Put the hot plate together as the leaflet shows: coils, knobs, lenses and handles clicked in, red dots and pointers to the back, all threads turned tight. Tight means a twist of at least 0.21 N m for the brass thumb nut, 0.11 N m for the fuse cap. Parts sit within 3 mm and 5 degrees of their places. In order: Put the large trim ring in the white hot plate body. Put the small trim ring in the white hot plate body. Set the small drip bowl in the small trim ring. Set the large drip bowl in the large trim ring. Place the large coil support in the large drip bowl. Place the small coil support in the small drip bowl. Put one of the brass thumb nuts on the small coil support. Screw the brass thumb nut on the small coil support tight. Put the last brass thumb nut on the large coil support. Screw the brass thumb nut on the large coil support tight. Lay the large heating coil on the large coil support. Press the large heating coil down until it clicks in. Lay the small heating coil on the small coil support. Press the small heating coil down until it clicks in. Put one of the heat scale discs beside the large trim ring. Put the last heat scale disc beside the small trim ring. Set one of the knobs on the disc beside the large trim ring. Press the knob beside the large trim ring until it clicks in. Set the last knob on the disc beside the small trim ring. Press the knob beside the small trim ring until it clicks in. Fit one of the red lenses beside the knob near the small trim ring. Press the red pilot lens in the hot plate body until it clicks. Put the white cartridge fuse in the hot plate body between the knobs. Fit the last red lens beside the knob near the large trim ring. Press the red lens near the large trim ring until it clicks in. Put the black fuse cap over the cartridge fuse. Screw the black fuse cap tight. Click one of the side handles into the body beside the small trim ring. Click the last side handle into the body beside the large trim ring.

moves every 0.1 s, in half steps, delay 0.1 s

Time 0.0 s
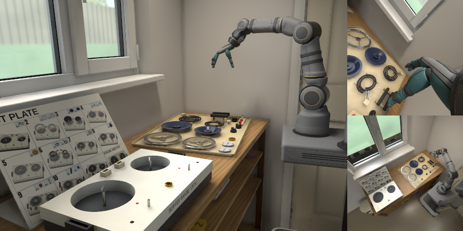C514 R564528623500600500406500535081t513490603i518589604m503590605e638492557

hold
R493508494500498500500t500506501i500494501m500494500
R482520482500496500500t500511501i500489501m500488500
R466536464500494500500t500511501i500487501m500488500
R451552449500492500500t500512500i500489500m500488500
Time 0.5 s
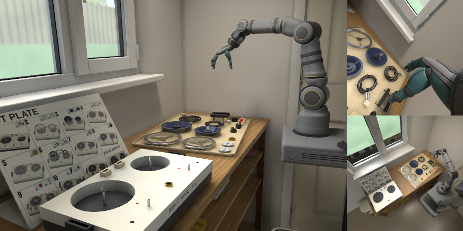C514 R563530622500600500406500534071t513497605i518580606m503581605e639492557

R437568435500490500500t500511500i500489500m500488500
R425582423500486500500t500512500i500490500m500488500
R415592414500484500500t500512500i500489500m500488500
R413596410500486500500t500511500i500490500
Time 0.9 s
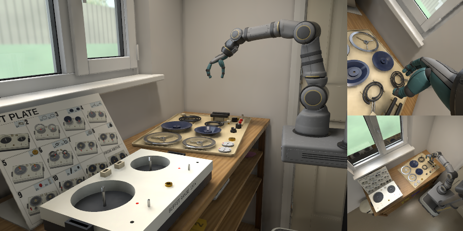C514 R552542611500600500404500528043t513511605i518567606m503567605e638492555

R413596408500486500500t500505500i500494500m500495500
R413596408500488500500t500503500i500497500m500496500
R413596408500488500500t500504499i500495499m500498499
R413596408498488501500t501517496i500488497m500494498
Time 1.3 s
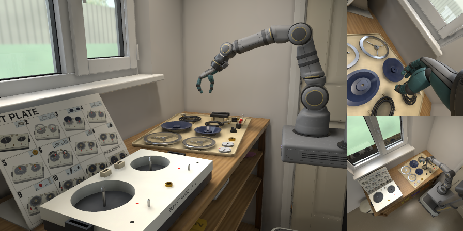C514 R539556597501600500402500521029t513518605i518559606m503560605e631494556

R413596410499488503500t500504499i500497499m500498499
R413594410499490503500t500497501i500504501m500501501
R418590415501492502500
R424584421500494500500
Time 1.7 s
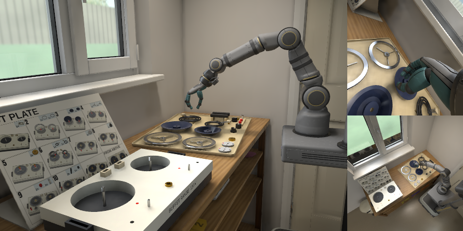C514 R523574580500600500401500514021t513523604i518556605m503558605e620498557

R432574429500494500500
R440566438
R450558447501496502500
R459550458
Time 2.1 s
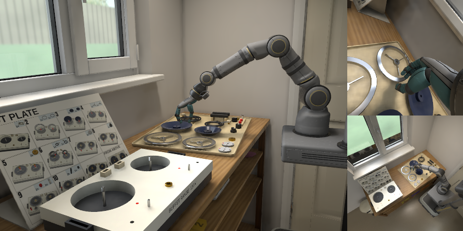C514 R511587568501600500401501511025t513521605i518558606m503559605e608505554

R473544470
R482536482
R493526492
R497516497
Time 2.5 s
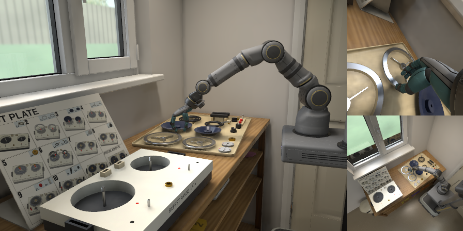C514 R506594563500600500401500510025t513521605i518558606m503559605e601510552

hold
hold
R501498502
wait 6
R501498502
hold
hold
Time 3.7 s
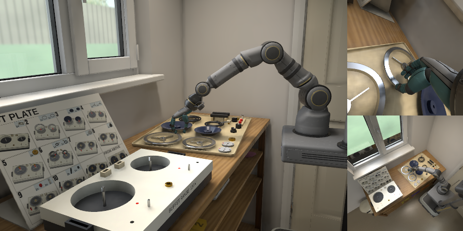C514 R506595563500600500401500510025t513521605i518558606m503559605e601511552

R501502502
R501512502
R501524502497498499500
R501532502
R501532502
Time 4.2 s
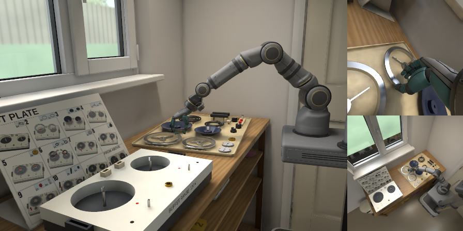C514 R506597563500600500401500510025t513521605i518558606m503559605e600511552

R500526500
R502520499
hold
hold
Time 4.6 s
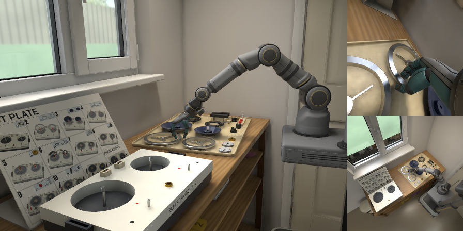C514 R506602563500600499400501509025t513521605i518558606m503559605e598513554

hold
hold
Rt500506500i500494500m500495500
hold
R499500503t500506500i500494500m500495500
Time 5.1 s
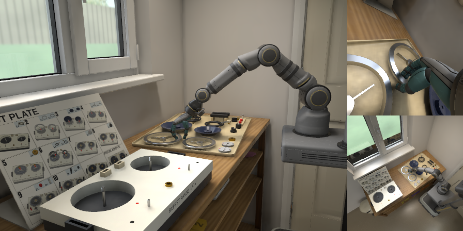C514 R506602563500600499400501509020t513523605i518555606m503556605e598514554

Rt500505500i500494500m500495500
Rt500505500i500493500m500495500
Rt500500499i500498500m500494500
Rt500505498i500495498m500499499
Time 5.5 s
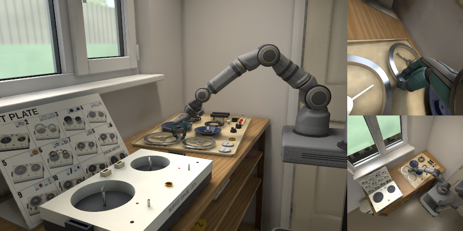C514 R506602563500600499400500510012t513526605i518551607m503551606e598514554

Rt501513496i499492497m500498498
Rt502519494i499489496m500497498
Rt502519494i499489496m500496498
R500488500m500495498
R500466500
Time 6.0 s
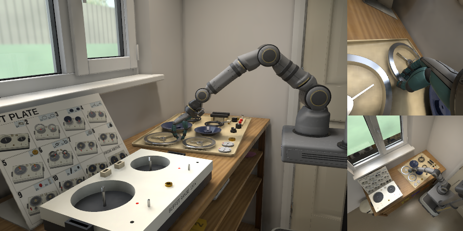C514 R506603563500600499400500510010t513527605i517550606m503551605e598514554

R501444497t501517494i500488495
R502426495
R503426481500496500500
R506436463500492500500
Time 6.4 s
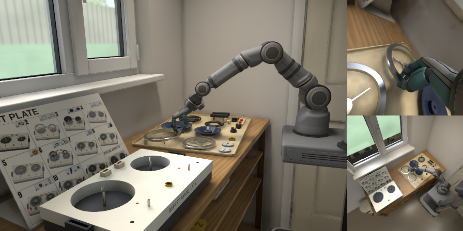C514 R506595562500600499400500510010t513528604i518550606m503552606e601511553

R509448433500486500500
R514454403500482500500
R517454378501476502500
R520452360500472500500
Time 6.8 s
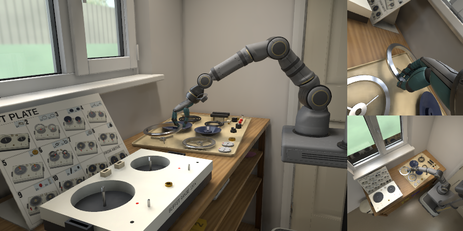C514 R508585550500600500400500502010t512528604i519550606m503552606e605507549

R521450351500470500500
R521448345500468500500
R522450342500468500500
R522454342500468500500
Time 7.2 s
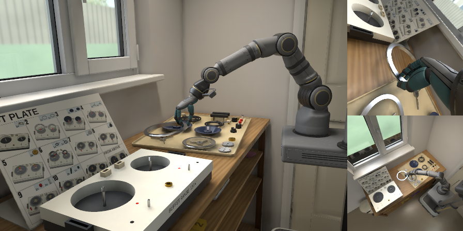C514 R511578529500600500401500487010t512528604i519550606m503552606e609503543

R522460342498468501500
R522466344498470501500t503517494m501493497
R523472346498470501500
R523478355500472500500
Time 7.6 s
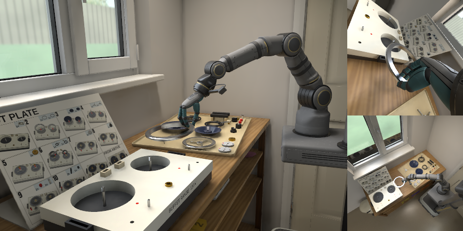C514 R515570498500600500406500467010t512528604i519550606m504552606e610504536

R519484367498476501500
R517490383498478501500
R515494399498482501500
R513496415500484500500
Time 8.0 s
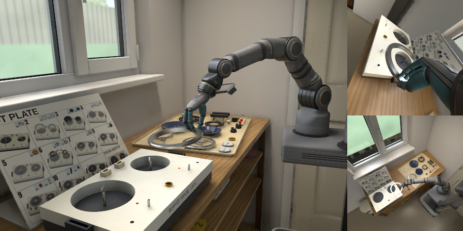C514 R518568478500600500411500455010t513528604i519550606m504552606e608508529

R509498433500488500500
R507500449
R505500465498494501500
hold
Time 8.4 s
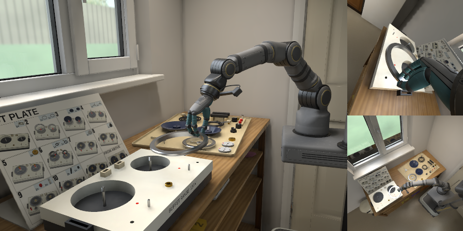C514 R520568464501600500415501448010t513528604i519550606m504552606e606512524

hold
hold
Rt504517494
hold
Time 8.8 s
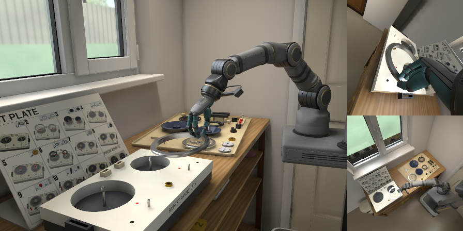C514 R520568463500600500416500446010t513528604i519550606m504552606e605513523

hold
B501506498
B502517495
B503531492
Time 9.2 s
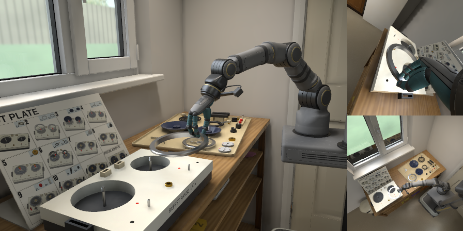C514 R519567463500600500415500447010t514528605i519550606m504551606e605513522

B505542489
B506552486
B507559484
B508565483
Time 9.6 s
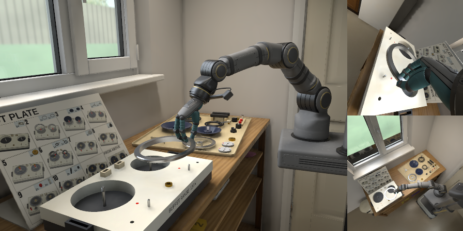C514 R510568453500600500414500449010t514528605i519550606m504551606e597513510

B509568482
B509569482
B508566482
B507561483
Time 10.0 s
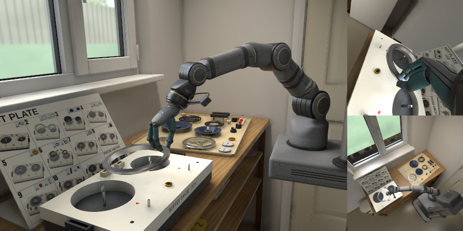C514 R490568434500600500411500454010t514528605i519550606m504551606e582513489

B506554485
B505545488
B504533491
R502496503 B503521494
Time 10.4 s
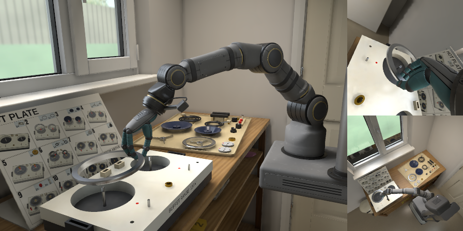C514 R476568422501600500409501458010t514528605i519550606m504551606e570513472

hold
hold
hold
hold
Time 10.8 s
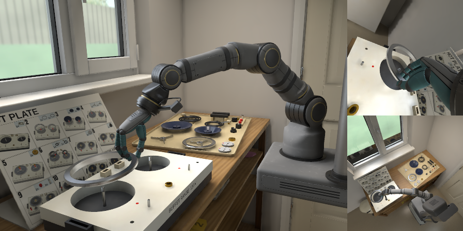C514 R474568421500600500409500458010t514528605i519550606m504551606e567513469

hold
Rt502516494m500493496
hold
hold
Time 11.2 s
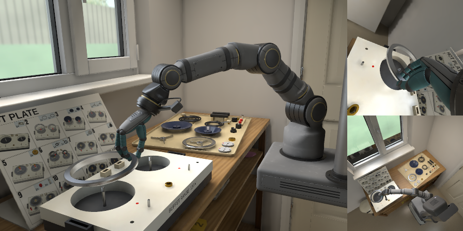C514 R474568421500600500409500458010t514528604i519550606m504551605e566513469

R501510502
R501524502
R501534502
R500534500
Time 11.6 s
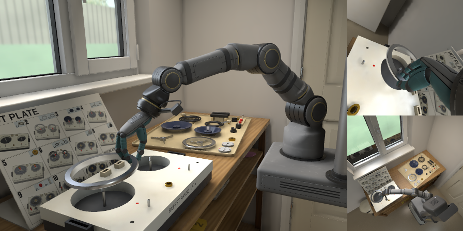C514 R474569421501600500409500458010t514528604i519550606m504551605e566513469

R501530502
R501524502
R501514502
hold
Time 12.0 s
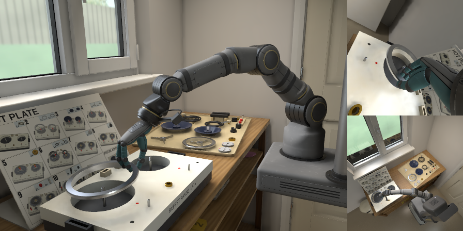C514 R474575420501600500409500458010t514528604i519550606m504551605e566514468

hold
hold
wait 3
R499502505505502493500
R497506506508502486500
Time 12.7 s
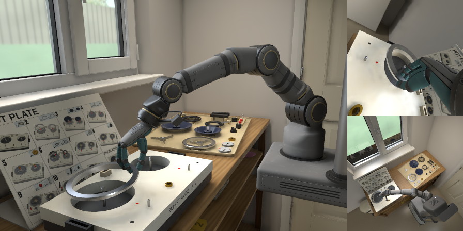C514 R474576420501600500409500458010t514528604i519550606m504551605e566514468

R495514507
R497520506
R499526505499500503500
R499528503497500506500
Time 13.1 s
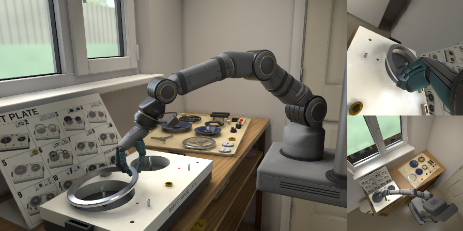C514 R473579421507600504409508459010t514528604i519550606m504551605e563518467

R501528502496500509500
R501526502494500510500
R501524502496500509500t501516494m500494497
R499522503495500507500
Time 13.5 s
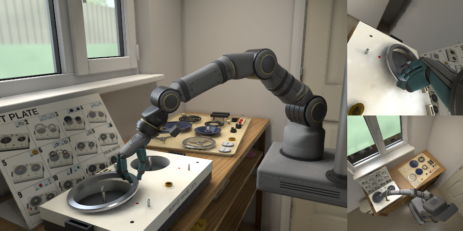C514 R473584421502600501409502459010t514528604i519550606m504551605e564517467

R499518503
R501512502
R501506502
hold
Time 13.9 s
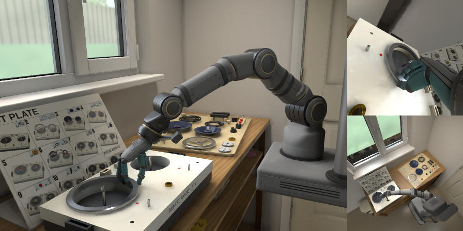C514 R473587421500600500409500459010t514527604i519550605m504551605e564516468

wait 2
R501500502t501513496i498491497m500496498
Rt500504499i499497499m500499499
Rt500499500i500501500m500501500
Rt500498500i501501500m500501500
Rt500498500i501501500m500501500
Rt500497500i501502500m500502500
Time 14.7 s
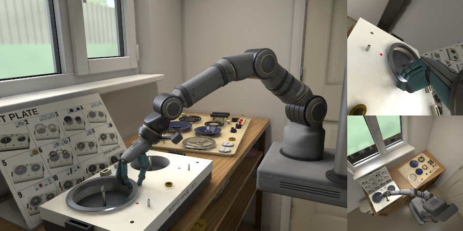C514 R473587421499600500409499459014t513526604i519552606m504553605e564517468

Rt500494500i500507499m500505500
Rt500493500m500505500
Rt500493500i499505500
Rt500494500
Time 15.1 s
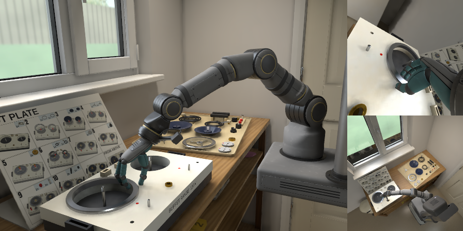C514 R473587421500600500409499459022t513522604i519557605m504557605e564517468

Rt499496500i499500500
hold
R499494503t499499501
R500478504m499500500
R502462508t500501500
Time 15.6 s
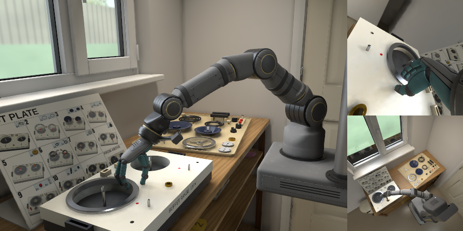C514 R473587421500600500409500459028t513517604i518558605m504558605e564517468

R507450519500504500500t500503500
R512452537500506500500
R519464561500512500500t500502500
R526476584500516500500
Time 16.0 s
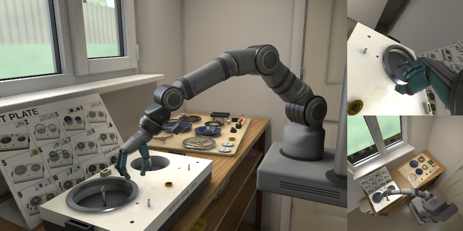C514 R474580424500600500408500460027t513519605i518558605m503558605e566513469

R533486610500524500500t500501500
R539488632500528500500
R545490645502532499500
R547492653502534499500
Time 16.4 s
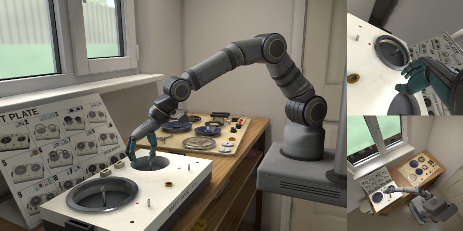C514 R479577440499600500404499472026t513520605i518558605m503558605e574505475

R548498655501538497500
R548504655499540498500
R549510657499542498500
R548516655500542500500
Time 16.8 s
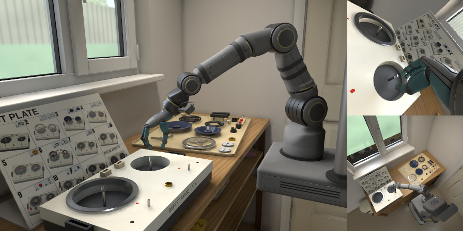C514 R487577465499600500400499492025t513520605i518558605m503558605e584498482

R548520655502542499500
R548522655502544499500
R548522655502546499500
R548522655500546500500
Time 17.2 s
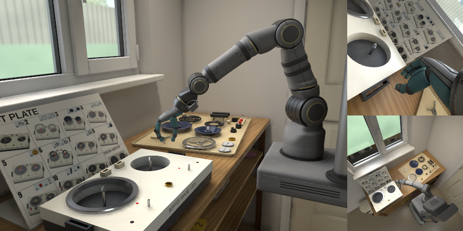C514 R495580491499600500401499517025t513520605i518558605m503558605e590495486

R548522655500548500500
R547522653500548500500
R547522653502548499500
R545522650502546499500
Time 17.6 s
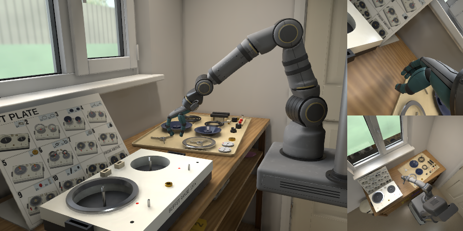C514 R503584517499600500410499543025t513520605i518558605m503558605e591494489

R543520642502544499500
R539518632500540500500
R535516616500536500500
R531516602500530500500
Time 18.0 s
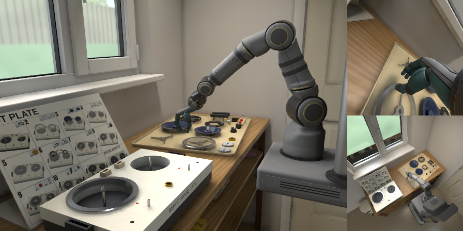C514 R510587541500600500424500565025t513520605i518558605m503558605e587496492

R525522583502524499500
R520530562502518499500
R512534541
R506532522500506500500
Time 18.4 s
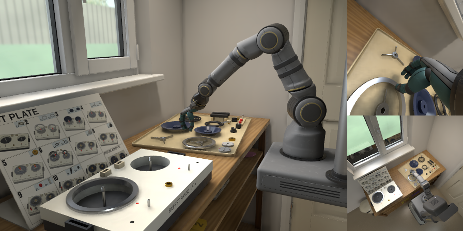C514 R515591556500600500435500576025t513520605i518558605m503558605e582498496

R503522510
R502512503
hold
hold
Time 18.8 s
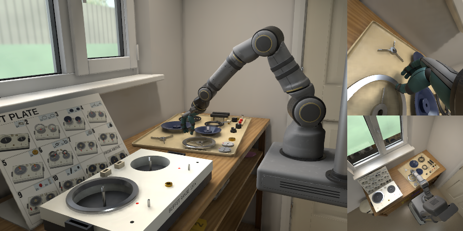C514 R516595558500600500437500577025t513520605i518558605m503558605e580500497

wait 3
R500514500
R499526498
R499536498
R500534500
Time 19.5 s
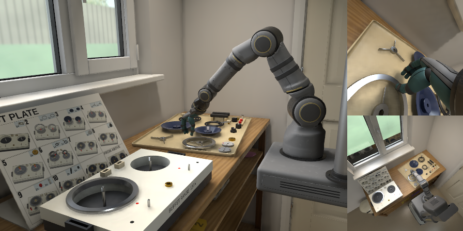C514 R516596558500600500437500577025t513520605i518558605m503558605e579501498

R499528503
R501520502
R498512501
hold
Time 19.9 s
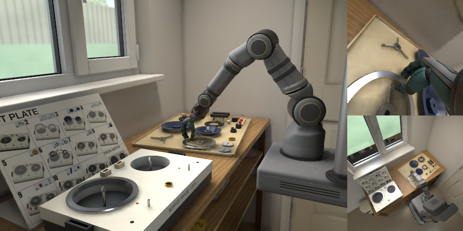C514 R515602558500600500437500577025t513520605i518558605m503558605e576503499

hold
hold
Rt500503500i500498500m500498500
Rt500505500i500496500m500496500
Rt500505500i500496500m500496500
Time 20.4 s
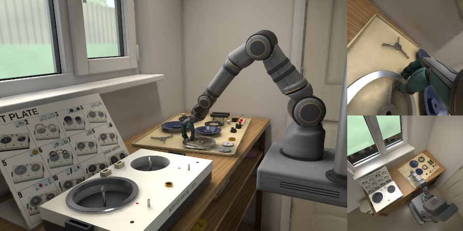C514 R515603558500600500437500577023t513522605i518557605m503557605e575503499

Rt500505500i500496500m500496500
Rt500505500i500496500m500496500
Rt500505500i500496500m500496500
Rt500505500i500496500m500496500
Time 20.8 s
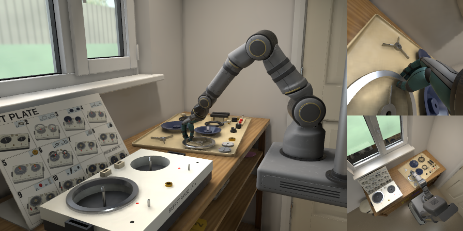C514 R515603558500600500437500577013t513527605i518552605m503552605e575503499

Rt500503499i500499500m500499500
Rt501509497i500495498m500498499
Rt501515494i499491497m501496498
R501496502t502517493i499490496m501495497
R501478502t502516494i499489496m500494497
R500458500
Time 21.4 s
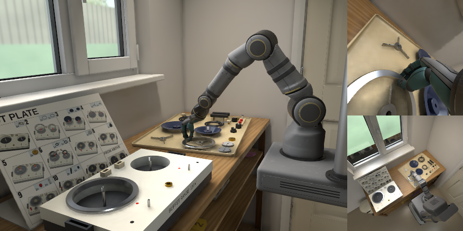C514 R515603558500600500437500577009t513530604i517551605m504552605e575503499

R497440495
R493430488498496501500t501516494
R485436470498492501500
R473446449500486500500
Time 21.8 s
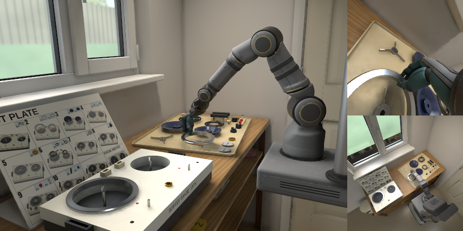C514 R515596558500600501437500577009t513529604i517551605m503551604e580500497

R458456420500478500500
R445460398500472500500
R437462379500468500500
R430462367500464500500
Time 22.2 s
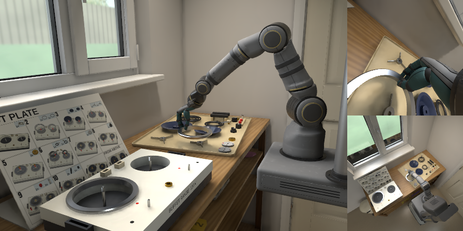C514 R509586546500600500428500570009t513529604i517551605m503551604e585497493

R427462362499464498500
R426460360498464501500
R426460360498464501500
R426460360498464501500
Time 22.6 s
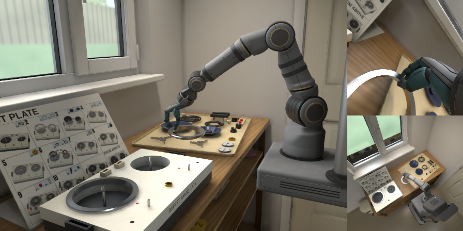C514 R497580524500600501416500554009t513529604i517551605m503551604e586496488

R426466360500466500500
R426472360500466500500
R426478360500468500500
R428482364497470499500
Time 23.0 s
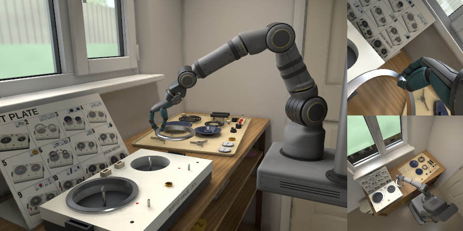C514 R485574500500600501407500536009t513529604i517551605m503551604e583498484

R432484371497474499500
R438486381498476501500
R446488395498480501500
R452492410498482501500e461536469
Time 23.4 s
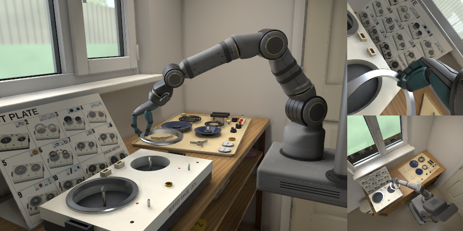C514 R473571478500600500402500520009t513529604i517551605m503551604e574503480

R462506430500486500500
R472520447500490500500t500516494i500489496m501496499
R483530466
R492532482
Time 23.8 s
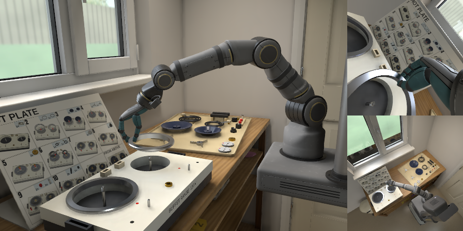C514 R466571465500600500401500512009t513529604i517551605m503551604e568509475

R496522493499498503500
hold
hold
hold
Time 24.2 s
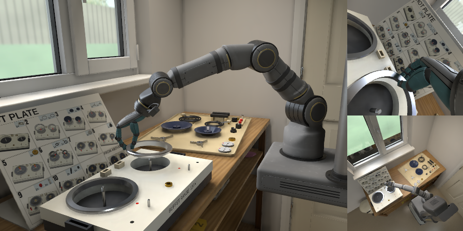C514 R464576461500600500401500510009t512530604i518551605m504551605e566511473

hold
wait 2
R504502502501500509500
R504508502501500518500
R505514501502500524500
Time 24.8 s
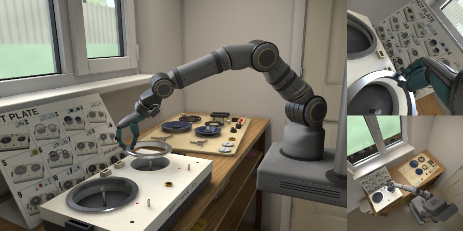C514 R464577461497600500401497510009t512530604i518551605m504552605e567511473

R504518502501500522500
R504524502501500509500t502515495m500494498
R502526503499500494500
R499528503499500482500
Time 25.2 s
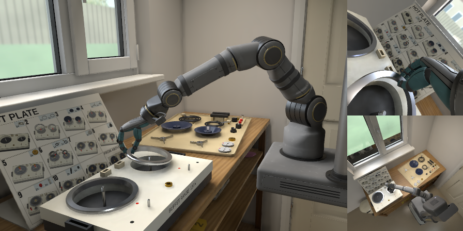C514 R465579461487599501401487510009t512529604i518551605m503551605e570509471

R499528503498500480500
R499526503499500482500
R501522502498500485500
R501518502
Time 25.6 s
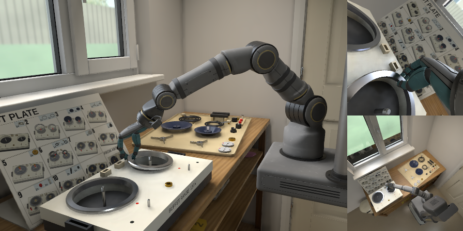C514 R465585461497600500401497510009t512529605i517550605m503551605e566512472

R501512502
R501506502
hold
R501500502
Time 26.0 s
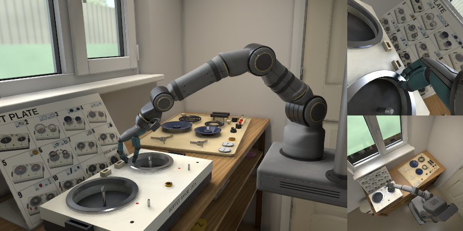C514 R465587461500600500400500510009t512529605i517550605m503551605e564514473

hold
Rt502517494i500491497
hold
Rt501509498i500495499m500498499
Rt500499500i499500500m500499500
Ri499501500m500501500
Rt500499500i500502500m500502500
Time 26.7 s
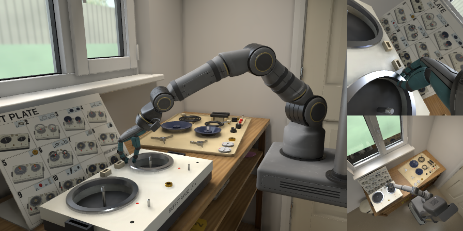C514 R465587461500600500400500510011t512527605i518551605m503551605e564514473

Rt500499500i500502500m500503500
Rt500498500i500503500m500503500
Rt500491499i500510500m500508500
Rt500486500i500518500m500513500
Rt500485500i500523499m500515500
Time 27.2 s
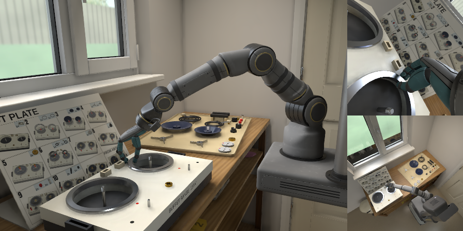C514 R465587461500600500400500510018t512524605i517555605m503555605e564514473

Ri500519498
Ri500508499
Ri500496501m500504500
Ri500493501
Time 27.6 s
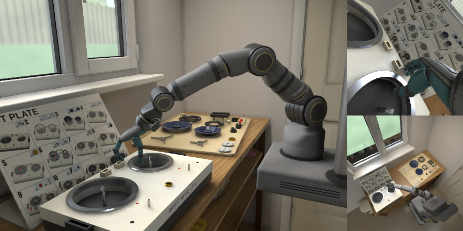C514 R465587461500600500400500510051t512510605i518577604m503569605e564514473

Ri500494501
Rm501501500
hold
R501488502
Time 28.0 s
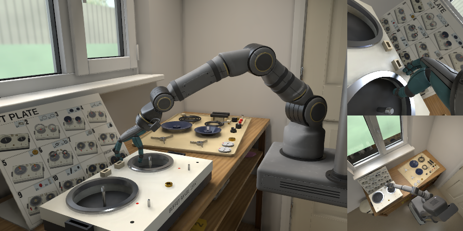C514 R465587461500600500400500510049t512509605i518570605m504571605e564514473

R502470503i500499500m500499501
R507454512500502500500m499498500
R514450524500504500500
R525460543500508500500
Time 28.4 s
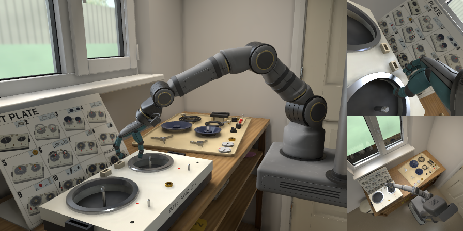C514 R465582462500600500401500510048t512509605i518570605m503570605e565512473

R536478562500510500500
R551492584500514500500
R563502605500518500500
R574508621500522500500
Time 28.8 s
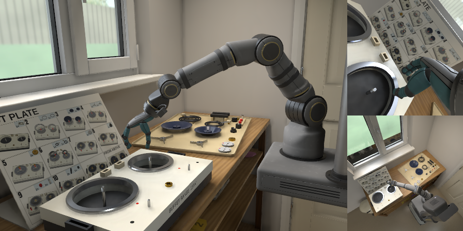C514 R470579470500600500401500515048t512509605i518570605m503570605e571506476

R580510631499526498500
R584512638499528498500
R585512640501530497500
R585514640502532499500
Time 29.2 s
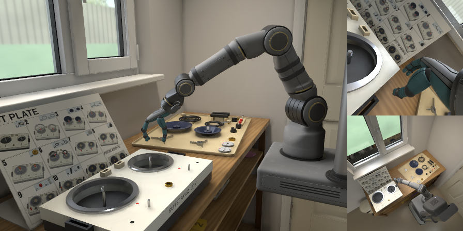C514 R485581494500600499405500531048t512509605i518569605m503570605e580500482

R584514638502534499500
R584514638500536500500
R584512638499536498500
R584512638499538498500
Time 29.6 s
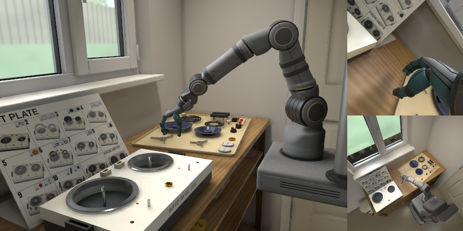C514 R499583517500600500413500549048t512509605i518569605m503570605e587496486

R584512638500538500500
R584514638502538499500
R584512638502538499500
R583514639502540499500
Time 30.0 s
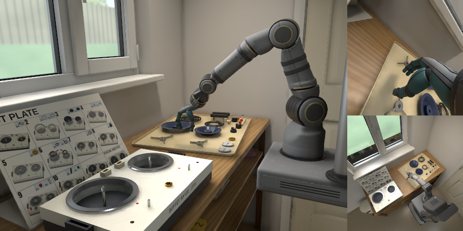C514 R513585540500600499426500567048t512509605i518569605m503570605e590495491

R582512638500540500500
R579512632500538500500
R575512623500534500500
R567512609502530499500
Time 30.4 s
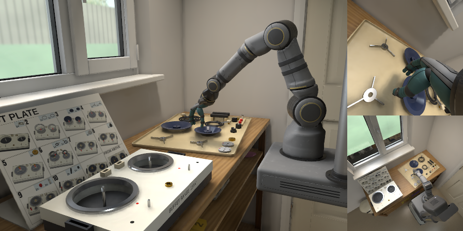C514 R527587563500600499442501582048t512509605i518569605m503570605e589495496

R559510598502526499500
R550514582500522500500
R540522565500516500500
R528532544500512500500
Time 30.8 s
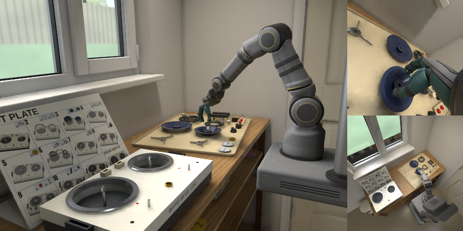C514 R537589578500600499455501589048t512509605i518569605m503570605e587498502

R515534526
R508530514
hold
hold
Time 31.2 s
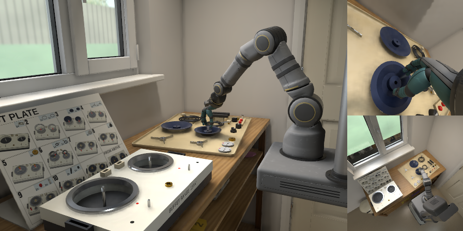C514 R540595583500600499459501591048t512509605i518569605m503570605e585500507

hold
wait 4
R497512499
R497526499
R497534499
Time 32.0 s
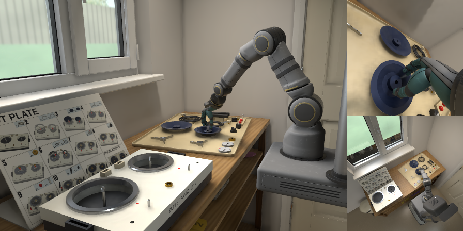C514 R540595583500600500459501591048t512509605i518569605m503570605e584500507

R500534500
R500526500
R500522500
hold
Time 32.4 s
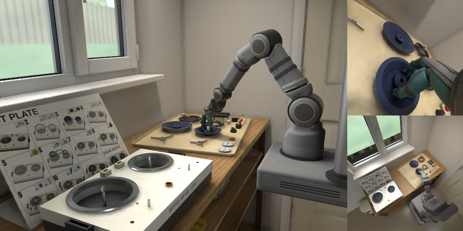C514 R540601583500600499459501591048t512509605i518569605m503570605e582502509

hold
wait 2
Rt500504500i500495500m500495500
hold
Ri500495500m500495500
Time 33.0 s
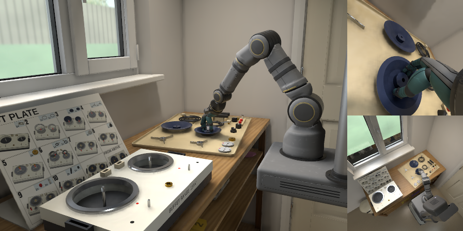C514 R539602583500600499459501591046t512510605i518568605m503569605e581503510

Rt500504500i500495500m500495500
Rt500504500i500495500m500495500
Rt500504500i500495500m500495500
Rt500502500i500499500m501500500
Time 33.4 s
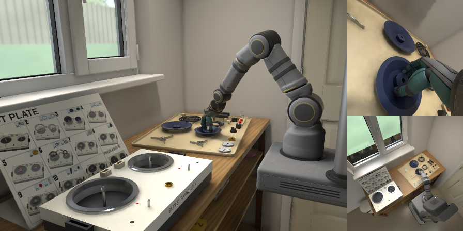C514 R539602583500600499459501591036t512514605i518562605m503562605e581503510

Rt501508498i500497499m500499499
Rt501514497i500494498m500498499
Rt501514497i500492498m500496499
R500488500t501513498i500490498m500494499
R498468497
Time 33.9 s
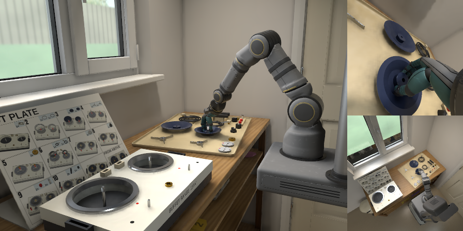C514 R539602583500600499459501591034t513516604i518562605m503562605e581503510

R495446487500496500500
R486430471503492501500
R475430450500486500500
R465442428500480500500
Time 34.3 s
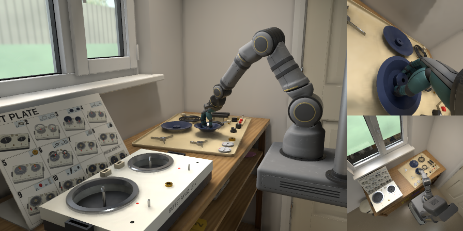C514 R539595581500600500457500590033t513515604i518561605m503561605e584500506

R454458404500472500500
R444470382500464500500
R435476364500456500500
R429478354499452498500
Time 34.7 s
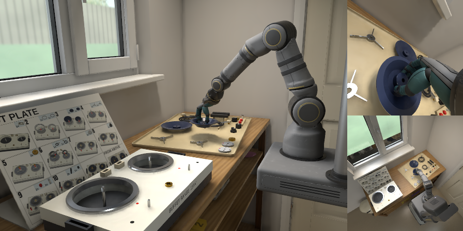C514 R533588569500600500447500585033t513515604i518561605m503561605e590495497

R428478352499450498500
R429478349498450501500
R429476349498450501500
R429476349498450501500
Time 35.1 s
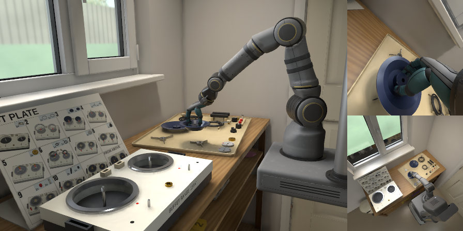C514 R520584542500600501423500564033t513515604i518561605m503561605e596493492

R429476349500450500500
R427476350500450500500
R429476349500450500500
R429478349497450499500
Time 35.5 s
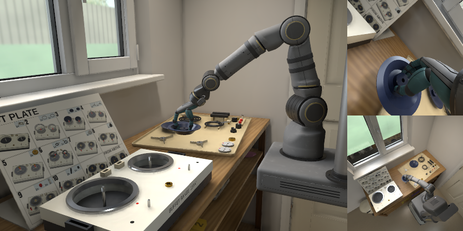C514 R508580517500600501408500540033t513515604i518561605m503561605e597493490

R430476351497452499500
R430478351498456501500
R431478357498460501500
R436478366498462501500
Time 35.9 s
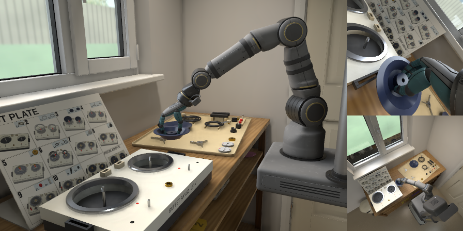C514 R497576495501600501401501516033t513515604i518561605m503561605e592494487

R443480381498466501500
R451484395498472501500
R459496413498478501500t500514498i499492499m501495499
R467512431498484501500
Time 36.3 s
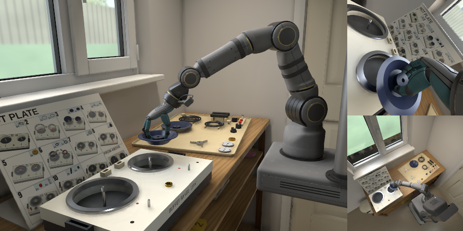C514 R487573472500600500400500494033t513515604i518561605m503561605e584497483

R476526454500488500500
R487534473
R493528488
R498516497
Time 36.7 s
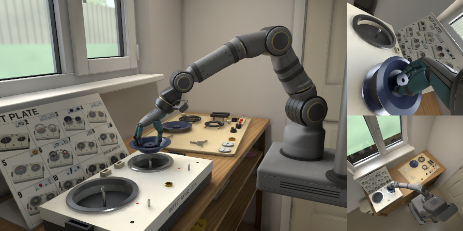C514 R481575461501600500401501485033t512515605i518561605m503562605e578501481

hold
R501500502498500501500
hold
hold
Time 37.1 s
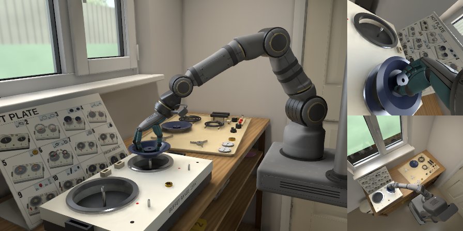C514 R480578460500600500401500484033t512515605i518561605m503562605e577501480

hold
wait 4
R501502502
R499506503503500501500
R499510503
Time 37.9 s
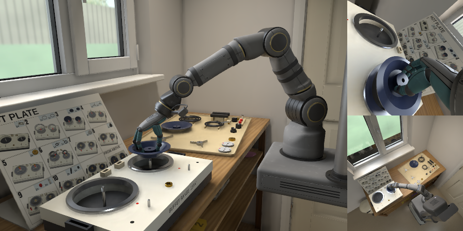C514 R480578460500600500401500484033t512515605i518561605m503562605e577501480

R499512503
R501514502
R501514502
R501514502
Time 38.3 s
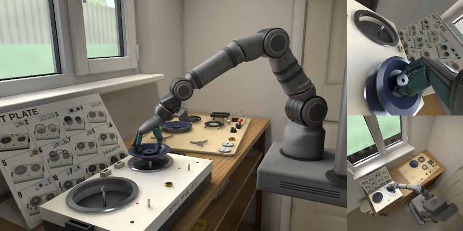C514 R480581460500600501401500484033t512515605i518561605m503562605e576502480

R501512502
R501512502
R501514502
R501514502
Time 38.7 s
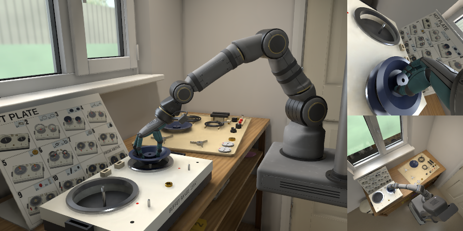C514 R480583460500600501401500484033t512515605i518561605m503562605e576502480

R499514503
R499512503
R501512502
R501514502
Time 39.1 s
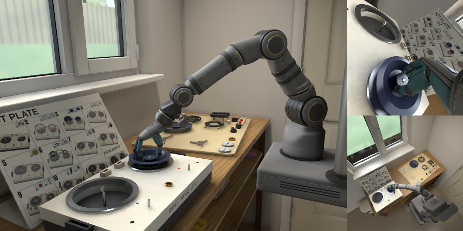C514 R480586460500600501401500484033t512515605i518561605m503562605e575503479

R501514502
R501514502t502514497m500495498
R501512502
R501510502
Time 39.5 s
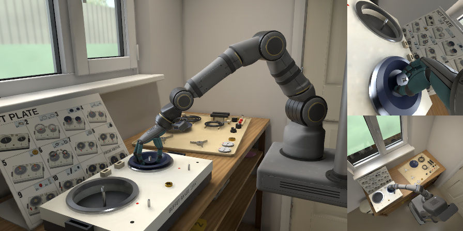C514 R480588460500600501401500484033t513515605i518561605m503562605e574504479

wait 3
Rt500510499i499493499m501496499
Rt500503500i500498500m500499500
Rt500499500i500501500m500501500
Rt500499500
Rt500499500i500502500m500502500
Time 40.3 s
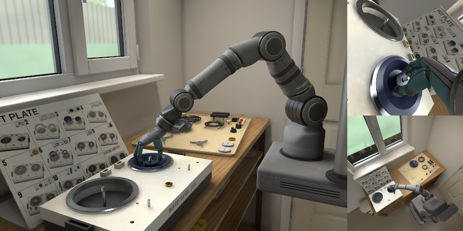C514 R480589460500600501401500484036t513514605i518562606m503563605e573504479

Rt500498500i500503500m500503500
Rt500495500i500507500m500506500
hold
Rm500504500
Rt500499500
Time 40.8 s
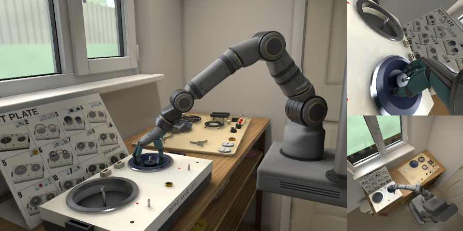C514 R480589460500600501401500484047t513509605i518569606m503569605e573504479

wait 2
R499496503
R500478504
R501458506
R504446519500502500500
R506446534500506500500
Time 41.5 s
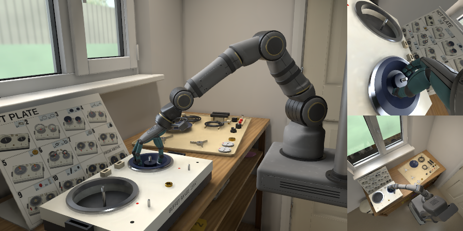C514 R480588460500600501401500484048t513509605i518570606m503570605e574503479

R510460561500512500500
R512476585500518500500e526484513
R517490617500526500500
R520498639500530500500
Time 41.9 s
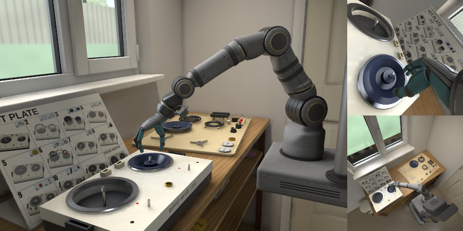C514 R481580466500600501401500488048t513509605i518570606m503570605e579500482

R524504657500534500500
R523508664500536500500
R524512666500538500500
R525512668502538499500
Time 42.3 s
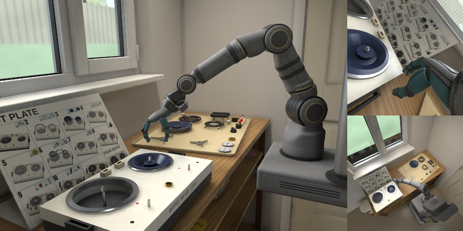C514 R485580489500600501400500505048t513509605i518570606m503570605e582498487

R525512668502538499500
R525514668500538500500
R525514668500538500500
R525514668500538500500
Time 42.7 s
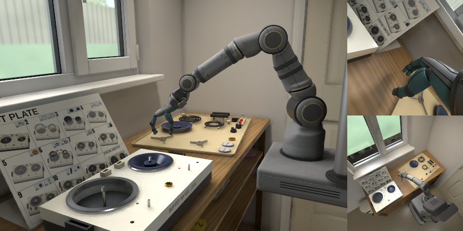C514 R489582520500600501405500530048t513509605i518570606m503570605e581499492

R525512668500536500500
R524512666500536500500
R525514668500534500500
R526514665500532500500
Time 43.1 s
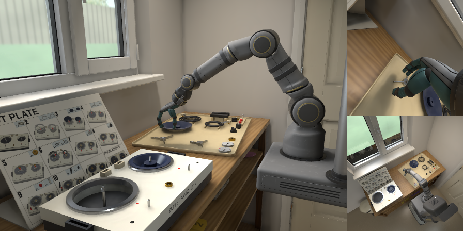C514 R493584544501600501412500547048t513509605i518570606m503570605e577502501

R526514665501530502500
R525512663501530502500
R524512654501528502500
R523512644500524500500
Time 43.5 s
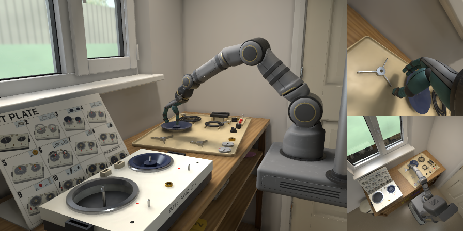C514 R498587576501600500424500564048t513509605i518570606m503570605e572510512

R520510627500520500500
R517510613501518502500
R513518590501514502500
R509528568501510502500
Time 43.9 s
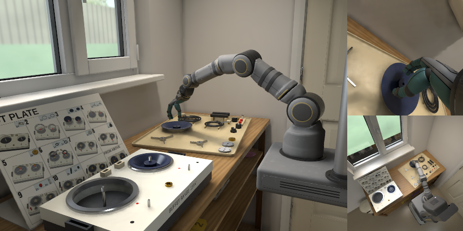C514 R501588596501600499432501573048t513509605i518570606m503570605e569521523

R507534544
R505532525
R502522511502502499500
hold
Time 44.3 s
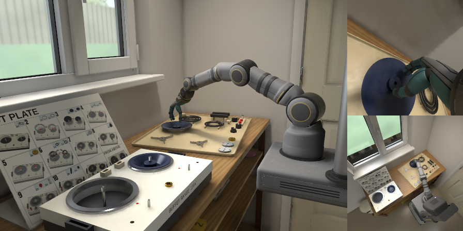C514 R502594607500600500436500577048t513509605i518570606m503570605e568529529

R500504500
hold
hold
hold
hold
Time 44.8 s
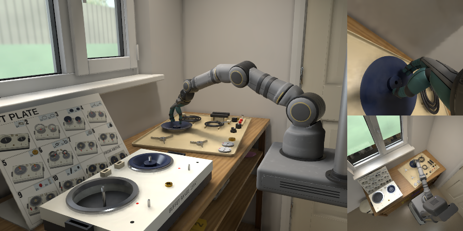C514 R503595608501600500436500577048t513509605i518570606m503570605e568530529

R502512499499500503500
R502526499
R502534499
R500532500
R500526500
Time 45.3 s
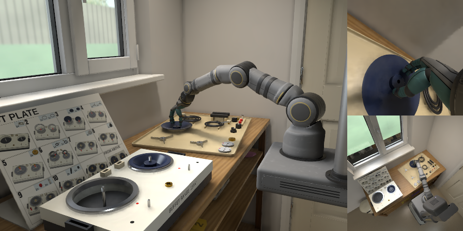C514 R503598608500600500436500577048t513509605i518570606m503570605e568531529

R500520500
hold
R500506500
hold
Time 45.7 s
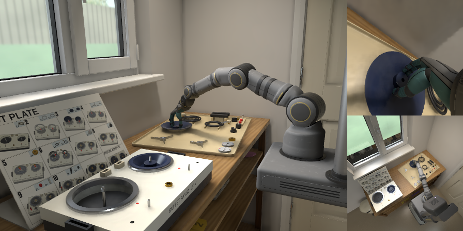C514 R503602608500600500436500577048t513509605i518570606m503570605e567532530

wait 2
Rt500502500i500498500m500497500
Rt500504500i500496500m500495500
hold
Rt499504500i500495500m500495500
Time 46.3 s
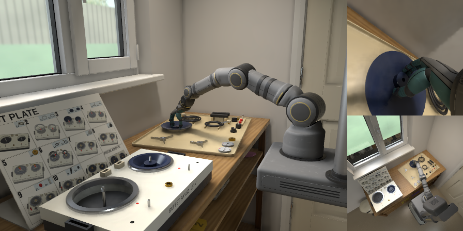C514 R503603608500600500436500577046t513509605i518569606m503568605e567532530

Rt499504500i500495500m500495500
Rt500504500i500494500m500495500
Rt500505500i500494500m500498500
Rt500502499i500498499
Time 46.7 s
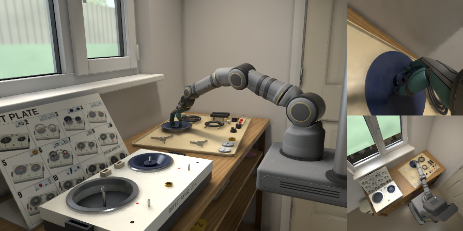C514 R503603608500600500436500577036t513514605i518563606m503562605e567532530

Rt500508498i500495498m500498499
Rt501513497i499492498m500496499
R500494500t501515497i499491498
R501476497m501495499
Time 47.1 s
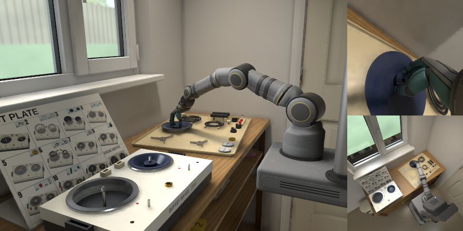C514 R503603608500600500436500577034t513515604i518561605m503561605e567532530

R499454491
R497434474500496500500
R493424456500494500500
R490434430500490500500
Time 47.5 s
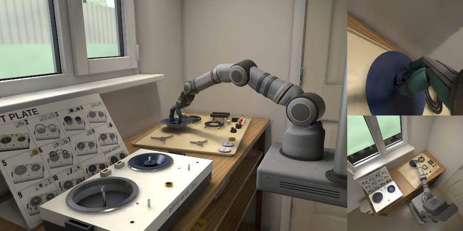C514 R502595605499600500436500577033t513515604i517561605m504561605e568529528

R486450409500488500500
R481468379500482500500
R478478358499478498500
R475482341499474498500
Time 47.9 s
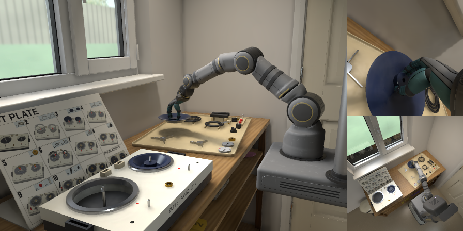C514 R500587589499600500430499571033t513515604i517561605m504561605e570517519

R476484334499472498500
R475486332498470501500
R475486332498470501500
R473486333497468499500
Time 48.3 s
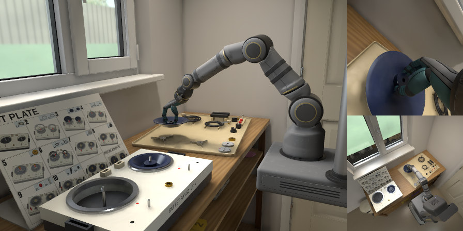C514 R495585562499600500419499559033t513515604i517561605m504561605e574506507

R473484333499466498500
R475484332499466498500
R475484332500464500500
R475486332500464500500
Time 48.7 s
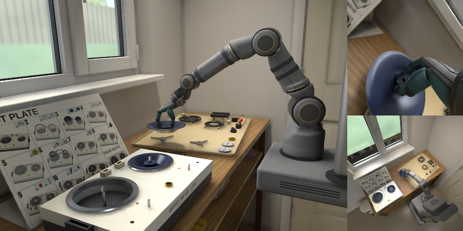C514 R491583537499600500411499545033t513515604i517561605m504561605e579501497

R475486332500464500500
R475486332499464498500
R473484333497464499500
R474484335497464499500
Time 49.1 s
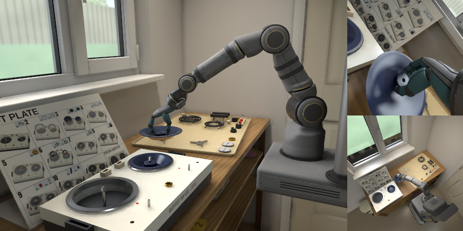C514 R486580505500600500403500523033t513515604i517561605m504561605e581498490

R475484337498464501500e491506461
R476486343500466500500
R478486353500468500500
R481488370500472500500
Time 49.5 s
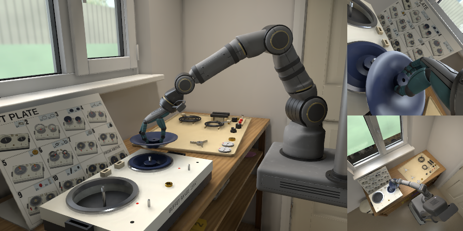C514 R482578478500600500400500502033t513515604i517561605m504561605e580499483

R482488385498476501500
R486490404498480501500
R488490419498484501500i500491498m500494498
R490492439500488500500
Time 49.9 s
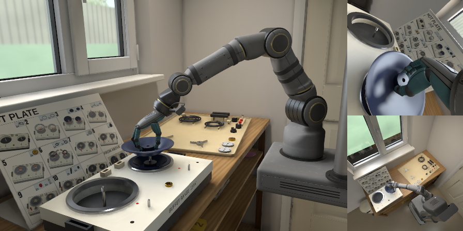C514 R479577458500600500401500489033t513515604i518561605m504561605e577502478

R492494454500492500500
R497496474
R498498489498498501500
hold
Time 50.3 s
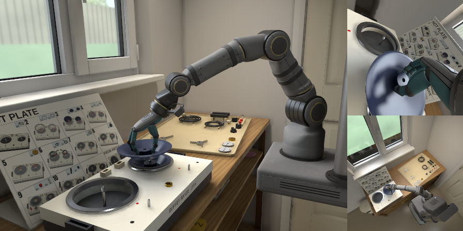C514 R478576451500600500401500484033t513515604i518561605m503561605e575503476

hold
hold
B500503500
B500514500
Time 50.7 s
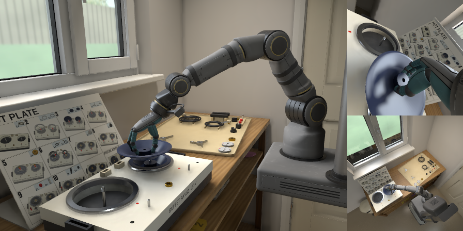C514 R478576451500600499401500484033t513515604i518561605m503561605e575503476

B501529500
B501544500
B502555500
B502561500
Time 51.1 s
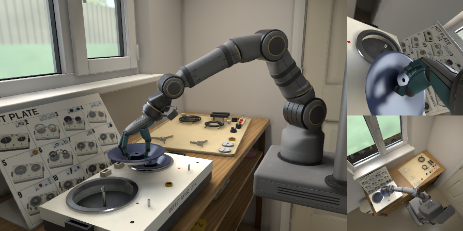C514 R473576442500600499401499484033t513515604i518561605m503561605e570503467

B502562500
B501558500
B501549500
B501537500
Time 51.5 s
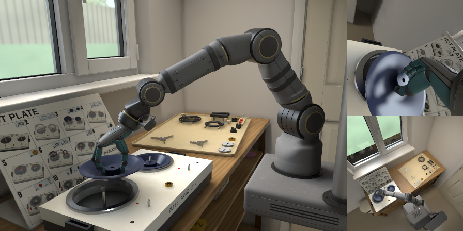C514 R460576420500600500401500484033t513515604i518561605m503561605e558503446

B501521500
hold
hold
hold
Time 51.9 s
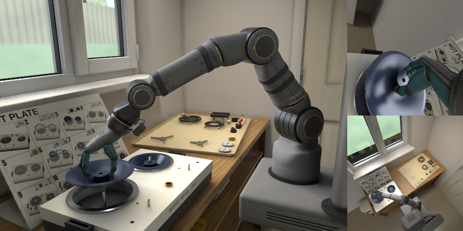C514 R455576411500600500401500484033t513515604i518561605m503561605e553503437

hold
hold
hold
hold
R502508503
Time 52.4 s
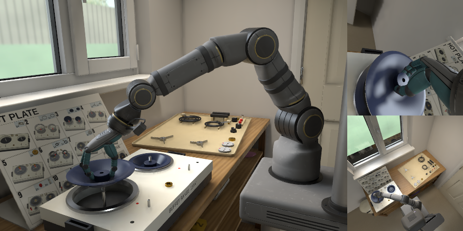C514 R455576412500600499401500484033t513515604i518561605m503561605e553503437

R502516503
R502516503
R502508503502500499500
hold
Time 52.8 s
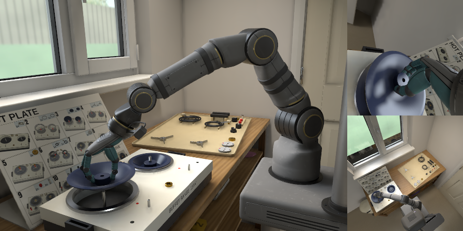C514 R455578412500600499401500484033t513515604i518561605m503561605e552504437

hold
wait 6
R501500502
R498504501501500502500
R498508501502500503500
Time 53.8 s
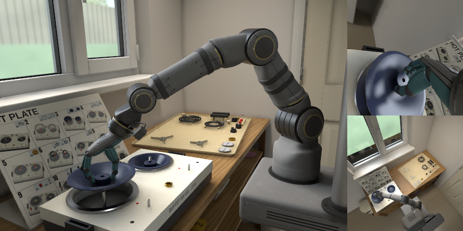C514 R455578412500600500401500484033t513515604i518561605m503561605e552504437

R498512501
R501512502
R501512502t502514498m500494498
R501512502
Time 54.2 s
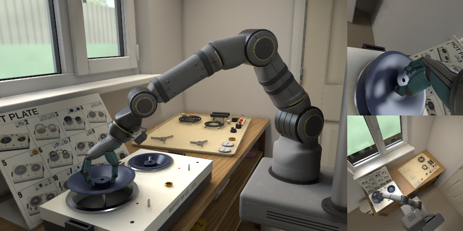C514 R455581412499600501401499484033t513515604i518561605m503561605e552504436

R499512503
R499512503
R502512503
R501512502
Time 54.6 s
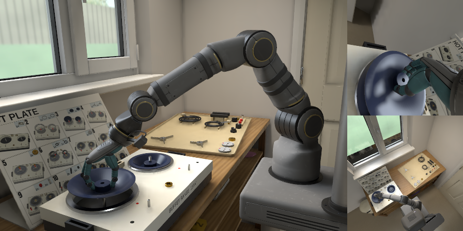C514 R455583412499600501401499484033t514515605i518561605m503561605e551505435

R501512502
R501512502
R501510502
R502510503
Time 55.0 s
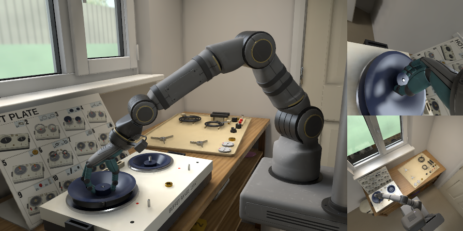C514 R455585412499600501401499484033t514515605i518561605m503561605e551505435

R499512503
R499512503
R499512503
R501510502
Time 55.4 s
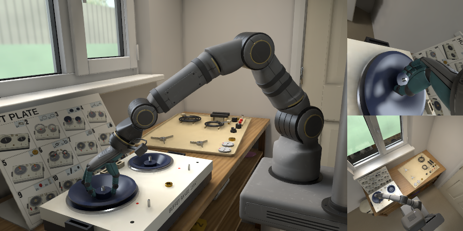C514 R455588412499600501401499484033t514515605i518561605m503561605e550506435

R501512502t500514497
R501510502
hold
hold
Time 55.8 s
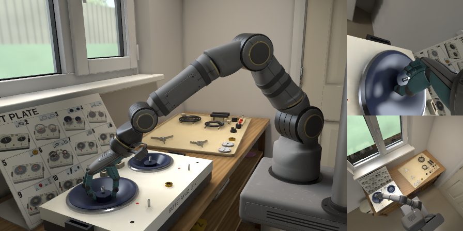C514 R455590412499600501401499484033t513515604i518561605m503561605e549507435

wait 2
Rt500510498i500494499m500496498
Rt500503500i500498500m500499500
Rt500499500i500501500m500501500
Rt500499500i500501500m500501500
Rt500499500i500502500m500502500
Rt500498500i500502500m500502500
Rt500495500i500506500m500506500
Rt500495500i500506500m500506500
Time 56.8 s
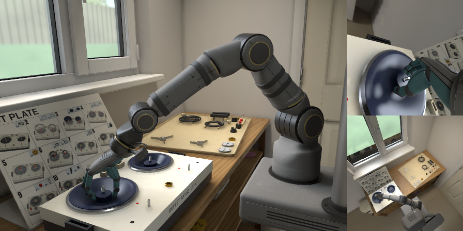C514 R455590412499600501401499484037t513513604i518563605m503563605e549507435

Rt500497500
hold
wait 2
R501496502
R501486502
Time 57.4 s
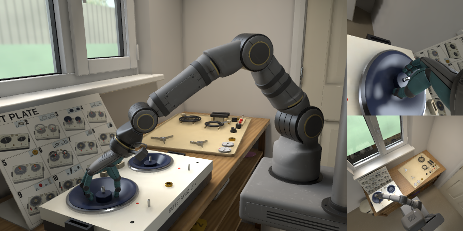C514 R455590412499600501401499484048t513509604i518569605m503569605e549507435

R501474502
R501468502
R501470502
hold
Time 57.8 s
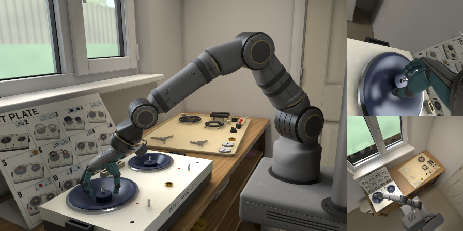C514 R455587412499600501401499484048t513509604i518569605m503569605e550506435

hold
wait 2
Ri499502500
Rt500496501i498507501m500491498
Rt500489501i497513501m501475484
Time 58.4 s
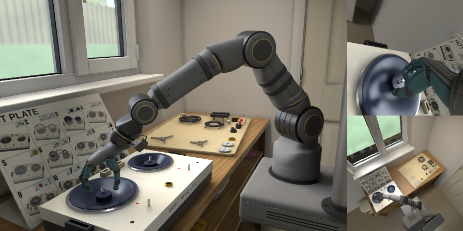C514 R455585412499600501401499484048t513509604i518569605m503569605e551505435

Rt500484499i496516499m502470468
R499498503t500486498i496512498m502478465
Rt500491498m501491474
Ri499503499
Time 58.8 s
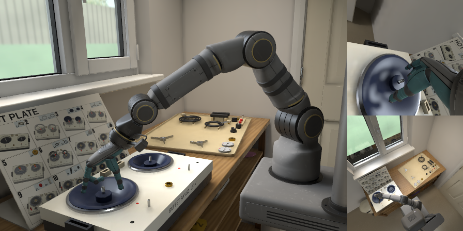C514 R455585412499600501401499484054t513496605i514585605m504541582e551505435

hold
Rm500500498
R504490507t500505501i500493501
R507474517500502500500t500511501i500488501
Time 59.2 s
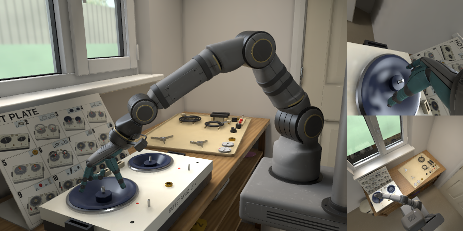C514 R455585412499600501401499484060t513490603i513589604m505536563e551505435

R516466535500506500500t500512501i500489501
R526466557500510500500t500512500i500489500
R536476583500514500500t500511500i500487500
R546482607500518500500t500512500
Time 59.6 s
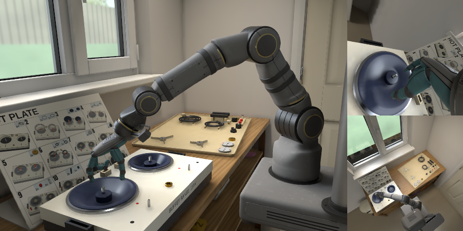C514 R458580418498600501401499487038t513504605i513573605m505536562e554502437

R553486629499524498500t500504500i500497500
R558486644499530498500t500499500i500499500
R558488653499534498500t500502500i500499500
R556488657500536500500i500498500
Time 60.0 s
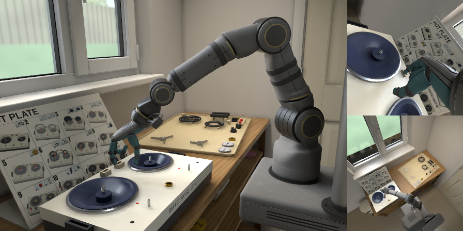C514 R467577439499600501400499501029t513510605i513566605m505536562e563497444

R551494660500536500500t500500499i500499500
R547500662499538498500t500505499i500494499m500500499
R545510661499538498500t500502500i500499500m500501500
R540516662499540498500t500505500i500496500m501500500
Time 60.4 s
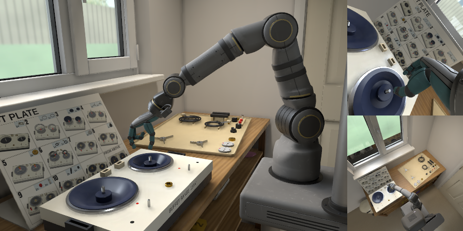C514 R475577465499600501403499523023t513513604i513563605m505536562e570494449

R537522661500540500500t500500501i500502500m500500501
R534524663502540499500t500499500i500502500
R530524665502538499500
R526524665500536500500
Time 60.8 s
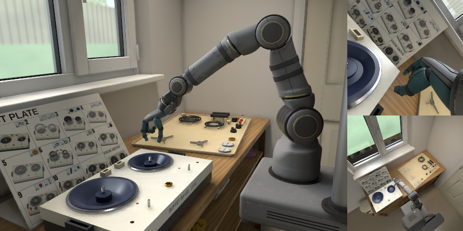C514 R482580492500600500410500544023t513515605i513564605m505536563e569495453

R522524665500534500500
R520524666500532500500
R516524664500532500500
R512522664500530500500
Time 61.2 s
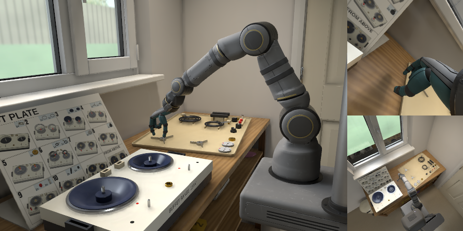C514 R485584520500600500421500561024t513514604i513564605m505536563e562498461

R509522659501526502500
R505520649501522502500
R504520634501518502500
R499518618501516502500
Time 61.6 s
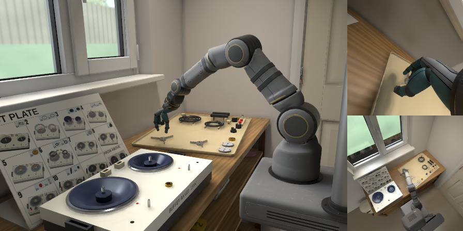C514 R487588546500600500431500572024t513514604i513564605m505536563e554507473

R497520599501512502500
R497526578501510502500
R497532555
R498534533500504500500
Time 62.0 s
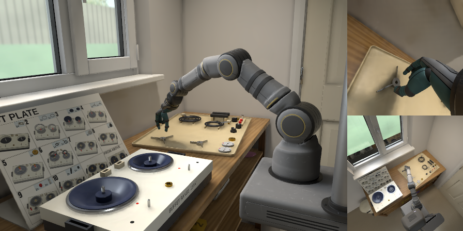C514 R487592562499600499436500577024t513514604i513564605m505536563e550517484

R498528517
hold
hold
hold
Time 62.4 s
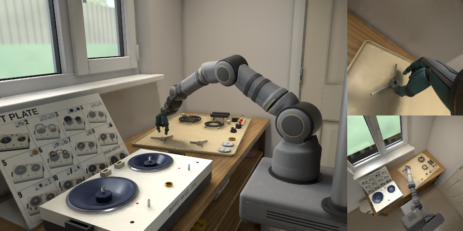C514 R486596566500600499437500578024t513514604i513564605m505536563e548523487

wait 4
R500512500502500499500
R501526497
R501534497502502499500
R501534497
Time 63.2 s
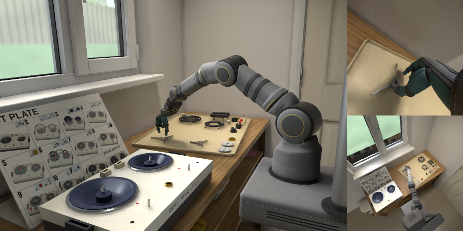C514 R486598565500600500437500578024t513514604i513564605m505536563e548523487

R500526500
R500520500
R501512502
hold
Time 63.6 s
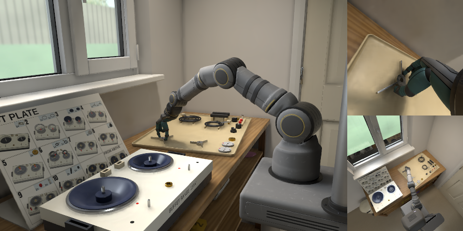C514 R486603565500600500438500578024t513514604i513564605m505536563e547525488

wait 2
Rt500503500i500498500
Rt500505500i500496500
Ri500496500
Rt500504500i500496500
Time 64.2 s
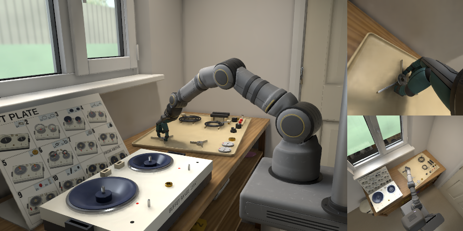C514 R486604565500600500438500578022t513515604i513564605m505536563e547525488

Rt500504500i500496500
Ri500496500
Rt500504500i500496500
Rt500501500i500498500
Rt500505499i500494499m500500498
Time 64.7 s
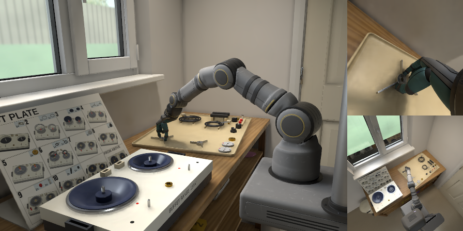C514 R486604565500600500438500578015t513520604i513559605m505536563e547525488

Rt500509498i501490498m500500497
R500496500t500510497i501490497
R501478497500498500500t501512497i502489497m500500497
R499454491i501489497
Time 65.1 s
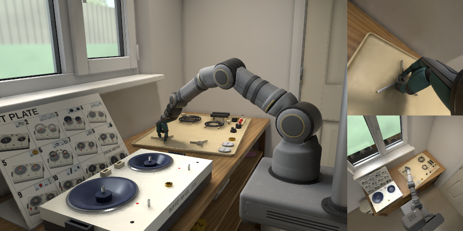C514 R486604565500600500438500578013t513521604i513557605m505537560e547525488

R498432476500492500500m500500497
R497420455500486500500e517444462
R495430427500476500500
R491444404500470500500m500500497
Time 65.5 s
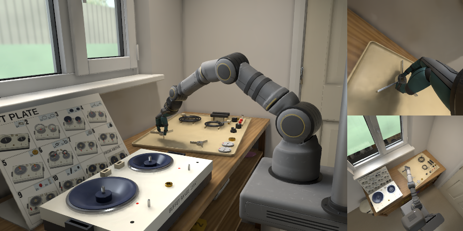C514 R486594562500600501435500576013t513521604i512557605m505537557e549519485

R486462376500460500500
R484470357499452498500
R481476340499444498500m500501498
R480478334499440498500
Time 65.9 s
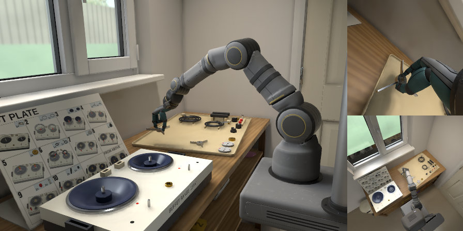C514 R484587547500600501423499564013t513521604i512557605m505537554e555508477

R478478330497436499500
R476478331498436501500
R474478330498434501500
R471478330498432501500
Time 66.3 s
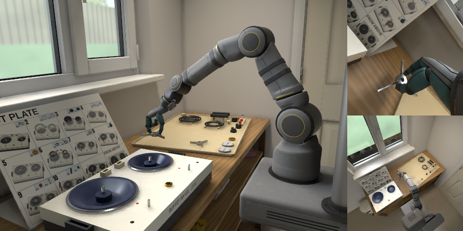C514 R481583515500600501404500529013t513521604i512557605m505538553e563500470

R468478329499430498500
R466478333499428498500
R463482332497428499500
R461484333497428499500
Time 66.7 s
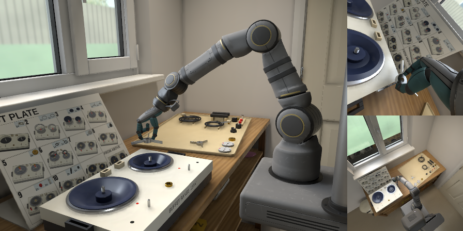C514 R476579487500600501400500490013t513521604i512557605m505538553e566497465

R461486333498430501500
R460486334498430501500
R458484335498432501500
R455484339500432500500
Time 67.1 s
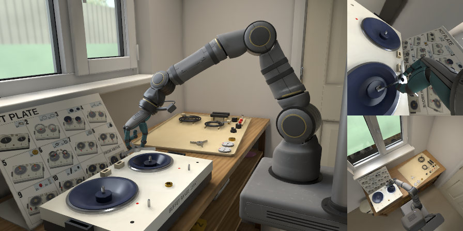C514 R470577462500600501410500456013t513521604i512557605m505538553e562499464

R456486348500436500500t500511497
R457488358500442500500
R462490374497450499500
R467492390498458501500
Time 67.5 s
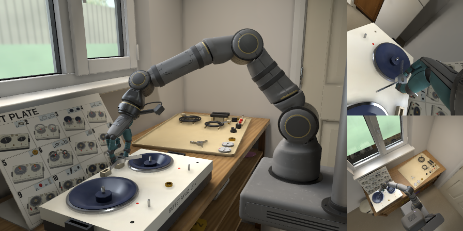C514 R462575432500600501437500422013t513521604i512557605m505538553e550505462

R472506412498468501500
R478520434498476501500
R485532458500484500500
R493532476
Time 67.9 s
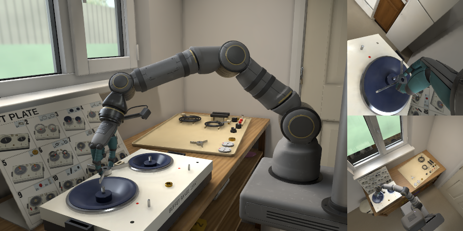C514 R456575416500600500455500410013t513521604i512557605m505538553e540513458

R497522490
hold
R501502502498500501500
hold
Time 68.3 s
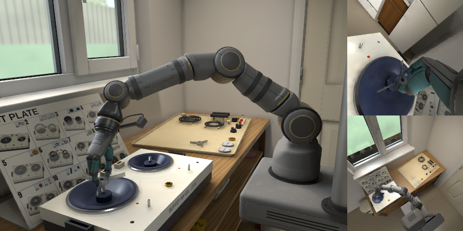C514 R455580412500600500459500409013t513521604i512557605m505538553e538516456

hold
hold
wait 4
R501500502500498500500
R501504502500494500500
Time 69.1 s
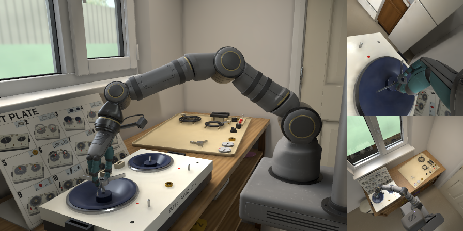C514 R455580412500600500459500409013t513521604i512557605m505538553e538516457

R501506502502492499500
R501510502502492499500
R500512500
R500512500
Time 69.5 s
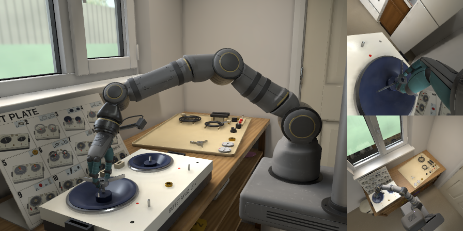C514 R455581412500600500462500407013t513521604i512557605m505538553e537518457

R501512502
R501512502
R501514502
R501514502
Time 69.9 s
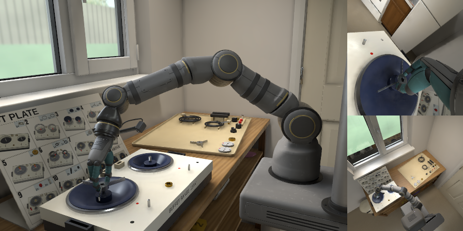C514 R455583412500600501463501407013t513521604i512557605m505538553e536519457

R501512502
R501512502t499511497i502489497
R501510502
hold
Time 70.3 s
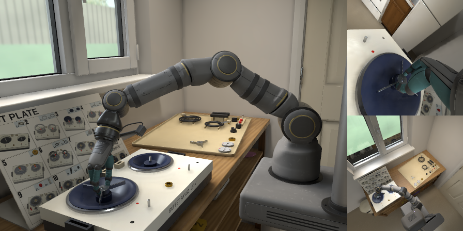C514 R455585412500600501463501407013t513521604i512557605m505538553e536519457

hold
hold
Rt501506499i501495499
R499500503t501500500i500500501
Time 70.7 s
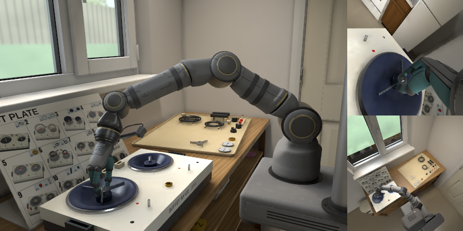C514 R455586412500600501463500407013t511521604i513557605m505538553e535520457

Rt500499500i500501500
Rt500498500i500501500
Rt500498500i500502499
Rt500497500i500503500
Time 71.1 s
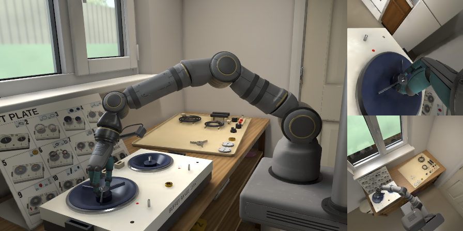C514 R455586412500600501463501407016t511519604i513559605m505538553e535520457

Rt501495500i500505500m500499504
Rm500499506
Ri500503500m500499506
Rm500500505
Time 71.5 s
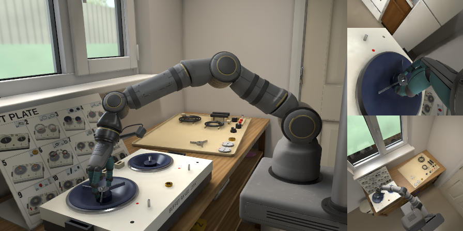C514 R455587413500600501463501407022t512515604i513563605m505536557e535520457

Rm500500504
hold
R501486502
R501466502
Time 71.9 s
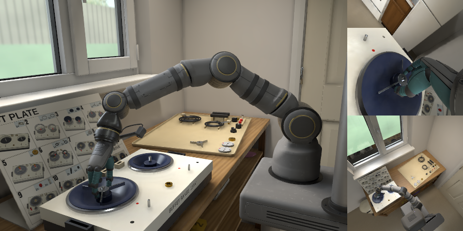C514 R455586412500600501463501407023t512514604i513564605m505536562e535520457

R506450510498504501500
R511444524500508500500
R520454546500516500500
R526468568500524500500
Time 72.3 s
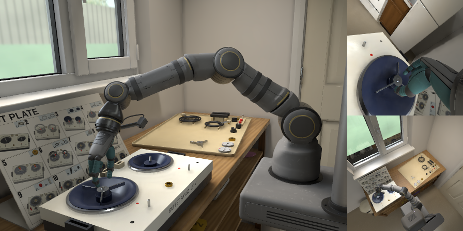C514 R456579415500600500461500408024t512514604i513564605m505536562e538517457

R537484596500534500500
R549492622499542498500
R559498642499552498500e589436522
R566500654500558500500
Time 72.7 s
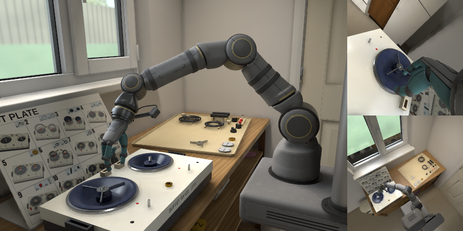C514 R462576430500600500443500418024t512514604i513564605m505536562e547508462

R569500656500562500500
R572500657500564500500
R574504656499566498500
R576510655501566497500
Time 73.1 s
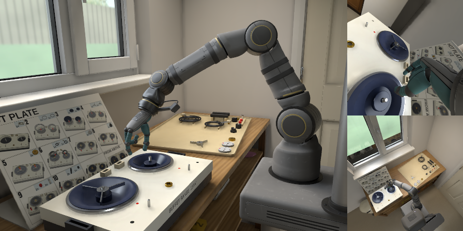C514 R474576456499600500418499443024t512514604i513564605m505536562e563498464

R579516653501568497500
R581520652502568499500
R581522652500570500500
R582524649500572500500
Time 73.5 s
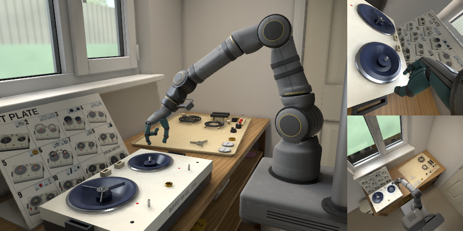C514 R487579482500600500402500479024t512514604i513564605m505536562e573494462

R583526648500572500500
R585526647502572499500
R587526646502572499500
R587526644501570497500
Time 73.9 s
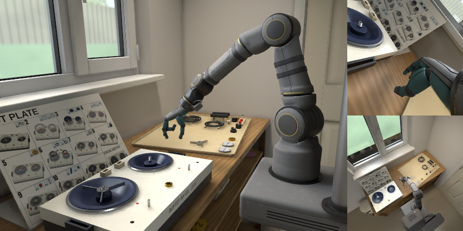C514 R501583507500600500402500521024t512514604i513564605m505536562e577494462

R586526637502568499500
R584524629502564499500
R579524616500558500500
R570520605500550500500
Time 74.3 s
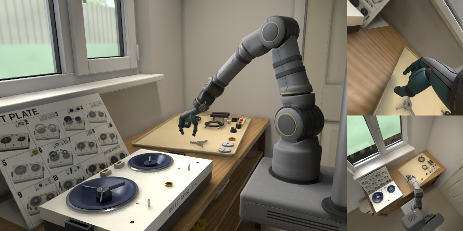C514 R515587529500600500418500557024t512514604i513564605m505536562e577495466

R560522588500542500500
R547528570502534499500
R535532549502524499500
R520536530502514499500
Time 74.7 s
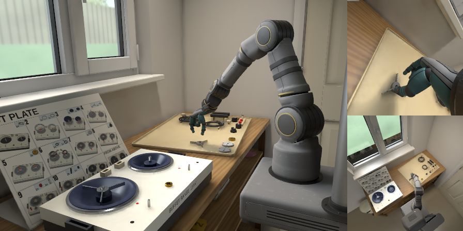C514 R524591543500600499432500573024t512514604i513564605m505536562e576497472

R511530515
R503518505
R501508502500502500500
hold
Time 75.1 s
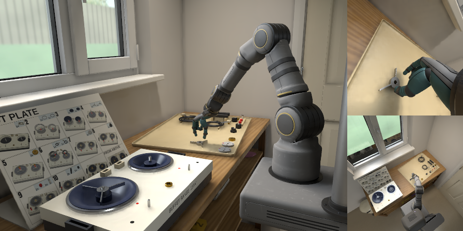C514 R527596547500600500437500578024t512514604i513564605m505536562e575499476

hold
hold
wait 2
R497512499
R497524499
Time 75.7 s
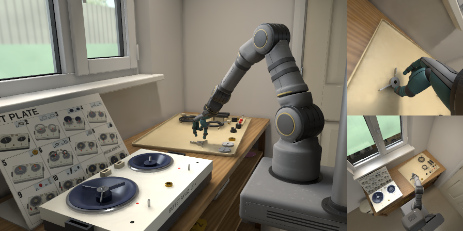C514 R527596547500600500437500578024t512514604i513564605m505536562e575499476

R499534498
R500532500
R500526500
R500520500
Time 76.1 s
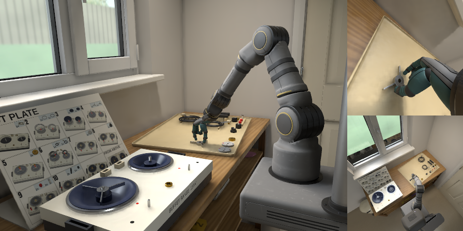C514 R527601546500600500437500578024t512514604i513564605m505536562e576500479

R500512500
hold
hold
hold
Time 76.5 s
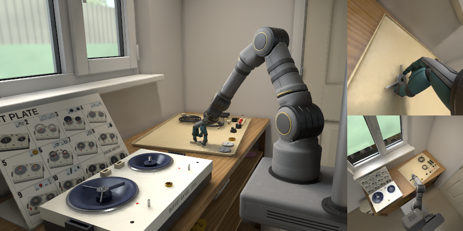C514 R527603546500600500437500578023t512514604i513564605m505536562e577501482

Rt501503500i500498500
Rt501505500i500495500
hold
Rt500504500i500495500
Rt500503500i500495500
Rt500503500i500495500
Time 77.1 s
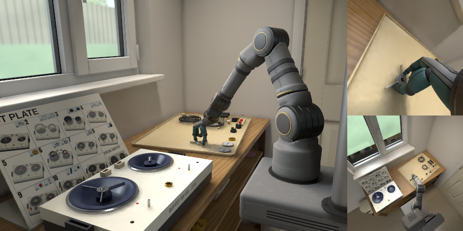C514 R527603546500600500437500578017t513519604i513560605m505536562e577501482

Rt500501500i499500500
Rt500503499i500497499
Rt500507499i501493498m500500498
Rt501510498i502489497m500500497
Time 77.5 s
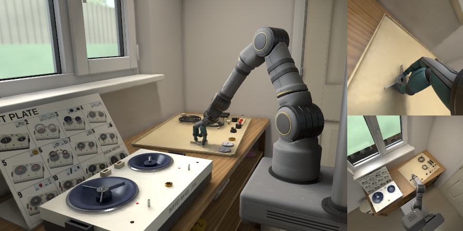C514 R527603546500600500437500578015t513520604i512558605m505536562e577501482

R498498501
R497482499t500510498i501490498m500500497
R495460496
R487438485t501510498m500500497
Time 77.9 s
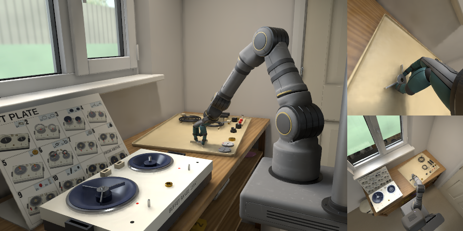C514 R527602546500600500437500578013t513521604i513557605m505536558e576501481

R476426470
R461430453500502500500
R449442435m500500498
R436458417
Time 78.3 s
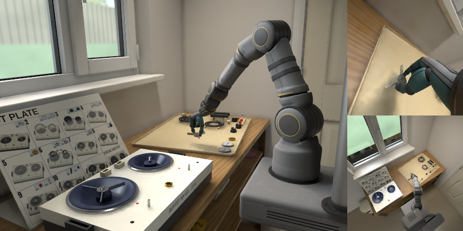C514 R523591541500600500438500578013t513521604i513557605m505536556e573497470

R426468400499502498500
R420470385500504500500t500510498m500501498
R416470375
R417470368
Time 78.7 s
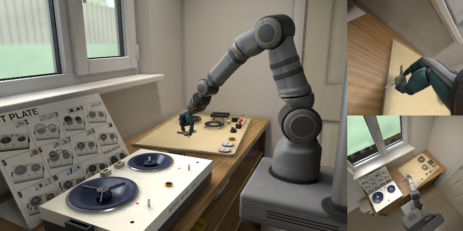C514 R511585524500600500439500579013t513521604i513557605m505537554e571494458

R419470364500502500500e515494454
R423470362
R427470362
R432470362
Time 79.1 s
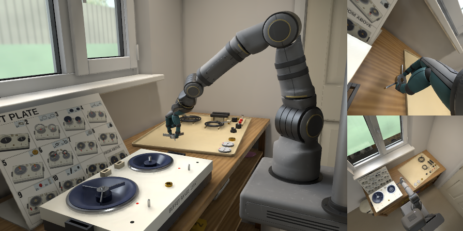C514 R498580502500600500440500580014t513521604i512557605m505537553e573493449

R437472363
R444472371
R452476380
R462482395500502500500
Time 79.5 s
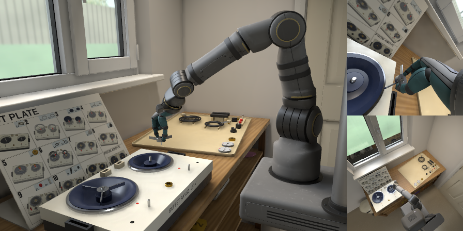C514 R487576479500600501440500580013t513521604i512557605m505537553e574493445

R468488408
R476504426
R481520444
R489530465497500499500
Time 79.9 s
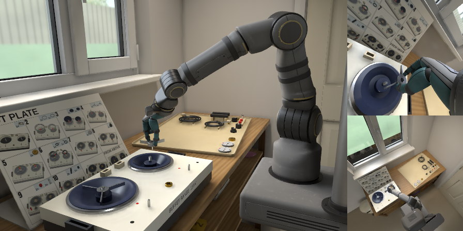C514 R482574464500600501441499581013t513521604i512557605m505537553e571494439

R493532481
R496522493
hold
hold
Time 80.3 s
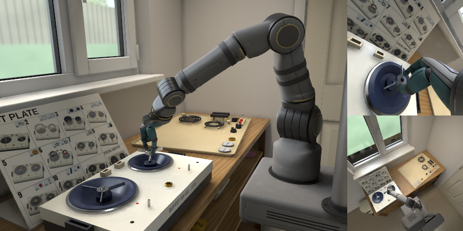C514 R481579460501600500441500581013t513521604i512557605m505537553e568496436

R501500502
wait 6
R499502503500498500500
R498504504500496500500
R497508506498494501500
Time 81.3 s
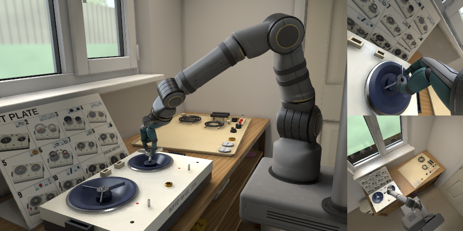C514 R481580460500600500440500580013t513521604i512557605m505537553e568496436

R499510505
R500512504
R501514502
R501514502
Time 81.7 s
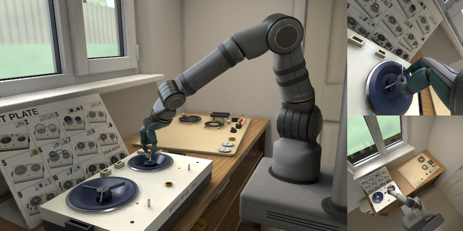C514 R480581461500600499439501579013t513521604i512557605m505537553e567496436

R501514502
R499512503
R498512501
R499512503
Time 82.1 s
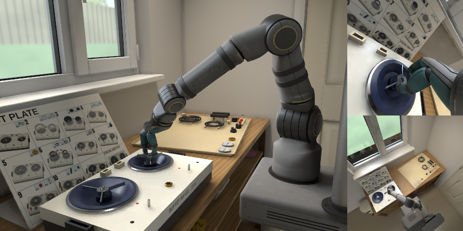C514 R480584461500600499439501579013t513521604i512557605m505537553e566497435

R501514502
R501510502
R499498503
hold
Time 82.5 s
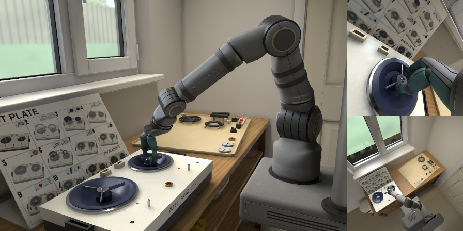C514 R480586461500600499439501579013t513521604i512557605m505537553e565498434

hold
hold
hold
R501498502
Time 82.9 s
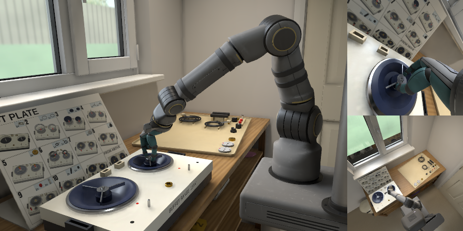C514 R480585461500600499439501579014t513521604i513556605m505537553e565497434

R501494502
R501478502
R501464502
R501468502
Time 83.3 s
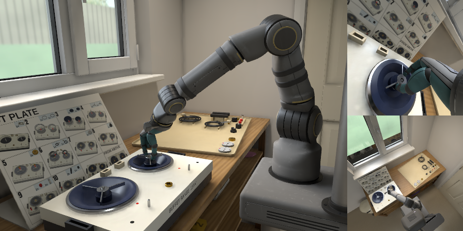C514 R480583461500600499439501579014t513521604i513556605m505537553e566497435

hold
hold
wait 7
R499500503
R498506501
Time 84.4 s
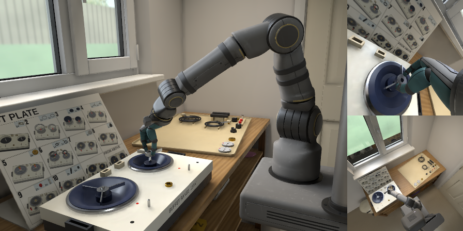C514 R480580461500600499439501579014t513521604i513556605m505537553e568496436

R498510501
R500514500
R501514502
R501514502
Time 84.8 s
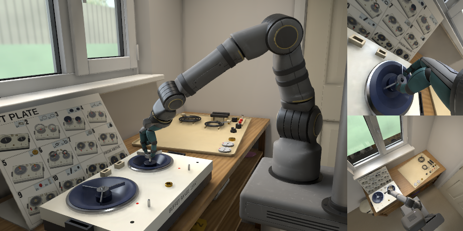C514 R480582460500600499439501579014t513521604i513556605m505537553e567496435

R499514503
R499514503
R499514503
R501512502
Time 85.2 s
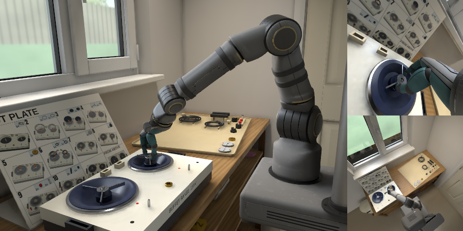C514 R480584461500600499439501579014t513521604i513556605m505537553e566497434

R501510502
R501498502
hold
hold
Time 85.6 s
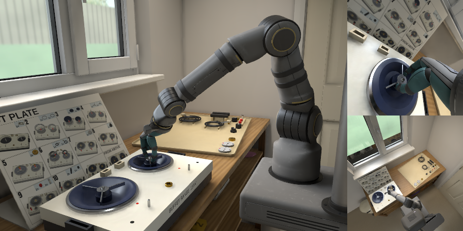C514 R480585461500600499439501579014t513521604i512556605m505537553e565498434

hold
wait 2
R499482503
R501466502
R501466502
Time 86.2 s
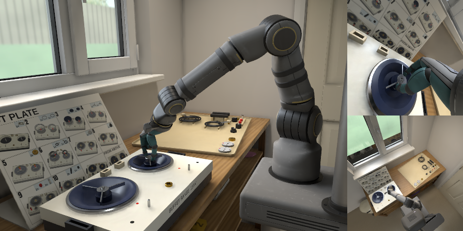C514 R480585461500600499439501579014t513521604i512556605m505537553e566497434

R501480502
hold
hold
hold
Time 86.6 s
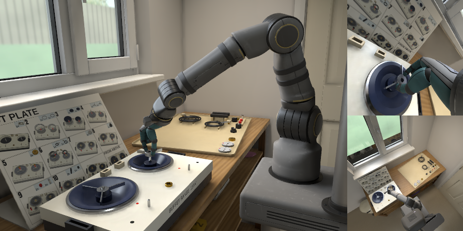C514 R480580461500600499439501579014t513521604i512556605m505537553e568496436

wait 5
R499502503
R499506503
R499510503
R501512502
R501514502
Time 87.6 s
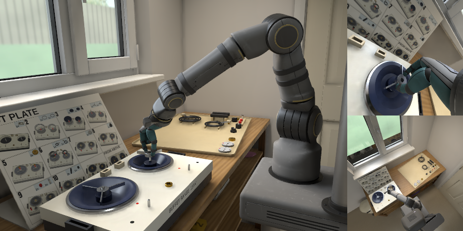C514 R480581461500600499439501579014t513521604i512556605m505537553e567496436

R502514503
R499514503
R499514503
R499514503
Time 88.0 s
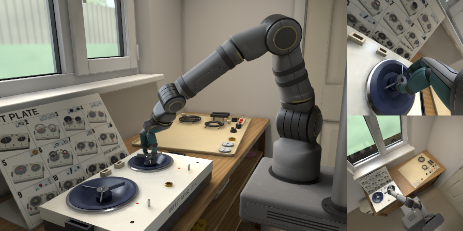C514 R480583461500600499439501579014t513521604i512556605m505537553e566497435

R501514502
R501512502
R499498503
hold
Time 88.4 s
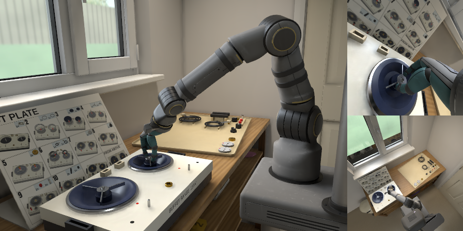C514 R480586461500600499439501579014t513521604i513556605m505537553e565498434

R499490503
hold
Rt500511497
hold
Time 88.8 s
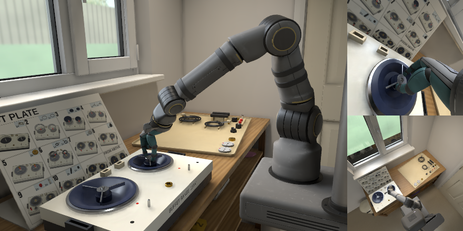C514 R480585461500600499439501579014t513520604i513556605m505537553e565497434

R501492502
R501476502
R502466503
R502472503
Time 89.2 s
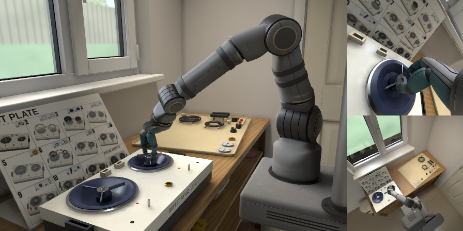C514 R480583461500600499439501579013t512521604i513556605m505537553e566497435

hold
hold
R498498501
hold
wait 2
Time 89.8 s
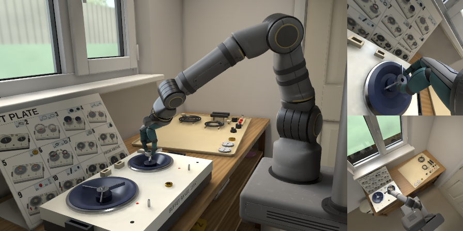C514 R480580461500600499439501579013t512521604i512557605m505537553e568496436

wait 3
R500500500
R501504497501500502500
R501506497
R502510499
R501510502
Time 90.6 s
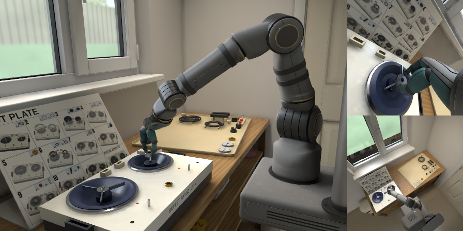C514 R480581460499600500439500579013t512521604i512557605m505537553e568496436

R501512502
R501512502
R501512502
R501512502
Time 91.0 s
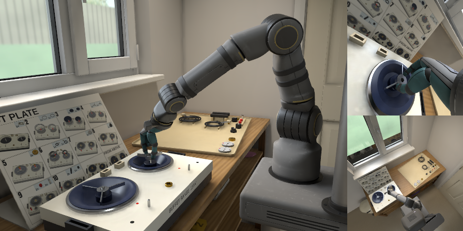C514 R480583460499600500439500579013t512521604i512557605m505537553e567497435

R499512503
R499512503
R499512503
R500510500
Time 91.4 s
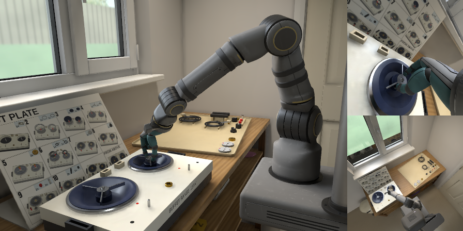C514 R480585460499600500439500579013t512521604i512557605m505537553e566497434

hold
hold
hold
Rt501507498i502492498
Rt500502500i500497500
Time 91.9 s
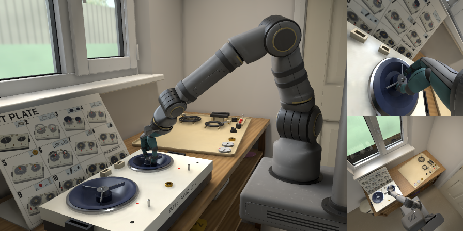C514 R480586460499600500439500579013t512521604i512557605m505537553e565498434

Rt500499500i500501500
Rt500499500
Rt500498500i500502500
Rt500498500i500502500
Rt500495500i500506500m500500501
Rm500499505
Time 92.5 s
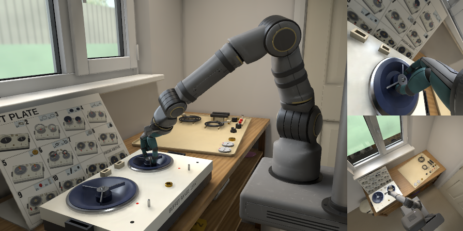C514 R480586460499600500439500579018t512518604i512560606m505537553e565498434

Rt501497500m500500505
Rm500500505
Rm500500505
hold
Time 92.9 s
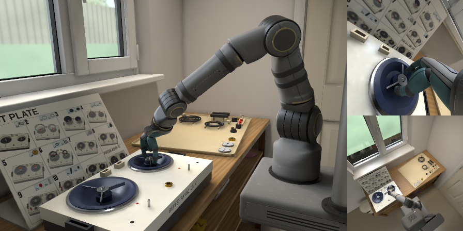C514 R480586460499600500439500579023t512515604i512565606m505537559e565498434

R499496503m500500503
R500478504
R501458506
R504446519
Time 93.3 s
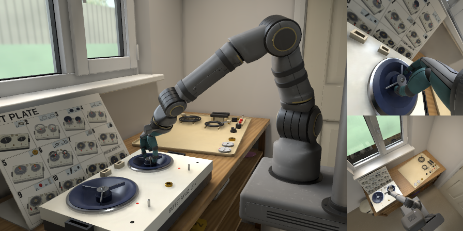C514 R480585460499600500439500579024t513515604i512565606m505537562e565497434

R508448537500496500500
R511464563500492500500
R517484585500488500500
R526502612500484500500
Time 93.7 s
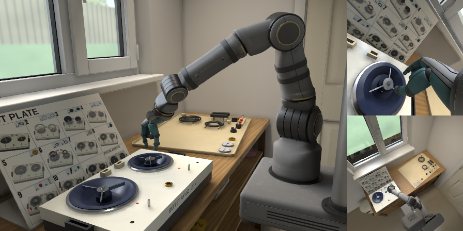C514 R481577465499600500437500578024t513515604i512565606m505537562e570495439

R536512634500480500500
R549516649500476500500
R557516654500474500500
R564516648500472500500
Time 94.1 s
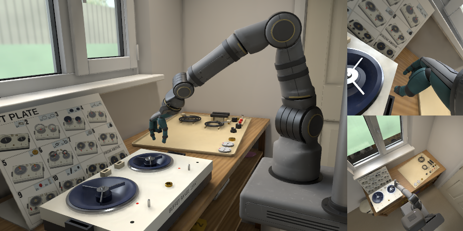C514 R488579488500600499428500569024t513515604i512565606m505537562e572493446

R567516639502472499500
R573516631503472501500
R579516625503472501500
R590516624500470500500
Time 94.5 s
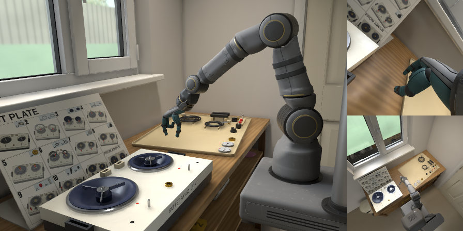C514 R499582511500600499418500557024t513515604i512565606m505537562e573493455

R601518624500468500500
R612518622501468502500
R623520616503468501500
R630518610503468501500
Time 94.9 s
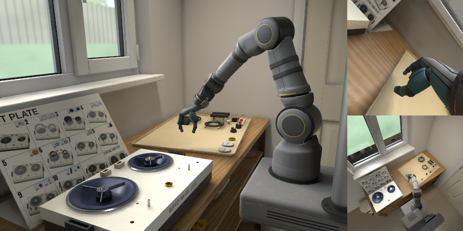C514 R513584528500600499410501543024t513515604i512565606m505537562e573495465

R637518601502468499500
R640518590502470499500
R637518578502472499500
R628516565500476500500e512534565
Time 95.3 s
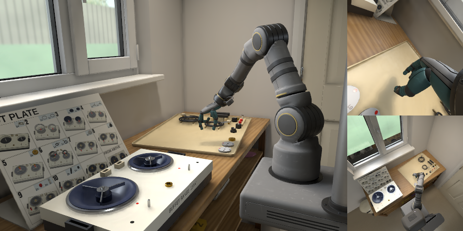C514 R538588547500600500403500524024t513515604i512565606m505537562e574499477

R616514553500480500500
R600516542499484498500
R582524531501488497500
R561530522500490500500
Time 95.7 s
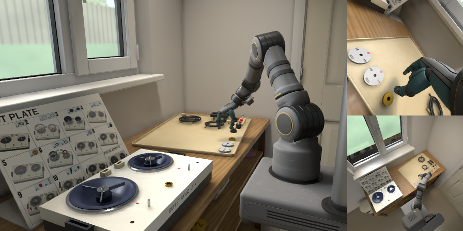C514 R558590556500600500401500513024t513515604i512565606m505537562e577505487

R538534513500494500500
R520532507
hold
hold
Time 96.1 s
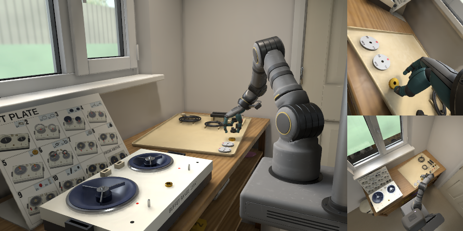C514 R564596558500600500400500509024t513515604i512565606m505537562e579509493

R498502501
hold
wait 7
R497512499
R497526499
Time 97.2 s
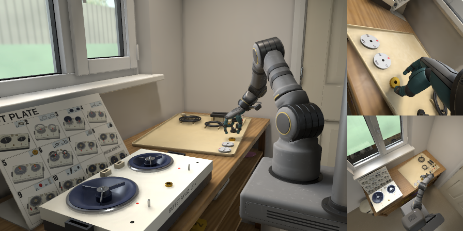C514 R564597559500600500400500509024t513515604i512565606m505537562e579509493

R497534499
R500532500
R500526500
R500522500
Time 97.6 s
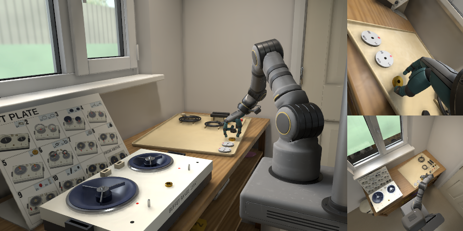C514 R564601559500600500400500509024t513515604i512565606m505537562e579511495

hold
hold
hold
Rt500502500i500497500
Rt500505500i500494500
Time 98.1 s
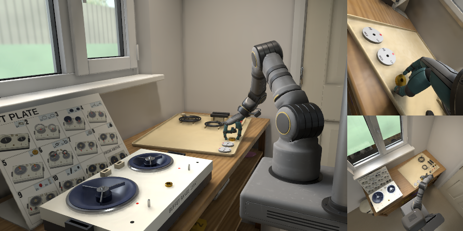C514 R564604559500600500400500509024t513515604i512565605m505537562e579512496

hold
Ri500494500
Rt500503501i500493500
Rt500503500i500493499
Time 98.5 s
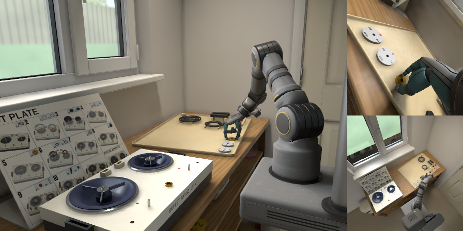C514 R564604559500600500400500509017t513519604i512561606m505537562e579512496

Rt500504500i501492499
Rt500503499i501495499
Rt500507498i501492498m500500498
Rt501510497i502489497m500500497
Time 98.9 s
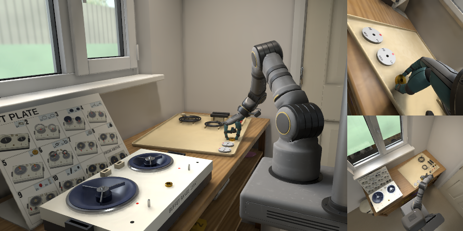C514 R564604559500600500400500509015t513520605i512557606m505537562e579512496

R500498500t501510498
R500482500m500500497
R497460499
R490440490502494499500m500500497
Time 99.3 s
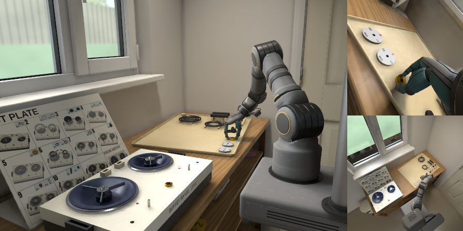C514 R564603559500600500400500509014t513520604i513556605m505537559e579512496

R480430477502486499500
R464432458500476500500
R451438443500466500500m500500498
R434452425500452500500
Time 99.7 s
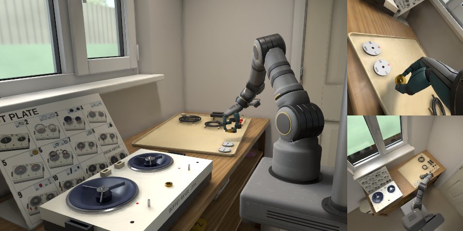C514 R561592554500600501400500501014t513520604i513556605m506537556e579507490

R421466407500442500500
R409474393498432501500t502510498m500500498
R403476388498426501500
R401476384497420499500
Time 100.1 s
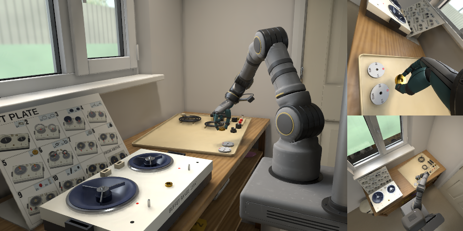C514 R549586541500600501404500473014t513520604i513556605m506537554e577502483

R401478384499418498500
R404478385500420500500
R405478388498420501500
R406478390498420501500
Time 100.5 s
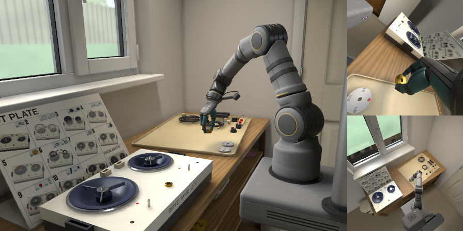C514 R531582519500600501430501429014t513520604i513556605m506537553e573499476

R407478392498420501500
R406478390500420500500
R406478390500420500500
R406478390500420500500e442518483
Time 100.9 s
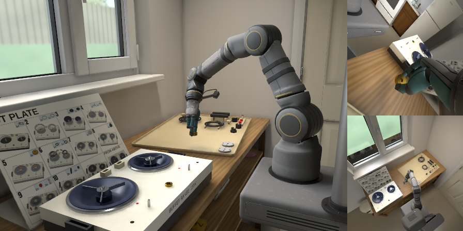C514 R517579503500600501465500407014t513520604i513556605m506537553e568499473

R406478388498420501500
R406478388498422501500
R405478388500424500500
R409480395500430500500
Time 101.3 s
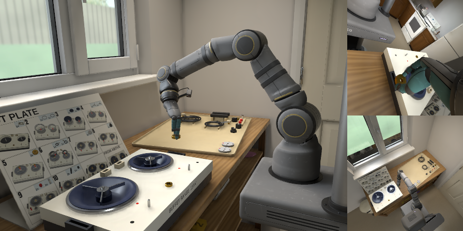C514 R499575482500600500516500401014t514520604i513556605m506537553e558503471

R416482403500438500500
R430490418498448501500
R444500431498458501500
R458518451498468501500
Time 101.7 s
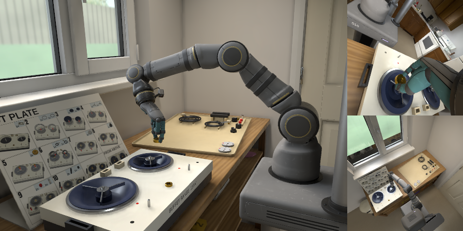C514 R486572466500600500550500413014t514520604i513556605m506537553e545511468

R470532464500478500500
R482540480500486500500
R492536491
R499524498
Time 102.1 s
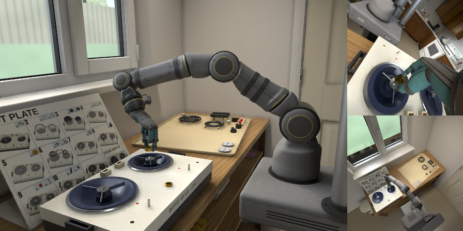C514 R481577460500600500561500421014t514520604i513556605m506537553e538518465

hold
hold
hold
hold
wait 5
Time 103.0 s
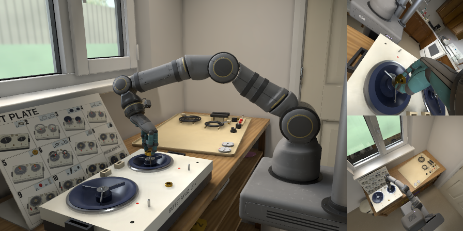C514 R481580460500600500561500421014t514520604i513556605m506537553e538519465

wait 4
R501500502
R501504502
R504508502498500501500
R503510501
R501510502
R501510502
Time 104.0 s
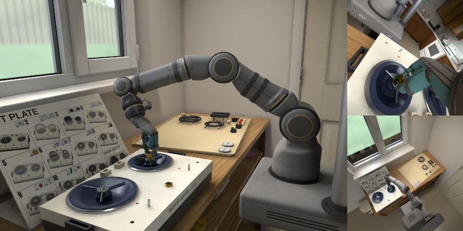C514 R481581460499600500561500421014t514520604i513556605m506537553e538519466

R501508502
hold
hold
R501502502500548500500i501491498m500501499
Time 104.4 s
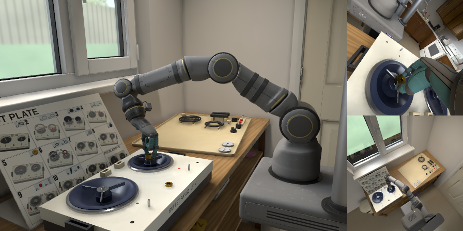C514 R481582460499600499561500421014t513520604i513556605m506537553e538519466

R501502502500596500500
R501500502500634500500
R501500502500646500500e586416485
R499500503500650500500
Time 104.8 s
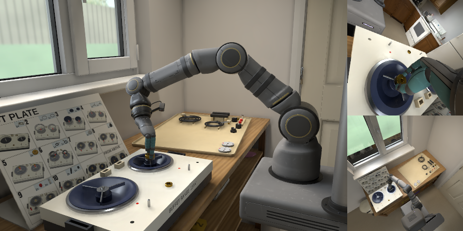C514 R481582460499600500525500403014t513520604i513556605m506538552e544512467

R501500502500650500500
R501500502498650501500
R501502502498646501500
R502502503498634501500
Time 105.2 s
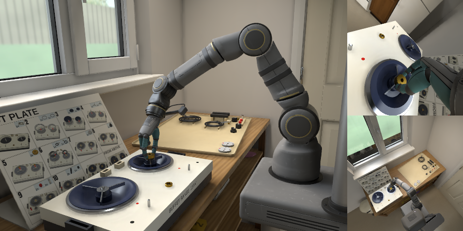C514 R481582460500600501442501418014t512520604i513556605m506538552e559500461

R502502503500618500500
R502502503500604500500t504509498
R501502502500588500500
R500502500500576500500
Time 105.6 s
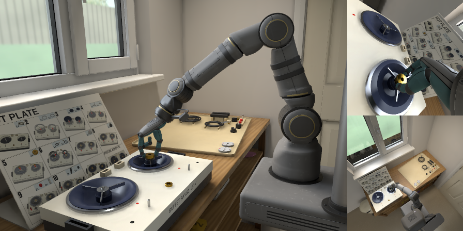C514 R481582460501600500401501484013t514522604i513558606m506538552e570494454

R500502500500568500500t502506499
R499502498502564499500
R500502500502568499500
R500502500502576499500e485506446
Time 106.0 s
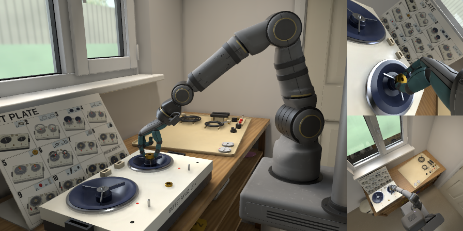C514 R481582460500600499403501525013t514522604i513558606m506538552e572493449

R499500503504586500500
R499500503504598500500
R499500503504616500500
R499500503503634498500
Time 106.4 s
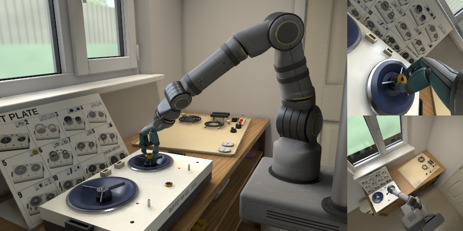C514 R481583460500600498422501562013t514522604i513558606m506538552e570495440

R499500503503644498500t500507498
R500500500503648498500
R500500500503648498500
R500502500501648497500
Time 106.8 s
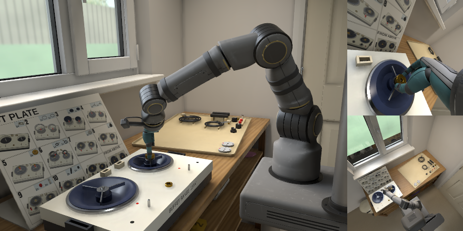C514 R481582461499600499490501599014t514520604i513556605m506538552e558503427

R500502500499646498500
R500502500499628498500
R500502500499584498500
hold
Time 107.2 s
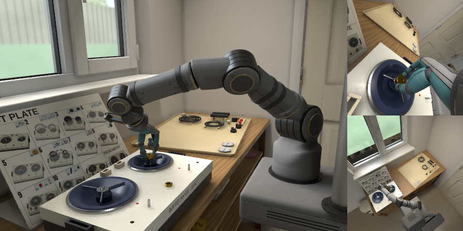C514 R481583461500600500567500574014t513521604i513556605m506538552e541518426

R500500500500512500500
hold
R500500500
Ri500493498
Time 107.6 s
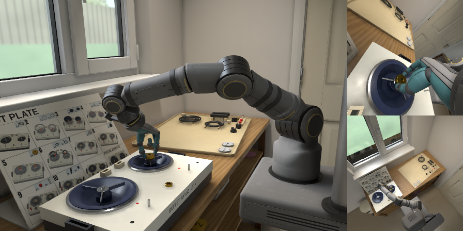C514 R481583460500600500580500560014t514521604i513556605m506538552e537522428

R500498500t500503499i500497499
R500494500500494500500t500499500i501500500
R500492500498458501500i501501500
R501494502498412501500t500498500i500501500
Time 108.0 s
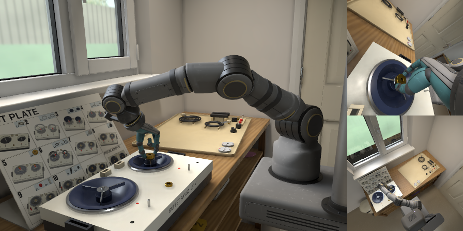C514 R481582460500600500579500562015t514520604i513558605m506538552e537522428

R501496502500374500500t500497500i500501500
R501498502502356499500t500496500i500502500
R501498502502350499500t500496500i500503500
R501498502500350500500t500498500i500503500m500499504
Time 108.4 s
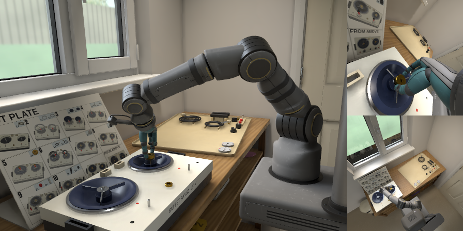C514 R480582460500600500522500598020t514517604i513561606m506538552e549511425

R501500502500350500500t499499500m500498506
R500500500500352500500m500499507
R501500497500366500500m500500505
R501500497498386501500m500500504
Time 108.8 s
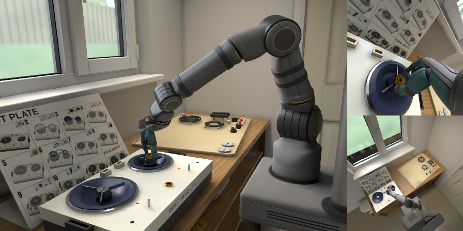C514 R481582461501600500440500580022t513515604i513563606m506536559e565497433

R500500500498402501500
R499500503498414501500
R500498504501422502500
R500498504501428502500
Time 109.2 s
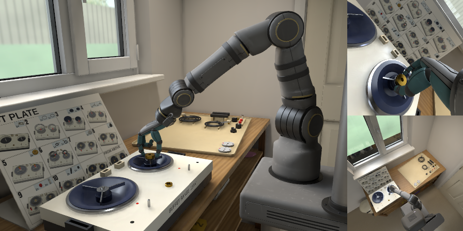C514 R481582460501600500406501534022t513515604i513563606m506536562e572493445

R499498503501430502500
R499498503500426500500e494504545
R498498501500412500500
R498496501498396501500
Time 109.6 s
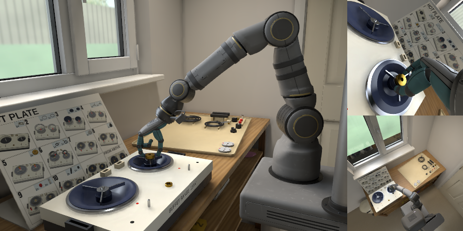C514 R481582460501600501400501494022t513515604i513563606m506536562e572493451

R496496500497378502500
R497496502497364502500e436538569
R499498503498354501500
R502500503498350501500
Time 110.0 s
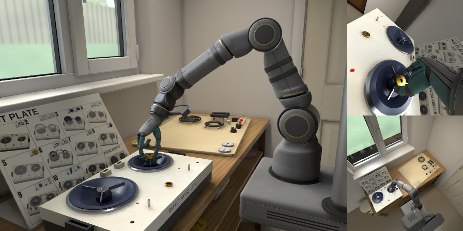C514 R480582460500600501428501431022t513515604i513563606m506536562e565497460

R502502503498350501500
R502504503499352498500
R502506503499352498500
R502506503502354499500
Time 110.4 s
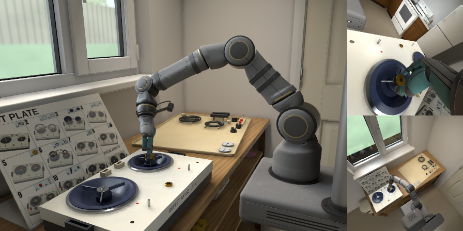C514 R480582460499600500506500400022t513515604i513563606m506536562e551508470

R501504502500382500500
R501502502500428500500
hold
hold
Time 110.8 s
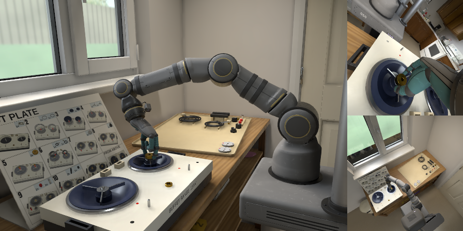C514 R480583460499600499563500423022t513515604i513563606m506536562e538521470

hold
Ri500499500
R500498500500502500500t500505501i500494500
R500498500500504500500
R500498500500506500500t500505500i500494500
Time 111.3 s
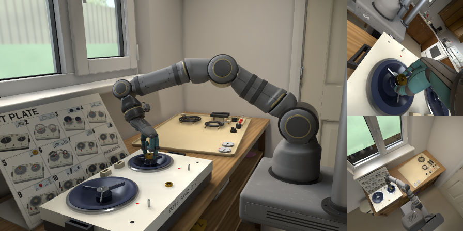C514 R481583460499600500564500423018t513517605i513560606m506536562e538521470

R501498502500514500500t500506500i500499500
R501498502500552500500t500506500
R501498502500596500500t500504499i500494499
R501498502500630500500t501507498i501489497m500500498
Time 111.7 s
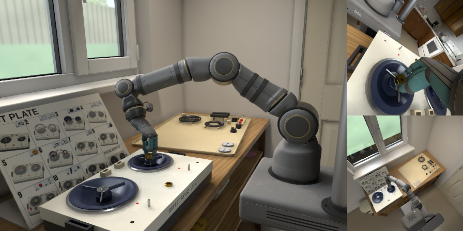C514 R480583460499600500557500418014t513521605i513559606m506536562e539520470

R501498502500644500500t502508497i501488497m500500497
R501498502500648500500t502510497
R501498502498650501500m500500497
R501498502498650501500
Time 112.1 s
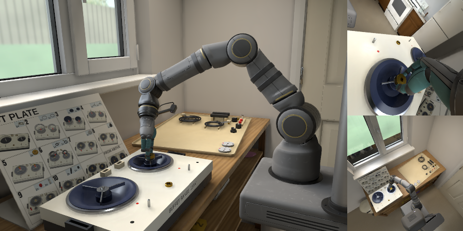C514 R480583460500600501484501401013t512521604i513556605m506536559e553507471

R501498502498648501500t503510498m500500497
R502498503500638500500
R504498502500626500500
R503498501500610500500m500500498e537478437
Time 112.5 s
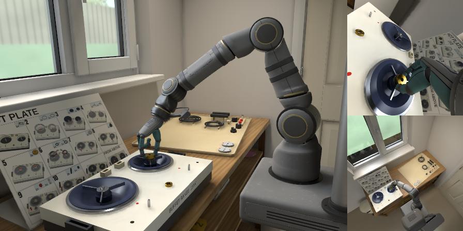C514 R480583460501600500411501455013t512521604i513556605m506536556e567496461

R503498501501592502500
R500498500501576502500
R499498498501568502500m500501499
R499498498500564500500
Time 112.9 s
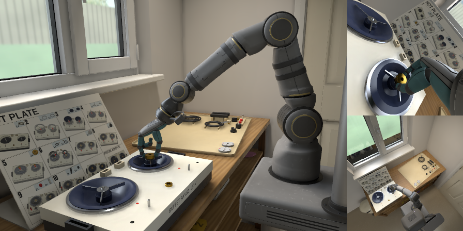C514 R481583461501600500400501507012t513522604i513557605m506536554e572493452

R499498498500570500500
R500498500502580499500
R498496501503588501500
R498496501504602500500
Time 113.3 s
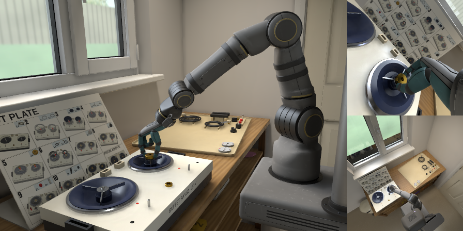C514 R481583460501600499412502547013t512522604i512558605m506537554e571494446

R498496501504620500500
R498496501503636501500
R498496501503646501500
R498496501503648501500
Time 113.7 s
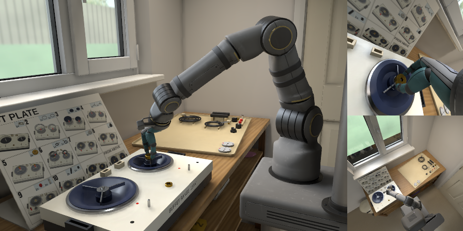C514 R481583461501600499452501588013t512521604i513557605m506537554e564497437

R497498499502650499500
R499498498502650499500
R499498498501650497500
R499498498501622497500
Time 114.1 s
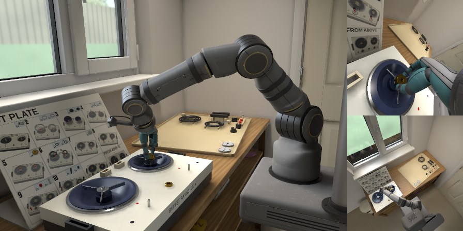C514 R481583461499600500546501589014t511520604i513556605m506537554e548509430

R498498501499576498500
hold
hold
hold
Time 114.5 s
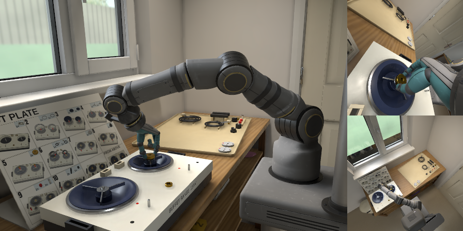C514 R481583460500600500579500561013t511521604i513557605m506537554e538519432

hold
R498492501t502505499i501495499
R498490501502488499500t501500500i500499500
R498490501500448500500t500499500i500501500
R501492502500404500500t500498500i500501500
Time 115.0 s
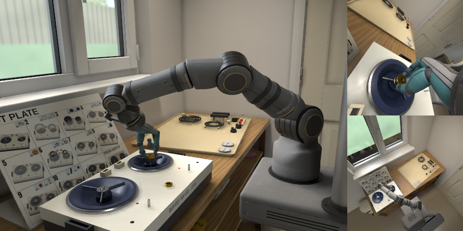C514 R480582460500600500578500563015t512520604i512558606m506537554e538519432

R503494501500370500500t500498500i500502500
R503496501502354499500t500497500i500502500
R500498500502350499500t500495500i500504500m500499503
R500500500502350499500m500500505
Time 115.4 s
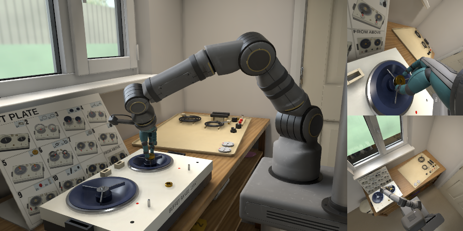C514 R480581461500600500528500596018t512518604i512560606m506537554e550508430

R500500500500350500500t501498500m500500505
R502502499500354500500t501500500m500500505
R502500499500370500500m500500504
R502500499498388501500
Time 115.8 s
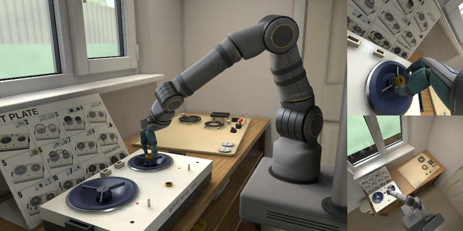C514 R480582460501600500436500577022t512515604i512564606m506537560e565496438

R500500500498400501500
R499498503498412501500
R498498504501420502500
R499498505501428502500e504500544
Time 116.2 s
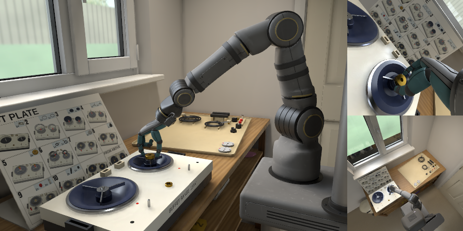C514 R481582460501600500406501535022t513515604i512564606m506537562e572493447

R499498503501430502500
R499496503500424500500e493506552
R498496501498410501500
R497496502498400501500
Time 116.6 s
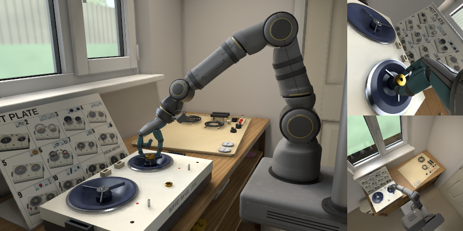C514 R481582460501600501401501489022t513515604i512564606m506537562e572494453

R497496502497384502500
R498498501498368501500
R499500503498358501500
R501500502498352501500
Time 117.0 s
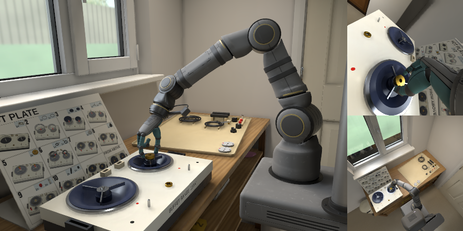C514 R480581460500600501422501437022t513515604i512564606m506537562e566497464

R502502503500352500500
R502504503500350500500
R502506503499352498500
R502506503499354498500
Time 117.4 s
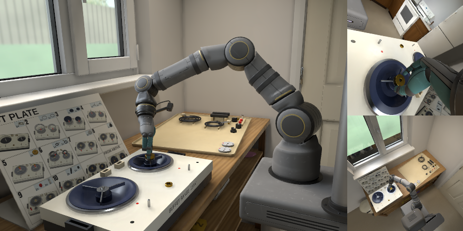C514 R480582460499600500508500400022t513515604i512564606m506537562e551509475

R501504502501388497500
R501502502502434499500
R501500502502474499500
R503498501
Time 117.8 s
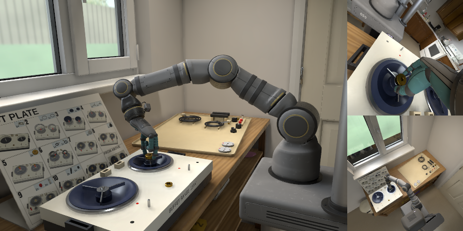C514 R480583460500600500563500422022t513515604i512564606m506537562e539523473

hold
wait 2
R501500502500502500500t500501500i500496499
R501500502500504500500t500505500i500492499
Ri500493500
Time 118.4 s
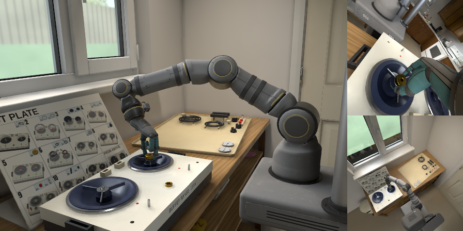C514 R481583460500600500564500423022t513515604i512563606m506537562e538523473

R500498500500512500500t500505500
R500498500500552500500t500504500i500501500
R498500501500596500500t500504500
R501500502500630500500t500503500i501493499
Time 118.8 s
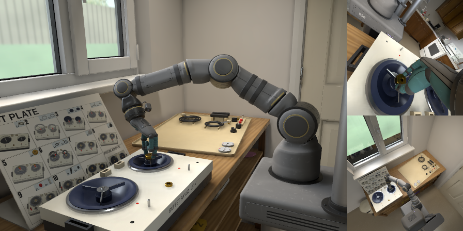C514 R480583460500600500557500418015t513520605i512558606m506537562e539521474

R501498502498644501500t502506499i502488498m500500498
R503498501498650501500t503508498i502487497m500500497e599406471
R504498502498650501500t503510497
R504500502500650500500t504511498m500500497
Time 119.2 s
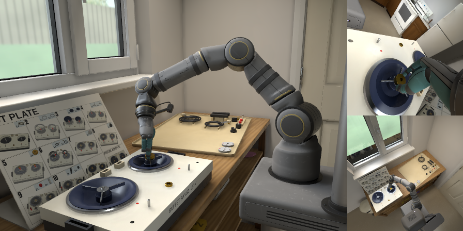C514 R480583460500600500494500400014t511520605i513556606m506537561e554508475

R504500502500648500500i501491498
R504498502500636500500t505510498m500500497
R505498501500620500500
R504500500500606500500
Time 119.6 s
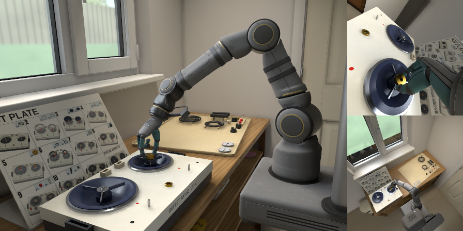C514 R480583461500600501415501447013t510521604i513557606m506537557e567496463

R503500498500592500500i501489497m500500498
R502500496501580502500
R500500496501572502500e505496449
R500500496501568502500m500501498
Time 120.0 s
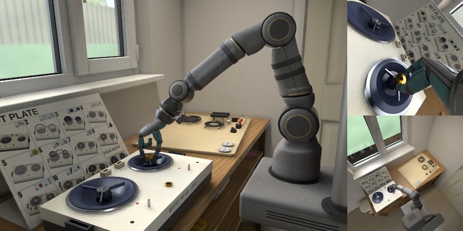C514 R481583461501600500400501501013t512522604i512557606m506537555e572494454

R500498496500574500500
R499498498500584500500
R497498499503590501500
R497498499503604501500
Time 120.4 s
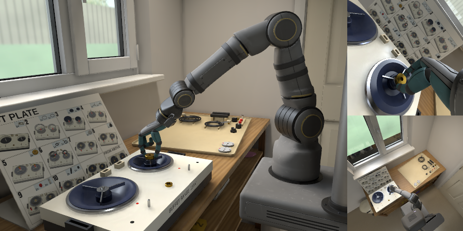C514 R481583461501600499409501542013t512522604i512558606m506538553e571494447

R497498499503622501500
R496498498503638501500e425542430
R496498498504646500500
R496498498503648498500t505510498
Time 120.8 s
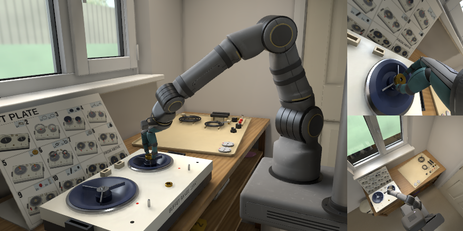C514 R481583461500600499454501589014t512520604i512556605m506538553e563497439

R496498498502648499500
R496500498500650500500
R497500499500648500500
R497500499499618498500
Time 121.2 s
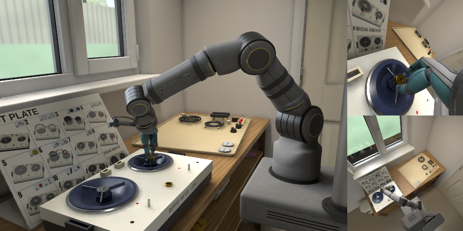C514 R481583461500600500538500593015t511520604i512556605m506538553e547509431

R496498500501572497500
R497498502
hold
hold
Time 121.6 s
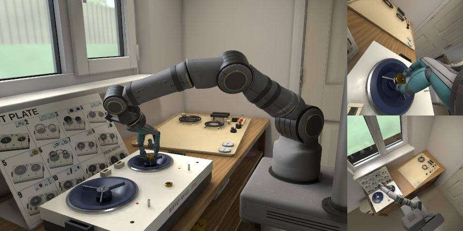C514 R481583460500600500578500562014t511521604i512557605m506538553e537519433

Ri501490498
R498494504500498500500t503504499i501495499
R498492504500488500500t500499500i500500499
R498492504500448500500i500501500
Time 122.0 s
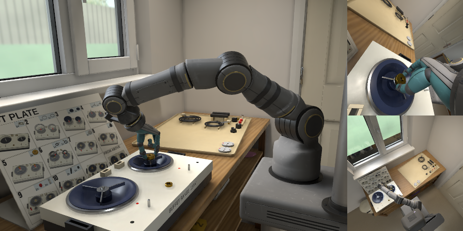C514 R481583460500600500580500561014t512521604i512557606m506538553e537519433

R498492504500404500500t500498500i500501500
R501494502500368500500t500498500i500501500
R503496501500354500500t500497500i500503500
R502498499500350500500t501497500i501504500m500499504
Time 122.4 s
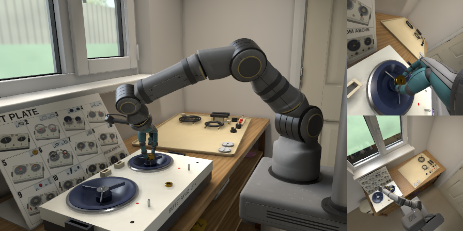C514 R480582461500600500538500593018t511518604i512560605m506538553e545511431

R500500500500350500500m500498506
R499500498500352500500m499499507
R502500499500354500500m499500505
R502500499500370500500m500500504
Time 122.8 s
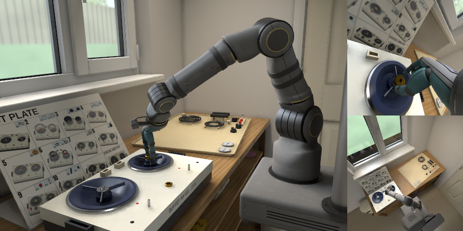C514 R480582461501600500454500589021t512516604i513563606m505536559e562498436

R502500499498386501500
R500500500498400501500
R499498503498412501500
R498498504501422502500e512498544
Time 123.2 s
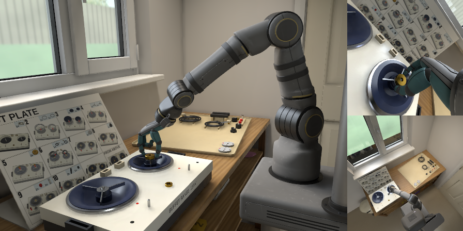C514 R481582460501600500409501541021t512516604i513563606m506536562e571494445

R499498505501430502500
R498498504501432502500
R499498503498424501500e494504550
R498498501498412501500
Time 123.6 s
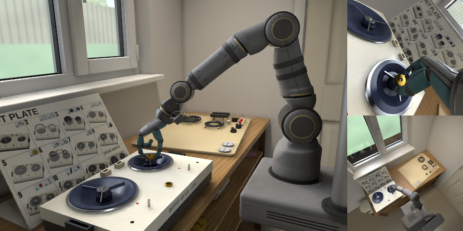C514 R481582460501600501400501501021t512516604i513563606m506536562e573493452

R498498501498402501500
R497496502498386501500
R498498501498370501500
R499498503498358501500
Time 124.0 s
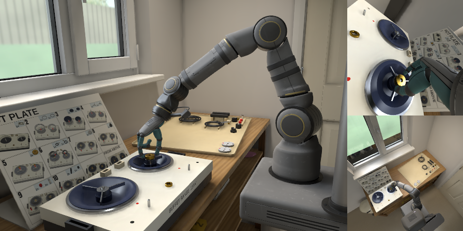C514 R481582460501600501411501454021t512516604i513563606m506536562e569496462

R501500502498352501500
R502502503498352501500
R502504503500352500500
R502506503499352498500
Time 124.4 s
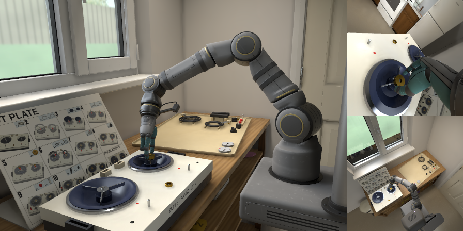C514 R480582460499600500485500401021t512516604i513563606m506536562e556506474

R501506502502352499500
R501504502501382497500
R501502502501428497500
hold
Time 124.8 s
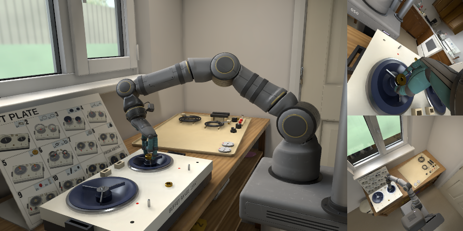C514 R480583460499600500559500419021t512516604i513563606m506536562e540521475

hold
R500498500500500500500
hold
Rt501503500i500496500
R501498502500502500500t501505500i500494500
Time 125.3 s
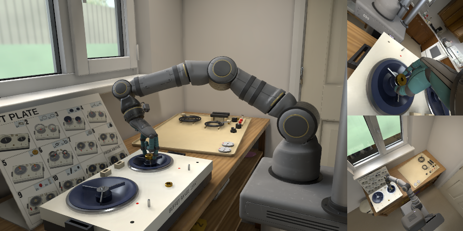C514 R480583460500600500564500424021t512516604i513563606m506536562e538524474

R501498502500504500500
R501498502500506500500t500504500i500499500
R501500502501516502500t500501500
R501500502501556502500t500503500i500494499
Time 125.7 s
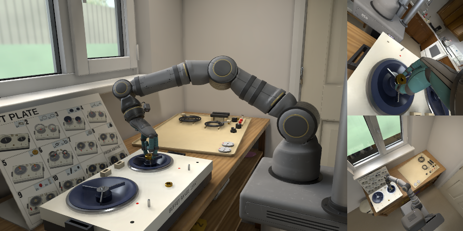C514 R480583460500600500563500422016t513520604i513560606m506536562e538523474

R501498502501600502500t501507499i501489498m500500498
R503496501498632501500t501508498i501489497m500500497
R501496502498646501500t501509498i501489498
R501498502498648501500m500500497
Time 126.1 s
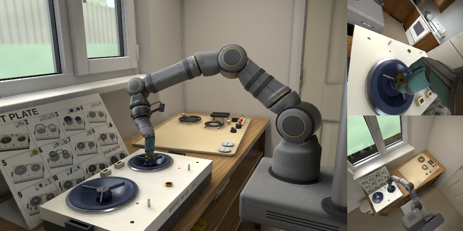C514 R480583460499600501513501401013t512521604i513557605m506536560e546515477

R501498502498650501500i501491498m500500497
R501498502500650500500t502510498
R502498503500646500500t502509498m500500497
R502498503500632500500t503510498
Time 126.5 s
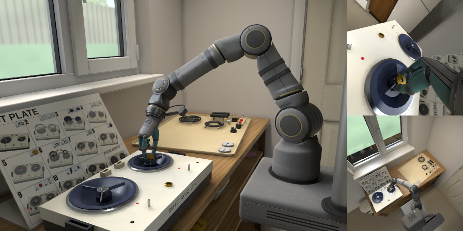C514 R480583460500600501433501426013t511520604i513556605m506536557e562501471

R502498503500618500500
R501498502500604500500m500501498
R500498500501590502500
R500498500501578502500
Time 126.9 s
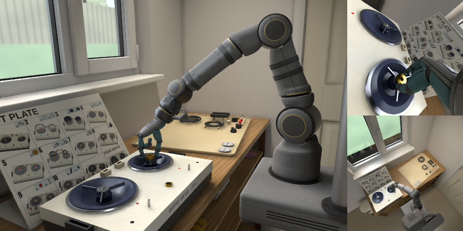C514 R481583461501600500402501478013t512522604i513558606m506536555e571494458

R499498498501570502500e505496449
R499498498501566502500
R499498498500572500500
R498498501502582499500e485504453
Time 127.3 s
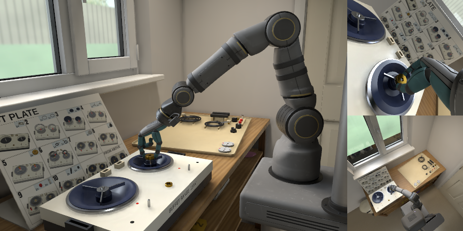C514 R481583460501600499402501521013t512522604i513558606m506537553e572493450

R499496503504590500500
R498496504504604500500
R498496504504622500500
R498496504504638500500
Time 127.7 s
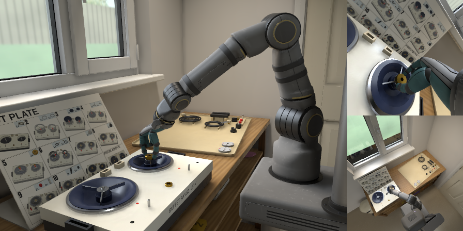C514 R481583460500600498430501572013t513522604i513558606m506537553e569494443

R498498501504646500500
R500498500502648499500
R500498500502648499500
R500498500502648499500
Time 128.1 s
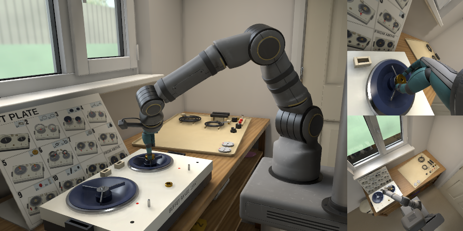C514 R481583460500600499507501600014t512521604i513556605m506537553e556502433

R500498500501648497500
R500498500499618498500
R498498501499572498500
hold
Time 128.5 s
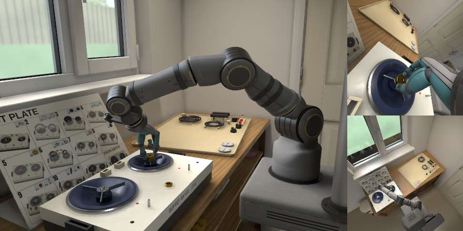C514 R481583460500600500575500566013t512521604i513557605m506537553e540517433

hold
hold
R501496502t503508498m500501499
R501492502500498500500t501504499i500496499
R501490502500488500500t500499500i500501500m500499500
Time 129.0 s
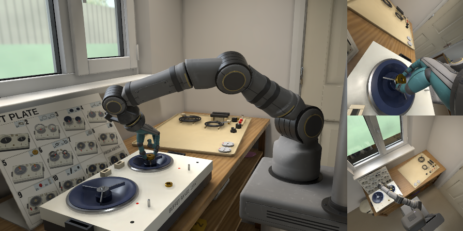C514 R481583460500600500580500561014t512521604i513557606m506538553e537519434

R499490503500450500500m500499501
R499492503500404500500t500498500i500501500
R501496502500370500500t500498500i500502500
R502498499500354500500t500496500i501503500
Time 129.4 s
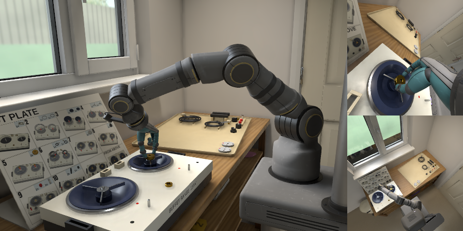C514 R480582461500600500564500577016t512520604i513559606m506537553e541515432

R503500501500350500500t500496500i500504500m500500503
R502500499500350500500m500500505
R500500500500350500500m500499506
R502500499500354500500m500500505
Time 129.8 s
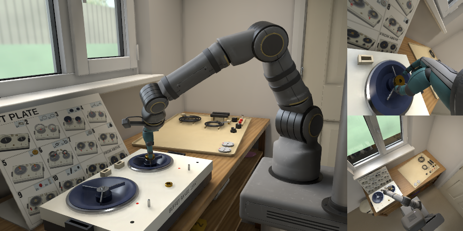C514 R480582461500600500484500599021t512516604i513563606m506537556e558501434

R502500499500370500500m500500504
R502500499498388501500
R500500500498400501500
R499498503498412501500
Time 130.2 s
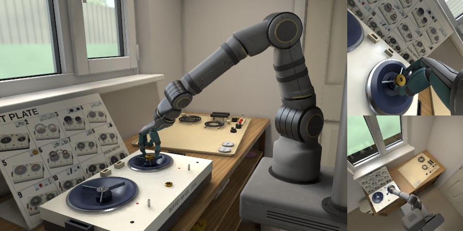C514 R481582460501600500415501553022t512515604i513563606m506536562e570494444

R499498505501420502500e512498544
R499498505501428502500
R498498504501430502500
R498496504500422500500e491506549
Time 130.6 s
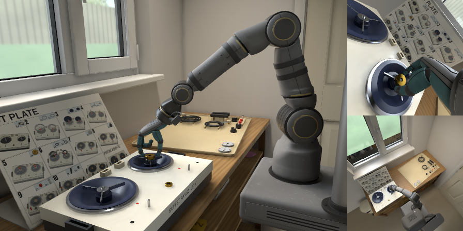C514 R481582460501600500401501515022t512515604i513563606m506537562e573493451

R498498501498410501500
R498496501498400501500
R497496499497384502500
R498498501498370501500
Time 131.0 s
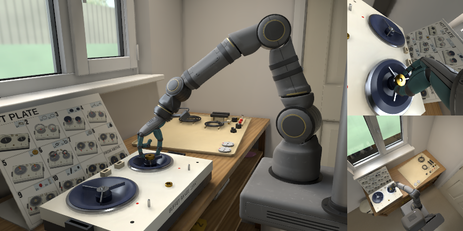C514 R481582460501600501408501461022t512515604i513563606m506537562e570495459

R499500503498358501500
R500500504498352501500
R502502503498350501500
R502504503500352500500
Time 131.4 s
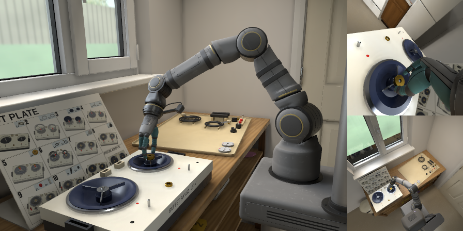C514 R480582460499600500466500406022t512515604i513563606m506537562e560503472

R502506503500352500500
R501506502502354499500
R501504502501386497500
R501502502501434497500
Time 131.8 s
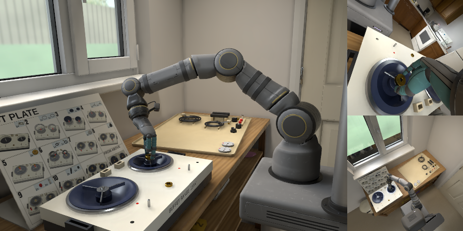C514 R480583460499600500549500413022t512515604i513563606m506537562e544518476

hold
hold
hold
Rt501501500i500498500
R500498500500502500500t501505500i500494500
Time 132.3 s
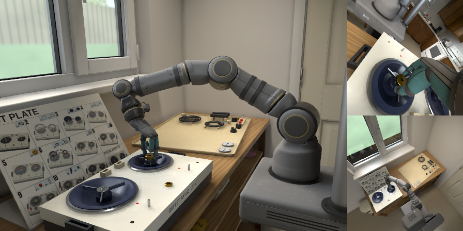C514 R480583461500600500564500423022t512515604i513563606m506537562e538523474

R500498500500504500500
R502498499500514500500t500505500i500494500
R502498499500552500500t500504500i500498500
R501500502501596502500t500504500
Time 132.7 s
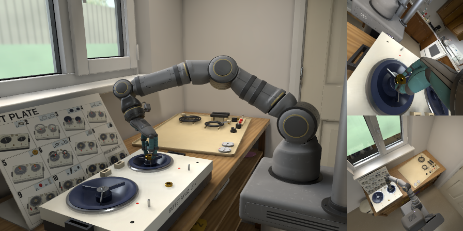C514 R480583460500600500562500422015t513520604i513559606m506537562e538523474

R501498502500630500500t500503499i500494498
R501498502498644501500t501507498i501490497m500500498
R501498502498650501500t502508498i501489497m500500497
R501498502498650501500
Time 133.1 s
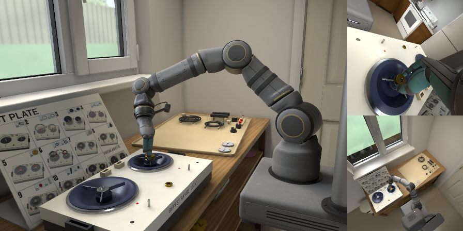C514 R480583460500600500494500400014t512520604i513556605m506537561e550512477

R501498502500650500500i501491498m500500497
R502498503500648500500
R504498502500634500500t503510498m500500497
R504498502500618500500
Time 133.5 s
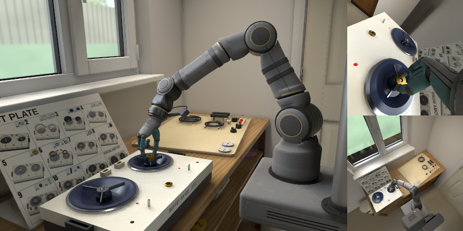C514 R480583460500600501421501439014t512520604i512556605m506537558e565499468

R503498501500604500500
R503498501501590502500t503507499m500500498
R502498499501580502500
R501498497501572502500e507494448
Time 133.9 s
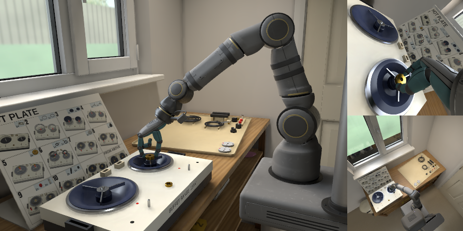C514 R481583461501600500401501489013t513522604i512558605m506537556e571494456

R501498497500568500500t501507498m500501498
R501498497500572500500
R500498500501582502500e487504454
R498496501503588501500
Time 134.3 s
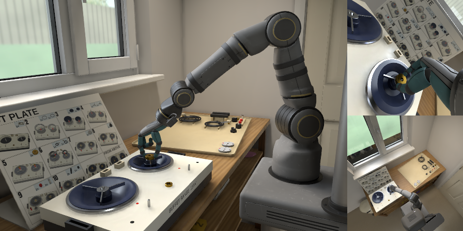C514 R481583460501600499406502534013t512522604i512558606m506538553e572493449

R498496501504600502500
R498496501503618501500
R498496501503636501500
R498496501503646501500
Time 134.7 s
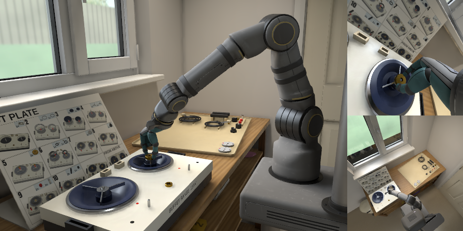C514 R481583461500600499442501581014t512521604i512557605m506538553e567495441

R499498498502650499500
R499498498502650499500
R499498498502650499500
R499498498502648499500
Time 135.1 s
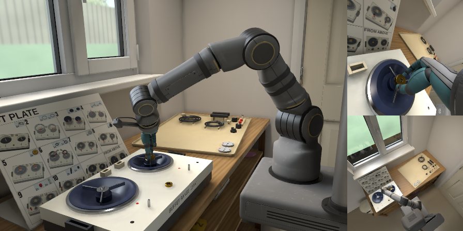C514 R481583461500600499513501599014t512520604i512556605m506538553e552505432

R499498498499626498500
R499498498499582498500
hold
hold
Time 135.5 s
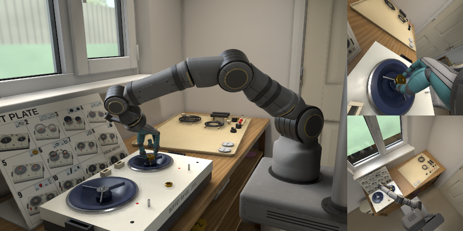C514 R481583460500600500576500564014t511521604i512557605m506538553e538518433

Rt504508499
hold
Rt503506499i501492498
R498494501500498500500t500502499i500497499
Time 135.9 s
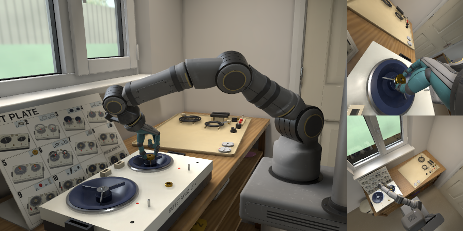C514 R481583460500600500580500560014t513521604i512557605m506538553e537519434

R498490501500492500500t499499500i500501500
R498490501500454500500t499499500i500501500
R501492502500408500500t499498500i500501500
R503496501500370500500t500497500i500502500
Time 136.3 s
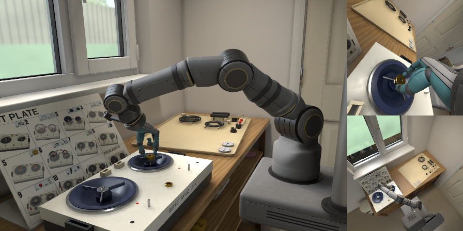C514 R480582460500600500571500570016t512520604i512559606m506538553e538518433

R503498501500354500500t500496500i500504500
R501498502500350500500m500500502
R500498500500350500500m500499505
R500500500500352500500t501499500i501501500m500498506
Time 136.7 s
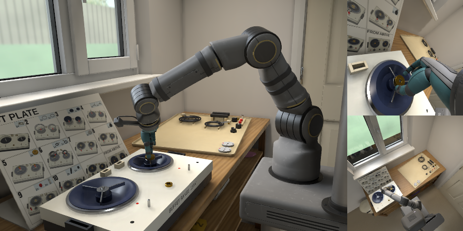C514 R480582461500600500497500600021t512516604i512563606m506538554e553504433

R502500499500354500500m499499506
R502500499500368500500m499500504
R502500499500384500500m500501503
R500500500498400501500
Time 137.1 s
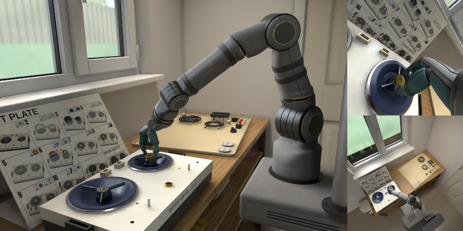C514 R481582460501600500431501572021t513516604i513563606m505536560e568495442

R498500501498412501500m500500501
R499498503499422503500
R500498504501428502500e506500543
R500498504501430502500
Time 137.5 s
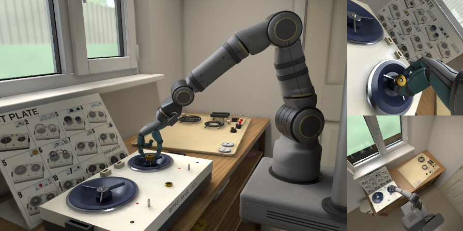C514 R481582460501600500404501526021t513516604i513563606m505537562e572493448

R498498504500426500500
R497496502498414501500e484510556
R497496499498402501500
R498496501497388502500
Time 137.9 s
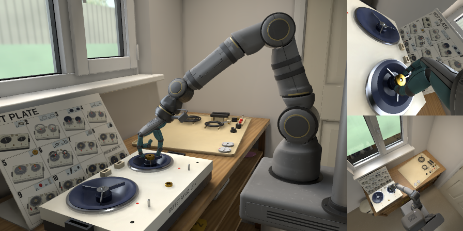C514 R481582460501600501402502478021t513516604i513563606m505536562e571494456

R498496501498372501500
R499498503498360501500
R499500503498352501500
R500502504498352501500
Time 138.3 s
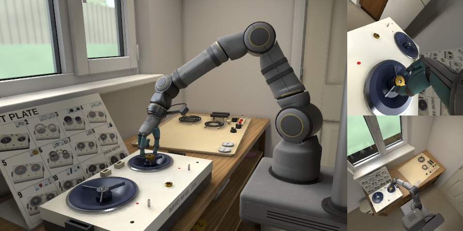C514 R480581460500600501442501418021t513516604i513563606m505536562e564499468

R502504503500352500500
R502506503500352500500
R502506503502352499500
R501506502501378497500
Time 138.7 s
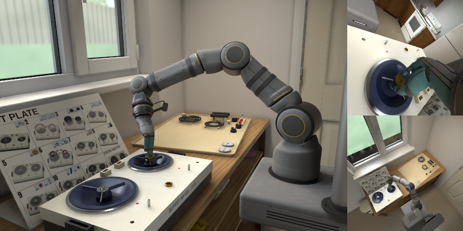C514 R480582460499600500525500403021t513516604i513563606m505536562e548513476

R501502502501424497500
hold
R503498501500490500500
hold
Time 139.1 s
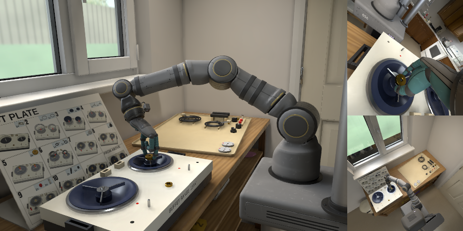C514 R480583460500600500564500423021t513516604i513563606m505536562e538523474

hold
hold
R500498500500504500500t500502501i500497500
Rt500504501i500494500
R499500503500506500500t500505500
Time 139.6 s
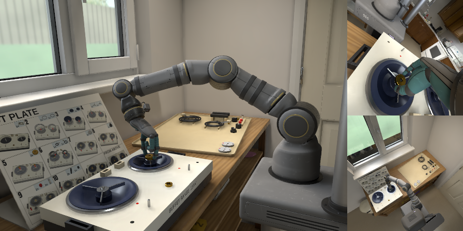C514 R481583460500600500564500423020t513517605i513562606m505536562e538523474

R499500503500512500500t500506500i500494500
R501500502500552500500t500506500i500494500
R500498500500596500500t500501499i500497499
R501498502500630500500t501505498i501494498m500500499
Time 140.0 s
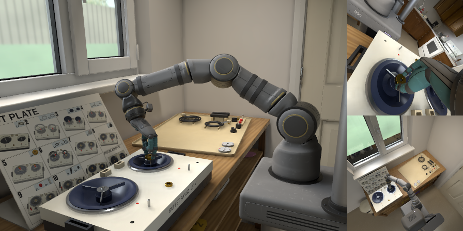C514 R480583460500600500551500414014t512521605i513558606m505536562e540522475

R501498502500644500500t501510497i501490497m500500497
R501498502500648500500
R501498502498648501500m500500497
R499498503499648503500t502509498m500500497
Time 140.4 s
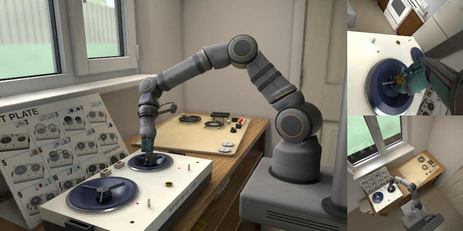C514 R480583460500600500472501404013t512521604i513556605m505536559e554508476

R499498503501646502500i501492498
R501498502500634500500
R501498502500618500500t502510498m500500497
R501500502500604500500
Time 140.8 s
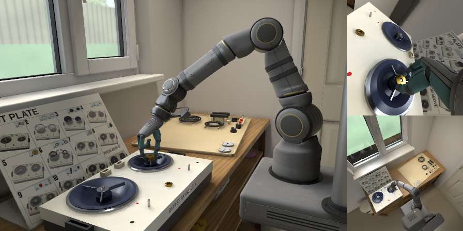C514 R480583460501600500411501455013t512521604i513557605m505536557e567497464

R501498502501590502500
R500498500501578502500t503508498m500501498
R500498500501570502500
R497498499500568500500e497498451
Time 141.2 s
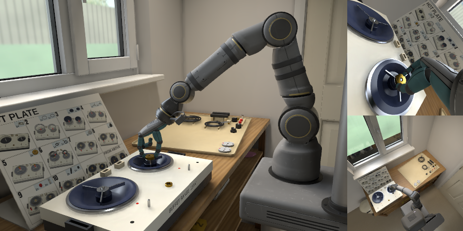C514 R481583460501600500400501501013t512522604i513558605m505537554e572494454

R497498499502574499500
R497498499502582499500
R497496502504590500500
R497496502504604500500e462518446
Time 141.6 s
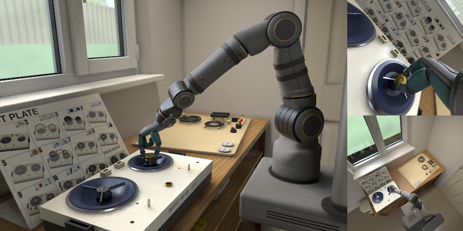C514 R481583460501600498412502547013t512522604i513558605m505538553e571494447

R497496502504622500500
R497496502504638500500
R497498502504646500500
R498498501503648498500
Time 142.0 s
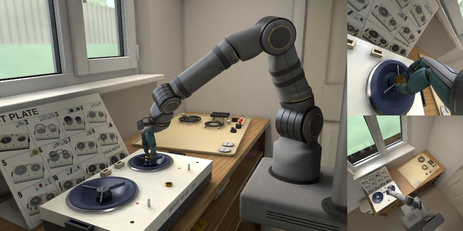C514 R480583460500600498463501593014t511521604i514557605m505538553e564497438

R498498501502648496500
R500498500502648496500t507510499i500492498
R500498500501648497500
R502500499501618497500
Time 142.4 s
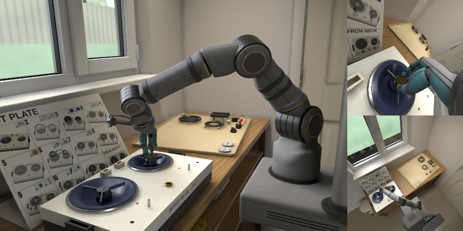C514 R480583461499600499546501589013t511522604i514557605m505538553e547509431

R502502499501570497500t505505499i500494499
Rt501505499i500494499m500500501
Rt500504499i500493499
hold
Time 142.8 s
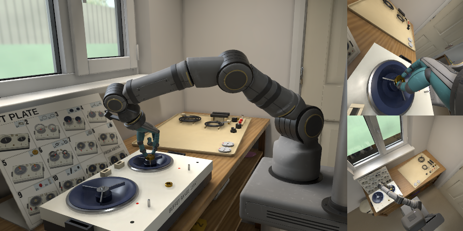C514 R480582461499600500578501562007t513526604i513554605m505537553e538518433

R499508498499500498500
hold
hold
R501504497499496498500t501505499i501494498m500500499
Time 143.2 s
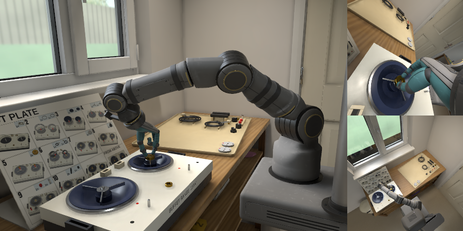C514 R480582461499600500579501562007t513526604i513554605m505537554e538519433

R501500497499488498500t501501500i501498499m500500501
R501500497499448498500t500494501i500505500m500499504
R499500498502402499500t499490501i499509501m500499508
R500500500502366499500t499489501i499509501
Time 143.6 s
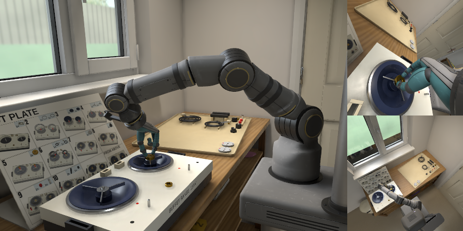C514 R480582461500600499569501572009t514525604i513556605m505537556e539517433

R500498500502350499500t499491500i499507500
R501498502502346499500t500497500i500502500m500500502
R502498499502346499500
R502500499500348500500i500499500
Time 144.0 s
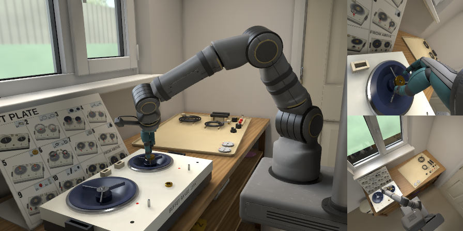C514 R480582461500600500493500600023t512515605i513564606m505536562e554504432

R502500499500354500500
R502500499500372500500
R502500499500390500500
R500500500498406501500
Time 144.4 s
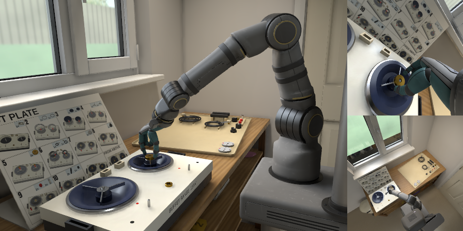C514 R481582460501600500422501563022t513515605i513563606m505536562e568495442

R499500503498416501500
R498500504499422503500e510496545
R499500505501428502500
R500500504501430502500
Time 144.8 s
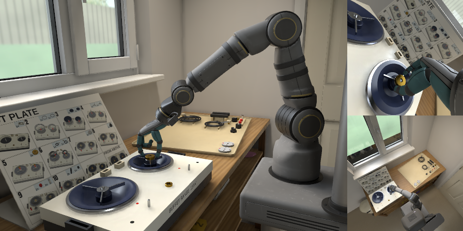C514 R481582460501600500402501520022t513515605i513563606m505536562e572493449

R499500503501426502500e492506551
R498502501498412501500
R498502501498396501500
R497498502497408502500
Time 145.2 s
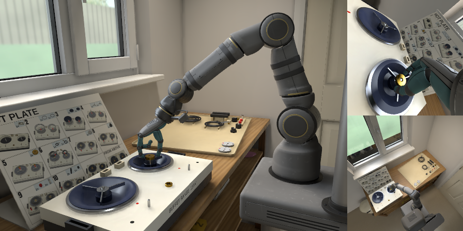C514 R481583460501600501403501475022t513515605i513563606m505536562e571494457

R498498501498440504500
R499498503498474501500
R501500502
hold
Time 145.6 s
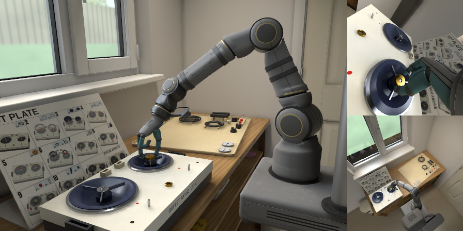C514 R480582460499600500417500445022t513515605i513563606m505536562e567497464

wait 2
Rt500501500i500498500
R501500502500502500500t500505500i500494500
R501500502500504500500
Rt500505500i500494500
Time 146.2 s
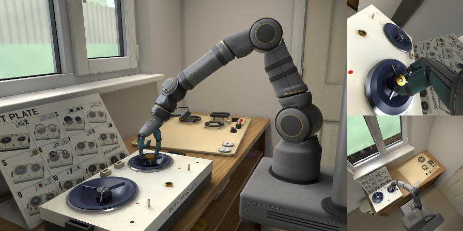C514 R480583460500600500417500444021t513516605i513562606m505536562e567497465

R500500500500510500500t500505500i500498500
R500500500500538500500t500503499i500495499
R501502502500572500500t500506499i501491498m500500498
R501500502502590499500i501492498m500500497
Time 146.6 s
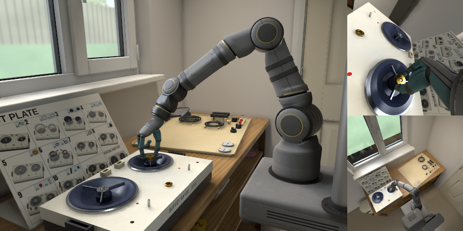C514 R480583460500600500413500451015t512520605i512558606m505536562e568496463

R501500502500588500500t501504499i501495499
R501498502501576502500t502504499i501494499m500500497
R501498502499568503500t503505499i500493498
R501498502501564502500t503506499i500491498m500500497
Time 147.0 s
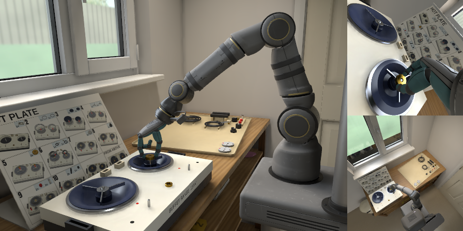C514 R481583460501600500400501492013t511521604i513557606m505536559e572494455

R501500502500570500500t504507499
R500498504500578500500m500500497e490504459
R501498509500584500500
R502498511501578502500
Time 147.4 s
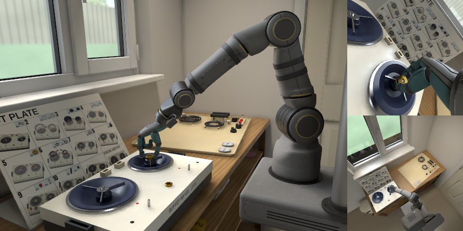C514 R480583459501600500406501535012t513522604i513557606m505536556e571493448

R504498514503554501500m500501498
hold
Rt501507498
Rt501508498
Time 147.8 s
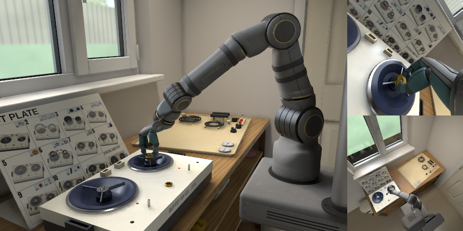C514 R480583460500600500423500564014t514520605i513557606m505537553e569494444

hold
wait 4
R502496503t500505499i500495499
R502492503t500501500i500499500
R502488503t500499500i500501500
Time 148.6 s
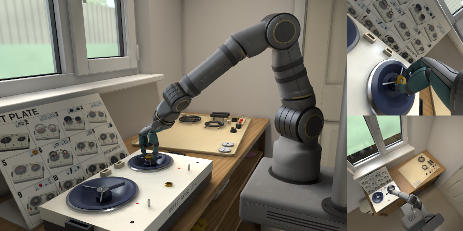C514 R480583460500600501424500565014t514520604i513557606m505537553e569495444

R502486503t500498500i500501500
R501488502t500498500i500502500
Rt500495500i500506500m500500502
Rt500496500m500500505
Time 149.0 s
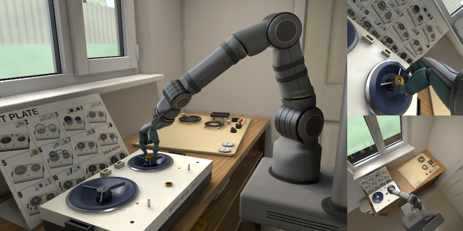C514 R480581460500600500424500565017t513518605i513559606m505537553e570494445

Rm500499506
Rm500499506
Rm500500505
Rt499499500i500501500
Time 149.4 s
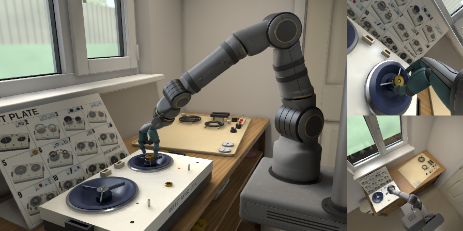C514 R480581460500600500424500565022t513515605i513564606m505536560e570494445

Rt499494501i501508501m499501511
Rt499485501i504516501m499508527
Rt500479500i505519500m499531540
Rt500481498i504516498m500549533
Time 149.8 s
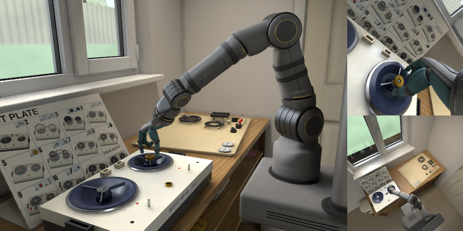C514 R480581460500600500424500565040t512505606i515576607m504539581e570494445

Ri504510498m501540516
Rm501526502
Ri502502499m501512499
hold
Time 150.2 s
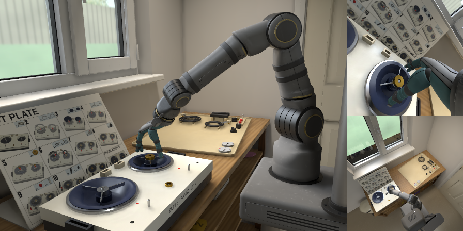C514 R480581460500600500424500565081t512490604i519587605m505584606e570494445

Rt500505501i500495500m500492500
R501502502500498500500t500511501i500490500m500488500
R501502502500482500500t500515501m500489500
R501502502497454499500t500512500i500494499m500489500
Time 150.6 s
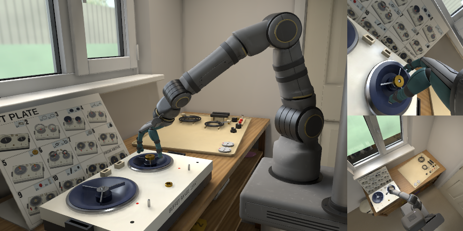C514 R481581460500600501424500565069t513497605i520578607m505580605e570494445

R501502502497428499500t500511500i500493499m500488500
R501500502498420501500t500511500i500490500m500488500
R499498503501422502500t500505500i500490500m500495500e512496537
R499498503501426502500t500504500i500496500m500496500
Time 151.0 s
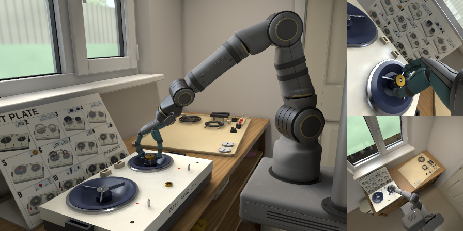C514 R481582460501600499405501532043t512511605i520568606m505566606e572493448

R499498505500428500500t500501500
R499500505500422500500t500499500i500499500e492506551
R498500501498414501500t500501500i500498500
R498498501498404501500t500505499i500496499m500497499
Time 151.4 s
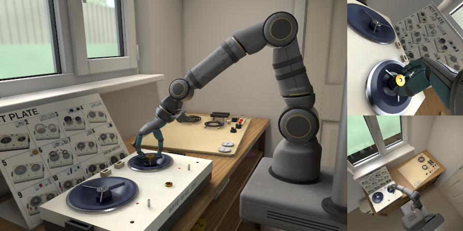C514 R481582460502600501401502490040t513512605i520565606m505564605e572494454

R498498501497390502500t500502500i500499500m500499500
R498498501497388502500m500501500
R499500503499418503500
R500500504499456503500
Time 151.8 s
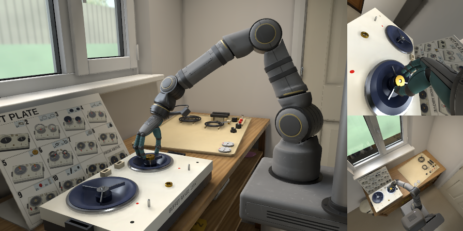C514 R481582460501600500424501435036t513515605i520564606m505563605e567497466

R501500502
R501502502500496500500
R501506502
R501510502
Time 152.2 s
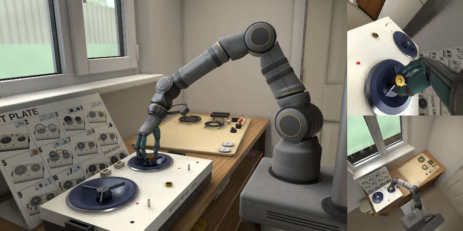C514 R481582460500600500432500426037t512514605i520564606m505564605e565499469

hold
hold
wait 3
Rt500504500i500496500m500497500
Rt500505500i500494500m500495500
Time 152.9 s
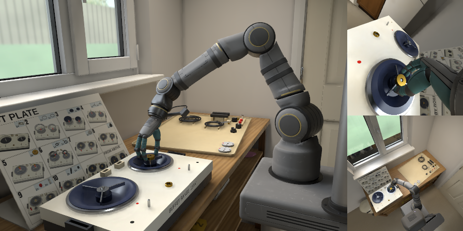C514 R481583460500600500432500426037t512514605i520564606m505564605e564500470

R498498501500502500500t500505500i500494500m500495500
R498498501500508500500t500505500i500494500m500495500
R501500502500524500500t500505500i500494500m500495500
R501500502500542500500t500500499i500496500m500495500
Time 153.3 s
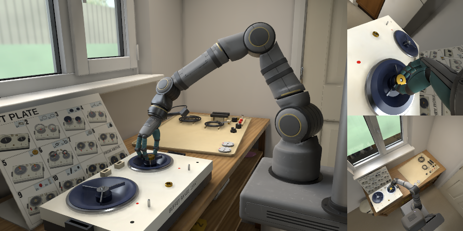C514 R480583460500600500431500427026t513519605i520558606m505559605e564500470

R503502501500556500500t500499500i500499500m500495500
R500502500500564500500t502511498i499493498m500496498
R501502502500566500500t503522494i498489496m500492496
R501502502500566500500t504529489i498485495m499488494
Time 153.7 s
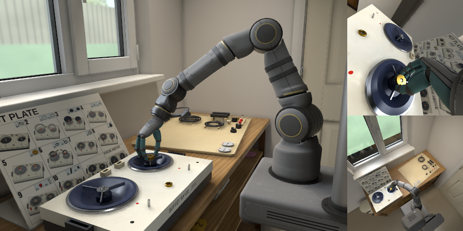C514 R481583460500600500414500449024t512519605i520555606m505556606e568497465

R501502502500568500500t504525491i498488496
R499502503500568500500t506526490i498487495m499486494
R499500505500568500500t509525491i497488496
R499500505500566500500
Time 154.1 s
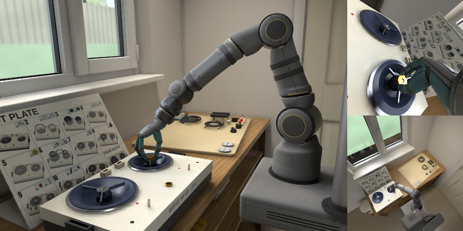C514 R481583459501600500401501485020t507523604i521553605m506558605e571494457

R500500504500566500500t512525491
R500500504500568500500
R500500507500570500500t513526490m498484493
R500500507502570499500
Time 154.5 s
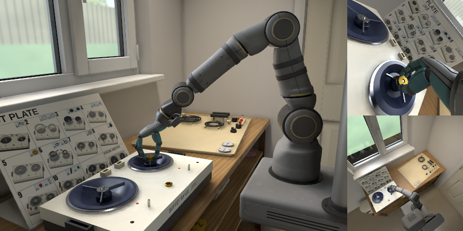C514 R481583459500600499402501522019t507523604i520552605m506558605e572493451

R500500507503570501500
R499500510503572501500t514526490m498482493
R501500513503572501500
R504500514502572499500t505521491i499493497m498481492
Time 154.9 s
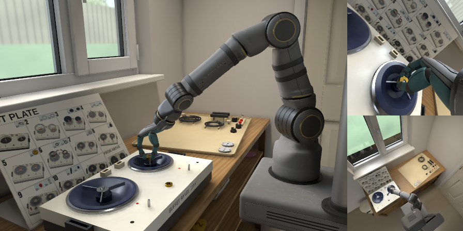C514 R480583458499600499418500557015t514526603i519549604m506559605e570494446

R508500514502572496500t496511495i499493497m499485494e464516470
R509500508502570496500t495508497i499491497
R510500506502570496500
R512500505501568497500t495508497i499492497m499486495
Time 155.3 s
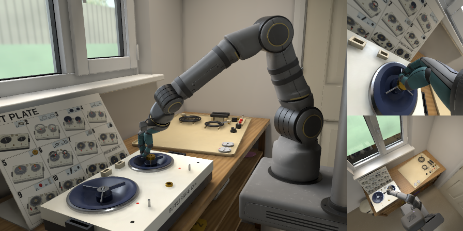C514 R478583460499600499446500584000t521541598i519546603m506554604e564497442

R512502505501550497500t495509496i499492497
Rt496510496i499492497m498485495
Ri499491496m498485494
R512500500501504497500i498489496
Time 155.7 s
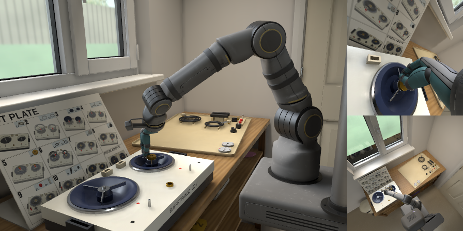C514 R479583460499600499474500596000t519542599i519546604m507553605e559499439

Rt497510495
R511502498i497487495m497485494
hold
Ri498486494
Rt498510495
hold
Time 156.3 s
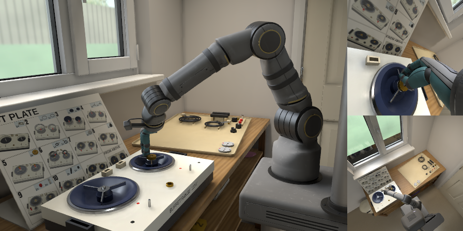C514 R478583460499600500475500597000t518543599i519548605m506552606e558500439

hold
Rm498484493
hold
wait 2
Rt499510495i496486494
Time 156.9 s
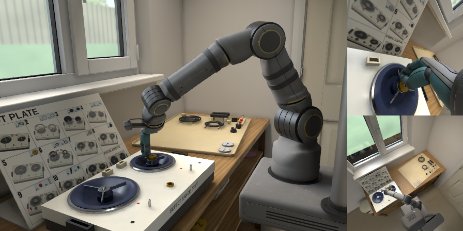C514 R479583461499600500475500597000t516543599i521547605m504550605e558500439

R510500497
R506496499t499504498i498491496m501491495
R500492500t498488503i501503499m501503498
R498488501t498474505i502514500m501513500
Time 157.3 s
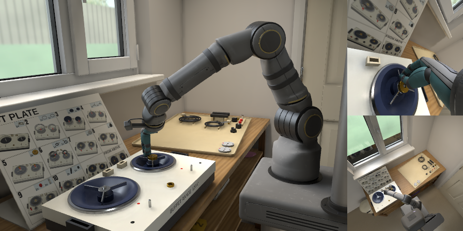C514 R479583461499600500475500597000t515544599i518548605m504550605e558500439

R498488501t497472505i501516500m500514500
R505492501t497474504
R513496502502498499500t498484501
R519498501500472500500t500495500
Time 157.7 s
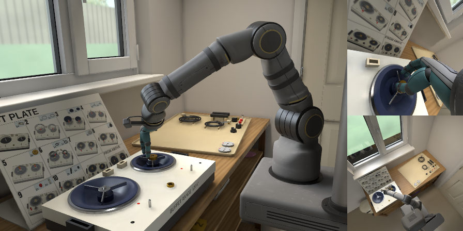C514 R479581460500600500475500597032t513518604i520562605m506563605e558500439

R520498502500438500500t500501500
R517500502500402500500
R511500503500382500500
R504500500500386500500
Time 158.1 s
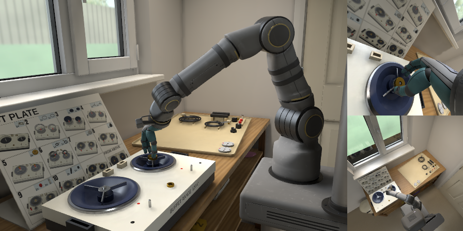C514 R481581460500600500457500590038t513513604i520564605m506564605e566496442

R503498501500402500500
R500498500500418500500
R499498503500428500500
R499498503500432500500
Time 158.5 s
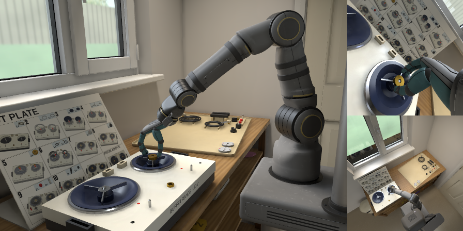C514 R482581460501600500409501542037t513514605i520564605m506564605e574493448

R500498504500434500500e500500532
R499498503501434502500
R499500503498432501500
R498500501498416501500e483510554
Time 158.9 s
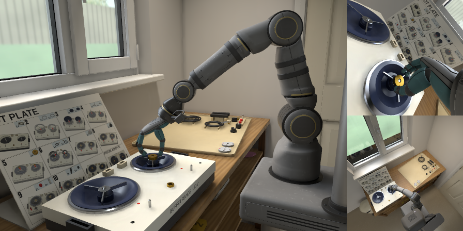C514 R482581460501600500400501506037t513514605i520564605m506564605e574493452

R497498502498400501500
R497498502499414503500
R498498504498446504500
R501502502
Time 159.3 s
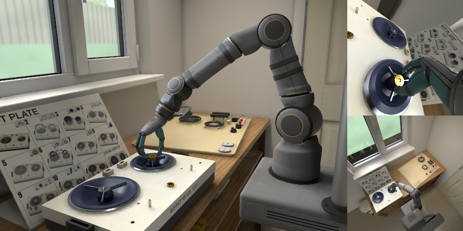C514 R482581460501600500410501457037t513514605i520564605m506564605e571495461

R501502502
hold
hold
hold
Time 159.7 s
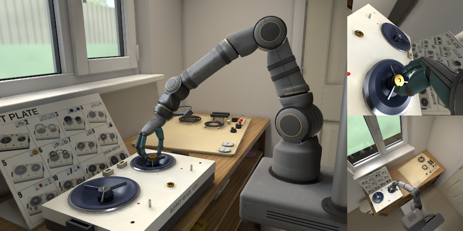C514 R482582460500600500414500449037t513514605i520564605m506564605e570496463

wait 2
R503504501502498499500
R504506500
R503506498
R502504499
hold
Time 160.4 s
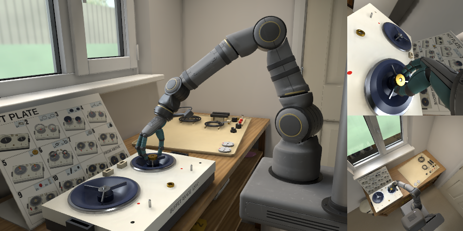C514 R483583460500600500414500448037t513514605i520564605m506564605e569496463

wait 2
Rt500503500i500498500m500498500
Rt500505500i500496500m500495500
Rt500505500i500496500
Rt500505500i500496500m500495500
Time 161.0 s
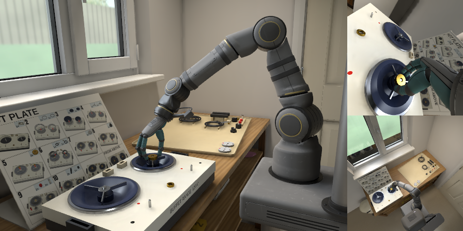C514 R483583460500600500415500448035t513516605i520563605m506563605e569496463

Rt500505500i500496500m500495500
Rt500505500i500496500m500495500
Rt500499500i500496500m499500500
Rt500505499i500499500m500498499
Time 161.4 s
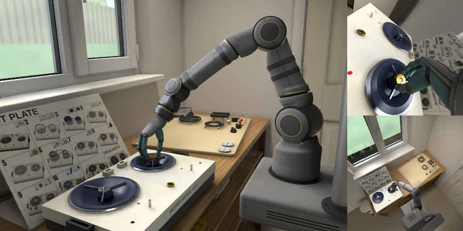C514 R483583460500600500415500448025t513520605i520557605m505558605e569496463

Rt501516495i499495498m500493497
Rt502525492i499490497m500489496
Rt502520494i499492498m500491497
R500498500500502500500i499491498
R500500500500508500500
R500500500500524500500m499491497
R500500500500542500500
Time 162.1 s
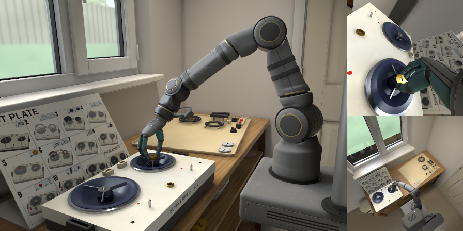C514 R483583460500600501414500449021t513523604i520557605m506556605e570496463

R500502500500556500500
R500502500500564500500t504520494
R500504500500568500500t506522492i498490497m500489496
R500504500500570500500t509524491i498489497m500488495
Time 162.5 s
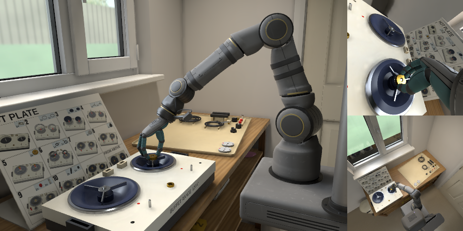C514 R483583460501600501403501475020t508523604i520556605m505556605e572494458

R500504500500568500500t511525490m499487494
R498502501498566501500t514525491
R499504503498554501500m499485494
R500506504500542500500t511520493m499487495
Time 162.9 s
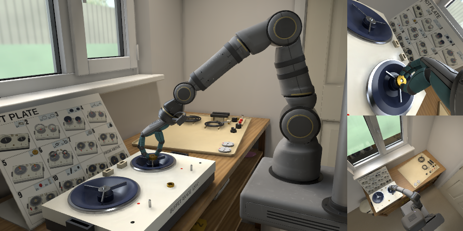C514 R483583459501600500400501508015t504528602i521554605m506557605e574493452

R501506506500532500500
R501506506502528499500
R502506508500526500500
R502506508502526499500
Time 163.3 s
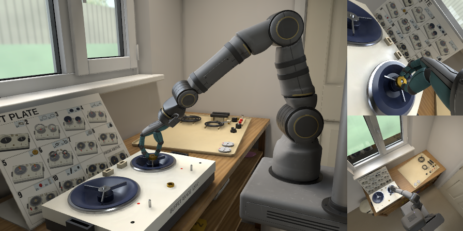C514 R482583459500600500405500533013t501529602i520551604m506557605e574493450

R502506508500520500500
R503506505501512497500
hold
hold
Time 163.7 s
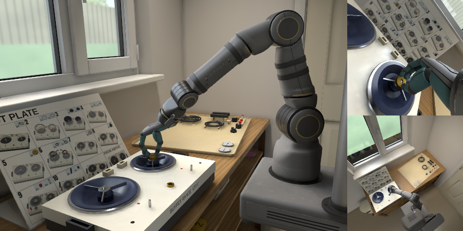C514 R482582459499600500410499543012t502529602i520551604m505556605e573493449

hold
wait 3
R503508505501518497500
R503508505501536497500
R503508505501550497500
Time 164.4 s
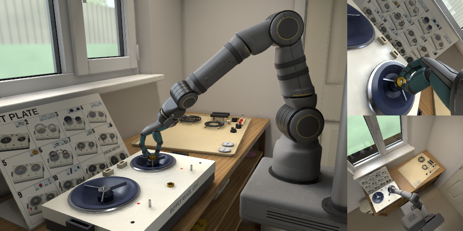C514 R482582459500600500412500547011t502529602i520550604m505556605e573493449

R503508505501550497500e477508481
R503508505501538497500
R502508503
hold
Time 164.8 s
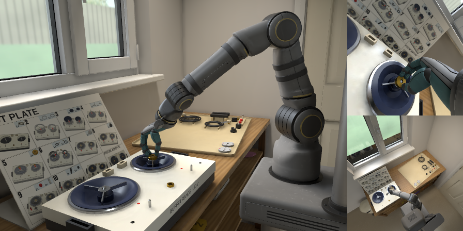C514 R482582460499600500426500567010t500530601i520550603m505555604e570494446

hold
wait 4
R504510502
R504514502499506498500
R502514503499530498500
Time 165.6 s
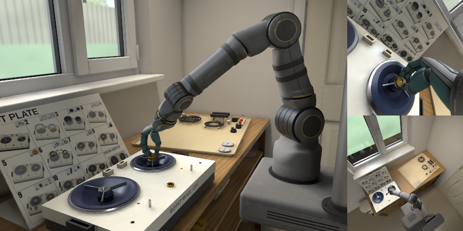C514 R482582460499600500427500568010t500530601i520550603m505555604e570494446

R502514503499552498500
R502514503500550496500
hold
hold
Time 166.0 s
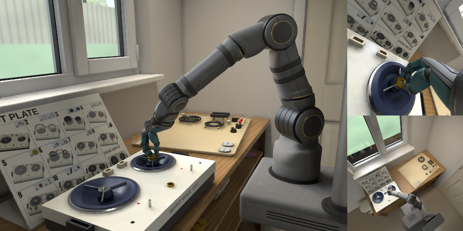C514 R481582460499600500442499581008t498531601i520549603m505554603e567495444

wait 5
R503506501499502498500t516515496i499499500m500492498
R501498502499500498500t513503500i500506501m500499500
Rt514489503i500513502m500508501
R498496501t513484504i500515502m500510502
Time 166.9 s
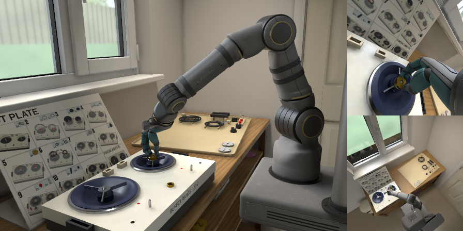C514 R481582460499600500445500584008t497531601i520549603m506554603e566496444

R497486499500500500500t511484503i500512501m500511502
R498476501t510486501i500506500m500505501
R501468502t504495500i500502500
R501470502t501500500
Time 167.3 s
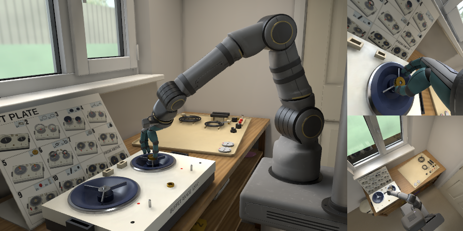C514 R481581460499600500445500583036t511515604i520564605m506564605e567495444

R501480502t498502500
hold
hold
hold
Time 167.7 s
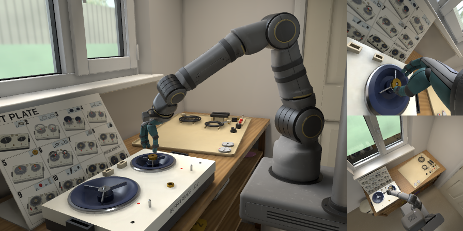C514 R481577460499600500445500583039t513513604i520565605m506565605e569495445

hold
Rt499498501i499503501m500496498
Rt499490501i497511501m499483489
Rt500482500i496519500m499476476
Rt500480498i495520498m500477465
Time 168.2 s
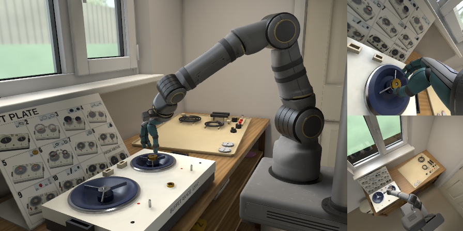C514 R481576460499600500445500583042t512508605i518572606m505554599e569495445

Rt500485498i495513498m501489470
Rm501496485
Rm500498494
Rt501499500m500500496
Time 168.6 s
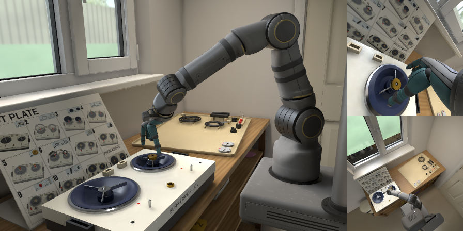C514 R481577460499600500445500583060t512490603i513588604m505537566e569495445

Rm500500497
hold
B500495500
B500485500
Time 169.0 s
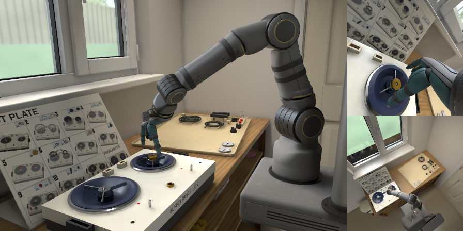C514 R481577460499600500445500583060t513490603i513589604m505536563e569495445

B500473500
R502498508 B499462500
B499453500
B499445500
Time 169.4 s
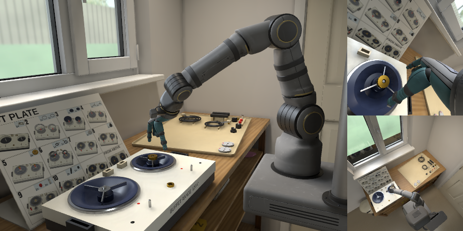C514 R487577470499600500445500583060t513490603i513589604m505536563e573494453

B500438500
B499433500
B499430500
B499429500
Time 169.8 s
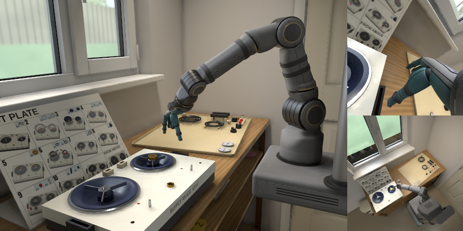C514 R498577490499600500445500583060t513490603i513589604m505536563e585494475

B500429500
B499431500
B499435500
B499442500
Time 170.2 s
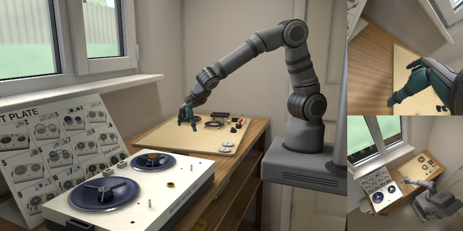C514 R514577518499600500445500583060t513490603i513589604m505536563e599495500

B500450500
B500458500
B500468500
B499479500
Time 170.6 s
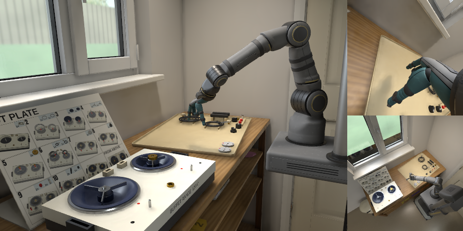C514 R523576535499600500445500583060t513490603i513589604m505536563e610495518

hold
hold
hold
hold
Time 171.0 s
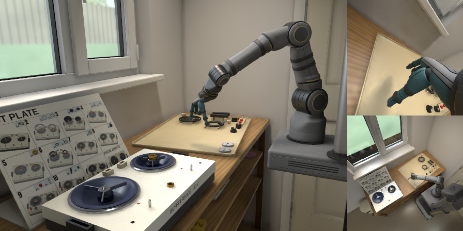C514 R525576538499600500445500583060t513490603i513589604m505536563e612495523

hold
hold
hold
R511502519500508500500t500505501i500490501
R523504540500520500500t500510501i500484501
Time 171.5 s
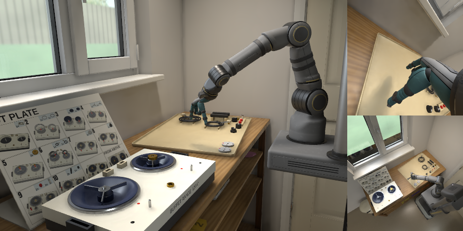C514 R525576538499600500445500583060t513490603i513588604m505536563e612495523

R538506570500534500500t500511501i500485501
R550508591500546500500t500513500i500487500
R563510614500558500500t499512500i500494500
R574512628500568500500t500512500i500495500
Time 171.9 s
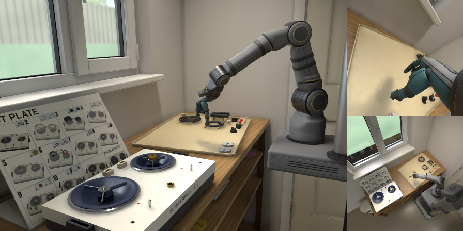C514 R531578549499600500462500593037t513504605i513569605m505536563e614494524

R579512637500574500500t500503500i500496500
R581512640500578500500t501509500i501487499m500500498
R582514642500578500500t500501500i500498500m500501500
R582514642500578500500t500502500i500498500m500501500
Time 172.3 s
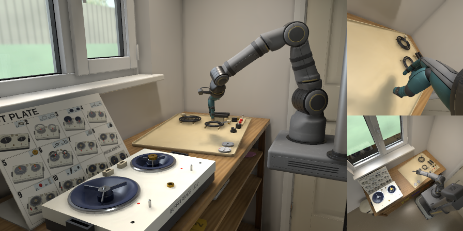C514 R544580572499600500504500600023t513513605i513561605m505536562e613494527

R582514642500578500500i499505501m500500501
R582514642499578498500t500501500
R582514642499576498500i500502500
R582514642501574497500
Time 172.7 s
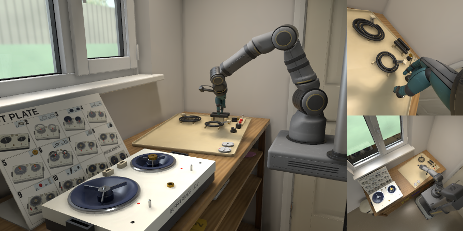C514 R558582595499600500548501588024t513514605i512564606m505537562e607497532

R581514640502572499500
R579512641502570499500
R578512640500566500500
R579512637500564500500
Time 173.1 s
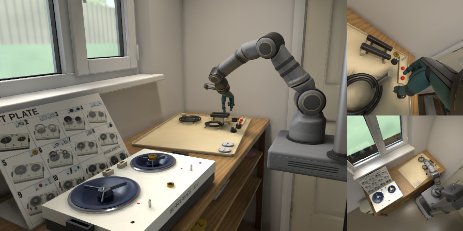C514 R570584616500600500577500564024t513514605i513564605m505537563e596504542

R573514626500558500500
R569514615500552500500
R556516597500542500500
R546520580500532500500
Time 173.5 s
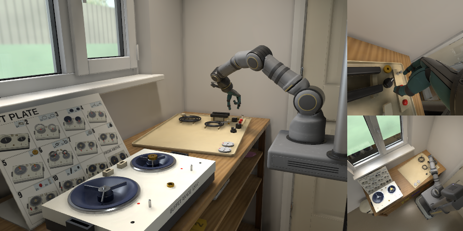C514 R584587640500600499595500530024t513514605i513565605m505537563e591517559

R532532555503522501500
R521542536503514501500
R510544517
R505540509500504500500
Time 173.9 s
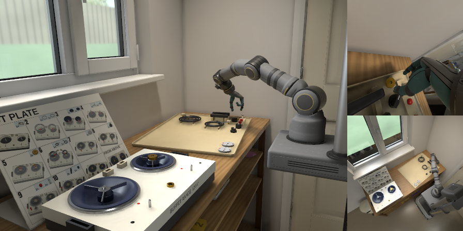C514 R589592649500600500598500517024t513514605i513565605m505537563e592528570

R499526503
hold
hold
hold
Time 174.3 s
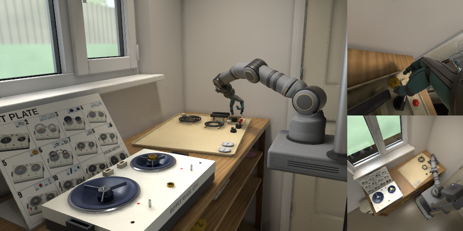C514 R590597650500600500599500516024t513514605i513565605m505537563e592531572

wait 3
R500512500
R500524500
R500534500
R500532500
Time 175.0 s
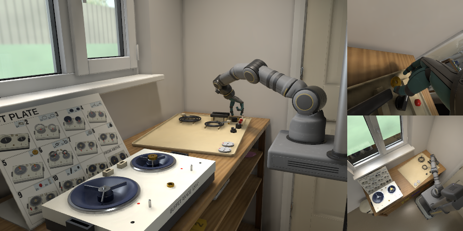C514 R590598650500600500599500516024t513514605i513565605m505537563e592532572

R502526499
R502520499
R500512500502498499500
hold
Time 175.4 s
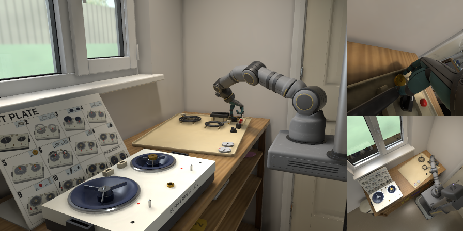C514 R590603650500600500599500516024t513514605i513565605m505537563e591534573

hold
R500500500500500500500
Rt499500500
hold
Rt500505500i500495500
hold
Rt500506500i500495500
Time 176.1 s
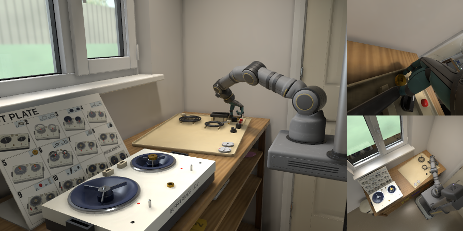C514 R590604650500600500599500517023t513515605i513564605m505537563e591534572

Rt500505500i500495500
Rt500505500i500495500
Rt500506500i500495500
Rt500504499i500497499
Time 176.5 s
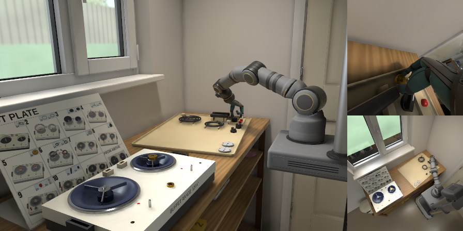C514 R590604650500600500599500517016t513519605i513558606m505537562e591534572

Rt500508498i501494498m500500498
Rt500510497i501491497m500500497
Ri501491498
R500490500t501510498i501491498m500500497
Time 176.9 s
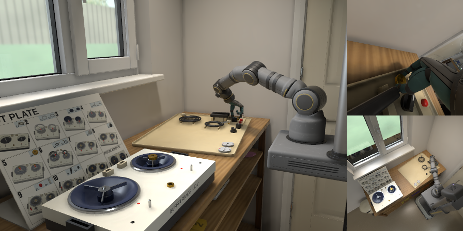C514 R590604650500600500599500517014t513521605i513557605m505537561e591534572

R500468500
R500448500m500500497
R500434500
R500438500
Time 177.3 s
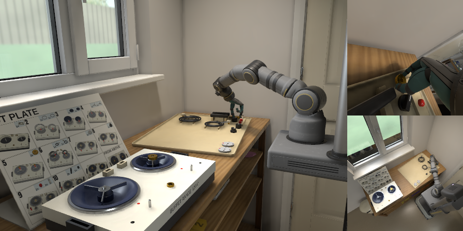C514 R590600650500600500599500517013t513521605i513557605m505537558e591532572

R500446500m500500498
R500462500
R500478500
Rm500500498
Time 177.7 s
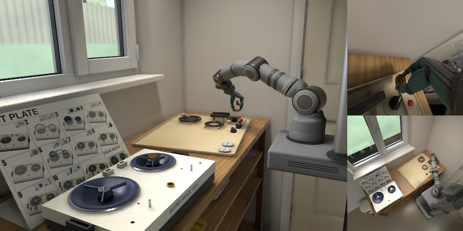C514 R590591650500600500599500517013t513521605i513557605m505537555e592529571

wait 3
Rm500501499
hold
R499500498
hold
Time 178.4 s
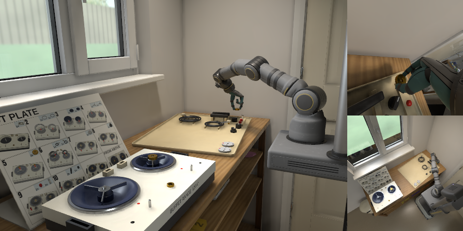C514 R590590650500600500599500517014t513521605i513557605m505537553e593528571

hold
hold
hold
B500504500
B500511500
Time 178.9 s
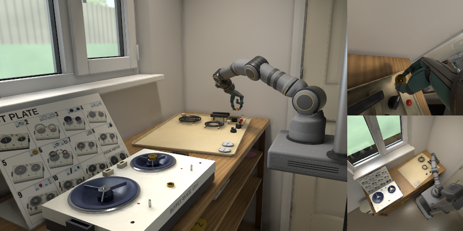C514 R589590650500600500599500517014t513521605i513557605m505538553e592528571

B500520500
B500528500
B500535500
B500542500
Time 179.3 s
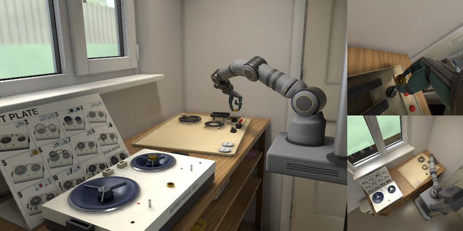C514 R586590644500600500599500517014t513521605i513557605m505538553e589528564

B500549500
B500556500
B500561500
B500566501
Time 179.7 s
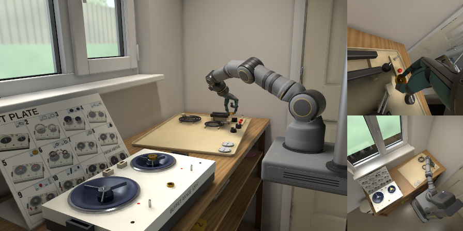C514 R575590624500600500599500517014t513521605i513557605m505538553e580528547

B500569501
B500572500
B500575500
B500576500
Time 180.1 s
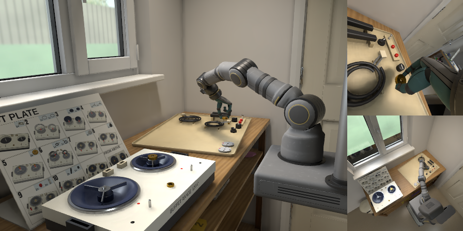C514 R562590599500600500599500517014t513521605i513557605m505538553e567528523

B500577500
B500576500
B499574500
B499571501
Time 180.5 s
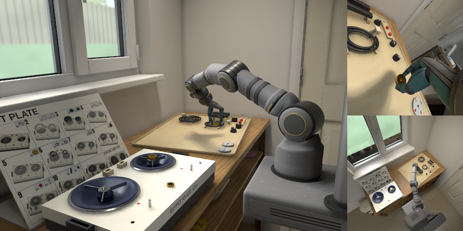C514 R547590571500600500599500517014t513521605i513557605m505538553e552528495

B500569500
B501565500
B500560500
B500554501
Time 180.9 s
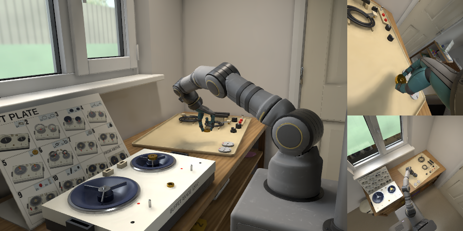C514 R533590546500600500599500517014t513521605i513557605m505538553e538528470

B500547500
B500540500
B500533500
B500526500
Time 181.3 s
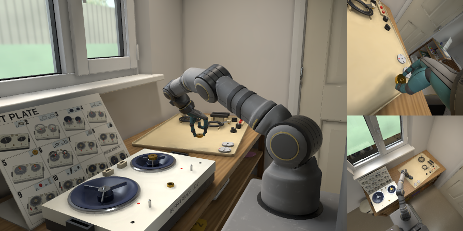C514 R525590530500600500598500517014t513521605i513557605m505538553e529528453

B500518500
B500509500
hold
hold
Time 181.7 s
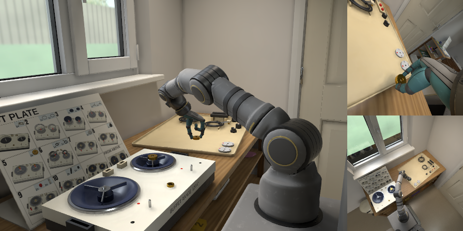C514 R522590524500600501598500517014t513521605i513557605m505538553e525528446

R494498494500488500500
R486494483500476500500
R476488470500458500500
R469486458500446500500
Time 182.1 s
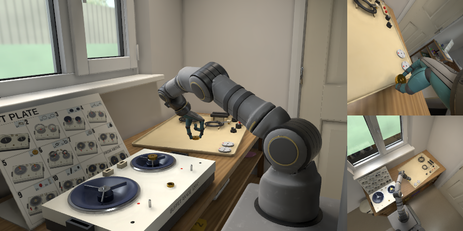C514 R521589523500600500597500525014t513521605i513557605m505538553e525526444

R462482450500432500500
R456480443500424500500
R455480441500418500500
R454480439498416501500
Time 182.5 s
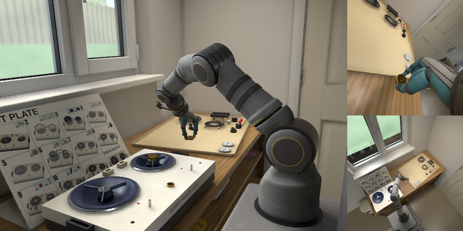C514 R514586515500600501580500560014t513521605i513557605m505538553e525514432

R455480438497416499500
R455480438497416499500
R455480438500416500500
R458480439500416500500
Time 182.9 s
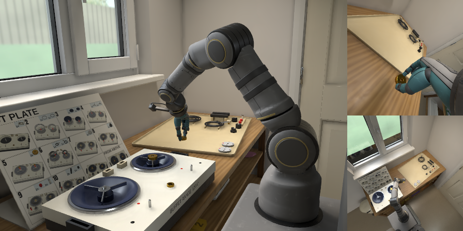C514 R507584506500600500548500588014t513521605i513557605m505538553e533503421

R458480439500416500500
R459480441498416501500
R459480441498416501500
R459480441498416501500
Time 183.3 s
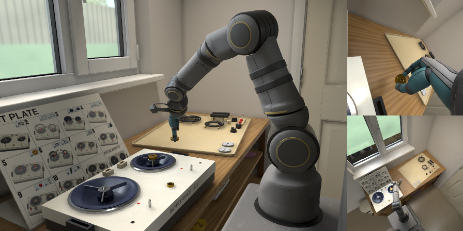C514 R500581496500600500500500600014t513521605i513557605m505538553e544496414

R461480440500414500500
R461480440500414500500
R462480439500414500500
R462482439500416500500t502510498
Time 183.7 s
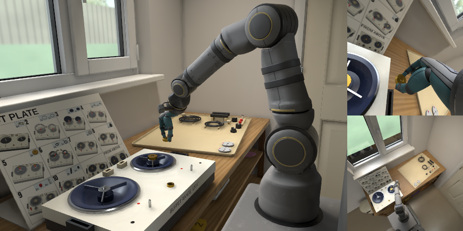C514 R493577484500600500447501585014t513521605i513557605m505538553e554493412

R461480440498416501500
R461480440498414501500
R461480440498414501500
R461484440499412503500
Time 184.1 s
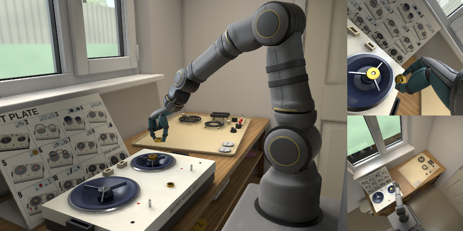C514 R487574474501600500414501551014t514521605i513557605m505538553e557492411

R462488439498414501500
R462492439500412500500
R465496439500414500500
R467500438500414500500
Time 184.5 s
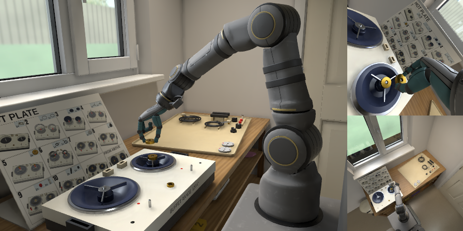C514 R480572463501600500400501503014t514521605i513557605m505538553e555493412

R467500438498414501500
R467500438498414501500
R467500438498414501500
R467500438500416500500
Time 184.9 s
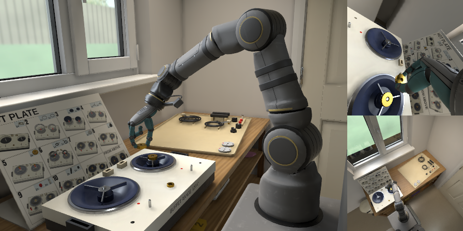C514 R475572454501600500408501460014t514521605i513557605m505538553e550495417

R468498436500416500500
R468498436500416500500
R470498436498416501500
R470500436498416501500
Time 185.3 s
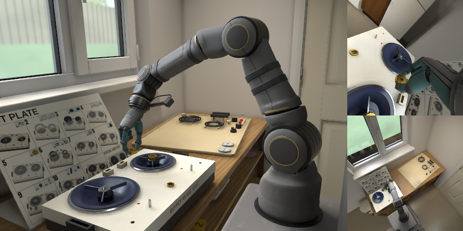C514 R469572442500600501443501418014t514521605i513557605m505538553e542498421

R470500436498416501500
R469500435500416500500
R470498436500416500500
R472498435500418500500
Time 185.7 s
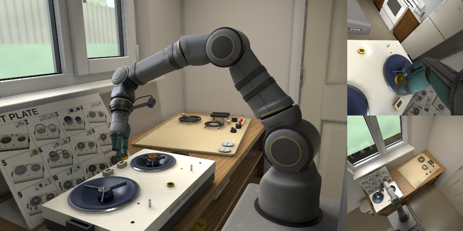C514 R464572431500600500489500401014t514521605i513557605m505538553e533504424

R474498439500422500500
R476500442500426500500
R477504448500434500500t500510498
R480510454500442500500
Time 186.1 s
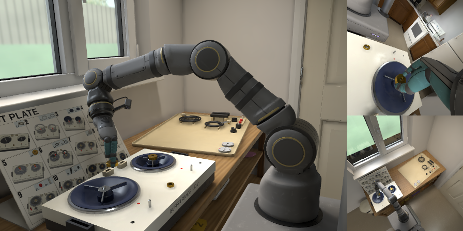C514 R460572420500600500534500406014t514521605i513557605m505538553e523511424

R485522462500452500500
R489532469500460500500
R494538481500474500500
R497536490
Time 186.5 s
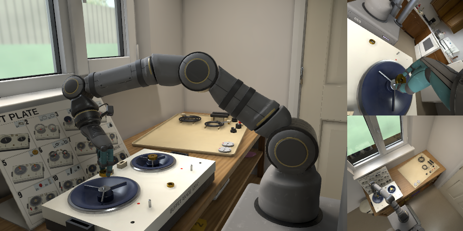C514 R457576414500600500559500419014t513521605i513557605m505538553e516518421

R499526498
hold
hold
hold
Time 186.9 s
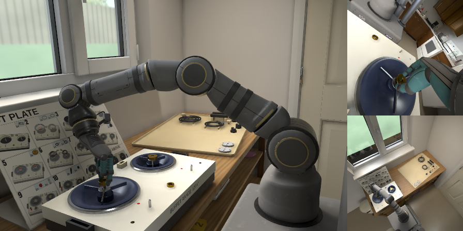C514 R457580413500600500561500421014t513521605i513557605m505538553e514520420

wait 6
R500500500
R499502498
R499506498
R499508498
R500510500
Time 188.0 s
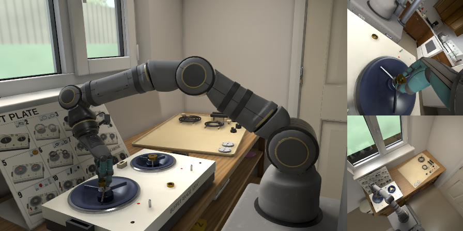C514 R456580413500600500561500421014t513521605i513557605m505538553e514520420

R501510502
R501508502
hold
hold
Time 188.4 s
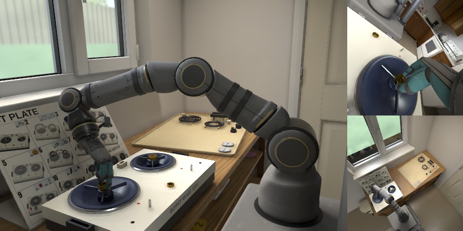C514 R456582413500600500561500421014t513521605i513557605m505538553e514521420

R501500502500546500500
R501500502500594500500
R501500502498634501500
R501500502498646501500e588412489
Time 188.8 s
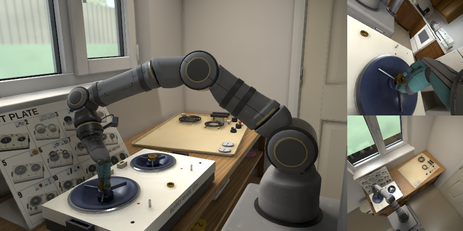C514 R456582413500600501544501410013t513521605i513557605m505538553e517517422

R500500500498648501500
R500500500500648500500
R501500502500648500500
R501502502500644500500
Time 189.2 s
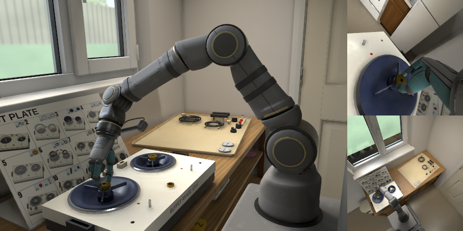C514 R456582413500600500462500408014t512521605i513556605m505538553e532503418

R501502502500632500500
R501502502501618502500
R501502502501606502500
R501502502501590502500t504509498
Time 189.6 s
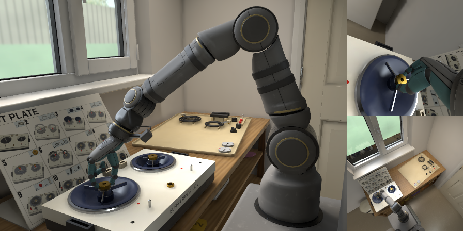C514 R456582413501600500407501462013t511521605i513557605m505538553e544495410

R500500500500576500500
R500502500500568500500
R499502498502564499500
R499502498502570499500
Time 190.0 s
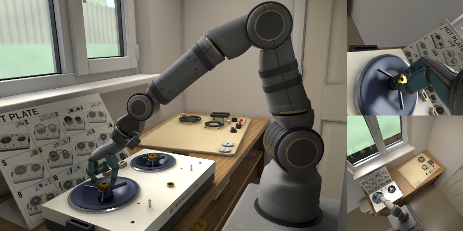C514 R456582413500600499401500510013t513522605i513558605m505538553e548494404

R500502500502578499500
R499500503503588501500e477510444
R499500503504600500500
R498500504506618499500
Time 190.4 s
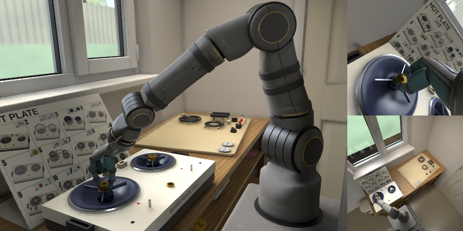C514 R457583413500600498414501551013t513523604i513559605m505538553e547494397

R498500504503634498500t501507498i501490498
R499500503503644498500
R500500500503648498500
R500500500503648498500
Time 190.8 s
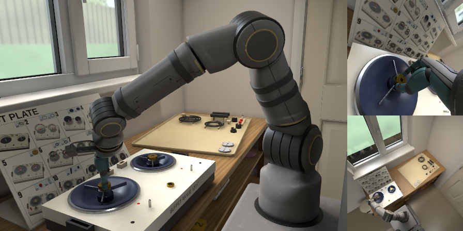C514 R456582413500600499480501598014t513521604i513557605m505538553e537500385

R500500500502646499500
R500502500499646498500
R500502500499624498500
R500500500499580498500
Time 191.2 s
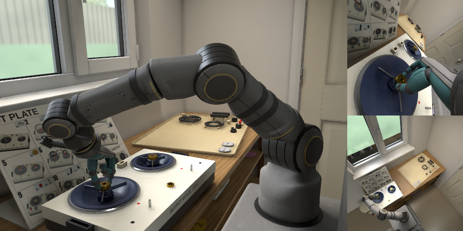C514 R456582413500600500552500585014t513521604i513557605m505538553e520515380

hold
hold
hold
hold
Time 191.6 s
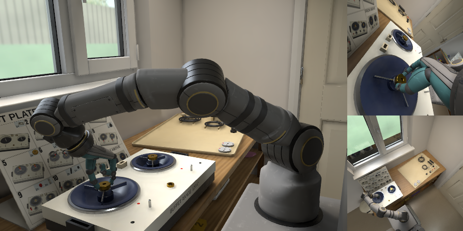C514 R456582413500600500579500562013t513521604i513557605m505538553e513521383

R501496502t501505499i501495499
R501494502500490500500t500501500i500499500
R501494502500450500500t500499500i500501500
R501494502500404500500t500498500i500501500
R501494502500368500500t500498500i500502500
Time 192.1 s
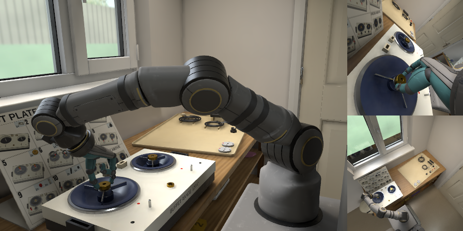C514 R456582413501600500574500567015t513520604i513559605m505538553e515520382

R501496502500354500500t500497500i500502500
R501498502500350500500t499497500i500503500
R503500501500350500500m500499503
R502500499500350500500m500500505
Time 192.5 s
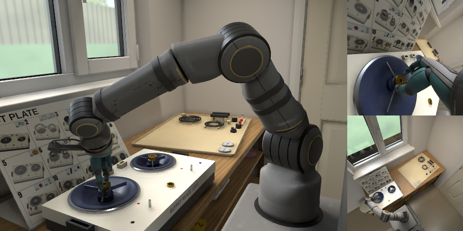C514 R456581413501600500494500600020t513517605i513562606m505538553e530505381

R501500497500354500500t500499500m500500506
R501500497500372500500m500500505
R502500499498390501500m500500504
R500500500498406501500m500499503
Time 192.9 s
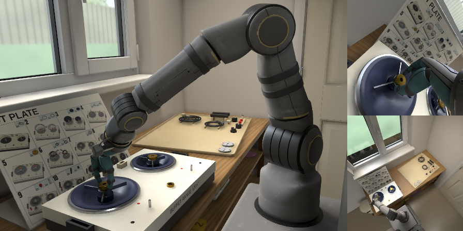C514 R456582413501600501423500564021t513516604i513563606m505537559e544495392

R499498503498414501500
R499498505501422502500m500500502
R499498505501426502500m500500501
R500498504501428502500e499502547
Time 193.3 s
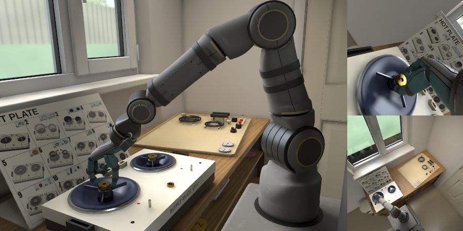C514 R457582413501600500402501520021t513516604i513563606m505536562e548493401

R499498503500422500500
R499498503498408501500
R497496499498394501500
R496496500497378502500e452528569
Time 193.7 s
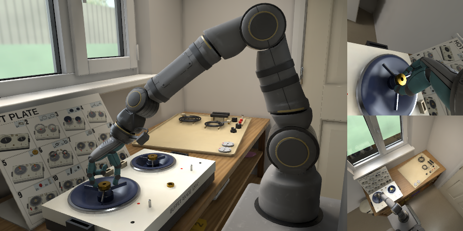C514 R457582413501600501402502482021t513516604i513563606m505536562e547494408

R496496500498364501500
R499498503498354501500
R500500504498350501500
R502502503498352501500
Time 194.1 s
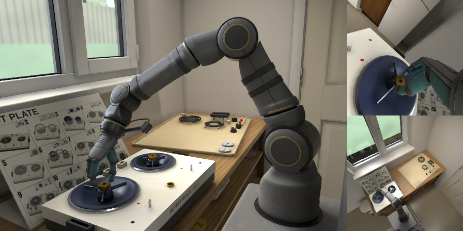C514 R456581412500600501449501414021t513516604i513563606m505536562e538500419

R502506503499352498500
R502506503500352500500
R502506503502356499500
R501504502502392499500
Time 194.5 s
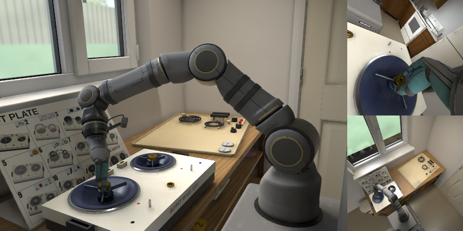C514 R456582413499600500533500406021t513516604i513563606m505536562e522514426

R503502501501438497500
hold
hold
hold
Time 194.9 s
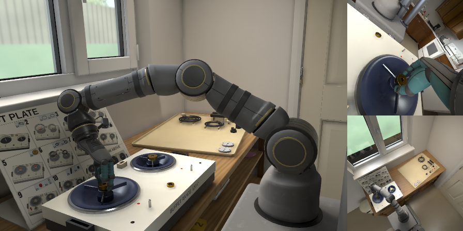C514 R456583413500600500565500424021t513516604i513563606m505536562e514523424

R500498500t500502500i500498500
R498498501500504500500t500505500i500494500
hold
R499498503500514500500t500505500i500494500
R501498502501552502500t500504500i500498500
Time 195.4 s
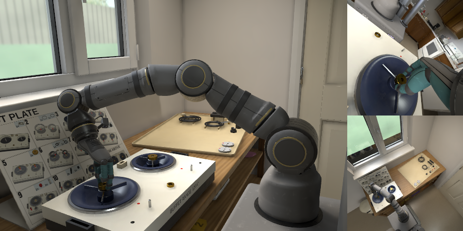C514 R456583413500600500564500423016t513519605i513559606m505536562e513523424

R501498502501596502500t500501499i500497499
R501498502500630500500t501505499i501492498m500500499
R501498502498644501500t501508498i501489497m500500497e590410492
R501498502498650501500i501490498
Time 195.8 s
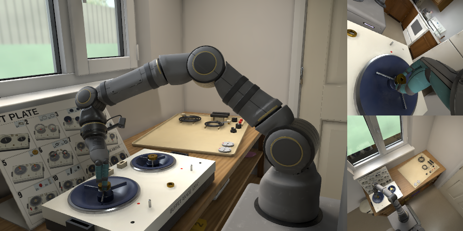C514 R456583413500600501517501401014t512520604i513557605m505536562e521515427

R501498502498650501500t502509498m500500497
R502498503500650500500t502510498i501492498m500500497
R502498503500646500500
R502498503500634500500m500500497
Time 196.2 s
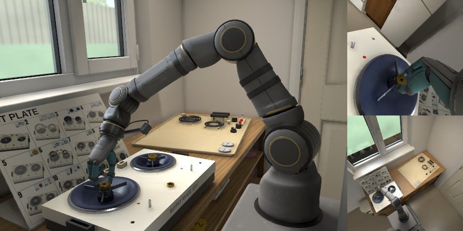C514 R456583413500600500444500417013t512520604i513556605m505537558e536501421

R501498502500620500500
R501498502500606500500
R500498500501590502500t502508499m500500498
R500498500501576502500
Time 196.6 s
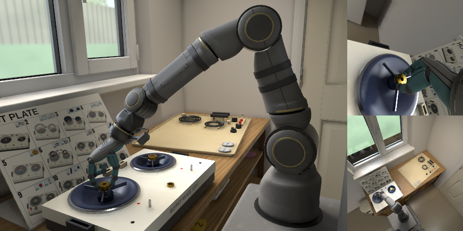C514 R456583413501600500403501476013t512522604i513558605m506537556e546495410

R499498498501568502500
R499498498501566502500t502507498m500501499e500498456
R499498498500570500500
R498498501502578499500
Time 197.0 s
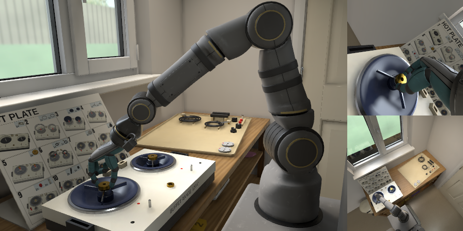C514 R456583413501600500402501519013t512522605i513558605m506537554e548494403

R498498501503586501500
R497498502504596500500
R497496502504614500500
R497496502504632500500
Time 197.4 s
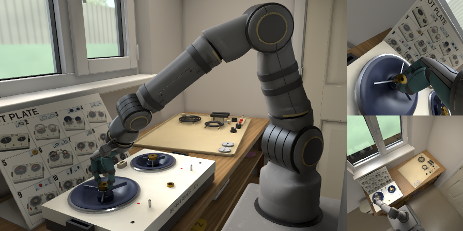C514 R456583413501600499426501567013t512522604i513557605m506538553e545495396

R498496501504644500500
R498498501503648501500e405570435
R499498498502650499500
R499498498502650499500
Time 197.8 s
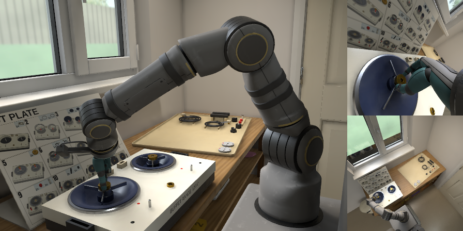C514 R456583413500600499488500599014t512520604i513556605m506538553e533502386

R499498498501648497500t504510498m500500499
R499498498499630498500
R499498498499586498500
hold
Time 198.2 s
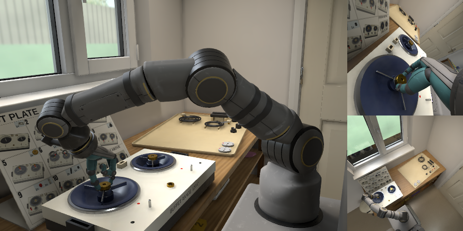C514 R456583413499600500572501570014t512521604i513557605m506538553e517517384

hold
R498498501499502498500
hold
hold
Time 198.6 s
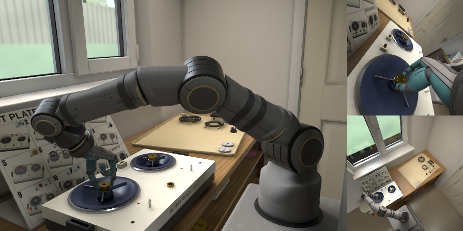C514 R456583413500600500579500561013t513521604i513557605m506538552e514520385

R499494503499498498500t503507499i501492498
R499490503499488498500t501503499i500496499
R499490503500448500500t500499500i500501500
R499492503500402500500t500499500
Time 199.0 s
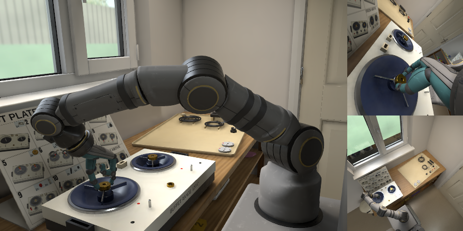C514 R456582413500600500577500564014t513521604i512558605m506538552e514520386

R500494500500368500500t500498500i500502500
R502496499502354499500t500498500i500502500
R502498499502350499500t500496500i501504500
R502500499502350499500t499496500i500503500
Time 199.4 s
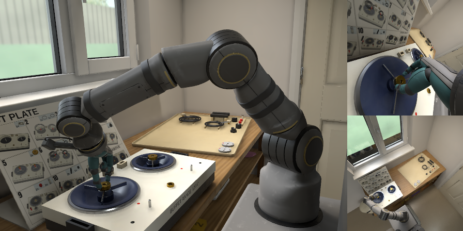C514 R456581413500600500516500599018t513518604i512560605m506538552e525508383

R502500499500350500500t500497500m500500502
R502500499500354500500t500499500m500500505
R502500499500368500500
R502500499500386500500m500500505
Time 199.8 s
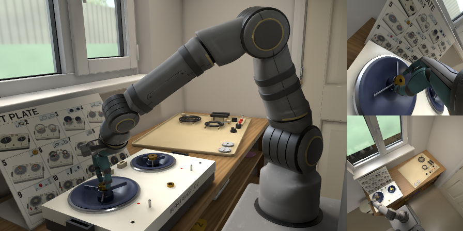C514 R456582413501600500436500577022t513515604i512563605m506537556e542497392

R500500500498400501500m500500505
R499500503498412501500
R499498505499420503500m500499503e509496548
R498498504501426502500
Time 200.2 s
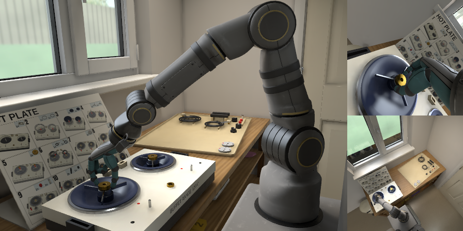C514 R456582413501600500404501529022t513516604i512563605m506537561e548494400

R499498503501428502500e498502552
R499498503500420500500
R499496503498408501500
R497496502498394501500
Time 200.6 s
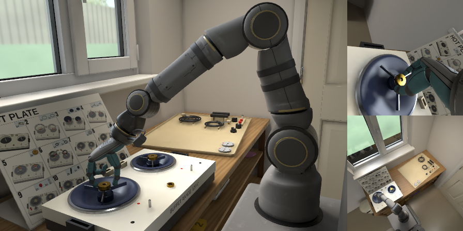C514 R457582413501600501401501486021t513516604i512563605m506536562e548494408

R496496500497378502500
R498498501498364501500
R499498503498356501500
R502500503498352501500
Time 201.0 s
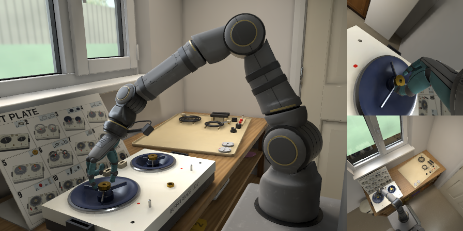C514 R456581413500600501434501425021t513516604i512563605m506536562e541498419

R502502503500352500500
R502506503500352500500
R501506502500352500500
R501506502499356498500
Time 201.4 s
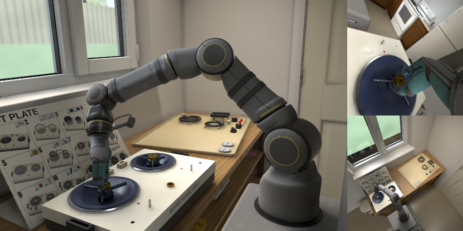C514 R456582413499600500514500401021t513516604i512563605m506536562e526511429

R501504502501396497500
R501502502501442497500
hold
hold
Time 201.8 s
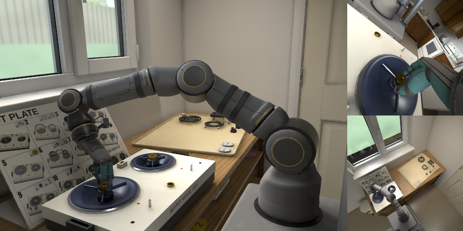C514 R456583413500600499564500423021t513516604i512563605m506536562e514524427

hold
Rt500502500i500497500
R500498500501504502500t500505500i500494500
hold
R501498502500514500500t500504500i500494500
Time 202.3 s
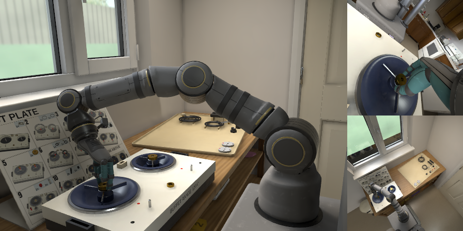C514 R456583413500600500565500424020t513516604i512562605m506536562e514524426

R501498502500552500500t500504500i500499500
R501500502500596500500t500504500
R501498502500630500500t500502500i500494499
R501498502498644501500t501505499i501489498m500500498
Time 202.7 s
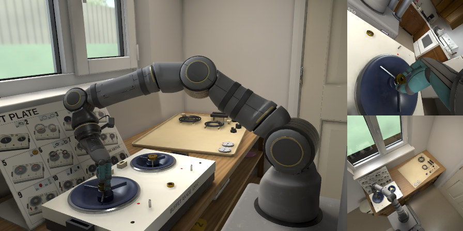C514 R456583413500600500552500415014t512521605i512559606m506536562e518520428

R501498502498648501500t502508498i502487497m500500497
R501498502498650501500i502489497
R501498502500650500500t502510497i501489497m500500497
R502498503500648500500t502511498
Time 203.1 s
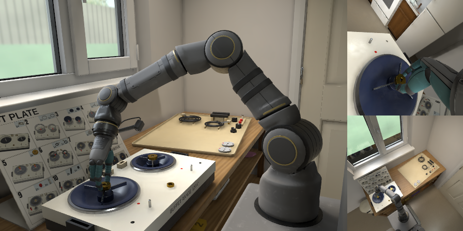C514 R456583413500600500474500403013t512520605i513557606m506536560e534505427

R502498503500636500500t502510498m500500497
R504498502500620500500
R503500501501606502500
R503498501501590502500t502510498m500500497
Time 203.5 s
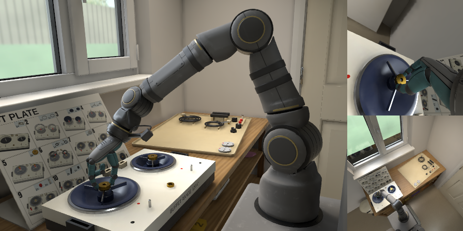C514 R456583413501600501411501454013t512521604i512557605m506536557e545496415

R502498499499578503500
R500498500499570503500
R499498498500566500500
R499498498500572500500m500501499e494502453
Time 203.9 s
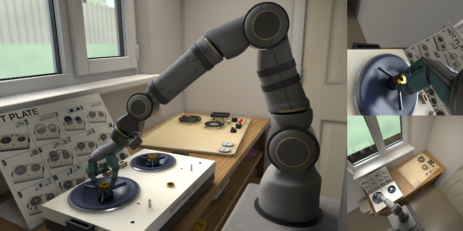C514 R456583413501600500400501509013t513522604i512557606m506536554e548494406

R500498500502580499500
R500498500503590501500
R498498501504604500500
R498498501504622500500
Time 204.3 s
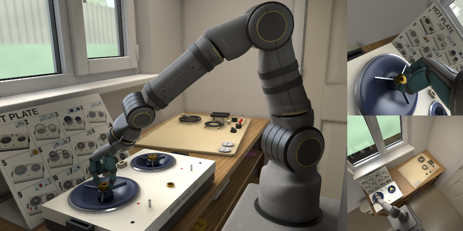C514 R456583413501600499414502551013t512522604i512558606m506537553e546494399

R498496501504638500500
R498498501503646501500
R497498499503648501500
R499498498502648499500
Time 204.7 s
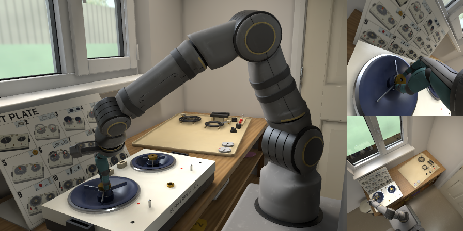C514 R456583413501600499461501592014t512521605i512557605m506537553e536499390

R499498498502648499500
R499498498501650497500
R499498498501624497500
R497498499501576497500
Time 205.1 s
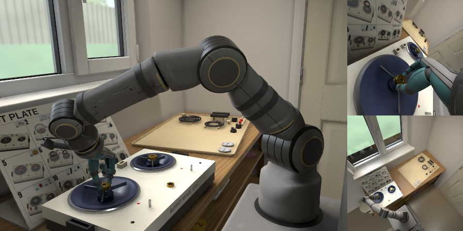C514 R456583413499600500544501590014t511520605i512556605m506537553e520513386

R500498500499532498500t505510498
hold
R500498500500502500500
R498498501
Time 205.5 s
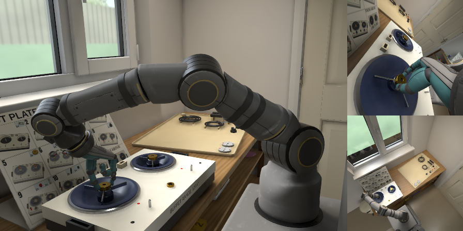C514 R456583413500600500578500562013t512521605i512557606m506537553e514519388

hold
Rt502507498i501492498
R498494501499498498500t501502500i501497500
R498490501500488500500t500499500i500501500
R499490503500448500500t500498500i500501500
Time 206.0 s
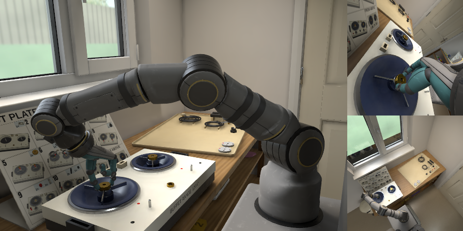C514 R456583413500600500579500561014t512521604i512558606m506537553e513519388

R501492502500404500500t500498500i500501500
R502496499500368500500t500497500i500502500
R502498499500354500500t500495500i500505500m500500501
R500498500502350499500t500496500m500499505
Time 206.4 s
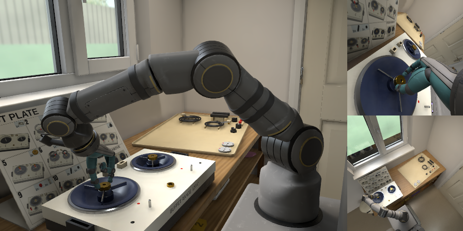C514 R456582413500600500546500589017t512519605i512560606m506537553e521511386

R500498500502350499500i500502500m500498506
R500500500500352500500t501500500m500499506
R502502499500354500500m500500505
R503500501498370501500
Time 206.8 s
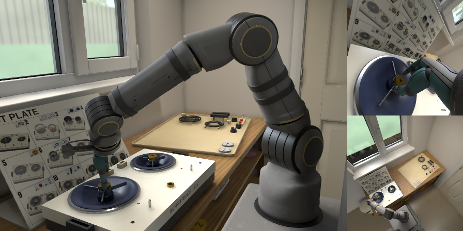C514 R456581413501600500462500593022t512515605i512563606m506536559e538498391

R502500499498386501500
R500500500498400501500
R499500503500412500500
R499498505501420502500e510496542
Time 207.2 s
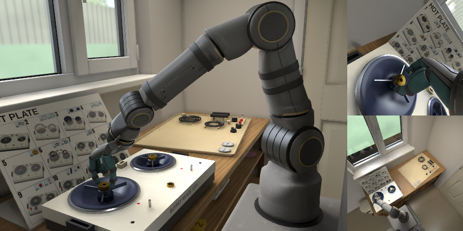C514 R456582413501600500414501552021t513516605i512563606m506536562e547494399

R499498505501426502500
R500498504501428502500
R498498501500420500500
R498498501498408501500
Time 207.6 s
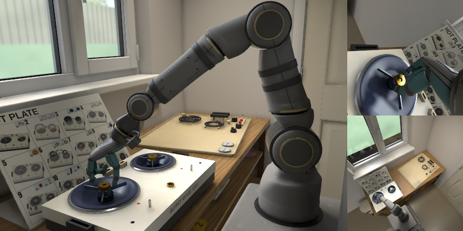C514 R456582413501600501400501503021t513516605i512563606m506536562e548493406

R496496500498394501500
R497496502497378502500e454532577
R498496501498364501500
R499498503498356501500
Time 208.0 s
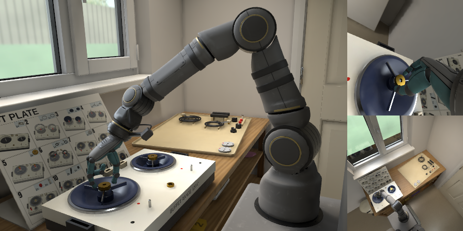C514 R456582413501600501414501449021t513516605i512563606m506536562e544496415

R500500504498352501500
R502504503500352500500
R502506503499352498500
R502506503500352500500
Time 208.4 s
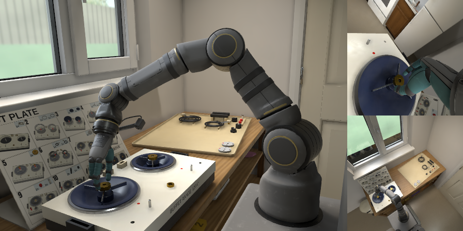C514 R456581413499600500482500402021t513516605i512563606m506536562e530507428

R502506503499358498500
R501504502502396499500
R502502499501442497500
hold
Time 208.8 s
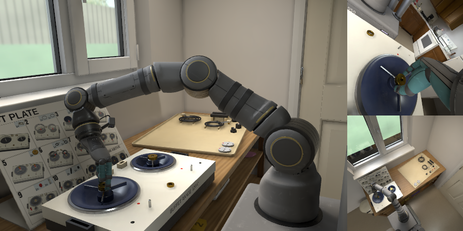C514 R456583413499600499558500419021t513516605i512563606m506536562e515522427

hold
hold
R501498502501502502500t500502500i501495500
R501498502501504502500t500505500i501492500
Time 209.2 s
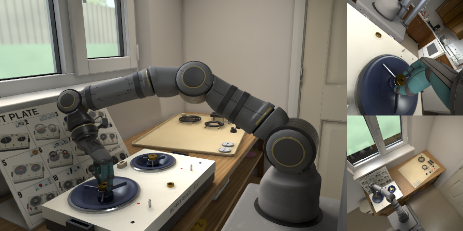C514 R456583413500600500565499424021t513516605i512563606m506536562e514524426

Rt500505500i501492499
R500498500500512500500t500505500i500497499
R498498501500552500500t500504500
R499498503500596500500t500502499i500495499
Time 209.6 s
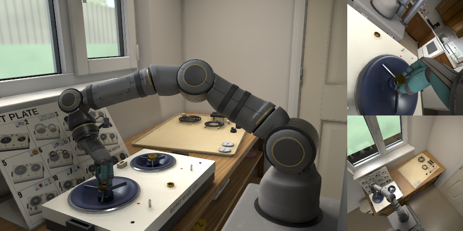C514 R456583413500600500562500421014t513520605i513558606m506536562e514523426

R501498502500632500500t500505498i501490498m500501499
R501498502498644501500t500508498i501488497m500500497
R501498502498650501500
R501498502498650501500i501490498m500500497
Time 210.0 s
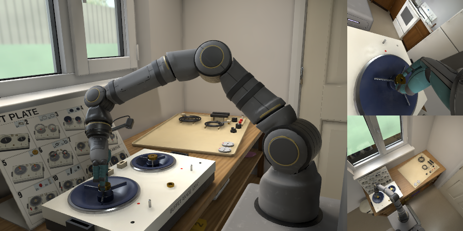C514 R456583413500600501506501400014t513520604i513557605m506537561e525512429

R501498502500650500500t501509498m500500497
R502498503500646500500i501491498
R502498503500634500500t502509498m500500497
R502498503501620502500
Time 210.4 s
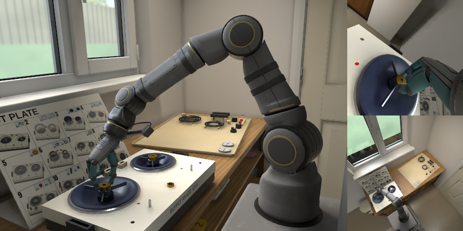C514 R456583413501600501421501439014t512520604i513556606m506536557e541499421

R502500503501606502500
R501498502501590502500m500500498
R500498500501576502500
R500498500500568500500
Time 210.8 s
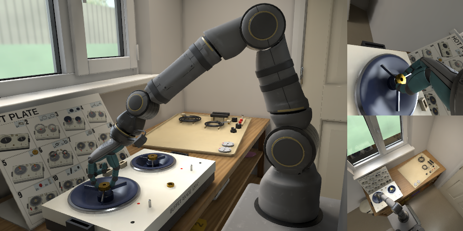C514 R456583413501600500400501495013t513521604i513558606m506536554e547494409

R500498500500564500500m500501499
R500498500500570500500e494502453
R500498500502580499500
R498498501504590500500
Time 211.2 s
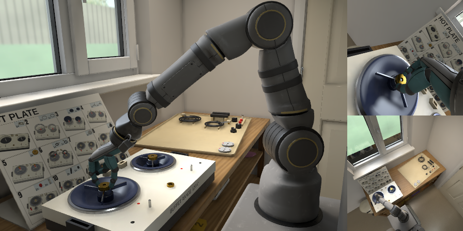C514 R456583413501600499406501533013t512521604i513558606m506537553e548494403

R498498501504606500500
R498496504504622500500
R497496502504638500500
R498496501503646498500
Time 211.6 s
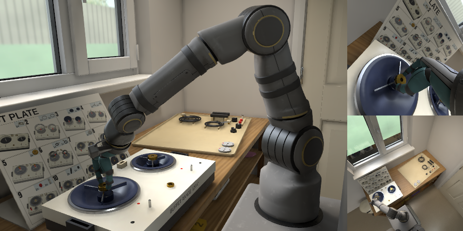C514 R456583413500600498443502582014t512521604i513557606m506537553e543496395

R500498500503648498500
R500498500502648499500
R500498500502648499500
R499498498502648499500
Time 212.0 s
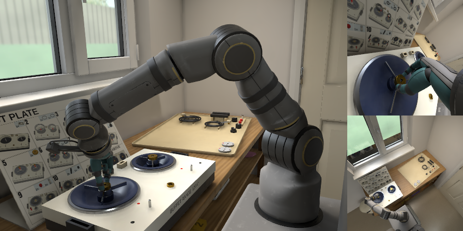C514 R456583413500600499514501599014t512520604i513556605m506537553e528505386

R499498498501622497500t503509499
R499498498501576497500
hold
hold
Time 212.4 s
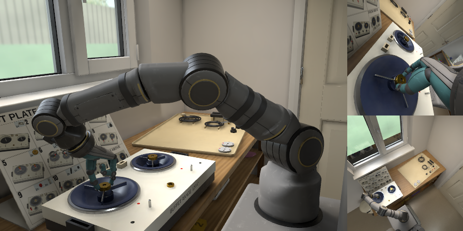C514 R456583413500600500578500563014t512521604i513557606m506537553e514519387

hold
R499498503
Rt502506498i501492498
R499494503500498500500t500502500i500497500
R499490503500488500500t500499500i500501500
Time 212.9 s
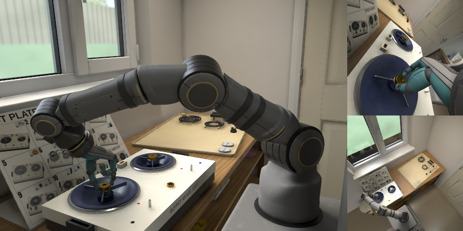C514 R456583413500600500579500562014t513521604i512557606m506537553e513520387

R499490503498450501500t500499500i500501500
R501494502498404501500t500498500i500502500
R501498502500370500500t500497500i500502500
R503498501502354499500t500495500i500505500m500500502
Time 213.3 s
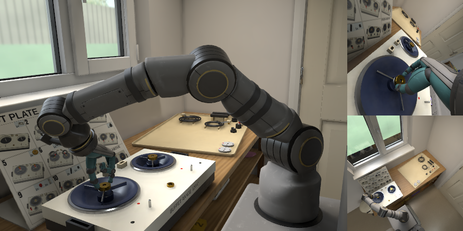C514 R456582413500600499555501584017t512519605i512560606m506537553e517515386

R500498500502352499500m500500505
R500498500500350500500t500498500i500502500
R500500500500350500500m499500505
R502500499500354500500m499500504
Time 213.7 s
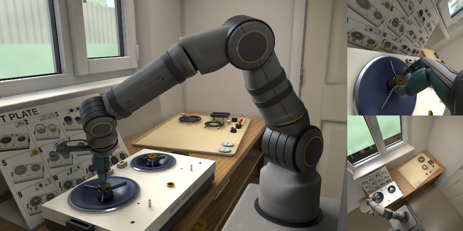C514 R456581413501600500472500596022t512515605i512564606m506537557e534501388

R502500499500370500500m500499504
R502500499498388501500m500500502
R500500500498400501500m500500502
R501500502498412501500
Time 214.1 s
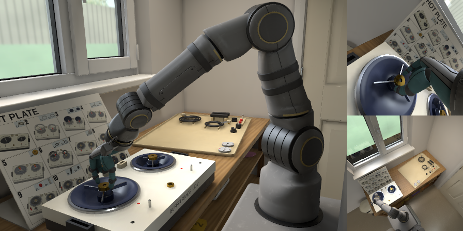C514 R456582413501600500415501552022t512515605i512563606m505537561e546494397

R500498504501420502500e511496547
R499498505501426502500
R499498505500426500500
R498496504500418500500
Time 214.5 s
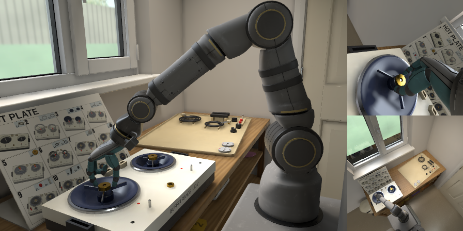C514 R457582413501600501400501509022t512515605i512563606m505537562e549493404

R498496501498406501500
R497496499497394502500
R497498499497378502500
R498498501498366501500
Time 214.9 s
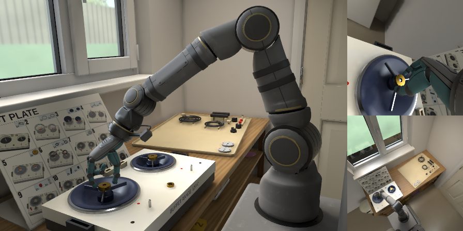C514 R456582413501600501410501457022t512515605i512563606m505537562e546495413

R499498503498356501500
R500500504498352501500
R500502504498350501500
R502506503500352500500
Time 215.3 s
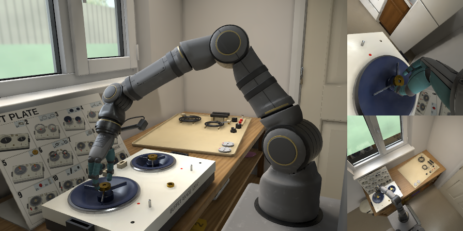C514 R456581413499600500471500404022t512515605i512563606m505537562e534504426

R502506503500352500500
R502506503502358499500
R501504502501396497500
R500502500501442497500
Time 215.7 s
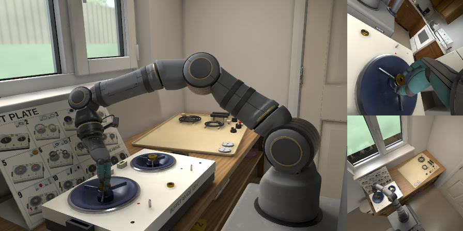C514 R456582413499600499544500410022t512515605i512563606m505537562e518519429

hold
R503498501
hold
hold
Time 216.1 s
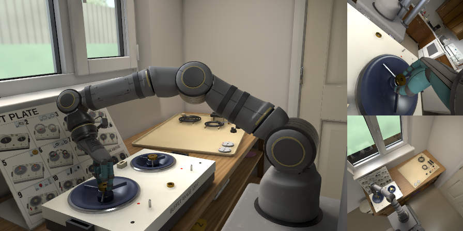C514 R456583413500600499566499424022t512515605i512563606m505537562e513524426

hold
R500498500500502500500t500505500i500492500
R500498500500504500500
Rt500505500i500492499
R501500502501512502500t500505500i500497499
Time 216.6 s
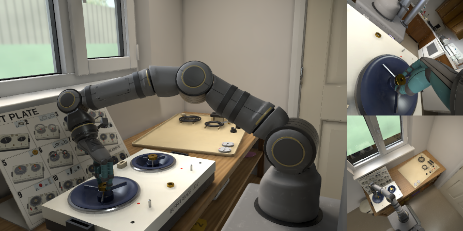C514 R456583413500600500565500424017t512519605i512559606m505537562e514524426

R501500502501550502500t500502500
R501500502500596500500t500503499i501492498
R501498502500632500500t501507498i502488497m500500497
R499498503498646501500t502509498i502487497
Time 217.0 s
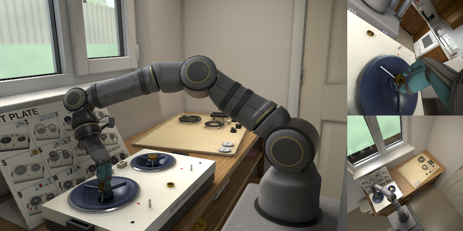C514 R456583413499600500546501411014t512520605i512558606m505537562e518520428

R499498503498650501500i501489498
R499498503498650501500m500500497
R502500503500650500500
R502500503500646500500t501509498m500500497
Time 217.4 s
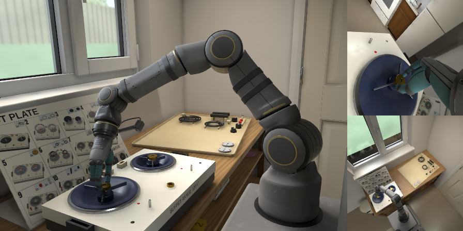C514 R456583413500600500464500407014t513520605i513556606m505537559e534505427

R502500503500634500500
R502500503500620500500t501510498m500500497
R502500503500606500500
R501500502501590502500
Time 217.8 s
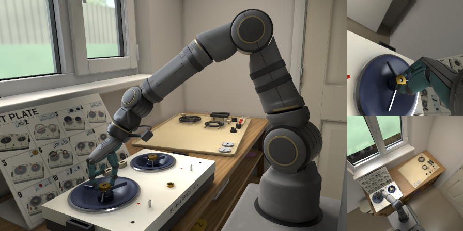C514 R456583413501600501408501461014t512520604i512556606m505537556e545496415

R501500502501578502500t502508498i502488497m500501498
R500500500501568502500
R500500500500566500500
R502500499500570500500
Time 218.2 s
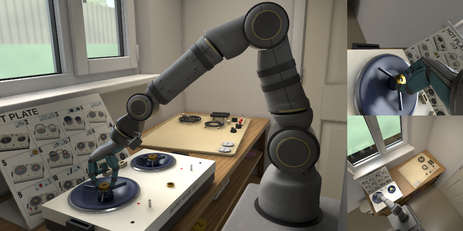C514 R456583413501600500400500505014t513521604i512557606m505538554e548494406

R500500500502580499500
R500498500503588501500e478508457
R498498501504600500500
R498498501504618500500
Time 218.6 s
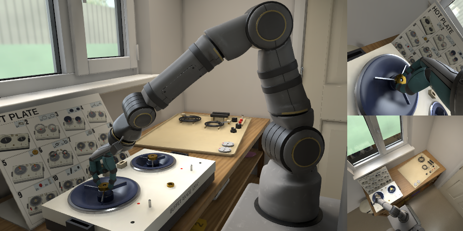C514 R456583413501600499414501551014t512521604i513557606m505538553e546494400

R498498501503634498500
R498498501503644498500
R500500500502648499500
R500500500502650499500
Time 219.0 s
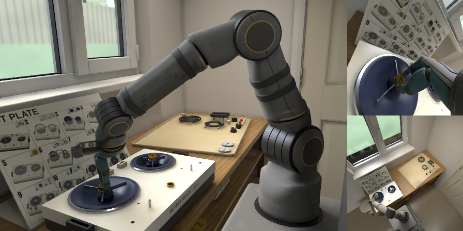C514 R456583413500600499459501591014t512520604i513556606m505538553e536499392

R499500498502650499500
R499500498501648497500
R499500498501626497500
R499500498501580497500
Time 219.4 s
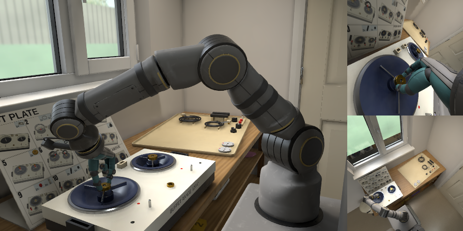C514 R456583413499600500552501585014t511520604i513556606m505538553e520512387

R499500498499538498500
hold
R498498501499502498500
hold
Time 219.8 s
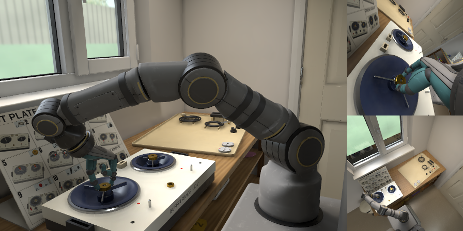C514 R456583413499600500579500561014t512520604i513556606m505538553e514518389

hold
R497496499499496498500t503507499i501492498
R497492499500488500500t501503499i500497499
R498492501500448500500t500499500i500501500
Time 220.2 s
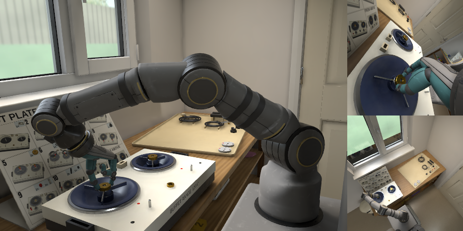C514 R456583413500600500579500562014t512521604i513557606m505538553e513519389

R500494500500404500500t500498500
R500496500500368500500t500497500i501501500
R502498499502354499500t500497500i501502500
R500498500502350499500t500494500i500505499m500500501
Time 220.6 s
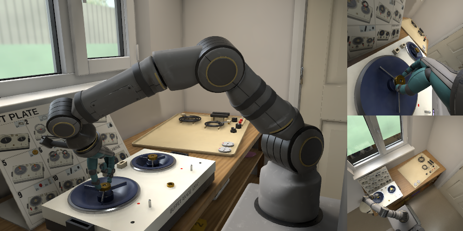C514 R456582413500600499537501593017t512519604i513559606m505538553e521511387

R501498502502350499500t501497500i500505499m500499504
R501500502500350500500i500503500m500500505
R502500499500354500500i500501500m500500505
R502500499500370500500m500500505
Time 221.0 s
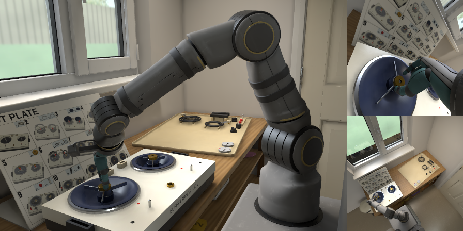C514 R456582413501600500462500593022t512515604i513564605m505537556e538498392

R502500499500388500500m500499504
R500500500498400501500m500499503
R501500502498412501500
R500498504498422501500
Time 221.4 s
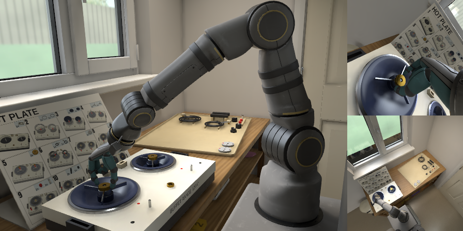C514 R456582413501600500408501540022t512515604i513563605m505536562e547494400

R499498505501430502500e503500542
R498498504501432502500
R498498504500428500500
R498498501500414500500
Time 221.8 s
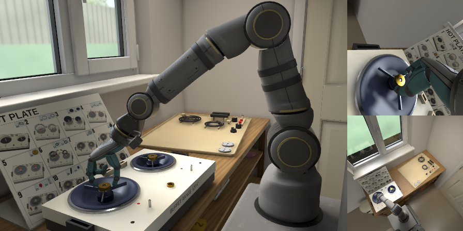C514 R456582413501600501400501500022t512515604i513563605m505536562e548493406

R497498499498402501500
R497498499497384502500
R498498501497370502500
R499498503498358501500
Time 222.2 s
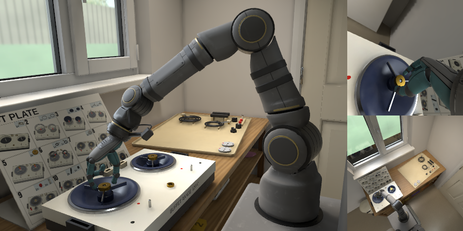C514 R456582413501600501416501445022t512515604i513563605m505536562e544496415

R500498504498352501500
R500502504500350500500
R502504503500350500500
R502506503500352500500
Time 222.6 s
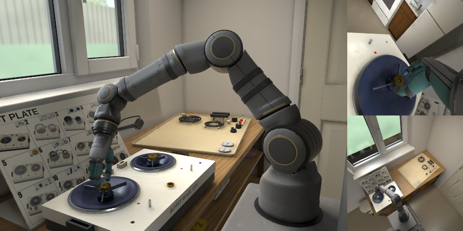C514 R456582413499600500486500401022t512515604i513563605m505536562e532506428

R502506503500354500500
R501504502502382499500
R501502502501428497500
hold
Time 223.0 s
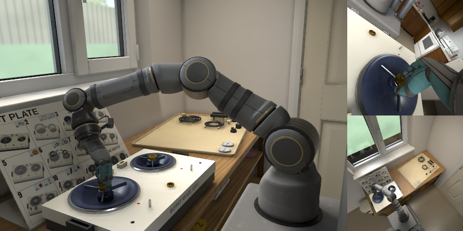C514 R456583413499600499560500420022t512515604i513563605m505536562e516522428

hold
hold
Rt500499500i500501500
R502492499501502502500t500497500i500503500
R503486501501510502500
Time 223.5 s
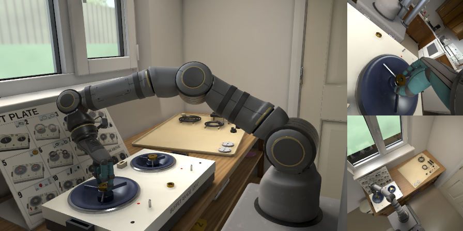C514 R456583413500600500566499424023t512515604i513564605m505536562e513525427

R503486501501540502500
R503490501500576500500
R503496501500602500500
R504500502498614501500
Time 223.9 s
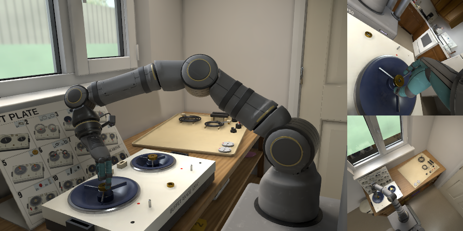C514 R456581413499600500544501410026t512512604i513566605m505536562e517520428

R504502502498616501500
R502502503498610501500
R501508502500580500500
R501514502
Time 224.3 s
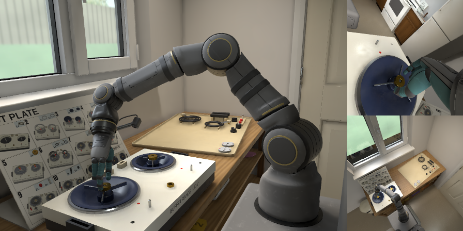C514 R457581413500600500480500402026t512512604i513566605m505536562e530508429

R498516501
R499514503
R500510500
hold
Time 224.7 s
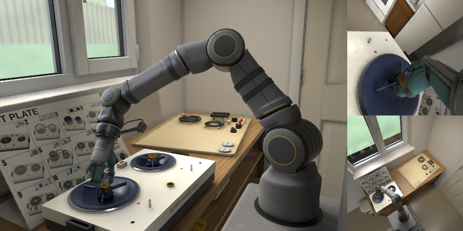C514 R457584413500600501469501405026t512512604i513566605m505536562e533506428

hold
hold
R499498503498510501500
R499498503498520501500
R499498503500528500500
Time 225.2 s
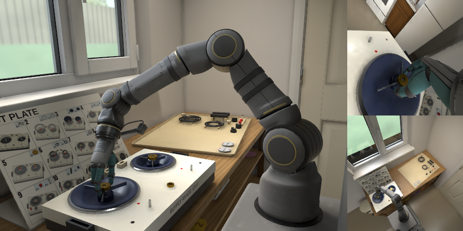C514 R457585413500600501468500405026t512512604i513566605m505536562e533506428

R501498502500530500500
R501500502500532500500
R501498502500532500500
R501500502500532500500
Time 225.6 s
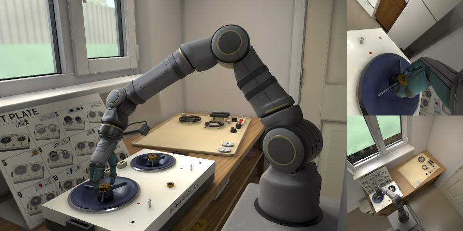C514 R456584413499600500453500412026t512512604i513566605m505536562e536503426

R501500502500528500500
R499500503500520500500
R499498503500508500500
R498496501500490500500
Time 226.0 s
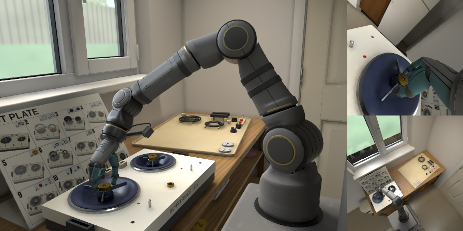C514 R457584413500600500440500420026t512512604i513566605m505536562e538501424

R500492500500478500500
R500486500500478500500
R501482502500486500500
R500484500
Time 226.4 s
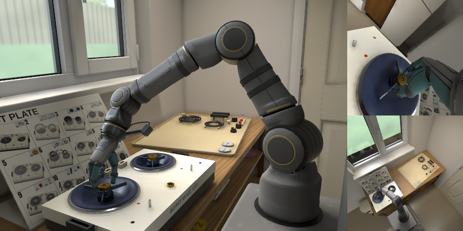C514 R456584413500600501445500416026t512512604i513566605m505536562e538502425

hold
hold
hold
R501500502
hold
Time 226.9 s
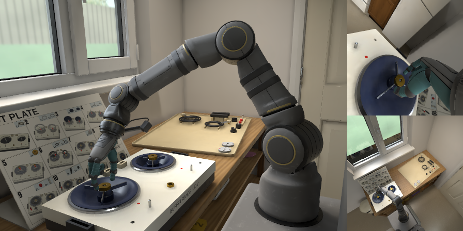C514 R456582413500600501447500415026t512512604i513566605m505536562e538502425

hold
R501498502500498500500
R501498502498494501500
R500498500497482499500
R500502500497470499500
R498506501500472500500
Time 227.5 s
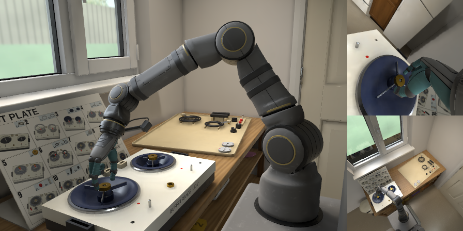C514 R457581413500600500450500413026t512512604i513566605m505536562e537502425

R501514502
R501516502500494500500
R501514502
R501510502
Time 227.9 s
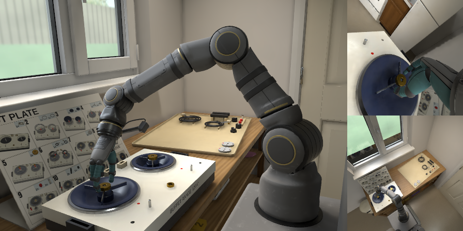C514 R457583413500600500461500408026t512512604i513566605m505536562e535505428

hold
hold
hold
R498498501500508500500
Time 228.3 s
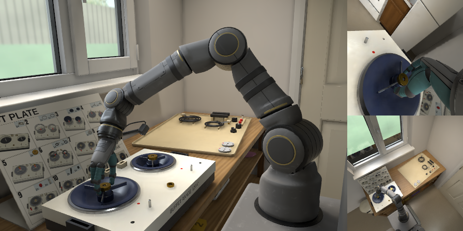C514 R457585413500600499461499408026t512512604i513566605m505536562e534505428

R498498501500518500500
R500498500500526500500
R500498500500528500500
R500498500500528500500
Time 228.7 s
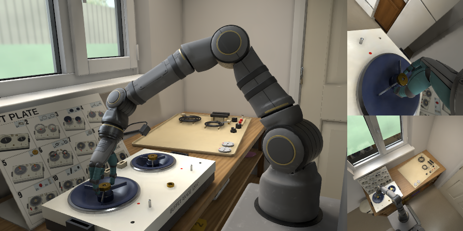C514 R456584413500600500452500412026t512512604i513566605m505536562e535504427

R498498501500528500500
R501500502500528500500
R501500502500528500500
R501500502500526500500
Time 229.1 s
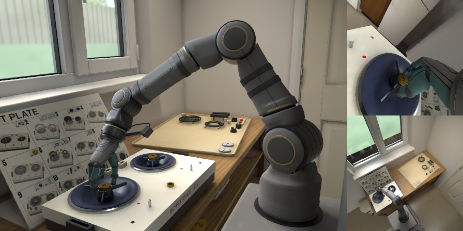C514 R456584413500600500439500421026t512512604i513566605m505536562e538501425

R500498500500526500500
R500500500500518500500
R500498500500508500500
R501496502500490500500
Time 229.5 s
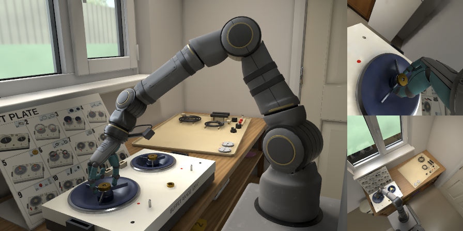C514 R456584413500600500429500430026t512512604i513566605m505536562e540499422

R499492503500476500500
R499486503500476500500
R499482503
hold
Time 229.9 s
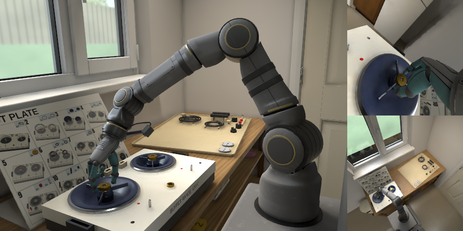C514 R456583413500600500435500424026t512512604i513566605m505536562e539500423

R500492500
hold
R500498500
hold
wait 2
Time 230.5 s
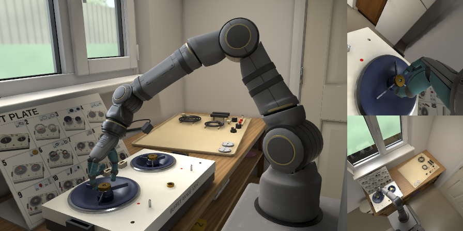C514 R456582413500600500437500422026t512512604i513566605m505536562e539500423

R501498502
R501496502500494500500
R501498502500478500500
R501500502500464500500
R501508502500468500500
R501514502
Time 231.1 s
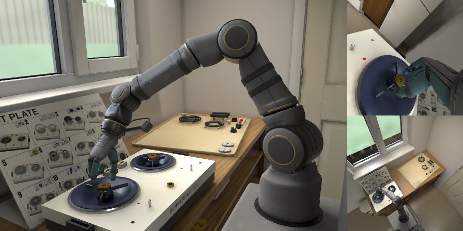C514 R456581413500600500445500417026t512512604i513566605m505536562e538501425

R501516502
R500514500
R500510500
hold
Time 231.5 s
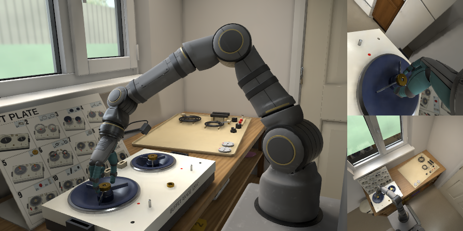C514 R457584413500600500452500412026t512512604i513566605m505536562e536503426

hold
hold
R501498502500490500500
R501498502500482500500
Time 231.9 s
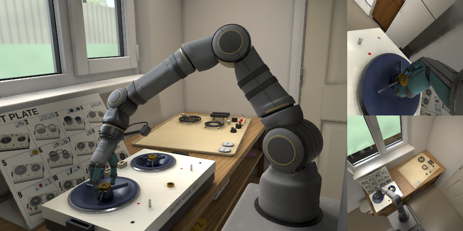C514 R457585413500600500452500412026t512512604i513566605m505536562e536503427

R499498503500474500500e481514504
R500500500500472500500
R498500501500472500500
R501500502500472500500
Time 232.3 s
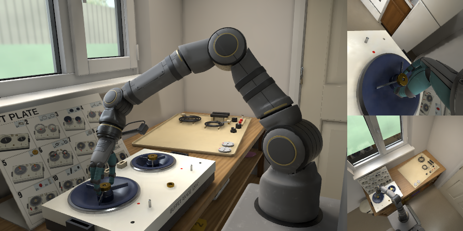C514 R456584413500600500465500406026t512512604i513566605m505536562e534505427

R501500502500472500500
R501498502500474500500
R501498502500482500500
hold
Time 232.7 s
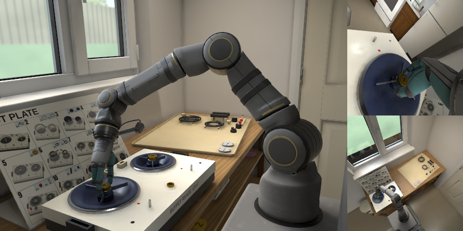C514 R457585413500600500478500402026t512512604i513566605m505536562e531508429

R500498500500510500500
R500494500500524500500
R501486502500524500500
R501482502
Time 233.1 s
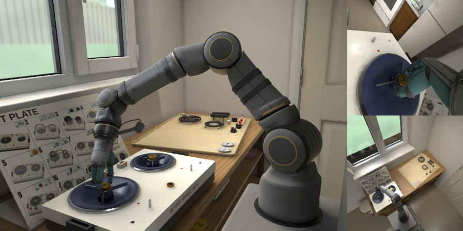C514 R456584413500600500475500403026t512512604i513566605m505536562e531507428

R501484502
hold
hold
hold
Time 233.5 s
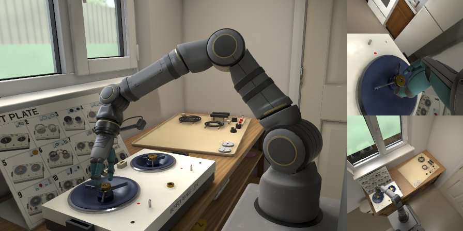C514 R457582413500600500471500404026t512512604i513566605m505536562e533506427

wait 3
R500498500500502500500
R498496501500504500500
R498496501500514500500
R499500503500524500500
R501508502500522500500
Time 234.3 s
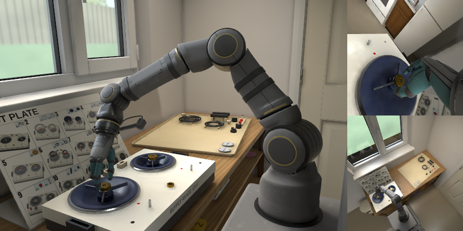C514 R456581413500600500470500405026t512512604i513566605m505536562e533505427

R501514502
R500516500
R500514500
R500510500
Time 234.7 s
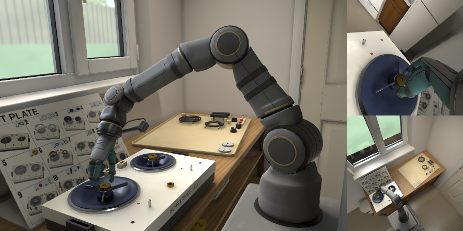C514 R456583413500600500459500409026t512512604i513566605m505536562e534504427

hold
hold
hold
R501498502500508500500
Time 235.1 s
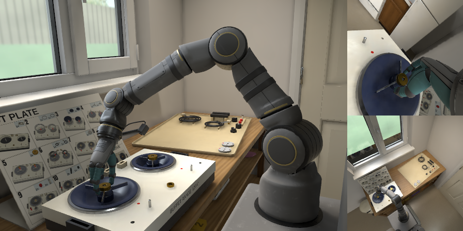C514 R456585413500600500460500409026t512512604i513566605m505536562e534505427

R501498502500518500500
R501498502500526500500
R501500502500528500500
R503500501500528500500
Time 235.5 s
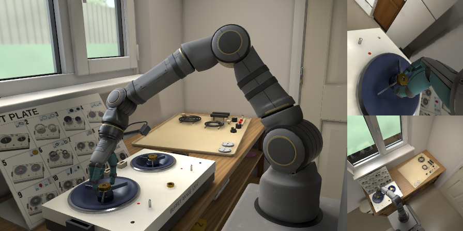C514 R456584413500600500451500413026t512512604i513566605m505536562e535503426

R503500501498526501500
R501498502498526501500
R500498500500526500500
R500498500500518500500
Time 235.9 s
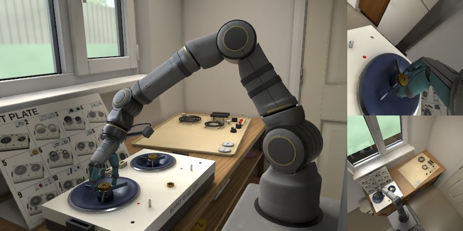C514 R457585413500600500439500421026t512512604i513566605m505536562e538501424

R500498500500508500500
R501498502500490500500
R499494503500476500500
R499488503500476500500
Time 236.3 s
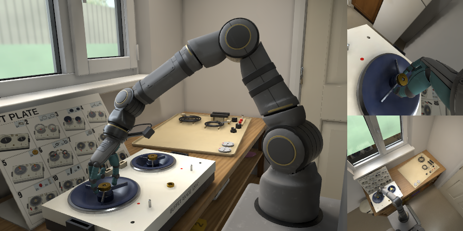C514 R457584413500600500436500424026t512512604i513566605m505536562e539500423

R500482500
R500484500
hold
hold
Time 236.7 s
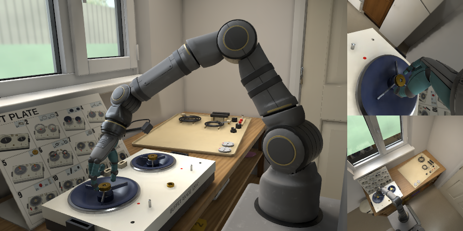C514 R457582413500600500442500418026t512512604i513566605m505536562e538501424

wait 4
R501498502
R501496502500494500500
R501496502500478500500
R501500502500462500500
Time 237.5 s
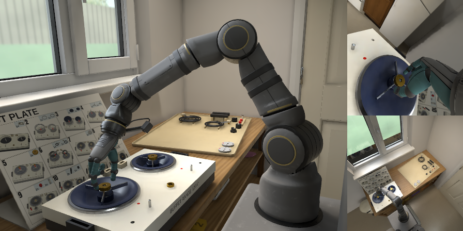C514 R457582413500600500443500418026t512512604i513566605m505536562e538501424

R498508501500466500500
R498514501
R500516500
R501514502
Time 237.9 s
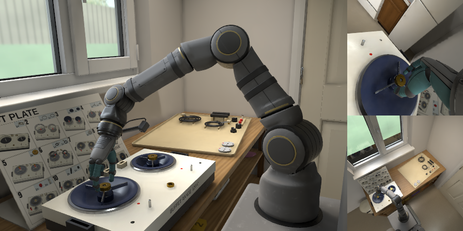C514 R456583413500600500458500409026t512512604i513566605m505536562e535504426

R501510502
hold
hold
hold
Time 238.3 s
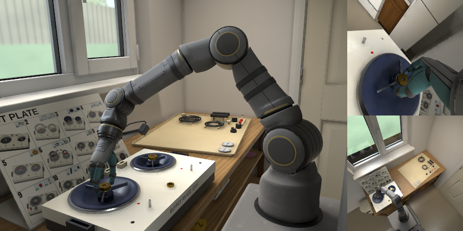C514 R456584413500600500459500409026t512512604i513566605m505536562e534504427

R501500502500508500500
R501500502500518500500
R501498502500526500500
R500498500500530500500
R500498500500530500500
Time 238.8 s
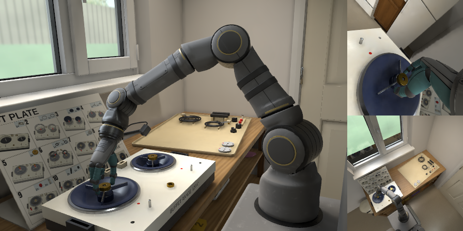C514 R457585413500600500452500412026t512512604i513566605m505536562e536503426

R500500500500530500500
R501500502500528500500
R501500502500526500500
R501498502500520500500
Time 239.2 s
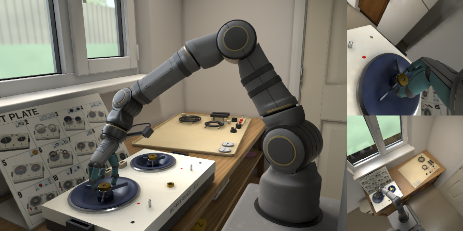C514 R457585413500600500437500422026t512512604i513566605m505536562e539501423

R500498500500508500500
R500496500500490500500
R500494500500476500500
R498486501500476500500
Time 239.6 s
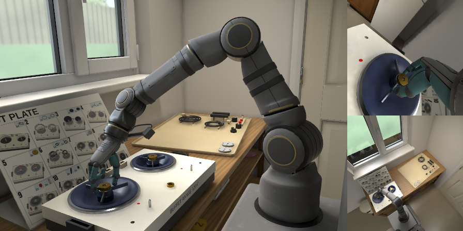C514 R457584413500600500432500427026t512512604i513566605m505536562e540500422

R499482503
R501484502
hold
hold
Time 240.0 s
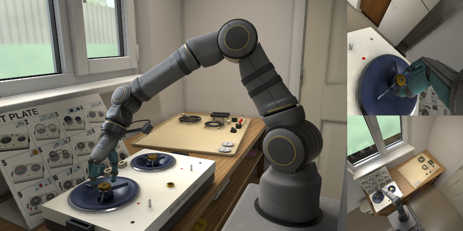C514 R457582413500600500440500420026t512512604i513566605m505536562e539501423

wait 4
R498500501t501502500i500499500
R498502501498490501500t500506500i500495500m500500499
R497502499498450501500t500503500i500498500m500500501
R497504499500404500500t500503500i500498500m500500501
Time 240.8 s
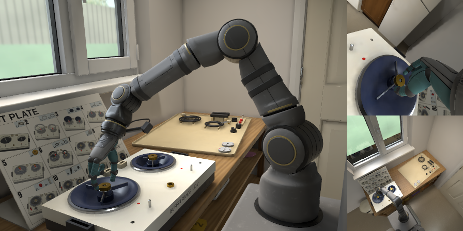C514 R456582413500600500441500419024t513514604i513565605m505536562e539501423

R497506502500370500500t500500501
R498506504500366500500
R500506504499404498500t500499500
R502502503499448498500
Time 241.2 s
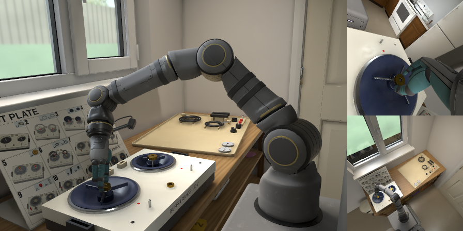C514 R456583413500600500508500400021t513516605i513563605m505536563e527511430

hold
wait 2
R500500500
Rt500505500i500495500
R500500500500504500500
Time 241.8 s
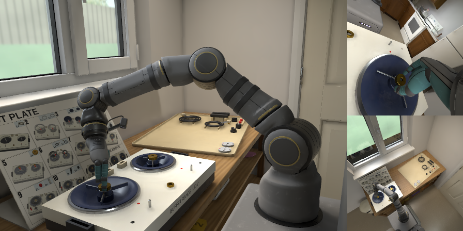C514 R456583413501600499522499402022t513515604i513563605m505536563e522516430

Ri500495500
R501498502501506502500t500504500i500495500
R501498502501528502500t500504500i499500500
R503498501500570500500t500501500i500498500
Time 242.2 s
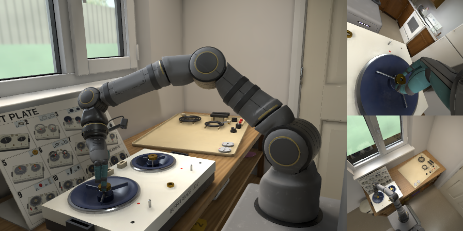C514 R456583413500600499520499402015t513520604i513559606m505536563e522516430

R503498501500610500500t501504499i501493498m500500498
R503498501500632500500t501507498i501490497m500500497
R501498502500638500500t502508498i501491498
R501498502500640500500t502509498m500500497
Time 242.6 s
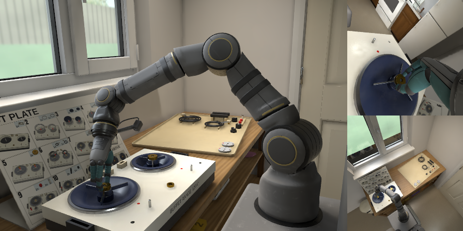C514 R456583413500600500470500404014t512520604i513557605m505536561e532506428

R501498502500638500500m500500497
R503498501500630500500i501492498
R503498501501620502500m500500497
R503498501501600502500
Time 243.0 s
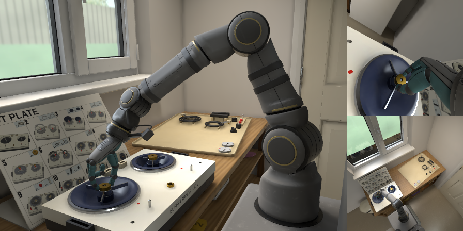C514 R456583413501600500416501446013t512521604i513557605m505536558e544496416

R500498500499582503500
R500498500499570503500i501490498m500500498
R499498498500566500500
R499498498500570500500e496500454
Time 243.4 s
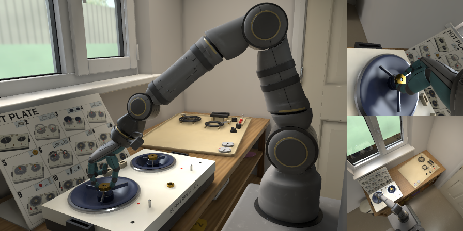C514 R456583413500600500400500506013t512522604i513558605m505536555e548494407

R500498500500574500500m500501498
R498496501503580501500
R498496501503590501500
R498496501504610500500
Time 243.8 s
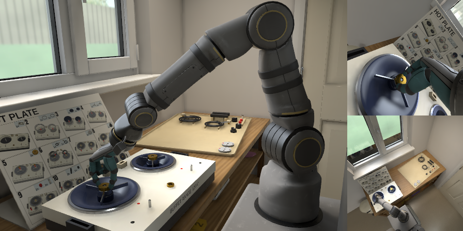C514 R456583413500600498408501540013t511522604i513558606m505537553e547494400

R498498501504626500500
R498498501504638500500
R498498501502640499500t504508499e412556440
R500498500502642499500
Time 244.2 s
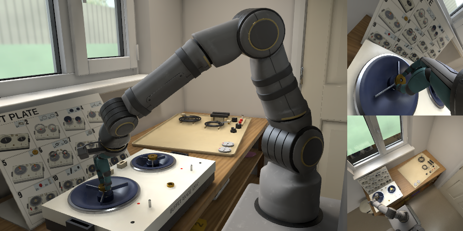C514 R456583413500600500459500591014t510521604i513557605m505537553e538498392

R501498497502620499500
R501498497501578497500t508510498i500493498
R501498497
hold
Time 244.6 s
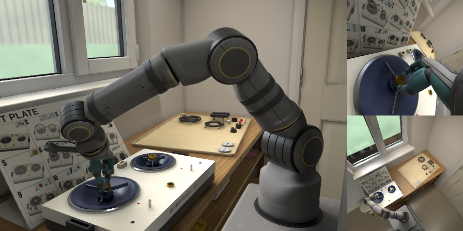C514 R456583413500600501527499596014t508521604i513556605m505537553e525508385

hold
R497498499500502500500
hold
hold
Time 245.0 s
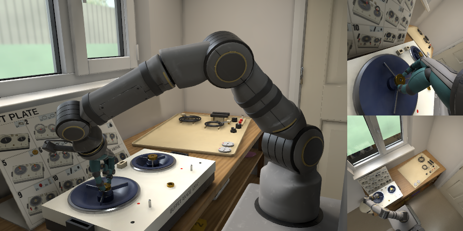C514 R457583413500600500532500595013t508521604i513557605m505537553e524508385

R496496500t508507499i501493498
R498492501t503502500i500497500
R498486501t500499500i500501500
R498484501t500499500i500501500
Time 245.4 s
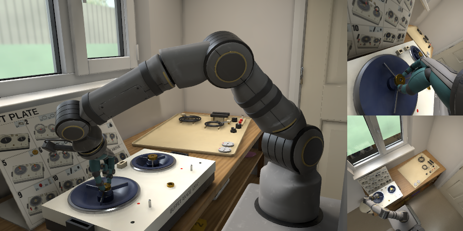C514 R457582413500600500532500595014t508521604i512558606m505537553e524508385

Rt499498500i500502500
Rt501495500i500505500m500499503
Rt503494500i500505500m500499506
Ri500504500m500499507
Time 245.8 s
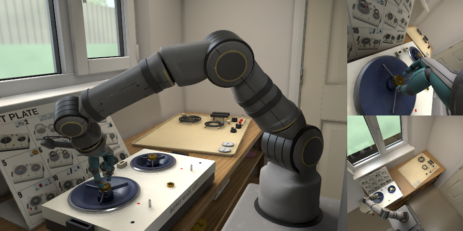C514 R456581413500600500532500595018t508518604i512561606m505537554e525508386

Rt503498501m500500505
Rm500500504
Rt501499500i500502500m500500503
Rt501494501i501508501m499501511
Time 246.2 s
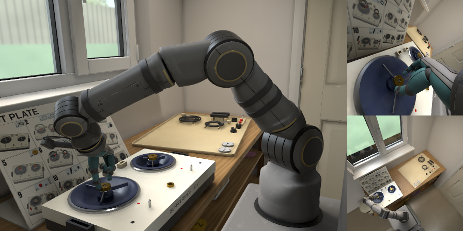C514 R456581413500600501532500595022t512515605i512563606m505536561e524508386

Rt501485501i504517501m498512530
Rt501479499i505521499m499531540
Rt501481498i505517498m501549532
Ri504509498m501538516
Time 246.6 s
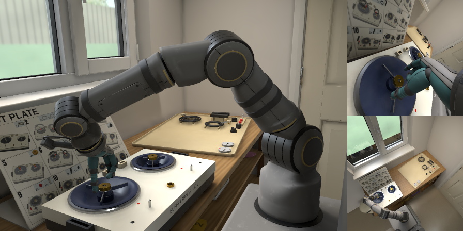C514 R456581413500600501532499595057t513498605i516583606m504554598e524508385

Ri503504499m501526502
hold
hold
hold
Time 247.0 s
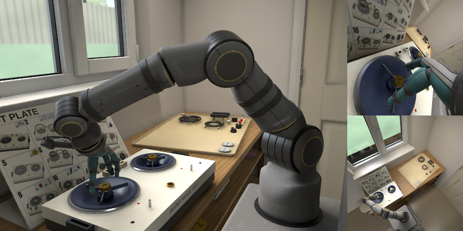C514 R456581413500600501532499595081t513490603i520589604m505588606e524508386

R501498502500498500500t500509501i500495501m500494500
R501498502500488500500t500515501i500489501m500489500
R499498503500448500500t499514501i500487501m500488500
R499500503498402501500t499511500i500489500m501488500
R501500502498368501500t500511500i500489500m501488500
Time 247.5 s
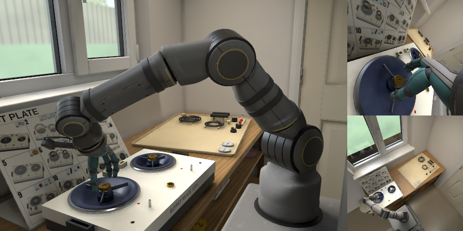C514 R456581413500600501525499597064t513503605i520579606m505579605e526507386

R503500501498352501500t500505500i500489500m500488500
R502500499500348500500t500505500i500496500m500495500
R503500501500352500500t500504500i500495500m500496500
R502500499500374500500i500499500
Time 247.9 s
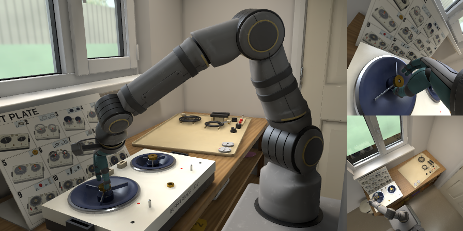C514 R456581413500600500448500585043t513511605i520567606m505566605e541496393

R501500502498400501500t500500499i500498500
R499498503498420501500t500501500i500498500m500499500
R498498504500428500500i500499500e510498538
R498498504501430502500t500501500
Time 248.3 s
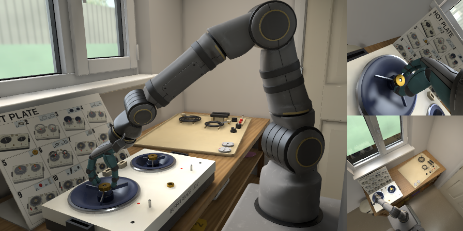C514 R457581412501600499409501541039t513514604i520565606m506565605e549493401

R499498505501428502500
R500498504499428503500e493504548
R499498503498426501500
R498498501498412501500
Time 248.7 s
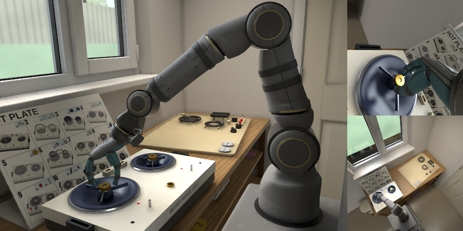C514 R457581413501600500400501496037t513515604i520564606m506564605e549494407

R497498499498388501500
R498502501498392501500
R498506504499426503500
R500510504
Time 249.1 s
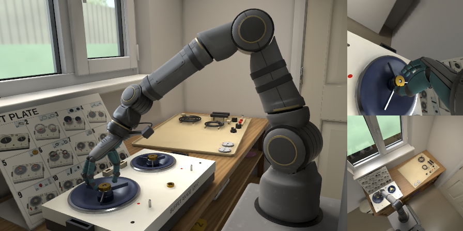C514 R456581413501600500417501443037t513515604i520564606m506564605e544497418

R501508502500490500500
hold
hold
hold
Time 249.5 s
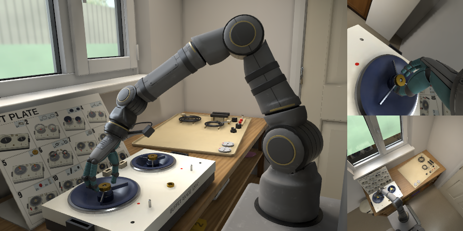C514 R456583413500600500427500432037t513515604i520564606m506564605e541499421

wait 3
R501500502t500505500i500494500m500495500
hold
R501500502500502500500i500494500m500495500
R501500502500508500500t500504500i500493500m500495500
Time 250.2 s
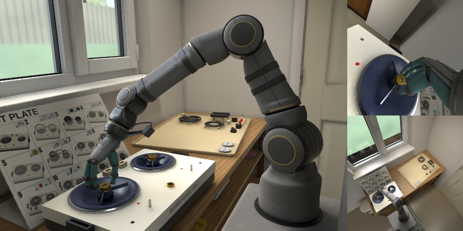C514 R456583413500600500427500432029t513518604i520559606m506560605e541499421

R500500500500524500500t500504500i500494500m500495500
R500502500500542500500t500504500i500498499m500495500
R501502502500556500500t501509498i499494498m500496498
R501502502501564502500t502519494i498490496m499492496
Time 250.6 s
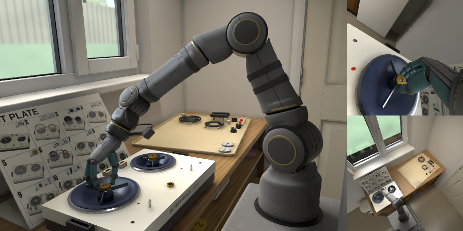C514 R456583413500600500417500444024t512520605i520556606m506557606e543498419

R501502502501568502500t503526490i498486495m499488494
R499502503500570500500i498487496m499487495
R500502504500570500500t506523491
R499500505500570500500t509523492
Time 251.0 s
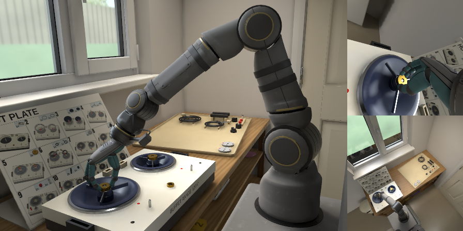C514 R457583412500600500402500479020t508523603i521553605m506558605e546495412

R499500505500570500500m499486494
R499500505500568500500
R500500504500568500500t511524492m498485494
R500500507500570500500t513524491
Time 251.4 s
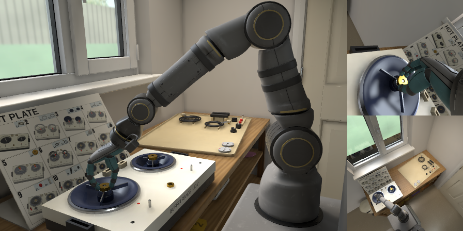C514 R456583412500600500401500512019t507523603i521552605m507558605e548494405

R501500509502572499500
R499500510503574501500
R499500510503574501500t515524491i498491497m499483493
R500500512503572501500t515526490i497489496m500480492
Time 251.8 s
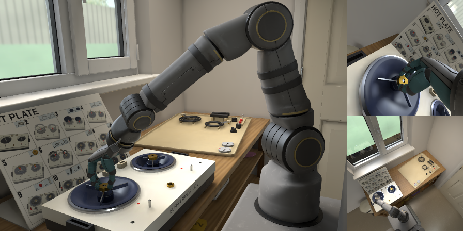C514 R456583411500600499415500553017t512525603i521550604m505559606e546494400

R502500512502552499500t506522492
R507500512503530498500t496514494i498492497m499483494
Ri498492497
Rt494508497i498490497m498485495
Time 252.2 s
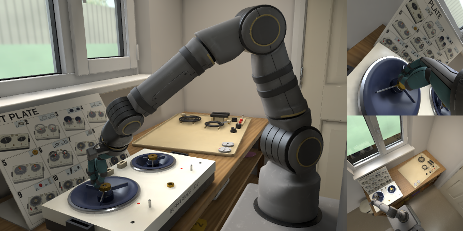C514 R454583412499600499432500573000t522540599i520547603m506555605e542495397

Rm499484494
R514500508t495510496i498489496
Ri498489496m499483493
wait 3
R513502506501502497500
hold
hold
R506496503t496510495
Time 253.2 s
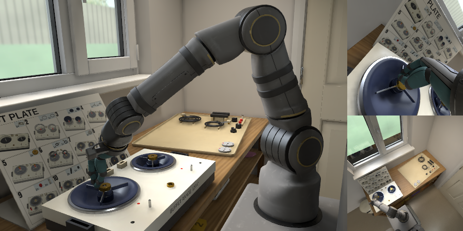C514 R454583412499600500433499574000t522540600i520546605m507554606e542495396

R501492502t494503499i498496498m498489495
R501488502t492487503i499508500m499501498
R503488501t491476505i501516501m500510499
R508490502t491473504i501517501m500512499
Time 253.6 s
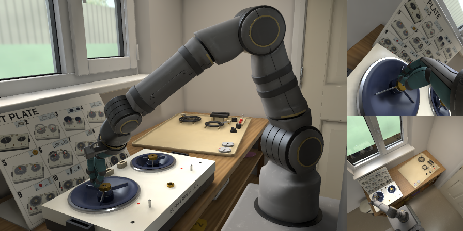C514 R454582412499600500434500575000t521539600i520548605m507554606e542496396

R510496506502494499500t494476502m499509501
R511498507502466499500t498491500
R512500509499434498500t500499500
R508498507499418498500t501503500i499500500
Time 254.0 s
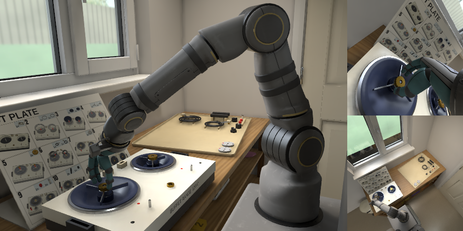C514 R455581412500600500430500572041t512511604i521564606m506565606e544495397

R505500504500418500500
R501498502500426500500
R499500503500428500500e509498536
R500498504500430500500
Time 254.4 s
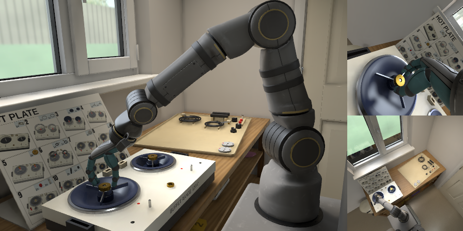C514 R457581413501600500404501529038t513514604i520564606m506565606e549493402

R500498504501428502500e500504553
R499498503499426503500
R498498501498424501500
R497496502498412501500
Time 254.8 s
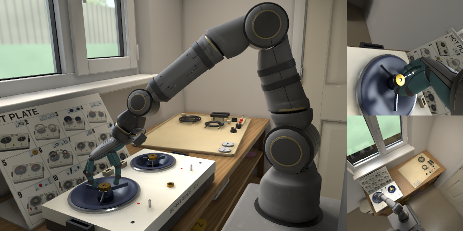C514 R457582413501600501401501488038t513514604i520564606m506565606e549494409

R498498501498410501500
R499502503498432501500
R499506503498462501500
R499510503
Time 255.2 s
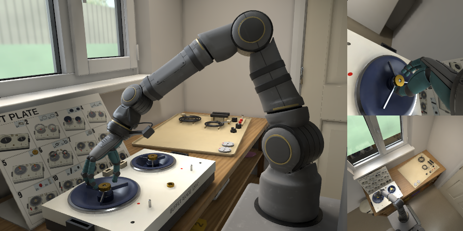C514 R456581413500600500414500448038t513514604i520564606m506565606e545497420

R499510503
hold
hold
hold
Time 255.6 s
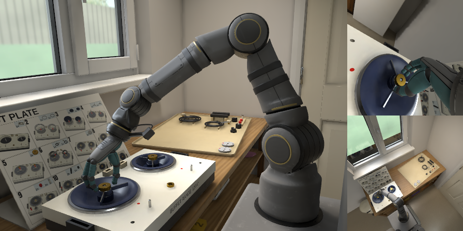C514 R456583413500600500418500443038t513514604i520564606m506565606e544498422

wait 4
R498500501t500503500i500496500m500496500
R498500501500502500500t500505500i500495500m500494500
R498500501500504500500i500494500m500494500
R499500503500508500500t500504500i500494500m500494500
R501500502500524500500t500504500i500494500m500494500
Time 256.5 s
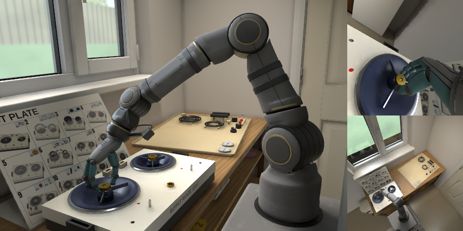C514 R456583413500600500417500444029t513518604i520560606m506560606e544498422

R501500502498542501500t500504500i500498500m500494500
R503502501500558500500t500504500
R503502501500564500500t501509498i499493498m499495497
R503502501502568499500t503517495i499488497m499491495
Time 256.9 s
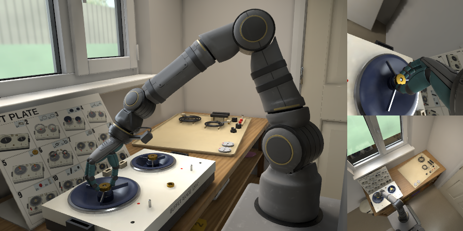C514 R456583413500600500408500461024t512520605i520557606m506556607e546496418

R503500501500568500500t505526491i498484495m499486493
R501500502501568502500t508525491i498486495m499484493
R502500503500568500500t511525491
R502500503500568500500t515525492
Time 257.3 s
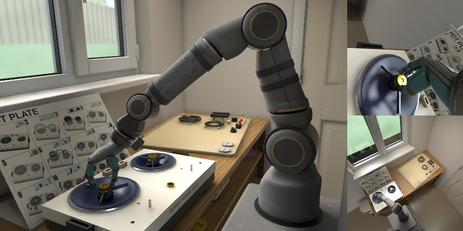C514 R456584412500600500400500503020t503523603i521553605m507557606e548494409

R501500506500568500500t518525491m497482492
R501498509501552502500
R500498512503532501500i498491497m497482493
hold
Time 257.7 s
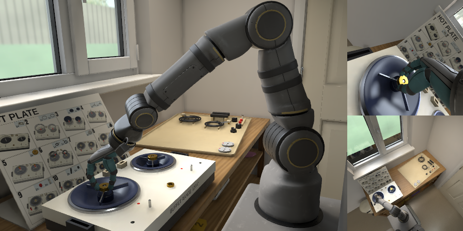C514 R456584411500600499406500533020t507523604i520551604m508559606e547494402

Rt515525490m496482492
hold
hold
Rt515525490m495480491
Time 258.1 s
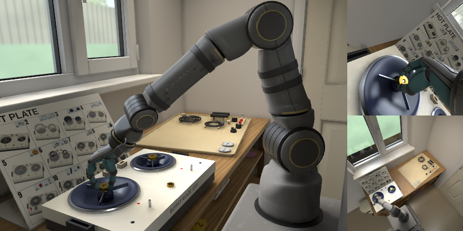C514 R456584411499600500407499538020t509522604i520551604m509559606e547494402

Rt503521492i498490497m496477490
Rt494511496i499491497m498483493
Ri499491497
R508498507t494507498i499490497m502489495
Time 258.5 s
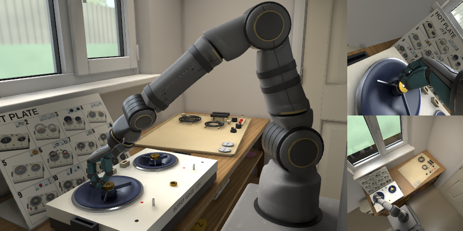C514 R455584412499600500408499539000t520541598i519547604m504549604e547494402

Rt496508497i498489496m500488495
Rm499487495
Rt496509496i497487495m499486494
R503498501500500500500
Rt497510496m498486493
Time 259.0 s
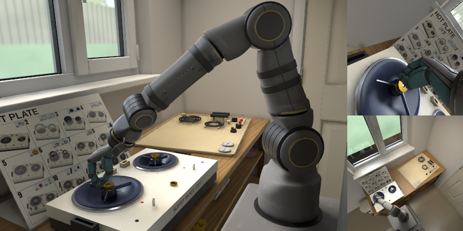C514 R455583413499600500408499539000t519542599i520547605m507548605e547494402

R503500501t497510495i498486494
Rt497511495
Rm496487493
Ri497485494
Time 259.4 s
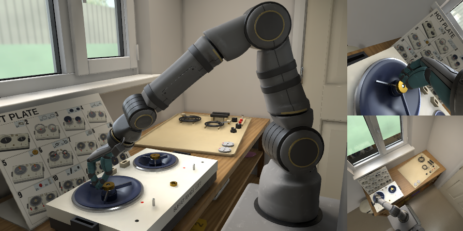C514 R455583413499600500408499539000t519542599i520547605m508546605e547494402

Rt498511494m496487493
hold
Rt499511494i493489495m496486493
Ri493489496
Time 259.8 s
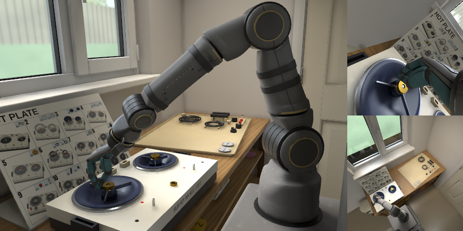C514 R455583412499600500408499539000t517544599i524543604m508546605e547494402

hold
Ri494487495
Rt501511494i495486494m497486493
Ri497484493
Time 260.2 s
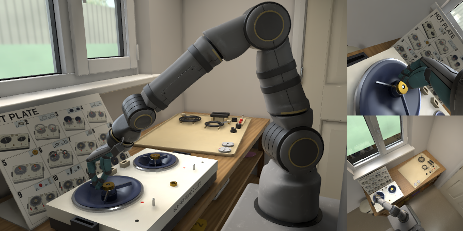C514 R455583412499600500408499539000t515544599i518547606m507545605e547494402

hold
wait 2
R502494499t501511495i501483493m498487493
R496488498t500499500i503491496m499496497
R495484499t499481504i502508499m500511499
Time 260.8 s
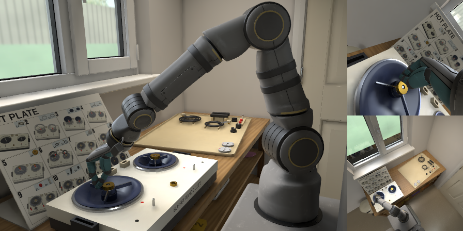C514 R454583412499600500408499539000t513543600i520545606m504545606e547494402

R498484501t500471505i500520501m502518500
R506490506i501518500
R514496508500496500500i500512500m500511501
R519498510500482500500m500505500
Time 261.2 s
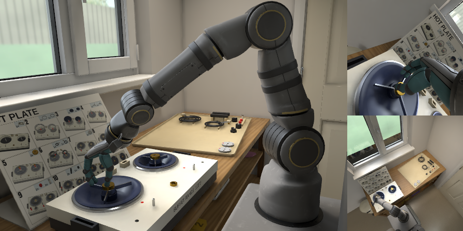C514 R454581412499600500408499539027t513520604i520560606m505560605e547494402

R522500510499466498500
R515500510499452498500
R508500507500442500500
R502500503501436502500
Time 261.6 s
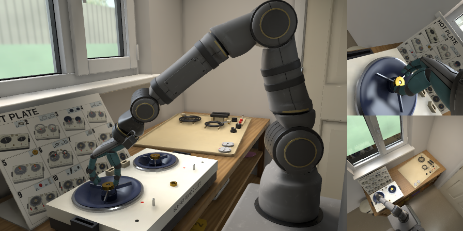C514 R458581413500600499402500521037t513514605i520564606m505565606e550493404

R499498503501426502500e493506543
R498498501500416500500
R497496502498412501500
R497496502497414502500
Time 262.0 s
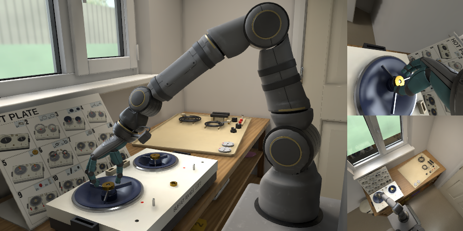C514 R458581414501600500402501478037t513514605i520564606m505565606e549494409

R497496502498426504500
R499498503498440501500
R501504502500462500500
R501508502500480500500
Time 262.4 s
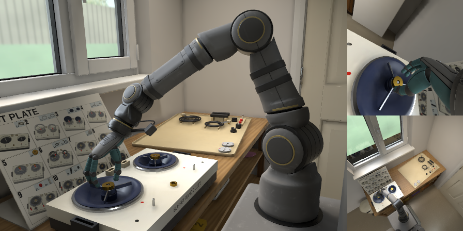C514 R457581414500600499419499441037t513514605i520564606m505565606e545496418

hold
hold
hold
hold
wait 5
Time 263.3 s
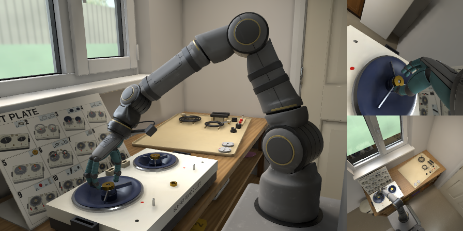C514 R458582414499600499423499437037t513514605i520564606m505565606e543498420

R501500502
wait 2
R505504504502500499500
R506506506
R506506506
R504504502
hold
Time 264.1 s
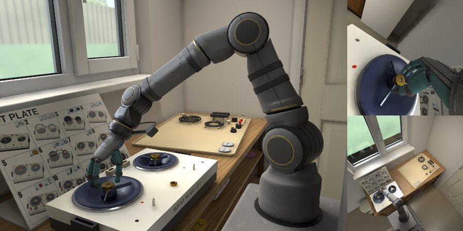C514 R458582414500600500423500436037t513514605i520564606m505565606e544497420

hold
hold
Rt500505500i500497500m500497500
Rt500507500i500495500m500495500
Rt500507500i500494500m500494500
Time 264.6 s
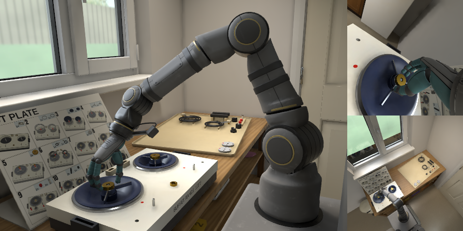C514 R459583414500600500423500437037t513515605i520564606m505565606e544497420

Rt500506500i500494500m500494500
Rt499505500i500494500m500494500
Rt500504499i500497499m500497499
Rt501514496i499493498m500493497
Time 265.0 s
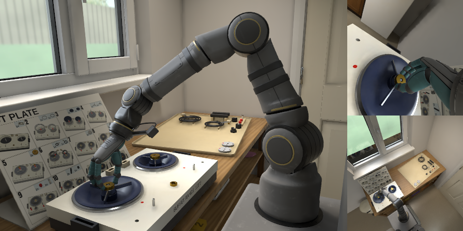C514 R458583414500600500423500437024t513521605i520558606m505559606e544497420

Rt502524491i498488496m500489495
Rt503527490i498486496m499487495
Rt503526490i498485496m499486495
hold
Ri498485495m500487495
hold
Rt502520493i498488496m500490496
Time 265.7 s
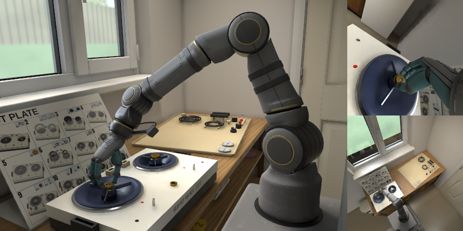C514 R458582414500600500423500437019t513525604i520557606m504557605e544497420

hold
R501506502t502519493m500490496
R499510503t502520492i499491497m500489495
R501512502502512499500
R501514502502532499500t502522491i499490497m500488495
R501514502500552500500
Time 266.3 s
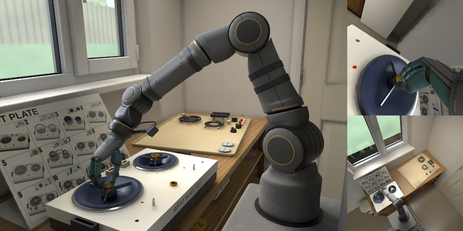C514 R458582414500600500423500437015t513528604i520554604m504556605e544497420

R501514502499564498500
R499516503499570498500
R500516504499570498500
R500516504499570498500
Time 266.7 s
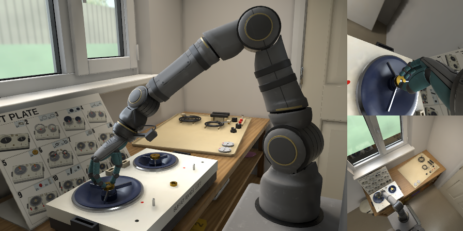C514 R459582414500600500406500465013t507528603i521551604m505556605e547495414

R500516507499570498500
R500514507500560500500
R500514507500540500500
hold
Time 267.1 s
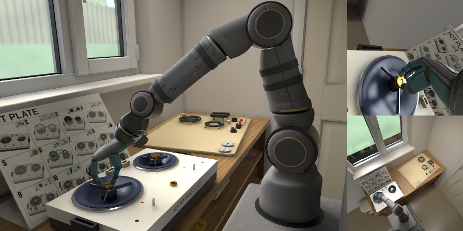C514 R458582413500600500400500502011t501529602i521549603m505556604e549493407

hold
hold
hold
hold
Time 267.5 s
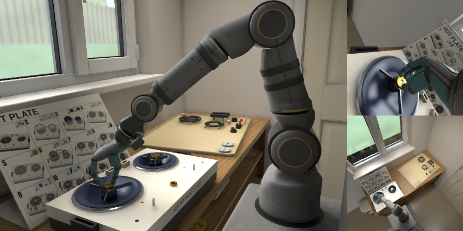C514 R458582413499600500401499510010t500529602i521549603m505555604e550493406

hold
hold
R504516507500522496500
R504520507498544497500
R503520505498562497500
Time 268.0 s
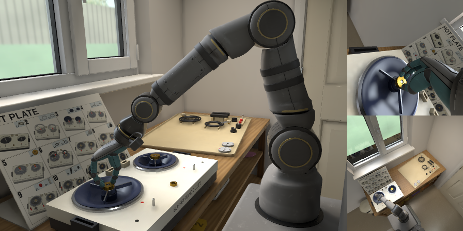C514 R458582413499600500401499515010t499529602i521548603m505555604e550493405

R502518508499568498500e482504464
R502518508501554497500t517519493m499489497
R505516509501534497500
Rt518514496i498500500m499491498
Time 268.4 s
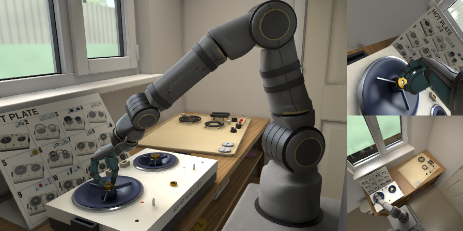C514 R457583413499600500410499543008t495531600i520547602m506556603e548493401

Rt518509499i499502501m499493499
Rt518503502i499505502m499496500
Rt518499503i500507502m499498501
hold
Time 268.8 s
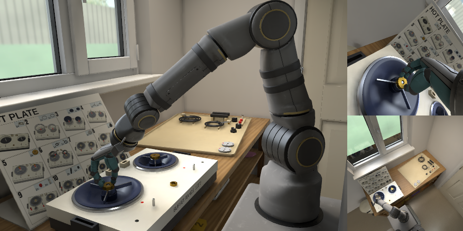C514 R457583413499600500412499547009t496531600i520549603m506556603e548493400

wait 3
Rt515500502i499501501m500496499
hold
hold
R502508503499502498500t512499503i499503502m500497500
R502498503500500500500t511494503i500507502m500501500
R502496503t509487503i501512502m500506500
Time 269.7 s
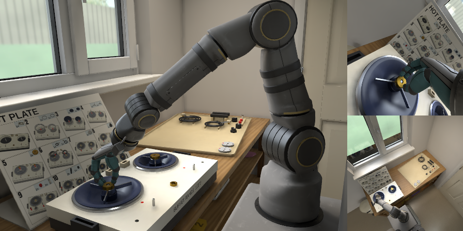C514 R458582413499600500412499548010t498530600i521550603m506557605e548493400

R501496502t509485503i501513502m500508500
R500488500t510485502i499509500
R500474500i499504500
R500468500t504497500
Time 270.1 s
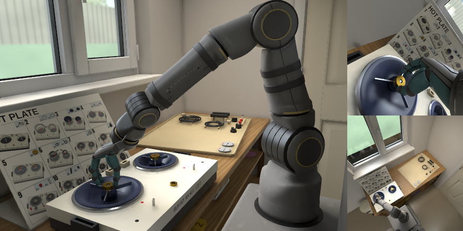C514 R458582414499600500412499548031t508518604i521562605m506563605e549493400

R498470501
R499480503t499501500
hold
hold
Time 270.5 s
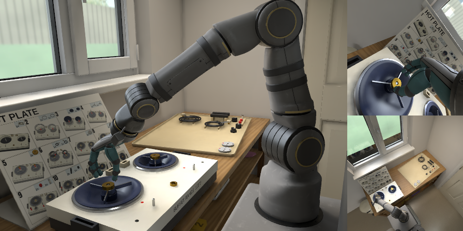C514 R458577413499600500412499548039t513513604i520565605m506564605e552493401

hold
R500500500
Rt500498501i500504501m500502501
Rt500490501i499512501m499508501
Rt500482500i498519500m499516501
Rt500479498i498519498m498521499
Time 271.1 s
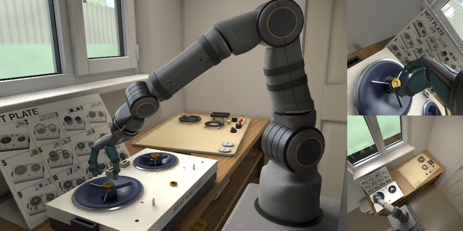C514 R458576413499600500412499548045t513511605i520569606m506567606e552492401

Ri498513498m498517499
Rm499510499
hold
hold
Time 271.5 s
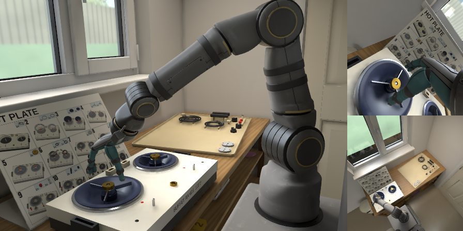C514 R458576413499600500412499548081t513492604i518588604m504587606e552492401

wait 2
B500496500
B500489500
B500480500
B500471500
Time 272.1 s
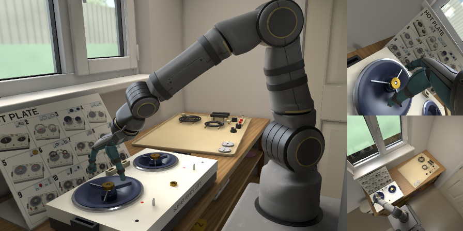C514 R458576414499600500412499548081t513490603i518589604m504589605e553493403

B500463500
B500455500
B500449500
B500442500
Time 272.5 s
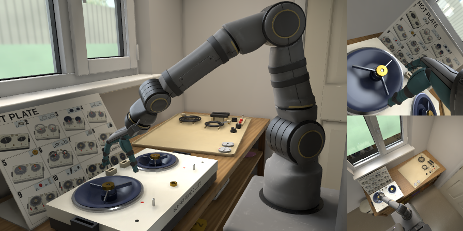C514 R465576427499600500412499548081t513490603i518589604m504589605e559492415

B499437500
B499432501
B499429501
B500426500
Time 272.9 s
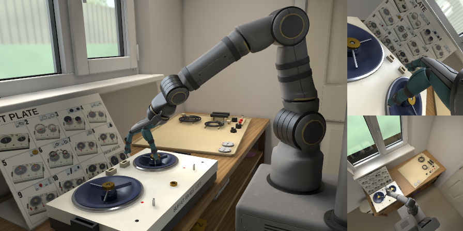C514 R477576449499600500412499548081t513490603i518589604m504589605e572492437

B500425500
B500425500
B500426501
B500427500
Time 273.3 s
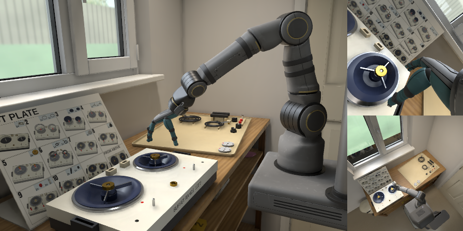C514 R492576476499600500412499548081t513490603i518589604m504589605e586493464

B499430500
B499435500
B500440501
B500446501
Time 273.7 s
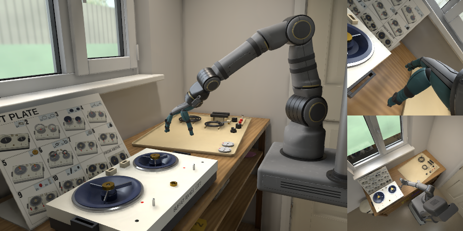C514 R506576501499600500412499548081t513490603i518589604m504589605e600493489

B500452500
B500459500
B500467500
B500476500
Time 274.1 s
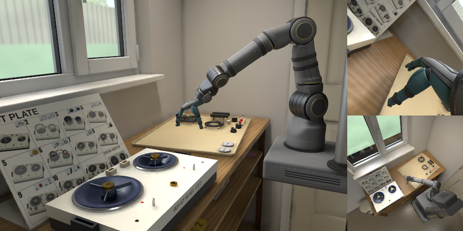C514 R514576517499600500412499548081t513490603i518589604m504589605e609493507

B500485500
hold
hold
hold
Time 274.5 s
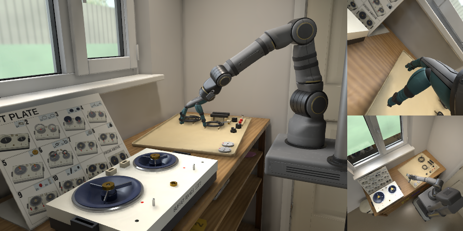C514 R519576525499600500412499548081t513490603i518589604m504589605e612493513

hold
hold
hold
hold
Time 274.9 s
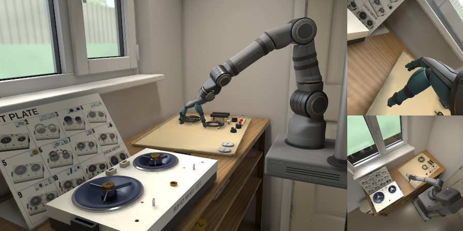C514 R518576525499600500412499548081t513490603i518589604m504589605e612493513

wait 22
R501502522500508500500t500510501i500493501m500495500
R502504547500516500500t500515501i500487501m500490500
R503508581500526500500t500515501i500486501m500488500
R502510609500534500500t500506500i500490500m500488500
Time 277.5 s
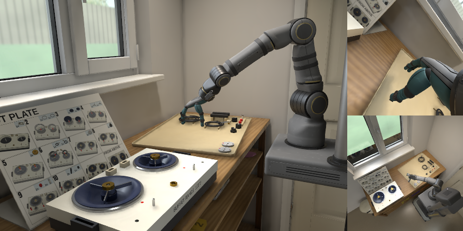C514 R519577529499600500415499552067t513501604i517579605m504582605e612493513

R503514634500544500500t500504500i500496500m500495500
R504516652500550500500i500497500m500495500
R505516663500552500500t500506500m500499500
R505516667500550500500t500514499i500493499m500497499
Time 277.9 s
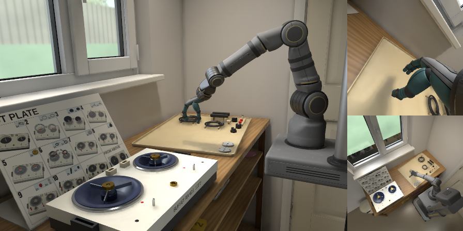C514 R519579548499600500428499569055t513506604i517573606m504574605e607494514

R506516669500550500500t500503500i500499500m500499500
R505518667500548500500t500496500i500501500m500499500
R505518667500546500500
R505518667500544500500m500499500
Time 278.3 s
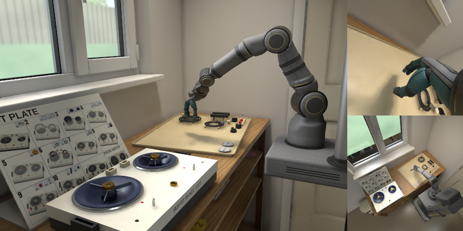C514 R520582579499600499454500589048t513510604i517570605m504572605e596499519

R505518667502542499500
R503518664502540499500
R503516655502536499500
R503514643501532502500
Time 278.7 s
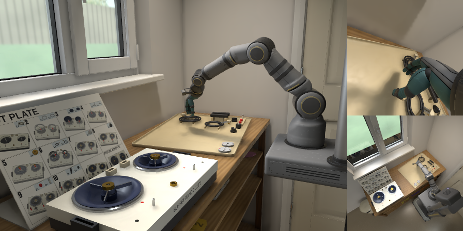C514 R521585607500600500477500597051t513507604i517571605m504571605e584508530

R504512629501528502500
R504514613501522502500
R503520590500518500500
R502528568502514499500
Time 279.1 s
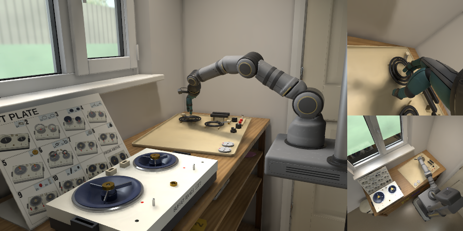C514 R521588628500600499492501600051t513507604i517571605m504571605e578523544

R500534544
R500532525
R500524512501502502500
hold
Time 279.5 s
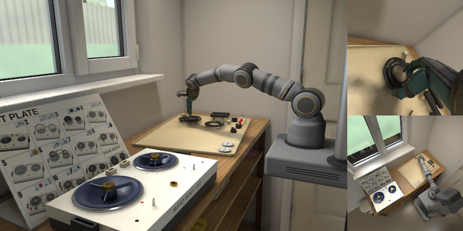C514 R522593635501600500497500600051t513507604i517571605m504571605e577534551

hold
hold
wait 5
R501498497
hold
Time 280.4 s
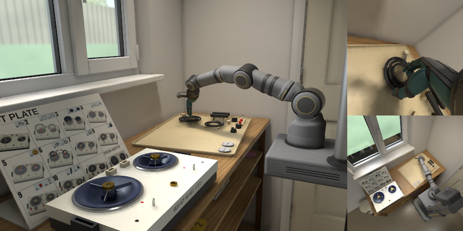C514 R521594636500600500498500600051t513507604i517571605m504571605e577535552

hold
hold
R500512500
R500526500
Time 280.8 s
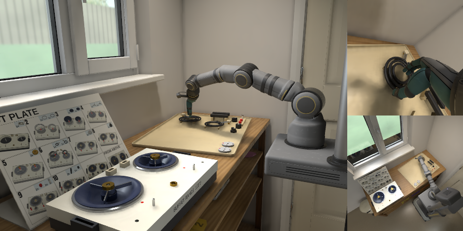C514 R521594635500600500498500600051t513507604i517571605m504571605e577534551

R500534500
R500534500
R500528500
R500520500
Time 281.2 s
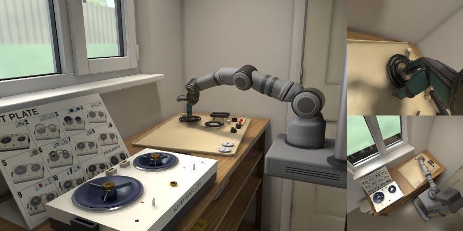C514 R521599635500600500498500600051t513507604i517571605m504571605e576536552

R500512500
hold
hold
hold
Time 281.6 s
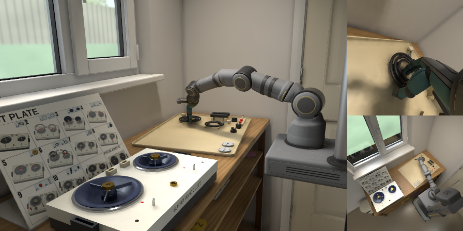C514 R521601635500600500498500600051t513507604i517571605m504571605e576537552

Rt500503500i500497500m500497500
Rt500506500i500495500m500495500
Rm500495500
Rt500505500i500495500m500498500
Rt500504500i500495500m500501500
Rt500501500i500499500m500499500
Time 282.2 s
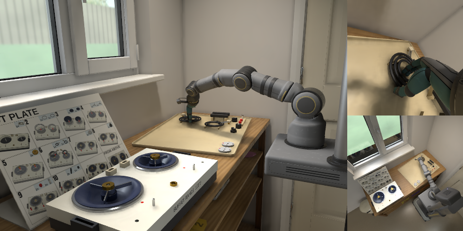C514 R521601635500600500498500600042t513512604i517566605m504568605e576537552

Rt500506499i500497499m500497499
Rt501512498i500493499m500495499
R500496500t501515498i500490499m500495499
R500484500i500491499
R500472500t501515497i500490498m500494499
R500462500
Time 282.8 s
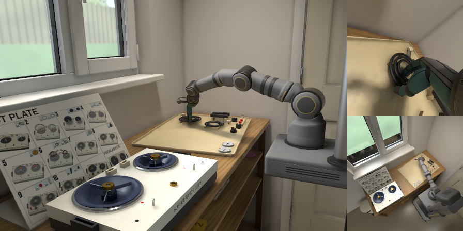C514 R521601635500600500498500600039t513514604i517565605m504567605e576537552

R500458500
R500460500
R501468502
R501478502
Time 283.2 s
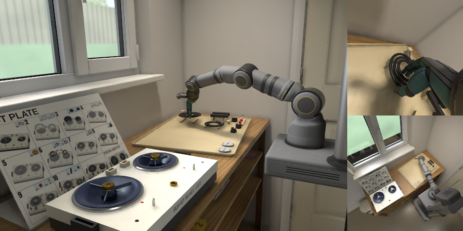C514 R521595635500600500498500600039t513514604i518565605m504566605e576535551

hold
hold
hold
hold
B500502500
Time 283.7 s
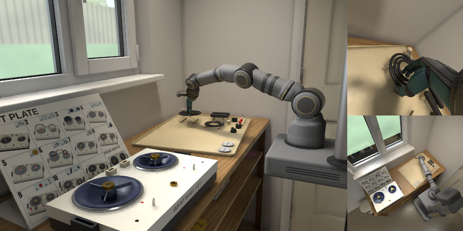C514 R521593635500600500498500600039t513514604i518565605m504566605e577534552

B500509500
B500519500
B500529500
B500539500
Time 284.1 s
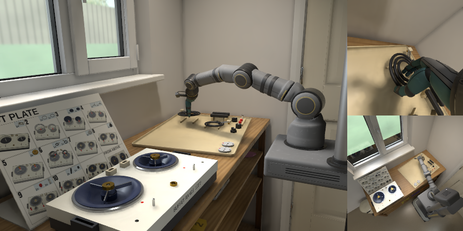C514 R519593631500600499498501600039t513514604i518565605m504566605e575534549

B500548500
B501556499
B501562499
B500566500
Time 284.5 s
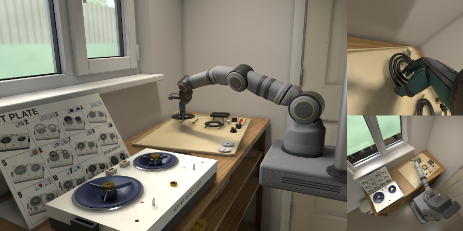C514 R511593616500600499498501600039t513514604i518565605m504566605e566534532

B500570500
B500573500
B501574499
B500573499
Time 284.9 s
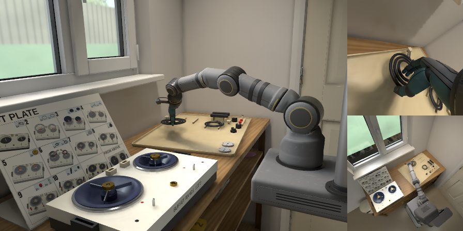C514 R498593592500600500498500600039t513514604i518565605m504566605e553534508

B500570499
B500566500
B501561500
B501555500
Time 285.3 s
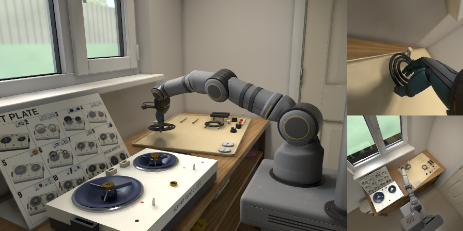C514 R483592563500600500498500600039t513514604i518565605m504566605e539534482

B500547500
B500539500
B500529500
B500519500
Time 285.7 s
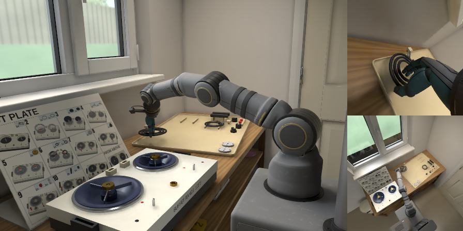C514 R474592547500600500498500600039t513514604i518565605m504566605e530534465

hold
hold
hold
hold
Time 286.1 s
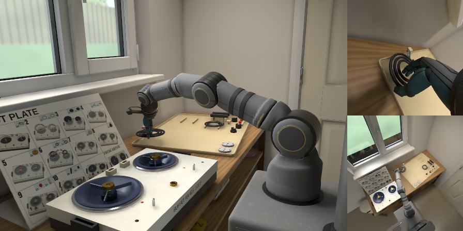C514 R472593544500600500498500600039t513514604i518565605m504566605e528534460

hold
R505490481500502500500
R512482461500506500500
R519472429502510499500
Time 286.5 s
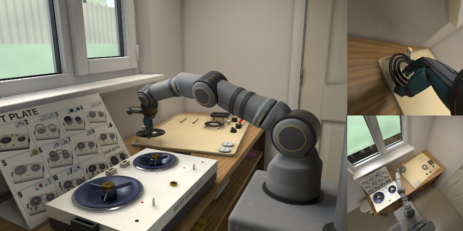C514 R473592543500600499499501600039t513514604i518565605m504566605e528533460

R526468404502514499500
R529464377502516499500
R530462359500516500500
R525460347500516500500
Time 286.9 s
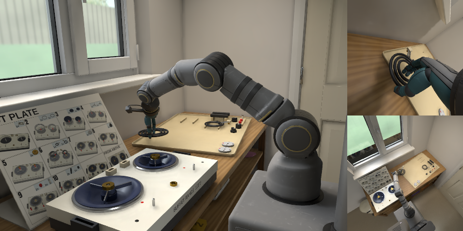C514 R477587527500600500506500600039t513514604i518565605m504566605e528520447

R522460342501514497500
R517464340501512497500
R511468339501510497500
R504470339499508498500
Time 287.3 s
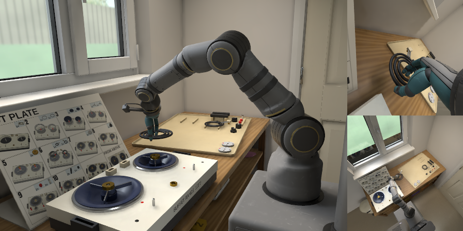C514 R480581501500600501514499599039t513514604i518565605m504566605e535507429

R498470340
R491472339501502497500
R484476339
R476480338501498497500
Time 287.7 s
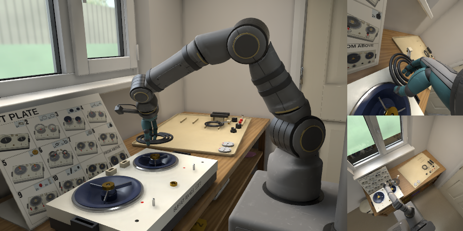C514 R480577477500600500516500599039t513514604i518565605m504566605e543500419

R472484339501496497500
R464486341502494499500
R460488341502494499500
R453490345500494500500
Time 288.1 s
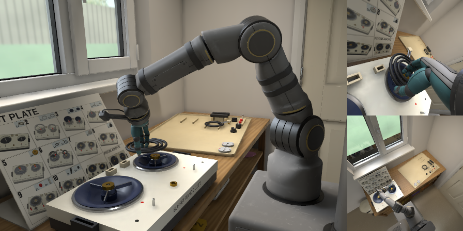C514 R475574447501600502514498599039t513514604i518565605m504566605e546499412

R449490351500494500500
R446492362
R448492373
R451496390
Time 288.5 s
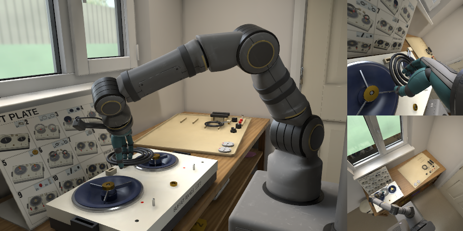C514 R466573422501600502511498599039t513514604i518565605m504566605e542504404

R455498406
R463510427
R471522445
R482532464500502500500
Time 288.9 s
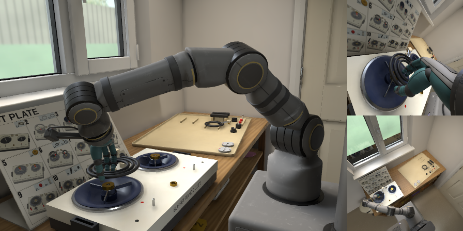C514 R459573406501600502511498599039t513514604i518565605m504566605e534513397

R490532483
R496522493
hold
hold
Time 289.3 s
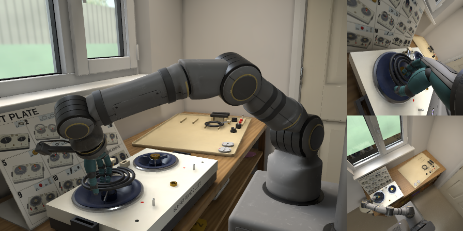C514 R457578403501600502512498599039t513514604i518565605m504566605e531519395

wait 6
R502498503
hold
hold
R499496503
hold
hold
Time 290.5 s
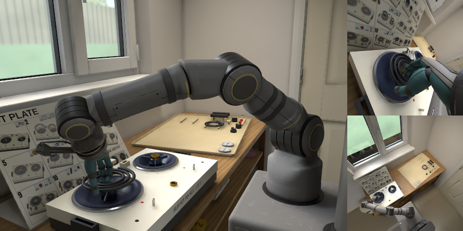C514 R457579403501600502512498599039t513514604i518565605m504566605e531519395

hold
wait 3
R502498503498500501500
R503500505496500500500
R503504505
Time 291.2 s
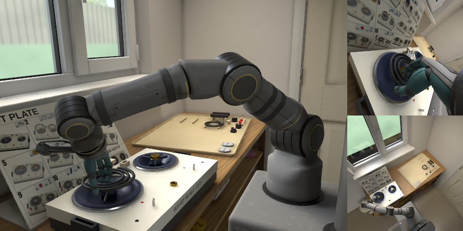C514 R457579403501600501512499599039t513514604i518565605m504566605e531519395

R500506504
R499508503
R501508502
R501506502
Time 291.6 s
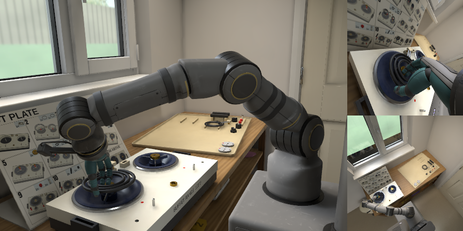C514 R457580403501600499512501599039t513514604i518565605m504566605e531518396

R501504502
R499502503
R498502501
R500500500
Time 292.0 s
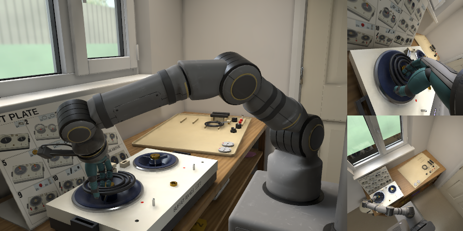C514 R457581403501600499512501599039t513514604i518565605m504566605e531518396

R502500499
R504498502
hold
R502498503
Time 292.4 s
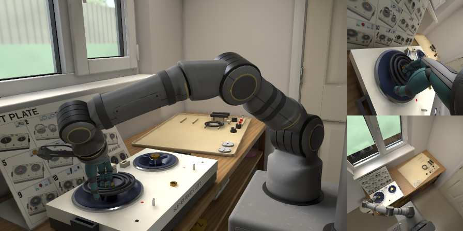C514 R457581403501600499512501599039t513514604i518565605m504566605e531519396

R499498503
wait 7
R501498502t500507499i500495499m500497499
Rt500501500i500500501m500499500
Rt500499500i500501500m500501500
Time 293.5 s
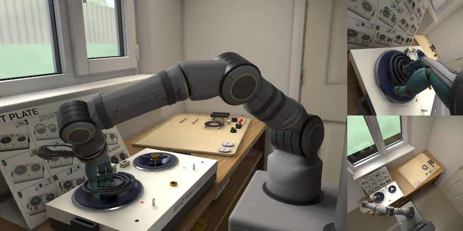C514 R457581403501600499512501599039t513514604i518565605m504566605e531519396

Rt500499500i500502500m500502500
Rt500498500m500503500
R501500502498500501500t500495500i500505500m500505500
Rm500503500
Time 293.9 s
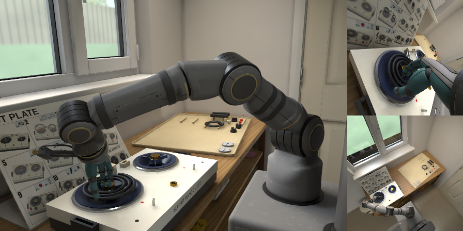C514 R457581403501600500512500599044t513511604i518567605m504569605e531519396

hold
Ri500503500
Ri500504500m499502500
hold
Ri500505500
hold
Ri500505500
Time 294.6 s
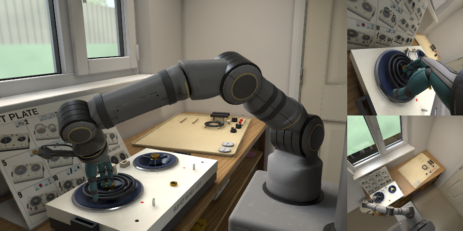C514 R457581403500600499512501599050t513507604i518569605m503571605e531518396

R501488506500498500500i500506500
R502470511500494500500m500502501
R503458521500484500500
R505456532500468500500i500499500m500499500
R507468549500452500500i500497500
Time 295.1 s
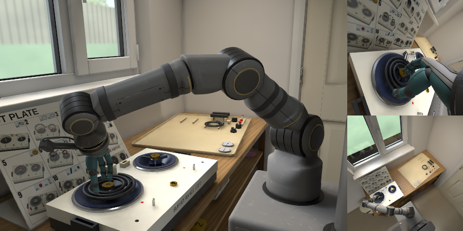C514 R457577405500600499507501600054t513507604i518575605m503573606e532516397

R510480566500436500500
R511490579500424500500
R512496585500418500500i500499500
R514498584501418502500
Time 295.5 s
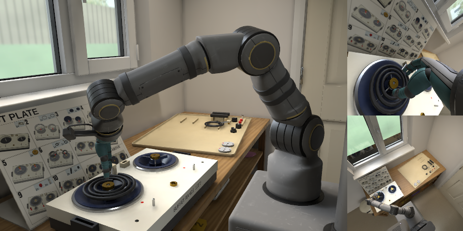C514 R458574414501600499476501597052t513507604i518572605m503571605e541505403

R514498580501422502500
R512500574501428502500
R508500567500436500500
R508504558500444500500
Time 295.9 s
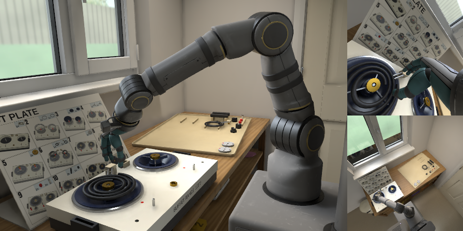C514 R460574428500600500431500573052t513507604i518571605m503571605e552497413

R506512550498454501500
R504520539498464501500
R504526530498472501500
R502524520500482500500
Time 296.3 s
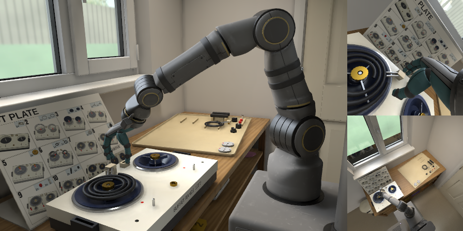C514 R461576436500600500415501552052t513507604i518571605m503571605e555495419

hold
hold
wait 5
R500502500
R502504499
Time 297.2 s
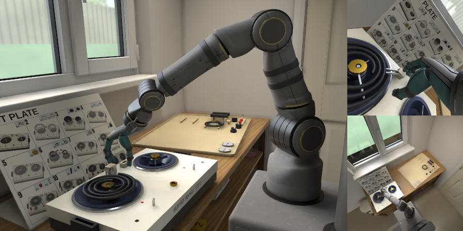C514 R461578438500600500412500547052t513507604i518571605m503571605e555495420

R502508499
R501510502
R499512503
R499516503
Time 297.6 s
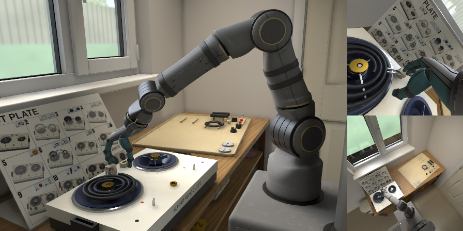C514 R462579438500600500412500547052t513507604i518571605m503571605e554495420

R501518502
R501522502500500500500
R503526501
R503530501m501502501
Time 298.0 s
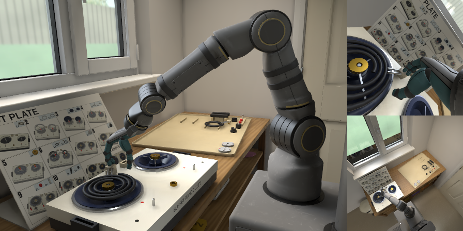C514 R461580438499600500412499547051t513507604i518571605m503571605e554495419

R503534501
R503536501
hold
Ri500501501m501503502
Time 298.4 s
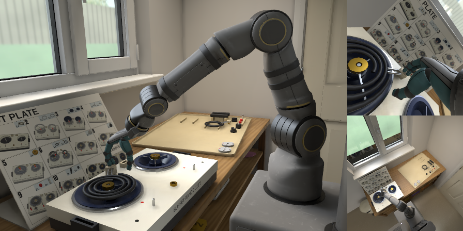C514 R461581438496600501412496547050t513507604i518570605m503570604e553495419

R503522501i500502501m501504502
R503510501
R502500499m501505502
R502492499i500502501
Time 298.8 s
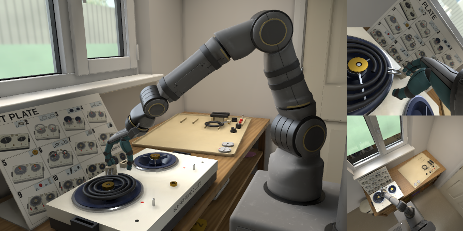C514 R461581438496600501412496547050t513507604i518571605m503570604e554495419

R502492499m501505502
R501492502
R501496502i500499500m499499500
Ri500499499m499497499
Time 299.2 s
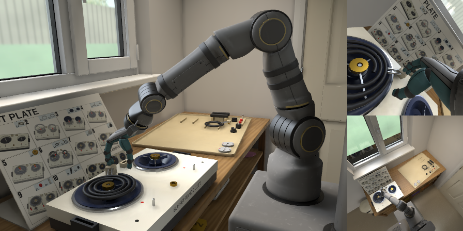C514 R462580438500600500412500547054t513507604i518573606m504575607e554495420

hold
Rm500498499
hold
R501498502t500504500i500497500m500497499
R501490502t500506500i500494500m500495500
R501482502m500495500
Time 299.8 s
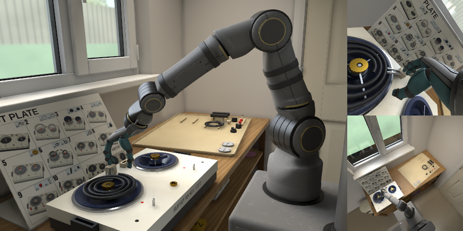C514 R462580438500600500412500547051t513508604i518571605m504571605e554495420

R499478503t500505500i500495500m500495500
R498480501t500502500i500499500m500499500
R498486501t500506500i500496500m500498500
Rt500500501i500499500m500499500
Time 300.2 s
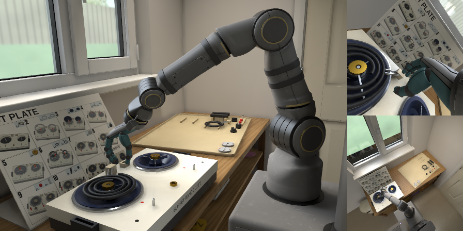C514 R462577438500600500412500547039t513514604i518565605m504565605e556495420

R501498502t500505500i500496500m500497500
Rt500499500i500501500m500499500
Ri500501500
hold
B500497500
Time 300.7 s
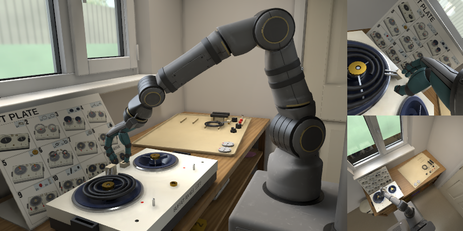C514 R462576438500600500412500547035t513516604i518563605m504563605e556494420

B500488500
B500475500
B500462500
B500451500
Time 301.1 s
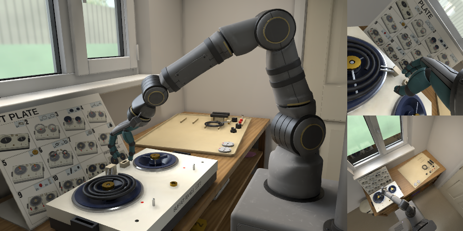C514 R464576441500600500412500547036t513515604i518564605m504564605e558494424

B500442500
B500436500
B499432500
B499432500
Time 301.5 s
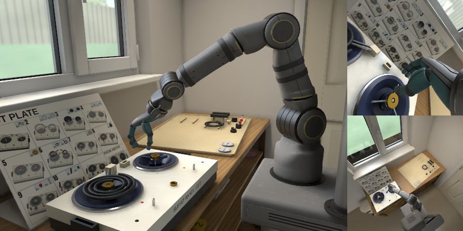C514 R476576465500600500412500547036t513515604i518564605m504564605e569494444

B500435500
B500440500
B500448500
B500459500
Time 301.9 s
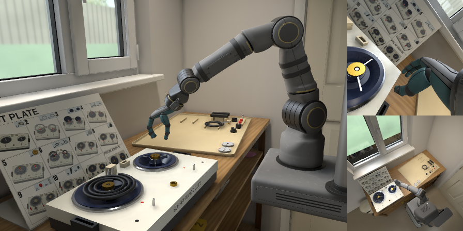C514 R488576488500600500412500547036t513515604i518564605m504564605e582494467

B500472500
B500485500
hold
hold
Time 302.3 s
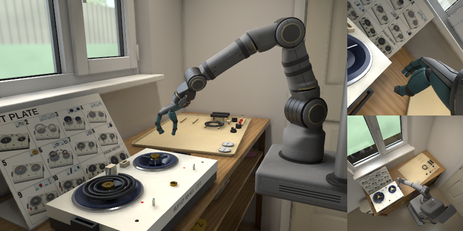C514 R494576497500600500412500547036t513515604i518564605m504564605e588494479

hold
hold
R501500506
R507502521500502500500
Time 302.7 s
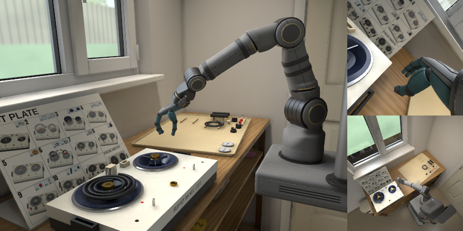C514 R493576496500600500412500547036t513515604i518564605m504564605e588494479

R518504543500506500500
R531506574500510500500
R541508599500512500500
R551510625500516500500
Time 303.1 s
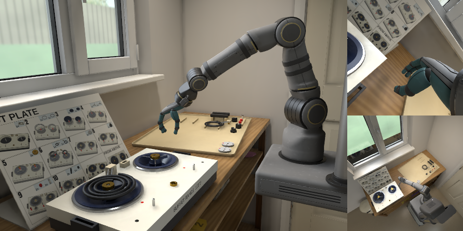C514 R496577504500600500414500550036t513515604i518564605m504564605e589494480

R557512640500520500500
R562512651500522500500
R563514655500522500500
R563516655500520500500
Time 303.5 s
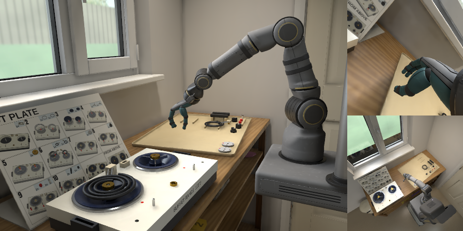C514 R506579527500600500420500560036t513515604i518564605m504564605e591493484

R562514656500520500500
R563514655502520499500
R563514655502518499500
R563516655502516499500
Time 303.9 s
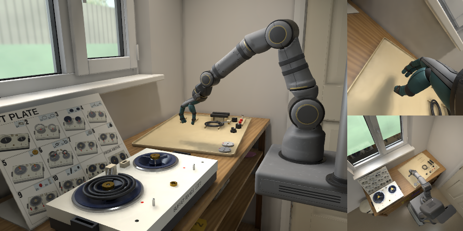C514 R516581552500600499427500569036t513515604i518564605m504564605e589495491

R564514657500516500500
R564514657500514500500
R563514655500512500500
R562514653503510501500
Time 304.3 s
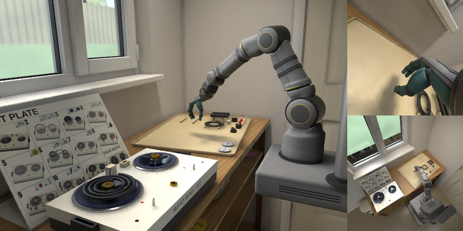C514 R526583575500600499433501574036t513515604i518564605m504564605e586499503

R563514650503510501500
R558514642
R555514632500506500500
R549512617
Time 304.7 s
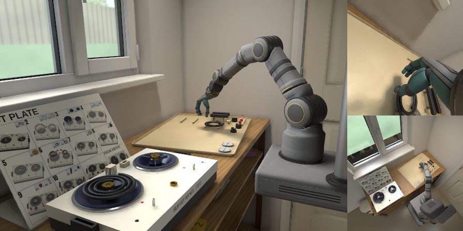C514 R537586603500600500437500578036t513515604i518564605m504564605e586507518

R543512602
R535518581503502501500
R527526563
R517532541
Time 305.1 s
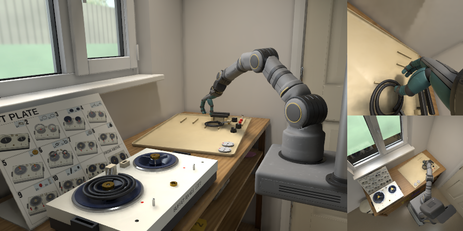C514 R544589620500600499438501579036t513515604i518564605m504564605e587518530

R508532523
R503524510
hold
hold
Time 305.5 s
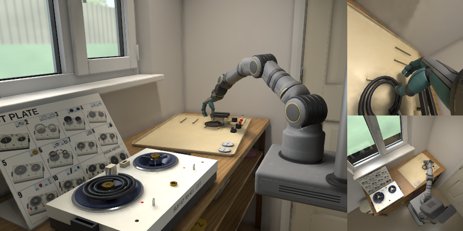C514 R546594624500600500439500579036t513515604i518564605m504564605e588523534

hold
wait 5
R496500498
hold
hold
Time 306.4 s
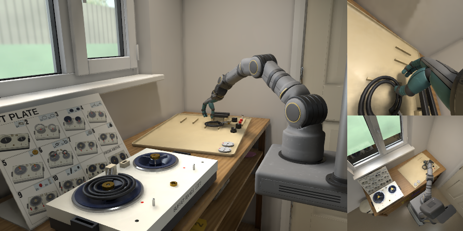C514 R546594624500600500439500579036t513515604i518564605m504564605e588523534

hold
hold
R499512498
R499526498
R499534498
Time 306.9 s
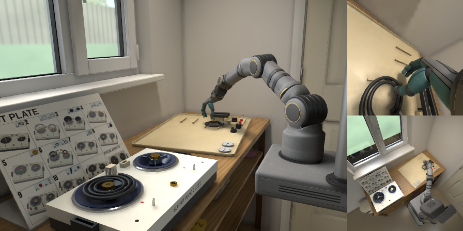C514 R545594624500600500439500579036t513515604i518564605m504564605e588523534

R499534498
R499528498
R499522498
R500512500
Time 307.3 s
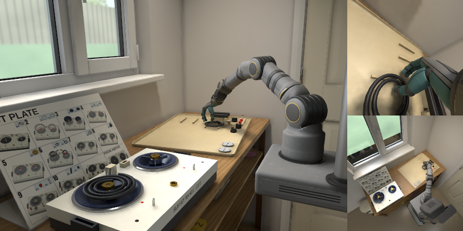C514 R545600623500600500439500579036t513515604i518564605m504564605e588525535

hold
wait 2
Rt500503500i500498500m500498500
Rt500505500i500495500m500495500
hold
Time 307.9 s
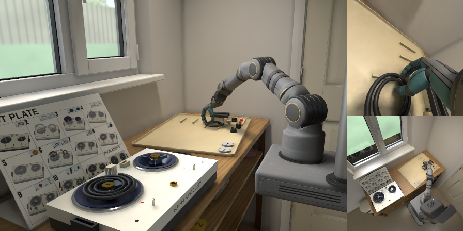C514 R545601623500600500439500579035t513515604i518564605m504563605e588526536

Rt500504500i500495500m500495500
Rt500504500i500496500m500495500
Rt500504500i500496500m500495500
Rt500499500i500495500m500501500
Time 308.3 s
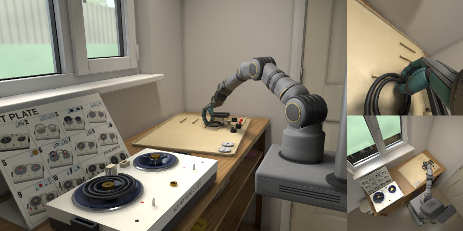C514 R545601623500600500439500579025t513520605i518557605m504557605e588526536

Rt500505499i500498499m500499499
Rt501512497i500495498m500497498
Rt501515496i499494498m500495498
R500496500t501511498i499495499m500497500
R499478498t501510498i499494499m500496500
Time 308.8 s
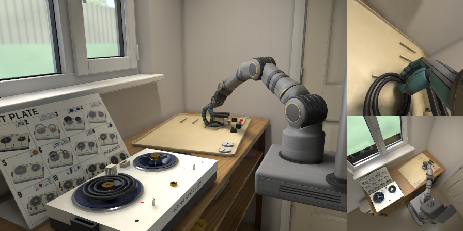C514 R545601623500600500439500579023t513521604i518556605m503557605e588526536

R498456497m500496499
R494434485500494500500
R490422471500488500500
R482426448498478501500t501512497i500493498m500496498
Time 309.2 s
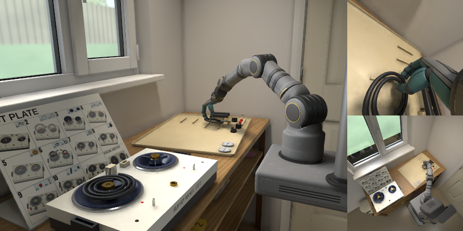C514 R545596623500600500438500579023t513521605i517556605m503557605e588523534

R477438428498470501500t501513496i500492497m500495498
R469458405498460501500t501515496i500491498
R463474383500450500500
R456484364498442501500t500515496
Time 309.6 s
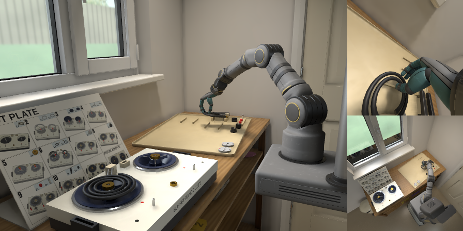C514 R541585610499600500425499566022t513521604i518556605m503556605e591514528

R452486352498434501500
R449486347497430499500
R447486344497428499500
R447486344497426499500
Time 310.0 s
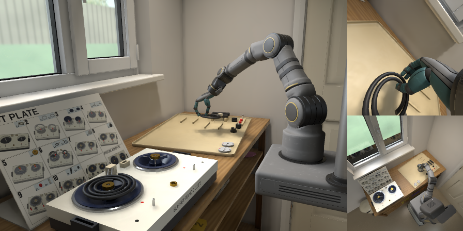C514 R534583589499600500408499538022t513522604i518556605m503556605e596505520

R449486343498424501500
R449486343498420501500
R449488343499418498500
R448488345499418498500
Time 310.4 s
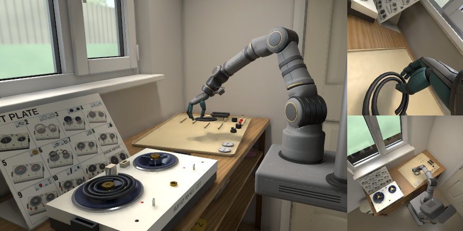C514 R524580559499600499400499490022t513522604i518556605m503556605e597500513

R449488347498418497500
R451486350498418497500
R452486352498418497500
R450486353499418498500
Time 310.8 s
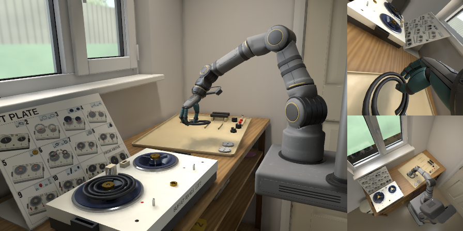C514 R517579537501600499413501451022t513522604i518556605m503556605e594499510

R451488355499418498500
R451488355501418497500
R453488354501420497500
R453486354502420496500
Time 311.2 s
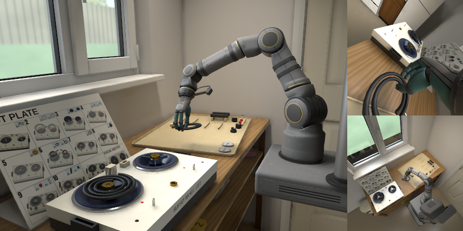C514 R508577510503600500450502413022t512522604i518556605m503556605e587501510

R453486354502420499500
R453486354502420499500
R454488356502422499500
R455488362502426499500
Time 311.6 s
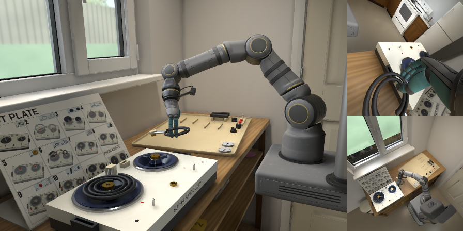C514 R500574485504600503495503400022t512522604i518556605m503556605e574507509

R458490370503432498500
R464490385502442499500
R468494401502450499500
R476508422502460499500
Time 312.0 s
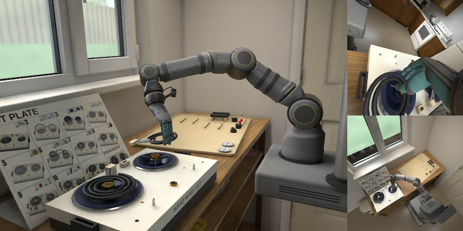C514 R493573466503600506530505405022t512522604i518556605m503556605e558518500

R481522439502470499500
R490532462501482502500
R495530480501490502500
R497520495
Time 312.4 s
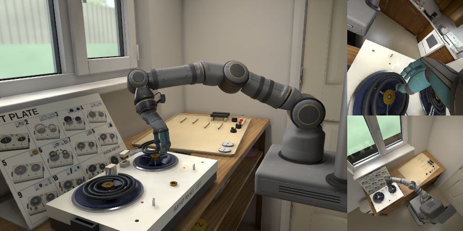C514 R490576454503600507549505413022t512522604i518556605m503556605e549528489

hold
R500502500
hold
hold
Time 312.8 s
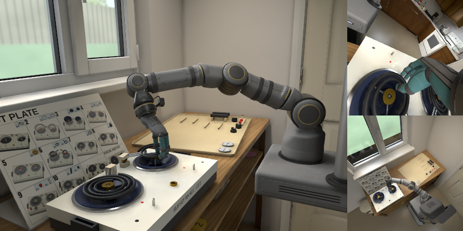C514 R489579453502600508550506414022t512522604i518556605m503556605e549530488

hold
hold
hold
hold
R502496503
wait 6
R502498503497498502500
R502498503493496504500
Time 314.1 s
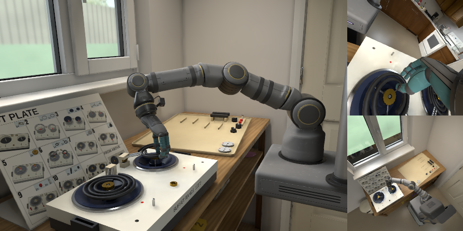C514 R490579453502600508550506414022t512522604i518556605m503556605e549529489

R502498503491496505500
R502498503491496505500
R502500503493496504500
R502500503495496503500
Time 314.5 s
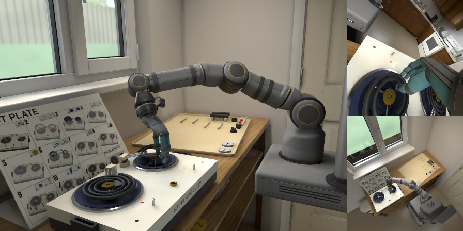C514 R490579453500600504551503414022t512522604i518556605m503556605e550528490

R502502503
R502504503
R501508502
R501508502
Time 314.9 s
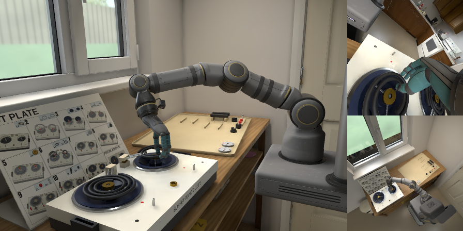C514 R490579453499600501553502415022t512522604i518556605m503556605e550528492

R500508500
hold
R500502500
R503500501
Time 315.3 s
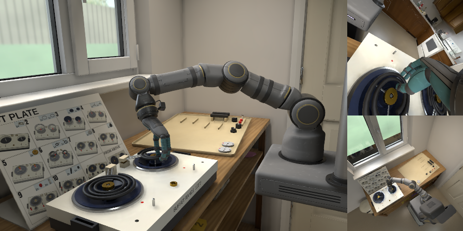C514 R490581453499600501553502415022t512522604i518556605m503556605e550529492

hold
R502500503
hold
R500500504
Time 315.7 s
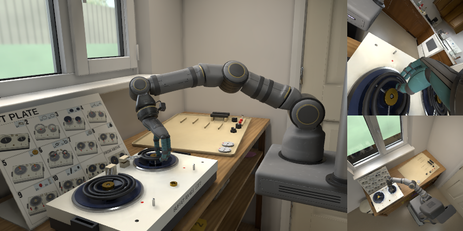C514 R490581453499600501553502415022t512522604i518556605m503556605e550528492

R499498503
hold
R500498500
hold
hold
R501498502
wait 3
Rt501507499i500495499m501498500
Rt501500500i500499500m500499500
Rt500499500i500501500m500501500
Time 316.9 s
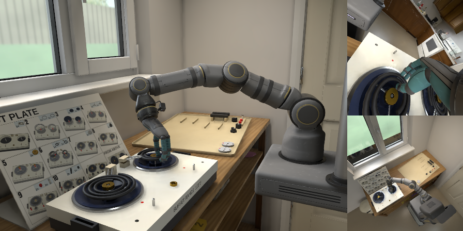C514 R490581453499600501553502415022t512521604i518556605m503557605e550529492

Rt500499500i500502500m500502500
Rt499499500i500502500m500503500
Rt500498500i500503500m500503500
Rt500495500i500506500m500505500
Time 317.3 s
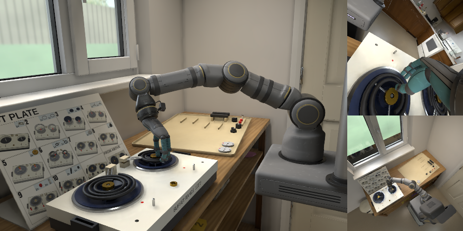C514 R490581453498600501553502415026t513519605i518558606m503559605e550529492

Rt500496500i500505500
Rt500496500
Rt500496500
Rt500495500
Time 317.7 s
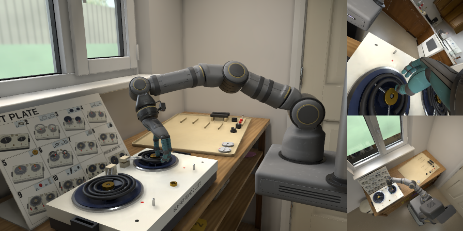C514 R490581453498600501553502415034t513517604i518564606m503564605e550529492

hold
Rt500495500
Rt500494500
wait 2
R501488502t500500501
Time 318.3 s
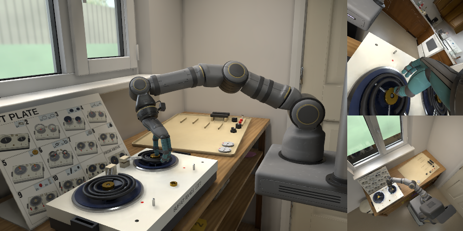C514 R490581453498600501553502415039t513513604i518564606m503564605e550529492

R497472502498504501500t500502501
R489460504498514501500t500503500
R479458507498526501500
R466466513500542500500
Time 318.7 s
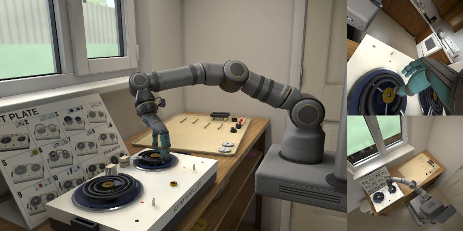C514 R489577454498600501550502413037t513514605i518564606m503564605e550528492

R453478518500554500500
R445488520498564501500
R439494521498570501500
R439496521498570501500
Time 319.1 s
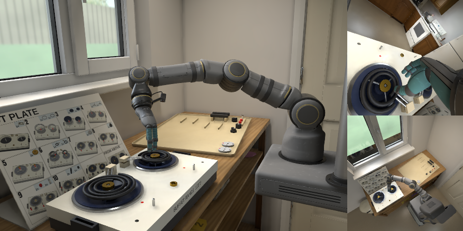C514 R481574456498600501521502402036t513515604i518564606m503564605e550528492

R442496519497566499500
R446500519498560501500
R454502517498552501500
R460508514498544501500
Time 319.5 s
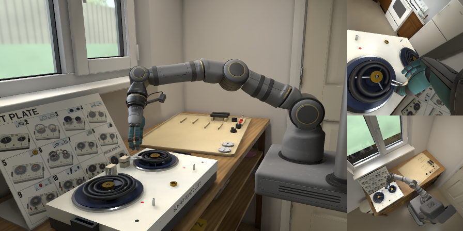C514 R471574459499600501483501401036t513515604i518564606m503564605e551527494

R468514512500538500500
R473520509500530500500
R480524509500524500500
R487520505
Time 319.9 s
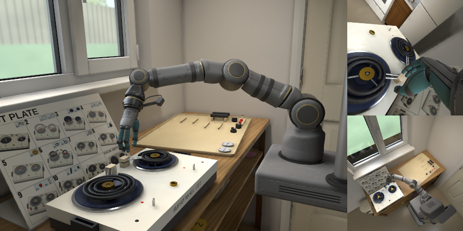C514 R466576461500600501462501407036t513515604i518564606m503564605e551527494

R494512506500508500500
hold
hold
hold
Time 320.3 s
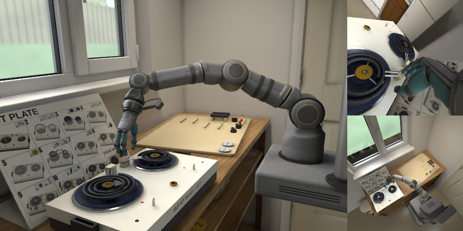C514 R464578461500600501457501410036t513515604i518564606m503564605e551528494

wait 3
R500500500498500501500
R501502497
R501504497
R500508500
R501510502
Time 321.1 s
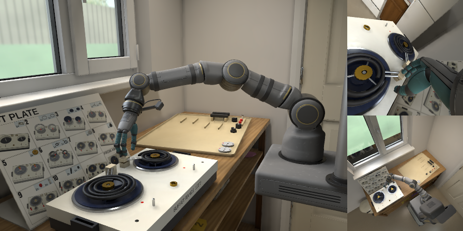C514 R464579461499600500457500410036t513515604i518564606m503564605e551528494

R501516502
R501516502
R501520502
R501524502
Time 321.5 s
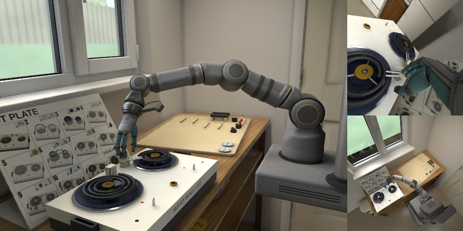C514 R464580461499600500457499410036t513515604i518564605m503563605e551528494

R501530502
R501532502
R501536502
hold
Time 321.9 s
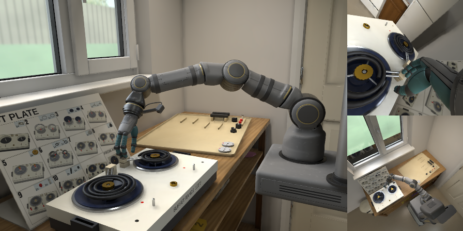C514 R464581461498600498457497410035t513515604i518563605m503563605e551528495

Rm501502501
R500522504
R502510503
R501498502
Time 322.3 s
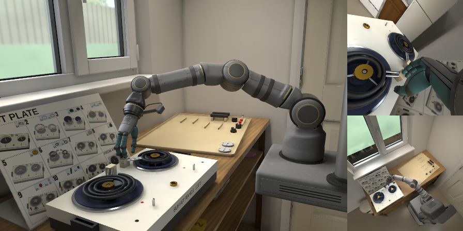C514 R464581460498600497457497410035t513515604i518563605m503562605e551528495

R501490502m500502501
R501490502
R501490502
Rm500499500
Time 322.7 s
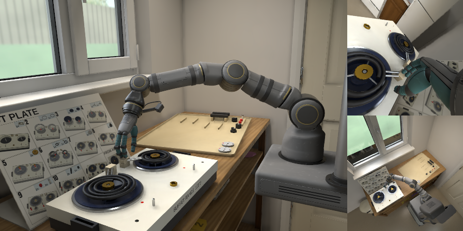C514 R464580461499600499457499410037t513515604i518564606m504564606e551528494

hold
hold
R505480504t500497500i500502500m500502500
R509464508t500492500i500508500m500508500
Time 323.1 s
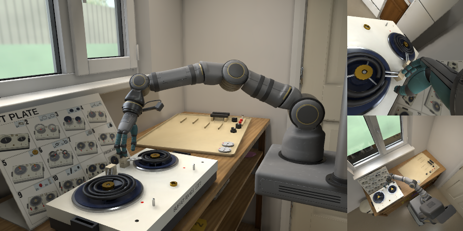C514 R464579461499600500457500410036t513515604i518564606m504564606e551528494

R521458520t500488500i500511500m500511500
R537468532
R558484552
R577496566t500498500
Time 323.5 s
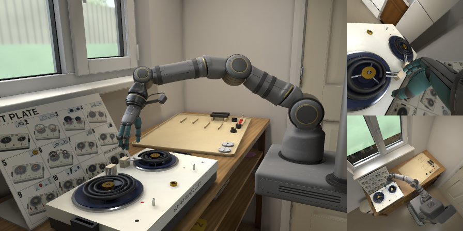C514 R468574464499600500457500410058t512504604i518574606m504574606e554523496

R598504587
R613508597
R621512606499502498500
R624516608499504498500
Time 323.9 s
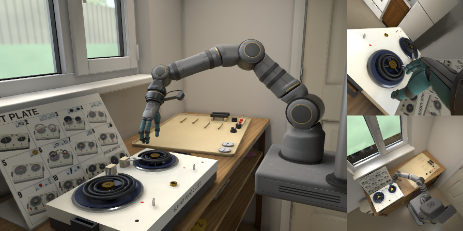C514 R484574478499600500457500410060t512503604i518575606m504575606e567511505

R624522608499506498500
R624526608499510498500
R624530608499512498500
R624532608499516498500
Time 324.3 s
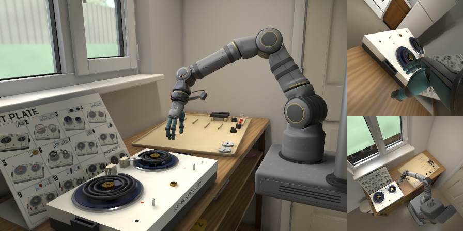C514 R505578496499600500453499412060t512503604i518575606m504575606e584502509

R624532608501518497500
R623532609501522497500
R622530608500524500500
R619530607500528500500
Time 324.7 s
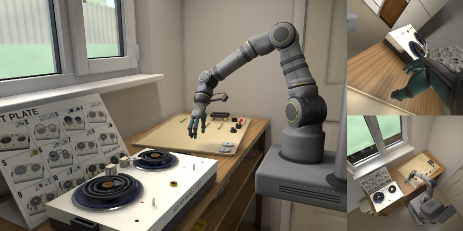C514 R525583514499600500444500417060t512503604i518575606m504575606e596497507

R613528601500528500500
R606526592501528497500
R593524582501526497500
R582522571501524497500
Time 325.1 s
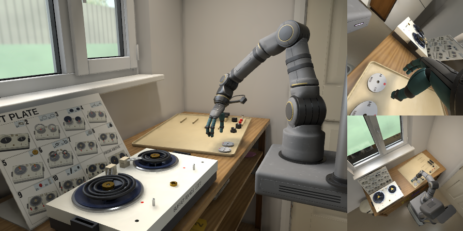C514 R544588531499600500431499428060t512503604i518575606m504575606e603496506

R565526557500520500500
R551532545500516500500
R533536529
R519534517
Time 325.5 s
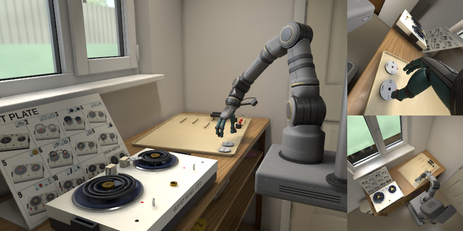C514 R555593540499600500423499436060t512503604i518575606m504575606e607497508

R507522508501502497500
hold
hold
hold
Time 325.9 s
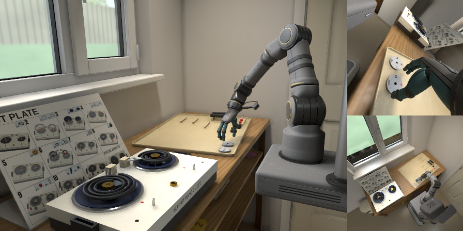C514 R557596541500600500422500437060t512503604i518575606m504575606e608498511

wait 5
R498502501
hold
hold
hold
R501512502
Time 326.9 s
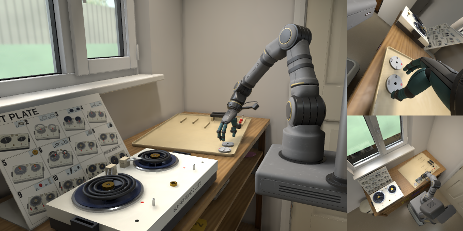C514 R557597541500600500422500437060t512503604i518575606m504575606e607498511

R504524502
R505534504
R502532503
R501528502
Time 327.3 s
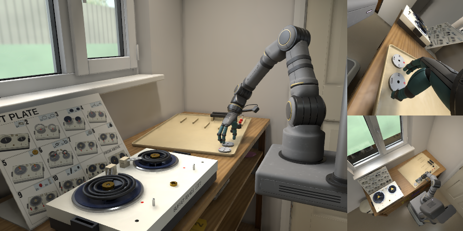C514 R557601542500600500422500437060t512503604i518575606m504575606e608500514

R500520500
R500512500
hold
R498502501
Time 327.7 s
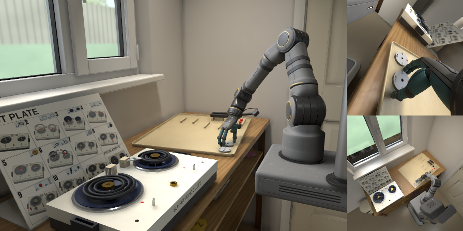C514 R557604542500600500422500437059t512503604i518575606m504575605e608501516

Rm500501500
hold
R500502500500500500500
Rm499501500
hold
Rt500505500i500496500m500495500
R498500501
Rt500505500
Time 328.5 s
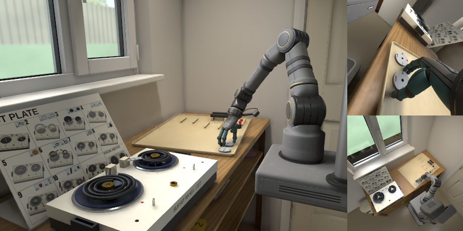C514 R557604542499600500422499437056t512505605i518573606m503574605e608501517

Rt500505500i500496500m500495500
Ri500496500m500495500
Rt500504500i500496500m500495500
Rt500499500i500496500m500501500
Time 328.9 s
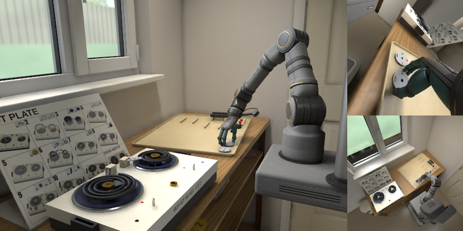C514 R557604542500600500422500437048t513509605i518570606m504569605e608501517

Ri500495500m500501500
Ri500495500
Rt500501500i500499500m500499500
Rt500507500i500498500m500498500
Rt501511499i500496499m500497499
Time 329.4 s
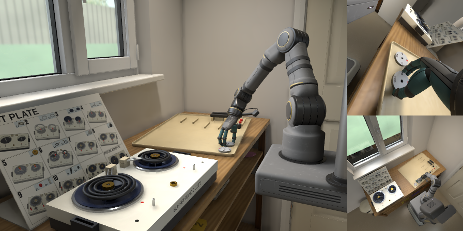C514 R557604542500600500422500437047t513508605i518566606m504569605e608501517

R499490498t501509499
R496470498t501509499i500494499m500496499
R491446489500496500500m500496500
R483426475500490500500
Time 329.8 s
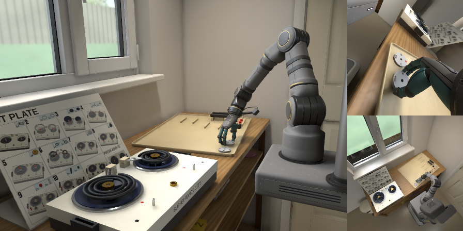C514 R557601542500600500422500437044t513510604i518566605m504568605e608501515

R472424456500482500500
R459434436500474500500
R447452415500466500500
R433468395498460501500
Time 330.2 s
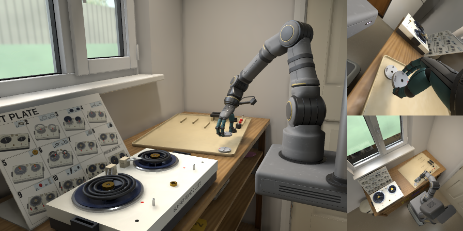C514 R553590536500600500428500431044t513510604i518566605m504568605e606496506

R425476377498456501500
R419480367498456501500
R420480361500458500500
R421480358500464500500
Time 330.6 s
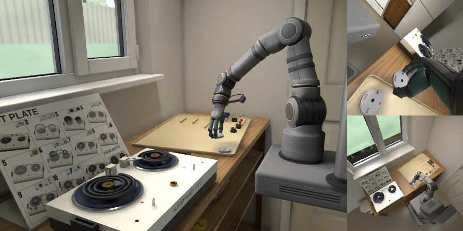C514 R541586517500600500446500416044t513510604i518566605m504568605e602494499

R423480357498470501500
R422480356498476501500
R424480355498482501500
R425480354
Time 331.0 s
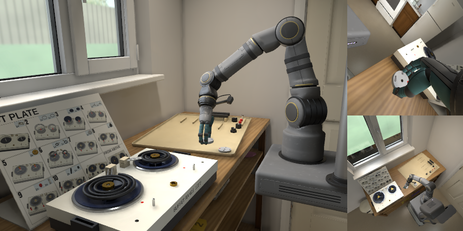C514 R527582490500600500465500406044t513510604i518566605m504568605e597494496

R428480354
R428480354498504501500
R430480353498512501500t499508499i499493499
R429482352498520501500
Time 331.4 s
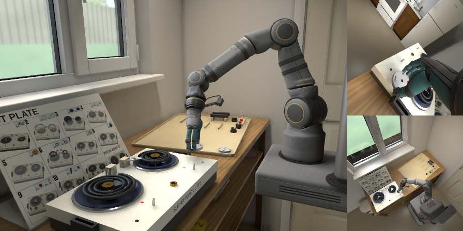C514 R515579465500600500467500406044t513510604i518566605m504568605e590495497

R432484350498526501500
R432488350499534503500
R435490351499540503500
R437492350499546503500
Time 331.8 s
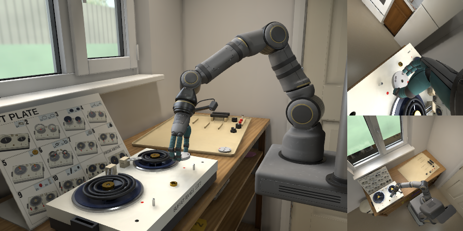C514 R503576440501600500454501411044t512510604i517566605m503568605e581498493

R441492356498548501500
R445492363499550503500
R451492378499550503500
R459494392499548503500
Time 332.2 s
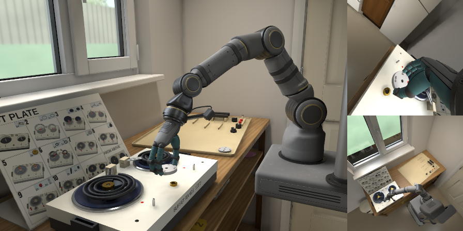C514 R494575415501600500432501427044t512510604i517566605m503568605e572502479

R465502411499542503500
R472516431499534503500
R479528455499526503500
R485534474499516503500
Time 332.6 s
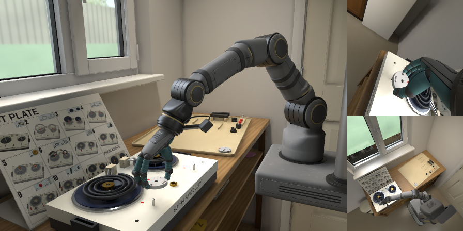C514 R489576400500600500417500444044t512510604i517566605m503568605e569507463

R491528489t501509500i500495500
R496516498501504502500
R499506503
hold
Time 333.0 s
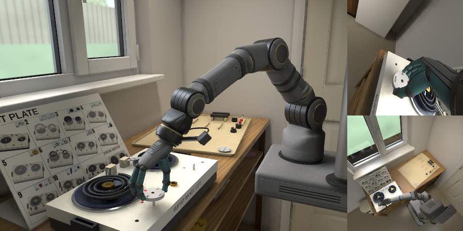C514 R487581397500600500414500449044t512510605i518566605m503568605e568510458

hold
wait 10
R501500502500498500500
R501502502500494500500
R501506502501492502500
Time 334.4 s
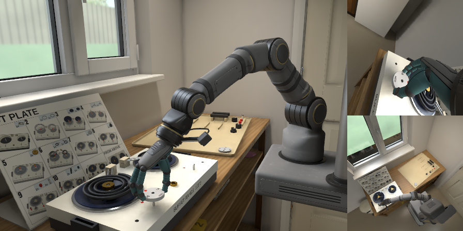C514 R487581397499600500414500449044t512510605i518566606m503568605e568510458

R501508502
R499510503
R501510502
R499510503
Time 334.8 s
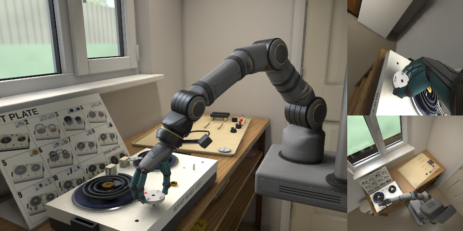C514 R487583397499600501416499446044t512510605i518566606m503568605e568510459

R501510502
R499512503
R501512502
R499512503
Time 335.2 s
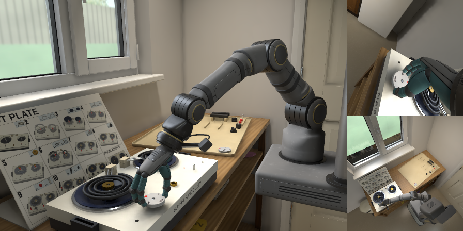C514 R487585397498600501416499446044t512510605i518566606m503568605e567511458

R501510502
R499508503
hold
R501502502
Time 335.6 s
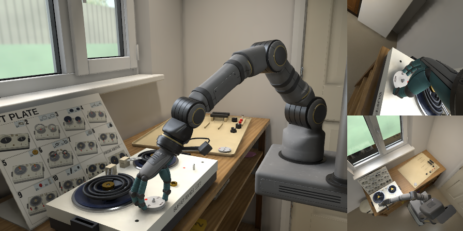C514 R487587397498600501416499446044t512510605i518566606m503568605e567511458

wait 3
Rt501507499i500496499m500498499
Rt500502500i500499500m500499500
Rt500499500i500501500m500501500
Rt500499500i500501500m500501500
Rt500498500i500502500m500502500
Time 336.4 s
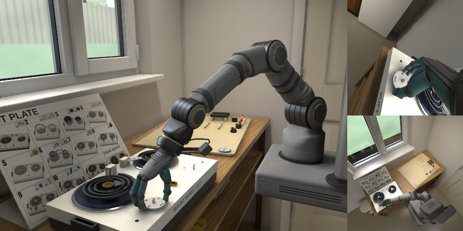C514 R487587397498600501416499446047t513508605i518567605m503569605e567511458

Rt500498500i500503500m500503500
Rt500495500i500507500m500506500
Ri500507500
Rm500504500
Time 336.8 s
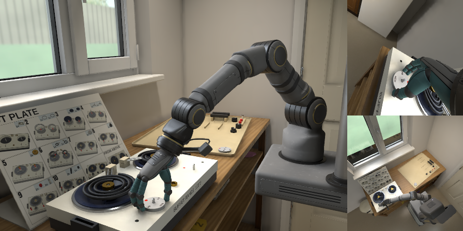C514 R487587397498600501416499446052t512506605i518571606m503572605e567511458

hold
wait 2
R499494503
R500480504
R502462508500498500500
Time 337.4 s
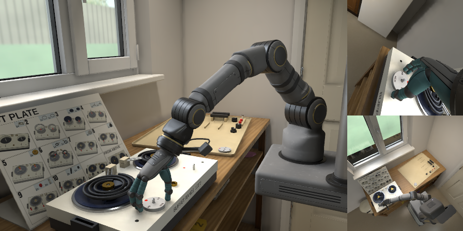C514 R487587397499600501416499446060t512503605i518575605m503576605e567511458

R508450518500492500500
R515450535500488500500
R528464558500478500500
R539478579500472500500
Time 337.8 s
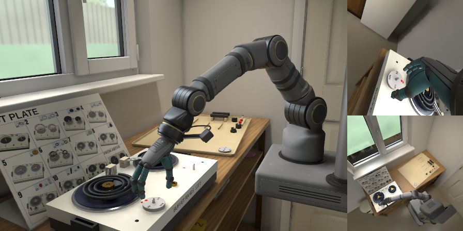C514 R489579401498600501418499442060t512503605i518575605m503576605e569508461

R551490605500464500500
R560494625499458498500
R568494639500454500500
R572494646502452499500
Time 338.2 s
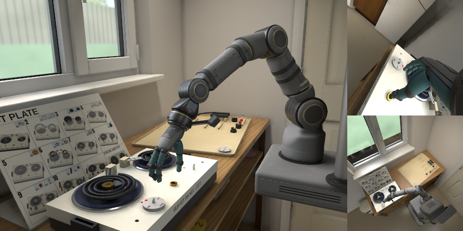C514 R496578415498600501430499429060t513503605i518575605m503576605e574501476

R573494647502452499500
R573496647501454497500
R573498647499458498500
R573500647498462497500e565482516
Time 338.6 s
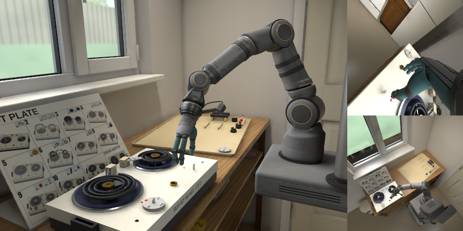C514 R509577442498600501454500411060t513503605i518575605m503576605e584496491

R572508646498466497500
R571514644500468496500
R571522644501472497500
R571526644501476497500
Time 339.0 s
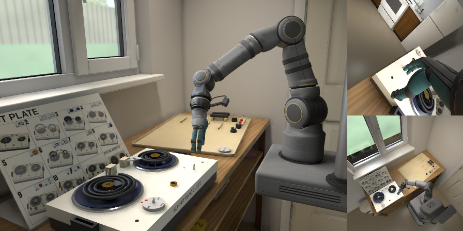C514 R521579466498600500472500404060t513503605i518575605m503576605e594494493

R572528646499480498500
R572530646499484498500
R572530646501486497500
R570530642501490497500
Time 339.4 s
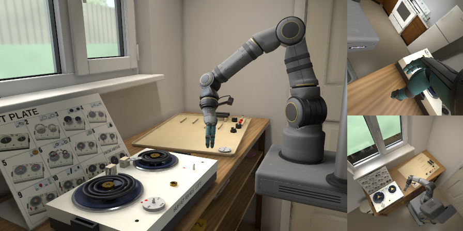C514 R533583490498600499483499401060t513503605i518575605m503576605e597494496

R566528635501492497500
R561528626
R555524612501496497500
R547524598
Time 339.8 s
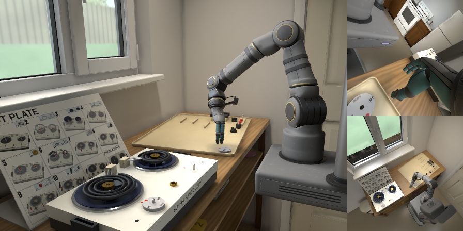C514 R544588511499600499487499401060t513503605i518575605m503576605e599496505

R538526578
R528532560502498499500
R518534540
R510534522502498499500
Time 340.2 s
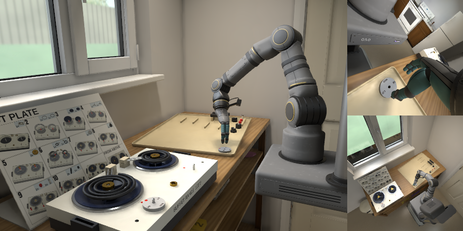C514 R550593524500600499489499401060t513503605i518575605m503576605e601500513

R506524510
hold
hold
hold
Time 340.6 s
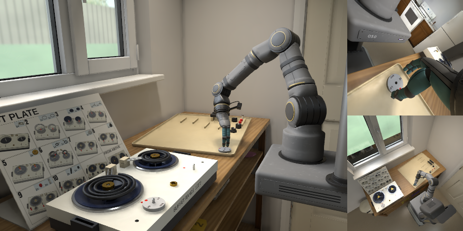C514 R551597526500600500489500401060t513503605i518575605m503576605e600502516

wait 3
R497512499
R497524499
R497534499
R500532500e501518525
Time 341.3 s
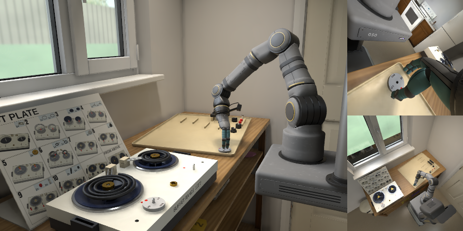C514 R551599526500600500489500401060t513503605i518575605m503576605e600502517

R500526500
R501520502
R498512501
hold
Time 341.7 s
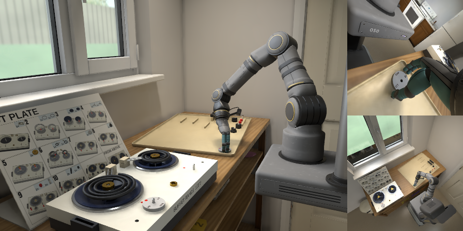C514 R551603526500600500489500401060t513503605i518575605m503576605e600505521

hold
R500500500
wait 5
R500502500
hold
hold
Rt500503500i500498500m500497500
Rt500505500i500496500m500495500
Ri500496500
Rt500504500i500496500m500495500
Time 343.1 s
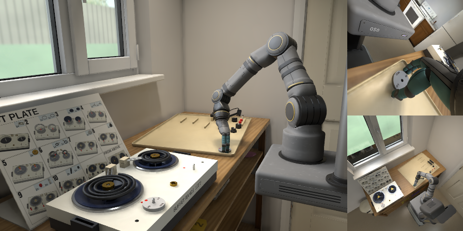C514 R551604526500600500489500401056t513505605i518574605m503574605e600505521

Rt500504500i500495500m500495500
Rt500504500m500495500
Rt500504500i500495500m500495500
Rt500499500i500495500m500501500
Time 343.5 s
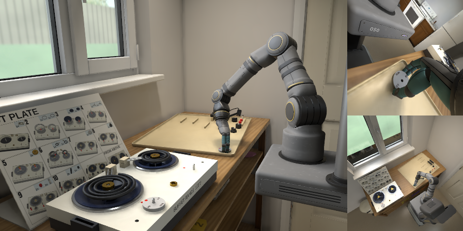C514 R551604526500600500489500401048t513509605i518569605m503569605e600505521

Ri500495500m500501500
Ri500495500
Rt500501500i500499500
Rt500506500i500497500m500498500
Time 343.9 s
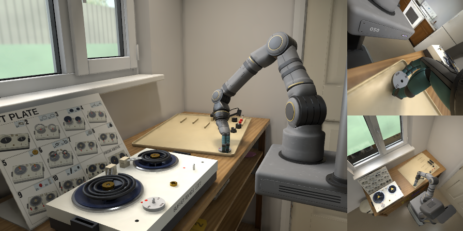C514 R551604526500600500489500401048t513508605i518567606m503569605e600505521

Rt501510499i500495499m500497499
hold
R500498500i500493499m500496500
R499480498
R496458493t500508500
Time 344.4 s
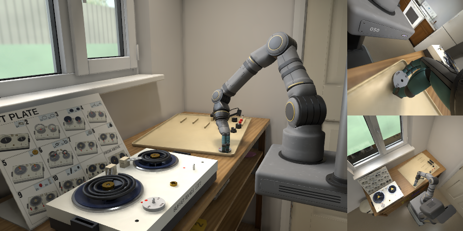C514 R551604526500600500489500401045t513510604i518566605m503568605e600505521

R489436481
R482426464
R473432441500498500500
R464444421
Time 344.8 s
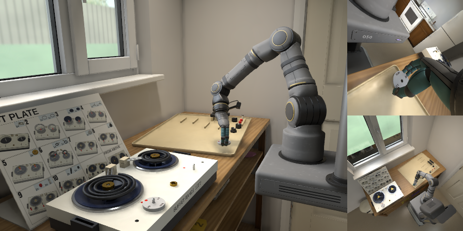C514 R549594522500600500489500401045t513509605i518566605m503568605e601501515

R453458398498496501500
R444464378
R438468363498496501500
R435468358
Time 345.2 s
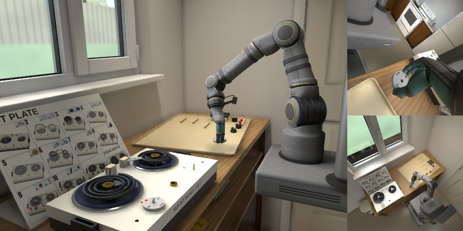C514 R542587508500600500491500400045t513509605i518566605m503568605e599496505

R434470356499500498500
R434470356497504499500
R434470356498508501500
R436470359498510501500
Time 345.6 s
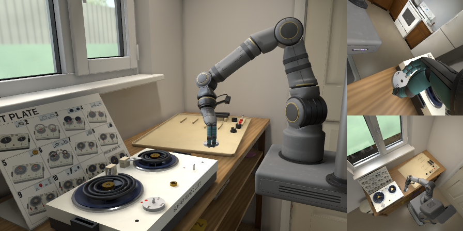C514 R531582484501600501491501400045t513509605i518566605m503568605e596494498

R438470367498512501500
R442472379498514501500
R450478393498516501500
R456486408499516503500
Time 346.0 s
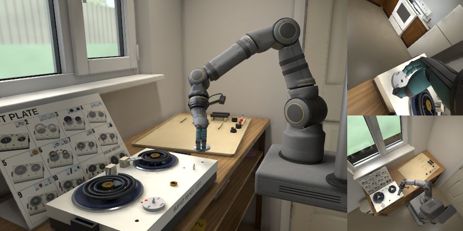C514 R521577461501600500485501401045t513509605i518566605m503568605e591495496

R465504428499514503500
R473520444498510501500
R481530467498508501500
R489532481
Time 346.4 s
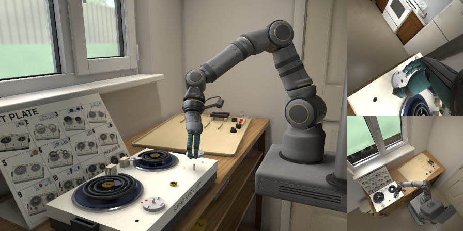C514 R515577447500600500477501403045t513509605i518566605m503568605e585497495

R496522493
hold
hold
hold
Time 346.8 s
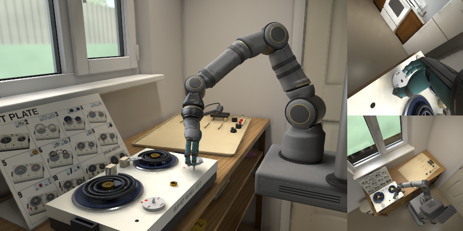C514 R514581444500600500475500403045t513509605i518566605m503568605e582498496

hold
hold
hold
hold
hold
R499498503
hold
hold
R499498503
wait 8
R501500502501498502500
R504504502500496504500
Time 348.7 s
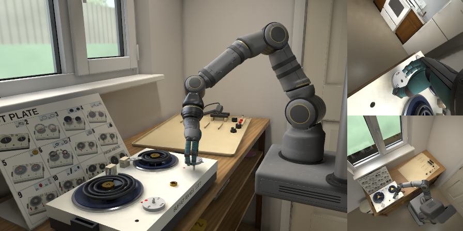C514 R513581445500600500476500403045t513509605i518566605m503568605e582498496

R504506502501496506500
R504510502501496506500
R501510502
R501512502
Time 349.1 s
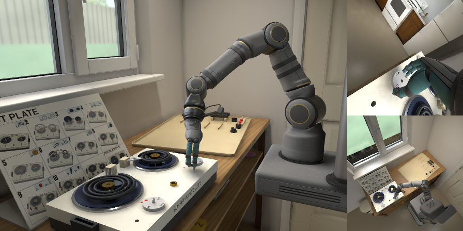C514 R514582445497600501478500403045t513509605i518566605m503568605e582498496

R501512502
R501512502
R501512502
R501512502
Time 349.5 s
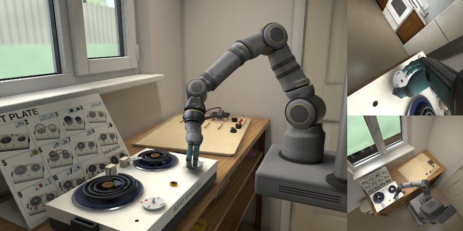C514 R514584445497600501478500402045t513509605i518566605m503568605e581499497

R501512502
R498512501
R498510501
hold
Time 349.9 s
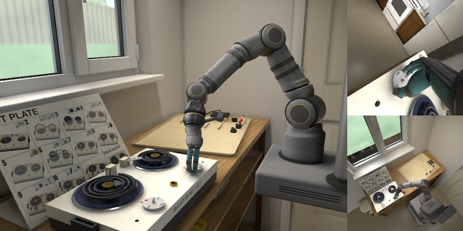C514 R514587445497600501478500402045t513509605i518566605m503568605e580500498

R501502502
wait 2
Rt500507500i500496500m501498500
Rt500502500i500499500m500499500
Rt500499500i500501500m500501500
Rt500499500i500501500
Rt500498500i500502500m500502500
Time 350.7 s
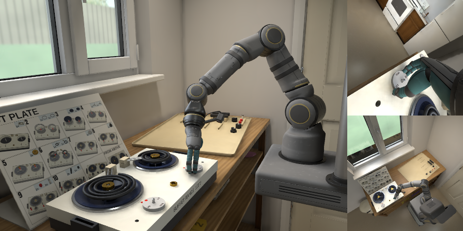C514 R514587445496600501478500402047t513508605i518566605m503568605e580500498

Rt500498500i500503500m500503500
Rt500495500i500509500m500507500
Ri500511500m500508500
Rt500497500i500510500m500507500
hold
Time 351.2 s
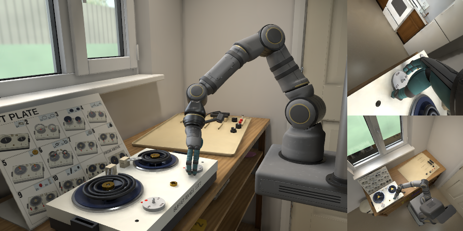C514 R514587445496600501478500402058t513504605i518574605m503574605e580500498

Ri500499500m500503500
hold
R500498500i500497500
R500490500m500500499
R500482500
R499478503m500498500
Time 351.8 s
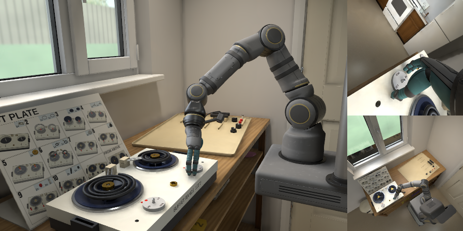C514 R514587445497600501478500402062t512502605i518576605m503578605e580500498

R499480503
Rm500498501
hold
R501498502
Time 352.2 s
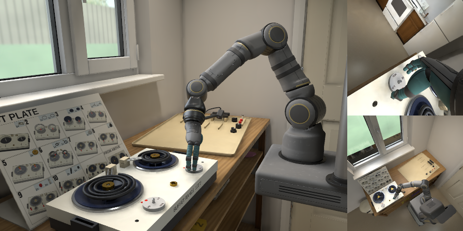C514 R514584445496600501478500402061t512502605i518576605m503577605e581499497

R501498502
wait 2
Ri499501500m500499500
Rt500497500i498504500m500489497
Rt500492500i497509500m500471484
Rt500489499i496511499m501466469
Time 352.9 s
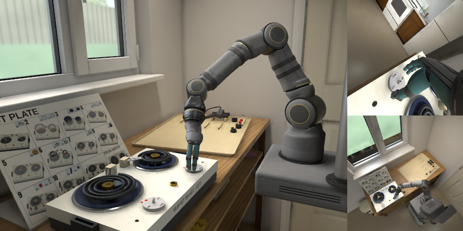C514 R514583445496600501478500402060t512502605i517577605m503573605e582499497

Rt501490498i497509498m502474466
Rm501489476
Rt500497499
Rm500499494
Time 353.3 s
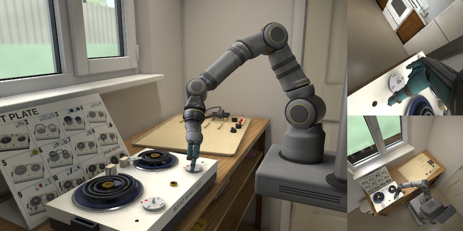C514 R514583445496600501478500402059t513491604i513588604m505538572e582499497

Rm500500496
Ri500502499
R500494507500502500500t500509501i500495501
R500478516500506500500t500515502i500490501
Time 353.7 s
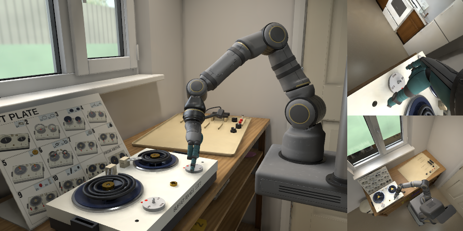C514 R514583445496600501478500402060t513489603i513587605m505537563e582499497

R498468533500512500500t500515501i500489500
R496468553498520501500t500512500
R495480579498530501500t500510500i500493499
R493492608500542500500t500512500i500489500
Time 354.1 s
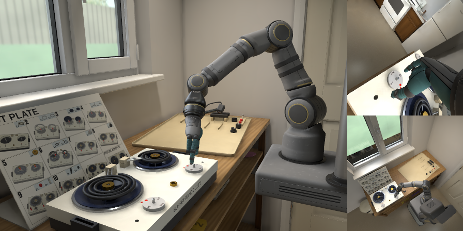C514 R514580448496600501474500403040t513504605i513575606m505537563e586497496

R493500633500552500500t500512500i500488500
R494504651500562500500t500510500i500488500
R500506661500566500500t500507500i500495500
R505508665502568499500t500503500i500495500
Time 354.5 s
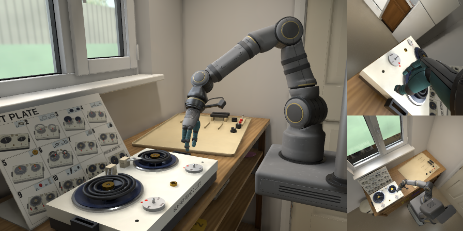C514 R512579469496600501447499415018t513518605i513562606m505537563e594494494

R509508668502570499500t500501499
R513508668502570499500t500505498i500492498m501500498
R518506667500570500500t500501500i500499500m501500500
R524506666500568500500t500504499i500497499m500500499
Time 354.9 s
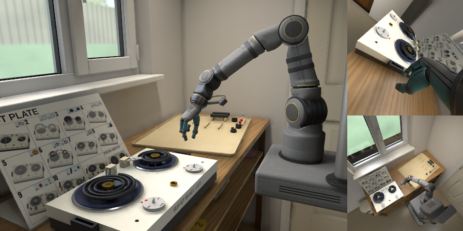C514 R513580493497600502421500438013t513522604i513557606m505537563e598493492

R528506666500568500500t500506499i500495499m500500497
R534508665500568500500t499499500i499501500m500500501
R539508664500566500500m500500501
R542508662499566498500t500496501
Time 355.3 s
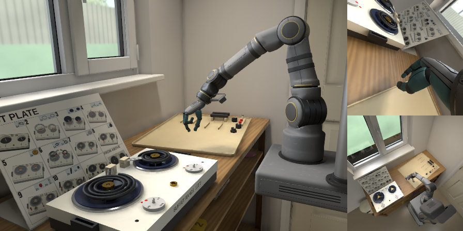C514 R518581524499600503402499479005t513527603i513552604m505537560e599493496

R549506661499564498500m500500501
R554506658499562498500
R560508657500562500500
R563508655502560499500
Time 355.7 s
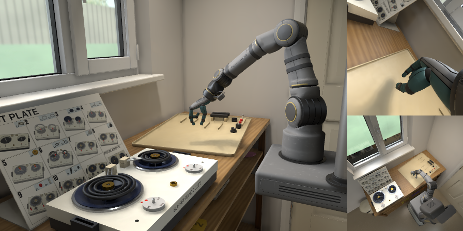C514 R525582548500600502401500512011t513523604i513556605m505537562e600495502

R569508652502558499500
R572506650500556500500
R577506647500556500500
R583508644500554500500
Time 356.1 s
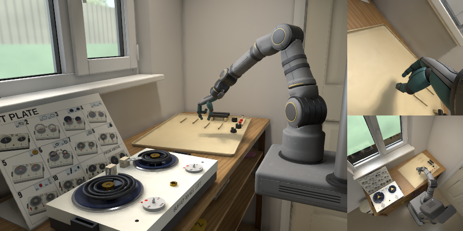C514 R537584577501600501412500548011t513523604i513556605m506537562e600498510

R586508642500554500500
R591508639501552502500
R595506637501550502500
R599506632502548499500
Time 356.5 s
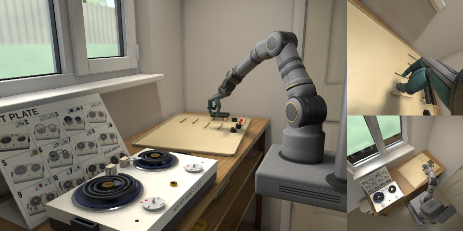C514 R552585601501600500432500573011t513523604i513556605m506537562e598504519

R598506626502546499500
R594508616502542499500
R589506603501538502500
R582506591501534502500
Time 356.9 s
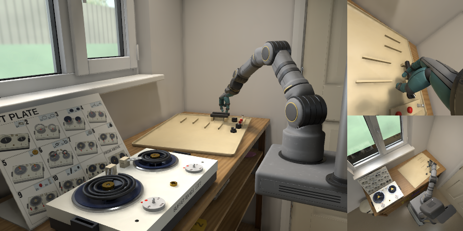C514 R566586620501600500451500587011t513523604i513556605m506537562e597512528

R571510575500528500500
R554522559502522499500
R540532542502516499500
R524536526
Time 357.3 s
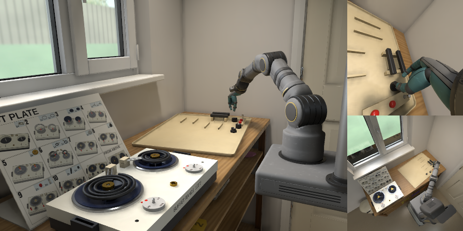C514 R581588636500600499470501595011t513523604i513556605m506537562e598522536

R511532512
hold
hold
hold
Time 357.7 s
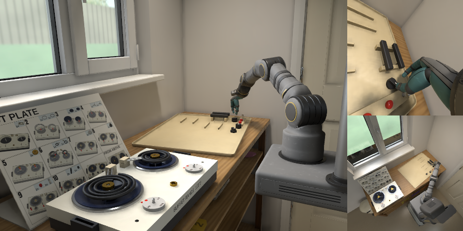C514 R584593639500600500474500597011t513523604i513556605m506537562e599527539

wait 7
R499500498
hold
hold
hold
R497512499
R496526498498500501500
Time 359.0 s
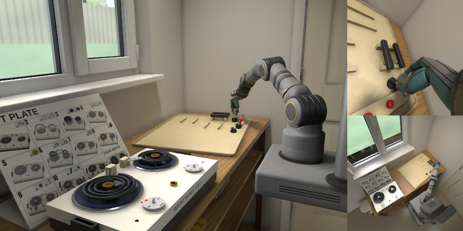C514 R584594639500600500474500597011t513523604i513556605m506537562e599527539

R496534498
R496532498
R499526498
R500522500
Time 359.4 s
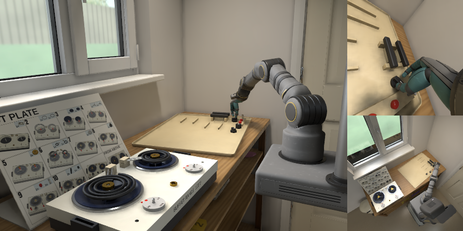C514 R584598639500600500474500597011t513523604i513556605m506537562e599528540

hold
hold
hold
hold
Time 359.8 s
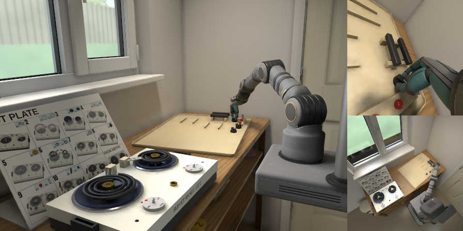C514 R584601639500600500474500597011t513523604i513556605m506537562e599529540

Rt500505500i500496500
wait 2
Rt500504500i501496500
Rt500504500
Ri501496500
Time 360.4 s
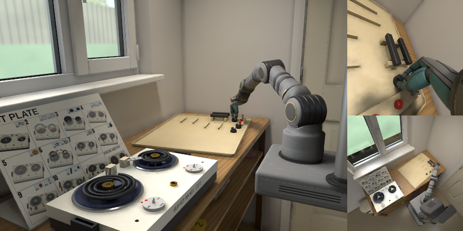C514 R584601639500600500474500597004t513528604i513552605m506537562e599529540

Rt500501499i500498499
Rt500505498i500494498m500500498
Rt501509497i501492497m500500497
hold
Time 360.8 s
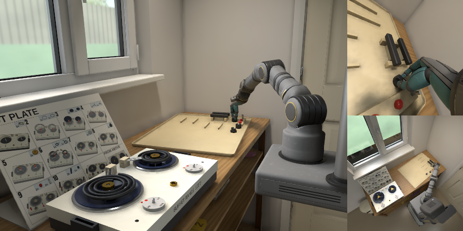C514 R584601639500600500474500597002t513528604i513550605m506537562e599529540

R499488498m500500497
R497466499
R491444492500498500500m500500497
R481428479500496500500
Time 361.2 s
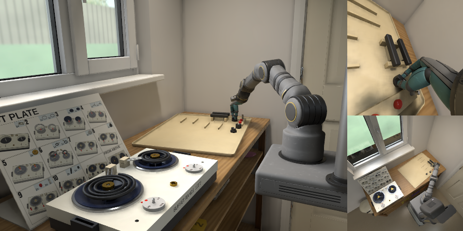C514 R584600639500600500474500597001t513529604i513550605m506537559e599529540

R464428461500490500500
R448436442500486500500m500500497
R429450421500480500500
R416466401499476498500
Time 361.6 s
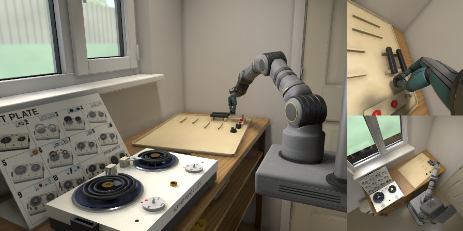C514 R579588634500600500470500595001t513529604i513550605m506537556e598520535

R403478383499470498500m500501498
R397484372499466498500
R396484366498464501500
R396484363498462501500
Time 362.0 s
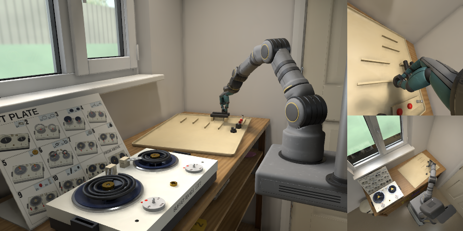C514 R564584616500600500455500590002t513529604i513550605m506538553e596508523

R400484361498462501500
R403484359500460500500
R404484357498458501500
R407484355497456499500
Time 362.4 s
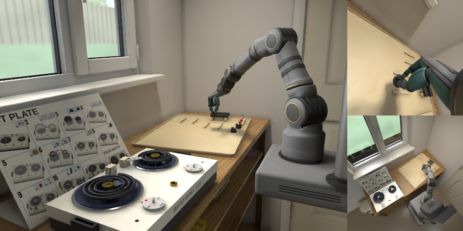C514 R549581596500600500439500579002t513529604i513550605m506538553e596499511

R409484354497454499500
R414486354499454498500
R417484352500452500500
R421484350498452501500
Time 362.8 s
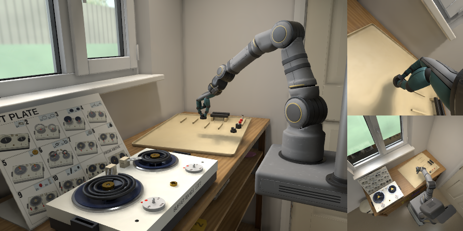C514 R533579571500600500421500562002t513529604i513550605m506538553e597495501

R424484348498450501500
R428484346498448501500
R430484346500448500500
R434484344498448501500
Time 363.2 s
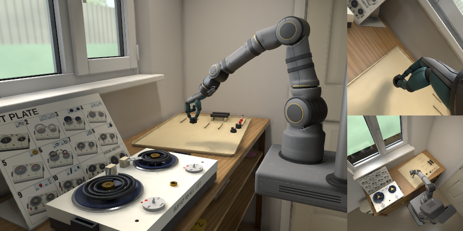C514 R520576546500600500407500537002t513529604i513550605m506538553e598493493

R437484342497448499500
R441484340497448499500
R442484339500446500500
R447484339500446500500
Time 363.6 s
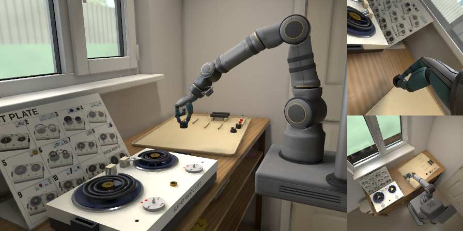C514 R508573516500600500400500504002t513529604i513550605m506538553e598492488

R450484337498448501500
R455484337498450501500
R458486335498450501500
R461488336498450501500
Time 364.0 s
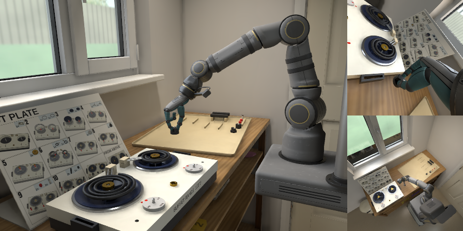C514 R499571489500600500404501474002t513529604i513550605m506538553e595493488

R465492334498452501500
R467496334498454501500
R471498332500454500500
R475500332500456500500
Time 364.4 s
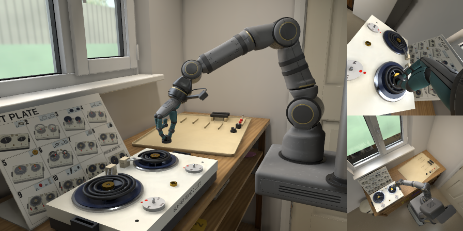C514 R493569461500600500415500448002t513529604i513550605m506538553e586495488

R479500330500458500500
R481502331498460501500
R485502338498462501500
R489502347498466501500
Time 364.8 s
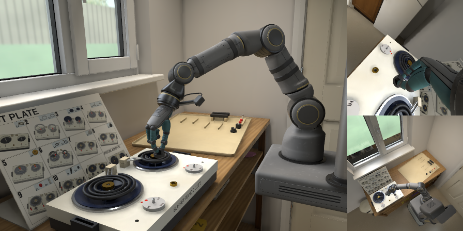C514 R489569432501600501431501428002t513529604i513550605m506538553e573501485

R491502364498470501500
R495504383498474501500
R498514409498480501500
R501530433498486501500
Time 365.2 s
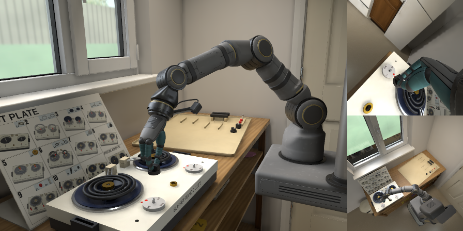C514 R487570408501600501445501416002t513529604i513550605m506538553e562510475

R499540459498492501500
R500542479
R499532494
hold
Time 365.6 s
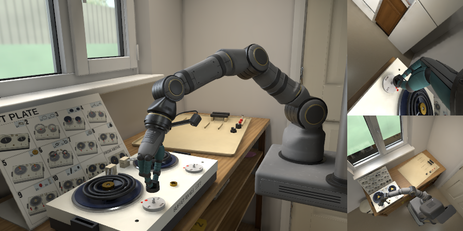C514 R487576398500600500451500413002t513529604i513550605m506538553e558516470

hold
hold
R501500502
hold
hold
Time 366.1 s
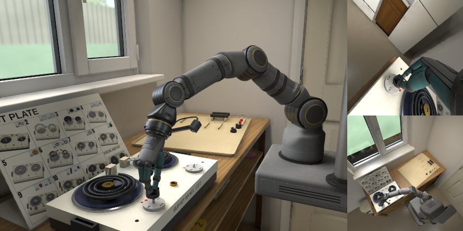C514 R487578398500600500451500413002t513529604i513550605m506538553e558516470

hold
hold
hold
hold
R502498503
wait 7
R501502502498500501500
R501506502498500504500
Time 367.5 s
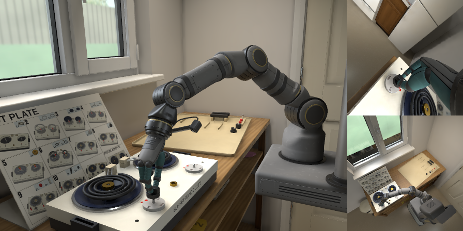C514 R487578398500600500451500413002t513529604i513550605m506538553e558516470

R501510502
R499510503t502508498
R499510503
R499510503
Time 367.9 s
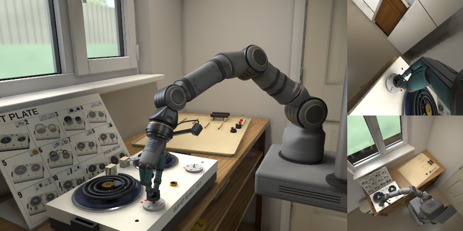C514 R487580398499600499451498413002t513530604i513550605m506538553e558516471

R501510502
R501508502
hold
hold
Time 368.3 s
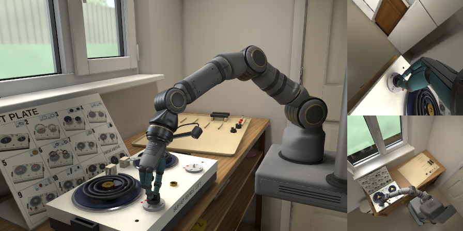C514 R487582398499600499451498413002t514530604i513550605m506538553e557516471

hold
Rt501506498i501494498
Rt500502499i500498499
Rt500499500i500501500
Rt500499500i500501500
Rt500498500i500502500
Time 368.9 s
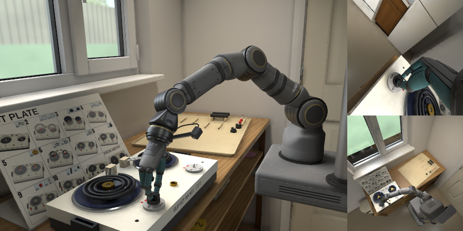C514 R487582398499600499451498413004t514528604i513551605m506538553e557516471

Rt500498500i500502500
Rt500496500i500504500
Rt500495500m500500502
Rm500499506
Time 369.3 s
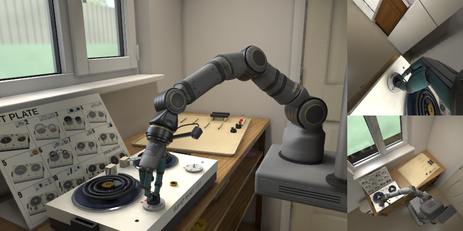C514 R487582398499600499451498413008t514525604i513554605m506538553e557516471

Rt499498500i499502500m500498506
Rm500499506
Rm500500504
R501496502m500500502
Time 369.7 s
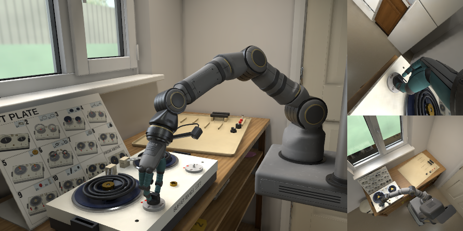C514 R487582398499600499451498413011t513522604i513557605m506536560e557516471

R501488502m499500502
R502478503
R502470508
R503468514502500499500
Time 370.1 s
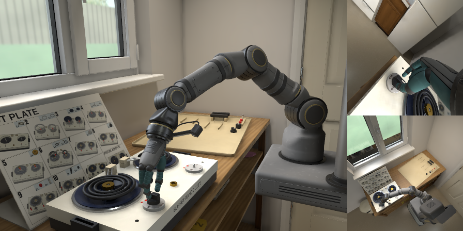C514 R487581398499600499451498413012t513522604i512557605m505536562e558516471

R506476519
R509488525502500496500
R508500523
R504508516
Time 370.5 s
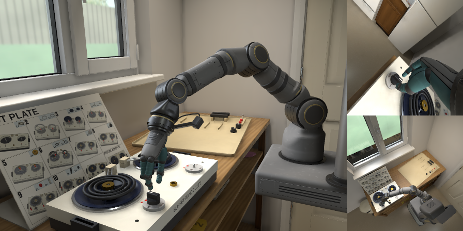C514 R488577401500600500451500413012t513522604i512557605m505536562e559514472

R502508508
hold
hold
R501500502
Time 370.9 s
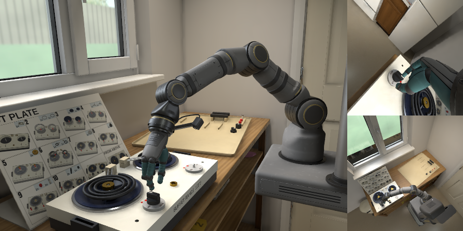C514 R489578402500600500451500413012t513522604i512557605m505536562e560513474

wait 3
R501500502
R501504502
R501508502
R502514503
R502516503
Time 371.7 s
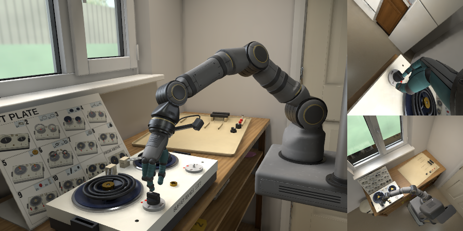C514 R489579402500600500451500413012t513522604i512557605m505536562e559514474

R502518503
R501524502500500500500
R502530503i500500501
R502532503
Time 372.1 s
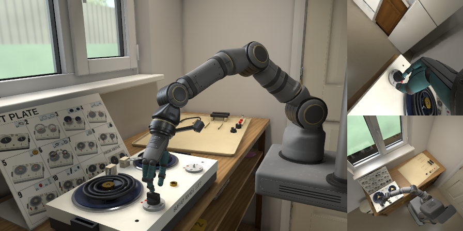C514 R489579402499600499451499413011t513522604i513556604m505536562e559514474

R503536505
Ri500502502
R501534506
R501522506i500504502
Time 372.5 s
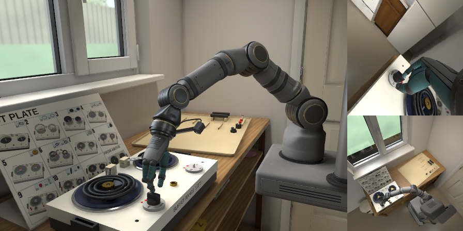C514 R489580402498600498450497413010t513522604i513554604m505536562e559514474

R501512506
R503500505i500505502
R502492503
R501490502
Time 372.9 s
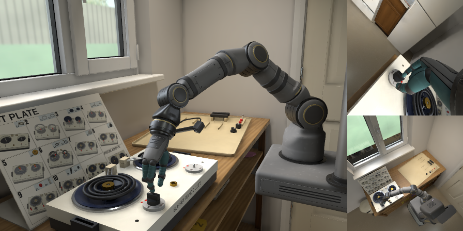C514 R489579402499600498451498413011t513522604i513556606m505536562e559514474

hold
Ri500499499
Ri500498499
Ri500498499
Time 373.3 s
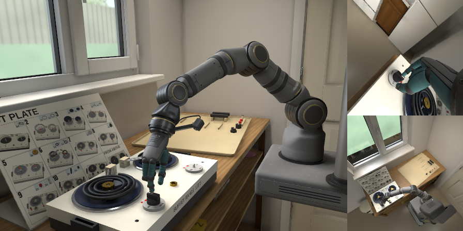C514 R489578402500600500451500413013t513522604i513559606m505536562e560513474

hold
R501490506500502500500i500499500
R502472511500504500500
R503462521500514500500
R506462538500526500500
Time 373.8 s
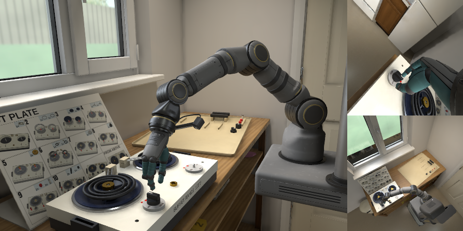C514 R489577403500600500450500413011t513522604i513556606m505536562e560512474

R509476560500540500500
R514488580500554500500
R516498597500568500500
R519502609500578500500
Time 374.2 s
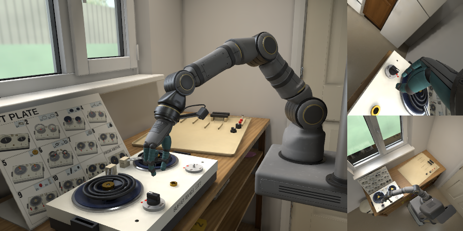C514 R490572411500600500434500425011t513522604i513556606m505536562e568505476

R521504617500582500500
R524504622500584500500
R527504623500584500500
R529504624500584500500
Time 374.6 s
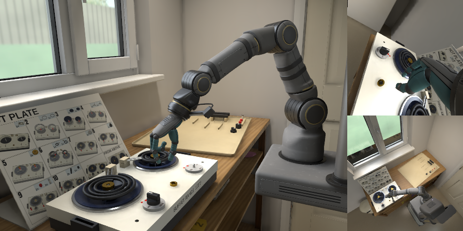C514 R493573427500600500410500456011t513522604i513556606m505536562e582497475

R529506624500584500500
R530506625502584499500
R532506624502586499500
R535506625502586499500
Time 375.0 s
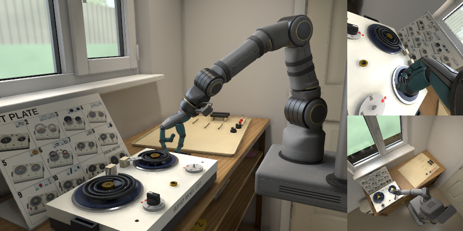C514 R499574450500600499400500509011t513522604i513556606m505536562e592494475

R538506626502586499500
R540508627502584499500
R541510628502584499500
R544512629502584499500
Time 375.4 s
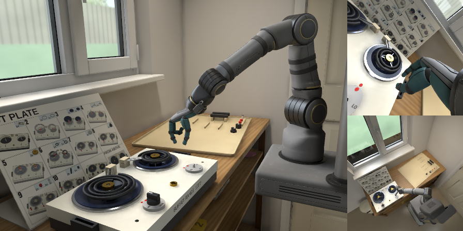C514 R505575470500600499417500555011t513522604i513556606m505536562e596492477

R547512630502586499500
R550512628502586499500
R553512629502584499500
R556514629502584499500
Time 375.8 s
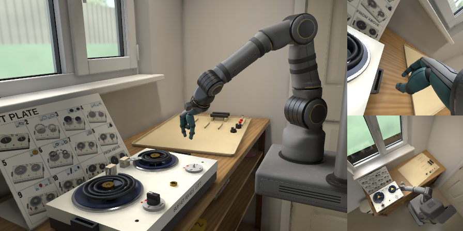C514 R513577492499600499453501588011t513522604i513556606m505536562e596492479

R559514632502584499500
R562514633502584499500
R566514635502584499500
R571514637501584497500
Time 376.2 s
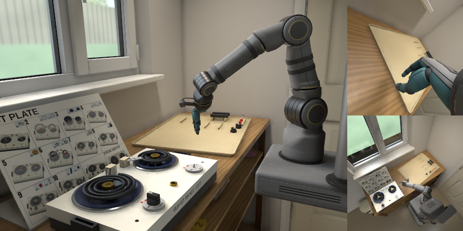C514 R522580513499600500500500600011t513522604i513556606m505536562e593493481

R576514641499584498500
R580514643500582500500
R585514645502580499500
R590516644502576499500
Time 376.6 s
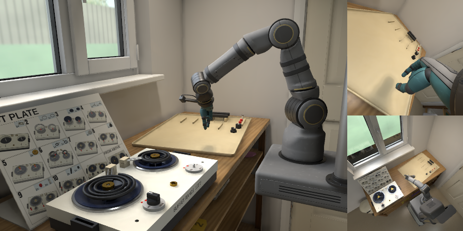C514 R535582536500600499547501588011t513522604i513556606m505536562e586495484

R593516643502572499500
R594516640500566500500
R593514634500558500500
R590512626500550500500
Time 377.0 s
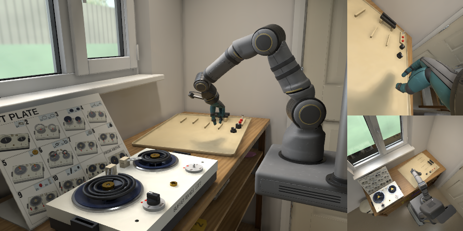C514 R550585560500600500580500560011t513522604i513556606m505536562e577500492

R585512613502542499500
R577510599502536499500
R565516581502528499500
R553522564503520501500
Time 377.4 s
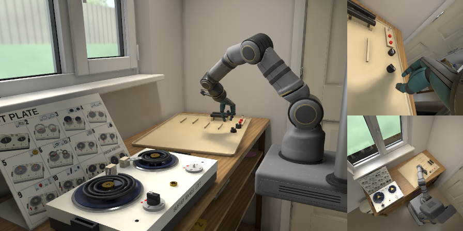C514 R564587580500600499593500537011t513522604i513556606m505536562e572507504

R538532545501514502500
R523534528
R511530515500504500500
hold
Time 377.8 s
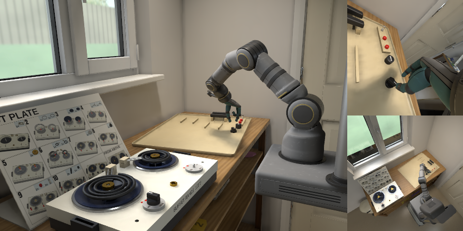C514 R572591588500600500596500527011t513522604i513556606m505536562e570512512

hold
hold
hold
hold
hold
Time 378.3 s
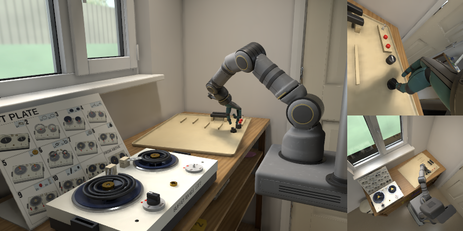C514 R572594590500600500596500526011t513522604i513556606m505536562e570514513

hold
hold
hold
R499500498
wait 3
R500514500
R499526498
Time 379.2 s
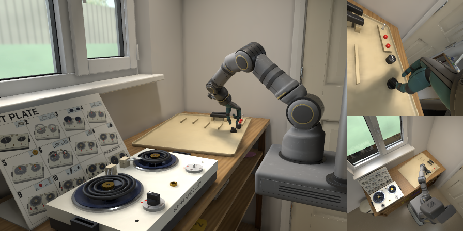C514 R572594589500600500596500526011t513522604i513556606m505536562e570514512

R499534498
R500532500
R500528500
R501522502
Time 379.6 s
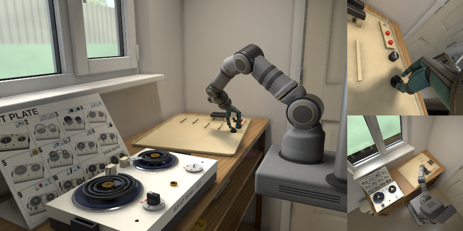C514 R572599589500600500596500526011t513522604i513556606m505536562e568515513

hold
hold
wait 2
Rt500504500i500494500
hold
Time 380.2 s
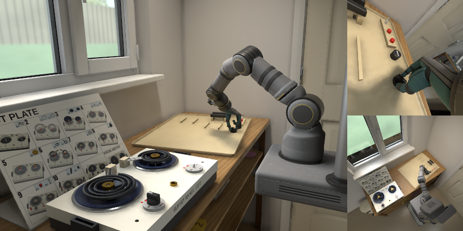C514 R572601589500600500596500526011t513522604i513556606m505536562e568517514

Rt500504500i500493499
Rt500504500i500493499
Rt500504500i500499500
Rt500502499i500497499
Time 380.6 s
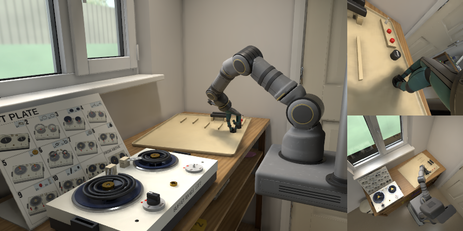C514 R572601589500600500596500526005t513526604i513550605m505536562e568517514

Rt500506498i501493498m500500498
Rt501508497i502490496m501500497
R500488500
R497468499t501509498m500500497
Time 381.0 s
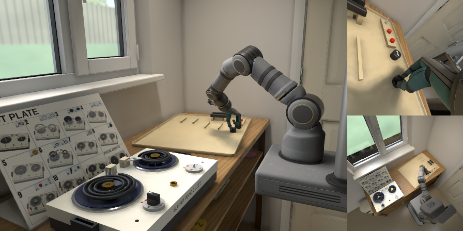C514 R572601589500600500596500526002t513527604i513548605m505536561e568517514

R490446494501494502500i501492498m500500497
R474434487501484502500
R454432476500468500500t501509497m500500497
R431438464499454498500
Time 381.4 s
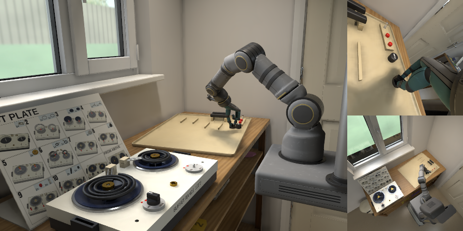C514 R571594589500600500596500529002t513528604i514548605m505536557e569513511

R411450450499440498500
R395466438500428500500i501491496m500500498
R389478430500420500500
R387484424500418500500
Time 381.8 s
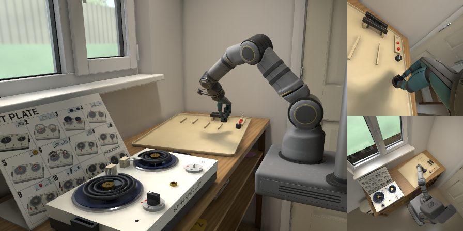C514 R557585581500600500582500557002t513528604i513548605m505537555e572506502

R391486419500416500500m500501498
R395486417498416501500
R402488413498414501500
R407486410498416501500
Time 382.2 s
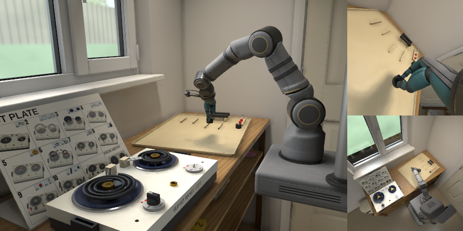C514 R539583568500600500546500589002t513528604i513548605m505537553e577500493

R411486406500416500500
R417486403500416500500
R424486400500414500500
R431486399498414501500
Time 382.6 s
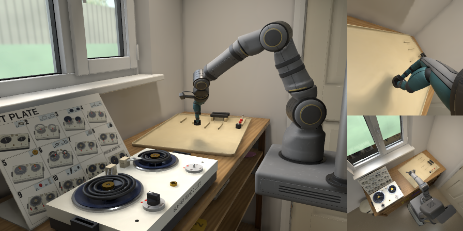C514 R525581555500600500504500600002t513528604i513548605m505538552e584496488

R438486395498414501500
R445486391498416501500
R452486389498416501500
R458484386498416501500
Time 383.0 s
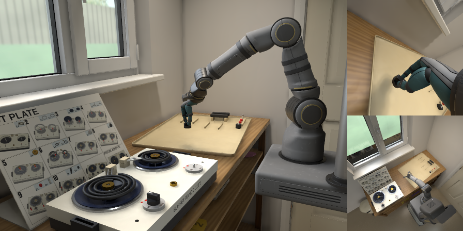C514 R514579537500600500455500590002t513528604i513548605m505538552e591494485

R464484385498416501500
R472486382498416501500
R478486381498414501500
R483486378498414501500
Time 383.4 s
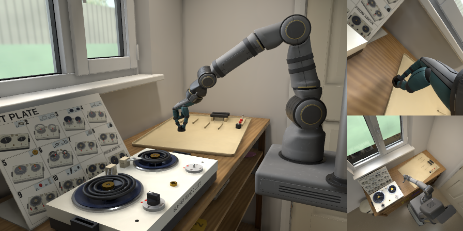C514 R506576515500600500415500553002t513528604i513548605m505538552e596492484

R489486377498414501500
R497486375498416501500
R504486373498416501500
R509486370497414499500
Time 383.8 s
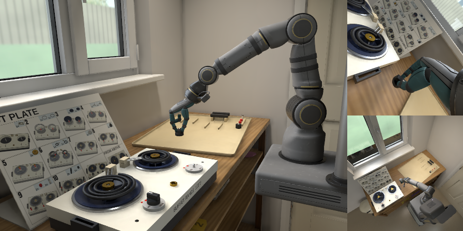C514 R504574497500600500401500512002t513528604i513548605m505538552e599492483

R515486369497414499500
R519486369497414499500
R524486373497418499500
R526488381497422499500
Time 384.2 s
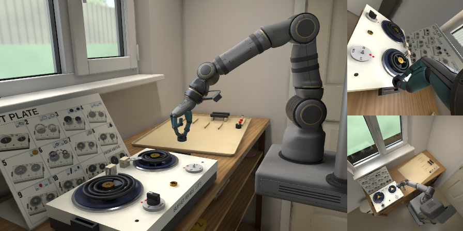C514 R506572473500600501409500458002t513528604i513548605m505538552e600492482

R528492392497428499500
R528498403497436499500
R526510421499448498500
R522528439499460498500
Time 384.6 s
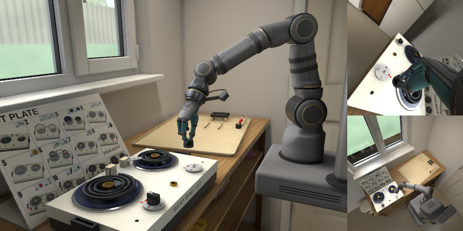C514 R510570456500600500432500427002t513528604i513548605m505538552e597492481

R514540460500472500500
R509542479
R503532494
R503520501
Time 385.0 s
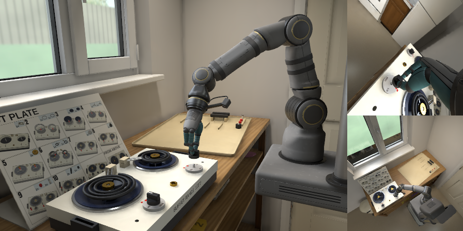C514 R513576445500600500451500413002t513528604i513548605m505538552e592493480

hold
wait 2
R498498501
hold
hold
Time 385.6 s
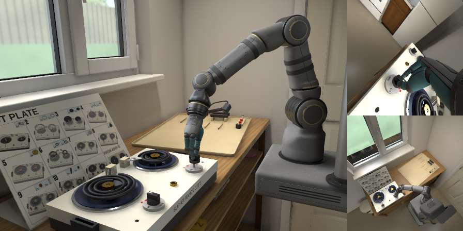C514 R514578445500600500451500413002t513528604i513548605m505538552e591493480

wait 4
R499500503498500501500
R500504504497500502500
R500508504495500503500
R500510504
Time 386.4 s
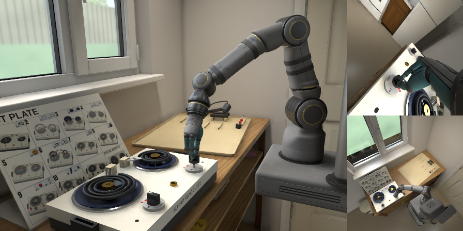C514 R513578445500600500451500413002t513528604i513548605m505538552e591493480

R499510503
R499510503
R501512502t502509498
R501512502
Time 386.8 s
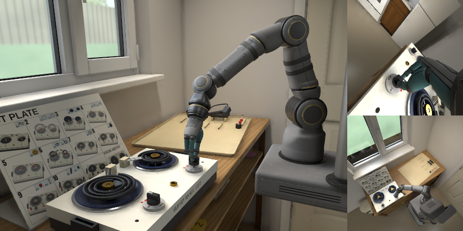C514 R513580445498600498451497413002t513528604i513548605m505538552e590494480

hold
R499504503
hold
hold
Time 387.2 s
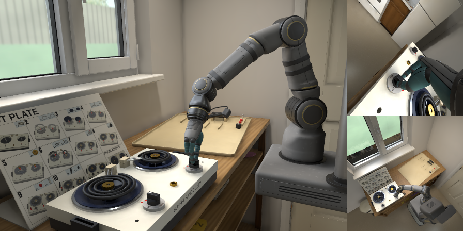C514 R513582445499600498451498413002t513528604i513548605m505538552e590494480

hold
hold
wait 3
Rt501504499i501496499
Rt499500500i500499500
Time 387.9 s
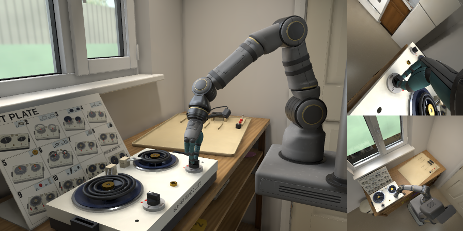C514 R513582445499600498451498413002t513528604i513548605m505538552e589494480

Rt500499500i500501500
Rt500498500i500501500
Rt501498500i500502500
Rt500497500i499503500
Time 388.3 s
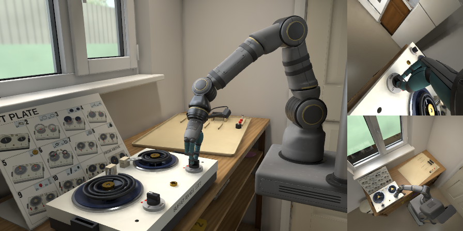C514 R513582445499600498451498413005t513526605i513550605m505538552e590494480

Rt500496500i500506500m500499504
hold
Ri500504500m500499507
hold
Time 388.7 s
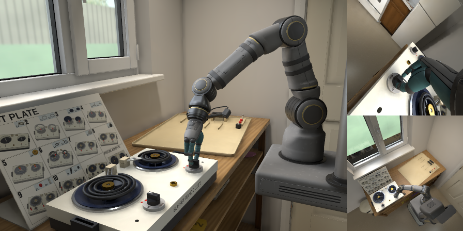C514 R513582445499600498451498413011t513522605i513555605m505537556e590494480

Rt499500500m500501503
Rm500500502
R501492502m500500502
R501484502
R501474506m500500502
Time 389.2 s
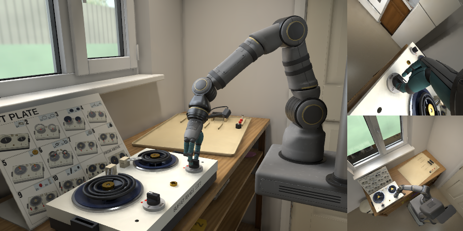C514 R513582445499600498451498413012t512522605i513557605m506536561e590494480

R504470511
R506474519502500499500
R510482526502500496500
R509496525502500496500
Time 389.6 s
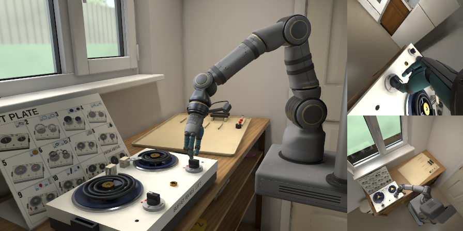C514 R514578446498600498451497413012t512522605i513557605m506536562e592493481

R508506518
R504510511
hold
hold
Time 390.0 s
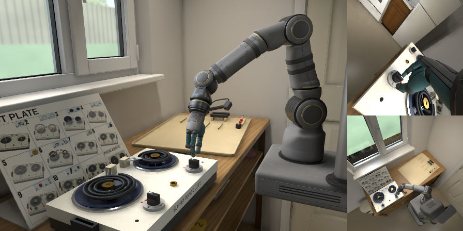C514 R515577449500600499451499413012t512522605i513557605m506536563e593493481

hold
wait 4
R500500500502500499500
R499504498
R499508498
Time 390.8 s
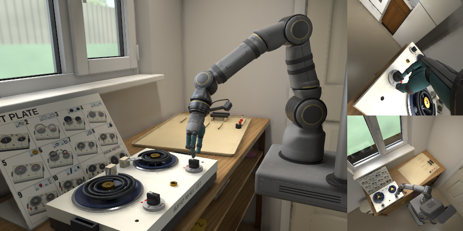C514 R515578450500600500451500413012t512522605i513557605m506536563e593493481

R498514501
R499516503
R501520502
R502526503
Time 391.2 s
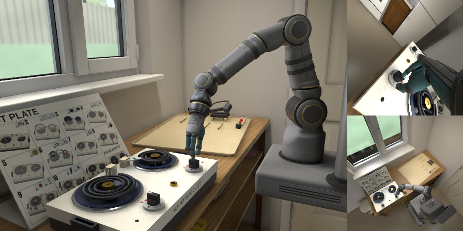C514 R515579449500600500451500413011t512522605i513556605m506536563e592493481

R502530503
R502534503i499502501
R500534504
R501534506i499503502
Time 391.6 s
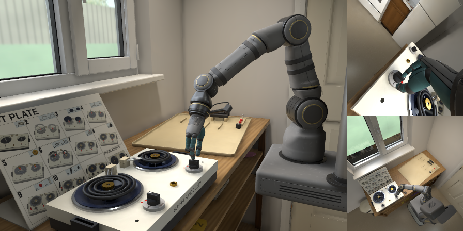C514 R515580449499600498451498413011t512522605i513555604m506536563e592493481

R501532506
R502522508i499504502
R502510508i499505503
R501500506
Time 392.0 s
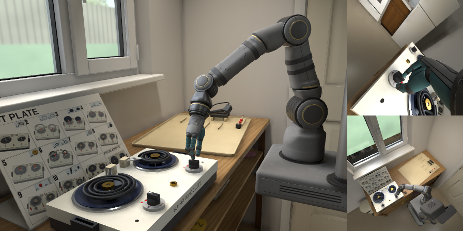C514 R515580449499600498451498413011t512522605i513554604m506536563e592493481

R500492504
R499492503i500504501
hold
Ri500499499
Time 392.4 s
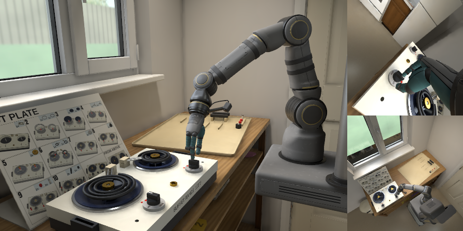C514 R515579449500600500451500413013t512522605i512559607m506536563e593493481

hold
Ri500498499
Ri500499499
R500490504500502500500t500499500
R499472510500504500500
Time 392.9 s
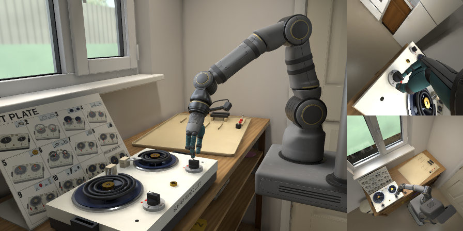C514 R515578449500600500451500413012t512522605i513557606m506536563e593493481

R497462523500508500500
R492464542500514500500
R488478567500524500500
R482490593500536500500
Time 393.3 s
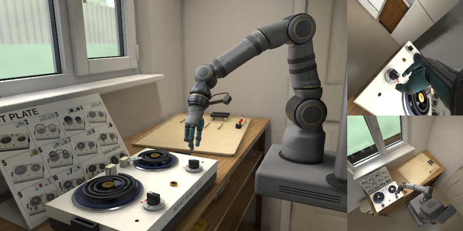C514 R514573454500600500446500416013t512521605i513556605m506536563e596492481

R480502622500546500500
R479508644500554500500
R481510661500560500500
R486512665500564500500
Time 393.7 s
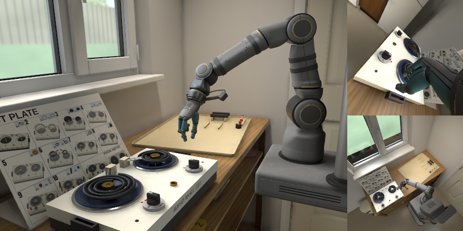C514 R511573474500600500426500433013t512521605i513556605m506536563e598492483

R493512668500564500500
R500514668500564500500
R507512669502562499500
R513514668502562499500
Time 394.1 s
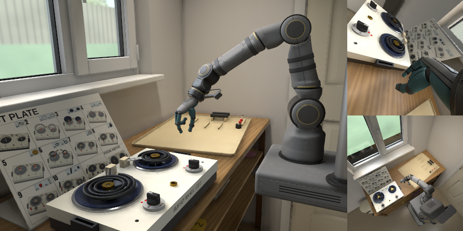C514 R510575501500600499407500464013t512521605i513556605m506536563e597492486

R519512666503562501500
R528514666503562501500
R536512664503560501500
R544514661500558500500
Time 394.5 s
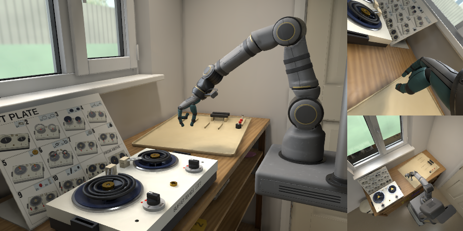C514 R513577529500600500400500499013t512521605i513556605m506536563e594493490

R552514659500558500500
R559514655500558500500
R567512653502558499500
R574512649502556499500
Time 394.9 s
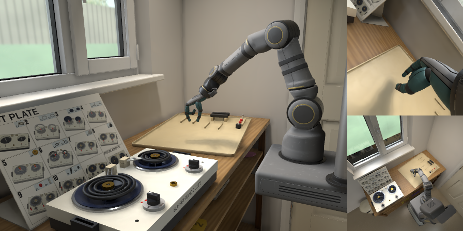C514 R522580556500600499405500532013t512521605i513556605m506536563e590495495

R583514644502556499500
R590514640500554500500e476522542
R596514636502554499500
R602512633502552499500
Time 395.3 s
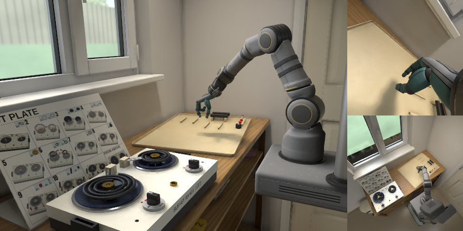C514 R536582580500600499421501561013t512521605i513556605m506536563e587498502

R608512627502552499500
R614512622501550502500
R619514616501550502500
R621512610502548499500
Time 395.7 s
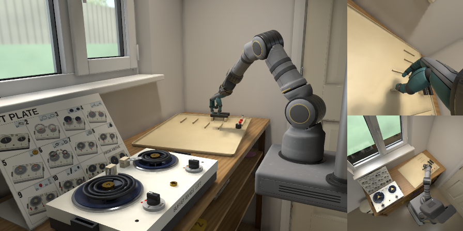C514 R552584599500600499439501579013t512521605i513556605m506536563e584503511

R621512603502546499500
R616510595502542499500
R610510582502538499500
R597508569502532499500e506542547
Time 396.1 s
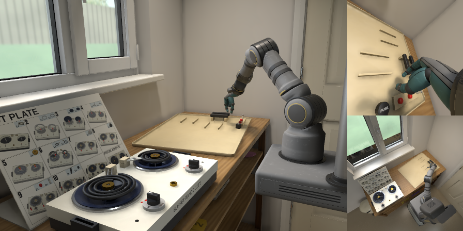C514 R574586618500600499465501594013t512521605i513557605m506536563e584510521

R583514556502528499500
R566522543500522500500
R547530530500516500500
R530534520
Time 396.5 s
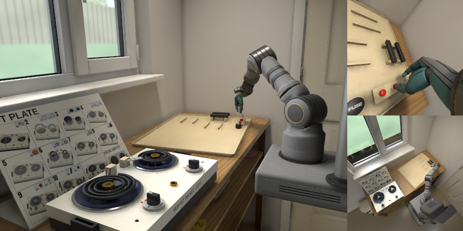C514 R588589628500600499480501598013t512521605i513557605m506536563e585517528

R515528510
R506518503502502499500
hold
hold
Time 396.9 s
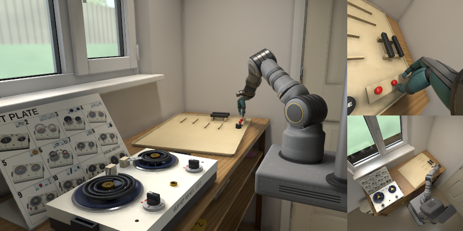C514 R591593629500600499483501599013t512521605i513557605m506536563e587520531

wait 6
R497498499
hold
hold
hold
R500514500
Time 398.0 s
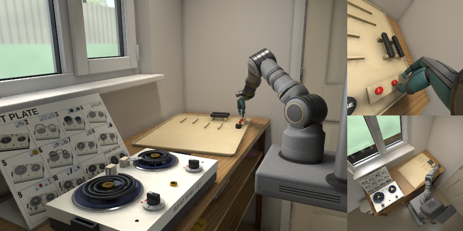C514 R591593629500600500483500599013t512521605i513557605m506536563e586520531

R500526500
R500536500
R500532500
R500528500
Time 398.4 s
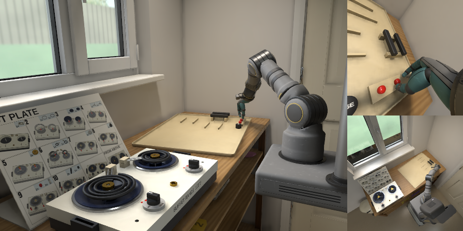C514 R591597629500600500483500599013t512521605i513557605m506536563e587521532

R500522500
hold
hold
hold
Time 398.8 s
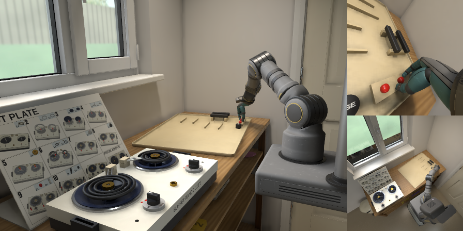C514 R591601629500600500483500599013t512521605i513556605m506536563e587522533

Rt500504500i500498500
Rt500506500i500496500
Ri500496500
Rt500506500i500495500
Rt500505500i500495500
Rt500502500i500499500
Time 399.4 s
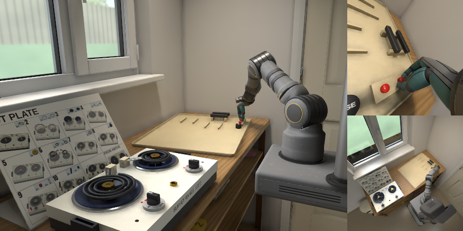C514 R591601629500600500483500599005t512526605i513553606m506536563e587522533

Rt501505498i501495498m500500499
Rt501510497i501491497m500500497
R500498500t502511496i502490496
R499480498m500500497
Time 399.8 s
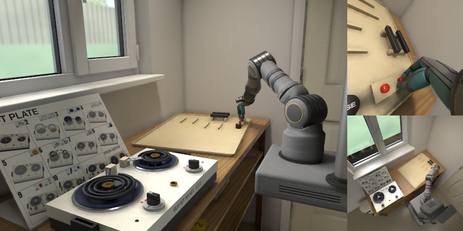C514 R591601629500600500483500599004t512527605i513551605m506536561e587522533

R497458495501498502500t501512497i502490497m500500497
R488438484501490502500t501511497
R479432468500478500500m500500497
R467444450498466501500
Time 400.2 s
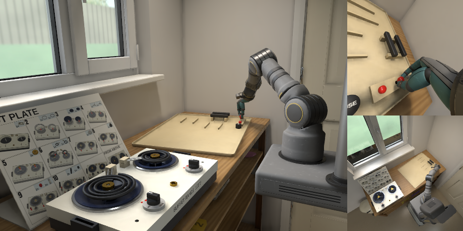C514 R590595629500600500482500598003t513528605i514552605m506537558e587519531

R454458432498454501500e514446455
R440476412498442501500i501489496m500500498
R432484394500430500500
R424490380500422500500
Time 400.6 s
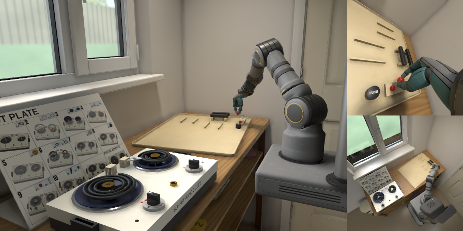C514 R582587616500600500455500589003t513528605i513551605m506537555e590510524

R421490370500418500500m500501498
R420490364499418498500
R422490360497416499500
R424490359497416499500
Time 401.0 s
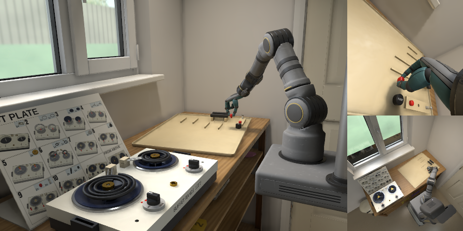C514 R569586595500600501420500560004t513528605i513551605m506538553e594502514

R426490358498416501500
R426490355498416501500
R430490353498416501500
R432490353497416499500
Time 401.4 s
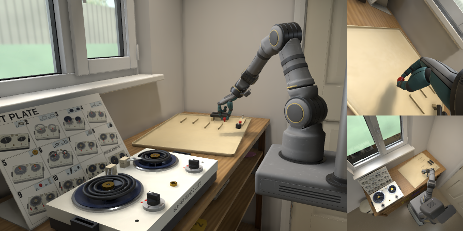C514 R557584571500600501401500515004t513528605i513551605m506538553e597497505

R435490351497416499500
R437490350497416499500
R439490349497416499500
R440490348497416499500
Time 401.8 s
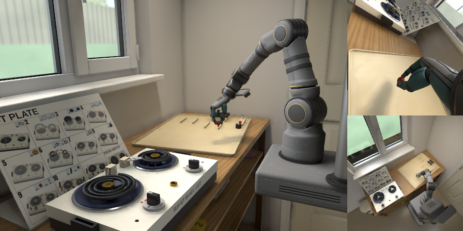C514 R546582546500600500405500468004t513528605i513551605m506538553e598494498

R442490347499416498500
R445490345499416498500
R449490343498416501500
R451490342498418501500
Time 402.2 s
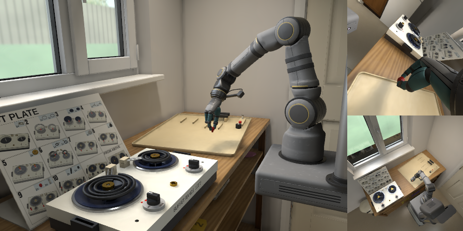C514 R538581524501600501427501431004t513528605i513551605m506538553e598493493

R452490341498420501500
R455488341499424498500
R459490344499428498500
R463490351497436499500
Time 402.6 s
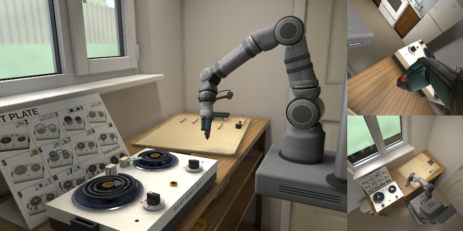C514 R529579493501600501471501404004t513528605i513551605m506538553e595493490

R467490362498444501500
R473492377498454501500
R479496392498462501500
R483508415498470501500
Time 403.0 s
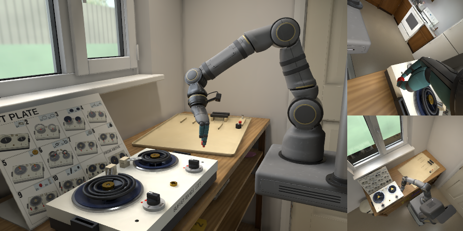C514 R523577470501600501503501400004t513528605i513551605m506538553e589494488

R488522435498478501500
R493532460
R496532477498494501500
R498524492
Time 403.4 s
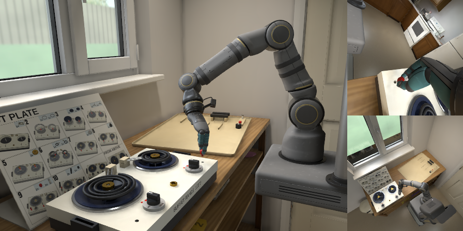C514 R521581459500600500516500401004t513528605i513551605m506538553e583496488

R499512498500498500500
hold
hold
hold
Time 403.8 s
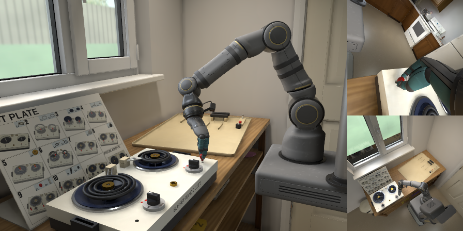C514 R521583459500600500517500401004t513528605i513551605m506538553e581497488

hold
hold
hold
hold
R500498504
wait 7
R501502502
R503506501
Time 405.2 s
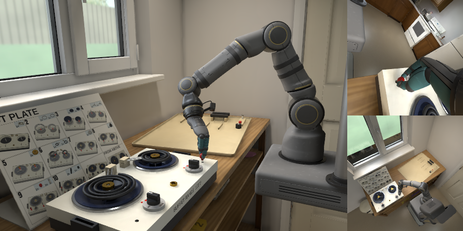C514 R521583459500600500517500401004t513528605i513551605m506538553e581497488

R503510501
R503512501
R501514502
R501514502
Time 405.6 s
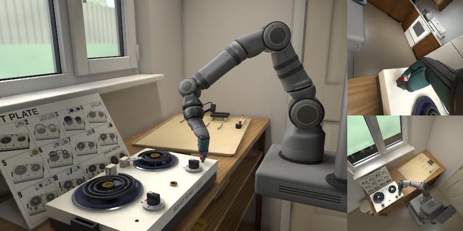C514 R521584459500600501517500401004t513528605i513551605m506538553e581498488

hold
R500506500
hold
hold
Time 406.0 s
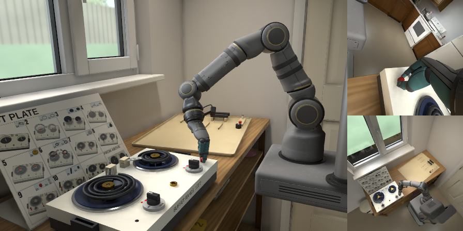C514 R521587459500600500517500401004t513528605i513551605m506538553e580498488

hold
Rt500508498i501492498
Rt500503499i500497499
Rt500499500i500501500
Rt500499500i500501500
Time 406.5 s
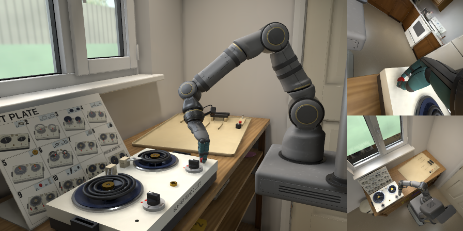C514 R521587459500600500517500401005t512527605i513552605m506538553e580498488

Rt500498500i500502500
Rt500498500i500502500
Rt501497500i500503500
Rt501496500m500500502
Rt500497500m500499505
Rt500499500m500499506
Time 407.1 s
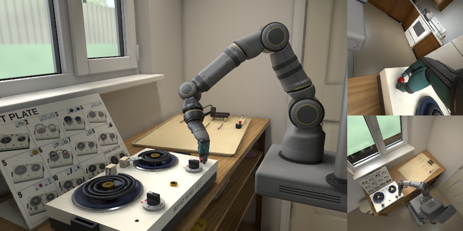C514 R521587459500600500517500401012t513522605i513556605m506537554e580498488

Rm500498504
R499498503m500499503
Rm500500502
R499490503
R499480503m499500502
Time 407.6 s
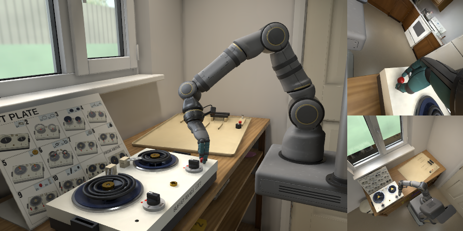C514 R521587459500600500517500401011t513522605i513556605m506536560e580498488

R500474507m499500502
R497474515
R494482522498500501500m500501501
R492490526
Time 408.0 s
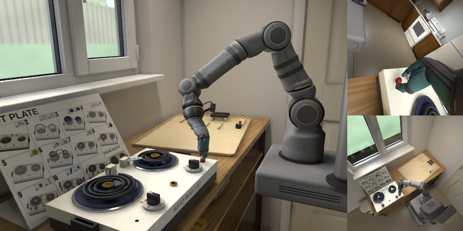C514 R521583460500600500517500401011t513522605i513556605m505536562e581497488

R494502522
R497510515
R498516508
R499518503
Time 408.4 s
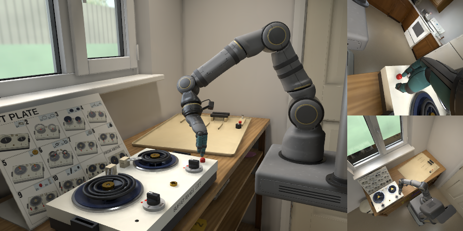C514 R520583463500600500517500401012t513522605i513556605m505536562e581498489

R499518503
R499522503
R499526503i499502501
R499530503
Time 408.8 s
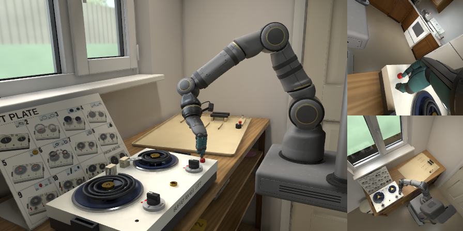C514 R520584463500600499517499401011t513522605i513555604m505536562e580498490

R500534504i499503502
R499536505
Ri500505502
Ri499506503
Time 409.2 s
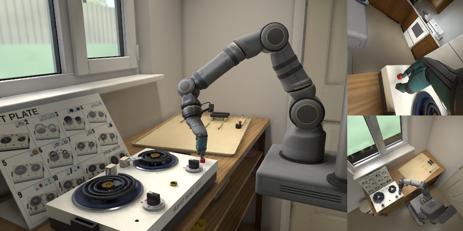C514 R520584463500600498517498401010t513522605i513553604m505536562e579498490

R500526507i499507503
R500514507i499508503
R499504505
R499496503i500508502
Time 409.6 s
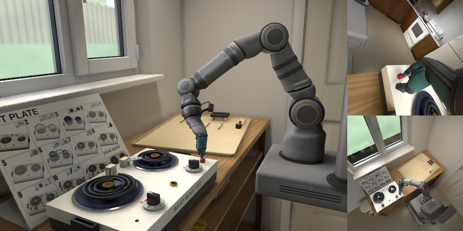C514 R520584463500600498517498401011t513522605i513555605m505536562e579498490

R498494501
hold
Ri500501500
R501498502i500496499
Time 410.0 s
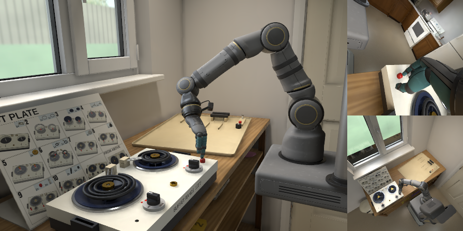C514 R520583463500600499517499401014t513522605i513561607m505537562e580498489

hold
Ri500496499
R502490503t500502500i500496499
R502472508500502500500
R505462520500506500500
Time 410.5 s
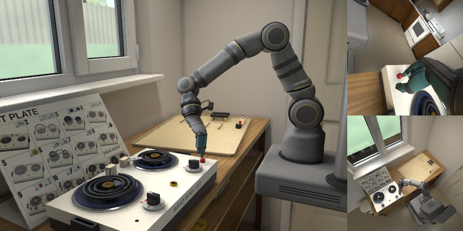C514 R520583463500600500517500401012t513522605i513557606m505537562e581498489

R510464538500512500500
R520476562500520500500
R527490588500528500500
R537498613500540500500
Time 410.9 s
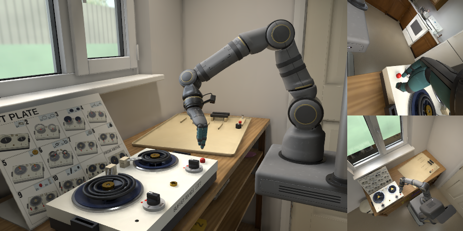C514 R521577468500600500511500401009t513524605i513555605m505537562e585496489

R544504634500552500500
R551506649500562500500
R552506655500568500500
R556506657499572498500
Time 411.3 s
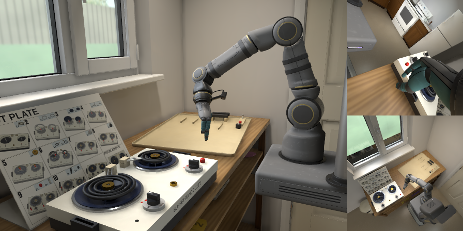C514 R527577486499600500489500401009t513524605i513555605m505537562e593493490

R556506657499576498500
R557506656502578499500
R559506655502580499500
R561506654502582499500
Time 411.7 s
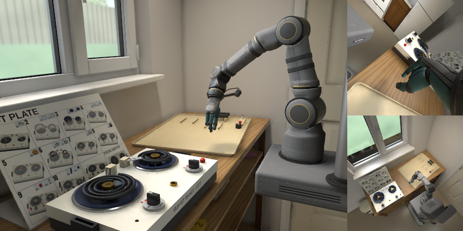C514 R537579515499600499444499417009t513524605i513555605m505537562e598493492

R561506654502582499500
R561506654502582499500
R562506653500582500500
R562506653500582500500
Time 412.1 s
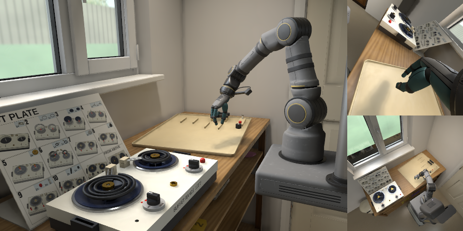C514 R548580541500600500412499452009t513524605i513555605m505537562e599493496

R565506654500580500500
R564506652502580499500
R566506651502580499500
R566506651502580499500e484526553
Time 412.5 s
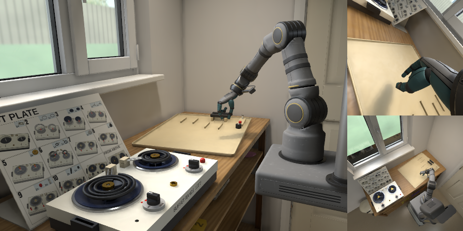C514 R557580563499600499400499491009t513524605i513555605m505537562e599496504

R569506652502580499500
R569506652502580499500
R569506649502580499500
R569506649502580499500
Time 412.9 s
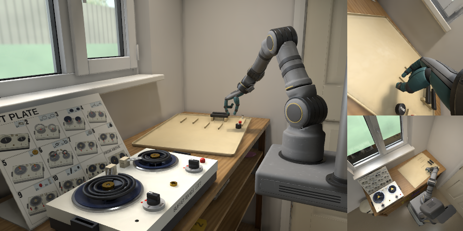C514 R571582592500600499409500543009t513524605i513555605m505537562e596501513

R568506647502580499500
R567506641503578501500
R561506631503574501500
R556506618503566501500
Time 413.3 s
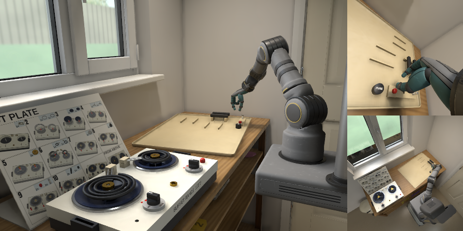C514 R583583616500600499438501579009t513524605i513555605m505537562e594509525

R548506604502560499500
R540512586502550499500
R530522568502540499500
R518530547502528499500
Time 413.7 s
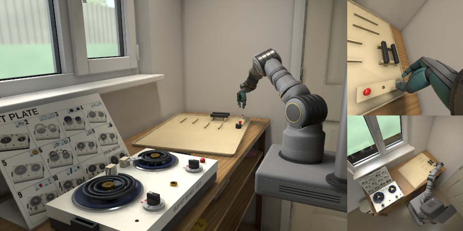C514 R593584634500600499470501595009t513524605i513555605m505537562e592522534

R510534529502518499500
R503528514
R501518506
hold
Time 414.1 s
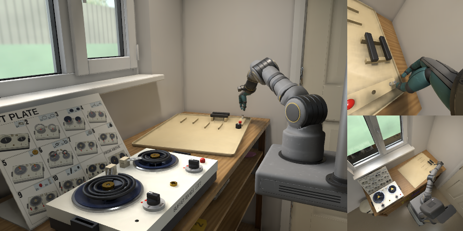C514 R596589641500600500483500599009t513524605i513555605m505537562e592529539

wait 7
R499500498
hold
hold
R499498498
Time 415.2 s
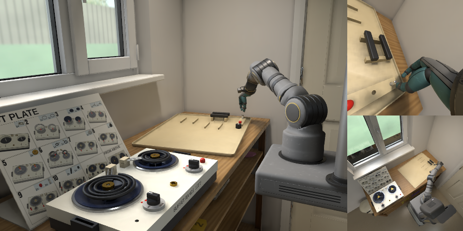C514 R596590641500600500483500599009t513524605i513555605m505537562e592530539

hold
hold
hold
R500512500
R500526500
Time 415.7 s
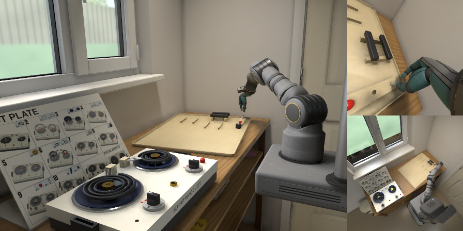C514 R596590641500600500483500599009t513524605i513555605m505537562e592529539

R500534500
R500532500501500502500
R500526500
R498520501
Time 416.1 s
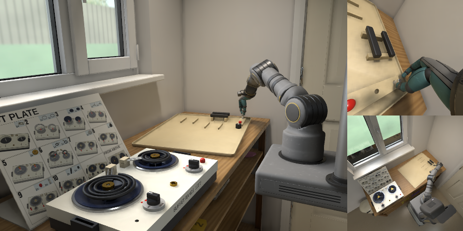C514 R596594641500600500483500599009t513524605i513555605m505537562e592531540

R498512501
hold
hold
hold
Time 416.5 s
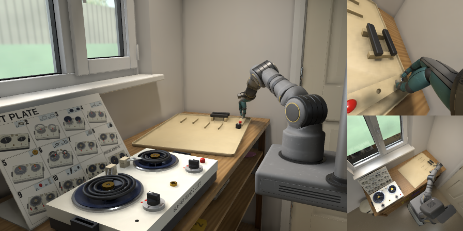C514 R596597641500600501483499599009t513524605i513555605m505537562e592532540

Rt500504500i500498500
Rt500506500i500496500
Rt500506500i500496500
Rt500506499i500495500
Rt500506499i501495500
Rt500504500i500498500
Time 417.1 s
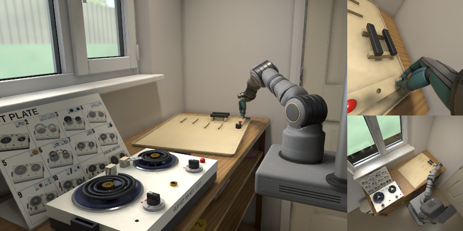C514 R596597641500600501483499599001t513530605i513551605m505537562e592532540

Rt500504499i501496499m500500499
Rt500507497i501492497m500500497
R500496500t500508497
R499478498t501509497i501491497m500500497
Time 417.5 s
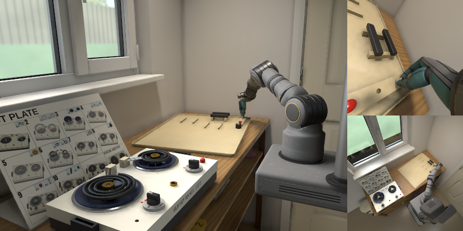C514 R596597641500600501483499599000t513531605i513550606m505537561e592532540

R496454498m500500497e492488493
R485428490500498500500
R469416478500494500500m500500497
R449418463500492500500
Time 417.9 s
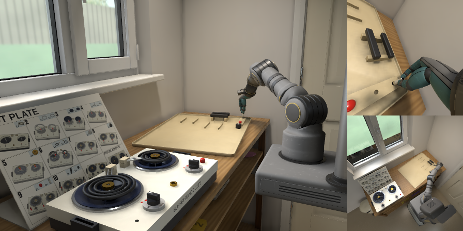C514 R595591641500600500483499599000t513531604i513549605m505537558e591530539

R431432448499488498500
R409454430499484498500m500500498
R397474416497480499500
R383486401498476501500
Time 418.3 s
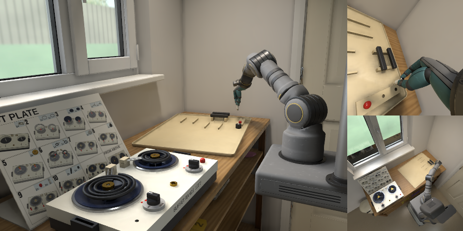C514 R585579633500600501477499597000t513531604i513549605m505537556e586520531

R378490392498474501500m500501498
R376490384500472500500e475442413
R378490379500470500500e483448413
R383490376498470501500
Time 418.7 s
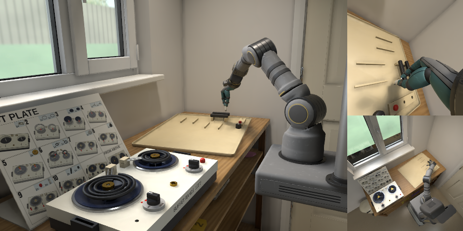C514 R565577616500600501463499593000t513531604i513549605m505538553e581509517

R386490374497470499500
R390490369497468499500
R392490368499466498500
R399490364498466501500
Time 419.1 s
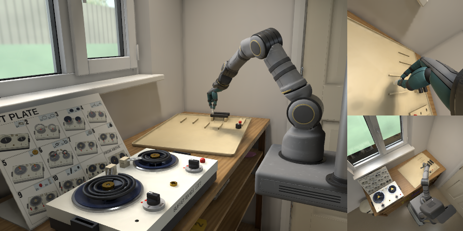C514 R545576595500600500448500585000t513531604i513549605m505538553e581501503

R403490362498466501500
R407490358498464501500
R412488355500464500500
R417488352500462500500
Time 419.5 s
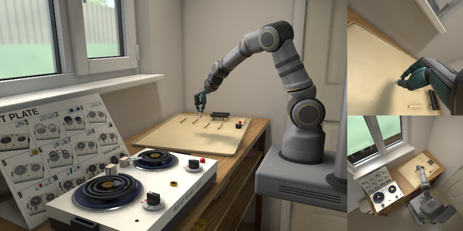C514 R531574575500600500434500575000t513531604i513549605m505538553e586496493

R422488349500462500500
R429490347497460499500
R434490344497460499500
R439490341497460499500
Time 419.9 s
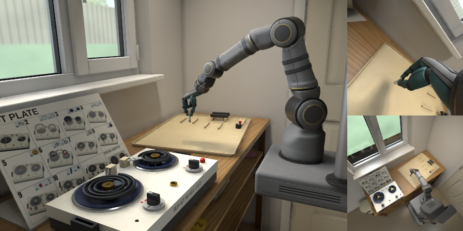C514 R517572550500600501419499559000t513531604i513549605m505538553e592493486

R445488340498460501500
R450488337500458500500
R455488337500458500500
R461490336500458500500
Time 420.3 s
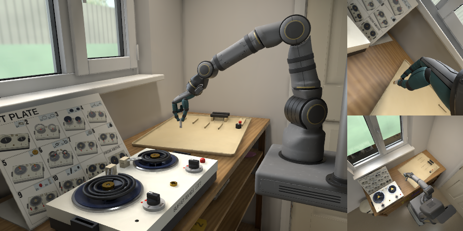C514 R506571523500600500408500538000t513531604i513549605m505538553e597492484

R467490334498458501500
R473490333498458501500
R478488333497458499500
R482490333497458499500
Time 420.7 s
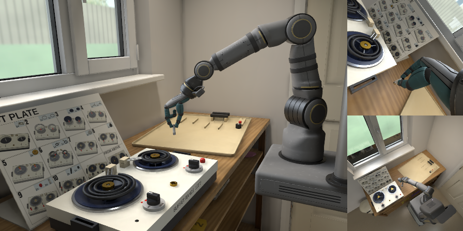C514 R500569495500600501401500515000t513531604i513549605m505538553e598492482

R487492332497460499500
R493498331500460500500
R497502334500462500500e478508462
R502510342498464501500e476510458
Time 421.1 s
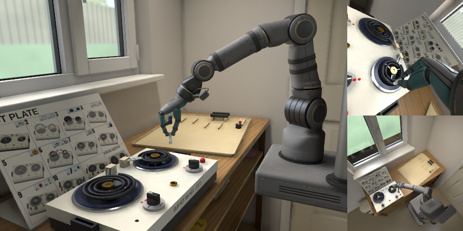C514 R497568463500600500401500488000t513531604i513549605m505538553e595493478

R506516354498466501500
R507516371498470501500
R509518387498476501500
R507522408498480501500
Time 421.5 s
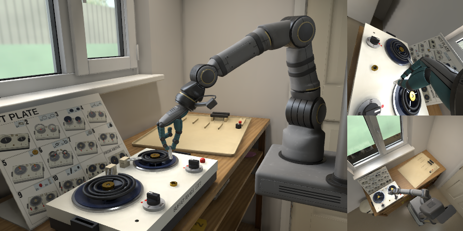C514 R497570438500600500405500468000t513531604i513549605m505538553e591494471

R508530429498486501500
R505534456500490500500
R504534475t502509497
R501524490
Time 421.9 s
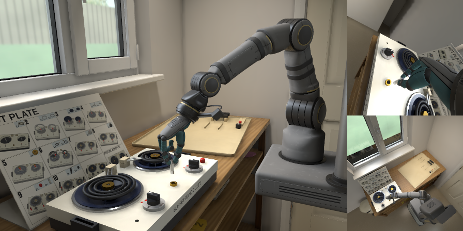C514 R498574424500600500409500459000t513531604i513549605m505538553e587497466

hold
hold
hold
hold
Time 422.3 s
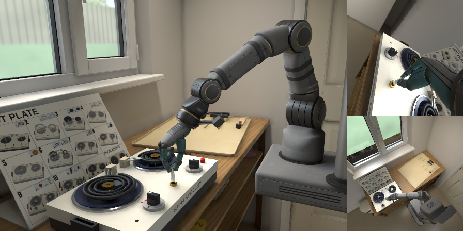C514 R498578422500600500409500459000t514532604i513549605m505538553e586497465

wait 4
R502498503
R503498505
hold
hold
hold
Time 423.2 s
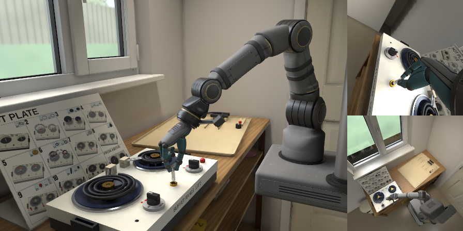C514 R499578423500600500409500459000t514532604i513549605m505538553e586497465

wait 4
R499502503497500499500
R499506503496500500500
R499510503
R501512502
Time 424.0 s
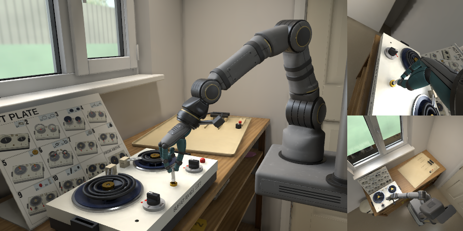C514 R499578423500600499409500459000t514532604i513549605m505538553e586497465

R501512502498500501500
R501512502
R499512503
R499512503
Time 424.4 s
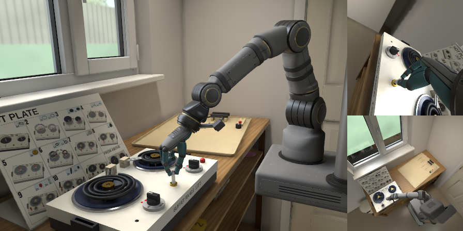C514 R499580422500600498409499459000t514532604i513549605m505538553e585497465

R499512503
R501512502
R501514502
R499514503
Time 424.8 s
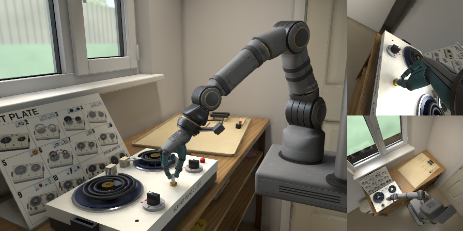C514 R499583422500600498409499459000t514532604i513549605m505538553e584498465

R499514503
R499512503
R501510502
hold
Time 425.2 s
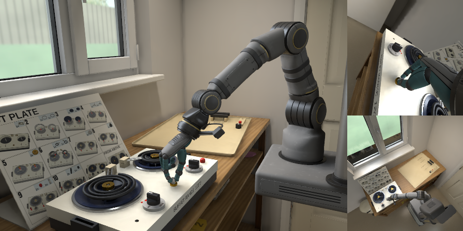C514 R499585423500600498409499459000t514532604i513549605m505538553e583499464

hold
hold
Rt500504499i501495499
Rt500499500i500499500
Ri500501500
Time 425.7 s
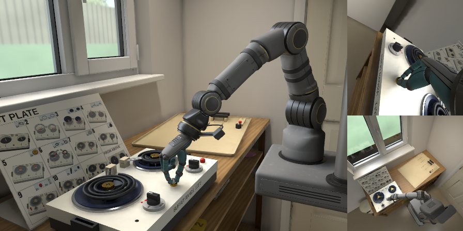C514 R499586423499600498409499459000t514531605i513550606m505538553e583499464

R499500503t500499500i500502500
Rt500498500i500503500
Rt500497500i499503500
Rt500491500i500506500m500499503
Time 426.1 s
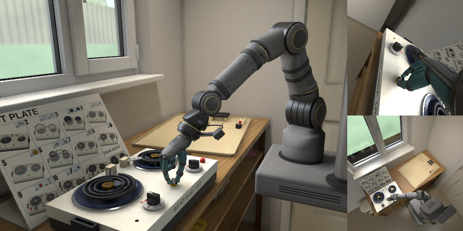C514 R499586423500600498409499459003t513529605i513552606m505538553e583499464

Ri500505500
Rt500495500m500499506
Rm500500504
Rt499500500
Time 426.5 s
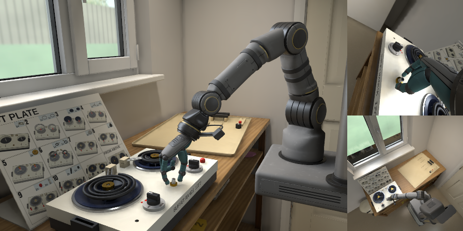C514 R499586423499600498409499459013t513522605i513557606m505537558e583499464

Rm500500502
Rm500500502
hold
R501486502m500500502
R499468503
R500452512
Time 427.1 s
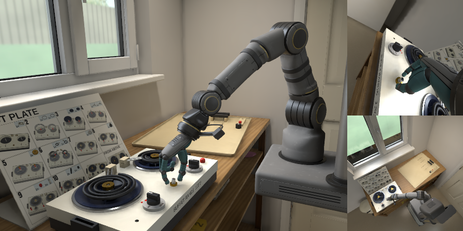C514 R499586423500600498409499459013t513521605i513558606m505537561e583499464

R497444527500504500500m500500501
R494452550500510500500
R491466572500516500500
R489482601500522500500
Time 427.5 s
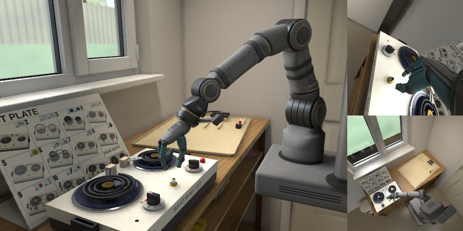C514 R498577427499600498408499461013t513521605i513558606m505537562e587497467

R488490627500528500500
R488494648500532500500
R492496659499536498500
R495498664499538498500
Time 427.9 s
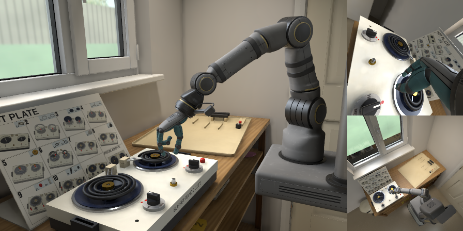C514 R496575448499600498403498476013t513521605i513558606m505537562e590494473

R501500666499540498500
R506502667500540500500
R512506666500540500500
R518508665500540500500
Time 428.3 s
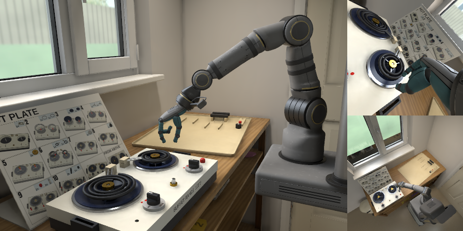C514 R496575475499600497400499499013t513521605i513558606m505537562e593493478

R524512666502542499500
R530512665502542499500
R535512662502542499500
R541512661502540499500
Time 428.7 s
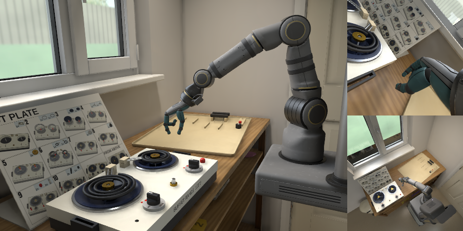C514 R500577503499600498403499523013t513521605i513558606m505537562e594493482

R548512659502540499500
R555512655500540500500
R561512654500542500500e481504515
R566512651500542500500
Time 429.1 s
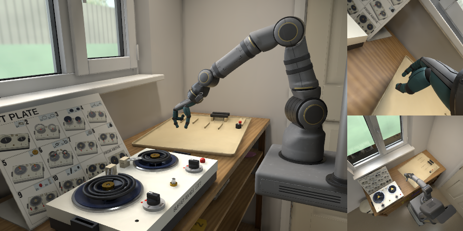C514 R508579529498600498411499545013t513521605i513558606m505537562e592493485

R573512647502540499500
R579512646502540499500
R586512642502540499500
R591512639501540497500
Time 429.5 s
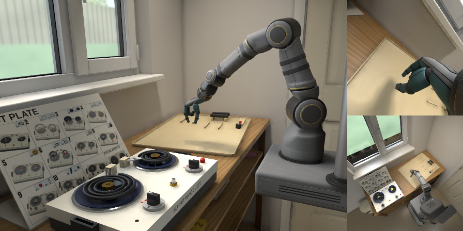C514 R519581550498600499422499562013t513521605i513558606m505537562e589494488

R595512634501538497500
R600512630502538499500
R605512627502538499500
R611512621500536500500
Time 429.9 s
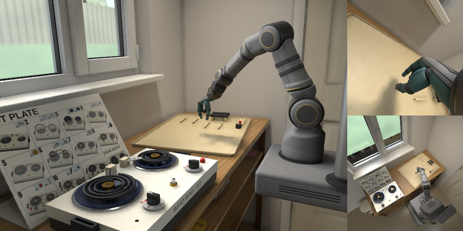C514 R537583576499600499440500580013t513521605i513558606m505537562e586497495

R616510618500536500500e485524555
R619510614502534499500
R620510609502534499500
R619510603502532499500
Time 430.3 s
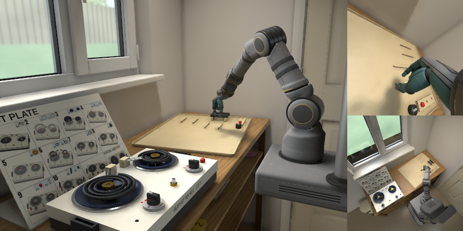C514 R556585596499600499458500591013t513521605i513558606m505537562e583500504

R615510593502530499500
R606508580502526499500
R594508568502524499500
R580512555500520500500
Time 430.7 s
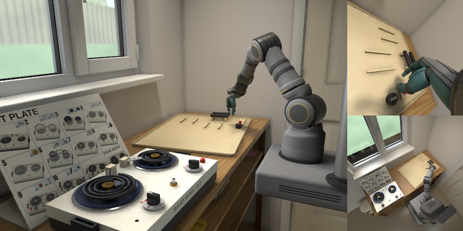C514 R575586611499600500474500596013t513521605i513558606m505537562e584505515

R564522544500516500500
R546530531
R527534519502506499500
R513528511
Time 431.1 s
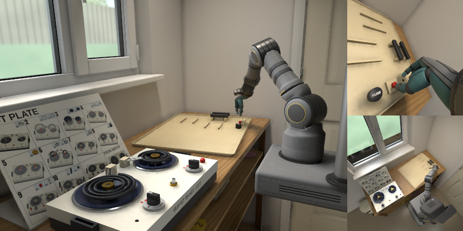C514 R585589618499600499482500598013t513521605i513558606m505537562e586510522

R504518502
hold
hold
hold
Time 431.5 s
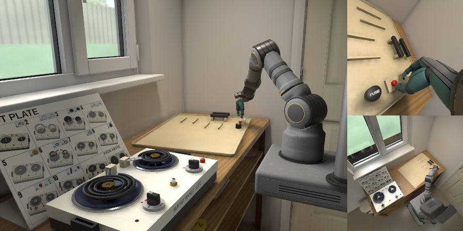C514 R587593619499600500483500599013t513521605i513558606m505537562e586511524

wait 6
R499500498
hold
hold
hold
hold
R500512500
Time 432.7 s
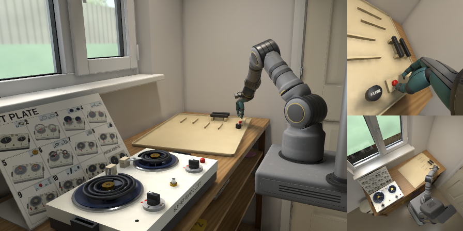C514 R587593619499600500483500599013t513521605i513558606m505537562e586511524

R500526500499500498500
R500536500
R500534500
R500528500
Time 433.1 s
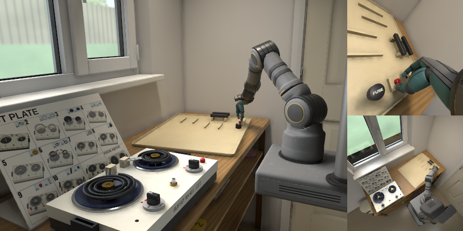C514 R587597619500600500483500599013t513521605i513558606m505537562e586512525

R502520499
R500512500
hold
hold
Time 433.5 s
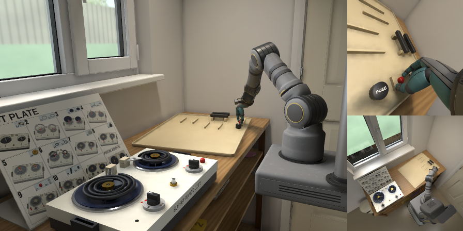C514 R587600619500600500483500599013t513521605i513558606m505537562e587514526

hold
Rt500506500i500494500
hold
Rt500506500i500493500
Rt500505500i500493500
Rt500502499i500496499
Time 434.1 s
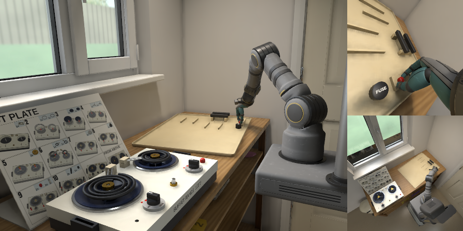C514 R587601619500600500483500599006t513526605i513553606m505537562e587514526

Rt501506498i501492497m500500499
Rt501510496i502489495m500500497
Rt501511496i502488495
R500492500i502489496m500500497
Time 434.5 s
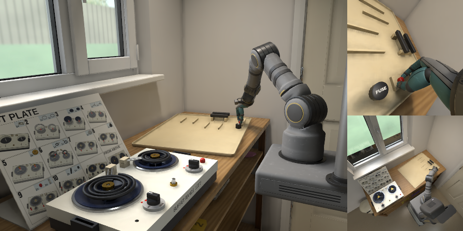C514 R587601619500600500483500599004t513527604i513551606m505537561e587514526

R500478500m500500497
R498462501
R498454501m500500497
R498456501
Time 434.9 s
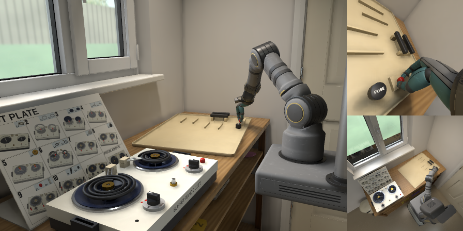C514 R587598619500600500483500599004t513527604i513551605m506537558e587513525

R500462500
R499474498m500500498
hold
R500494500
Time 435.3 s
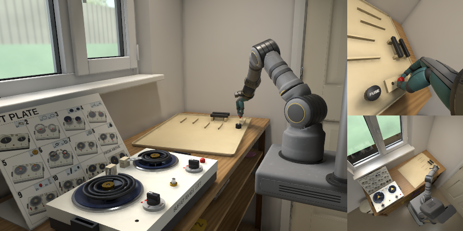C514 R587591619500600500483500599004t513527604i513551605m506537555e586511523

Rm500501498
hold
hold
B500501500
B500510500
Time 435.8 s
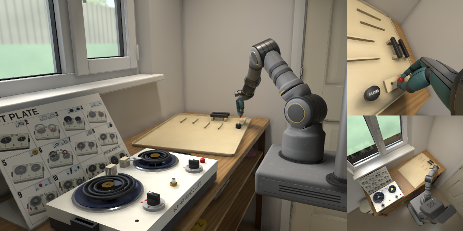C514 R587591619500600500483500599004t513527604i513551605m506538553e586511523

B500525500
B500540500
B500548500
B501546499
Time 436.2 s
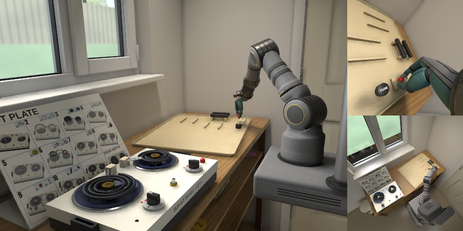C514 R583591611500600500483500599004t513527604i513551605m506538553e582511515

B501535499
B500517500
hold
hold
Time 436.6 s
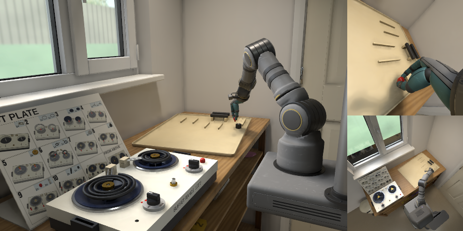C514 R576590598500600500483500599004t513527604i513551605m506538553e575511503

hold
hold
hold
hold
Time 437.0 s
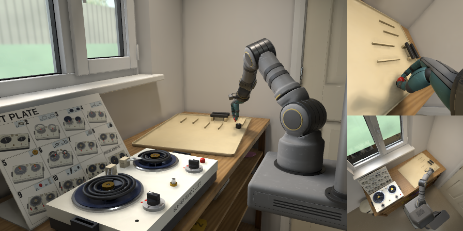C514 R576591599500600500483500599004t513527604i513551605m506538553e575511503

R483498487500496500500
R461494469500490500500
R434490446500484500500
R414486427500478500500
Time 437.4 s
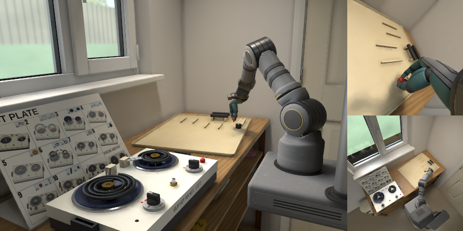C514 R573590596500600500480500598004t513527604i513551605m506538553e575510501

R396484407500472500500
R384480394500466500500
R380480384500464500500
R379480378498462501500
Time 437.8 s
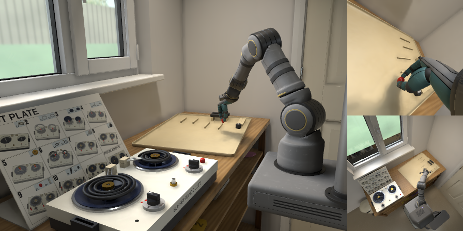C514 R558588583500600501467500594004t513527604i513551605m506538553e575503491

R382480374497460499500
R385478372497458499500
R390478369498458501500
R394478367498456501500
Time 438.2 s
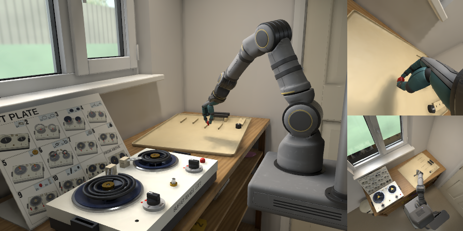C514 R536584559500600500444500583004t513527604i513551605m506538553e577497479

R398478363500456500500
R401478361500454500500
R407478358500454500500
R410478356498452501500
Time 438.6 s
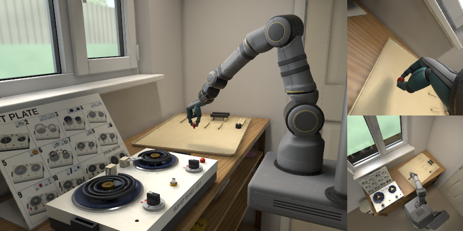C514 R519581537500600501425500566004t513527604i513551605m506538553e583493471

R415478353497452499500
R419478351497452499500
R424478348498452501500
R427476346498452501500
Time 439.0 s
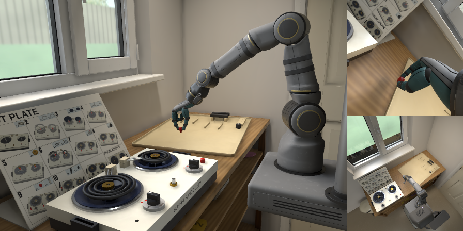C514 R504577512501600500409500542004t513527604i513551605m506538553e586492467

R434476342498452501500
R438478340500452500500
R444482338500452500500
R449486338500452500500
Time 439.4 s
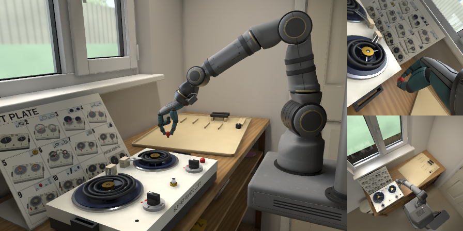C514 R493573485500600501401500516004t513527604i513551605m506538553e587492464

R454492335498452501500
R457496333498454501500
R463500332498454501500
R468504332497456499500e458512467
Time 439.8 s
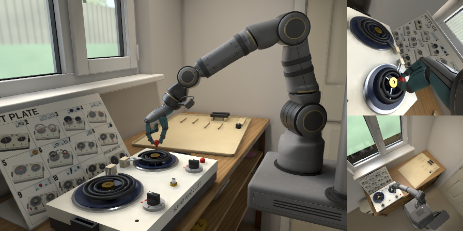C514 R485572457500600501401500489004t513527604i513551605m506538553e583493461

R474508330497458499500
R477510331498460501500
R483510330498460501500
R488510334498462501500
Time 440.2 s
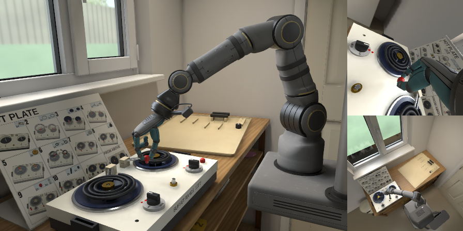C514 R481574429500600500406500465004t513527604i513551605m506538553e576495455

R492510341498464501500
R495512351498468501500
R499512367498472501500
R501514382500476500500
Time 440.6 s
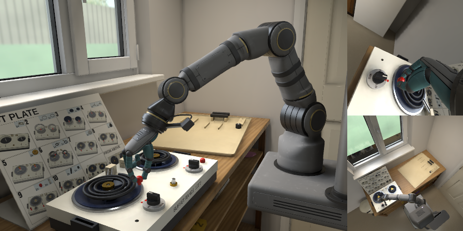C514 R479575405500600500414500448004t513527604i513551605m506538553e568499448

R504520406500480500500
R502528427498486501500
R502532455498490501500
R501532474
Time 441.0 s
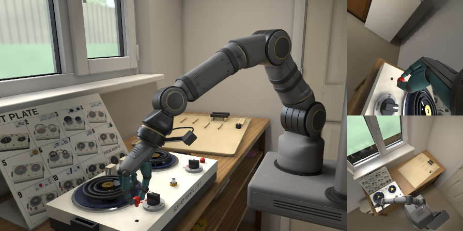C514 R479579386500600500422501437004t513527604i513551605m506538553e562505441

R501522490
R501512497
hold
hold
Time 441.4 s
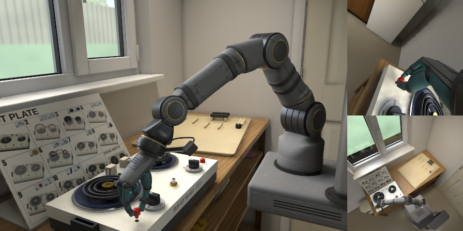C514 R480583383500600500423500436004t513527604i513551605m506538553e560507440

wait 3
Rt502511497
hold
R500498504
hold
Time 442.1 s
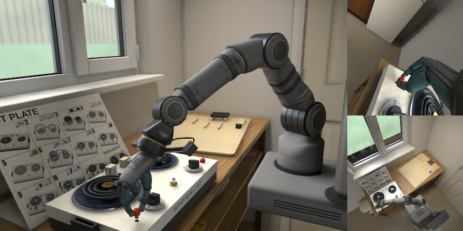C514 R479583383500600500423500436004t513527604i513551605m506538553e560507440

hold
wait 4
R501502502
R501506502502500499500
R501510502
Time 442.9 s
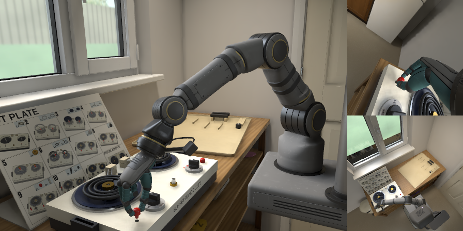C514 R479583384500600500423500436004t513527604i513551605m506538553e560507440

R501512502
R501512502
R501512502
R499510503
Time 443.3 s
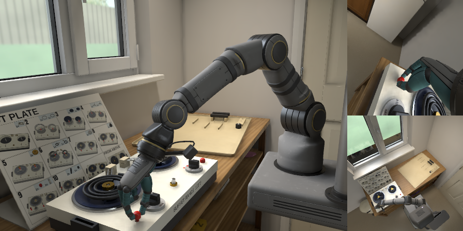C514 R480585384500600501423501436004t513528604i513551605m506538553e560507439

hold
hold
hold
Rt501508498i501492498
Rt500503499i500497499
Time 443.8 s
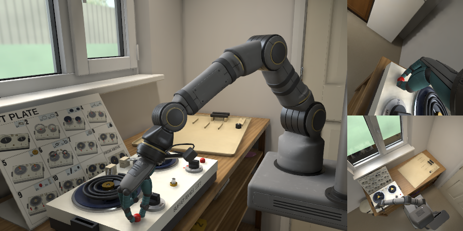C514 R479587384500600501423501436004t513528604i513551605m506538553e559508439

Rt500499500i500501500
hold
Rt500498500i500501500
Rt500497500i500502500
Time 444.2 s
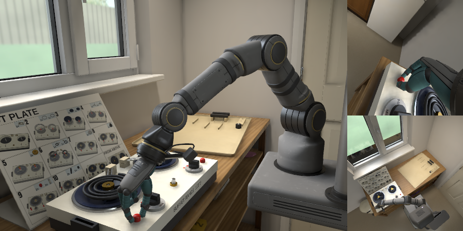C514 R480587384500600501423501436006t513526604i513553606m506538553e559508439

Rt500497500i500503500
hold
Rm500499504
Rt500499500m500500505
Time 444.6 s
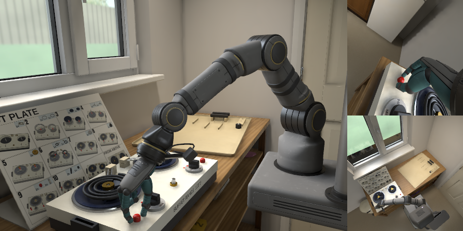C514 R480587384500600501423501436010t513524604i513555606m506538553e559508439

Rm500500505
R501498502m500500502
R501496502t500499500m500500502
R501486502
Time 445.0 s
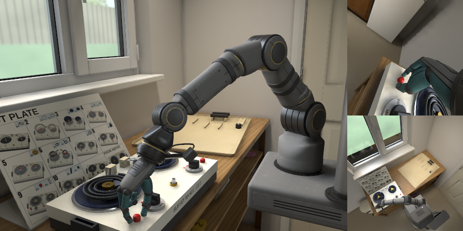C514 R480587384500600501423501436011t513523604i513556606m506537558e559508439

R502476503500502500500m500500502
R507472508500510500500
R513476511498520501500m499500502
R517484513498526501500
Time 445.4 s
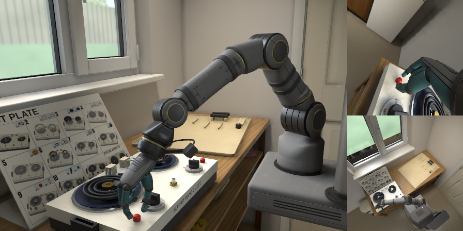C514 R480584384500600501422501437012t513522604i513556606m506537560e561507439

R518492515498528501500m500500502
R514502513500522500500
R510510510500516500500
R506514506
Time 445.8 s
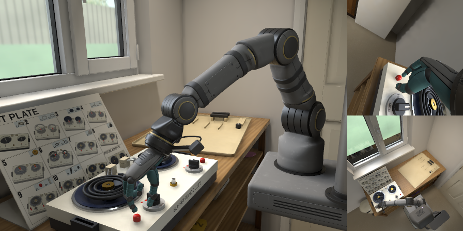C514 R483582386500600500414500449012t513522604i513556606m505537562e566504437

R503516505
R499518503
R499522503m500499501
R500526504i499501500
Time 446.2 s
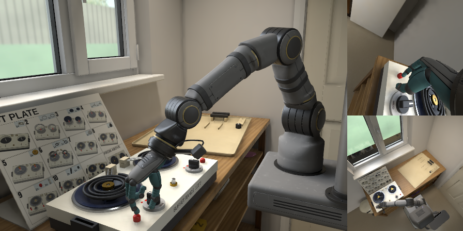C514 R483584386499600500412499453012t513522604i513556605m506537562e567504436

R502532503
R503534505i499503500
R503536505i499503501
Ri499504501
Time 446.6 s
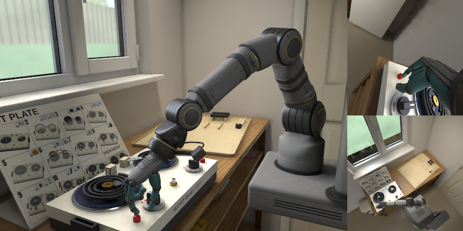C514 R483584386498600498412497453011t513522604i513554604m506536563e567504436

Ri499505502
R504522507
R504510507i499506503
R503500505
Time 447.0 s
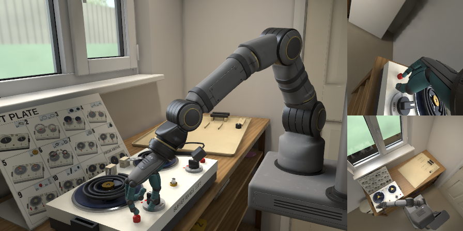C514 R483584386498600498412497453011t513522604i513555604m506536563e567504436

R503492505i499506502
R500492504i499505502
hold
Ri500499500
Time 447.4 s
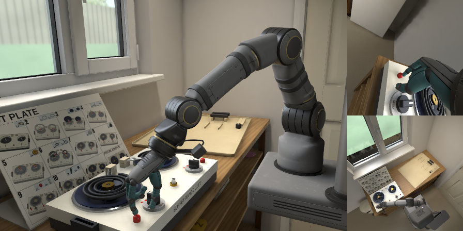C514 R483584387500600500412500453013t513522604i512560606m506536563e567504437

Ri501496498
hold
hold
R500482507t500495500i500504500
R499464514500502500500t500492500i500508500
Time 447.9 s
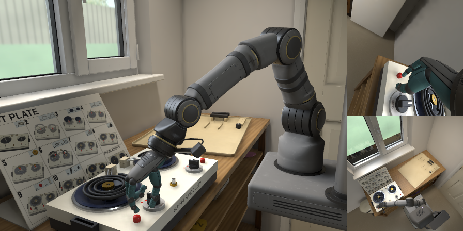C514 R483583387500600500412500453012t513522604i513557605m506536563e567504437

R497456534500504500500
R496460558500508500500
R494470589500512500500
R493478612500514500500
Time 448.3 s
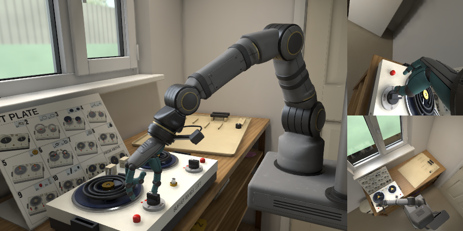C514 R483577393500600500411500455023t512514604i513565605m506536563e569501440

R494488637500518500500
R495494655500520500500
R498498665500524500500
R503500669500524500500
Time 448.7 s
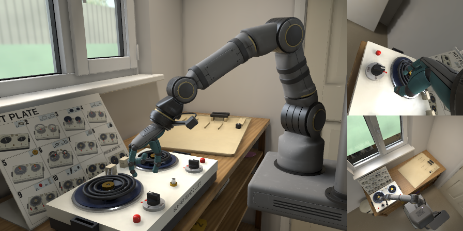C514 R482575415500600500407500464024t512514604i513565605m506536563e573497448

R509500668500526500500
R512500669500526500500
R518500667502528499500
R520500668502528499500
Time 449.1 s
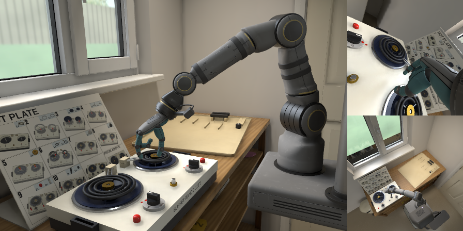C514 R483575443499600500402499479024t512514604i513565605m506536563e578494457

R527500667502528499500
R531502667500530500500
R537504665500530500500
R543508662499530498500
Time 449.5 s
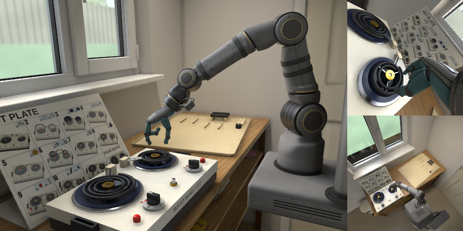C514 R487575471499600500400499495024t512514604i513565605m506536563e582493462

R549510661500530500500
R552512659500532500500
R558514658502532499500
R562514656502532499500e487504517
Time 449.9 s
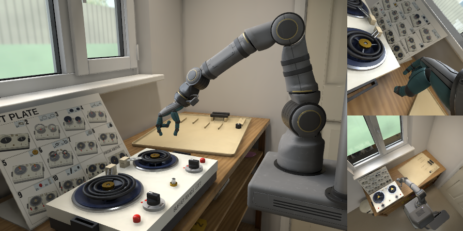C514 R496577497499600499401499513024t513514604i513565605m506536563e583493465

R567514653502530499500e482506517
R572516650500530500500
R578516649500530500500
R584514646500530500500
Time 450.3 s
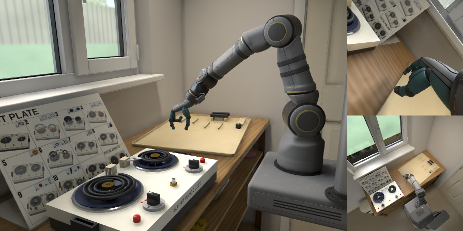C514 R507579523500600500405500530024t513514604i513565605m506536563e581493469

R589514643502530499500
R591514639502528499500
R597514636502528499500
R602514633500528500500
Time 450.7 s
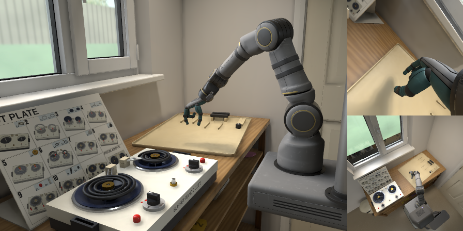C514 R522581547500600500411500546024t513514604i513565605m506536563e577496475

R606514628500526500500
R609514626500526500500
R612514623502524499500e487538570
R615514621502524499500e492544574
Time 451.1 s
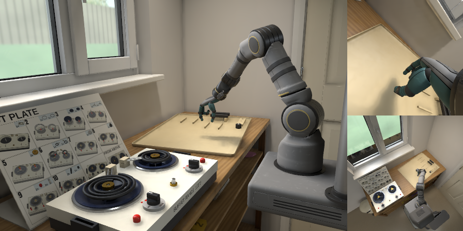C514 R539584568500600499419500559024t513514604i513565605m506536563e574500486

R617514615502522499500e500548576
R619512611500522500500e511550579
R616512602500520500500
R611512593500518500500
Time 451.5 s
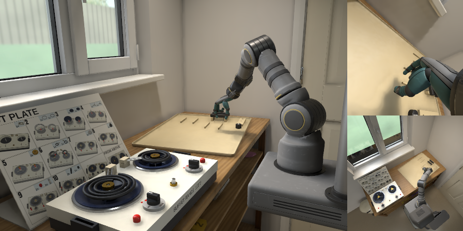C514 R559586588500600499428500569024t513514604i513565605m506536563e573508498

R600510581502516499500
R588510569503512501500
R570518554503510501500
R555528540502508499500
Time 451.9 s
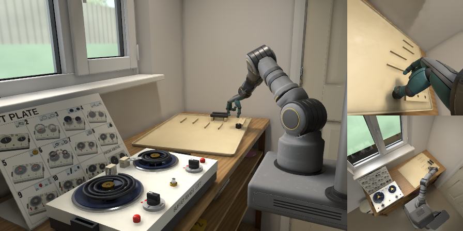C514 R576588601500600500434500575024t513514604i513565605m506536563e579516510

R534534527
R521532516
R508522507500502500500
R504512502
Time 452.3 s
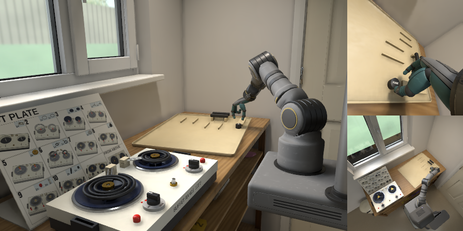C514 R582593606500600500436500577024t513514604i513565605m506536563e582522515

hold
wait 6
R499500498
hold
hold
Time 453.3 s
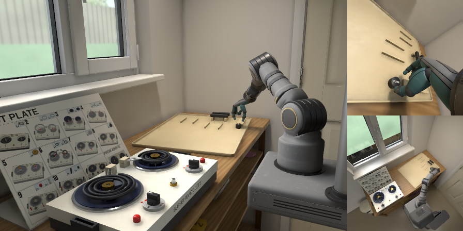C514 R582594606500600500437500577024t513514604i513565605m506536563e583523516

R497498499
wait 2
R498512501
R498526501
R498534501500498500500
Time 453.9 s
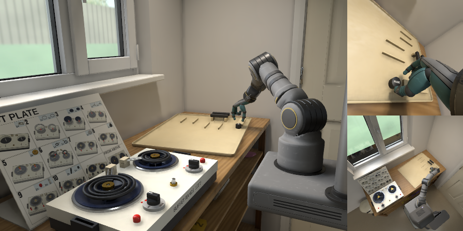C514 R582595606500600500436500577024t513514604i513565605m506536563e582523516

R498534501
R500526500
R500520500
R500512500
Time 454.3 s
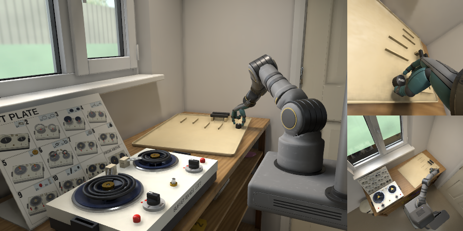C514 R582600606500600500436500577024t513514604i513565605m506536563e583525517

hold
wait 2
Rt500503500i500498500
Rt500505500i500496500
Ri500496500
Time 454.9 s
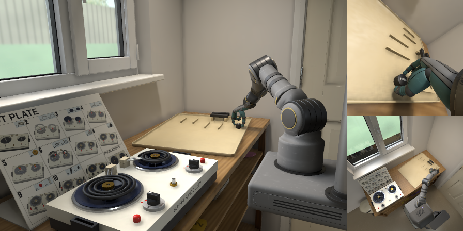C514 R582602606500600500436500577022t513515604i513564605m506536563e583526518

Rt500504500i500496500
Rt500504500i500496500
Ri500496500
Rt500501500i500498500
Rt500503499i500497499m500500499
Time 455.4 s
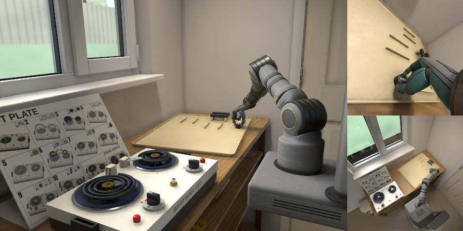C514 R582602606500600500436500577015t513520604i513559605m506536563e583526518

Rt501507498i501493498m500500498
Rt501509498i501491498m500500497
R499496498t501509498m500500497
R499478498m500500497
R498456497t500509498i501491498m500500497e493482488
R491434484500494500500e489468476
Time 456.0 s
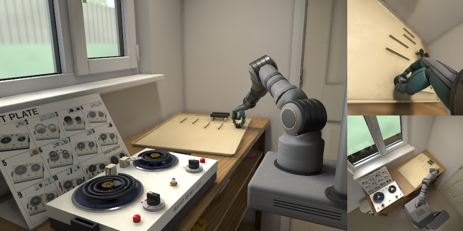C514 R582601606500600500436500577013t513521604i513558605m506536559e583525517

R482426464500486500500t500510498m500500497
R472430440500476500500t501510498
R463442420500468500500m500500497
R452458396500458500500
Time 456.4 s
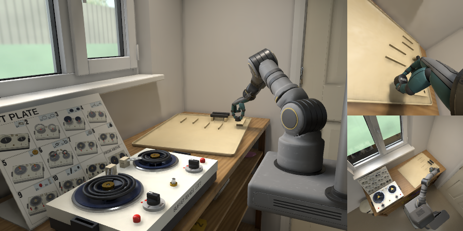C514 R580591603500600500433500574013t512521604i513558605m506536556e581518512

R443470376500448500500
R434478358500440500500i501490498m500501499
R431482348498434501500
R428482343497430499500
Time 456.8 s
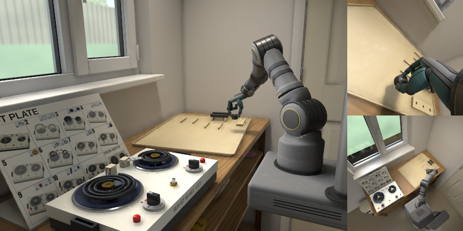C514 R571584582500600501414499552013t513522604i513558605m506537554e581506500

R428482343497426499500
R428480343497422499500
R428482343497420499500
R429482345497416499500
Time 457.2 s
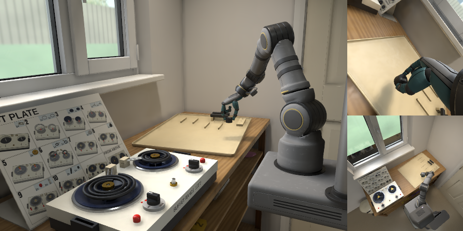C514 R561581560500600501402500519013t513521604i513558605m506537553e584497487

R429482349498414501500
R431482353498414501500
R434482358498414501500
R437484363499414498500
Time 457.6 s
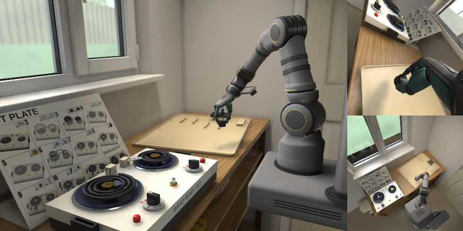C514 R549578534500600501404500472013t513521604i513558605m506537553e588493476

R440484368499412498500
R441484373499412498500
R442484374498414501500
R444486378498414501500
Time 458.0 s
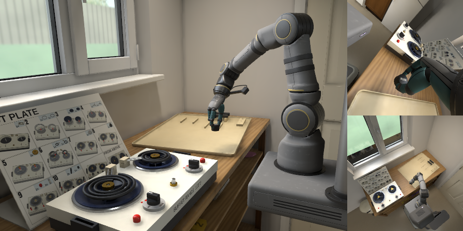C514 R538575508500600501434500425013t513521604i513558605m506537553e589492471

R444486378498416501500
R446486379499416498500
R445484380500416500500
R445484377500414500500
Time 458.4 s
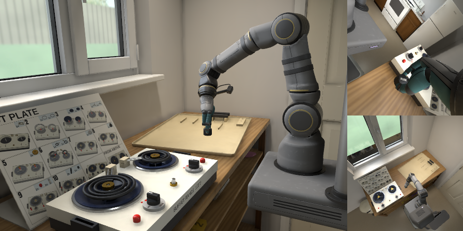C514 R528572488500600500478500403013t513521604i513558605m506537553e586492469

R442484374498414501500
R441484370497416499500e434520482
R440484368497416499500
R438488365500416500500
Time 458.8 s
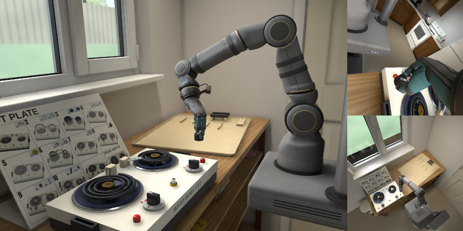C514 R519570467500600500527500404013t513521604i513558605m506537553e577494468

R436492361498418501500
R438502365498422501500
R442508372498430501500
R449514386498440501500
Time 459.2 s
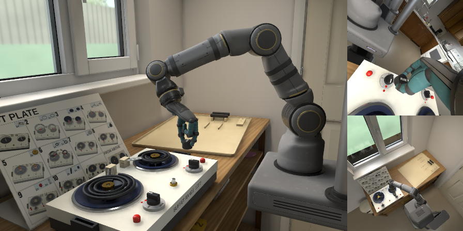C514 R508568444500600500569500428013t513521604i513558605m506537553e563501463

R456518403498450501500
R468530428498464501500
R478540450500476500500
R488544475500486500500
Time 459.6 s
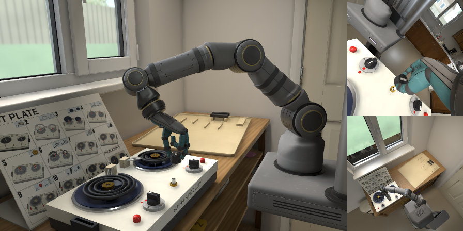C514 R501571427501600500587499451013t513521604i513558605m506537553e550512456

R494540490
R499526498
hold
R501502502499502503500
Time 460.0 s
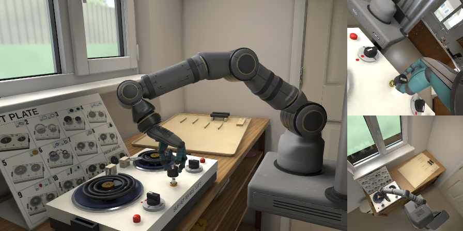C514 R499578422501600500591499459013t513521604i513558605m506537553e546516453

hold
hold
R499498503500500500500
hold
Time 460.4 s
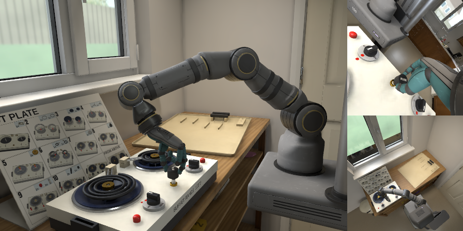C514 R499579422500600500591500458013t513521604i513558605m506537553e546516454

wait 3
R502500503
R503498505
hold
R502498503
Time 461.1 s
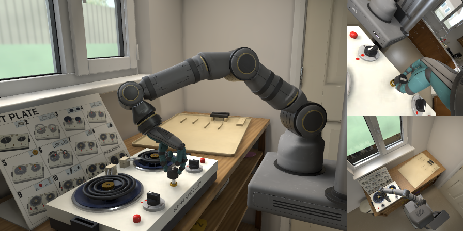C514 R499579422500600500591500458013t513521604i513558605m506537553e546516454

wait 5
R501500502
R502504503499500498500
R500508504
R500512504
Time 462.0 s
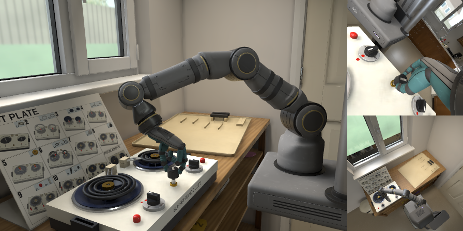C514 R499579423500600500591500458013t513521604i513558605m506537553e546516454

R499512503
R501512502
R501512502
R501512502
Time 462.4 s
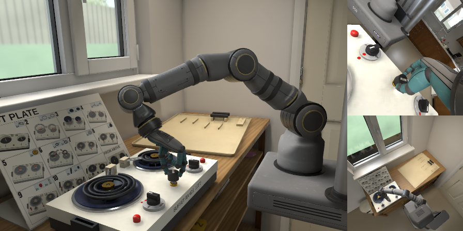C514 R499581423501600500591499458013t513521604i513558605m506537553e546517454

R501512502
R501512502
hold
R501504502
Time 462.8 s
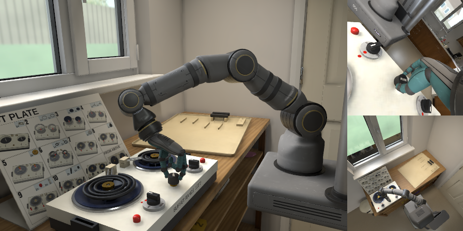C514 R499583423501600500591499458013t513521604i513558605m506537553e545517454

R501502502t501508499i501492498m500501499
Rt501509498i501491498
Rt501510498
R501498502
hold
hold
R501500502
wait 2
R501500502500546500500t501508498i501492498
R501500502500594500500t501511497i501490497
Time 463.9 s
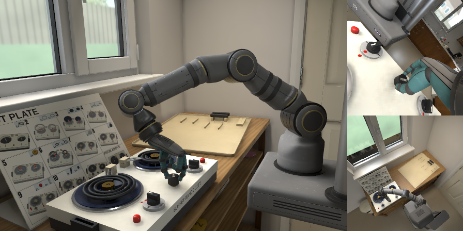C514 R499584423501600500591499458014t513521604i513557605m506538552e545517454

R501498502500634500500t502514496i502487496
R499498503500646500500t501512497i501489497
R499498503500648500500t502514497i502487497
R499498503500648500500
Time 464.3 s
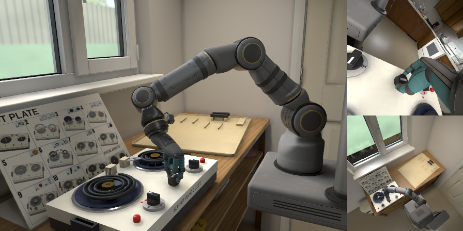C514 R499584423500600500550500413014t513521604i513557605m506538552e554508459

R499498503501648502500t501515496i502485495
R499500503501646502500t501516496i501484495
R499500505501634502500t501516495
R499500505500620500500i502484495
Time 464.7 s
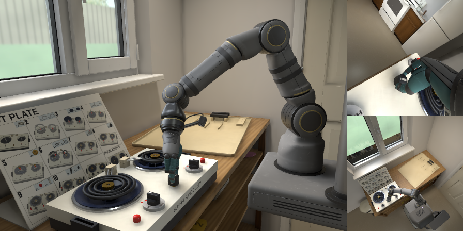C514 R499584422500600500467500406013t513522604i513557605m506538552e571497460

R500500507500604500500
R499500505501586502500
R499498505499570503500
R498498504499560503500
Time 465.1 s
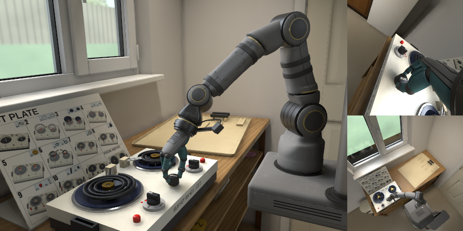C514 R499584423501600500417501445012t514523604i513559605m506538552e581493458

R498500504500554500500t500513496
R498500504502554499500
R498500504502562499500
R499500505503572501500e505504460
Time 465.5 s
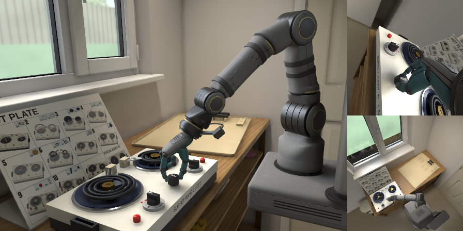C514 R499584422500600499403500475013t514523604i513558605m506538552e584493455

R497498506504582502500
R497498506504594502500
R497498506504614500500
R497498506504632500500
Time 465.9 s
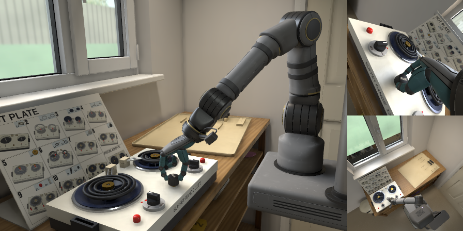C514 R499584422500600498402501519013t514523604i513558605m506538552e585494448

R499498505504644500500
R500498504504648500500t499516496
R500498504502648499500
R502498503502648499500
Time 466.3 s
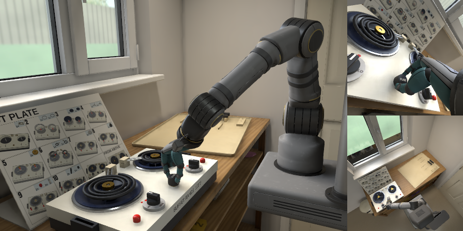C514 R498584423500600499445500583014t514521604i513556605m506538552e578500433

R501498502502648499500
R501498502501630497500
R501498502501584497500
R503498501501540497500
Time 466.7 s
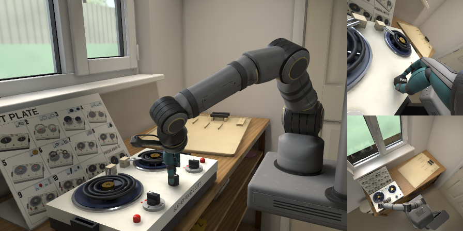C514 R498584423499600500517500599014t512521604i513556605m506538552e565514424

R503498501
hold
hold
R501498502500496500500t501515496i501488496
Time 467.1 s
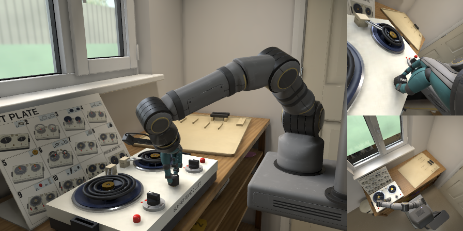C514 R498584423500600500543499590014t512521604i513556605m506538552e561517423

R501498502500488500500t501506499i501495499
R501498502500448500500t500499500i500501500
R501498502500404500500
R501498502500368500500t499498500i500501500
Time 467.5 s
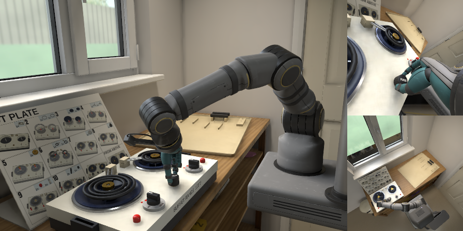C514 R498584423500600500536500593015t513520605i513557605m506538552e562516423

R501498502500354500500t499498500i500502500
R501498502500348500500t499497500i500504500
R501500502500348500500t499497500i500503500
R502500499500348500500
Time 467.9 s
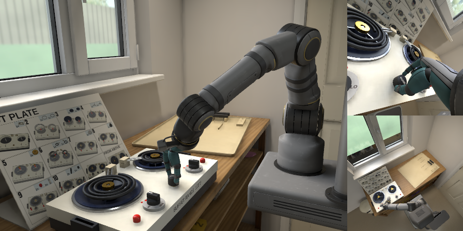C514 R498584423500600500450500587020t512516605i513560605m506538552e575503430

R502500499500354500500t500499500
R502500499498372501500m500499503
R503498501498392501500i500501500m500498506
R503498501498408501500t500501500m500499507
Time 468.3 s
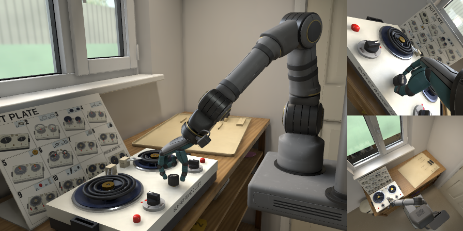C514 R499584423500600500403500523022t512515605i513561605m506537554e583494446

R501498502500420500500i499502500m500499506
R499498503500430500500m500500504
R498498504500436500500
R498498504499440503500m500500502e484500532
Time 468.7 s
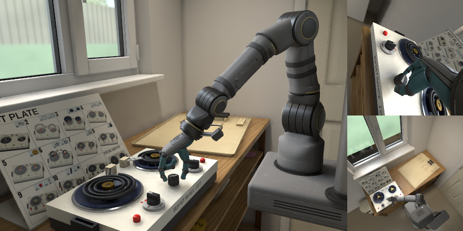C514 R499584423501600500403501478021t512516605i512563605m506536561e584493453

R497498502499442503500
R498498504498438501500
R498498501500420500500
R500498500497404499500e451516535
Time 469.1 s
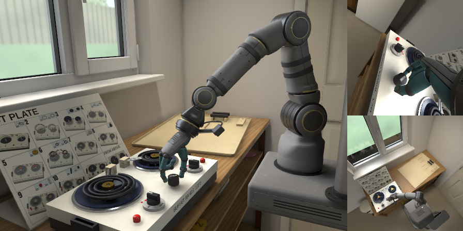C514 R499584423500600501416501446021t512516605i512563605m506536562e582493458

R497496499498386501500
R498496501498370501500
R499496503498358501500
R499500503497352499500
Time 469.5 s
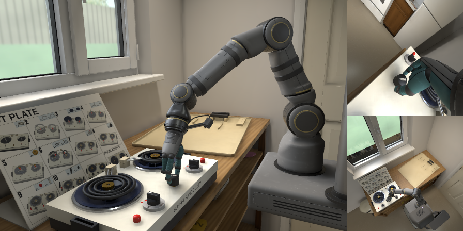C514 R499584422500600501467500406021t512516605i512563605m506536562e572496464

R500500504499352498500
R500502504500352500500
R500500504500352500500
R500500504500352500500
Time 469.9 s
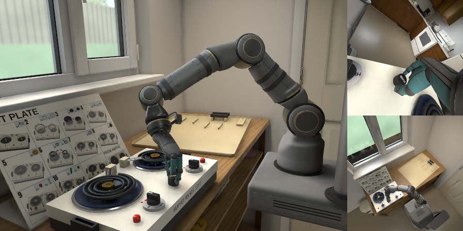C514 R498584422499600500550500413021t512516605i512563605m506536562e554507467

R500498504502378499500
R501498502502424499500
hold
hold
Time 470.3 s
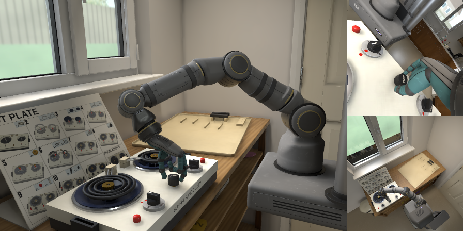C514 R498584423500600500591500459021t512516605i512563605m506536562e543519461

hold
hold
hold
R501500502500502500500t500504500i500498500
R501500502500504500500t500506500i500496500
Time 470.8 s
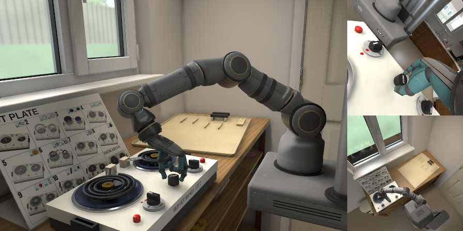C514 R498584423500600500593500462021t512516605i512563605m506536562e543520460

hold
R501498502500512500500t500505500i500496500
R501498502500550500500t500505500i500498500
R501498502500596500500t501504499i501497500
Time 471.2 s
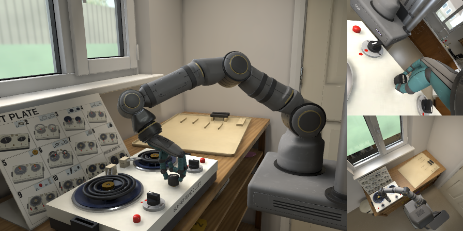C514 R498584423500600500591500458014t512521605i512560605m506536562e543520461

R502498503498632501500t501510497i501491498m500500498
R502498503498646501500t502516495i502484496m500500497e587414531
R502498503498650501500t503517494i502484495
R501498502500650500500t503518494i502484495m500500497
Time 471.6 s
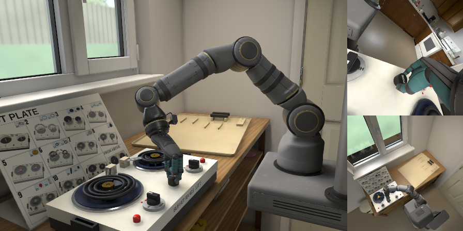C514 R498584423500600500541500409012t511522604i513558605m506536560e552510467

R501498502500650500500m500500497
R501498502500648500500
R502498503498636501500t504519495i502485496m500500497
R502498503498624501500
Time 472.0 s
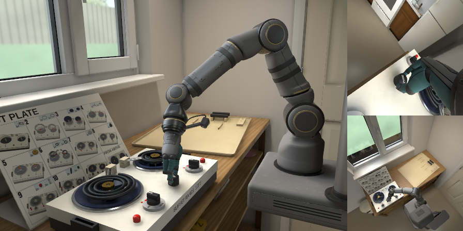C514 R499584423500600501468501405012t511522604i513557605m506536557e569497465

R502498503500608500500
R501498502500590500500m500500498
R500498500501572502500
R500498500499562503500e525496467
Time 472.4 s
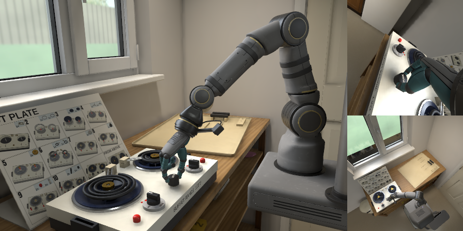C514 R499584423501600500413501450011t513524604i513559605m506536555e581493460

R500498500498558501500t502517495i503483495m500501499
R500498500498560501500
R500498500500572500500e511502459
R498498501501580502500
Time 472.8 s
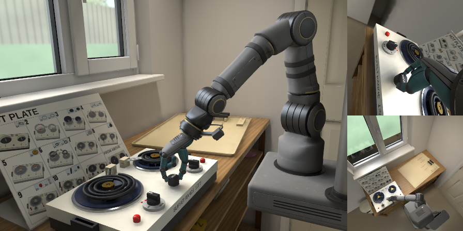C514 R499584423501600500403501477011t512524604i514559605m506537553e584493455

R497498499501590502500
R497498502501606502500
R497498502501626502500
R498498501501640502500
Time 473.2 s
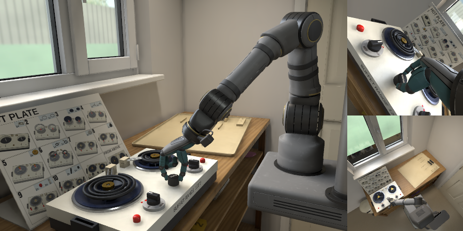C514 R499584423500600500406500534012t512523605i514558605m506537553e584494447

R498498501503648501500
R501498502500650500500t505519494i501486495m500501499e441572400
R501500502499650498500
R501500502499650498500
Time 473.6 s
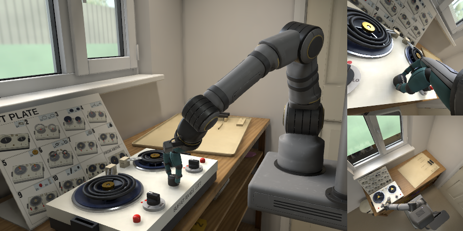C514 R499584423499600500463499593013t511521605i514556605m506538553e577502431

R501500502499648498500
R501500502499612498500
R499498503498564497500
R499498503498524497500
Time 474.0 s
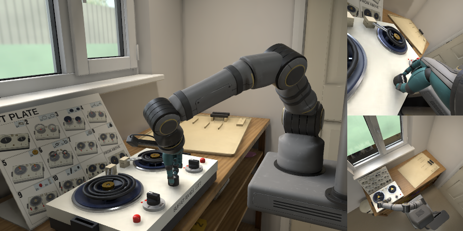C514 R499584422499600501537500593013t512522605i513557605m506538552e564515422

hold
hold
Rt506519494
R499500503500500500500
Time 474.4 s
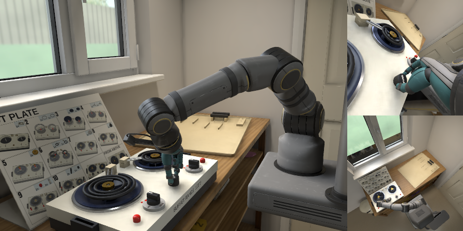C514 R499584422499600501542500591013t512522605i513557605m506538552e562517422

hold
hold
hold
R500498504t504513496i501489497
R500498504498490497500t501504499i500497499
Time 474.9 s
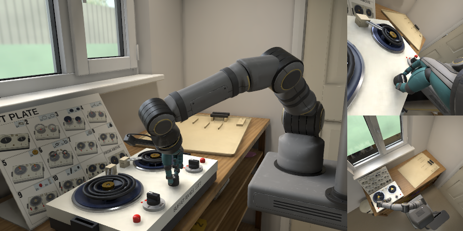C514 R499584422499600501542499591013t513522605i513557605m506538552e562517422

R500498504498450497500t500499500i500501500
R500498504498404497500t500499500i500502500
R502498503498370497500t500499500i500502500
R501500502499356498500t500499500i500503500
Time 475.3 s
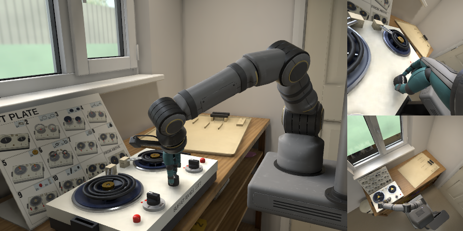C514 R498584423499600500511500599017t513519605i513559605m506538552e566514423

R503500501501350497500t499498499i500503500
R503502501502350499500i500501500
R504502500502348499500
R503502498500354500500
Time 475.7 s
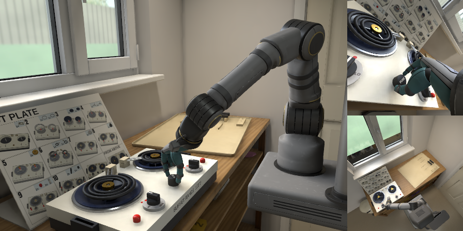C514 R498584423500600501432499574021t513516604i513561605m506538552e579500433

R502500499499370498500t500498500m500499502
R502498499497392499500i500501500m500498506
R501498502497408499500t500499500m500498506
R501498502498418501500m500499506
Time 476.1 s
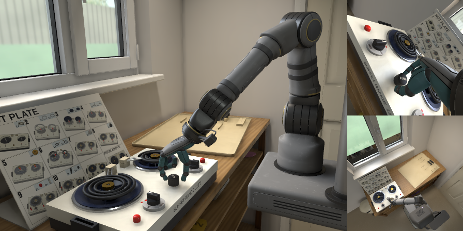C514 R499584423501600501401501516021t513515604i513561605m506537555e584494448

R499498503499428503500i500501500m500500504
R498498504501438502500
R498498504501442502500m500501502e484500532
R499498503500444500500
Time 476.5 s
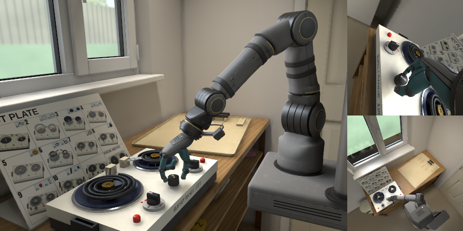C514 R499585423500600500405500469022t513515604i513563605m506536561e584493454

R499498503500436500500
R498496501498418501500e464508537
R497496499497402499500
R496496500496384500500
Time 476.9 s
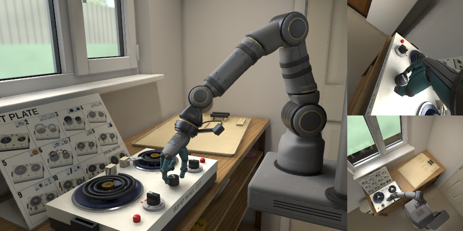C514 R499585423500600501420501441022t513515604i513563605m506537562e580493459

R498496501497368499500
R499498503498356501500
R500498504498352501500
R500500504500350500500
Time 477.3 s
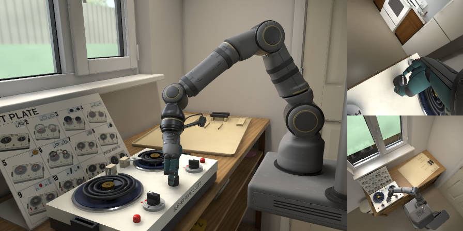C514 R499584422500600500489500401022t513515604i513563605m506537562e567498466

R500502504500352500500
R500502504500352500500
R500500504500352500500
R501498502501382497500
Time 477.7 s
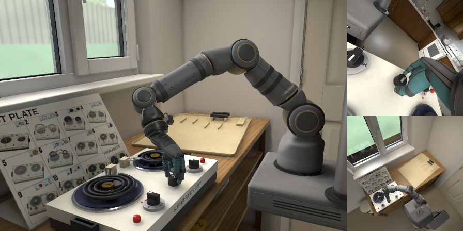C514 R499584423499600499569500427022t513515604i513563605m506537562e550511467

R501498502502428499500
hold
hold
hold
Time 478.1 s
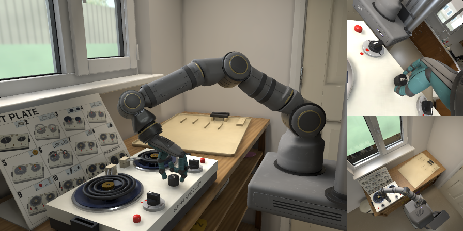C514 R499584423500600500593500462022t513515604i513563605m506537562e543520461

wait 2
R501498502500502500500t500503500i500498500
R501498502500504500500t500505500i500496500
R501498502500506500500
R501500502500514500500t500504500i500497500
R501500502500550500500t500503500i500497500
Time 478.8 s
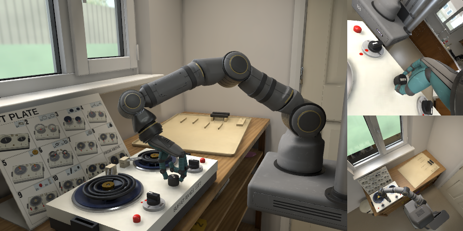C514 R499584423500600500592500461017t513519604i513560605m506537562e543520461

R501500502500594500500t500498500i500497500e544446532
R501498502500630500500t500501500i500499500
R501498502498646501500t501509498i501493498m500500499
R499498503498650501500t502516496i502487496m500500497
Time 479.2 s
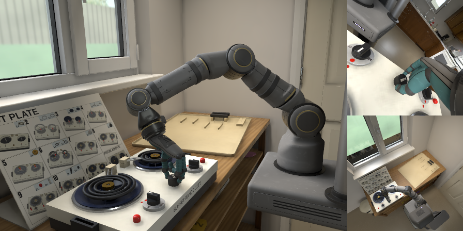C514 R499584422500600500575500434016t512519604i513558605m506537562e549513465

R499498503498648501500t502517496i502485496
R500498504498648501500m500500497
R500498504500646500500t503517496i502485496m500500497
R500498504500636500500
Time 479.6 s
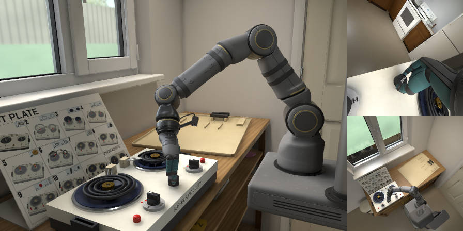C514 R499585422500600500488500401013t512521604i513556605m506537559e565500467

R502500503500624500500m500500497
R502500503500608500500
R501498502501588502500
R501498502501570502500t503514496m500500498e533494465
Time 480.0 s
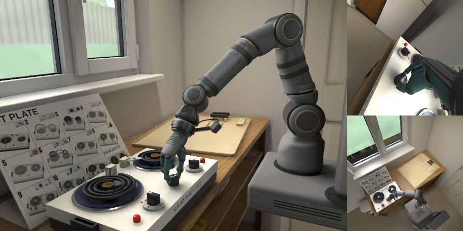C514 R499585423501600500428501430012t512523604i514558605m506537556e579494461

R500498500501560502500
R500500500500556500500
R500500500500560500500e515500466
R501500502500568500500
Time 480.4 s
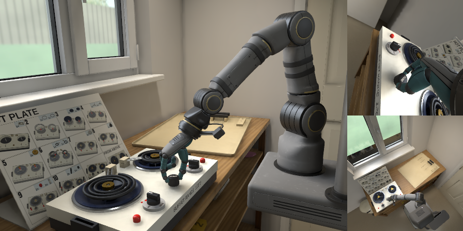C514 R499585423500600500405500470012t512523604i514558605m506537554e584493456

R498498501503580501500
R498498504504592502500
R498498504505610501500
R498498504504628502500e478532409
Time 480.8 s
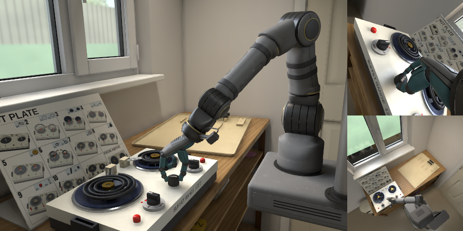C514 R499585423501600499401501513012t512523604i514558605m506537554e584494450

R498498501503640501500
R499498503503646501500
R501498502502648499500
R501498502500648500500
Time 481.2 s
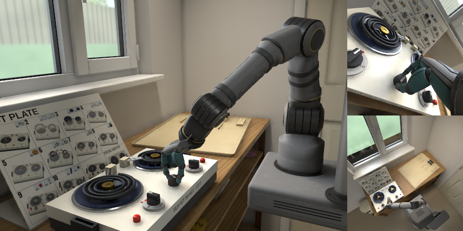C514 R499584423500600500437500578013t513521604i514556605m506537554e580500434

R501500502500648500500
R501500502500642500500
R499500503499604498500
R499498503499558498500
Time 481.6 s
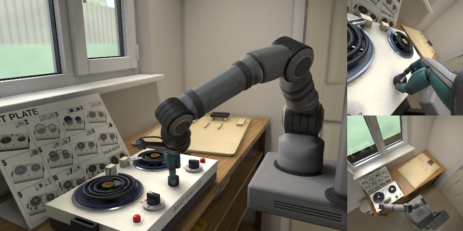C514 R499585423499600500508500600013t513521604i514556605m506537554e567513423

hold
hold
Rt503517495m500501499
hold
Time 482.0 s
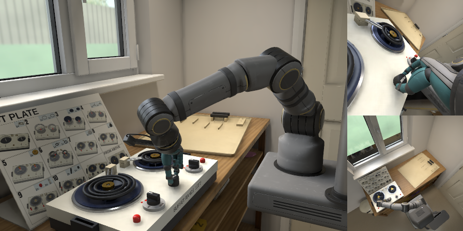C514 R499585423500600500542500591013t513521604i514556605m506538553e562517423

Rt502509498i500492498
R499498503500498500500t500501500i500499500m500499501
R499498503500476500500t500499500i500501500
R499498503500430500500t500499500i500502500
R501498502500388500500t500498500i500502500
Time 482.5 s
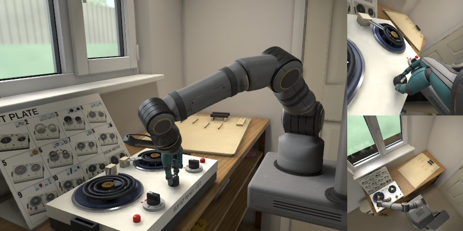C514 R499585423500600500536500593015t512519605i514558605m506537554e562517423

R501498502500362500500t500498500i500502500
R503500501500352500500t500497500i501503500
R501500502500350500500i501502500
R502500499500350500500
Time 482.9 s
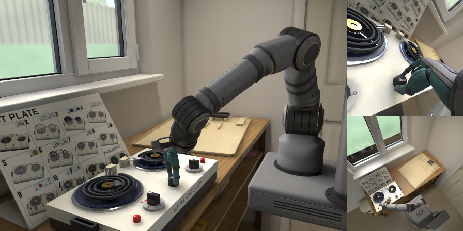C514 R499584423500600500461500592020t513517605i514561605m506537554e574505428

R502500499500350500500i499501500m500500503
R502500499498360501500m500500505
R503500501498380501500m500499506
R503500501498400501500i499501500m499500505
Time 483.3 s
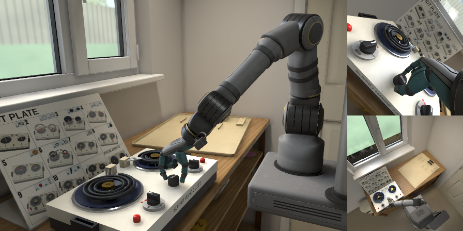C514 R499585423500600500405500532021t513516605i514562605m506537557e583495444

R501498502500412500500m499500504
R498498501500422500500i499501500
R498498504498432501500
R498498504499440503500
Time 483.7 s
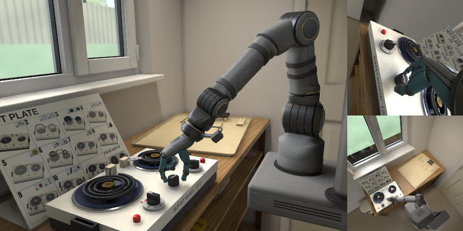C514 R499585422501600500402501482021t513516605i513563605m505536562e585493453

R498498504499442503500e482500533
R499498503500444500500
R499498503500432500500
R498496501500414500500e457510538
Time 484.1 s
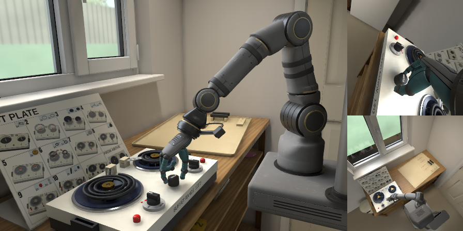C514 R499585423500600501411500455021t513516605i513563605m505536562e582493457

R497496499498396501500
R497496499497380499500
R498498501497366499500
R499498503497356499500
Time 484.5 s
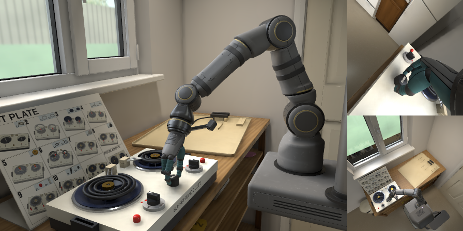C514 R499585422500600501455501411021t513516605i513563605m505536562e574495464

R500500504498352501500
R501500506500350500500
R500500504500350500500e401584481
R500500504502352499500
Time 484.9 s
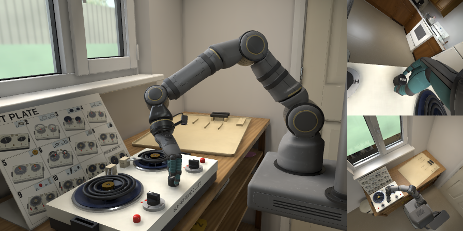C514 R499584422499600500528500404021t513516605i513563605m505536562e557505468

R500500504502358499500
R501500502502396499500
R501498502501442497500
hold
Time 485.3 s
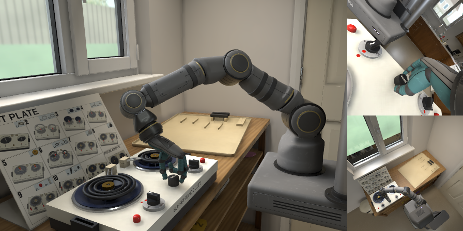C514 R499585423500600500589500454021t513516605i513563605m505536562e544519462

R501498502500496500500
hold
hold
R501498502500502500500t500506500i500495500
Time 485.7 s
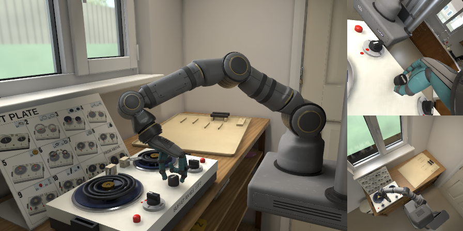C514 R499585423500600500593500462021t513516605i513563605m505536562e543520460

R501498502500504500500
Rt500506500i500495500
R501500502500512500500t500505500i500495500
R501500502500552500500t500501500i500499500
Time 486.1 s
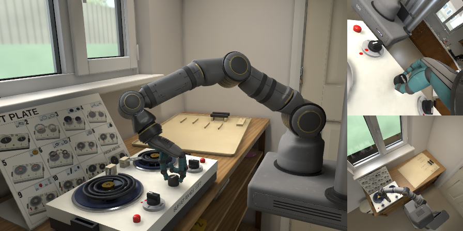C514 R499585423500600500592500461015t513520605i513559606m505536562e543520461

R501500502500596500500t500507498i501493498m500500499
R501498502500630500500t501514496i501487496m500500497
R501498502498644501500t502519494i502483495
R501498502498650501500m500500497
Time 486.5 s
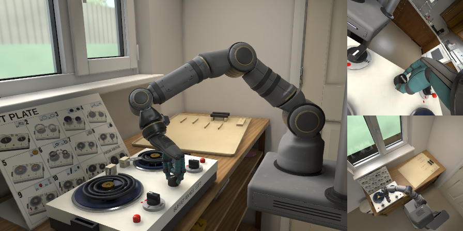C514 R499585422500600500568500426013t512521605i513557605m505536561e548513466

R501498502498650501500m500500497
R501498502500650500500i502484495
R501498502500646500500m500500497
R501498502500636500500
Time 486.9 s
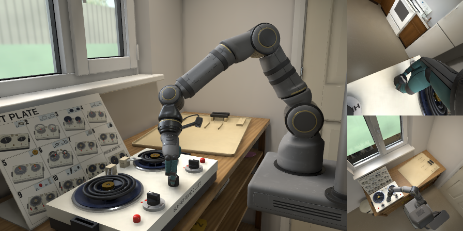C514 R499585422500600500477500403012t512522604i513557605m505536557e565500468

R502498503500624500500
R500498504500608500500t504518495m500500498
R501498502501588502500e545488458
R500498500499570503500
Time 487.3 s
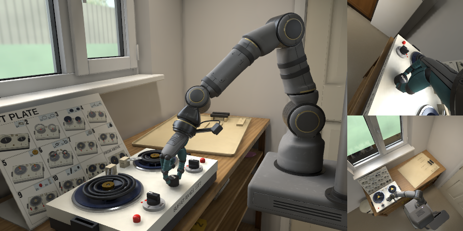C514 R499585423501600500423501436011t512523604i512558605m505536555e579494461

R500498500499560503500t501516495m500501499
R500498500500556500500
R500498500502556499500e513500463
R500498500503564501500
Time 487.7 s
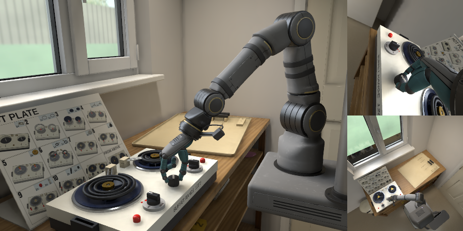C514 R499585423501600499403500474012t513523604i512558605m505537553e583493456

R498498501503576501500
R498496501504584502500
R497496502504598502500
R497496502505618501500
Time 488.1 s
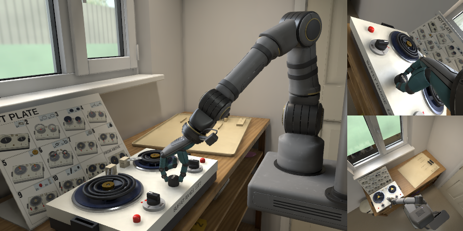C514 R499585422501600498401501511012t513524604i512559605m505537553e585493449

R497498502504636500500i503481494
R498498501503644501500
R499498503503648501500
R501498502502648499500
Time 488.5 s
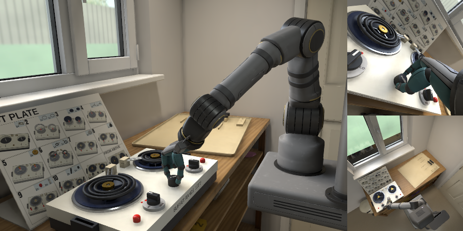C514 R499585422500600499441500581012t513522604i512557605m505537553e580499435

R500498500502648499500
R500498500502646499500
R500498500502618499500
R501498502499570498500
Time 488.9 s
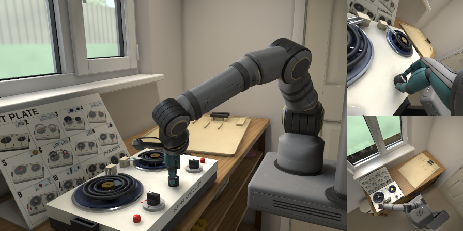C514 R499585422500600500522500597012t513522604i512557605m505537553e567512423

R501498502
R501498502500506500500
hold
hold
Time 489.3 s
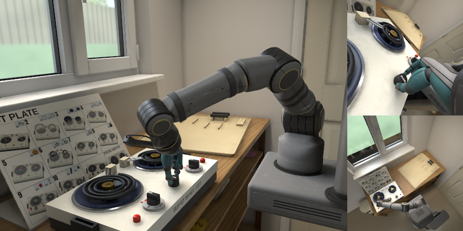C514 R499585422500600500542500591012t513522604i512557605m505537553e562517423

Rt500513497i502488497
R501498502500490500500t500504499i501496499
R501498502500452500500t500499500i500501500
R501498502500408500500t500499500i500501500e561450506
R501496502500376500500t500498500i500502500
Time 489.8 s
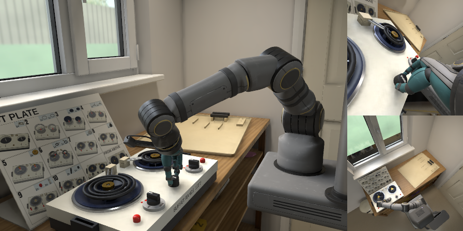C514 R499585422500600501536499593014t514521605i512558605m505537553e563516422

R499498503500362500500t500498500i500502500
R499498503500358500500t499496500i500504500
R501500502500358500500i500502500
R502500499500358500500t500498500
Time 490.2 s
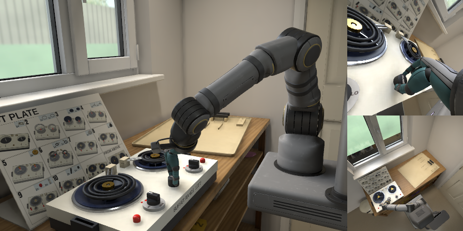C514 R498585423500600500463500593018t514518605i512561605m505537553e576504428

R502500499500360500500t500498500m500500502
R502500499500364500500t500499500m500500505
R503500501499370498500m500499506
R501500502497390499500i500501500m500499506
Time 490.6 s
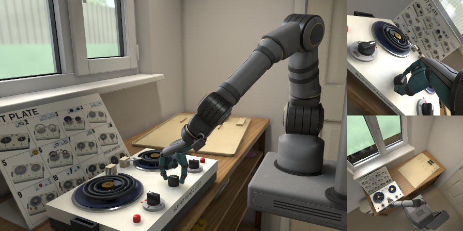C514 R499585422500600501407500536021t513516605i512562605m505537555e583495444

R499498503498412501500m500500504
R497496502499432503500m500500502
R498496504499440503500m500500502
R498498504498442501500e481500536
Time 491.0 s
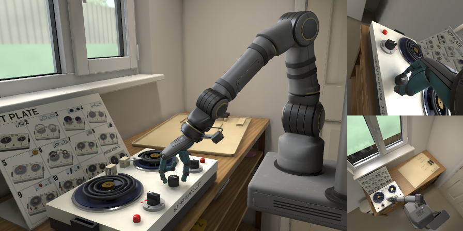C514 R499585422501600500401501485022t513516605i512563605m505536561e584493453

R498498504498456501500
R497496502
hold
R500498500500496500500
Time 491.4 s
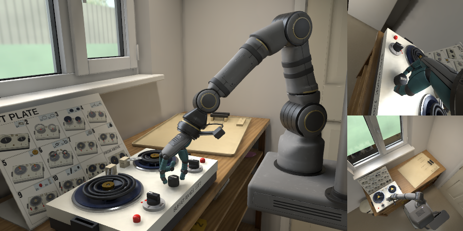C514 R499585423500600500410500456022t513516605i512564605m505536562e582493458

hold
hold
R501500502500502500500t499505500i500496500
R501500502500504500500i500495500
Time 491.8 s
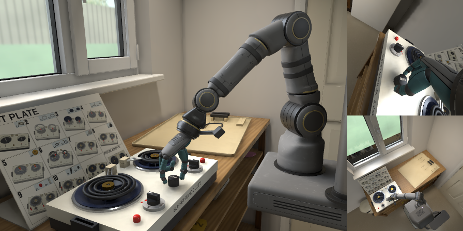C514 R499585422500600500411500454022t513516605i512564605m505536562e582493458

R499498503500506500500t499505500
R499498503500508500500t500505500i500495500
R499500503500522500500t501500500i500495500
R501500502499538498500t501503499i501497499
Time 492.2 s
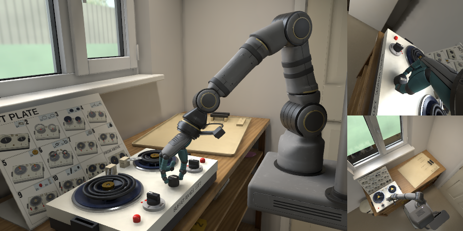C514 R499585422500600500410500456016t512520605i512560605m505536562e582493457

R501500502499552498500t501510498i502491498m500500498
R501500502500562500500t501517495i502485495m500500497e512502465
R499498503501570502500t502517495i502483495
R498496504501578502500i502482495m500500497
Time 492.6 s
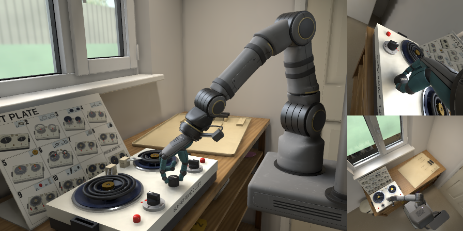C514 R499585422501600500402501481012t512523604i513559605m505536561e584493454

R498496504501582502500m500500497
R498496504501584502500
R498498504501584502500t502516495m500500497
R499498503499584503500
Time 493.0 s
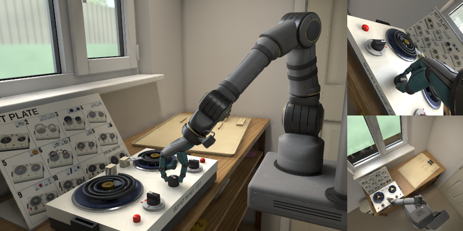C514 R499585422500600500403500525012t513522604i514557605m505536557e583494447

R500498504498584501500
R500498504500584500500t505518495i501485495m500500498
R500498504500584500500e472534440
R502498503500584500500
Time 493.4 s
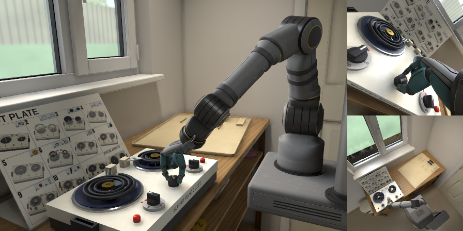C514 R498585422499600500422500563012t510522604i514556605m505536555e580498438

R502498503500582500500t508518495m500501499
R502498503499568498500
R502498503499552498500t511518495m500501499
R498498501498482501500
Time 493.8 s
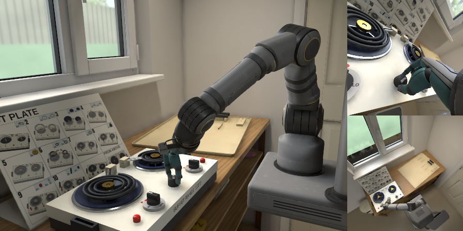C514 R499585423500600501464499593012t507522604i514556605m505537553e575504430

hold
Rt513518495i501487496
hold
hold
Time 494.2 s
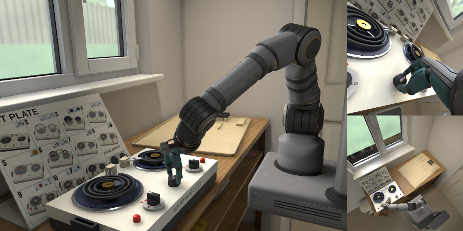C514 R499585423499600500458499591012t509521604i513556605m505538553e576503431

R496498500500498500500
hold
hold
Rt511519494i501487496
hold
hold
R499500503500500500500
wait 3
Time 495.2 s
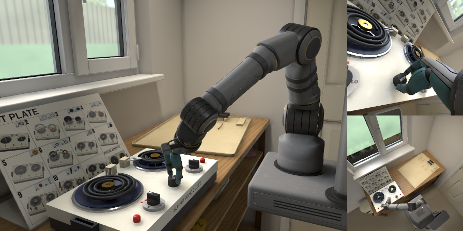C514 R499585423499600501457499590012t511522604i513556605m505538553e576503431

R499500503
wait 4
R497498502t506509498i501493498
R493498500t499500500i500499500
R493498500498498501500t500499500i500501500
Rt501499500i500502500
Rt502499500i500502500
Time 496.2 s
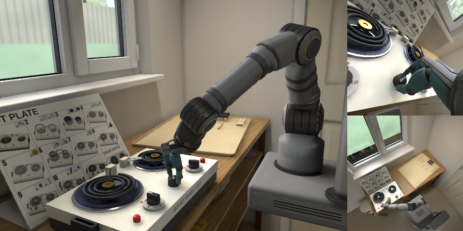C514 R499585423499600501457499590014t509520604i513557605m505538553e576503431

Rt502498500i500502500
Rt503494500i500506500m500499504
Rt503494500i500505500m500499506
Rt502496500m500499506
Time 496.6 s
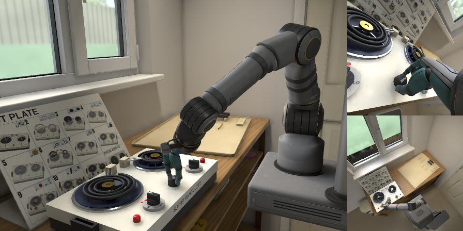C514 R498585423499600501456499590019t511517604i513561605m505537553e576503431

Rm500500505
Rm500500504
hold
R499490503t500501500
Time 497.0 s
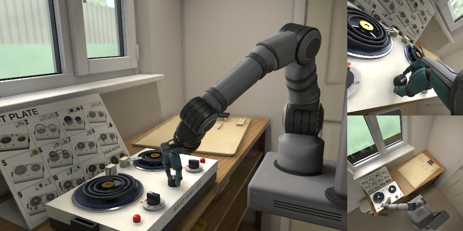C514 R498585423499600501456499590024t513513604i513564605m505536560e576503431

R499476503
R499460503
R501452502
R501454502
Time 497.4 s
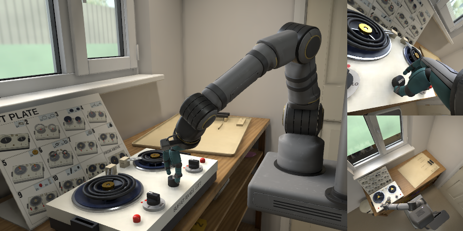C514 R498583423499600501456499590024t513514604i513564605m505536562e577502432

R500462500
R498472501m500500501
R499484503
hold
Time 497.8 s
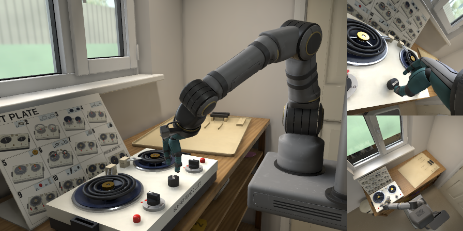C514 R498575422499600501456499590023t513514604i513564605m505536562e578500434

hold
hold
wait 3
Rt500497501i500504501m500500503
Rt500490501i501512501m499504518
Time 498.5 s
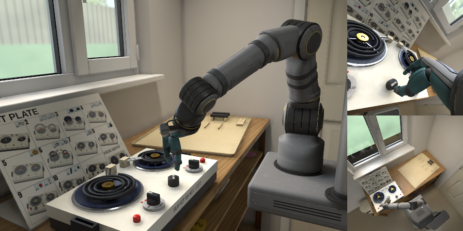C514 R498574423499600501456499590023t513514604i513564605m505536563e578500434

Rt500482500i504519500m498524536
Rt500479498i504517499m499544537
Ri503513498m499544523
Ri502507498m500532507
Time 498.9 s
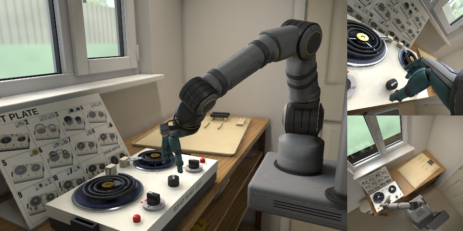C514 R498574423499600501456499590067t513495604i516584605m504566603e578500434

Ri501503499m500516500
Rm500508500
Rt500499500
hold
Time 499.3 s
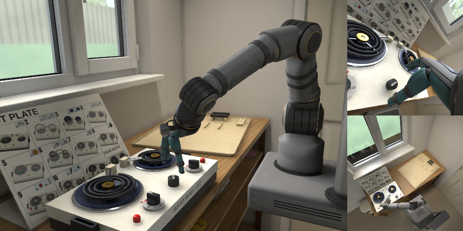C514 R498574423499600501456499590081t513490603i518589604m503590605e578500434

B500496500
B500485500
B500471500
B501458500
B501447500
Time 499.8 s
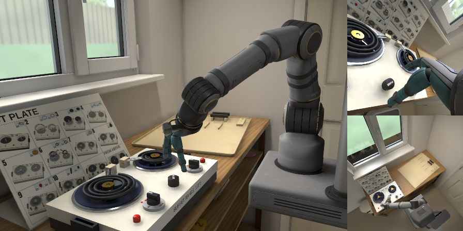C514 R501575427499600501456499590081t513489603i518589604m503590605e581500439

B501439500
B500434501
B500433501
B501436500
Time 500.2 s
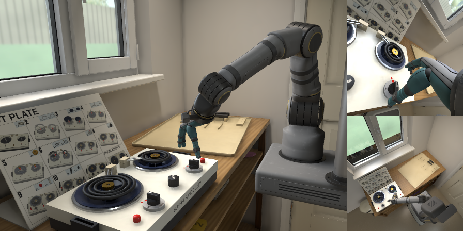C514 R512574449499600501456499590081t513489603i518589604m503590605e592500460

B501441500
B501449500
B500459500
B500473500
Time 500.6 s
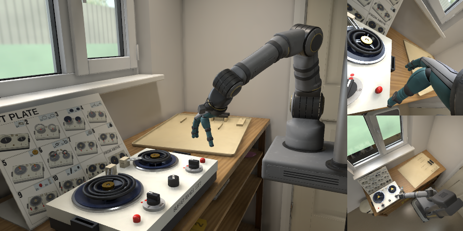C514 R523574470499600501456499590081t513489603i518589604m503590605e603500482

B500487500
hold
hold
hold
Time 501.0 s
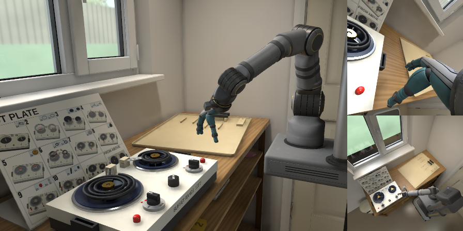C514 R527574477499600500456499590081t513489603i518589604m503590605e606500488

hold
R505500525500502500500t500502500i500496501m500498499
R510502550500506500500t500507501i500489501m500492499
R518504584500512500500t500512501i500484501m500488500
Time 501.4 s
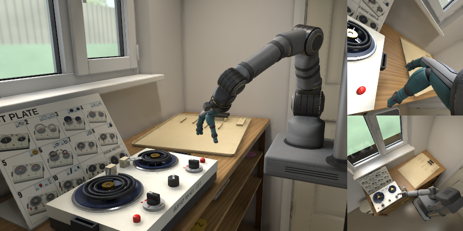C514 R527574477499600501456499590081t513490603i518588604m503589605e606500488

R522504612500516500500t500515501i500487501m500487501
R529506635500520500500t500513500i500488500m500487500
R533506654500524500500t500512500i500489500m500488500
R536508664500528500500t500512500i500489500m500488500
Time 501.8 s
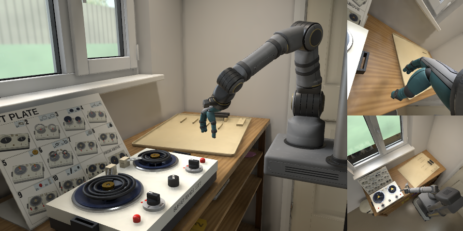C514 R530575493499600501464499593055t513505605i517571606m504575605e609496496

R536508668500532500500t500512500i500495500m500488500
R536508668500534500500i500495500m500495500
R537508670500536500500t500503500m500495500
R536508668500536500500t500499500i500498500m500499500
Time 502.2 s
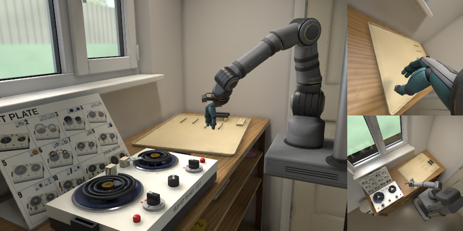C514 R535577517499600500478499598032t513517605i517562606m504562605e613493507

R536510668500536500500t500504499i500495499m500497499
R536510668500536500500t500502500i500499500m500499500
R536510668502534499500t500505499i500496499m500498499e465508495
R535508669502532499500t500499500i500502500m500500501e449514488
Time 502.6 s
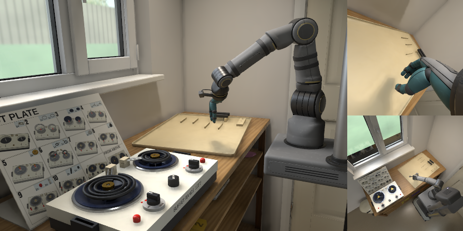C514 R542578548499600500501500600025t513521604i517557605m504559605e613493512

R535506669502530499500t500499500
R535506669500528500500
R535506669500524500500
R535508669500520500500
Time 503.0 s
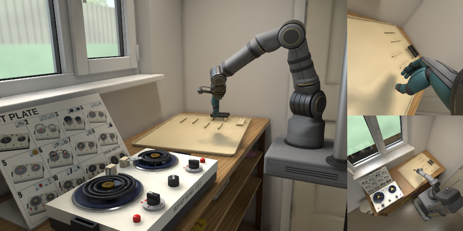C514 R548580573500600500517500598025t513521604i517558605m504559606e603495511

R535510669500518500500m500500499
R535510669502514499500
R535510666503512501500
R532510657501510502500
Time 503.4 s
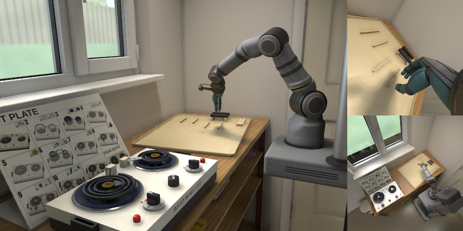C514 R554581601500600499530501596025t513520604i517559605m504559605e590502520

R529508647
R524508631500504500500
R522508614500502500500
R518518591
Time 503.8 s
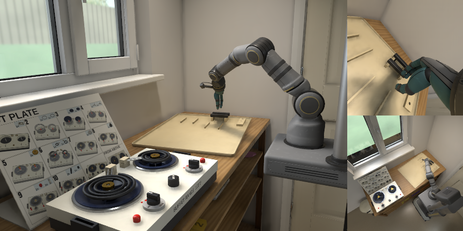C514 R560582627500600500535500594026t513520604i517559605m504559605e584510536

R513526571
R508534546501500502500
R503534526
R500524512
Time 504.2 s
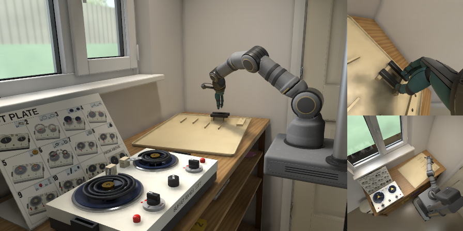C514 R563585642500600499536501593026t513520604i517559605m504559605e584518547

hold
R500504500
hold
hold
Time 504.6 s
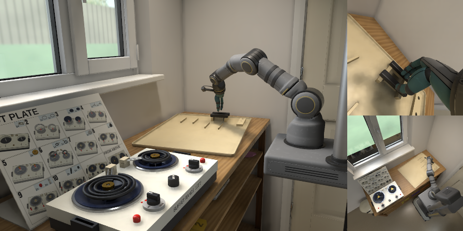C514 R563589645500600500536500593026t513520604i517559605m504559605e583520549

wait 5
R499500498
hold
hold
hold
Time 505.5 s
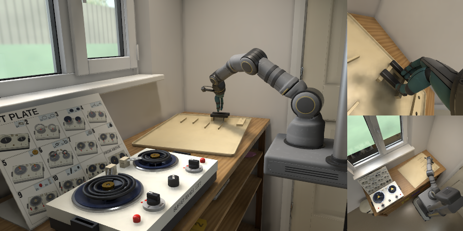C514 R563589644500600500536500593026t513520604i517559605m504559605e583520549

R500512500
R500526500
R500534500
R500532500
R500526500
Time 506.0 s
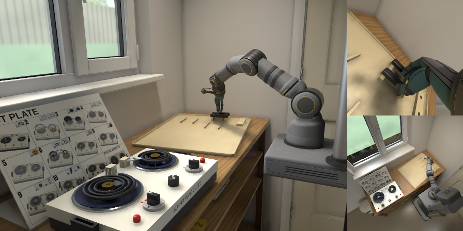C514 R563593644500600500536500593026t513520604i517559605m504559605e582521549

R500522500
hold
hold
R500500500502500499500
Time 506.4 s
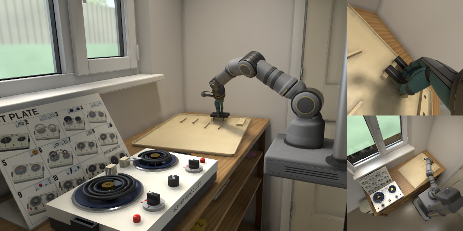C514 R563597644500600500536500593026t513520604i517559605m504559605e581522550

hold
hold
hold
Rt500504500i500496500m500496500
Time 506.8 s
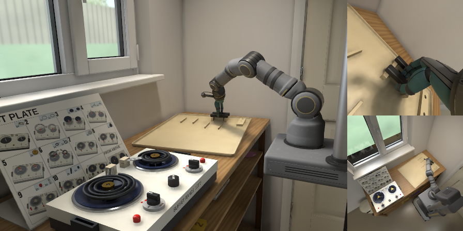C514 R563597644500600500536499593026t513520604i517559605m504559605e581523549

hold
Rt500504500i500496500m500496500
Rt500503500i500496500m500496500
Rt500503500i500496500m500496500
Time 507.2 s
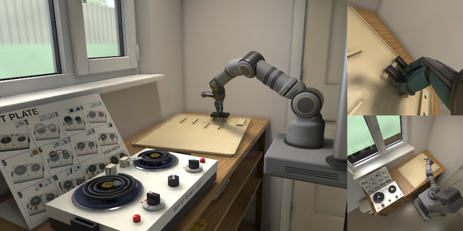C514 R563597644500600501536499593018t513524604i517555605m504555605e581523549

Rt500503500i500495500m500496500
Rt500502500i500499500m500500499
Rt501507498i500497499m500499499
Rt501513496i500494497m500498499
Rt501513496i500493497m500497499
R500488500t501513496i500491497m500495498
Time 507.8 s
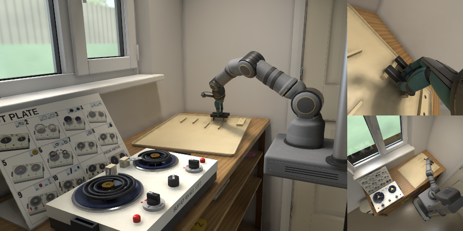C514 R563597644500600500536499593014t513526604i518552605m504553605e581523549

R500466500
R497444495500498500500
R494430485500492500500m500495499
R486436467500484500500
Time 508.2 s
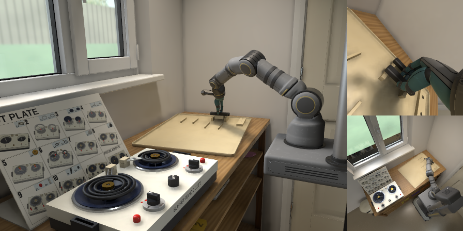C514 R563594644500600501536499593013t513526604i518552605m503553605e582521548

R476450447500474500500
R463468420498462501500
R451480394499450498500
R440486371499438498500
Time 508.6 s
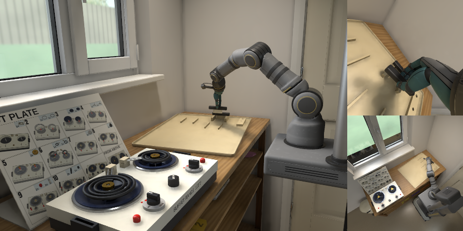C514 R559584636500600501523499597013t513526604i518552605m503552605e585512541

R435488355499428498500
R433488347498422501500
R435488342498420501500
R435488342498418501500
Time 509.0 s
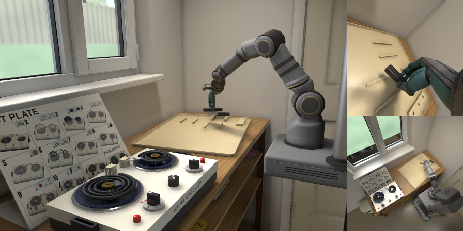C514 R549582614500600501485499599013t513526604i518552605m503552605e594501529

R436488341498416501500
R437488342499414498500
R441486345500414500500
R442486347500416500500
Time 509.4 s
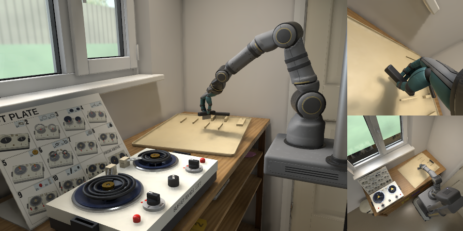C514 R539580590500600501446499584013t513526604i518552605m503552605e607494523

R445486347498416501500
R446488349497416499500
R449488350497414499500
R449486350497414499500
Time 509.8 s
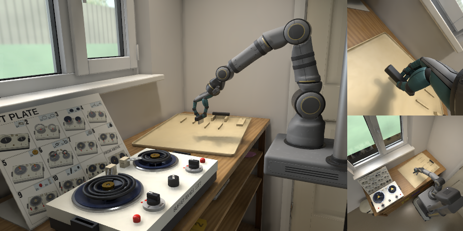C514 R529578561500600501410500543013t513526604i518552605m503552605e614492520

R449486347498414501500
R449486347498414501500
R450488344498412501500
R452486343497414499500
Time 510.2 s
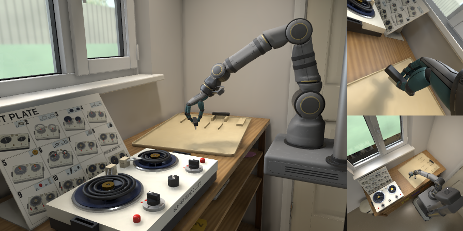C514 R521576536500600501400500495013t513526604i518552605m503552605e613493519

R453486342496414500500
R457486345496418500500
R458488351496422500500
R464490364498430501500
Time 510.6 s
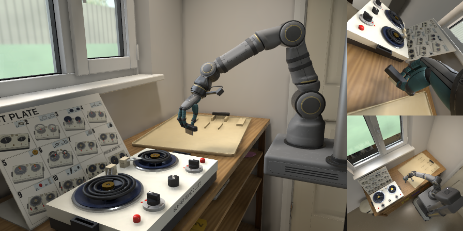C514 R513574509500600501414501448013t513526604i518552605m503552605e605495519

R468490380498438501500
R476500398498448501500
R480514421498460501500
R487526445498472501500
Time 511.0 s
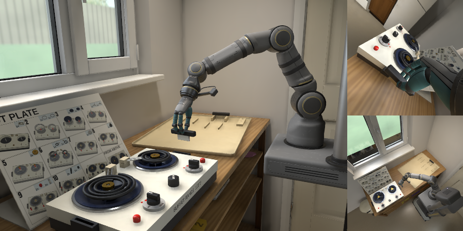C514 R508573490500600501437500422013t513526604i518552605m503552605e594499518

R493532467500484500500
R496528484500492500500
hold
R500506500
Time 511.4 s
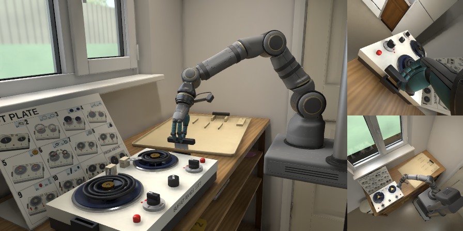C514 R506578480500600501451500413013t513526604i518552605m503552605e588503517

Rm501495497
hold
hold
hold
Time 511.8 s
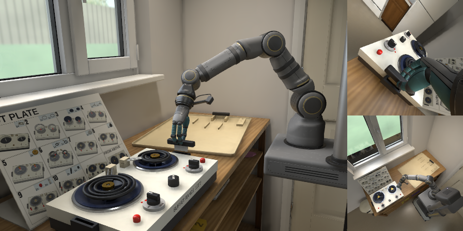C514 R506579480500600500451500413013t513526604i518552605m504552605e588503517

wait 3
R500498504
hold
hold
R501498502
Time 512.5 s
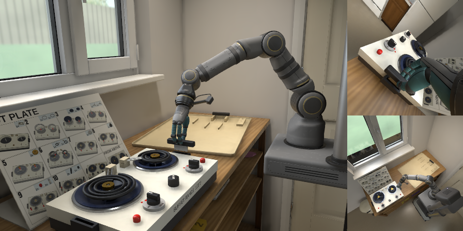C514 R505579480500600500451500413013t513526604i518552605m504552605e588503517

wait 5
R501500502497500499500
R498504501496500500500
R498510501495500499500
R498512501
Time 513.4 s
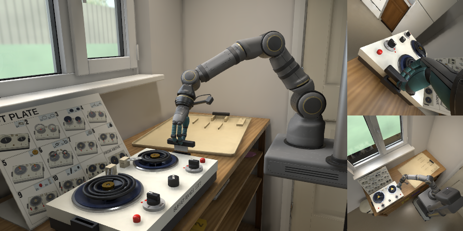C514 R506579480500600499451499413013t513526604i518552605m504552605e587503517

R499512503
R501510502t502513496
R501512502
R501512502
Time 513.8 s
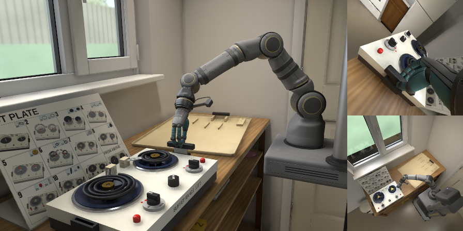C514 R505581480501600498451498413013t513526604i518552605m504552604e586504518

R499512503
R501512502
R501512502
R501512502
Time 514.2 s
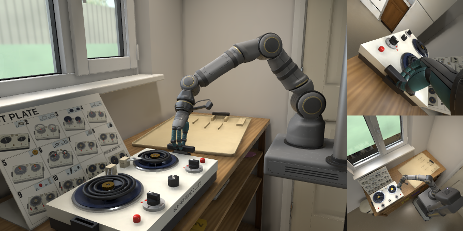C514 R505584480501600498451498413013t514526604i518552605m504552604e586505518

hold
R501504502
hold
R501500502
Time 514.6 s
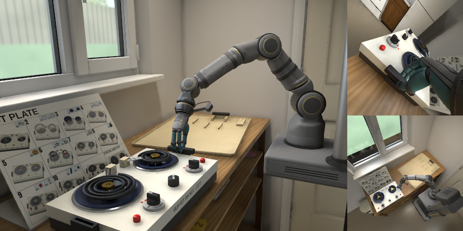C514 R505585480500600498451498413013t514526604i518552605m504552604e585505518

hold
hold
R501506502t503521492i499487495m500493497
R501512502t504529486i498481492m500490496
R501518502t504530486
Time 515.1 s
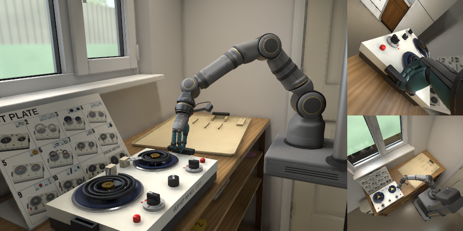C514 R505586480500600498451498413013t514527604i518552605m504552604e585505518

R499522503t504529486
R498526504500500500500m500490496
R498528504t504529486
R498528504
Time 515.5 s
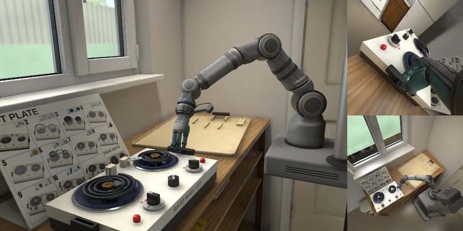C514 R506586480500600498451498413012t513527604i513551604m504552604e584506519

R497524502
R497512502
R498498504
R498496504
hold
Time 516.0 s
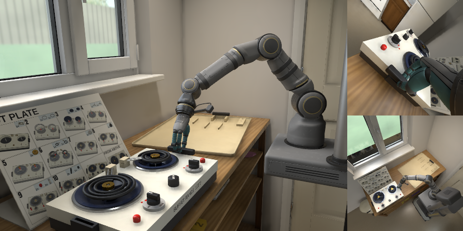C514 R506586480500600498452498413012t513527604i513551604m504552604e585506519

hold
hold
R499498503500500500500
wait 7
Rt503521492i503486495m500493497
Rt501506498i501496499m500498499
R498500504t500499500i499500500m500501500
Rt499499500i499501500m500501500
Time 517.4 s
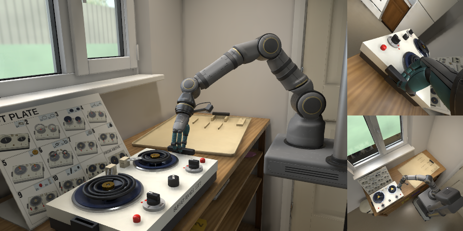C514 R506586480500600498452498412013t513527604i516552605m503552604e585505519

Rt500499500i499502500m500502500
Rt500498500i499502500m500502500
Rt500495500i499505500m500505500
R500498500i501504500m500504500
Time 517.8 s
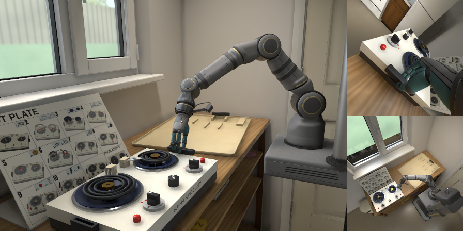C514 R505586480500600498452498413017t513524604i514554605m503555605e585506519

Ri503503500
hold
Ri503500500
hold
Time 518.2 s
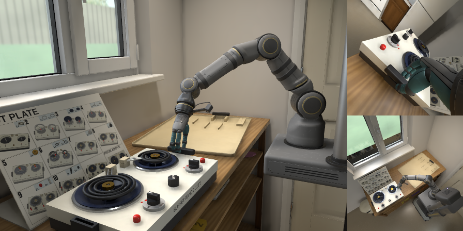C514 R505586480500600498452498413025t513520604i516558605m503558605e585506519

R501494502i501500500
R501478502
R501458506498502501500
R504446519498508501500
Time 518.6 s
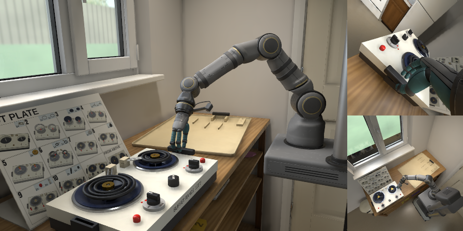C514 R505584480500600498451498413026t513520604i518558605m503558605e585505519

R509446536500516500500
R515464558500526500500
R521480580499536498500
R525494608499550498500
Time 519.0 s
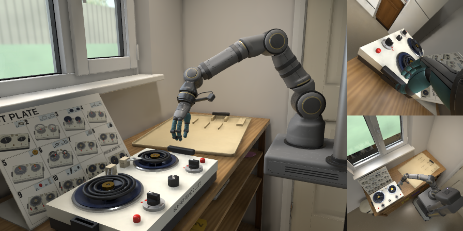C514 R507576486500600498443498418026t513520604i518558605m503558605e590501519

R532502629499560498500
R538506647501570497500
R544506657501576497500
R545506659501580497500
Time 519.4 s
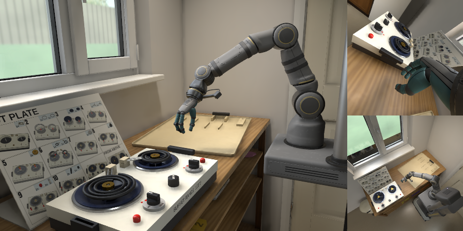C514 R512577507500600497418498442026t513520604i518558605m503558605e601496521

R547506658500580500500
R547508658502580499500
R548508657502582499500
R548506657501582497500
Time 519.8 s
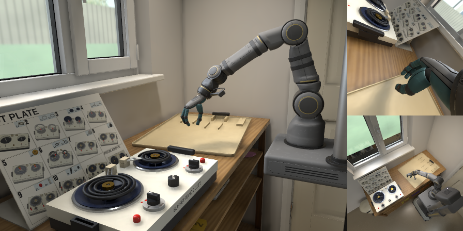C514 R519578530499600497402498480026t513520604i518558605m503558605e610493521

R549506654501582497500
R552506655501582497500
R552508655502582499500
R553508654502582499500
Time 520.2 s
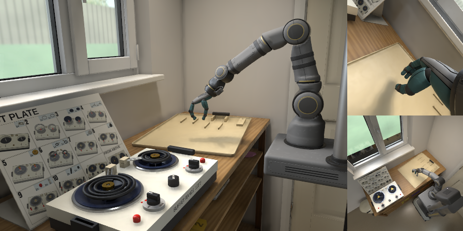C514 R528579560499600497406500533026t513520604i518558605m503558605e613493521

R554508655502582499500
R555506657502580499500
R555508657503580498500
R558508658502578496500
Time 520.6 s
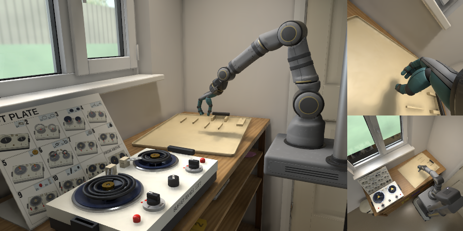C514 R538580585498600498431500572026t513520604i518558605m503558605e610494524

R560508657502576496500
R560506657501574497500
R562506656503574498500
R562506653503572498500e419560551
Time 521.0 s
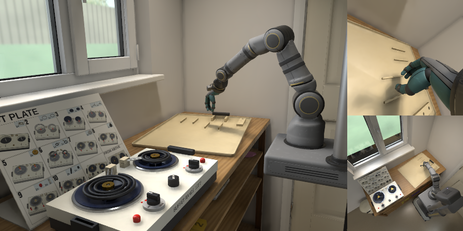C514 R546581608499600499463501593026t513520604i518558605m503558605e600498529

R562508649503568498500
R557508640502562499500
R553508629502556499500
R548508613502550499500
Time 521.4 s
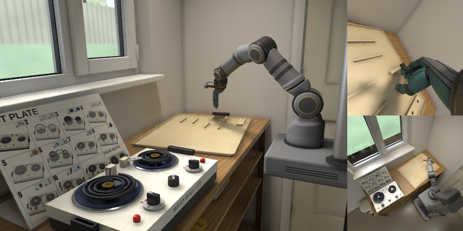C514 R557582633499600500503500600026t513520604i518558605m503558605e588508539

R544508597502542499500
R535518577502534499500
R527528559500524500500
R516534537500516500500
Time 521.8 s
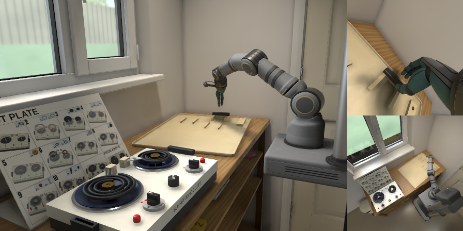C514 R565585651500600500531500595026t513520604i518558605m503558605e584521551

R509532520
R503522510
hold
hold
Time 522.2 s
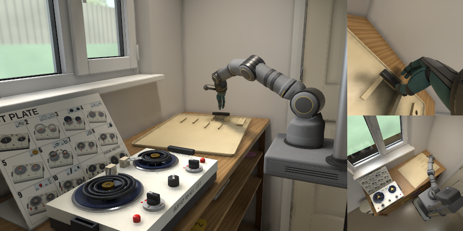C514 R567589655500600500536500593026t513520604i518558605m503558605e584527556

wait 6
R501500497
hold
hold
hold
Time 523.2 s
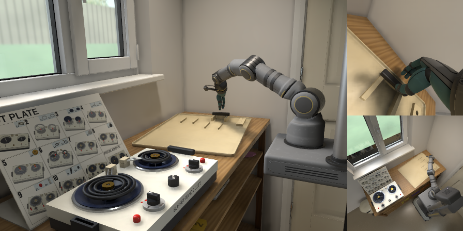C514 R567590655499600500536500593026t513520604i518558605m503558605e584527556

R500502500
R500512500499502498500
R500524500
R500532500
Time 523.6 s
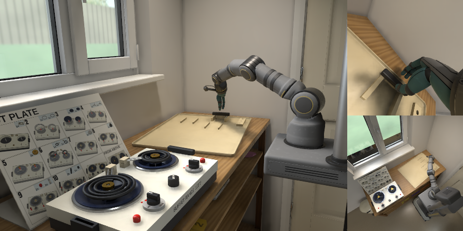C514 R567591655500600500536500593026t513520604i518558605m503558605e584527556

R500530500
R500526500
R500520500
R500512500
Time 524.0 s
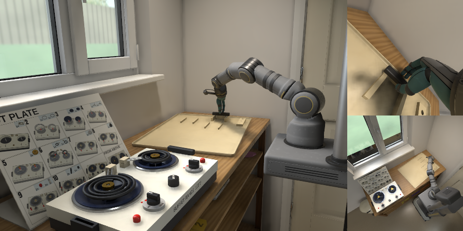C514 R567595655500600500537500593026t513520604i518558605m503558605e583529557

hold
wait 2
Rt500502500i500498500m500498500
Rt500504500i500496500m500496500
Ri500496500
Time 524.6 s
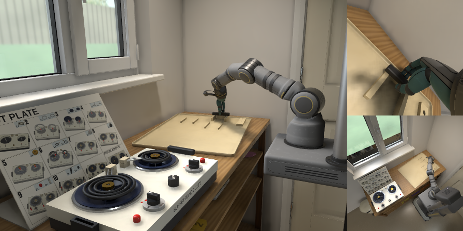C514 R567597655500600500537500593025t513520604i518558605m503558605e583530557

Rt500503500i500496500m500496500
Rt500503500i500495500m500496500
Rm500496500
Rt500498500i500499500m500496500
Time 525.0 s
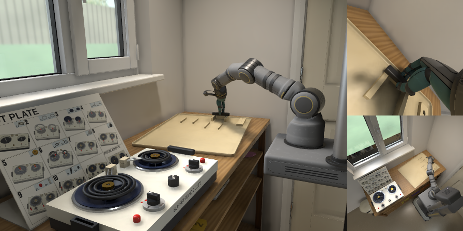C514 R567597655500600500537500593017t513524604i518553605m503553605e583530557

Rt500502500i500498500m501500500
Rt501508498i500495498m500500499
Rt501514496i500492497m500498499
R500498500m500497499
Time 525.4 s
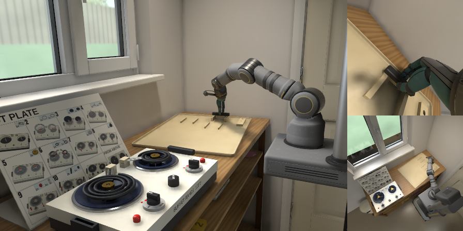C514 R567597655500600500537500593015t513524604i518551605m504552605e583530557

R500484500t501513497i499492498m500496499
R500470500t501512497
R500456500i499491497
R500454500
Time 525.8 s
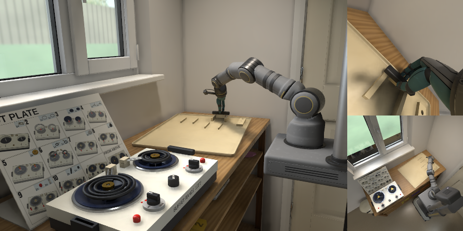C514 R567595655500600500537500593014t513526604i518551606m503552605e583529557

R501458502
R501466502
R500478500
hold
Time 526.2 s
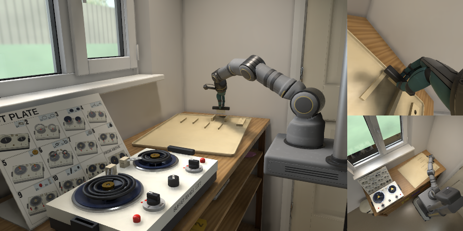C514 R567588655500600500537500593013t513525604i518551605m503552605e584527556

hold
R500498500
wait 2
B500503500
B500510500
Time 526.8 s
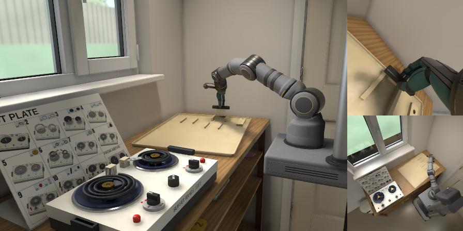C514 R567587655500600500537500593013t513525604i518551605m503552605e584526556

B500522500
B500534500
B500545500
B500553500
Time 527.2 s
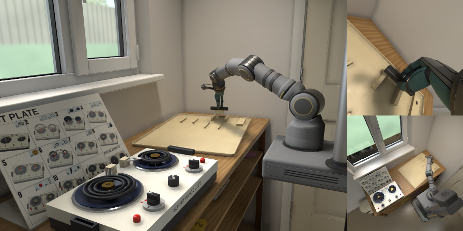C514 R562587646500600500537500593013t513525604i518551605m503552605e580526549

B499561500
B499566500
B499570500
B500570500
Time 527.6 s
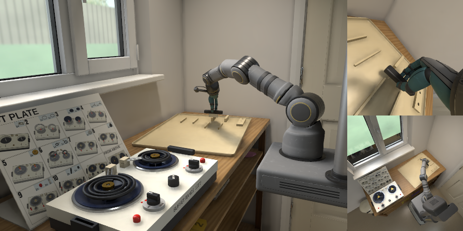C514 R552587627500600500537500593013t513525604i518551605m503552605e569526528

B500569500
B500566500
B499561500
B499554500
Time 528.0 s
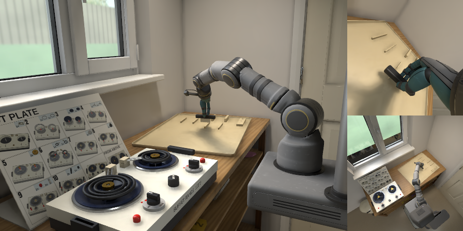C514 R539587602500600500537500593013t513525604i518551605m503552605e556526503

B500545500
B500535500
B500523500
B500511500
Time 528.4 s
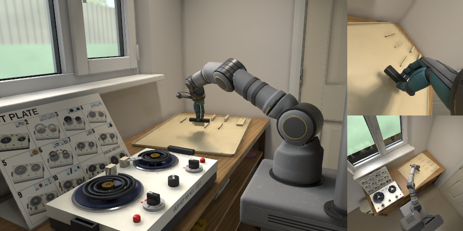C514 R529587584500600500537500593013t513525604i518551605m503552605e547526486

hold
hold
hold
hold
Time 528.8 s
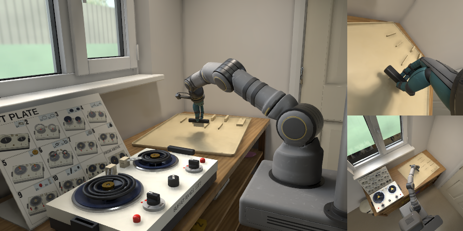C514 R529587583500600500537500593013t513525604i518551605m503552605e546526484

R491494480500492500500
R481490458500484500500
R464484426500472500500
R452480401500462500500
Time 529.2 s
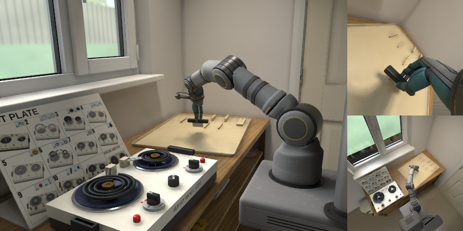C514 R528586580500600500533500594013t513525604i518551605m503552605e545524481

R441476377500452500500
R434474360500444500500
R430472349500440500500
R430472346497436499500
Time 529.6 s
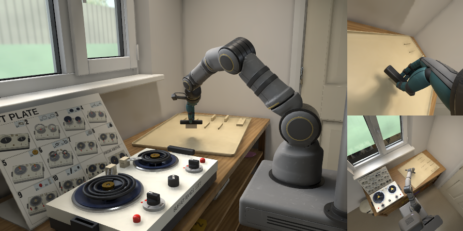C514 R517582559500600501504499600013t513525604i518551605m503552605e547510467

R430470346497434499500
R432470345497434499500
R432470345499432498500
R434470344499430498500
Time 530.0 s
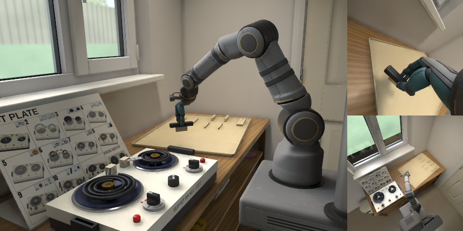C514 R505578533500600501467499594013t513525604i518551605m503552605e558499453

R434470344499428498500
R436470343498426501500
R436470343498424501500
R437470345498424501500
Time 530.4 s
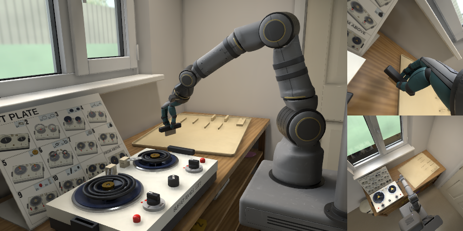C514 R494573506500600501431499573013t513525604i518551605m503552605e571493448

R439474346497424499500
R439478346499424498500
R440486343497424499500
R439492341498424501500
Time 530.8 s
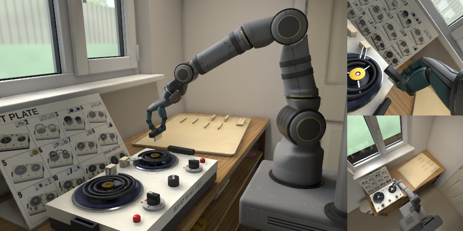C514 R486569484500600501409500542013t513525604i518551605m503552605e577492446

R439496341498424501500
R440498339498424501500
R440498339497424499500
R442498338497424499500
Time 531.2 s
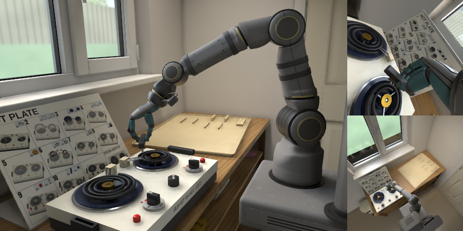C514 R474569453500600501400500494013t513525604i518551605m503552605e573493444

R443498337497426499500i500492497m500495498
R443498337498428501500
R445498336498430501500
R447498339498434501500e416544470
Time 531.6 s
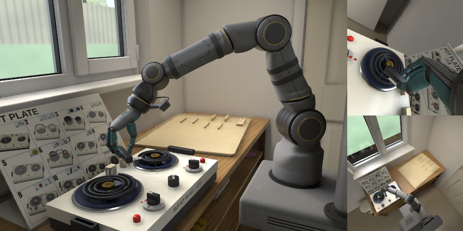C514 R465568426500600501412501453013t513525604i518551605m503552605e563496442

R451500346497438499500e416552465
R455504357497444499500
R462512374497450499500
R468524392498458501500
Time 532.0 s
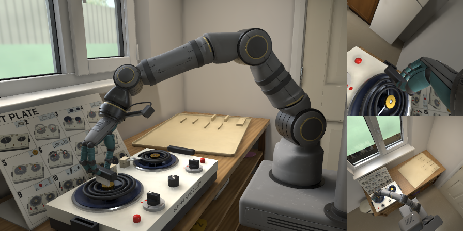C514 R458569403501600501431501428013t513525604i518551605m503552605e549504437

R476534414498468501500
R482540437498476501500
R489540460498486501500
R493536479498492501500
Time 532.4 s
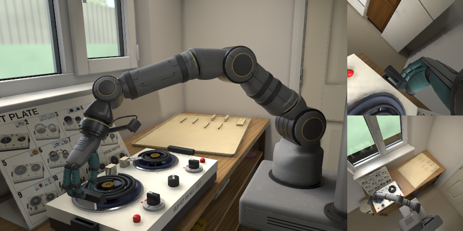C514 R453574387501600501448501415013t513525604i518551605m503552605e539514432

R497524490
hold
hold
hold
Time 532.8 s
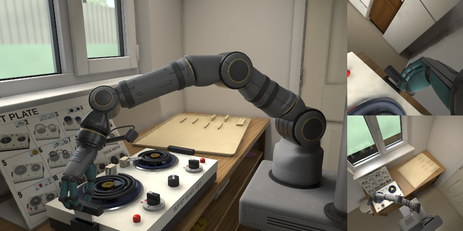C514 R452579384500600500451500413013t513525604i518551605m503552605e536518431

hold
hold
hold
hold
hold
R502498503
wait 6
R499500503
R498504504498502504500
R498508504499502505500
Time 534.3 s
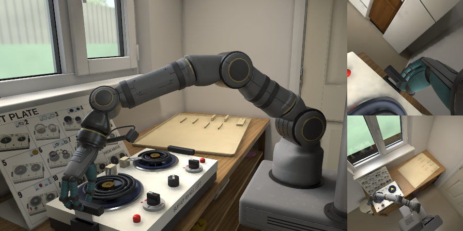C514 R452579384500600500451500413013t513525604i518551605m503552605e536517431

R499510503
R501510502
R501510502
R501510502
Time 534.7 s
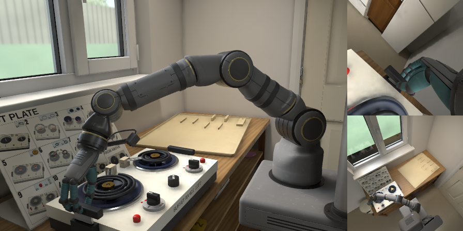C514 R452580384498600499450498413013t513525604i518551605m503552605e536517431

R501510502
R500512500t502513496i499493498
R500512500
R501512502
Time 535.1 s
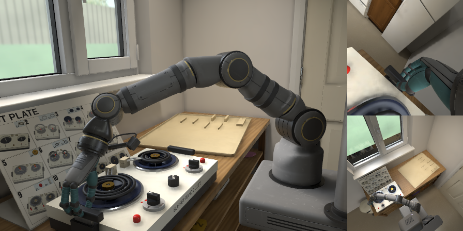C514 R452582384498600499450498413013t513525604i518551605m503552605e536517431

R501512502
hold
R499506503
hold
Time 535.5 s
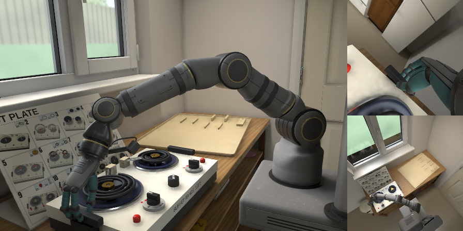C514 R452585384498600499450498413013t513526604i518551605m503552605e535518431

hold
hold
R501504502t502520492i499487495m501492496
R501510502t503528487i499481492m501489495
R501516502t503529486
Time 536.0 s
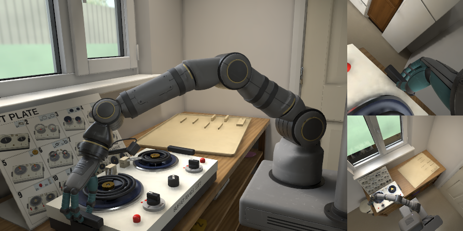C514 R452585384498600499450498413012t514526604i517551605m503551605e535518432

R499522503t503529486i500480491m500488494
R499526503
R499528503
R499528503i500480491m501490497
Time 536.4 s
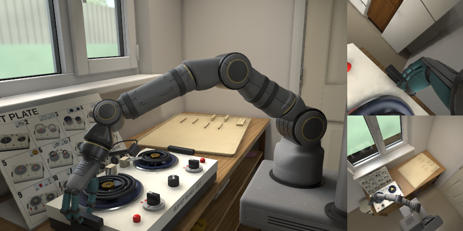C514 R452586384497600499450498413012t513526604i516550605m502551604e535518432

R499526503
R499510503
R501498502501500497500
R502496503
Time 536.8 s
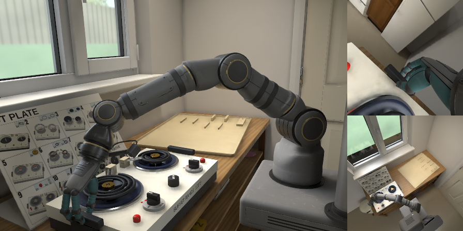C514 R452586384497600499450498414012t515526604i522550605m503551605e535519432

R504496502
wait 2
Rt501523491i495484493m501493496
Rt500508498i498495499m500497499
Rt500499500i501500500m500501500
R501498502t500499500i501501500
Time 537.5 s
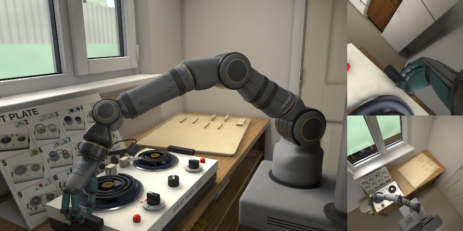C514 R452586384498600499450498414013t515526604i521551605m503551605e535518432

Rt500498500i501501500m500501500
Rt500498500i501502500m500502500
Rt500495500i501506500m500506500
Rt499490500i498512499m500512499
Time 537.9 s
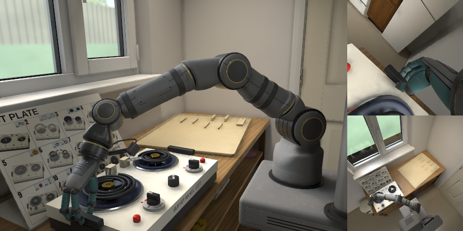C514 R452586384498600499450498413017t514523604i522553606m503553605e535518432

Rt499486501i499515500m500515500
Rt499489500i497512500m500512500
Ri497507500
Ri497503500
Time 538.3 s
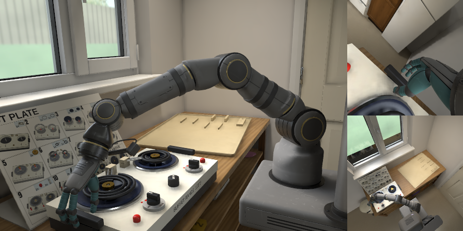C514 R452586384498600499450498413044t513511605i521568606m503568605e535518432

hold
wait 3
R501496502
R501480502
R504460502
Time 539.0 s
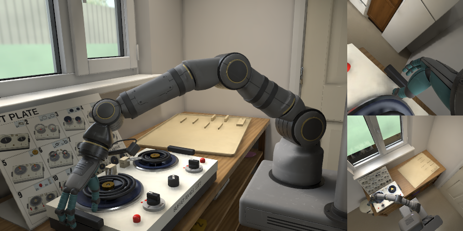C514 R452586384498600499450498413049t513508604i518571606m503570605e535518432

R516444507
R531438514
R553428525
R573418534
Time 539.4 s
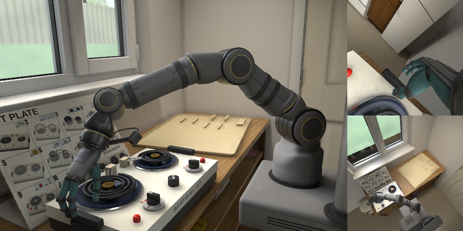C514 R454578385498600499450498413049t513508604i518571606m503570605e538514432

R591408542
R600400546502500499500
R607396547
R607394547501500497500
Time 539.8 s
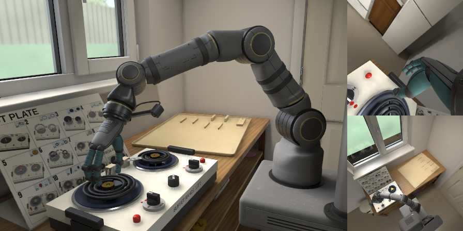C514 R467564391497600499450498414049t513508604i518571606m503570605e553501437

R606396548
R600400546500500496500
R591410542
R582422538
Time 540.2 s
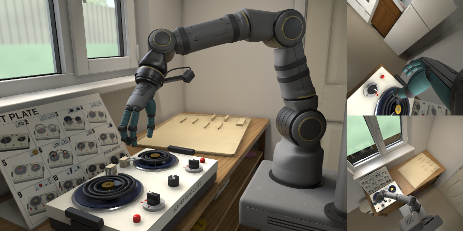C514 R484547398498600499450498414050t513508604i518571606m503570605e572493440

R572444533
R565468529
R556498525501500497500
R545518523
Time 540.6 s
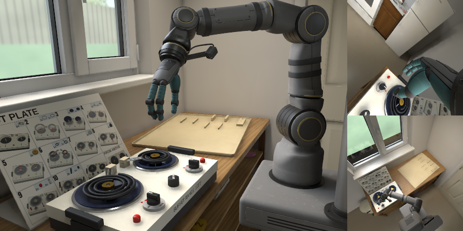C514 R496537403498600500450499414050t513508604i518571606m503570605e586491442

R532530516
R519532512
R508522507
hold
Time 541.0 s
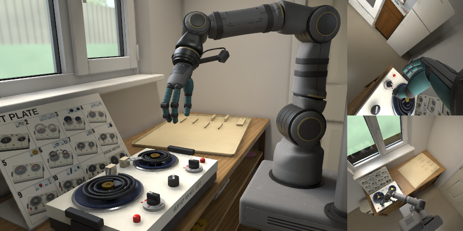C514 R504540407499600500450499414050t513508604i518571606m503570605e592491442

hold
hold
hold
hold
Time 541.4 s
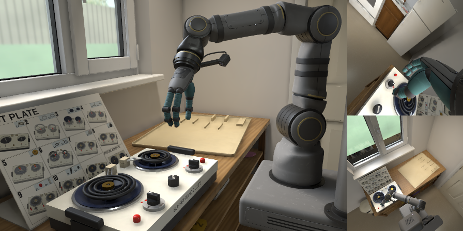C514 R504541407499600500450500414050t513508604i518571606m503570605e593491442

hold
hold
hold
hold
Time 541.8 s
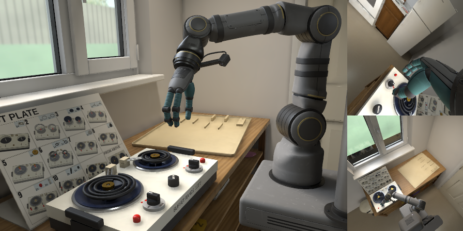C514 R504541407499600500450500414050t513508604i518571606m503570605e593491442

hold
hold
hold
hold
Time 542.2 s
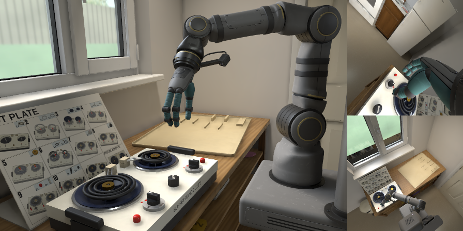C514 R504541407499600500450500414050t513508604i518571606m503570605e593491442

done
